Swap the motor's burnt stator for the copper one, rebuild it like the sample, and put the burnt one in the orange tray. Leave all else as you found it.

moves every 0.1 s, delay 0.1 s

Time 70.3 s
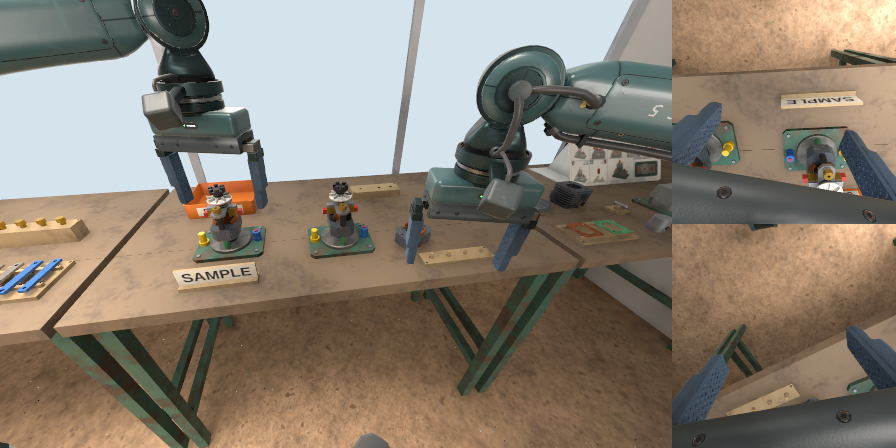C535 R539562314501600500401501513110e604518277 L455548333501600500401501512110e396506288 E507534

hold
R507499505500511500500 L509501498500511500500
R517497511500528500500 L522501494500529500500
R526495517500541500500 L533502490500544500500e517499513
R530494519500546500460 L538503489500550500460e521498515
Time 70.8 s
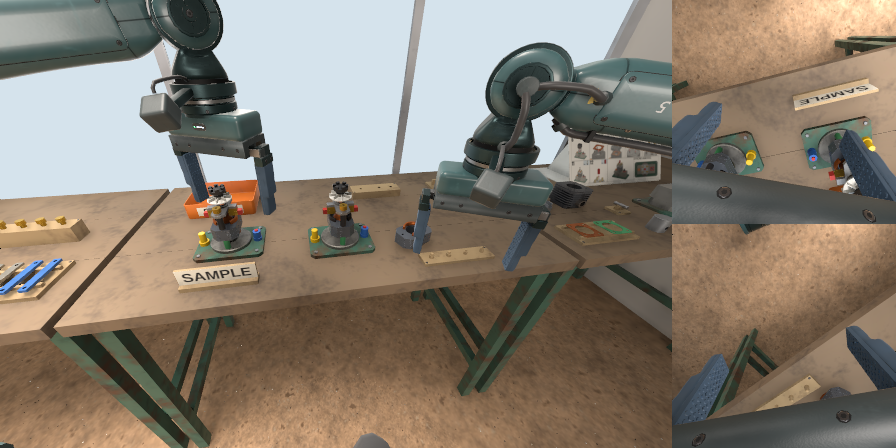C535 R544561317501600500408501539110e606518276 L461548331501600500408500539110e398506290 E507534

R531493520500548500460 L539503489499552500460e524500517
R531493520500549500460 L539503489499553500460e526502518
R531494520500550500460 L539503488500553500460e527503517
R531494520500550500460 L540502488500553499461e529503517
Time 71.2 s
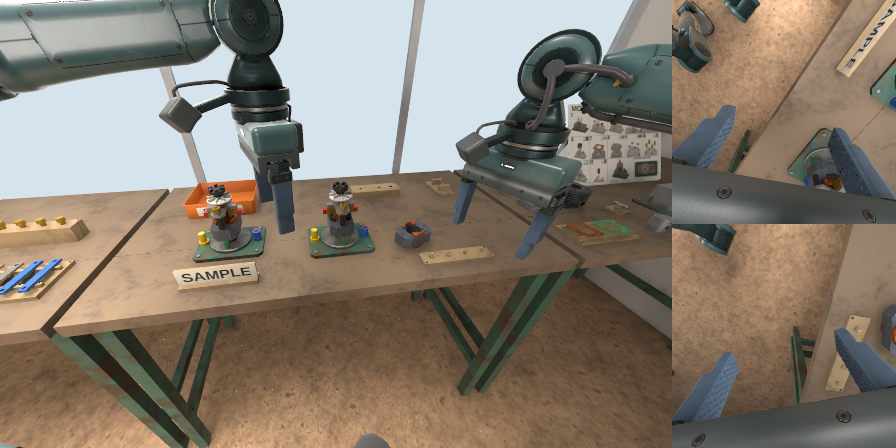C535 R557558326500600499457501590086e609517272 L478549326500600500462500592082e408506297 E507534

R530494521500549500460 L539502489499553499500e530504516
R530494521500549499460 L539503489499553500500e532505515
R530494520500549499463 L539503489500553500500e534506514
R531494520500550499500 L540502489500553499500e535507512
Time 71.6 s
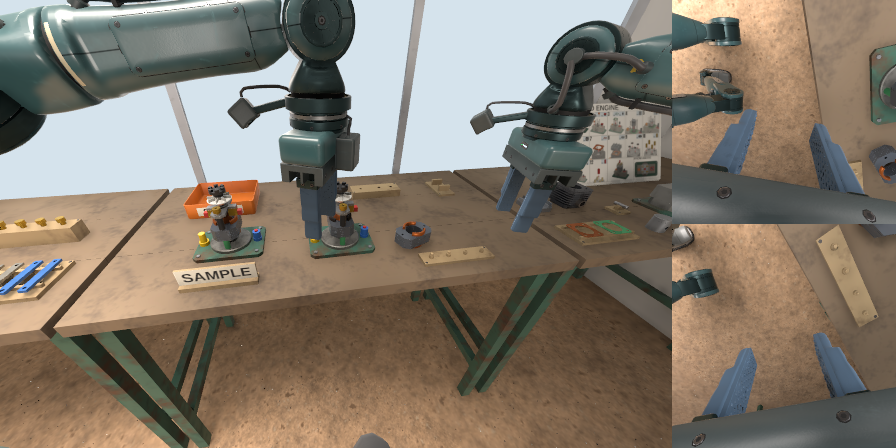C535 R570555334500600500528500596050e609515271 L495551321500600499538501592048e421507304 E507534

R531494520500550500500 L539503489500553499500e535508510
R531494520500549500500 L539503489500552500500e536508508
R529494519500547499500 L537502489500550500500e536507506
R527495518500543499500 L535502490500546499500e533507504
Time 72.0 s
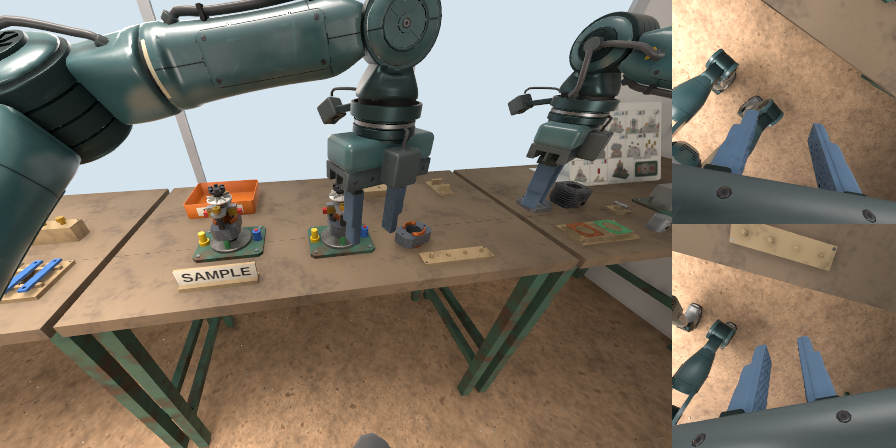C535 R583552343499600500585501552026e607514272 L512551316499600500592501539048e437510308 E507534

R519497513500530499500 L524502493500533499500
R508499506500514499500 L510501497500515500500
L501500500
hold
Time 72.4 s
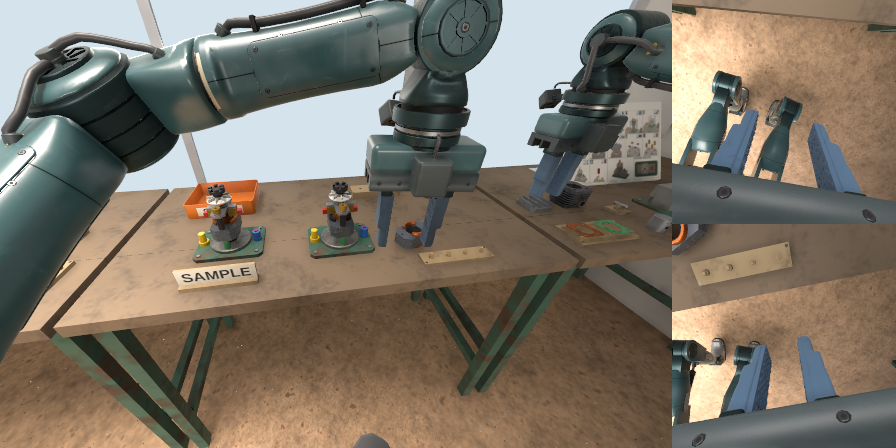C535 R590551347500600500598500518026e604513275 L520552314499600500600501501048e447513309 E507534

hold
B504501501
L500500500 B513502504
B525505508
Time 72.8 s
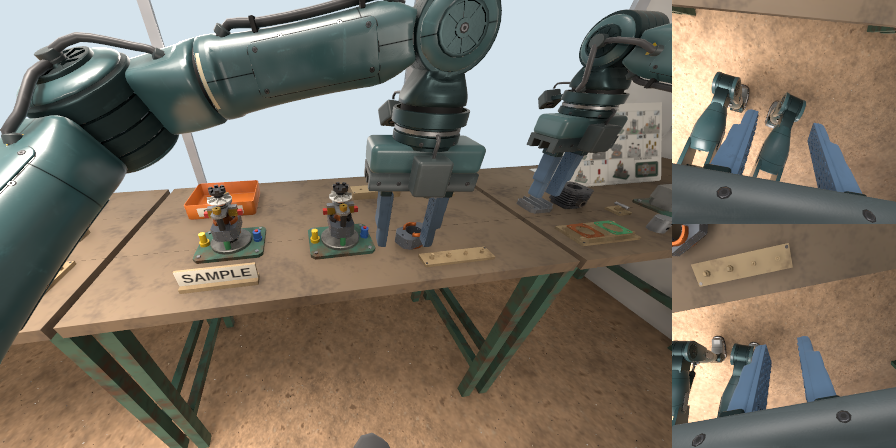C535 R590551347500600500598500518026e604513275 L520552314500600500600500501048e447513309 E507534

B538508511
R500501501 B549510514
B556511517
B560512519
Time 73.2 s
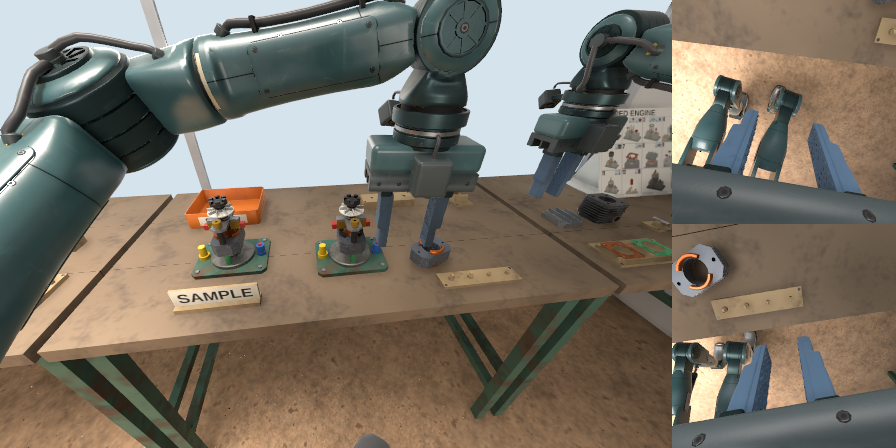C535 R590551347500600500598500519026e604513271 L520552314500600500600500502048e448513307 E507534

B563513519
B563513519
B558512518
B551510516
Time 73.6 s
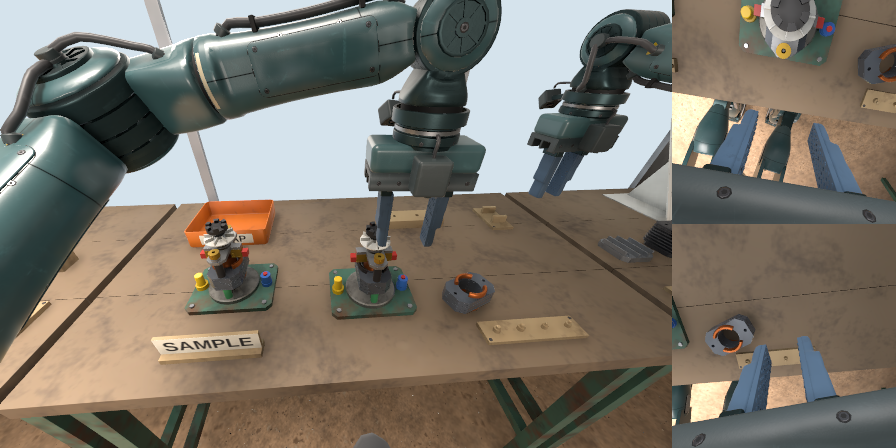C535 R590551347500600500598500519026e604513271 L520552314500600500600500502048e448513306 E507534

B543509513
B532507510
B520504506
hold
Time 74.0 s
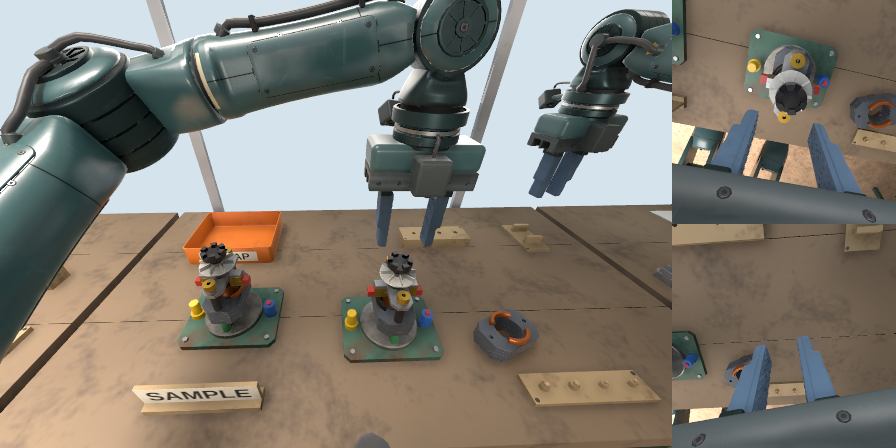C535 R590551347500600499598500519026e604513273 L520552314500600500600500502048e447513308 E507534

hold
hold
hold
hold
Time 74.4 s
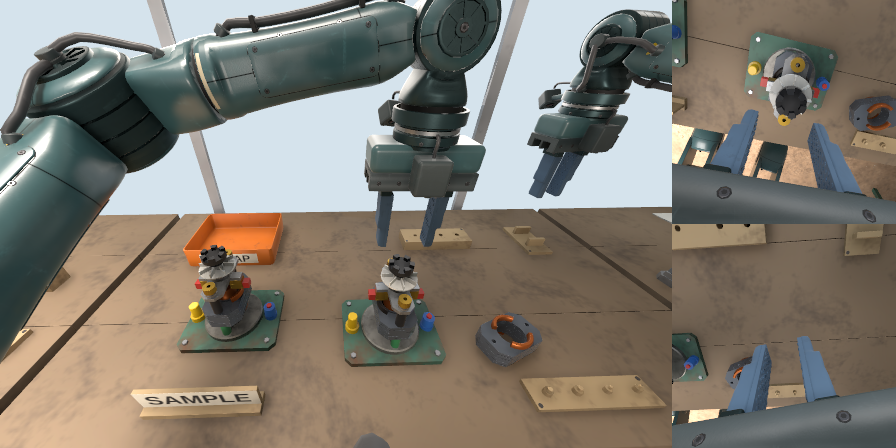C535 R590551347500600500598500519026e604513275 L520552314500600500600500502048e447513309 E507534

hold
hold
E495509
E485527
E475544
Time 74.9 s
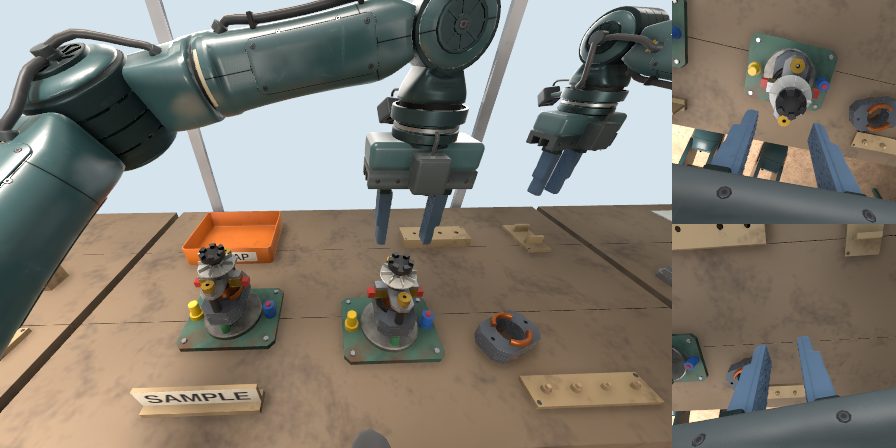C536 R588550348500600500598500519026e603513276 L519552314500600500600500503048e446512309 E506535

E474546
hold
hold
hold
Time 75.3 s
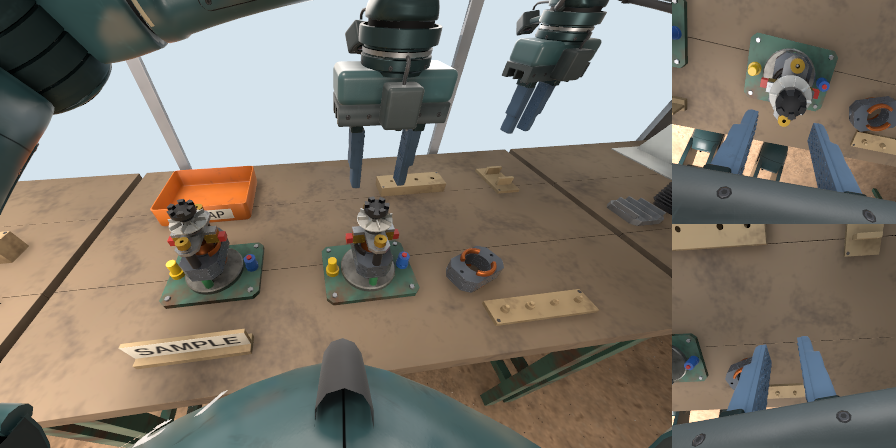C546 R576547358500600500596500529026e598509287 L511548317500600500599500512048e439508305 E501544

hold
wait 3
L501498501
hold
L502504502
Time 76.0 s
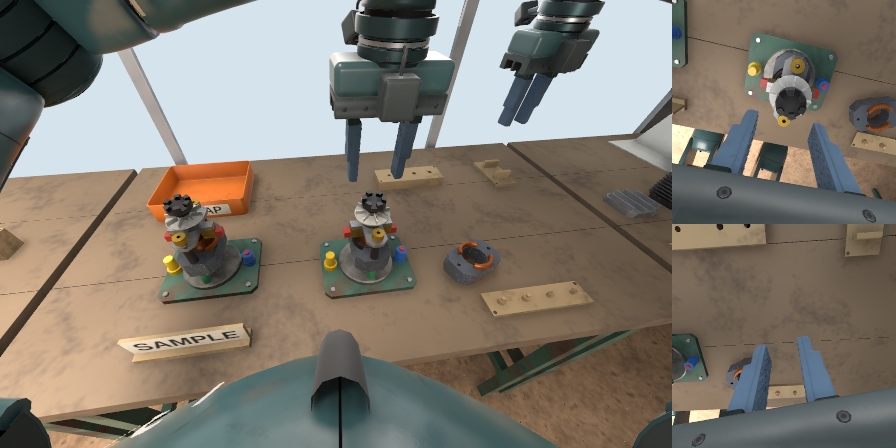C546 R576546358500600500596500529026e598509288 L510547317500600500599500513048e438508305 E501545

L502514503500499499500
L503525503
L502530503
L502528502
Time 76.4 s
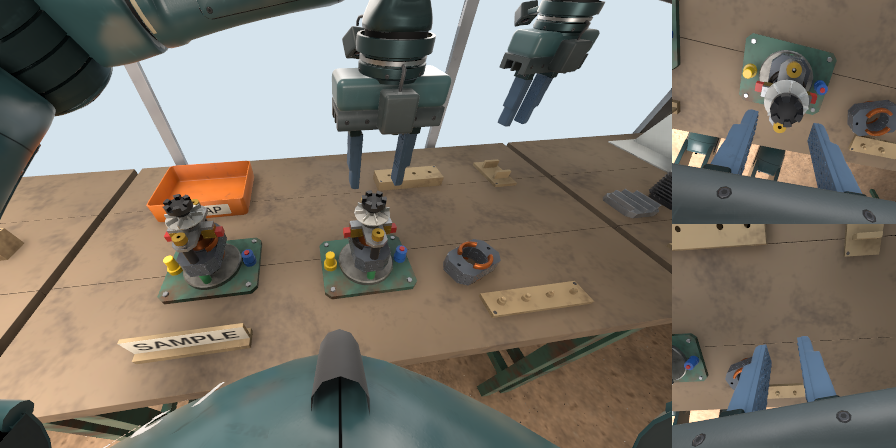C546 R576546358500600500596500529026e598509288 L511553318500600500599500514048e438511306 E501545

L500522501
L500513500e497503501
hold
hold
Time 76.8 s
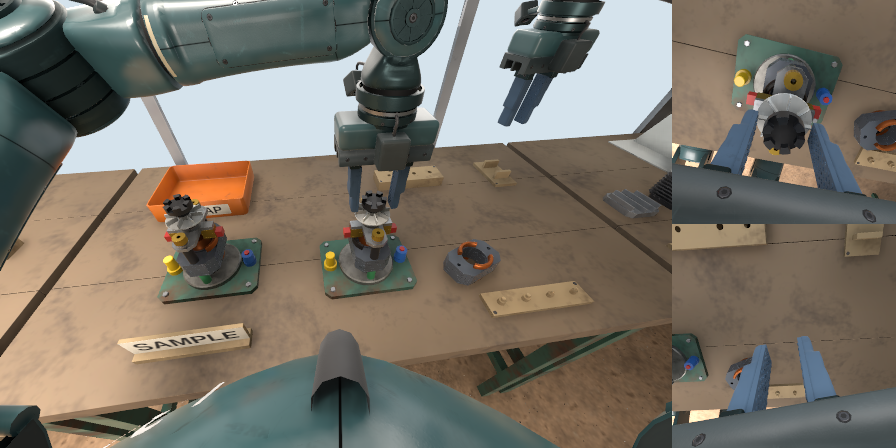C546 R576546358500600500596500529026e598509288 L512562319500600500599500514048e438516308 E501545

hold
L500500500500500500478
hold
L500500500
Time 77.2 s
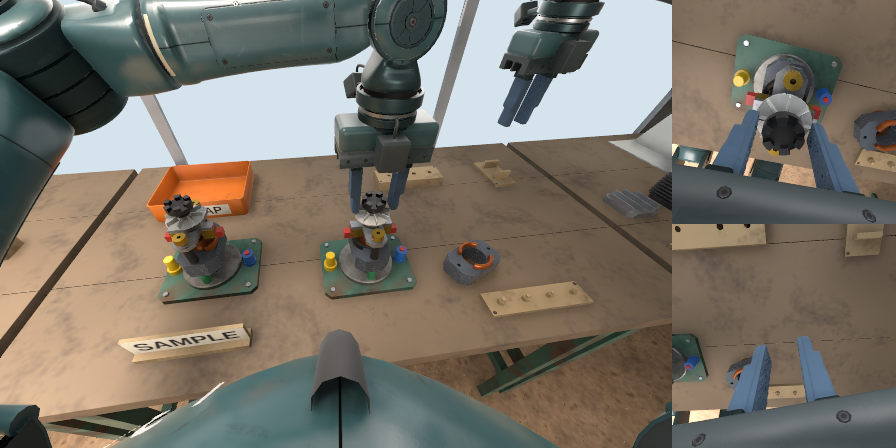C546 R576547358500600500596500529026e598509288 L512563319501600500599499514042e438515307 E501545

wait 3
L500499500
L500496500
L500492500
L500489500
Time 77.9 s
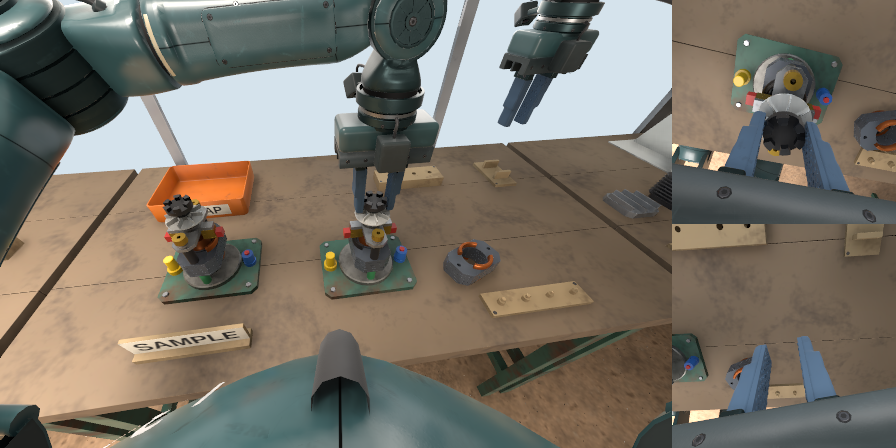C546 R576547358500600500596500529026e598509288 L512562319500600500599500514035e438515307 E501545

L500487500
L500482500
L500478500
L500488499
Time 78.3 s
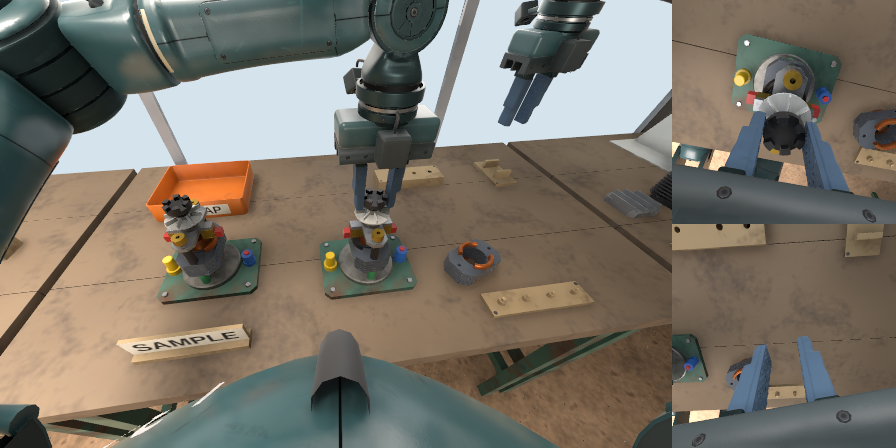C546 R576547358500600500596500529026e598508288 L512559319501600500599499514035e438514307 E501545

L500500500
L500502500500500500500
hold
L499501500
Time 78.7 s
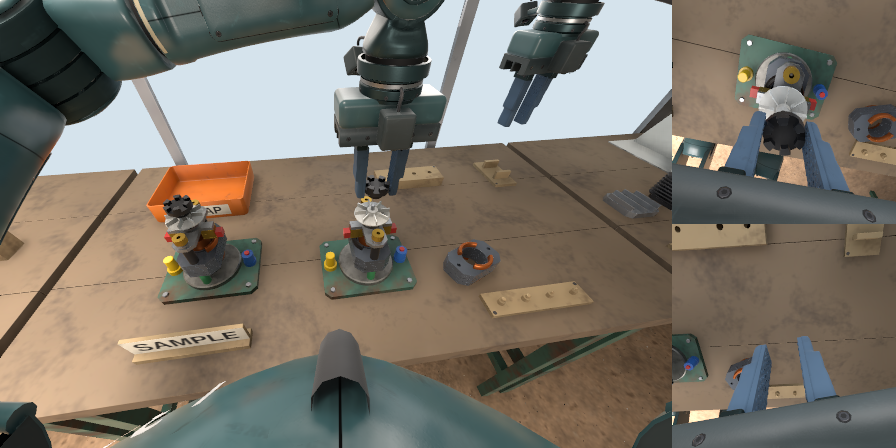C546 R576547358500600500596500529026e598509288 L512556319501600500599499514035e438513306 E501545

L495500503
L490500507
L480503514
L472508520
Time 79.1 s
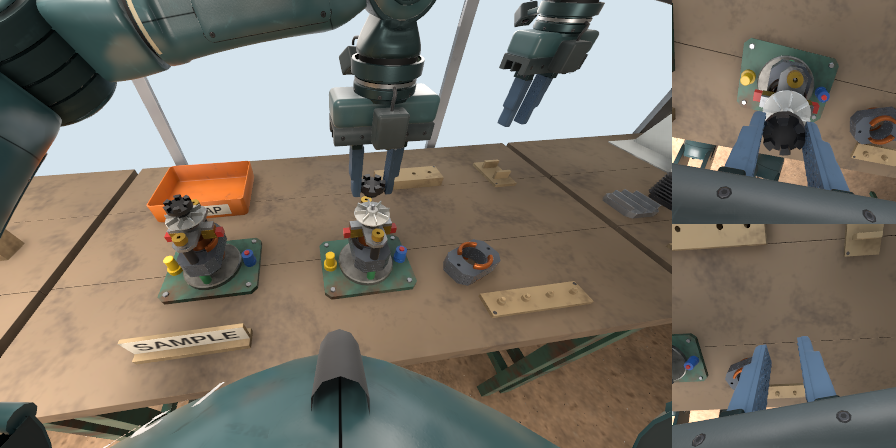C546 R576547358500600500596500529026e598509288 L510556320501600500599499514035e436513307 E501545

L468513523e473508499
L469518522
L471526520
L472533519
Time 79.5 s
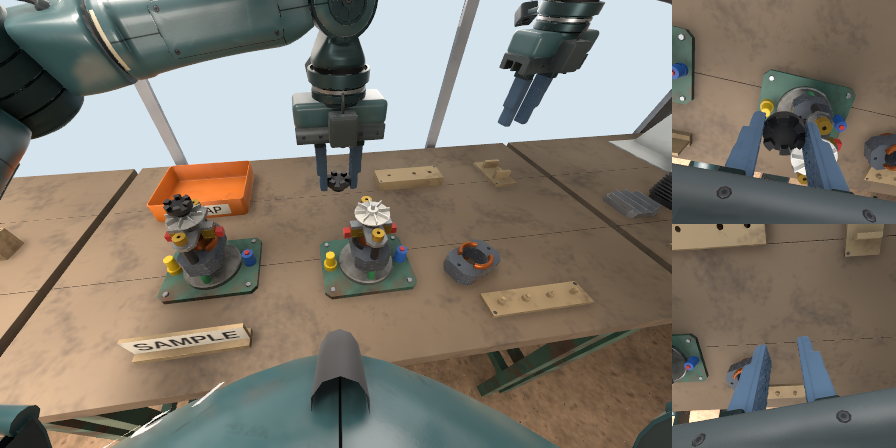C546 R576546358500600500596500529026e598509288 L497561329501600500599499514035e426517307 E501545

L472537519
L473539519
L474540519499500500500e483518498
L474539519
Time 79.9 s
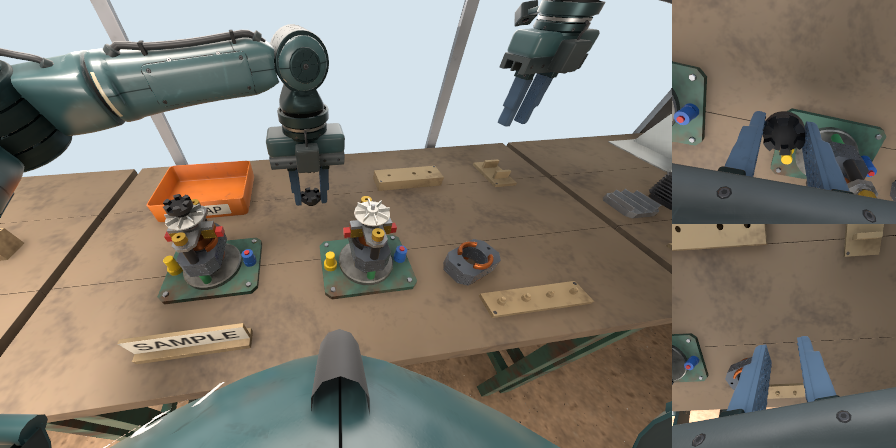C546 R576546358500600500596500529026e598509288 L485576338501600500599499514035e417526307 E501545

L476536517
L479533514
L486525510
L493517505
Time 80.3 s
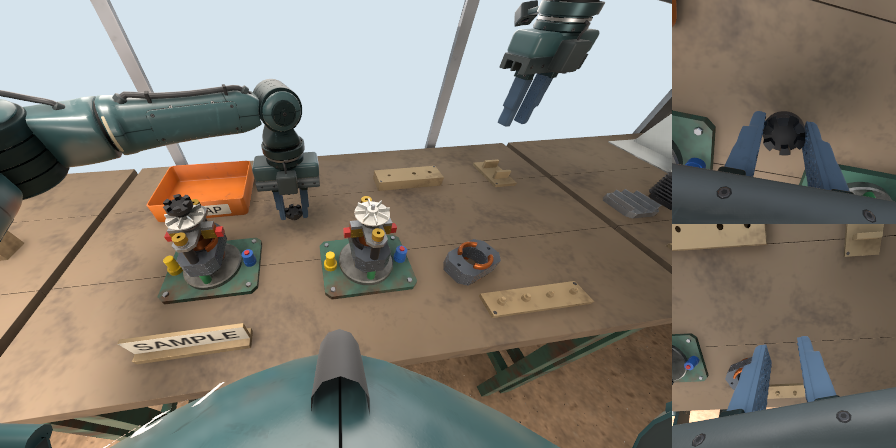C546 R576546358500600500596500529026e598509288 L475592345501600499599499514035e411534306 E501545

L498512502
L499510501
L500506500
hold
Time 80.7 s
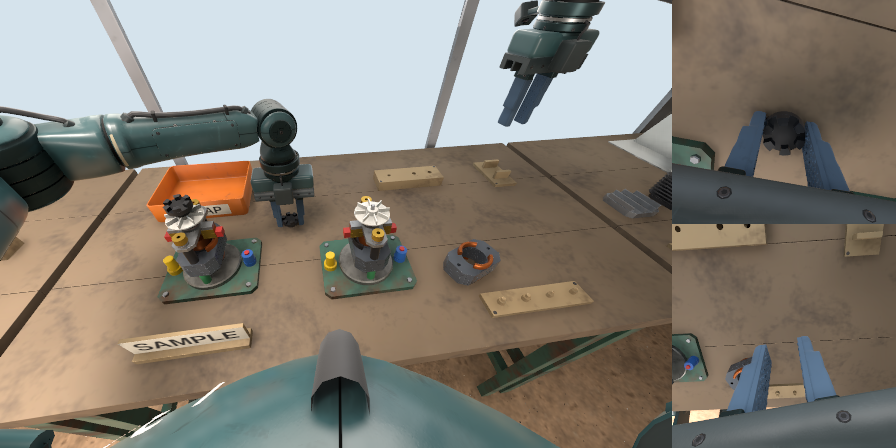C546 R576546358500600500596500529026e598509288 L473599346500600499599500514035e410537306 E501545

hold
L500502500500500499514
hold
hold
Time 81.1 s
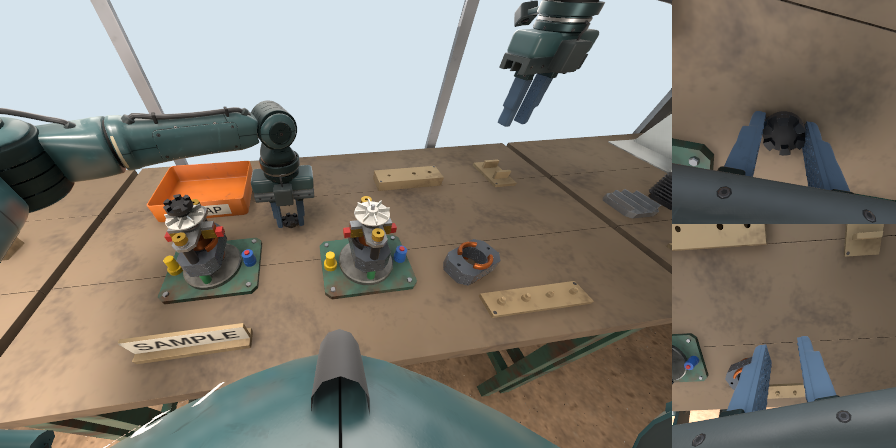C546 R576547358500600500596500529026e598509288 L473599347501600500599499514039e410537306 E501545

hold
L500498500
L500487500
L502474499500500500518
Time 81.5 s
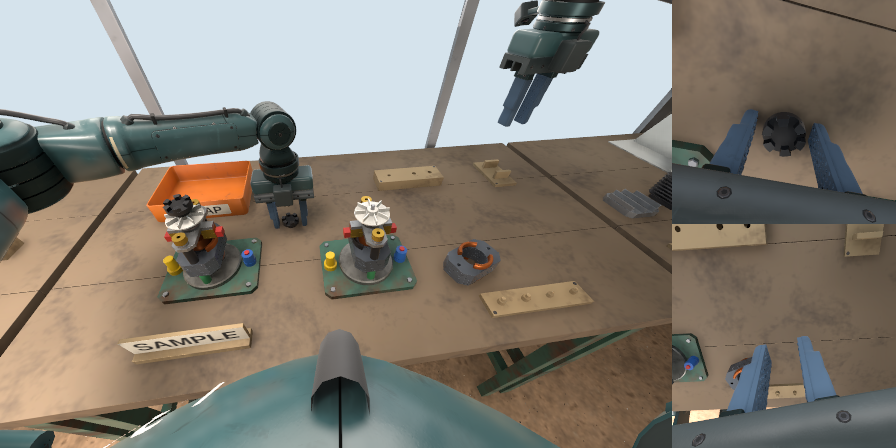C546 R576546358500600500596500529026e598509288 L473598346501600500599499514049e410538305 E501545

L510466493e504481500
L518465487e510479502
L525462482e515479503
L530460479e518479503
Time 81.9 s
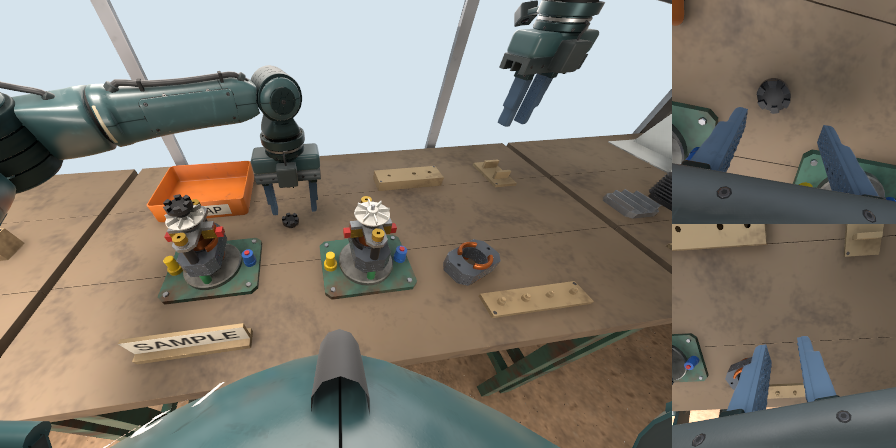C546 R576547358500600500596500529026e598509288 L478584343501600500599499514067e411531306 E501545

L532459478500500501500e522478503
L532460477e524477502
L533463476
L535466476
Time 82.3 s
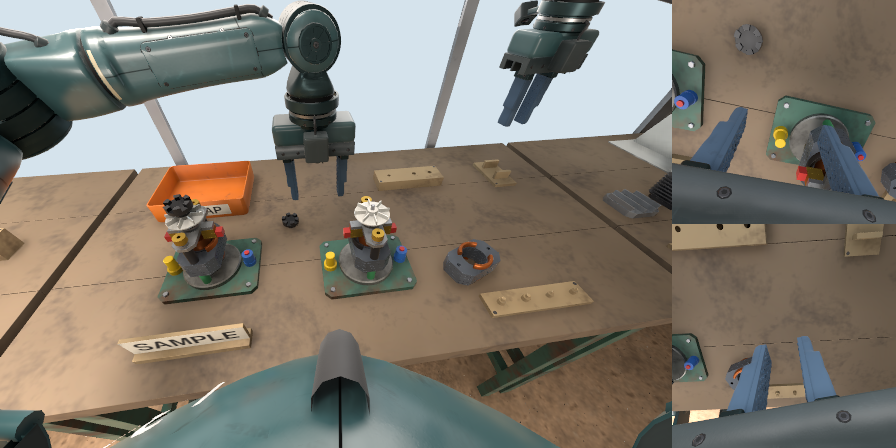C546 R576546358500600500596500529026e598509288 L492567333500600500599499514067e420521307 E501545

L538476474
L538488474501500500500
L531500478e524493500
L522508484
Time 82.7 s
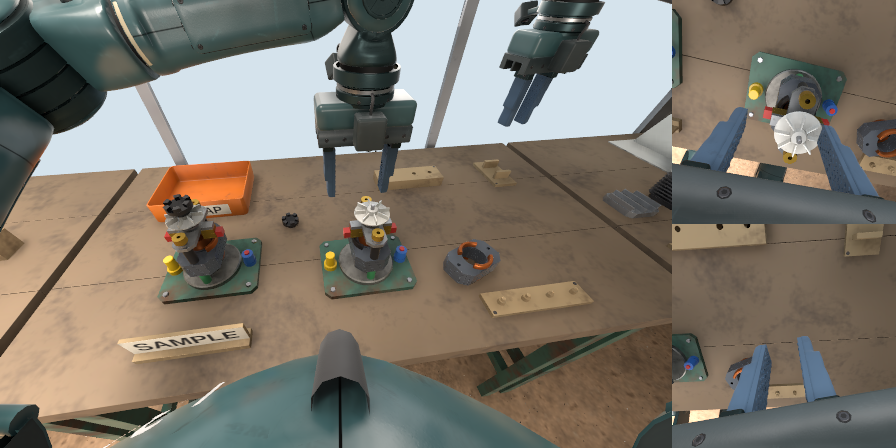C546 R576546358500600500596500529026e598509288 L507558322500600501599500514067e433515307 E501545

L511516492
L504520497
L500514500
hold
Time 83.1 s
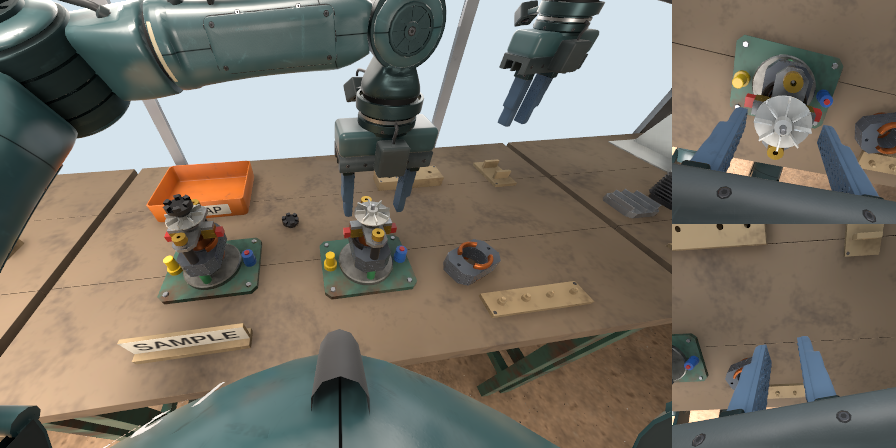C546 R576546358500600500596500529026e598509288 L512565319500600501599500514067e438516308 E501545

hold
hold
L500500500500500500477
hold
hold
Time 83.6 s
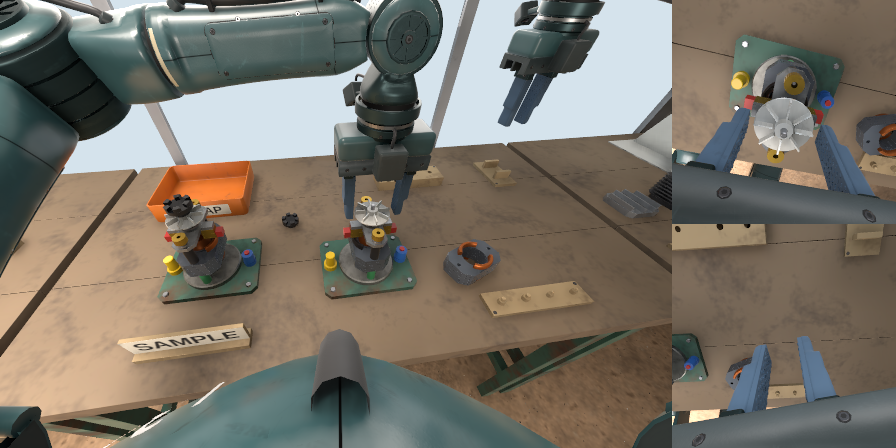C546 R576546358500600500596500529026e598509288 L512565319501600501599499514058e437517308 E501545

hold
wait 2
L500498501
L500495501
L500491500
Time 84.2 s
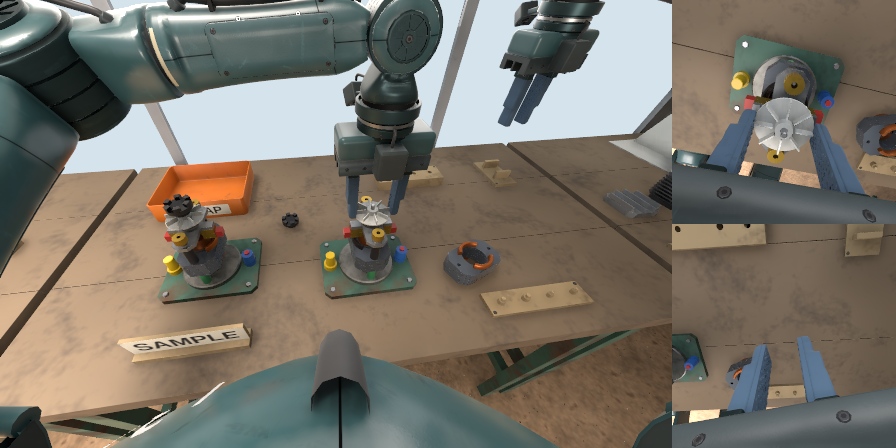C546 R576547358500600500596500529026e598509288 L512565319500600500599499514052e437517308 E501545

L500488500
L500485500
L500485499
L500492500
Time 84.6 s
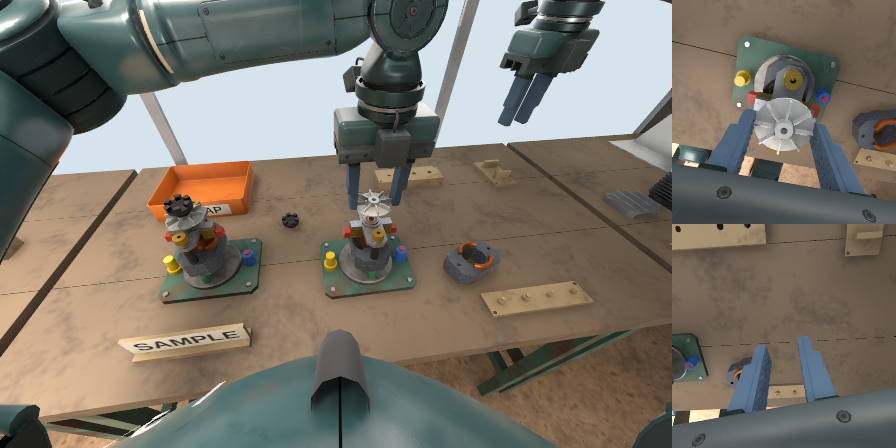C546 R576546358500600500596500529026e598509288 L512560319501600501599499514052e438515308 E501545

hold
hold
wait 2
L497497496
L492495490e491494497
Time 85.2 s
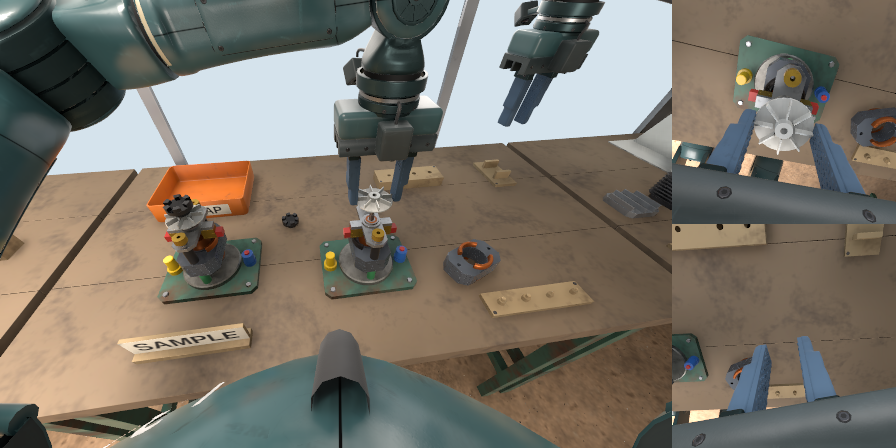C546 R576547358500600500596500529026e598509288 L512559319501600501599499514052e438514307 E501545

L483497480e481494496
L476504471e473497496
L472514467
L472525466
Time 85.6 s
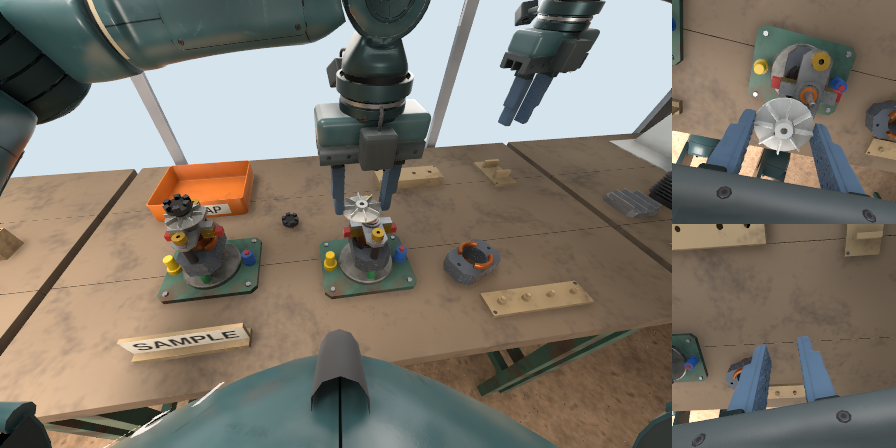C546 R576546358500600500596500529026e598508288 L505558311501600501599499514052e430512306 E501545

L475536470
L479543475
L483547479e485520502
L485547482e489520502
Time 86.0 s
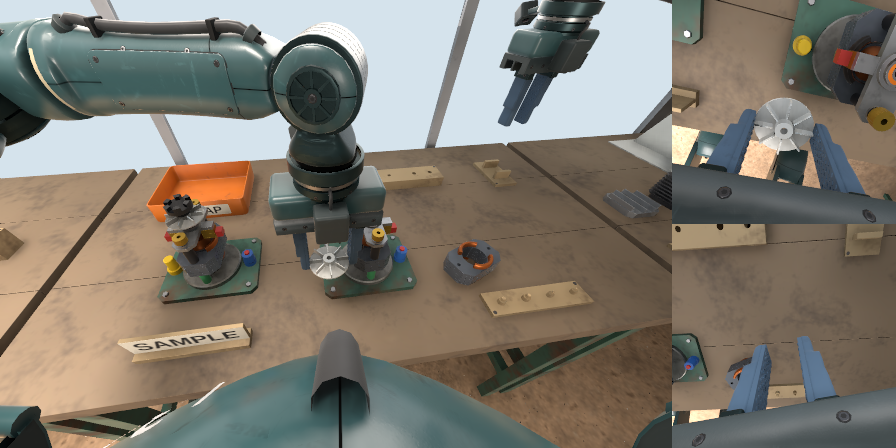C546 R576546358500600500596500529026e598509288 L495572298501600501599499514052e420519306 E501545

L487545485e493520502
L490540487
L493530492
L497519496
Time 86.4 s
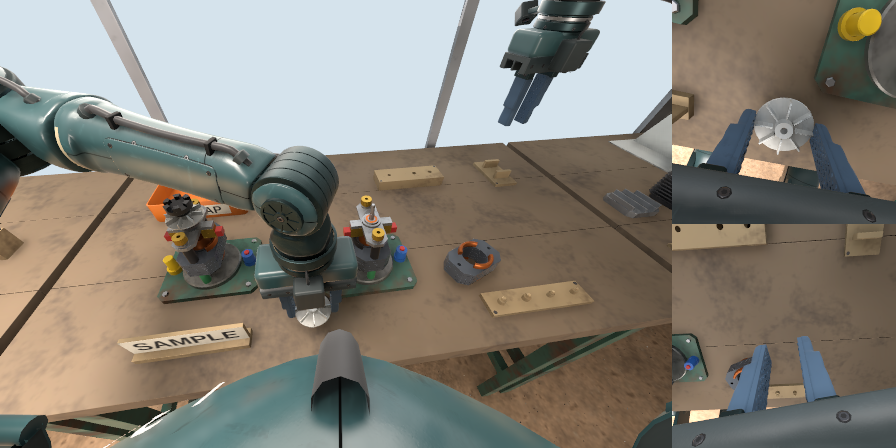C546 R576546358500600500596500529026e598508288 L489592292500600501599499514052e416527307 E501545

L499514498
L500511499
L499506500
L500502500
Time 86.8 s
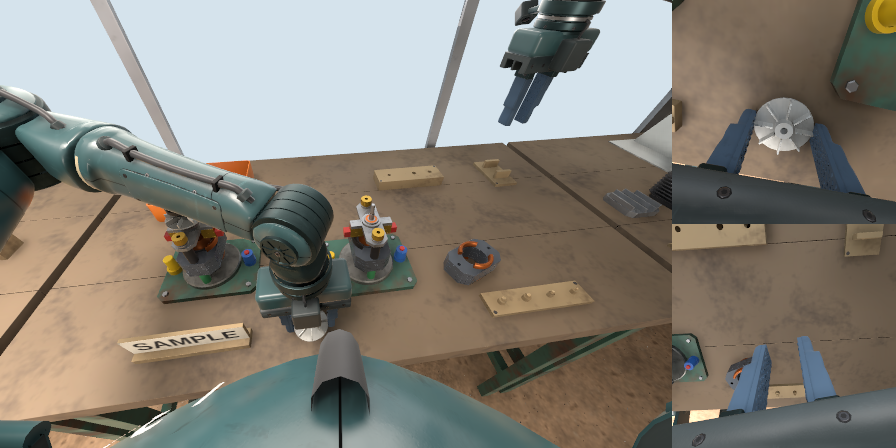C546 R576546358500600500596500529026e598508288 L488599290500600501599499514052e416531307 E501545

hold
hold
L500502500500500500514
hold
hold
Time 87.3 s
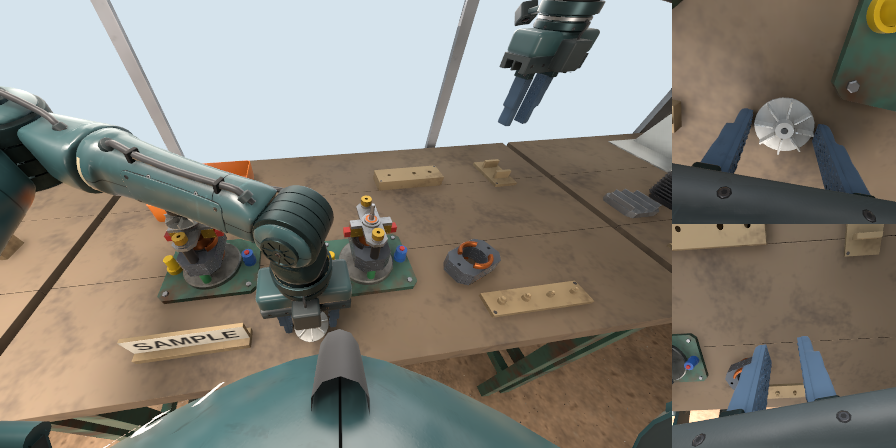C546 R576546358500600500596500529026e598508288 L488599290500600501599500514061e416531307 E501545

hold
L501494501
L501483502
L506471505500508500500
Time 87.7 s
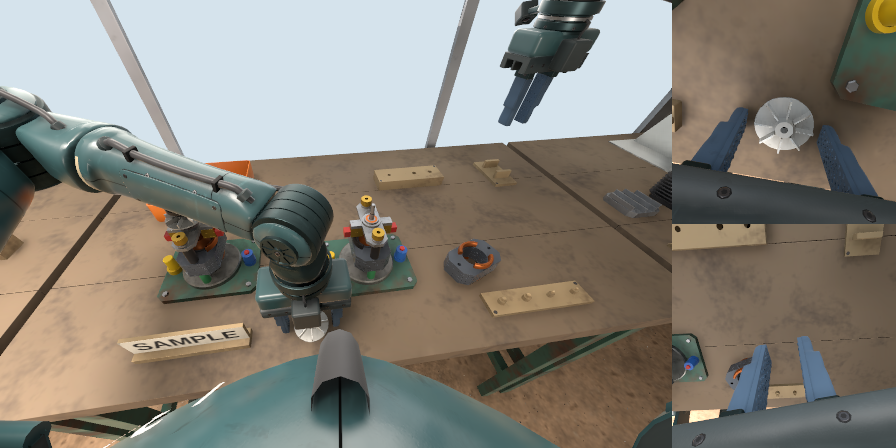C546 R576546358500600500596500529026e598508288 L488597291501600501599499514066e416531307 E501545

L513464510500520500500
L518460515500529500461
L521457517500533500500
L523457518500534500500e521482501
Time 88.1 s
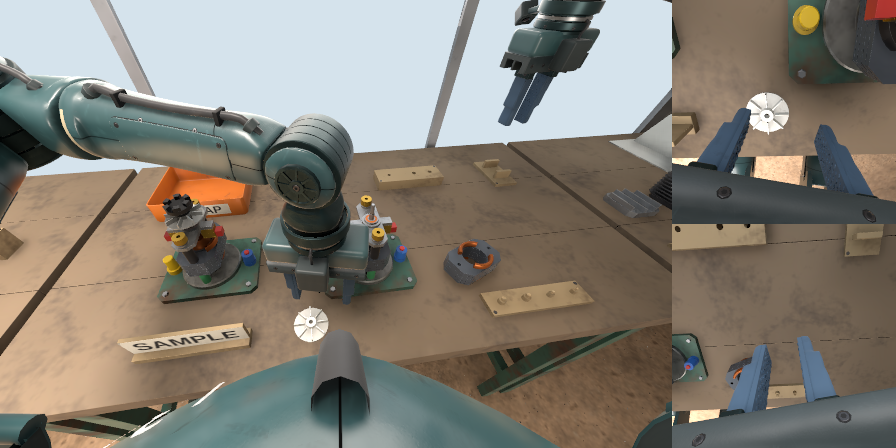C546 R576546358500600500596500529026e598508288 L495579296501600501597499476052e421523307 E501545

L525458518500535500500e524483501
L527461520500539500500e527488502
L528466522500544500500e530495503
L526475521500542500500e529497502
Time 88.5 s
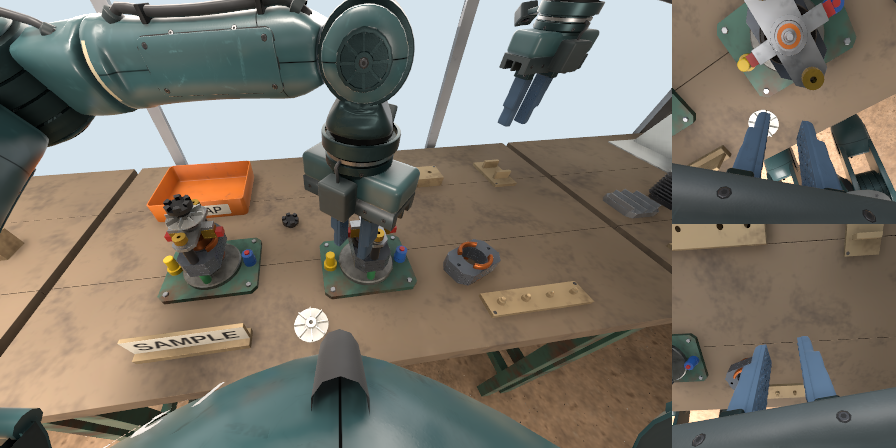C546 R576546358500600500596500529026e598509288 L505564303501600500575500434027e429518308 E501545

L521486516500534500500
L514499511501523500500
L507513505
L502522502
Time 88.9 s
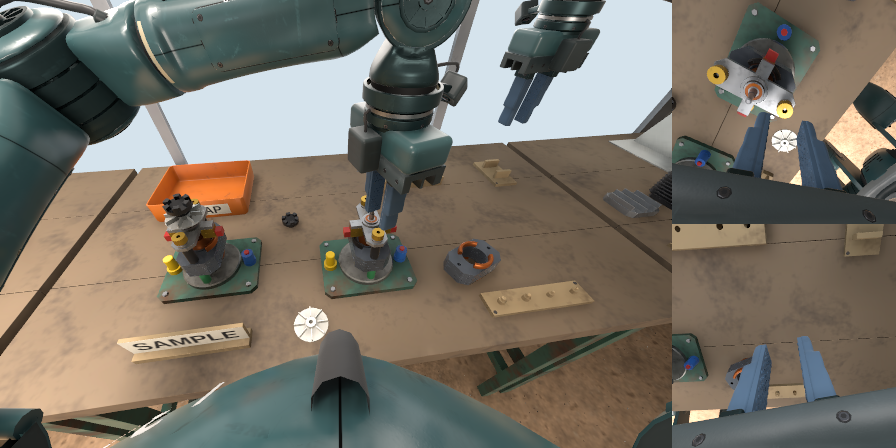C546 R576546358500600500596500529026e598508288 L513560310500600500540500408027e439518308 E501545

L500525500500500500500
L500520500
L500510500
hold
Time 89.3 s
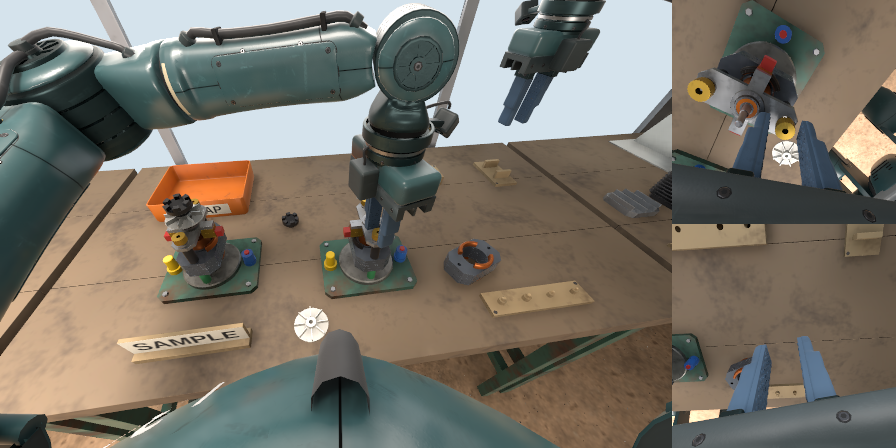C546 R576546358500600500596500529026e598508288 L513568310500600500539500408027e439523310 E501545

hold
hold
L500500499500500500482
hold
L500500500
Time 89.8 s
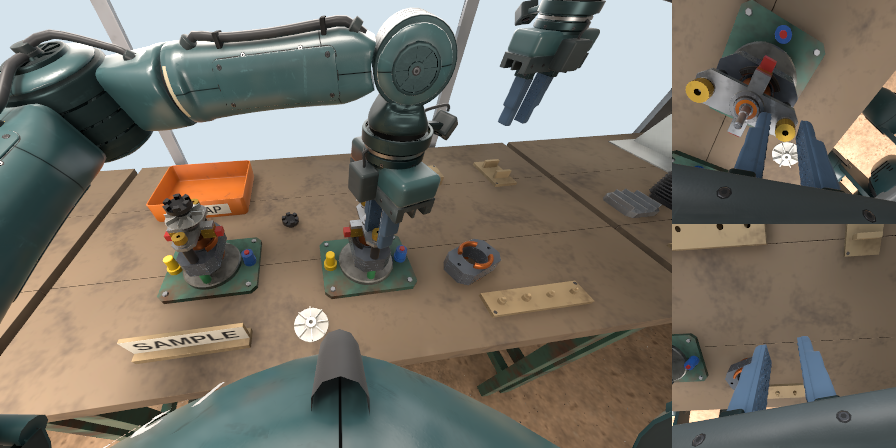C546 R576546358500600500596500529026e598508288 L513569310500600500539500408021e439524310 E501545

hold
L500500501500487500500e498495499
L500499501500463500500
L500499501500445500500
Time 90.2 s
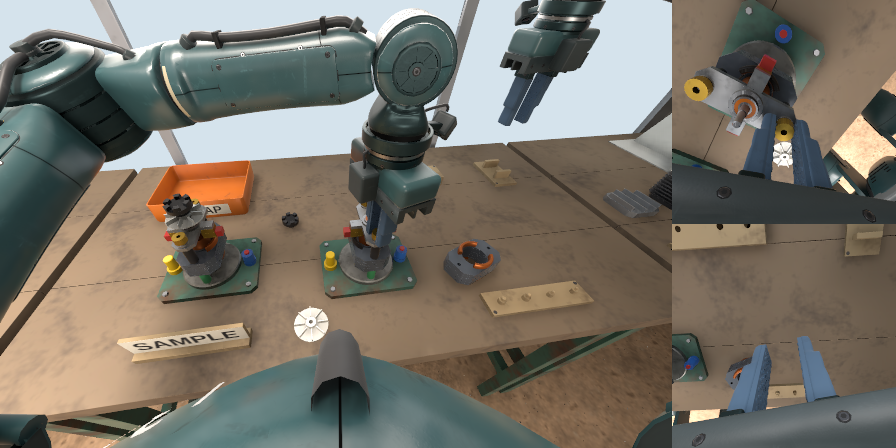C546 R576546358500600500596500529026e598508288 L513569310500600500545500411016e439523310 E501545

L500499501500439500500e498489497
L500499501501438500500
L500499501501438500500e498487496
L499499501501439500500
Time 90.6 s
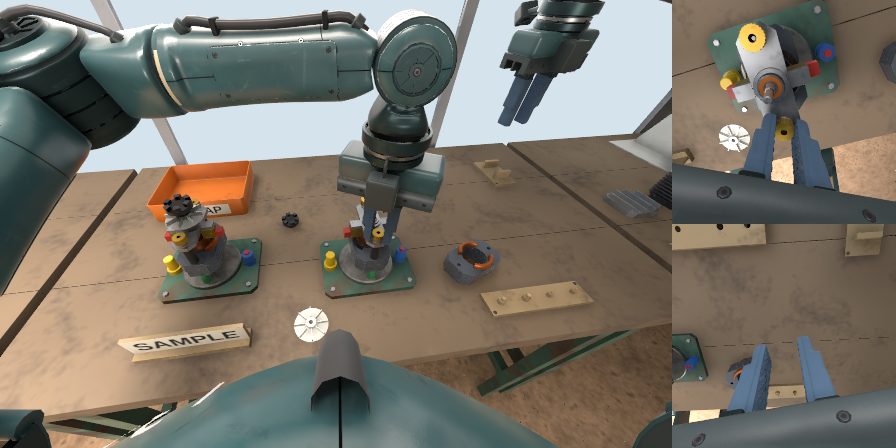C546 R576546358500600500596500529026e598509288 L513569310500600500597500474016e438519309 E501545

L499499501501439500500e499485495
L499499501501438500500
L500499501501438500500
L500499501501439500500e501485494
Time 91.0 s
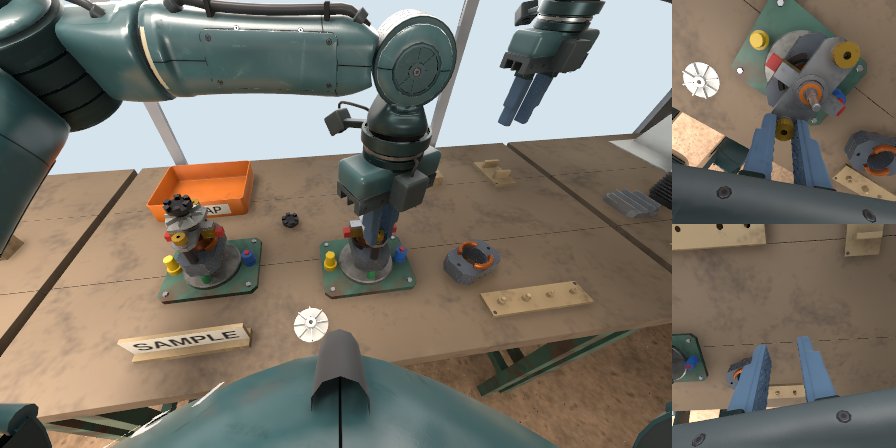C546 R576546358500600500596500529026e598509288 L513569310501600500580499560016e438514307 E501545

L499499501501439500500
L499499501501439500500e502482492
L499499501501439500500
L499499501501439501500e503482491
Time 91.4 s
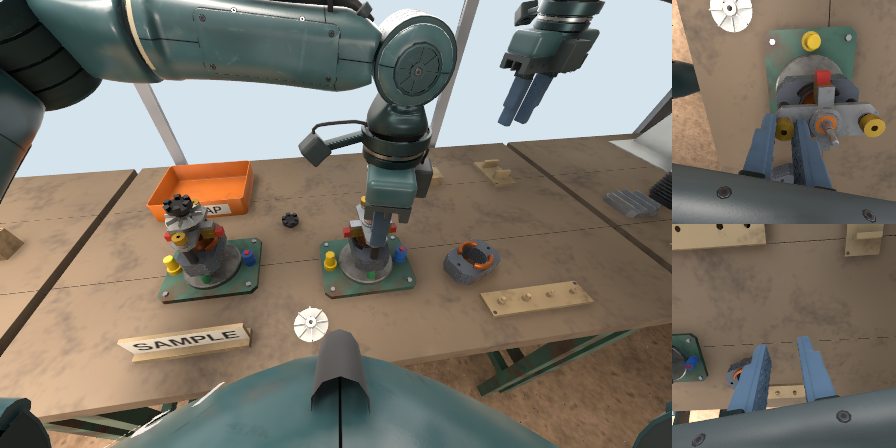C546 R576546358500600500596500529026e598509288 L513569309501600500503500600016e438508304 E501545

L499499501500439501500
L499499501500439500500e504482490
L499499501501438500500
L499499501501438501500e506481488
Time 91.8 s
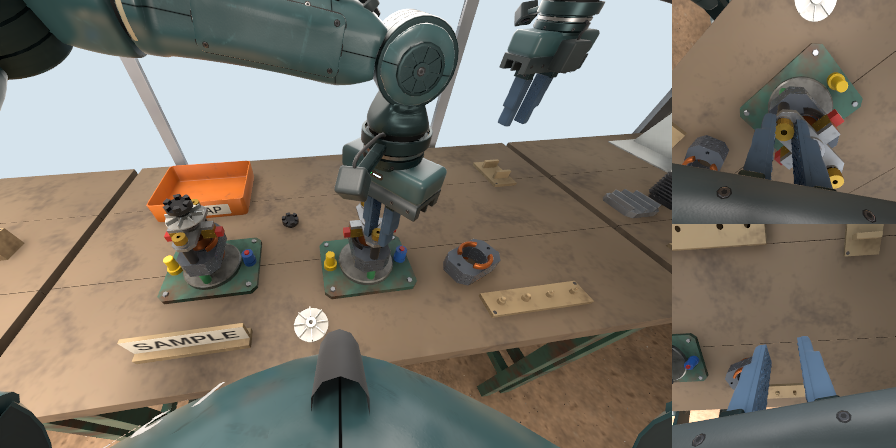C546 R576546358500600500596500529026e598509288 L513569309501600500424500565016e439501301 E501545

L499499501500439501500
L499499501500439501500e508480485
L499499501501439501500
L498499501501439501500
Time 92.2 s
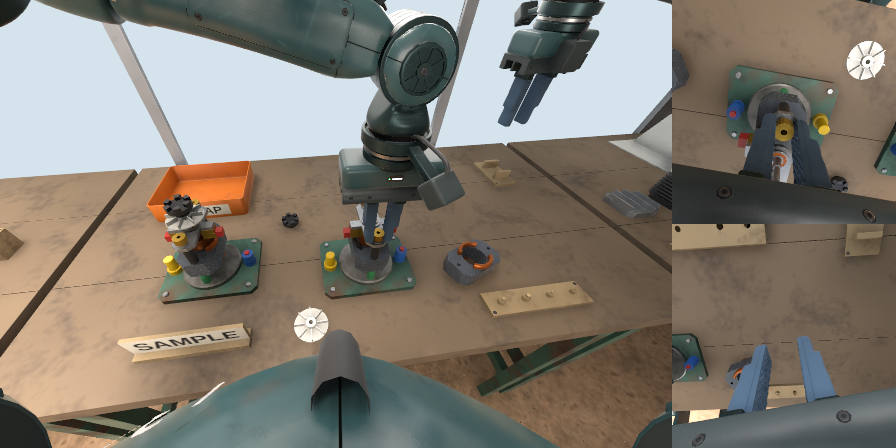C546 R576547358500600500596500529026e598509288 L513569309501600500402501480016e442493296 E501545

L498499501501439501500e511481482
L498499502500452501500
L498499502500476501500
L498499502500493501500
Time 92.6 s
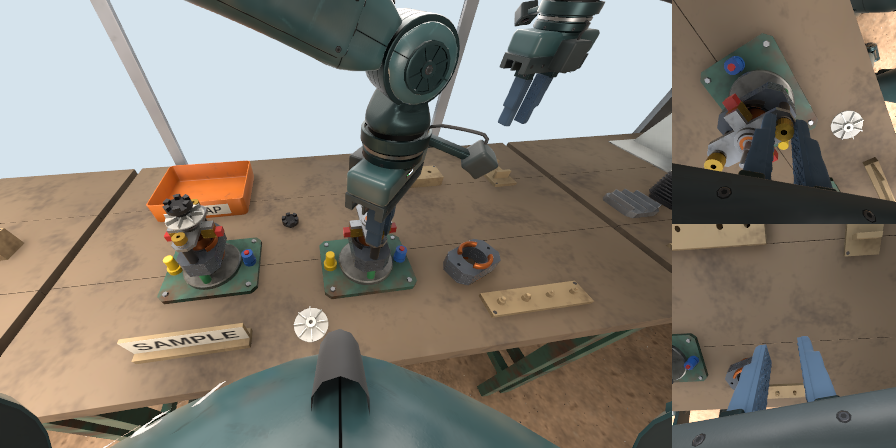C546 R576546358500600500596500529026e598509288 L513568309501600500448500415016e445486290 E501545

hold
hold
L498499501501525501510e497505506
L498499501500551501508
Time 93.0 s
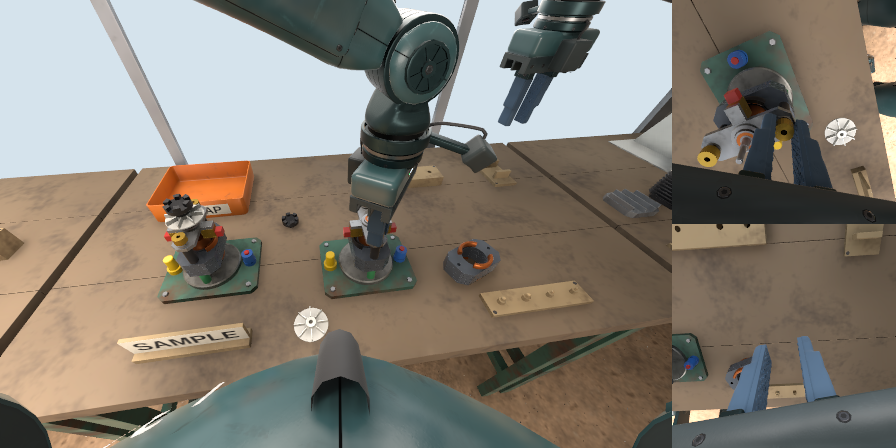C546 R576546358500600500596500529026e598508288 L513568309501600500454500411016e446486289 E501545

L499500500499561501500e491518516
L500501500500561500500
L501500499500561500500e493517514
L500500500500561500500
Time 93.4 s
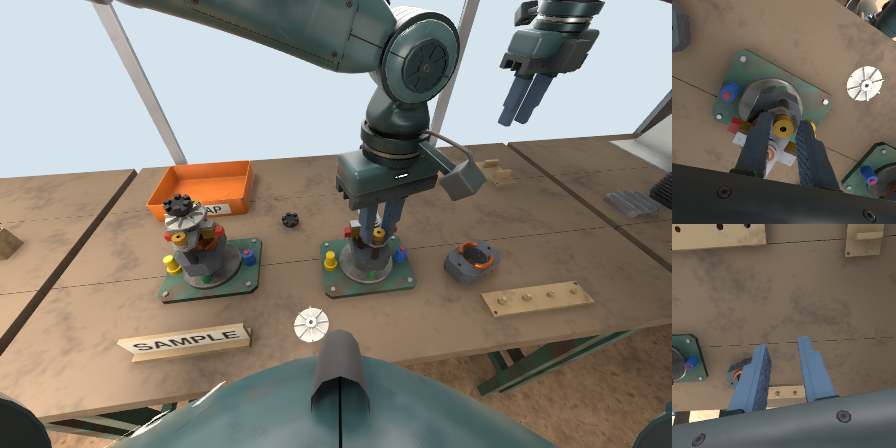C546 R576546358500600500596500529026e598509288 L513568310500600500404500472024e442493295 E501545

L500500500500561500500e495517512
L500501500500561500500
L501500500500561500500e497516509
L500500500499561500500
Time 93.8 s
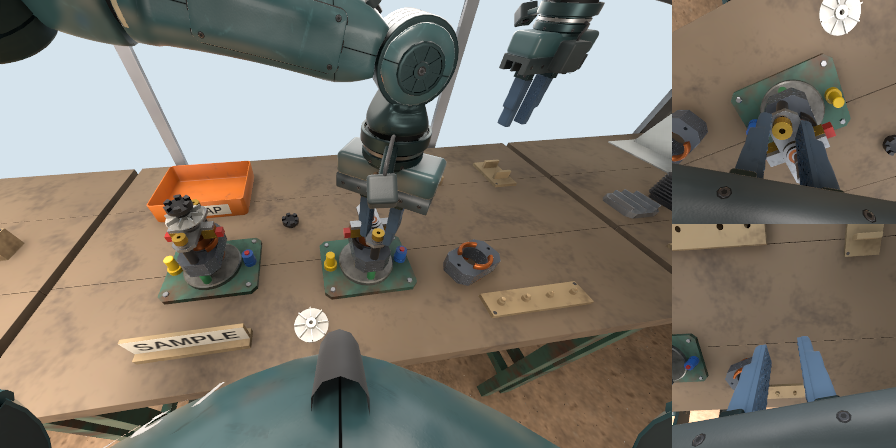C546 R576547358500600500596500529026e598509288 L513568310501600501418500558024e439501301 E501545

L500500500500562501500e498516508
L500500500500561500500
L501500500500561500500e499514507
L500500500500561500500
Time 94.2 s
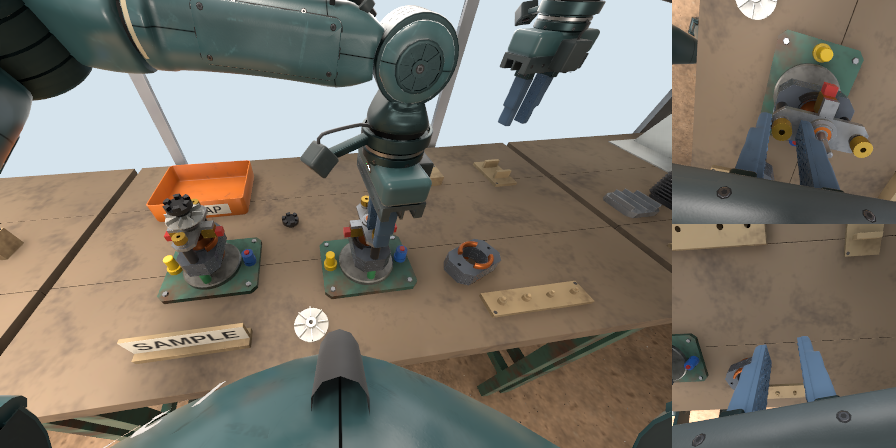C546 R576546358500600500596500529026e598508288 L513568310500600501494499600024e438507304 E501545

L500500500500561500500e500512505
L500501500500561500500
L500500500500561500500
L500500500500562500500e501511504
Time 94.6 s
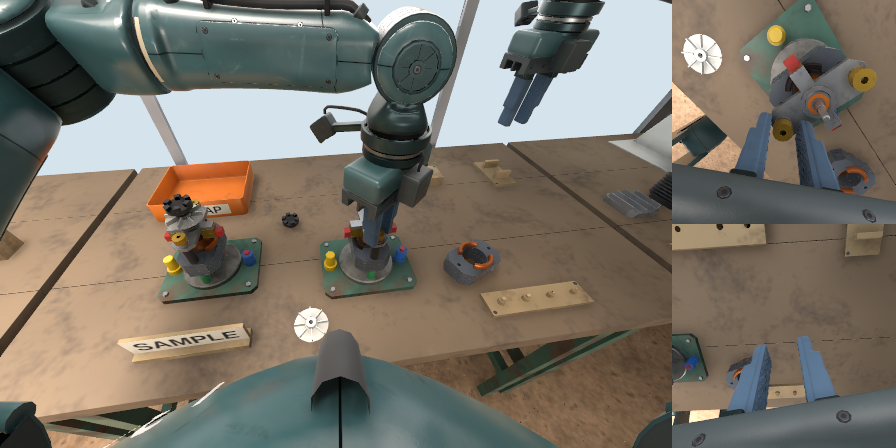C546 R576546358500600500596500529026e598509288 L513568310501600500574499567024e438513307 E501545

L500500500500562500500
L501500500500561500500
L500501500500561500500e501511503
L500501500500561500500
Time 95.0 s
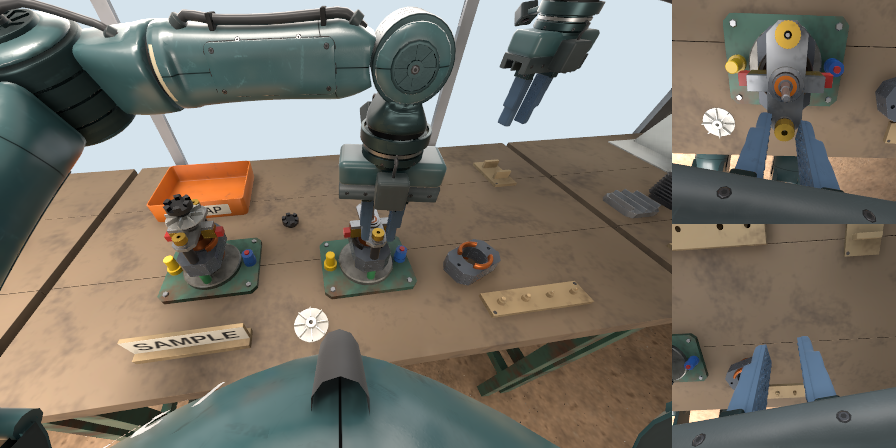C546 R576546358500600500596500529026e598509288 L513568310501600500599499483024e438519309 E501545

L500500500500561500500
L500500500500553500486e501507502
L500500500500511500500
L500500500501466500500
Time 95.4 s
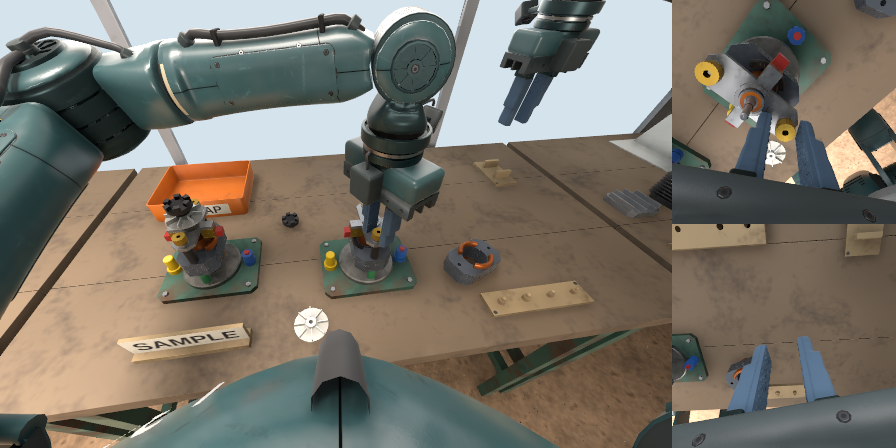C546 R576546358500600500596500529026e598508288 L513569310501600500552499414024e438523310 E501545

L499500501501443500500e499489497
L499500501500439500500
L499500501500438500493
L499500501500438500500e500487496
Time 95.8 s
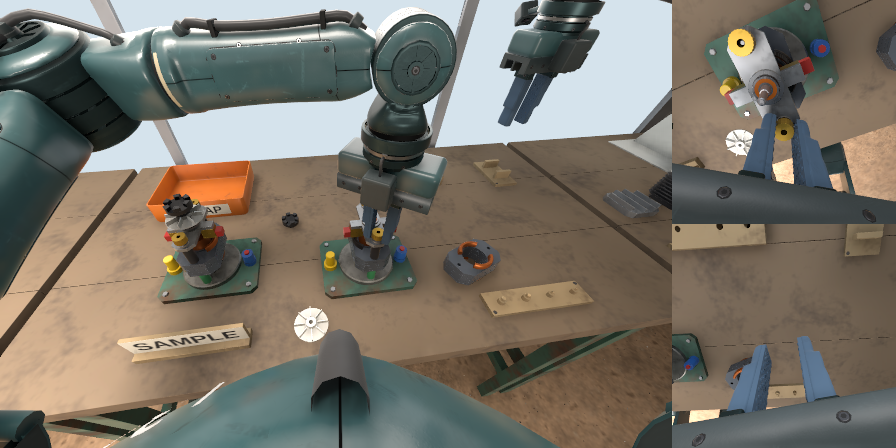C546 R576546358500600500596500529026e598509288 L513568310501600500593499463016e438520309 E501545

L500500501500438500500
L500500501500439500500
L500500501500439500500e500485495
L499500501500438500500
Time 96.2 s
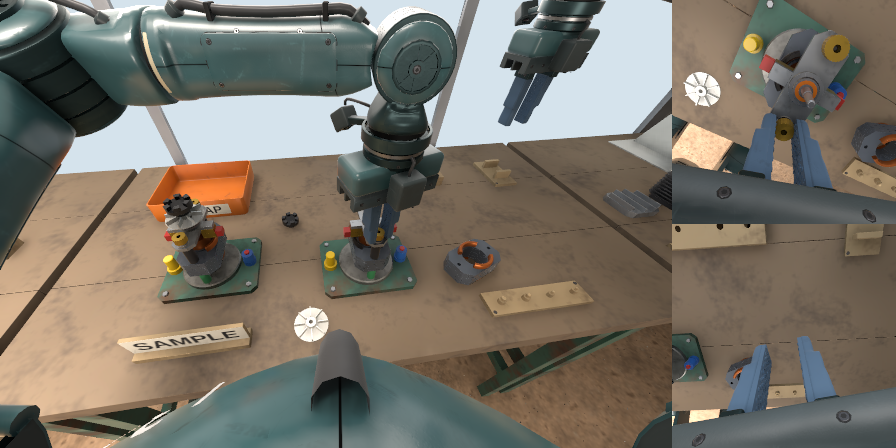C546 R576546358500600500596500529026e598508288 L513568310501600500586499550016e438515308 E501545

L499500501500438500500
L499500501500439500500e502484493
L500500501500438501500
L500500501500438501500
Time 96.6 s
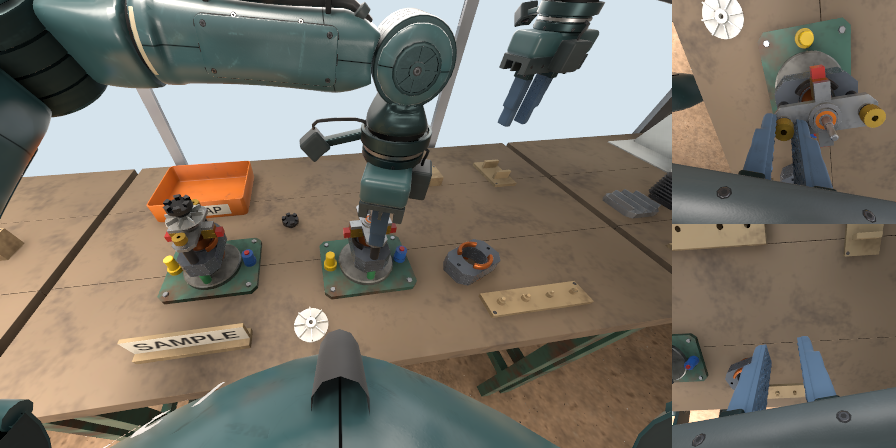C546 R576546358500600500596500529026e598509288 L513568309501600500515499599016e438509305 E501545

L499500501500439500500e503484492
L499500501501439500500
L499500501501438500500e504481489
L499500501500438501500
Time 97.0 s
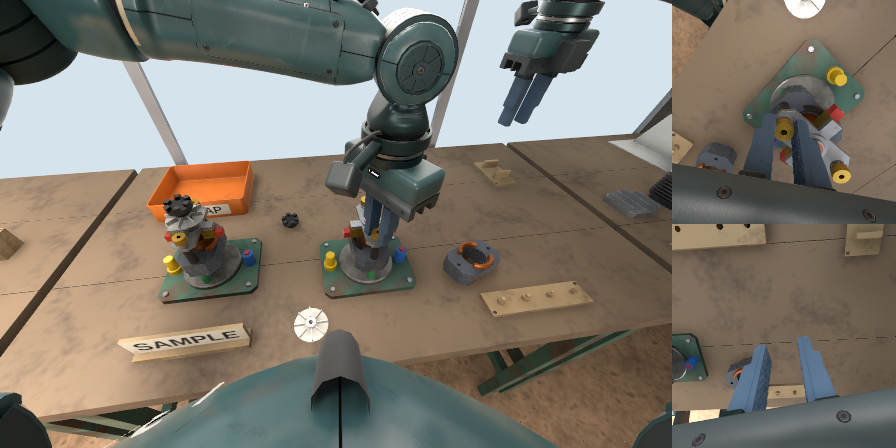C546 R576546358500600500596500529026e598509288 L513568309501600500432500573016e439503302 E501545

L499499501500439501500e506481488
L499499502501439501500
L499499502501438501500e508480485
L499499502501439501500
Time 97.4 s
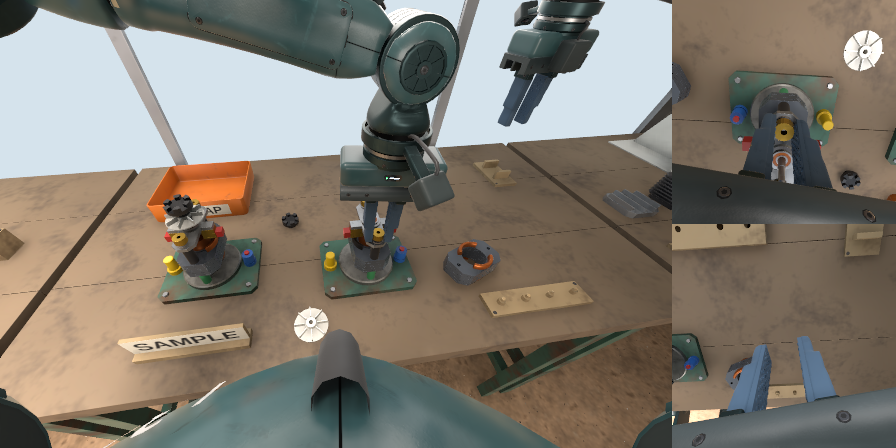C546 R576546358500600500596500529026e598509288 L513568309501600500400501492016e441495297 E501545

L498499502501439501500e510480482
L498499502501443501500
L498499502501463501500
hold
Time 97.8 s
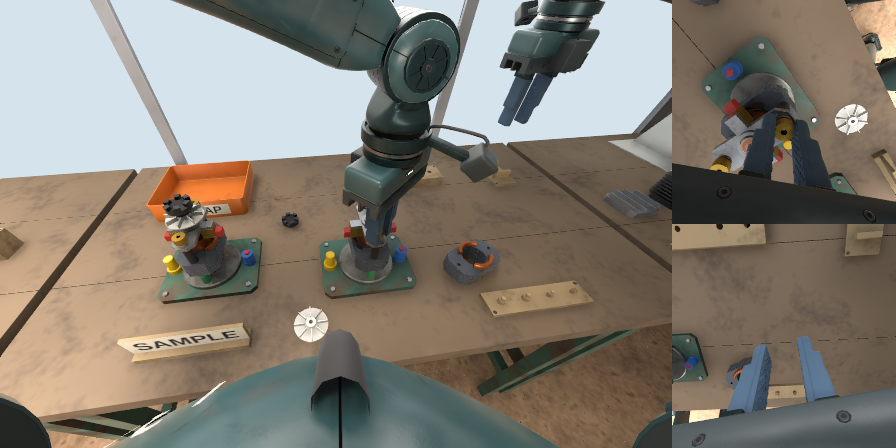C546 R576546358500600500596500529026e598509288 L513568309501600500442500418016e445487291 E501545

L498499502500497501500
hold
hold
L498500501500526501510e496505506
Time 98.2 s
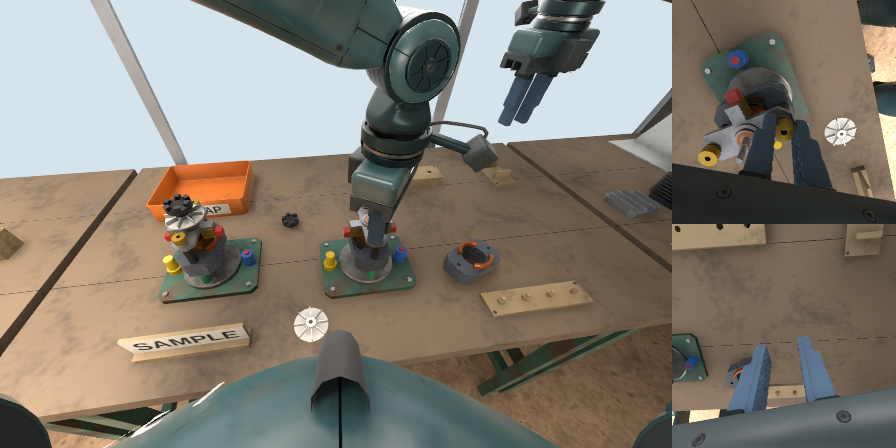C546 R576546358500600500596500529026e598508288 L513568309501600500454500411016e445487290 E501545

L498500501500551501508
L499500501500561500500e490517516
L500500500500561500500
L501500499500561500500e493518513
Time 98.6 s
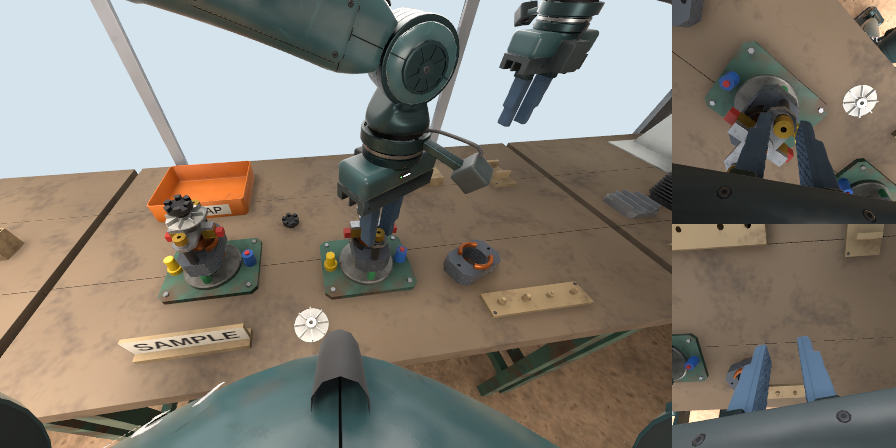C546 R576547358500600500596500529026e598509288 L513568310500600500413501452024e443491294 E501545

L500500500500561500500
L500500501500561500500e495517511
L500500500500561500500
L500500500500561501500e497516510
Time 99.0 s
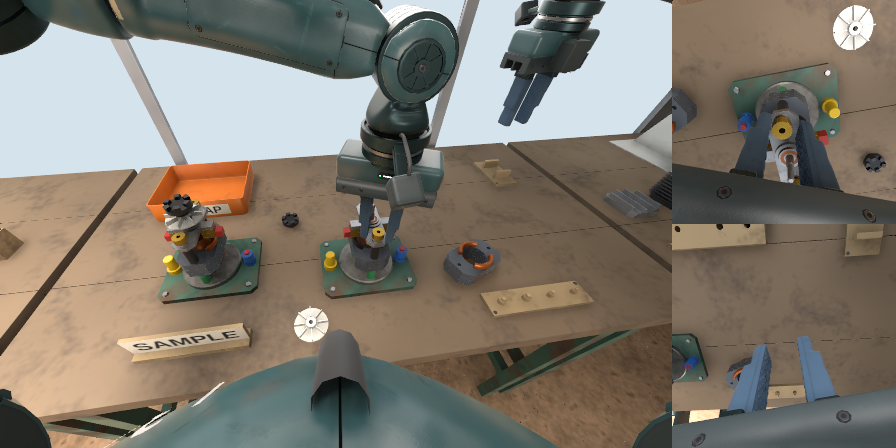C546 R576546358500600500596500529026e598508288 L513568310501600501408500538024e440499300 E501545

L500500500500561501500
L501500500499561500500e498515508
L500501500499561500500
L500501500500561500500
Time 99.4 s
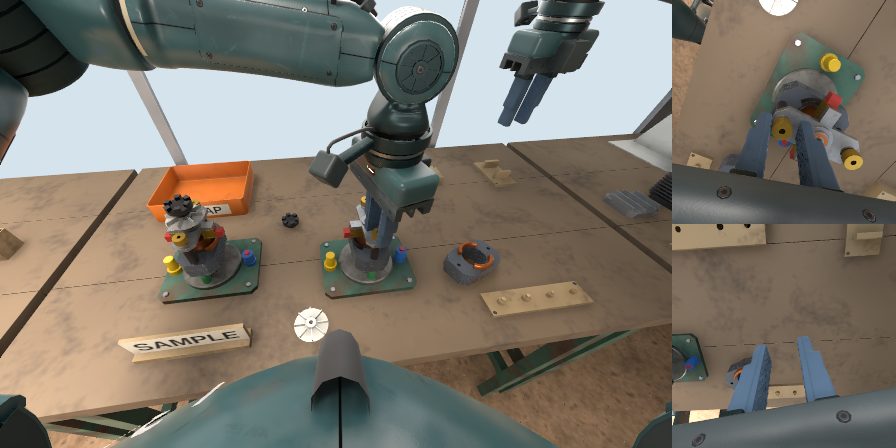C546 R576547358500600500596500529026e598509288 L513568310500600500473500596024e438506304 E501545

L500500499500561500500e499514506
L500500500500561500500
L500500500500561500500e500511504
L500500500500561500500
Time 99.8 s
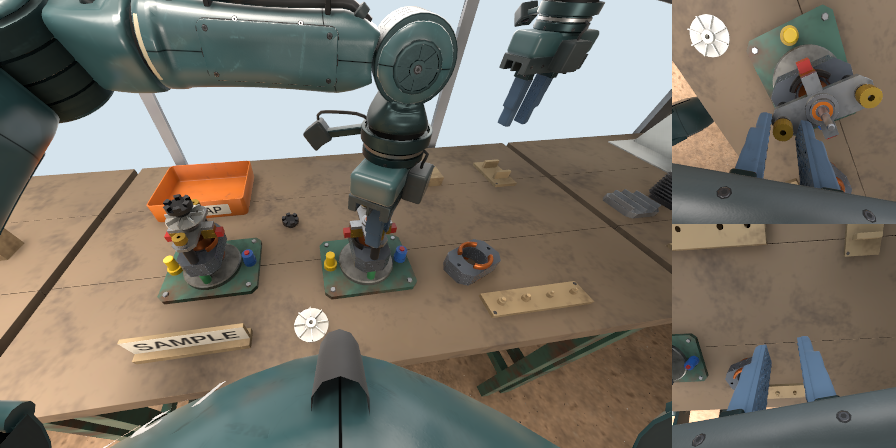C546 R576546358500600500596500529026e598509288 L513568310501600500558499581024e438513307 E501545

L501500500500561500500
L500500500500561500500e501511504
L500500500500561500500
L500500500500561500500e501510503
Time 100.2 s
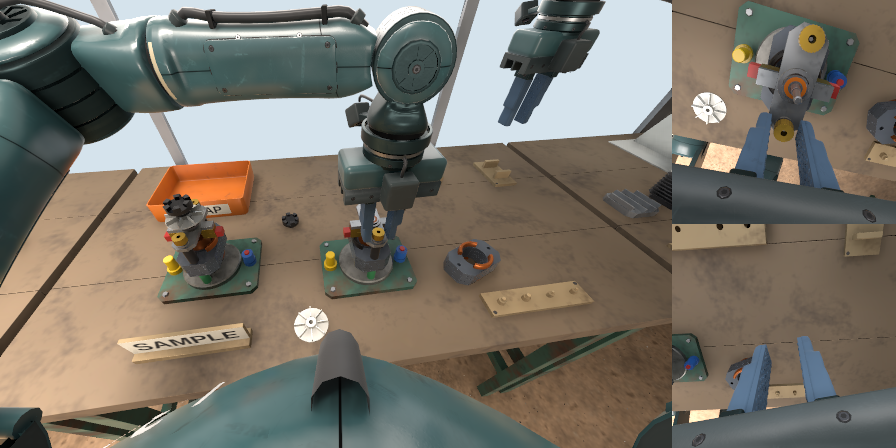C546 R576546358500600500596500529026e598508288 L513568310501600500600499506024e438518308 E501545

L500501500500561500500
L500500500500561500500e501509502
L500500500500553500486
L501500500500512500500
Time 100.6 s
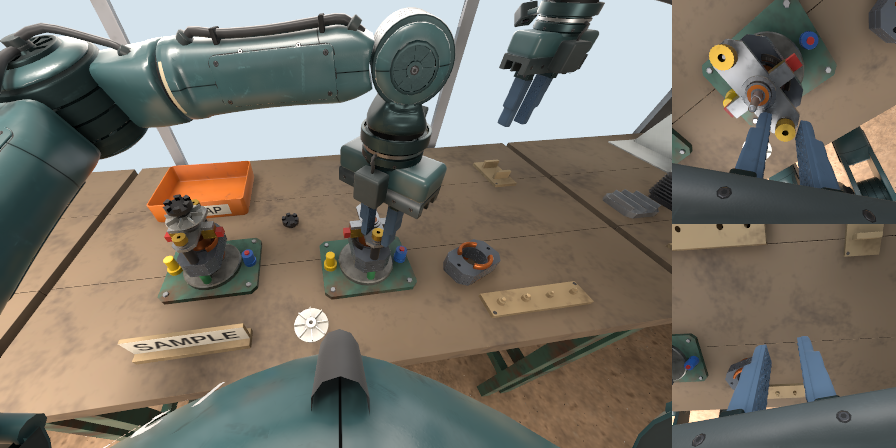C546 R576547358500600500596500529026e598509288 L513568310501600500567500425024e438523310 E501545

L500500500500466500500e500492498
L499500501500443500500
L499500501500439500500
L499500500500439500493e499489497
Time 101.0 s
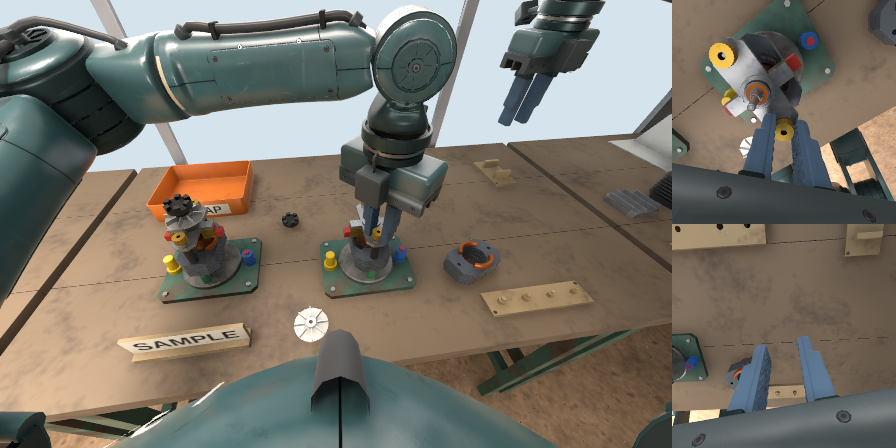C546 R576546358500600500596500529026e598508288 L513568310501600500583499444016e438521309 E501545

L499500500500439500500
L499500500500439500500
L500500500500438500500e501485495
L500500500500438501500
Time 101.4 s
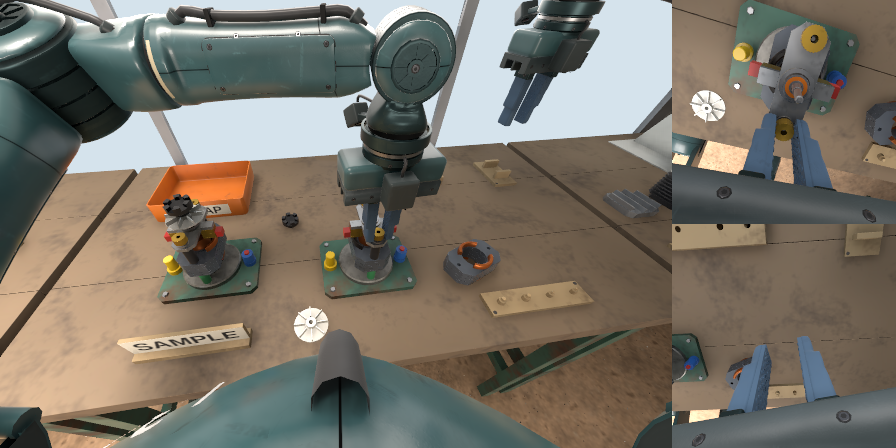C546 R576546358500600500596500529026e598508288 L513568310501600500595499530016e438517308 E501545

L500500501500439501500
L500500501500439500500e501487495
L500500501501439500500
L500500501501438500500e502484493
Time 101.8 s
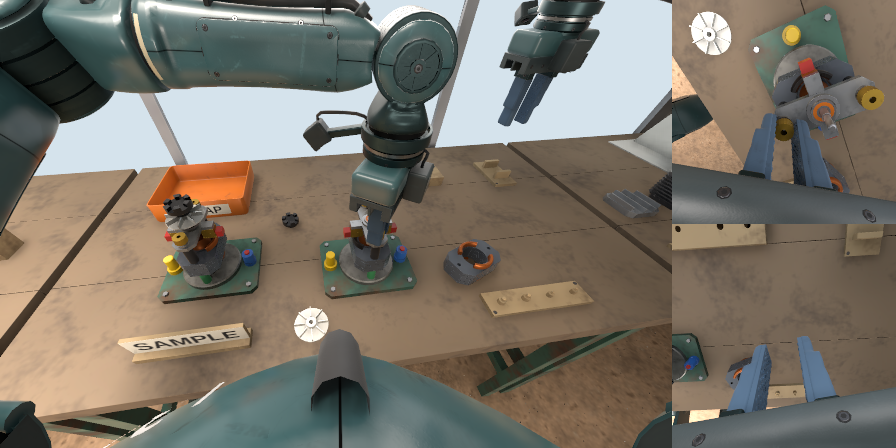C546 R576546358500600500596500529026e598509288 L513568310501600500536499593016e438511306 E501545

L500500501500439500500
L500500501500439500500e503483491
L500500501501439500500
L500500502501439500500
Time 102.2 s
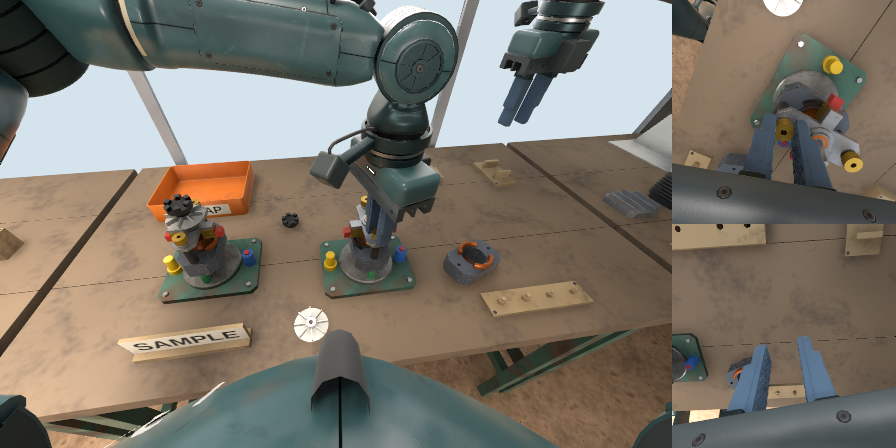C546 R576546358500600500596500529026e598509288 L513568309501600500449500586016e439504303 E501545

L499500502500439501500e505482490
L499500502500438501500
L499500502501438501500e507480487
L499500502501439501500
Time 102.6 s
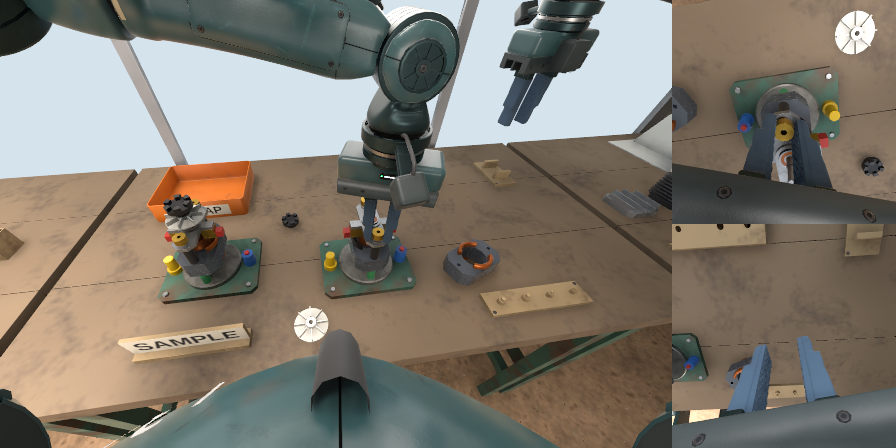C546 R576546358500600500596500529026e598509288 L513568309501600500401501514016e440498299 E501545

L499500502501439501500e509481484
L498500502501439501500
L498500502501443501500e511482483
L498500502500464501500
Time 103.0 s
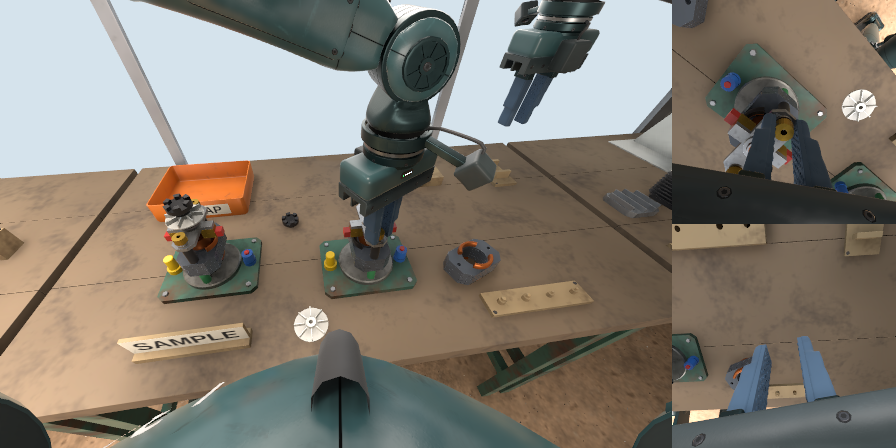C546 R576546358500600500596500529026e598509288 L513568309501600500427501431016e443490293 E501545

L498500502500486501500
hold
hold
L498500502500526501510
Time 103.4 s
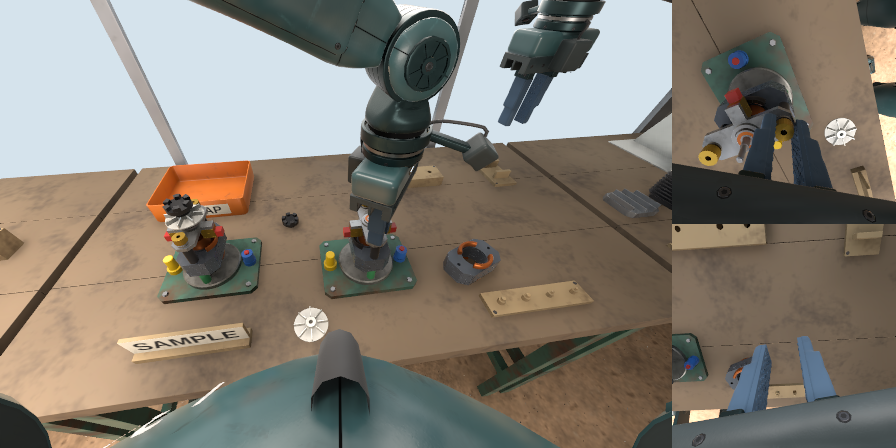C546 R576546358500600500596500529026e598508288 L513568309502600500454501411016e445487290 E501545

L498500502500551501508e492514514
L499500501500561501500
L500500499500561500500e493517514
L500500499500561500500
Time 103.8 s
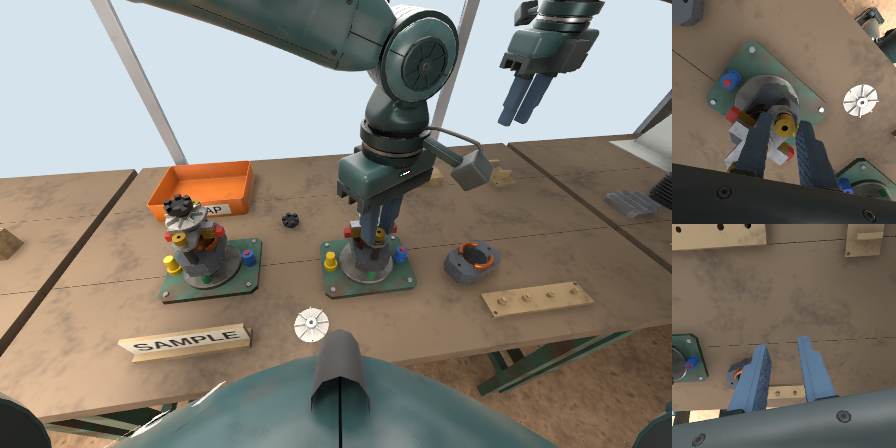C546 R576546358500600500596500529026e598509288 L513568310500600500413500451024e443492294 E501545

L500500500500562500500
L501501500500561500500e496517511
L501501500500561500500
L500500500500561500500e497516509
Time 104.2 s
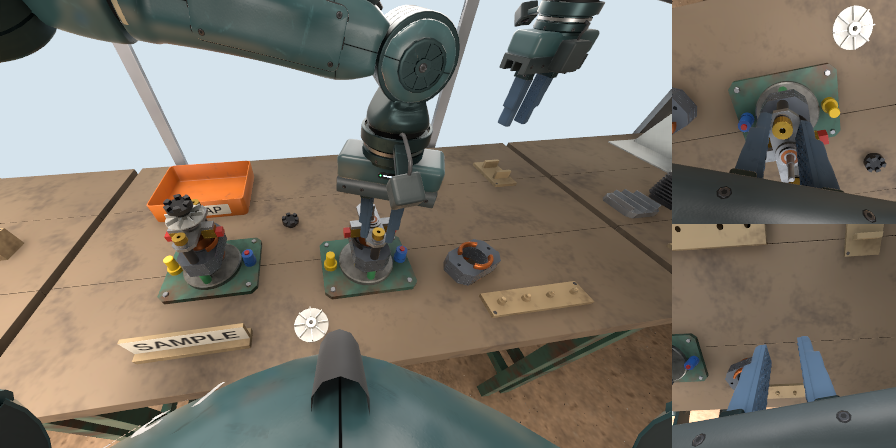C546 R576546358500600500596500529026e598509288 L513568310500600500408500538024e440500300 E501545

L500500500500561500500
L500500500500561500500e498515508
L500500500500561501500
L500500500500561500500e499514506
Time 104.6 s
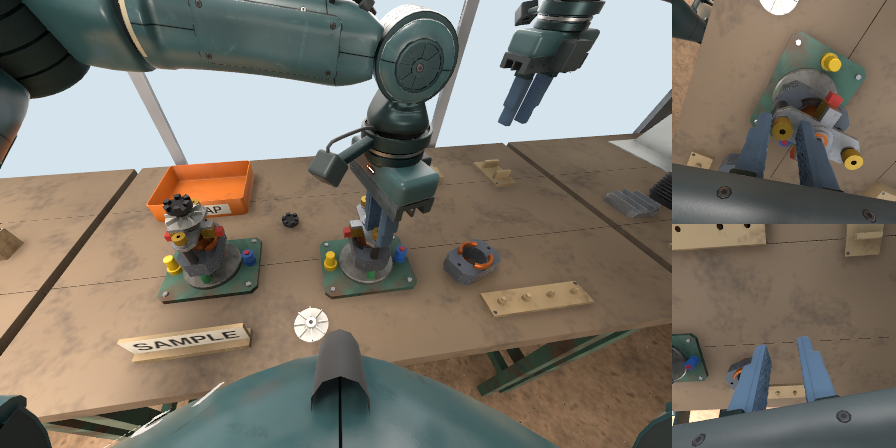C546 R576546358500600500596500529026e598508288 L513568310501600501473500596024e438507304 E501545

L500500500500561500500
L500500500500561500500e500513505
L500500500500561500500
L500500500500561500500e501512505
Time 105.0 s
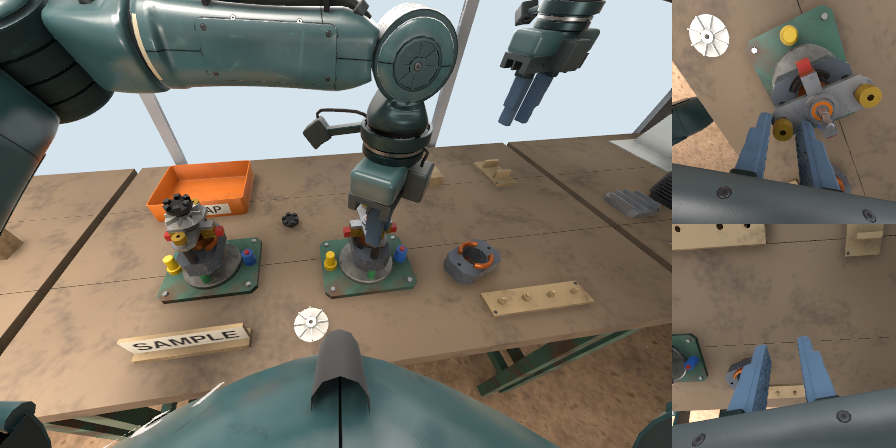C546 R576546358500600500596500529026e598508288 L513568310501600501558499581024e438513306 E501545

L500501500500561501500
L501500500500561500500e502512504
L500501500500561500500
L500500500500561500500e500508502
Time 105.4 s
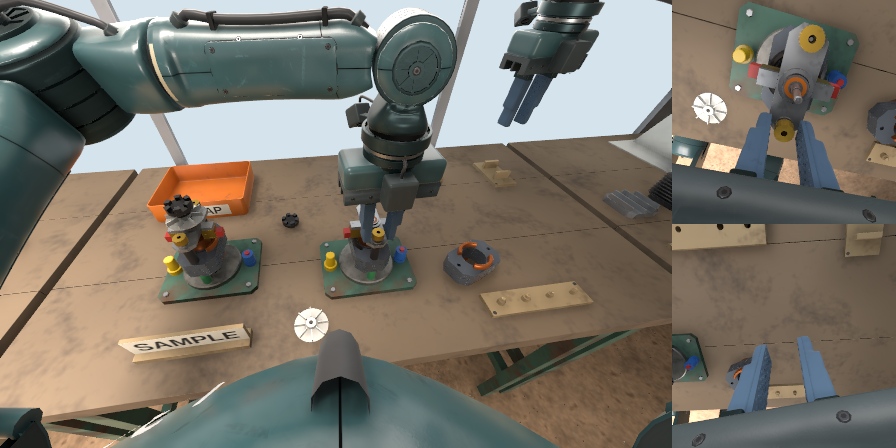C546 R576547358500600500596500529026e598509288 L513568310501600500600499505024e438519309 E501545

L500500500500561500500
L500500500500561500500
L500500500500553500486
L500500500500511500500e501500500
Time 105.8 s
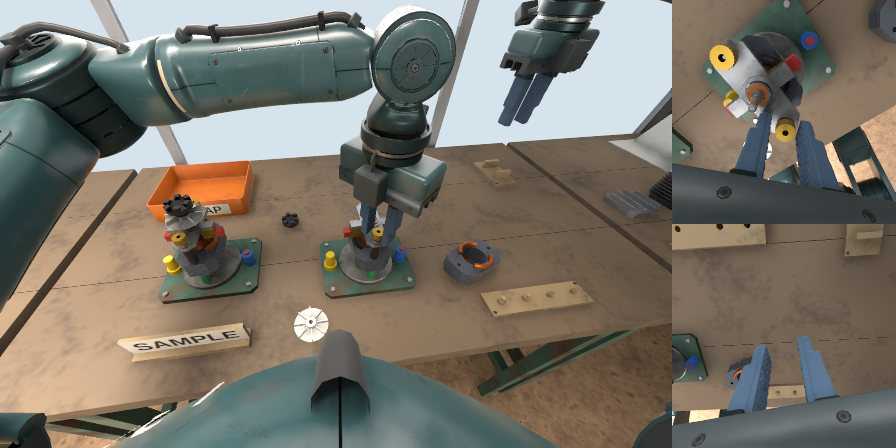C546 R576546358500600500596500529026e598509288 L513568310501600500566500425024e438523310 E501545

L500500499500466500500
L500500501500443500500
L500500501500439500500e499488497
L500500501500439500493
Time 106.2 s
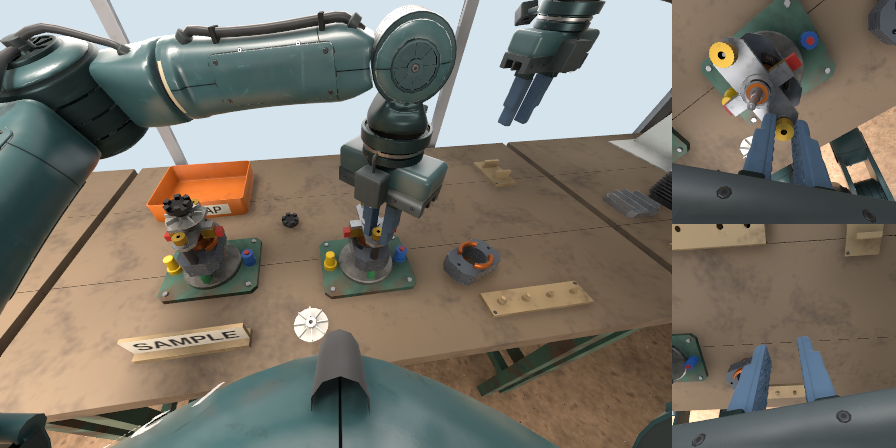C546 R576546358500600500596500529026e598508288 L513568310501600500583499444016e438522310 E501545

L499500501500438500500
L499500501500439500500e500487496
L500500501500438500500
L500500501500438500500e501485495
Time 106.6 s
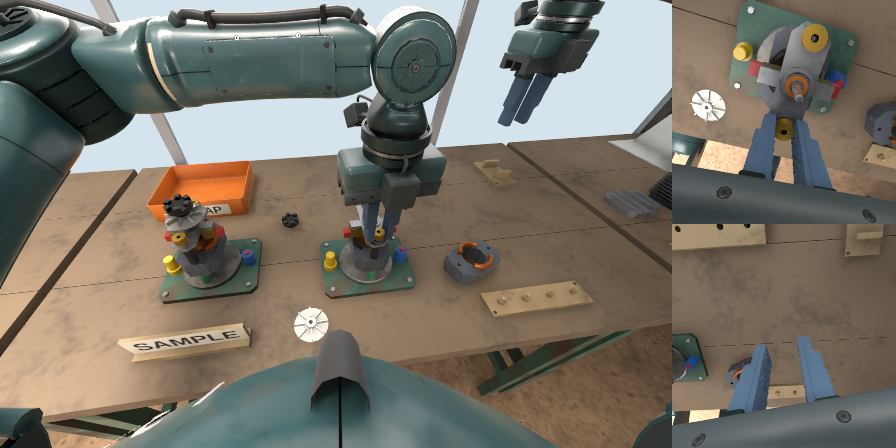C546 R576546358500600500596500529026e598509288 L513568310501600500595499530016e438517308 E501545

L500500501500439500500
L499500501500439501500
L499500501500439501500e502486494
L499500501500439500500
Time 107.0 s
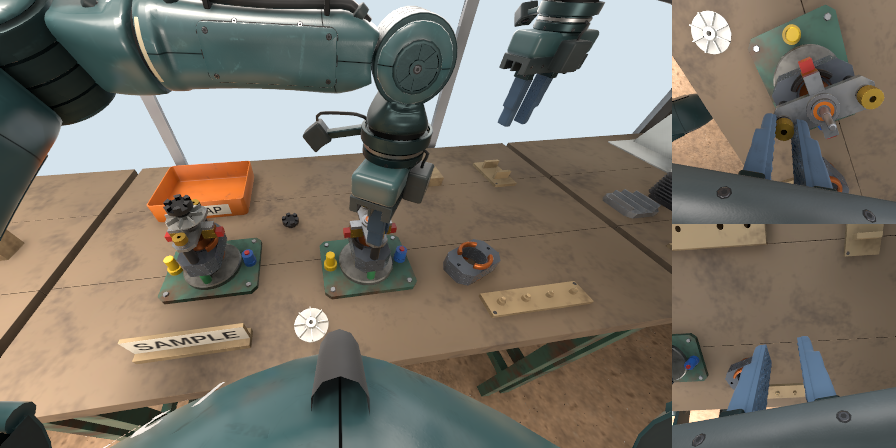C546 R576546358500600500596500529026e598509288 L513568310501600500536499593016e438512306 E501545

L499500501500438500500e502482492
L499500501500439500500
L499500501500439501500
L499500501500438501500e504482490
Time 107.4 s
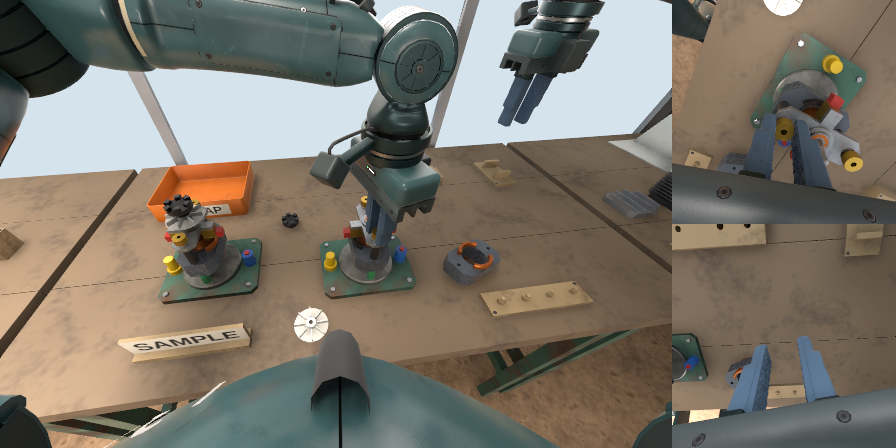C546 R576546358500600500596500529026e598509288 L513568310501600500450500586016e438505303 E501545

L499500501501438501500
L499500501501439501500e505481488
L499500501501439501500
L499500501501438501500e507480486
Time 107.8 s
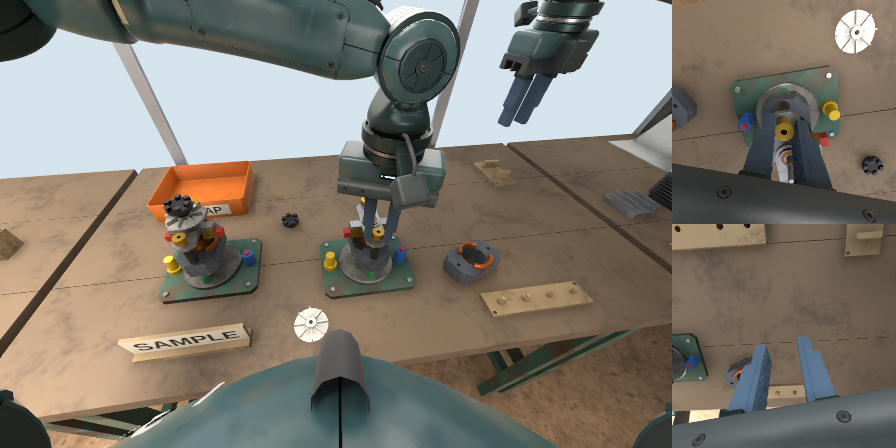C546 R576547358500600500596500529026e598509288 L513568309501600500401501514016e440498299 E501545

L499500502500439501500
L498500502500439501500e509480483
L498500502501443501500
L498500502501463501500
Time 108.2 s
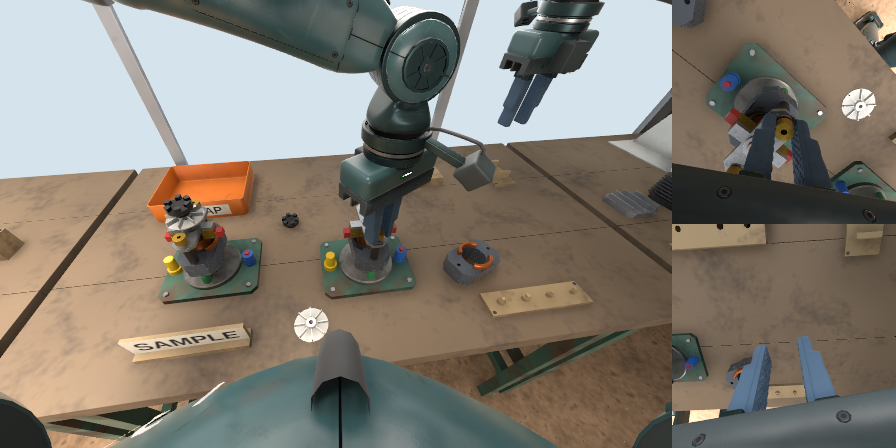C546 R576547358500600500596500529026e598509288 L513568309501600500427500431016e443490293 E501545

hold
hold
hold
L498500501500525501510
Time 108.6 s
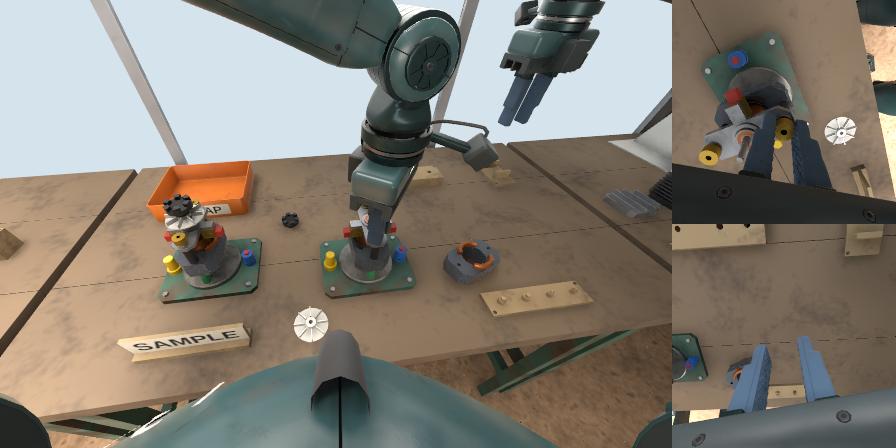C546 R576546358500600500596500529026e598509288 L513568309501600500453500412016e445488291 E501545

L498500501500550500508e492513512
L499500501500561500500
L501500500500562500500
L501500500500561500500e494518513
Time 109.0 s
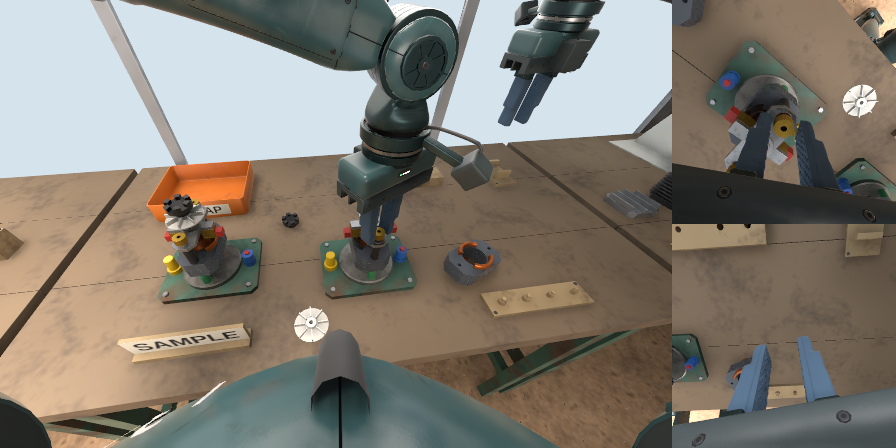C546 R576546358500600500596500529026e598509288 L513568310500600500412500452024e442492295 E501545

L500500500500561500500
L500500500500561500500e495516511
L500500500500561500500
L500500500500561500500e497516509
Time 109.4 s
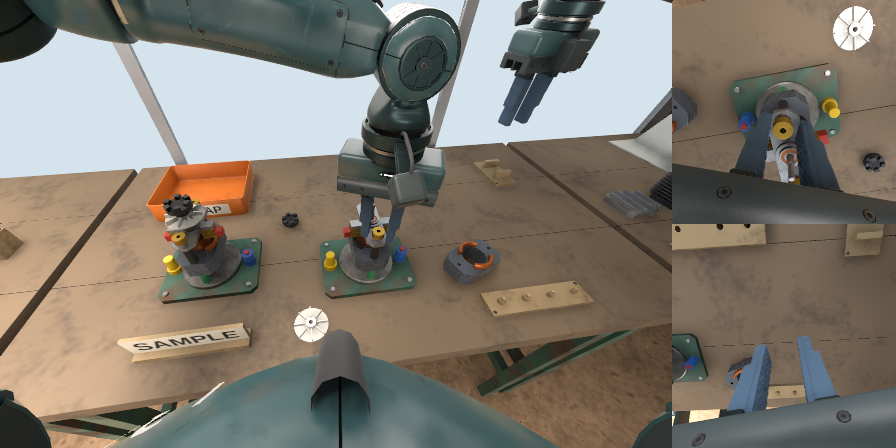C546 R576546358500600500596500529026e598509288 L513568310500600500408500538024e440500300 E501545

L500501500500561500500
L500500500500561500500e498516508
L500500500500561500500
L500500500500561500500e500513506
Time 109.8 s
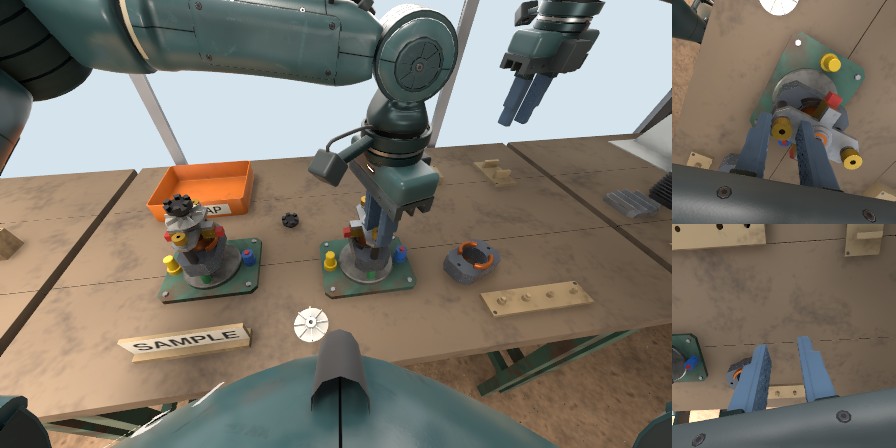C546 R576546358500600500596500529026e598509288 L513568310501600501472500596024e438507304 E501545

L500501500500561501500
L500500500500561500500e500513505
L501500500500562500500
L500500500500561500500e500512504
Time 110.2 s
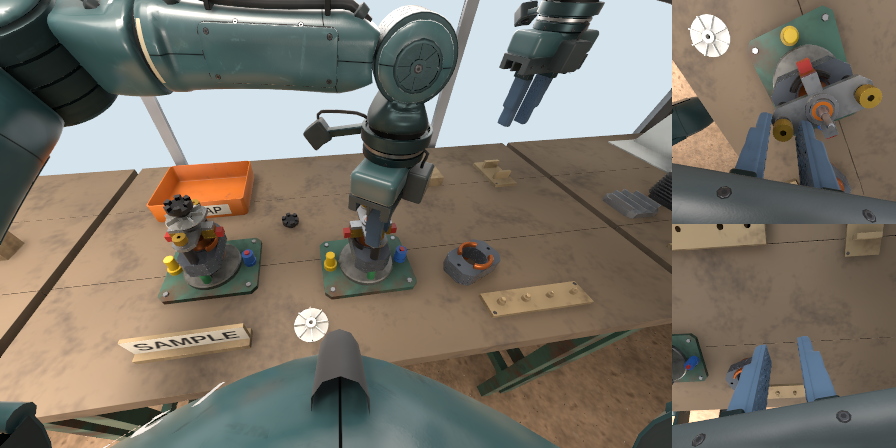C546 R576547358500600500596500529026e598509288 L513568310500600501558499582024e438513307 E501545

L500501500500561500500
L500500500500561500500e501510503
L500500500500561500500
L500500499500561500500
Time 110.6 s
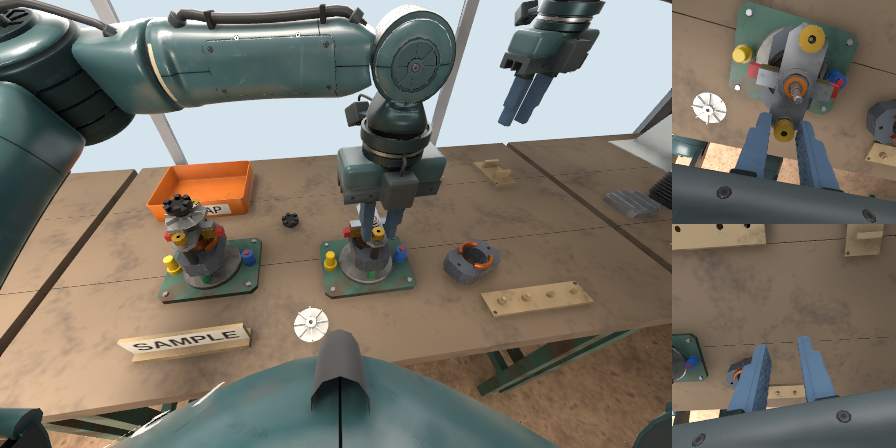C546 R576546358500600500596500529026e598509288 L513568310501600500600499505024e438519308 E501545

L501500500500561500500e502510503
L500500500500561500500
L500500500500553500486
L500501500500511500500e500500500
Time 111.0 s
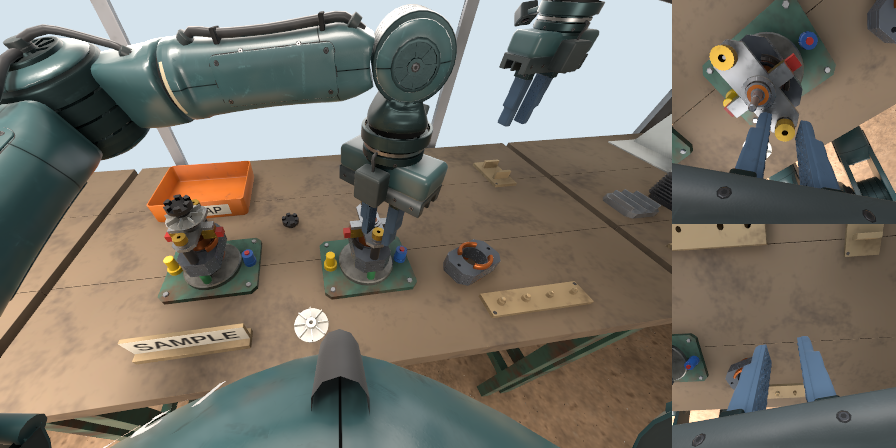C546 R576547358500600500596500529026e598509288 L513568310501600500566499425024e438524310 E501545

L500500500500466500500
L500500501500443500500
L499500501500439500500e499489497
L500500501501438500493
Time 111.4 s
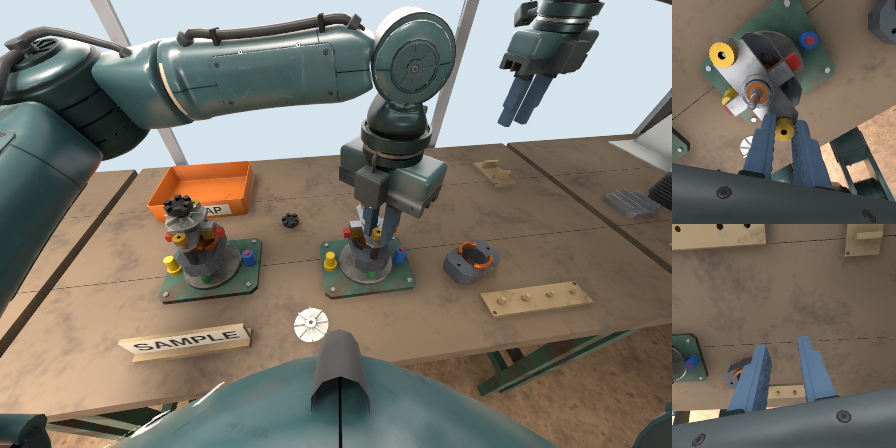C546 R576547358500600500596500529026e598509288 L513568310501600500583499444016e438523310 E501545

L499500501500438501500e500487496
L500500501500439500500
L500500501500439500500e500487496
L500500501500439500500
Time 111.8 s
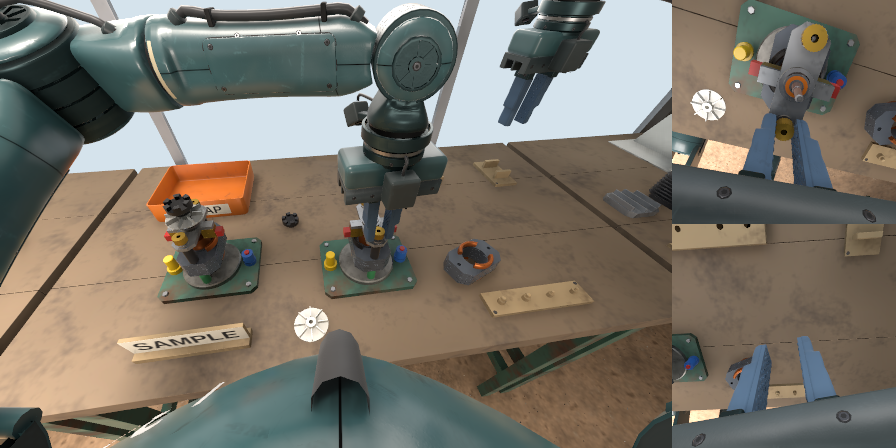C546 R576546358500600500596500529026e598508288 L513568310501600500595499530016e438517308 E501545

L500500501501439501500e501485495
L500500501500438501500
L500500501500438500500e501485494
L500500501501439500500
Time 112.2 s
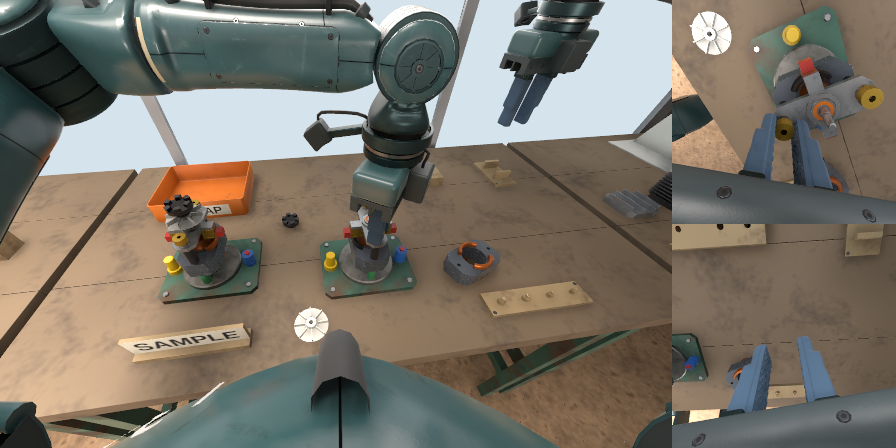C546 R576547358500600500596500529026e598509288 L513568310500600500536500593016e438512306 E501545

L499500501501439500500e501484492
L499500501500439500500
L499500501500439500500e503482491
L499500501501438500500
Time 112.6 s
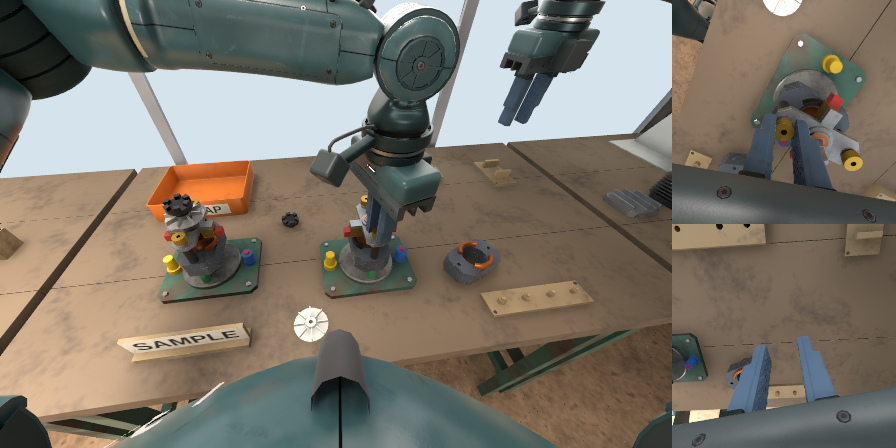C546 R576546358500600500596500529026e598508288 L513568309500600500450500586016e438506304 E501545

L499500501501438501500
L499500501500439501500e505482489
L499500501500439500500
L499500502501439501500e507481486
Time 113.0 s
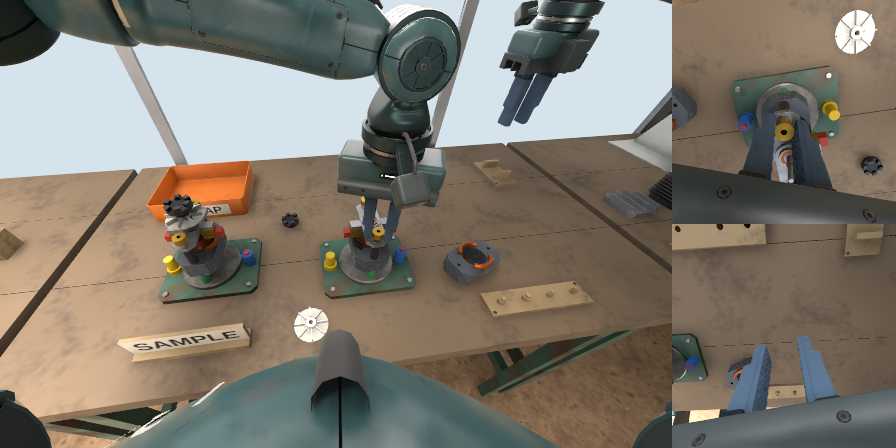C546 R576546358500600500596500529026e598509288 L513568309501600500401501514016e440499299 E501545

L499500502501438501500
L499500501501438501500e509480484
L499499501500443500500
L499497501500464500500
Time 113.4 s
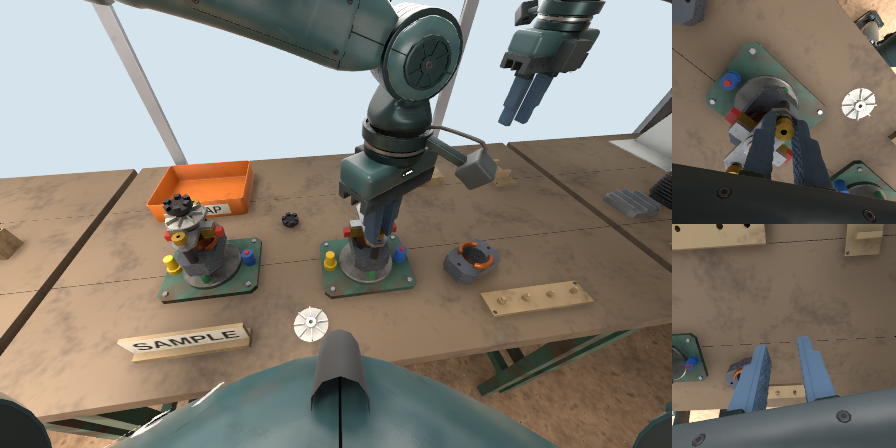C546 R576546358500600500596500529026e598508288 L513568309500600500428500431016e443491294 E501545

L499496501
L499497501501498501500
L499498501
L500499500500500500500
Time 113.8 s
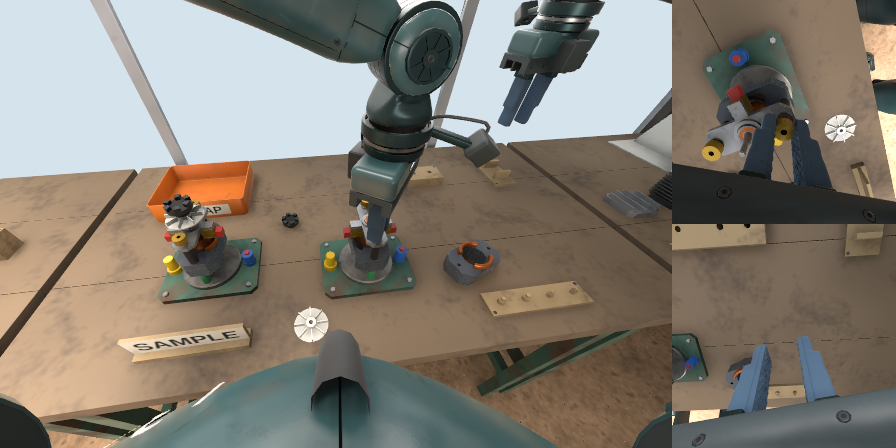C546 R576546358500600500596500529026e598509288 L513567310500600500453500412016e444488291 E501545

hold
L500500500
hold
L498494500500504500500
L496483501500511500500e493496496
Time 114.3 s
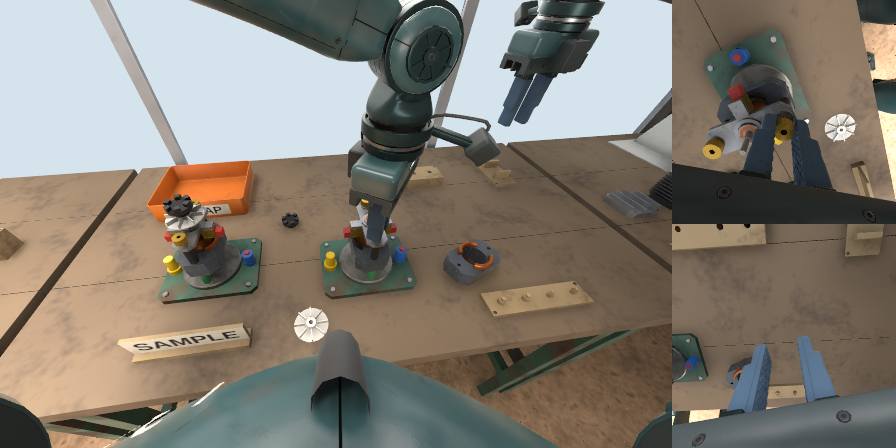C546 R576546358500600500596500529026e598509288 L513566310500600500453500412016e444488291 E501545

L492478502500522500500e487498498
L487481502500534500500e481504504
L483491503499543500500e478511509
L481502504499549500500e477515512
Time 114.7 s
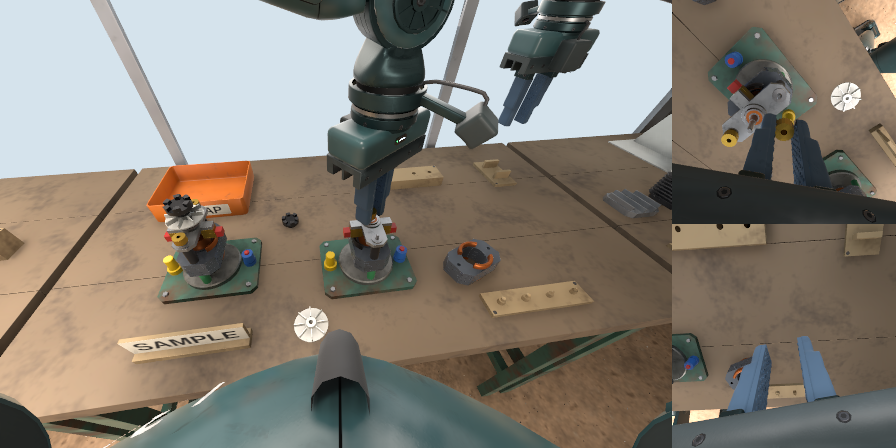C546 R576546358500600500596500529026e598509288 L509558311501600501423501436016e438488291 E501545

L481509504500552500500e477519513
L480512504500553500500e477520512
L480514503500554501500e479521511
L482515503500554500500e480522510
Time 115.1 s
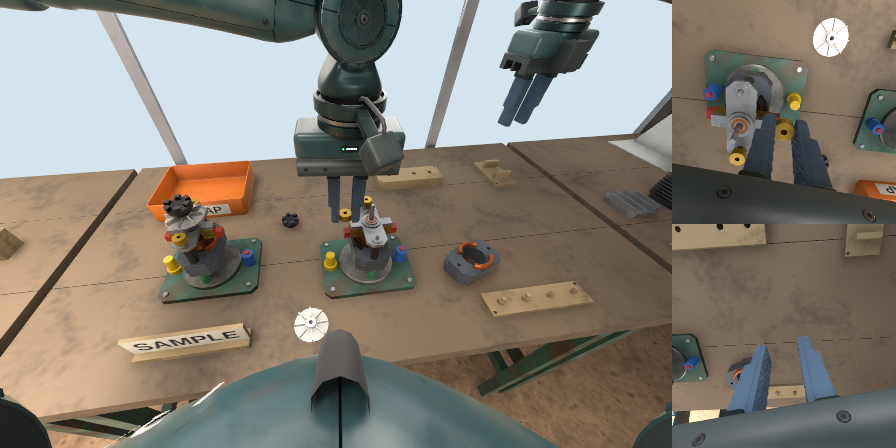C546 R576546358500600500596500529026e598509288 L500562312500600500400500507016e429495296 E501545

L483520504500551500500e481523509
L482526504500547500500e481524508
L481535503500546500500e481527508
L481543503500549500500e480530508
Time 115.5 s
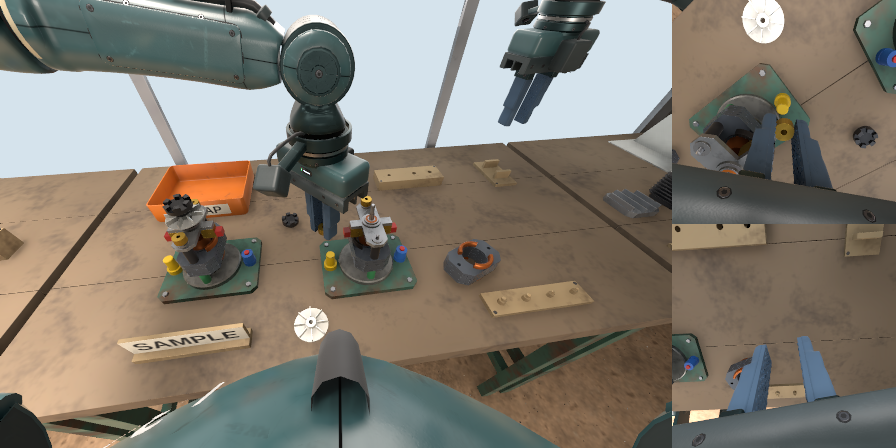C546 R576546358500600500596500529026e598509288 L492572314501600501431500572016e420505300 E501545

L483547503500546500500e484532508
L487545502500536500500e488530507
L491537501500524500500e492520504
L495525501500513500500
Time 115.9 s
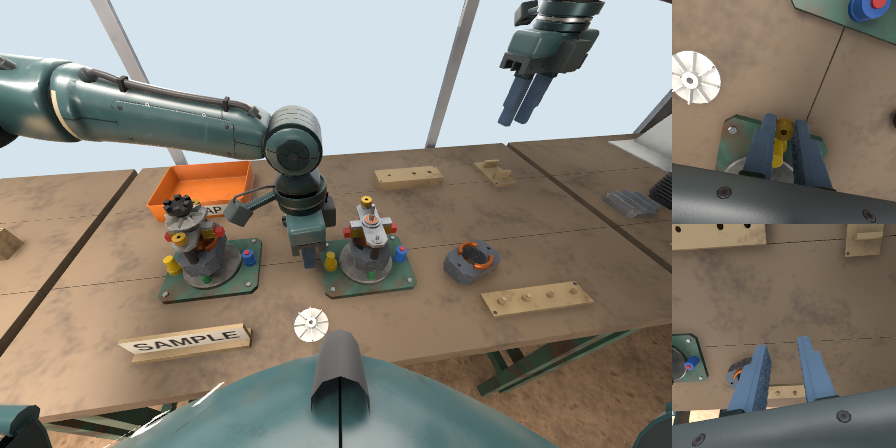C546 R576546358500600500596500529026e598509288 L486591315501600500483500599016e413519304 E501545

L498517501500506500500
L499513500
L500509500
hold
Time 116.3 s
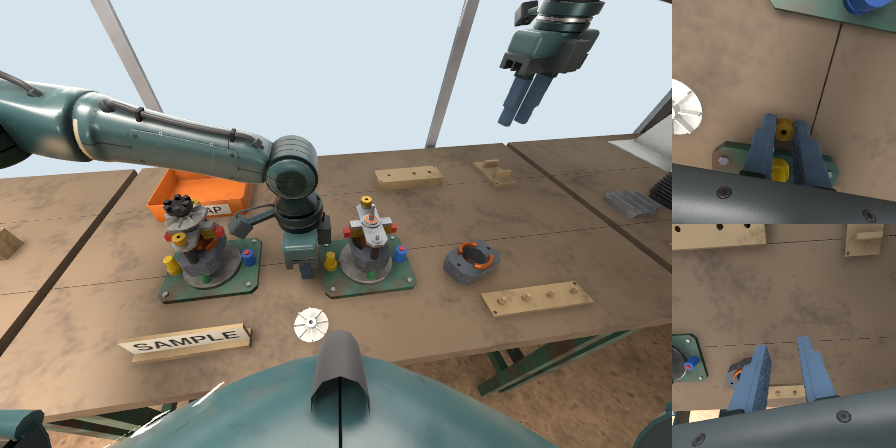C546 R576546358500600500596500529026e598509288 L485598315501600501492500600016e413523305 E501545

hold
hold
L500502500500500499511
hold
hold
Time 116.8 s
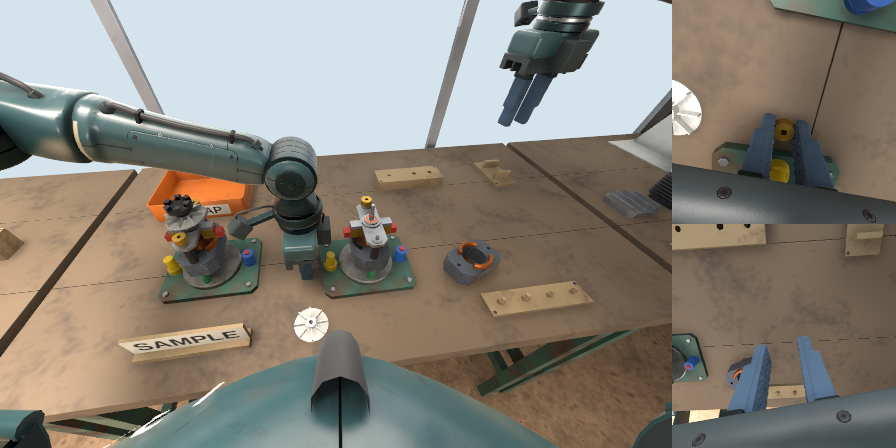C546 R576546358500600500596500529026e598509288 L485599315501600501492500600023e413523305 E501545

hold
L501493500
L501481500
L502468502500506501500
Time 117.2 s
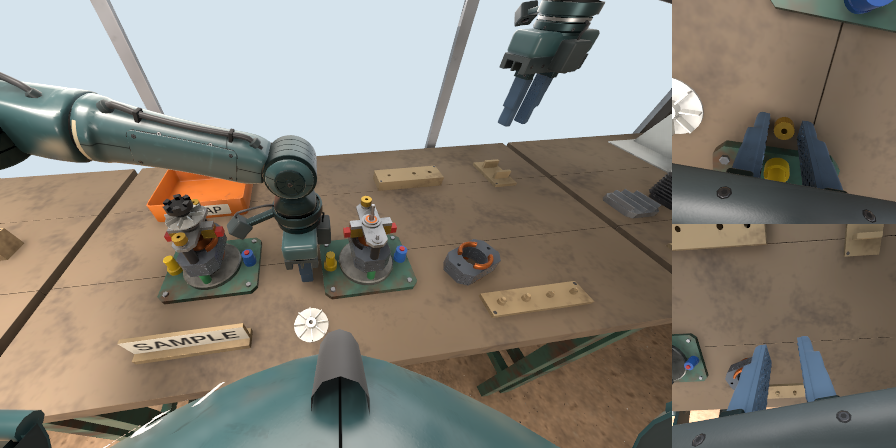C546 R576546358500600500596500529026e598509288 L485597315502600500492500600027e412523304 E501545

L506458503500517501500
L511452506500531500500e508481497
L515449508500543500500e513483499
L517454509500548500500e517487501
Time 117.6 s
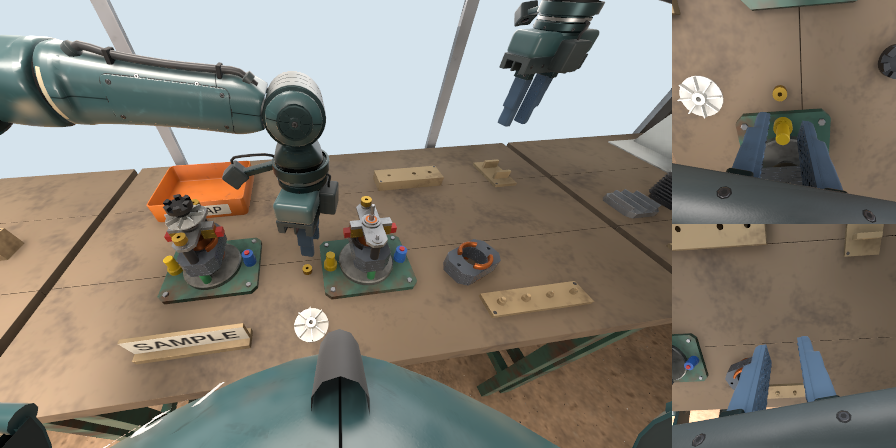C546 R576546358500600500596500529026e598509288 L488579317501600501524499597027e414517303 E501545

L518464509500547500500e519492503
L517474509500547500500e519498505
L517481509500551500500e519502506
L517486509500554500500e520503506
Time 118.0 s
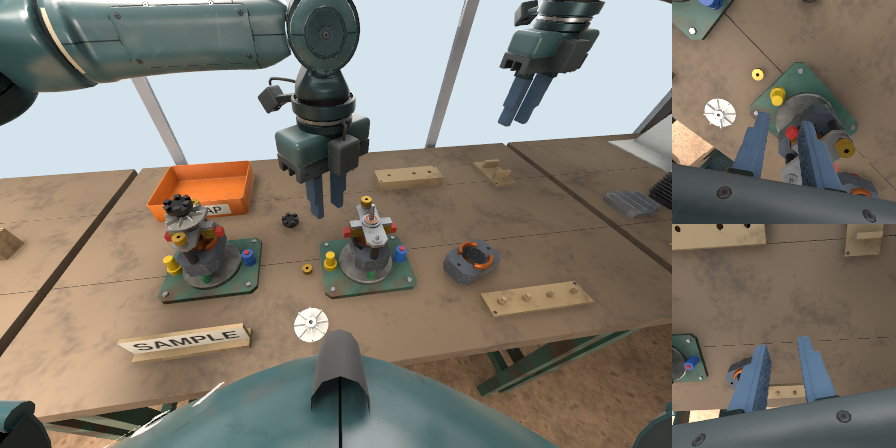C546 R576546358500600500596500529026e598509288 L496564321501600500582499558027e421513304 E501545

L518487510501555500500
L519488510501555500500
L520492510500555500500e522506505
L519496510500554500500e521505504
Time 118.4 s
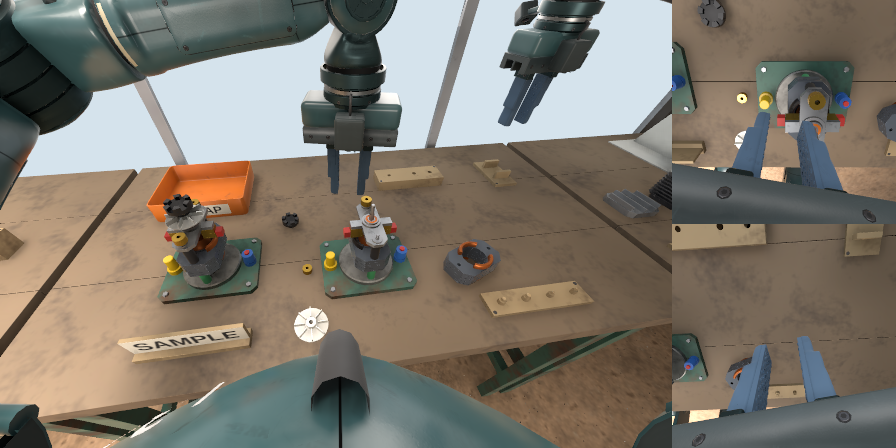C546 R576546358500600500596500529026e598508288 L503558325500600500598500481027e430515307 E501545

L518498509501553499500e519506504
L514505507501541499500e513507503
L508515504500523500500e506510503
L503523502500508500500
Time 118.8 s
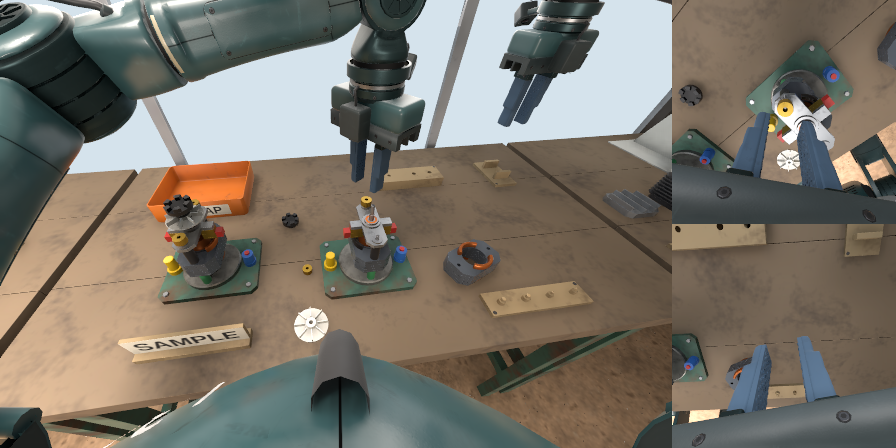C546 R576547358500600500596500529026e598508288 L510559328501600500566500425027e438517308 E501545

L501526500500502500500
L499521500
L500510500
L500503500
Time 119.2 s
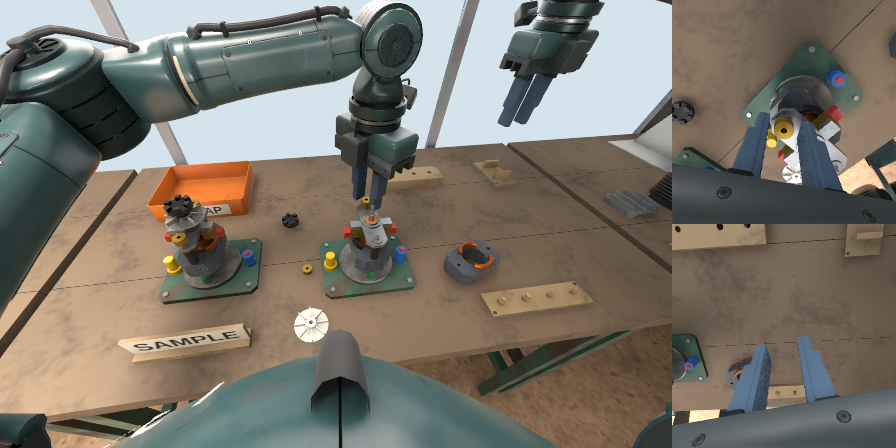C546 R576547358500600500596500529026e598509288 L510569328501600500563500422027e438523310 E501545

L500500500
hold
L499500500500500500481
hold
L500500500
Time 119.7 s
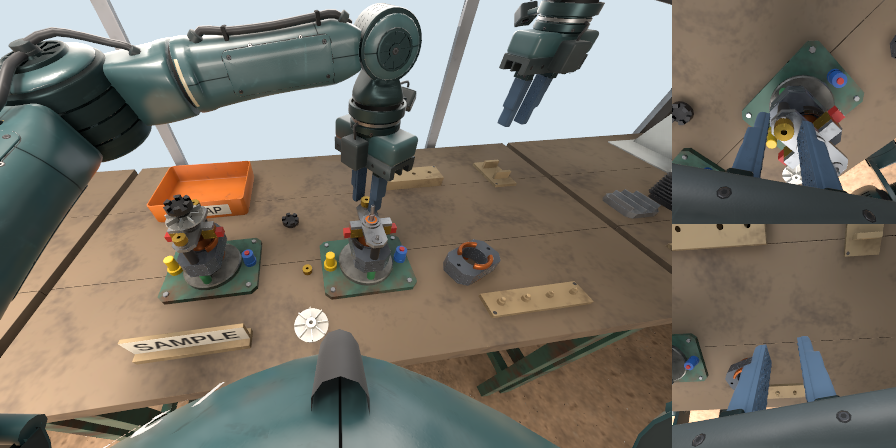C546 R576547358500600500596500529026e598509288 L510569328501600500563500422025e438523310 E501545

hold
hold
hold
L500500500500486500500
L500500500500462500500e499494498
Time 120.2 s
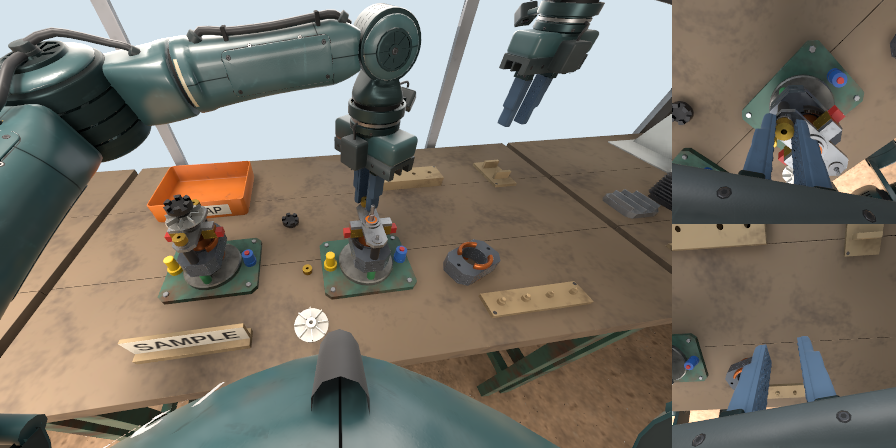C546 R576547358500600500596500529026e598509288 L510569328501600500563500422016e438523310 E501545

L500499500500446500500
L500499501500440500500
L500499501500439500500e500491498
L500499501500438500500
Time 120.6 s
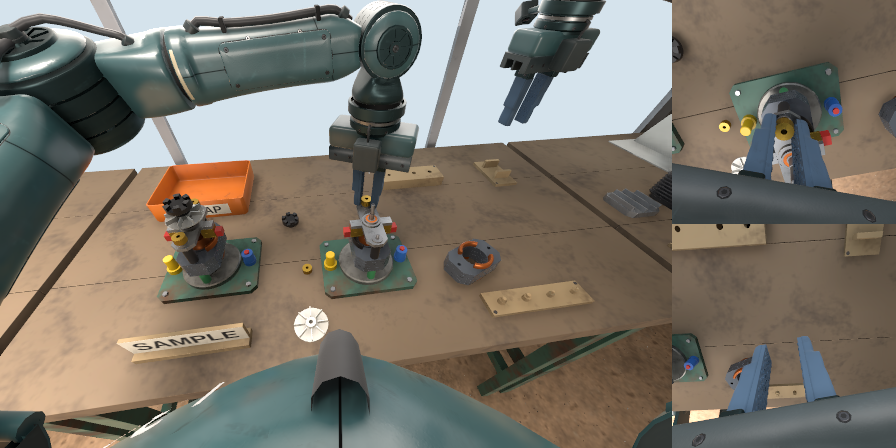C546 R576546358500600500596500529026e598508288 L510569328501600500598499479016e438521309 E501545

L500499501500438500500e500490497
L500499500500439500500
L500499500500439500500e500489496
L500499500500439500500
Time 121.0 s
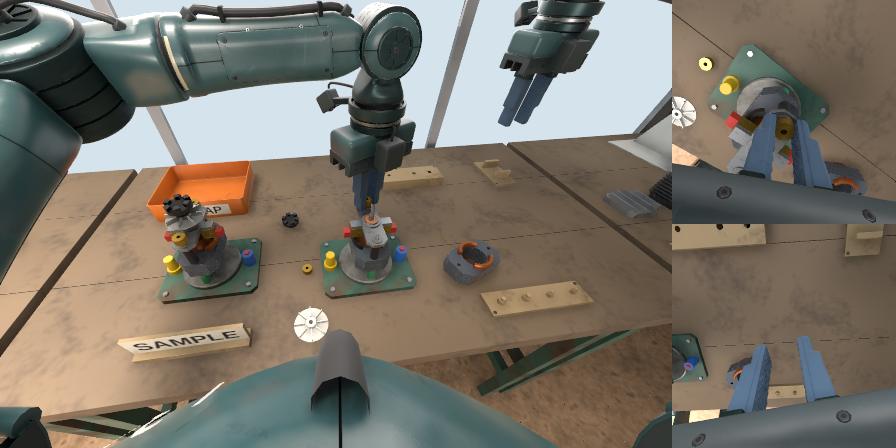C546 R576546358500600500596500529026e598509288 L510569328501600500577499564016e438517308 E501545

L500499500500439500500
L499499500500439500500e501488496
L499499500500439500500
L499499500500439500500e502487495
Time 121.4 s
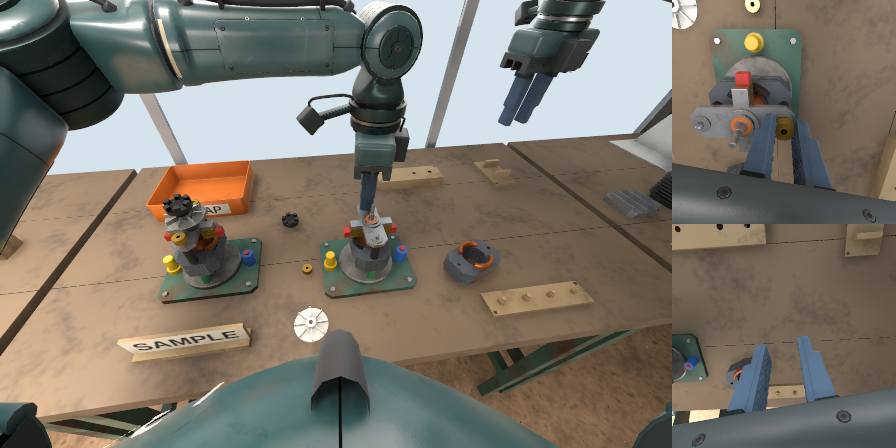C546 R576546358500600500596500529026e598508288 L510569328501600501498499600016e438513307 E501545

L499499500500439500500
L499499500500439500500e503487494
L499499500500438500500
L499499500500439500500e504486493
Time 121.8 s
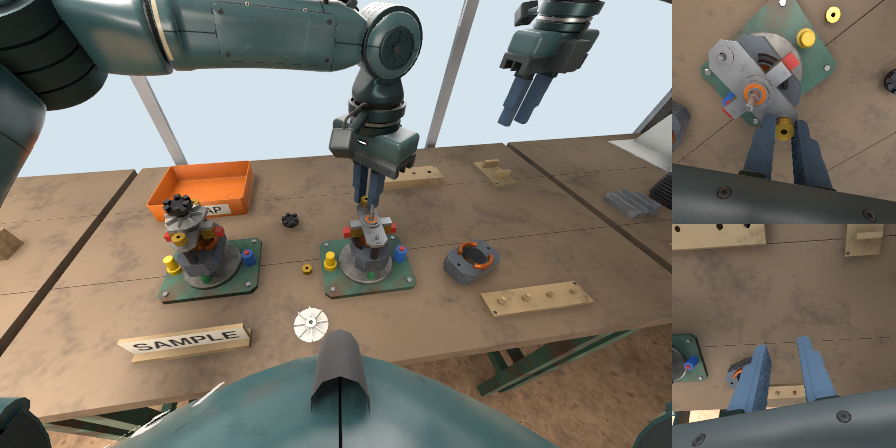C546 R576546358500600500596500529026e598509288 L510568328501600500420500560016e439508304 E501545

L499499500500439500500
L499499500500439500500e505485492
L499499500500439500500
L499499500500438500500e506485491
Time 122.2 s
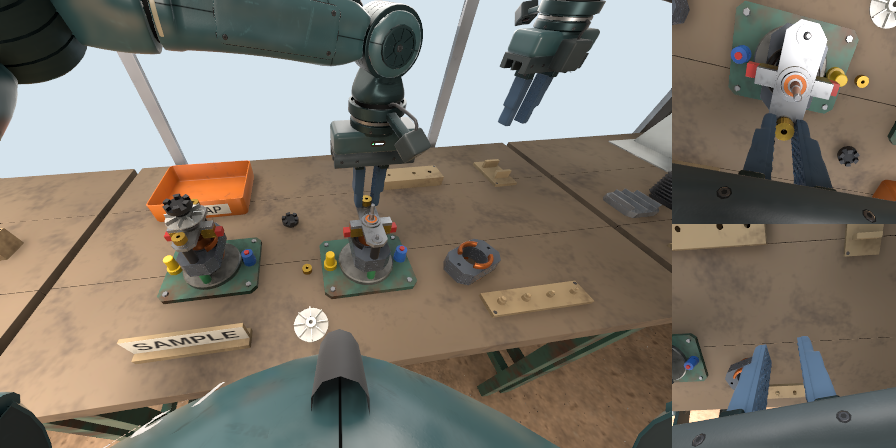C546 R576546358500600500596500529026e598508288 L510568328501600500403501476016e441502301 E501545

L499499500500438500500
L499499500500439500500e508484489
L499499500500452500500
L499499500500476500500
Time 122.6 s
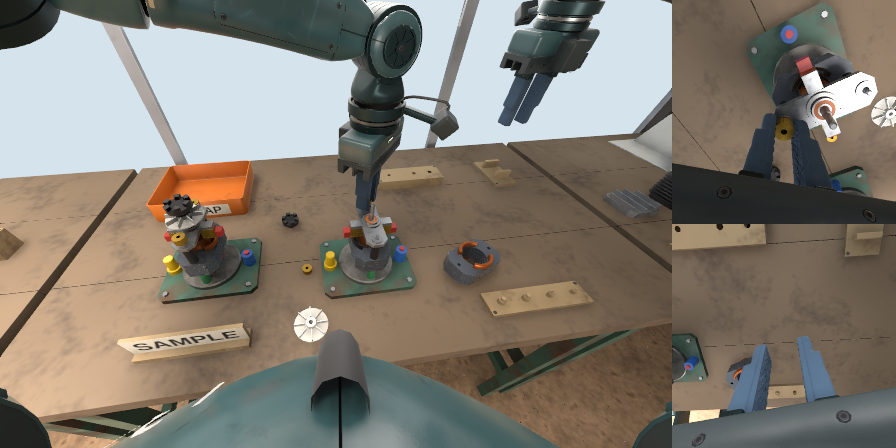C546 R576546358500600500596500529026e598508288 L511568328501600500459501409016e444496298 E501545

hold
hold
L499499500500525500510
L499499500500550500508e493512509
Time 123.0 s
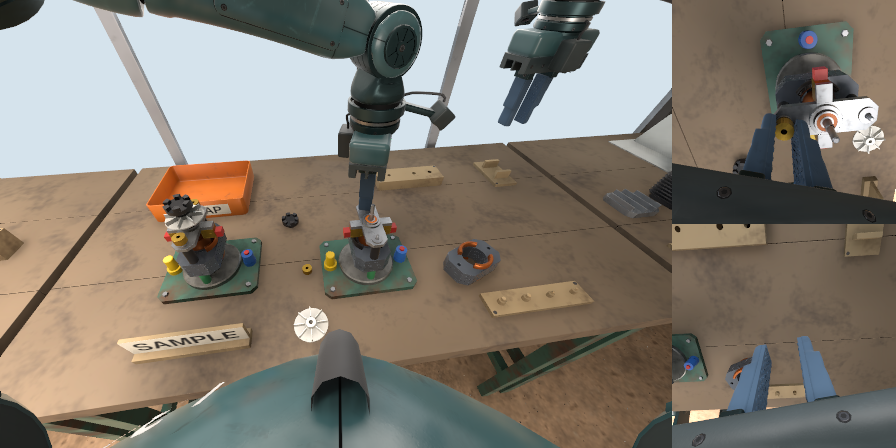C546 R576546358500600500596500529026e598508288 L511568328501600500479501402016e444494296 E501545

L499499500500561500500
L501501500500561500500e494514509
L501501500500561500500
L500500500500561500500e496514508
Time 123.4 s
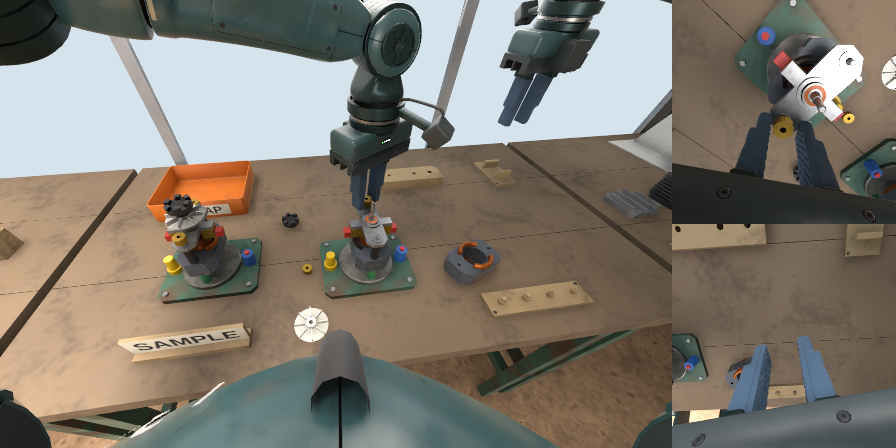C546 R576546358500600500596500529026e598509288 L510568328501600500415501447024e441500300 E501545

L500500500500562500500
L500500500500562500500e497513507
L500501500500561500500
L500500500500561500500e498511505
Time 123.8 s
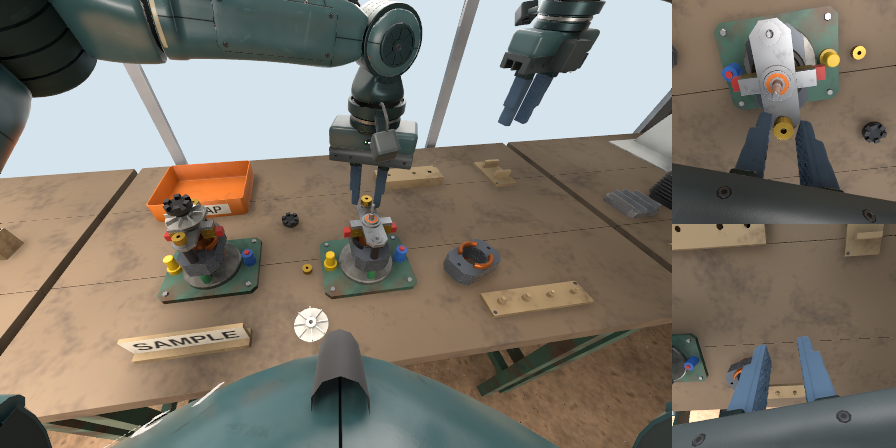C546 R576546358500600500596500529026e598508288 L510568328501600500406501534024e439506304 E501545

L500500500500561500500
L500500500501561500500
L500501500501561500500e498509504
L500500500500561500500
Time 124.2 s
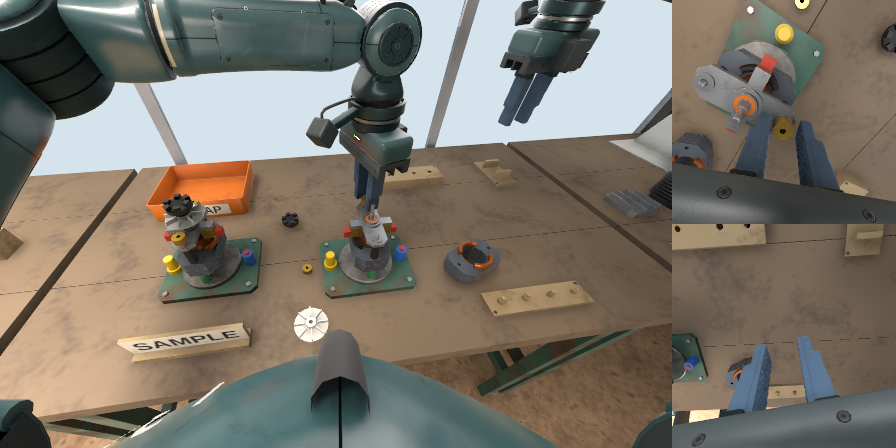C546 R576546358500600500596500529026e598508288 L510568328501600501467500594024e438512306 E501545

L500500500500561501500
L500500500500561500500e500511504
L501500500500561500500
L500500500500561500500e500507502
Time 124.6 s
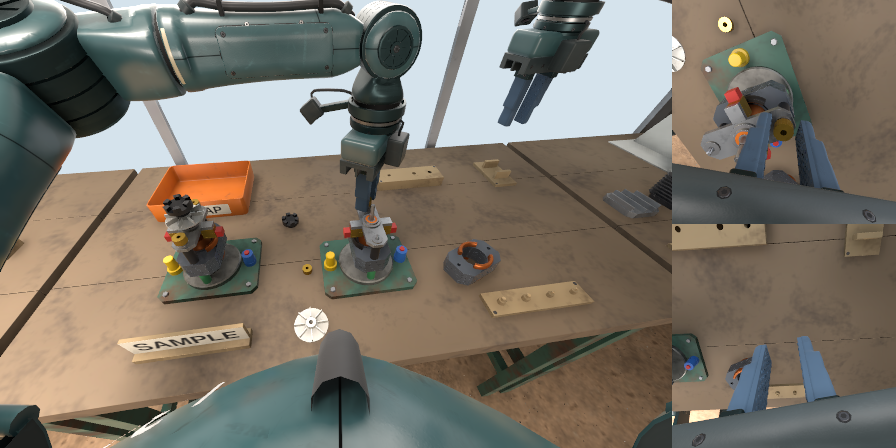C546 R576546358500600500596500529026e598509288 L510568328501600501554499584024e438516308 E501545

L500501500500561500500
L500500500500561500500
L500500500500561500500e500507502
L500500500501561500500
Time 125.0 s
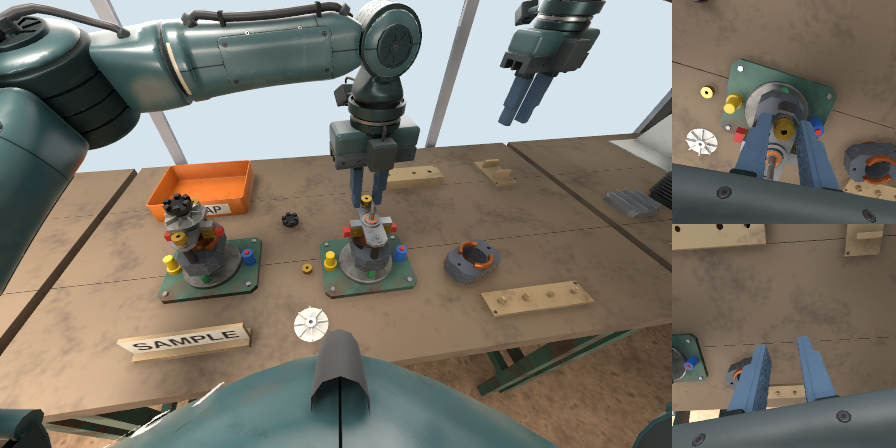C546 R576546358500600500596500529026e598508288 L510568328501600500599499511024e438520309 E501545

L500500500500561500500e500507502
L500500500500553500486
L501500500500511500500
L500501500500467500500e499493498
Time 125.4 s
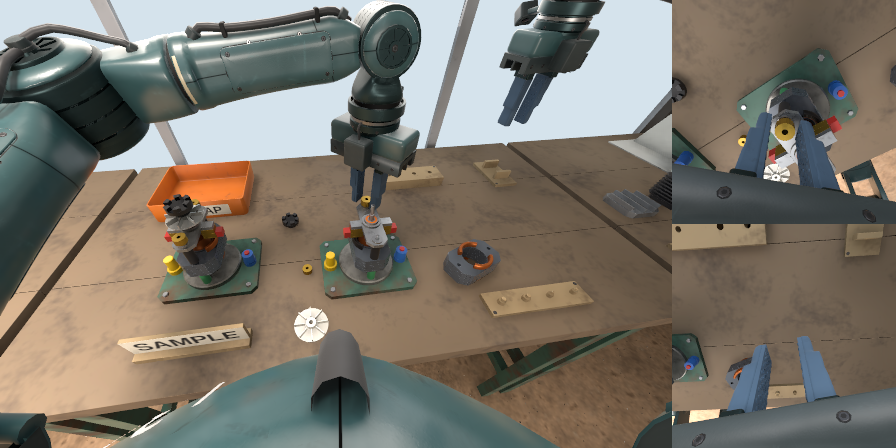C546 R576546358500600500596500529026e598509288 L510568328501600500573500432023e438523310 E501545

L500500500500444500500
L500500500500439500500
L500500500500438500493e500492498
L500500500500439500500
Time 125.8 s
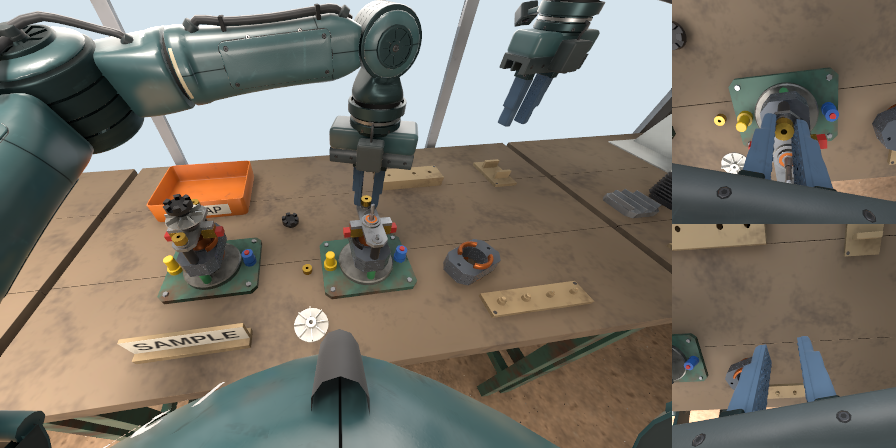C546 R576546358500600500596500529026e598509288 L510568328501600501600499491017e438521309 E501545

L500500500500439500500e500491497
L500500500500439500500
L500500500500439500500e500491497
L500500500500439500500
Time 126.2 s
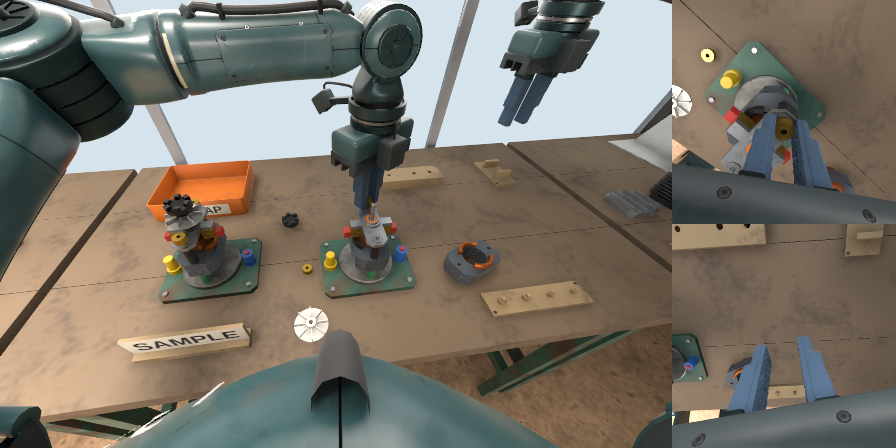C546 R576546358500600500596500529026e598509288 L510568328501600501569499572016e438517308 E501545

L500500500500439500500e501488496
L500500500500438500500
L500500500500438500500e501488495
L500500500500439500500
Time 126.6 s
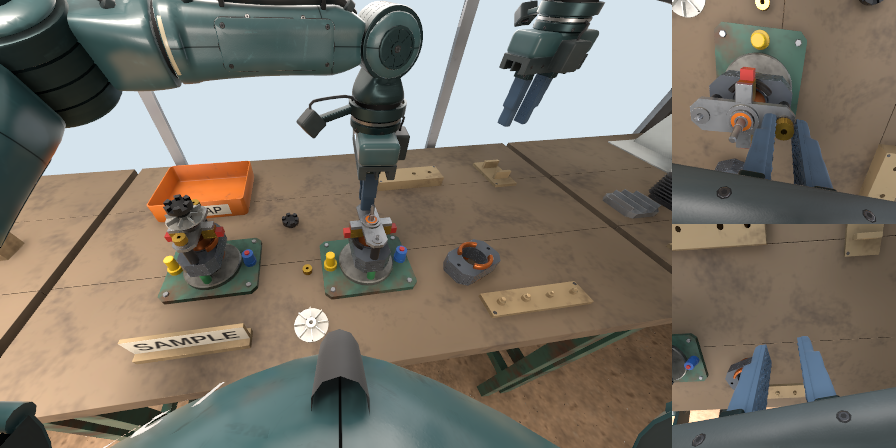C546 R576547358500600500596500529026e598509288 L510568328500600501486499599016e438513307 E501545

L500500500500439500500e502488495
L500500500500439500500
L500500500500439500500e503486493
L499500501500439500500
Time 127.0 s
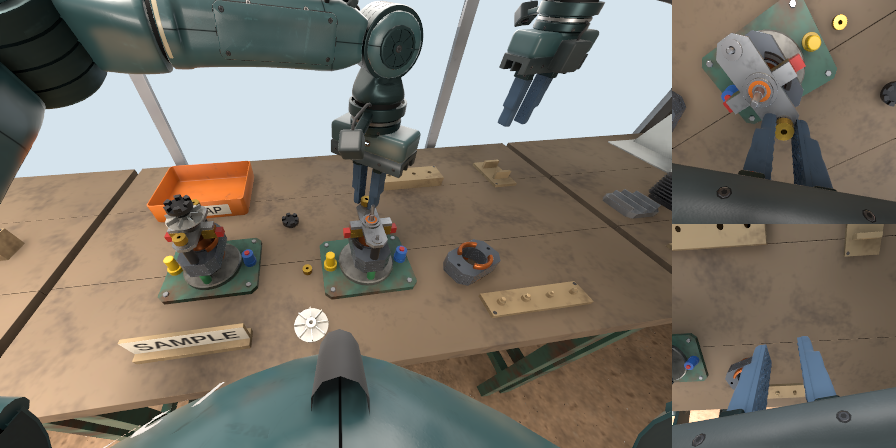C546 R576547358500600500596500529026e598509288 L510568328500600500414500551016e439508305 E501545

L499500501500439500500
L499500501500438500500e504486492
L499500501500438500500
L499500501500439500500e506484490
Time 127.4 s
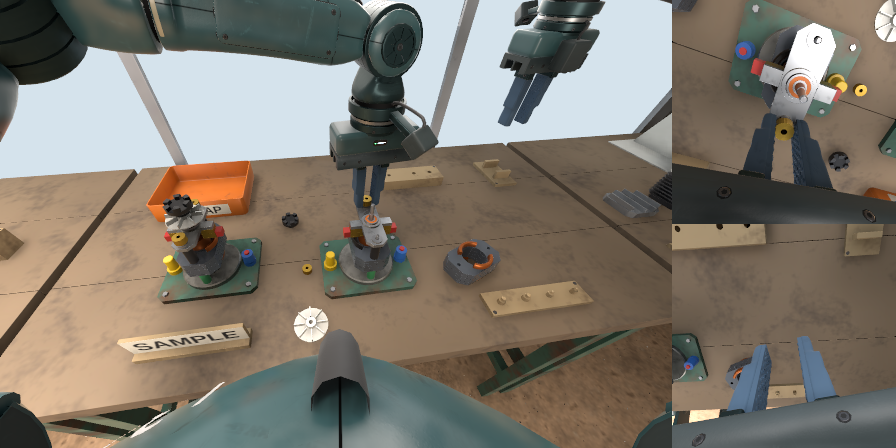C546 R576546358500600500596500529026e598509288 L511568328501600500406501465016e441502301 E501545

L499500501500439500500
L499500501500443501500
L499500501500464501500
L499500501500486501500
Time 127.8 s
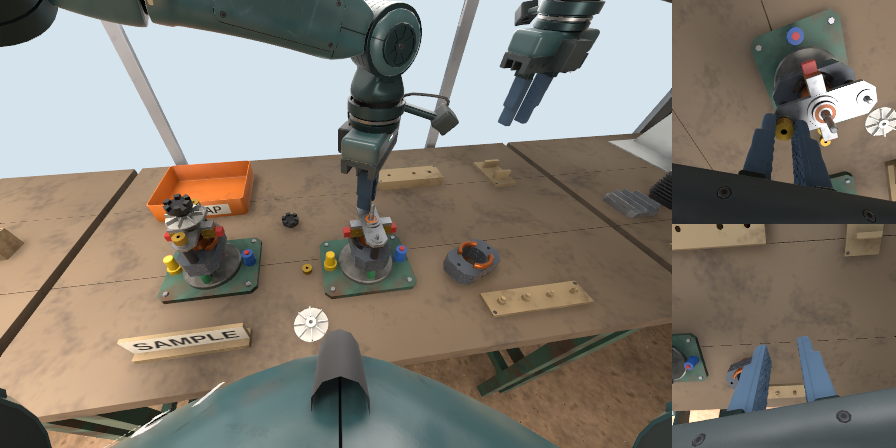C546 R576546358500600500596500529026e598508288 L511568328501600500467500405016e443496298 E501545

hold
hold
L499500500500526500510e497503503
L499500500500551500508
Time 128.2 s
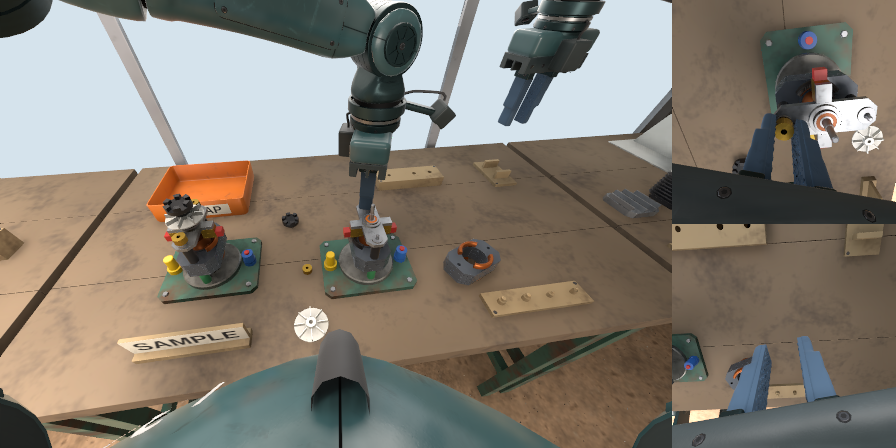C546 R576546358500600500596500529026e598508288 L511568328501600500480500402016e444495297 E501545

L499500500500561500500
L500500500500561500500e494514509
L500500500500561500500
L501500500501561500500e496513507
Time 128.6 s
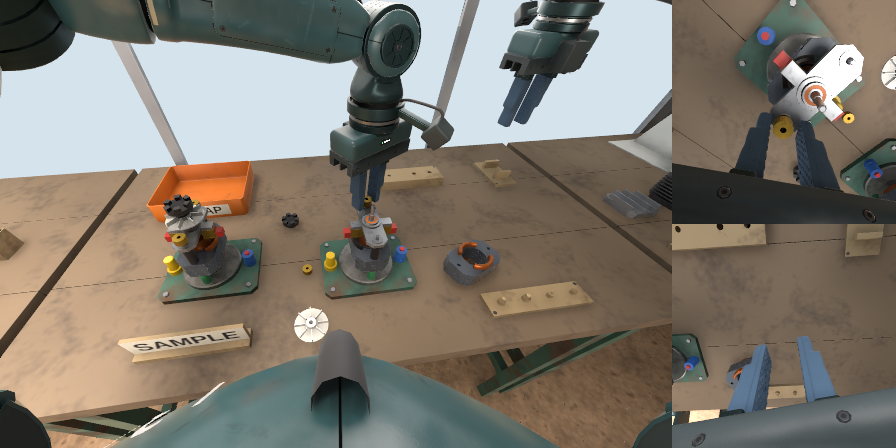C546 R576547358500600500596500529026e598509288 L510568328501600500415501447024e441501301 E501545

L500500500500561500500
L500500500500561500500e497513506
L500500501500561500500
L500500500500562500500e498511505
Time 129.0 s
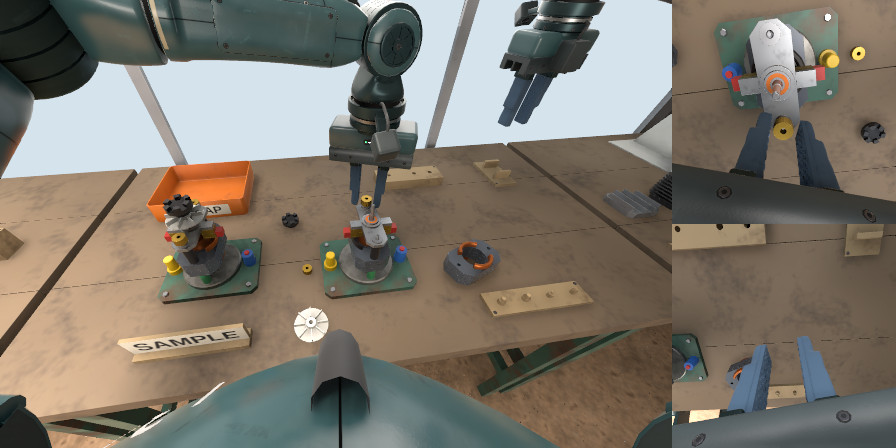C546 R576546358500600500596500529026e598509288 L510568328501600500406501533024e439507304 E501545

L500500500500561500500
L500500500501561500500
L500501500501561500500e499510504
L500501500500562500500
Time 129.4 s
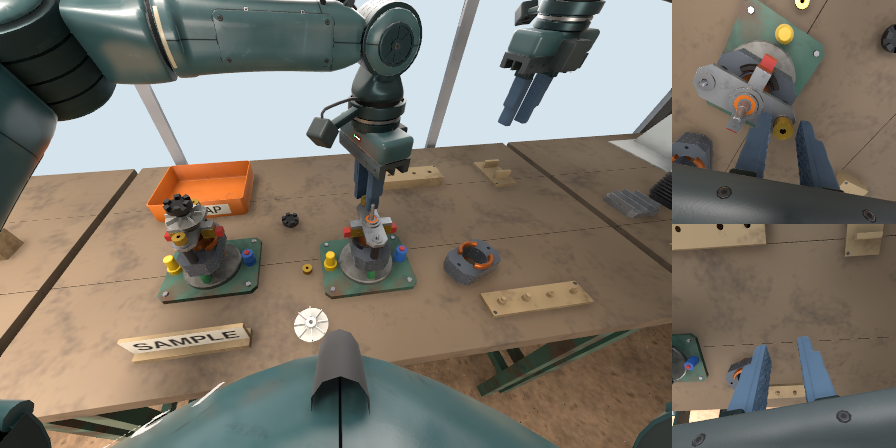C546 R576546358500600500596500529026e598508288 L510568328501600501467500594024e438512306 E501545

L501500500500561500500e500510504
L500500500500561500500
L500500500500561500500e500508503
L500500500500561500500
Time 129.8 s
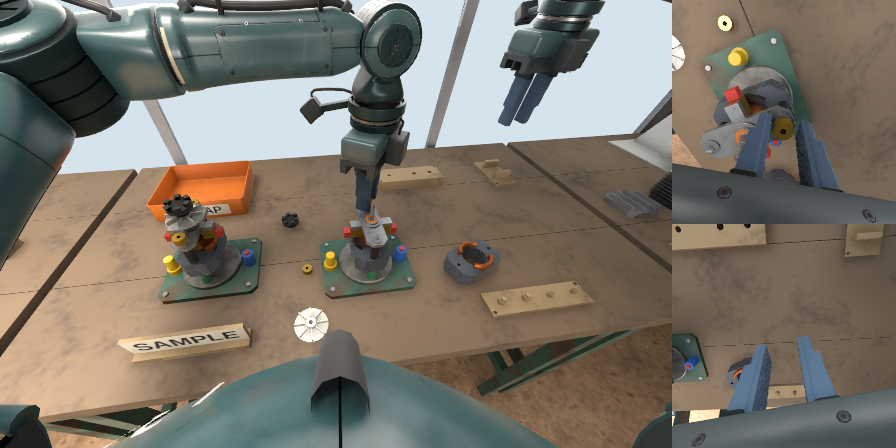C546 R576546358500600500596500529026e598508288 L510568328501600501554499584024e438517308 E501545

L500500500501561500500e500507502
L500501500501561500500
L500500500500561500500e500507502
L500500500500561500500
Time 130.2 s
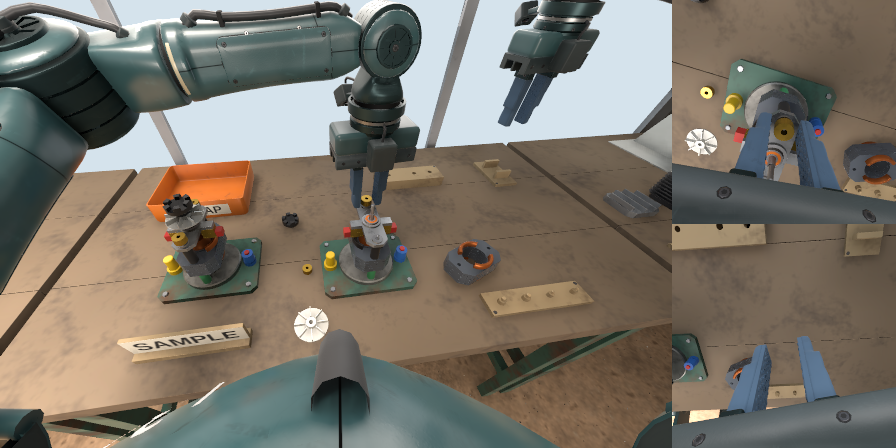C546 R576546358500600500596500529026e598509288 L510568328501600501599499511024e438520309 E501545

L500500500500561500500
L500500500500553500486e501505501
L501500500500512500500
L500500500500466500500
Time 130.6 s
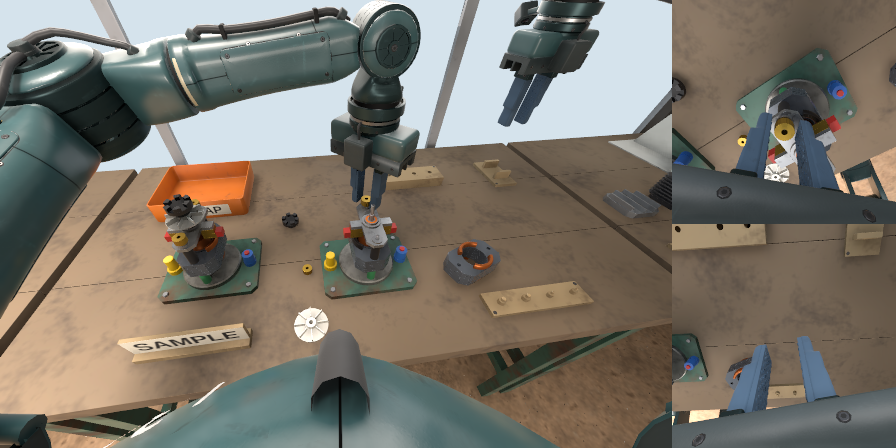C546 R576546358500600500596500529026e598509288 L510568328501600500573499432019e438523310 E501545

L500500500500443500500e499492498
L500500500500439500500
L500500500500439500493
L500500500500439500500e500492498
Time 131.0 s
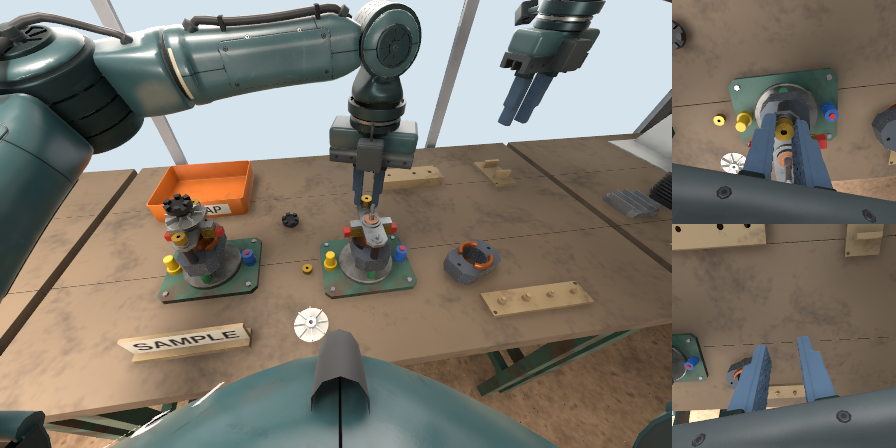C546 R576546358500600500596500529026e598508288 L510568328501600500600499491017e438521309 E501545

L500499500500439500500
L500499500500439500500e501489497
L500499500500439500500
L500499500500439500500e501489496
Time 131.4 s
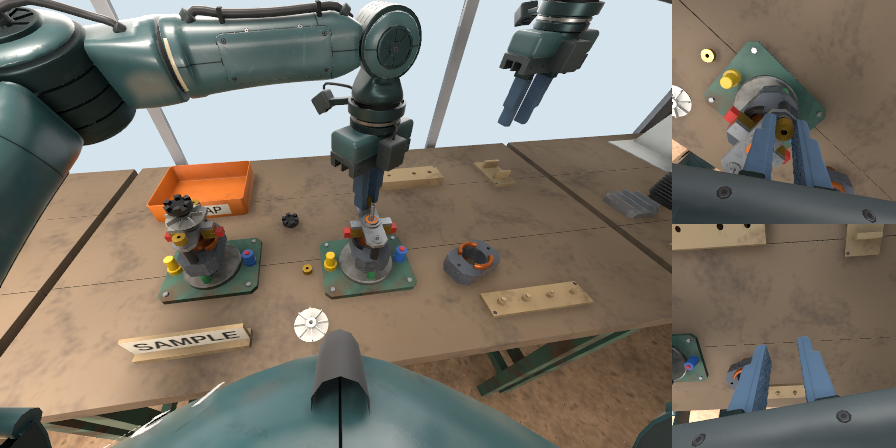C546 R576547358500600500596500529026e598509288 L510568328501600501569499572016e438517308 E501545

L500499500500439500500
L500499500500438500500e502488496
L500499500500439500500
L500499500500439500500e502488495
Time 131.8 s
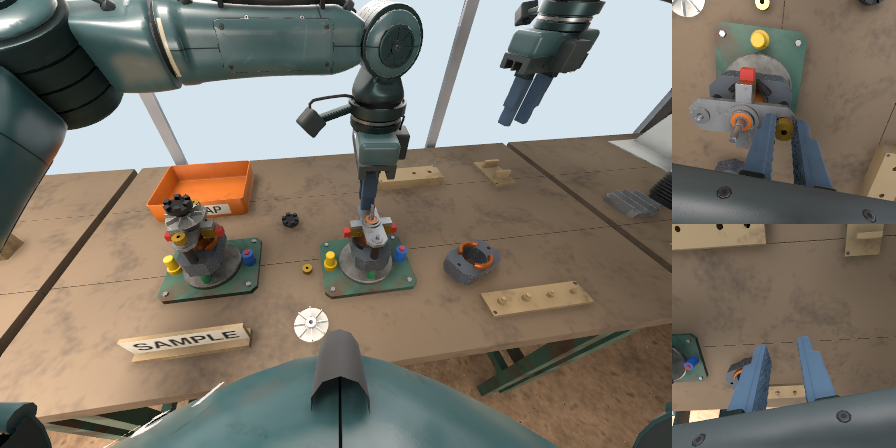C546 R576546358500600500596500529026e598509288 L510568328500600501486499599016e438513307 E501545

L500499500500439500500
L500499501500439500500e502487494
L500499501500438500500
L500499501500438500500e503486493
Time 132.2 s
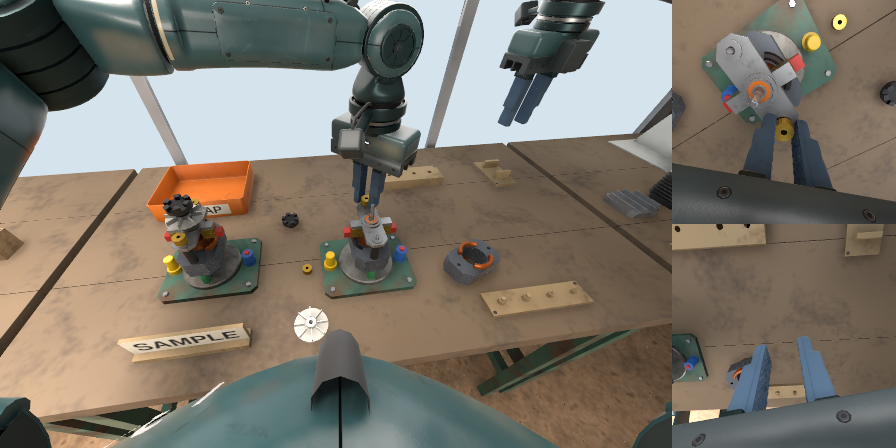C546 R576546358500600500596500529026e598509288 L510568328500600500414500551016e439508305 E501545

L499499501500439500500
L499499501500439500500e504485492
L499499501500439500500
L499499501500439500500e506485490
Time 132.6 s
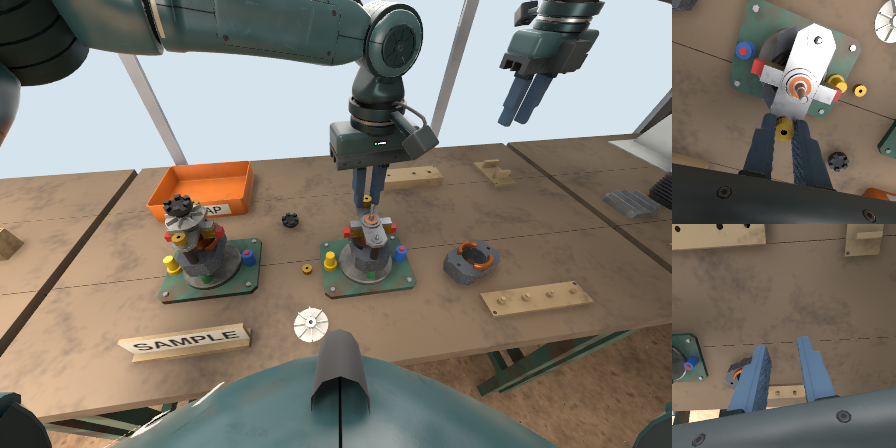C546 R576547358500600500596500529026e598509288 L510568328501600500407501464016e441502302 E501545

L499499501500439500500
L499499501500443501500
L499499501500464501500
hold
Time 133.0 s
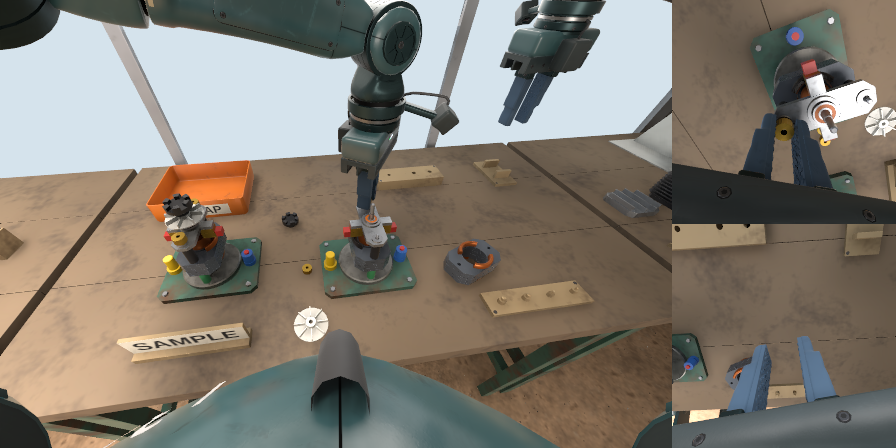C546 R576546358500600500596500529026e598508288 L511568328501600500468500405016e443497298 E501545

hold
L499499501500500501500
hold
L499499501500504500510
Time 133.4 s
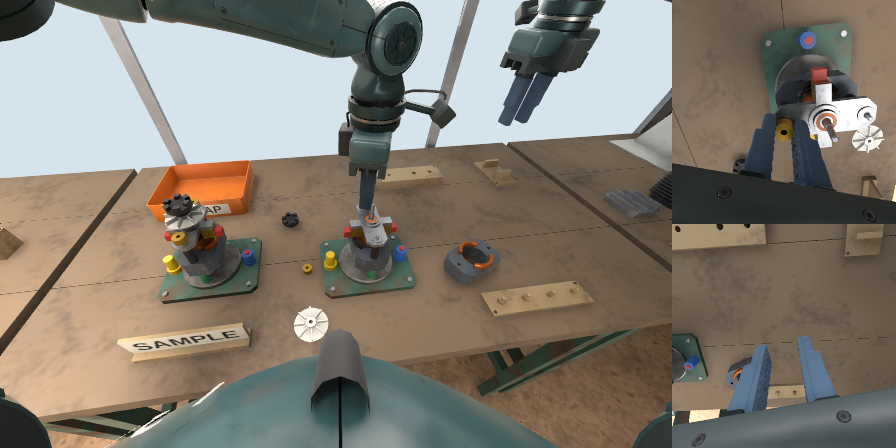C546 R576546358500600500596500529026e598508288 L511568328501600500479500402016e444496298 E501545

L499499500500525500508e497503503
L499500499500548500500
L500501499500560501500e494513509
L500501500500561500500
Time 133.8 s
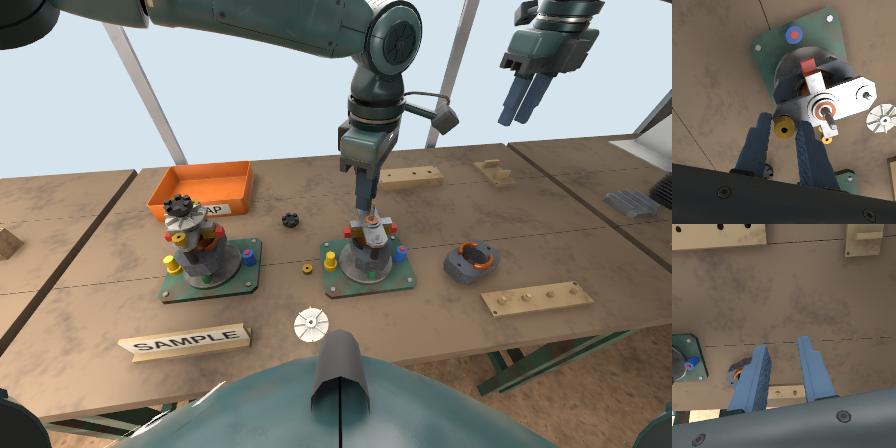C546 R576546358500600500596500529026e598509288 L510568328501600500447501415024e442498299 E501545

L500500500500561500500e495514508
L500500500500561500500
L500500500500561500500e496513506
L500500501500561500500
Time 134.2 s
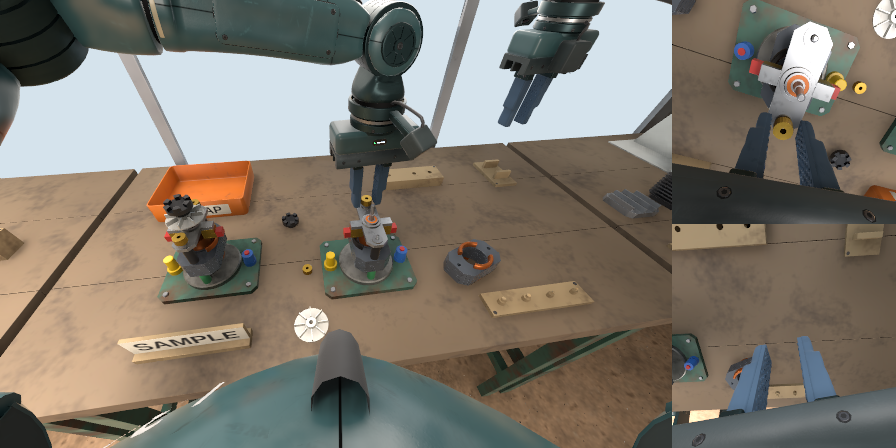C546 R576547358500600500596500529026e598509288 L510568328501600500401501489024e440504303 E501545

L500500500500561500500e497512506
L500501500500561500500
L500501500500561500500e498509504
L500500500500561500500
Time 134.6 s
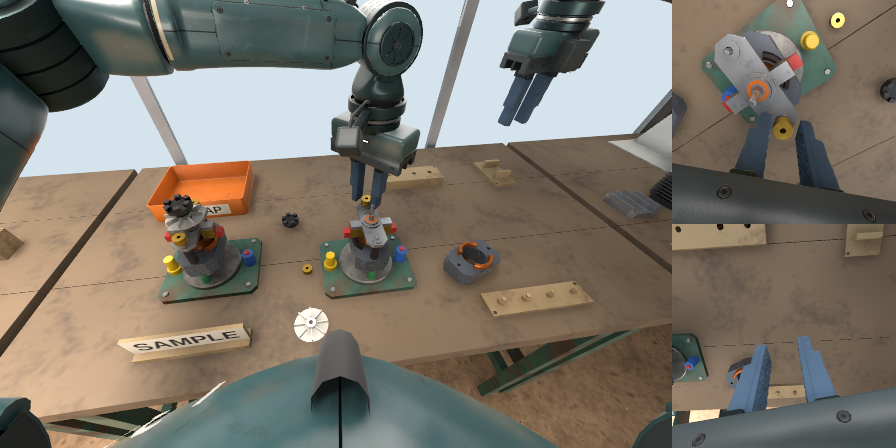C546 R576546358500600500596500529026e598509288 L510568328500600500438500578024e439511306 E501545

L501499500500561500500
L500500500500561500500e499511504
L500501500500561500500
L500500500500561500500e499509503
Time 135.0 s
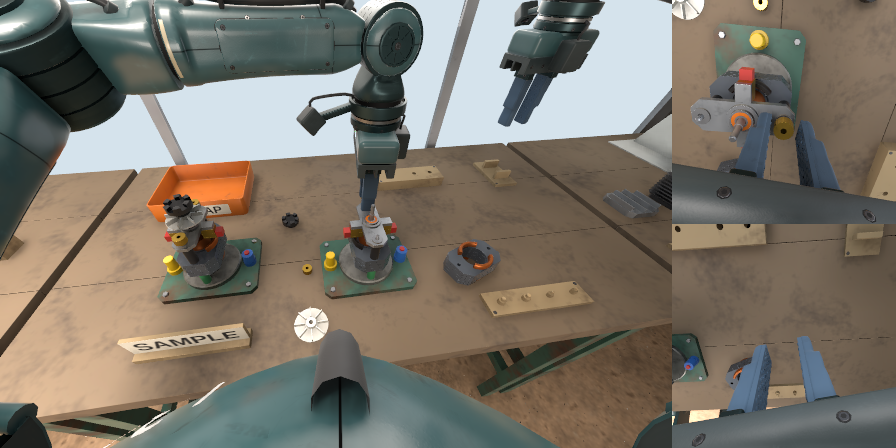C546 R576546358500600500596500529026e598509288 L510568328501600500511500599024e438514307 E501545

L500500500501561500500
L500500500500562500500e499507502
L500500500500561500500
L501500500500561500500
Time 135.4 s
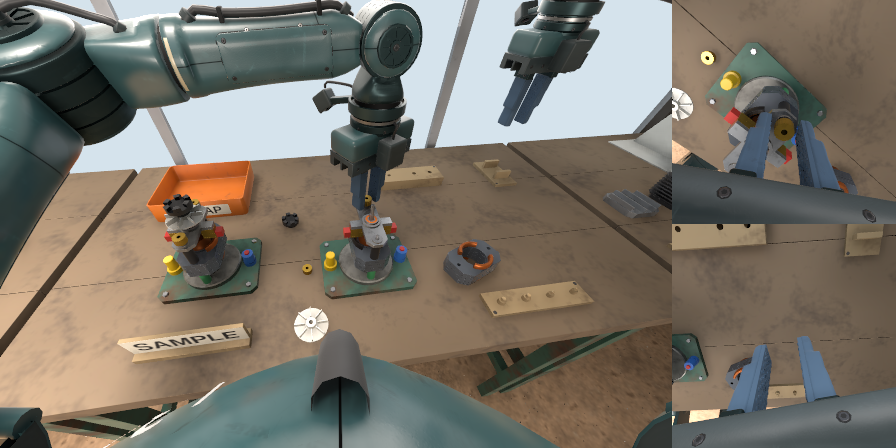C546 R576546358500600500596500529026e598509288 L510568328501600501585499552024e438518308 E501545

L500501500500561500500e500508502
L500500500500561500500
L500500500500561500500e500504501
L500500500500553500486
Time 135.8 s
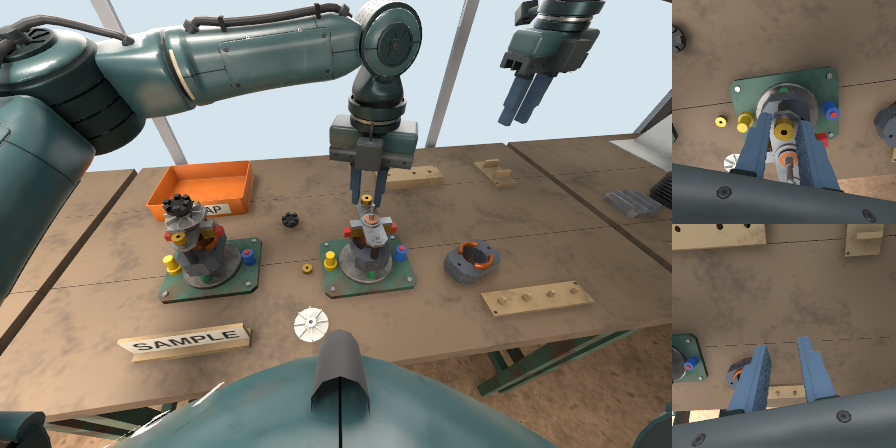C546 R576546358500600500596500529026e598508288 L510568328501600500594499466024e438522309 E501545

L500500500500511500500
L500500500500466500500
L500500500500443500500e499493498
L500500500500439500500
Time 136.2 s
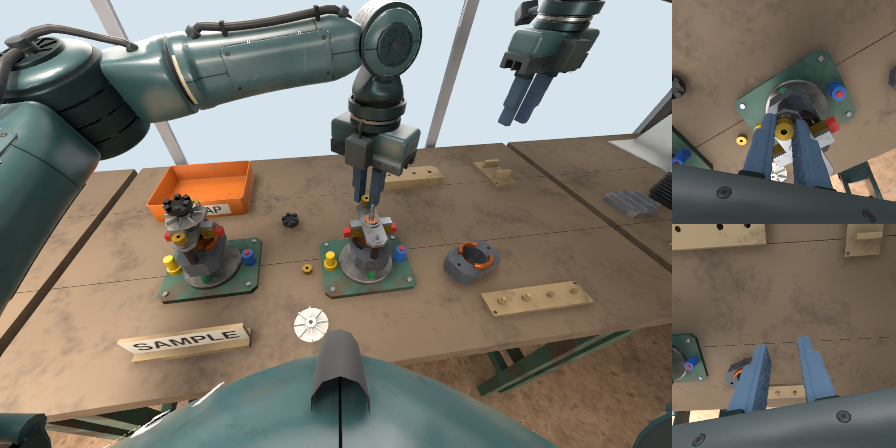C546 R576546358500600500596500529026e598508288 L510568328501600500586499449017e438523310 E501545

L500500500500439500493
L500500500500439500500e500492498
L500500500500439500500
L500500500500439500500e500489497
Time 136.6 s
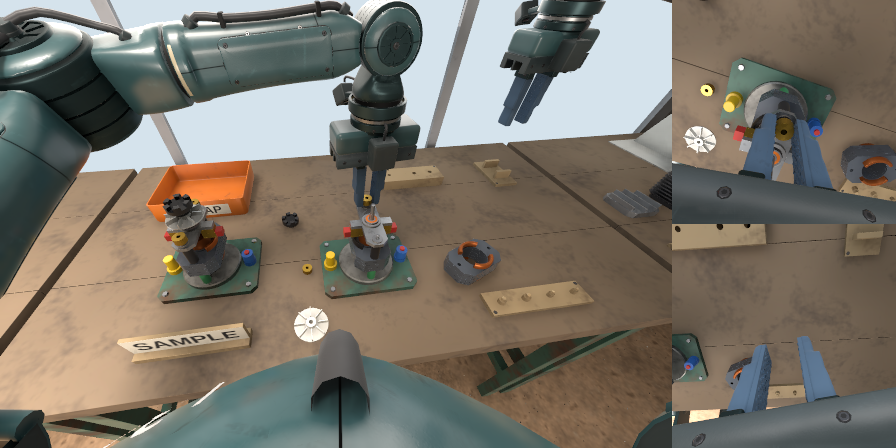C546 R576546358500600500596500529026e598508288 L510568328501600501594499535016e438519309 E501545

L500500500500439500500
L500500500500439500500e501489496
L500500500500439500500
L500500500500439500500
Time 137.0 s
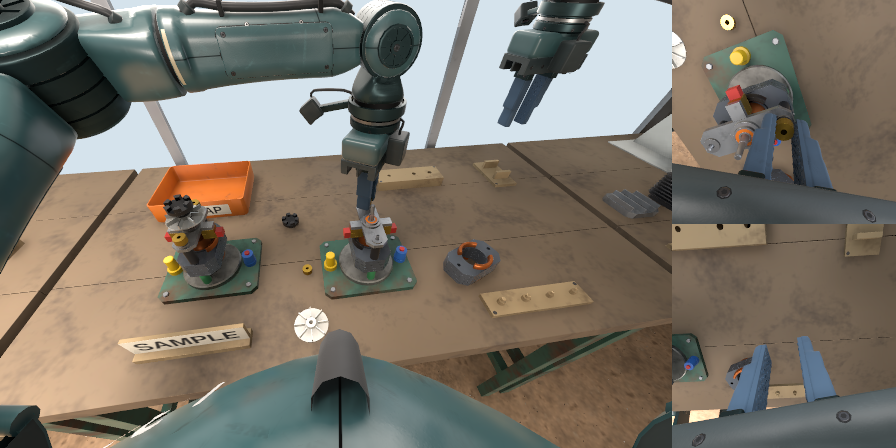C546 R576547358500600500596500529026e598509288 L510568328501600501531499595016e438515307 E501545

L500500500500439500500e501488496
L500500500500439500500
L500500500500439500500e502488495
L500500501500439500500
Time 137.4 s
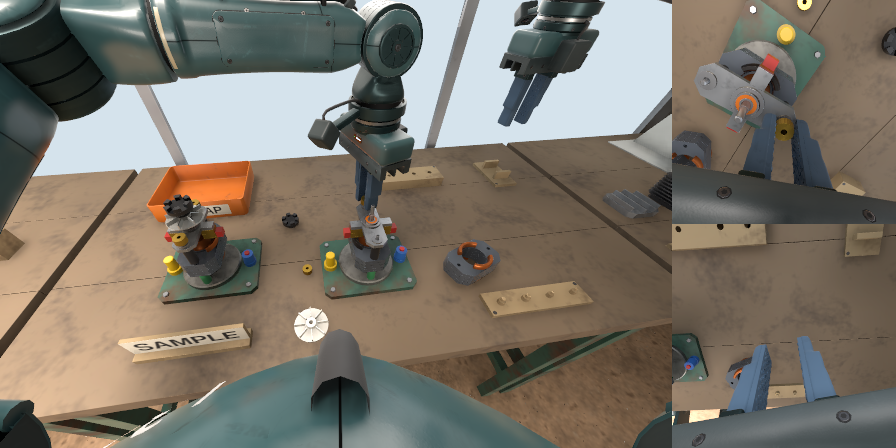C546 R576547358500600500596500529026e598509288 L510568328501600500445500583016e438511306 E501545

L500500501500438500500e503487494
L500500501500439500500
L499500501500439500500e504486493
L499500501500439500500
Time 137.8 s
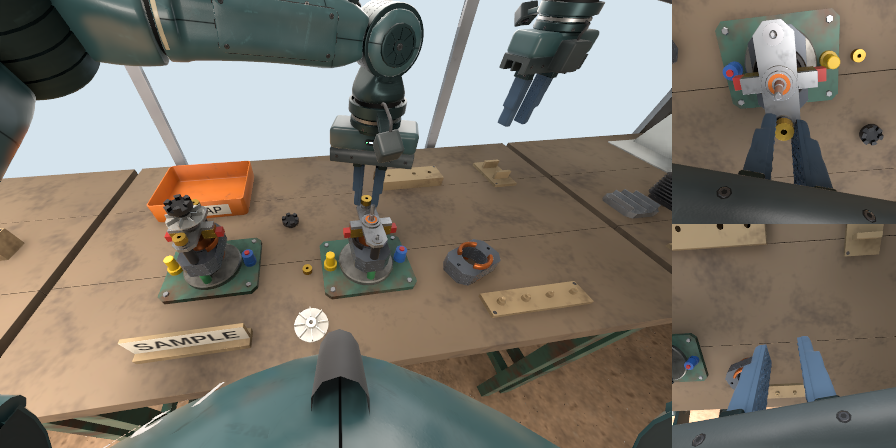C546 R576546358500600500596500529026e598509288 L510568328501600500400501509016e440506304 E501545

L499500501500439500500e505485492
L499500501500439500500
L499500501500438500500
L499500501500443501500e507486490
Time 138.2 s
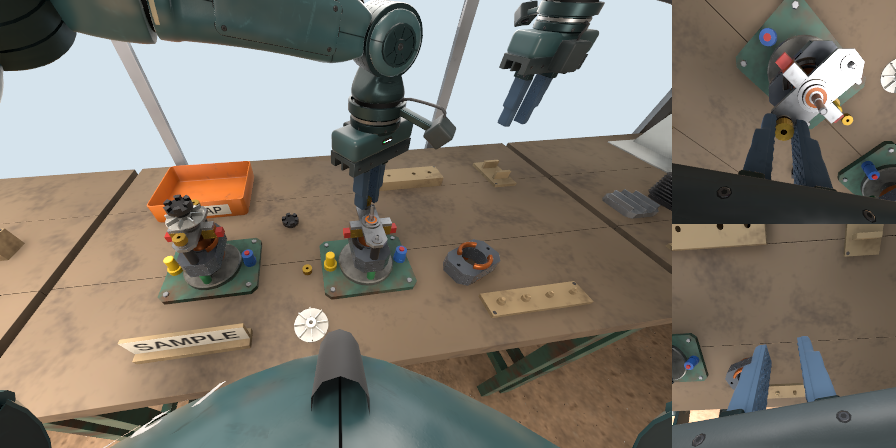C546 R576547358500600500596500529026e598509288 L511568328501600500431501428016e442500300 E501545

L499500501500464501500
L499500501500486501500
hold
hold
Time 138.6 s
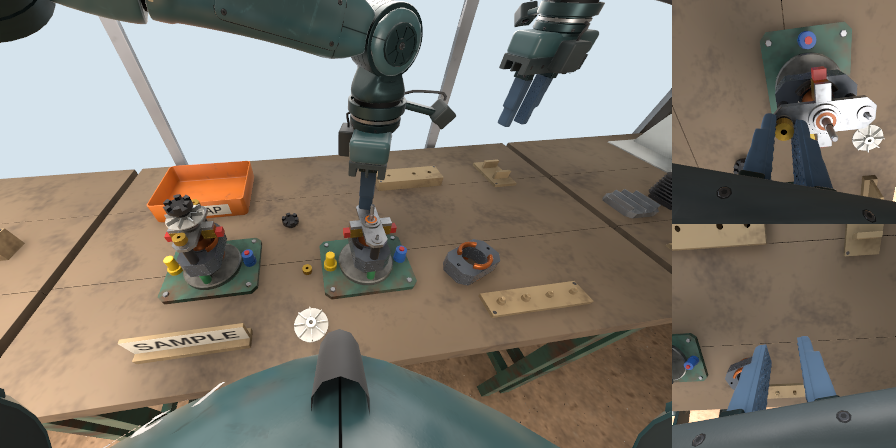C546 R576547358500600500596500529026e598509288 L511568328501600500479500402016e444496298 E501545

L499500500500526500510
L499500500500551500508e493512508
L499500500500561500500
L500500500500561500500e495514508
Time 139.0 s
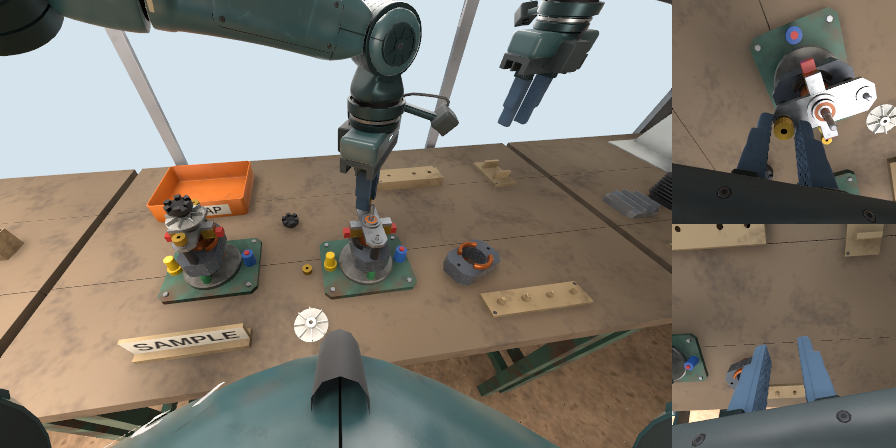C546 R576547358500600500596500529026e598509288 L510568328501600500447501415026e442499299 E501545

L500500500500561500500
L500500500500561500500e496513507
L500500500500561500500
L500500500501561500500
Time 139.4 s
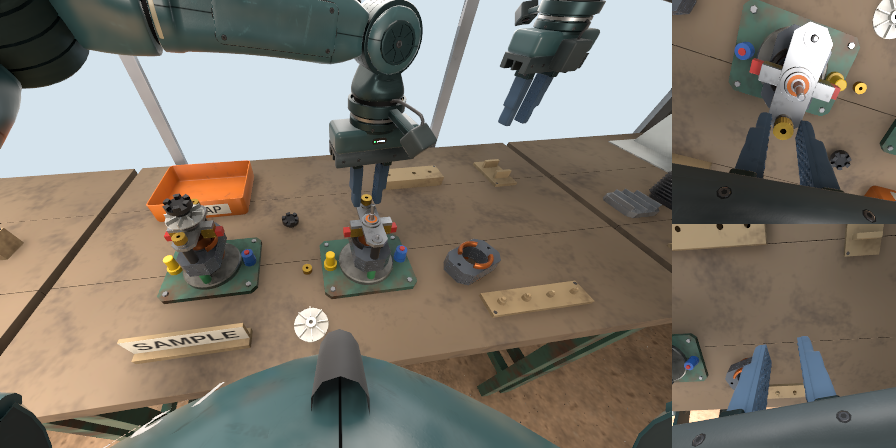C546 R576546358500600500596500529026e598508288 L510568328501600500401501489024e440504303 E501545

L500500500501561500500e497512506
L500500500500561500500
L500500500500561500500e499509504
L500501500500562500500
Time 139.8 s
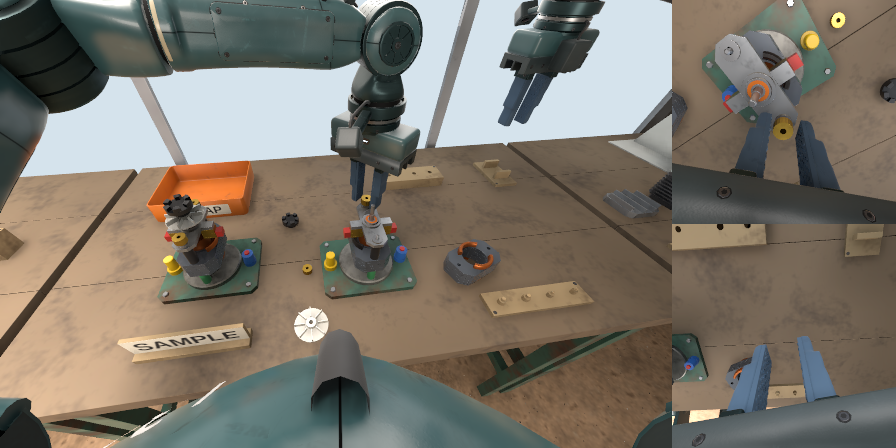C546 R576546358500600500596500529026e598509288 L510568328501600501429500571024e438510306 E501545

L501500500500562500500
L500500500500561501500e500510504
L500500500501561500500
L500500500501561500500e498507502
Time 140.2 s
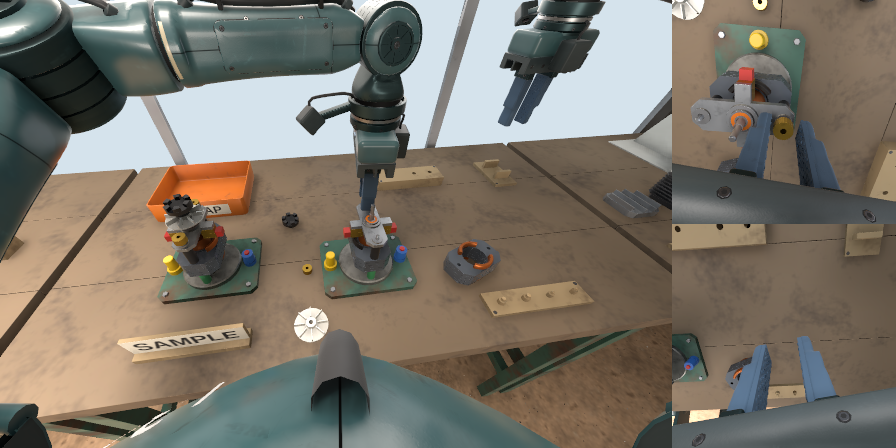C546 R576546358500600500596500529026e598509288 L510568328501600500512500599024e438515307 E501545

L500501500500561500500
L500500500500561500500
L500500500500561500500e499507502
L500500500500561500500
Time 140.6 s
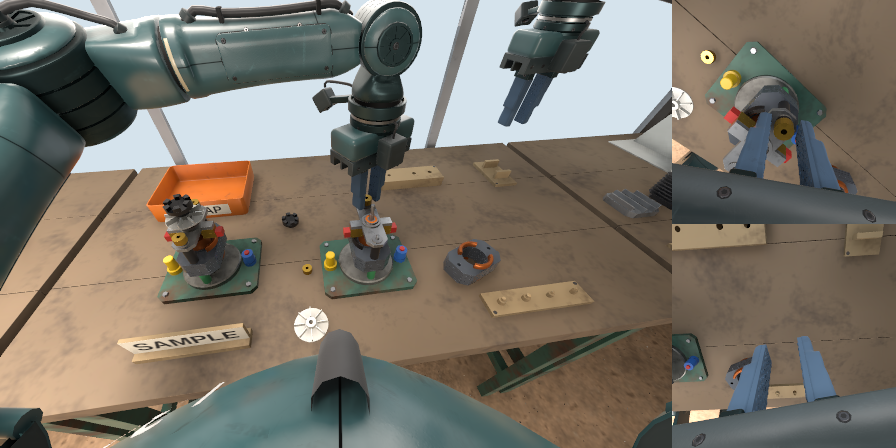C546 R576546358500600500596500529026e598509288 L510568328501600500585499553024e438519309 E501545

L501500500501561500500
L500501500501561500500e501507502
L500500500500561500500
L500500500500553500486
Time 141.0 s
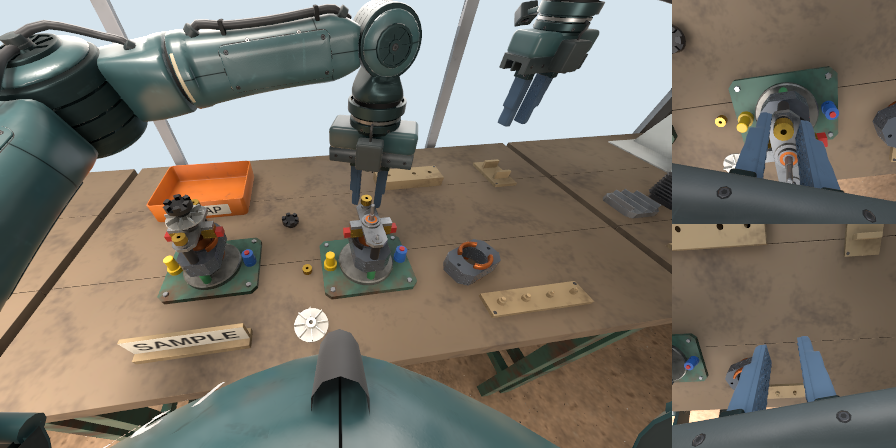C546 R576546358500600500596500529026e598509288 L510568328501600501590499456024e438523310 E501545

L500501500500512500500e500500500
L500500500500466500500
L500499500500443500500
L500499500500439500500e500491498
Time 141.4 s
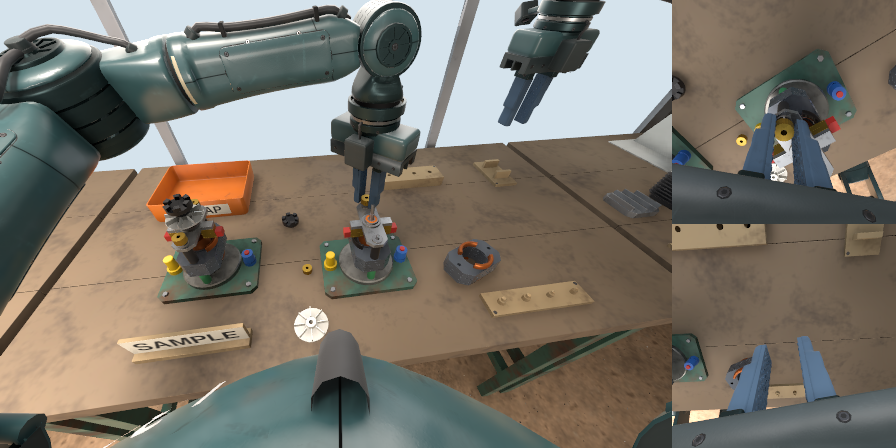C546 R576546358500600500596500529026e598508288 L510568328501600500591499459016e438522310 E501545

L500499500500439500493
L500499500500438500500e500490497
L500499500500439500500
L500499500500439500500e501490497
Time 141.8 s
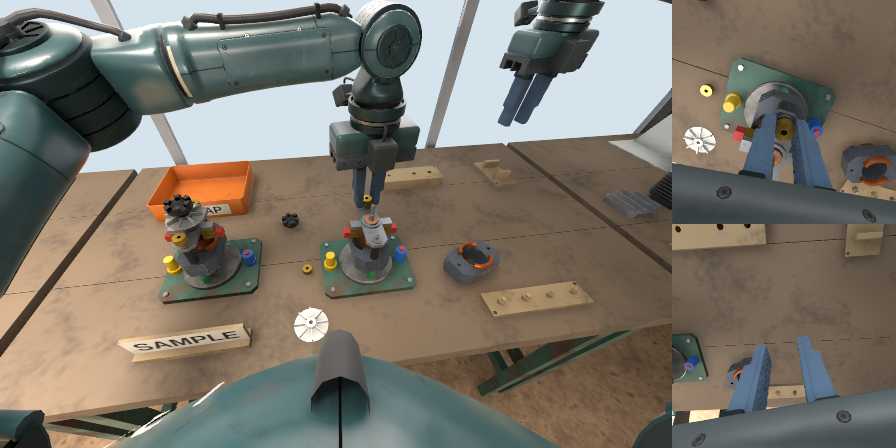C546 R576546358500600500596500529026e598509288 L510568328501600501594499535016e438519309 E501545

L500499500500439500500
L500499500500439500500e501490497
L500499500500439500500
L500499500500439500500e501489496
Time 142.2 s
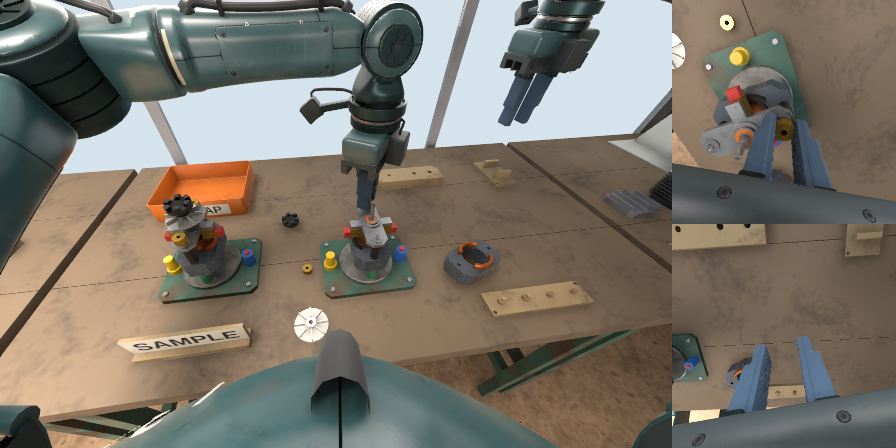C546 R576546358500600500596500529026e598508288 L510568328500600501531499595016e438516308 E501545

L500499500500439499500
L500499500500438500500e501488495
L500499500500438500500
L500499500500439500500e502487494
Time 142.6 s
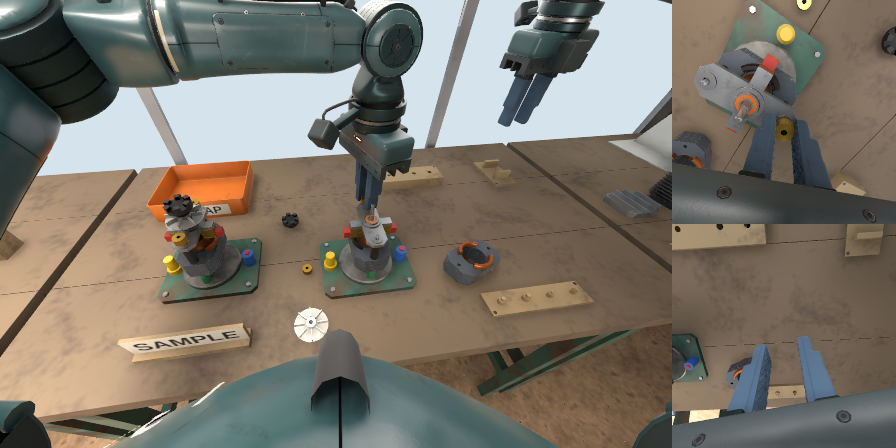C546 R576546358500600500596500529026e598509288 L510568328500600501445500583016e439511306 E501545

L500499501500439500500
L500499501500439500500e503487494
L499499501500439500500
L499499501500439500500e503485492
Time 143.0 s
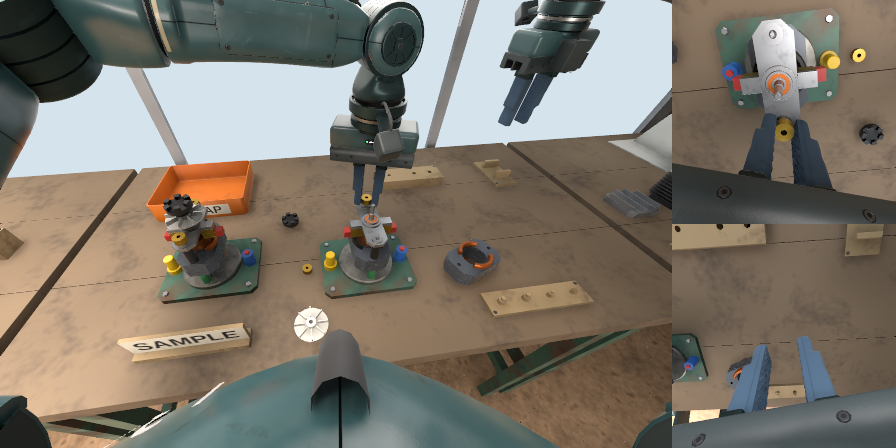C546 R576546358500600500596500529026e598508288 L510568328500600500400500509016e440506304 E501545

L499499501500439500500
L499499501500439500500
L499499500500438500500e506484490
L499499500500442501500
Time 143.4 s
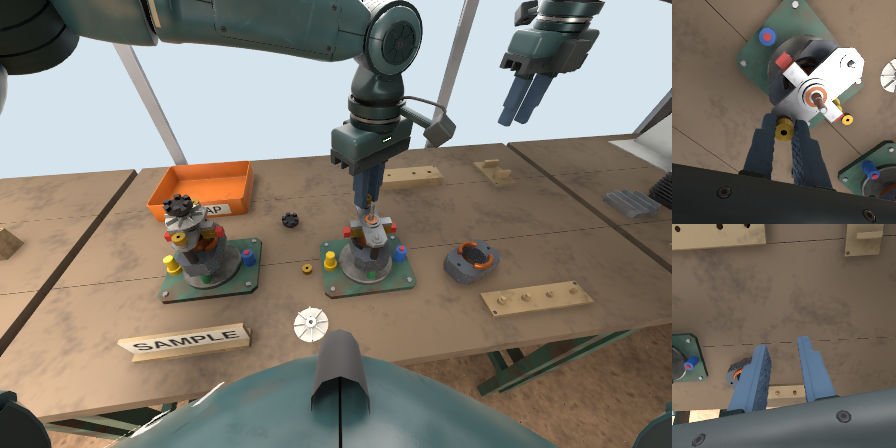C546 R576546358500600500596500529026e598509288 L510568328501600500431501428016e441501301 E501545

L499498500500464501500
L499496501500487500500
hold
L500499500500500500500
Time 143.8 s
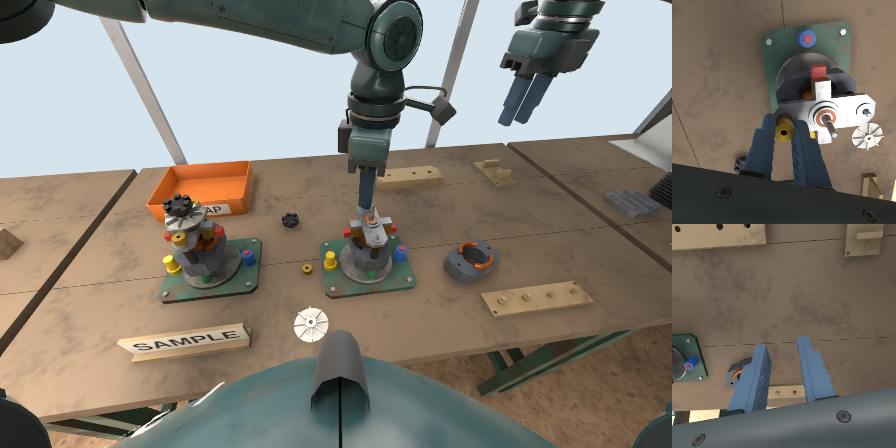C546 R576546358500600500596500529026e598509288 L510567328501600500479500402016e443496298 E501545

hold
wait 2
L500500499
hold
L501500499
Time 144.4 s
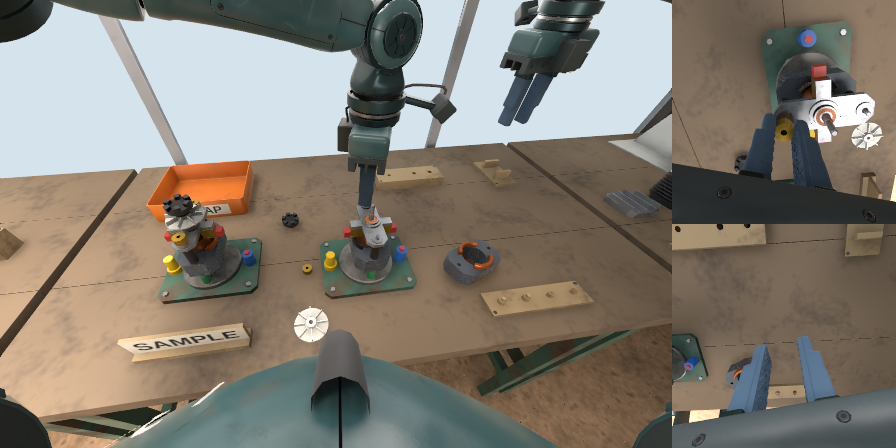C546 R576546358500600500596500529026e598508288 L510566328501600500479500402016e443496298 E501545

hold
hold
hold
L499492500500503500500
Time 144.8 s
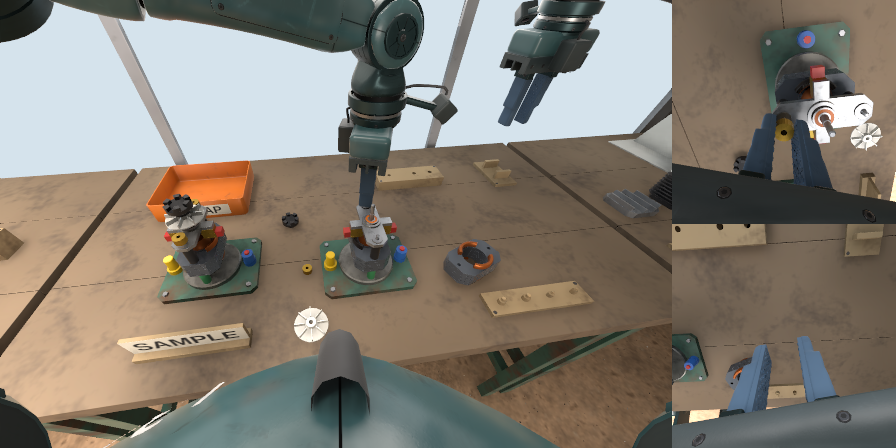C546 R576546358500600500596500529026e598508288 L511566328501600500479500402016e443496298 E501545

L496485500500509500500
L490487501500527500500e488500500
L484495501500545500500e482506504
L481502501500554500500e478512507
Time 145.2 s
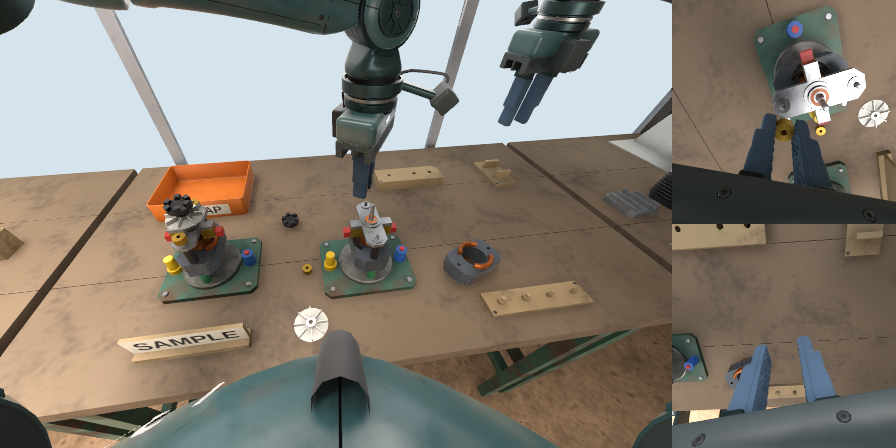C546 R576546358500600500596500529026e598509288 L508562328501600500453501412016e441496297 E501545

L480504502500556500500e477514508
L479505501499557501500e478515507
L480505501499557501500e479515506
L481507501500556500500e479515504
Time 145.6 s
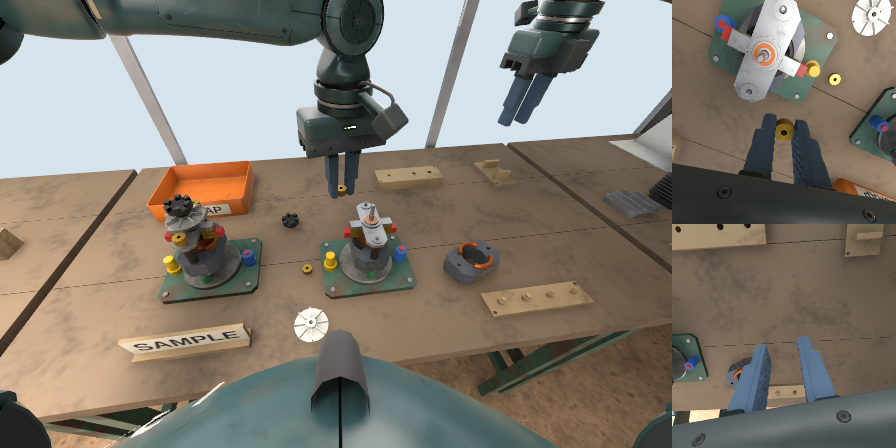C546 R576546358500600500596500529026e598508288 L499564329500600500403500475016e431501300 E501545

L481510501500555500500e479516504
L481520501500553500500e480520505
L482530501500552500500e480523505
L482538501500553500500e481526505
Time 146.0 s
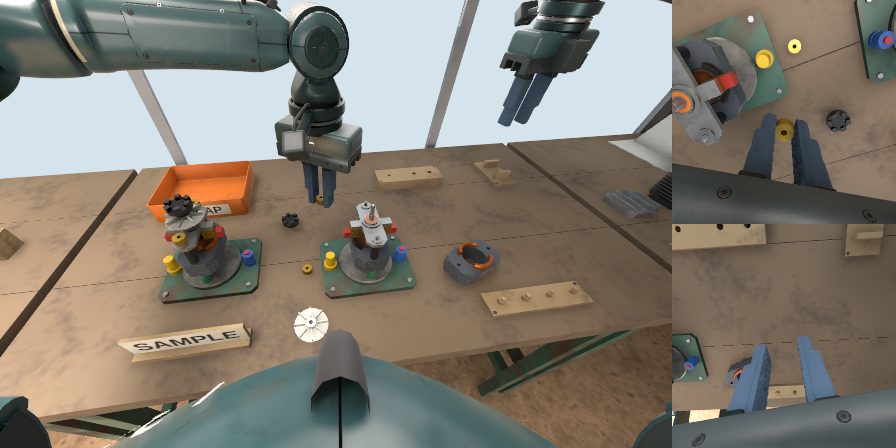C546 R576546358500600500596500529026e598509288 L491570329500600500414500552016e422509303 E501545

L482540501500553500500e481527504
L485543501500544500500e485528504
L489542501500531500500e490524503
L494534500500518500500e494516502
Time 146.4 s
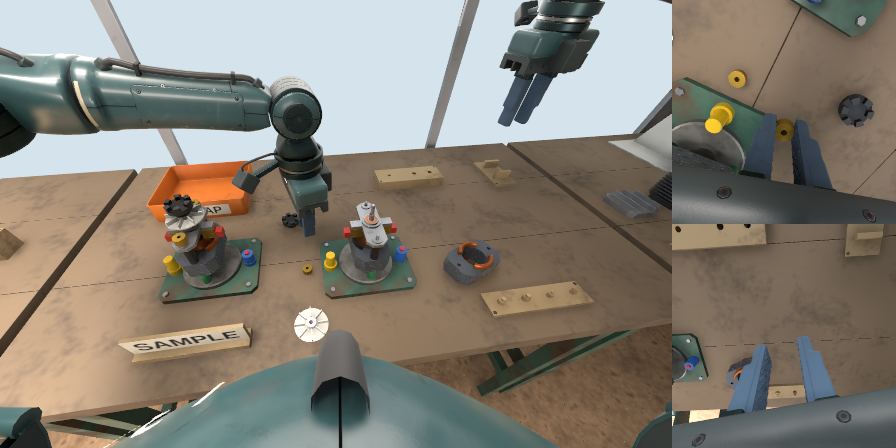C546 R576546358500600500596500529026e598508288 L484588330500600501467499594016e414520304 E501545

L497522500500508500500
L499516499500503500500
L500513500
L500507500
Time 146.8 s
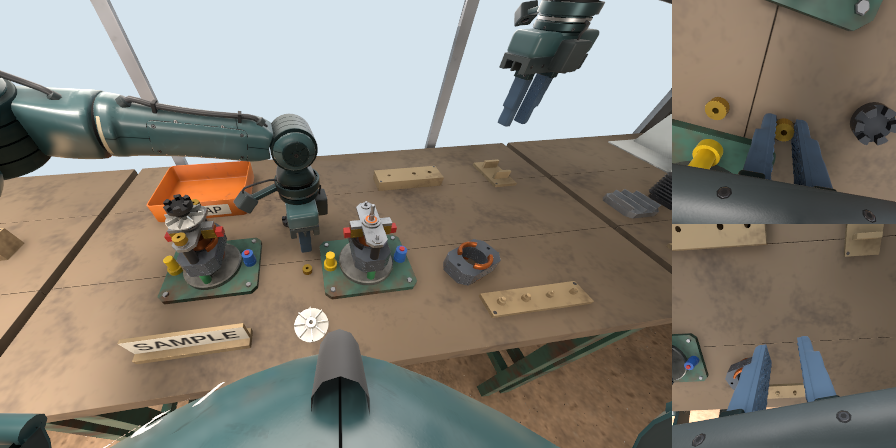C546 R576546358500600500596500529026e598509288 L483598330500600501479499598016e413526305 E501545

hold
hold
L500502500500500500511
hold
hold
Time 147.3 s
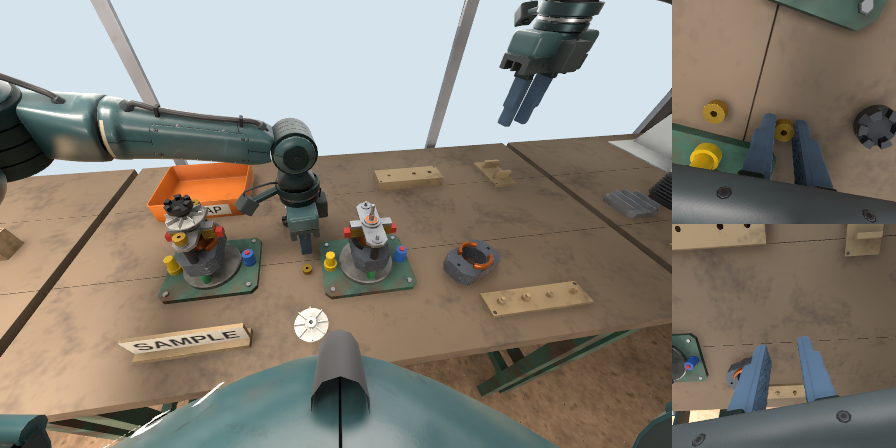C546 R576546358500600500596500529026e598509288 L482599330500600501479499598022e413527306 E501545

hold
L500498500
L500488500
L501475500500500500540
L505466498500500500540
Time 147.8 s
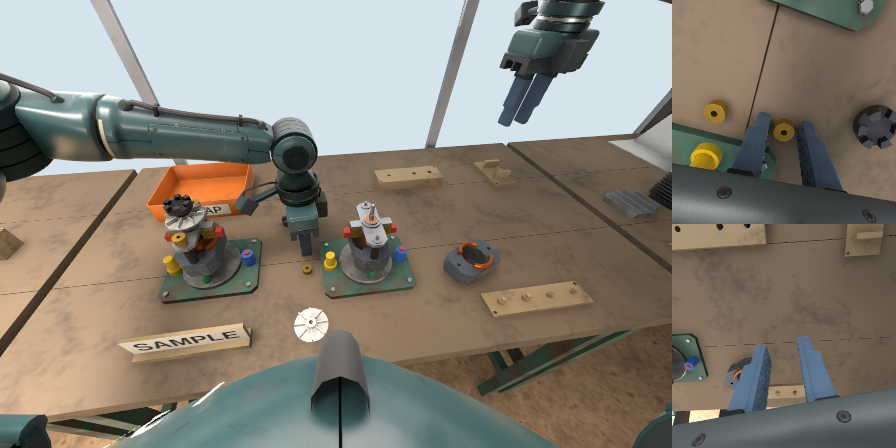C546 R576547358500600500596500529026e598509288 L482597330500600501479499598027e413526305 E501545

L511462497500501500540e506480497
L518457494500501500540e514476498
L524454492500502500540e519476499
L527455490500502500540e523478499
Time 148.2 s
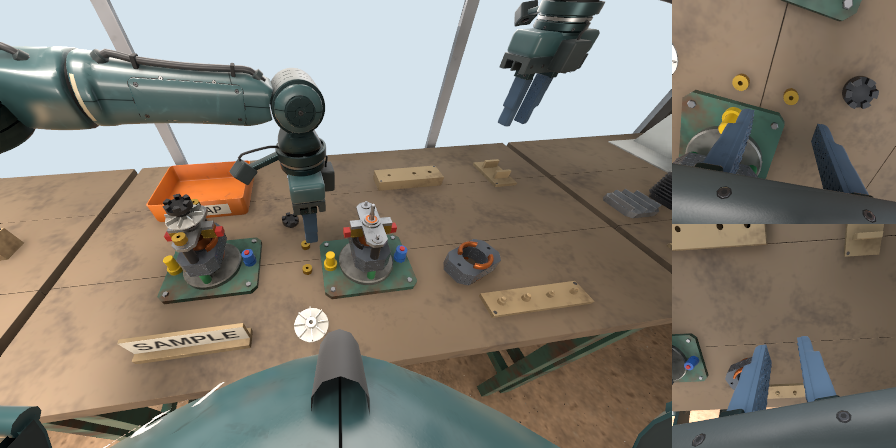C546 R576546358500600500596500529026e598509288 L487581328501600501480499598060e416518304 E501545

L530458488500502500540e527479499
L535463487500502500532e531481499
L537470486500503500500e534484499
L534485487500503500500
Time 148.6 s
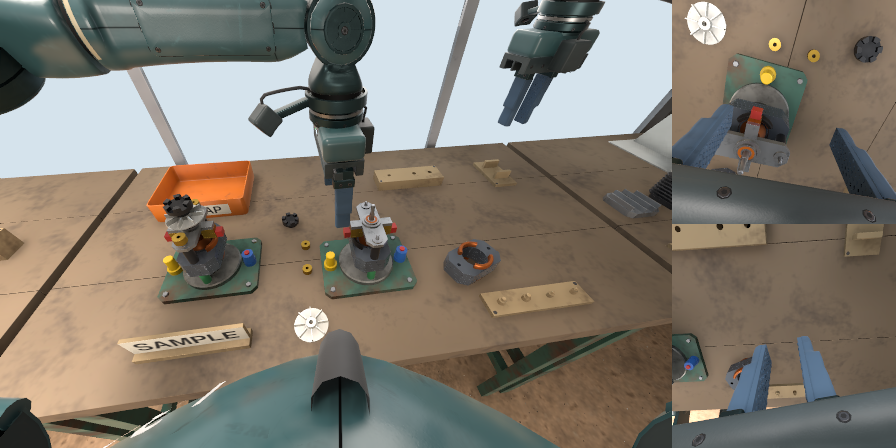C546 R576546358500600500596500529026e598509288 L500563323501600501483499598096e427509304 E501545

L527501490500502500500
L516517494
L506528498
L501531500
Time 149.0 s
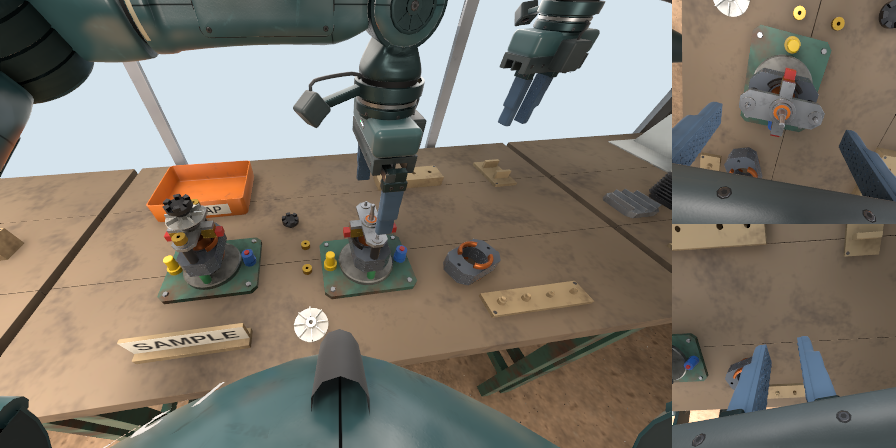C546 R576546358500600500596500529026e598508288 L511562319500600501486499599110e438508304 E501545

L500527500e500510504
L500516500
hold
hold
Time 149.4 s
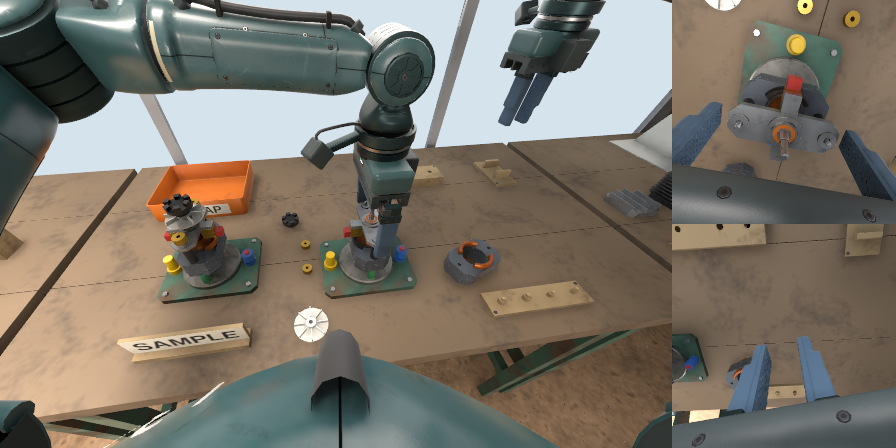C546 R576546358500600500596500529026e598508288 L512572319500600501486499599110e438512306 E501545

hold
hold
hold
L499500501
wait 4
L500499499500501500477
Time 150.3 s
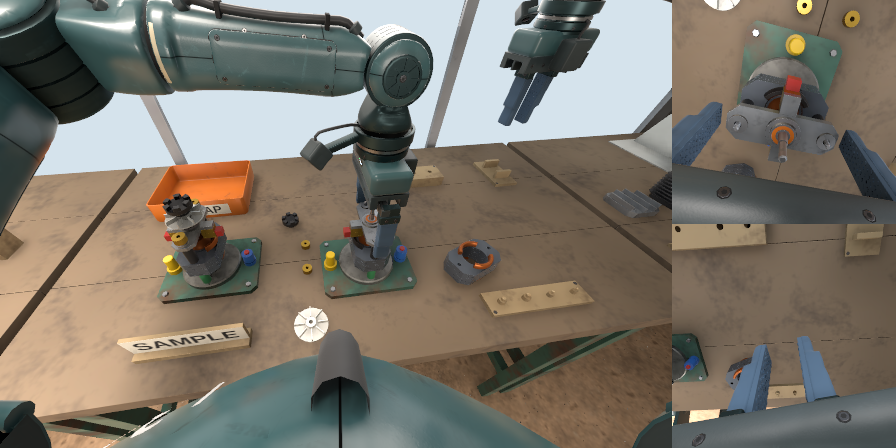C546 R576546358500600500596500529026e598508288 L512572319501600501486499599110e438512306 E501545

hold
hold
hold
hold
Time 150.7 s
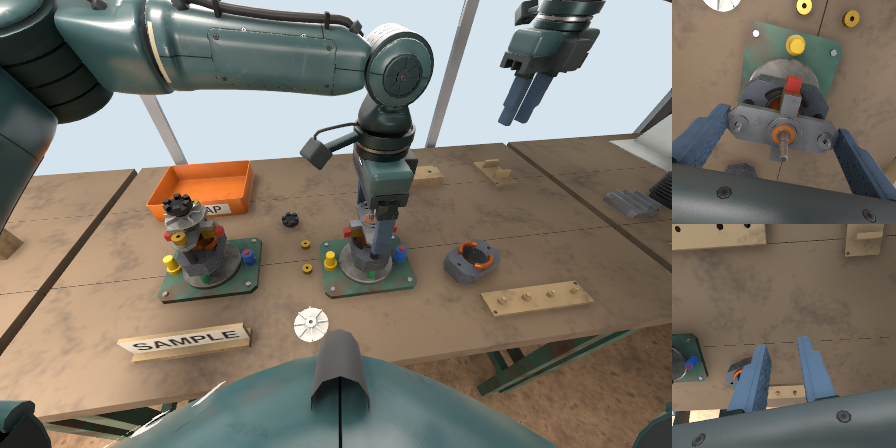C546 R576546358500600500596500529026e598508288 L512572319501600501487499599096e438512306 E501545

hold
L500499500
L500495500
L500490500
L500486500
L500483500
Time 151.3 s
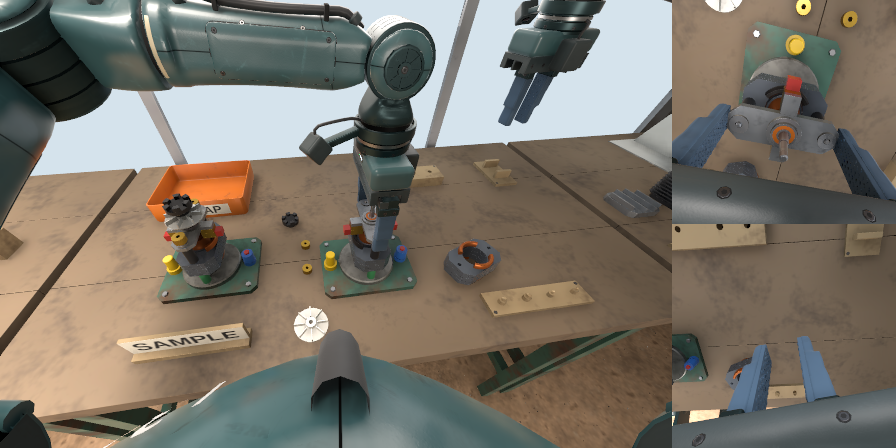C546 R576546358500600500596500529026e598508288 L512570319500600501487499599095e437511306 E501545

L500476500
L500471500
L500470500e502486494
L500470500e503486494
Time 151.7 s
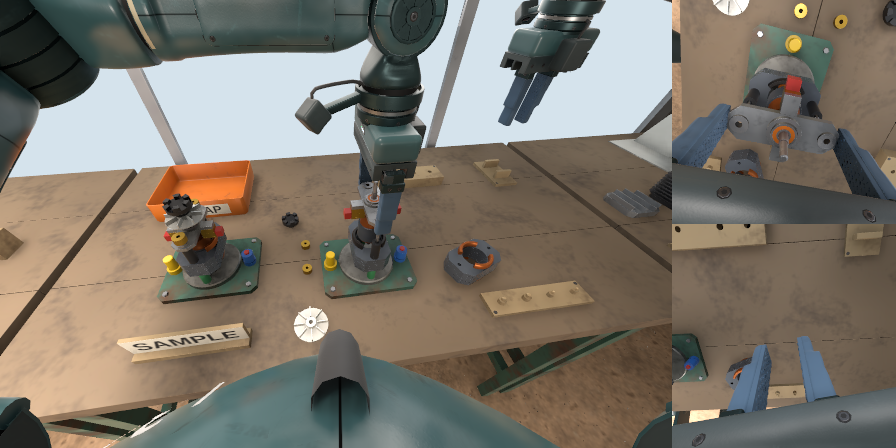C546 R576546358500600500596500529026e598508288 L511560319501600501487499599095e437508305 E501545

L501471500e503487494
L500474500e503489494
L500484500e502493496
hold
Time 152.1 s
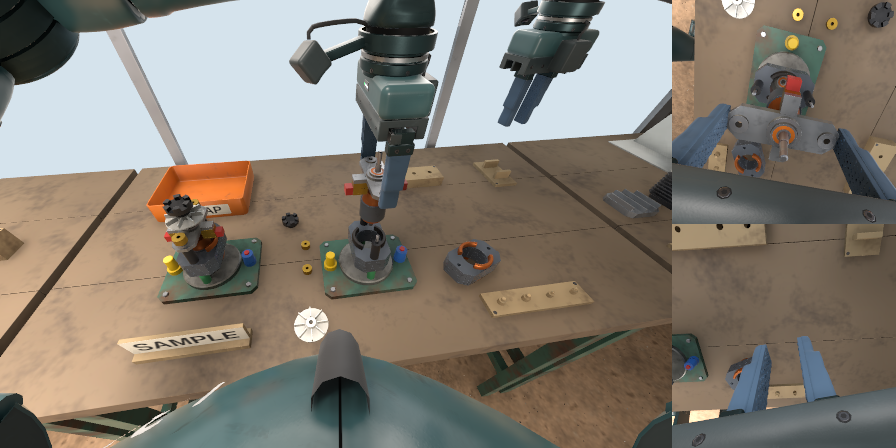C546 R576546358500600500596500529026e598508288 L511549319501600501487499599095e438503302 E501545

hold
hold
hold
L486498493
L472498487
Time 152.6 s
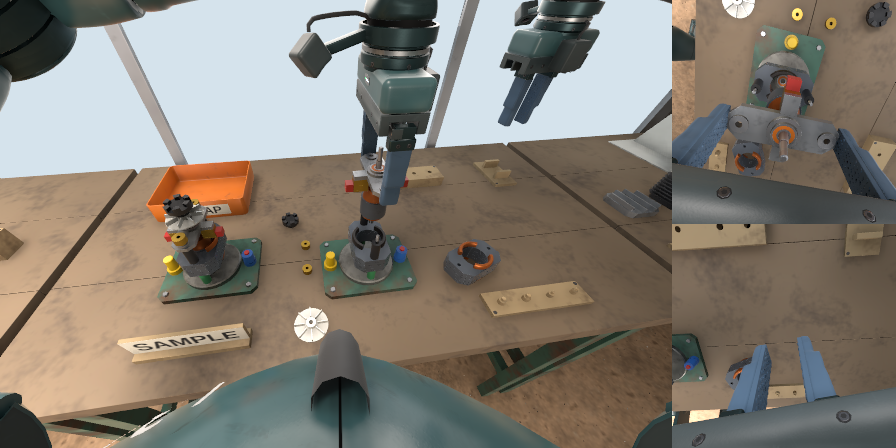C546 R576546358500600500596500529026e598509288 L511549319501600501487499599095e439503302 E501545

L464498484
R499499499 L463498483e462498492
R496496498 L462498482e462498489
R489493495500501500500 L462498482e462501488
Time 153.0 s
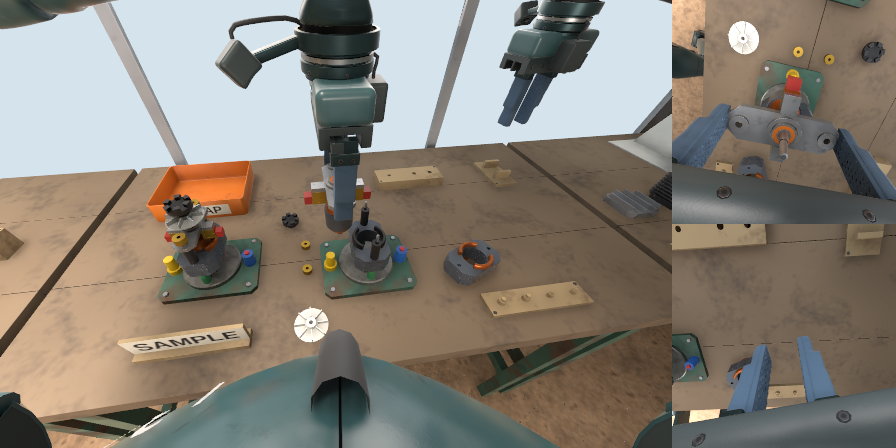C546 R575546358500600500596500529026e598509288 L496549312501600501487499599095e424503300 E501545

R477498490 L462498482e463503486
R467506485500502500500 L462498482e463503484
R459511481500503500500 L462498482e464505483
R455513479501503500500 L462498482e465506481
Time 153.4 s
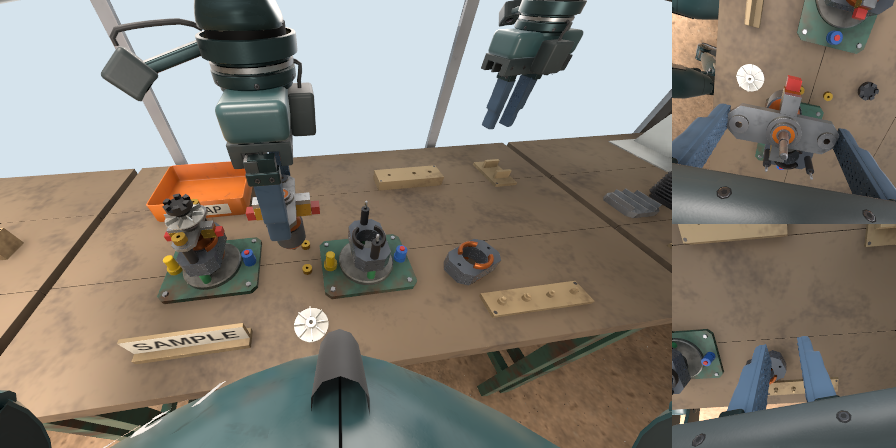C546 R565547353501600500596500527026e598507287 L480549304501600501487499599095e408504294 E501545

R453514478500503500500 L463498482e465507479
R453514478500504501500 L463498483e466509477
R453514478500504501500 L465498484e469510477
R454515478500503500500 L470498486e474510479
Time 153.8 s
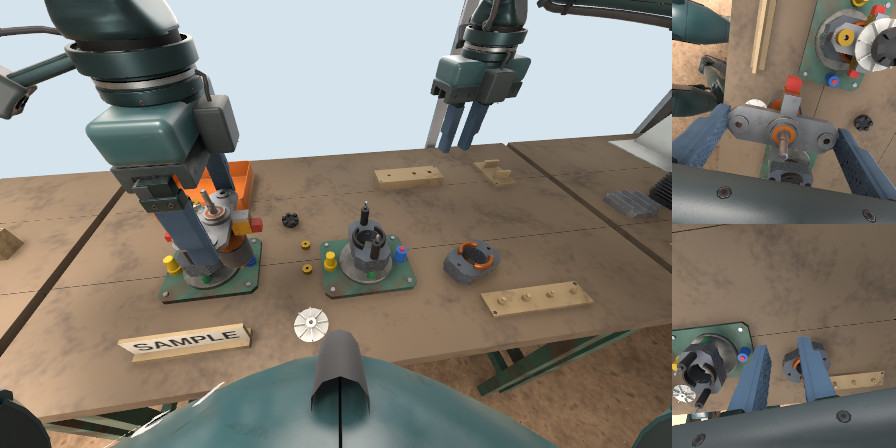C546 R545553344501600500598499522026e596506288 L464549297501600501487499599095e392507285 E501545

R453515478500503500500 L482498491e485506487
R453514479500503501500 Le495501495
R454514479500503501500 L500498500
R455514479500503500500
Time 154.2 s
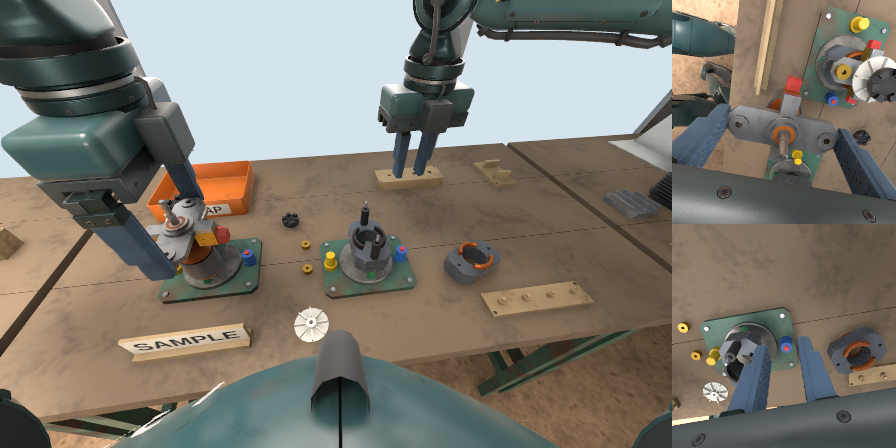C546 R525560335501600501599499517026e588504292 L457549294501600501487499599095e385510279 E501545

R463513482500503500500
R474511488
R487506494
hold
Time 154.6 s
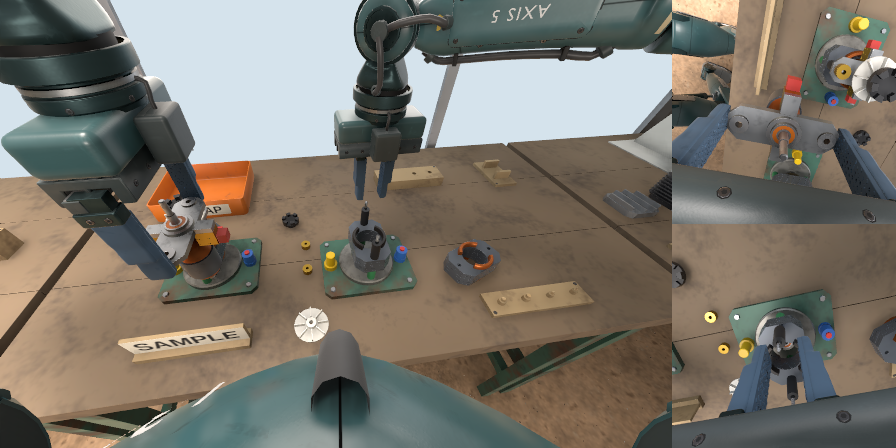C546 R511565329501600501599499514026e579503296 L457549294501600501487499599095e385510279 E501545

hold
hold
hold
R500510499500501500500
R499521498500502501500
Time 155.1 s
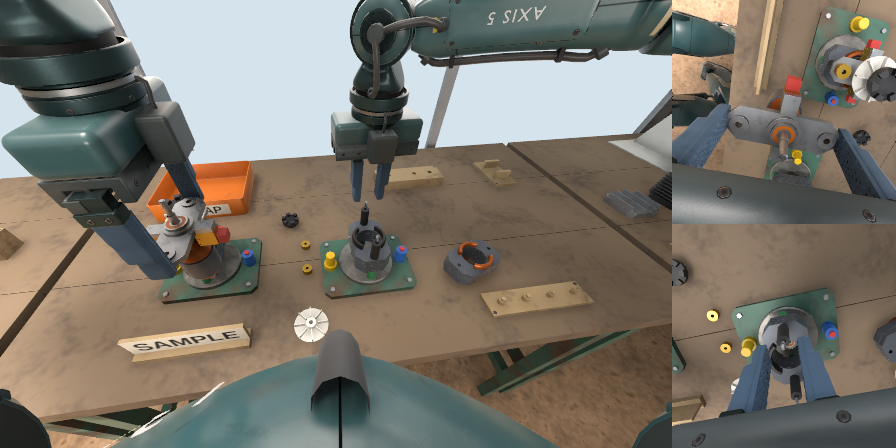C546 R510565328501600501599499514026e578503296 L457549294501600501487499599095e385510279 E501545

R499526499
R500523500
R500514499
hold
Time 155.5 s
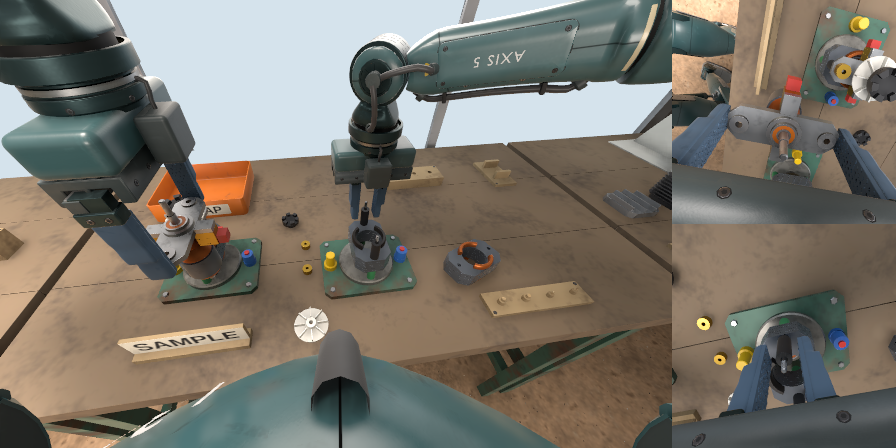C546 R510576328500600501599500512026e578507298 L457549294501600501487499599095e385510279 E501545

hold
R500499500500500500482
hold
hold
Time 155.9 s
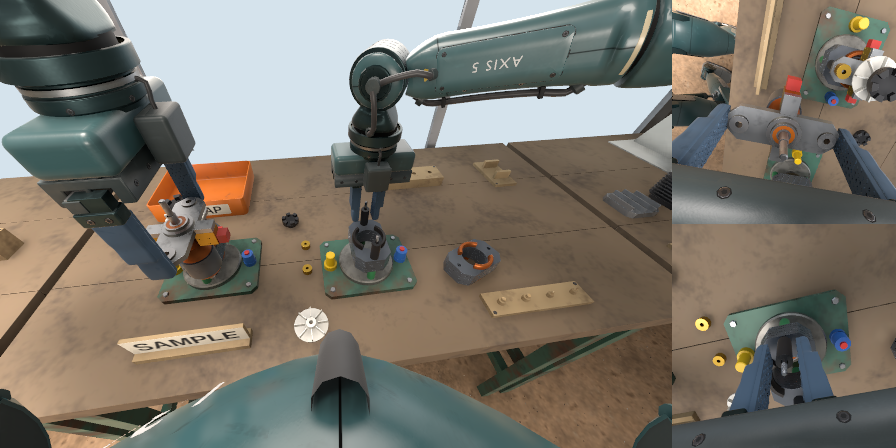C546 R510576328500600501599500512019e578507298 L457549294501600501487499599095e385510279 E501545

hold
R500498500
R501486500e499491496
R501473501500500500496
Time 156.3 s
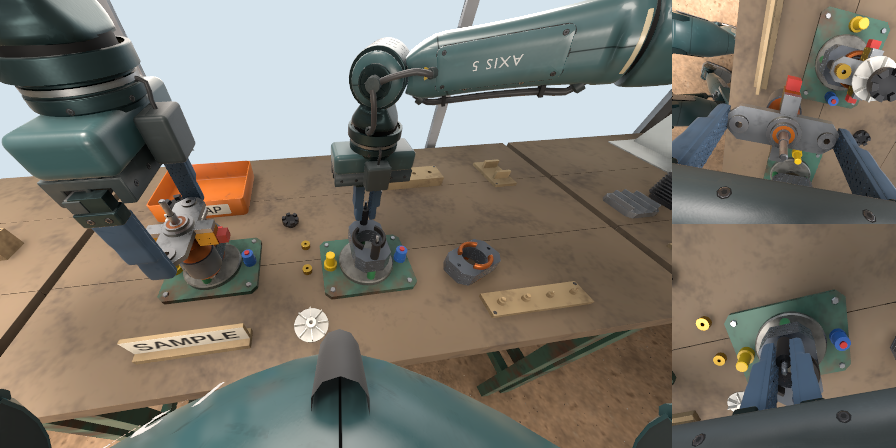C546 R510575328500600500599500512012e578507298 L457549294501600501487499599095e385510279 E501545

R500465501
R500465501 L500499500
R503472503
R505483505
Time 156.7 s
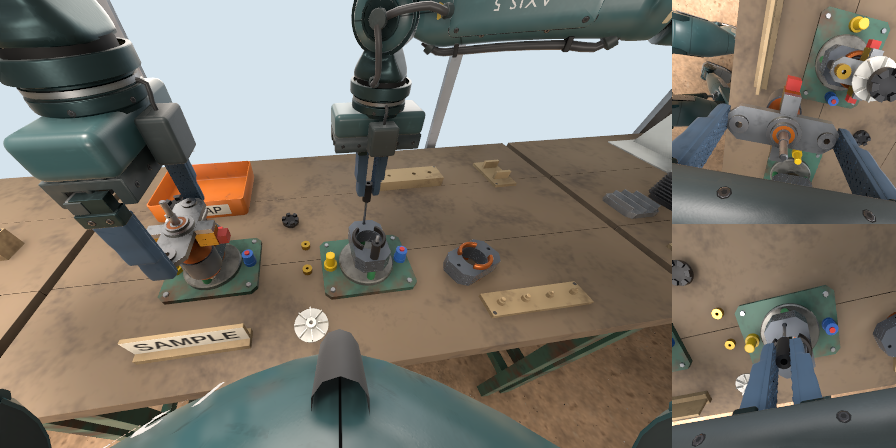C546 R510561328500600501599500512013e578502295 L457550294501600501487499599095e385510279 E501545

R510500510
R515515515
R520530520
R523539522
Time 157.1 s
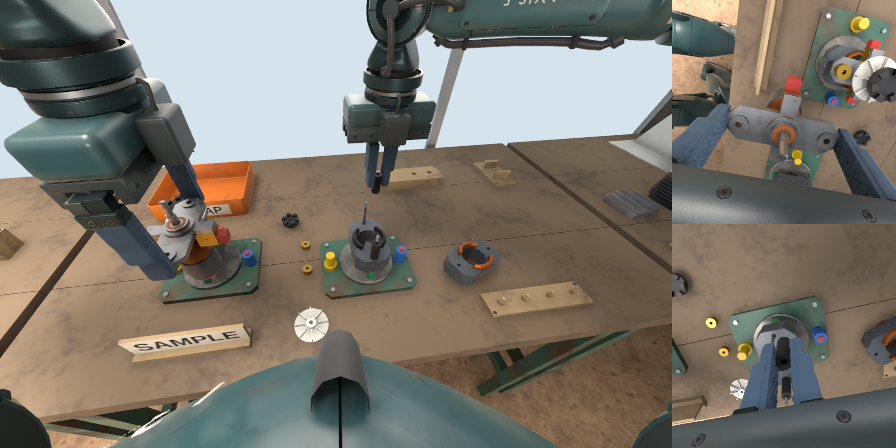C546 R515563333500600500599500512013e580503295 L457550294501600501487499599095e385510279 E501545

R524544523500499500500
R523545523
R522544522
R520540520e503520506
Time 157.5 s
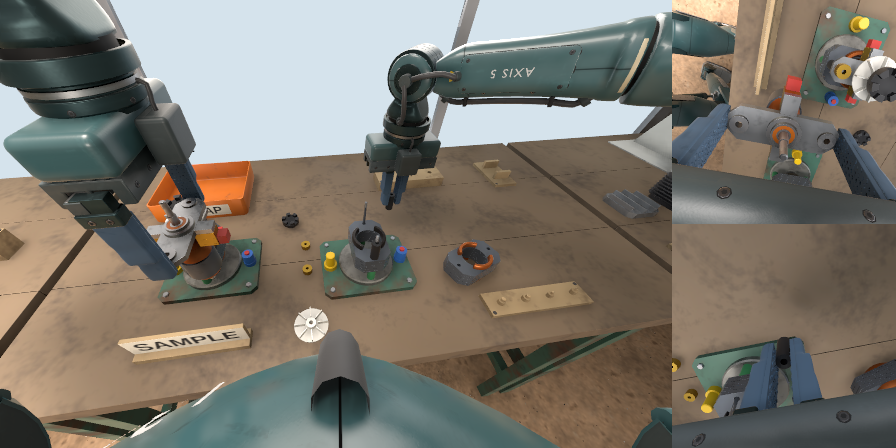C546 R525581343500600500599500513013e585513298 L457550294501600501487499599095e385510279 E501545

R513530514e500513504
R507521507
R503515502
R501511501
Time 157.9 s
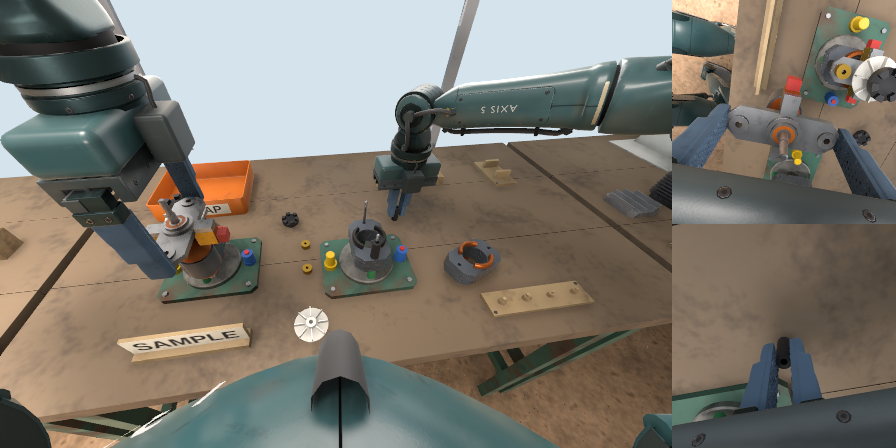C546 R530593348500600500599500513013e586519300 L457549294501600501487499599095e385510279 E501545

R500507500
hold
hold
R500503500
R500502500500499500513
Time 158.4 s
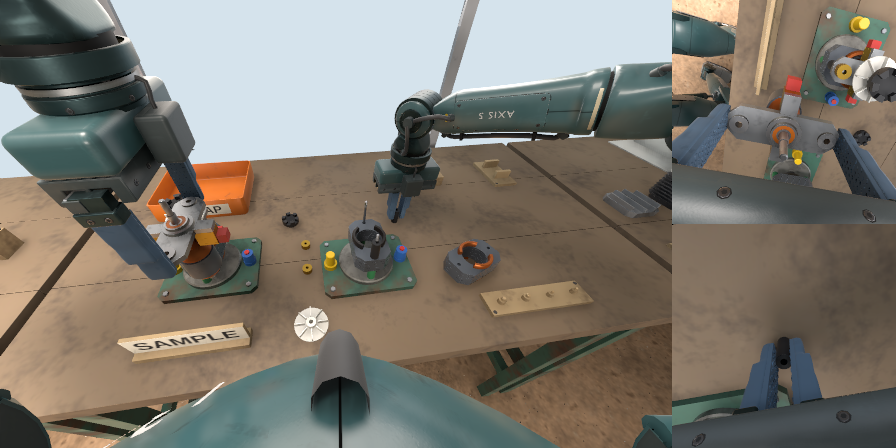C546 R530594349500600501599500513013e586520301 L457549294501600501487499599095e385510279 E501545

R500501500
R500501500500500500500
hold
R500497499
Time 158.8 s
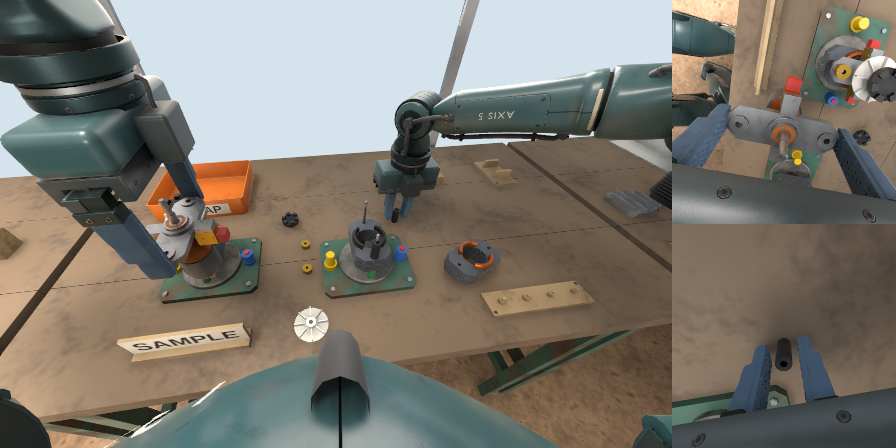C546 R530595349500600501599500514026e586521300 L457549294501600501487499599095e385510279 E501545

R500486499
R499474497
R495467489
R490466478
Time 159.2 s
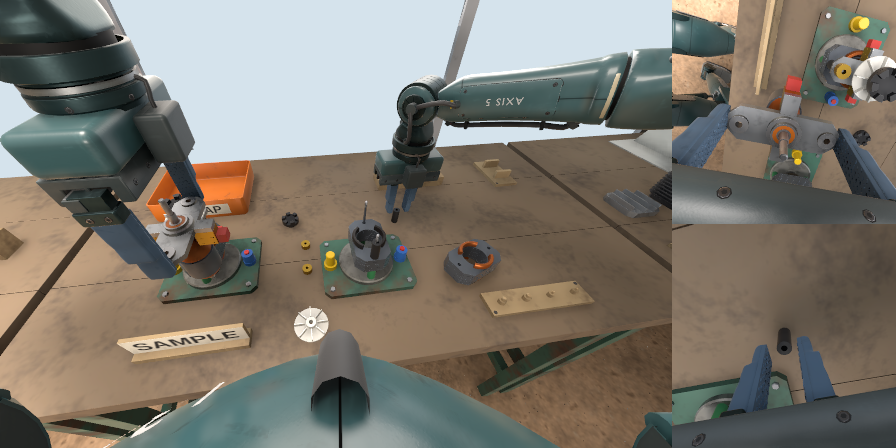C546 R530587348500600501599500514026e586518299 L457549294501600501487499599095e385510279 E501545

R486464469
R483463464
R482463461500501500500
R481466459e498475487
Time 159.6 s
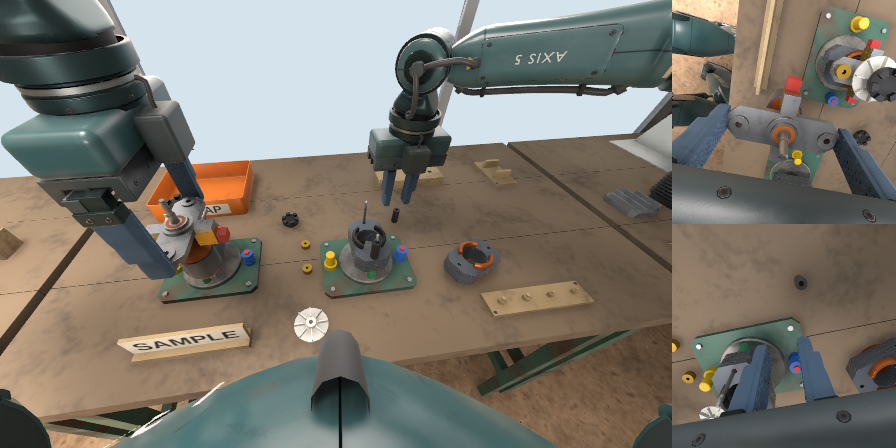C546 R524572334500600501599499514026e588509295 L457549294501600501487499599095e385510279 E501545

R480476455e496477489
R479487453499500500500e494482492
R482496460
R487502471
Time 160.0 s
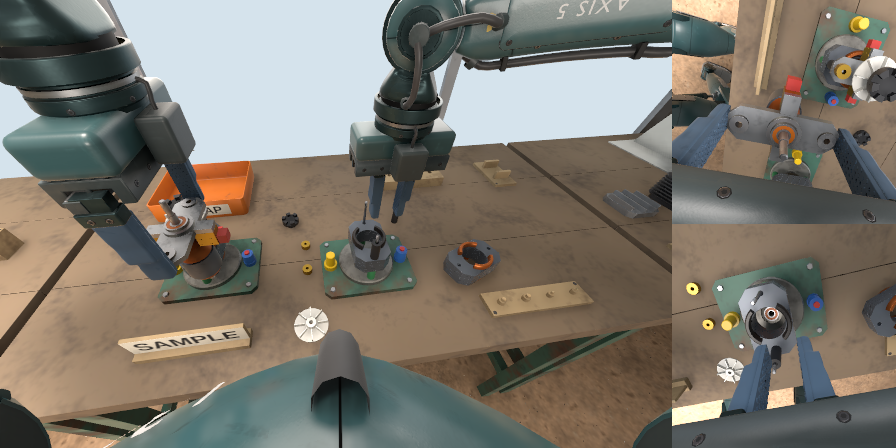C546 R515564315501600501599499513026e586500290 L457549294501600501487499599095e385510279 E501545

R492512484
R497521494
R499527498
R500527499
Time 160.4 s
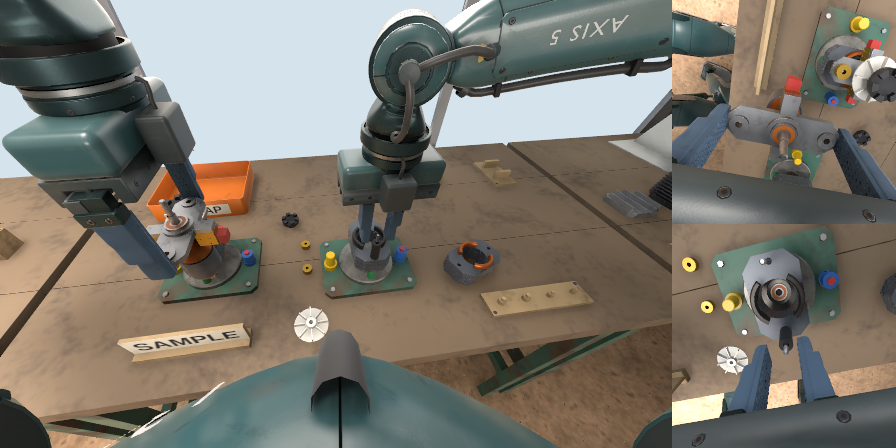C546 R512570309501600501599499512026e584500291 L457549294501600501487499599095e385510279 E501545

R500517500
hold
hold
hold
R501500500
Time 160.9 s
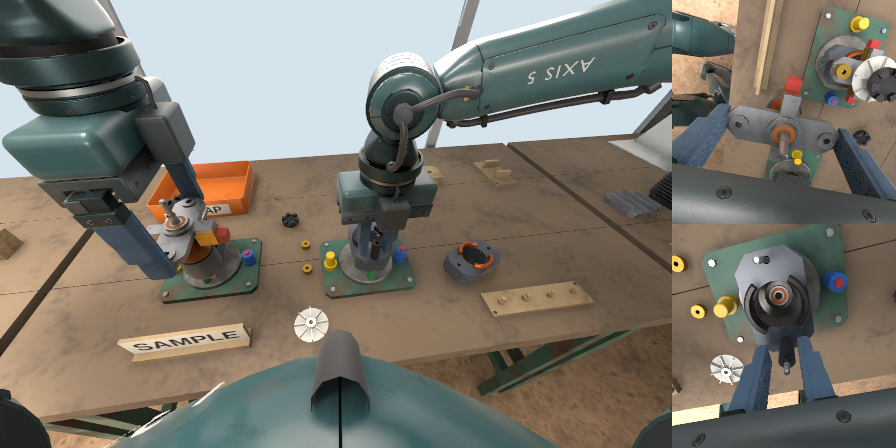C546 R512576309501600501599499513026e584502293 L457549294501600501487499599095e385510279 E501545

R502500500500501500483
hold
hold
hold
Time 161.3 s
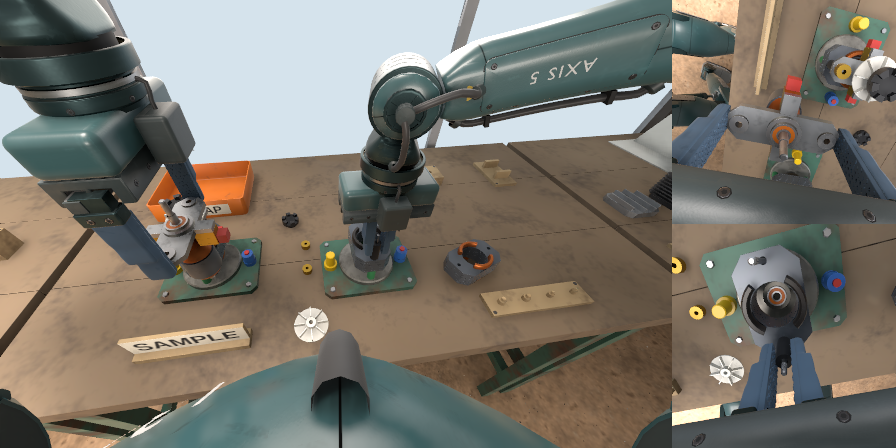C546 R513576309501600501599499512013e584503293 L457549294501600501487499599095e385510279 E501545

R500498500
R500487501
R500474501500500500495
R500467500500500500504
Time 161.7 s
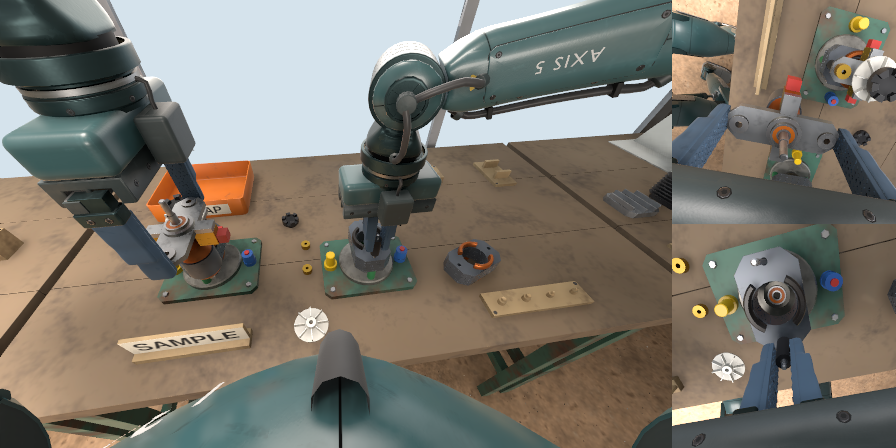C546 R513572309501600500599499512013e584502292 L457549294501600501487499599095e385510279 E501545

R501466501
R503472503
R507482506
R512498510e507500496
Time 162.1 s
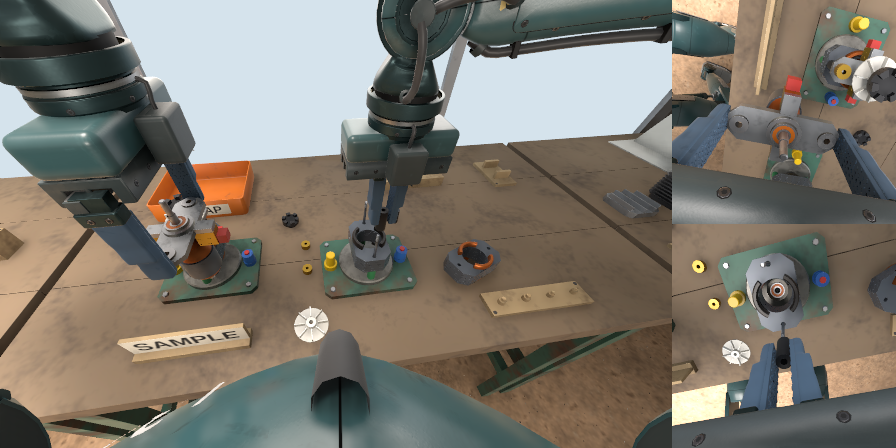C546 R514559310501600500599499512012e586498289 L457549294501600501487499599095e385510279 E501545

R517511515
R523523521
R528530525
R530534527
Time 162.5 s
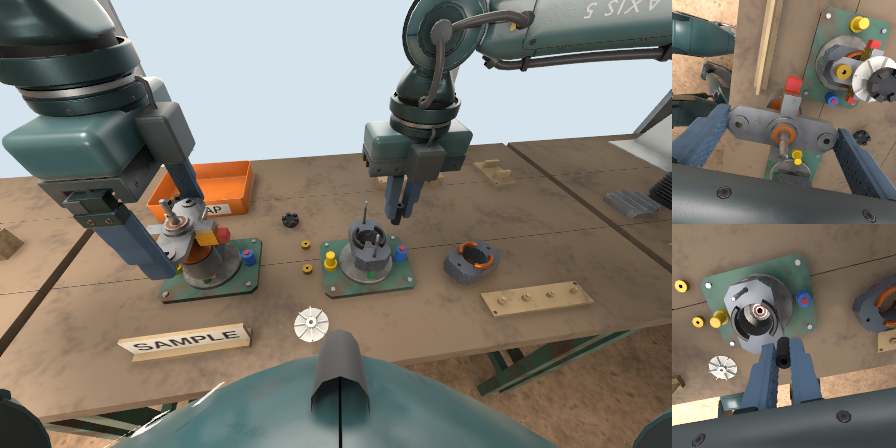C546 R522565317500600500599500512012e590501288 L457549294501600501487499599095e385510279 E501545

R531535527
R531535527
R530535526501500499500
R528533525
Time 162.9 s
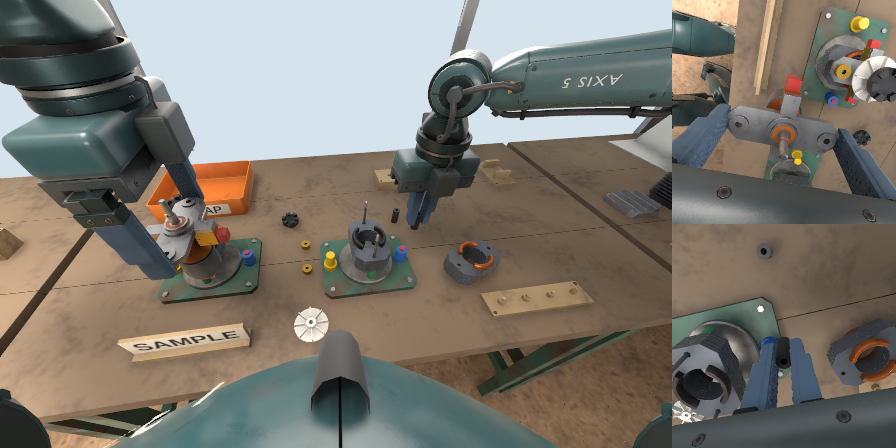C546 R535580329500600500599500512012e597511289 L457549294501600501487499599095e385510279 E501545

R525530522e506515502
R518524515e503510502
R510517508
R503513503
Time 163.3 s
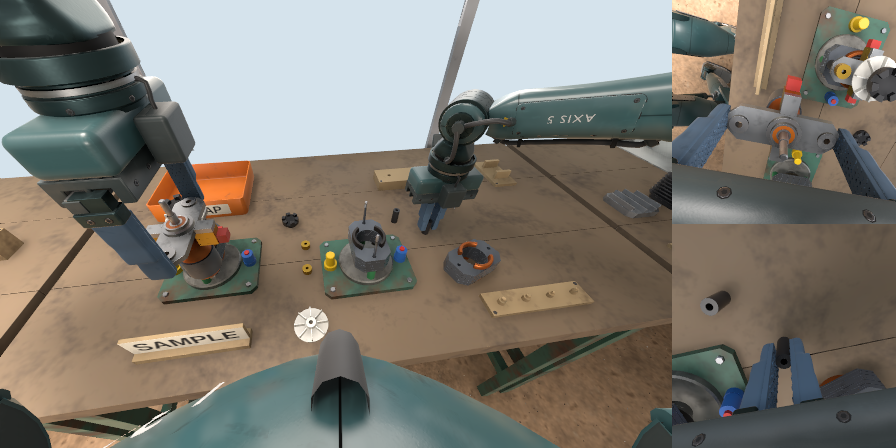C546 R544592337501600500599499512012e600517290 L457549294501600501487499599095e385510279 E501545

R501511501
R500507501
hold
hold
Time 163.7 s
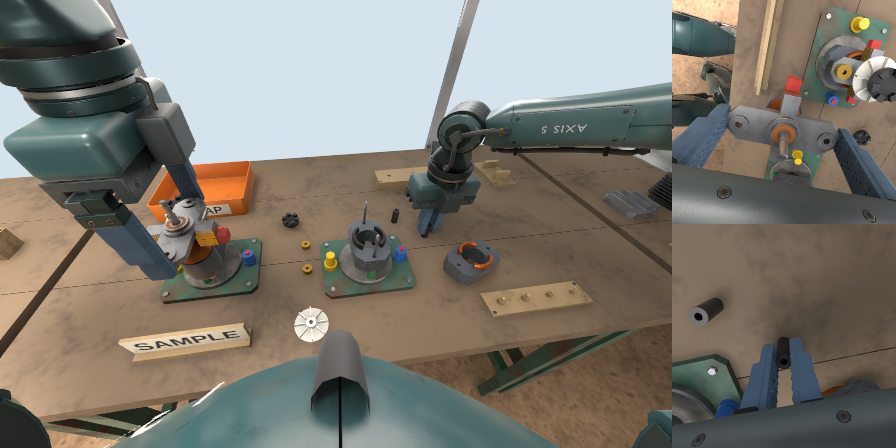C546 R545595338501600501599499512012e600519291 L457549294501600501487499599095e385510279 E501545

R500503500
R501501500500500500513
hold
R500501500
hold
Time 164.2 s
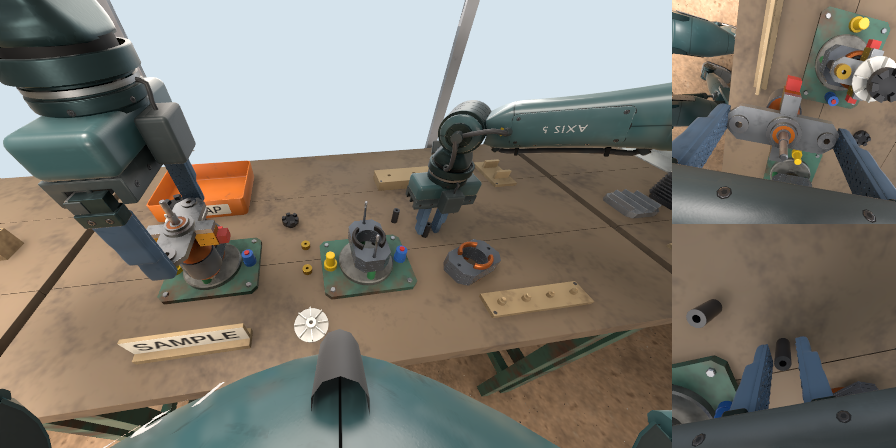C546 R545595338501600501599499512025e600519291 L457549294501600501487499599095e385510279 E501545

R499497500
R500486500
R499475499500500500540
R493470496500500500540
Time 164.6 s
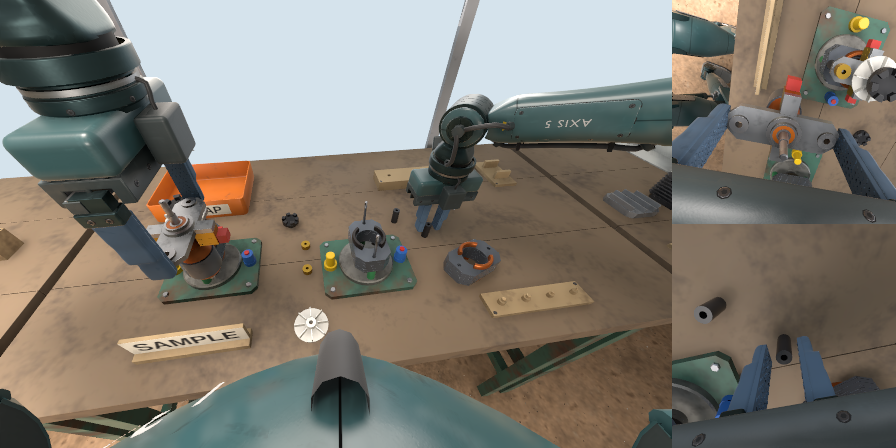C546 R545591338501600501599499512025e600518291 L457549294501600501487499599095e385510279 E501545

R485471491500500500540
R475467486500500500539
R468463481
R466461480e481476500
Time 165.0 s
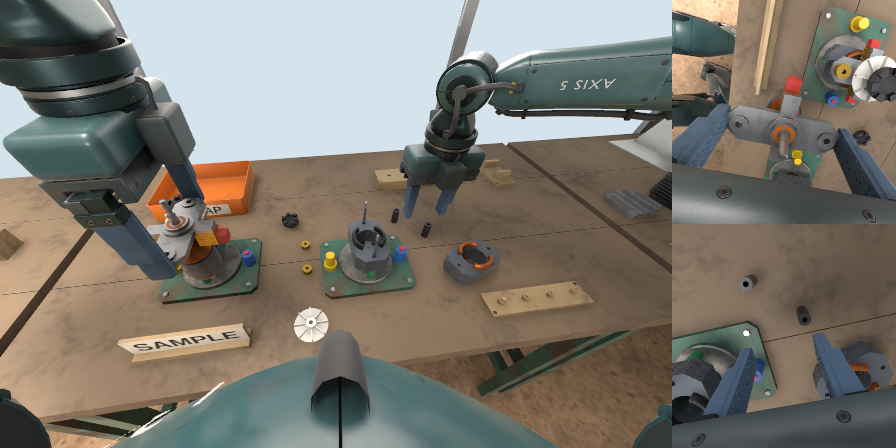C546 R537577333501600501599499512058e598513290 L457549294501600501487499599095e385510279 E501545

R467464481e480476500
R467474481
R467486481
R468495481
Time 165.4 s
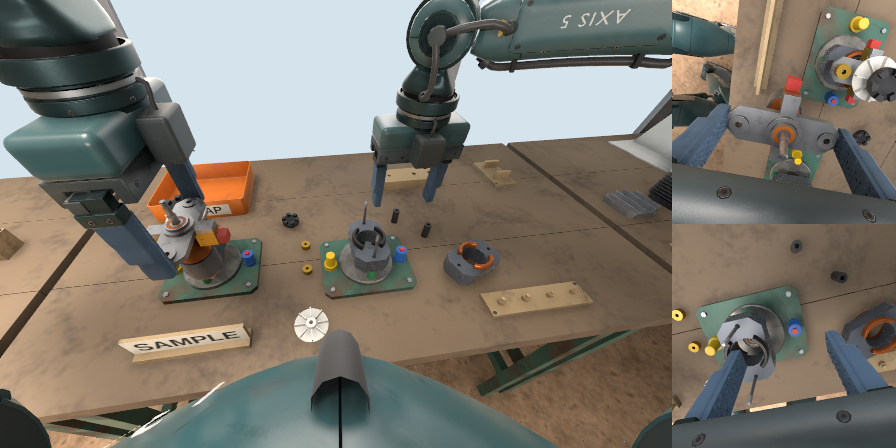C546 R522565325501600501599499512074e590503290 L457549294501600501487499599095e385510279 E501545

R471500483
R480509488
R491518494
R497533498
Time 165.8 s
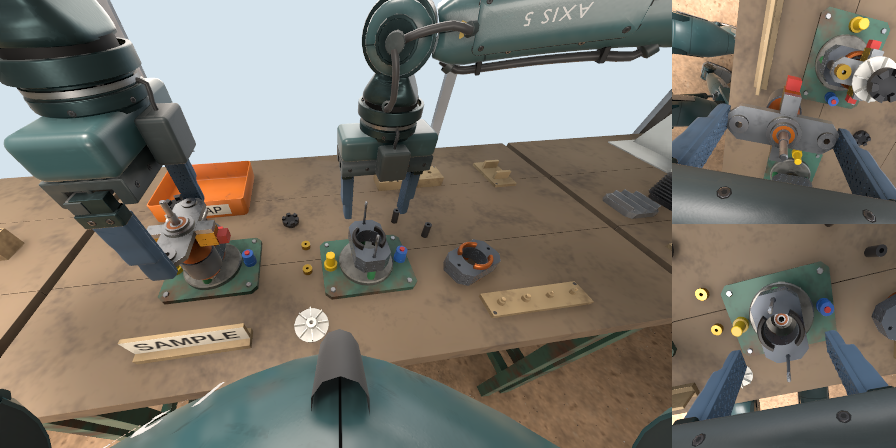C546 R512567319501600501599499512074e583501293 L457549294501600501487499599095e385510279 E501545

R499543499
R500541499e497514509
R501531499e497510506
R500516499e499506503
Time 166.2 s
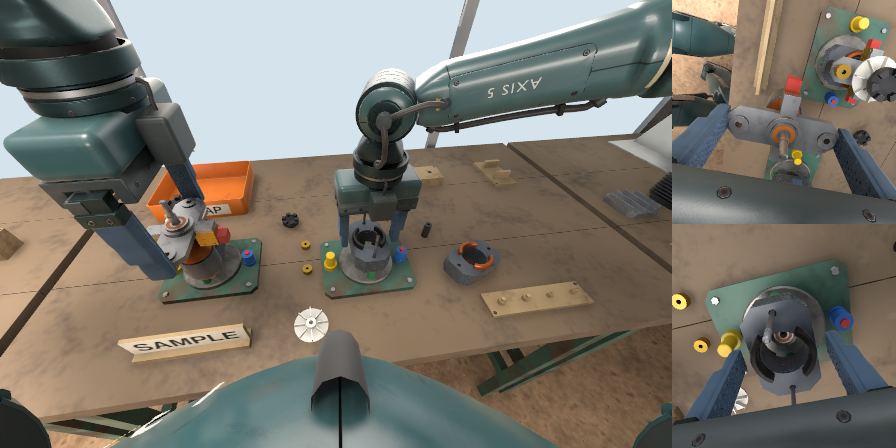C546 R512583319501600501599499512074e581507297 L457549294501600501487499599095e385510279 E501545

R500505500e500502501
hold
hold
R500500500500500500474
hold
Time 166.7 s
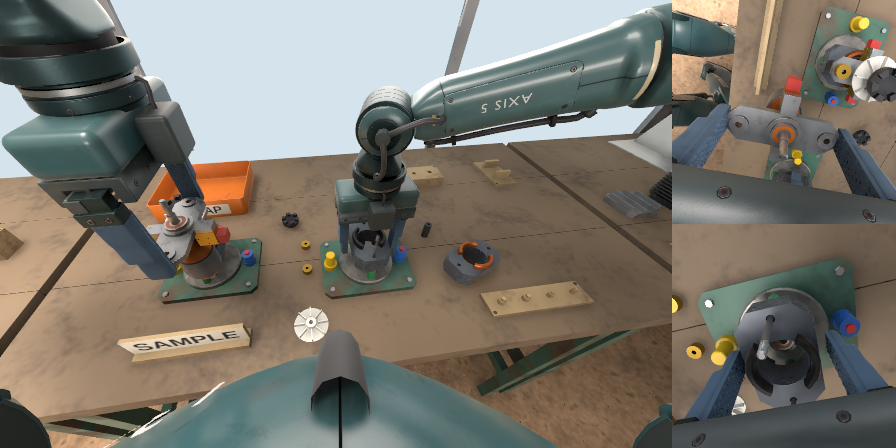C546 R512585319501600501599499512074e580508298 L457549294501600501487499599095e385510279 E501545

hold
hold
hold
hold
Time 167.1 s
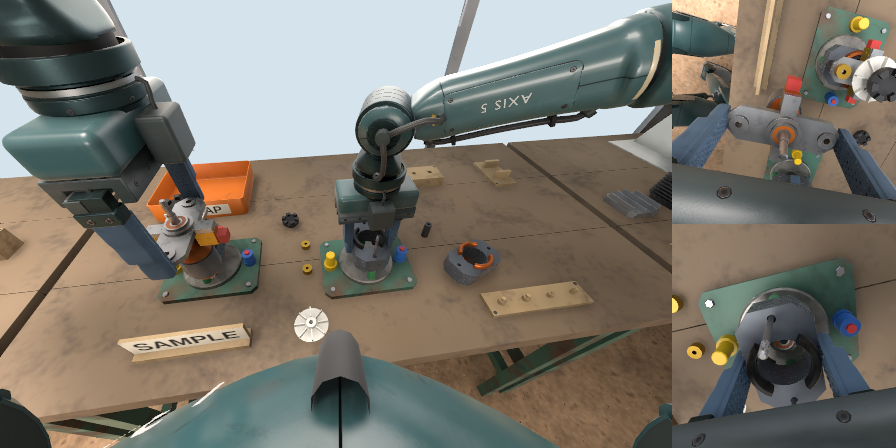C546 R512585319501600501599499512058e580508298 L457549294501600501487499599095e385510279 E501545

R500498500
R501486500
R501473501
R500462501
R501456501
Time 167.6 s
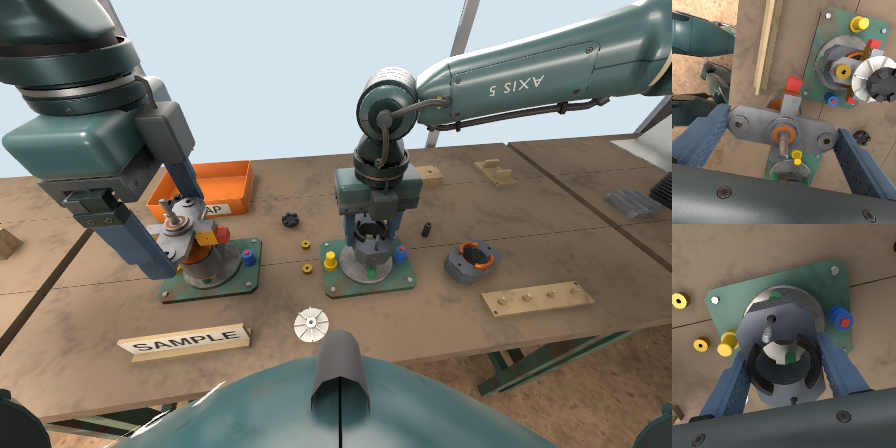C546 R512579318501600500599499512058e581506296 L457549294501600501487499599095e385510279 E501545

R501456501
R501459502
R498467508
R495475516
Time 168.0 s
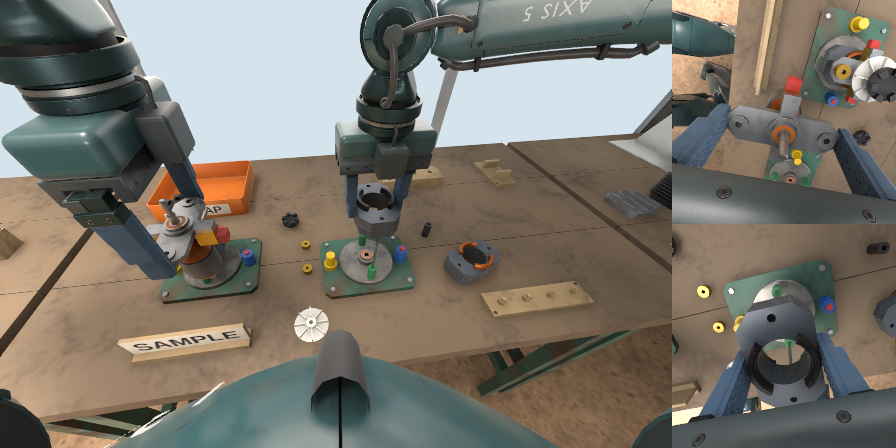C546 R512563319501600501599499512058e582501293 L457549294501600501487499599095e385510279 E501545

R490488526
R487497536e476505512
R485504541500500500500e472510515
R485509541e471513515
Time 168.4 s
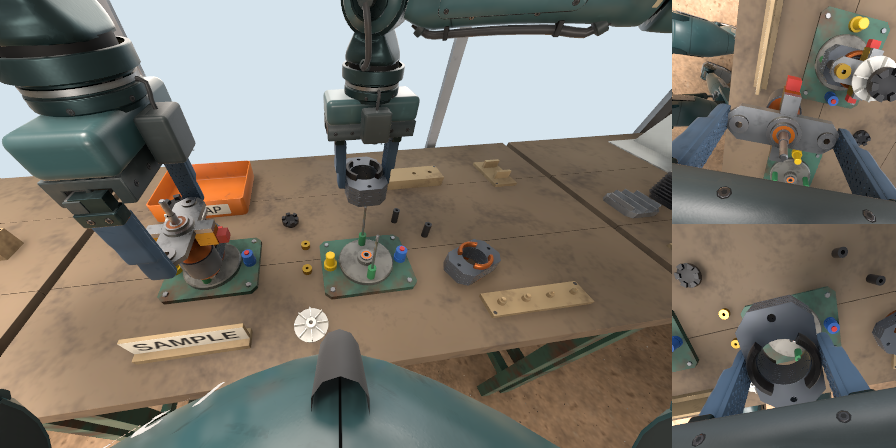C546 R507559331501600500599499512058e575501295 L457549294501600501487499599095e385510279 E501545

R488520532e477516514
R492530522e485518512
R494540516e489522512
R494546513e489525512
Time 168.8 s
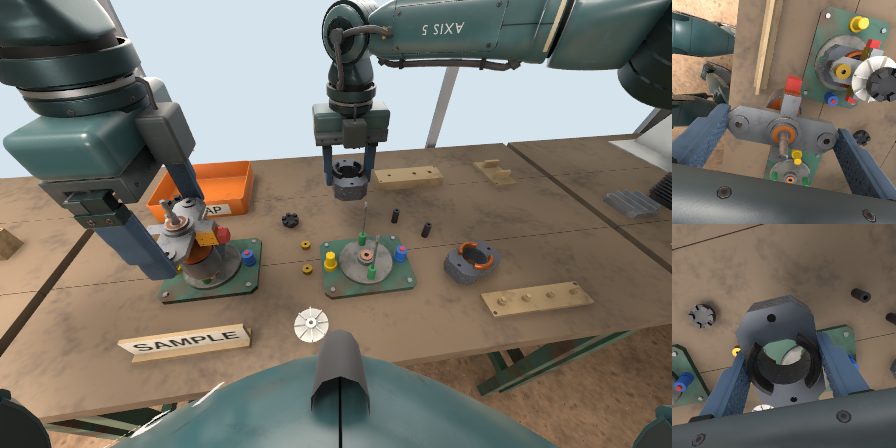C546 R503570344501600500599499512058e566508301 L457549294501600501487499599095e385510279 E501545

R495546512e489525511
R496540510e489522509
R498528506e493516506
R499517503e496511504
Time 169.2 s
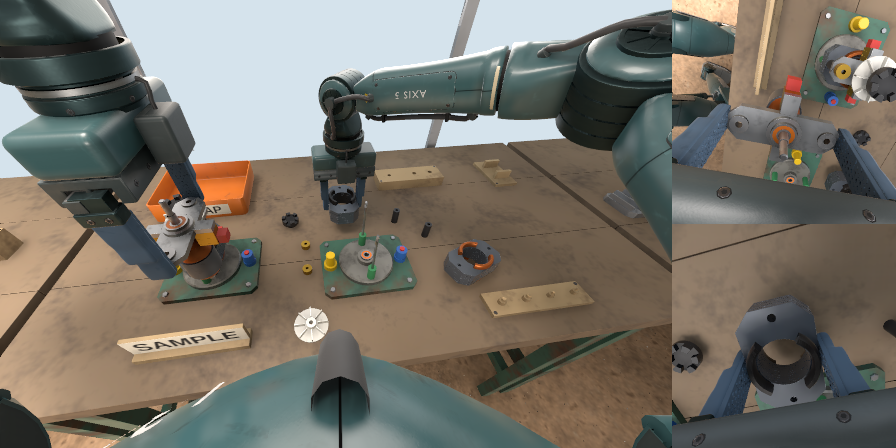C546 R501589349501600501599499512058e561518306 L457549294501600501487499599095e385510279 E501545

R499510501e498506502
R500508499500500500500e498505502
R500504499e500501500
Re499500500
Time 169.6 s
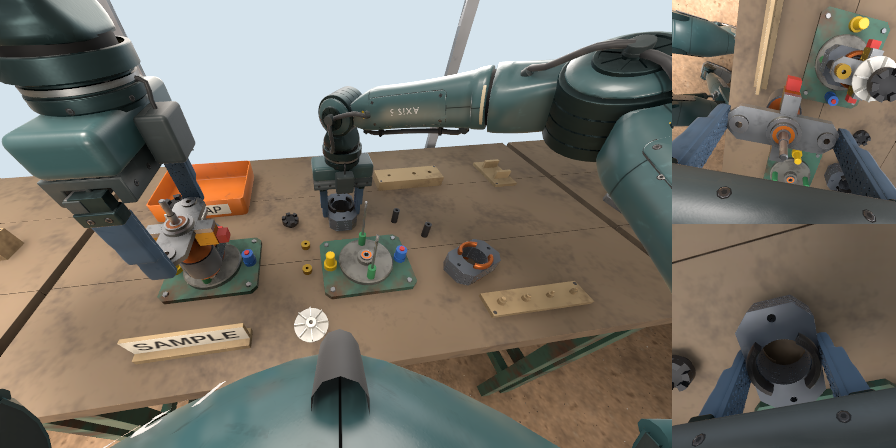C546 R500594350501600502599499512058e560522307 L457549294501600501487499599095e385510279 E501545

hold
hold
R500501499
R500502499499500500516
R500501499
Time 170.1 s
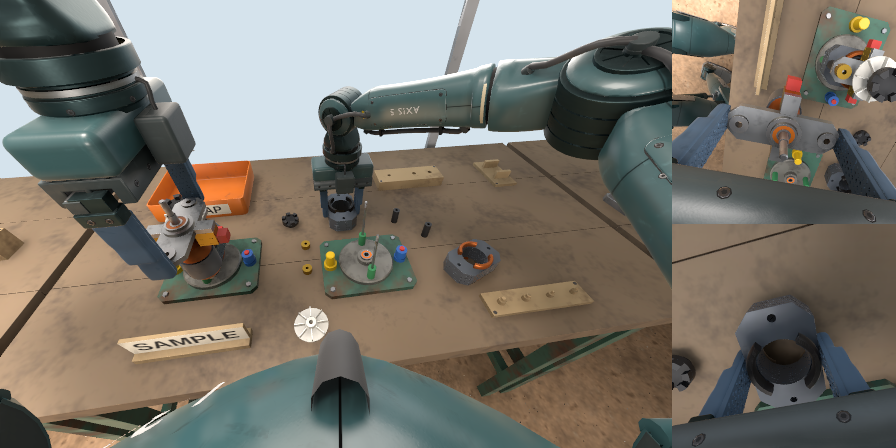C546 R500594350501600502599499512058e560521307 L457549294501600501487499599095e385510279 E501545

hold
hold
R500498500
R500488500
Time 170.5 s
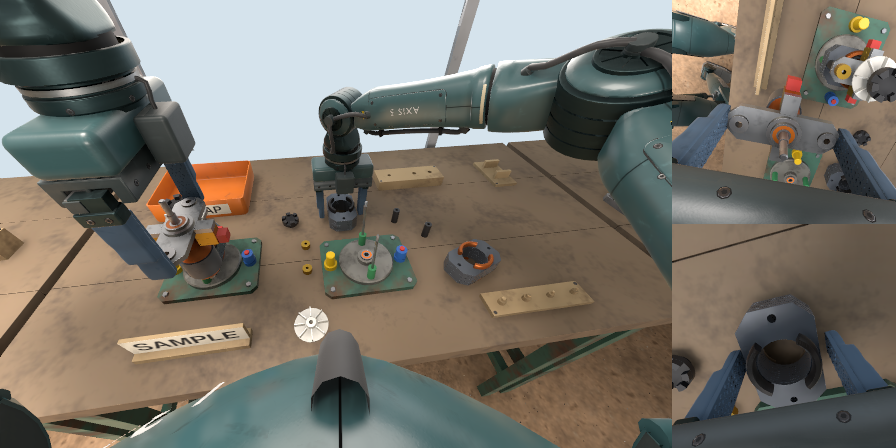C546 R500594350501600501599499512074e560522307 L457549294501600501487499599095e385510279 E501545

R501477500
R507474496500504500500
R514478492500508500500
R524487486500514500500
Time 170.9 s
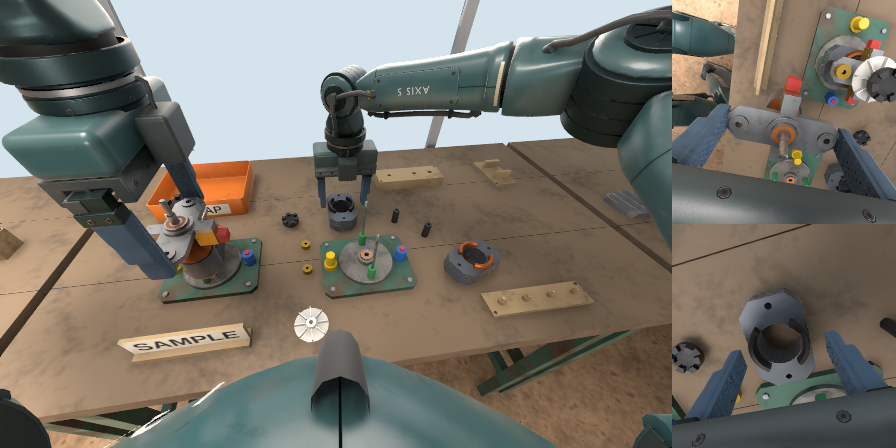C546 R502585349501600501600499508074e562518306 L457549294501600501487499599095e385510279 E501545

R534494480500520500500
R542498475499525500500
R546499473499527500500
R547499473500527500500e543485476
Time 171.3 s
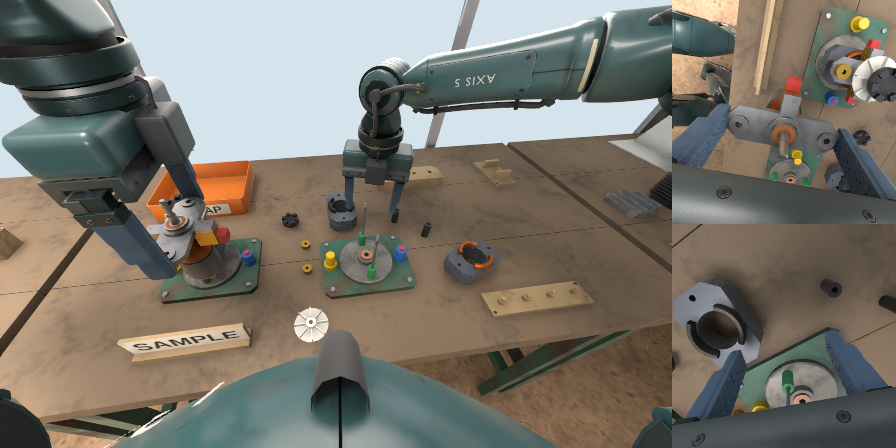C546 R517583340501600501597500477074e576511301 L457549294501600501487499599095e385510279 E501545

R547499473500527500500
R547498473499528500500
R547499473499528500500
R547499473500527500500e542504466
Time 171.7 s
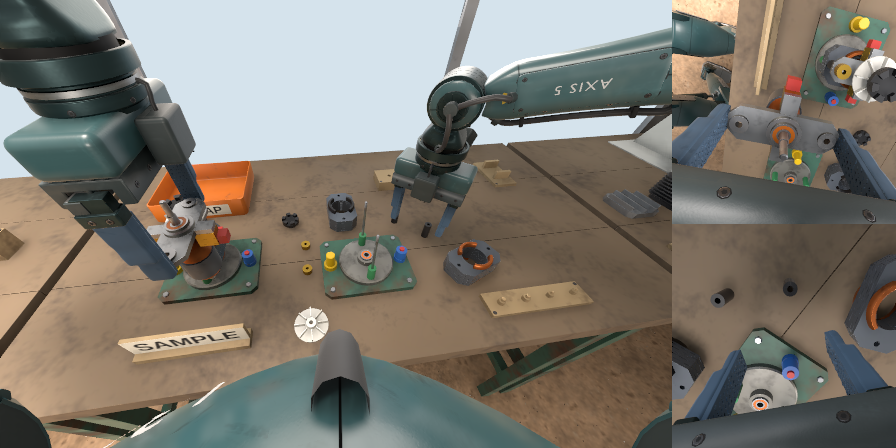C546 R538582329500600501580500440074e595507289 L457550294501600501487499599095e385510279 E501545

R546499473500527499500e542513465
R541499476499525499500e539520467
R534499481499520500500e530520472
R520499489500511500500
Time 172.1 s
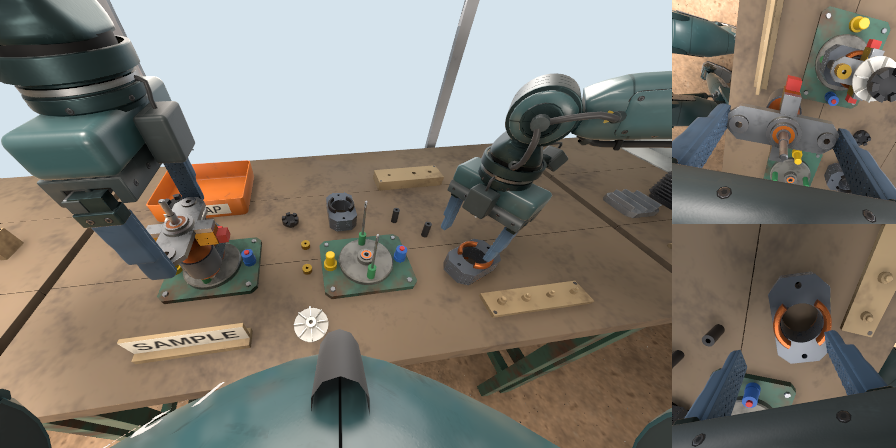C546 R556582318500600501552501415074e613511274 L457549294501600501487499599095e385510279 E501545

R507499496500504499500
R500500500
hold
hold
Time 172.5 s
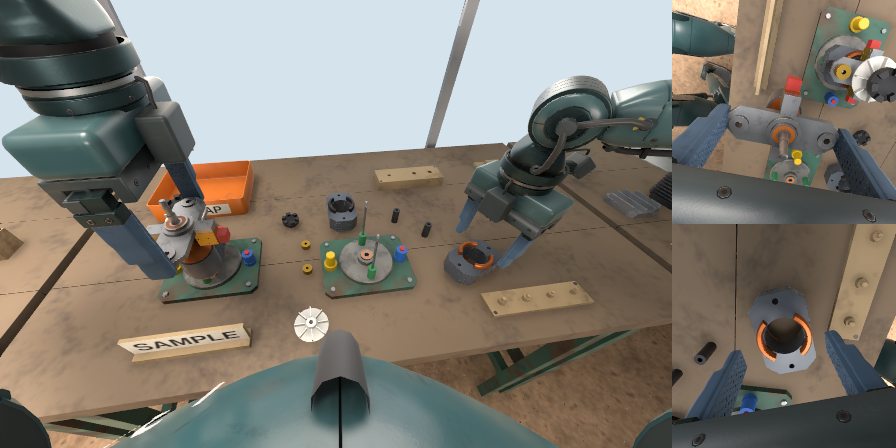C546 R559582316501600501547500411074e617514269 L457549294501600501487499599095e385510279 E501545

R501508500
R501516501
R501520501e502512505
R501519500e503514504
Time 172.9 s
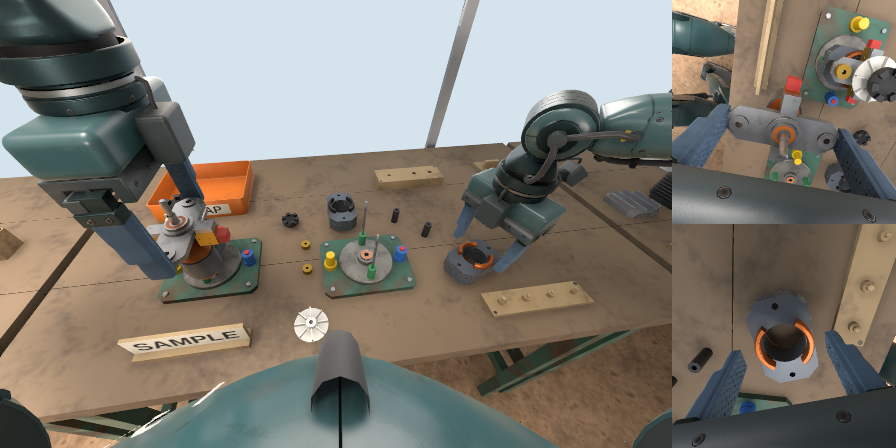C546 R559586316501600501547500412074e617515270 L457549294501600501487499599095e385510279 E501545

R500519499e502513504
R500517500
R500511500
hold
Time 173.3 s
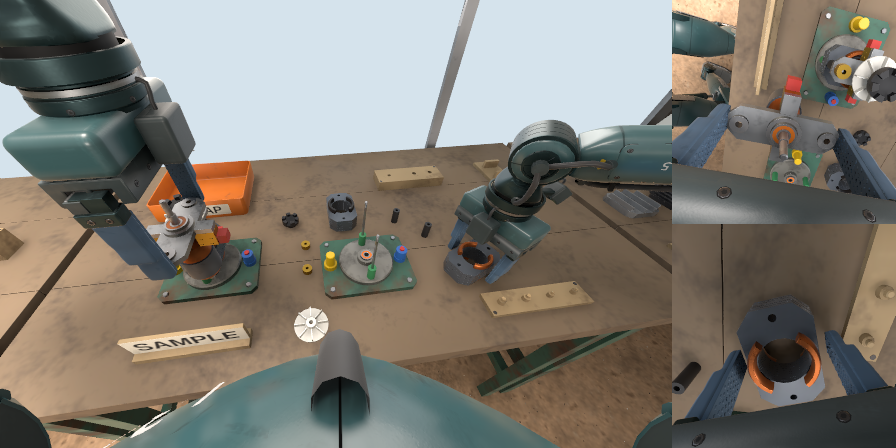C546 R559594316501600501547500412074e618521272 L457549294501600501487499599095e385510279 E501545

hold
R500499500500500500474
hold
hold
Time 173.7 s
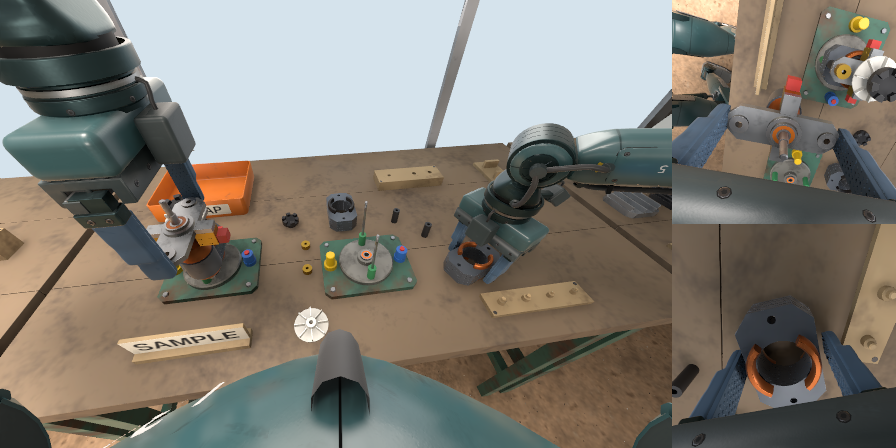C546 R559594316501600501547500412064e618521272 L457549294501600501487499599095e385510279 E501545

hold
hold
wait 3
R494489500500496500500
R486478501500490500500
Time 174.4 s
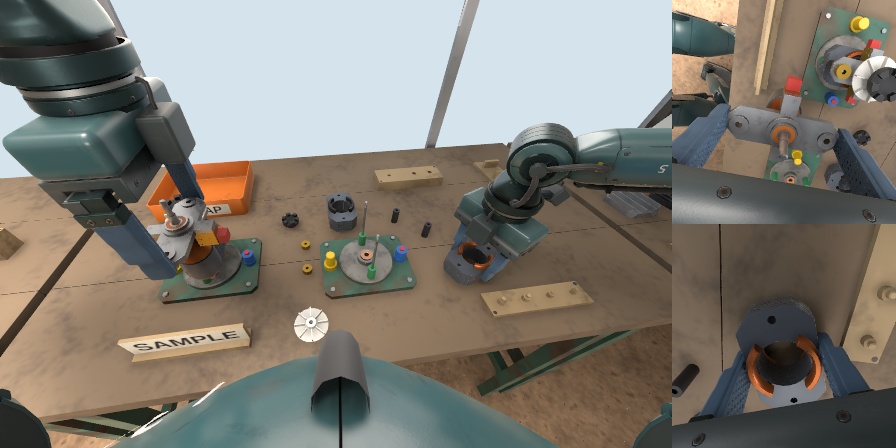C546 R559594316501600501547500412058e618521273 L457549294501600501487499599095e385510279 E501545

R474467502500481500500
R465462502500474500500
R459460503501471500500
R458461503501470500500
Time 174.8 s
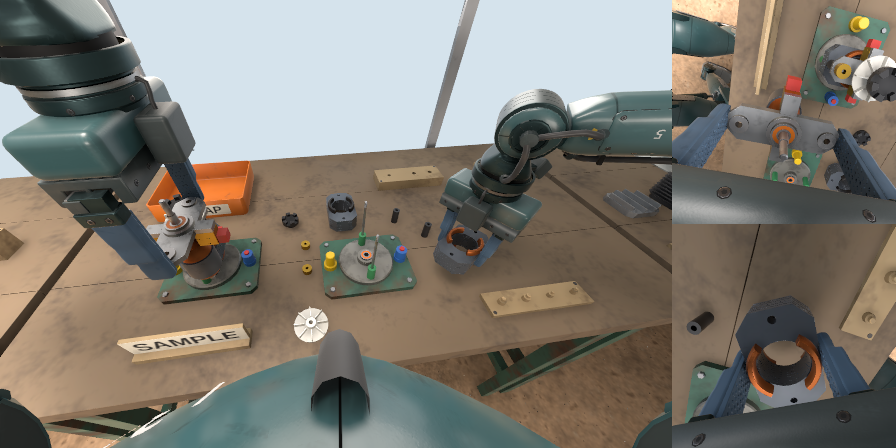C546 R549583317501600500568499426058e612515277 L457549294501600501487499599095e385510279 E501545

R458463502500470500500
R459464502500470500500e468481517
R461466502500472500500e469483515
R465470502500475501500e472488513
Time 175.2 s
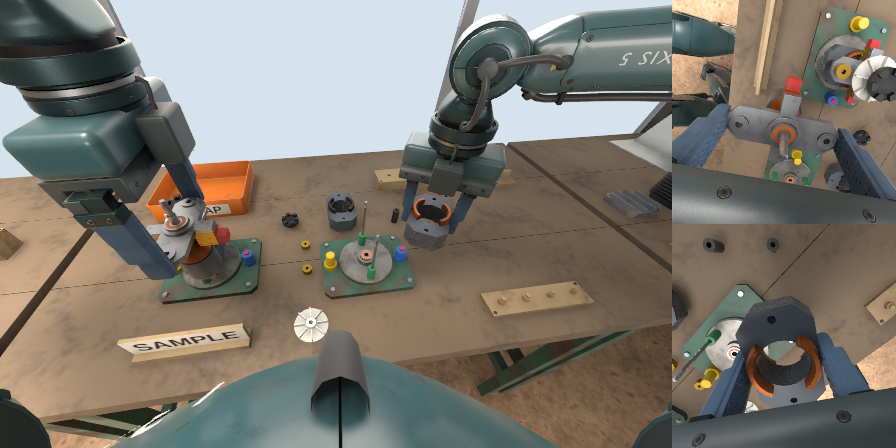C546 R531568318501600500593499463058e599507286 L457549294500600501487499599095e385510279 E501545

R467481502500476501500e473493513
R469491501500477500500e474497514
R474498501501481500500e478500512
R481500501501486500500e484501508
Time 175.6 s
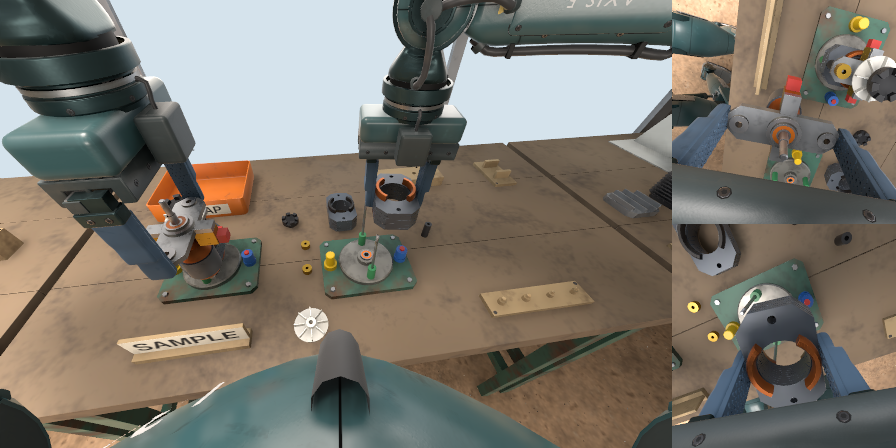C546 R517560318501600500600499499058e587504292 L457549294501600501487499599095e385510279 E501545

R490500500500493500500e491501504
Re497500501
hold
hold
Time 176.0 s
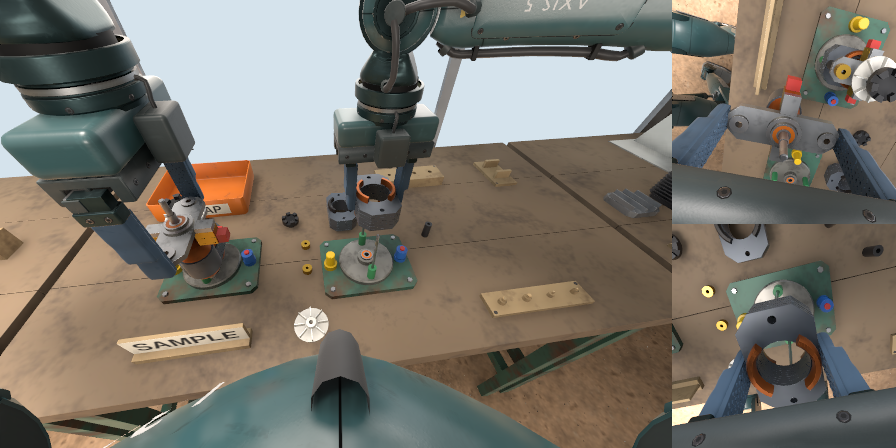C546 R511561319501600500599499512058e583504295 L457549294501600501487499599095e385510279 E501545

hold
hold
R500497499
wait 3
R500503498500499501500
R500509498
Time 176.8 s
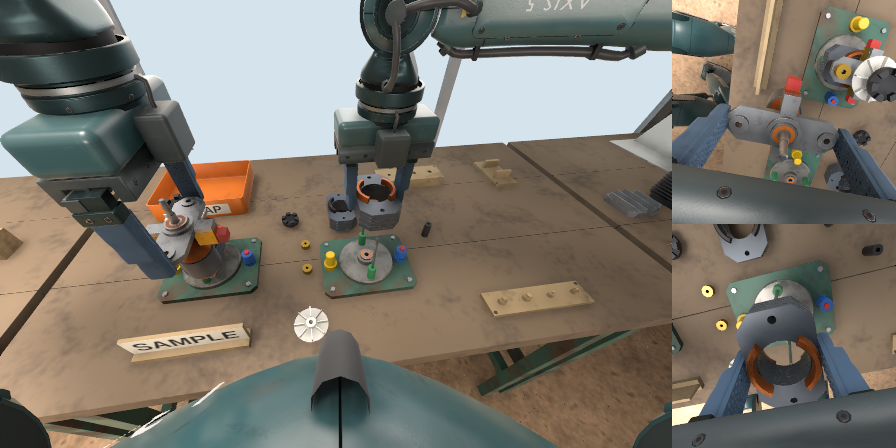C546 R511561319501600501599499512058e583504295 L457549294501600501487499599095e385510279 E501545

R501509498
R500505499
R500504500
R500504500
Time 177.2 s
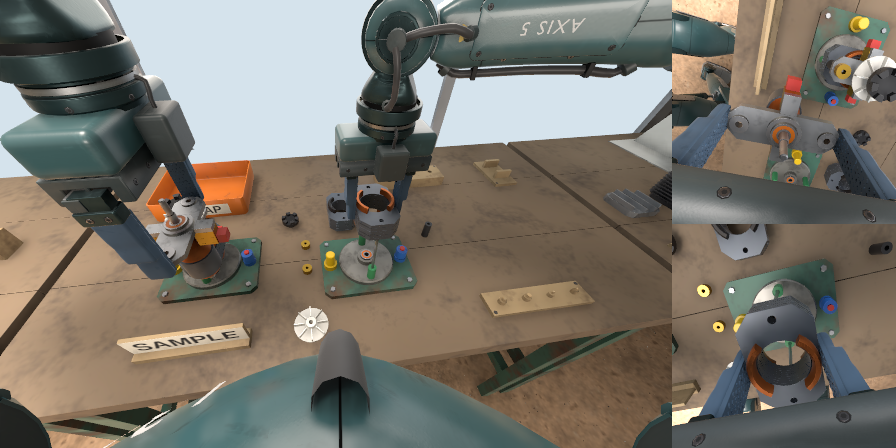C546 R511565318500600500599500513058e584506295 L457549294501600501487499599095e385510279 E501545

hold
hold
hold
R500507499
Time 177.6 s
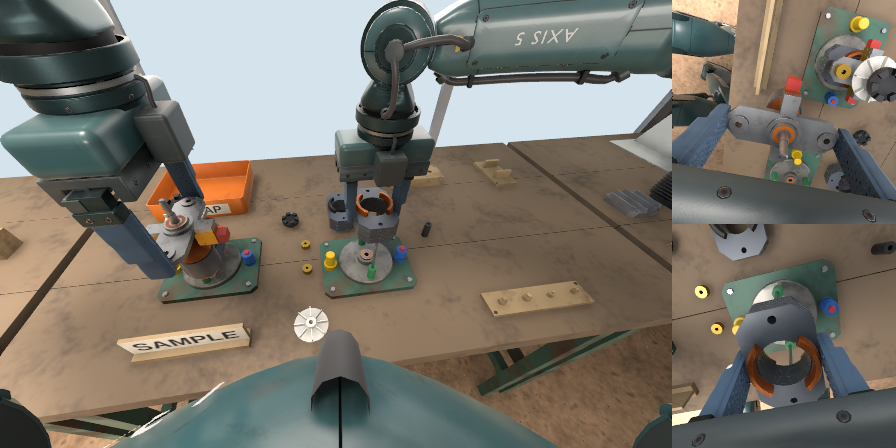C546 R512567318501600500599499513058e584507296 L457549294501600501487499599095e385510279 E501545

R500517499
R500523499
R500523499
R500523499e499509505
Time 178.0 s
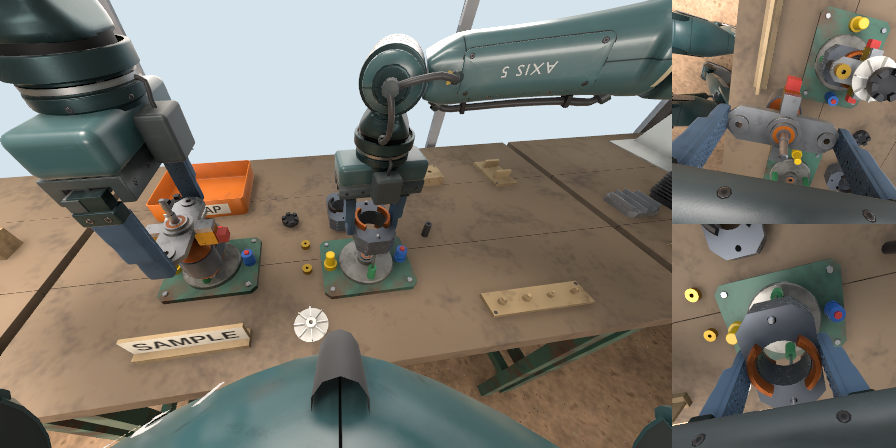C546 R511575318501600501599499513058e584510297 L457549294501600501487499599095e385510279 E501545

R500521499e498507504
R500515499e499505503
R500509499e499504502
R500503499e499502501
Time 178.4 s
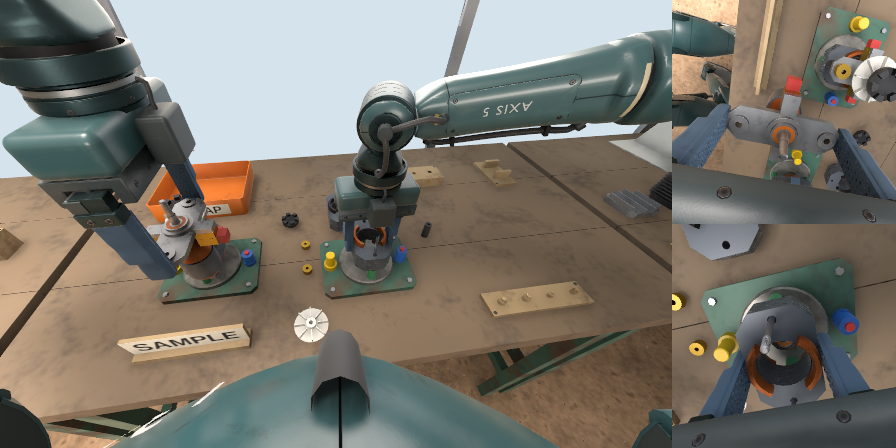C546 R512585318501600501599499513058e583514299 L457549294501600501487499599095e385510279 E501545

hold
hold
R500501499500500500516
hold
hold
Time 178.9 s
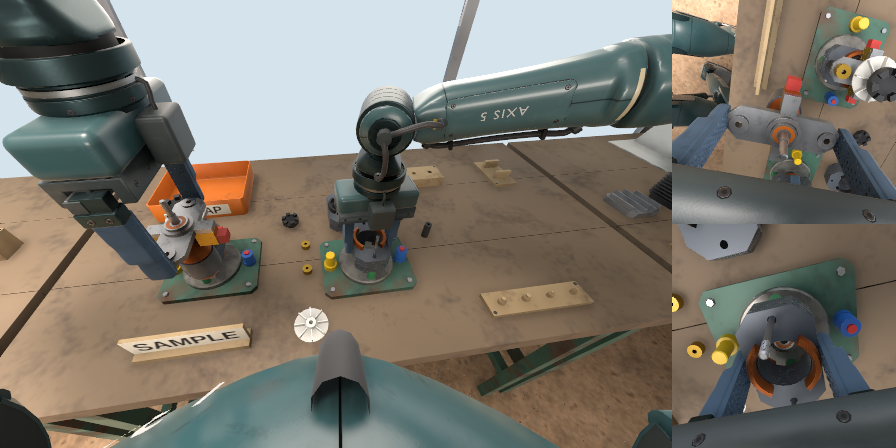C546 R512585318501600501599499513058e583515299 L457549294501600501487499599095e385510279 E501545

hold
hold
hold
R501493500
R501481500
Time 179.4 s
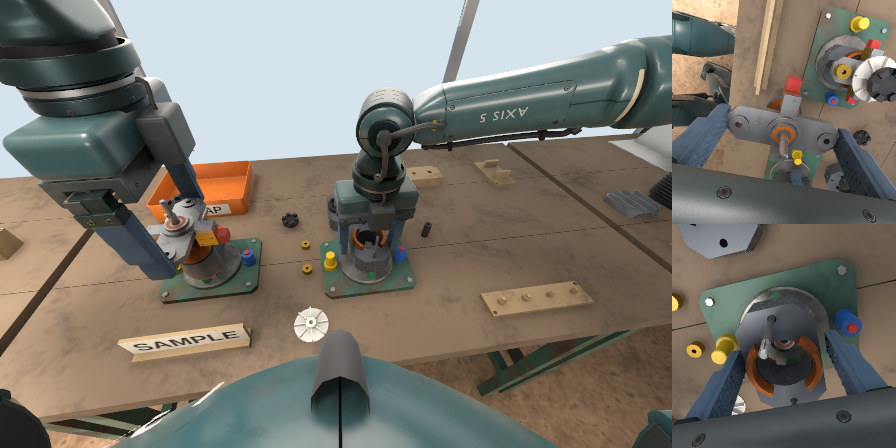C546 R511586318501600501599499513074e583515300 L457549294501600501487499599095e385510279 E501545

R500472501
R500469501
R500469500
R501469500
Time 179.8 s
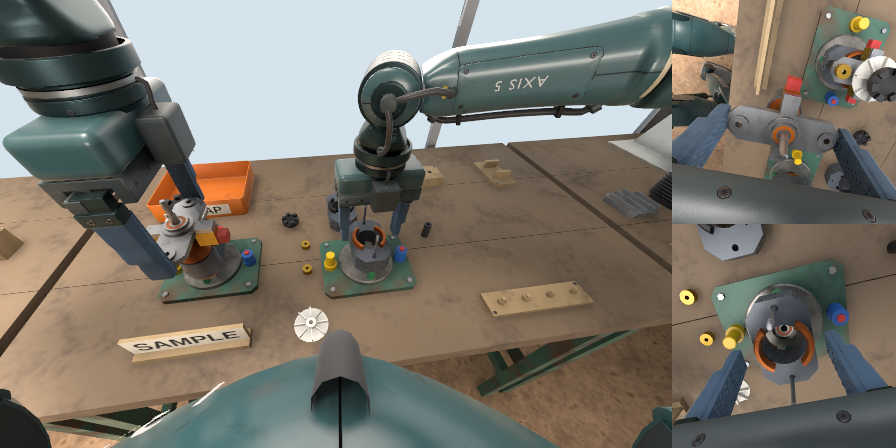C546 R512575318501600501599499513074e584511298 L457549294501600501487499599095e385510279 E501545

R502475503500500500460e501488493
R505485508500500500460
R511493517500500500460
R518498528500500500466
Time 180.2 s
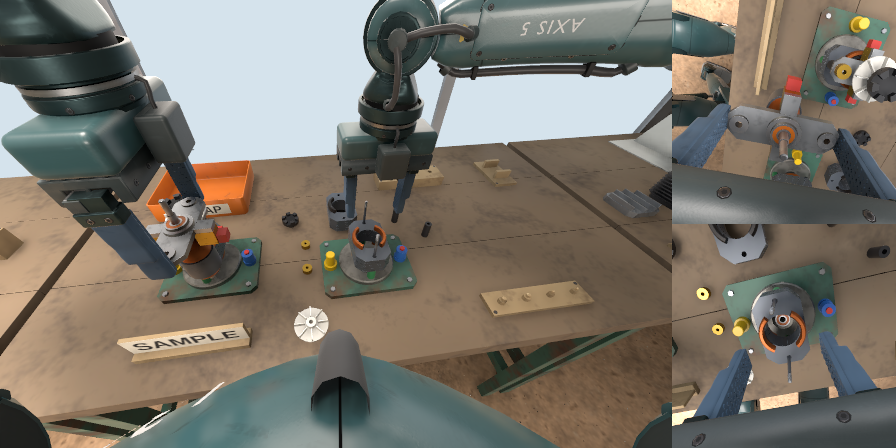C546 R512565320500600501599499513059e584506295 L457549294501600501487499599095e385510279 E501545

R520501532
R518503528
R515510524
R514521521
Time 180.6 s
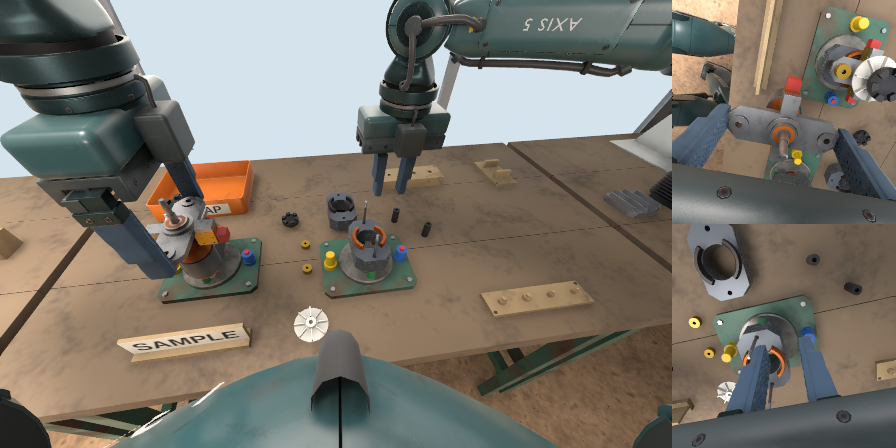C546 R520564332500600500599500513025e587509295 L457549294501600501487499599095e385510279 E501545

R514531522
R516538525
R516538525
R514532522
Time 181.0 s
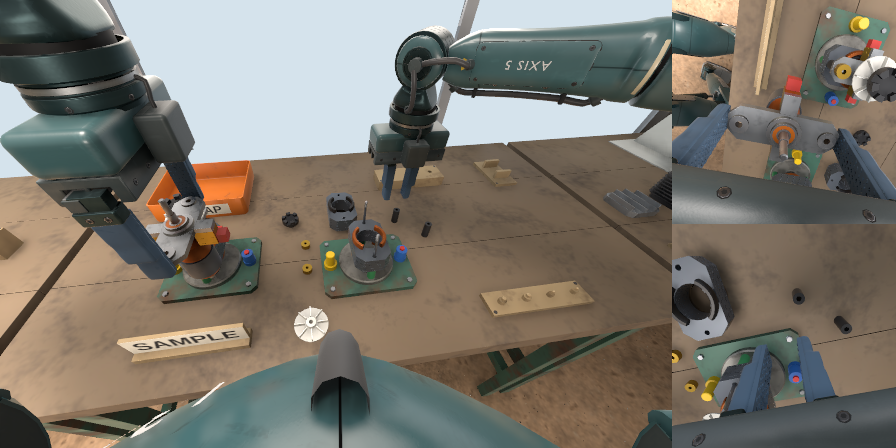C546 R526576342500600500599500513025e588517298 L457549294501600501487499599095e385510279 E501545

R510522515
hold
R501502501
hold
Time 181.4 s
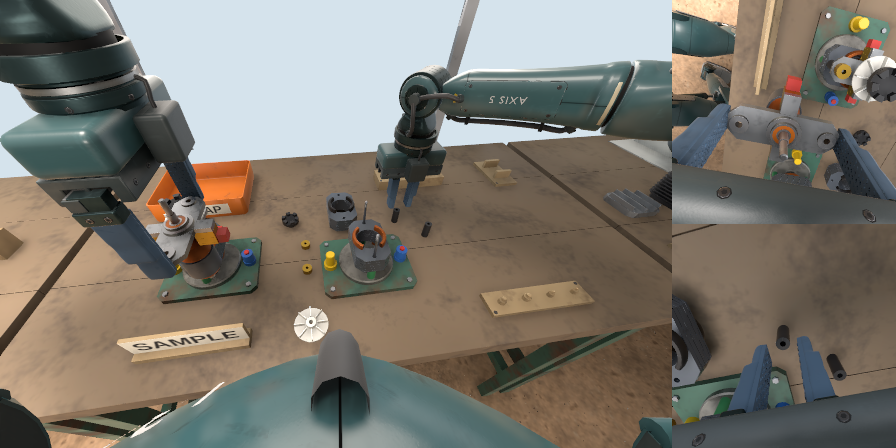C546 R530586348500600500599500513025e588522300 L457549294501600501487499599095e385510279 E501545

hold
R499507500
R499515500e497504503
R499519499e497504503
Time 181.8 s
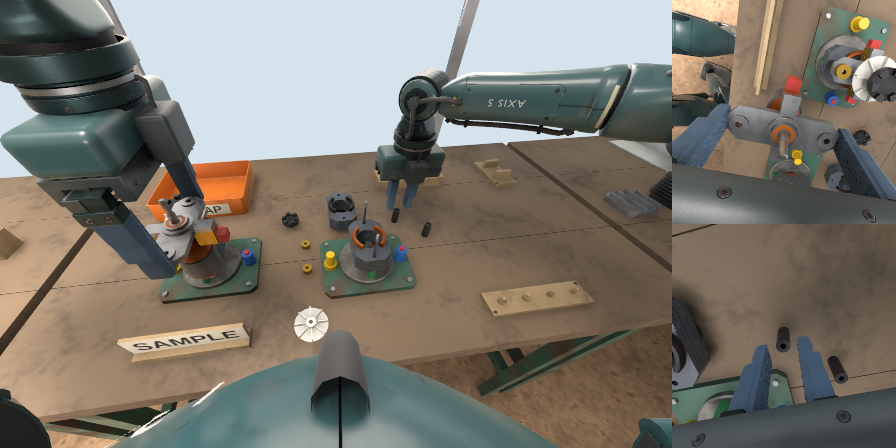C546 R530588349500600501599500513025e588523300 L457549294501600501487499599095e385510279 E501545

R499517499
R500510499
R500504500
hold
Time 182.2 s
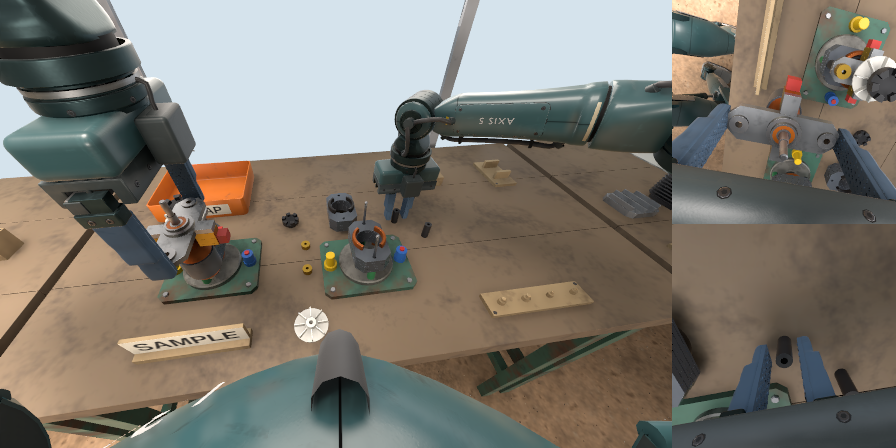C546 R530594348500600501599500513025e587525301 L457549294501600501487499599095e385510279 E501545

R500500500500500500483
hold
hold
hold
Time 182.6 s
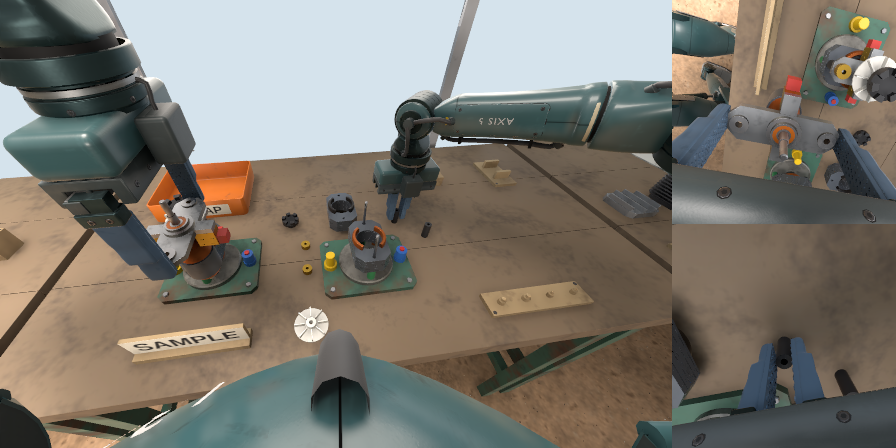C546 R530595348500600501599500513013e587525301 L457549294501600501487499599095e385510279 E501545

hold
hold
R497488497500500500495
R493476493500500500504
R488466487
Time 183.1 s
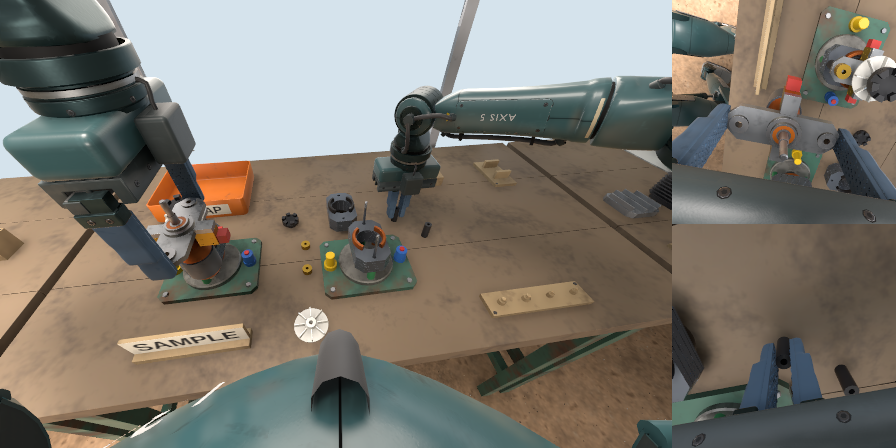C546 R529591348500600501599500513012e587524300 L457549294501600501487499599095e385510279 E501545

R483463482
R480461479
R479461478
R479461478
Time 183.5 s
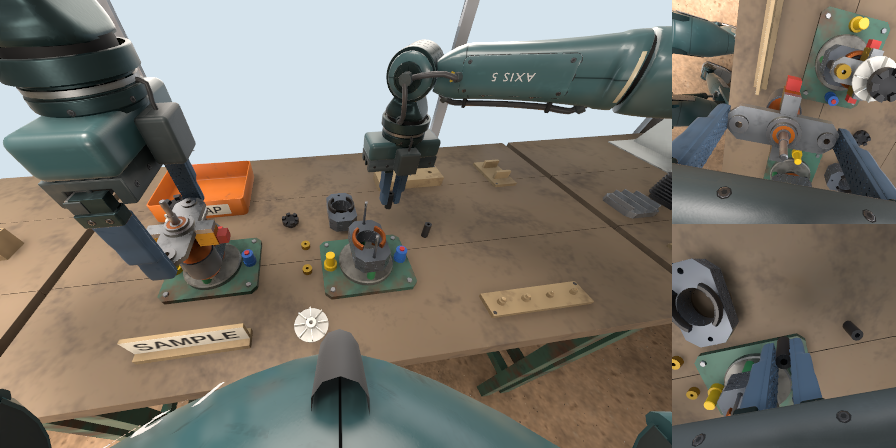C546 R522576340500600501599500513012e586517299 L457549294501600501487499599095e385510279 E501545

R480464479
R481473481
R484483483
R487493486
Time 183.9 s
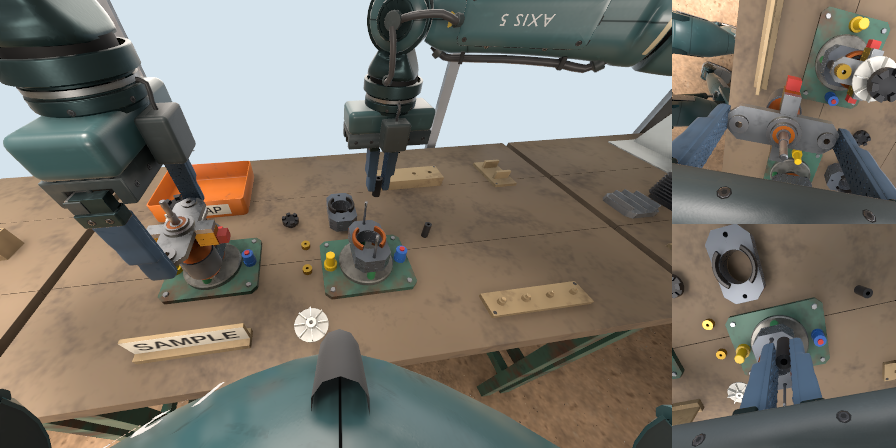C546 R514562331500600501599499513012e582509297 L457549294501600501487499599095e385510279 E501545

R491501490
R495503495
hold
hold
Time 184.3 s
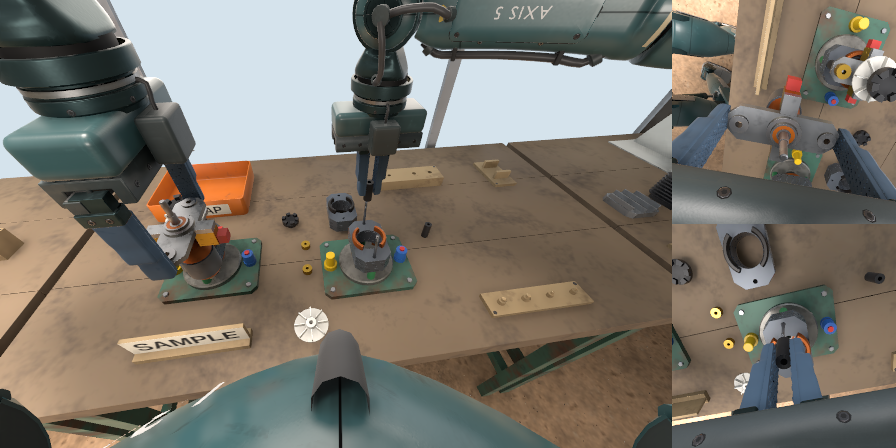C546 R510562328500600501599499513012e580507297 L457549294501600501487499599095e385510279 E501545

hold
R499501499
R499503499
R499505500
R500506500
R500506500
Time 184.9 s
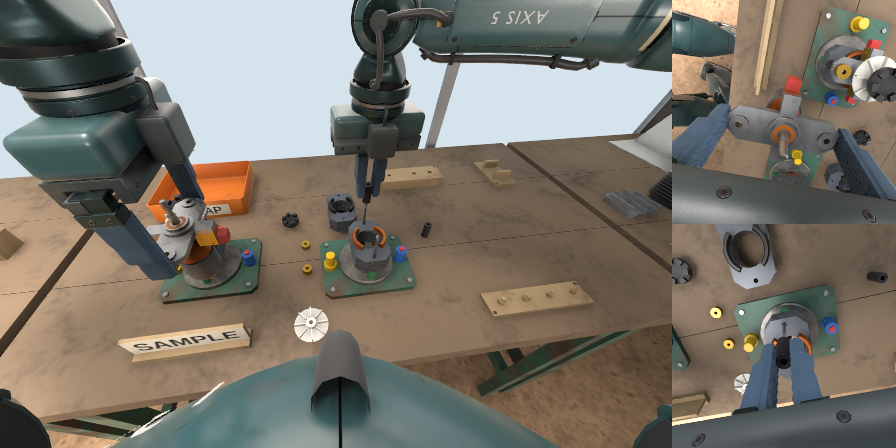C546 R510563327500600501599499513012e580508298 L457549294501600501487499599095e385510279 E501545

R500506500
hold
hold
hold
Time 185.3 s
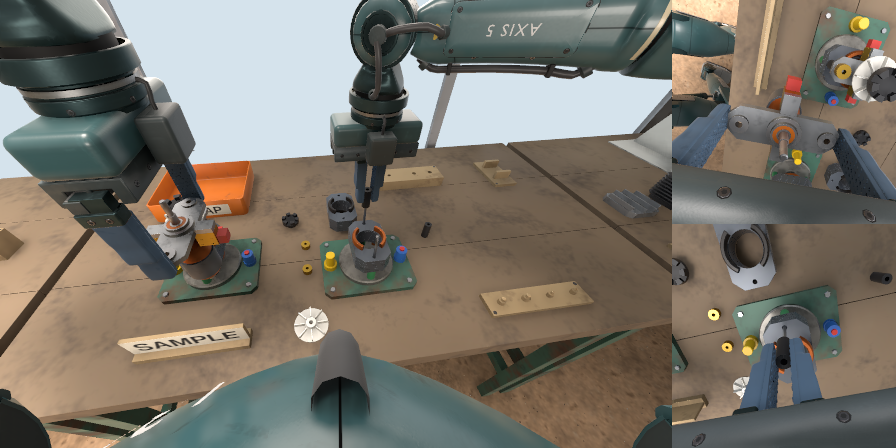C546 R510566327500600500599499513012e580509298 L457549294501600501487499599095e385510279 E501545

R500509500e501501500
R500518499e501504501
R500521499
R500520499
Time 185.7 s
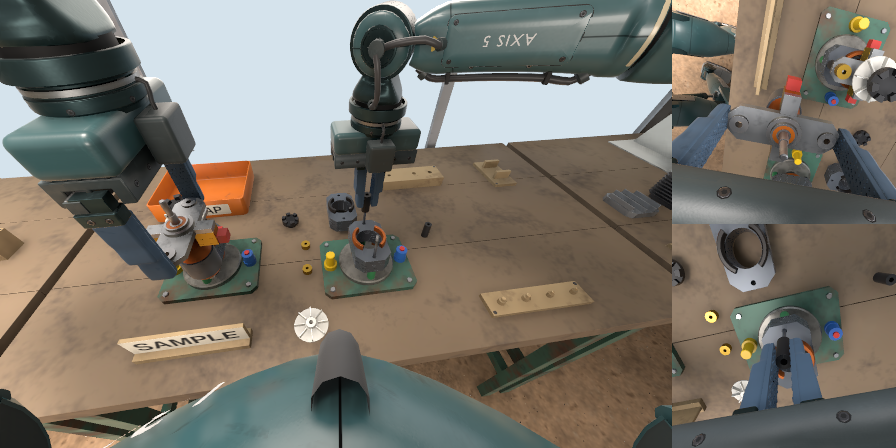C546 R510569328500600501599499513012e580509299 L457549294501600501487499599095e385510279 E501545

R500516499
R500510499
R500505499
hold
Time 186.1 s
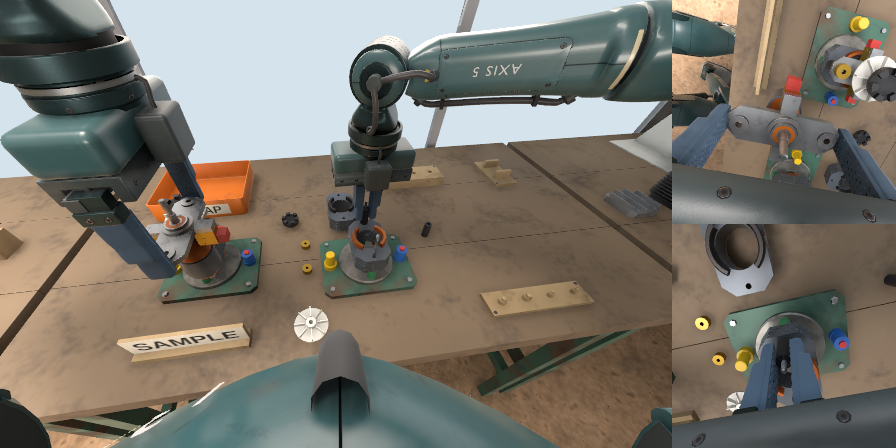C546 R510576328501600501599499513012e580512300 L457549294501600501487499599095e385510279 E501545

hold
R500501499500500500513
hold
R500501500
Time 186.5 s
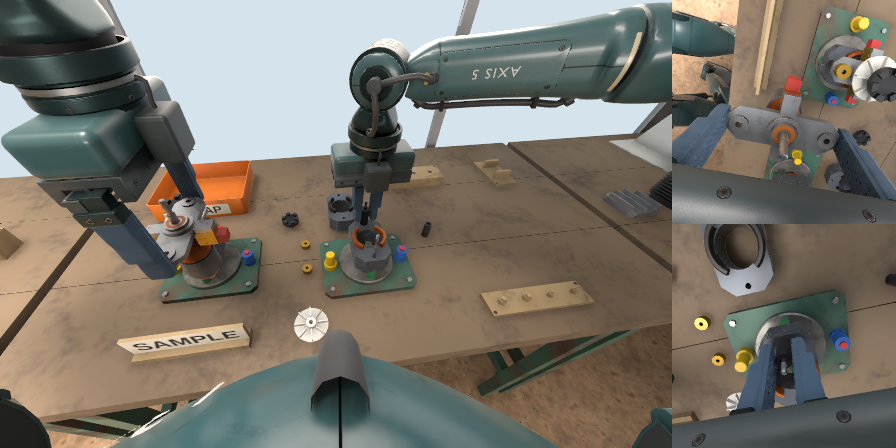C546 R510576327501600501599499513020e580512300 L457549294501600501487499599095e385510279 E501545

hold
R500493500
R500481500
R501473501
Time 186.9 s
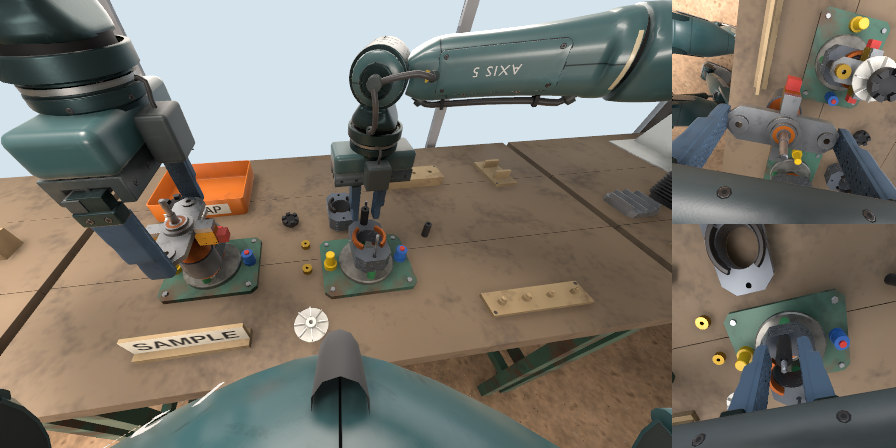C546 R510574327501600501599499513025e580512300 L457549294501600501487499599095e385510279 E501545

R501472501
R507480502
R516490504
R524500507
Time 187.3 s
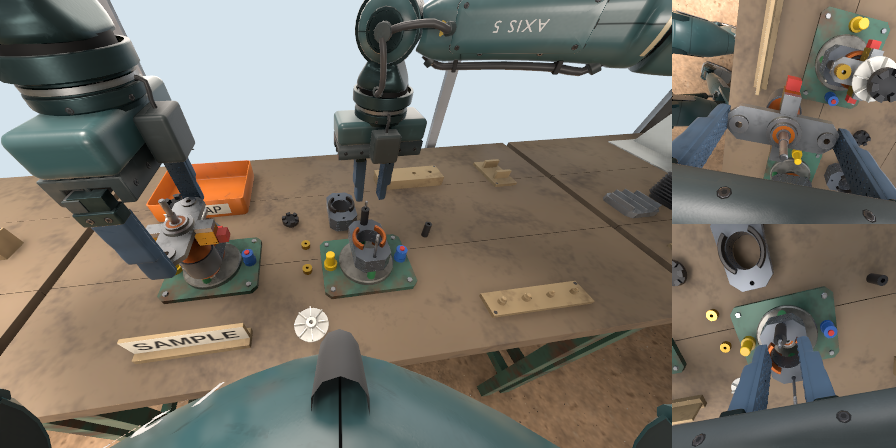C546 R512564328500600501599499513025e581508298 L457549294501600501487499599095e385510279 E501545

R526508508
R529517508
R534526510
R539532511e525515492
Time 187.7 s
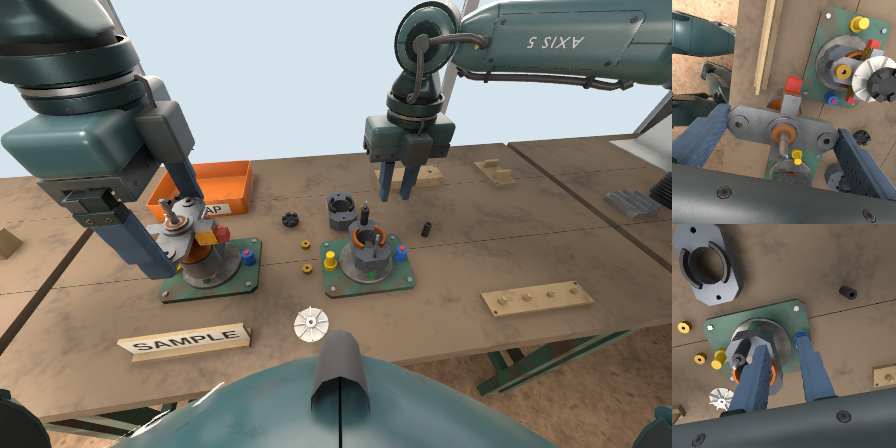C546 R524569332500600501599500513025e589511295 L457549294501600501487499599095e385510279 E501545

R541534512
R539532511500501499500
R534528509
R523519506
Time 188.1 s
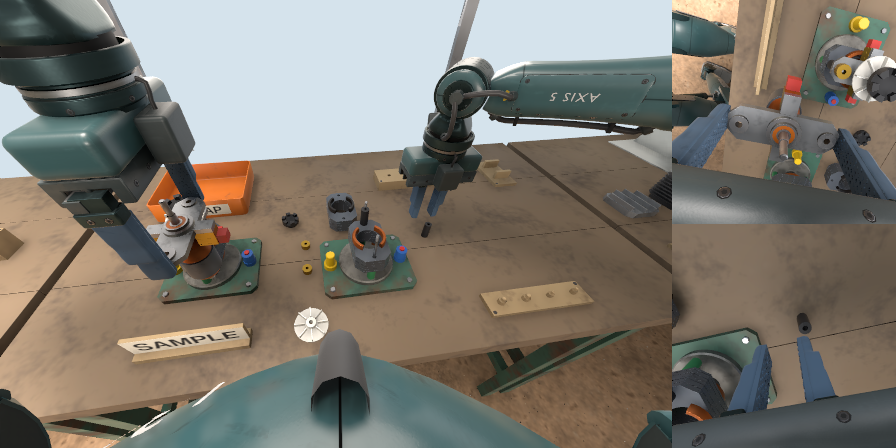C546 R541583336501600500599499512025e599519291 L457549294501600501487499599095e385510279 E501545

R510508503
hold
hold
hold
hold
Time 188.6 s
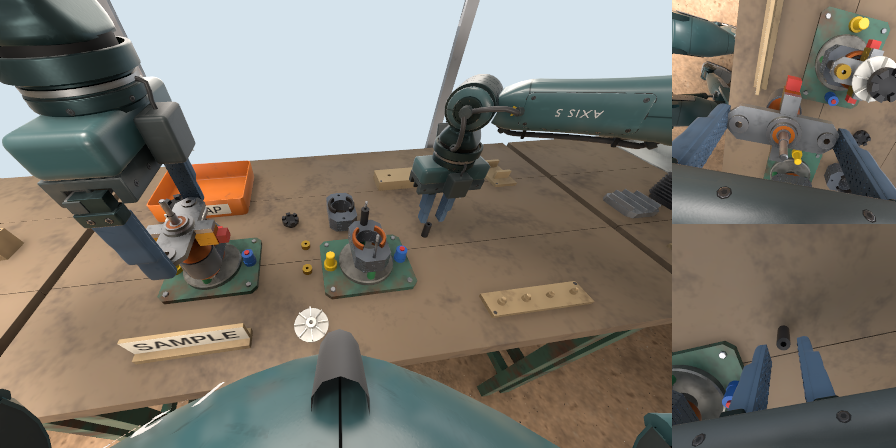C546 R545587338501600501599499512025e603521290 L457549294501600501487499599095e385510279 E501545

R500507500
R499515500
R499520499
R500517499
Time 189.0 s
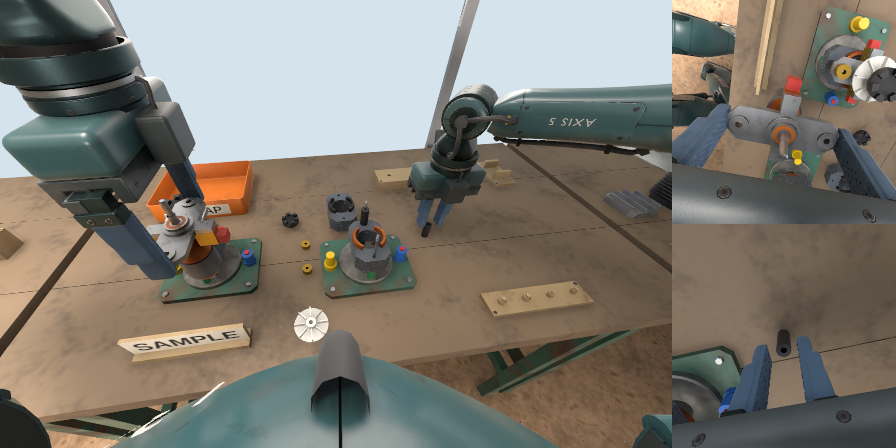C546 R544591338501600500599499512025e602523291 L457549294501600501487499599095e385510279 E501545

R500510500
R500504500
hold
R500500500500500500483
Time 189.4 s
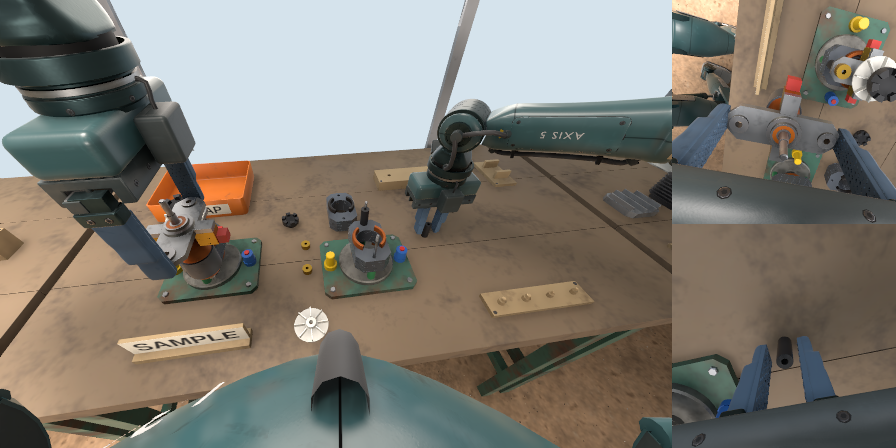C546 R545595338501600501599499512025e602525291 L457549294501600501487499599095e385510279 E501545

R500499500
hold
hold
hold
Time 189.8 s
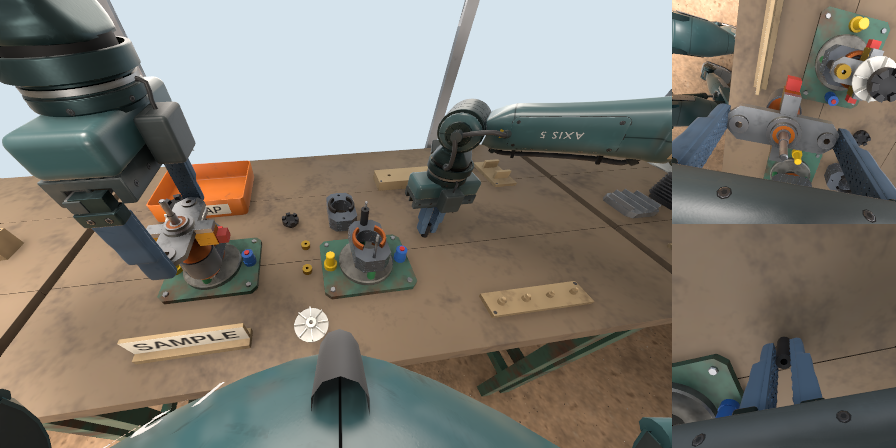C546 R544594338501600501599499512013e602525291 L457549294501600501487499599095e385510279 E501545

hold
R495489495500500500495
R489477490500500500504
R479468481
R471466474e490478500
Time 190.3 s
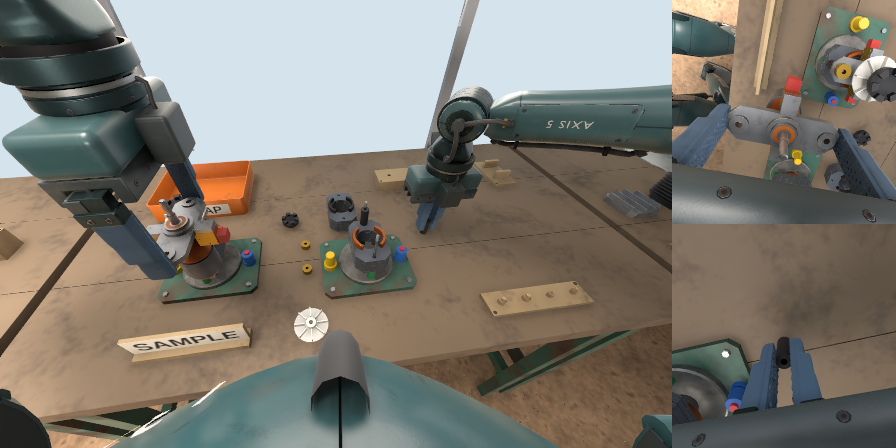C546 R541588335501600501599499512012e602523291 L457549294501600501487499599095e385510279 E501545

R467465471e486475501
R466464470
R466464470
R467465470499499501500
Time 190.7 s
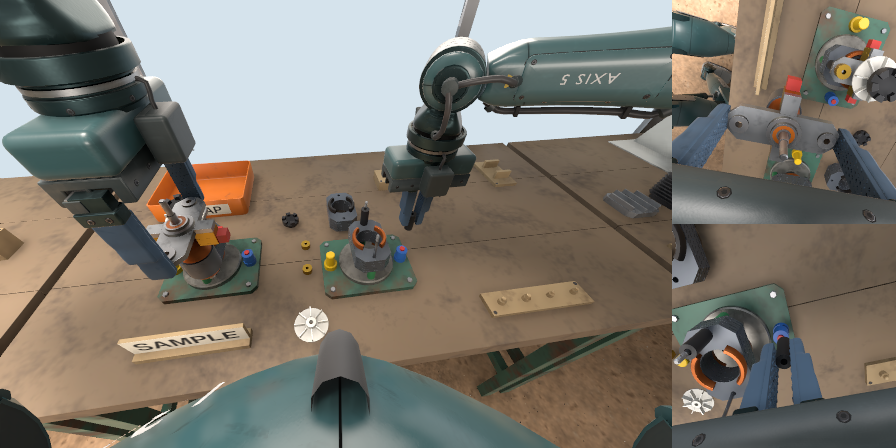C546 R527573322501600501599498512012e597513291 L457549294501600501487499599095e385510279 E501545

R470469473
R474476476
R480488482
R486498487
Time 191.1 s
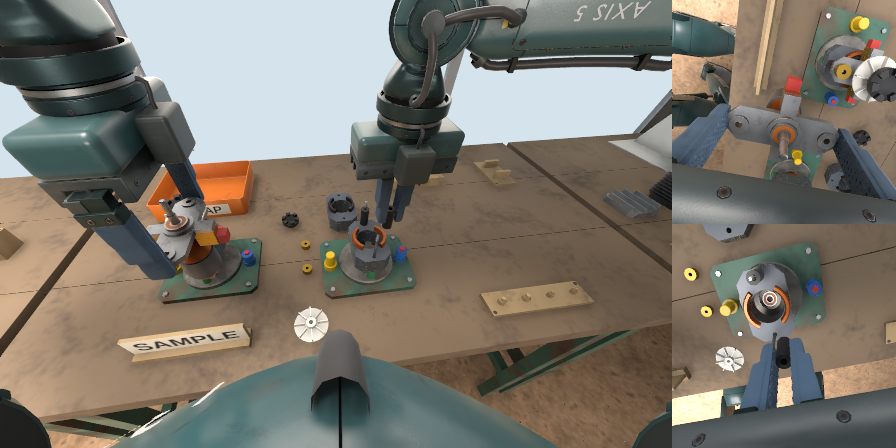C546 R515561311501600500599499513012e589505292 L457549294501600501487499599095e385510279 E501545

R493502494
hold
hold
R500500500
hold
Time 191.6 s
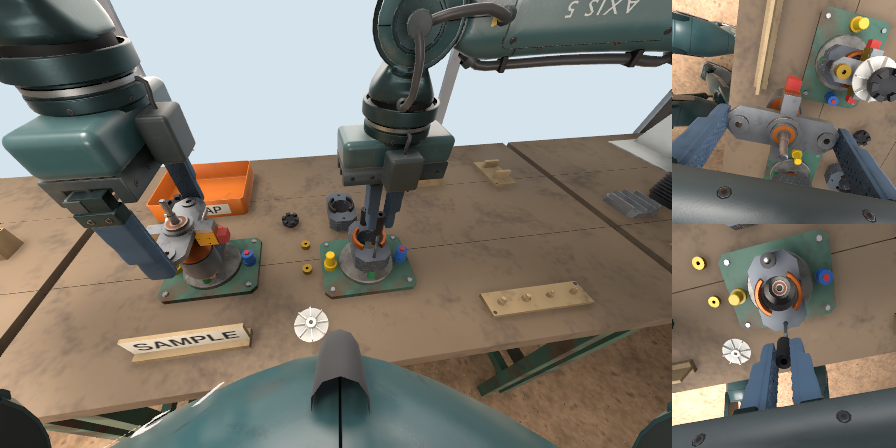C546 R512562309501600500599499513012e586504293 L457549294501600501487499599095e385510279 E501545

R501502500
R502504500
R502505500
R501506500
R500506500
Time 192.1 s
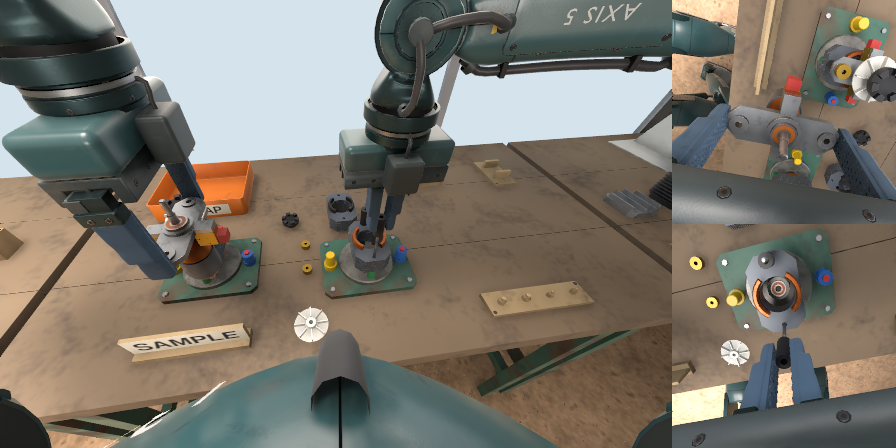C546 R513563309501600500599499513012e587504293 L457549294501600501487499599095e385510279 E501545

R500506500
hold
hold
hold
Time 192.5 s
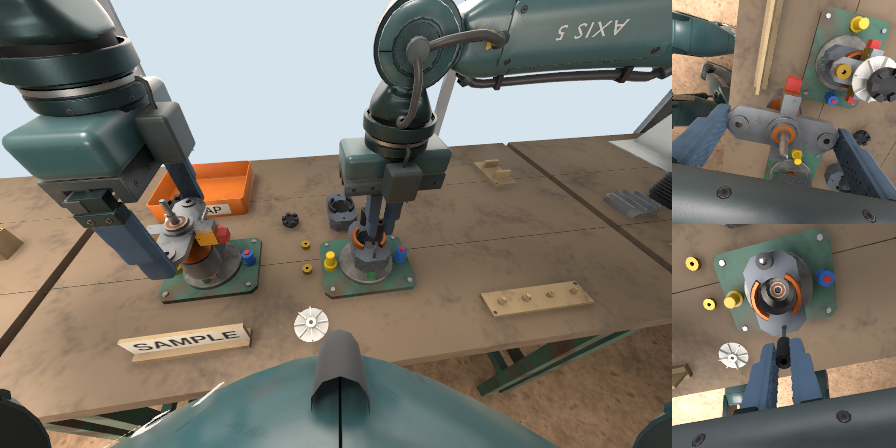C546 R513565309501600500599499513012e587505293 L457549294501600501487499599095e385510279 E501545

R500509499
R500518499
R500522500
R500520500e498504503
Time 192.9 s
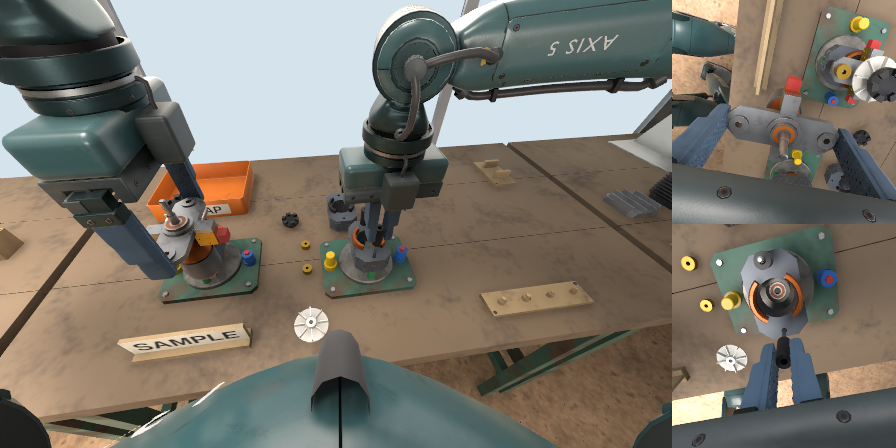C546 R513569309501600500599499513012e587507294 L457549294501600501487499599095e385510279 E501545

R500515500e498502502
R500509500
R500505500
hold
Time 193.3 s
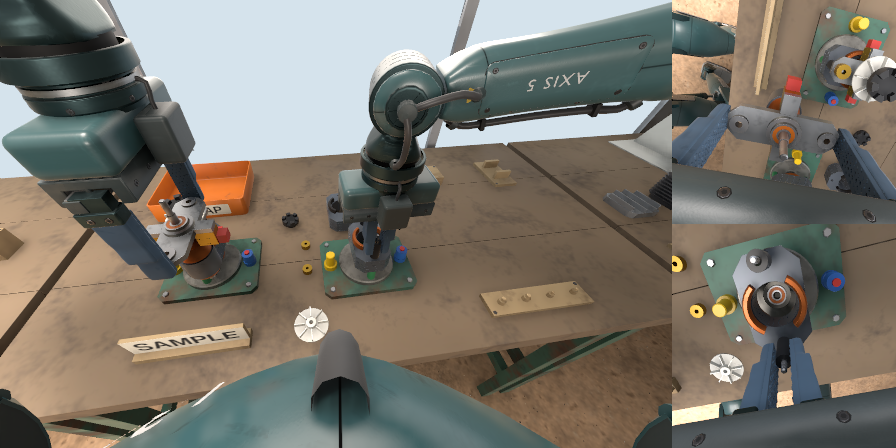C546 R513576309501600500599499513012e586508295 L457549294501600501487499599095e385510279 E501545

hold
R500501499500500500513
hold
hold
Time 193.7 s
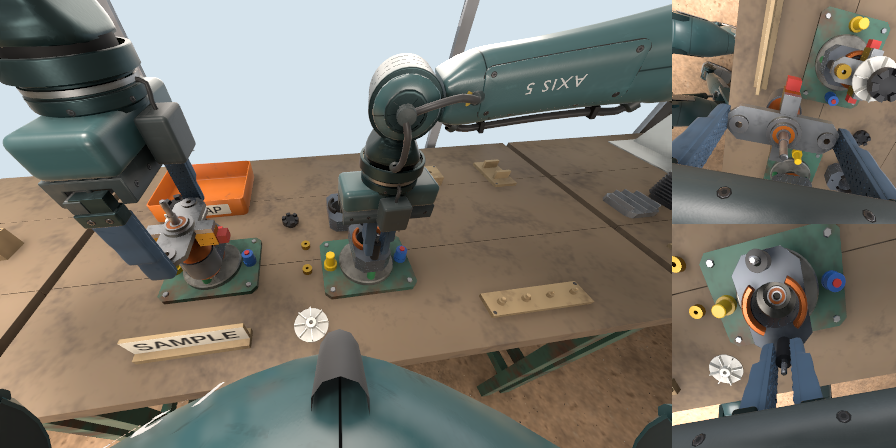C546 R513576309501600500599499513018e586509295 L457549294501600501487499599095e385510279 E501545

hold
R500492500
R501480501
R503472503500500500540
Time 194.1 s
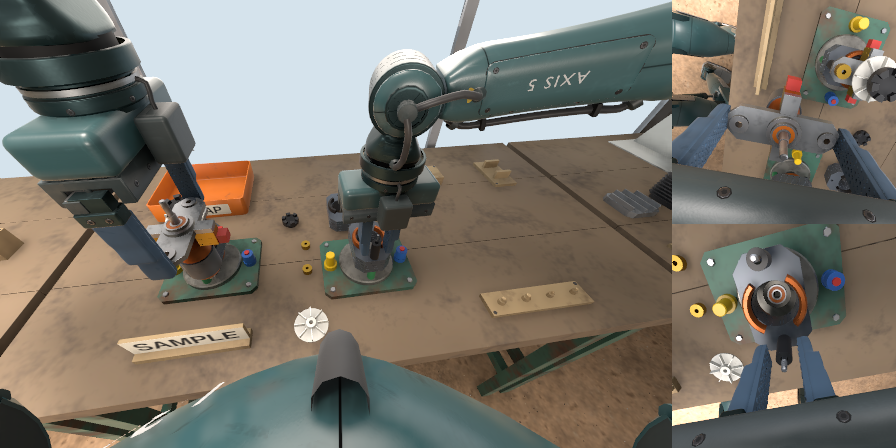C546 R513574309501600500599499513025e586508295 L457549294501600501487499599095e385510279 E501545

R507471505500500500540
R516476513500500500540 L507497503
R528485522500500500538 L520496509
R537491529 L531496514
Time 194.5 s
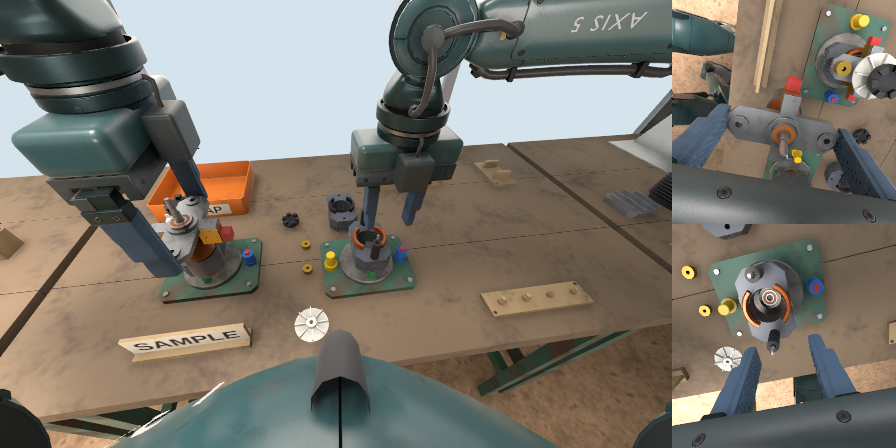C546 R518563313501600500599499513050e589505292 L459549295501600501487499599095e386510280 E501545

R543493533500501499500 L536495517
R544492534 L537495517e535487521
R544491534 L537495517500500500500e535488518
R544491534 L537494517e536490516
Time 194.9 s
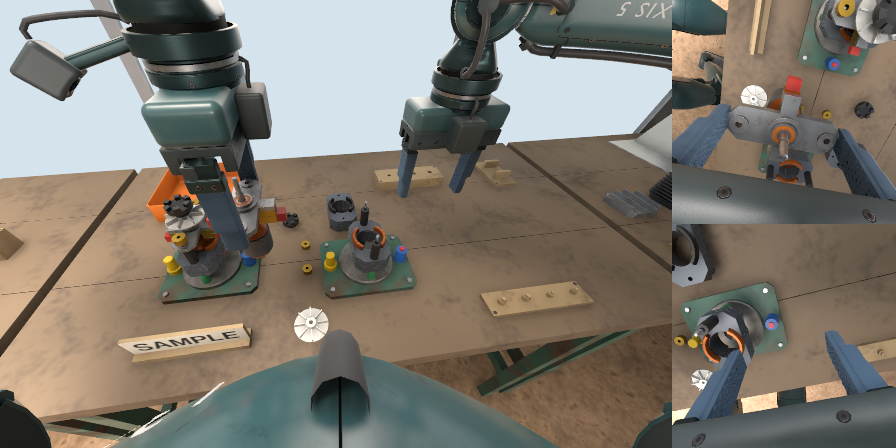C546 R535559327501600500599499512074e599509288 L474548302500600500487500599095e399505289 E501545

R544491535 L536494517e536492515
R544491535 L536495517e536494514
R545492534 L537495516e537495512
R545492534 L537495516e538496510
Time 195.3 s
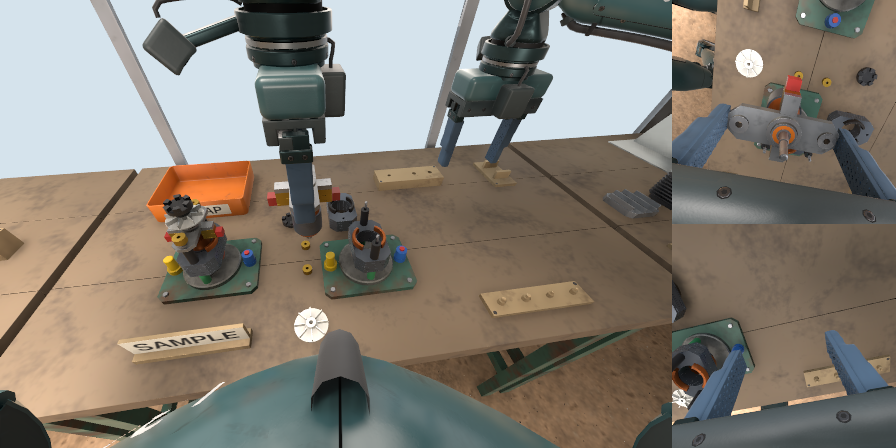C546 R554555342500600500599500512074e603512285 L490546309500600500487500599095e415501296 E501545

R544491534 L537494517e538497508
R541492533 L535495517e537498506
R536493529 L533495515e535499504
R525495520 L525499511e527501503
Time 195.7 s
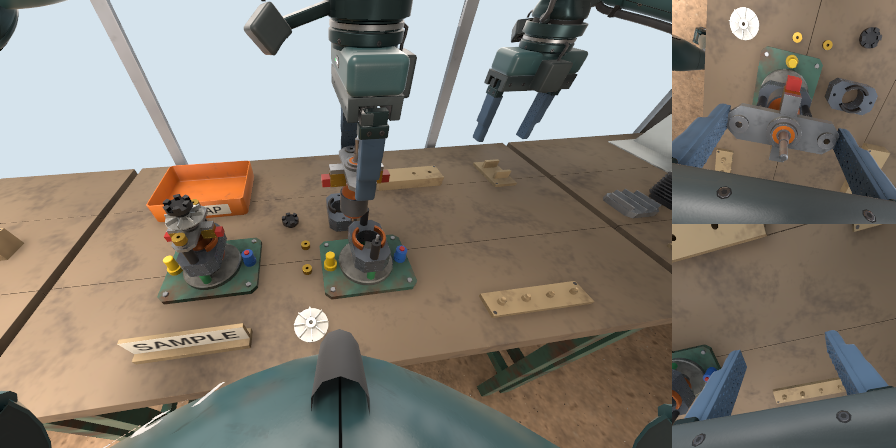C546 R573551356500600500599500512074e602513287 L506544316500600500487500599095e431500300 E501545

R511497509 L515506507e515503503
L505515503e504506504
L501522500e499509505
L500519499e498508504
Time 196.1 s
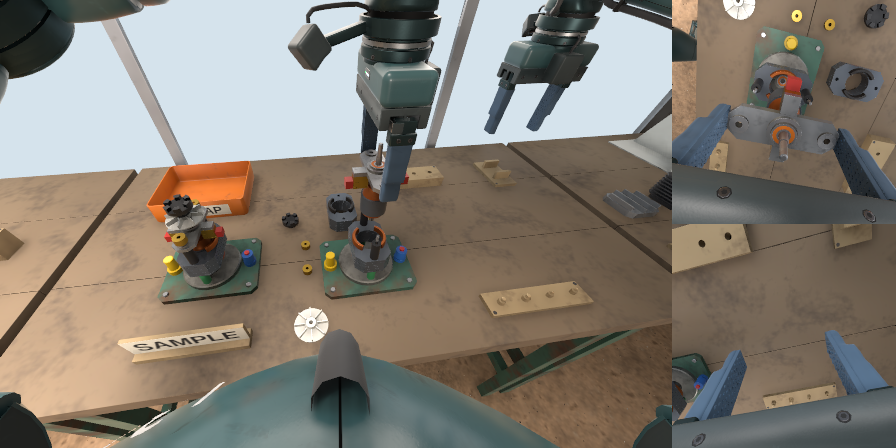C546 R577550359500600500599500512074e600513289 L512549319500600501487499599095e439502301 E501545

L500509499e499504502
Le499500500
hold
hold
hold
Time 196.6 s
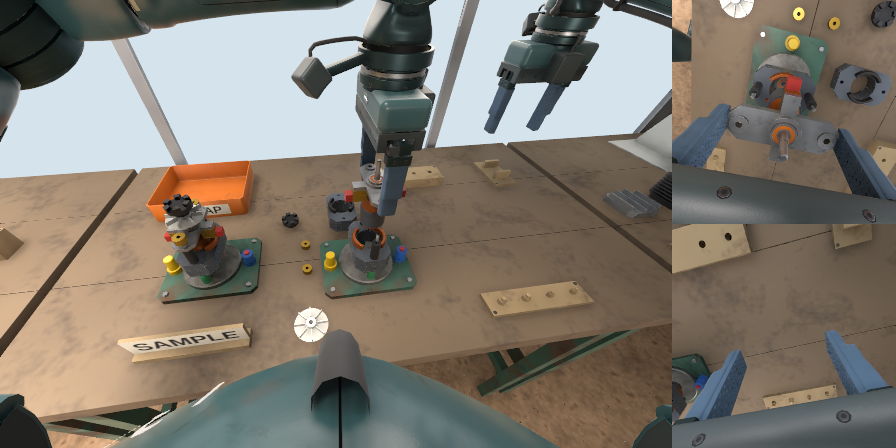C546 R577550359500600501599499512074e600513289 L512553319500600501487499599095e438504303 E501545

L500502500
L500507500
L500511500
L500510499
R500500500 L500505499
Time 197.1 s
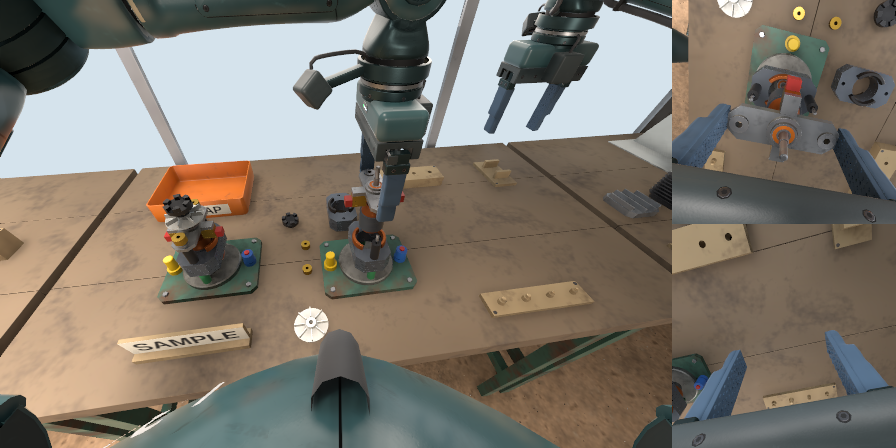C546 R577550359500600501599499512074e600513289 L512557319500600501487499599095e438506303 E501545

hold
hold
L500504500
L500510500
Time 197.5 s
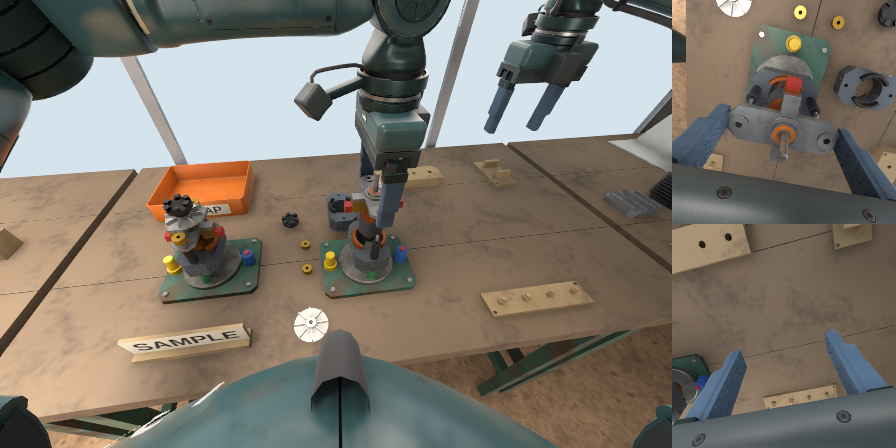C546 R577550359500600501599499512074e600513289 L512558319500600501487499599095e438506304 E501545

L500512500
L500510500
L499509500e500502501
L500509500e500502501
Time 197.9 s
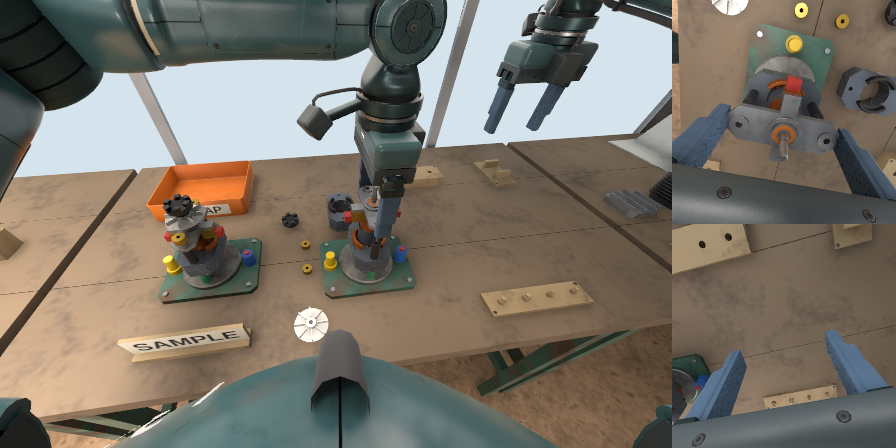C546 R577550359500600501599499512074e600513289 L512564319500600501487499599095e438509305 E501545

Le500500500
hold
L500498499
hold
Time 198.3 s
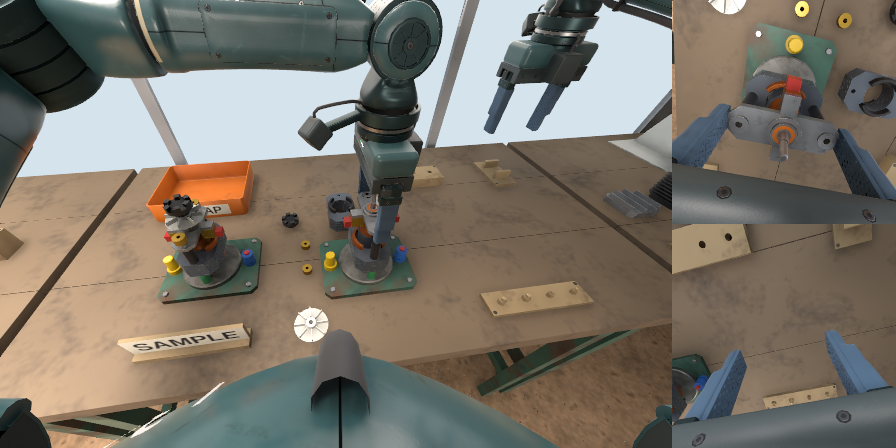C546 R577550359500600501599499512074e600513289 L512566319500600501487499599095e438509305 E501545

hold
L500502500
L500506500
L500508500
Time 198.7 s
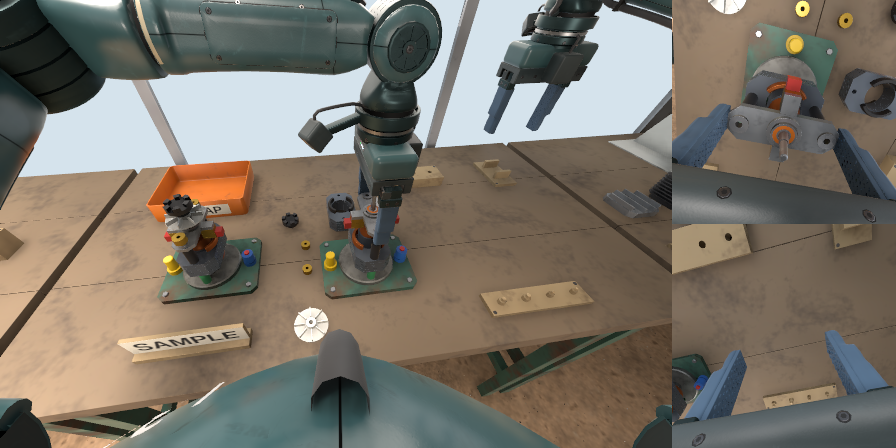C546 R577550359500600501599499512074e600513289 L512567319500600501487499599095e438510305 E501545

L500506500
hold
hold
hold
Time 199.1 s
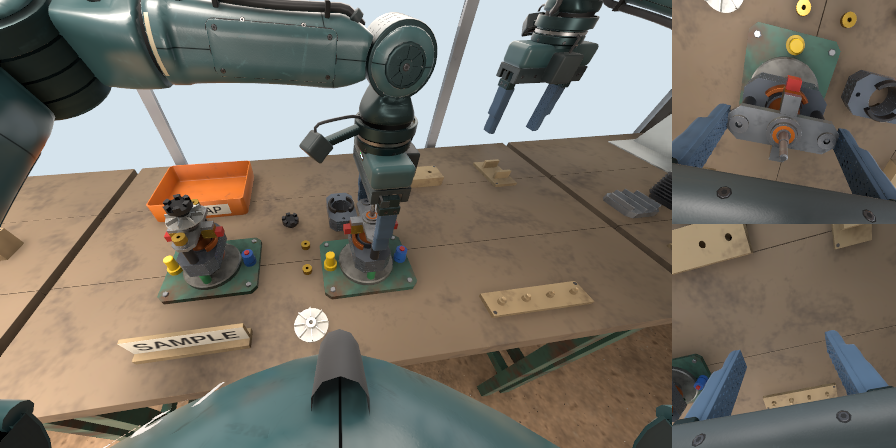C546 R577550359500600501599499512074e600513289 L512570319500600501487499599095e438511306 E501545

L500503500
L500507500
L500506500
hold
hold
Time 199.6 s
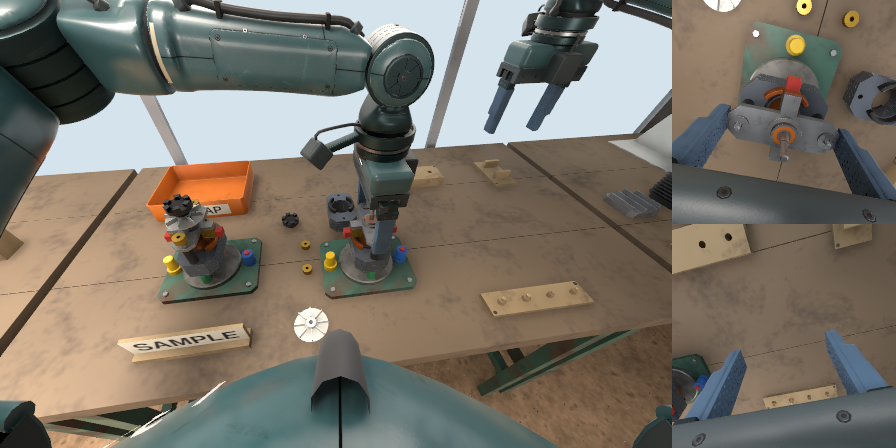C546 R577550359500600501599499512074e600513289 L512572319500600501487499599096e438512306 E501545

hold
L500502500499500500515
hold
hold
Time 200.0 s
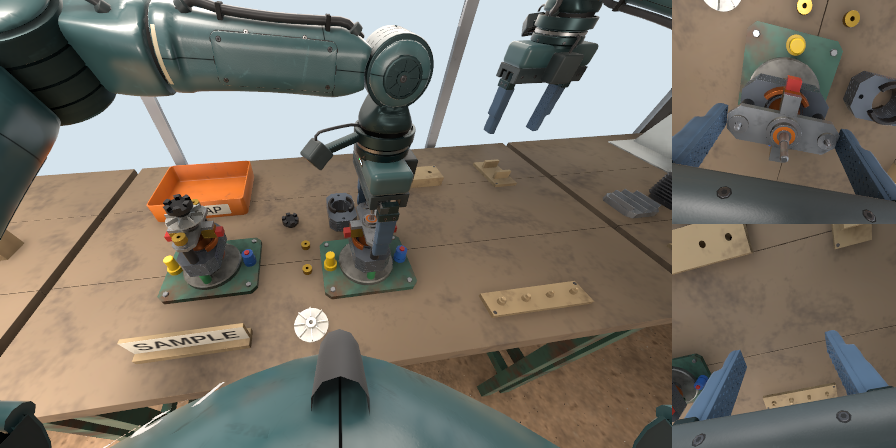C546 R577550359500600501599499512074e600513289 L512573319500600500487500599104e438512306 E501545

hold
L500493499
L500482500
L500473500
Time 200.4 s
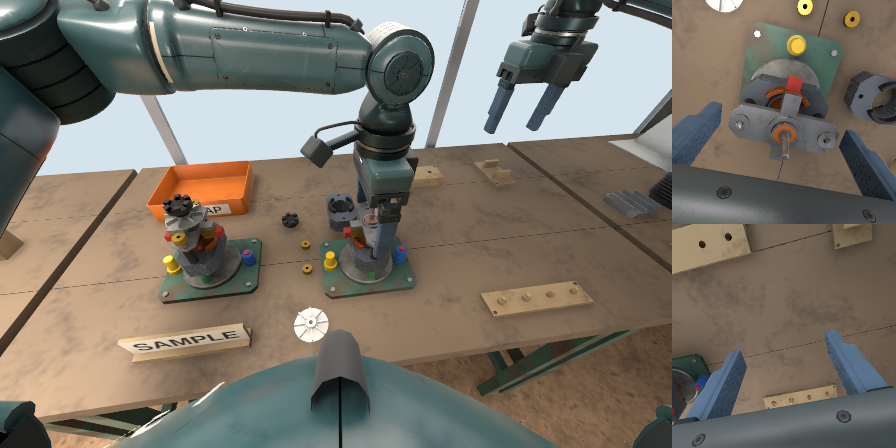C546 R577550359500600501599499512074e600513289 L512571319500600500487500599110e438512306 E501545

L500470500e501484493
L497475500500499500460
L493484499501498500460
L486495498500497500460
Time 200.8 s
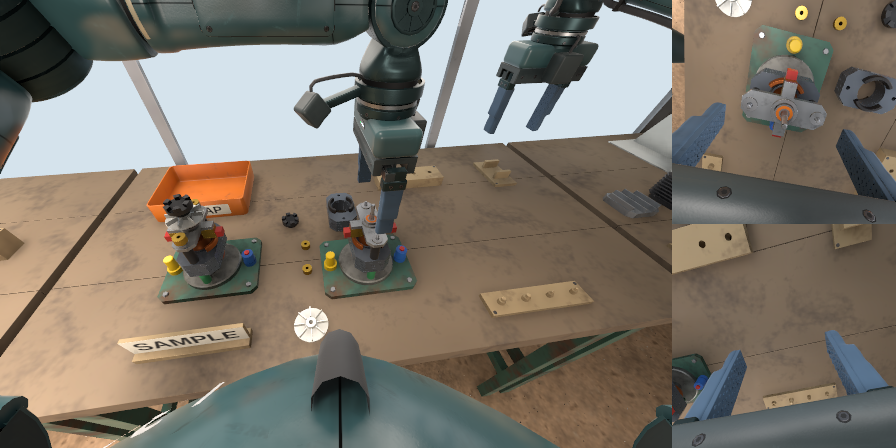C546 R577550359500600501599500512074e600513289 L511560319501600500486500599099e437507304 E501545

L479505497500495500460
L471516497500493500460
L465526496500491500460
L465534495500491500460e466513498
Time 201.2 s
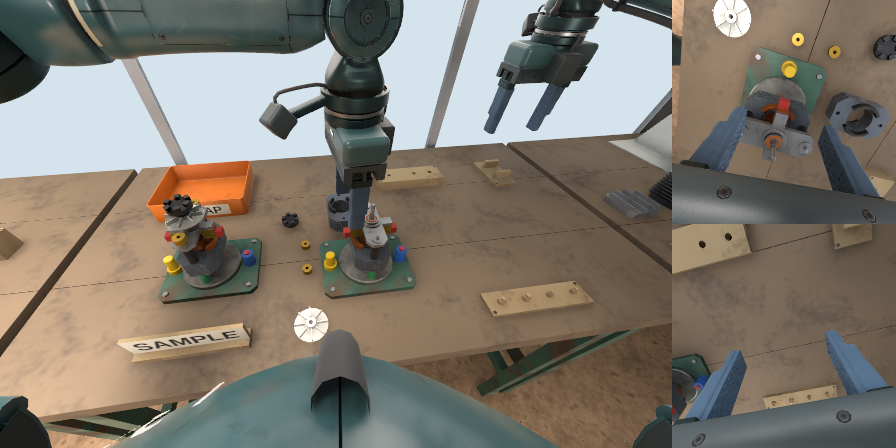C546 R577550359500600501599500512074e600513289 L501563318501600501477499597063e429507303 E501545

L468540495500492500468e470515498
L473542496500494500500e475515498
L476541497499495500500
L483537498499496500500
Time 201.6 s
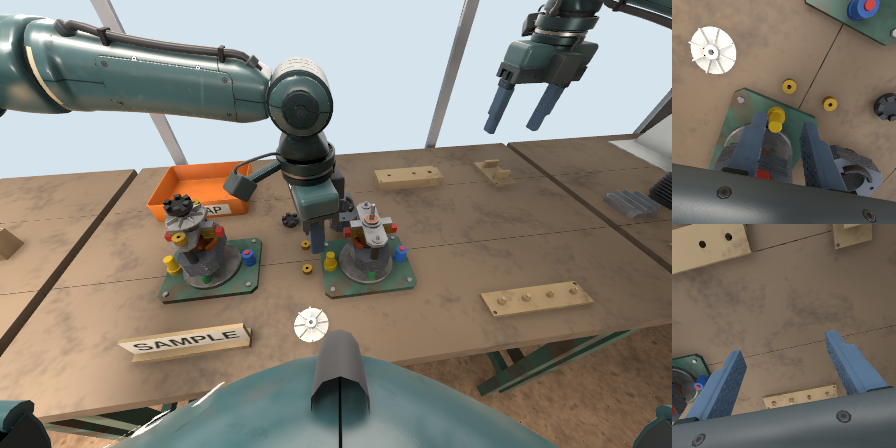C546 R577550359500600501599500512074e600513289 L488580316501600501467500594028e415513303 E501545

L492533499500498500500
L498524499
hold
L500502500
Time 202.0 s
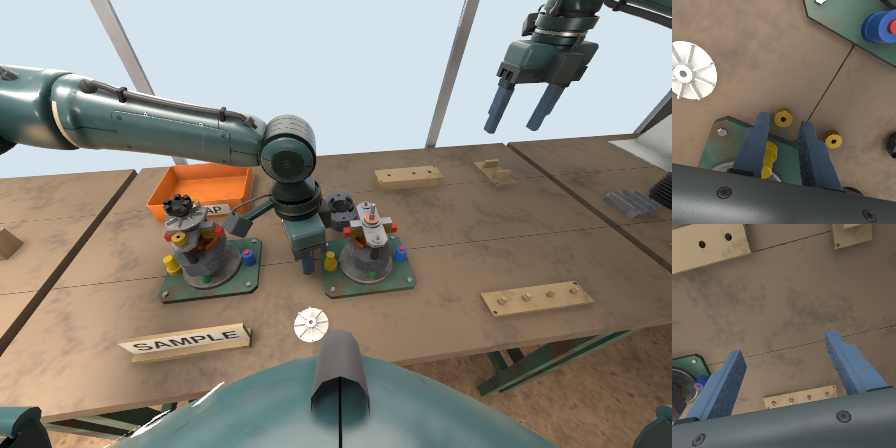C546 R577550359500600501599499512074e600513289 L484593315501600500464500593027e412520303 E501545

hold
hold
L501505500
L501511500
L501514500
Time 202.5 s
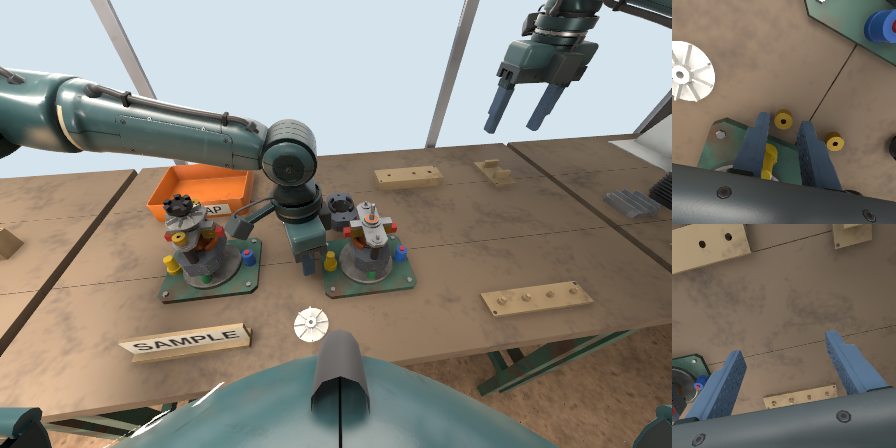C546 R577550359500600501599499512074e600513289 L485594315501600500464500593027e412521304 E501545

L500512500
L500507500
L500503500
hold
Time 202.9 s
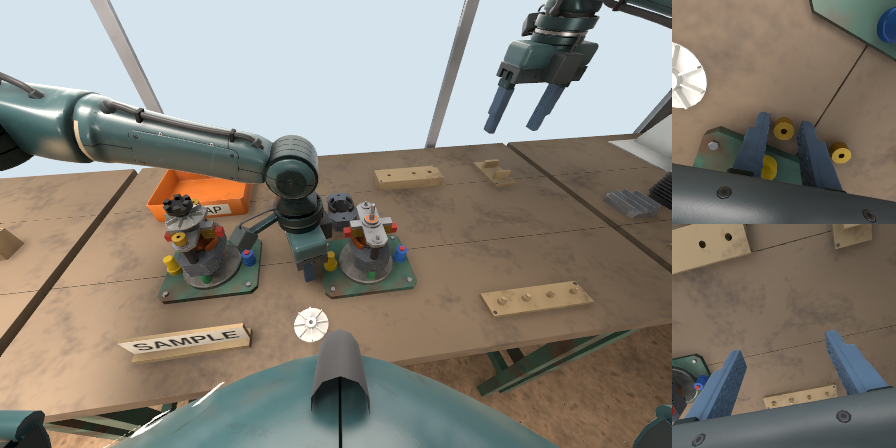C546 R577550359500600501599499512074e600513289 L485598315501600500464500593027e413524305 E501545

L500500500500500500483
hold
hold
hold
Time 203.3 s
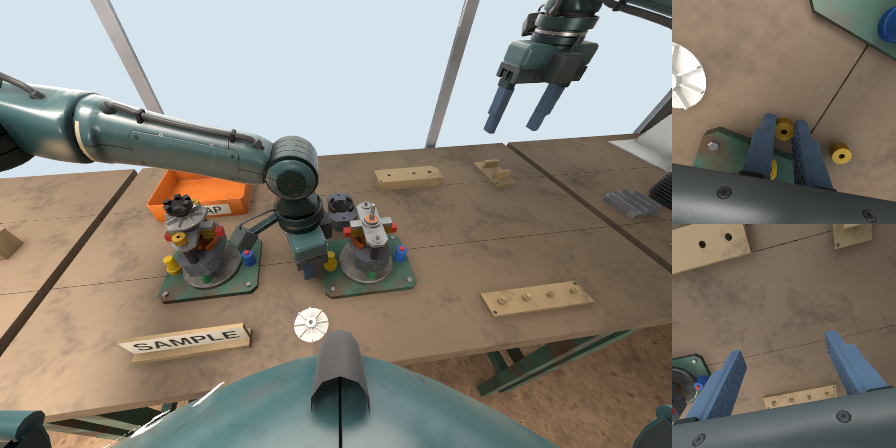C546 R577550359500600501599499512074e600513289 L485598315501600500464500593017e413524305 E501545

hold
L500500500500500500493
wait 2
L501486500500497500500e500488497
L503471499500493500500
L508458498500481500500
L513452498500469501500
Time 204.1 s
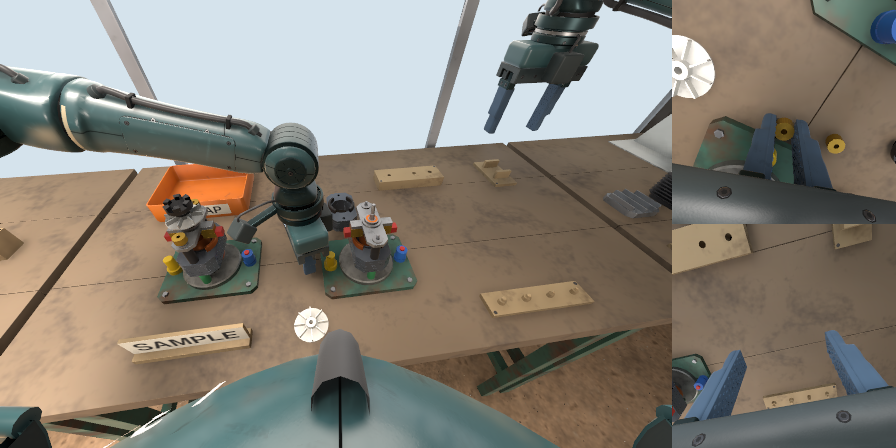C546 R577550359500600501599499512074e600513289 L485592315501600501460500592016e413519304 E501545

L517451497500460501500e516468493
L520454496500455500500e519467492
L520464496500453500500e520472492
L519475496499454500500e520477493
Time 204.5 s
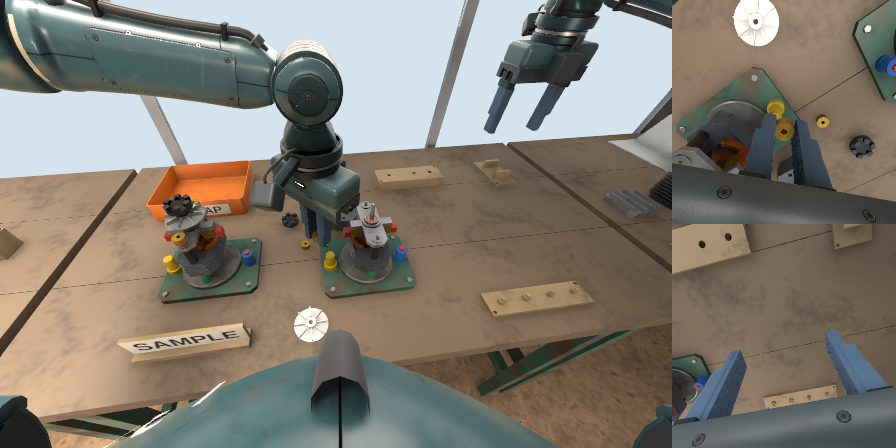C546 R577550359500600501599499512074e600513289 L492572314500600501418500557016e419507301 E501545

L520482496500452500500e521479493
L521484496500449500500e521479492
L521486496500447500500e522479490
L521488496500448499500e523480488
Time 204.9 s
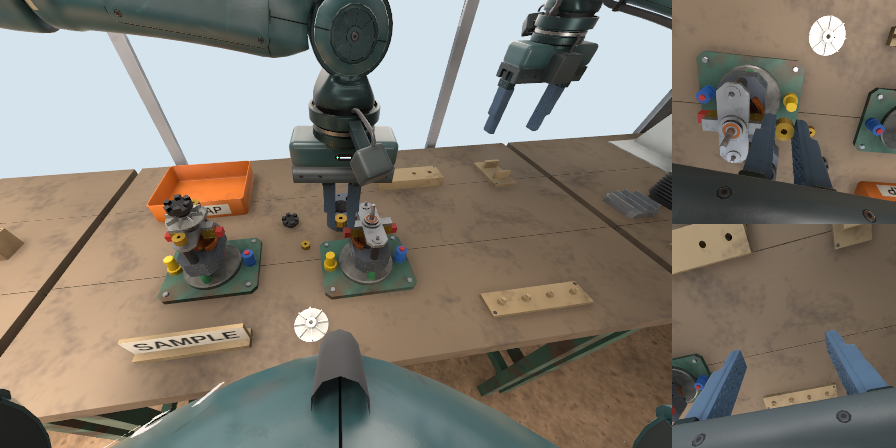C546 R577550359500600501599499512074e600513289 L501563312500600500401500489016e428497297 E501545

L520495496501451499500
L518502496501454500500
L516512497500461500500
L513518498500469500500e518496497
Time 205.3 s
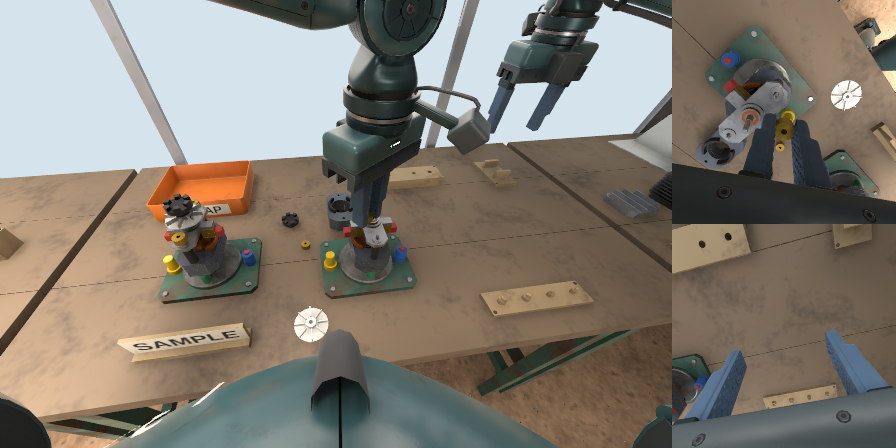C546 R577550359500600501599499512074e600513289 L509560310501600500433501426016e438490293 E501545

L507513499500482499500e511497498
L502505500
hold
hold
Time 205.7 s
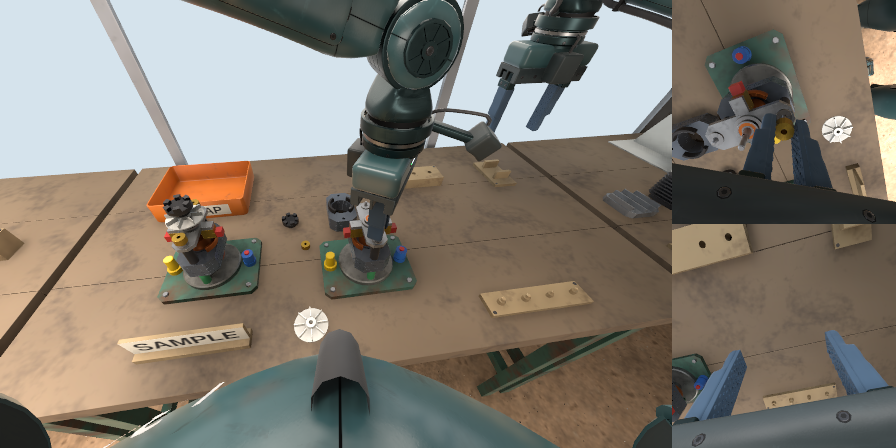C546 R577550359500600501599499512074e600513289 L513565309501600500457501410016e442489292 E501545

L501501500
L501503500
L501506500
L500509500500505501500
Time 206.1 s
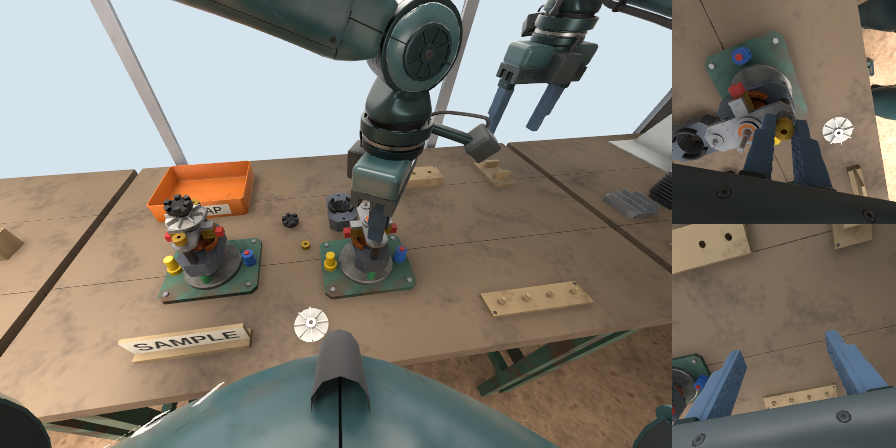C546 R577550359500600501599499512074e600513289 L513566310502600500457501410016e443489292 E501545

L500507500500525501500
L500503500500547500500e494515512
L500503500500559500500
L500503500500562500500e494519513
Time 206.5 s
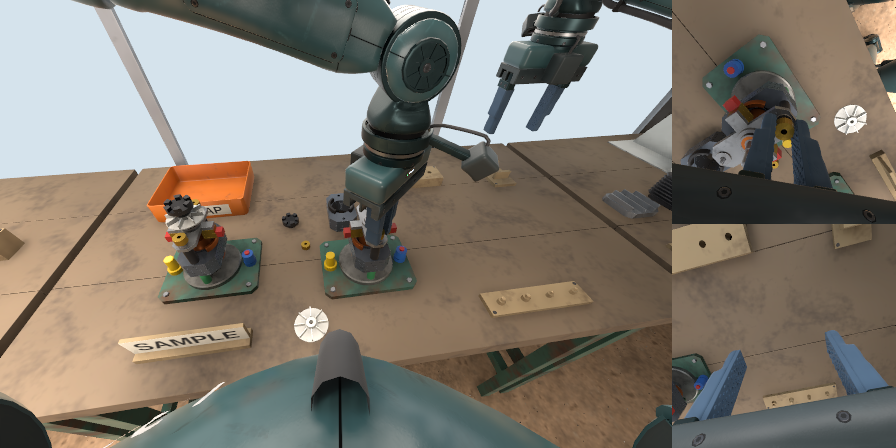C546 R577550359500600501599499512074e600513289 L513568310501600500429501430016e442493296 E501545

L500503500500562500500
L500503500500562500500e495519512
L500503500500562500500
L500503500500562500500e497517510
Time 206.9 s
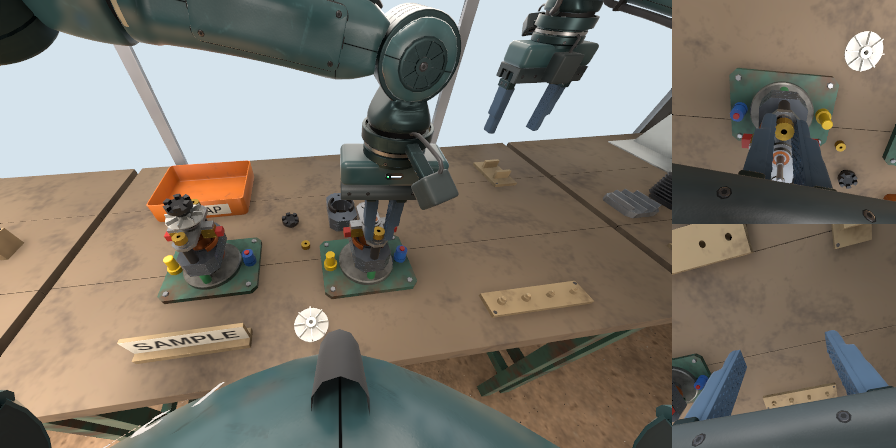C546 R577550359500600501599499512074e600513289 L513568309501600501401501512016e439501301 E501545

L500503500500562500500
L501502500500562500500
L501502500500562500500e500516507
L501502500500562500500
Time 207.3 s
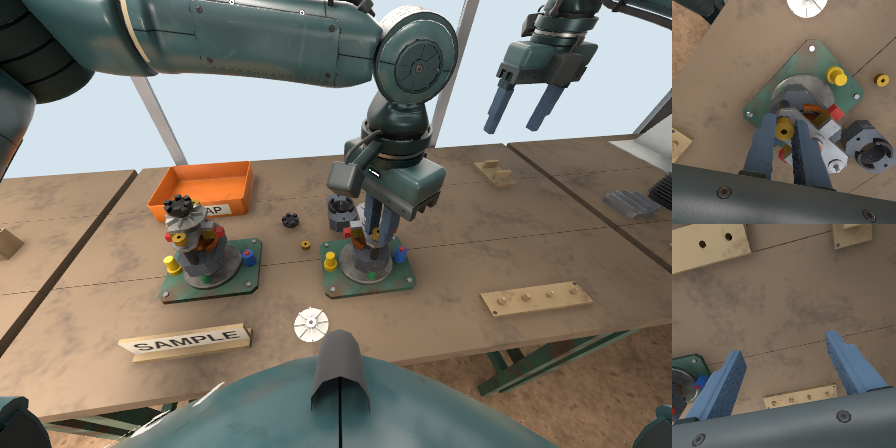C546 R577550359500600501599499512074e600513289 L513568309501600501448500585016e438508305 E501545

L501502500500562500500e500515506
L501502500500562500500
L501502500501562500500e500513505
L501502500500562500500
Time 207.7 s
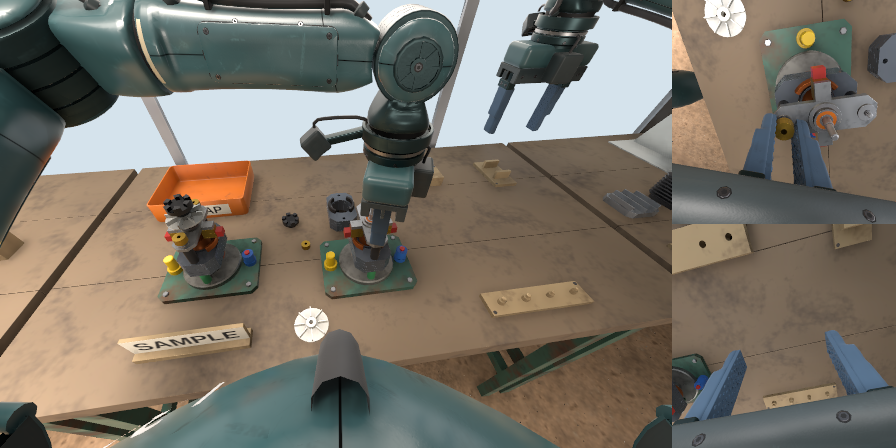C546 R577550359500600501599499512074e600513289 L513568309501600500534499594016e438514307 E501545

L501502500500562500500e501512504
L501502500500562500500
L501502500500562500500e501511503
L501502500500562500500
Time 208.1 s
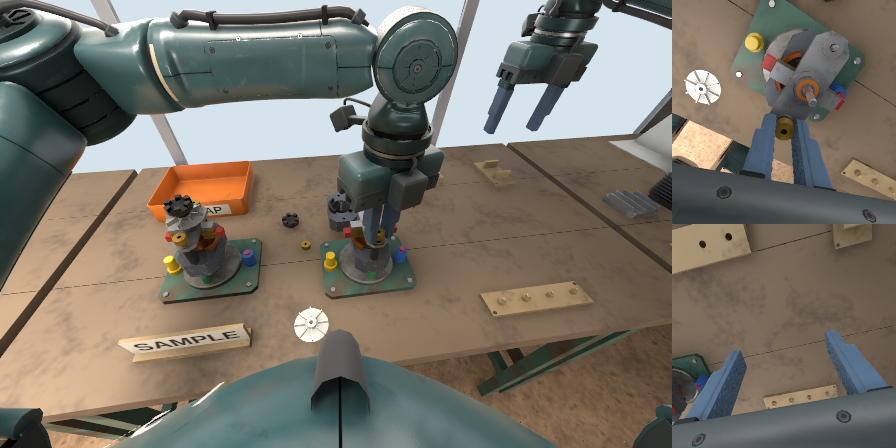C546 R577550359501600501599499512074e600513289 L513568309501600500595499532016e438519309 E501545

L501502500500562500500
L501502500500562500500e501509502
L501502500500561500500
L501502500501557500500
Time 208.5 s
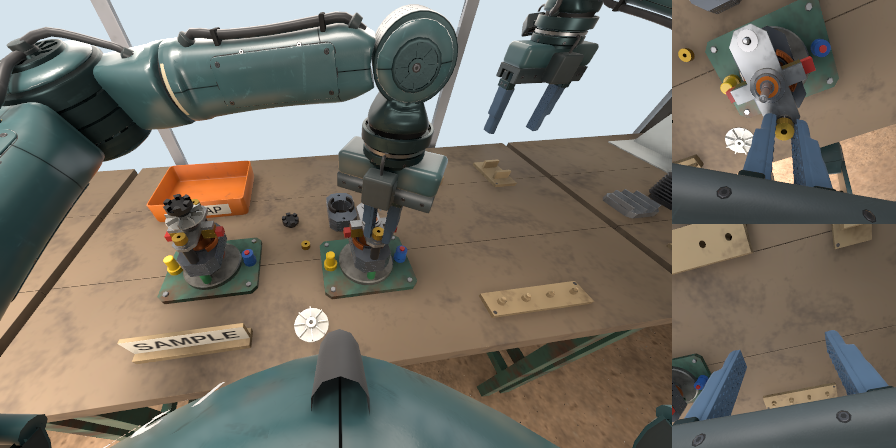C546 R577550359501600501599499512074e600513289 L513568309501600500584500445016e439523310 E501545

L501502500500537500500
L501502500500515500500
hold
hold
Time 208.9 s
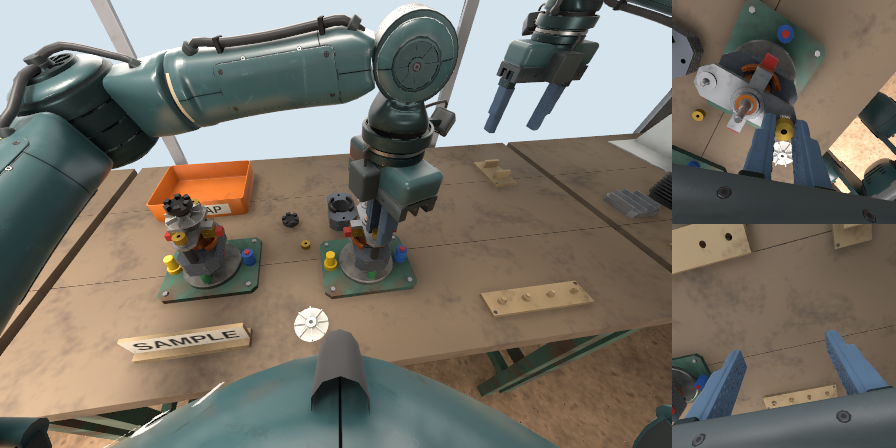C546 R577550359500600501599499512074e600513289 L513568309501600500543500410016e439526310 E501545

L501502500500475500510e499494499
L501502500500450499508
L501501500500440500500
L500499500500439500500e499491498
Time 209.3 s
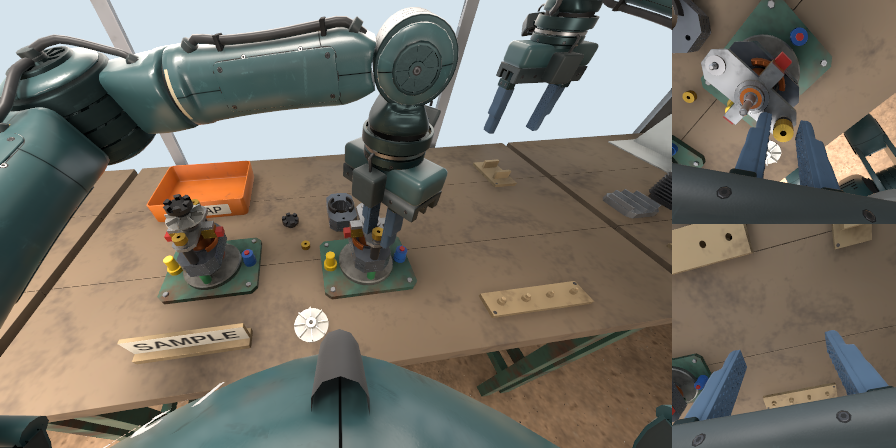C546 R577550359500600501599499512074e600513289 L513569309501600500571500430025e439524310 E501545

L500499500500439500500
L500500500500439500500e498488497
L500500500500439500500
L500500501500439500500e498488496
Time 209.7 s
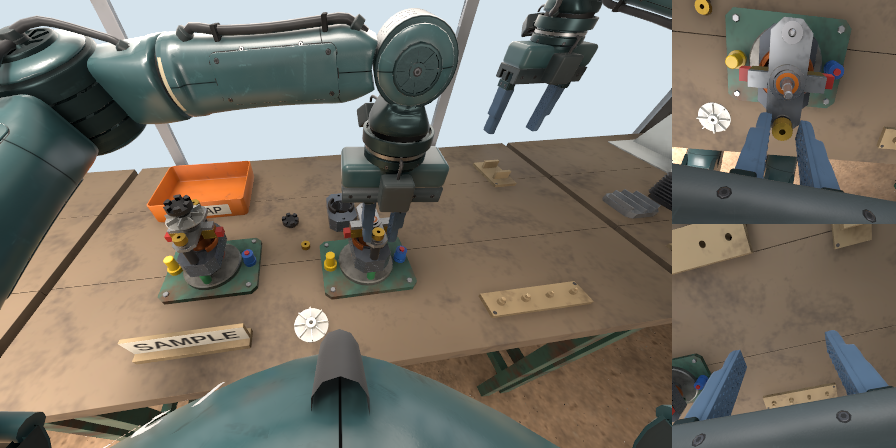C546 R577550359500600501599499512074e600513289 L513569309501600500599499512024e438520309 E501545

L499500500500439500500
L500500500500439500500e499488496
L500500500500439500500
L500500500500438499500e500486495
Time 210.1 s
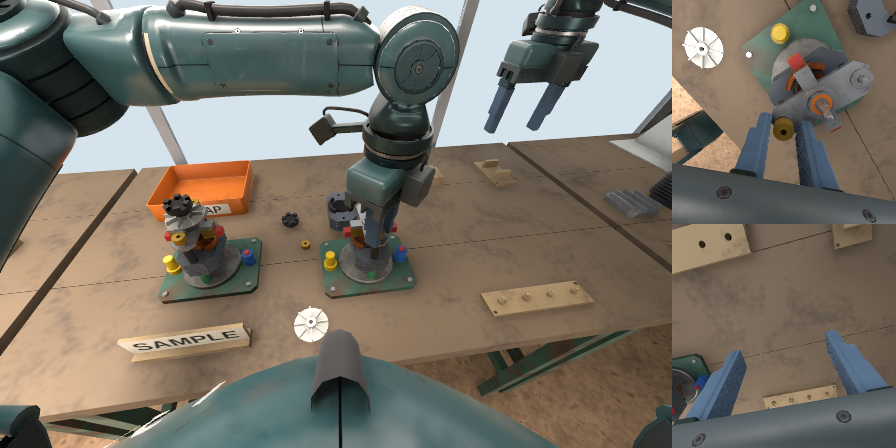C546 R577550359500600501599499512074e600513289 L513568309501600501543499590024e438514307 E501545

L500500500500439499500
L500499500500439500500e501485494
L500500500499439500500
L500500500500439500500e502484492
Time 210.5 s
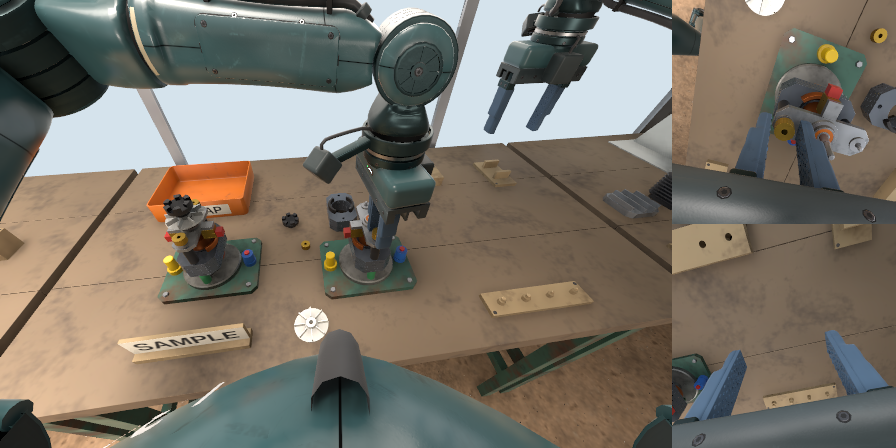C546 R577550359500600501599499512074e600513289 L513568309501600501466500594024e438509305 E501545

L499500500500439500500
L500500500500439500500e503483491
L500500500500439500500
L500500500500439500500e504483490
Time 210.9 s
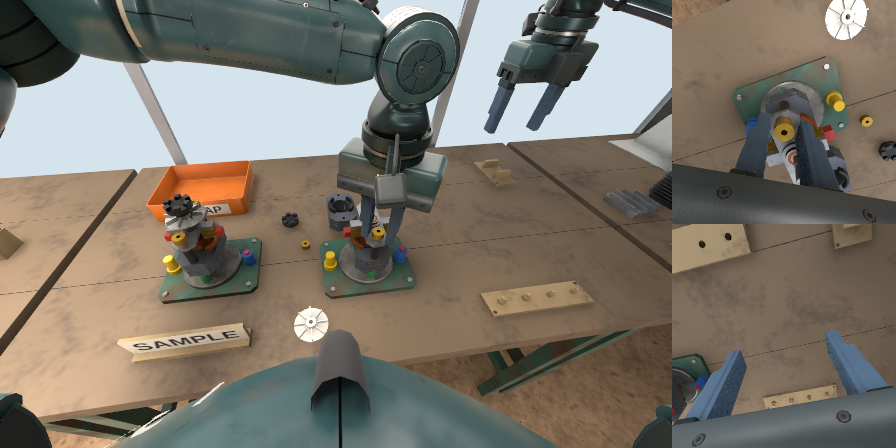C546 R577550359500600501599499512074e600513289 L513568310501600501405500532024e439503302 E501545

L500500500500439499500
L500500500500439499500e505482487
L500500500500439500500
L500499500500447500486
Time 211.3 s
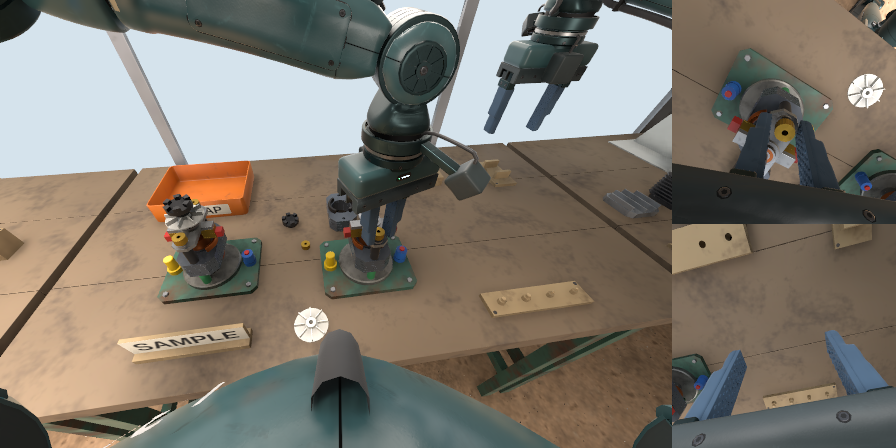C546 R577550359500600501599499512074e600513289 L513568309501600501416501445024e441495297 E501545

L500499500500489500500e501496497
L500500500500534500500
L500500500500557500500e493516513
L500500500500561500500
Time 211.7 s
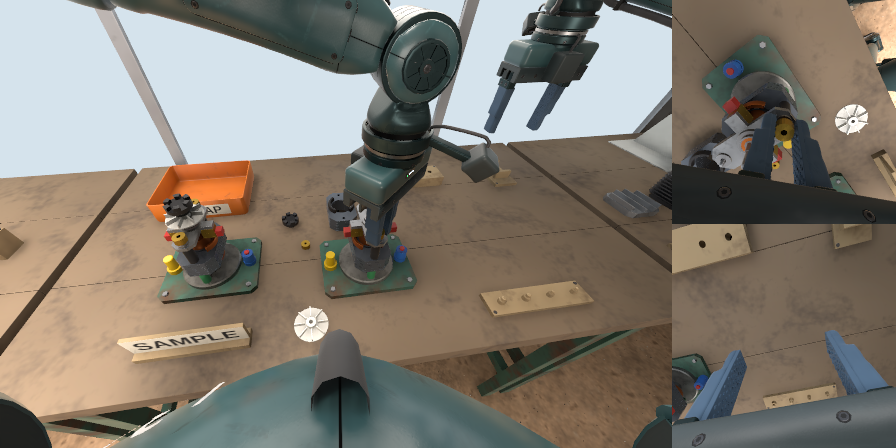C546 R577550359500600501599499512074e600513289 L513568309501600501428501430016e442494296 E501545

L500500500500561500493e494518512
L500500500500561500500
L501500500500561500500e496517510
L501500500500561500500
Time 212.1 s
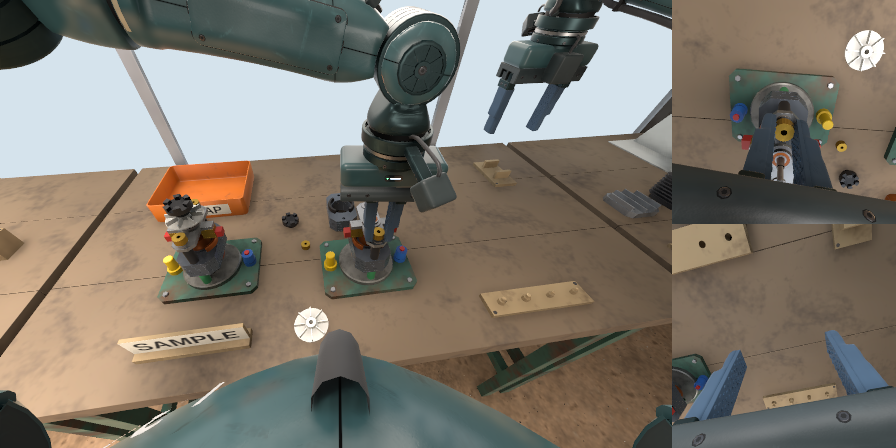C546 R577550359500600501599499512074e600513289 L513568309501600501401501513016e439501301 E501545

L501500500500561500500e498515508
L501500500500562500500
L501500500500562500500
L501500500500561500500e500513505
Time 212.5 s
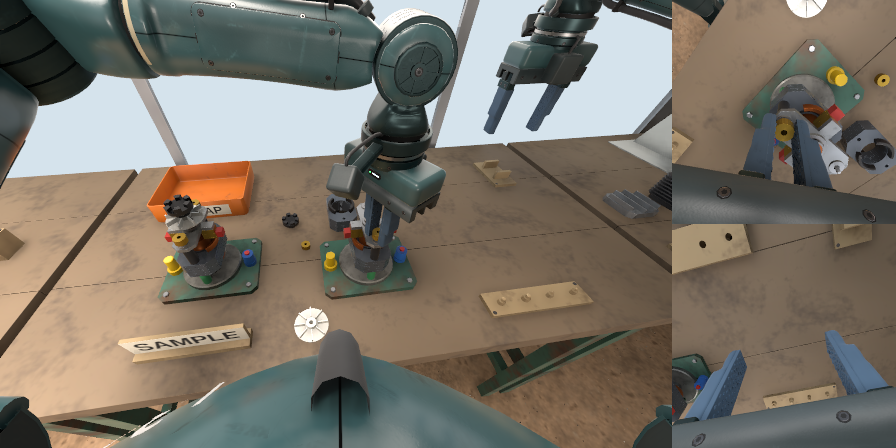C546 R577550359500600501599499512074e600513289 L513569309501600501448500586016e438509305 E501545

L501500500500561500500
L501500500500561500500
L501499500500561500500e501511504
L501499500500561500500
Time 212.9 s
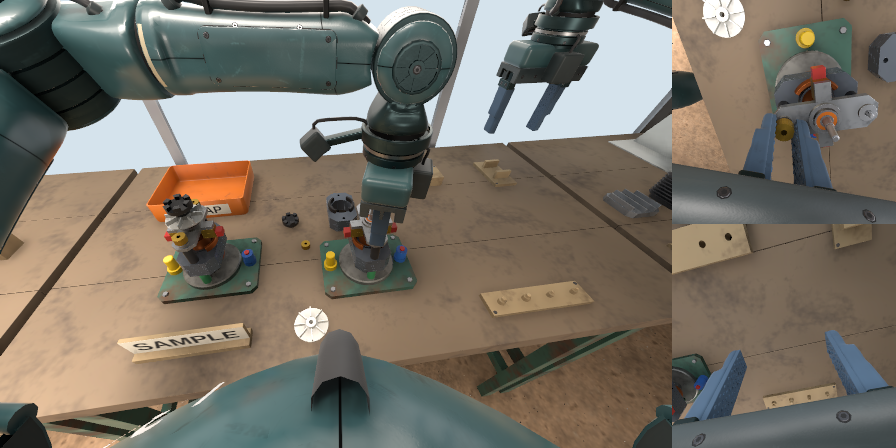C546 R577550359500600501599499512074e600513289 L513568309501600500535499594016e438515307 E501545

L501499500501561500500
L501499500501561500500e502510503
L501499500500561500500
L501499500500561500500e502507502
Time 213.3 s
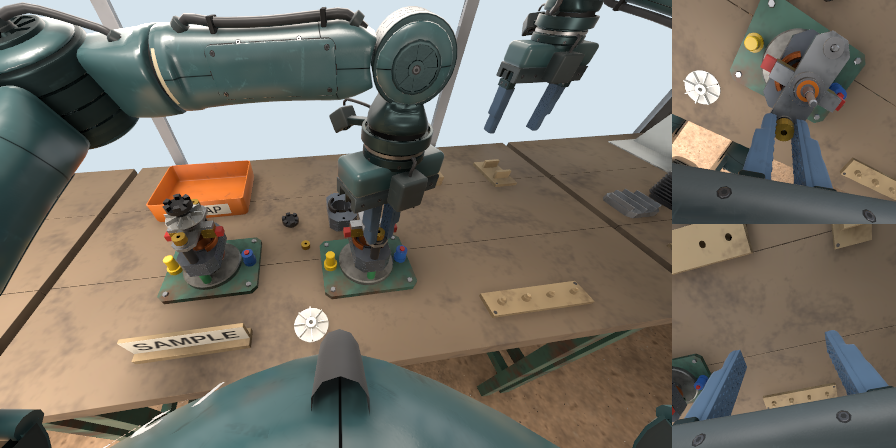C546 R577550359500600501599499512074e600513289 L513568309501600500595499532016e438520309 E501545

L501499500500561500500
L501499500501562500500
L501499500501561500500e502508502
L501499500500557500500
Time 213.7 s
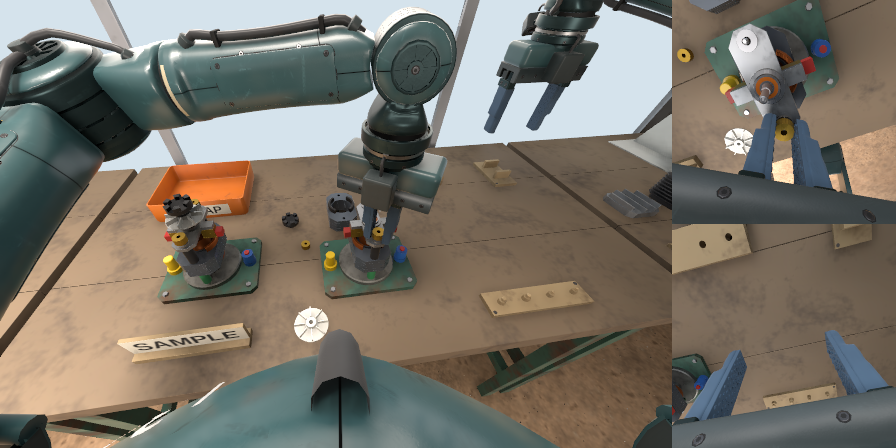C546 R577550359500600501599499512074e600513289 L513568309501600500584499445016e438524310 E501545

L501499500500536500500
L501499500500514500500
hold
hold
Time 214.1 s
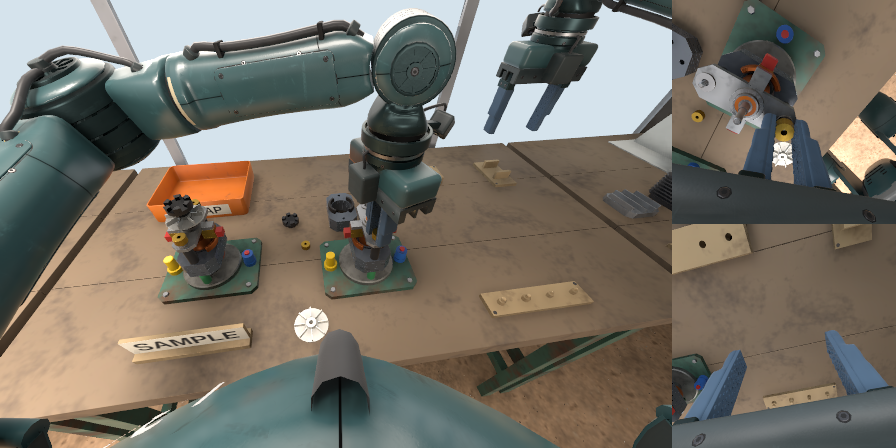C546 R577550359500600501599499512074e600513289 L513569309501600500543500410016e439527310 E501545

L501499500500475500510
L501499500500450500508e499490498
L501499500500438500500
L500500500500438500500
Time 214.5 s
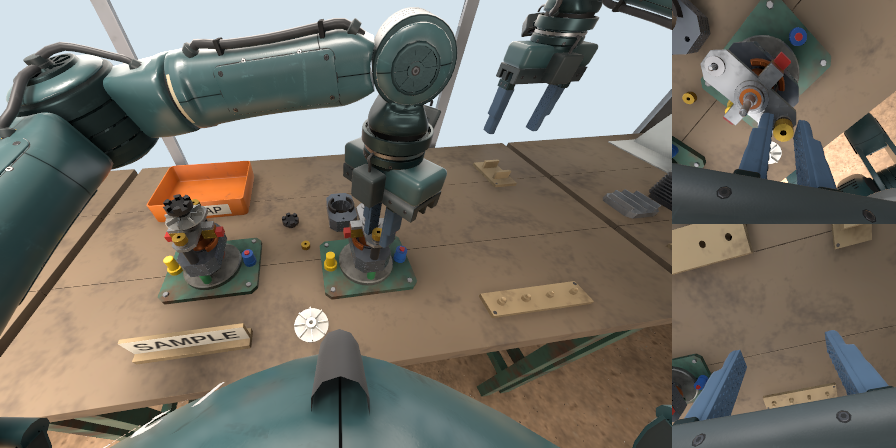C546 R577550359500600501599499512074e600513289 L513568309501600500571500429025e439525310 E501545

L500501500500439500500e498489497
L500500500500439500500
L500500500500439500500
L500500500500439500500e498489497
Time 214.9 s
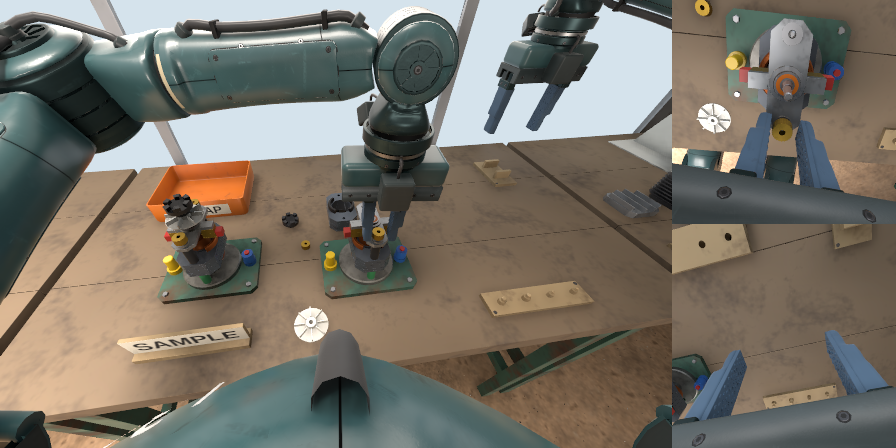C546 R577550359500600501599499512074e600513289 L513568310501600501599499512024e438520309 E501545

L500500500500439499500
L500500499500439500500e499487496
L499500500499439500500
L500500500500439500500e500487495
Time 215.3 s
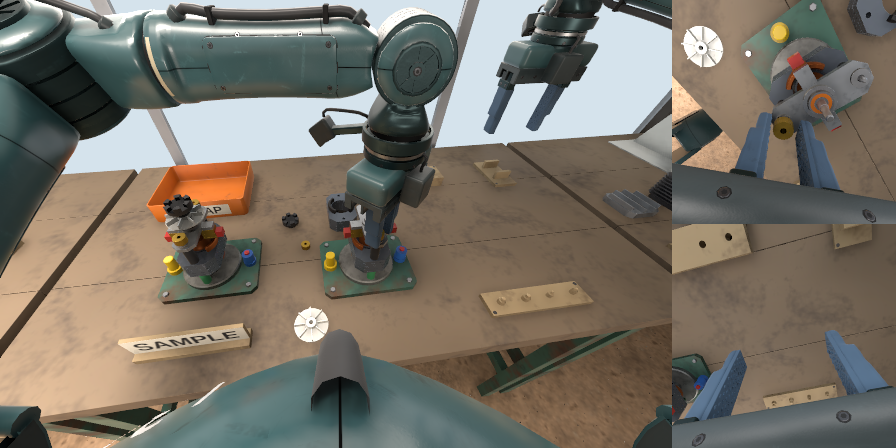C546 R577550359500600501599499512074e600513289 L513569309501600501552499585024e438516308 E501545

L500500500500438500500
L500500500500439500500e501485494
L500500500500439500500
L500500500500439500500e501484493
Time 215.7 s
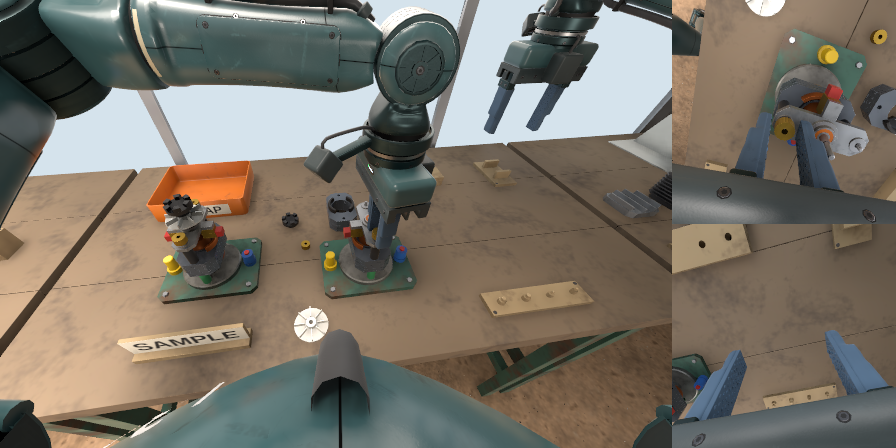C546 R577550359500600501599499512074e600513289 L513568309501600501466500594024e438510305 E501545

L500500500500439499500
L500500500500439499500e502484491
L500500500500439500500
L500500500500439500500e504483490
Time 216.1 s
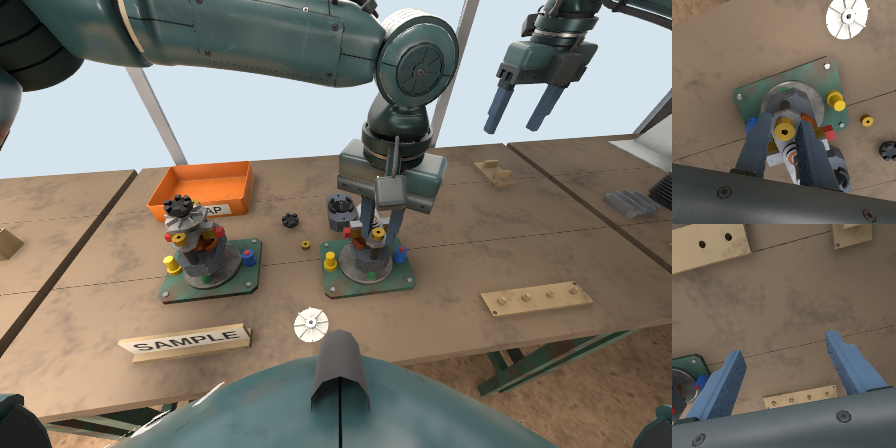C546 R577550359500600501599499512074e600513289 L513569309501600501405501532024e439503302 E501545

L500500500500439500500
L499500500500439500500e505482488
L499500500500439500500
L500500500500447499486e506484488
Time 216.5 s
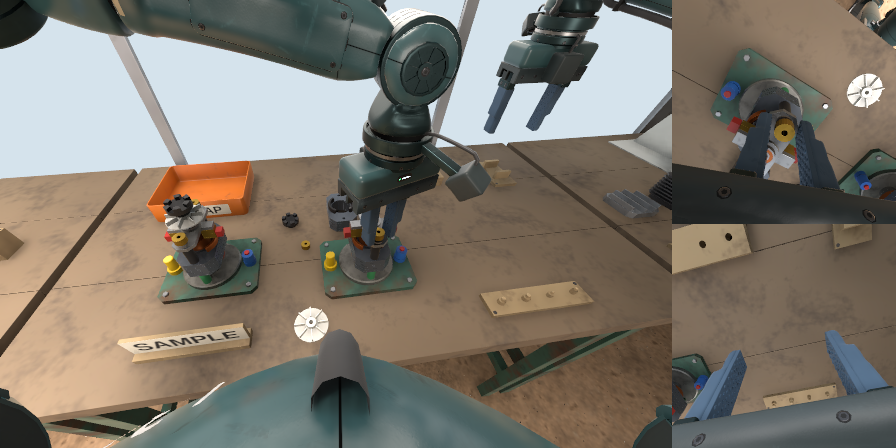C546 R577550359500600501599499512074e600513289 L513568310500600501416501446024e441496298 E501545

L500500500500489499500
L500500500500534500500
L500500500500557500500e494517512
L500500500500561500500
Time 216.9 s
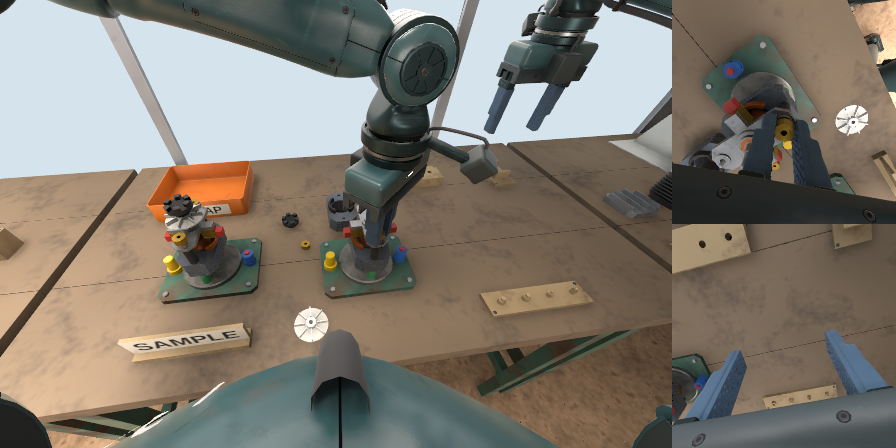C546 R577550359500600501599499512074e600513289 L513568309501600501428501430017e441495297 E501545

L500499500500561500493e495517511
L500499500500561500500
L501499500500561500500e497517510
L501499500500561500500
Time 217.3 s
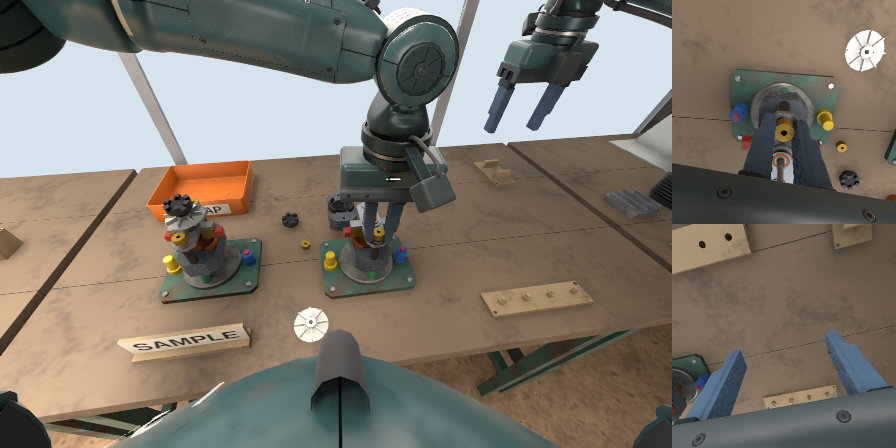C546 R577550359500600501599499512074e600513289 L513568309501600501401501513016e439502301 E501545

L501499500500562500500e499514507
L501499500500561500500
L501499500500561500500
L501499500500561500500e500514506
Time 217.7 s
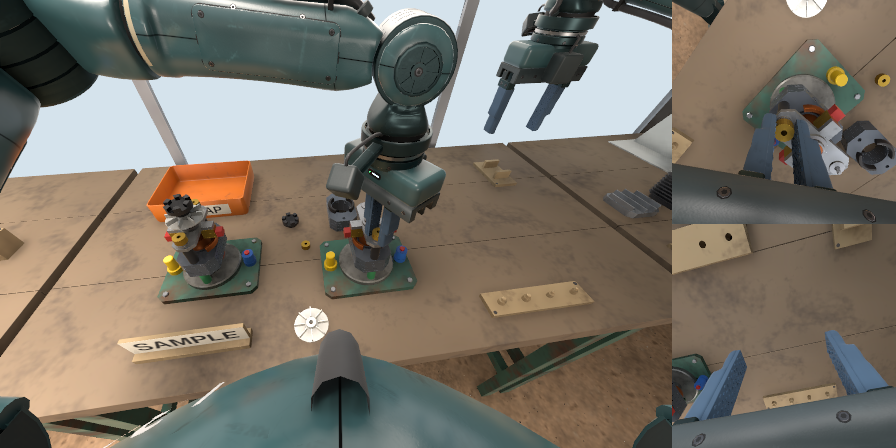C546 R577550359500600501599499512074e600513289 L513569309501600501448500585016e438509305 E501545

L501499500500561500500
L501499500500561500500e501511504
L501499500500561500500
L501499500501562500500
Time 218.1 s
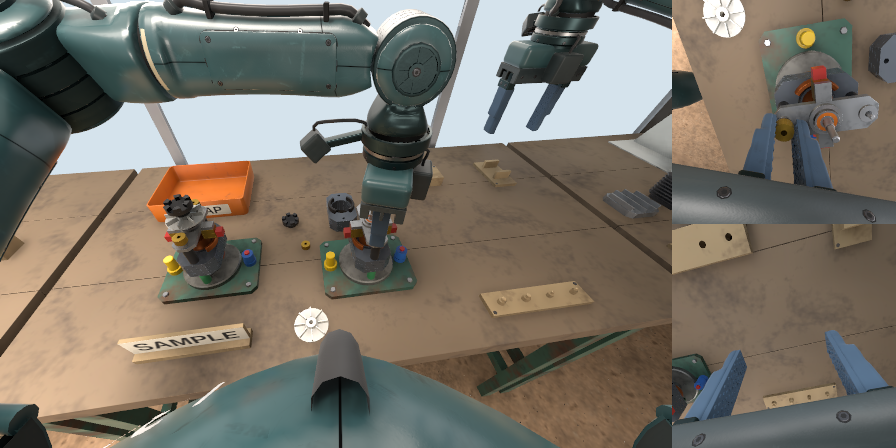C546 R577550359500600501599499512074e600513289 L513569309501600500534499594016e438515307 E501545

L501499500501562500500e501510503
L501499500500561500500
L501499500500561500500e501507502
L501499500500561500500
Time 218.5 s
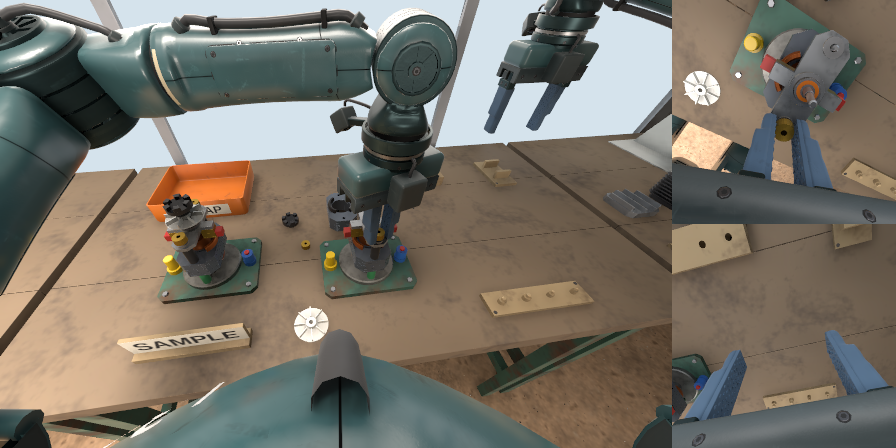C546 R577550359500600501599499512074e600513289 L513569309501600500595499531016e438520309 E501545

L501499500500561500500
L501499500500561500500e502509502
L501499500501561500500
L501499500501557500500
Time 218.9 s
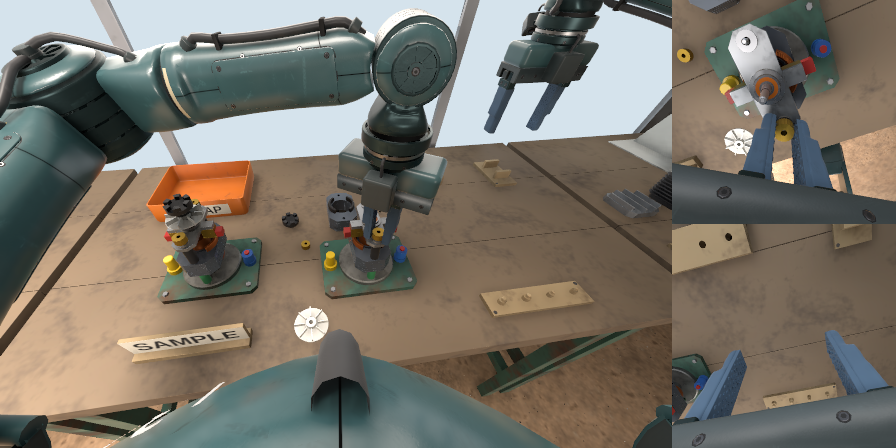C546 R577550359500600501599499512074e600513289 L513569309501600500584500445016e439524310 E501545

L501499500500537500500
L501499500500514500500
hold
hold
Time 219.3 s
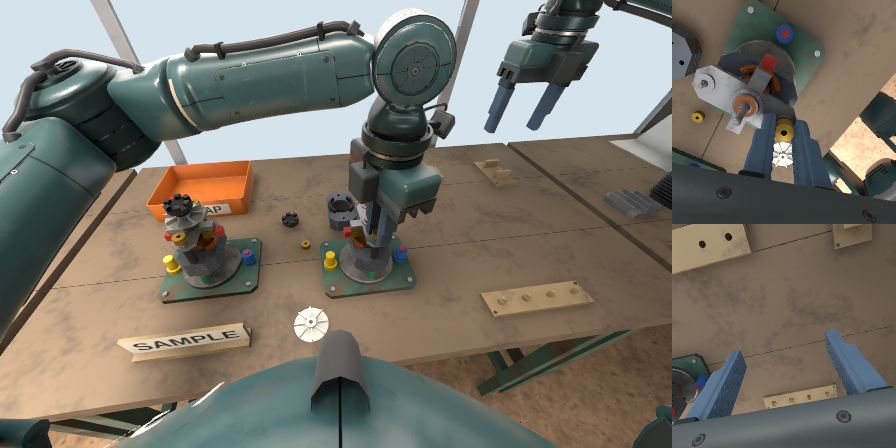C546 R577550359500600501599499512074e600513289 L513569309501600500543500410016e439527311 E501545

L501499500500475500510e499493499
L501499500500450500508
L501499500500439500500e499487497
L500500500500438500500
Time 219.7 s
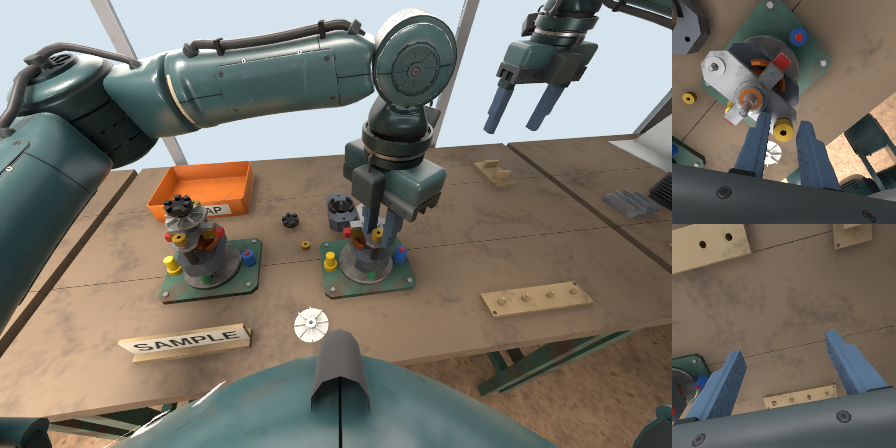C546 R577550359500600501599499512074e600513289 L513569310501600500571500429026e439526310 E501545

L500500500500438500500
L500501500500439500500
L500500500500439500500e498488497
L499500499500439500500
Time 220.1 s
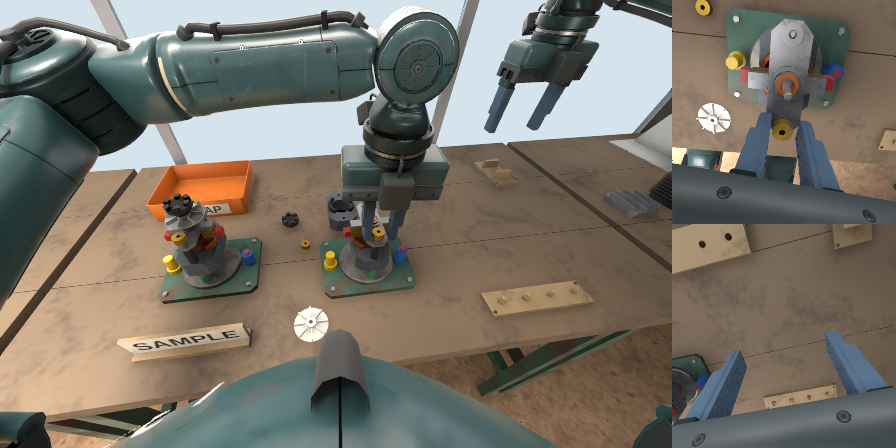C546 R577550359500600501599499512074e600513289 L513568310501600501599499512024e439521309 E501545

L500500499500439499500
L500500500500439499500e499488496
L500500501500439500500
L499500500499439500500e500486495
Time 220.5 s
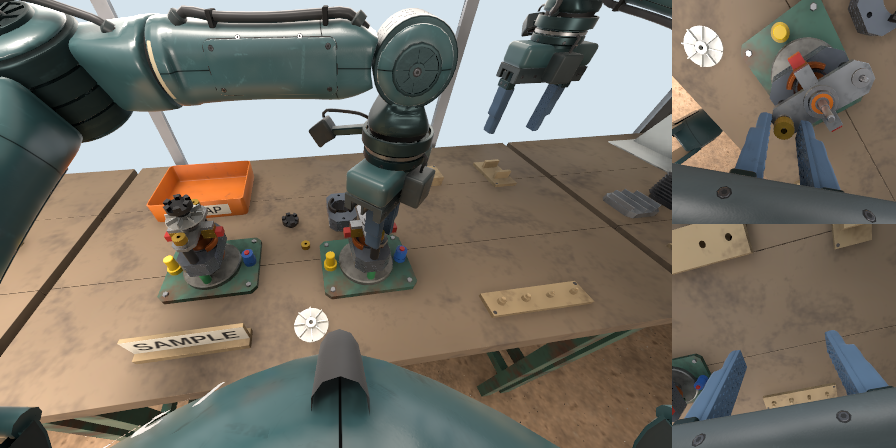C546 R577550359500600501599499512074e600513289 L513569309501600501552499585024e438516308 E501545

L500500500499439500500
L500500500500439500500
L500500500500439500500e501485494
L500500500500439500500
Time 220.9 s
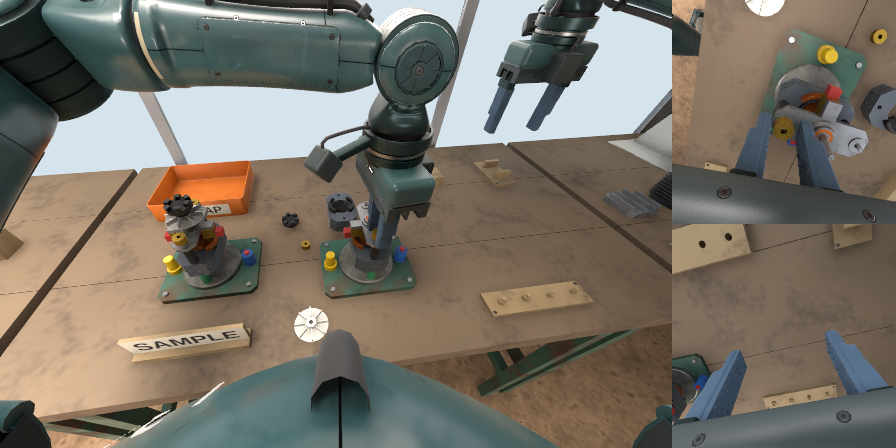C546 R577550359500600501599499512074e600513289 L513569310501600501466500594024e438511306 E501545

L500500500500439500500e502484492
L500500500500439500500
L500500500500439500500e502483491
L500500500500439499500
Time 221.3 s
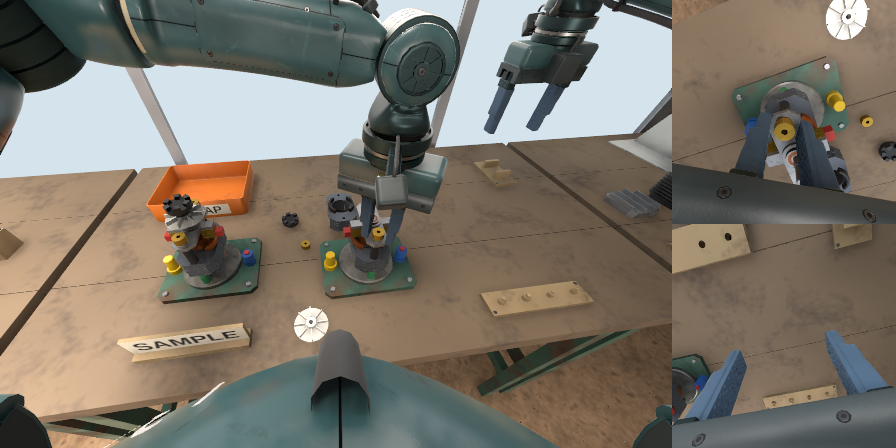C546 R577550359500600501599499512074e600513289 L513568310500600501405500532024e439504303 E501545

L500500500500439500500e504482489
L499500500500439500500
L500499500500439500500
L500500499500447500486e506484488
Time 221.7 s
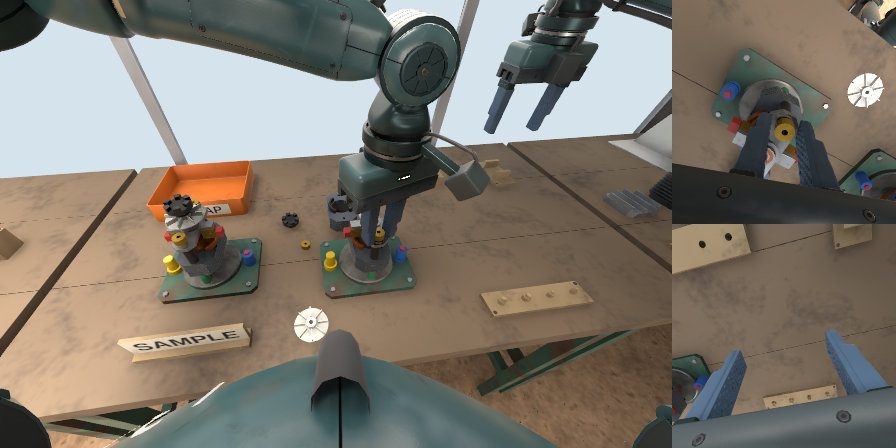C546 R577550359500600501599499512074e600513289 L513569310501600501416501446024e441497298 E501545

L500500500500489500500
L500500500500534500500
L500500500500556500500e493517512
L500500500500561500500
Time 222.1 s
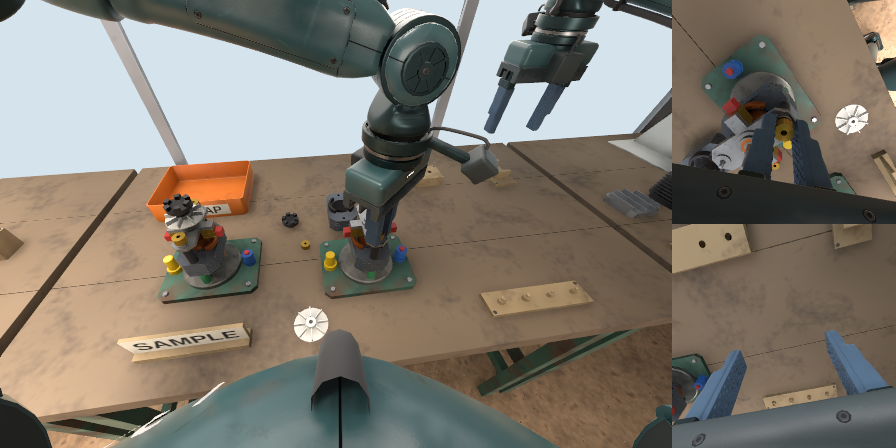C546 R577550359500600501599499512074e600513289 L513568309500600501428501431017e441495297 E501545

L500500500500561500493e495517511
L500500500499561500500
L501500500499561500500e497516509
L501500500500562500500
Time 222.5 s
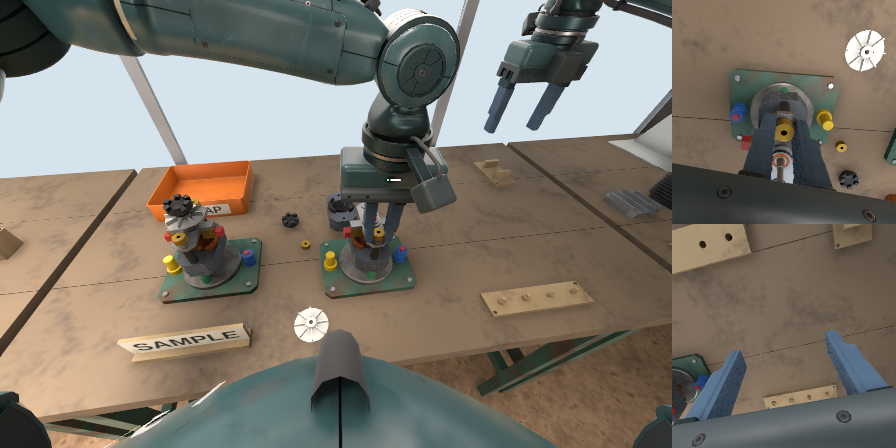C546 R577550359500600501599499512074e600513289 L513569309501600501401501512016e439503302 E501545

L501500500500561500500e498515507
L501499500500561500500
L501499500500561500500e499514506
L501499500500561500500
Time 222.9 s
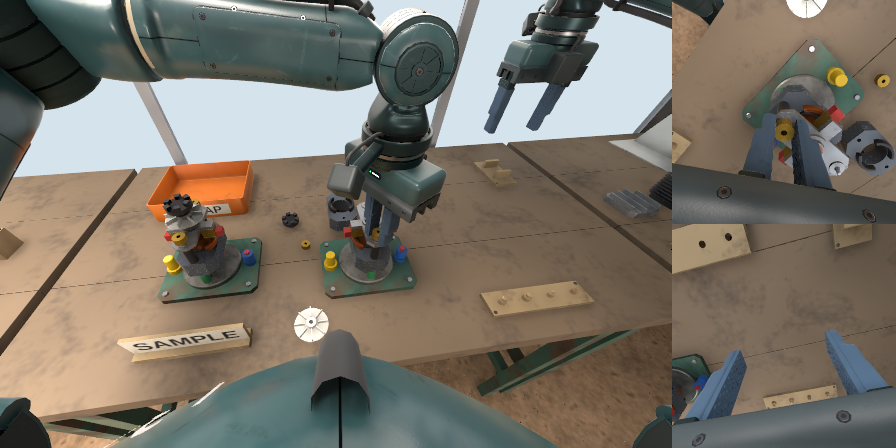C546 R577550359500600501599499512074e600513289 L513569309501600501448500585016e438510305 E501545

L501499500500561500500e500512505
L501499500500561500500
L501499500500562500500e501511504
L501499500500561500500
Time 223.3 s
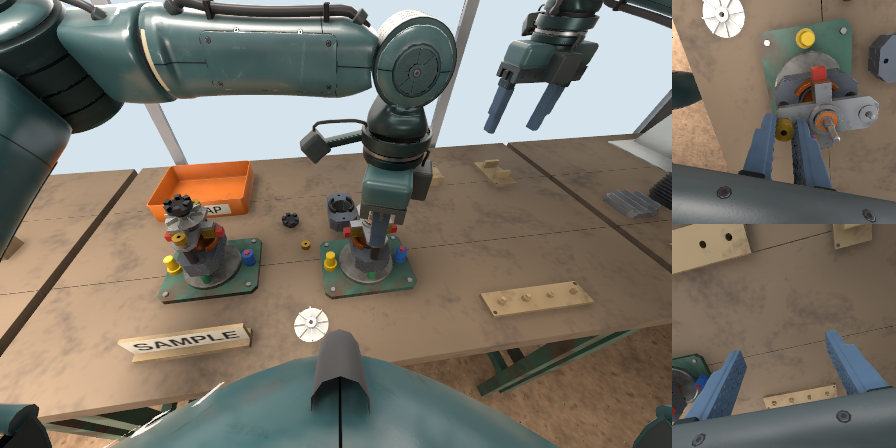C546 R577550359500600501599499512074e600513289 L513569309501600501535499594016e438516308 E501545

L501499500500561500500
L501499500500561500500e502510503
L501499500500561500500
L501499500500561500500e502508502
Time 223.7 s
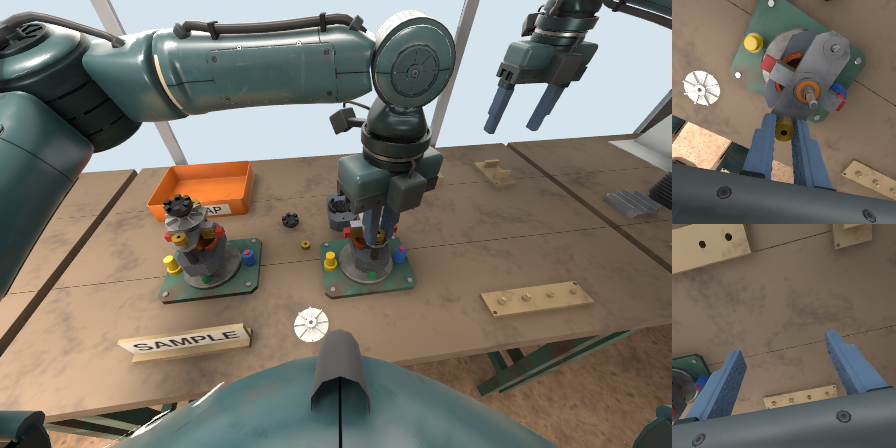C546 R577550359500600501599499512074e600513289 L513569309501600500595499531016e438521309 E501545

L501499500501562500500
L501499500501562500500
L501499500500561500500e502506501
L501499500500557500500
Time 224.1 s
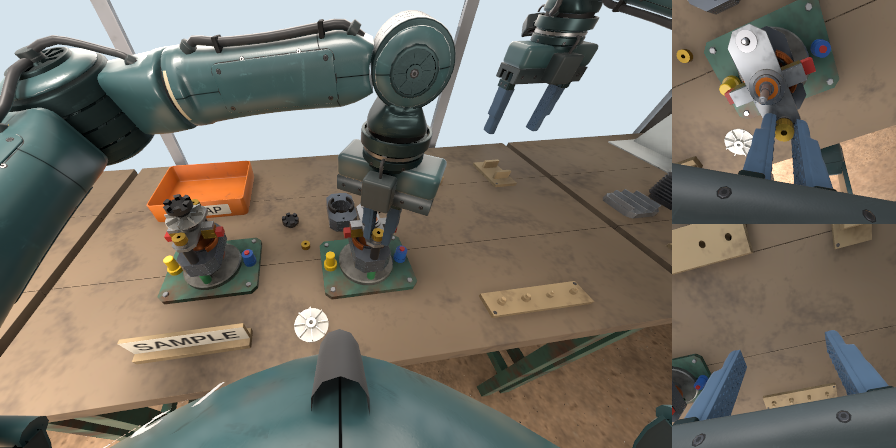C546 R577550359500600501599499512074e600513289 L513569309501600500584499445016e439525310 E501545

L501499500500536500500
L501499500500514500500
hold
hold
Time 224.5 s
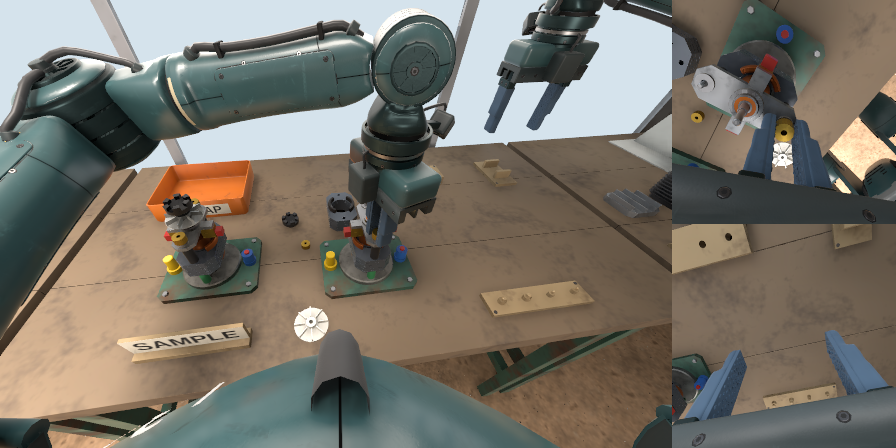C546 R577550359500600501599499512074e600513289 L513569309501600500543500410016e439527310 E501545

L501499500500475500510
L501499500500449500508e500490498
L501499500500439500500
L500500500500439500500
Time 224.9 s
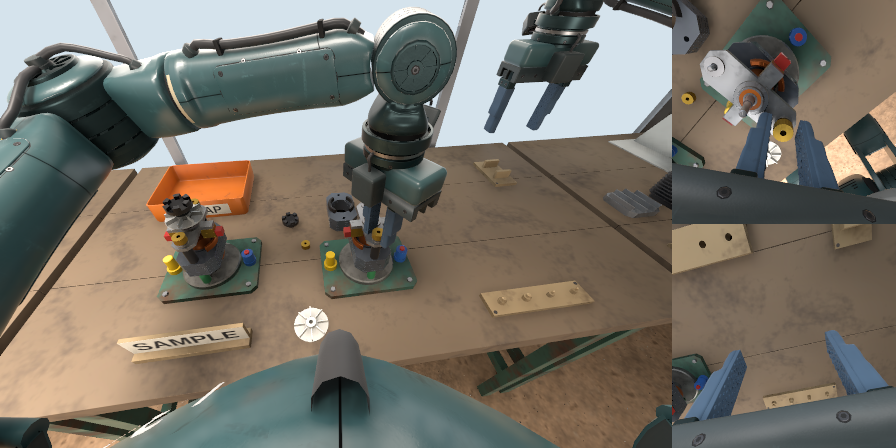C546 R577550359500600501599499512074e600513289 L513568309501600500571499430024e439525310 E501545

L499501500500439500500
L499500500500439500500e499490498
L500500500500439500500
L500500500500439500500e499486496
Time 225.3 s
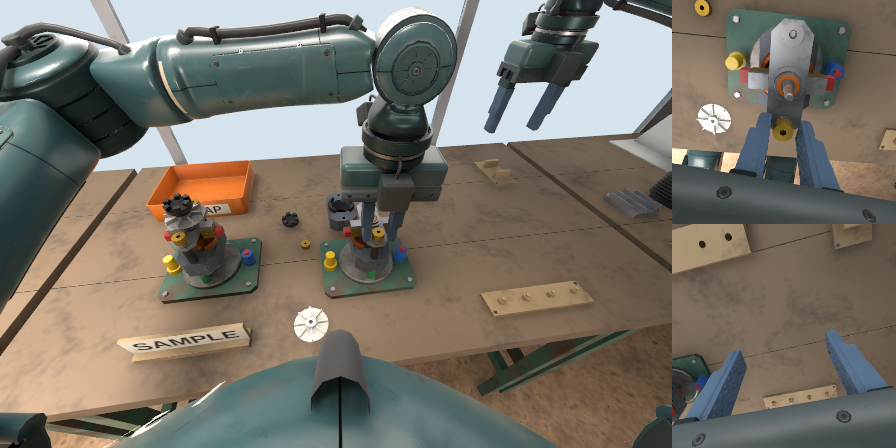C546 R577550359500600501599499512074e600513289 L513569310501600501599499512024e438522309 E501545

L500501500499438500500
L500500500500439500500
L500500500500439500500e499487496
L500500500500439500500
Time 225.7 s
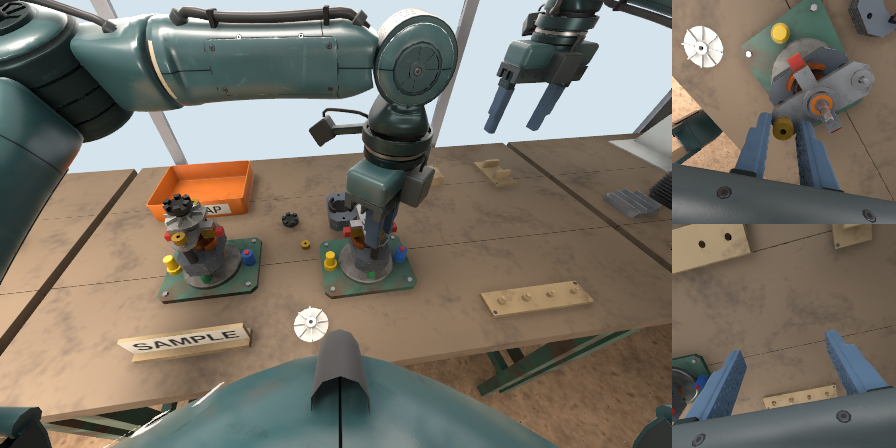C546 R577550359500600501599499512074e600513289 L513569310501600501552499585024e438517308 E501545

L500499500500439499500
L500500500500439499500e500486494
L499500500500439500500
L500500499499439500500
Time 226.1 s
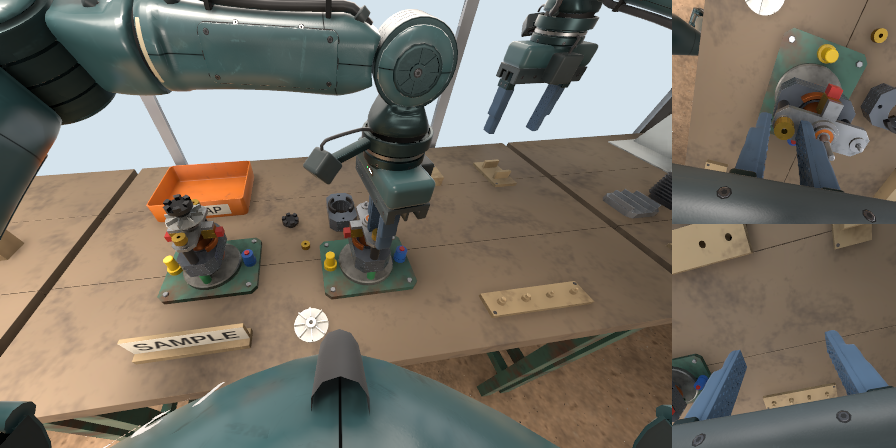C546 R577550359500600501599499512074e600513289 L513569310501600501466499594024e438511306 E501545

L500500500499439500500e502485493
L500500500500439500500
L500500500500439500500
L500500499500439500500e503483491
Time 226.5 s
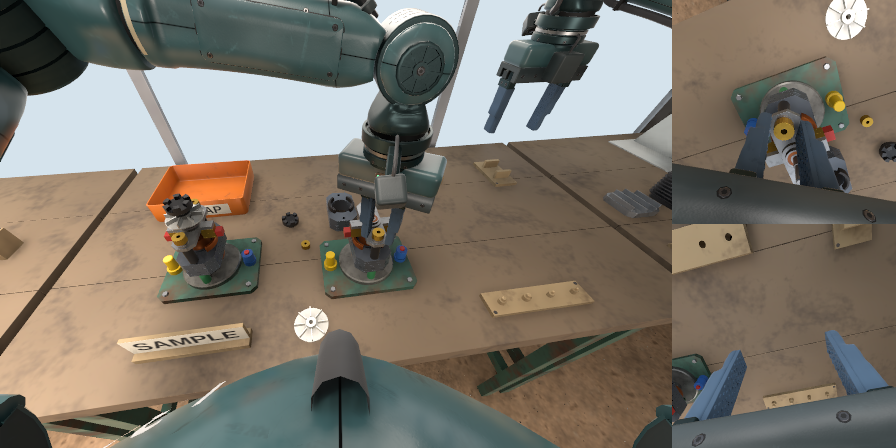C546 R577550359500600501599499512074e600513289 L513568310501600501405500532024e439505303 E501545

L500500500500439500500
L500500500500439500500e505481488
L500500500500439500500
L500499500500447500484
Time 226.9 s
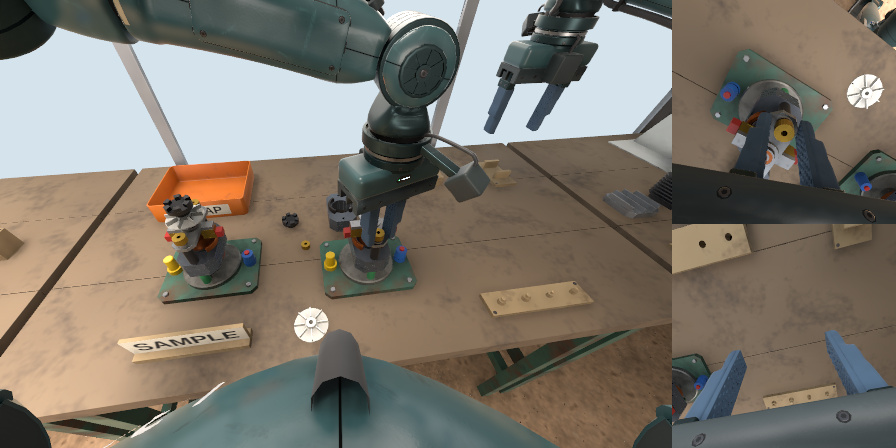C546 R577550359500600501599499512074e600513289 L513569309501600500416501446024e441498299 E501545

L500500500500489500500
L500500501500534500500e496509507
L500500500500556500500
L500500500500561500500e494517511
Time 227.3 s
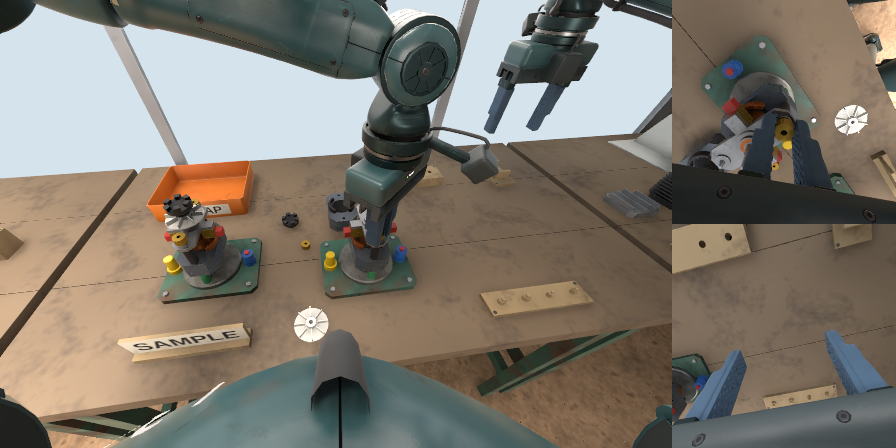C546 R577550359500600501599499512074e600513289 L513569309500600500428501430016e441496298 E501545

L500500500500562500500
L500500500500562500500e496517510
L501500500500561500500
L501500500500561500500e497516508
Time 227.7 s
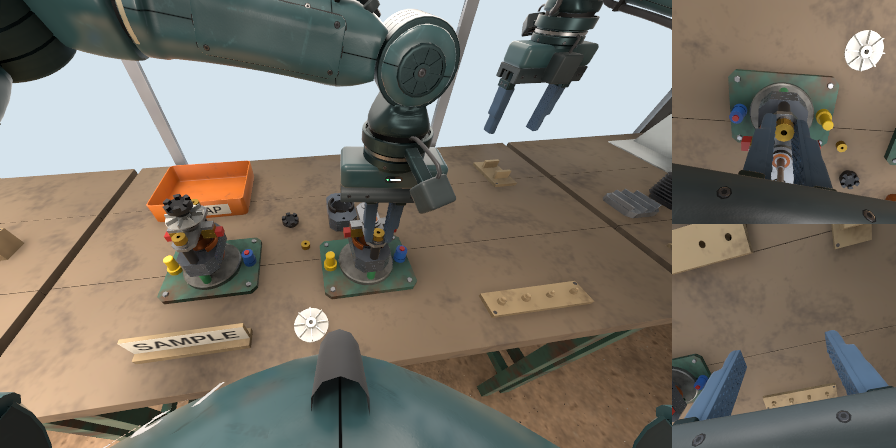C546 R577550359500600501599499512074e600513289 L513569309501600501401500513016e439503302 E501545

L501500500500561500500
L501500500500561500500e499514506
L501500500500561500500
L501500500500561500500e500513505
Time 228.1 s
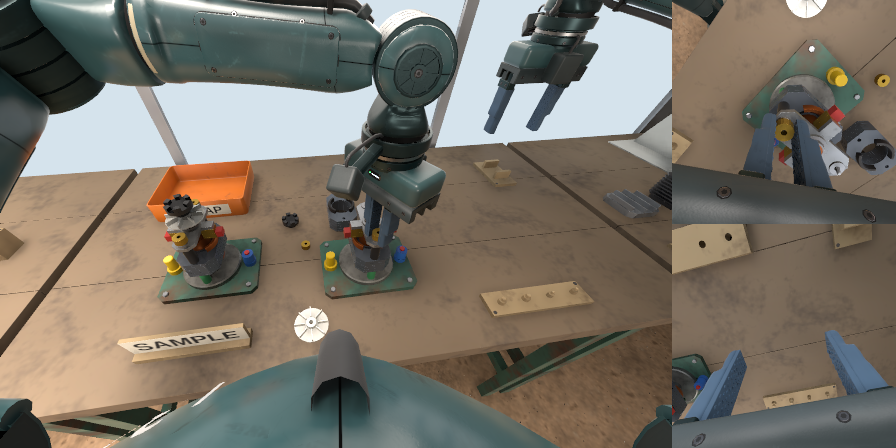C546 R577550359500600501599499512074e600513289 L513569309501600501448500586016e438510305 E501545

L501500500500561500500
L501500500500561500500e501511504
L501500500500561500500
L501500500500562500500
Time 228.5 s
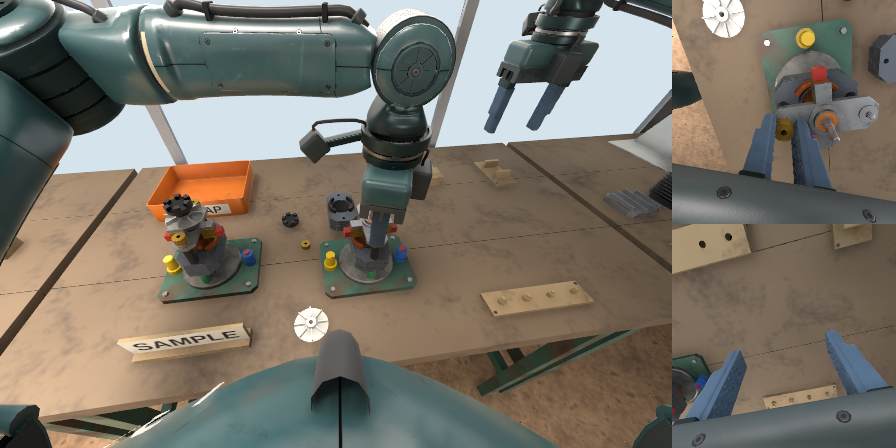C546 R577550359500600501599499512074e600513289 L513569309501600500534499594016e438516308 E501545

L501500500500561500500e502510503
L501500500500561500500
L501500500501561500500
L501500500501561500500e502508502
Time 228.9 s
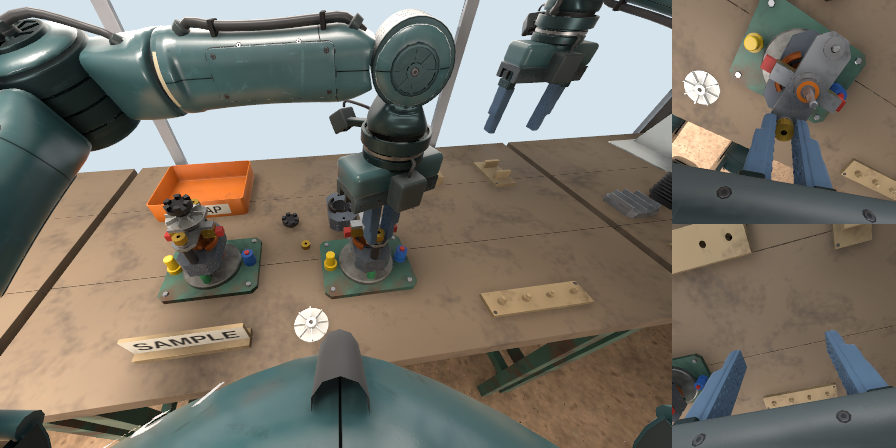C546 R577550359500600501599499512074e600513289 L513569310501600500595499532016e438521309 E501545

L501500500501562500500
L501500500500562500500
L501500500500562500500e502508502
L501500499500558500500
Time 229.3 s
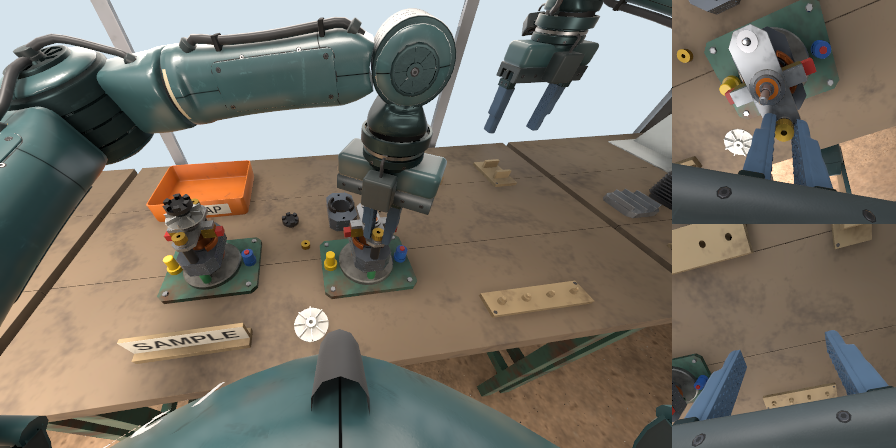C546 R577550359500600501599499512074e600513289 L513569310501600500584500446017e439525310 E501545

L500500499501537500500
L500500499500515500500
hold
hold
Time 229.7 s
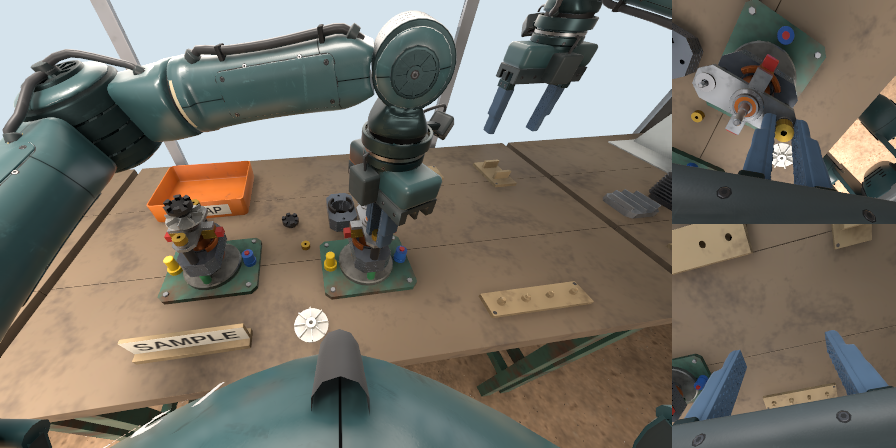C546 R577550359500600501599499512074e600513289 L513569309501600501544500410017e439527311 E501545

hold
hold
L500500500500501500511
hold
hold
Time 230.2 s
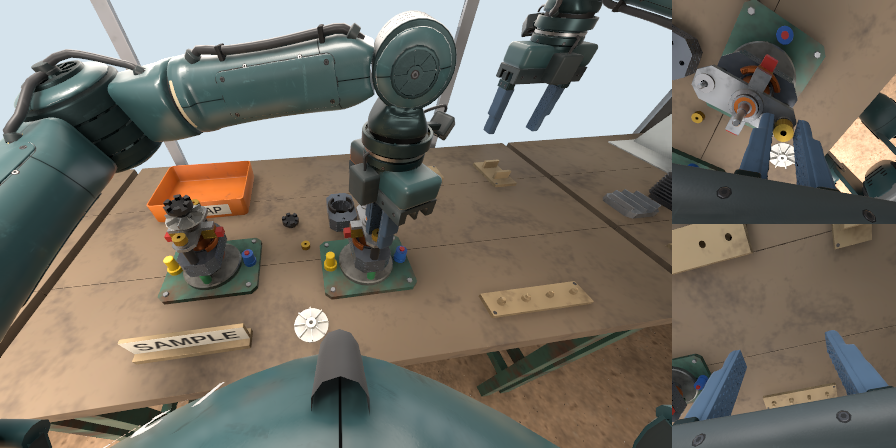C546 R577550359500600501599499512074e600513289 L513569309501600501543500410024e439527311 E501545

hold
L500493500
L500482500
L500475500500499500500
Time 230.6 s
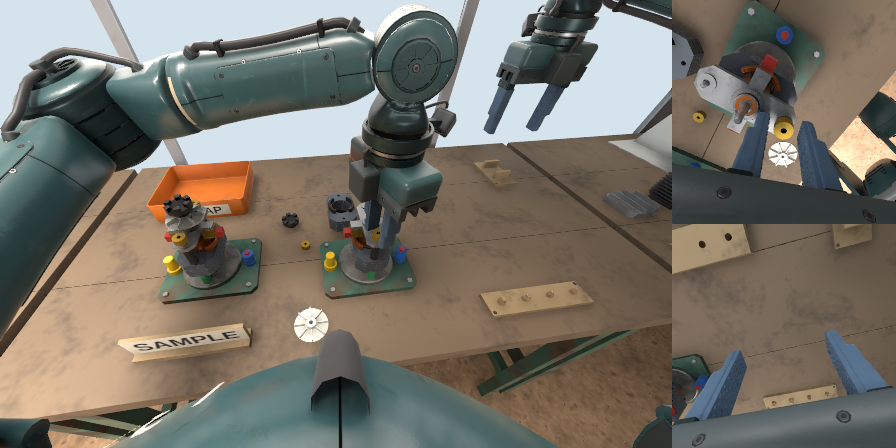C546 R577550359500600501599499512074e600513289 L513567309501600501543500410027e439527310 E501545

L498477501500495500500
L493483505500483500500
L487492509500467500500e488490497
L483498512500455500500e483489496
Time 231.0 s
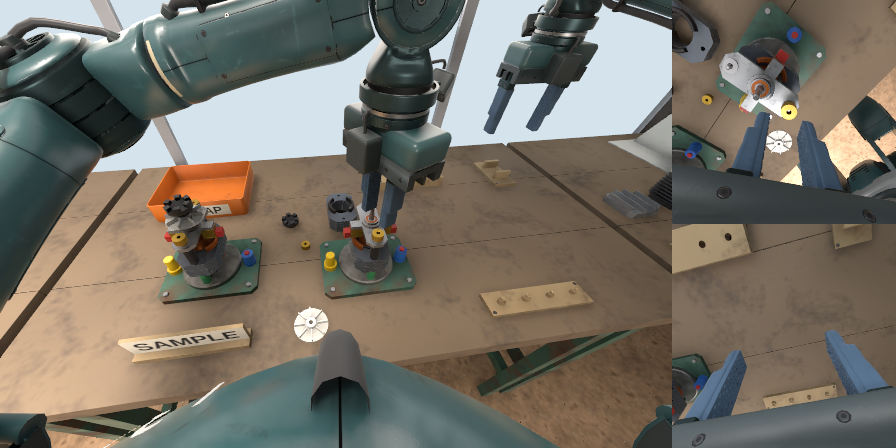C546 R577550359500600501599499512074e600513289 L511558311501600501558500419027e439522310 E501545

L480500513500450501500
L480503513500449500500
L481507512500449500500
L481511512500449500500e481497496
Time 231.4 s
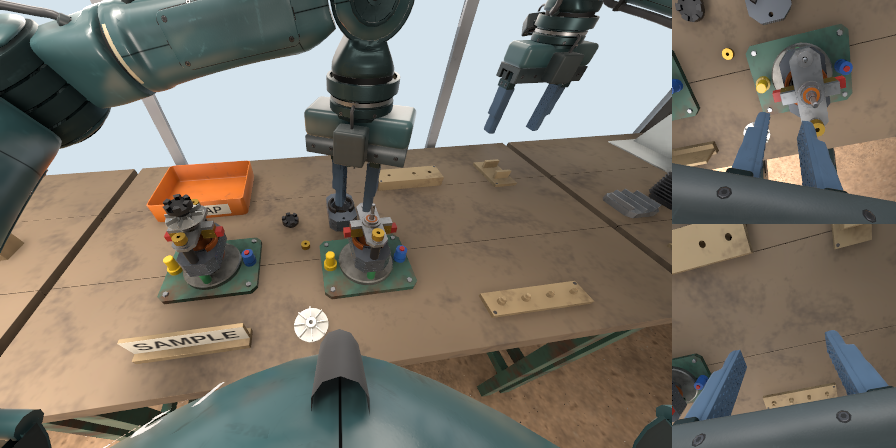C546 R577550359500600501599499512074e600513289 L503559316501600501598500478027e431519308 E501545

L480513513499448500500
L481514513500449500500
L482516512500450500500
L483522511500453500500e484505497
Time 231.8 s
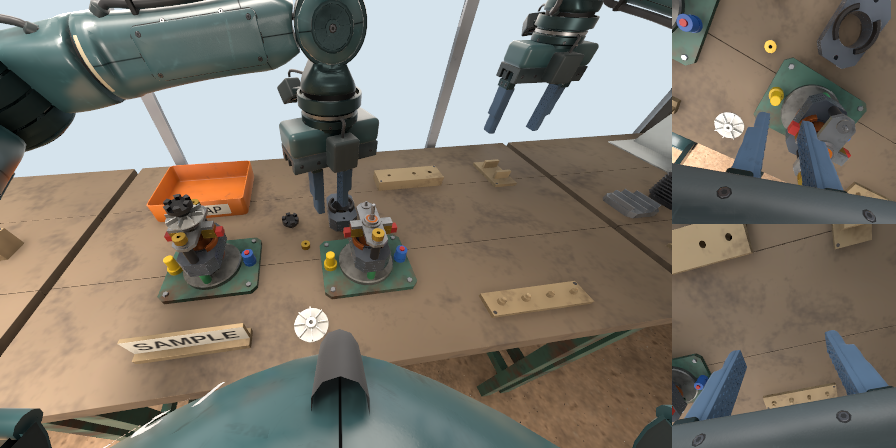C546 R577550359500600501599499512074e600513289 L495565322500600500586500551027e423519307 E501545

L483532511500455500500e485509498
L482540512500455500500e486513499
L482545512500454500500
L484543511500458500500
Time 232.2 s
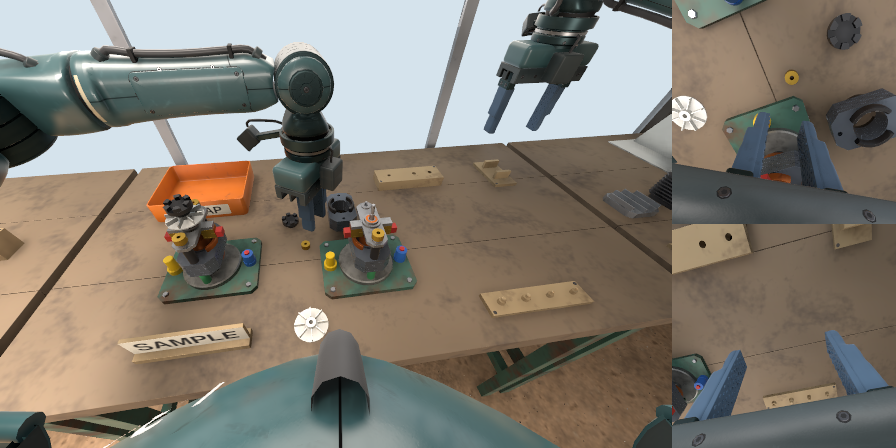C546 R577550359500600501599500512074e600513289 L487579327501600500535500594027e416523306 E501545

L487537508500466500500
L492525505501477500500
L497511502501490500500
hold
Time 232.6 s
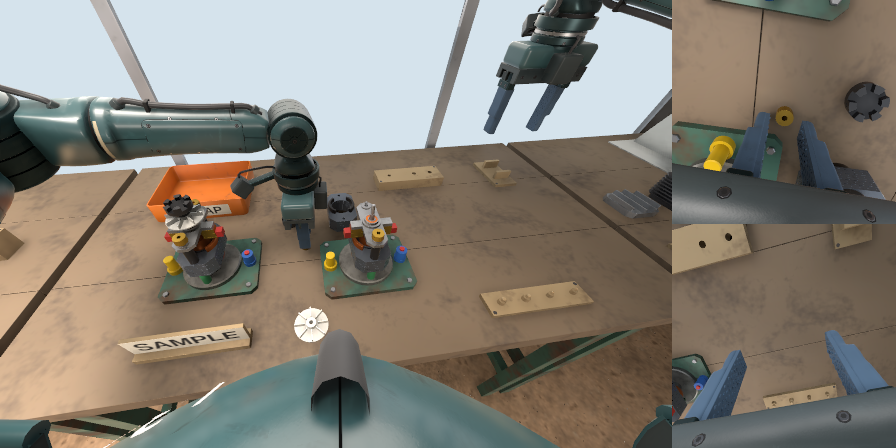C546 R577550359500600501599499512074e600513289 L483593330501600501492499600027e412530306 E501545

L499499501500500500500
hold
L500503500
L501508500
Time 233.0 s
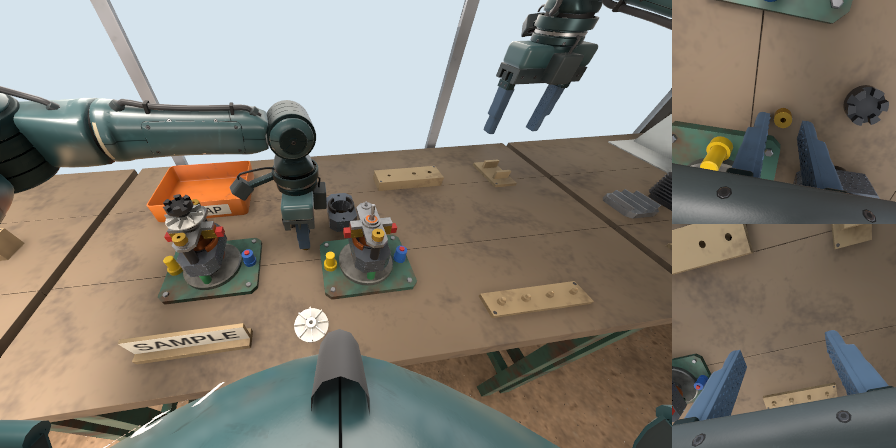C546 R577550359500600501599499512074e600513289 L482593330501600501491499600027e412531306 E501545

L500513500
L500513500
L500510499e500501500
L500505500
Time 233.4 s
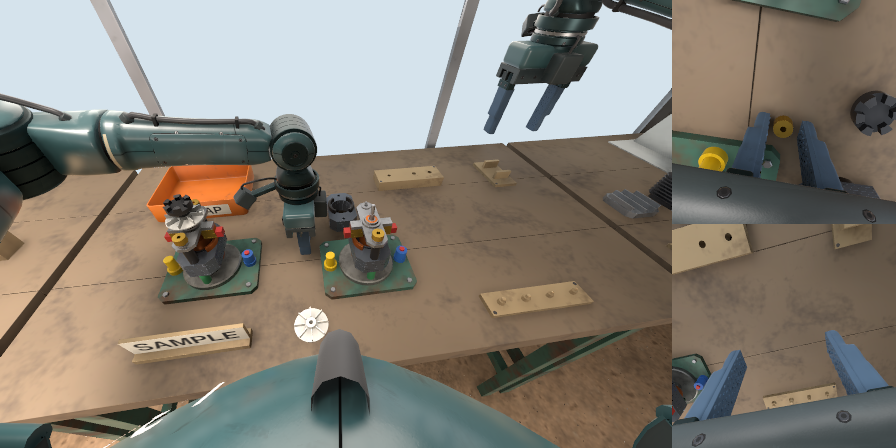C546 R577550359500600501599499512074e600513289 L483598330501600500491500600027e412533306 E501545

hold
hold
L500500500500500500483
hold
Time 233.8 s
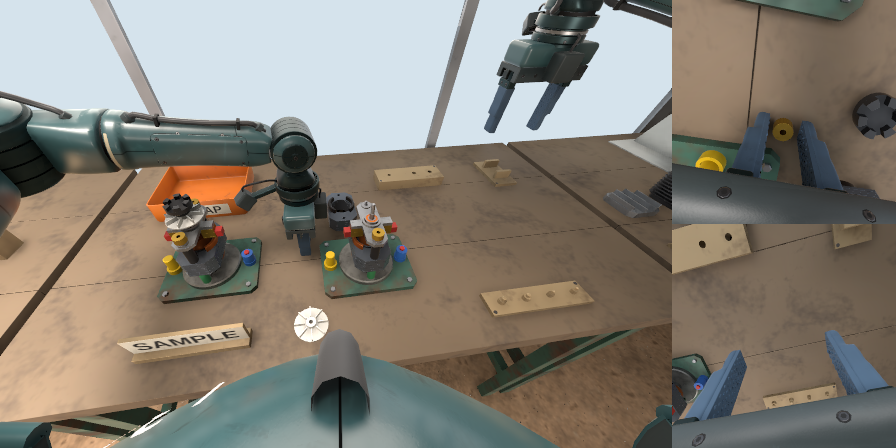C546 R577550359500600501599499512074e600513289 L483598330501600501491499600026e412532306 E501545

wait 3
L500500500500500500493
hold
hold
L502486500500495500500
L505471500500487500500
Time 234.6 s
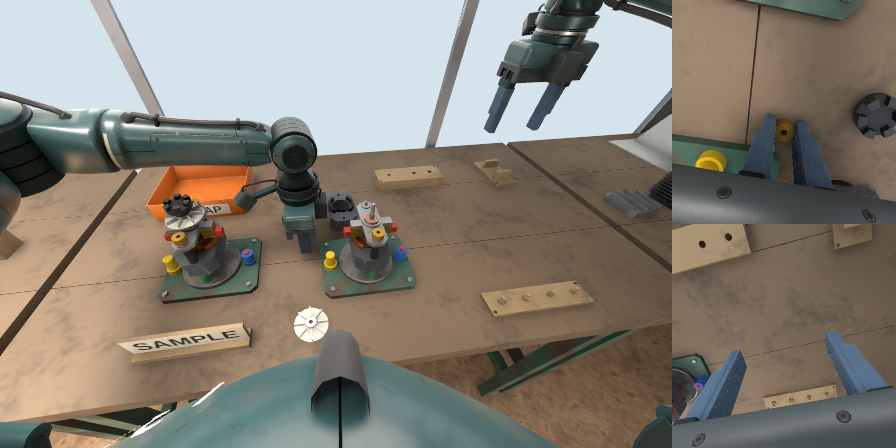C546 R577550359500600501599499512074e600513289 L483598330501600501491499600016e412532306 E501545

L509459499500475500500
L513455499500463500500
L516454499500454500500e516471499
L517457499499450501500e519470498
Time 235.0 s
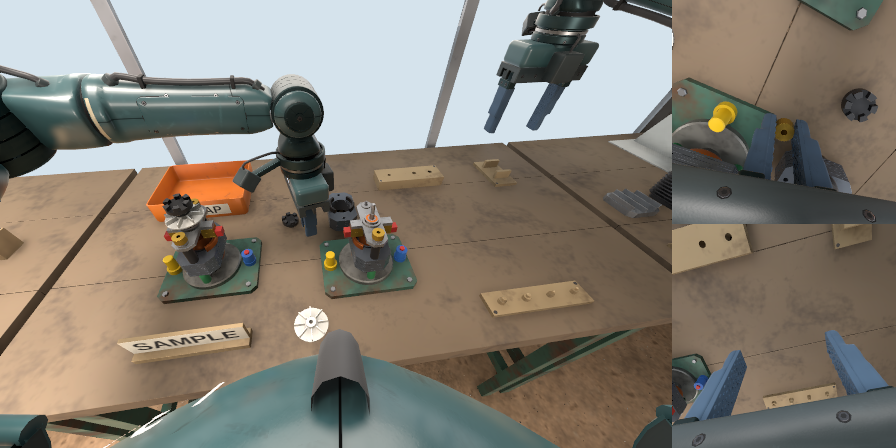C546 R577550359500600501599499512074e600513289 L486583330501600501458499591016e415525306 E501545

L516464499499452501500e518475498
L516474499500456500500e516481498
L516483500501454500500e516483498
L517491499500450500500e517486498
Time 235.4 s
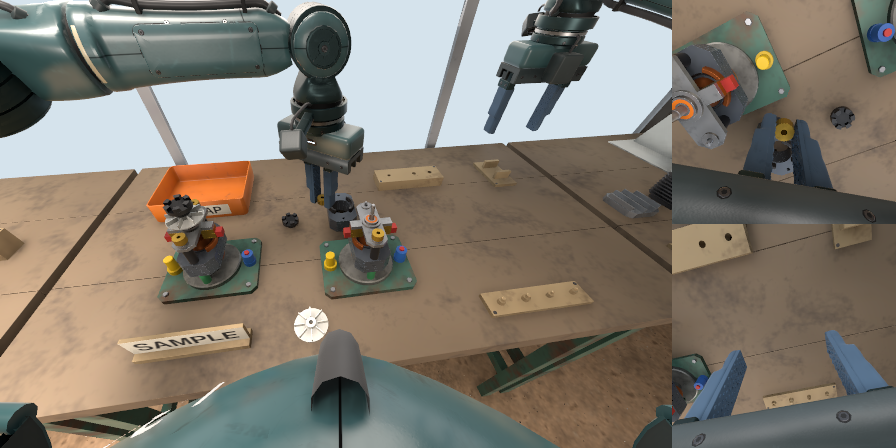C546 R577550359500600501599499512074e600513289 L493568329500600500409500542016e422514305 E501545

L518495499500447500500e517488498
L518495499500447500500e518487497
L518495499501447499500e518487497
L518496499501447499500e518487496
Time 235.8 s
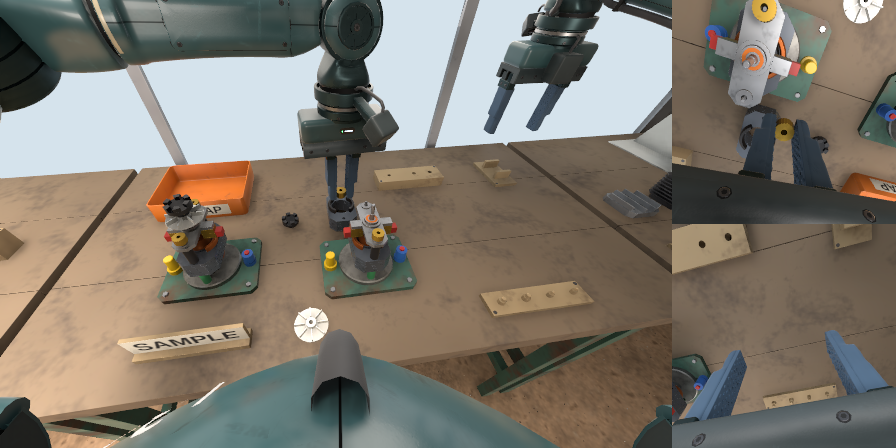C546 R577550359500600501599499512074e600513289 L501564329500600500405500469016e430508304 E501545

L518497500500447500500e519489496
L517499500500449500500e519490496
L513504499501460500500e514493497
L509508499501474499500e509496498
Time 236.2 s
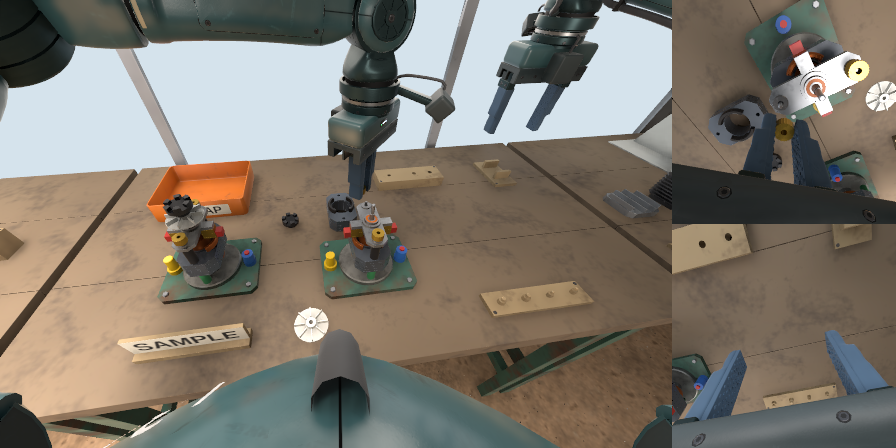C546 R577550359500600501599499512074e600513289 L508563329500600500454500411016e438503302 E501545

L504506500500487499500e505500500
L501502500
hold
hold
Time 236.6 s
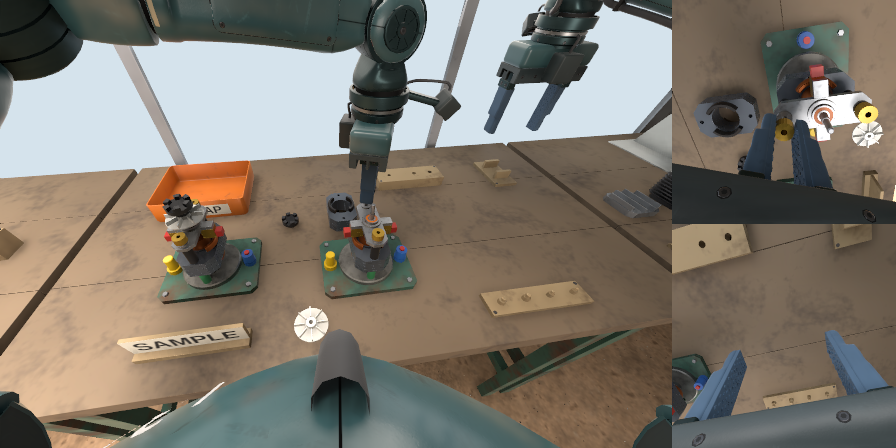C546 R577550359500600501599499512074e600513289 L511565328501600500477501403016e440502302 E501545

L500502500
L499504500
L499507500
L500508500500504500500
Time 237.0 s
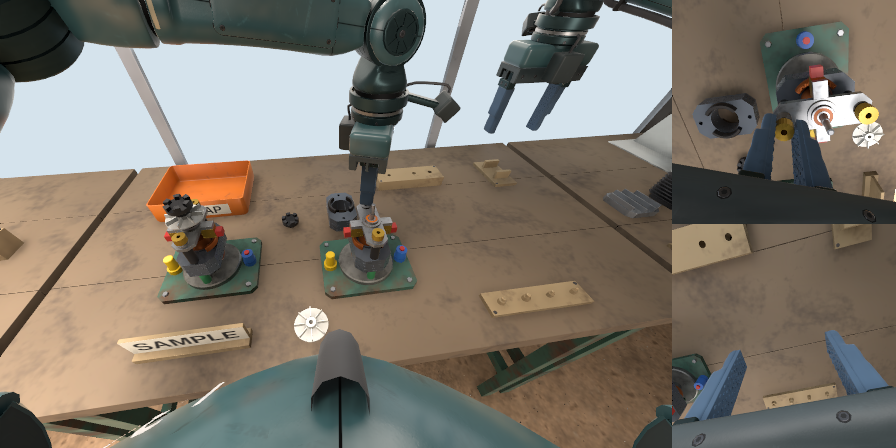C546 R577550359500600501599499512074e600513289 L511566328501600500476501403016e440503302 E501545

L500506500500525500500
L501503500501547500500e497511506
L501501500501559500500
L501501500500561500500e497513506
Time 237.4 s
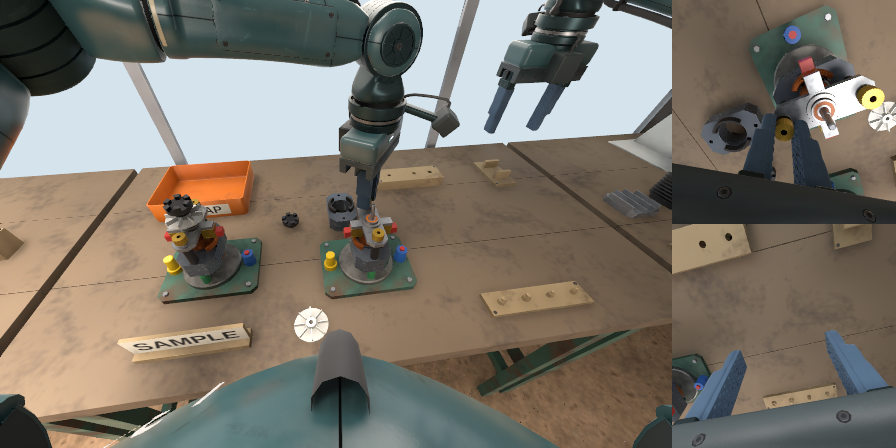C546 R577550359500600501599499512074e600513289 L511568328501600501445501417016e440506304 E501545

L501501500500562500500
L501501500500562499500e497512505
L501501500500562500500
L501501500501562500500
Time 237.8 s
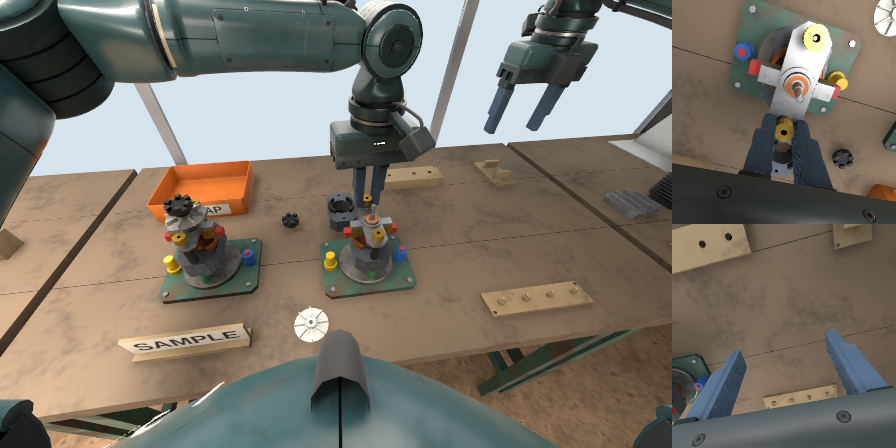C546 R577550359500600501599499512074e600513289 L511568328501600500400501491016e438511306 E501545

L501501500500562499500e498511504
L501501500500562500500
L501500500501561500500
L501500500500561499500e499509503
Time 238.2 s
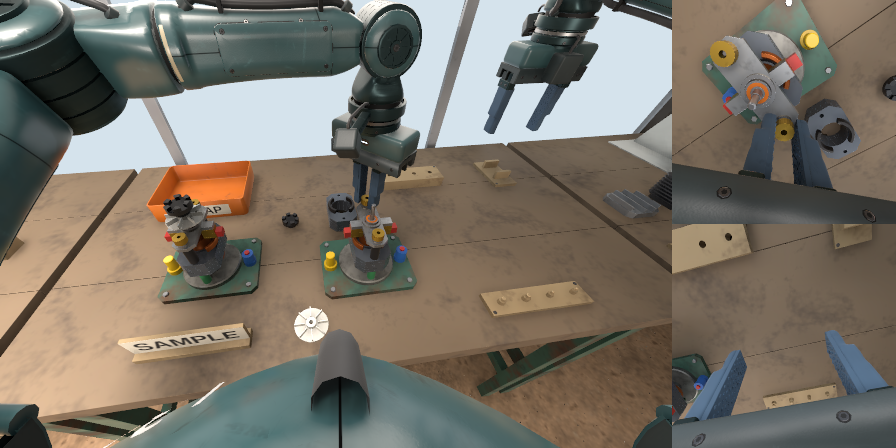C546 R577550359500600501599499512074e600513289 L510568328501600501431500573016e438516308 E501545

L501500500500562500500
L501500500501562500500
L501500500501561499500e500507502
L501500500501561499500
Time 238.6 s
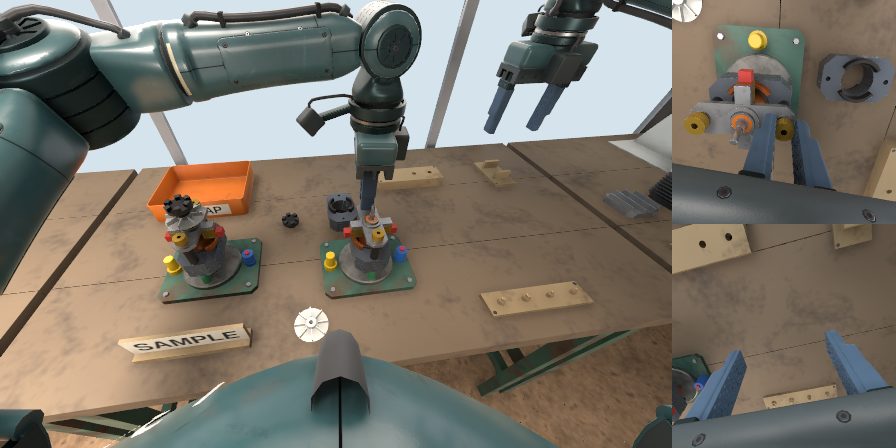C546 R577550359500600501599499512074e600513289 L510568328501600500514500599016e438520309 E501545

L501500500501561500500
L501500500501561500500e502506502
L502500500501561500500
L502500500501561499500
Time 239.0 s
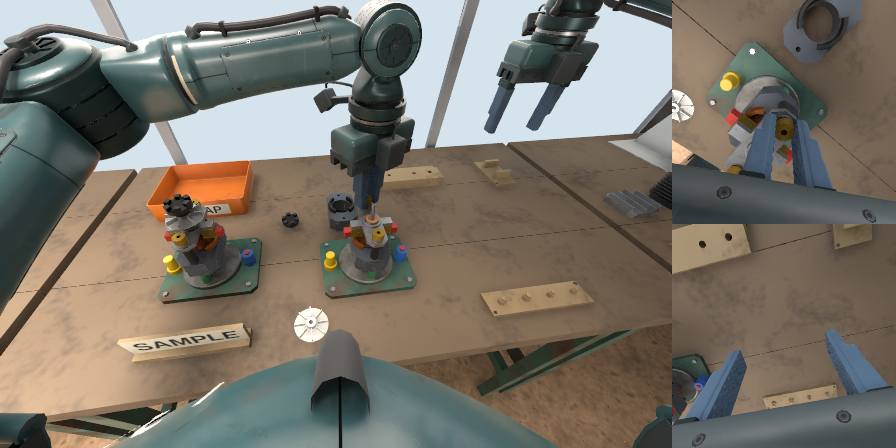C546 R577550359500600501599499512074e600513289 L510568328501600500586499551016e438523310 E501545

L501500500500561499500e500505501
L501500500500561500500
L502500500501561500500
L502500500501558499500e500505501
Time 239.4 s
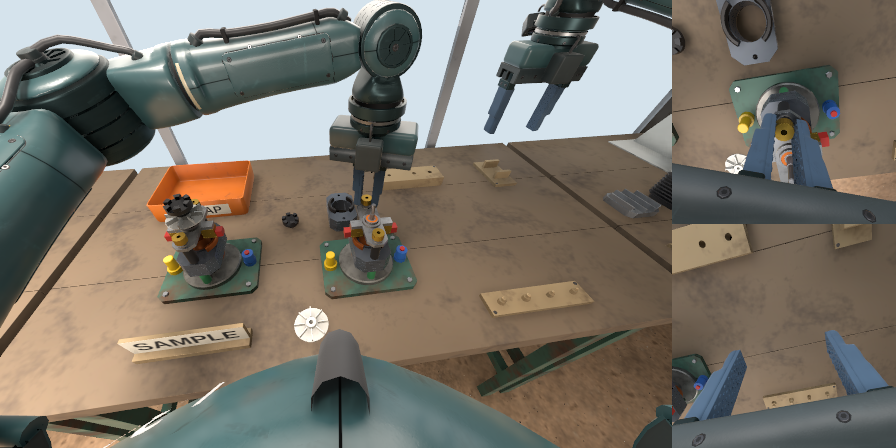C546 R577550359500600501599499512074e600513289 L510568328501600500594499465016e438525310 E501545

L502500500500537499500
L502500500500514500500
hold
hold
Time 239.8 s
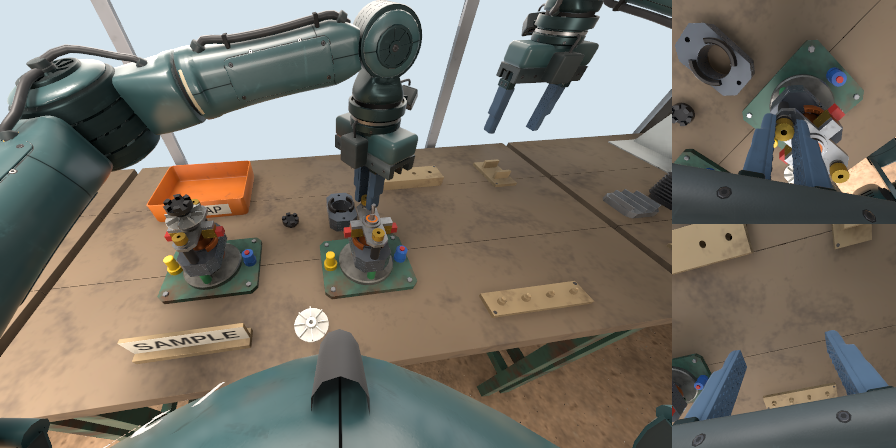C546 R577550359501600501599499512074e600513289 L510568328501600500561500421016e439527310 E501545

L502500500500475499510
L502500500500450499508
L502500500500438500500e500495499
L500500500499438500500
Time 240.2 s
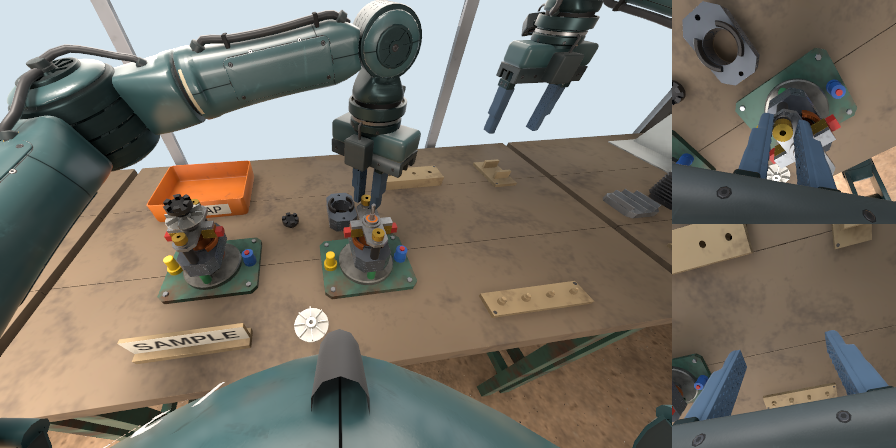C546 R577550359500600501599499512074e600513289 L511568328501600500584499446024e438527310 E501545

L499500500499439500500e498492498
L499500500500439500500
L500500500500438500500
L500500500500439500500e499492498
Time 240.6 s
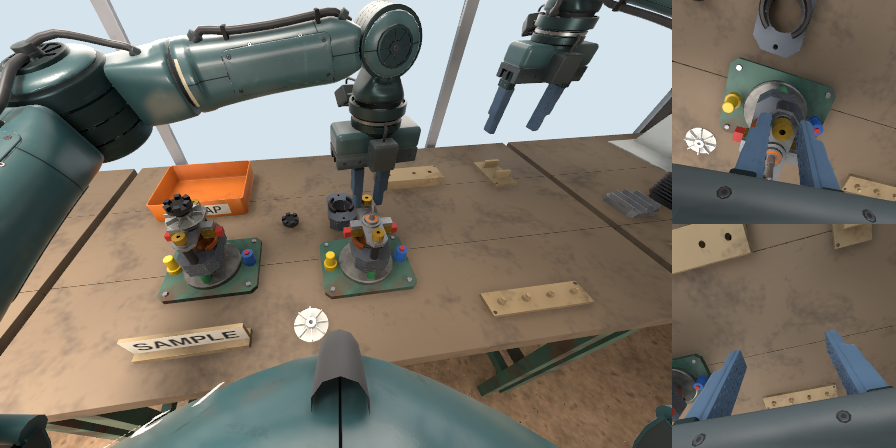C546 R577550359500600501599499512074e600513289 L511568328501600500594499533024e438523310 E501545

L500500500499439500500
L500500500499439500500
L500500500500439500500e499492498
L500500500500439500500
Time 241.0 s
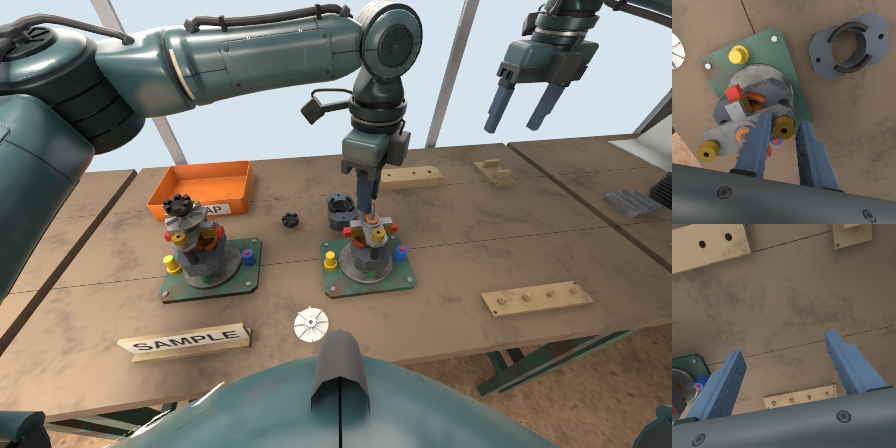C546 R577550359500600501599499512074e600513289 L511568328501600500533499594024e438521309 E501545

L500500500500439499500e499490497
L499500500499439500500
L500500500499439500500
L500500500500439500500e501489496
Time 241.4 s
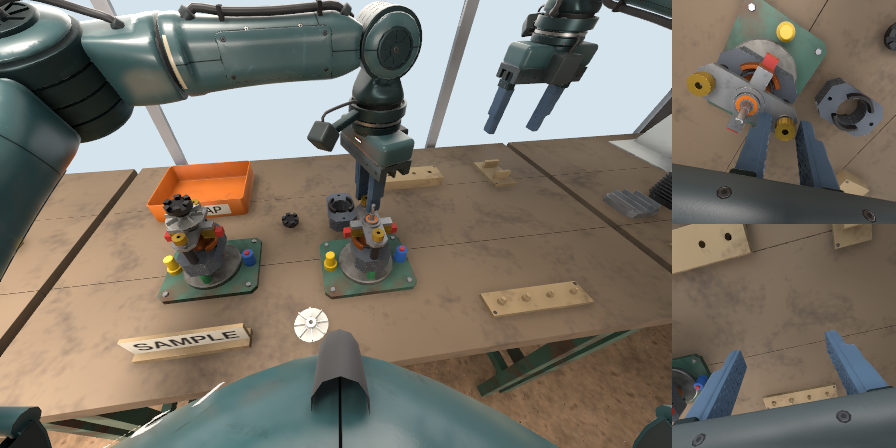C546 R577550359500600501599499512074e600513289 L511568328501600501447500585024e438517308 E501545

L500500500500439500500
L500499500500439500500
L500500500499439499500e501488496
L500500500500439499500
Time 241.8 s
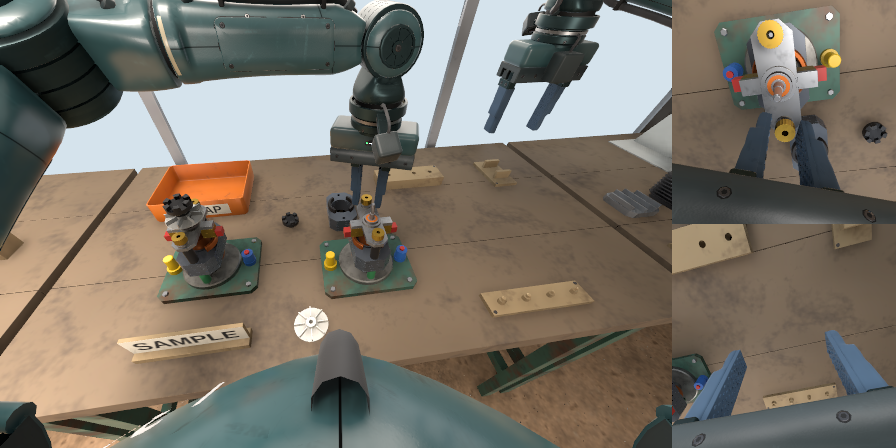C546 R577550359500600501599499512074e600513289 L511568328501600501401501511024e438513307 E501545

L500500500500439500500
L500501499499439500500e503488494
L500500500499439500500
L500500500500447500486
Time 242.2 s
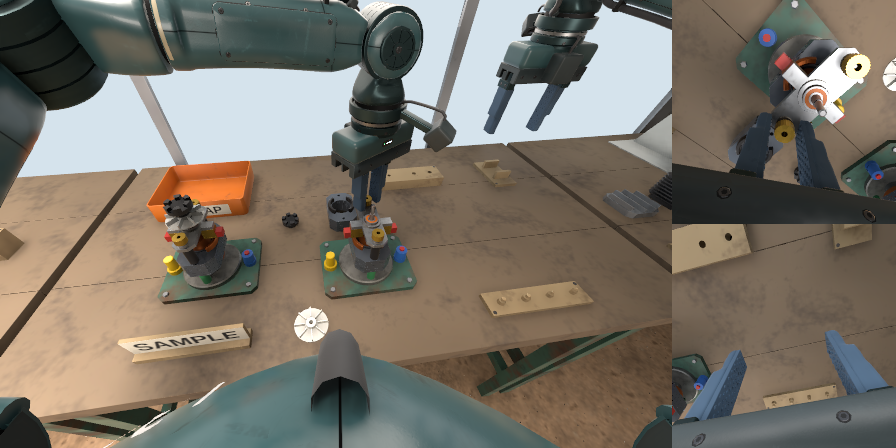C546 R577550359500600501599499512074e600513289 L511569328501600500430501429024e439508304 E501545

L500500500500489500500
L500500500500534500500e497506503
L500500500500557500500
L500500500501561500500
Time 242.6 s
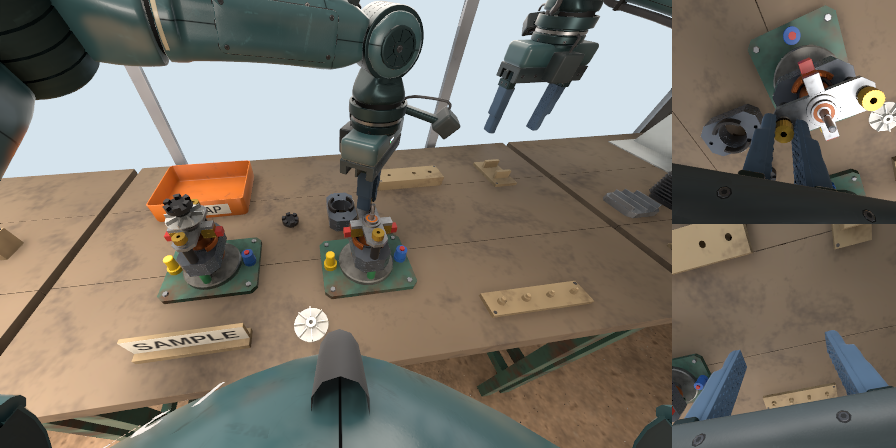C546 R577550359500600501599499512074e600513289 L511568328501600500444501417017e440507304 E501545

L500500500500561500493e497511505
L501499501500561500500
L501499501500561500500
L501499501500561499500e498510503
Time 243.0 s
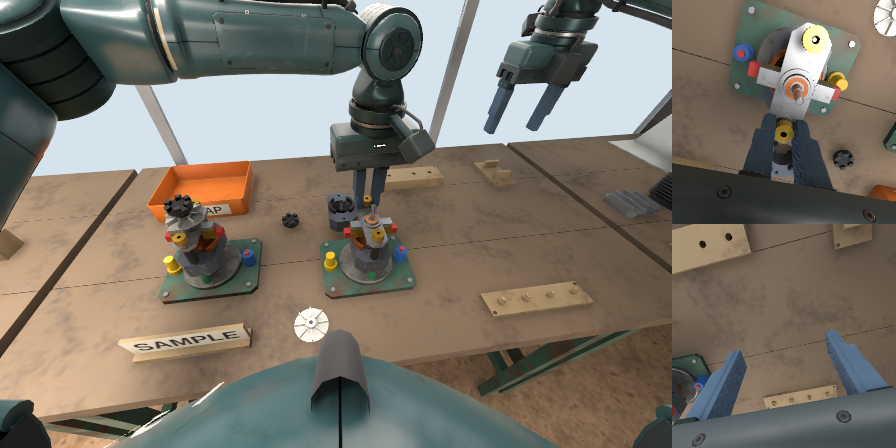C546 R577550359500600501599499512074e600513289 L511569328501600501400501492016e438512306 E501545

L501499501500561499500
L502499501501561499500
L502499501501561499500e500508503
L502499500501561499500
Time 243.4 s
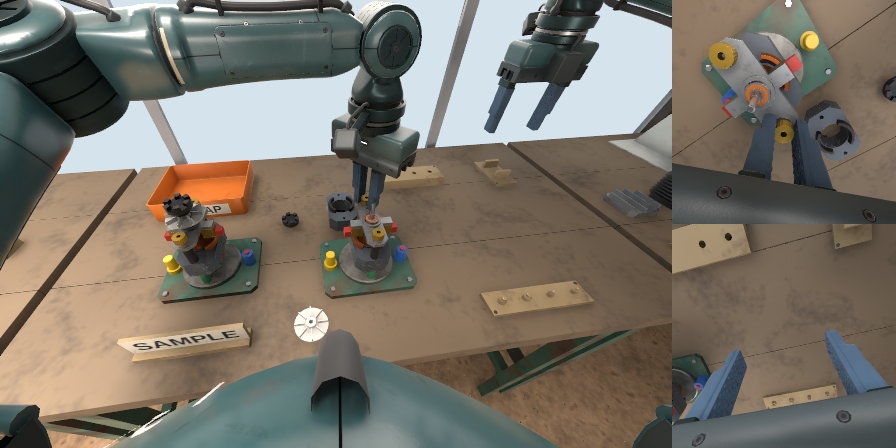C546 R577550359500600501599499512074e600513289 L510568328501600500431500573016e438517308 E501545

L502499500501561499500
L502499500501561499500e500506502
L502499500501562500500
L503499500501562500500
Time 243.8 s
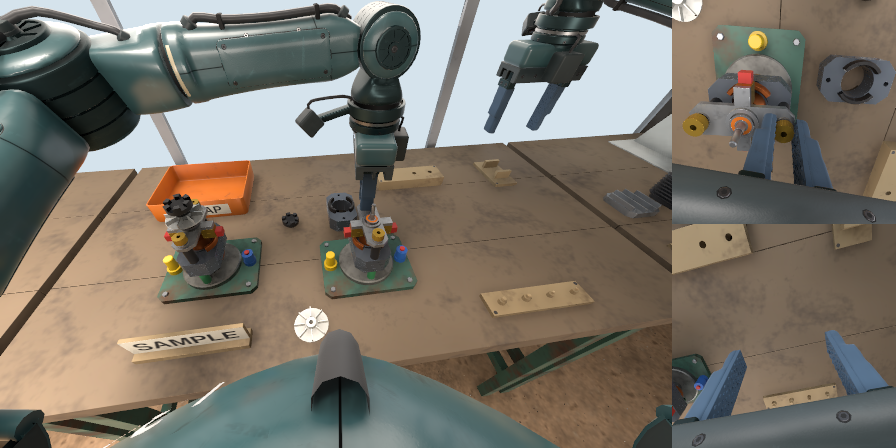C546 R577550359501600501599499512074e600513289 L510569328501600500513500599016e437520309 E501545

L503499499500561499500e501507502
L502499499500561499500
L502499499500562499500
L502499499500562499500e501505501
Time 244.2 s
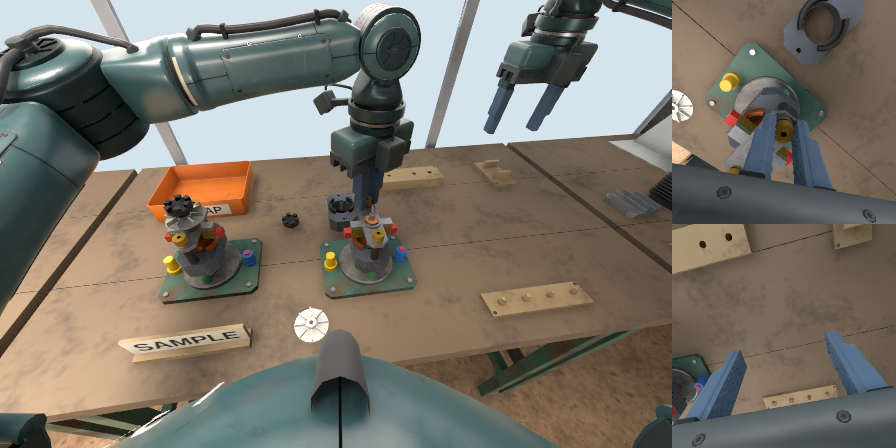C546 R577550359500600501599499512074e600513289 L510569328501600500586499551016e438523310 E501545

L502499499501561499500
L502499499501561499500
L502499499500561500500e502505501
L501499499500557500500
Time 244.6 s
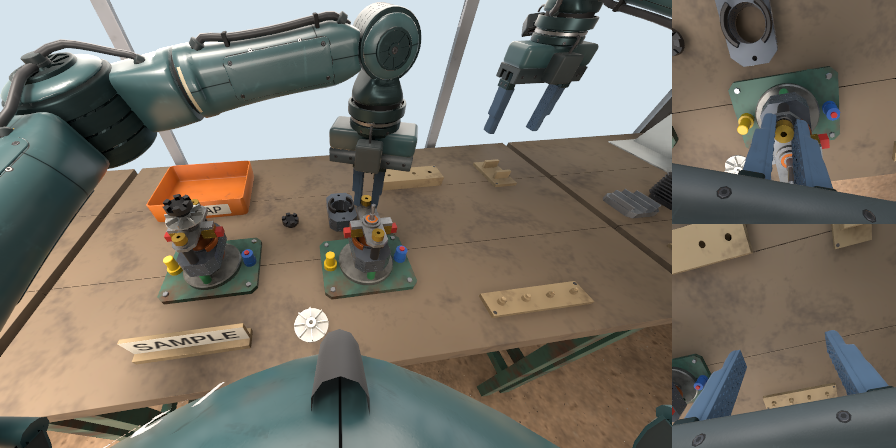C546 R577550359500600501599499512074e600513289 L510569328501600500593499464016e438526310 E501545

L501499499500537500500
hold
hold
hold
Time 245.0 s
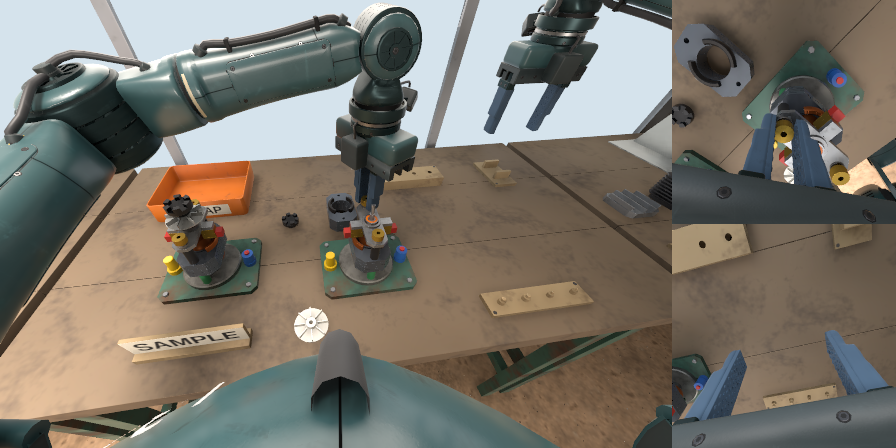C546 R577550359500600501599499512074e600513289 L511569328501600500561500421016e439528311 E501545

L501499499500475499510
L501499499500450499508e499494499
L501499499500439500500
L499500500499439500500
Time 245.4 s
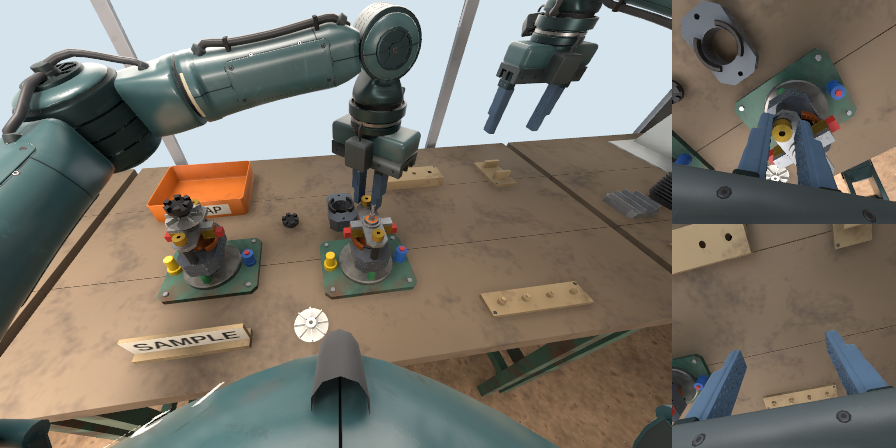C546 R577550359500600501599499512074e600513289 L511569328502600500584499446024e438527310 E501545

L499500500499439500500e500494499
L500500500499439500500
L500500500500439500500e499491498
L500501500500439500500
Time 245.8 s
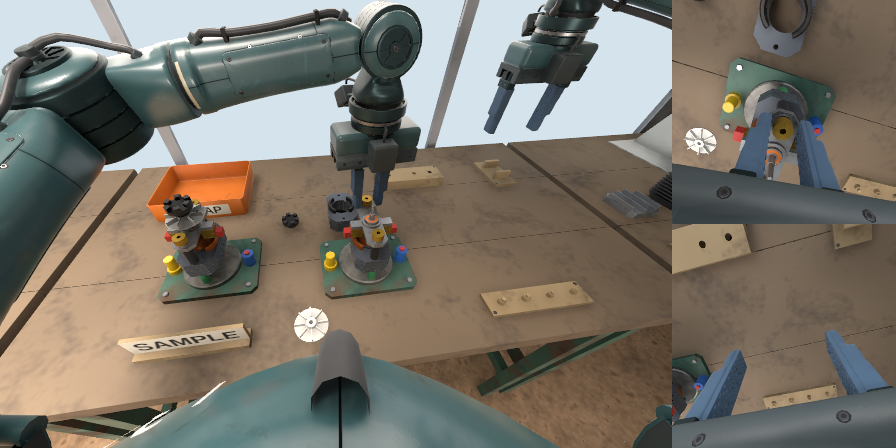C546 R577550359500600501599499512074e600513289 L511569328501600500594499533024e438524310 E501545

L500500501500439500500
L500500500499439500500e500493498
L500500500499438500500
L500500500500439500500e499490497
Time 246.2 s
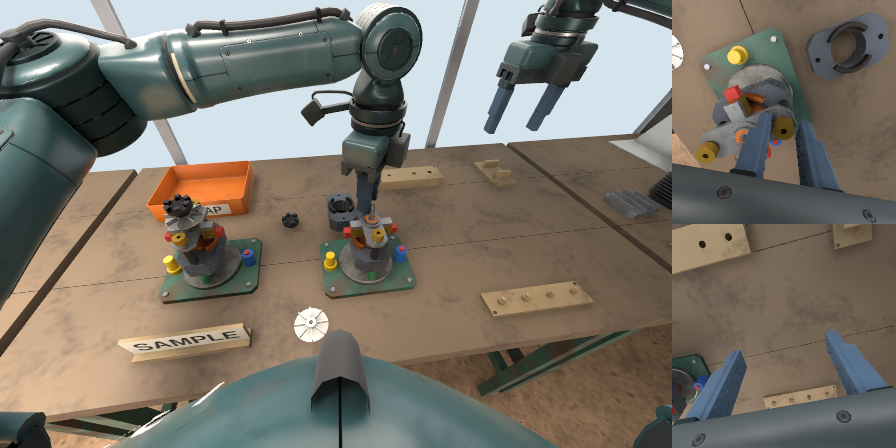C546 R577550359500600501599499512074e600513289 L511569328501600500533499594024e438521309 E501545

L500500500500439499500
L499499500500439500500
L499500500499439500500e500490497
L500500500499439500500
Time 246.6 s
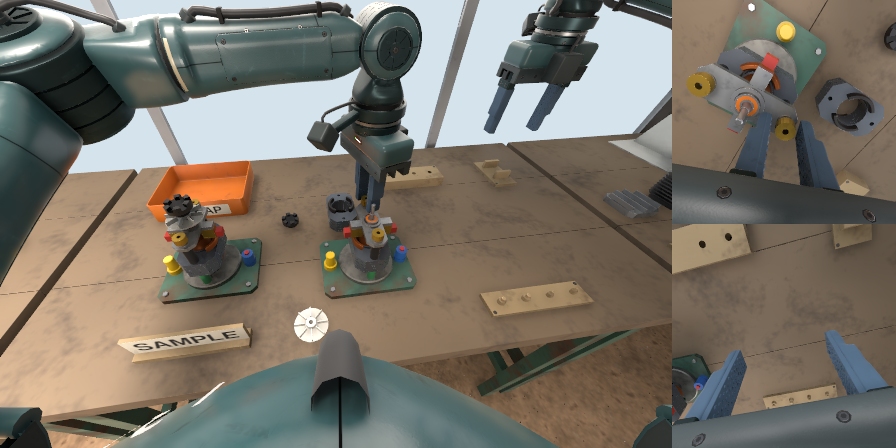C546 R577550359500600501599499512074e600513289 L511569328501600501447500585024e438518308 E501545

L500500500500439500500
L500500500500438500500e501490496
L500500500500439499500
L500500500499439499500e502487495
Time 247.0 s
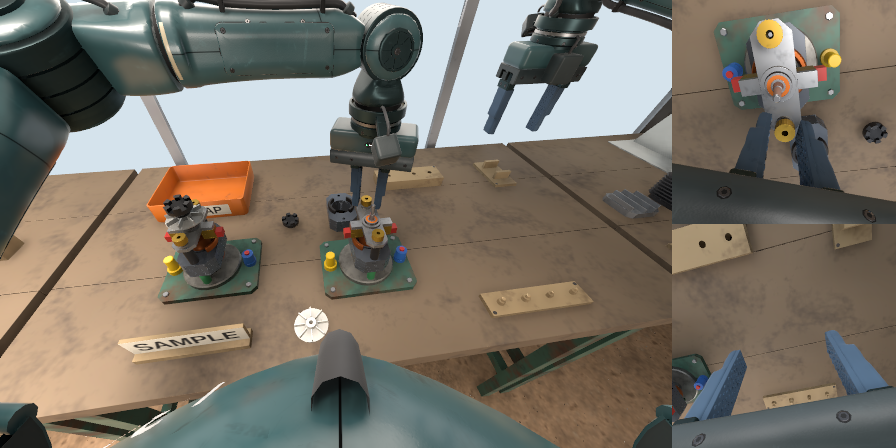C546 R577550359500600501599499512074e600513289 L511569328501600501401501511024e438513307 E501545

L500500500499439500500
L500500500500439500500
L500500500500439500500e503488494
L500500500499447500486
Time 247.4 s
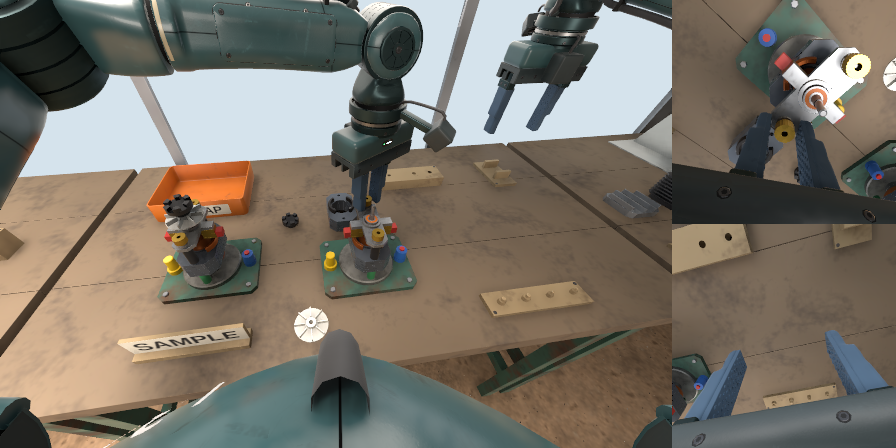C546 R577550359500600501599499512074e600513289 L511569328501600501429501429024e439508305 E501545

L500500500500488500500
L500500500500534500500e497506503
L500500500500557500500
L500500500501561500500
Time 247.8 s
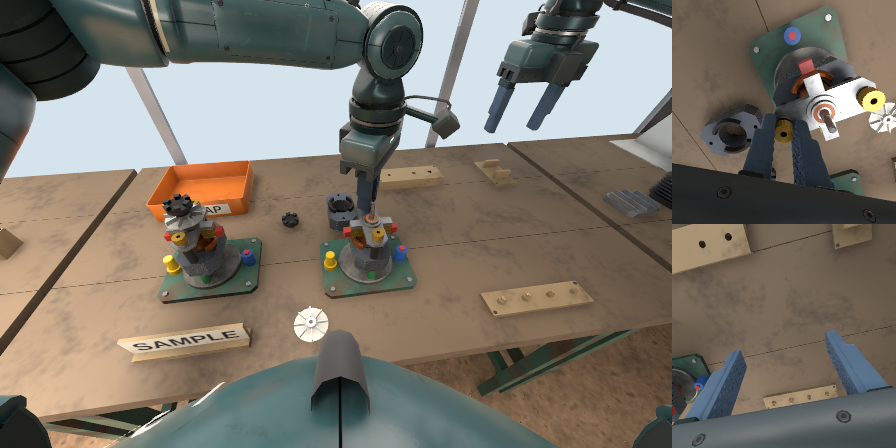C546 R577550359500600501599499512074e600513289 L511569328501600500445501417016e439507304 E501545

L500500500501561500493e497511505
L501500501500561500500
L501500501500561500500
L501500501500561499500e498510503
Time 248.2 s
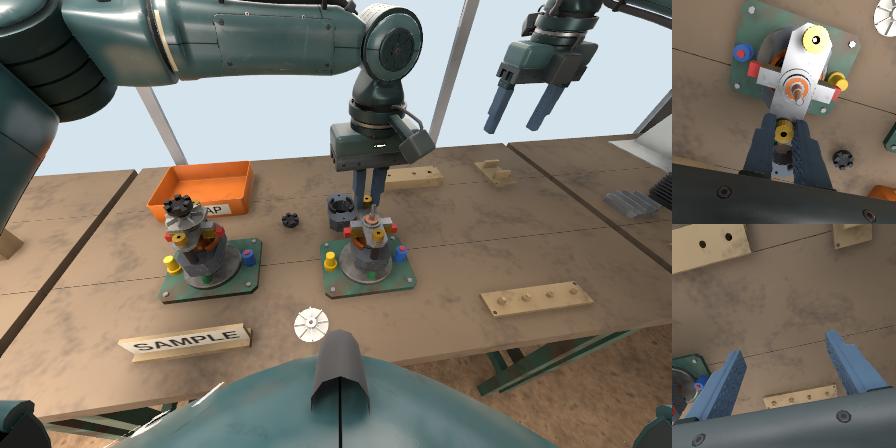C546 R577550359500600501599499512074e600513289 L511569328501600501400501491016e438512306 E501545

L501500501500562499500
L502500501501562499500
L502500501501561499500e500508503
L502500500501561499500
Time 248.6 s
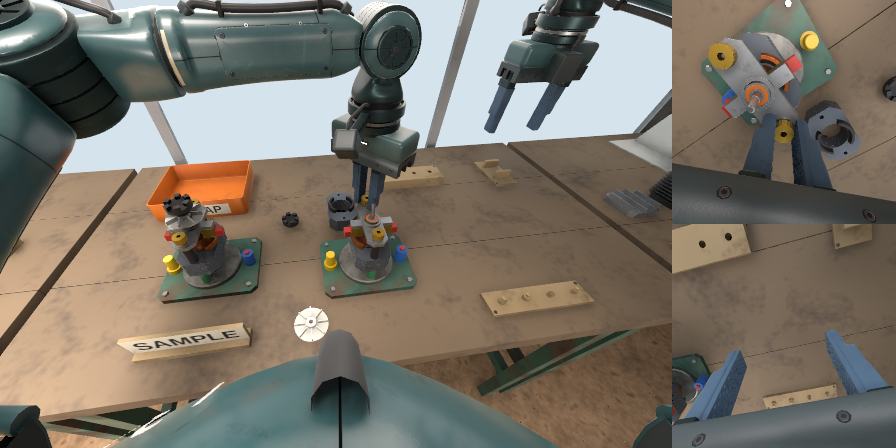C546 R577550359500600501599499512074e600513289 L510569328501600500431500573016e438517308 E501545

L502499500501561499500
L502499500500561500500e501508502
L503499500501561500500
L503499500501562499500e501506502
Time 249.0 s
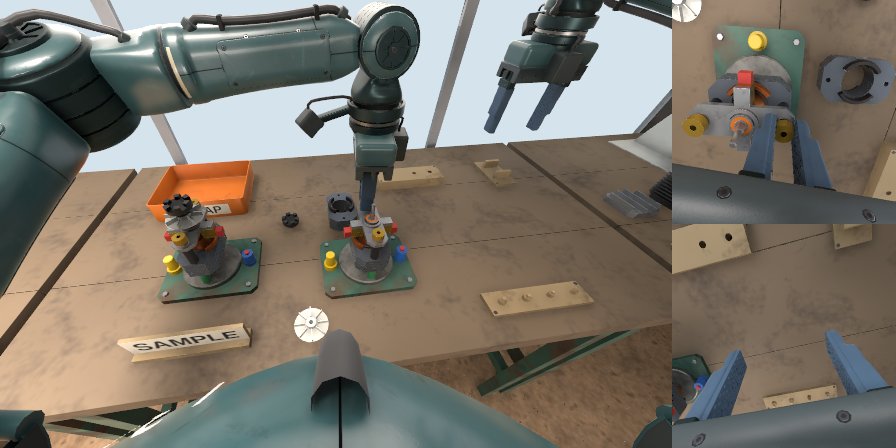C546 R577550359501600501599499512074e600513289 L510569328501600500513500599016e438521309 E501545

L503499499500562499500
L502499499500562499500
L502499499501561499500e500505501
L502499499501561499500
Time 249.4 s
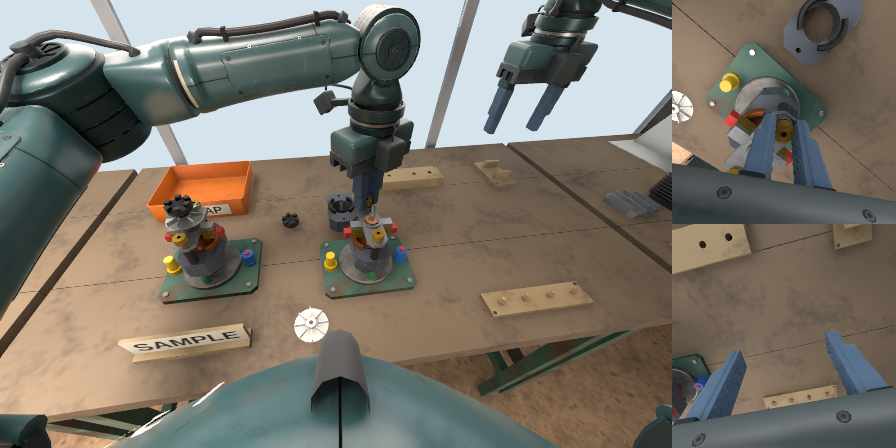C546 R577550359500600501599499512074e600513289 L510569328501600500586499551016e438524310 E501545

L502499499500561500500
L502499499500562500500e502505501
L502499499500562500500
L501499499500557500500
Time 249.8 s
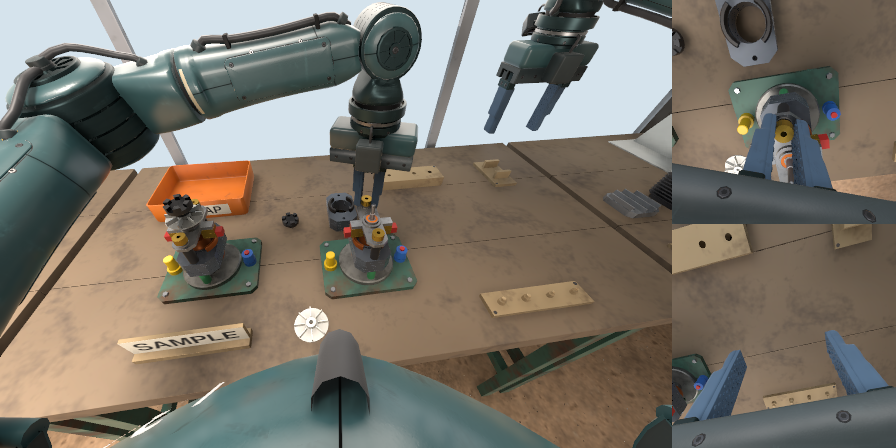C546 R577550359500600501599499512074e600513289 L510569328501600500593499464016e438526310 E501545

L501499499500536499500e499500500
L501499499500514499500
hold
hold
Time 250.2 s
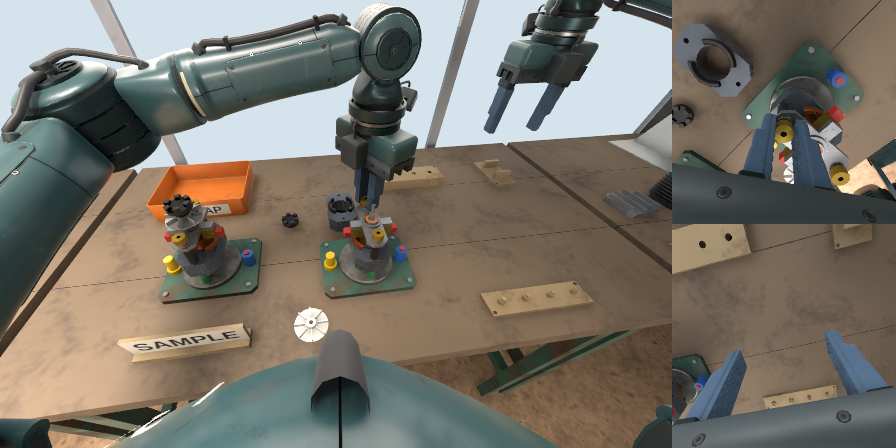C546 R577550359500600501599499512074e600513289 L511569328501600500561500421016e438527310 E501545

L501499499500475500510
L501499499500450500508
L500500499500439500500
L499501500499439499500e498494499
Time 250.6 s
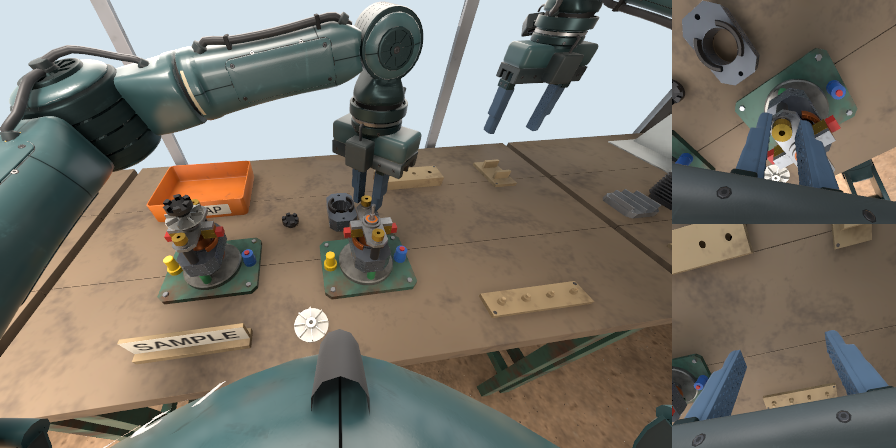C546 R577550359500600501599499512074e600513289 L511569328501600501584500446024e439527310 E501545

L500500500499439499500
L500499500500438500500
L500500500499439500500e499492498
L500501500499439500500
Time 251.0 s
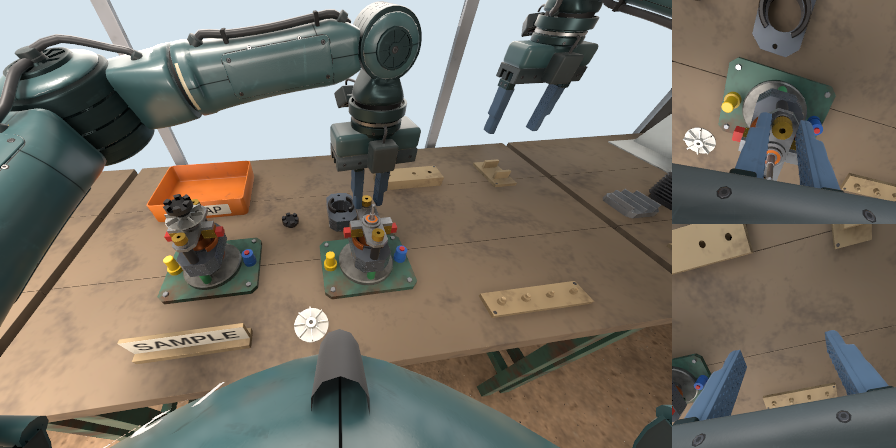C546 R577550359500600501599499512074e600513289 L511569328502600501594498533024e438525310 E501545

L500500501500438500500
L500500500500439500500
L500500500499439500500e500492498
L499500500499439500500
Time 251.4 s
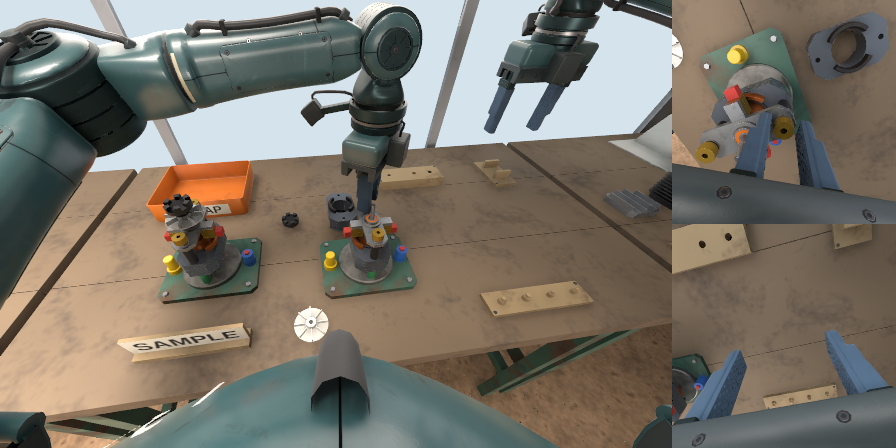C546 R577550359500600501599499512074e600513289 L511569328502600501533499594024e438522309 E501545

L500500500500439500500e500490497
L500500500500439500500
L500500500499439500500
L499500500499439500500e500490497
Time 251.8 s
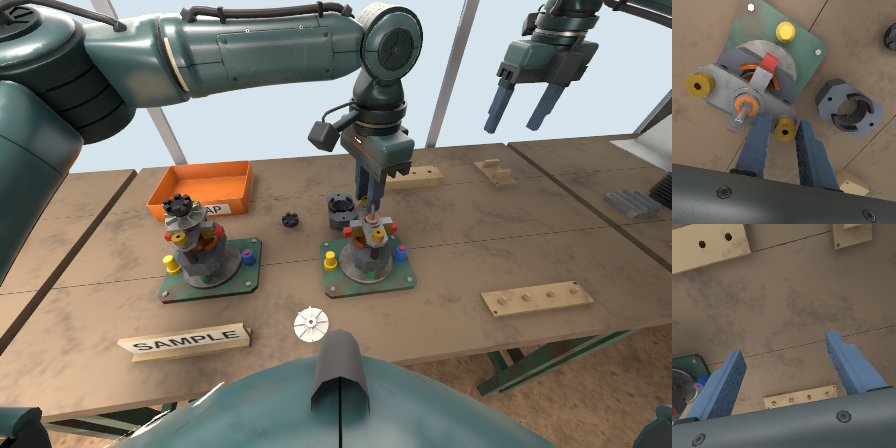C546 R577550359500600501599499512074e600513289 L511569328501600501447500585024e438518308 E501545

L500500500500438500500
L500500500500438500500e501488496
L500500500500439499500
L500500500500439499500
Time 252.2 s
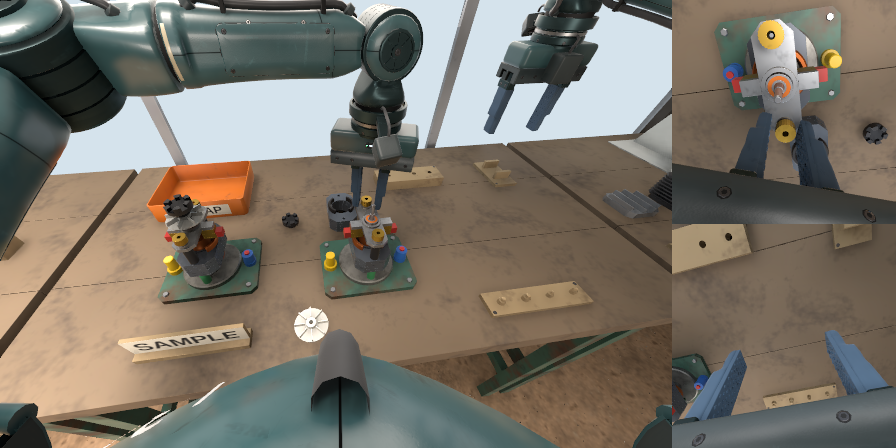C546 R577550359500600501599499512074e600513289 L511569328501600501401501511024e438514307 E501545

L500500500499439500500e502488495
L500500500499439500500
L500499500500439500500
L500500499500447500486e503488494
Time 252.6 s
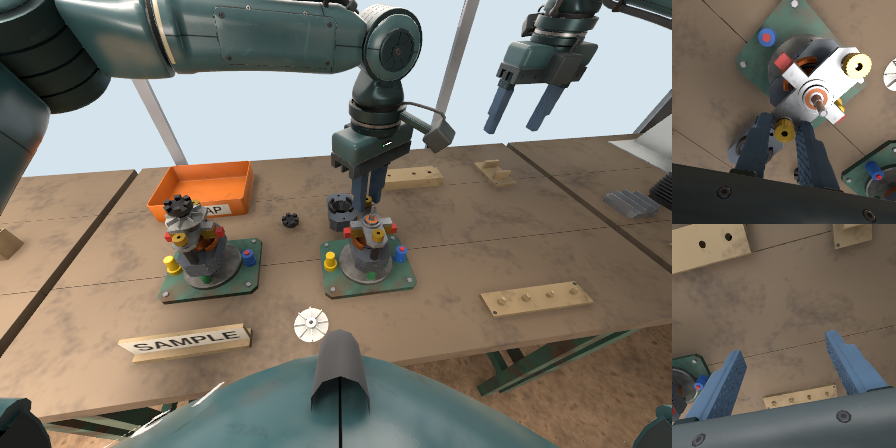C546 R577550359500600501599499512074e600513289 L511569328501600501429501429024e439509305 E501545

L500500500500489500500
L500500500500534500500
L500500500500557500500e497511505
L500500500500561500500
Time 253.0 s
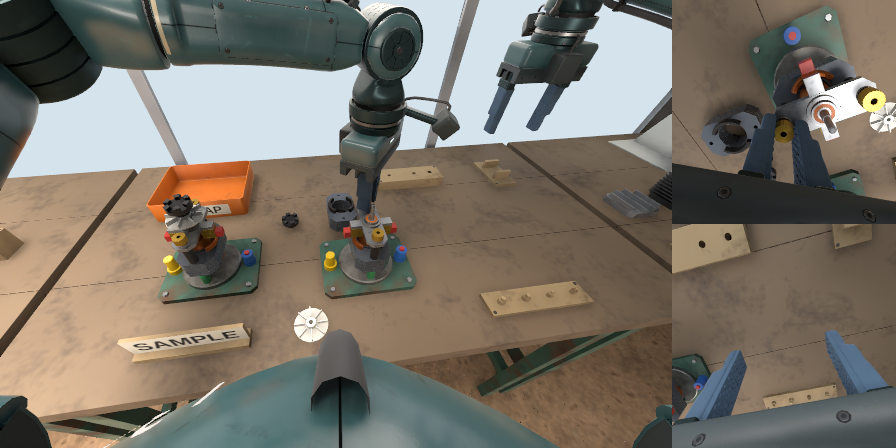C546 R577550359500600501599499512074e600513289 L511569328501600501445501417017e439508305 E501545

L500500501500561500493
L500500501500561500500e498510504
L501500501500561500500
L501500501501561500500
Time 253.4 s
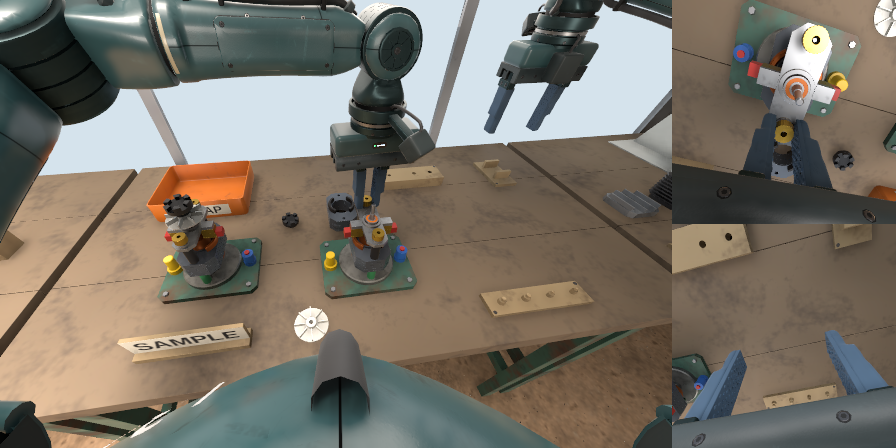C546 R577550359500600501599499512074e600513289 L511569328501600500400501491016e438513307 E501545

L501500501501561499500e499510504
L502500501500561499500
L502500501500562499500
L502500500501561499500e500507502
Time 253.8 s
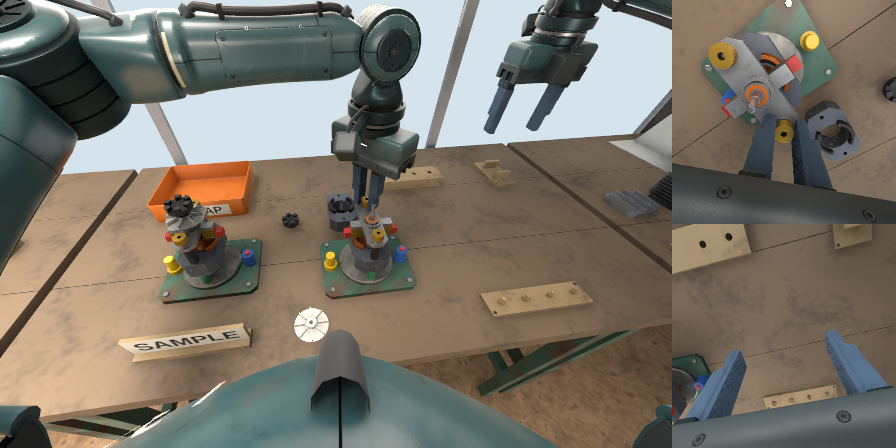C546 R577550359500600501599499512074e600513289 L510569328501600500431500572016e438517308 E501545

L502500500501561499500
L503500500501561499500
L503500500501562500500e501508502
L503500500501562500500
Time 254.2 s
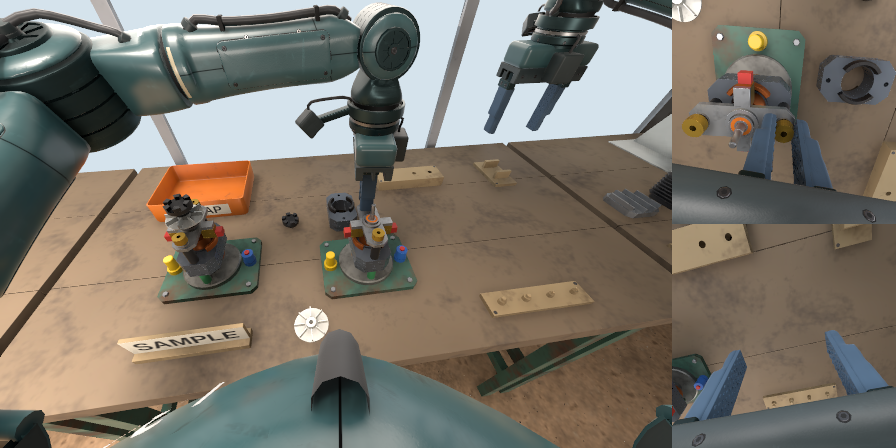C546 R577550359500600501599499512074e600513289 L510569328501600500513500599016e437521309 E501545

L503500499500561499500
L502500499500561499500e502506502
L502500499500561499500
L502499499500562499500
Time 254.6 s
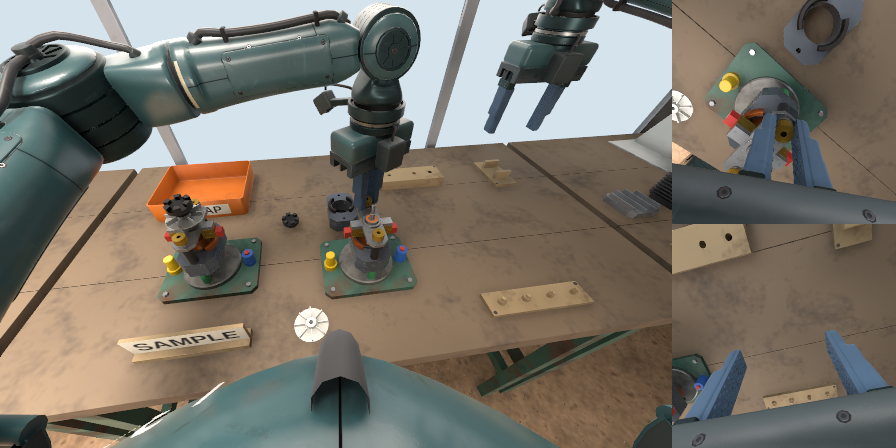C546 R577550359500600501599499512074e600513289 L510569328501600500591499541016e438525310 E501545

L502499499501562499500e501504501
L502499498501561499500
L502499498500561500500
L501499499500557500500e502505501
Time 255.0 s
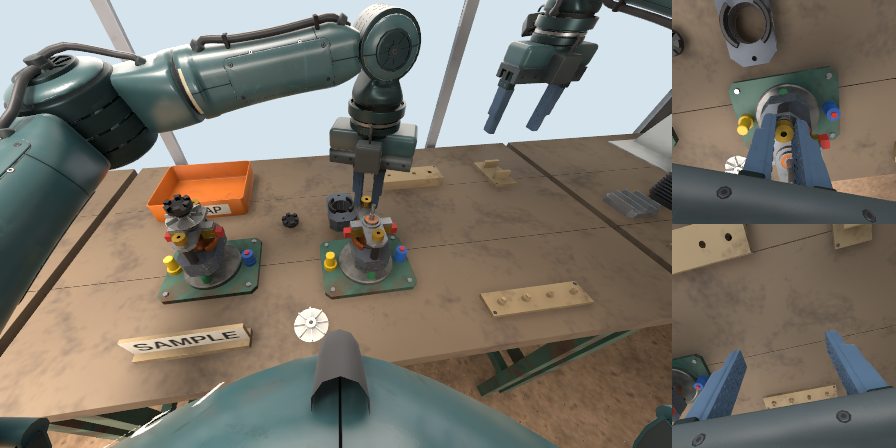C546 R577550359500600501599499512074e600513289 L510569328501600501593499464016e438526310 E501545

L501499499500536500500
L501499499500514500500
hold
hold
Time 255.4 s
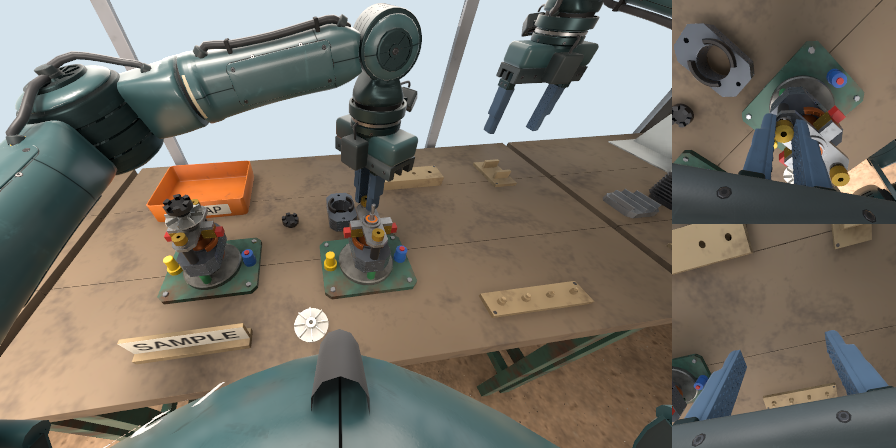C546 R577550359500600501599499512074e600513289 L511569328501600500561500421016e439528311 E501545

L501499499500475499510
L501499499500450499508e498494499
L500500500500439500500
L499501500499439500500
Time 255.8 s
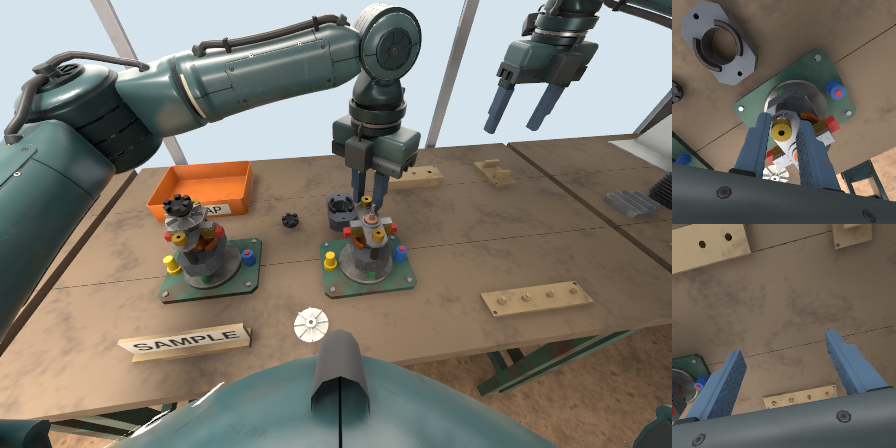C546 R577550359500600501599499512074e600513289 L511569328502600500584499447024e438527311 E501545

L499501500499439500500e500495499
L500500500499439500500
L500499500500439500500e500491498
L500500500499439500500
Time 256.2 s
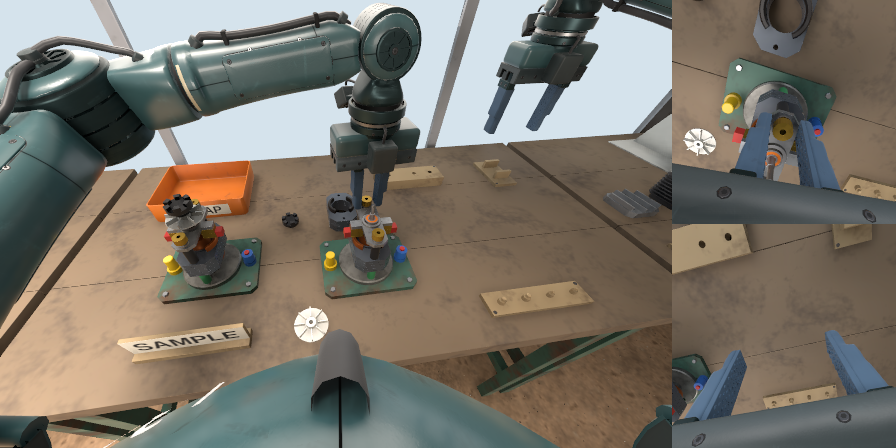C546 R577550359500600501599499512074e600513289 L511569328501600500594498533024e438525310 E501545

L500500500499439500500
L500501500500439500500e499492498
L500500500500439500500
L500500500500439500500
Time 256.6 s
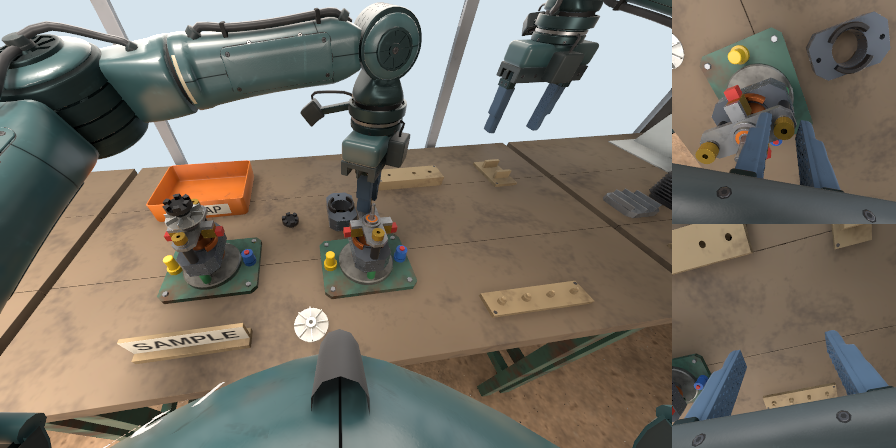C546 R577550359500600501599499512074e600513289 L511569328501600501533499594024e438522309 E501545

L500500500499439500500e501492498
L500500500499439500500
L501499500500439499500e500489497
L502500499500438499500
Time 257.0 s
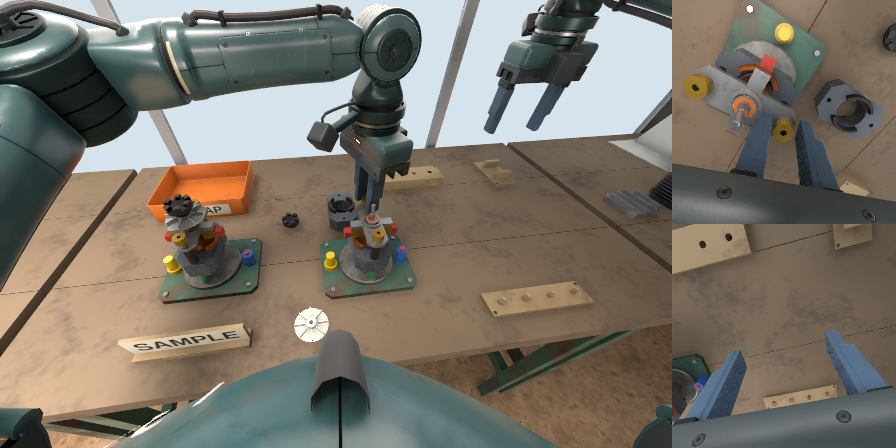C546 R577550359501600501599499512074e600513289 L510569328501600501447500585024e438518308 E501545

L500500500499439500500
L499501500499439500500e501489496
L499500500500439500500
L500499499500438500500
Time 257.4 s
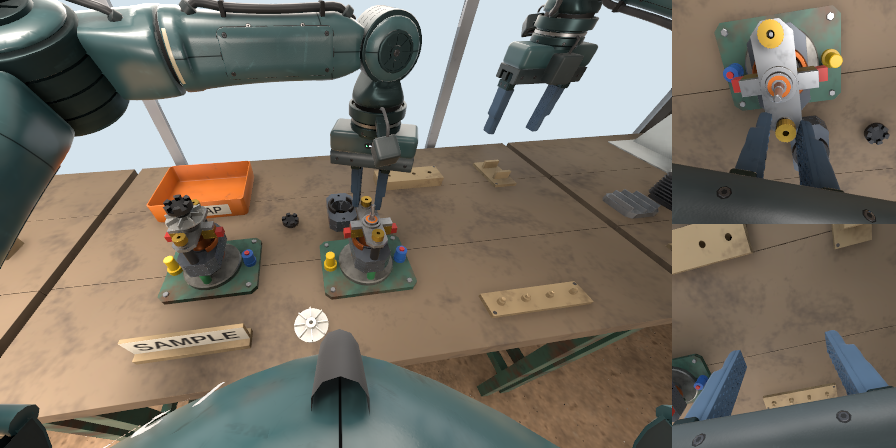C546 R577550359500600501599499512074e600513289 L511569328501600501401501511024e438514307 E501545

L500500500499439500500e502489495
L500500500499439500500
L500500500500439500500
L500500500500447500484e502488495
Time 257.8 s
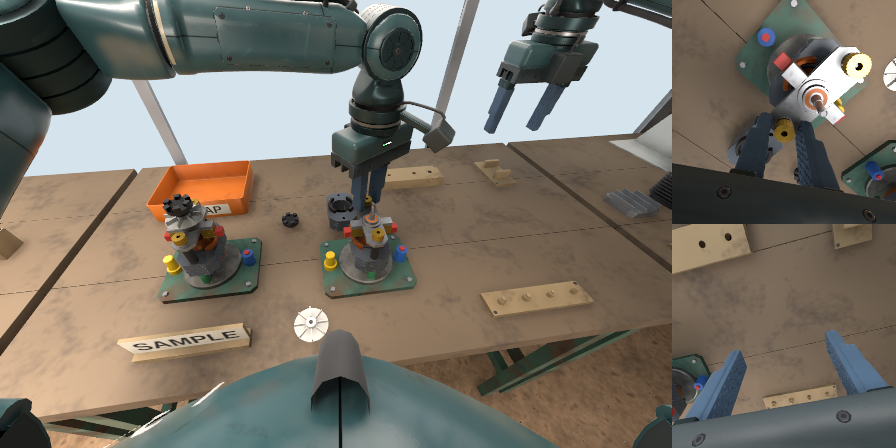C546 R577550359500600501599499512074e600513289 L511569328501600500429501429024e439509305 E501545

L500500500500489500500
L501500500500534500500
L500500500500556500500e497512505
L501500500500561499500
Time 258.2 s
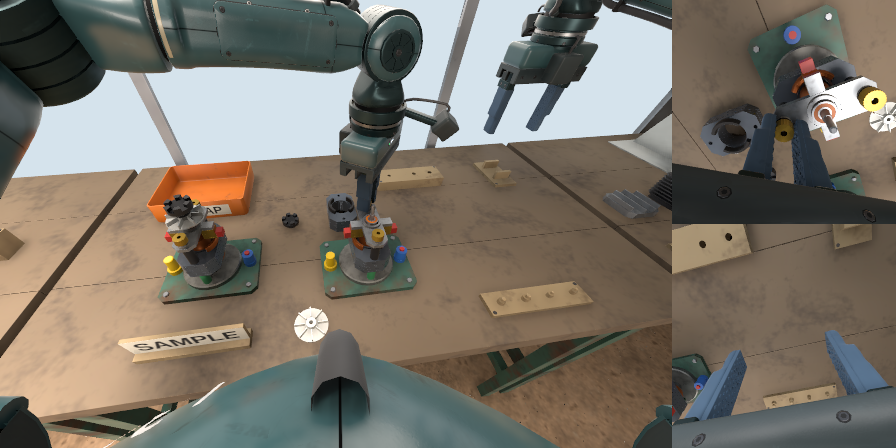C546 R577550359500600501599499512074e600513289 L511569328501600500445501417016e439509305 E501545

L501500500500562499500e497511504
L501500500501562499500
L501500500501562499500
L501500500501561500500e499510504
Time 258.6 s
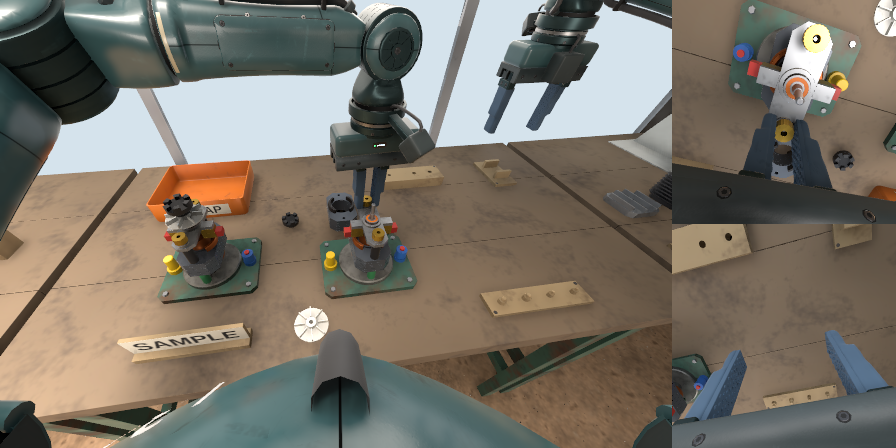C546 R577550359500600501599499512074e600513289 L510569328501600500400501491016e438513307 E501545

L501500500501561500500
L501500500500561499500
L502500500500562499500e499507502
L502500500500561499500
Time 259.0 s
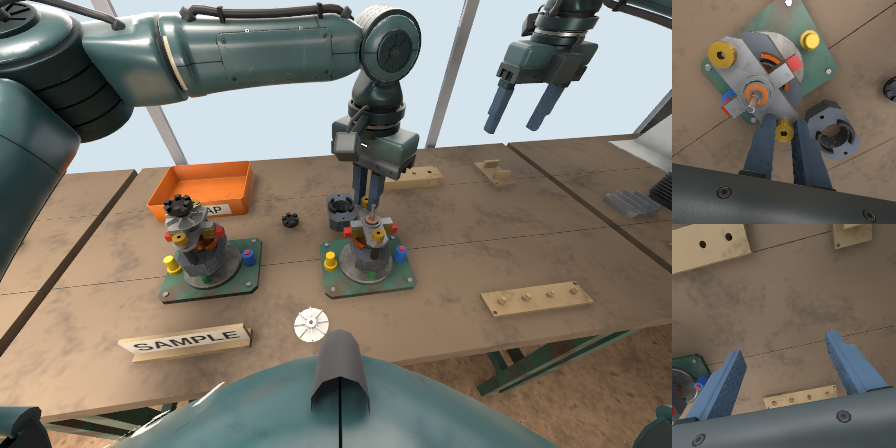C546 R577550359500600501599499512074e600513289 L510569328501600501431500572016e438518308 E501545

L502500500500561499500
L502500500501562499500
L502500500501562499500e500507502
L502500500501561500500
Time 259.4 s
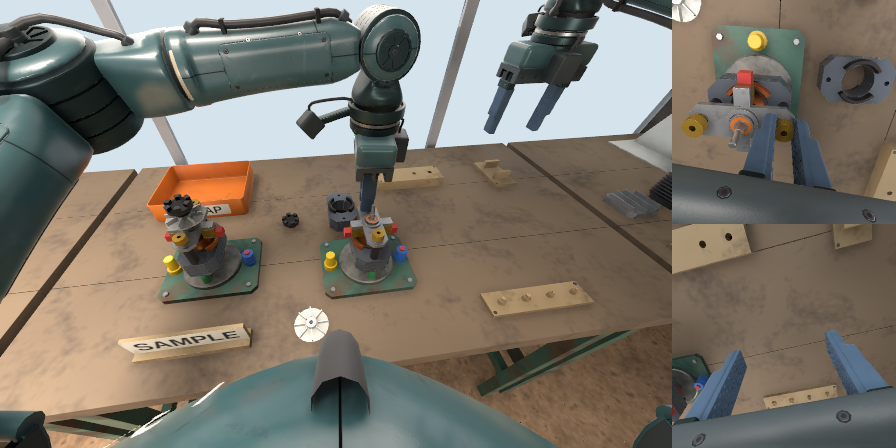C546 R577550359500600501599499512074e600513289 L510569328501600500514500599016e438522309 E501545

L502500499501561500500
L502500499500561499500e500505501
L502499499500562499500
L502499499500561499500
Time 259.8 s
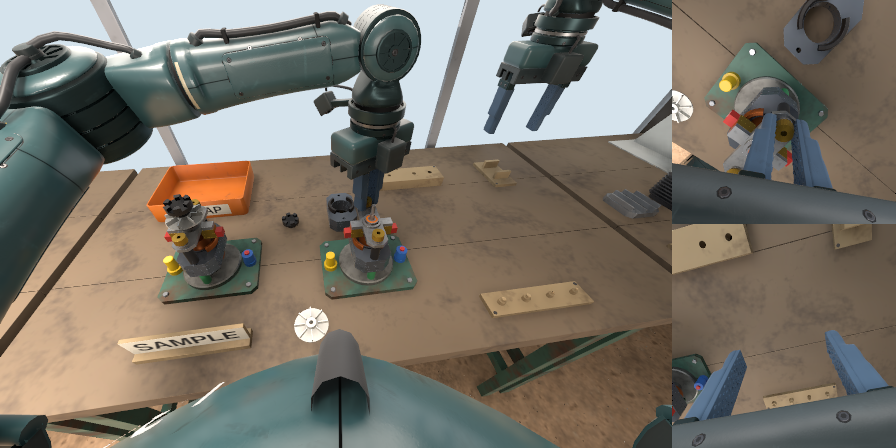C546 R577550359501600501599499512074e600513289 L510569328501600500586499551016e438524310 E501545

L502499499501561499500
L502499499501562499500e501504501
L502499499500563500500
L501499499500559500500
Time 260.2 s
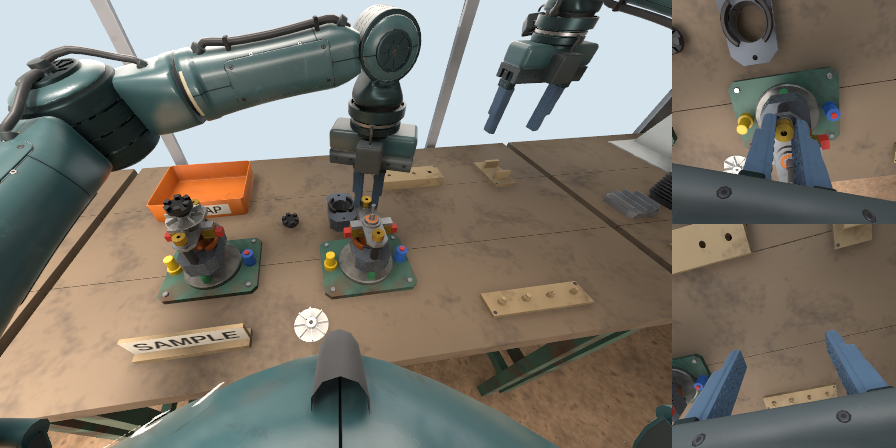C546 R577550359500600501599499512074e600513289 L510569328501600500594499465016e438527310 E501545

L501499499500538499500
L501500499500515499500
hold
hold
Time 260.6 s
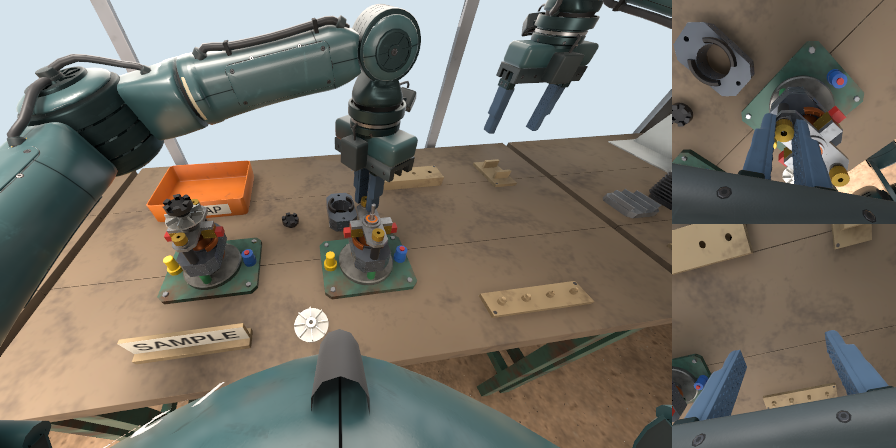C546 R577550359500600501599499512074e600513289 L510569328501600500562500422017e438528311 E501545

L501500499500501500510
hold
hold
hold
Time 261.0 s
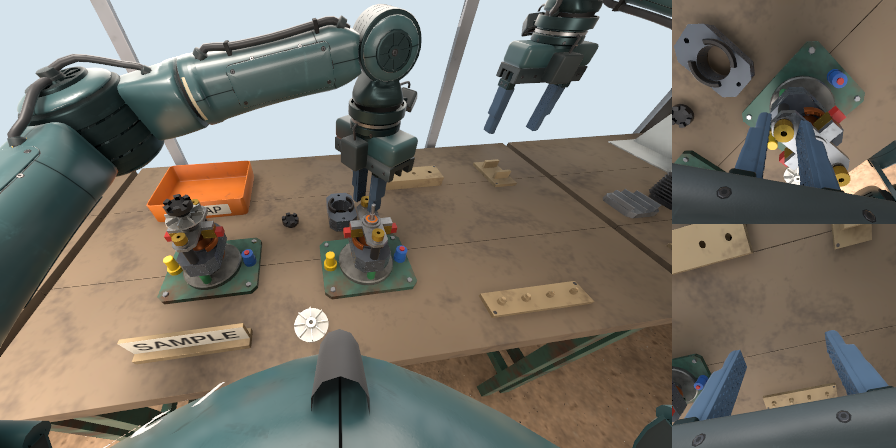C546 R577550359500600501599499512074e600513289 L510569328501600501561500421026e438528311 E501545

L501493499
L501480499e503488498
L500472498500499500540e503484497
L498476497500498500500e501485497
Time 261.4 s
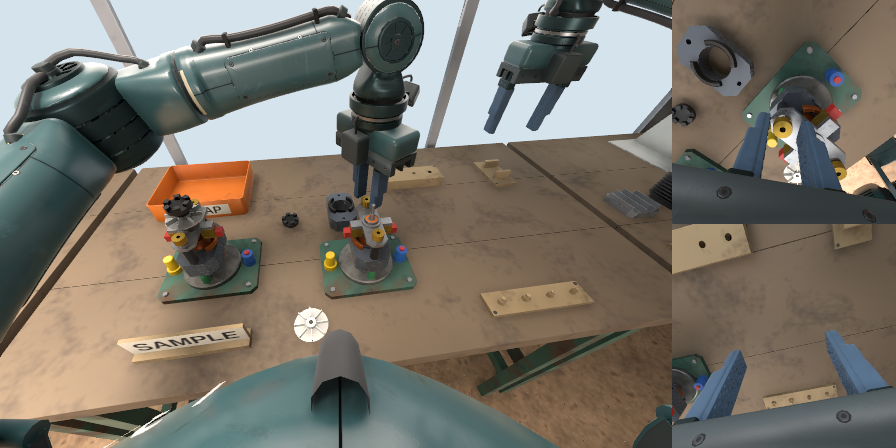C546 R577550359500600501599499512074e600513289 L511566328501600501561500421027e439526310 E501545

L494484491499493500500
L488492481500484500500
L483501472500477500500e476487495
L480506468500474500500e472485493
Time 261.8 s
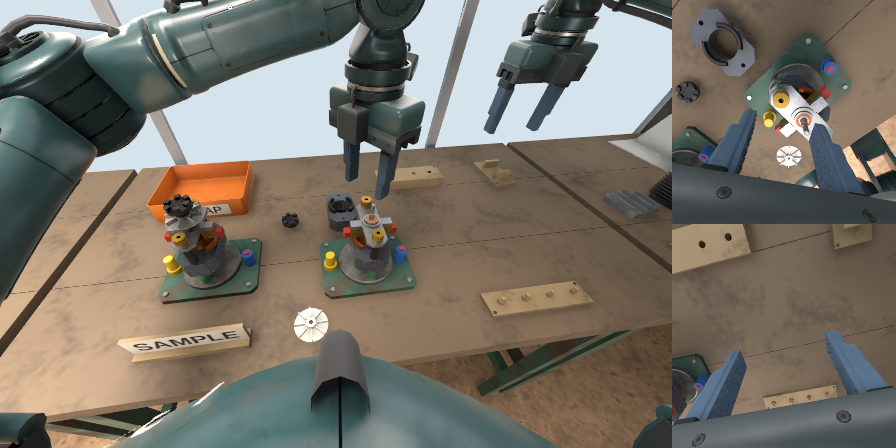C546 R577550359500600501599500512074e600513289 L508558324501600501570500428055e436522309 E501545

L477511464499471501500e471491493
L476519460499467500500
L476529461499467500500
L479538465499472500500
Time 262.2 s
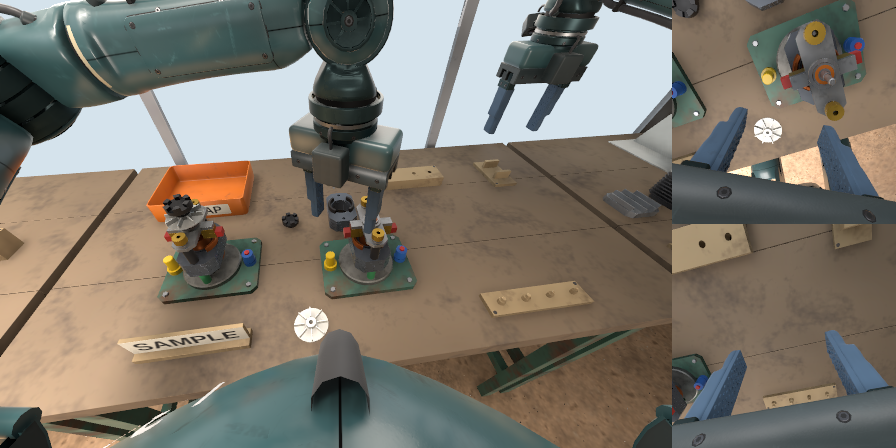C546 R577550359500600501599500512074e600513289 L499563309501600501593499464067e424518307 E501545

L482544471499477501500
L485548475500481500500
L488546479500484500500
L490540483499486500500
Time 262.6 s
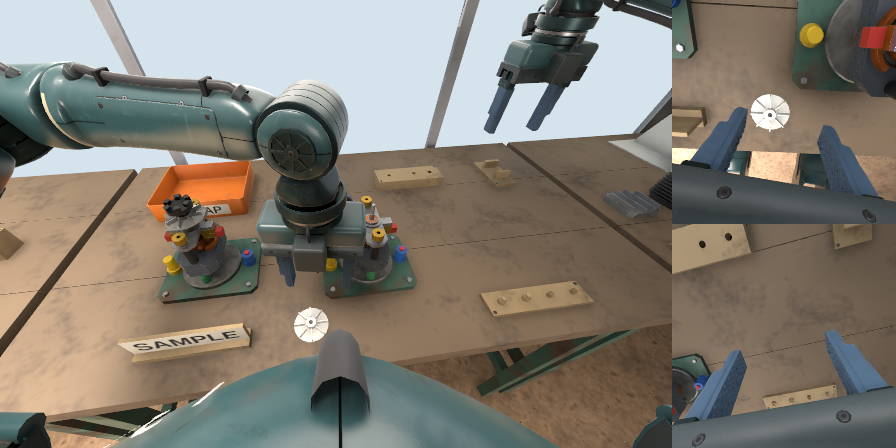C546 R577550359500600501599500512074e600513289 L491581296501600501600499499067e416524306 E501545

L493528489499490500500
L497513494
hold
hold
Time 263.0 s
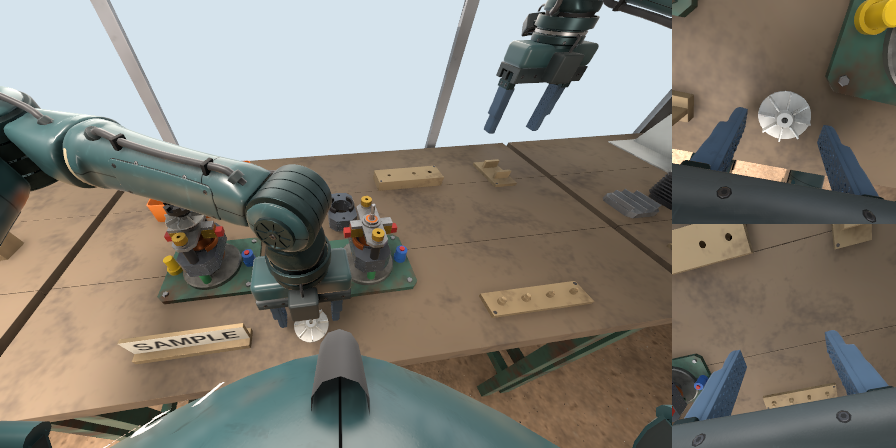C546 R577550359500600501599499512074e600513289 L488593290501600500599499514067e415531307 E501545

hold
L500510501
L501519500500500500477
L501515499
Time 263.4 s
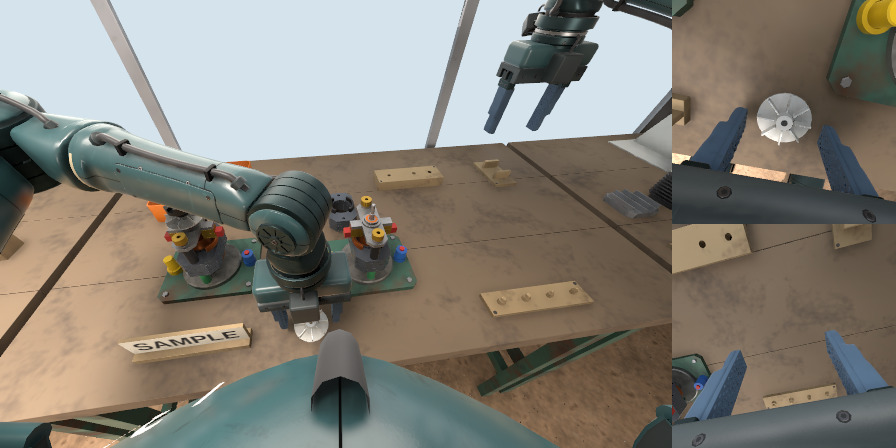C546 R577550359500600501599499512074e600513289 L488596291501600500599499513067e415532307 E501545

L501505500
hold
hold
hold
hold
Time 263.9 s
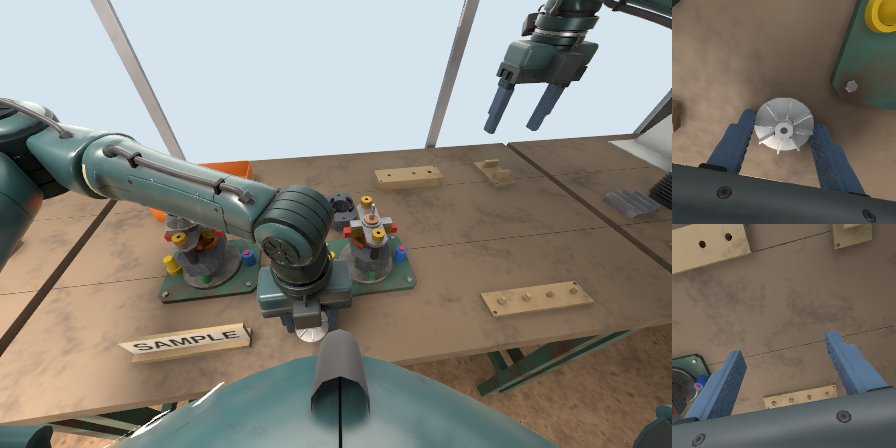C546 R577550359500600501599499512074e600513289 L488599291501600500599499514052e416534308 E501545

hold
L502486503
L505470507
L509457512
L513451516
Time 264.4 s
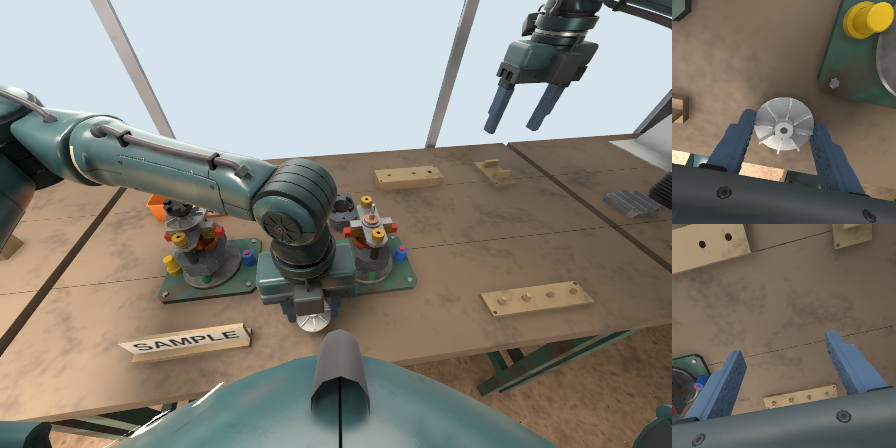C546 R577550359500600501599499512074e600513289 L490590292501600500599499514052e416531307 E501545

L516448519
L518450521
L523456527
L527463532e527482501
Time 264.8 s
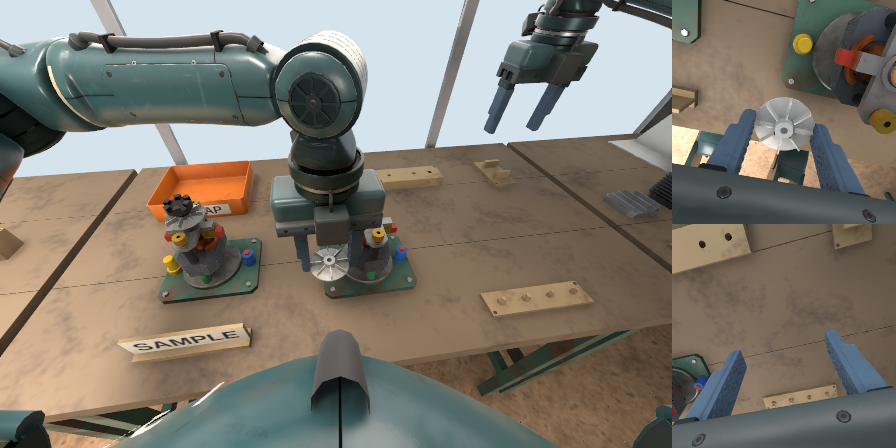C546 R577550359501600501599499512074e600513289 L497569301501600500599499513052e421521307 E501545

L530473536e531486501
L530482536e533493502
L523494528e525499502
L515501518501500499500
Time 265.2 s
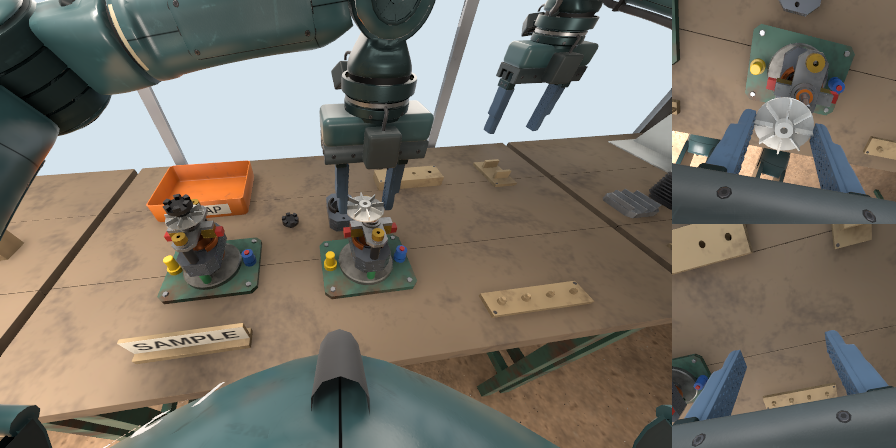C546 R577550359500600501599499512074e600513289 L509558315501600499599499513052e434515307 E501545

L507504509
hold
hold
hold
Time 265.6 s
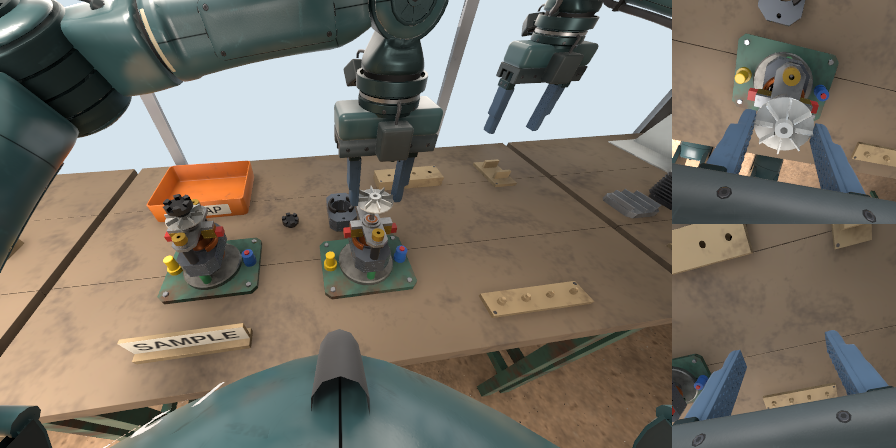C546 R577550359500600501599499512074e600513289 L512559319501600500599499513052e438516308 E501545

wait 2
L499501500
L499503501500500501500
L499505501
L500506500
L500506500
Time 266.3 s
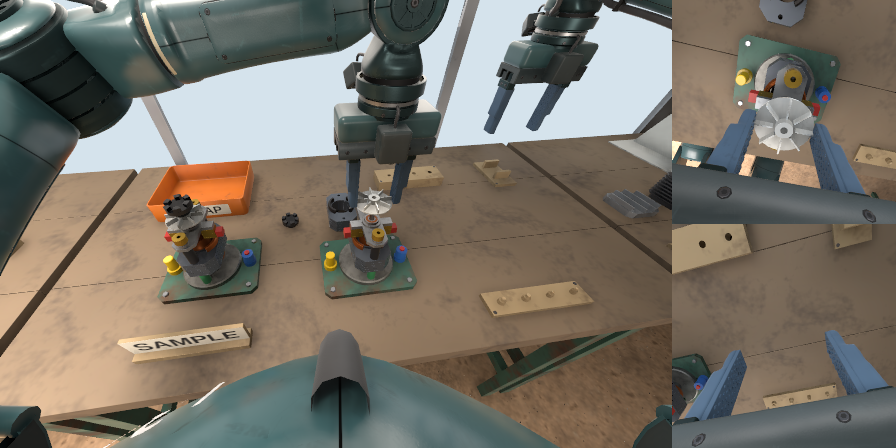C546 R577550359500600501599499512074e600513289 L512560319500600500599500513052e438516308 E501545

L500505500
L500503500
hold
hold
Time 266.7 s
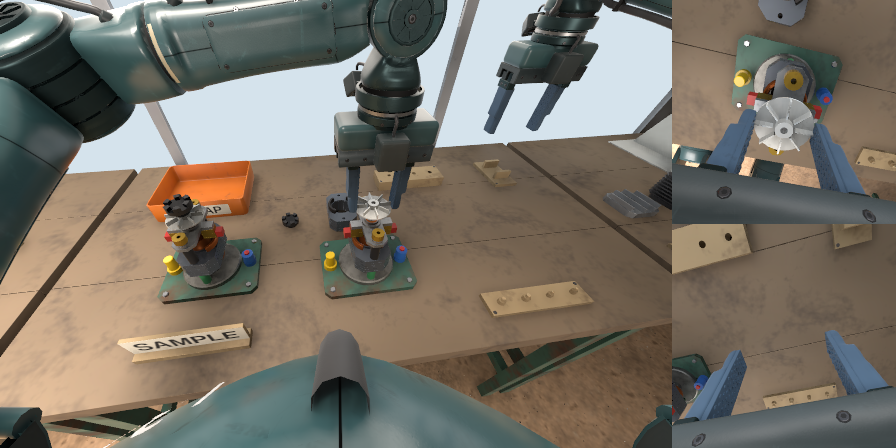C546 R577550359500600501599499512074e600513289 L512562319500600500599500513052e438517308 E501545

L500506500
L500512500
L500513500
L500510500
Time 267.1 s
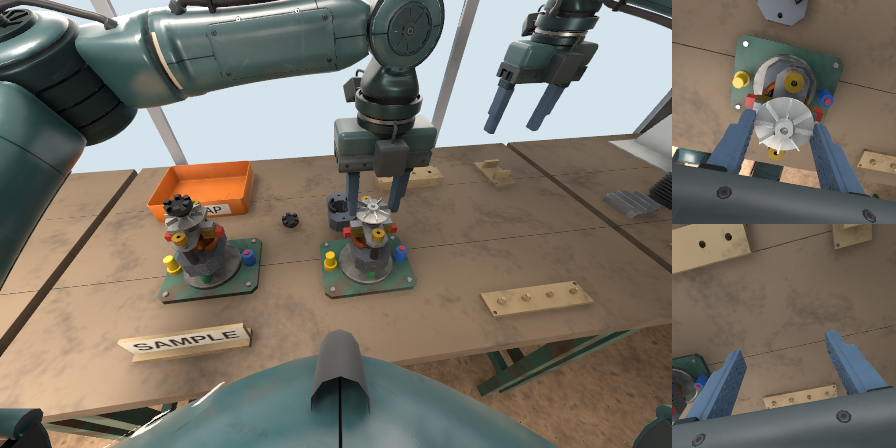C546 R577550359500600501599499512074e600513289 L512565319500600500599500513052e438519309 E501545

L500514500
L500517501
hold
hold
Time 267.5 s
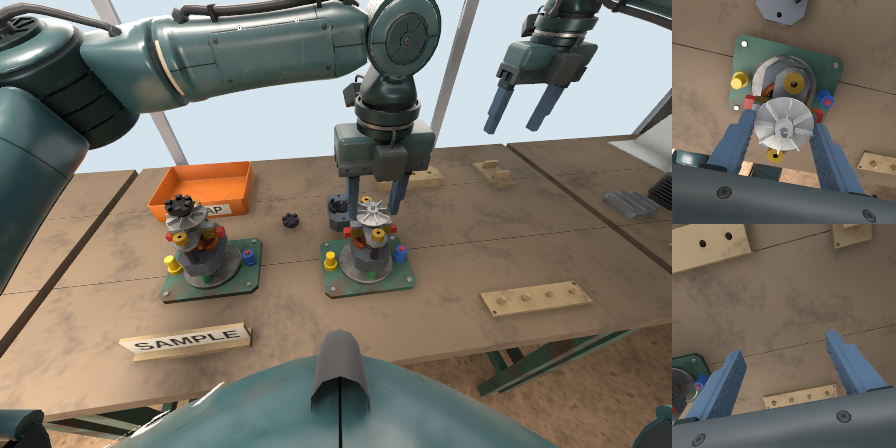C546 R577550359501600501599499512074e600513290 L512565319501600501599499514052e438520309 E501545

hold
L500511500
L500505500
L500500500
L499495500e500493498
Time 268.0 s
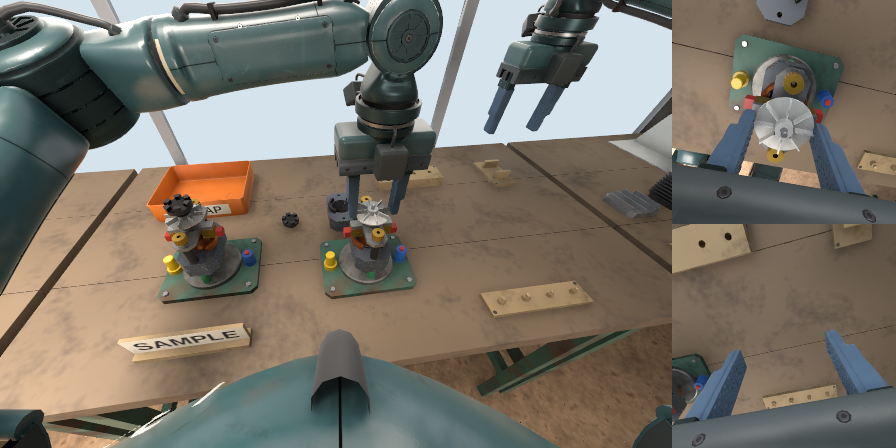C546 R577550359500600501599499512074e600513289 L512565319501600500599499514052e438519309 E501545

L499494500e500493498
hold
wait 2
L500499500
L500502500501500500514
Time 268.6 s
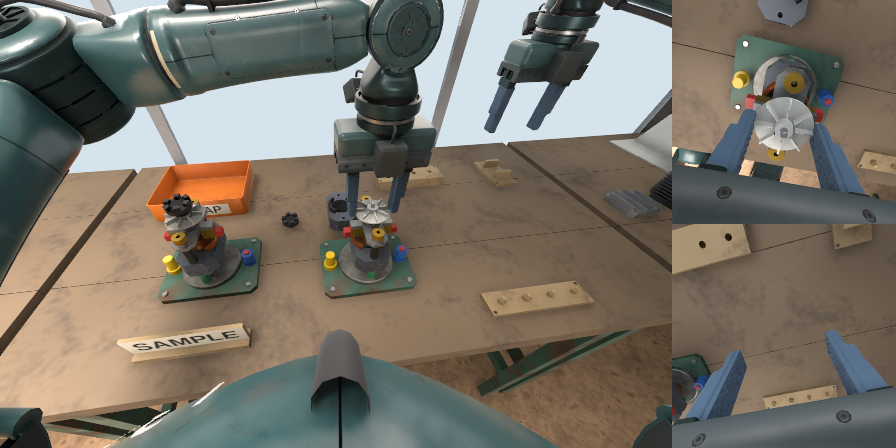C546 R577550359500600501599500512074e600513289 L512564319500600500599500513052e438518308 E501545

hold
hold
L500501500
L500499500
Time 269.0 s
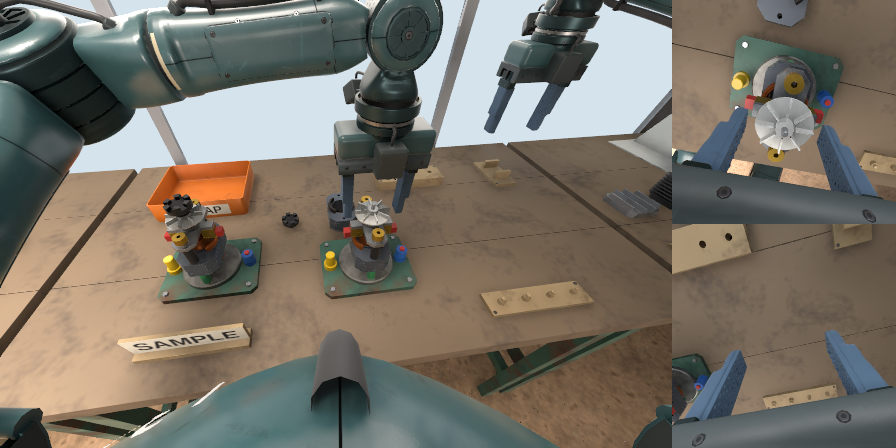C546 R577550359500600501599499512074e600513289 L512565319501600501599499513066e437518308 E501545

L498491501
L495483504
L485484511
L475491518500500500482
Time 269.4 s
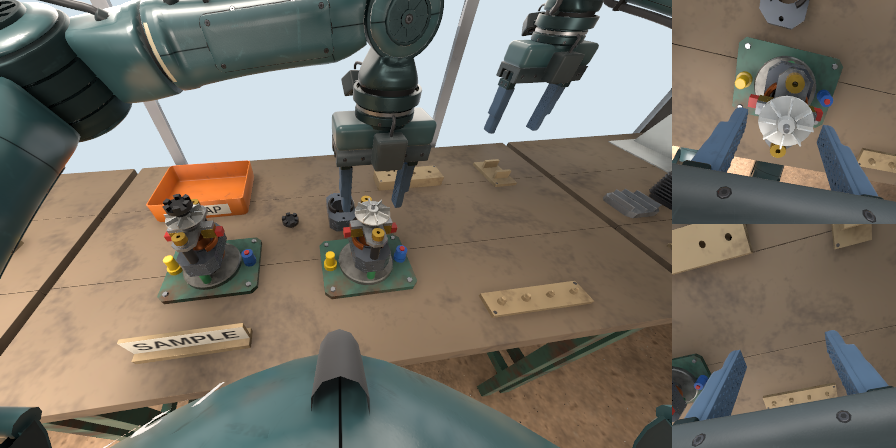C546 R577550359500600501599499512074e600513289 L511561320501600501599499513066e437517308 E501545

L467503523
L463514526e471510499
L464525525e470513498
L468532523
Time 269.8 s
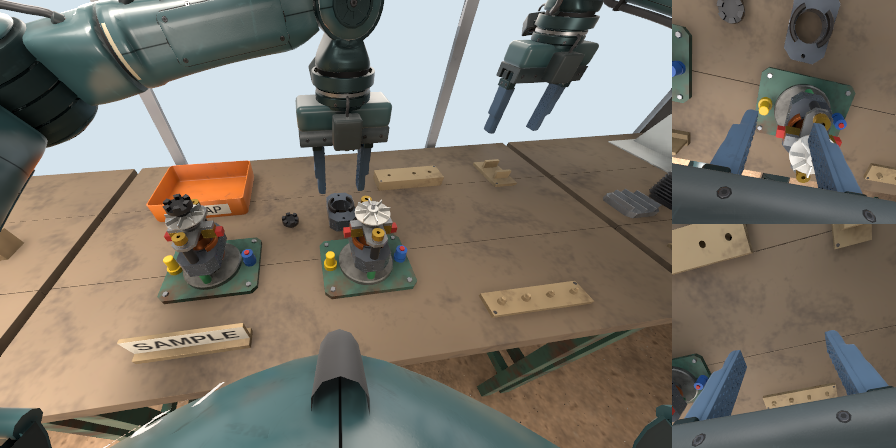C546 R577550359500600501599500512074e600513289 L498561329501600501599499513048e427519307 E501545

L470536521
L471537521500499500500
L471537520
L471535520
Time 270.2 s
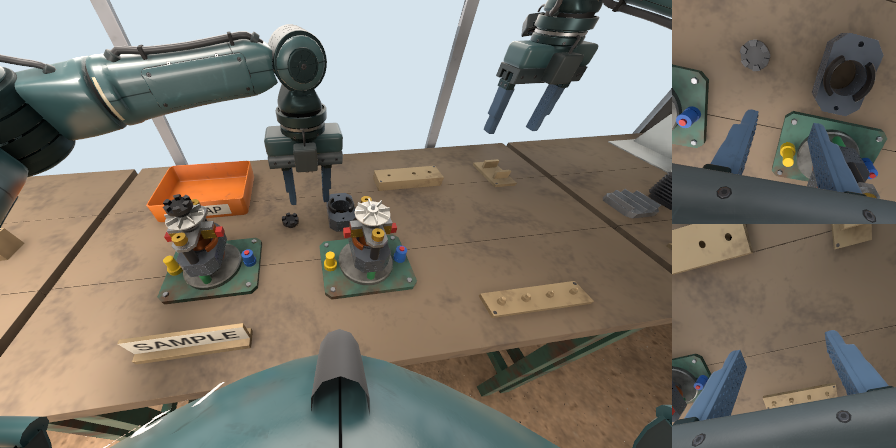C546 R577550359500600501599499512074e600513289 L484576338501600501599499514048e416528307 E501545

L475531518500500500500
L481525514
L489514508e495503498
hold
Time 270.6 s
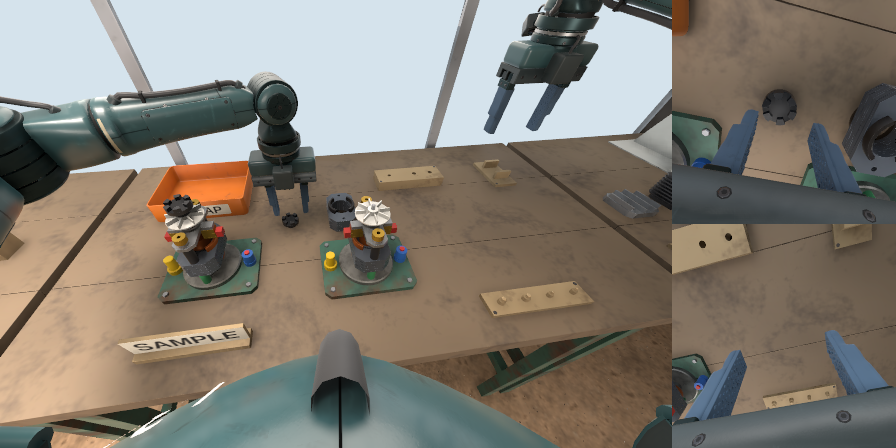C546 R577550359500600501599499512074e600513289 L474590346501600500599499514048e410535305 E501545

L500499500
hold
L500501500
L500508500
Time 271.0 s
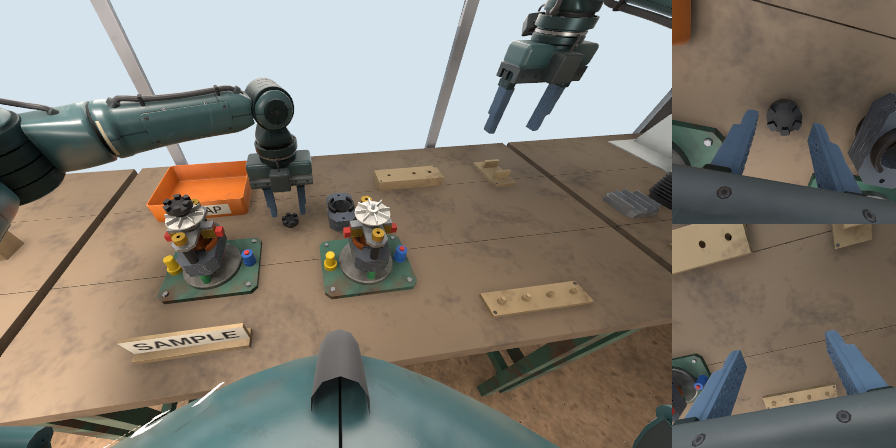C546 R577550359500600501599499512074e600513289 L473591347501600500599499514048e410535305 E501545

L501515500
L501518500
L500517499
L500511500
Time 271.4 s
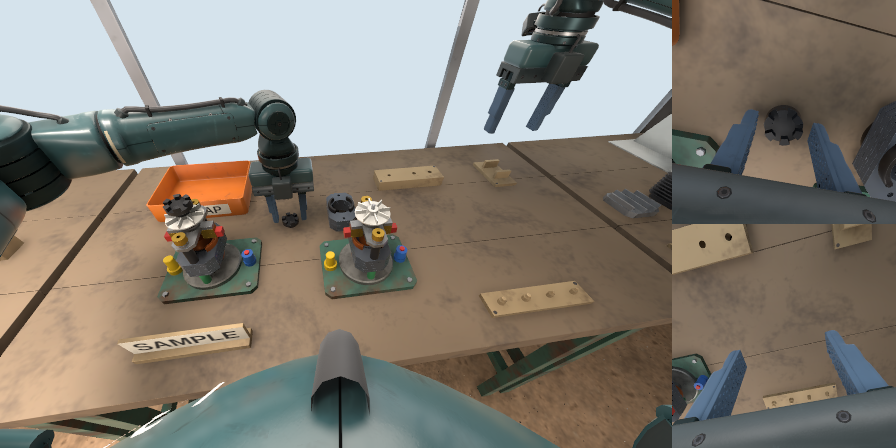C546 R577550359500600501599499512074e600513289 L473596347501600500599499514048e410537305 E501545

hold
hold
L500500499500500500478
hold
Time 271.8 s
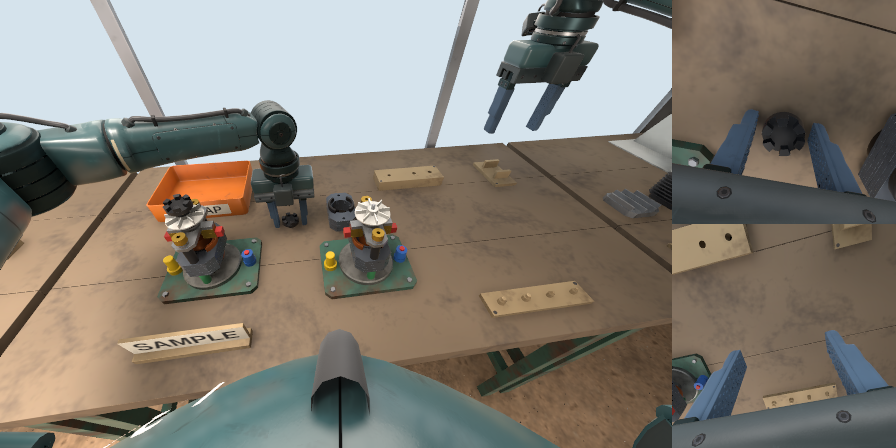C546 R577550359500600501599499512074e600513289 L473599347501600501599499514048e410539306 E501545

hold
hold
hold
hold
L505487497
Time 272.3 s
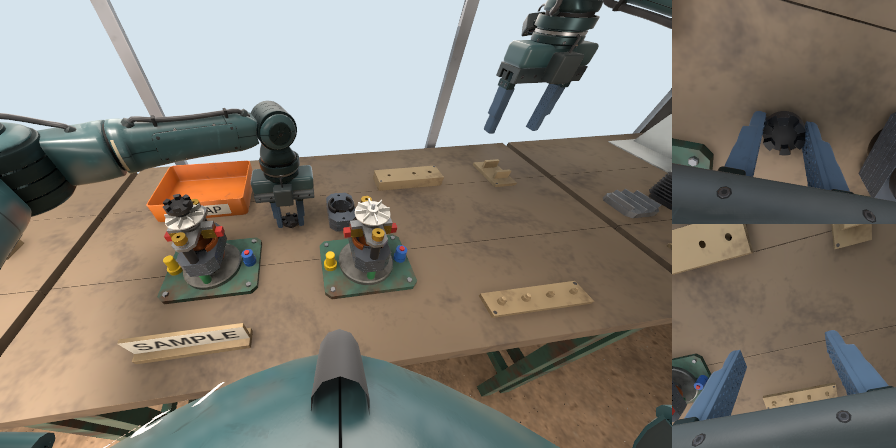C546 R577550359500600501599499512074e600513289 L473599346501600501599499514035e410539305 E501545

L511473493
L519462487
L525459482e513478503
L529457480e517475503
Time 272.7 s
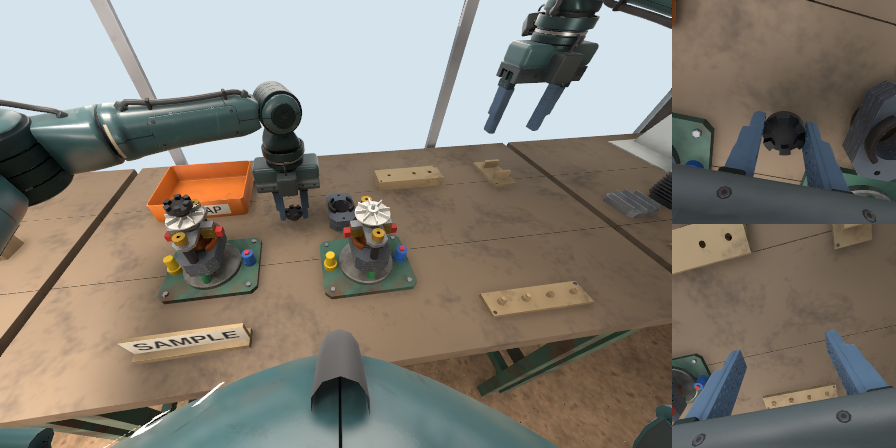C546 R577550359500600501599499512074e600513289 L477589343501600501599499514035e412534306 E501545

L529458479e520476503
L529458479
L530459479
L530466480
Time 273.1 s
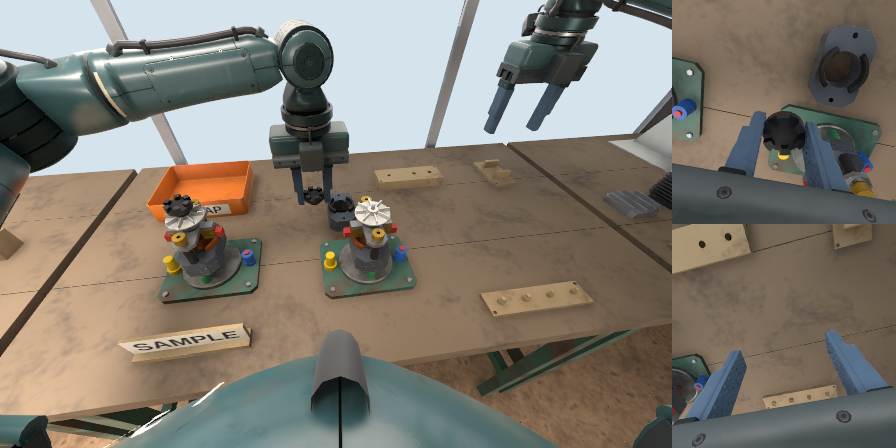C546 R577550359500600501599499512074e600513289 L490571334501600501599499514035e420524307 E501545

L529475480
L532484477
L535490475e529488500
L529498480e524493500
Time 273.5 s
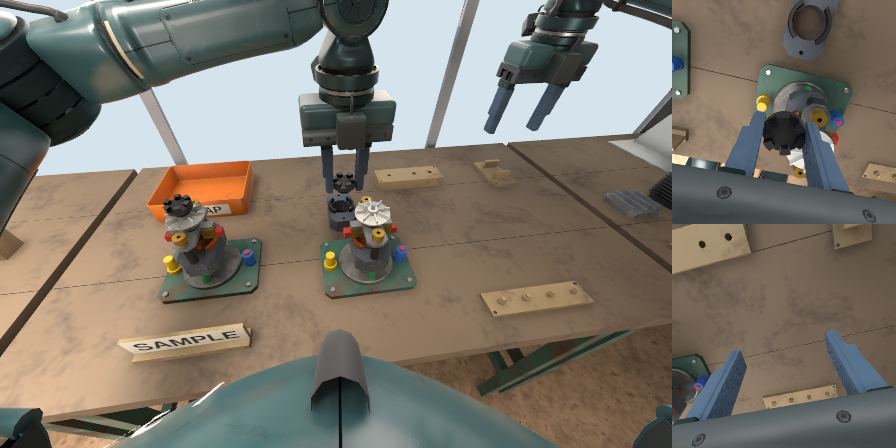C546 R577550359501600501599499512074e600513289 L503559325501600500599499514035e431518308 E501545

L518503488e515497500
L508503494
L502501498
hold
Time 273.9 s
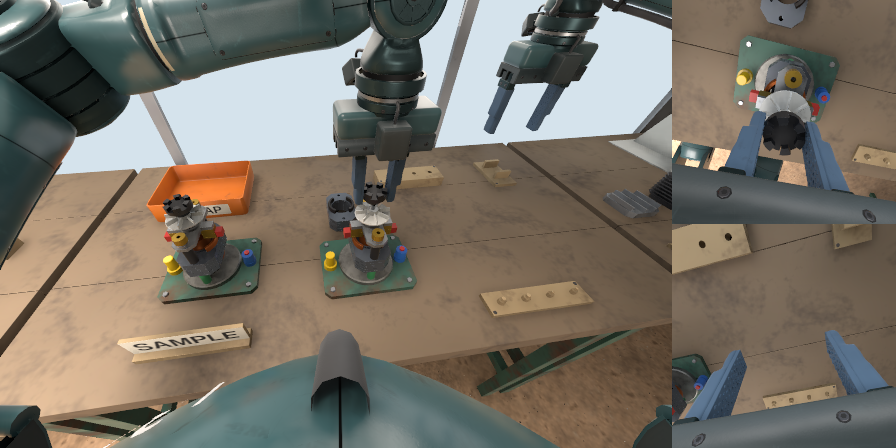C546 R577550359500600501599499512074e600513289 L512559319501600500599499514035e438516308 E501545

hold
hold
L500503500
L500506500
L500508500
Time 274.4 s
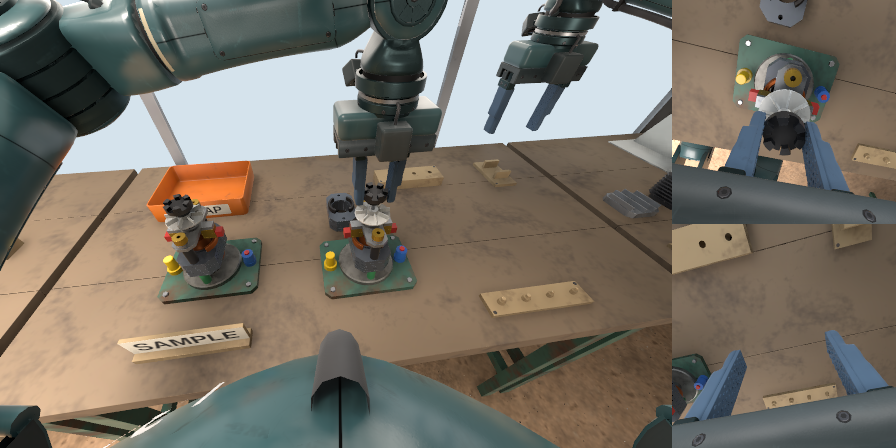C546 R577550359500600501599499512074e600513289 L512559319501600500599499514035e438516308 E501545

L500507500
hold
hold
hold
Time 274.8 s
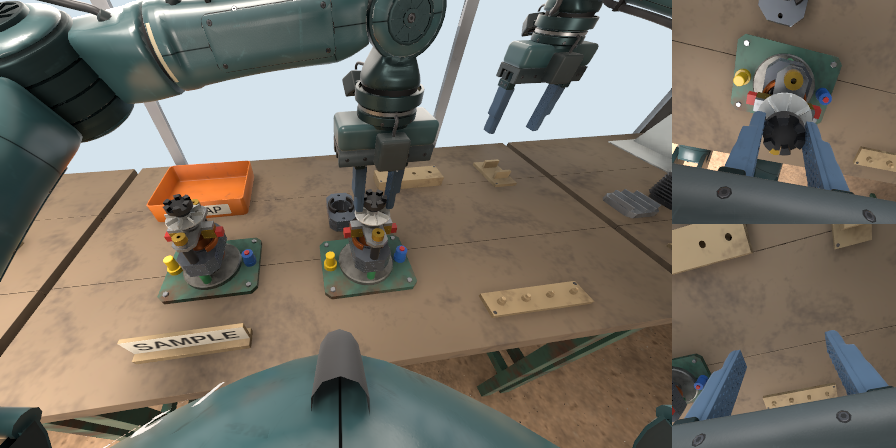C546 R577550359500600501599499512074e600513289 L512562319501600500599499514035e438517308 E501545

L500504500
L500507500
L500509500
L500512500
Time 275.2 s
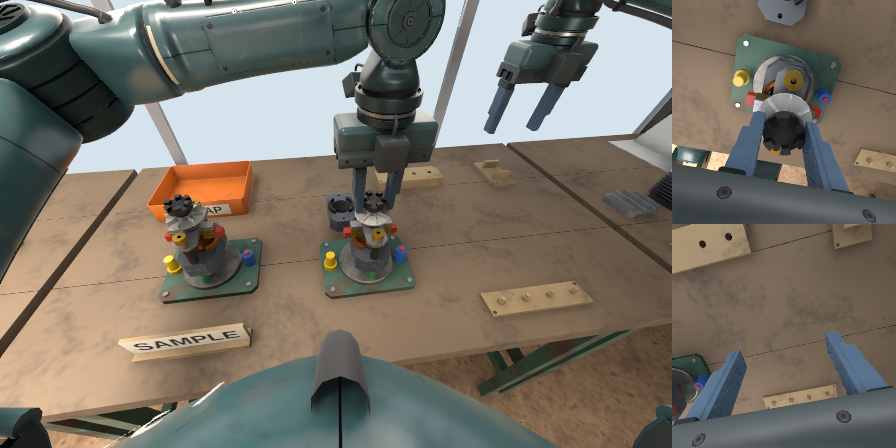C546 R577550359500600501599499512074e600513289 L512562319501600501599499514035e438518308 E501545

L500515500
L500517500
hold
L499517500
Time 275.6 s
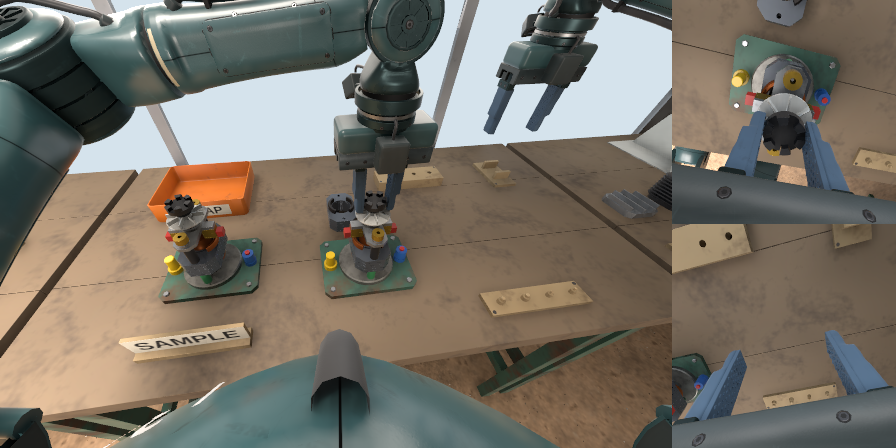C546 R577550359501600501599499512074e600513289 L512563319502600501599498514035e438518309 E501545

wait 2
L500511501
L500505500
L500500500
L500495500
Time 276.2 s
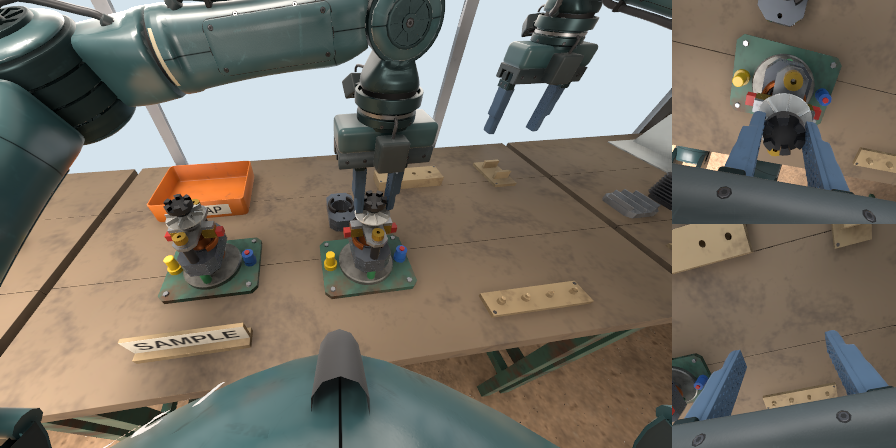C546 R577550359500600501599499512074e600513289 L512563319501600501599499514035e438518308 E501545

L500494500
hold
hold
L500499500
L500502500500500500514
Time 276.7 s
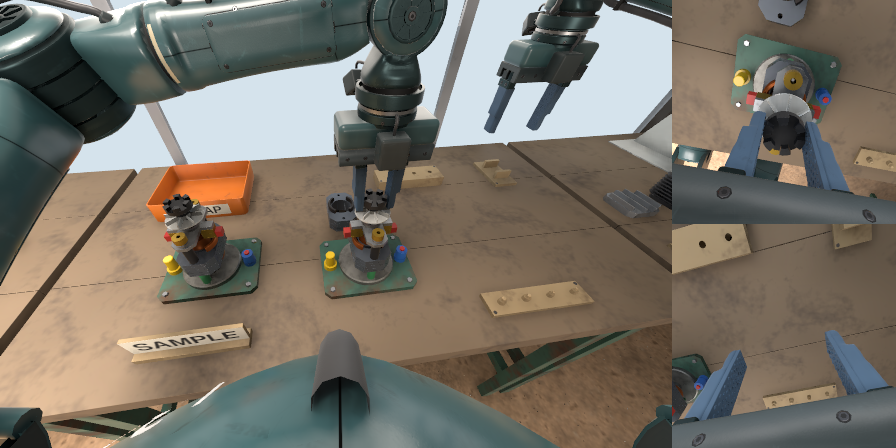C546 R577550359500600501599499512074e600513289 L512562319501600500599499514035e438518308 E501545

hold
hold
hold
L500499500
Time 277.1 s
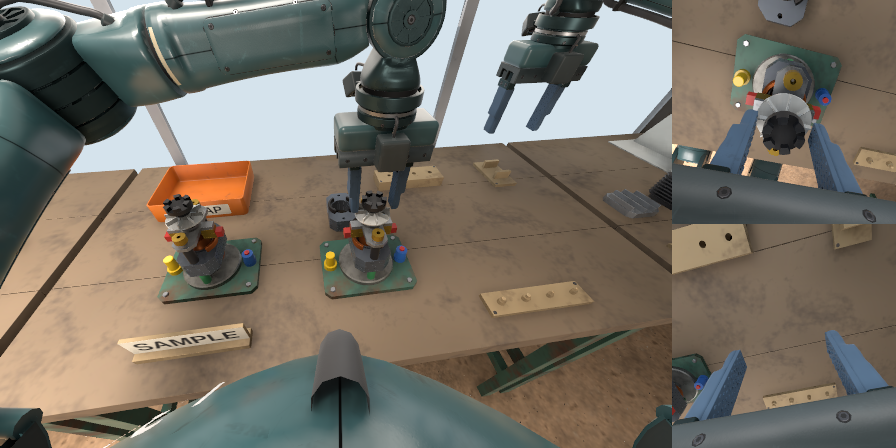C546 R577550359500600501599499512074e600513289 L512562319501600500599499514049e438518308 E501545

L500489500
L499479501500500500526e502488496
L498481506e501489496
L495491513e499496499
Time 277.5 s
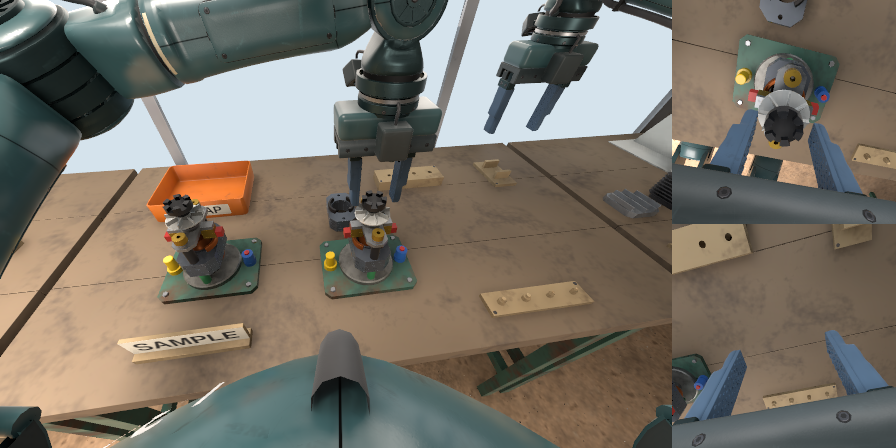C546 R577550359500600501599499512074e600513289 L512558319501600500599499514050e438516308 E501545

L492503523e497505502
L488513532e495509503
L486525536
L486535537
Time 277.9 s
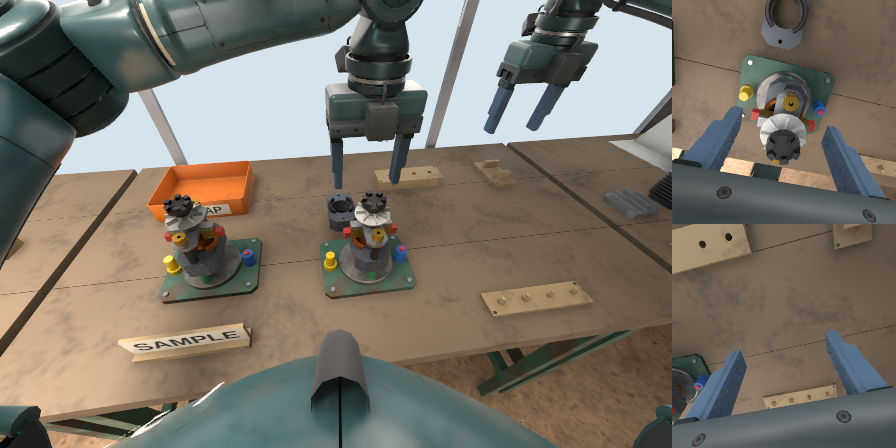C546 R577550359500600501599499512074e600513289 L508558328501600500599499514075e437517308 E501545

L487540537
L487541536
L488536531
L491528525501501500500
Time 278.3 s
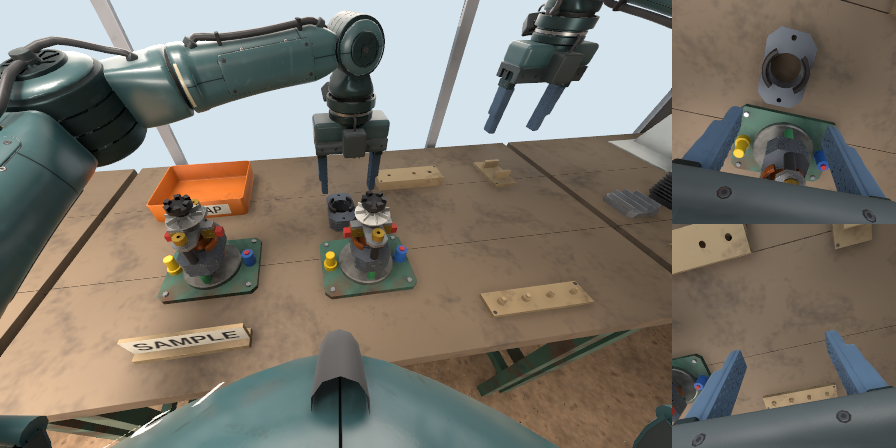C546 R577550359500600501599499512074e600513289 L502574344501600500599499514075e436526310 E501545

L495516515e502505501
hold
hold
hold
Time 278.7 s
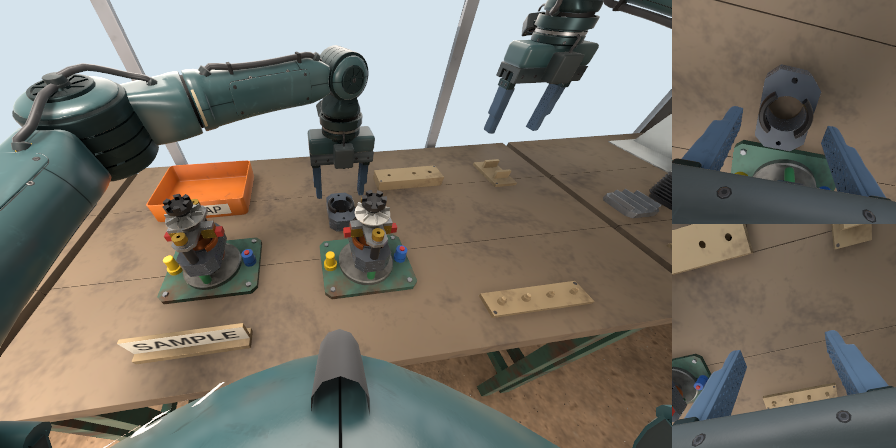C546 R577550359500600501599499512074e600513289 L500582351500600500599499513075e436530311 E501545

L502508499
L503517499
L502522499
L501521500
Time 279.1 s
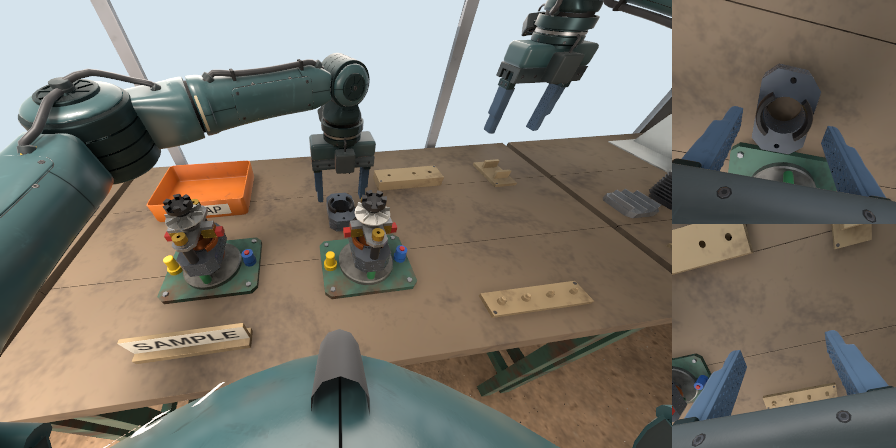C546 R577550359500600501599499512074e600513289 L500585351500600501599499513075e436532311 E501545

L500520500
L500519500
L500512500
hold
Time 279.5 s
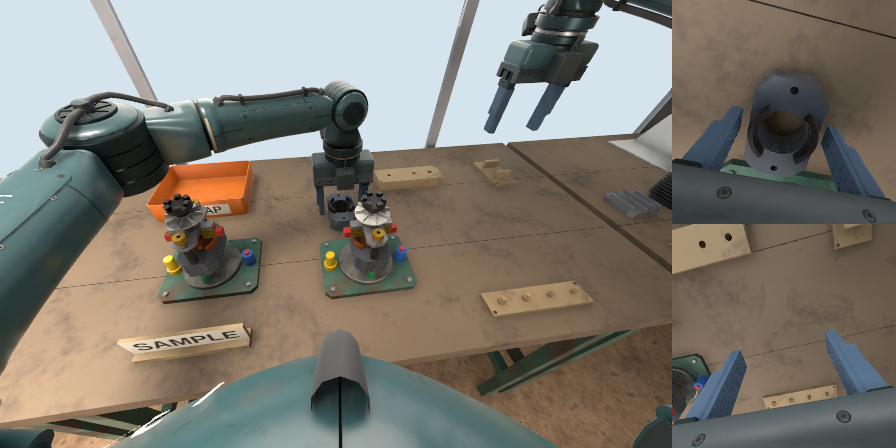C546 R577550359500600501599499512074e600513289 L501594351500600501599499513075e436536312 E501545

hold
L500500500500500500474
hold
hold
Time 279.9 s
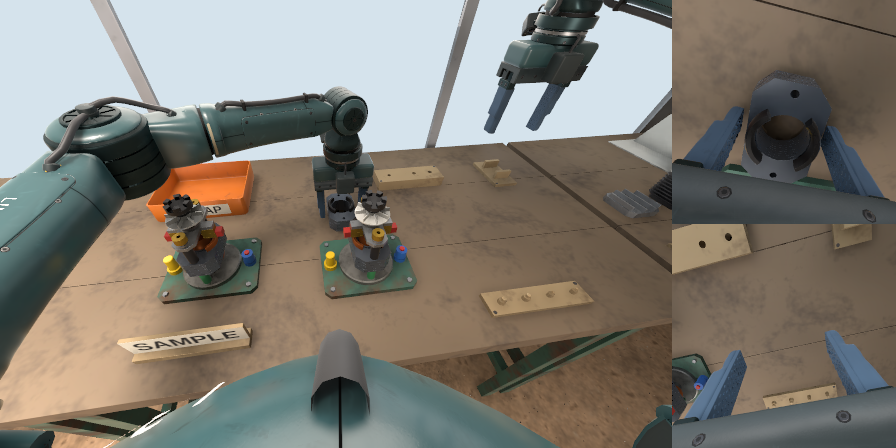C546 R577550359500600501599499512074e600513289 L501595351500600501599499513068e436537312 E501545

hold
hold
hold
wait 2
L493492501
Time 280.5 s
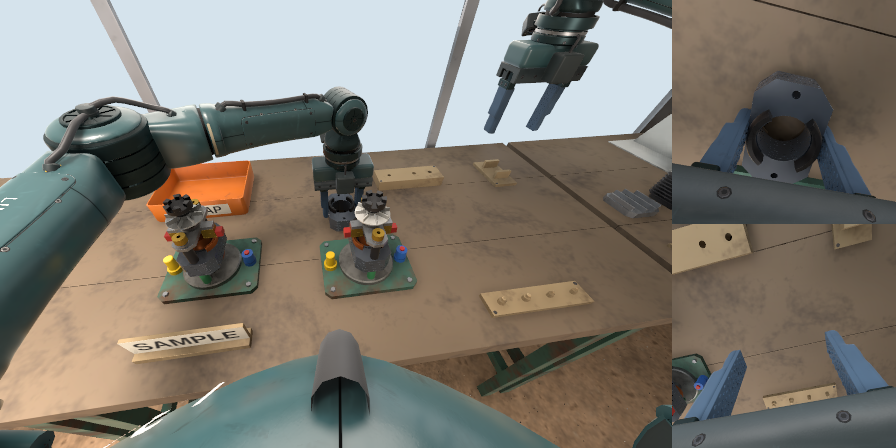C546 R577550359500600501599499512074e600513289 L501595351500600501599500513058e436537312 E501545

L484484504
L470479508e477487497
L459478509e469488495
L450480511e463491492
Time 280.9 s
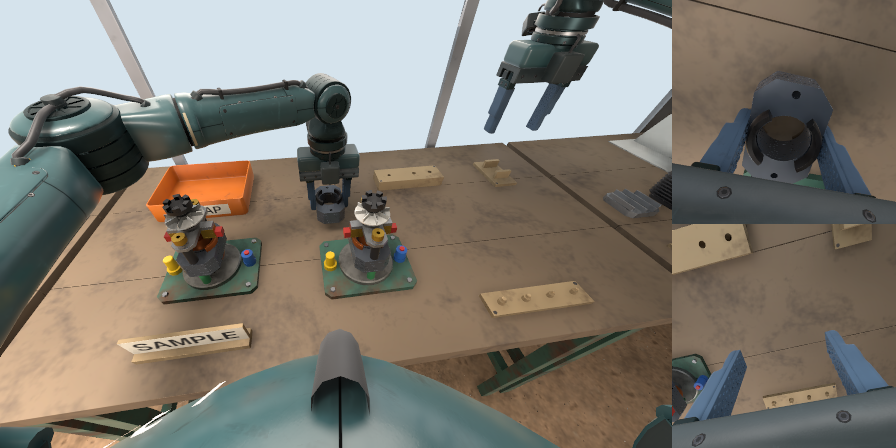C546 R577550359500600501599500512074e600513289 L491590353500600501599500513058e431535311 E501545

L448481512e464491490
L448482512e468493490
L447482512e470494489
L447484512e472494488
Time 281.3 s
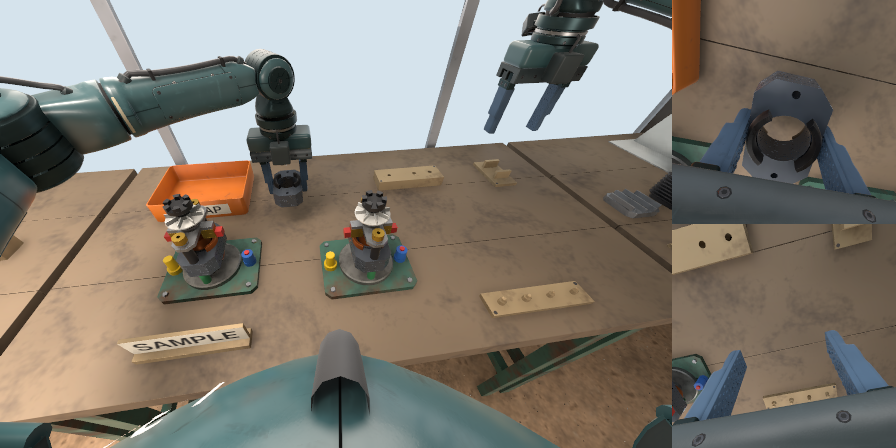C546 R577550359500600501599500512074e600513289 L469583358501600501599499513058e416531307 E501545

L447487512e474496488
L446491512e477499489
L446494512e480500490
L445496513e482500489
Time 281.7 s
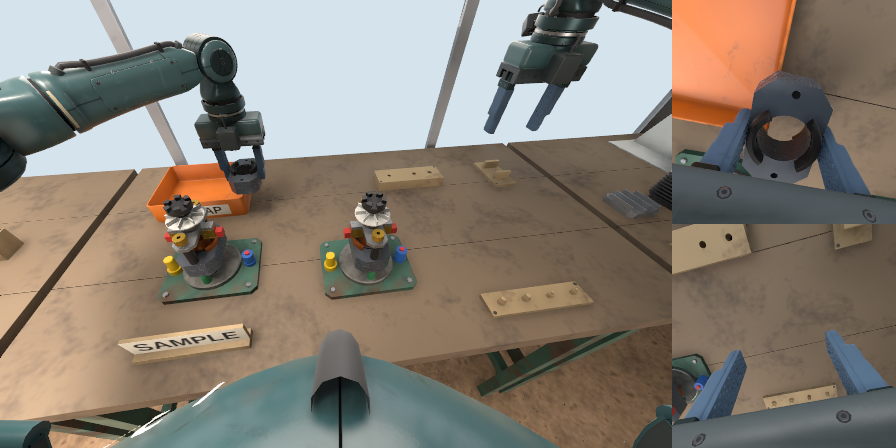C546 R577550359500600501599499512074e600513289 L446579363501600501599499513058e404531302 E501545

L447496512e485499490
L453497510e489501493
L463497508e493501495
L479497505e497499497
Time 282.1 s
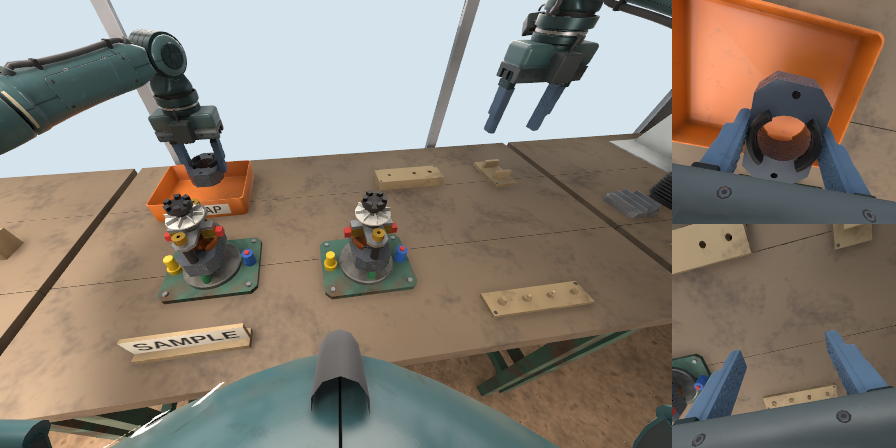C546 R577550359501600501599499512074e600513289 L425579368501600501599499513058e398531298 E501545

L493497502
hold
hold
hold
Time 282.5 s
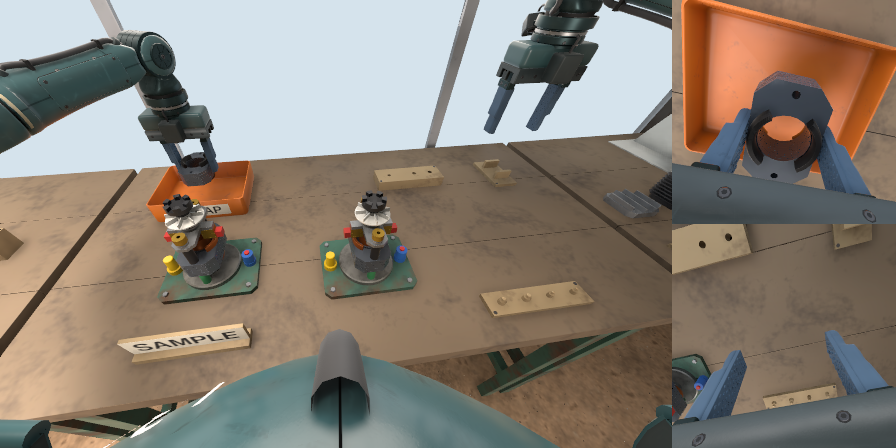C546 R577550359501600501599499512074e600513289 L421579369500600501599500513058e397531298 E501545

hold
L501496499
hold
L501496499
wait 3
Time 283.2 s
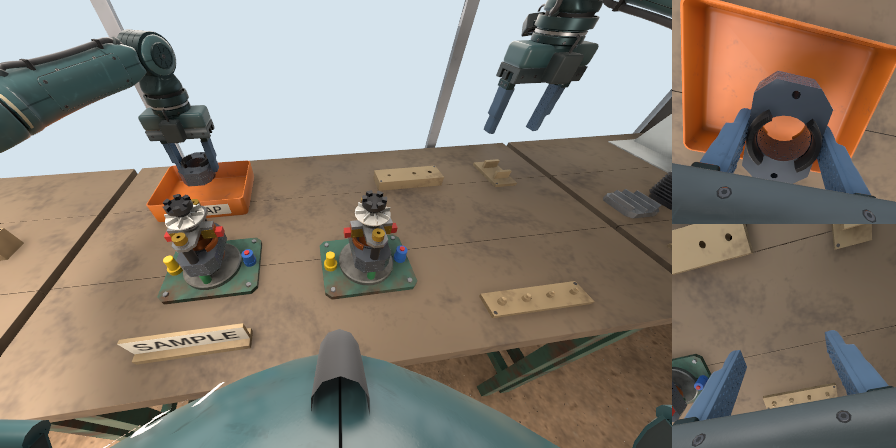C546 R577550359500600501599499512074e600513289 L421579369500600501599500513058e397531298 E501545

L501511499
L501525498
L501530498
L500523499
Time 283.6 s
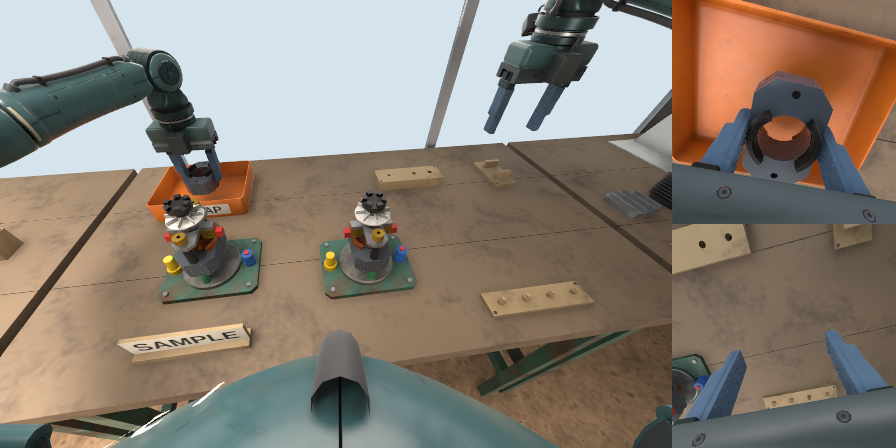C546 R577550359500600501599499512074e600513289 L421587368500600501599500513058e396534297 E501545

L501516499
L501510499
L501504500
L500499500
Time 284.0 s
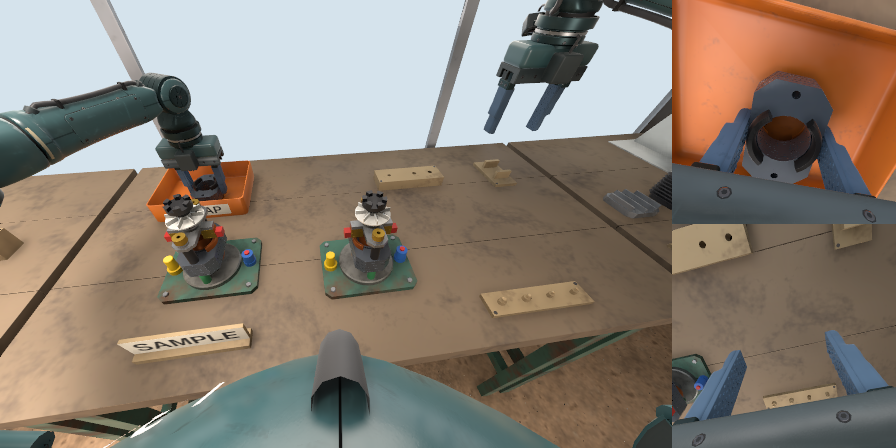C546 R577550359500600501599499512074e600513289 L422594368500600501599500513058e395538297 E501545

hold
hold
L500502500500500500516
hold
hold
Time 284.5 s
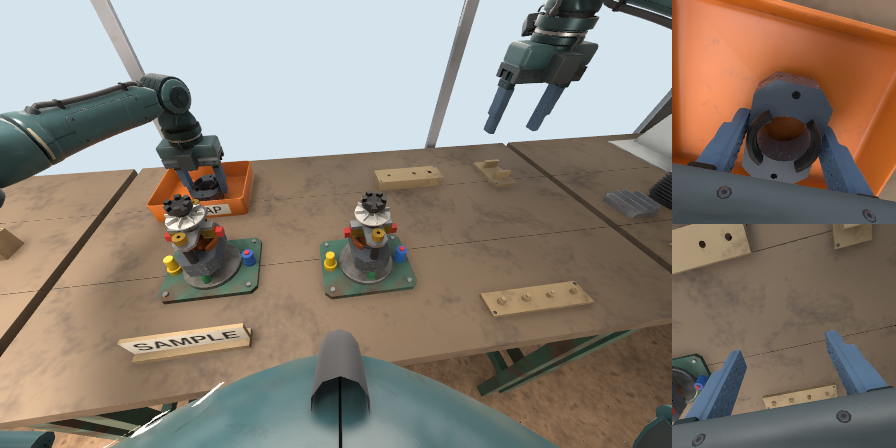C546 R577550359500600501599499512074e600513289 L421594368500600501599500513066e395538298 E501545

hold
L500493499
L500480499
L500468500e501483499
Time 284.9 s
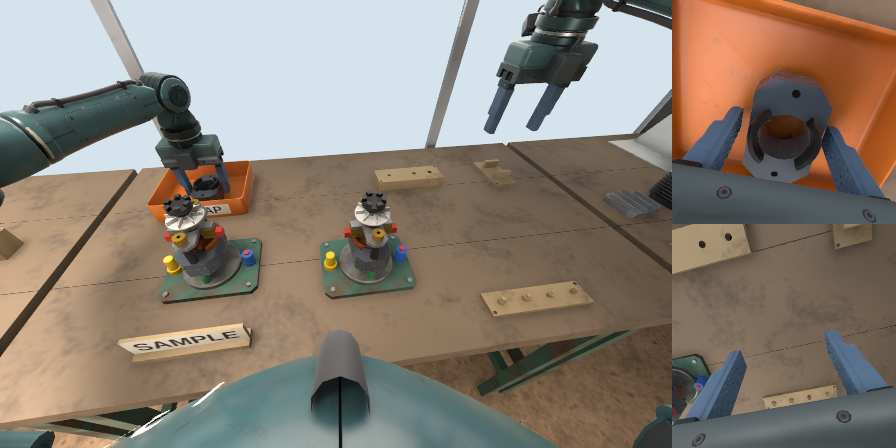C546 R577550359500600501599499512074e600513289 L421592368500600501599500513074e395538297 E501545

L500461501
L501458499
L502458496
L505459489
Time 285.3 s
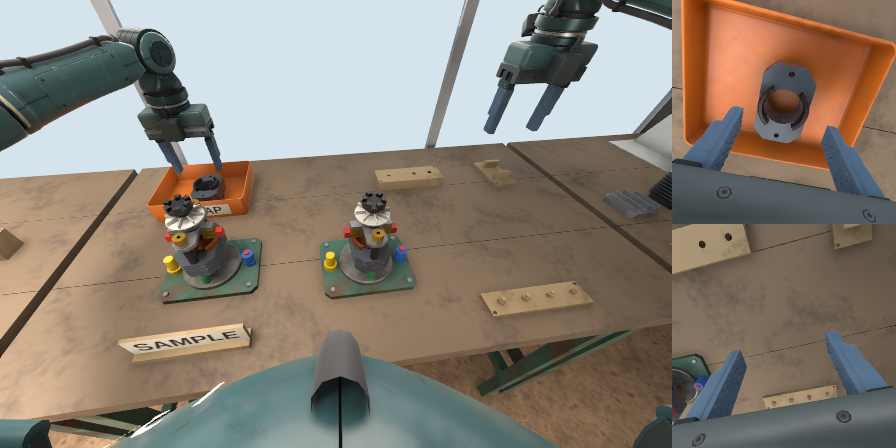C546 R577550359500600501599499512074e600513289 L422576368500600501599500513074e396531297 E501545

L510460481
L511466477e492483490
L511473478
L507483484
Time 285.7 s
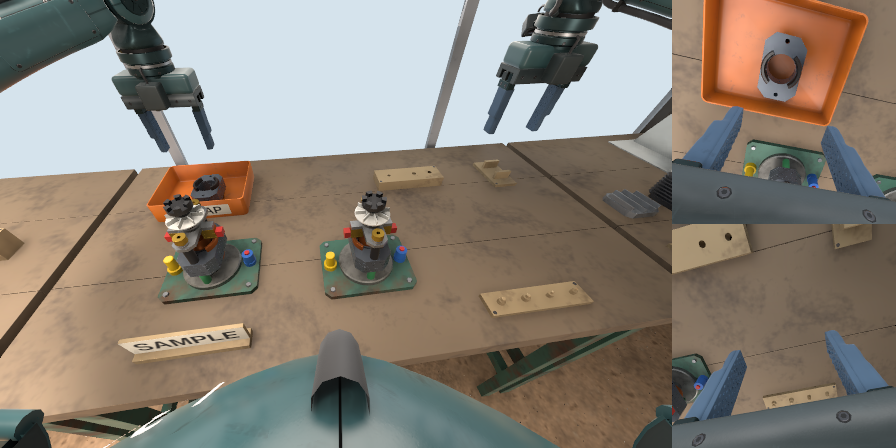C546 R577550359500600501599499512074e600513289 L426560360500600501599500513074e394524295 E501545

L503493493
hold
hold
hold
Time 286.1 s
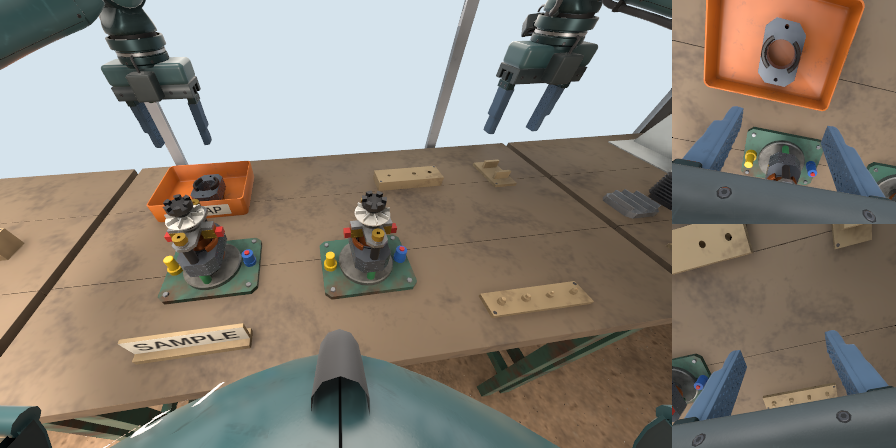C546 R577550359500600501599499512074e600513289 L427557357500600501599500513074e393522293 E501545

hold
L500501501
hold
hold
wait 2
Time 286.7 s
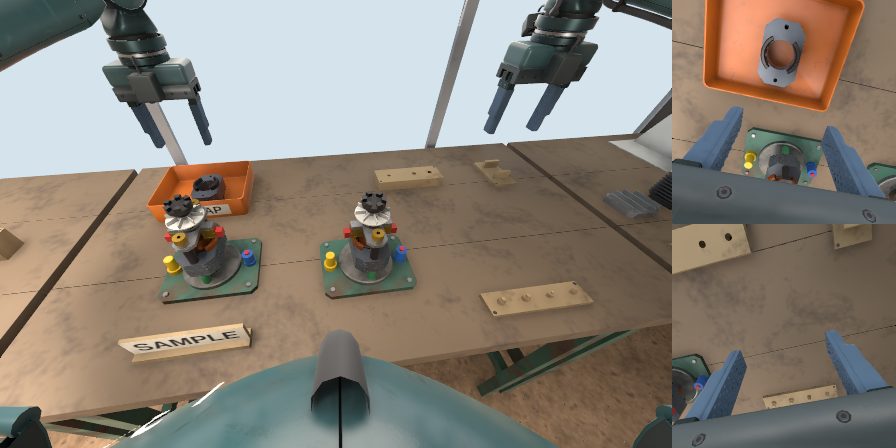C546 R577550359500600501599499512074e600513289 L427557357500600501599500513074e393522293 E501545

hold
hold
hold
hold
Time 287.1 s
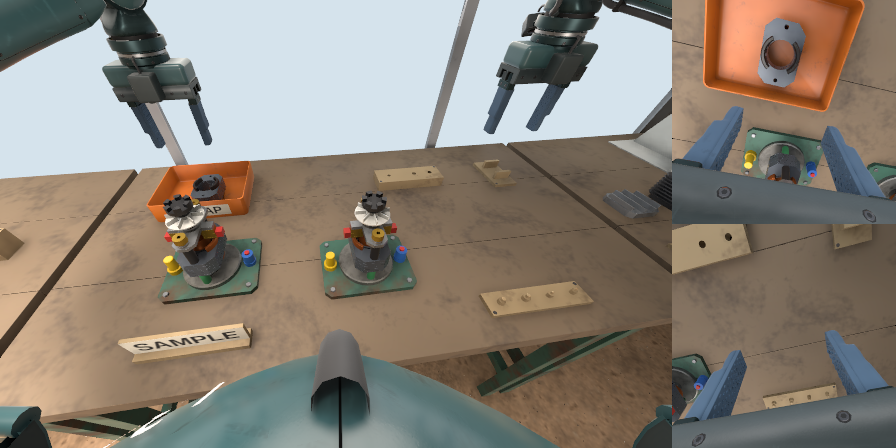C546 R577550359500600501599499512074e600513289 L427557357500600501599500513074e393522293 E501545

hold
hold
hold
hold
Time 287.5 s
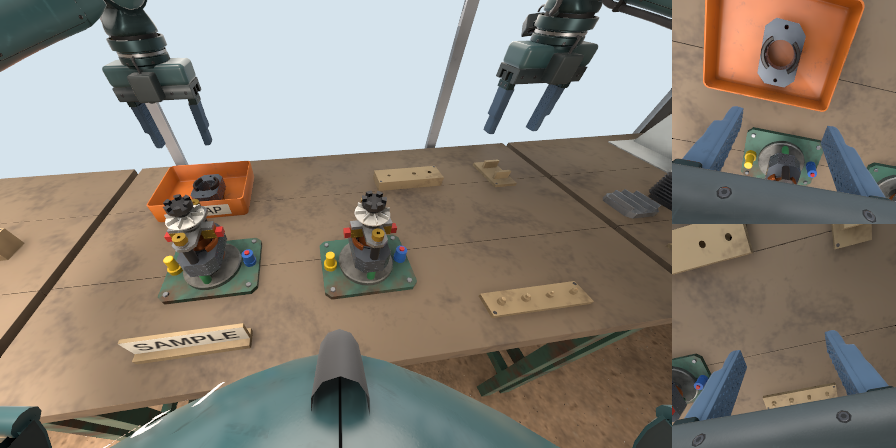C546 R577550359500600501599499512074e600513289 L427557357500600501599500513074e393522293 E501545

done
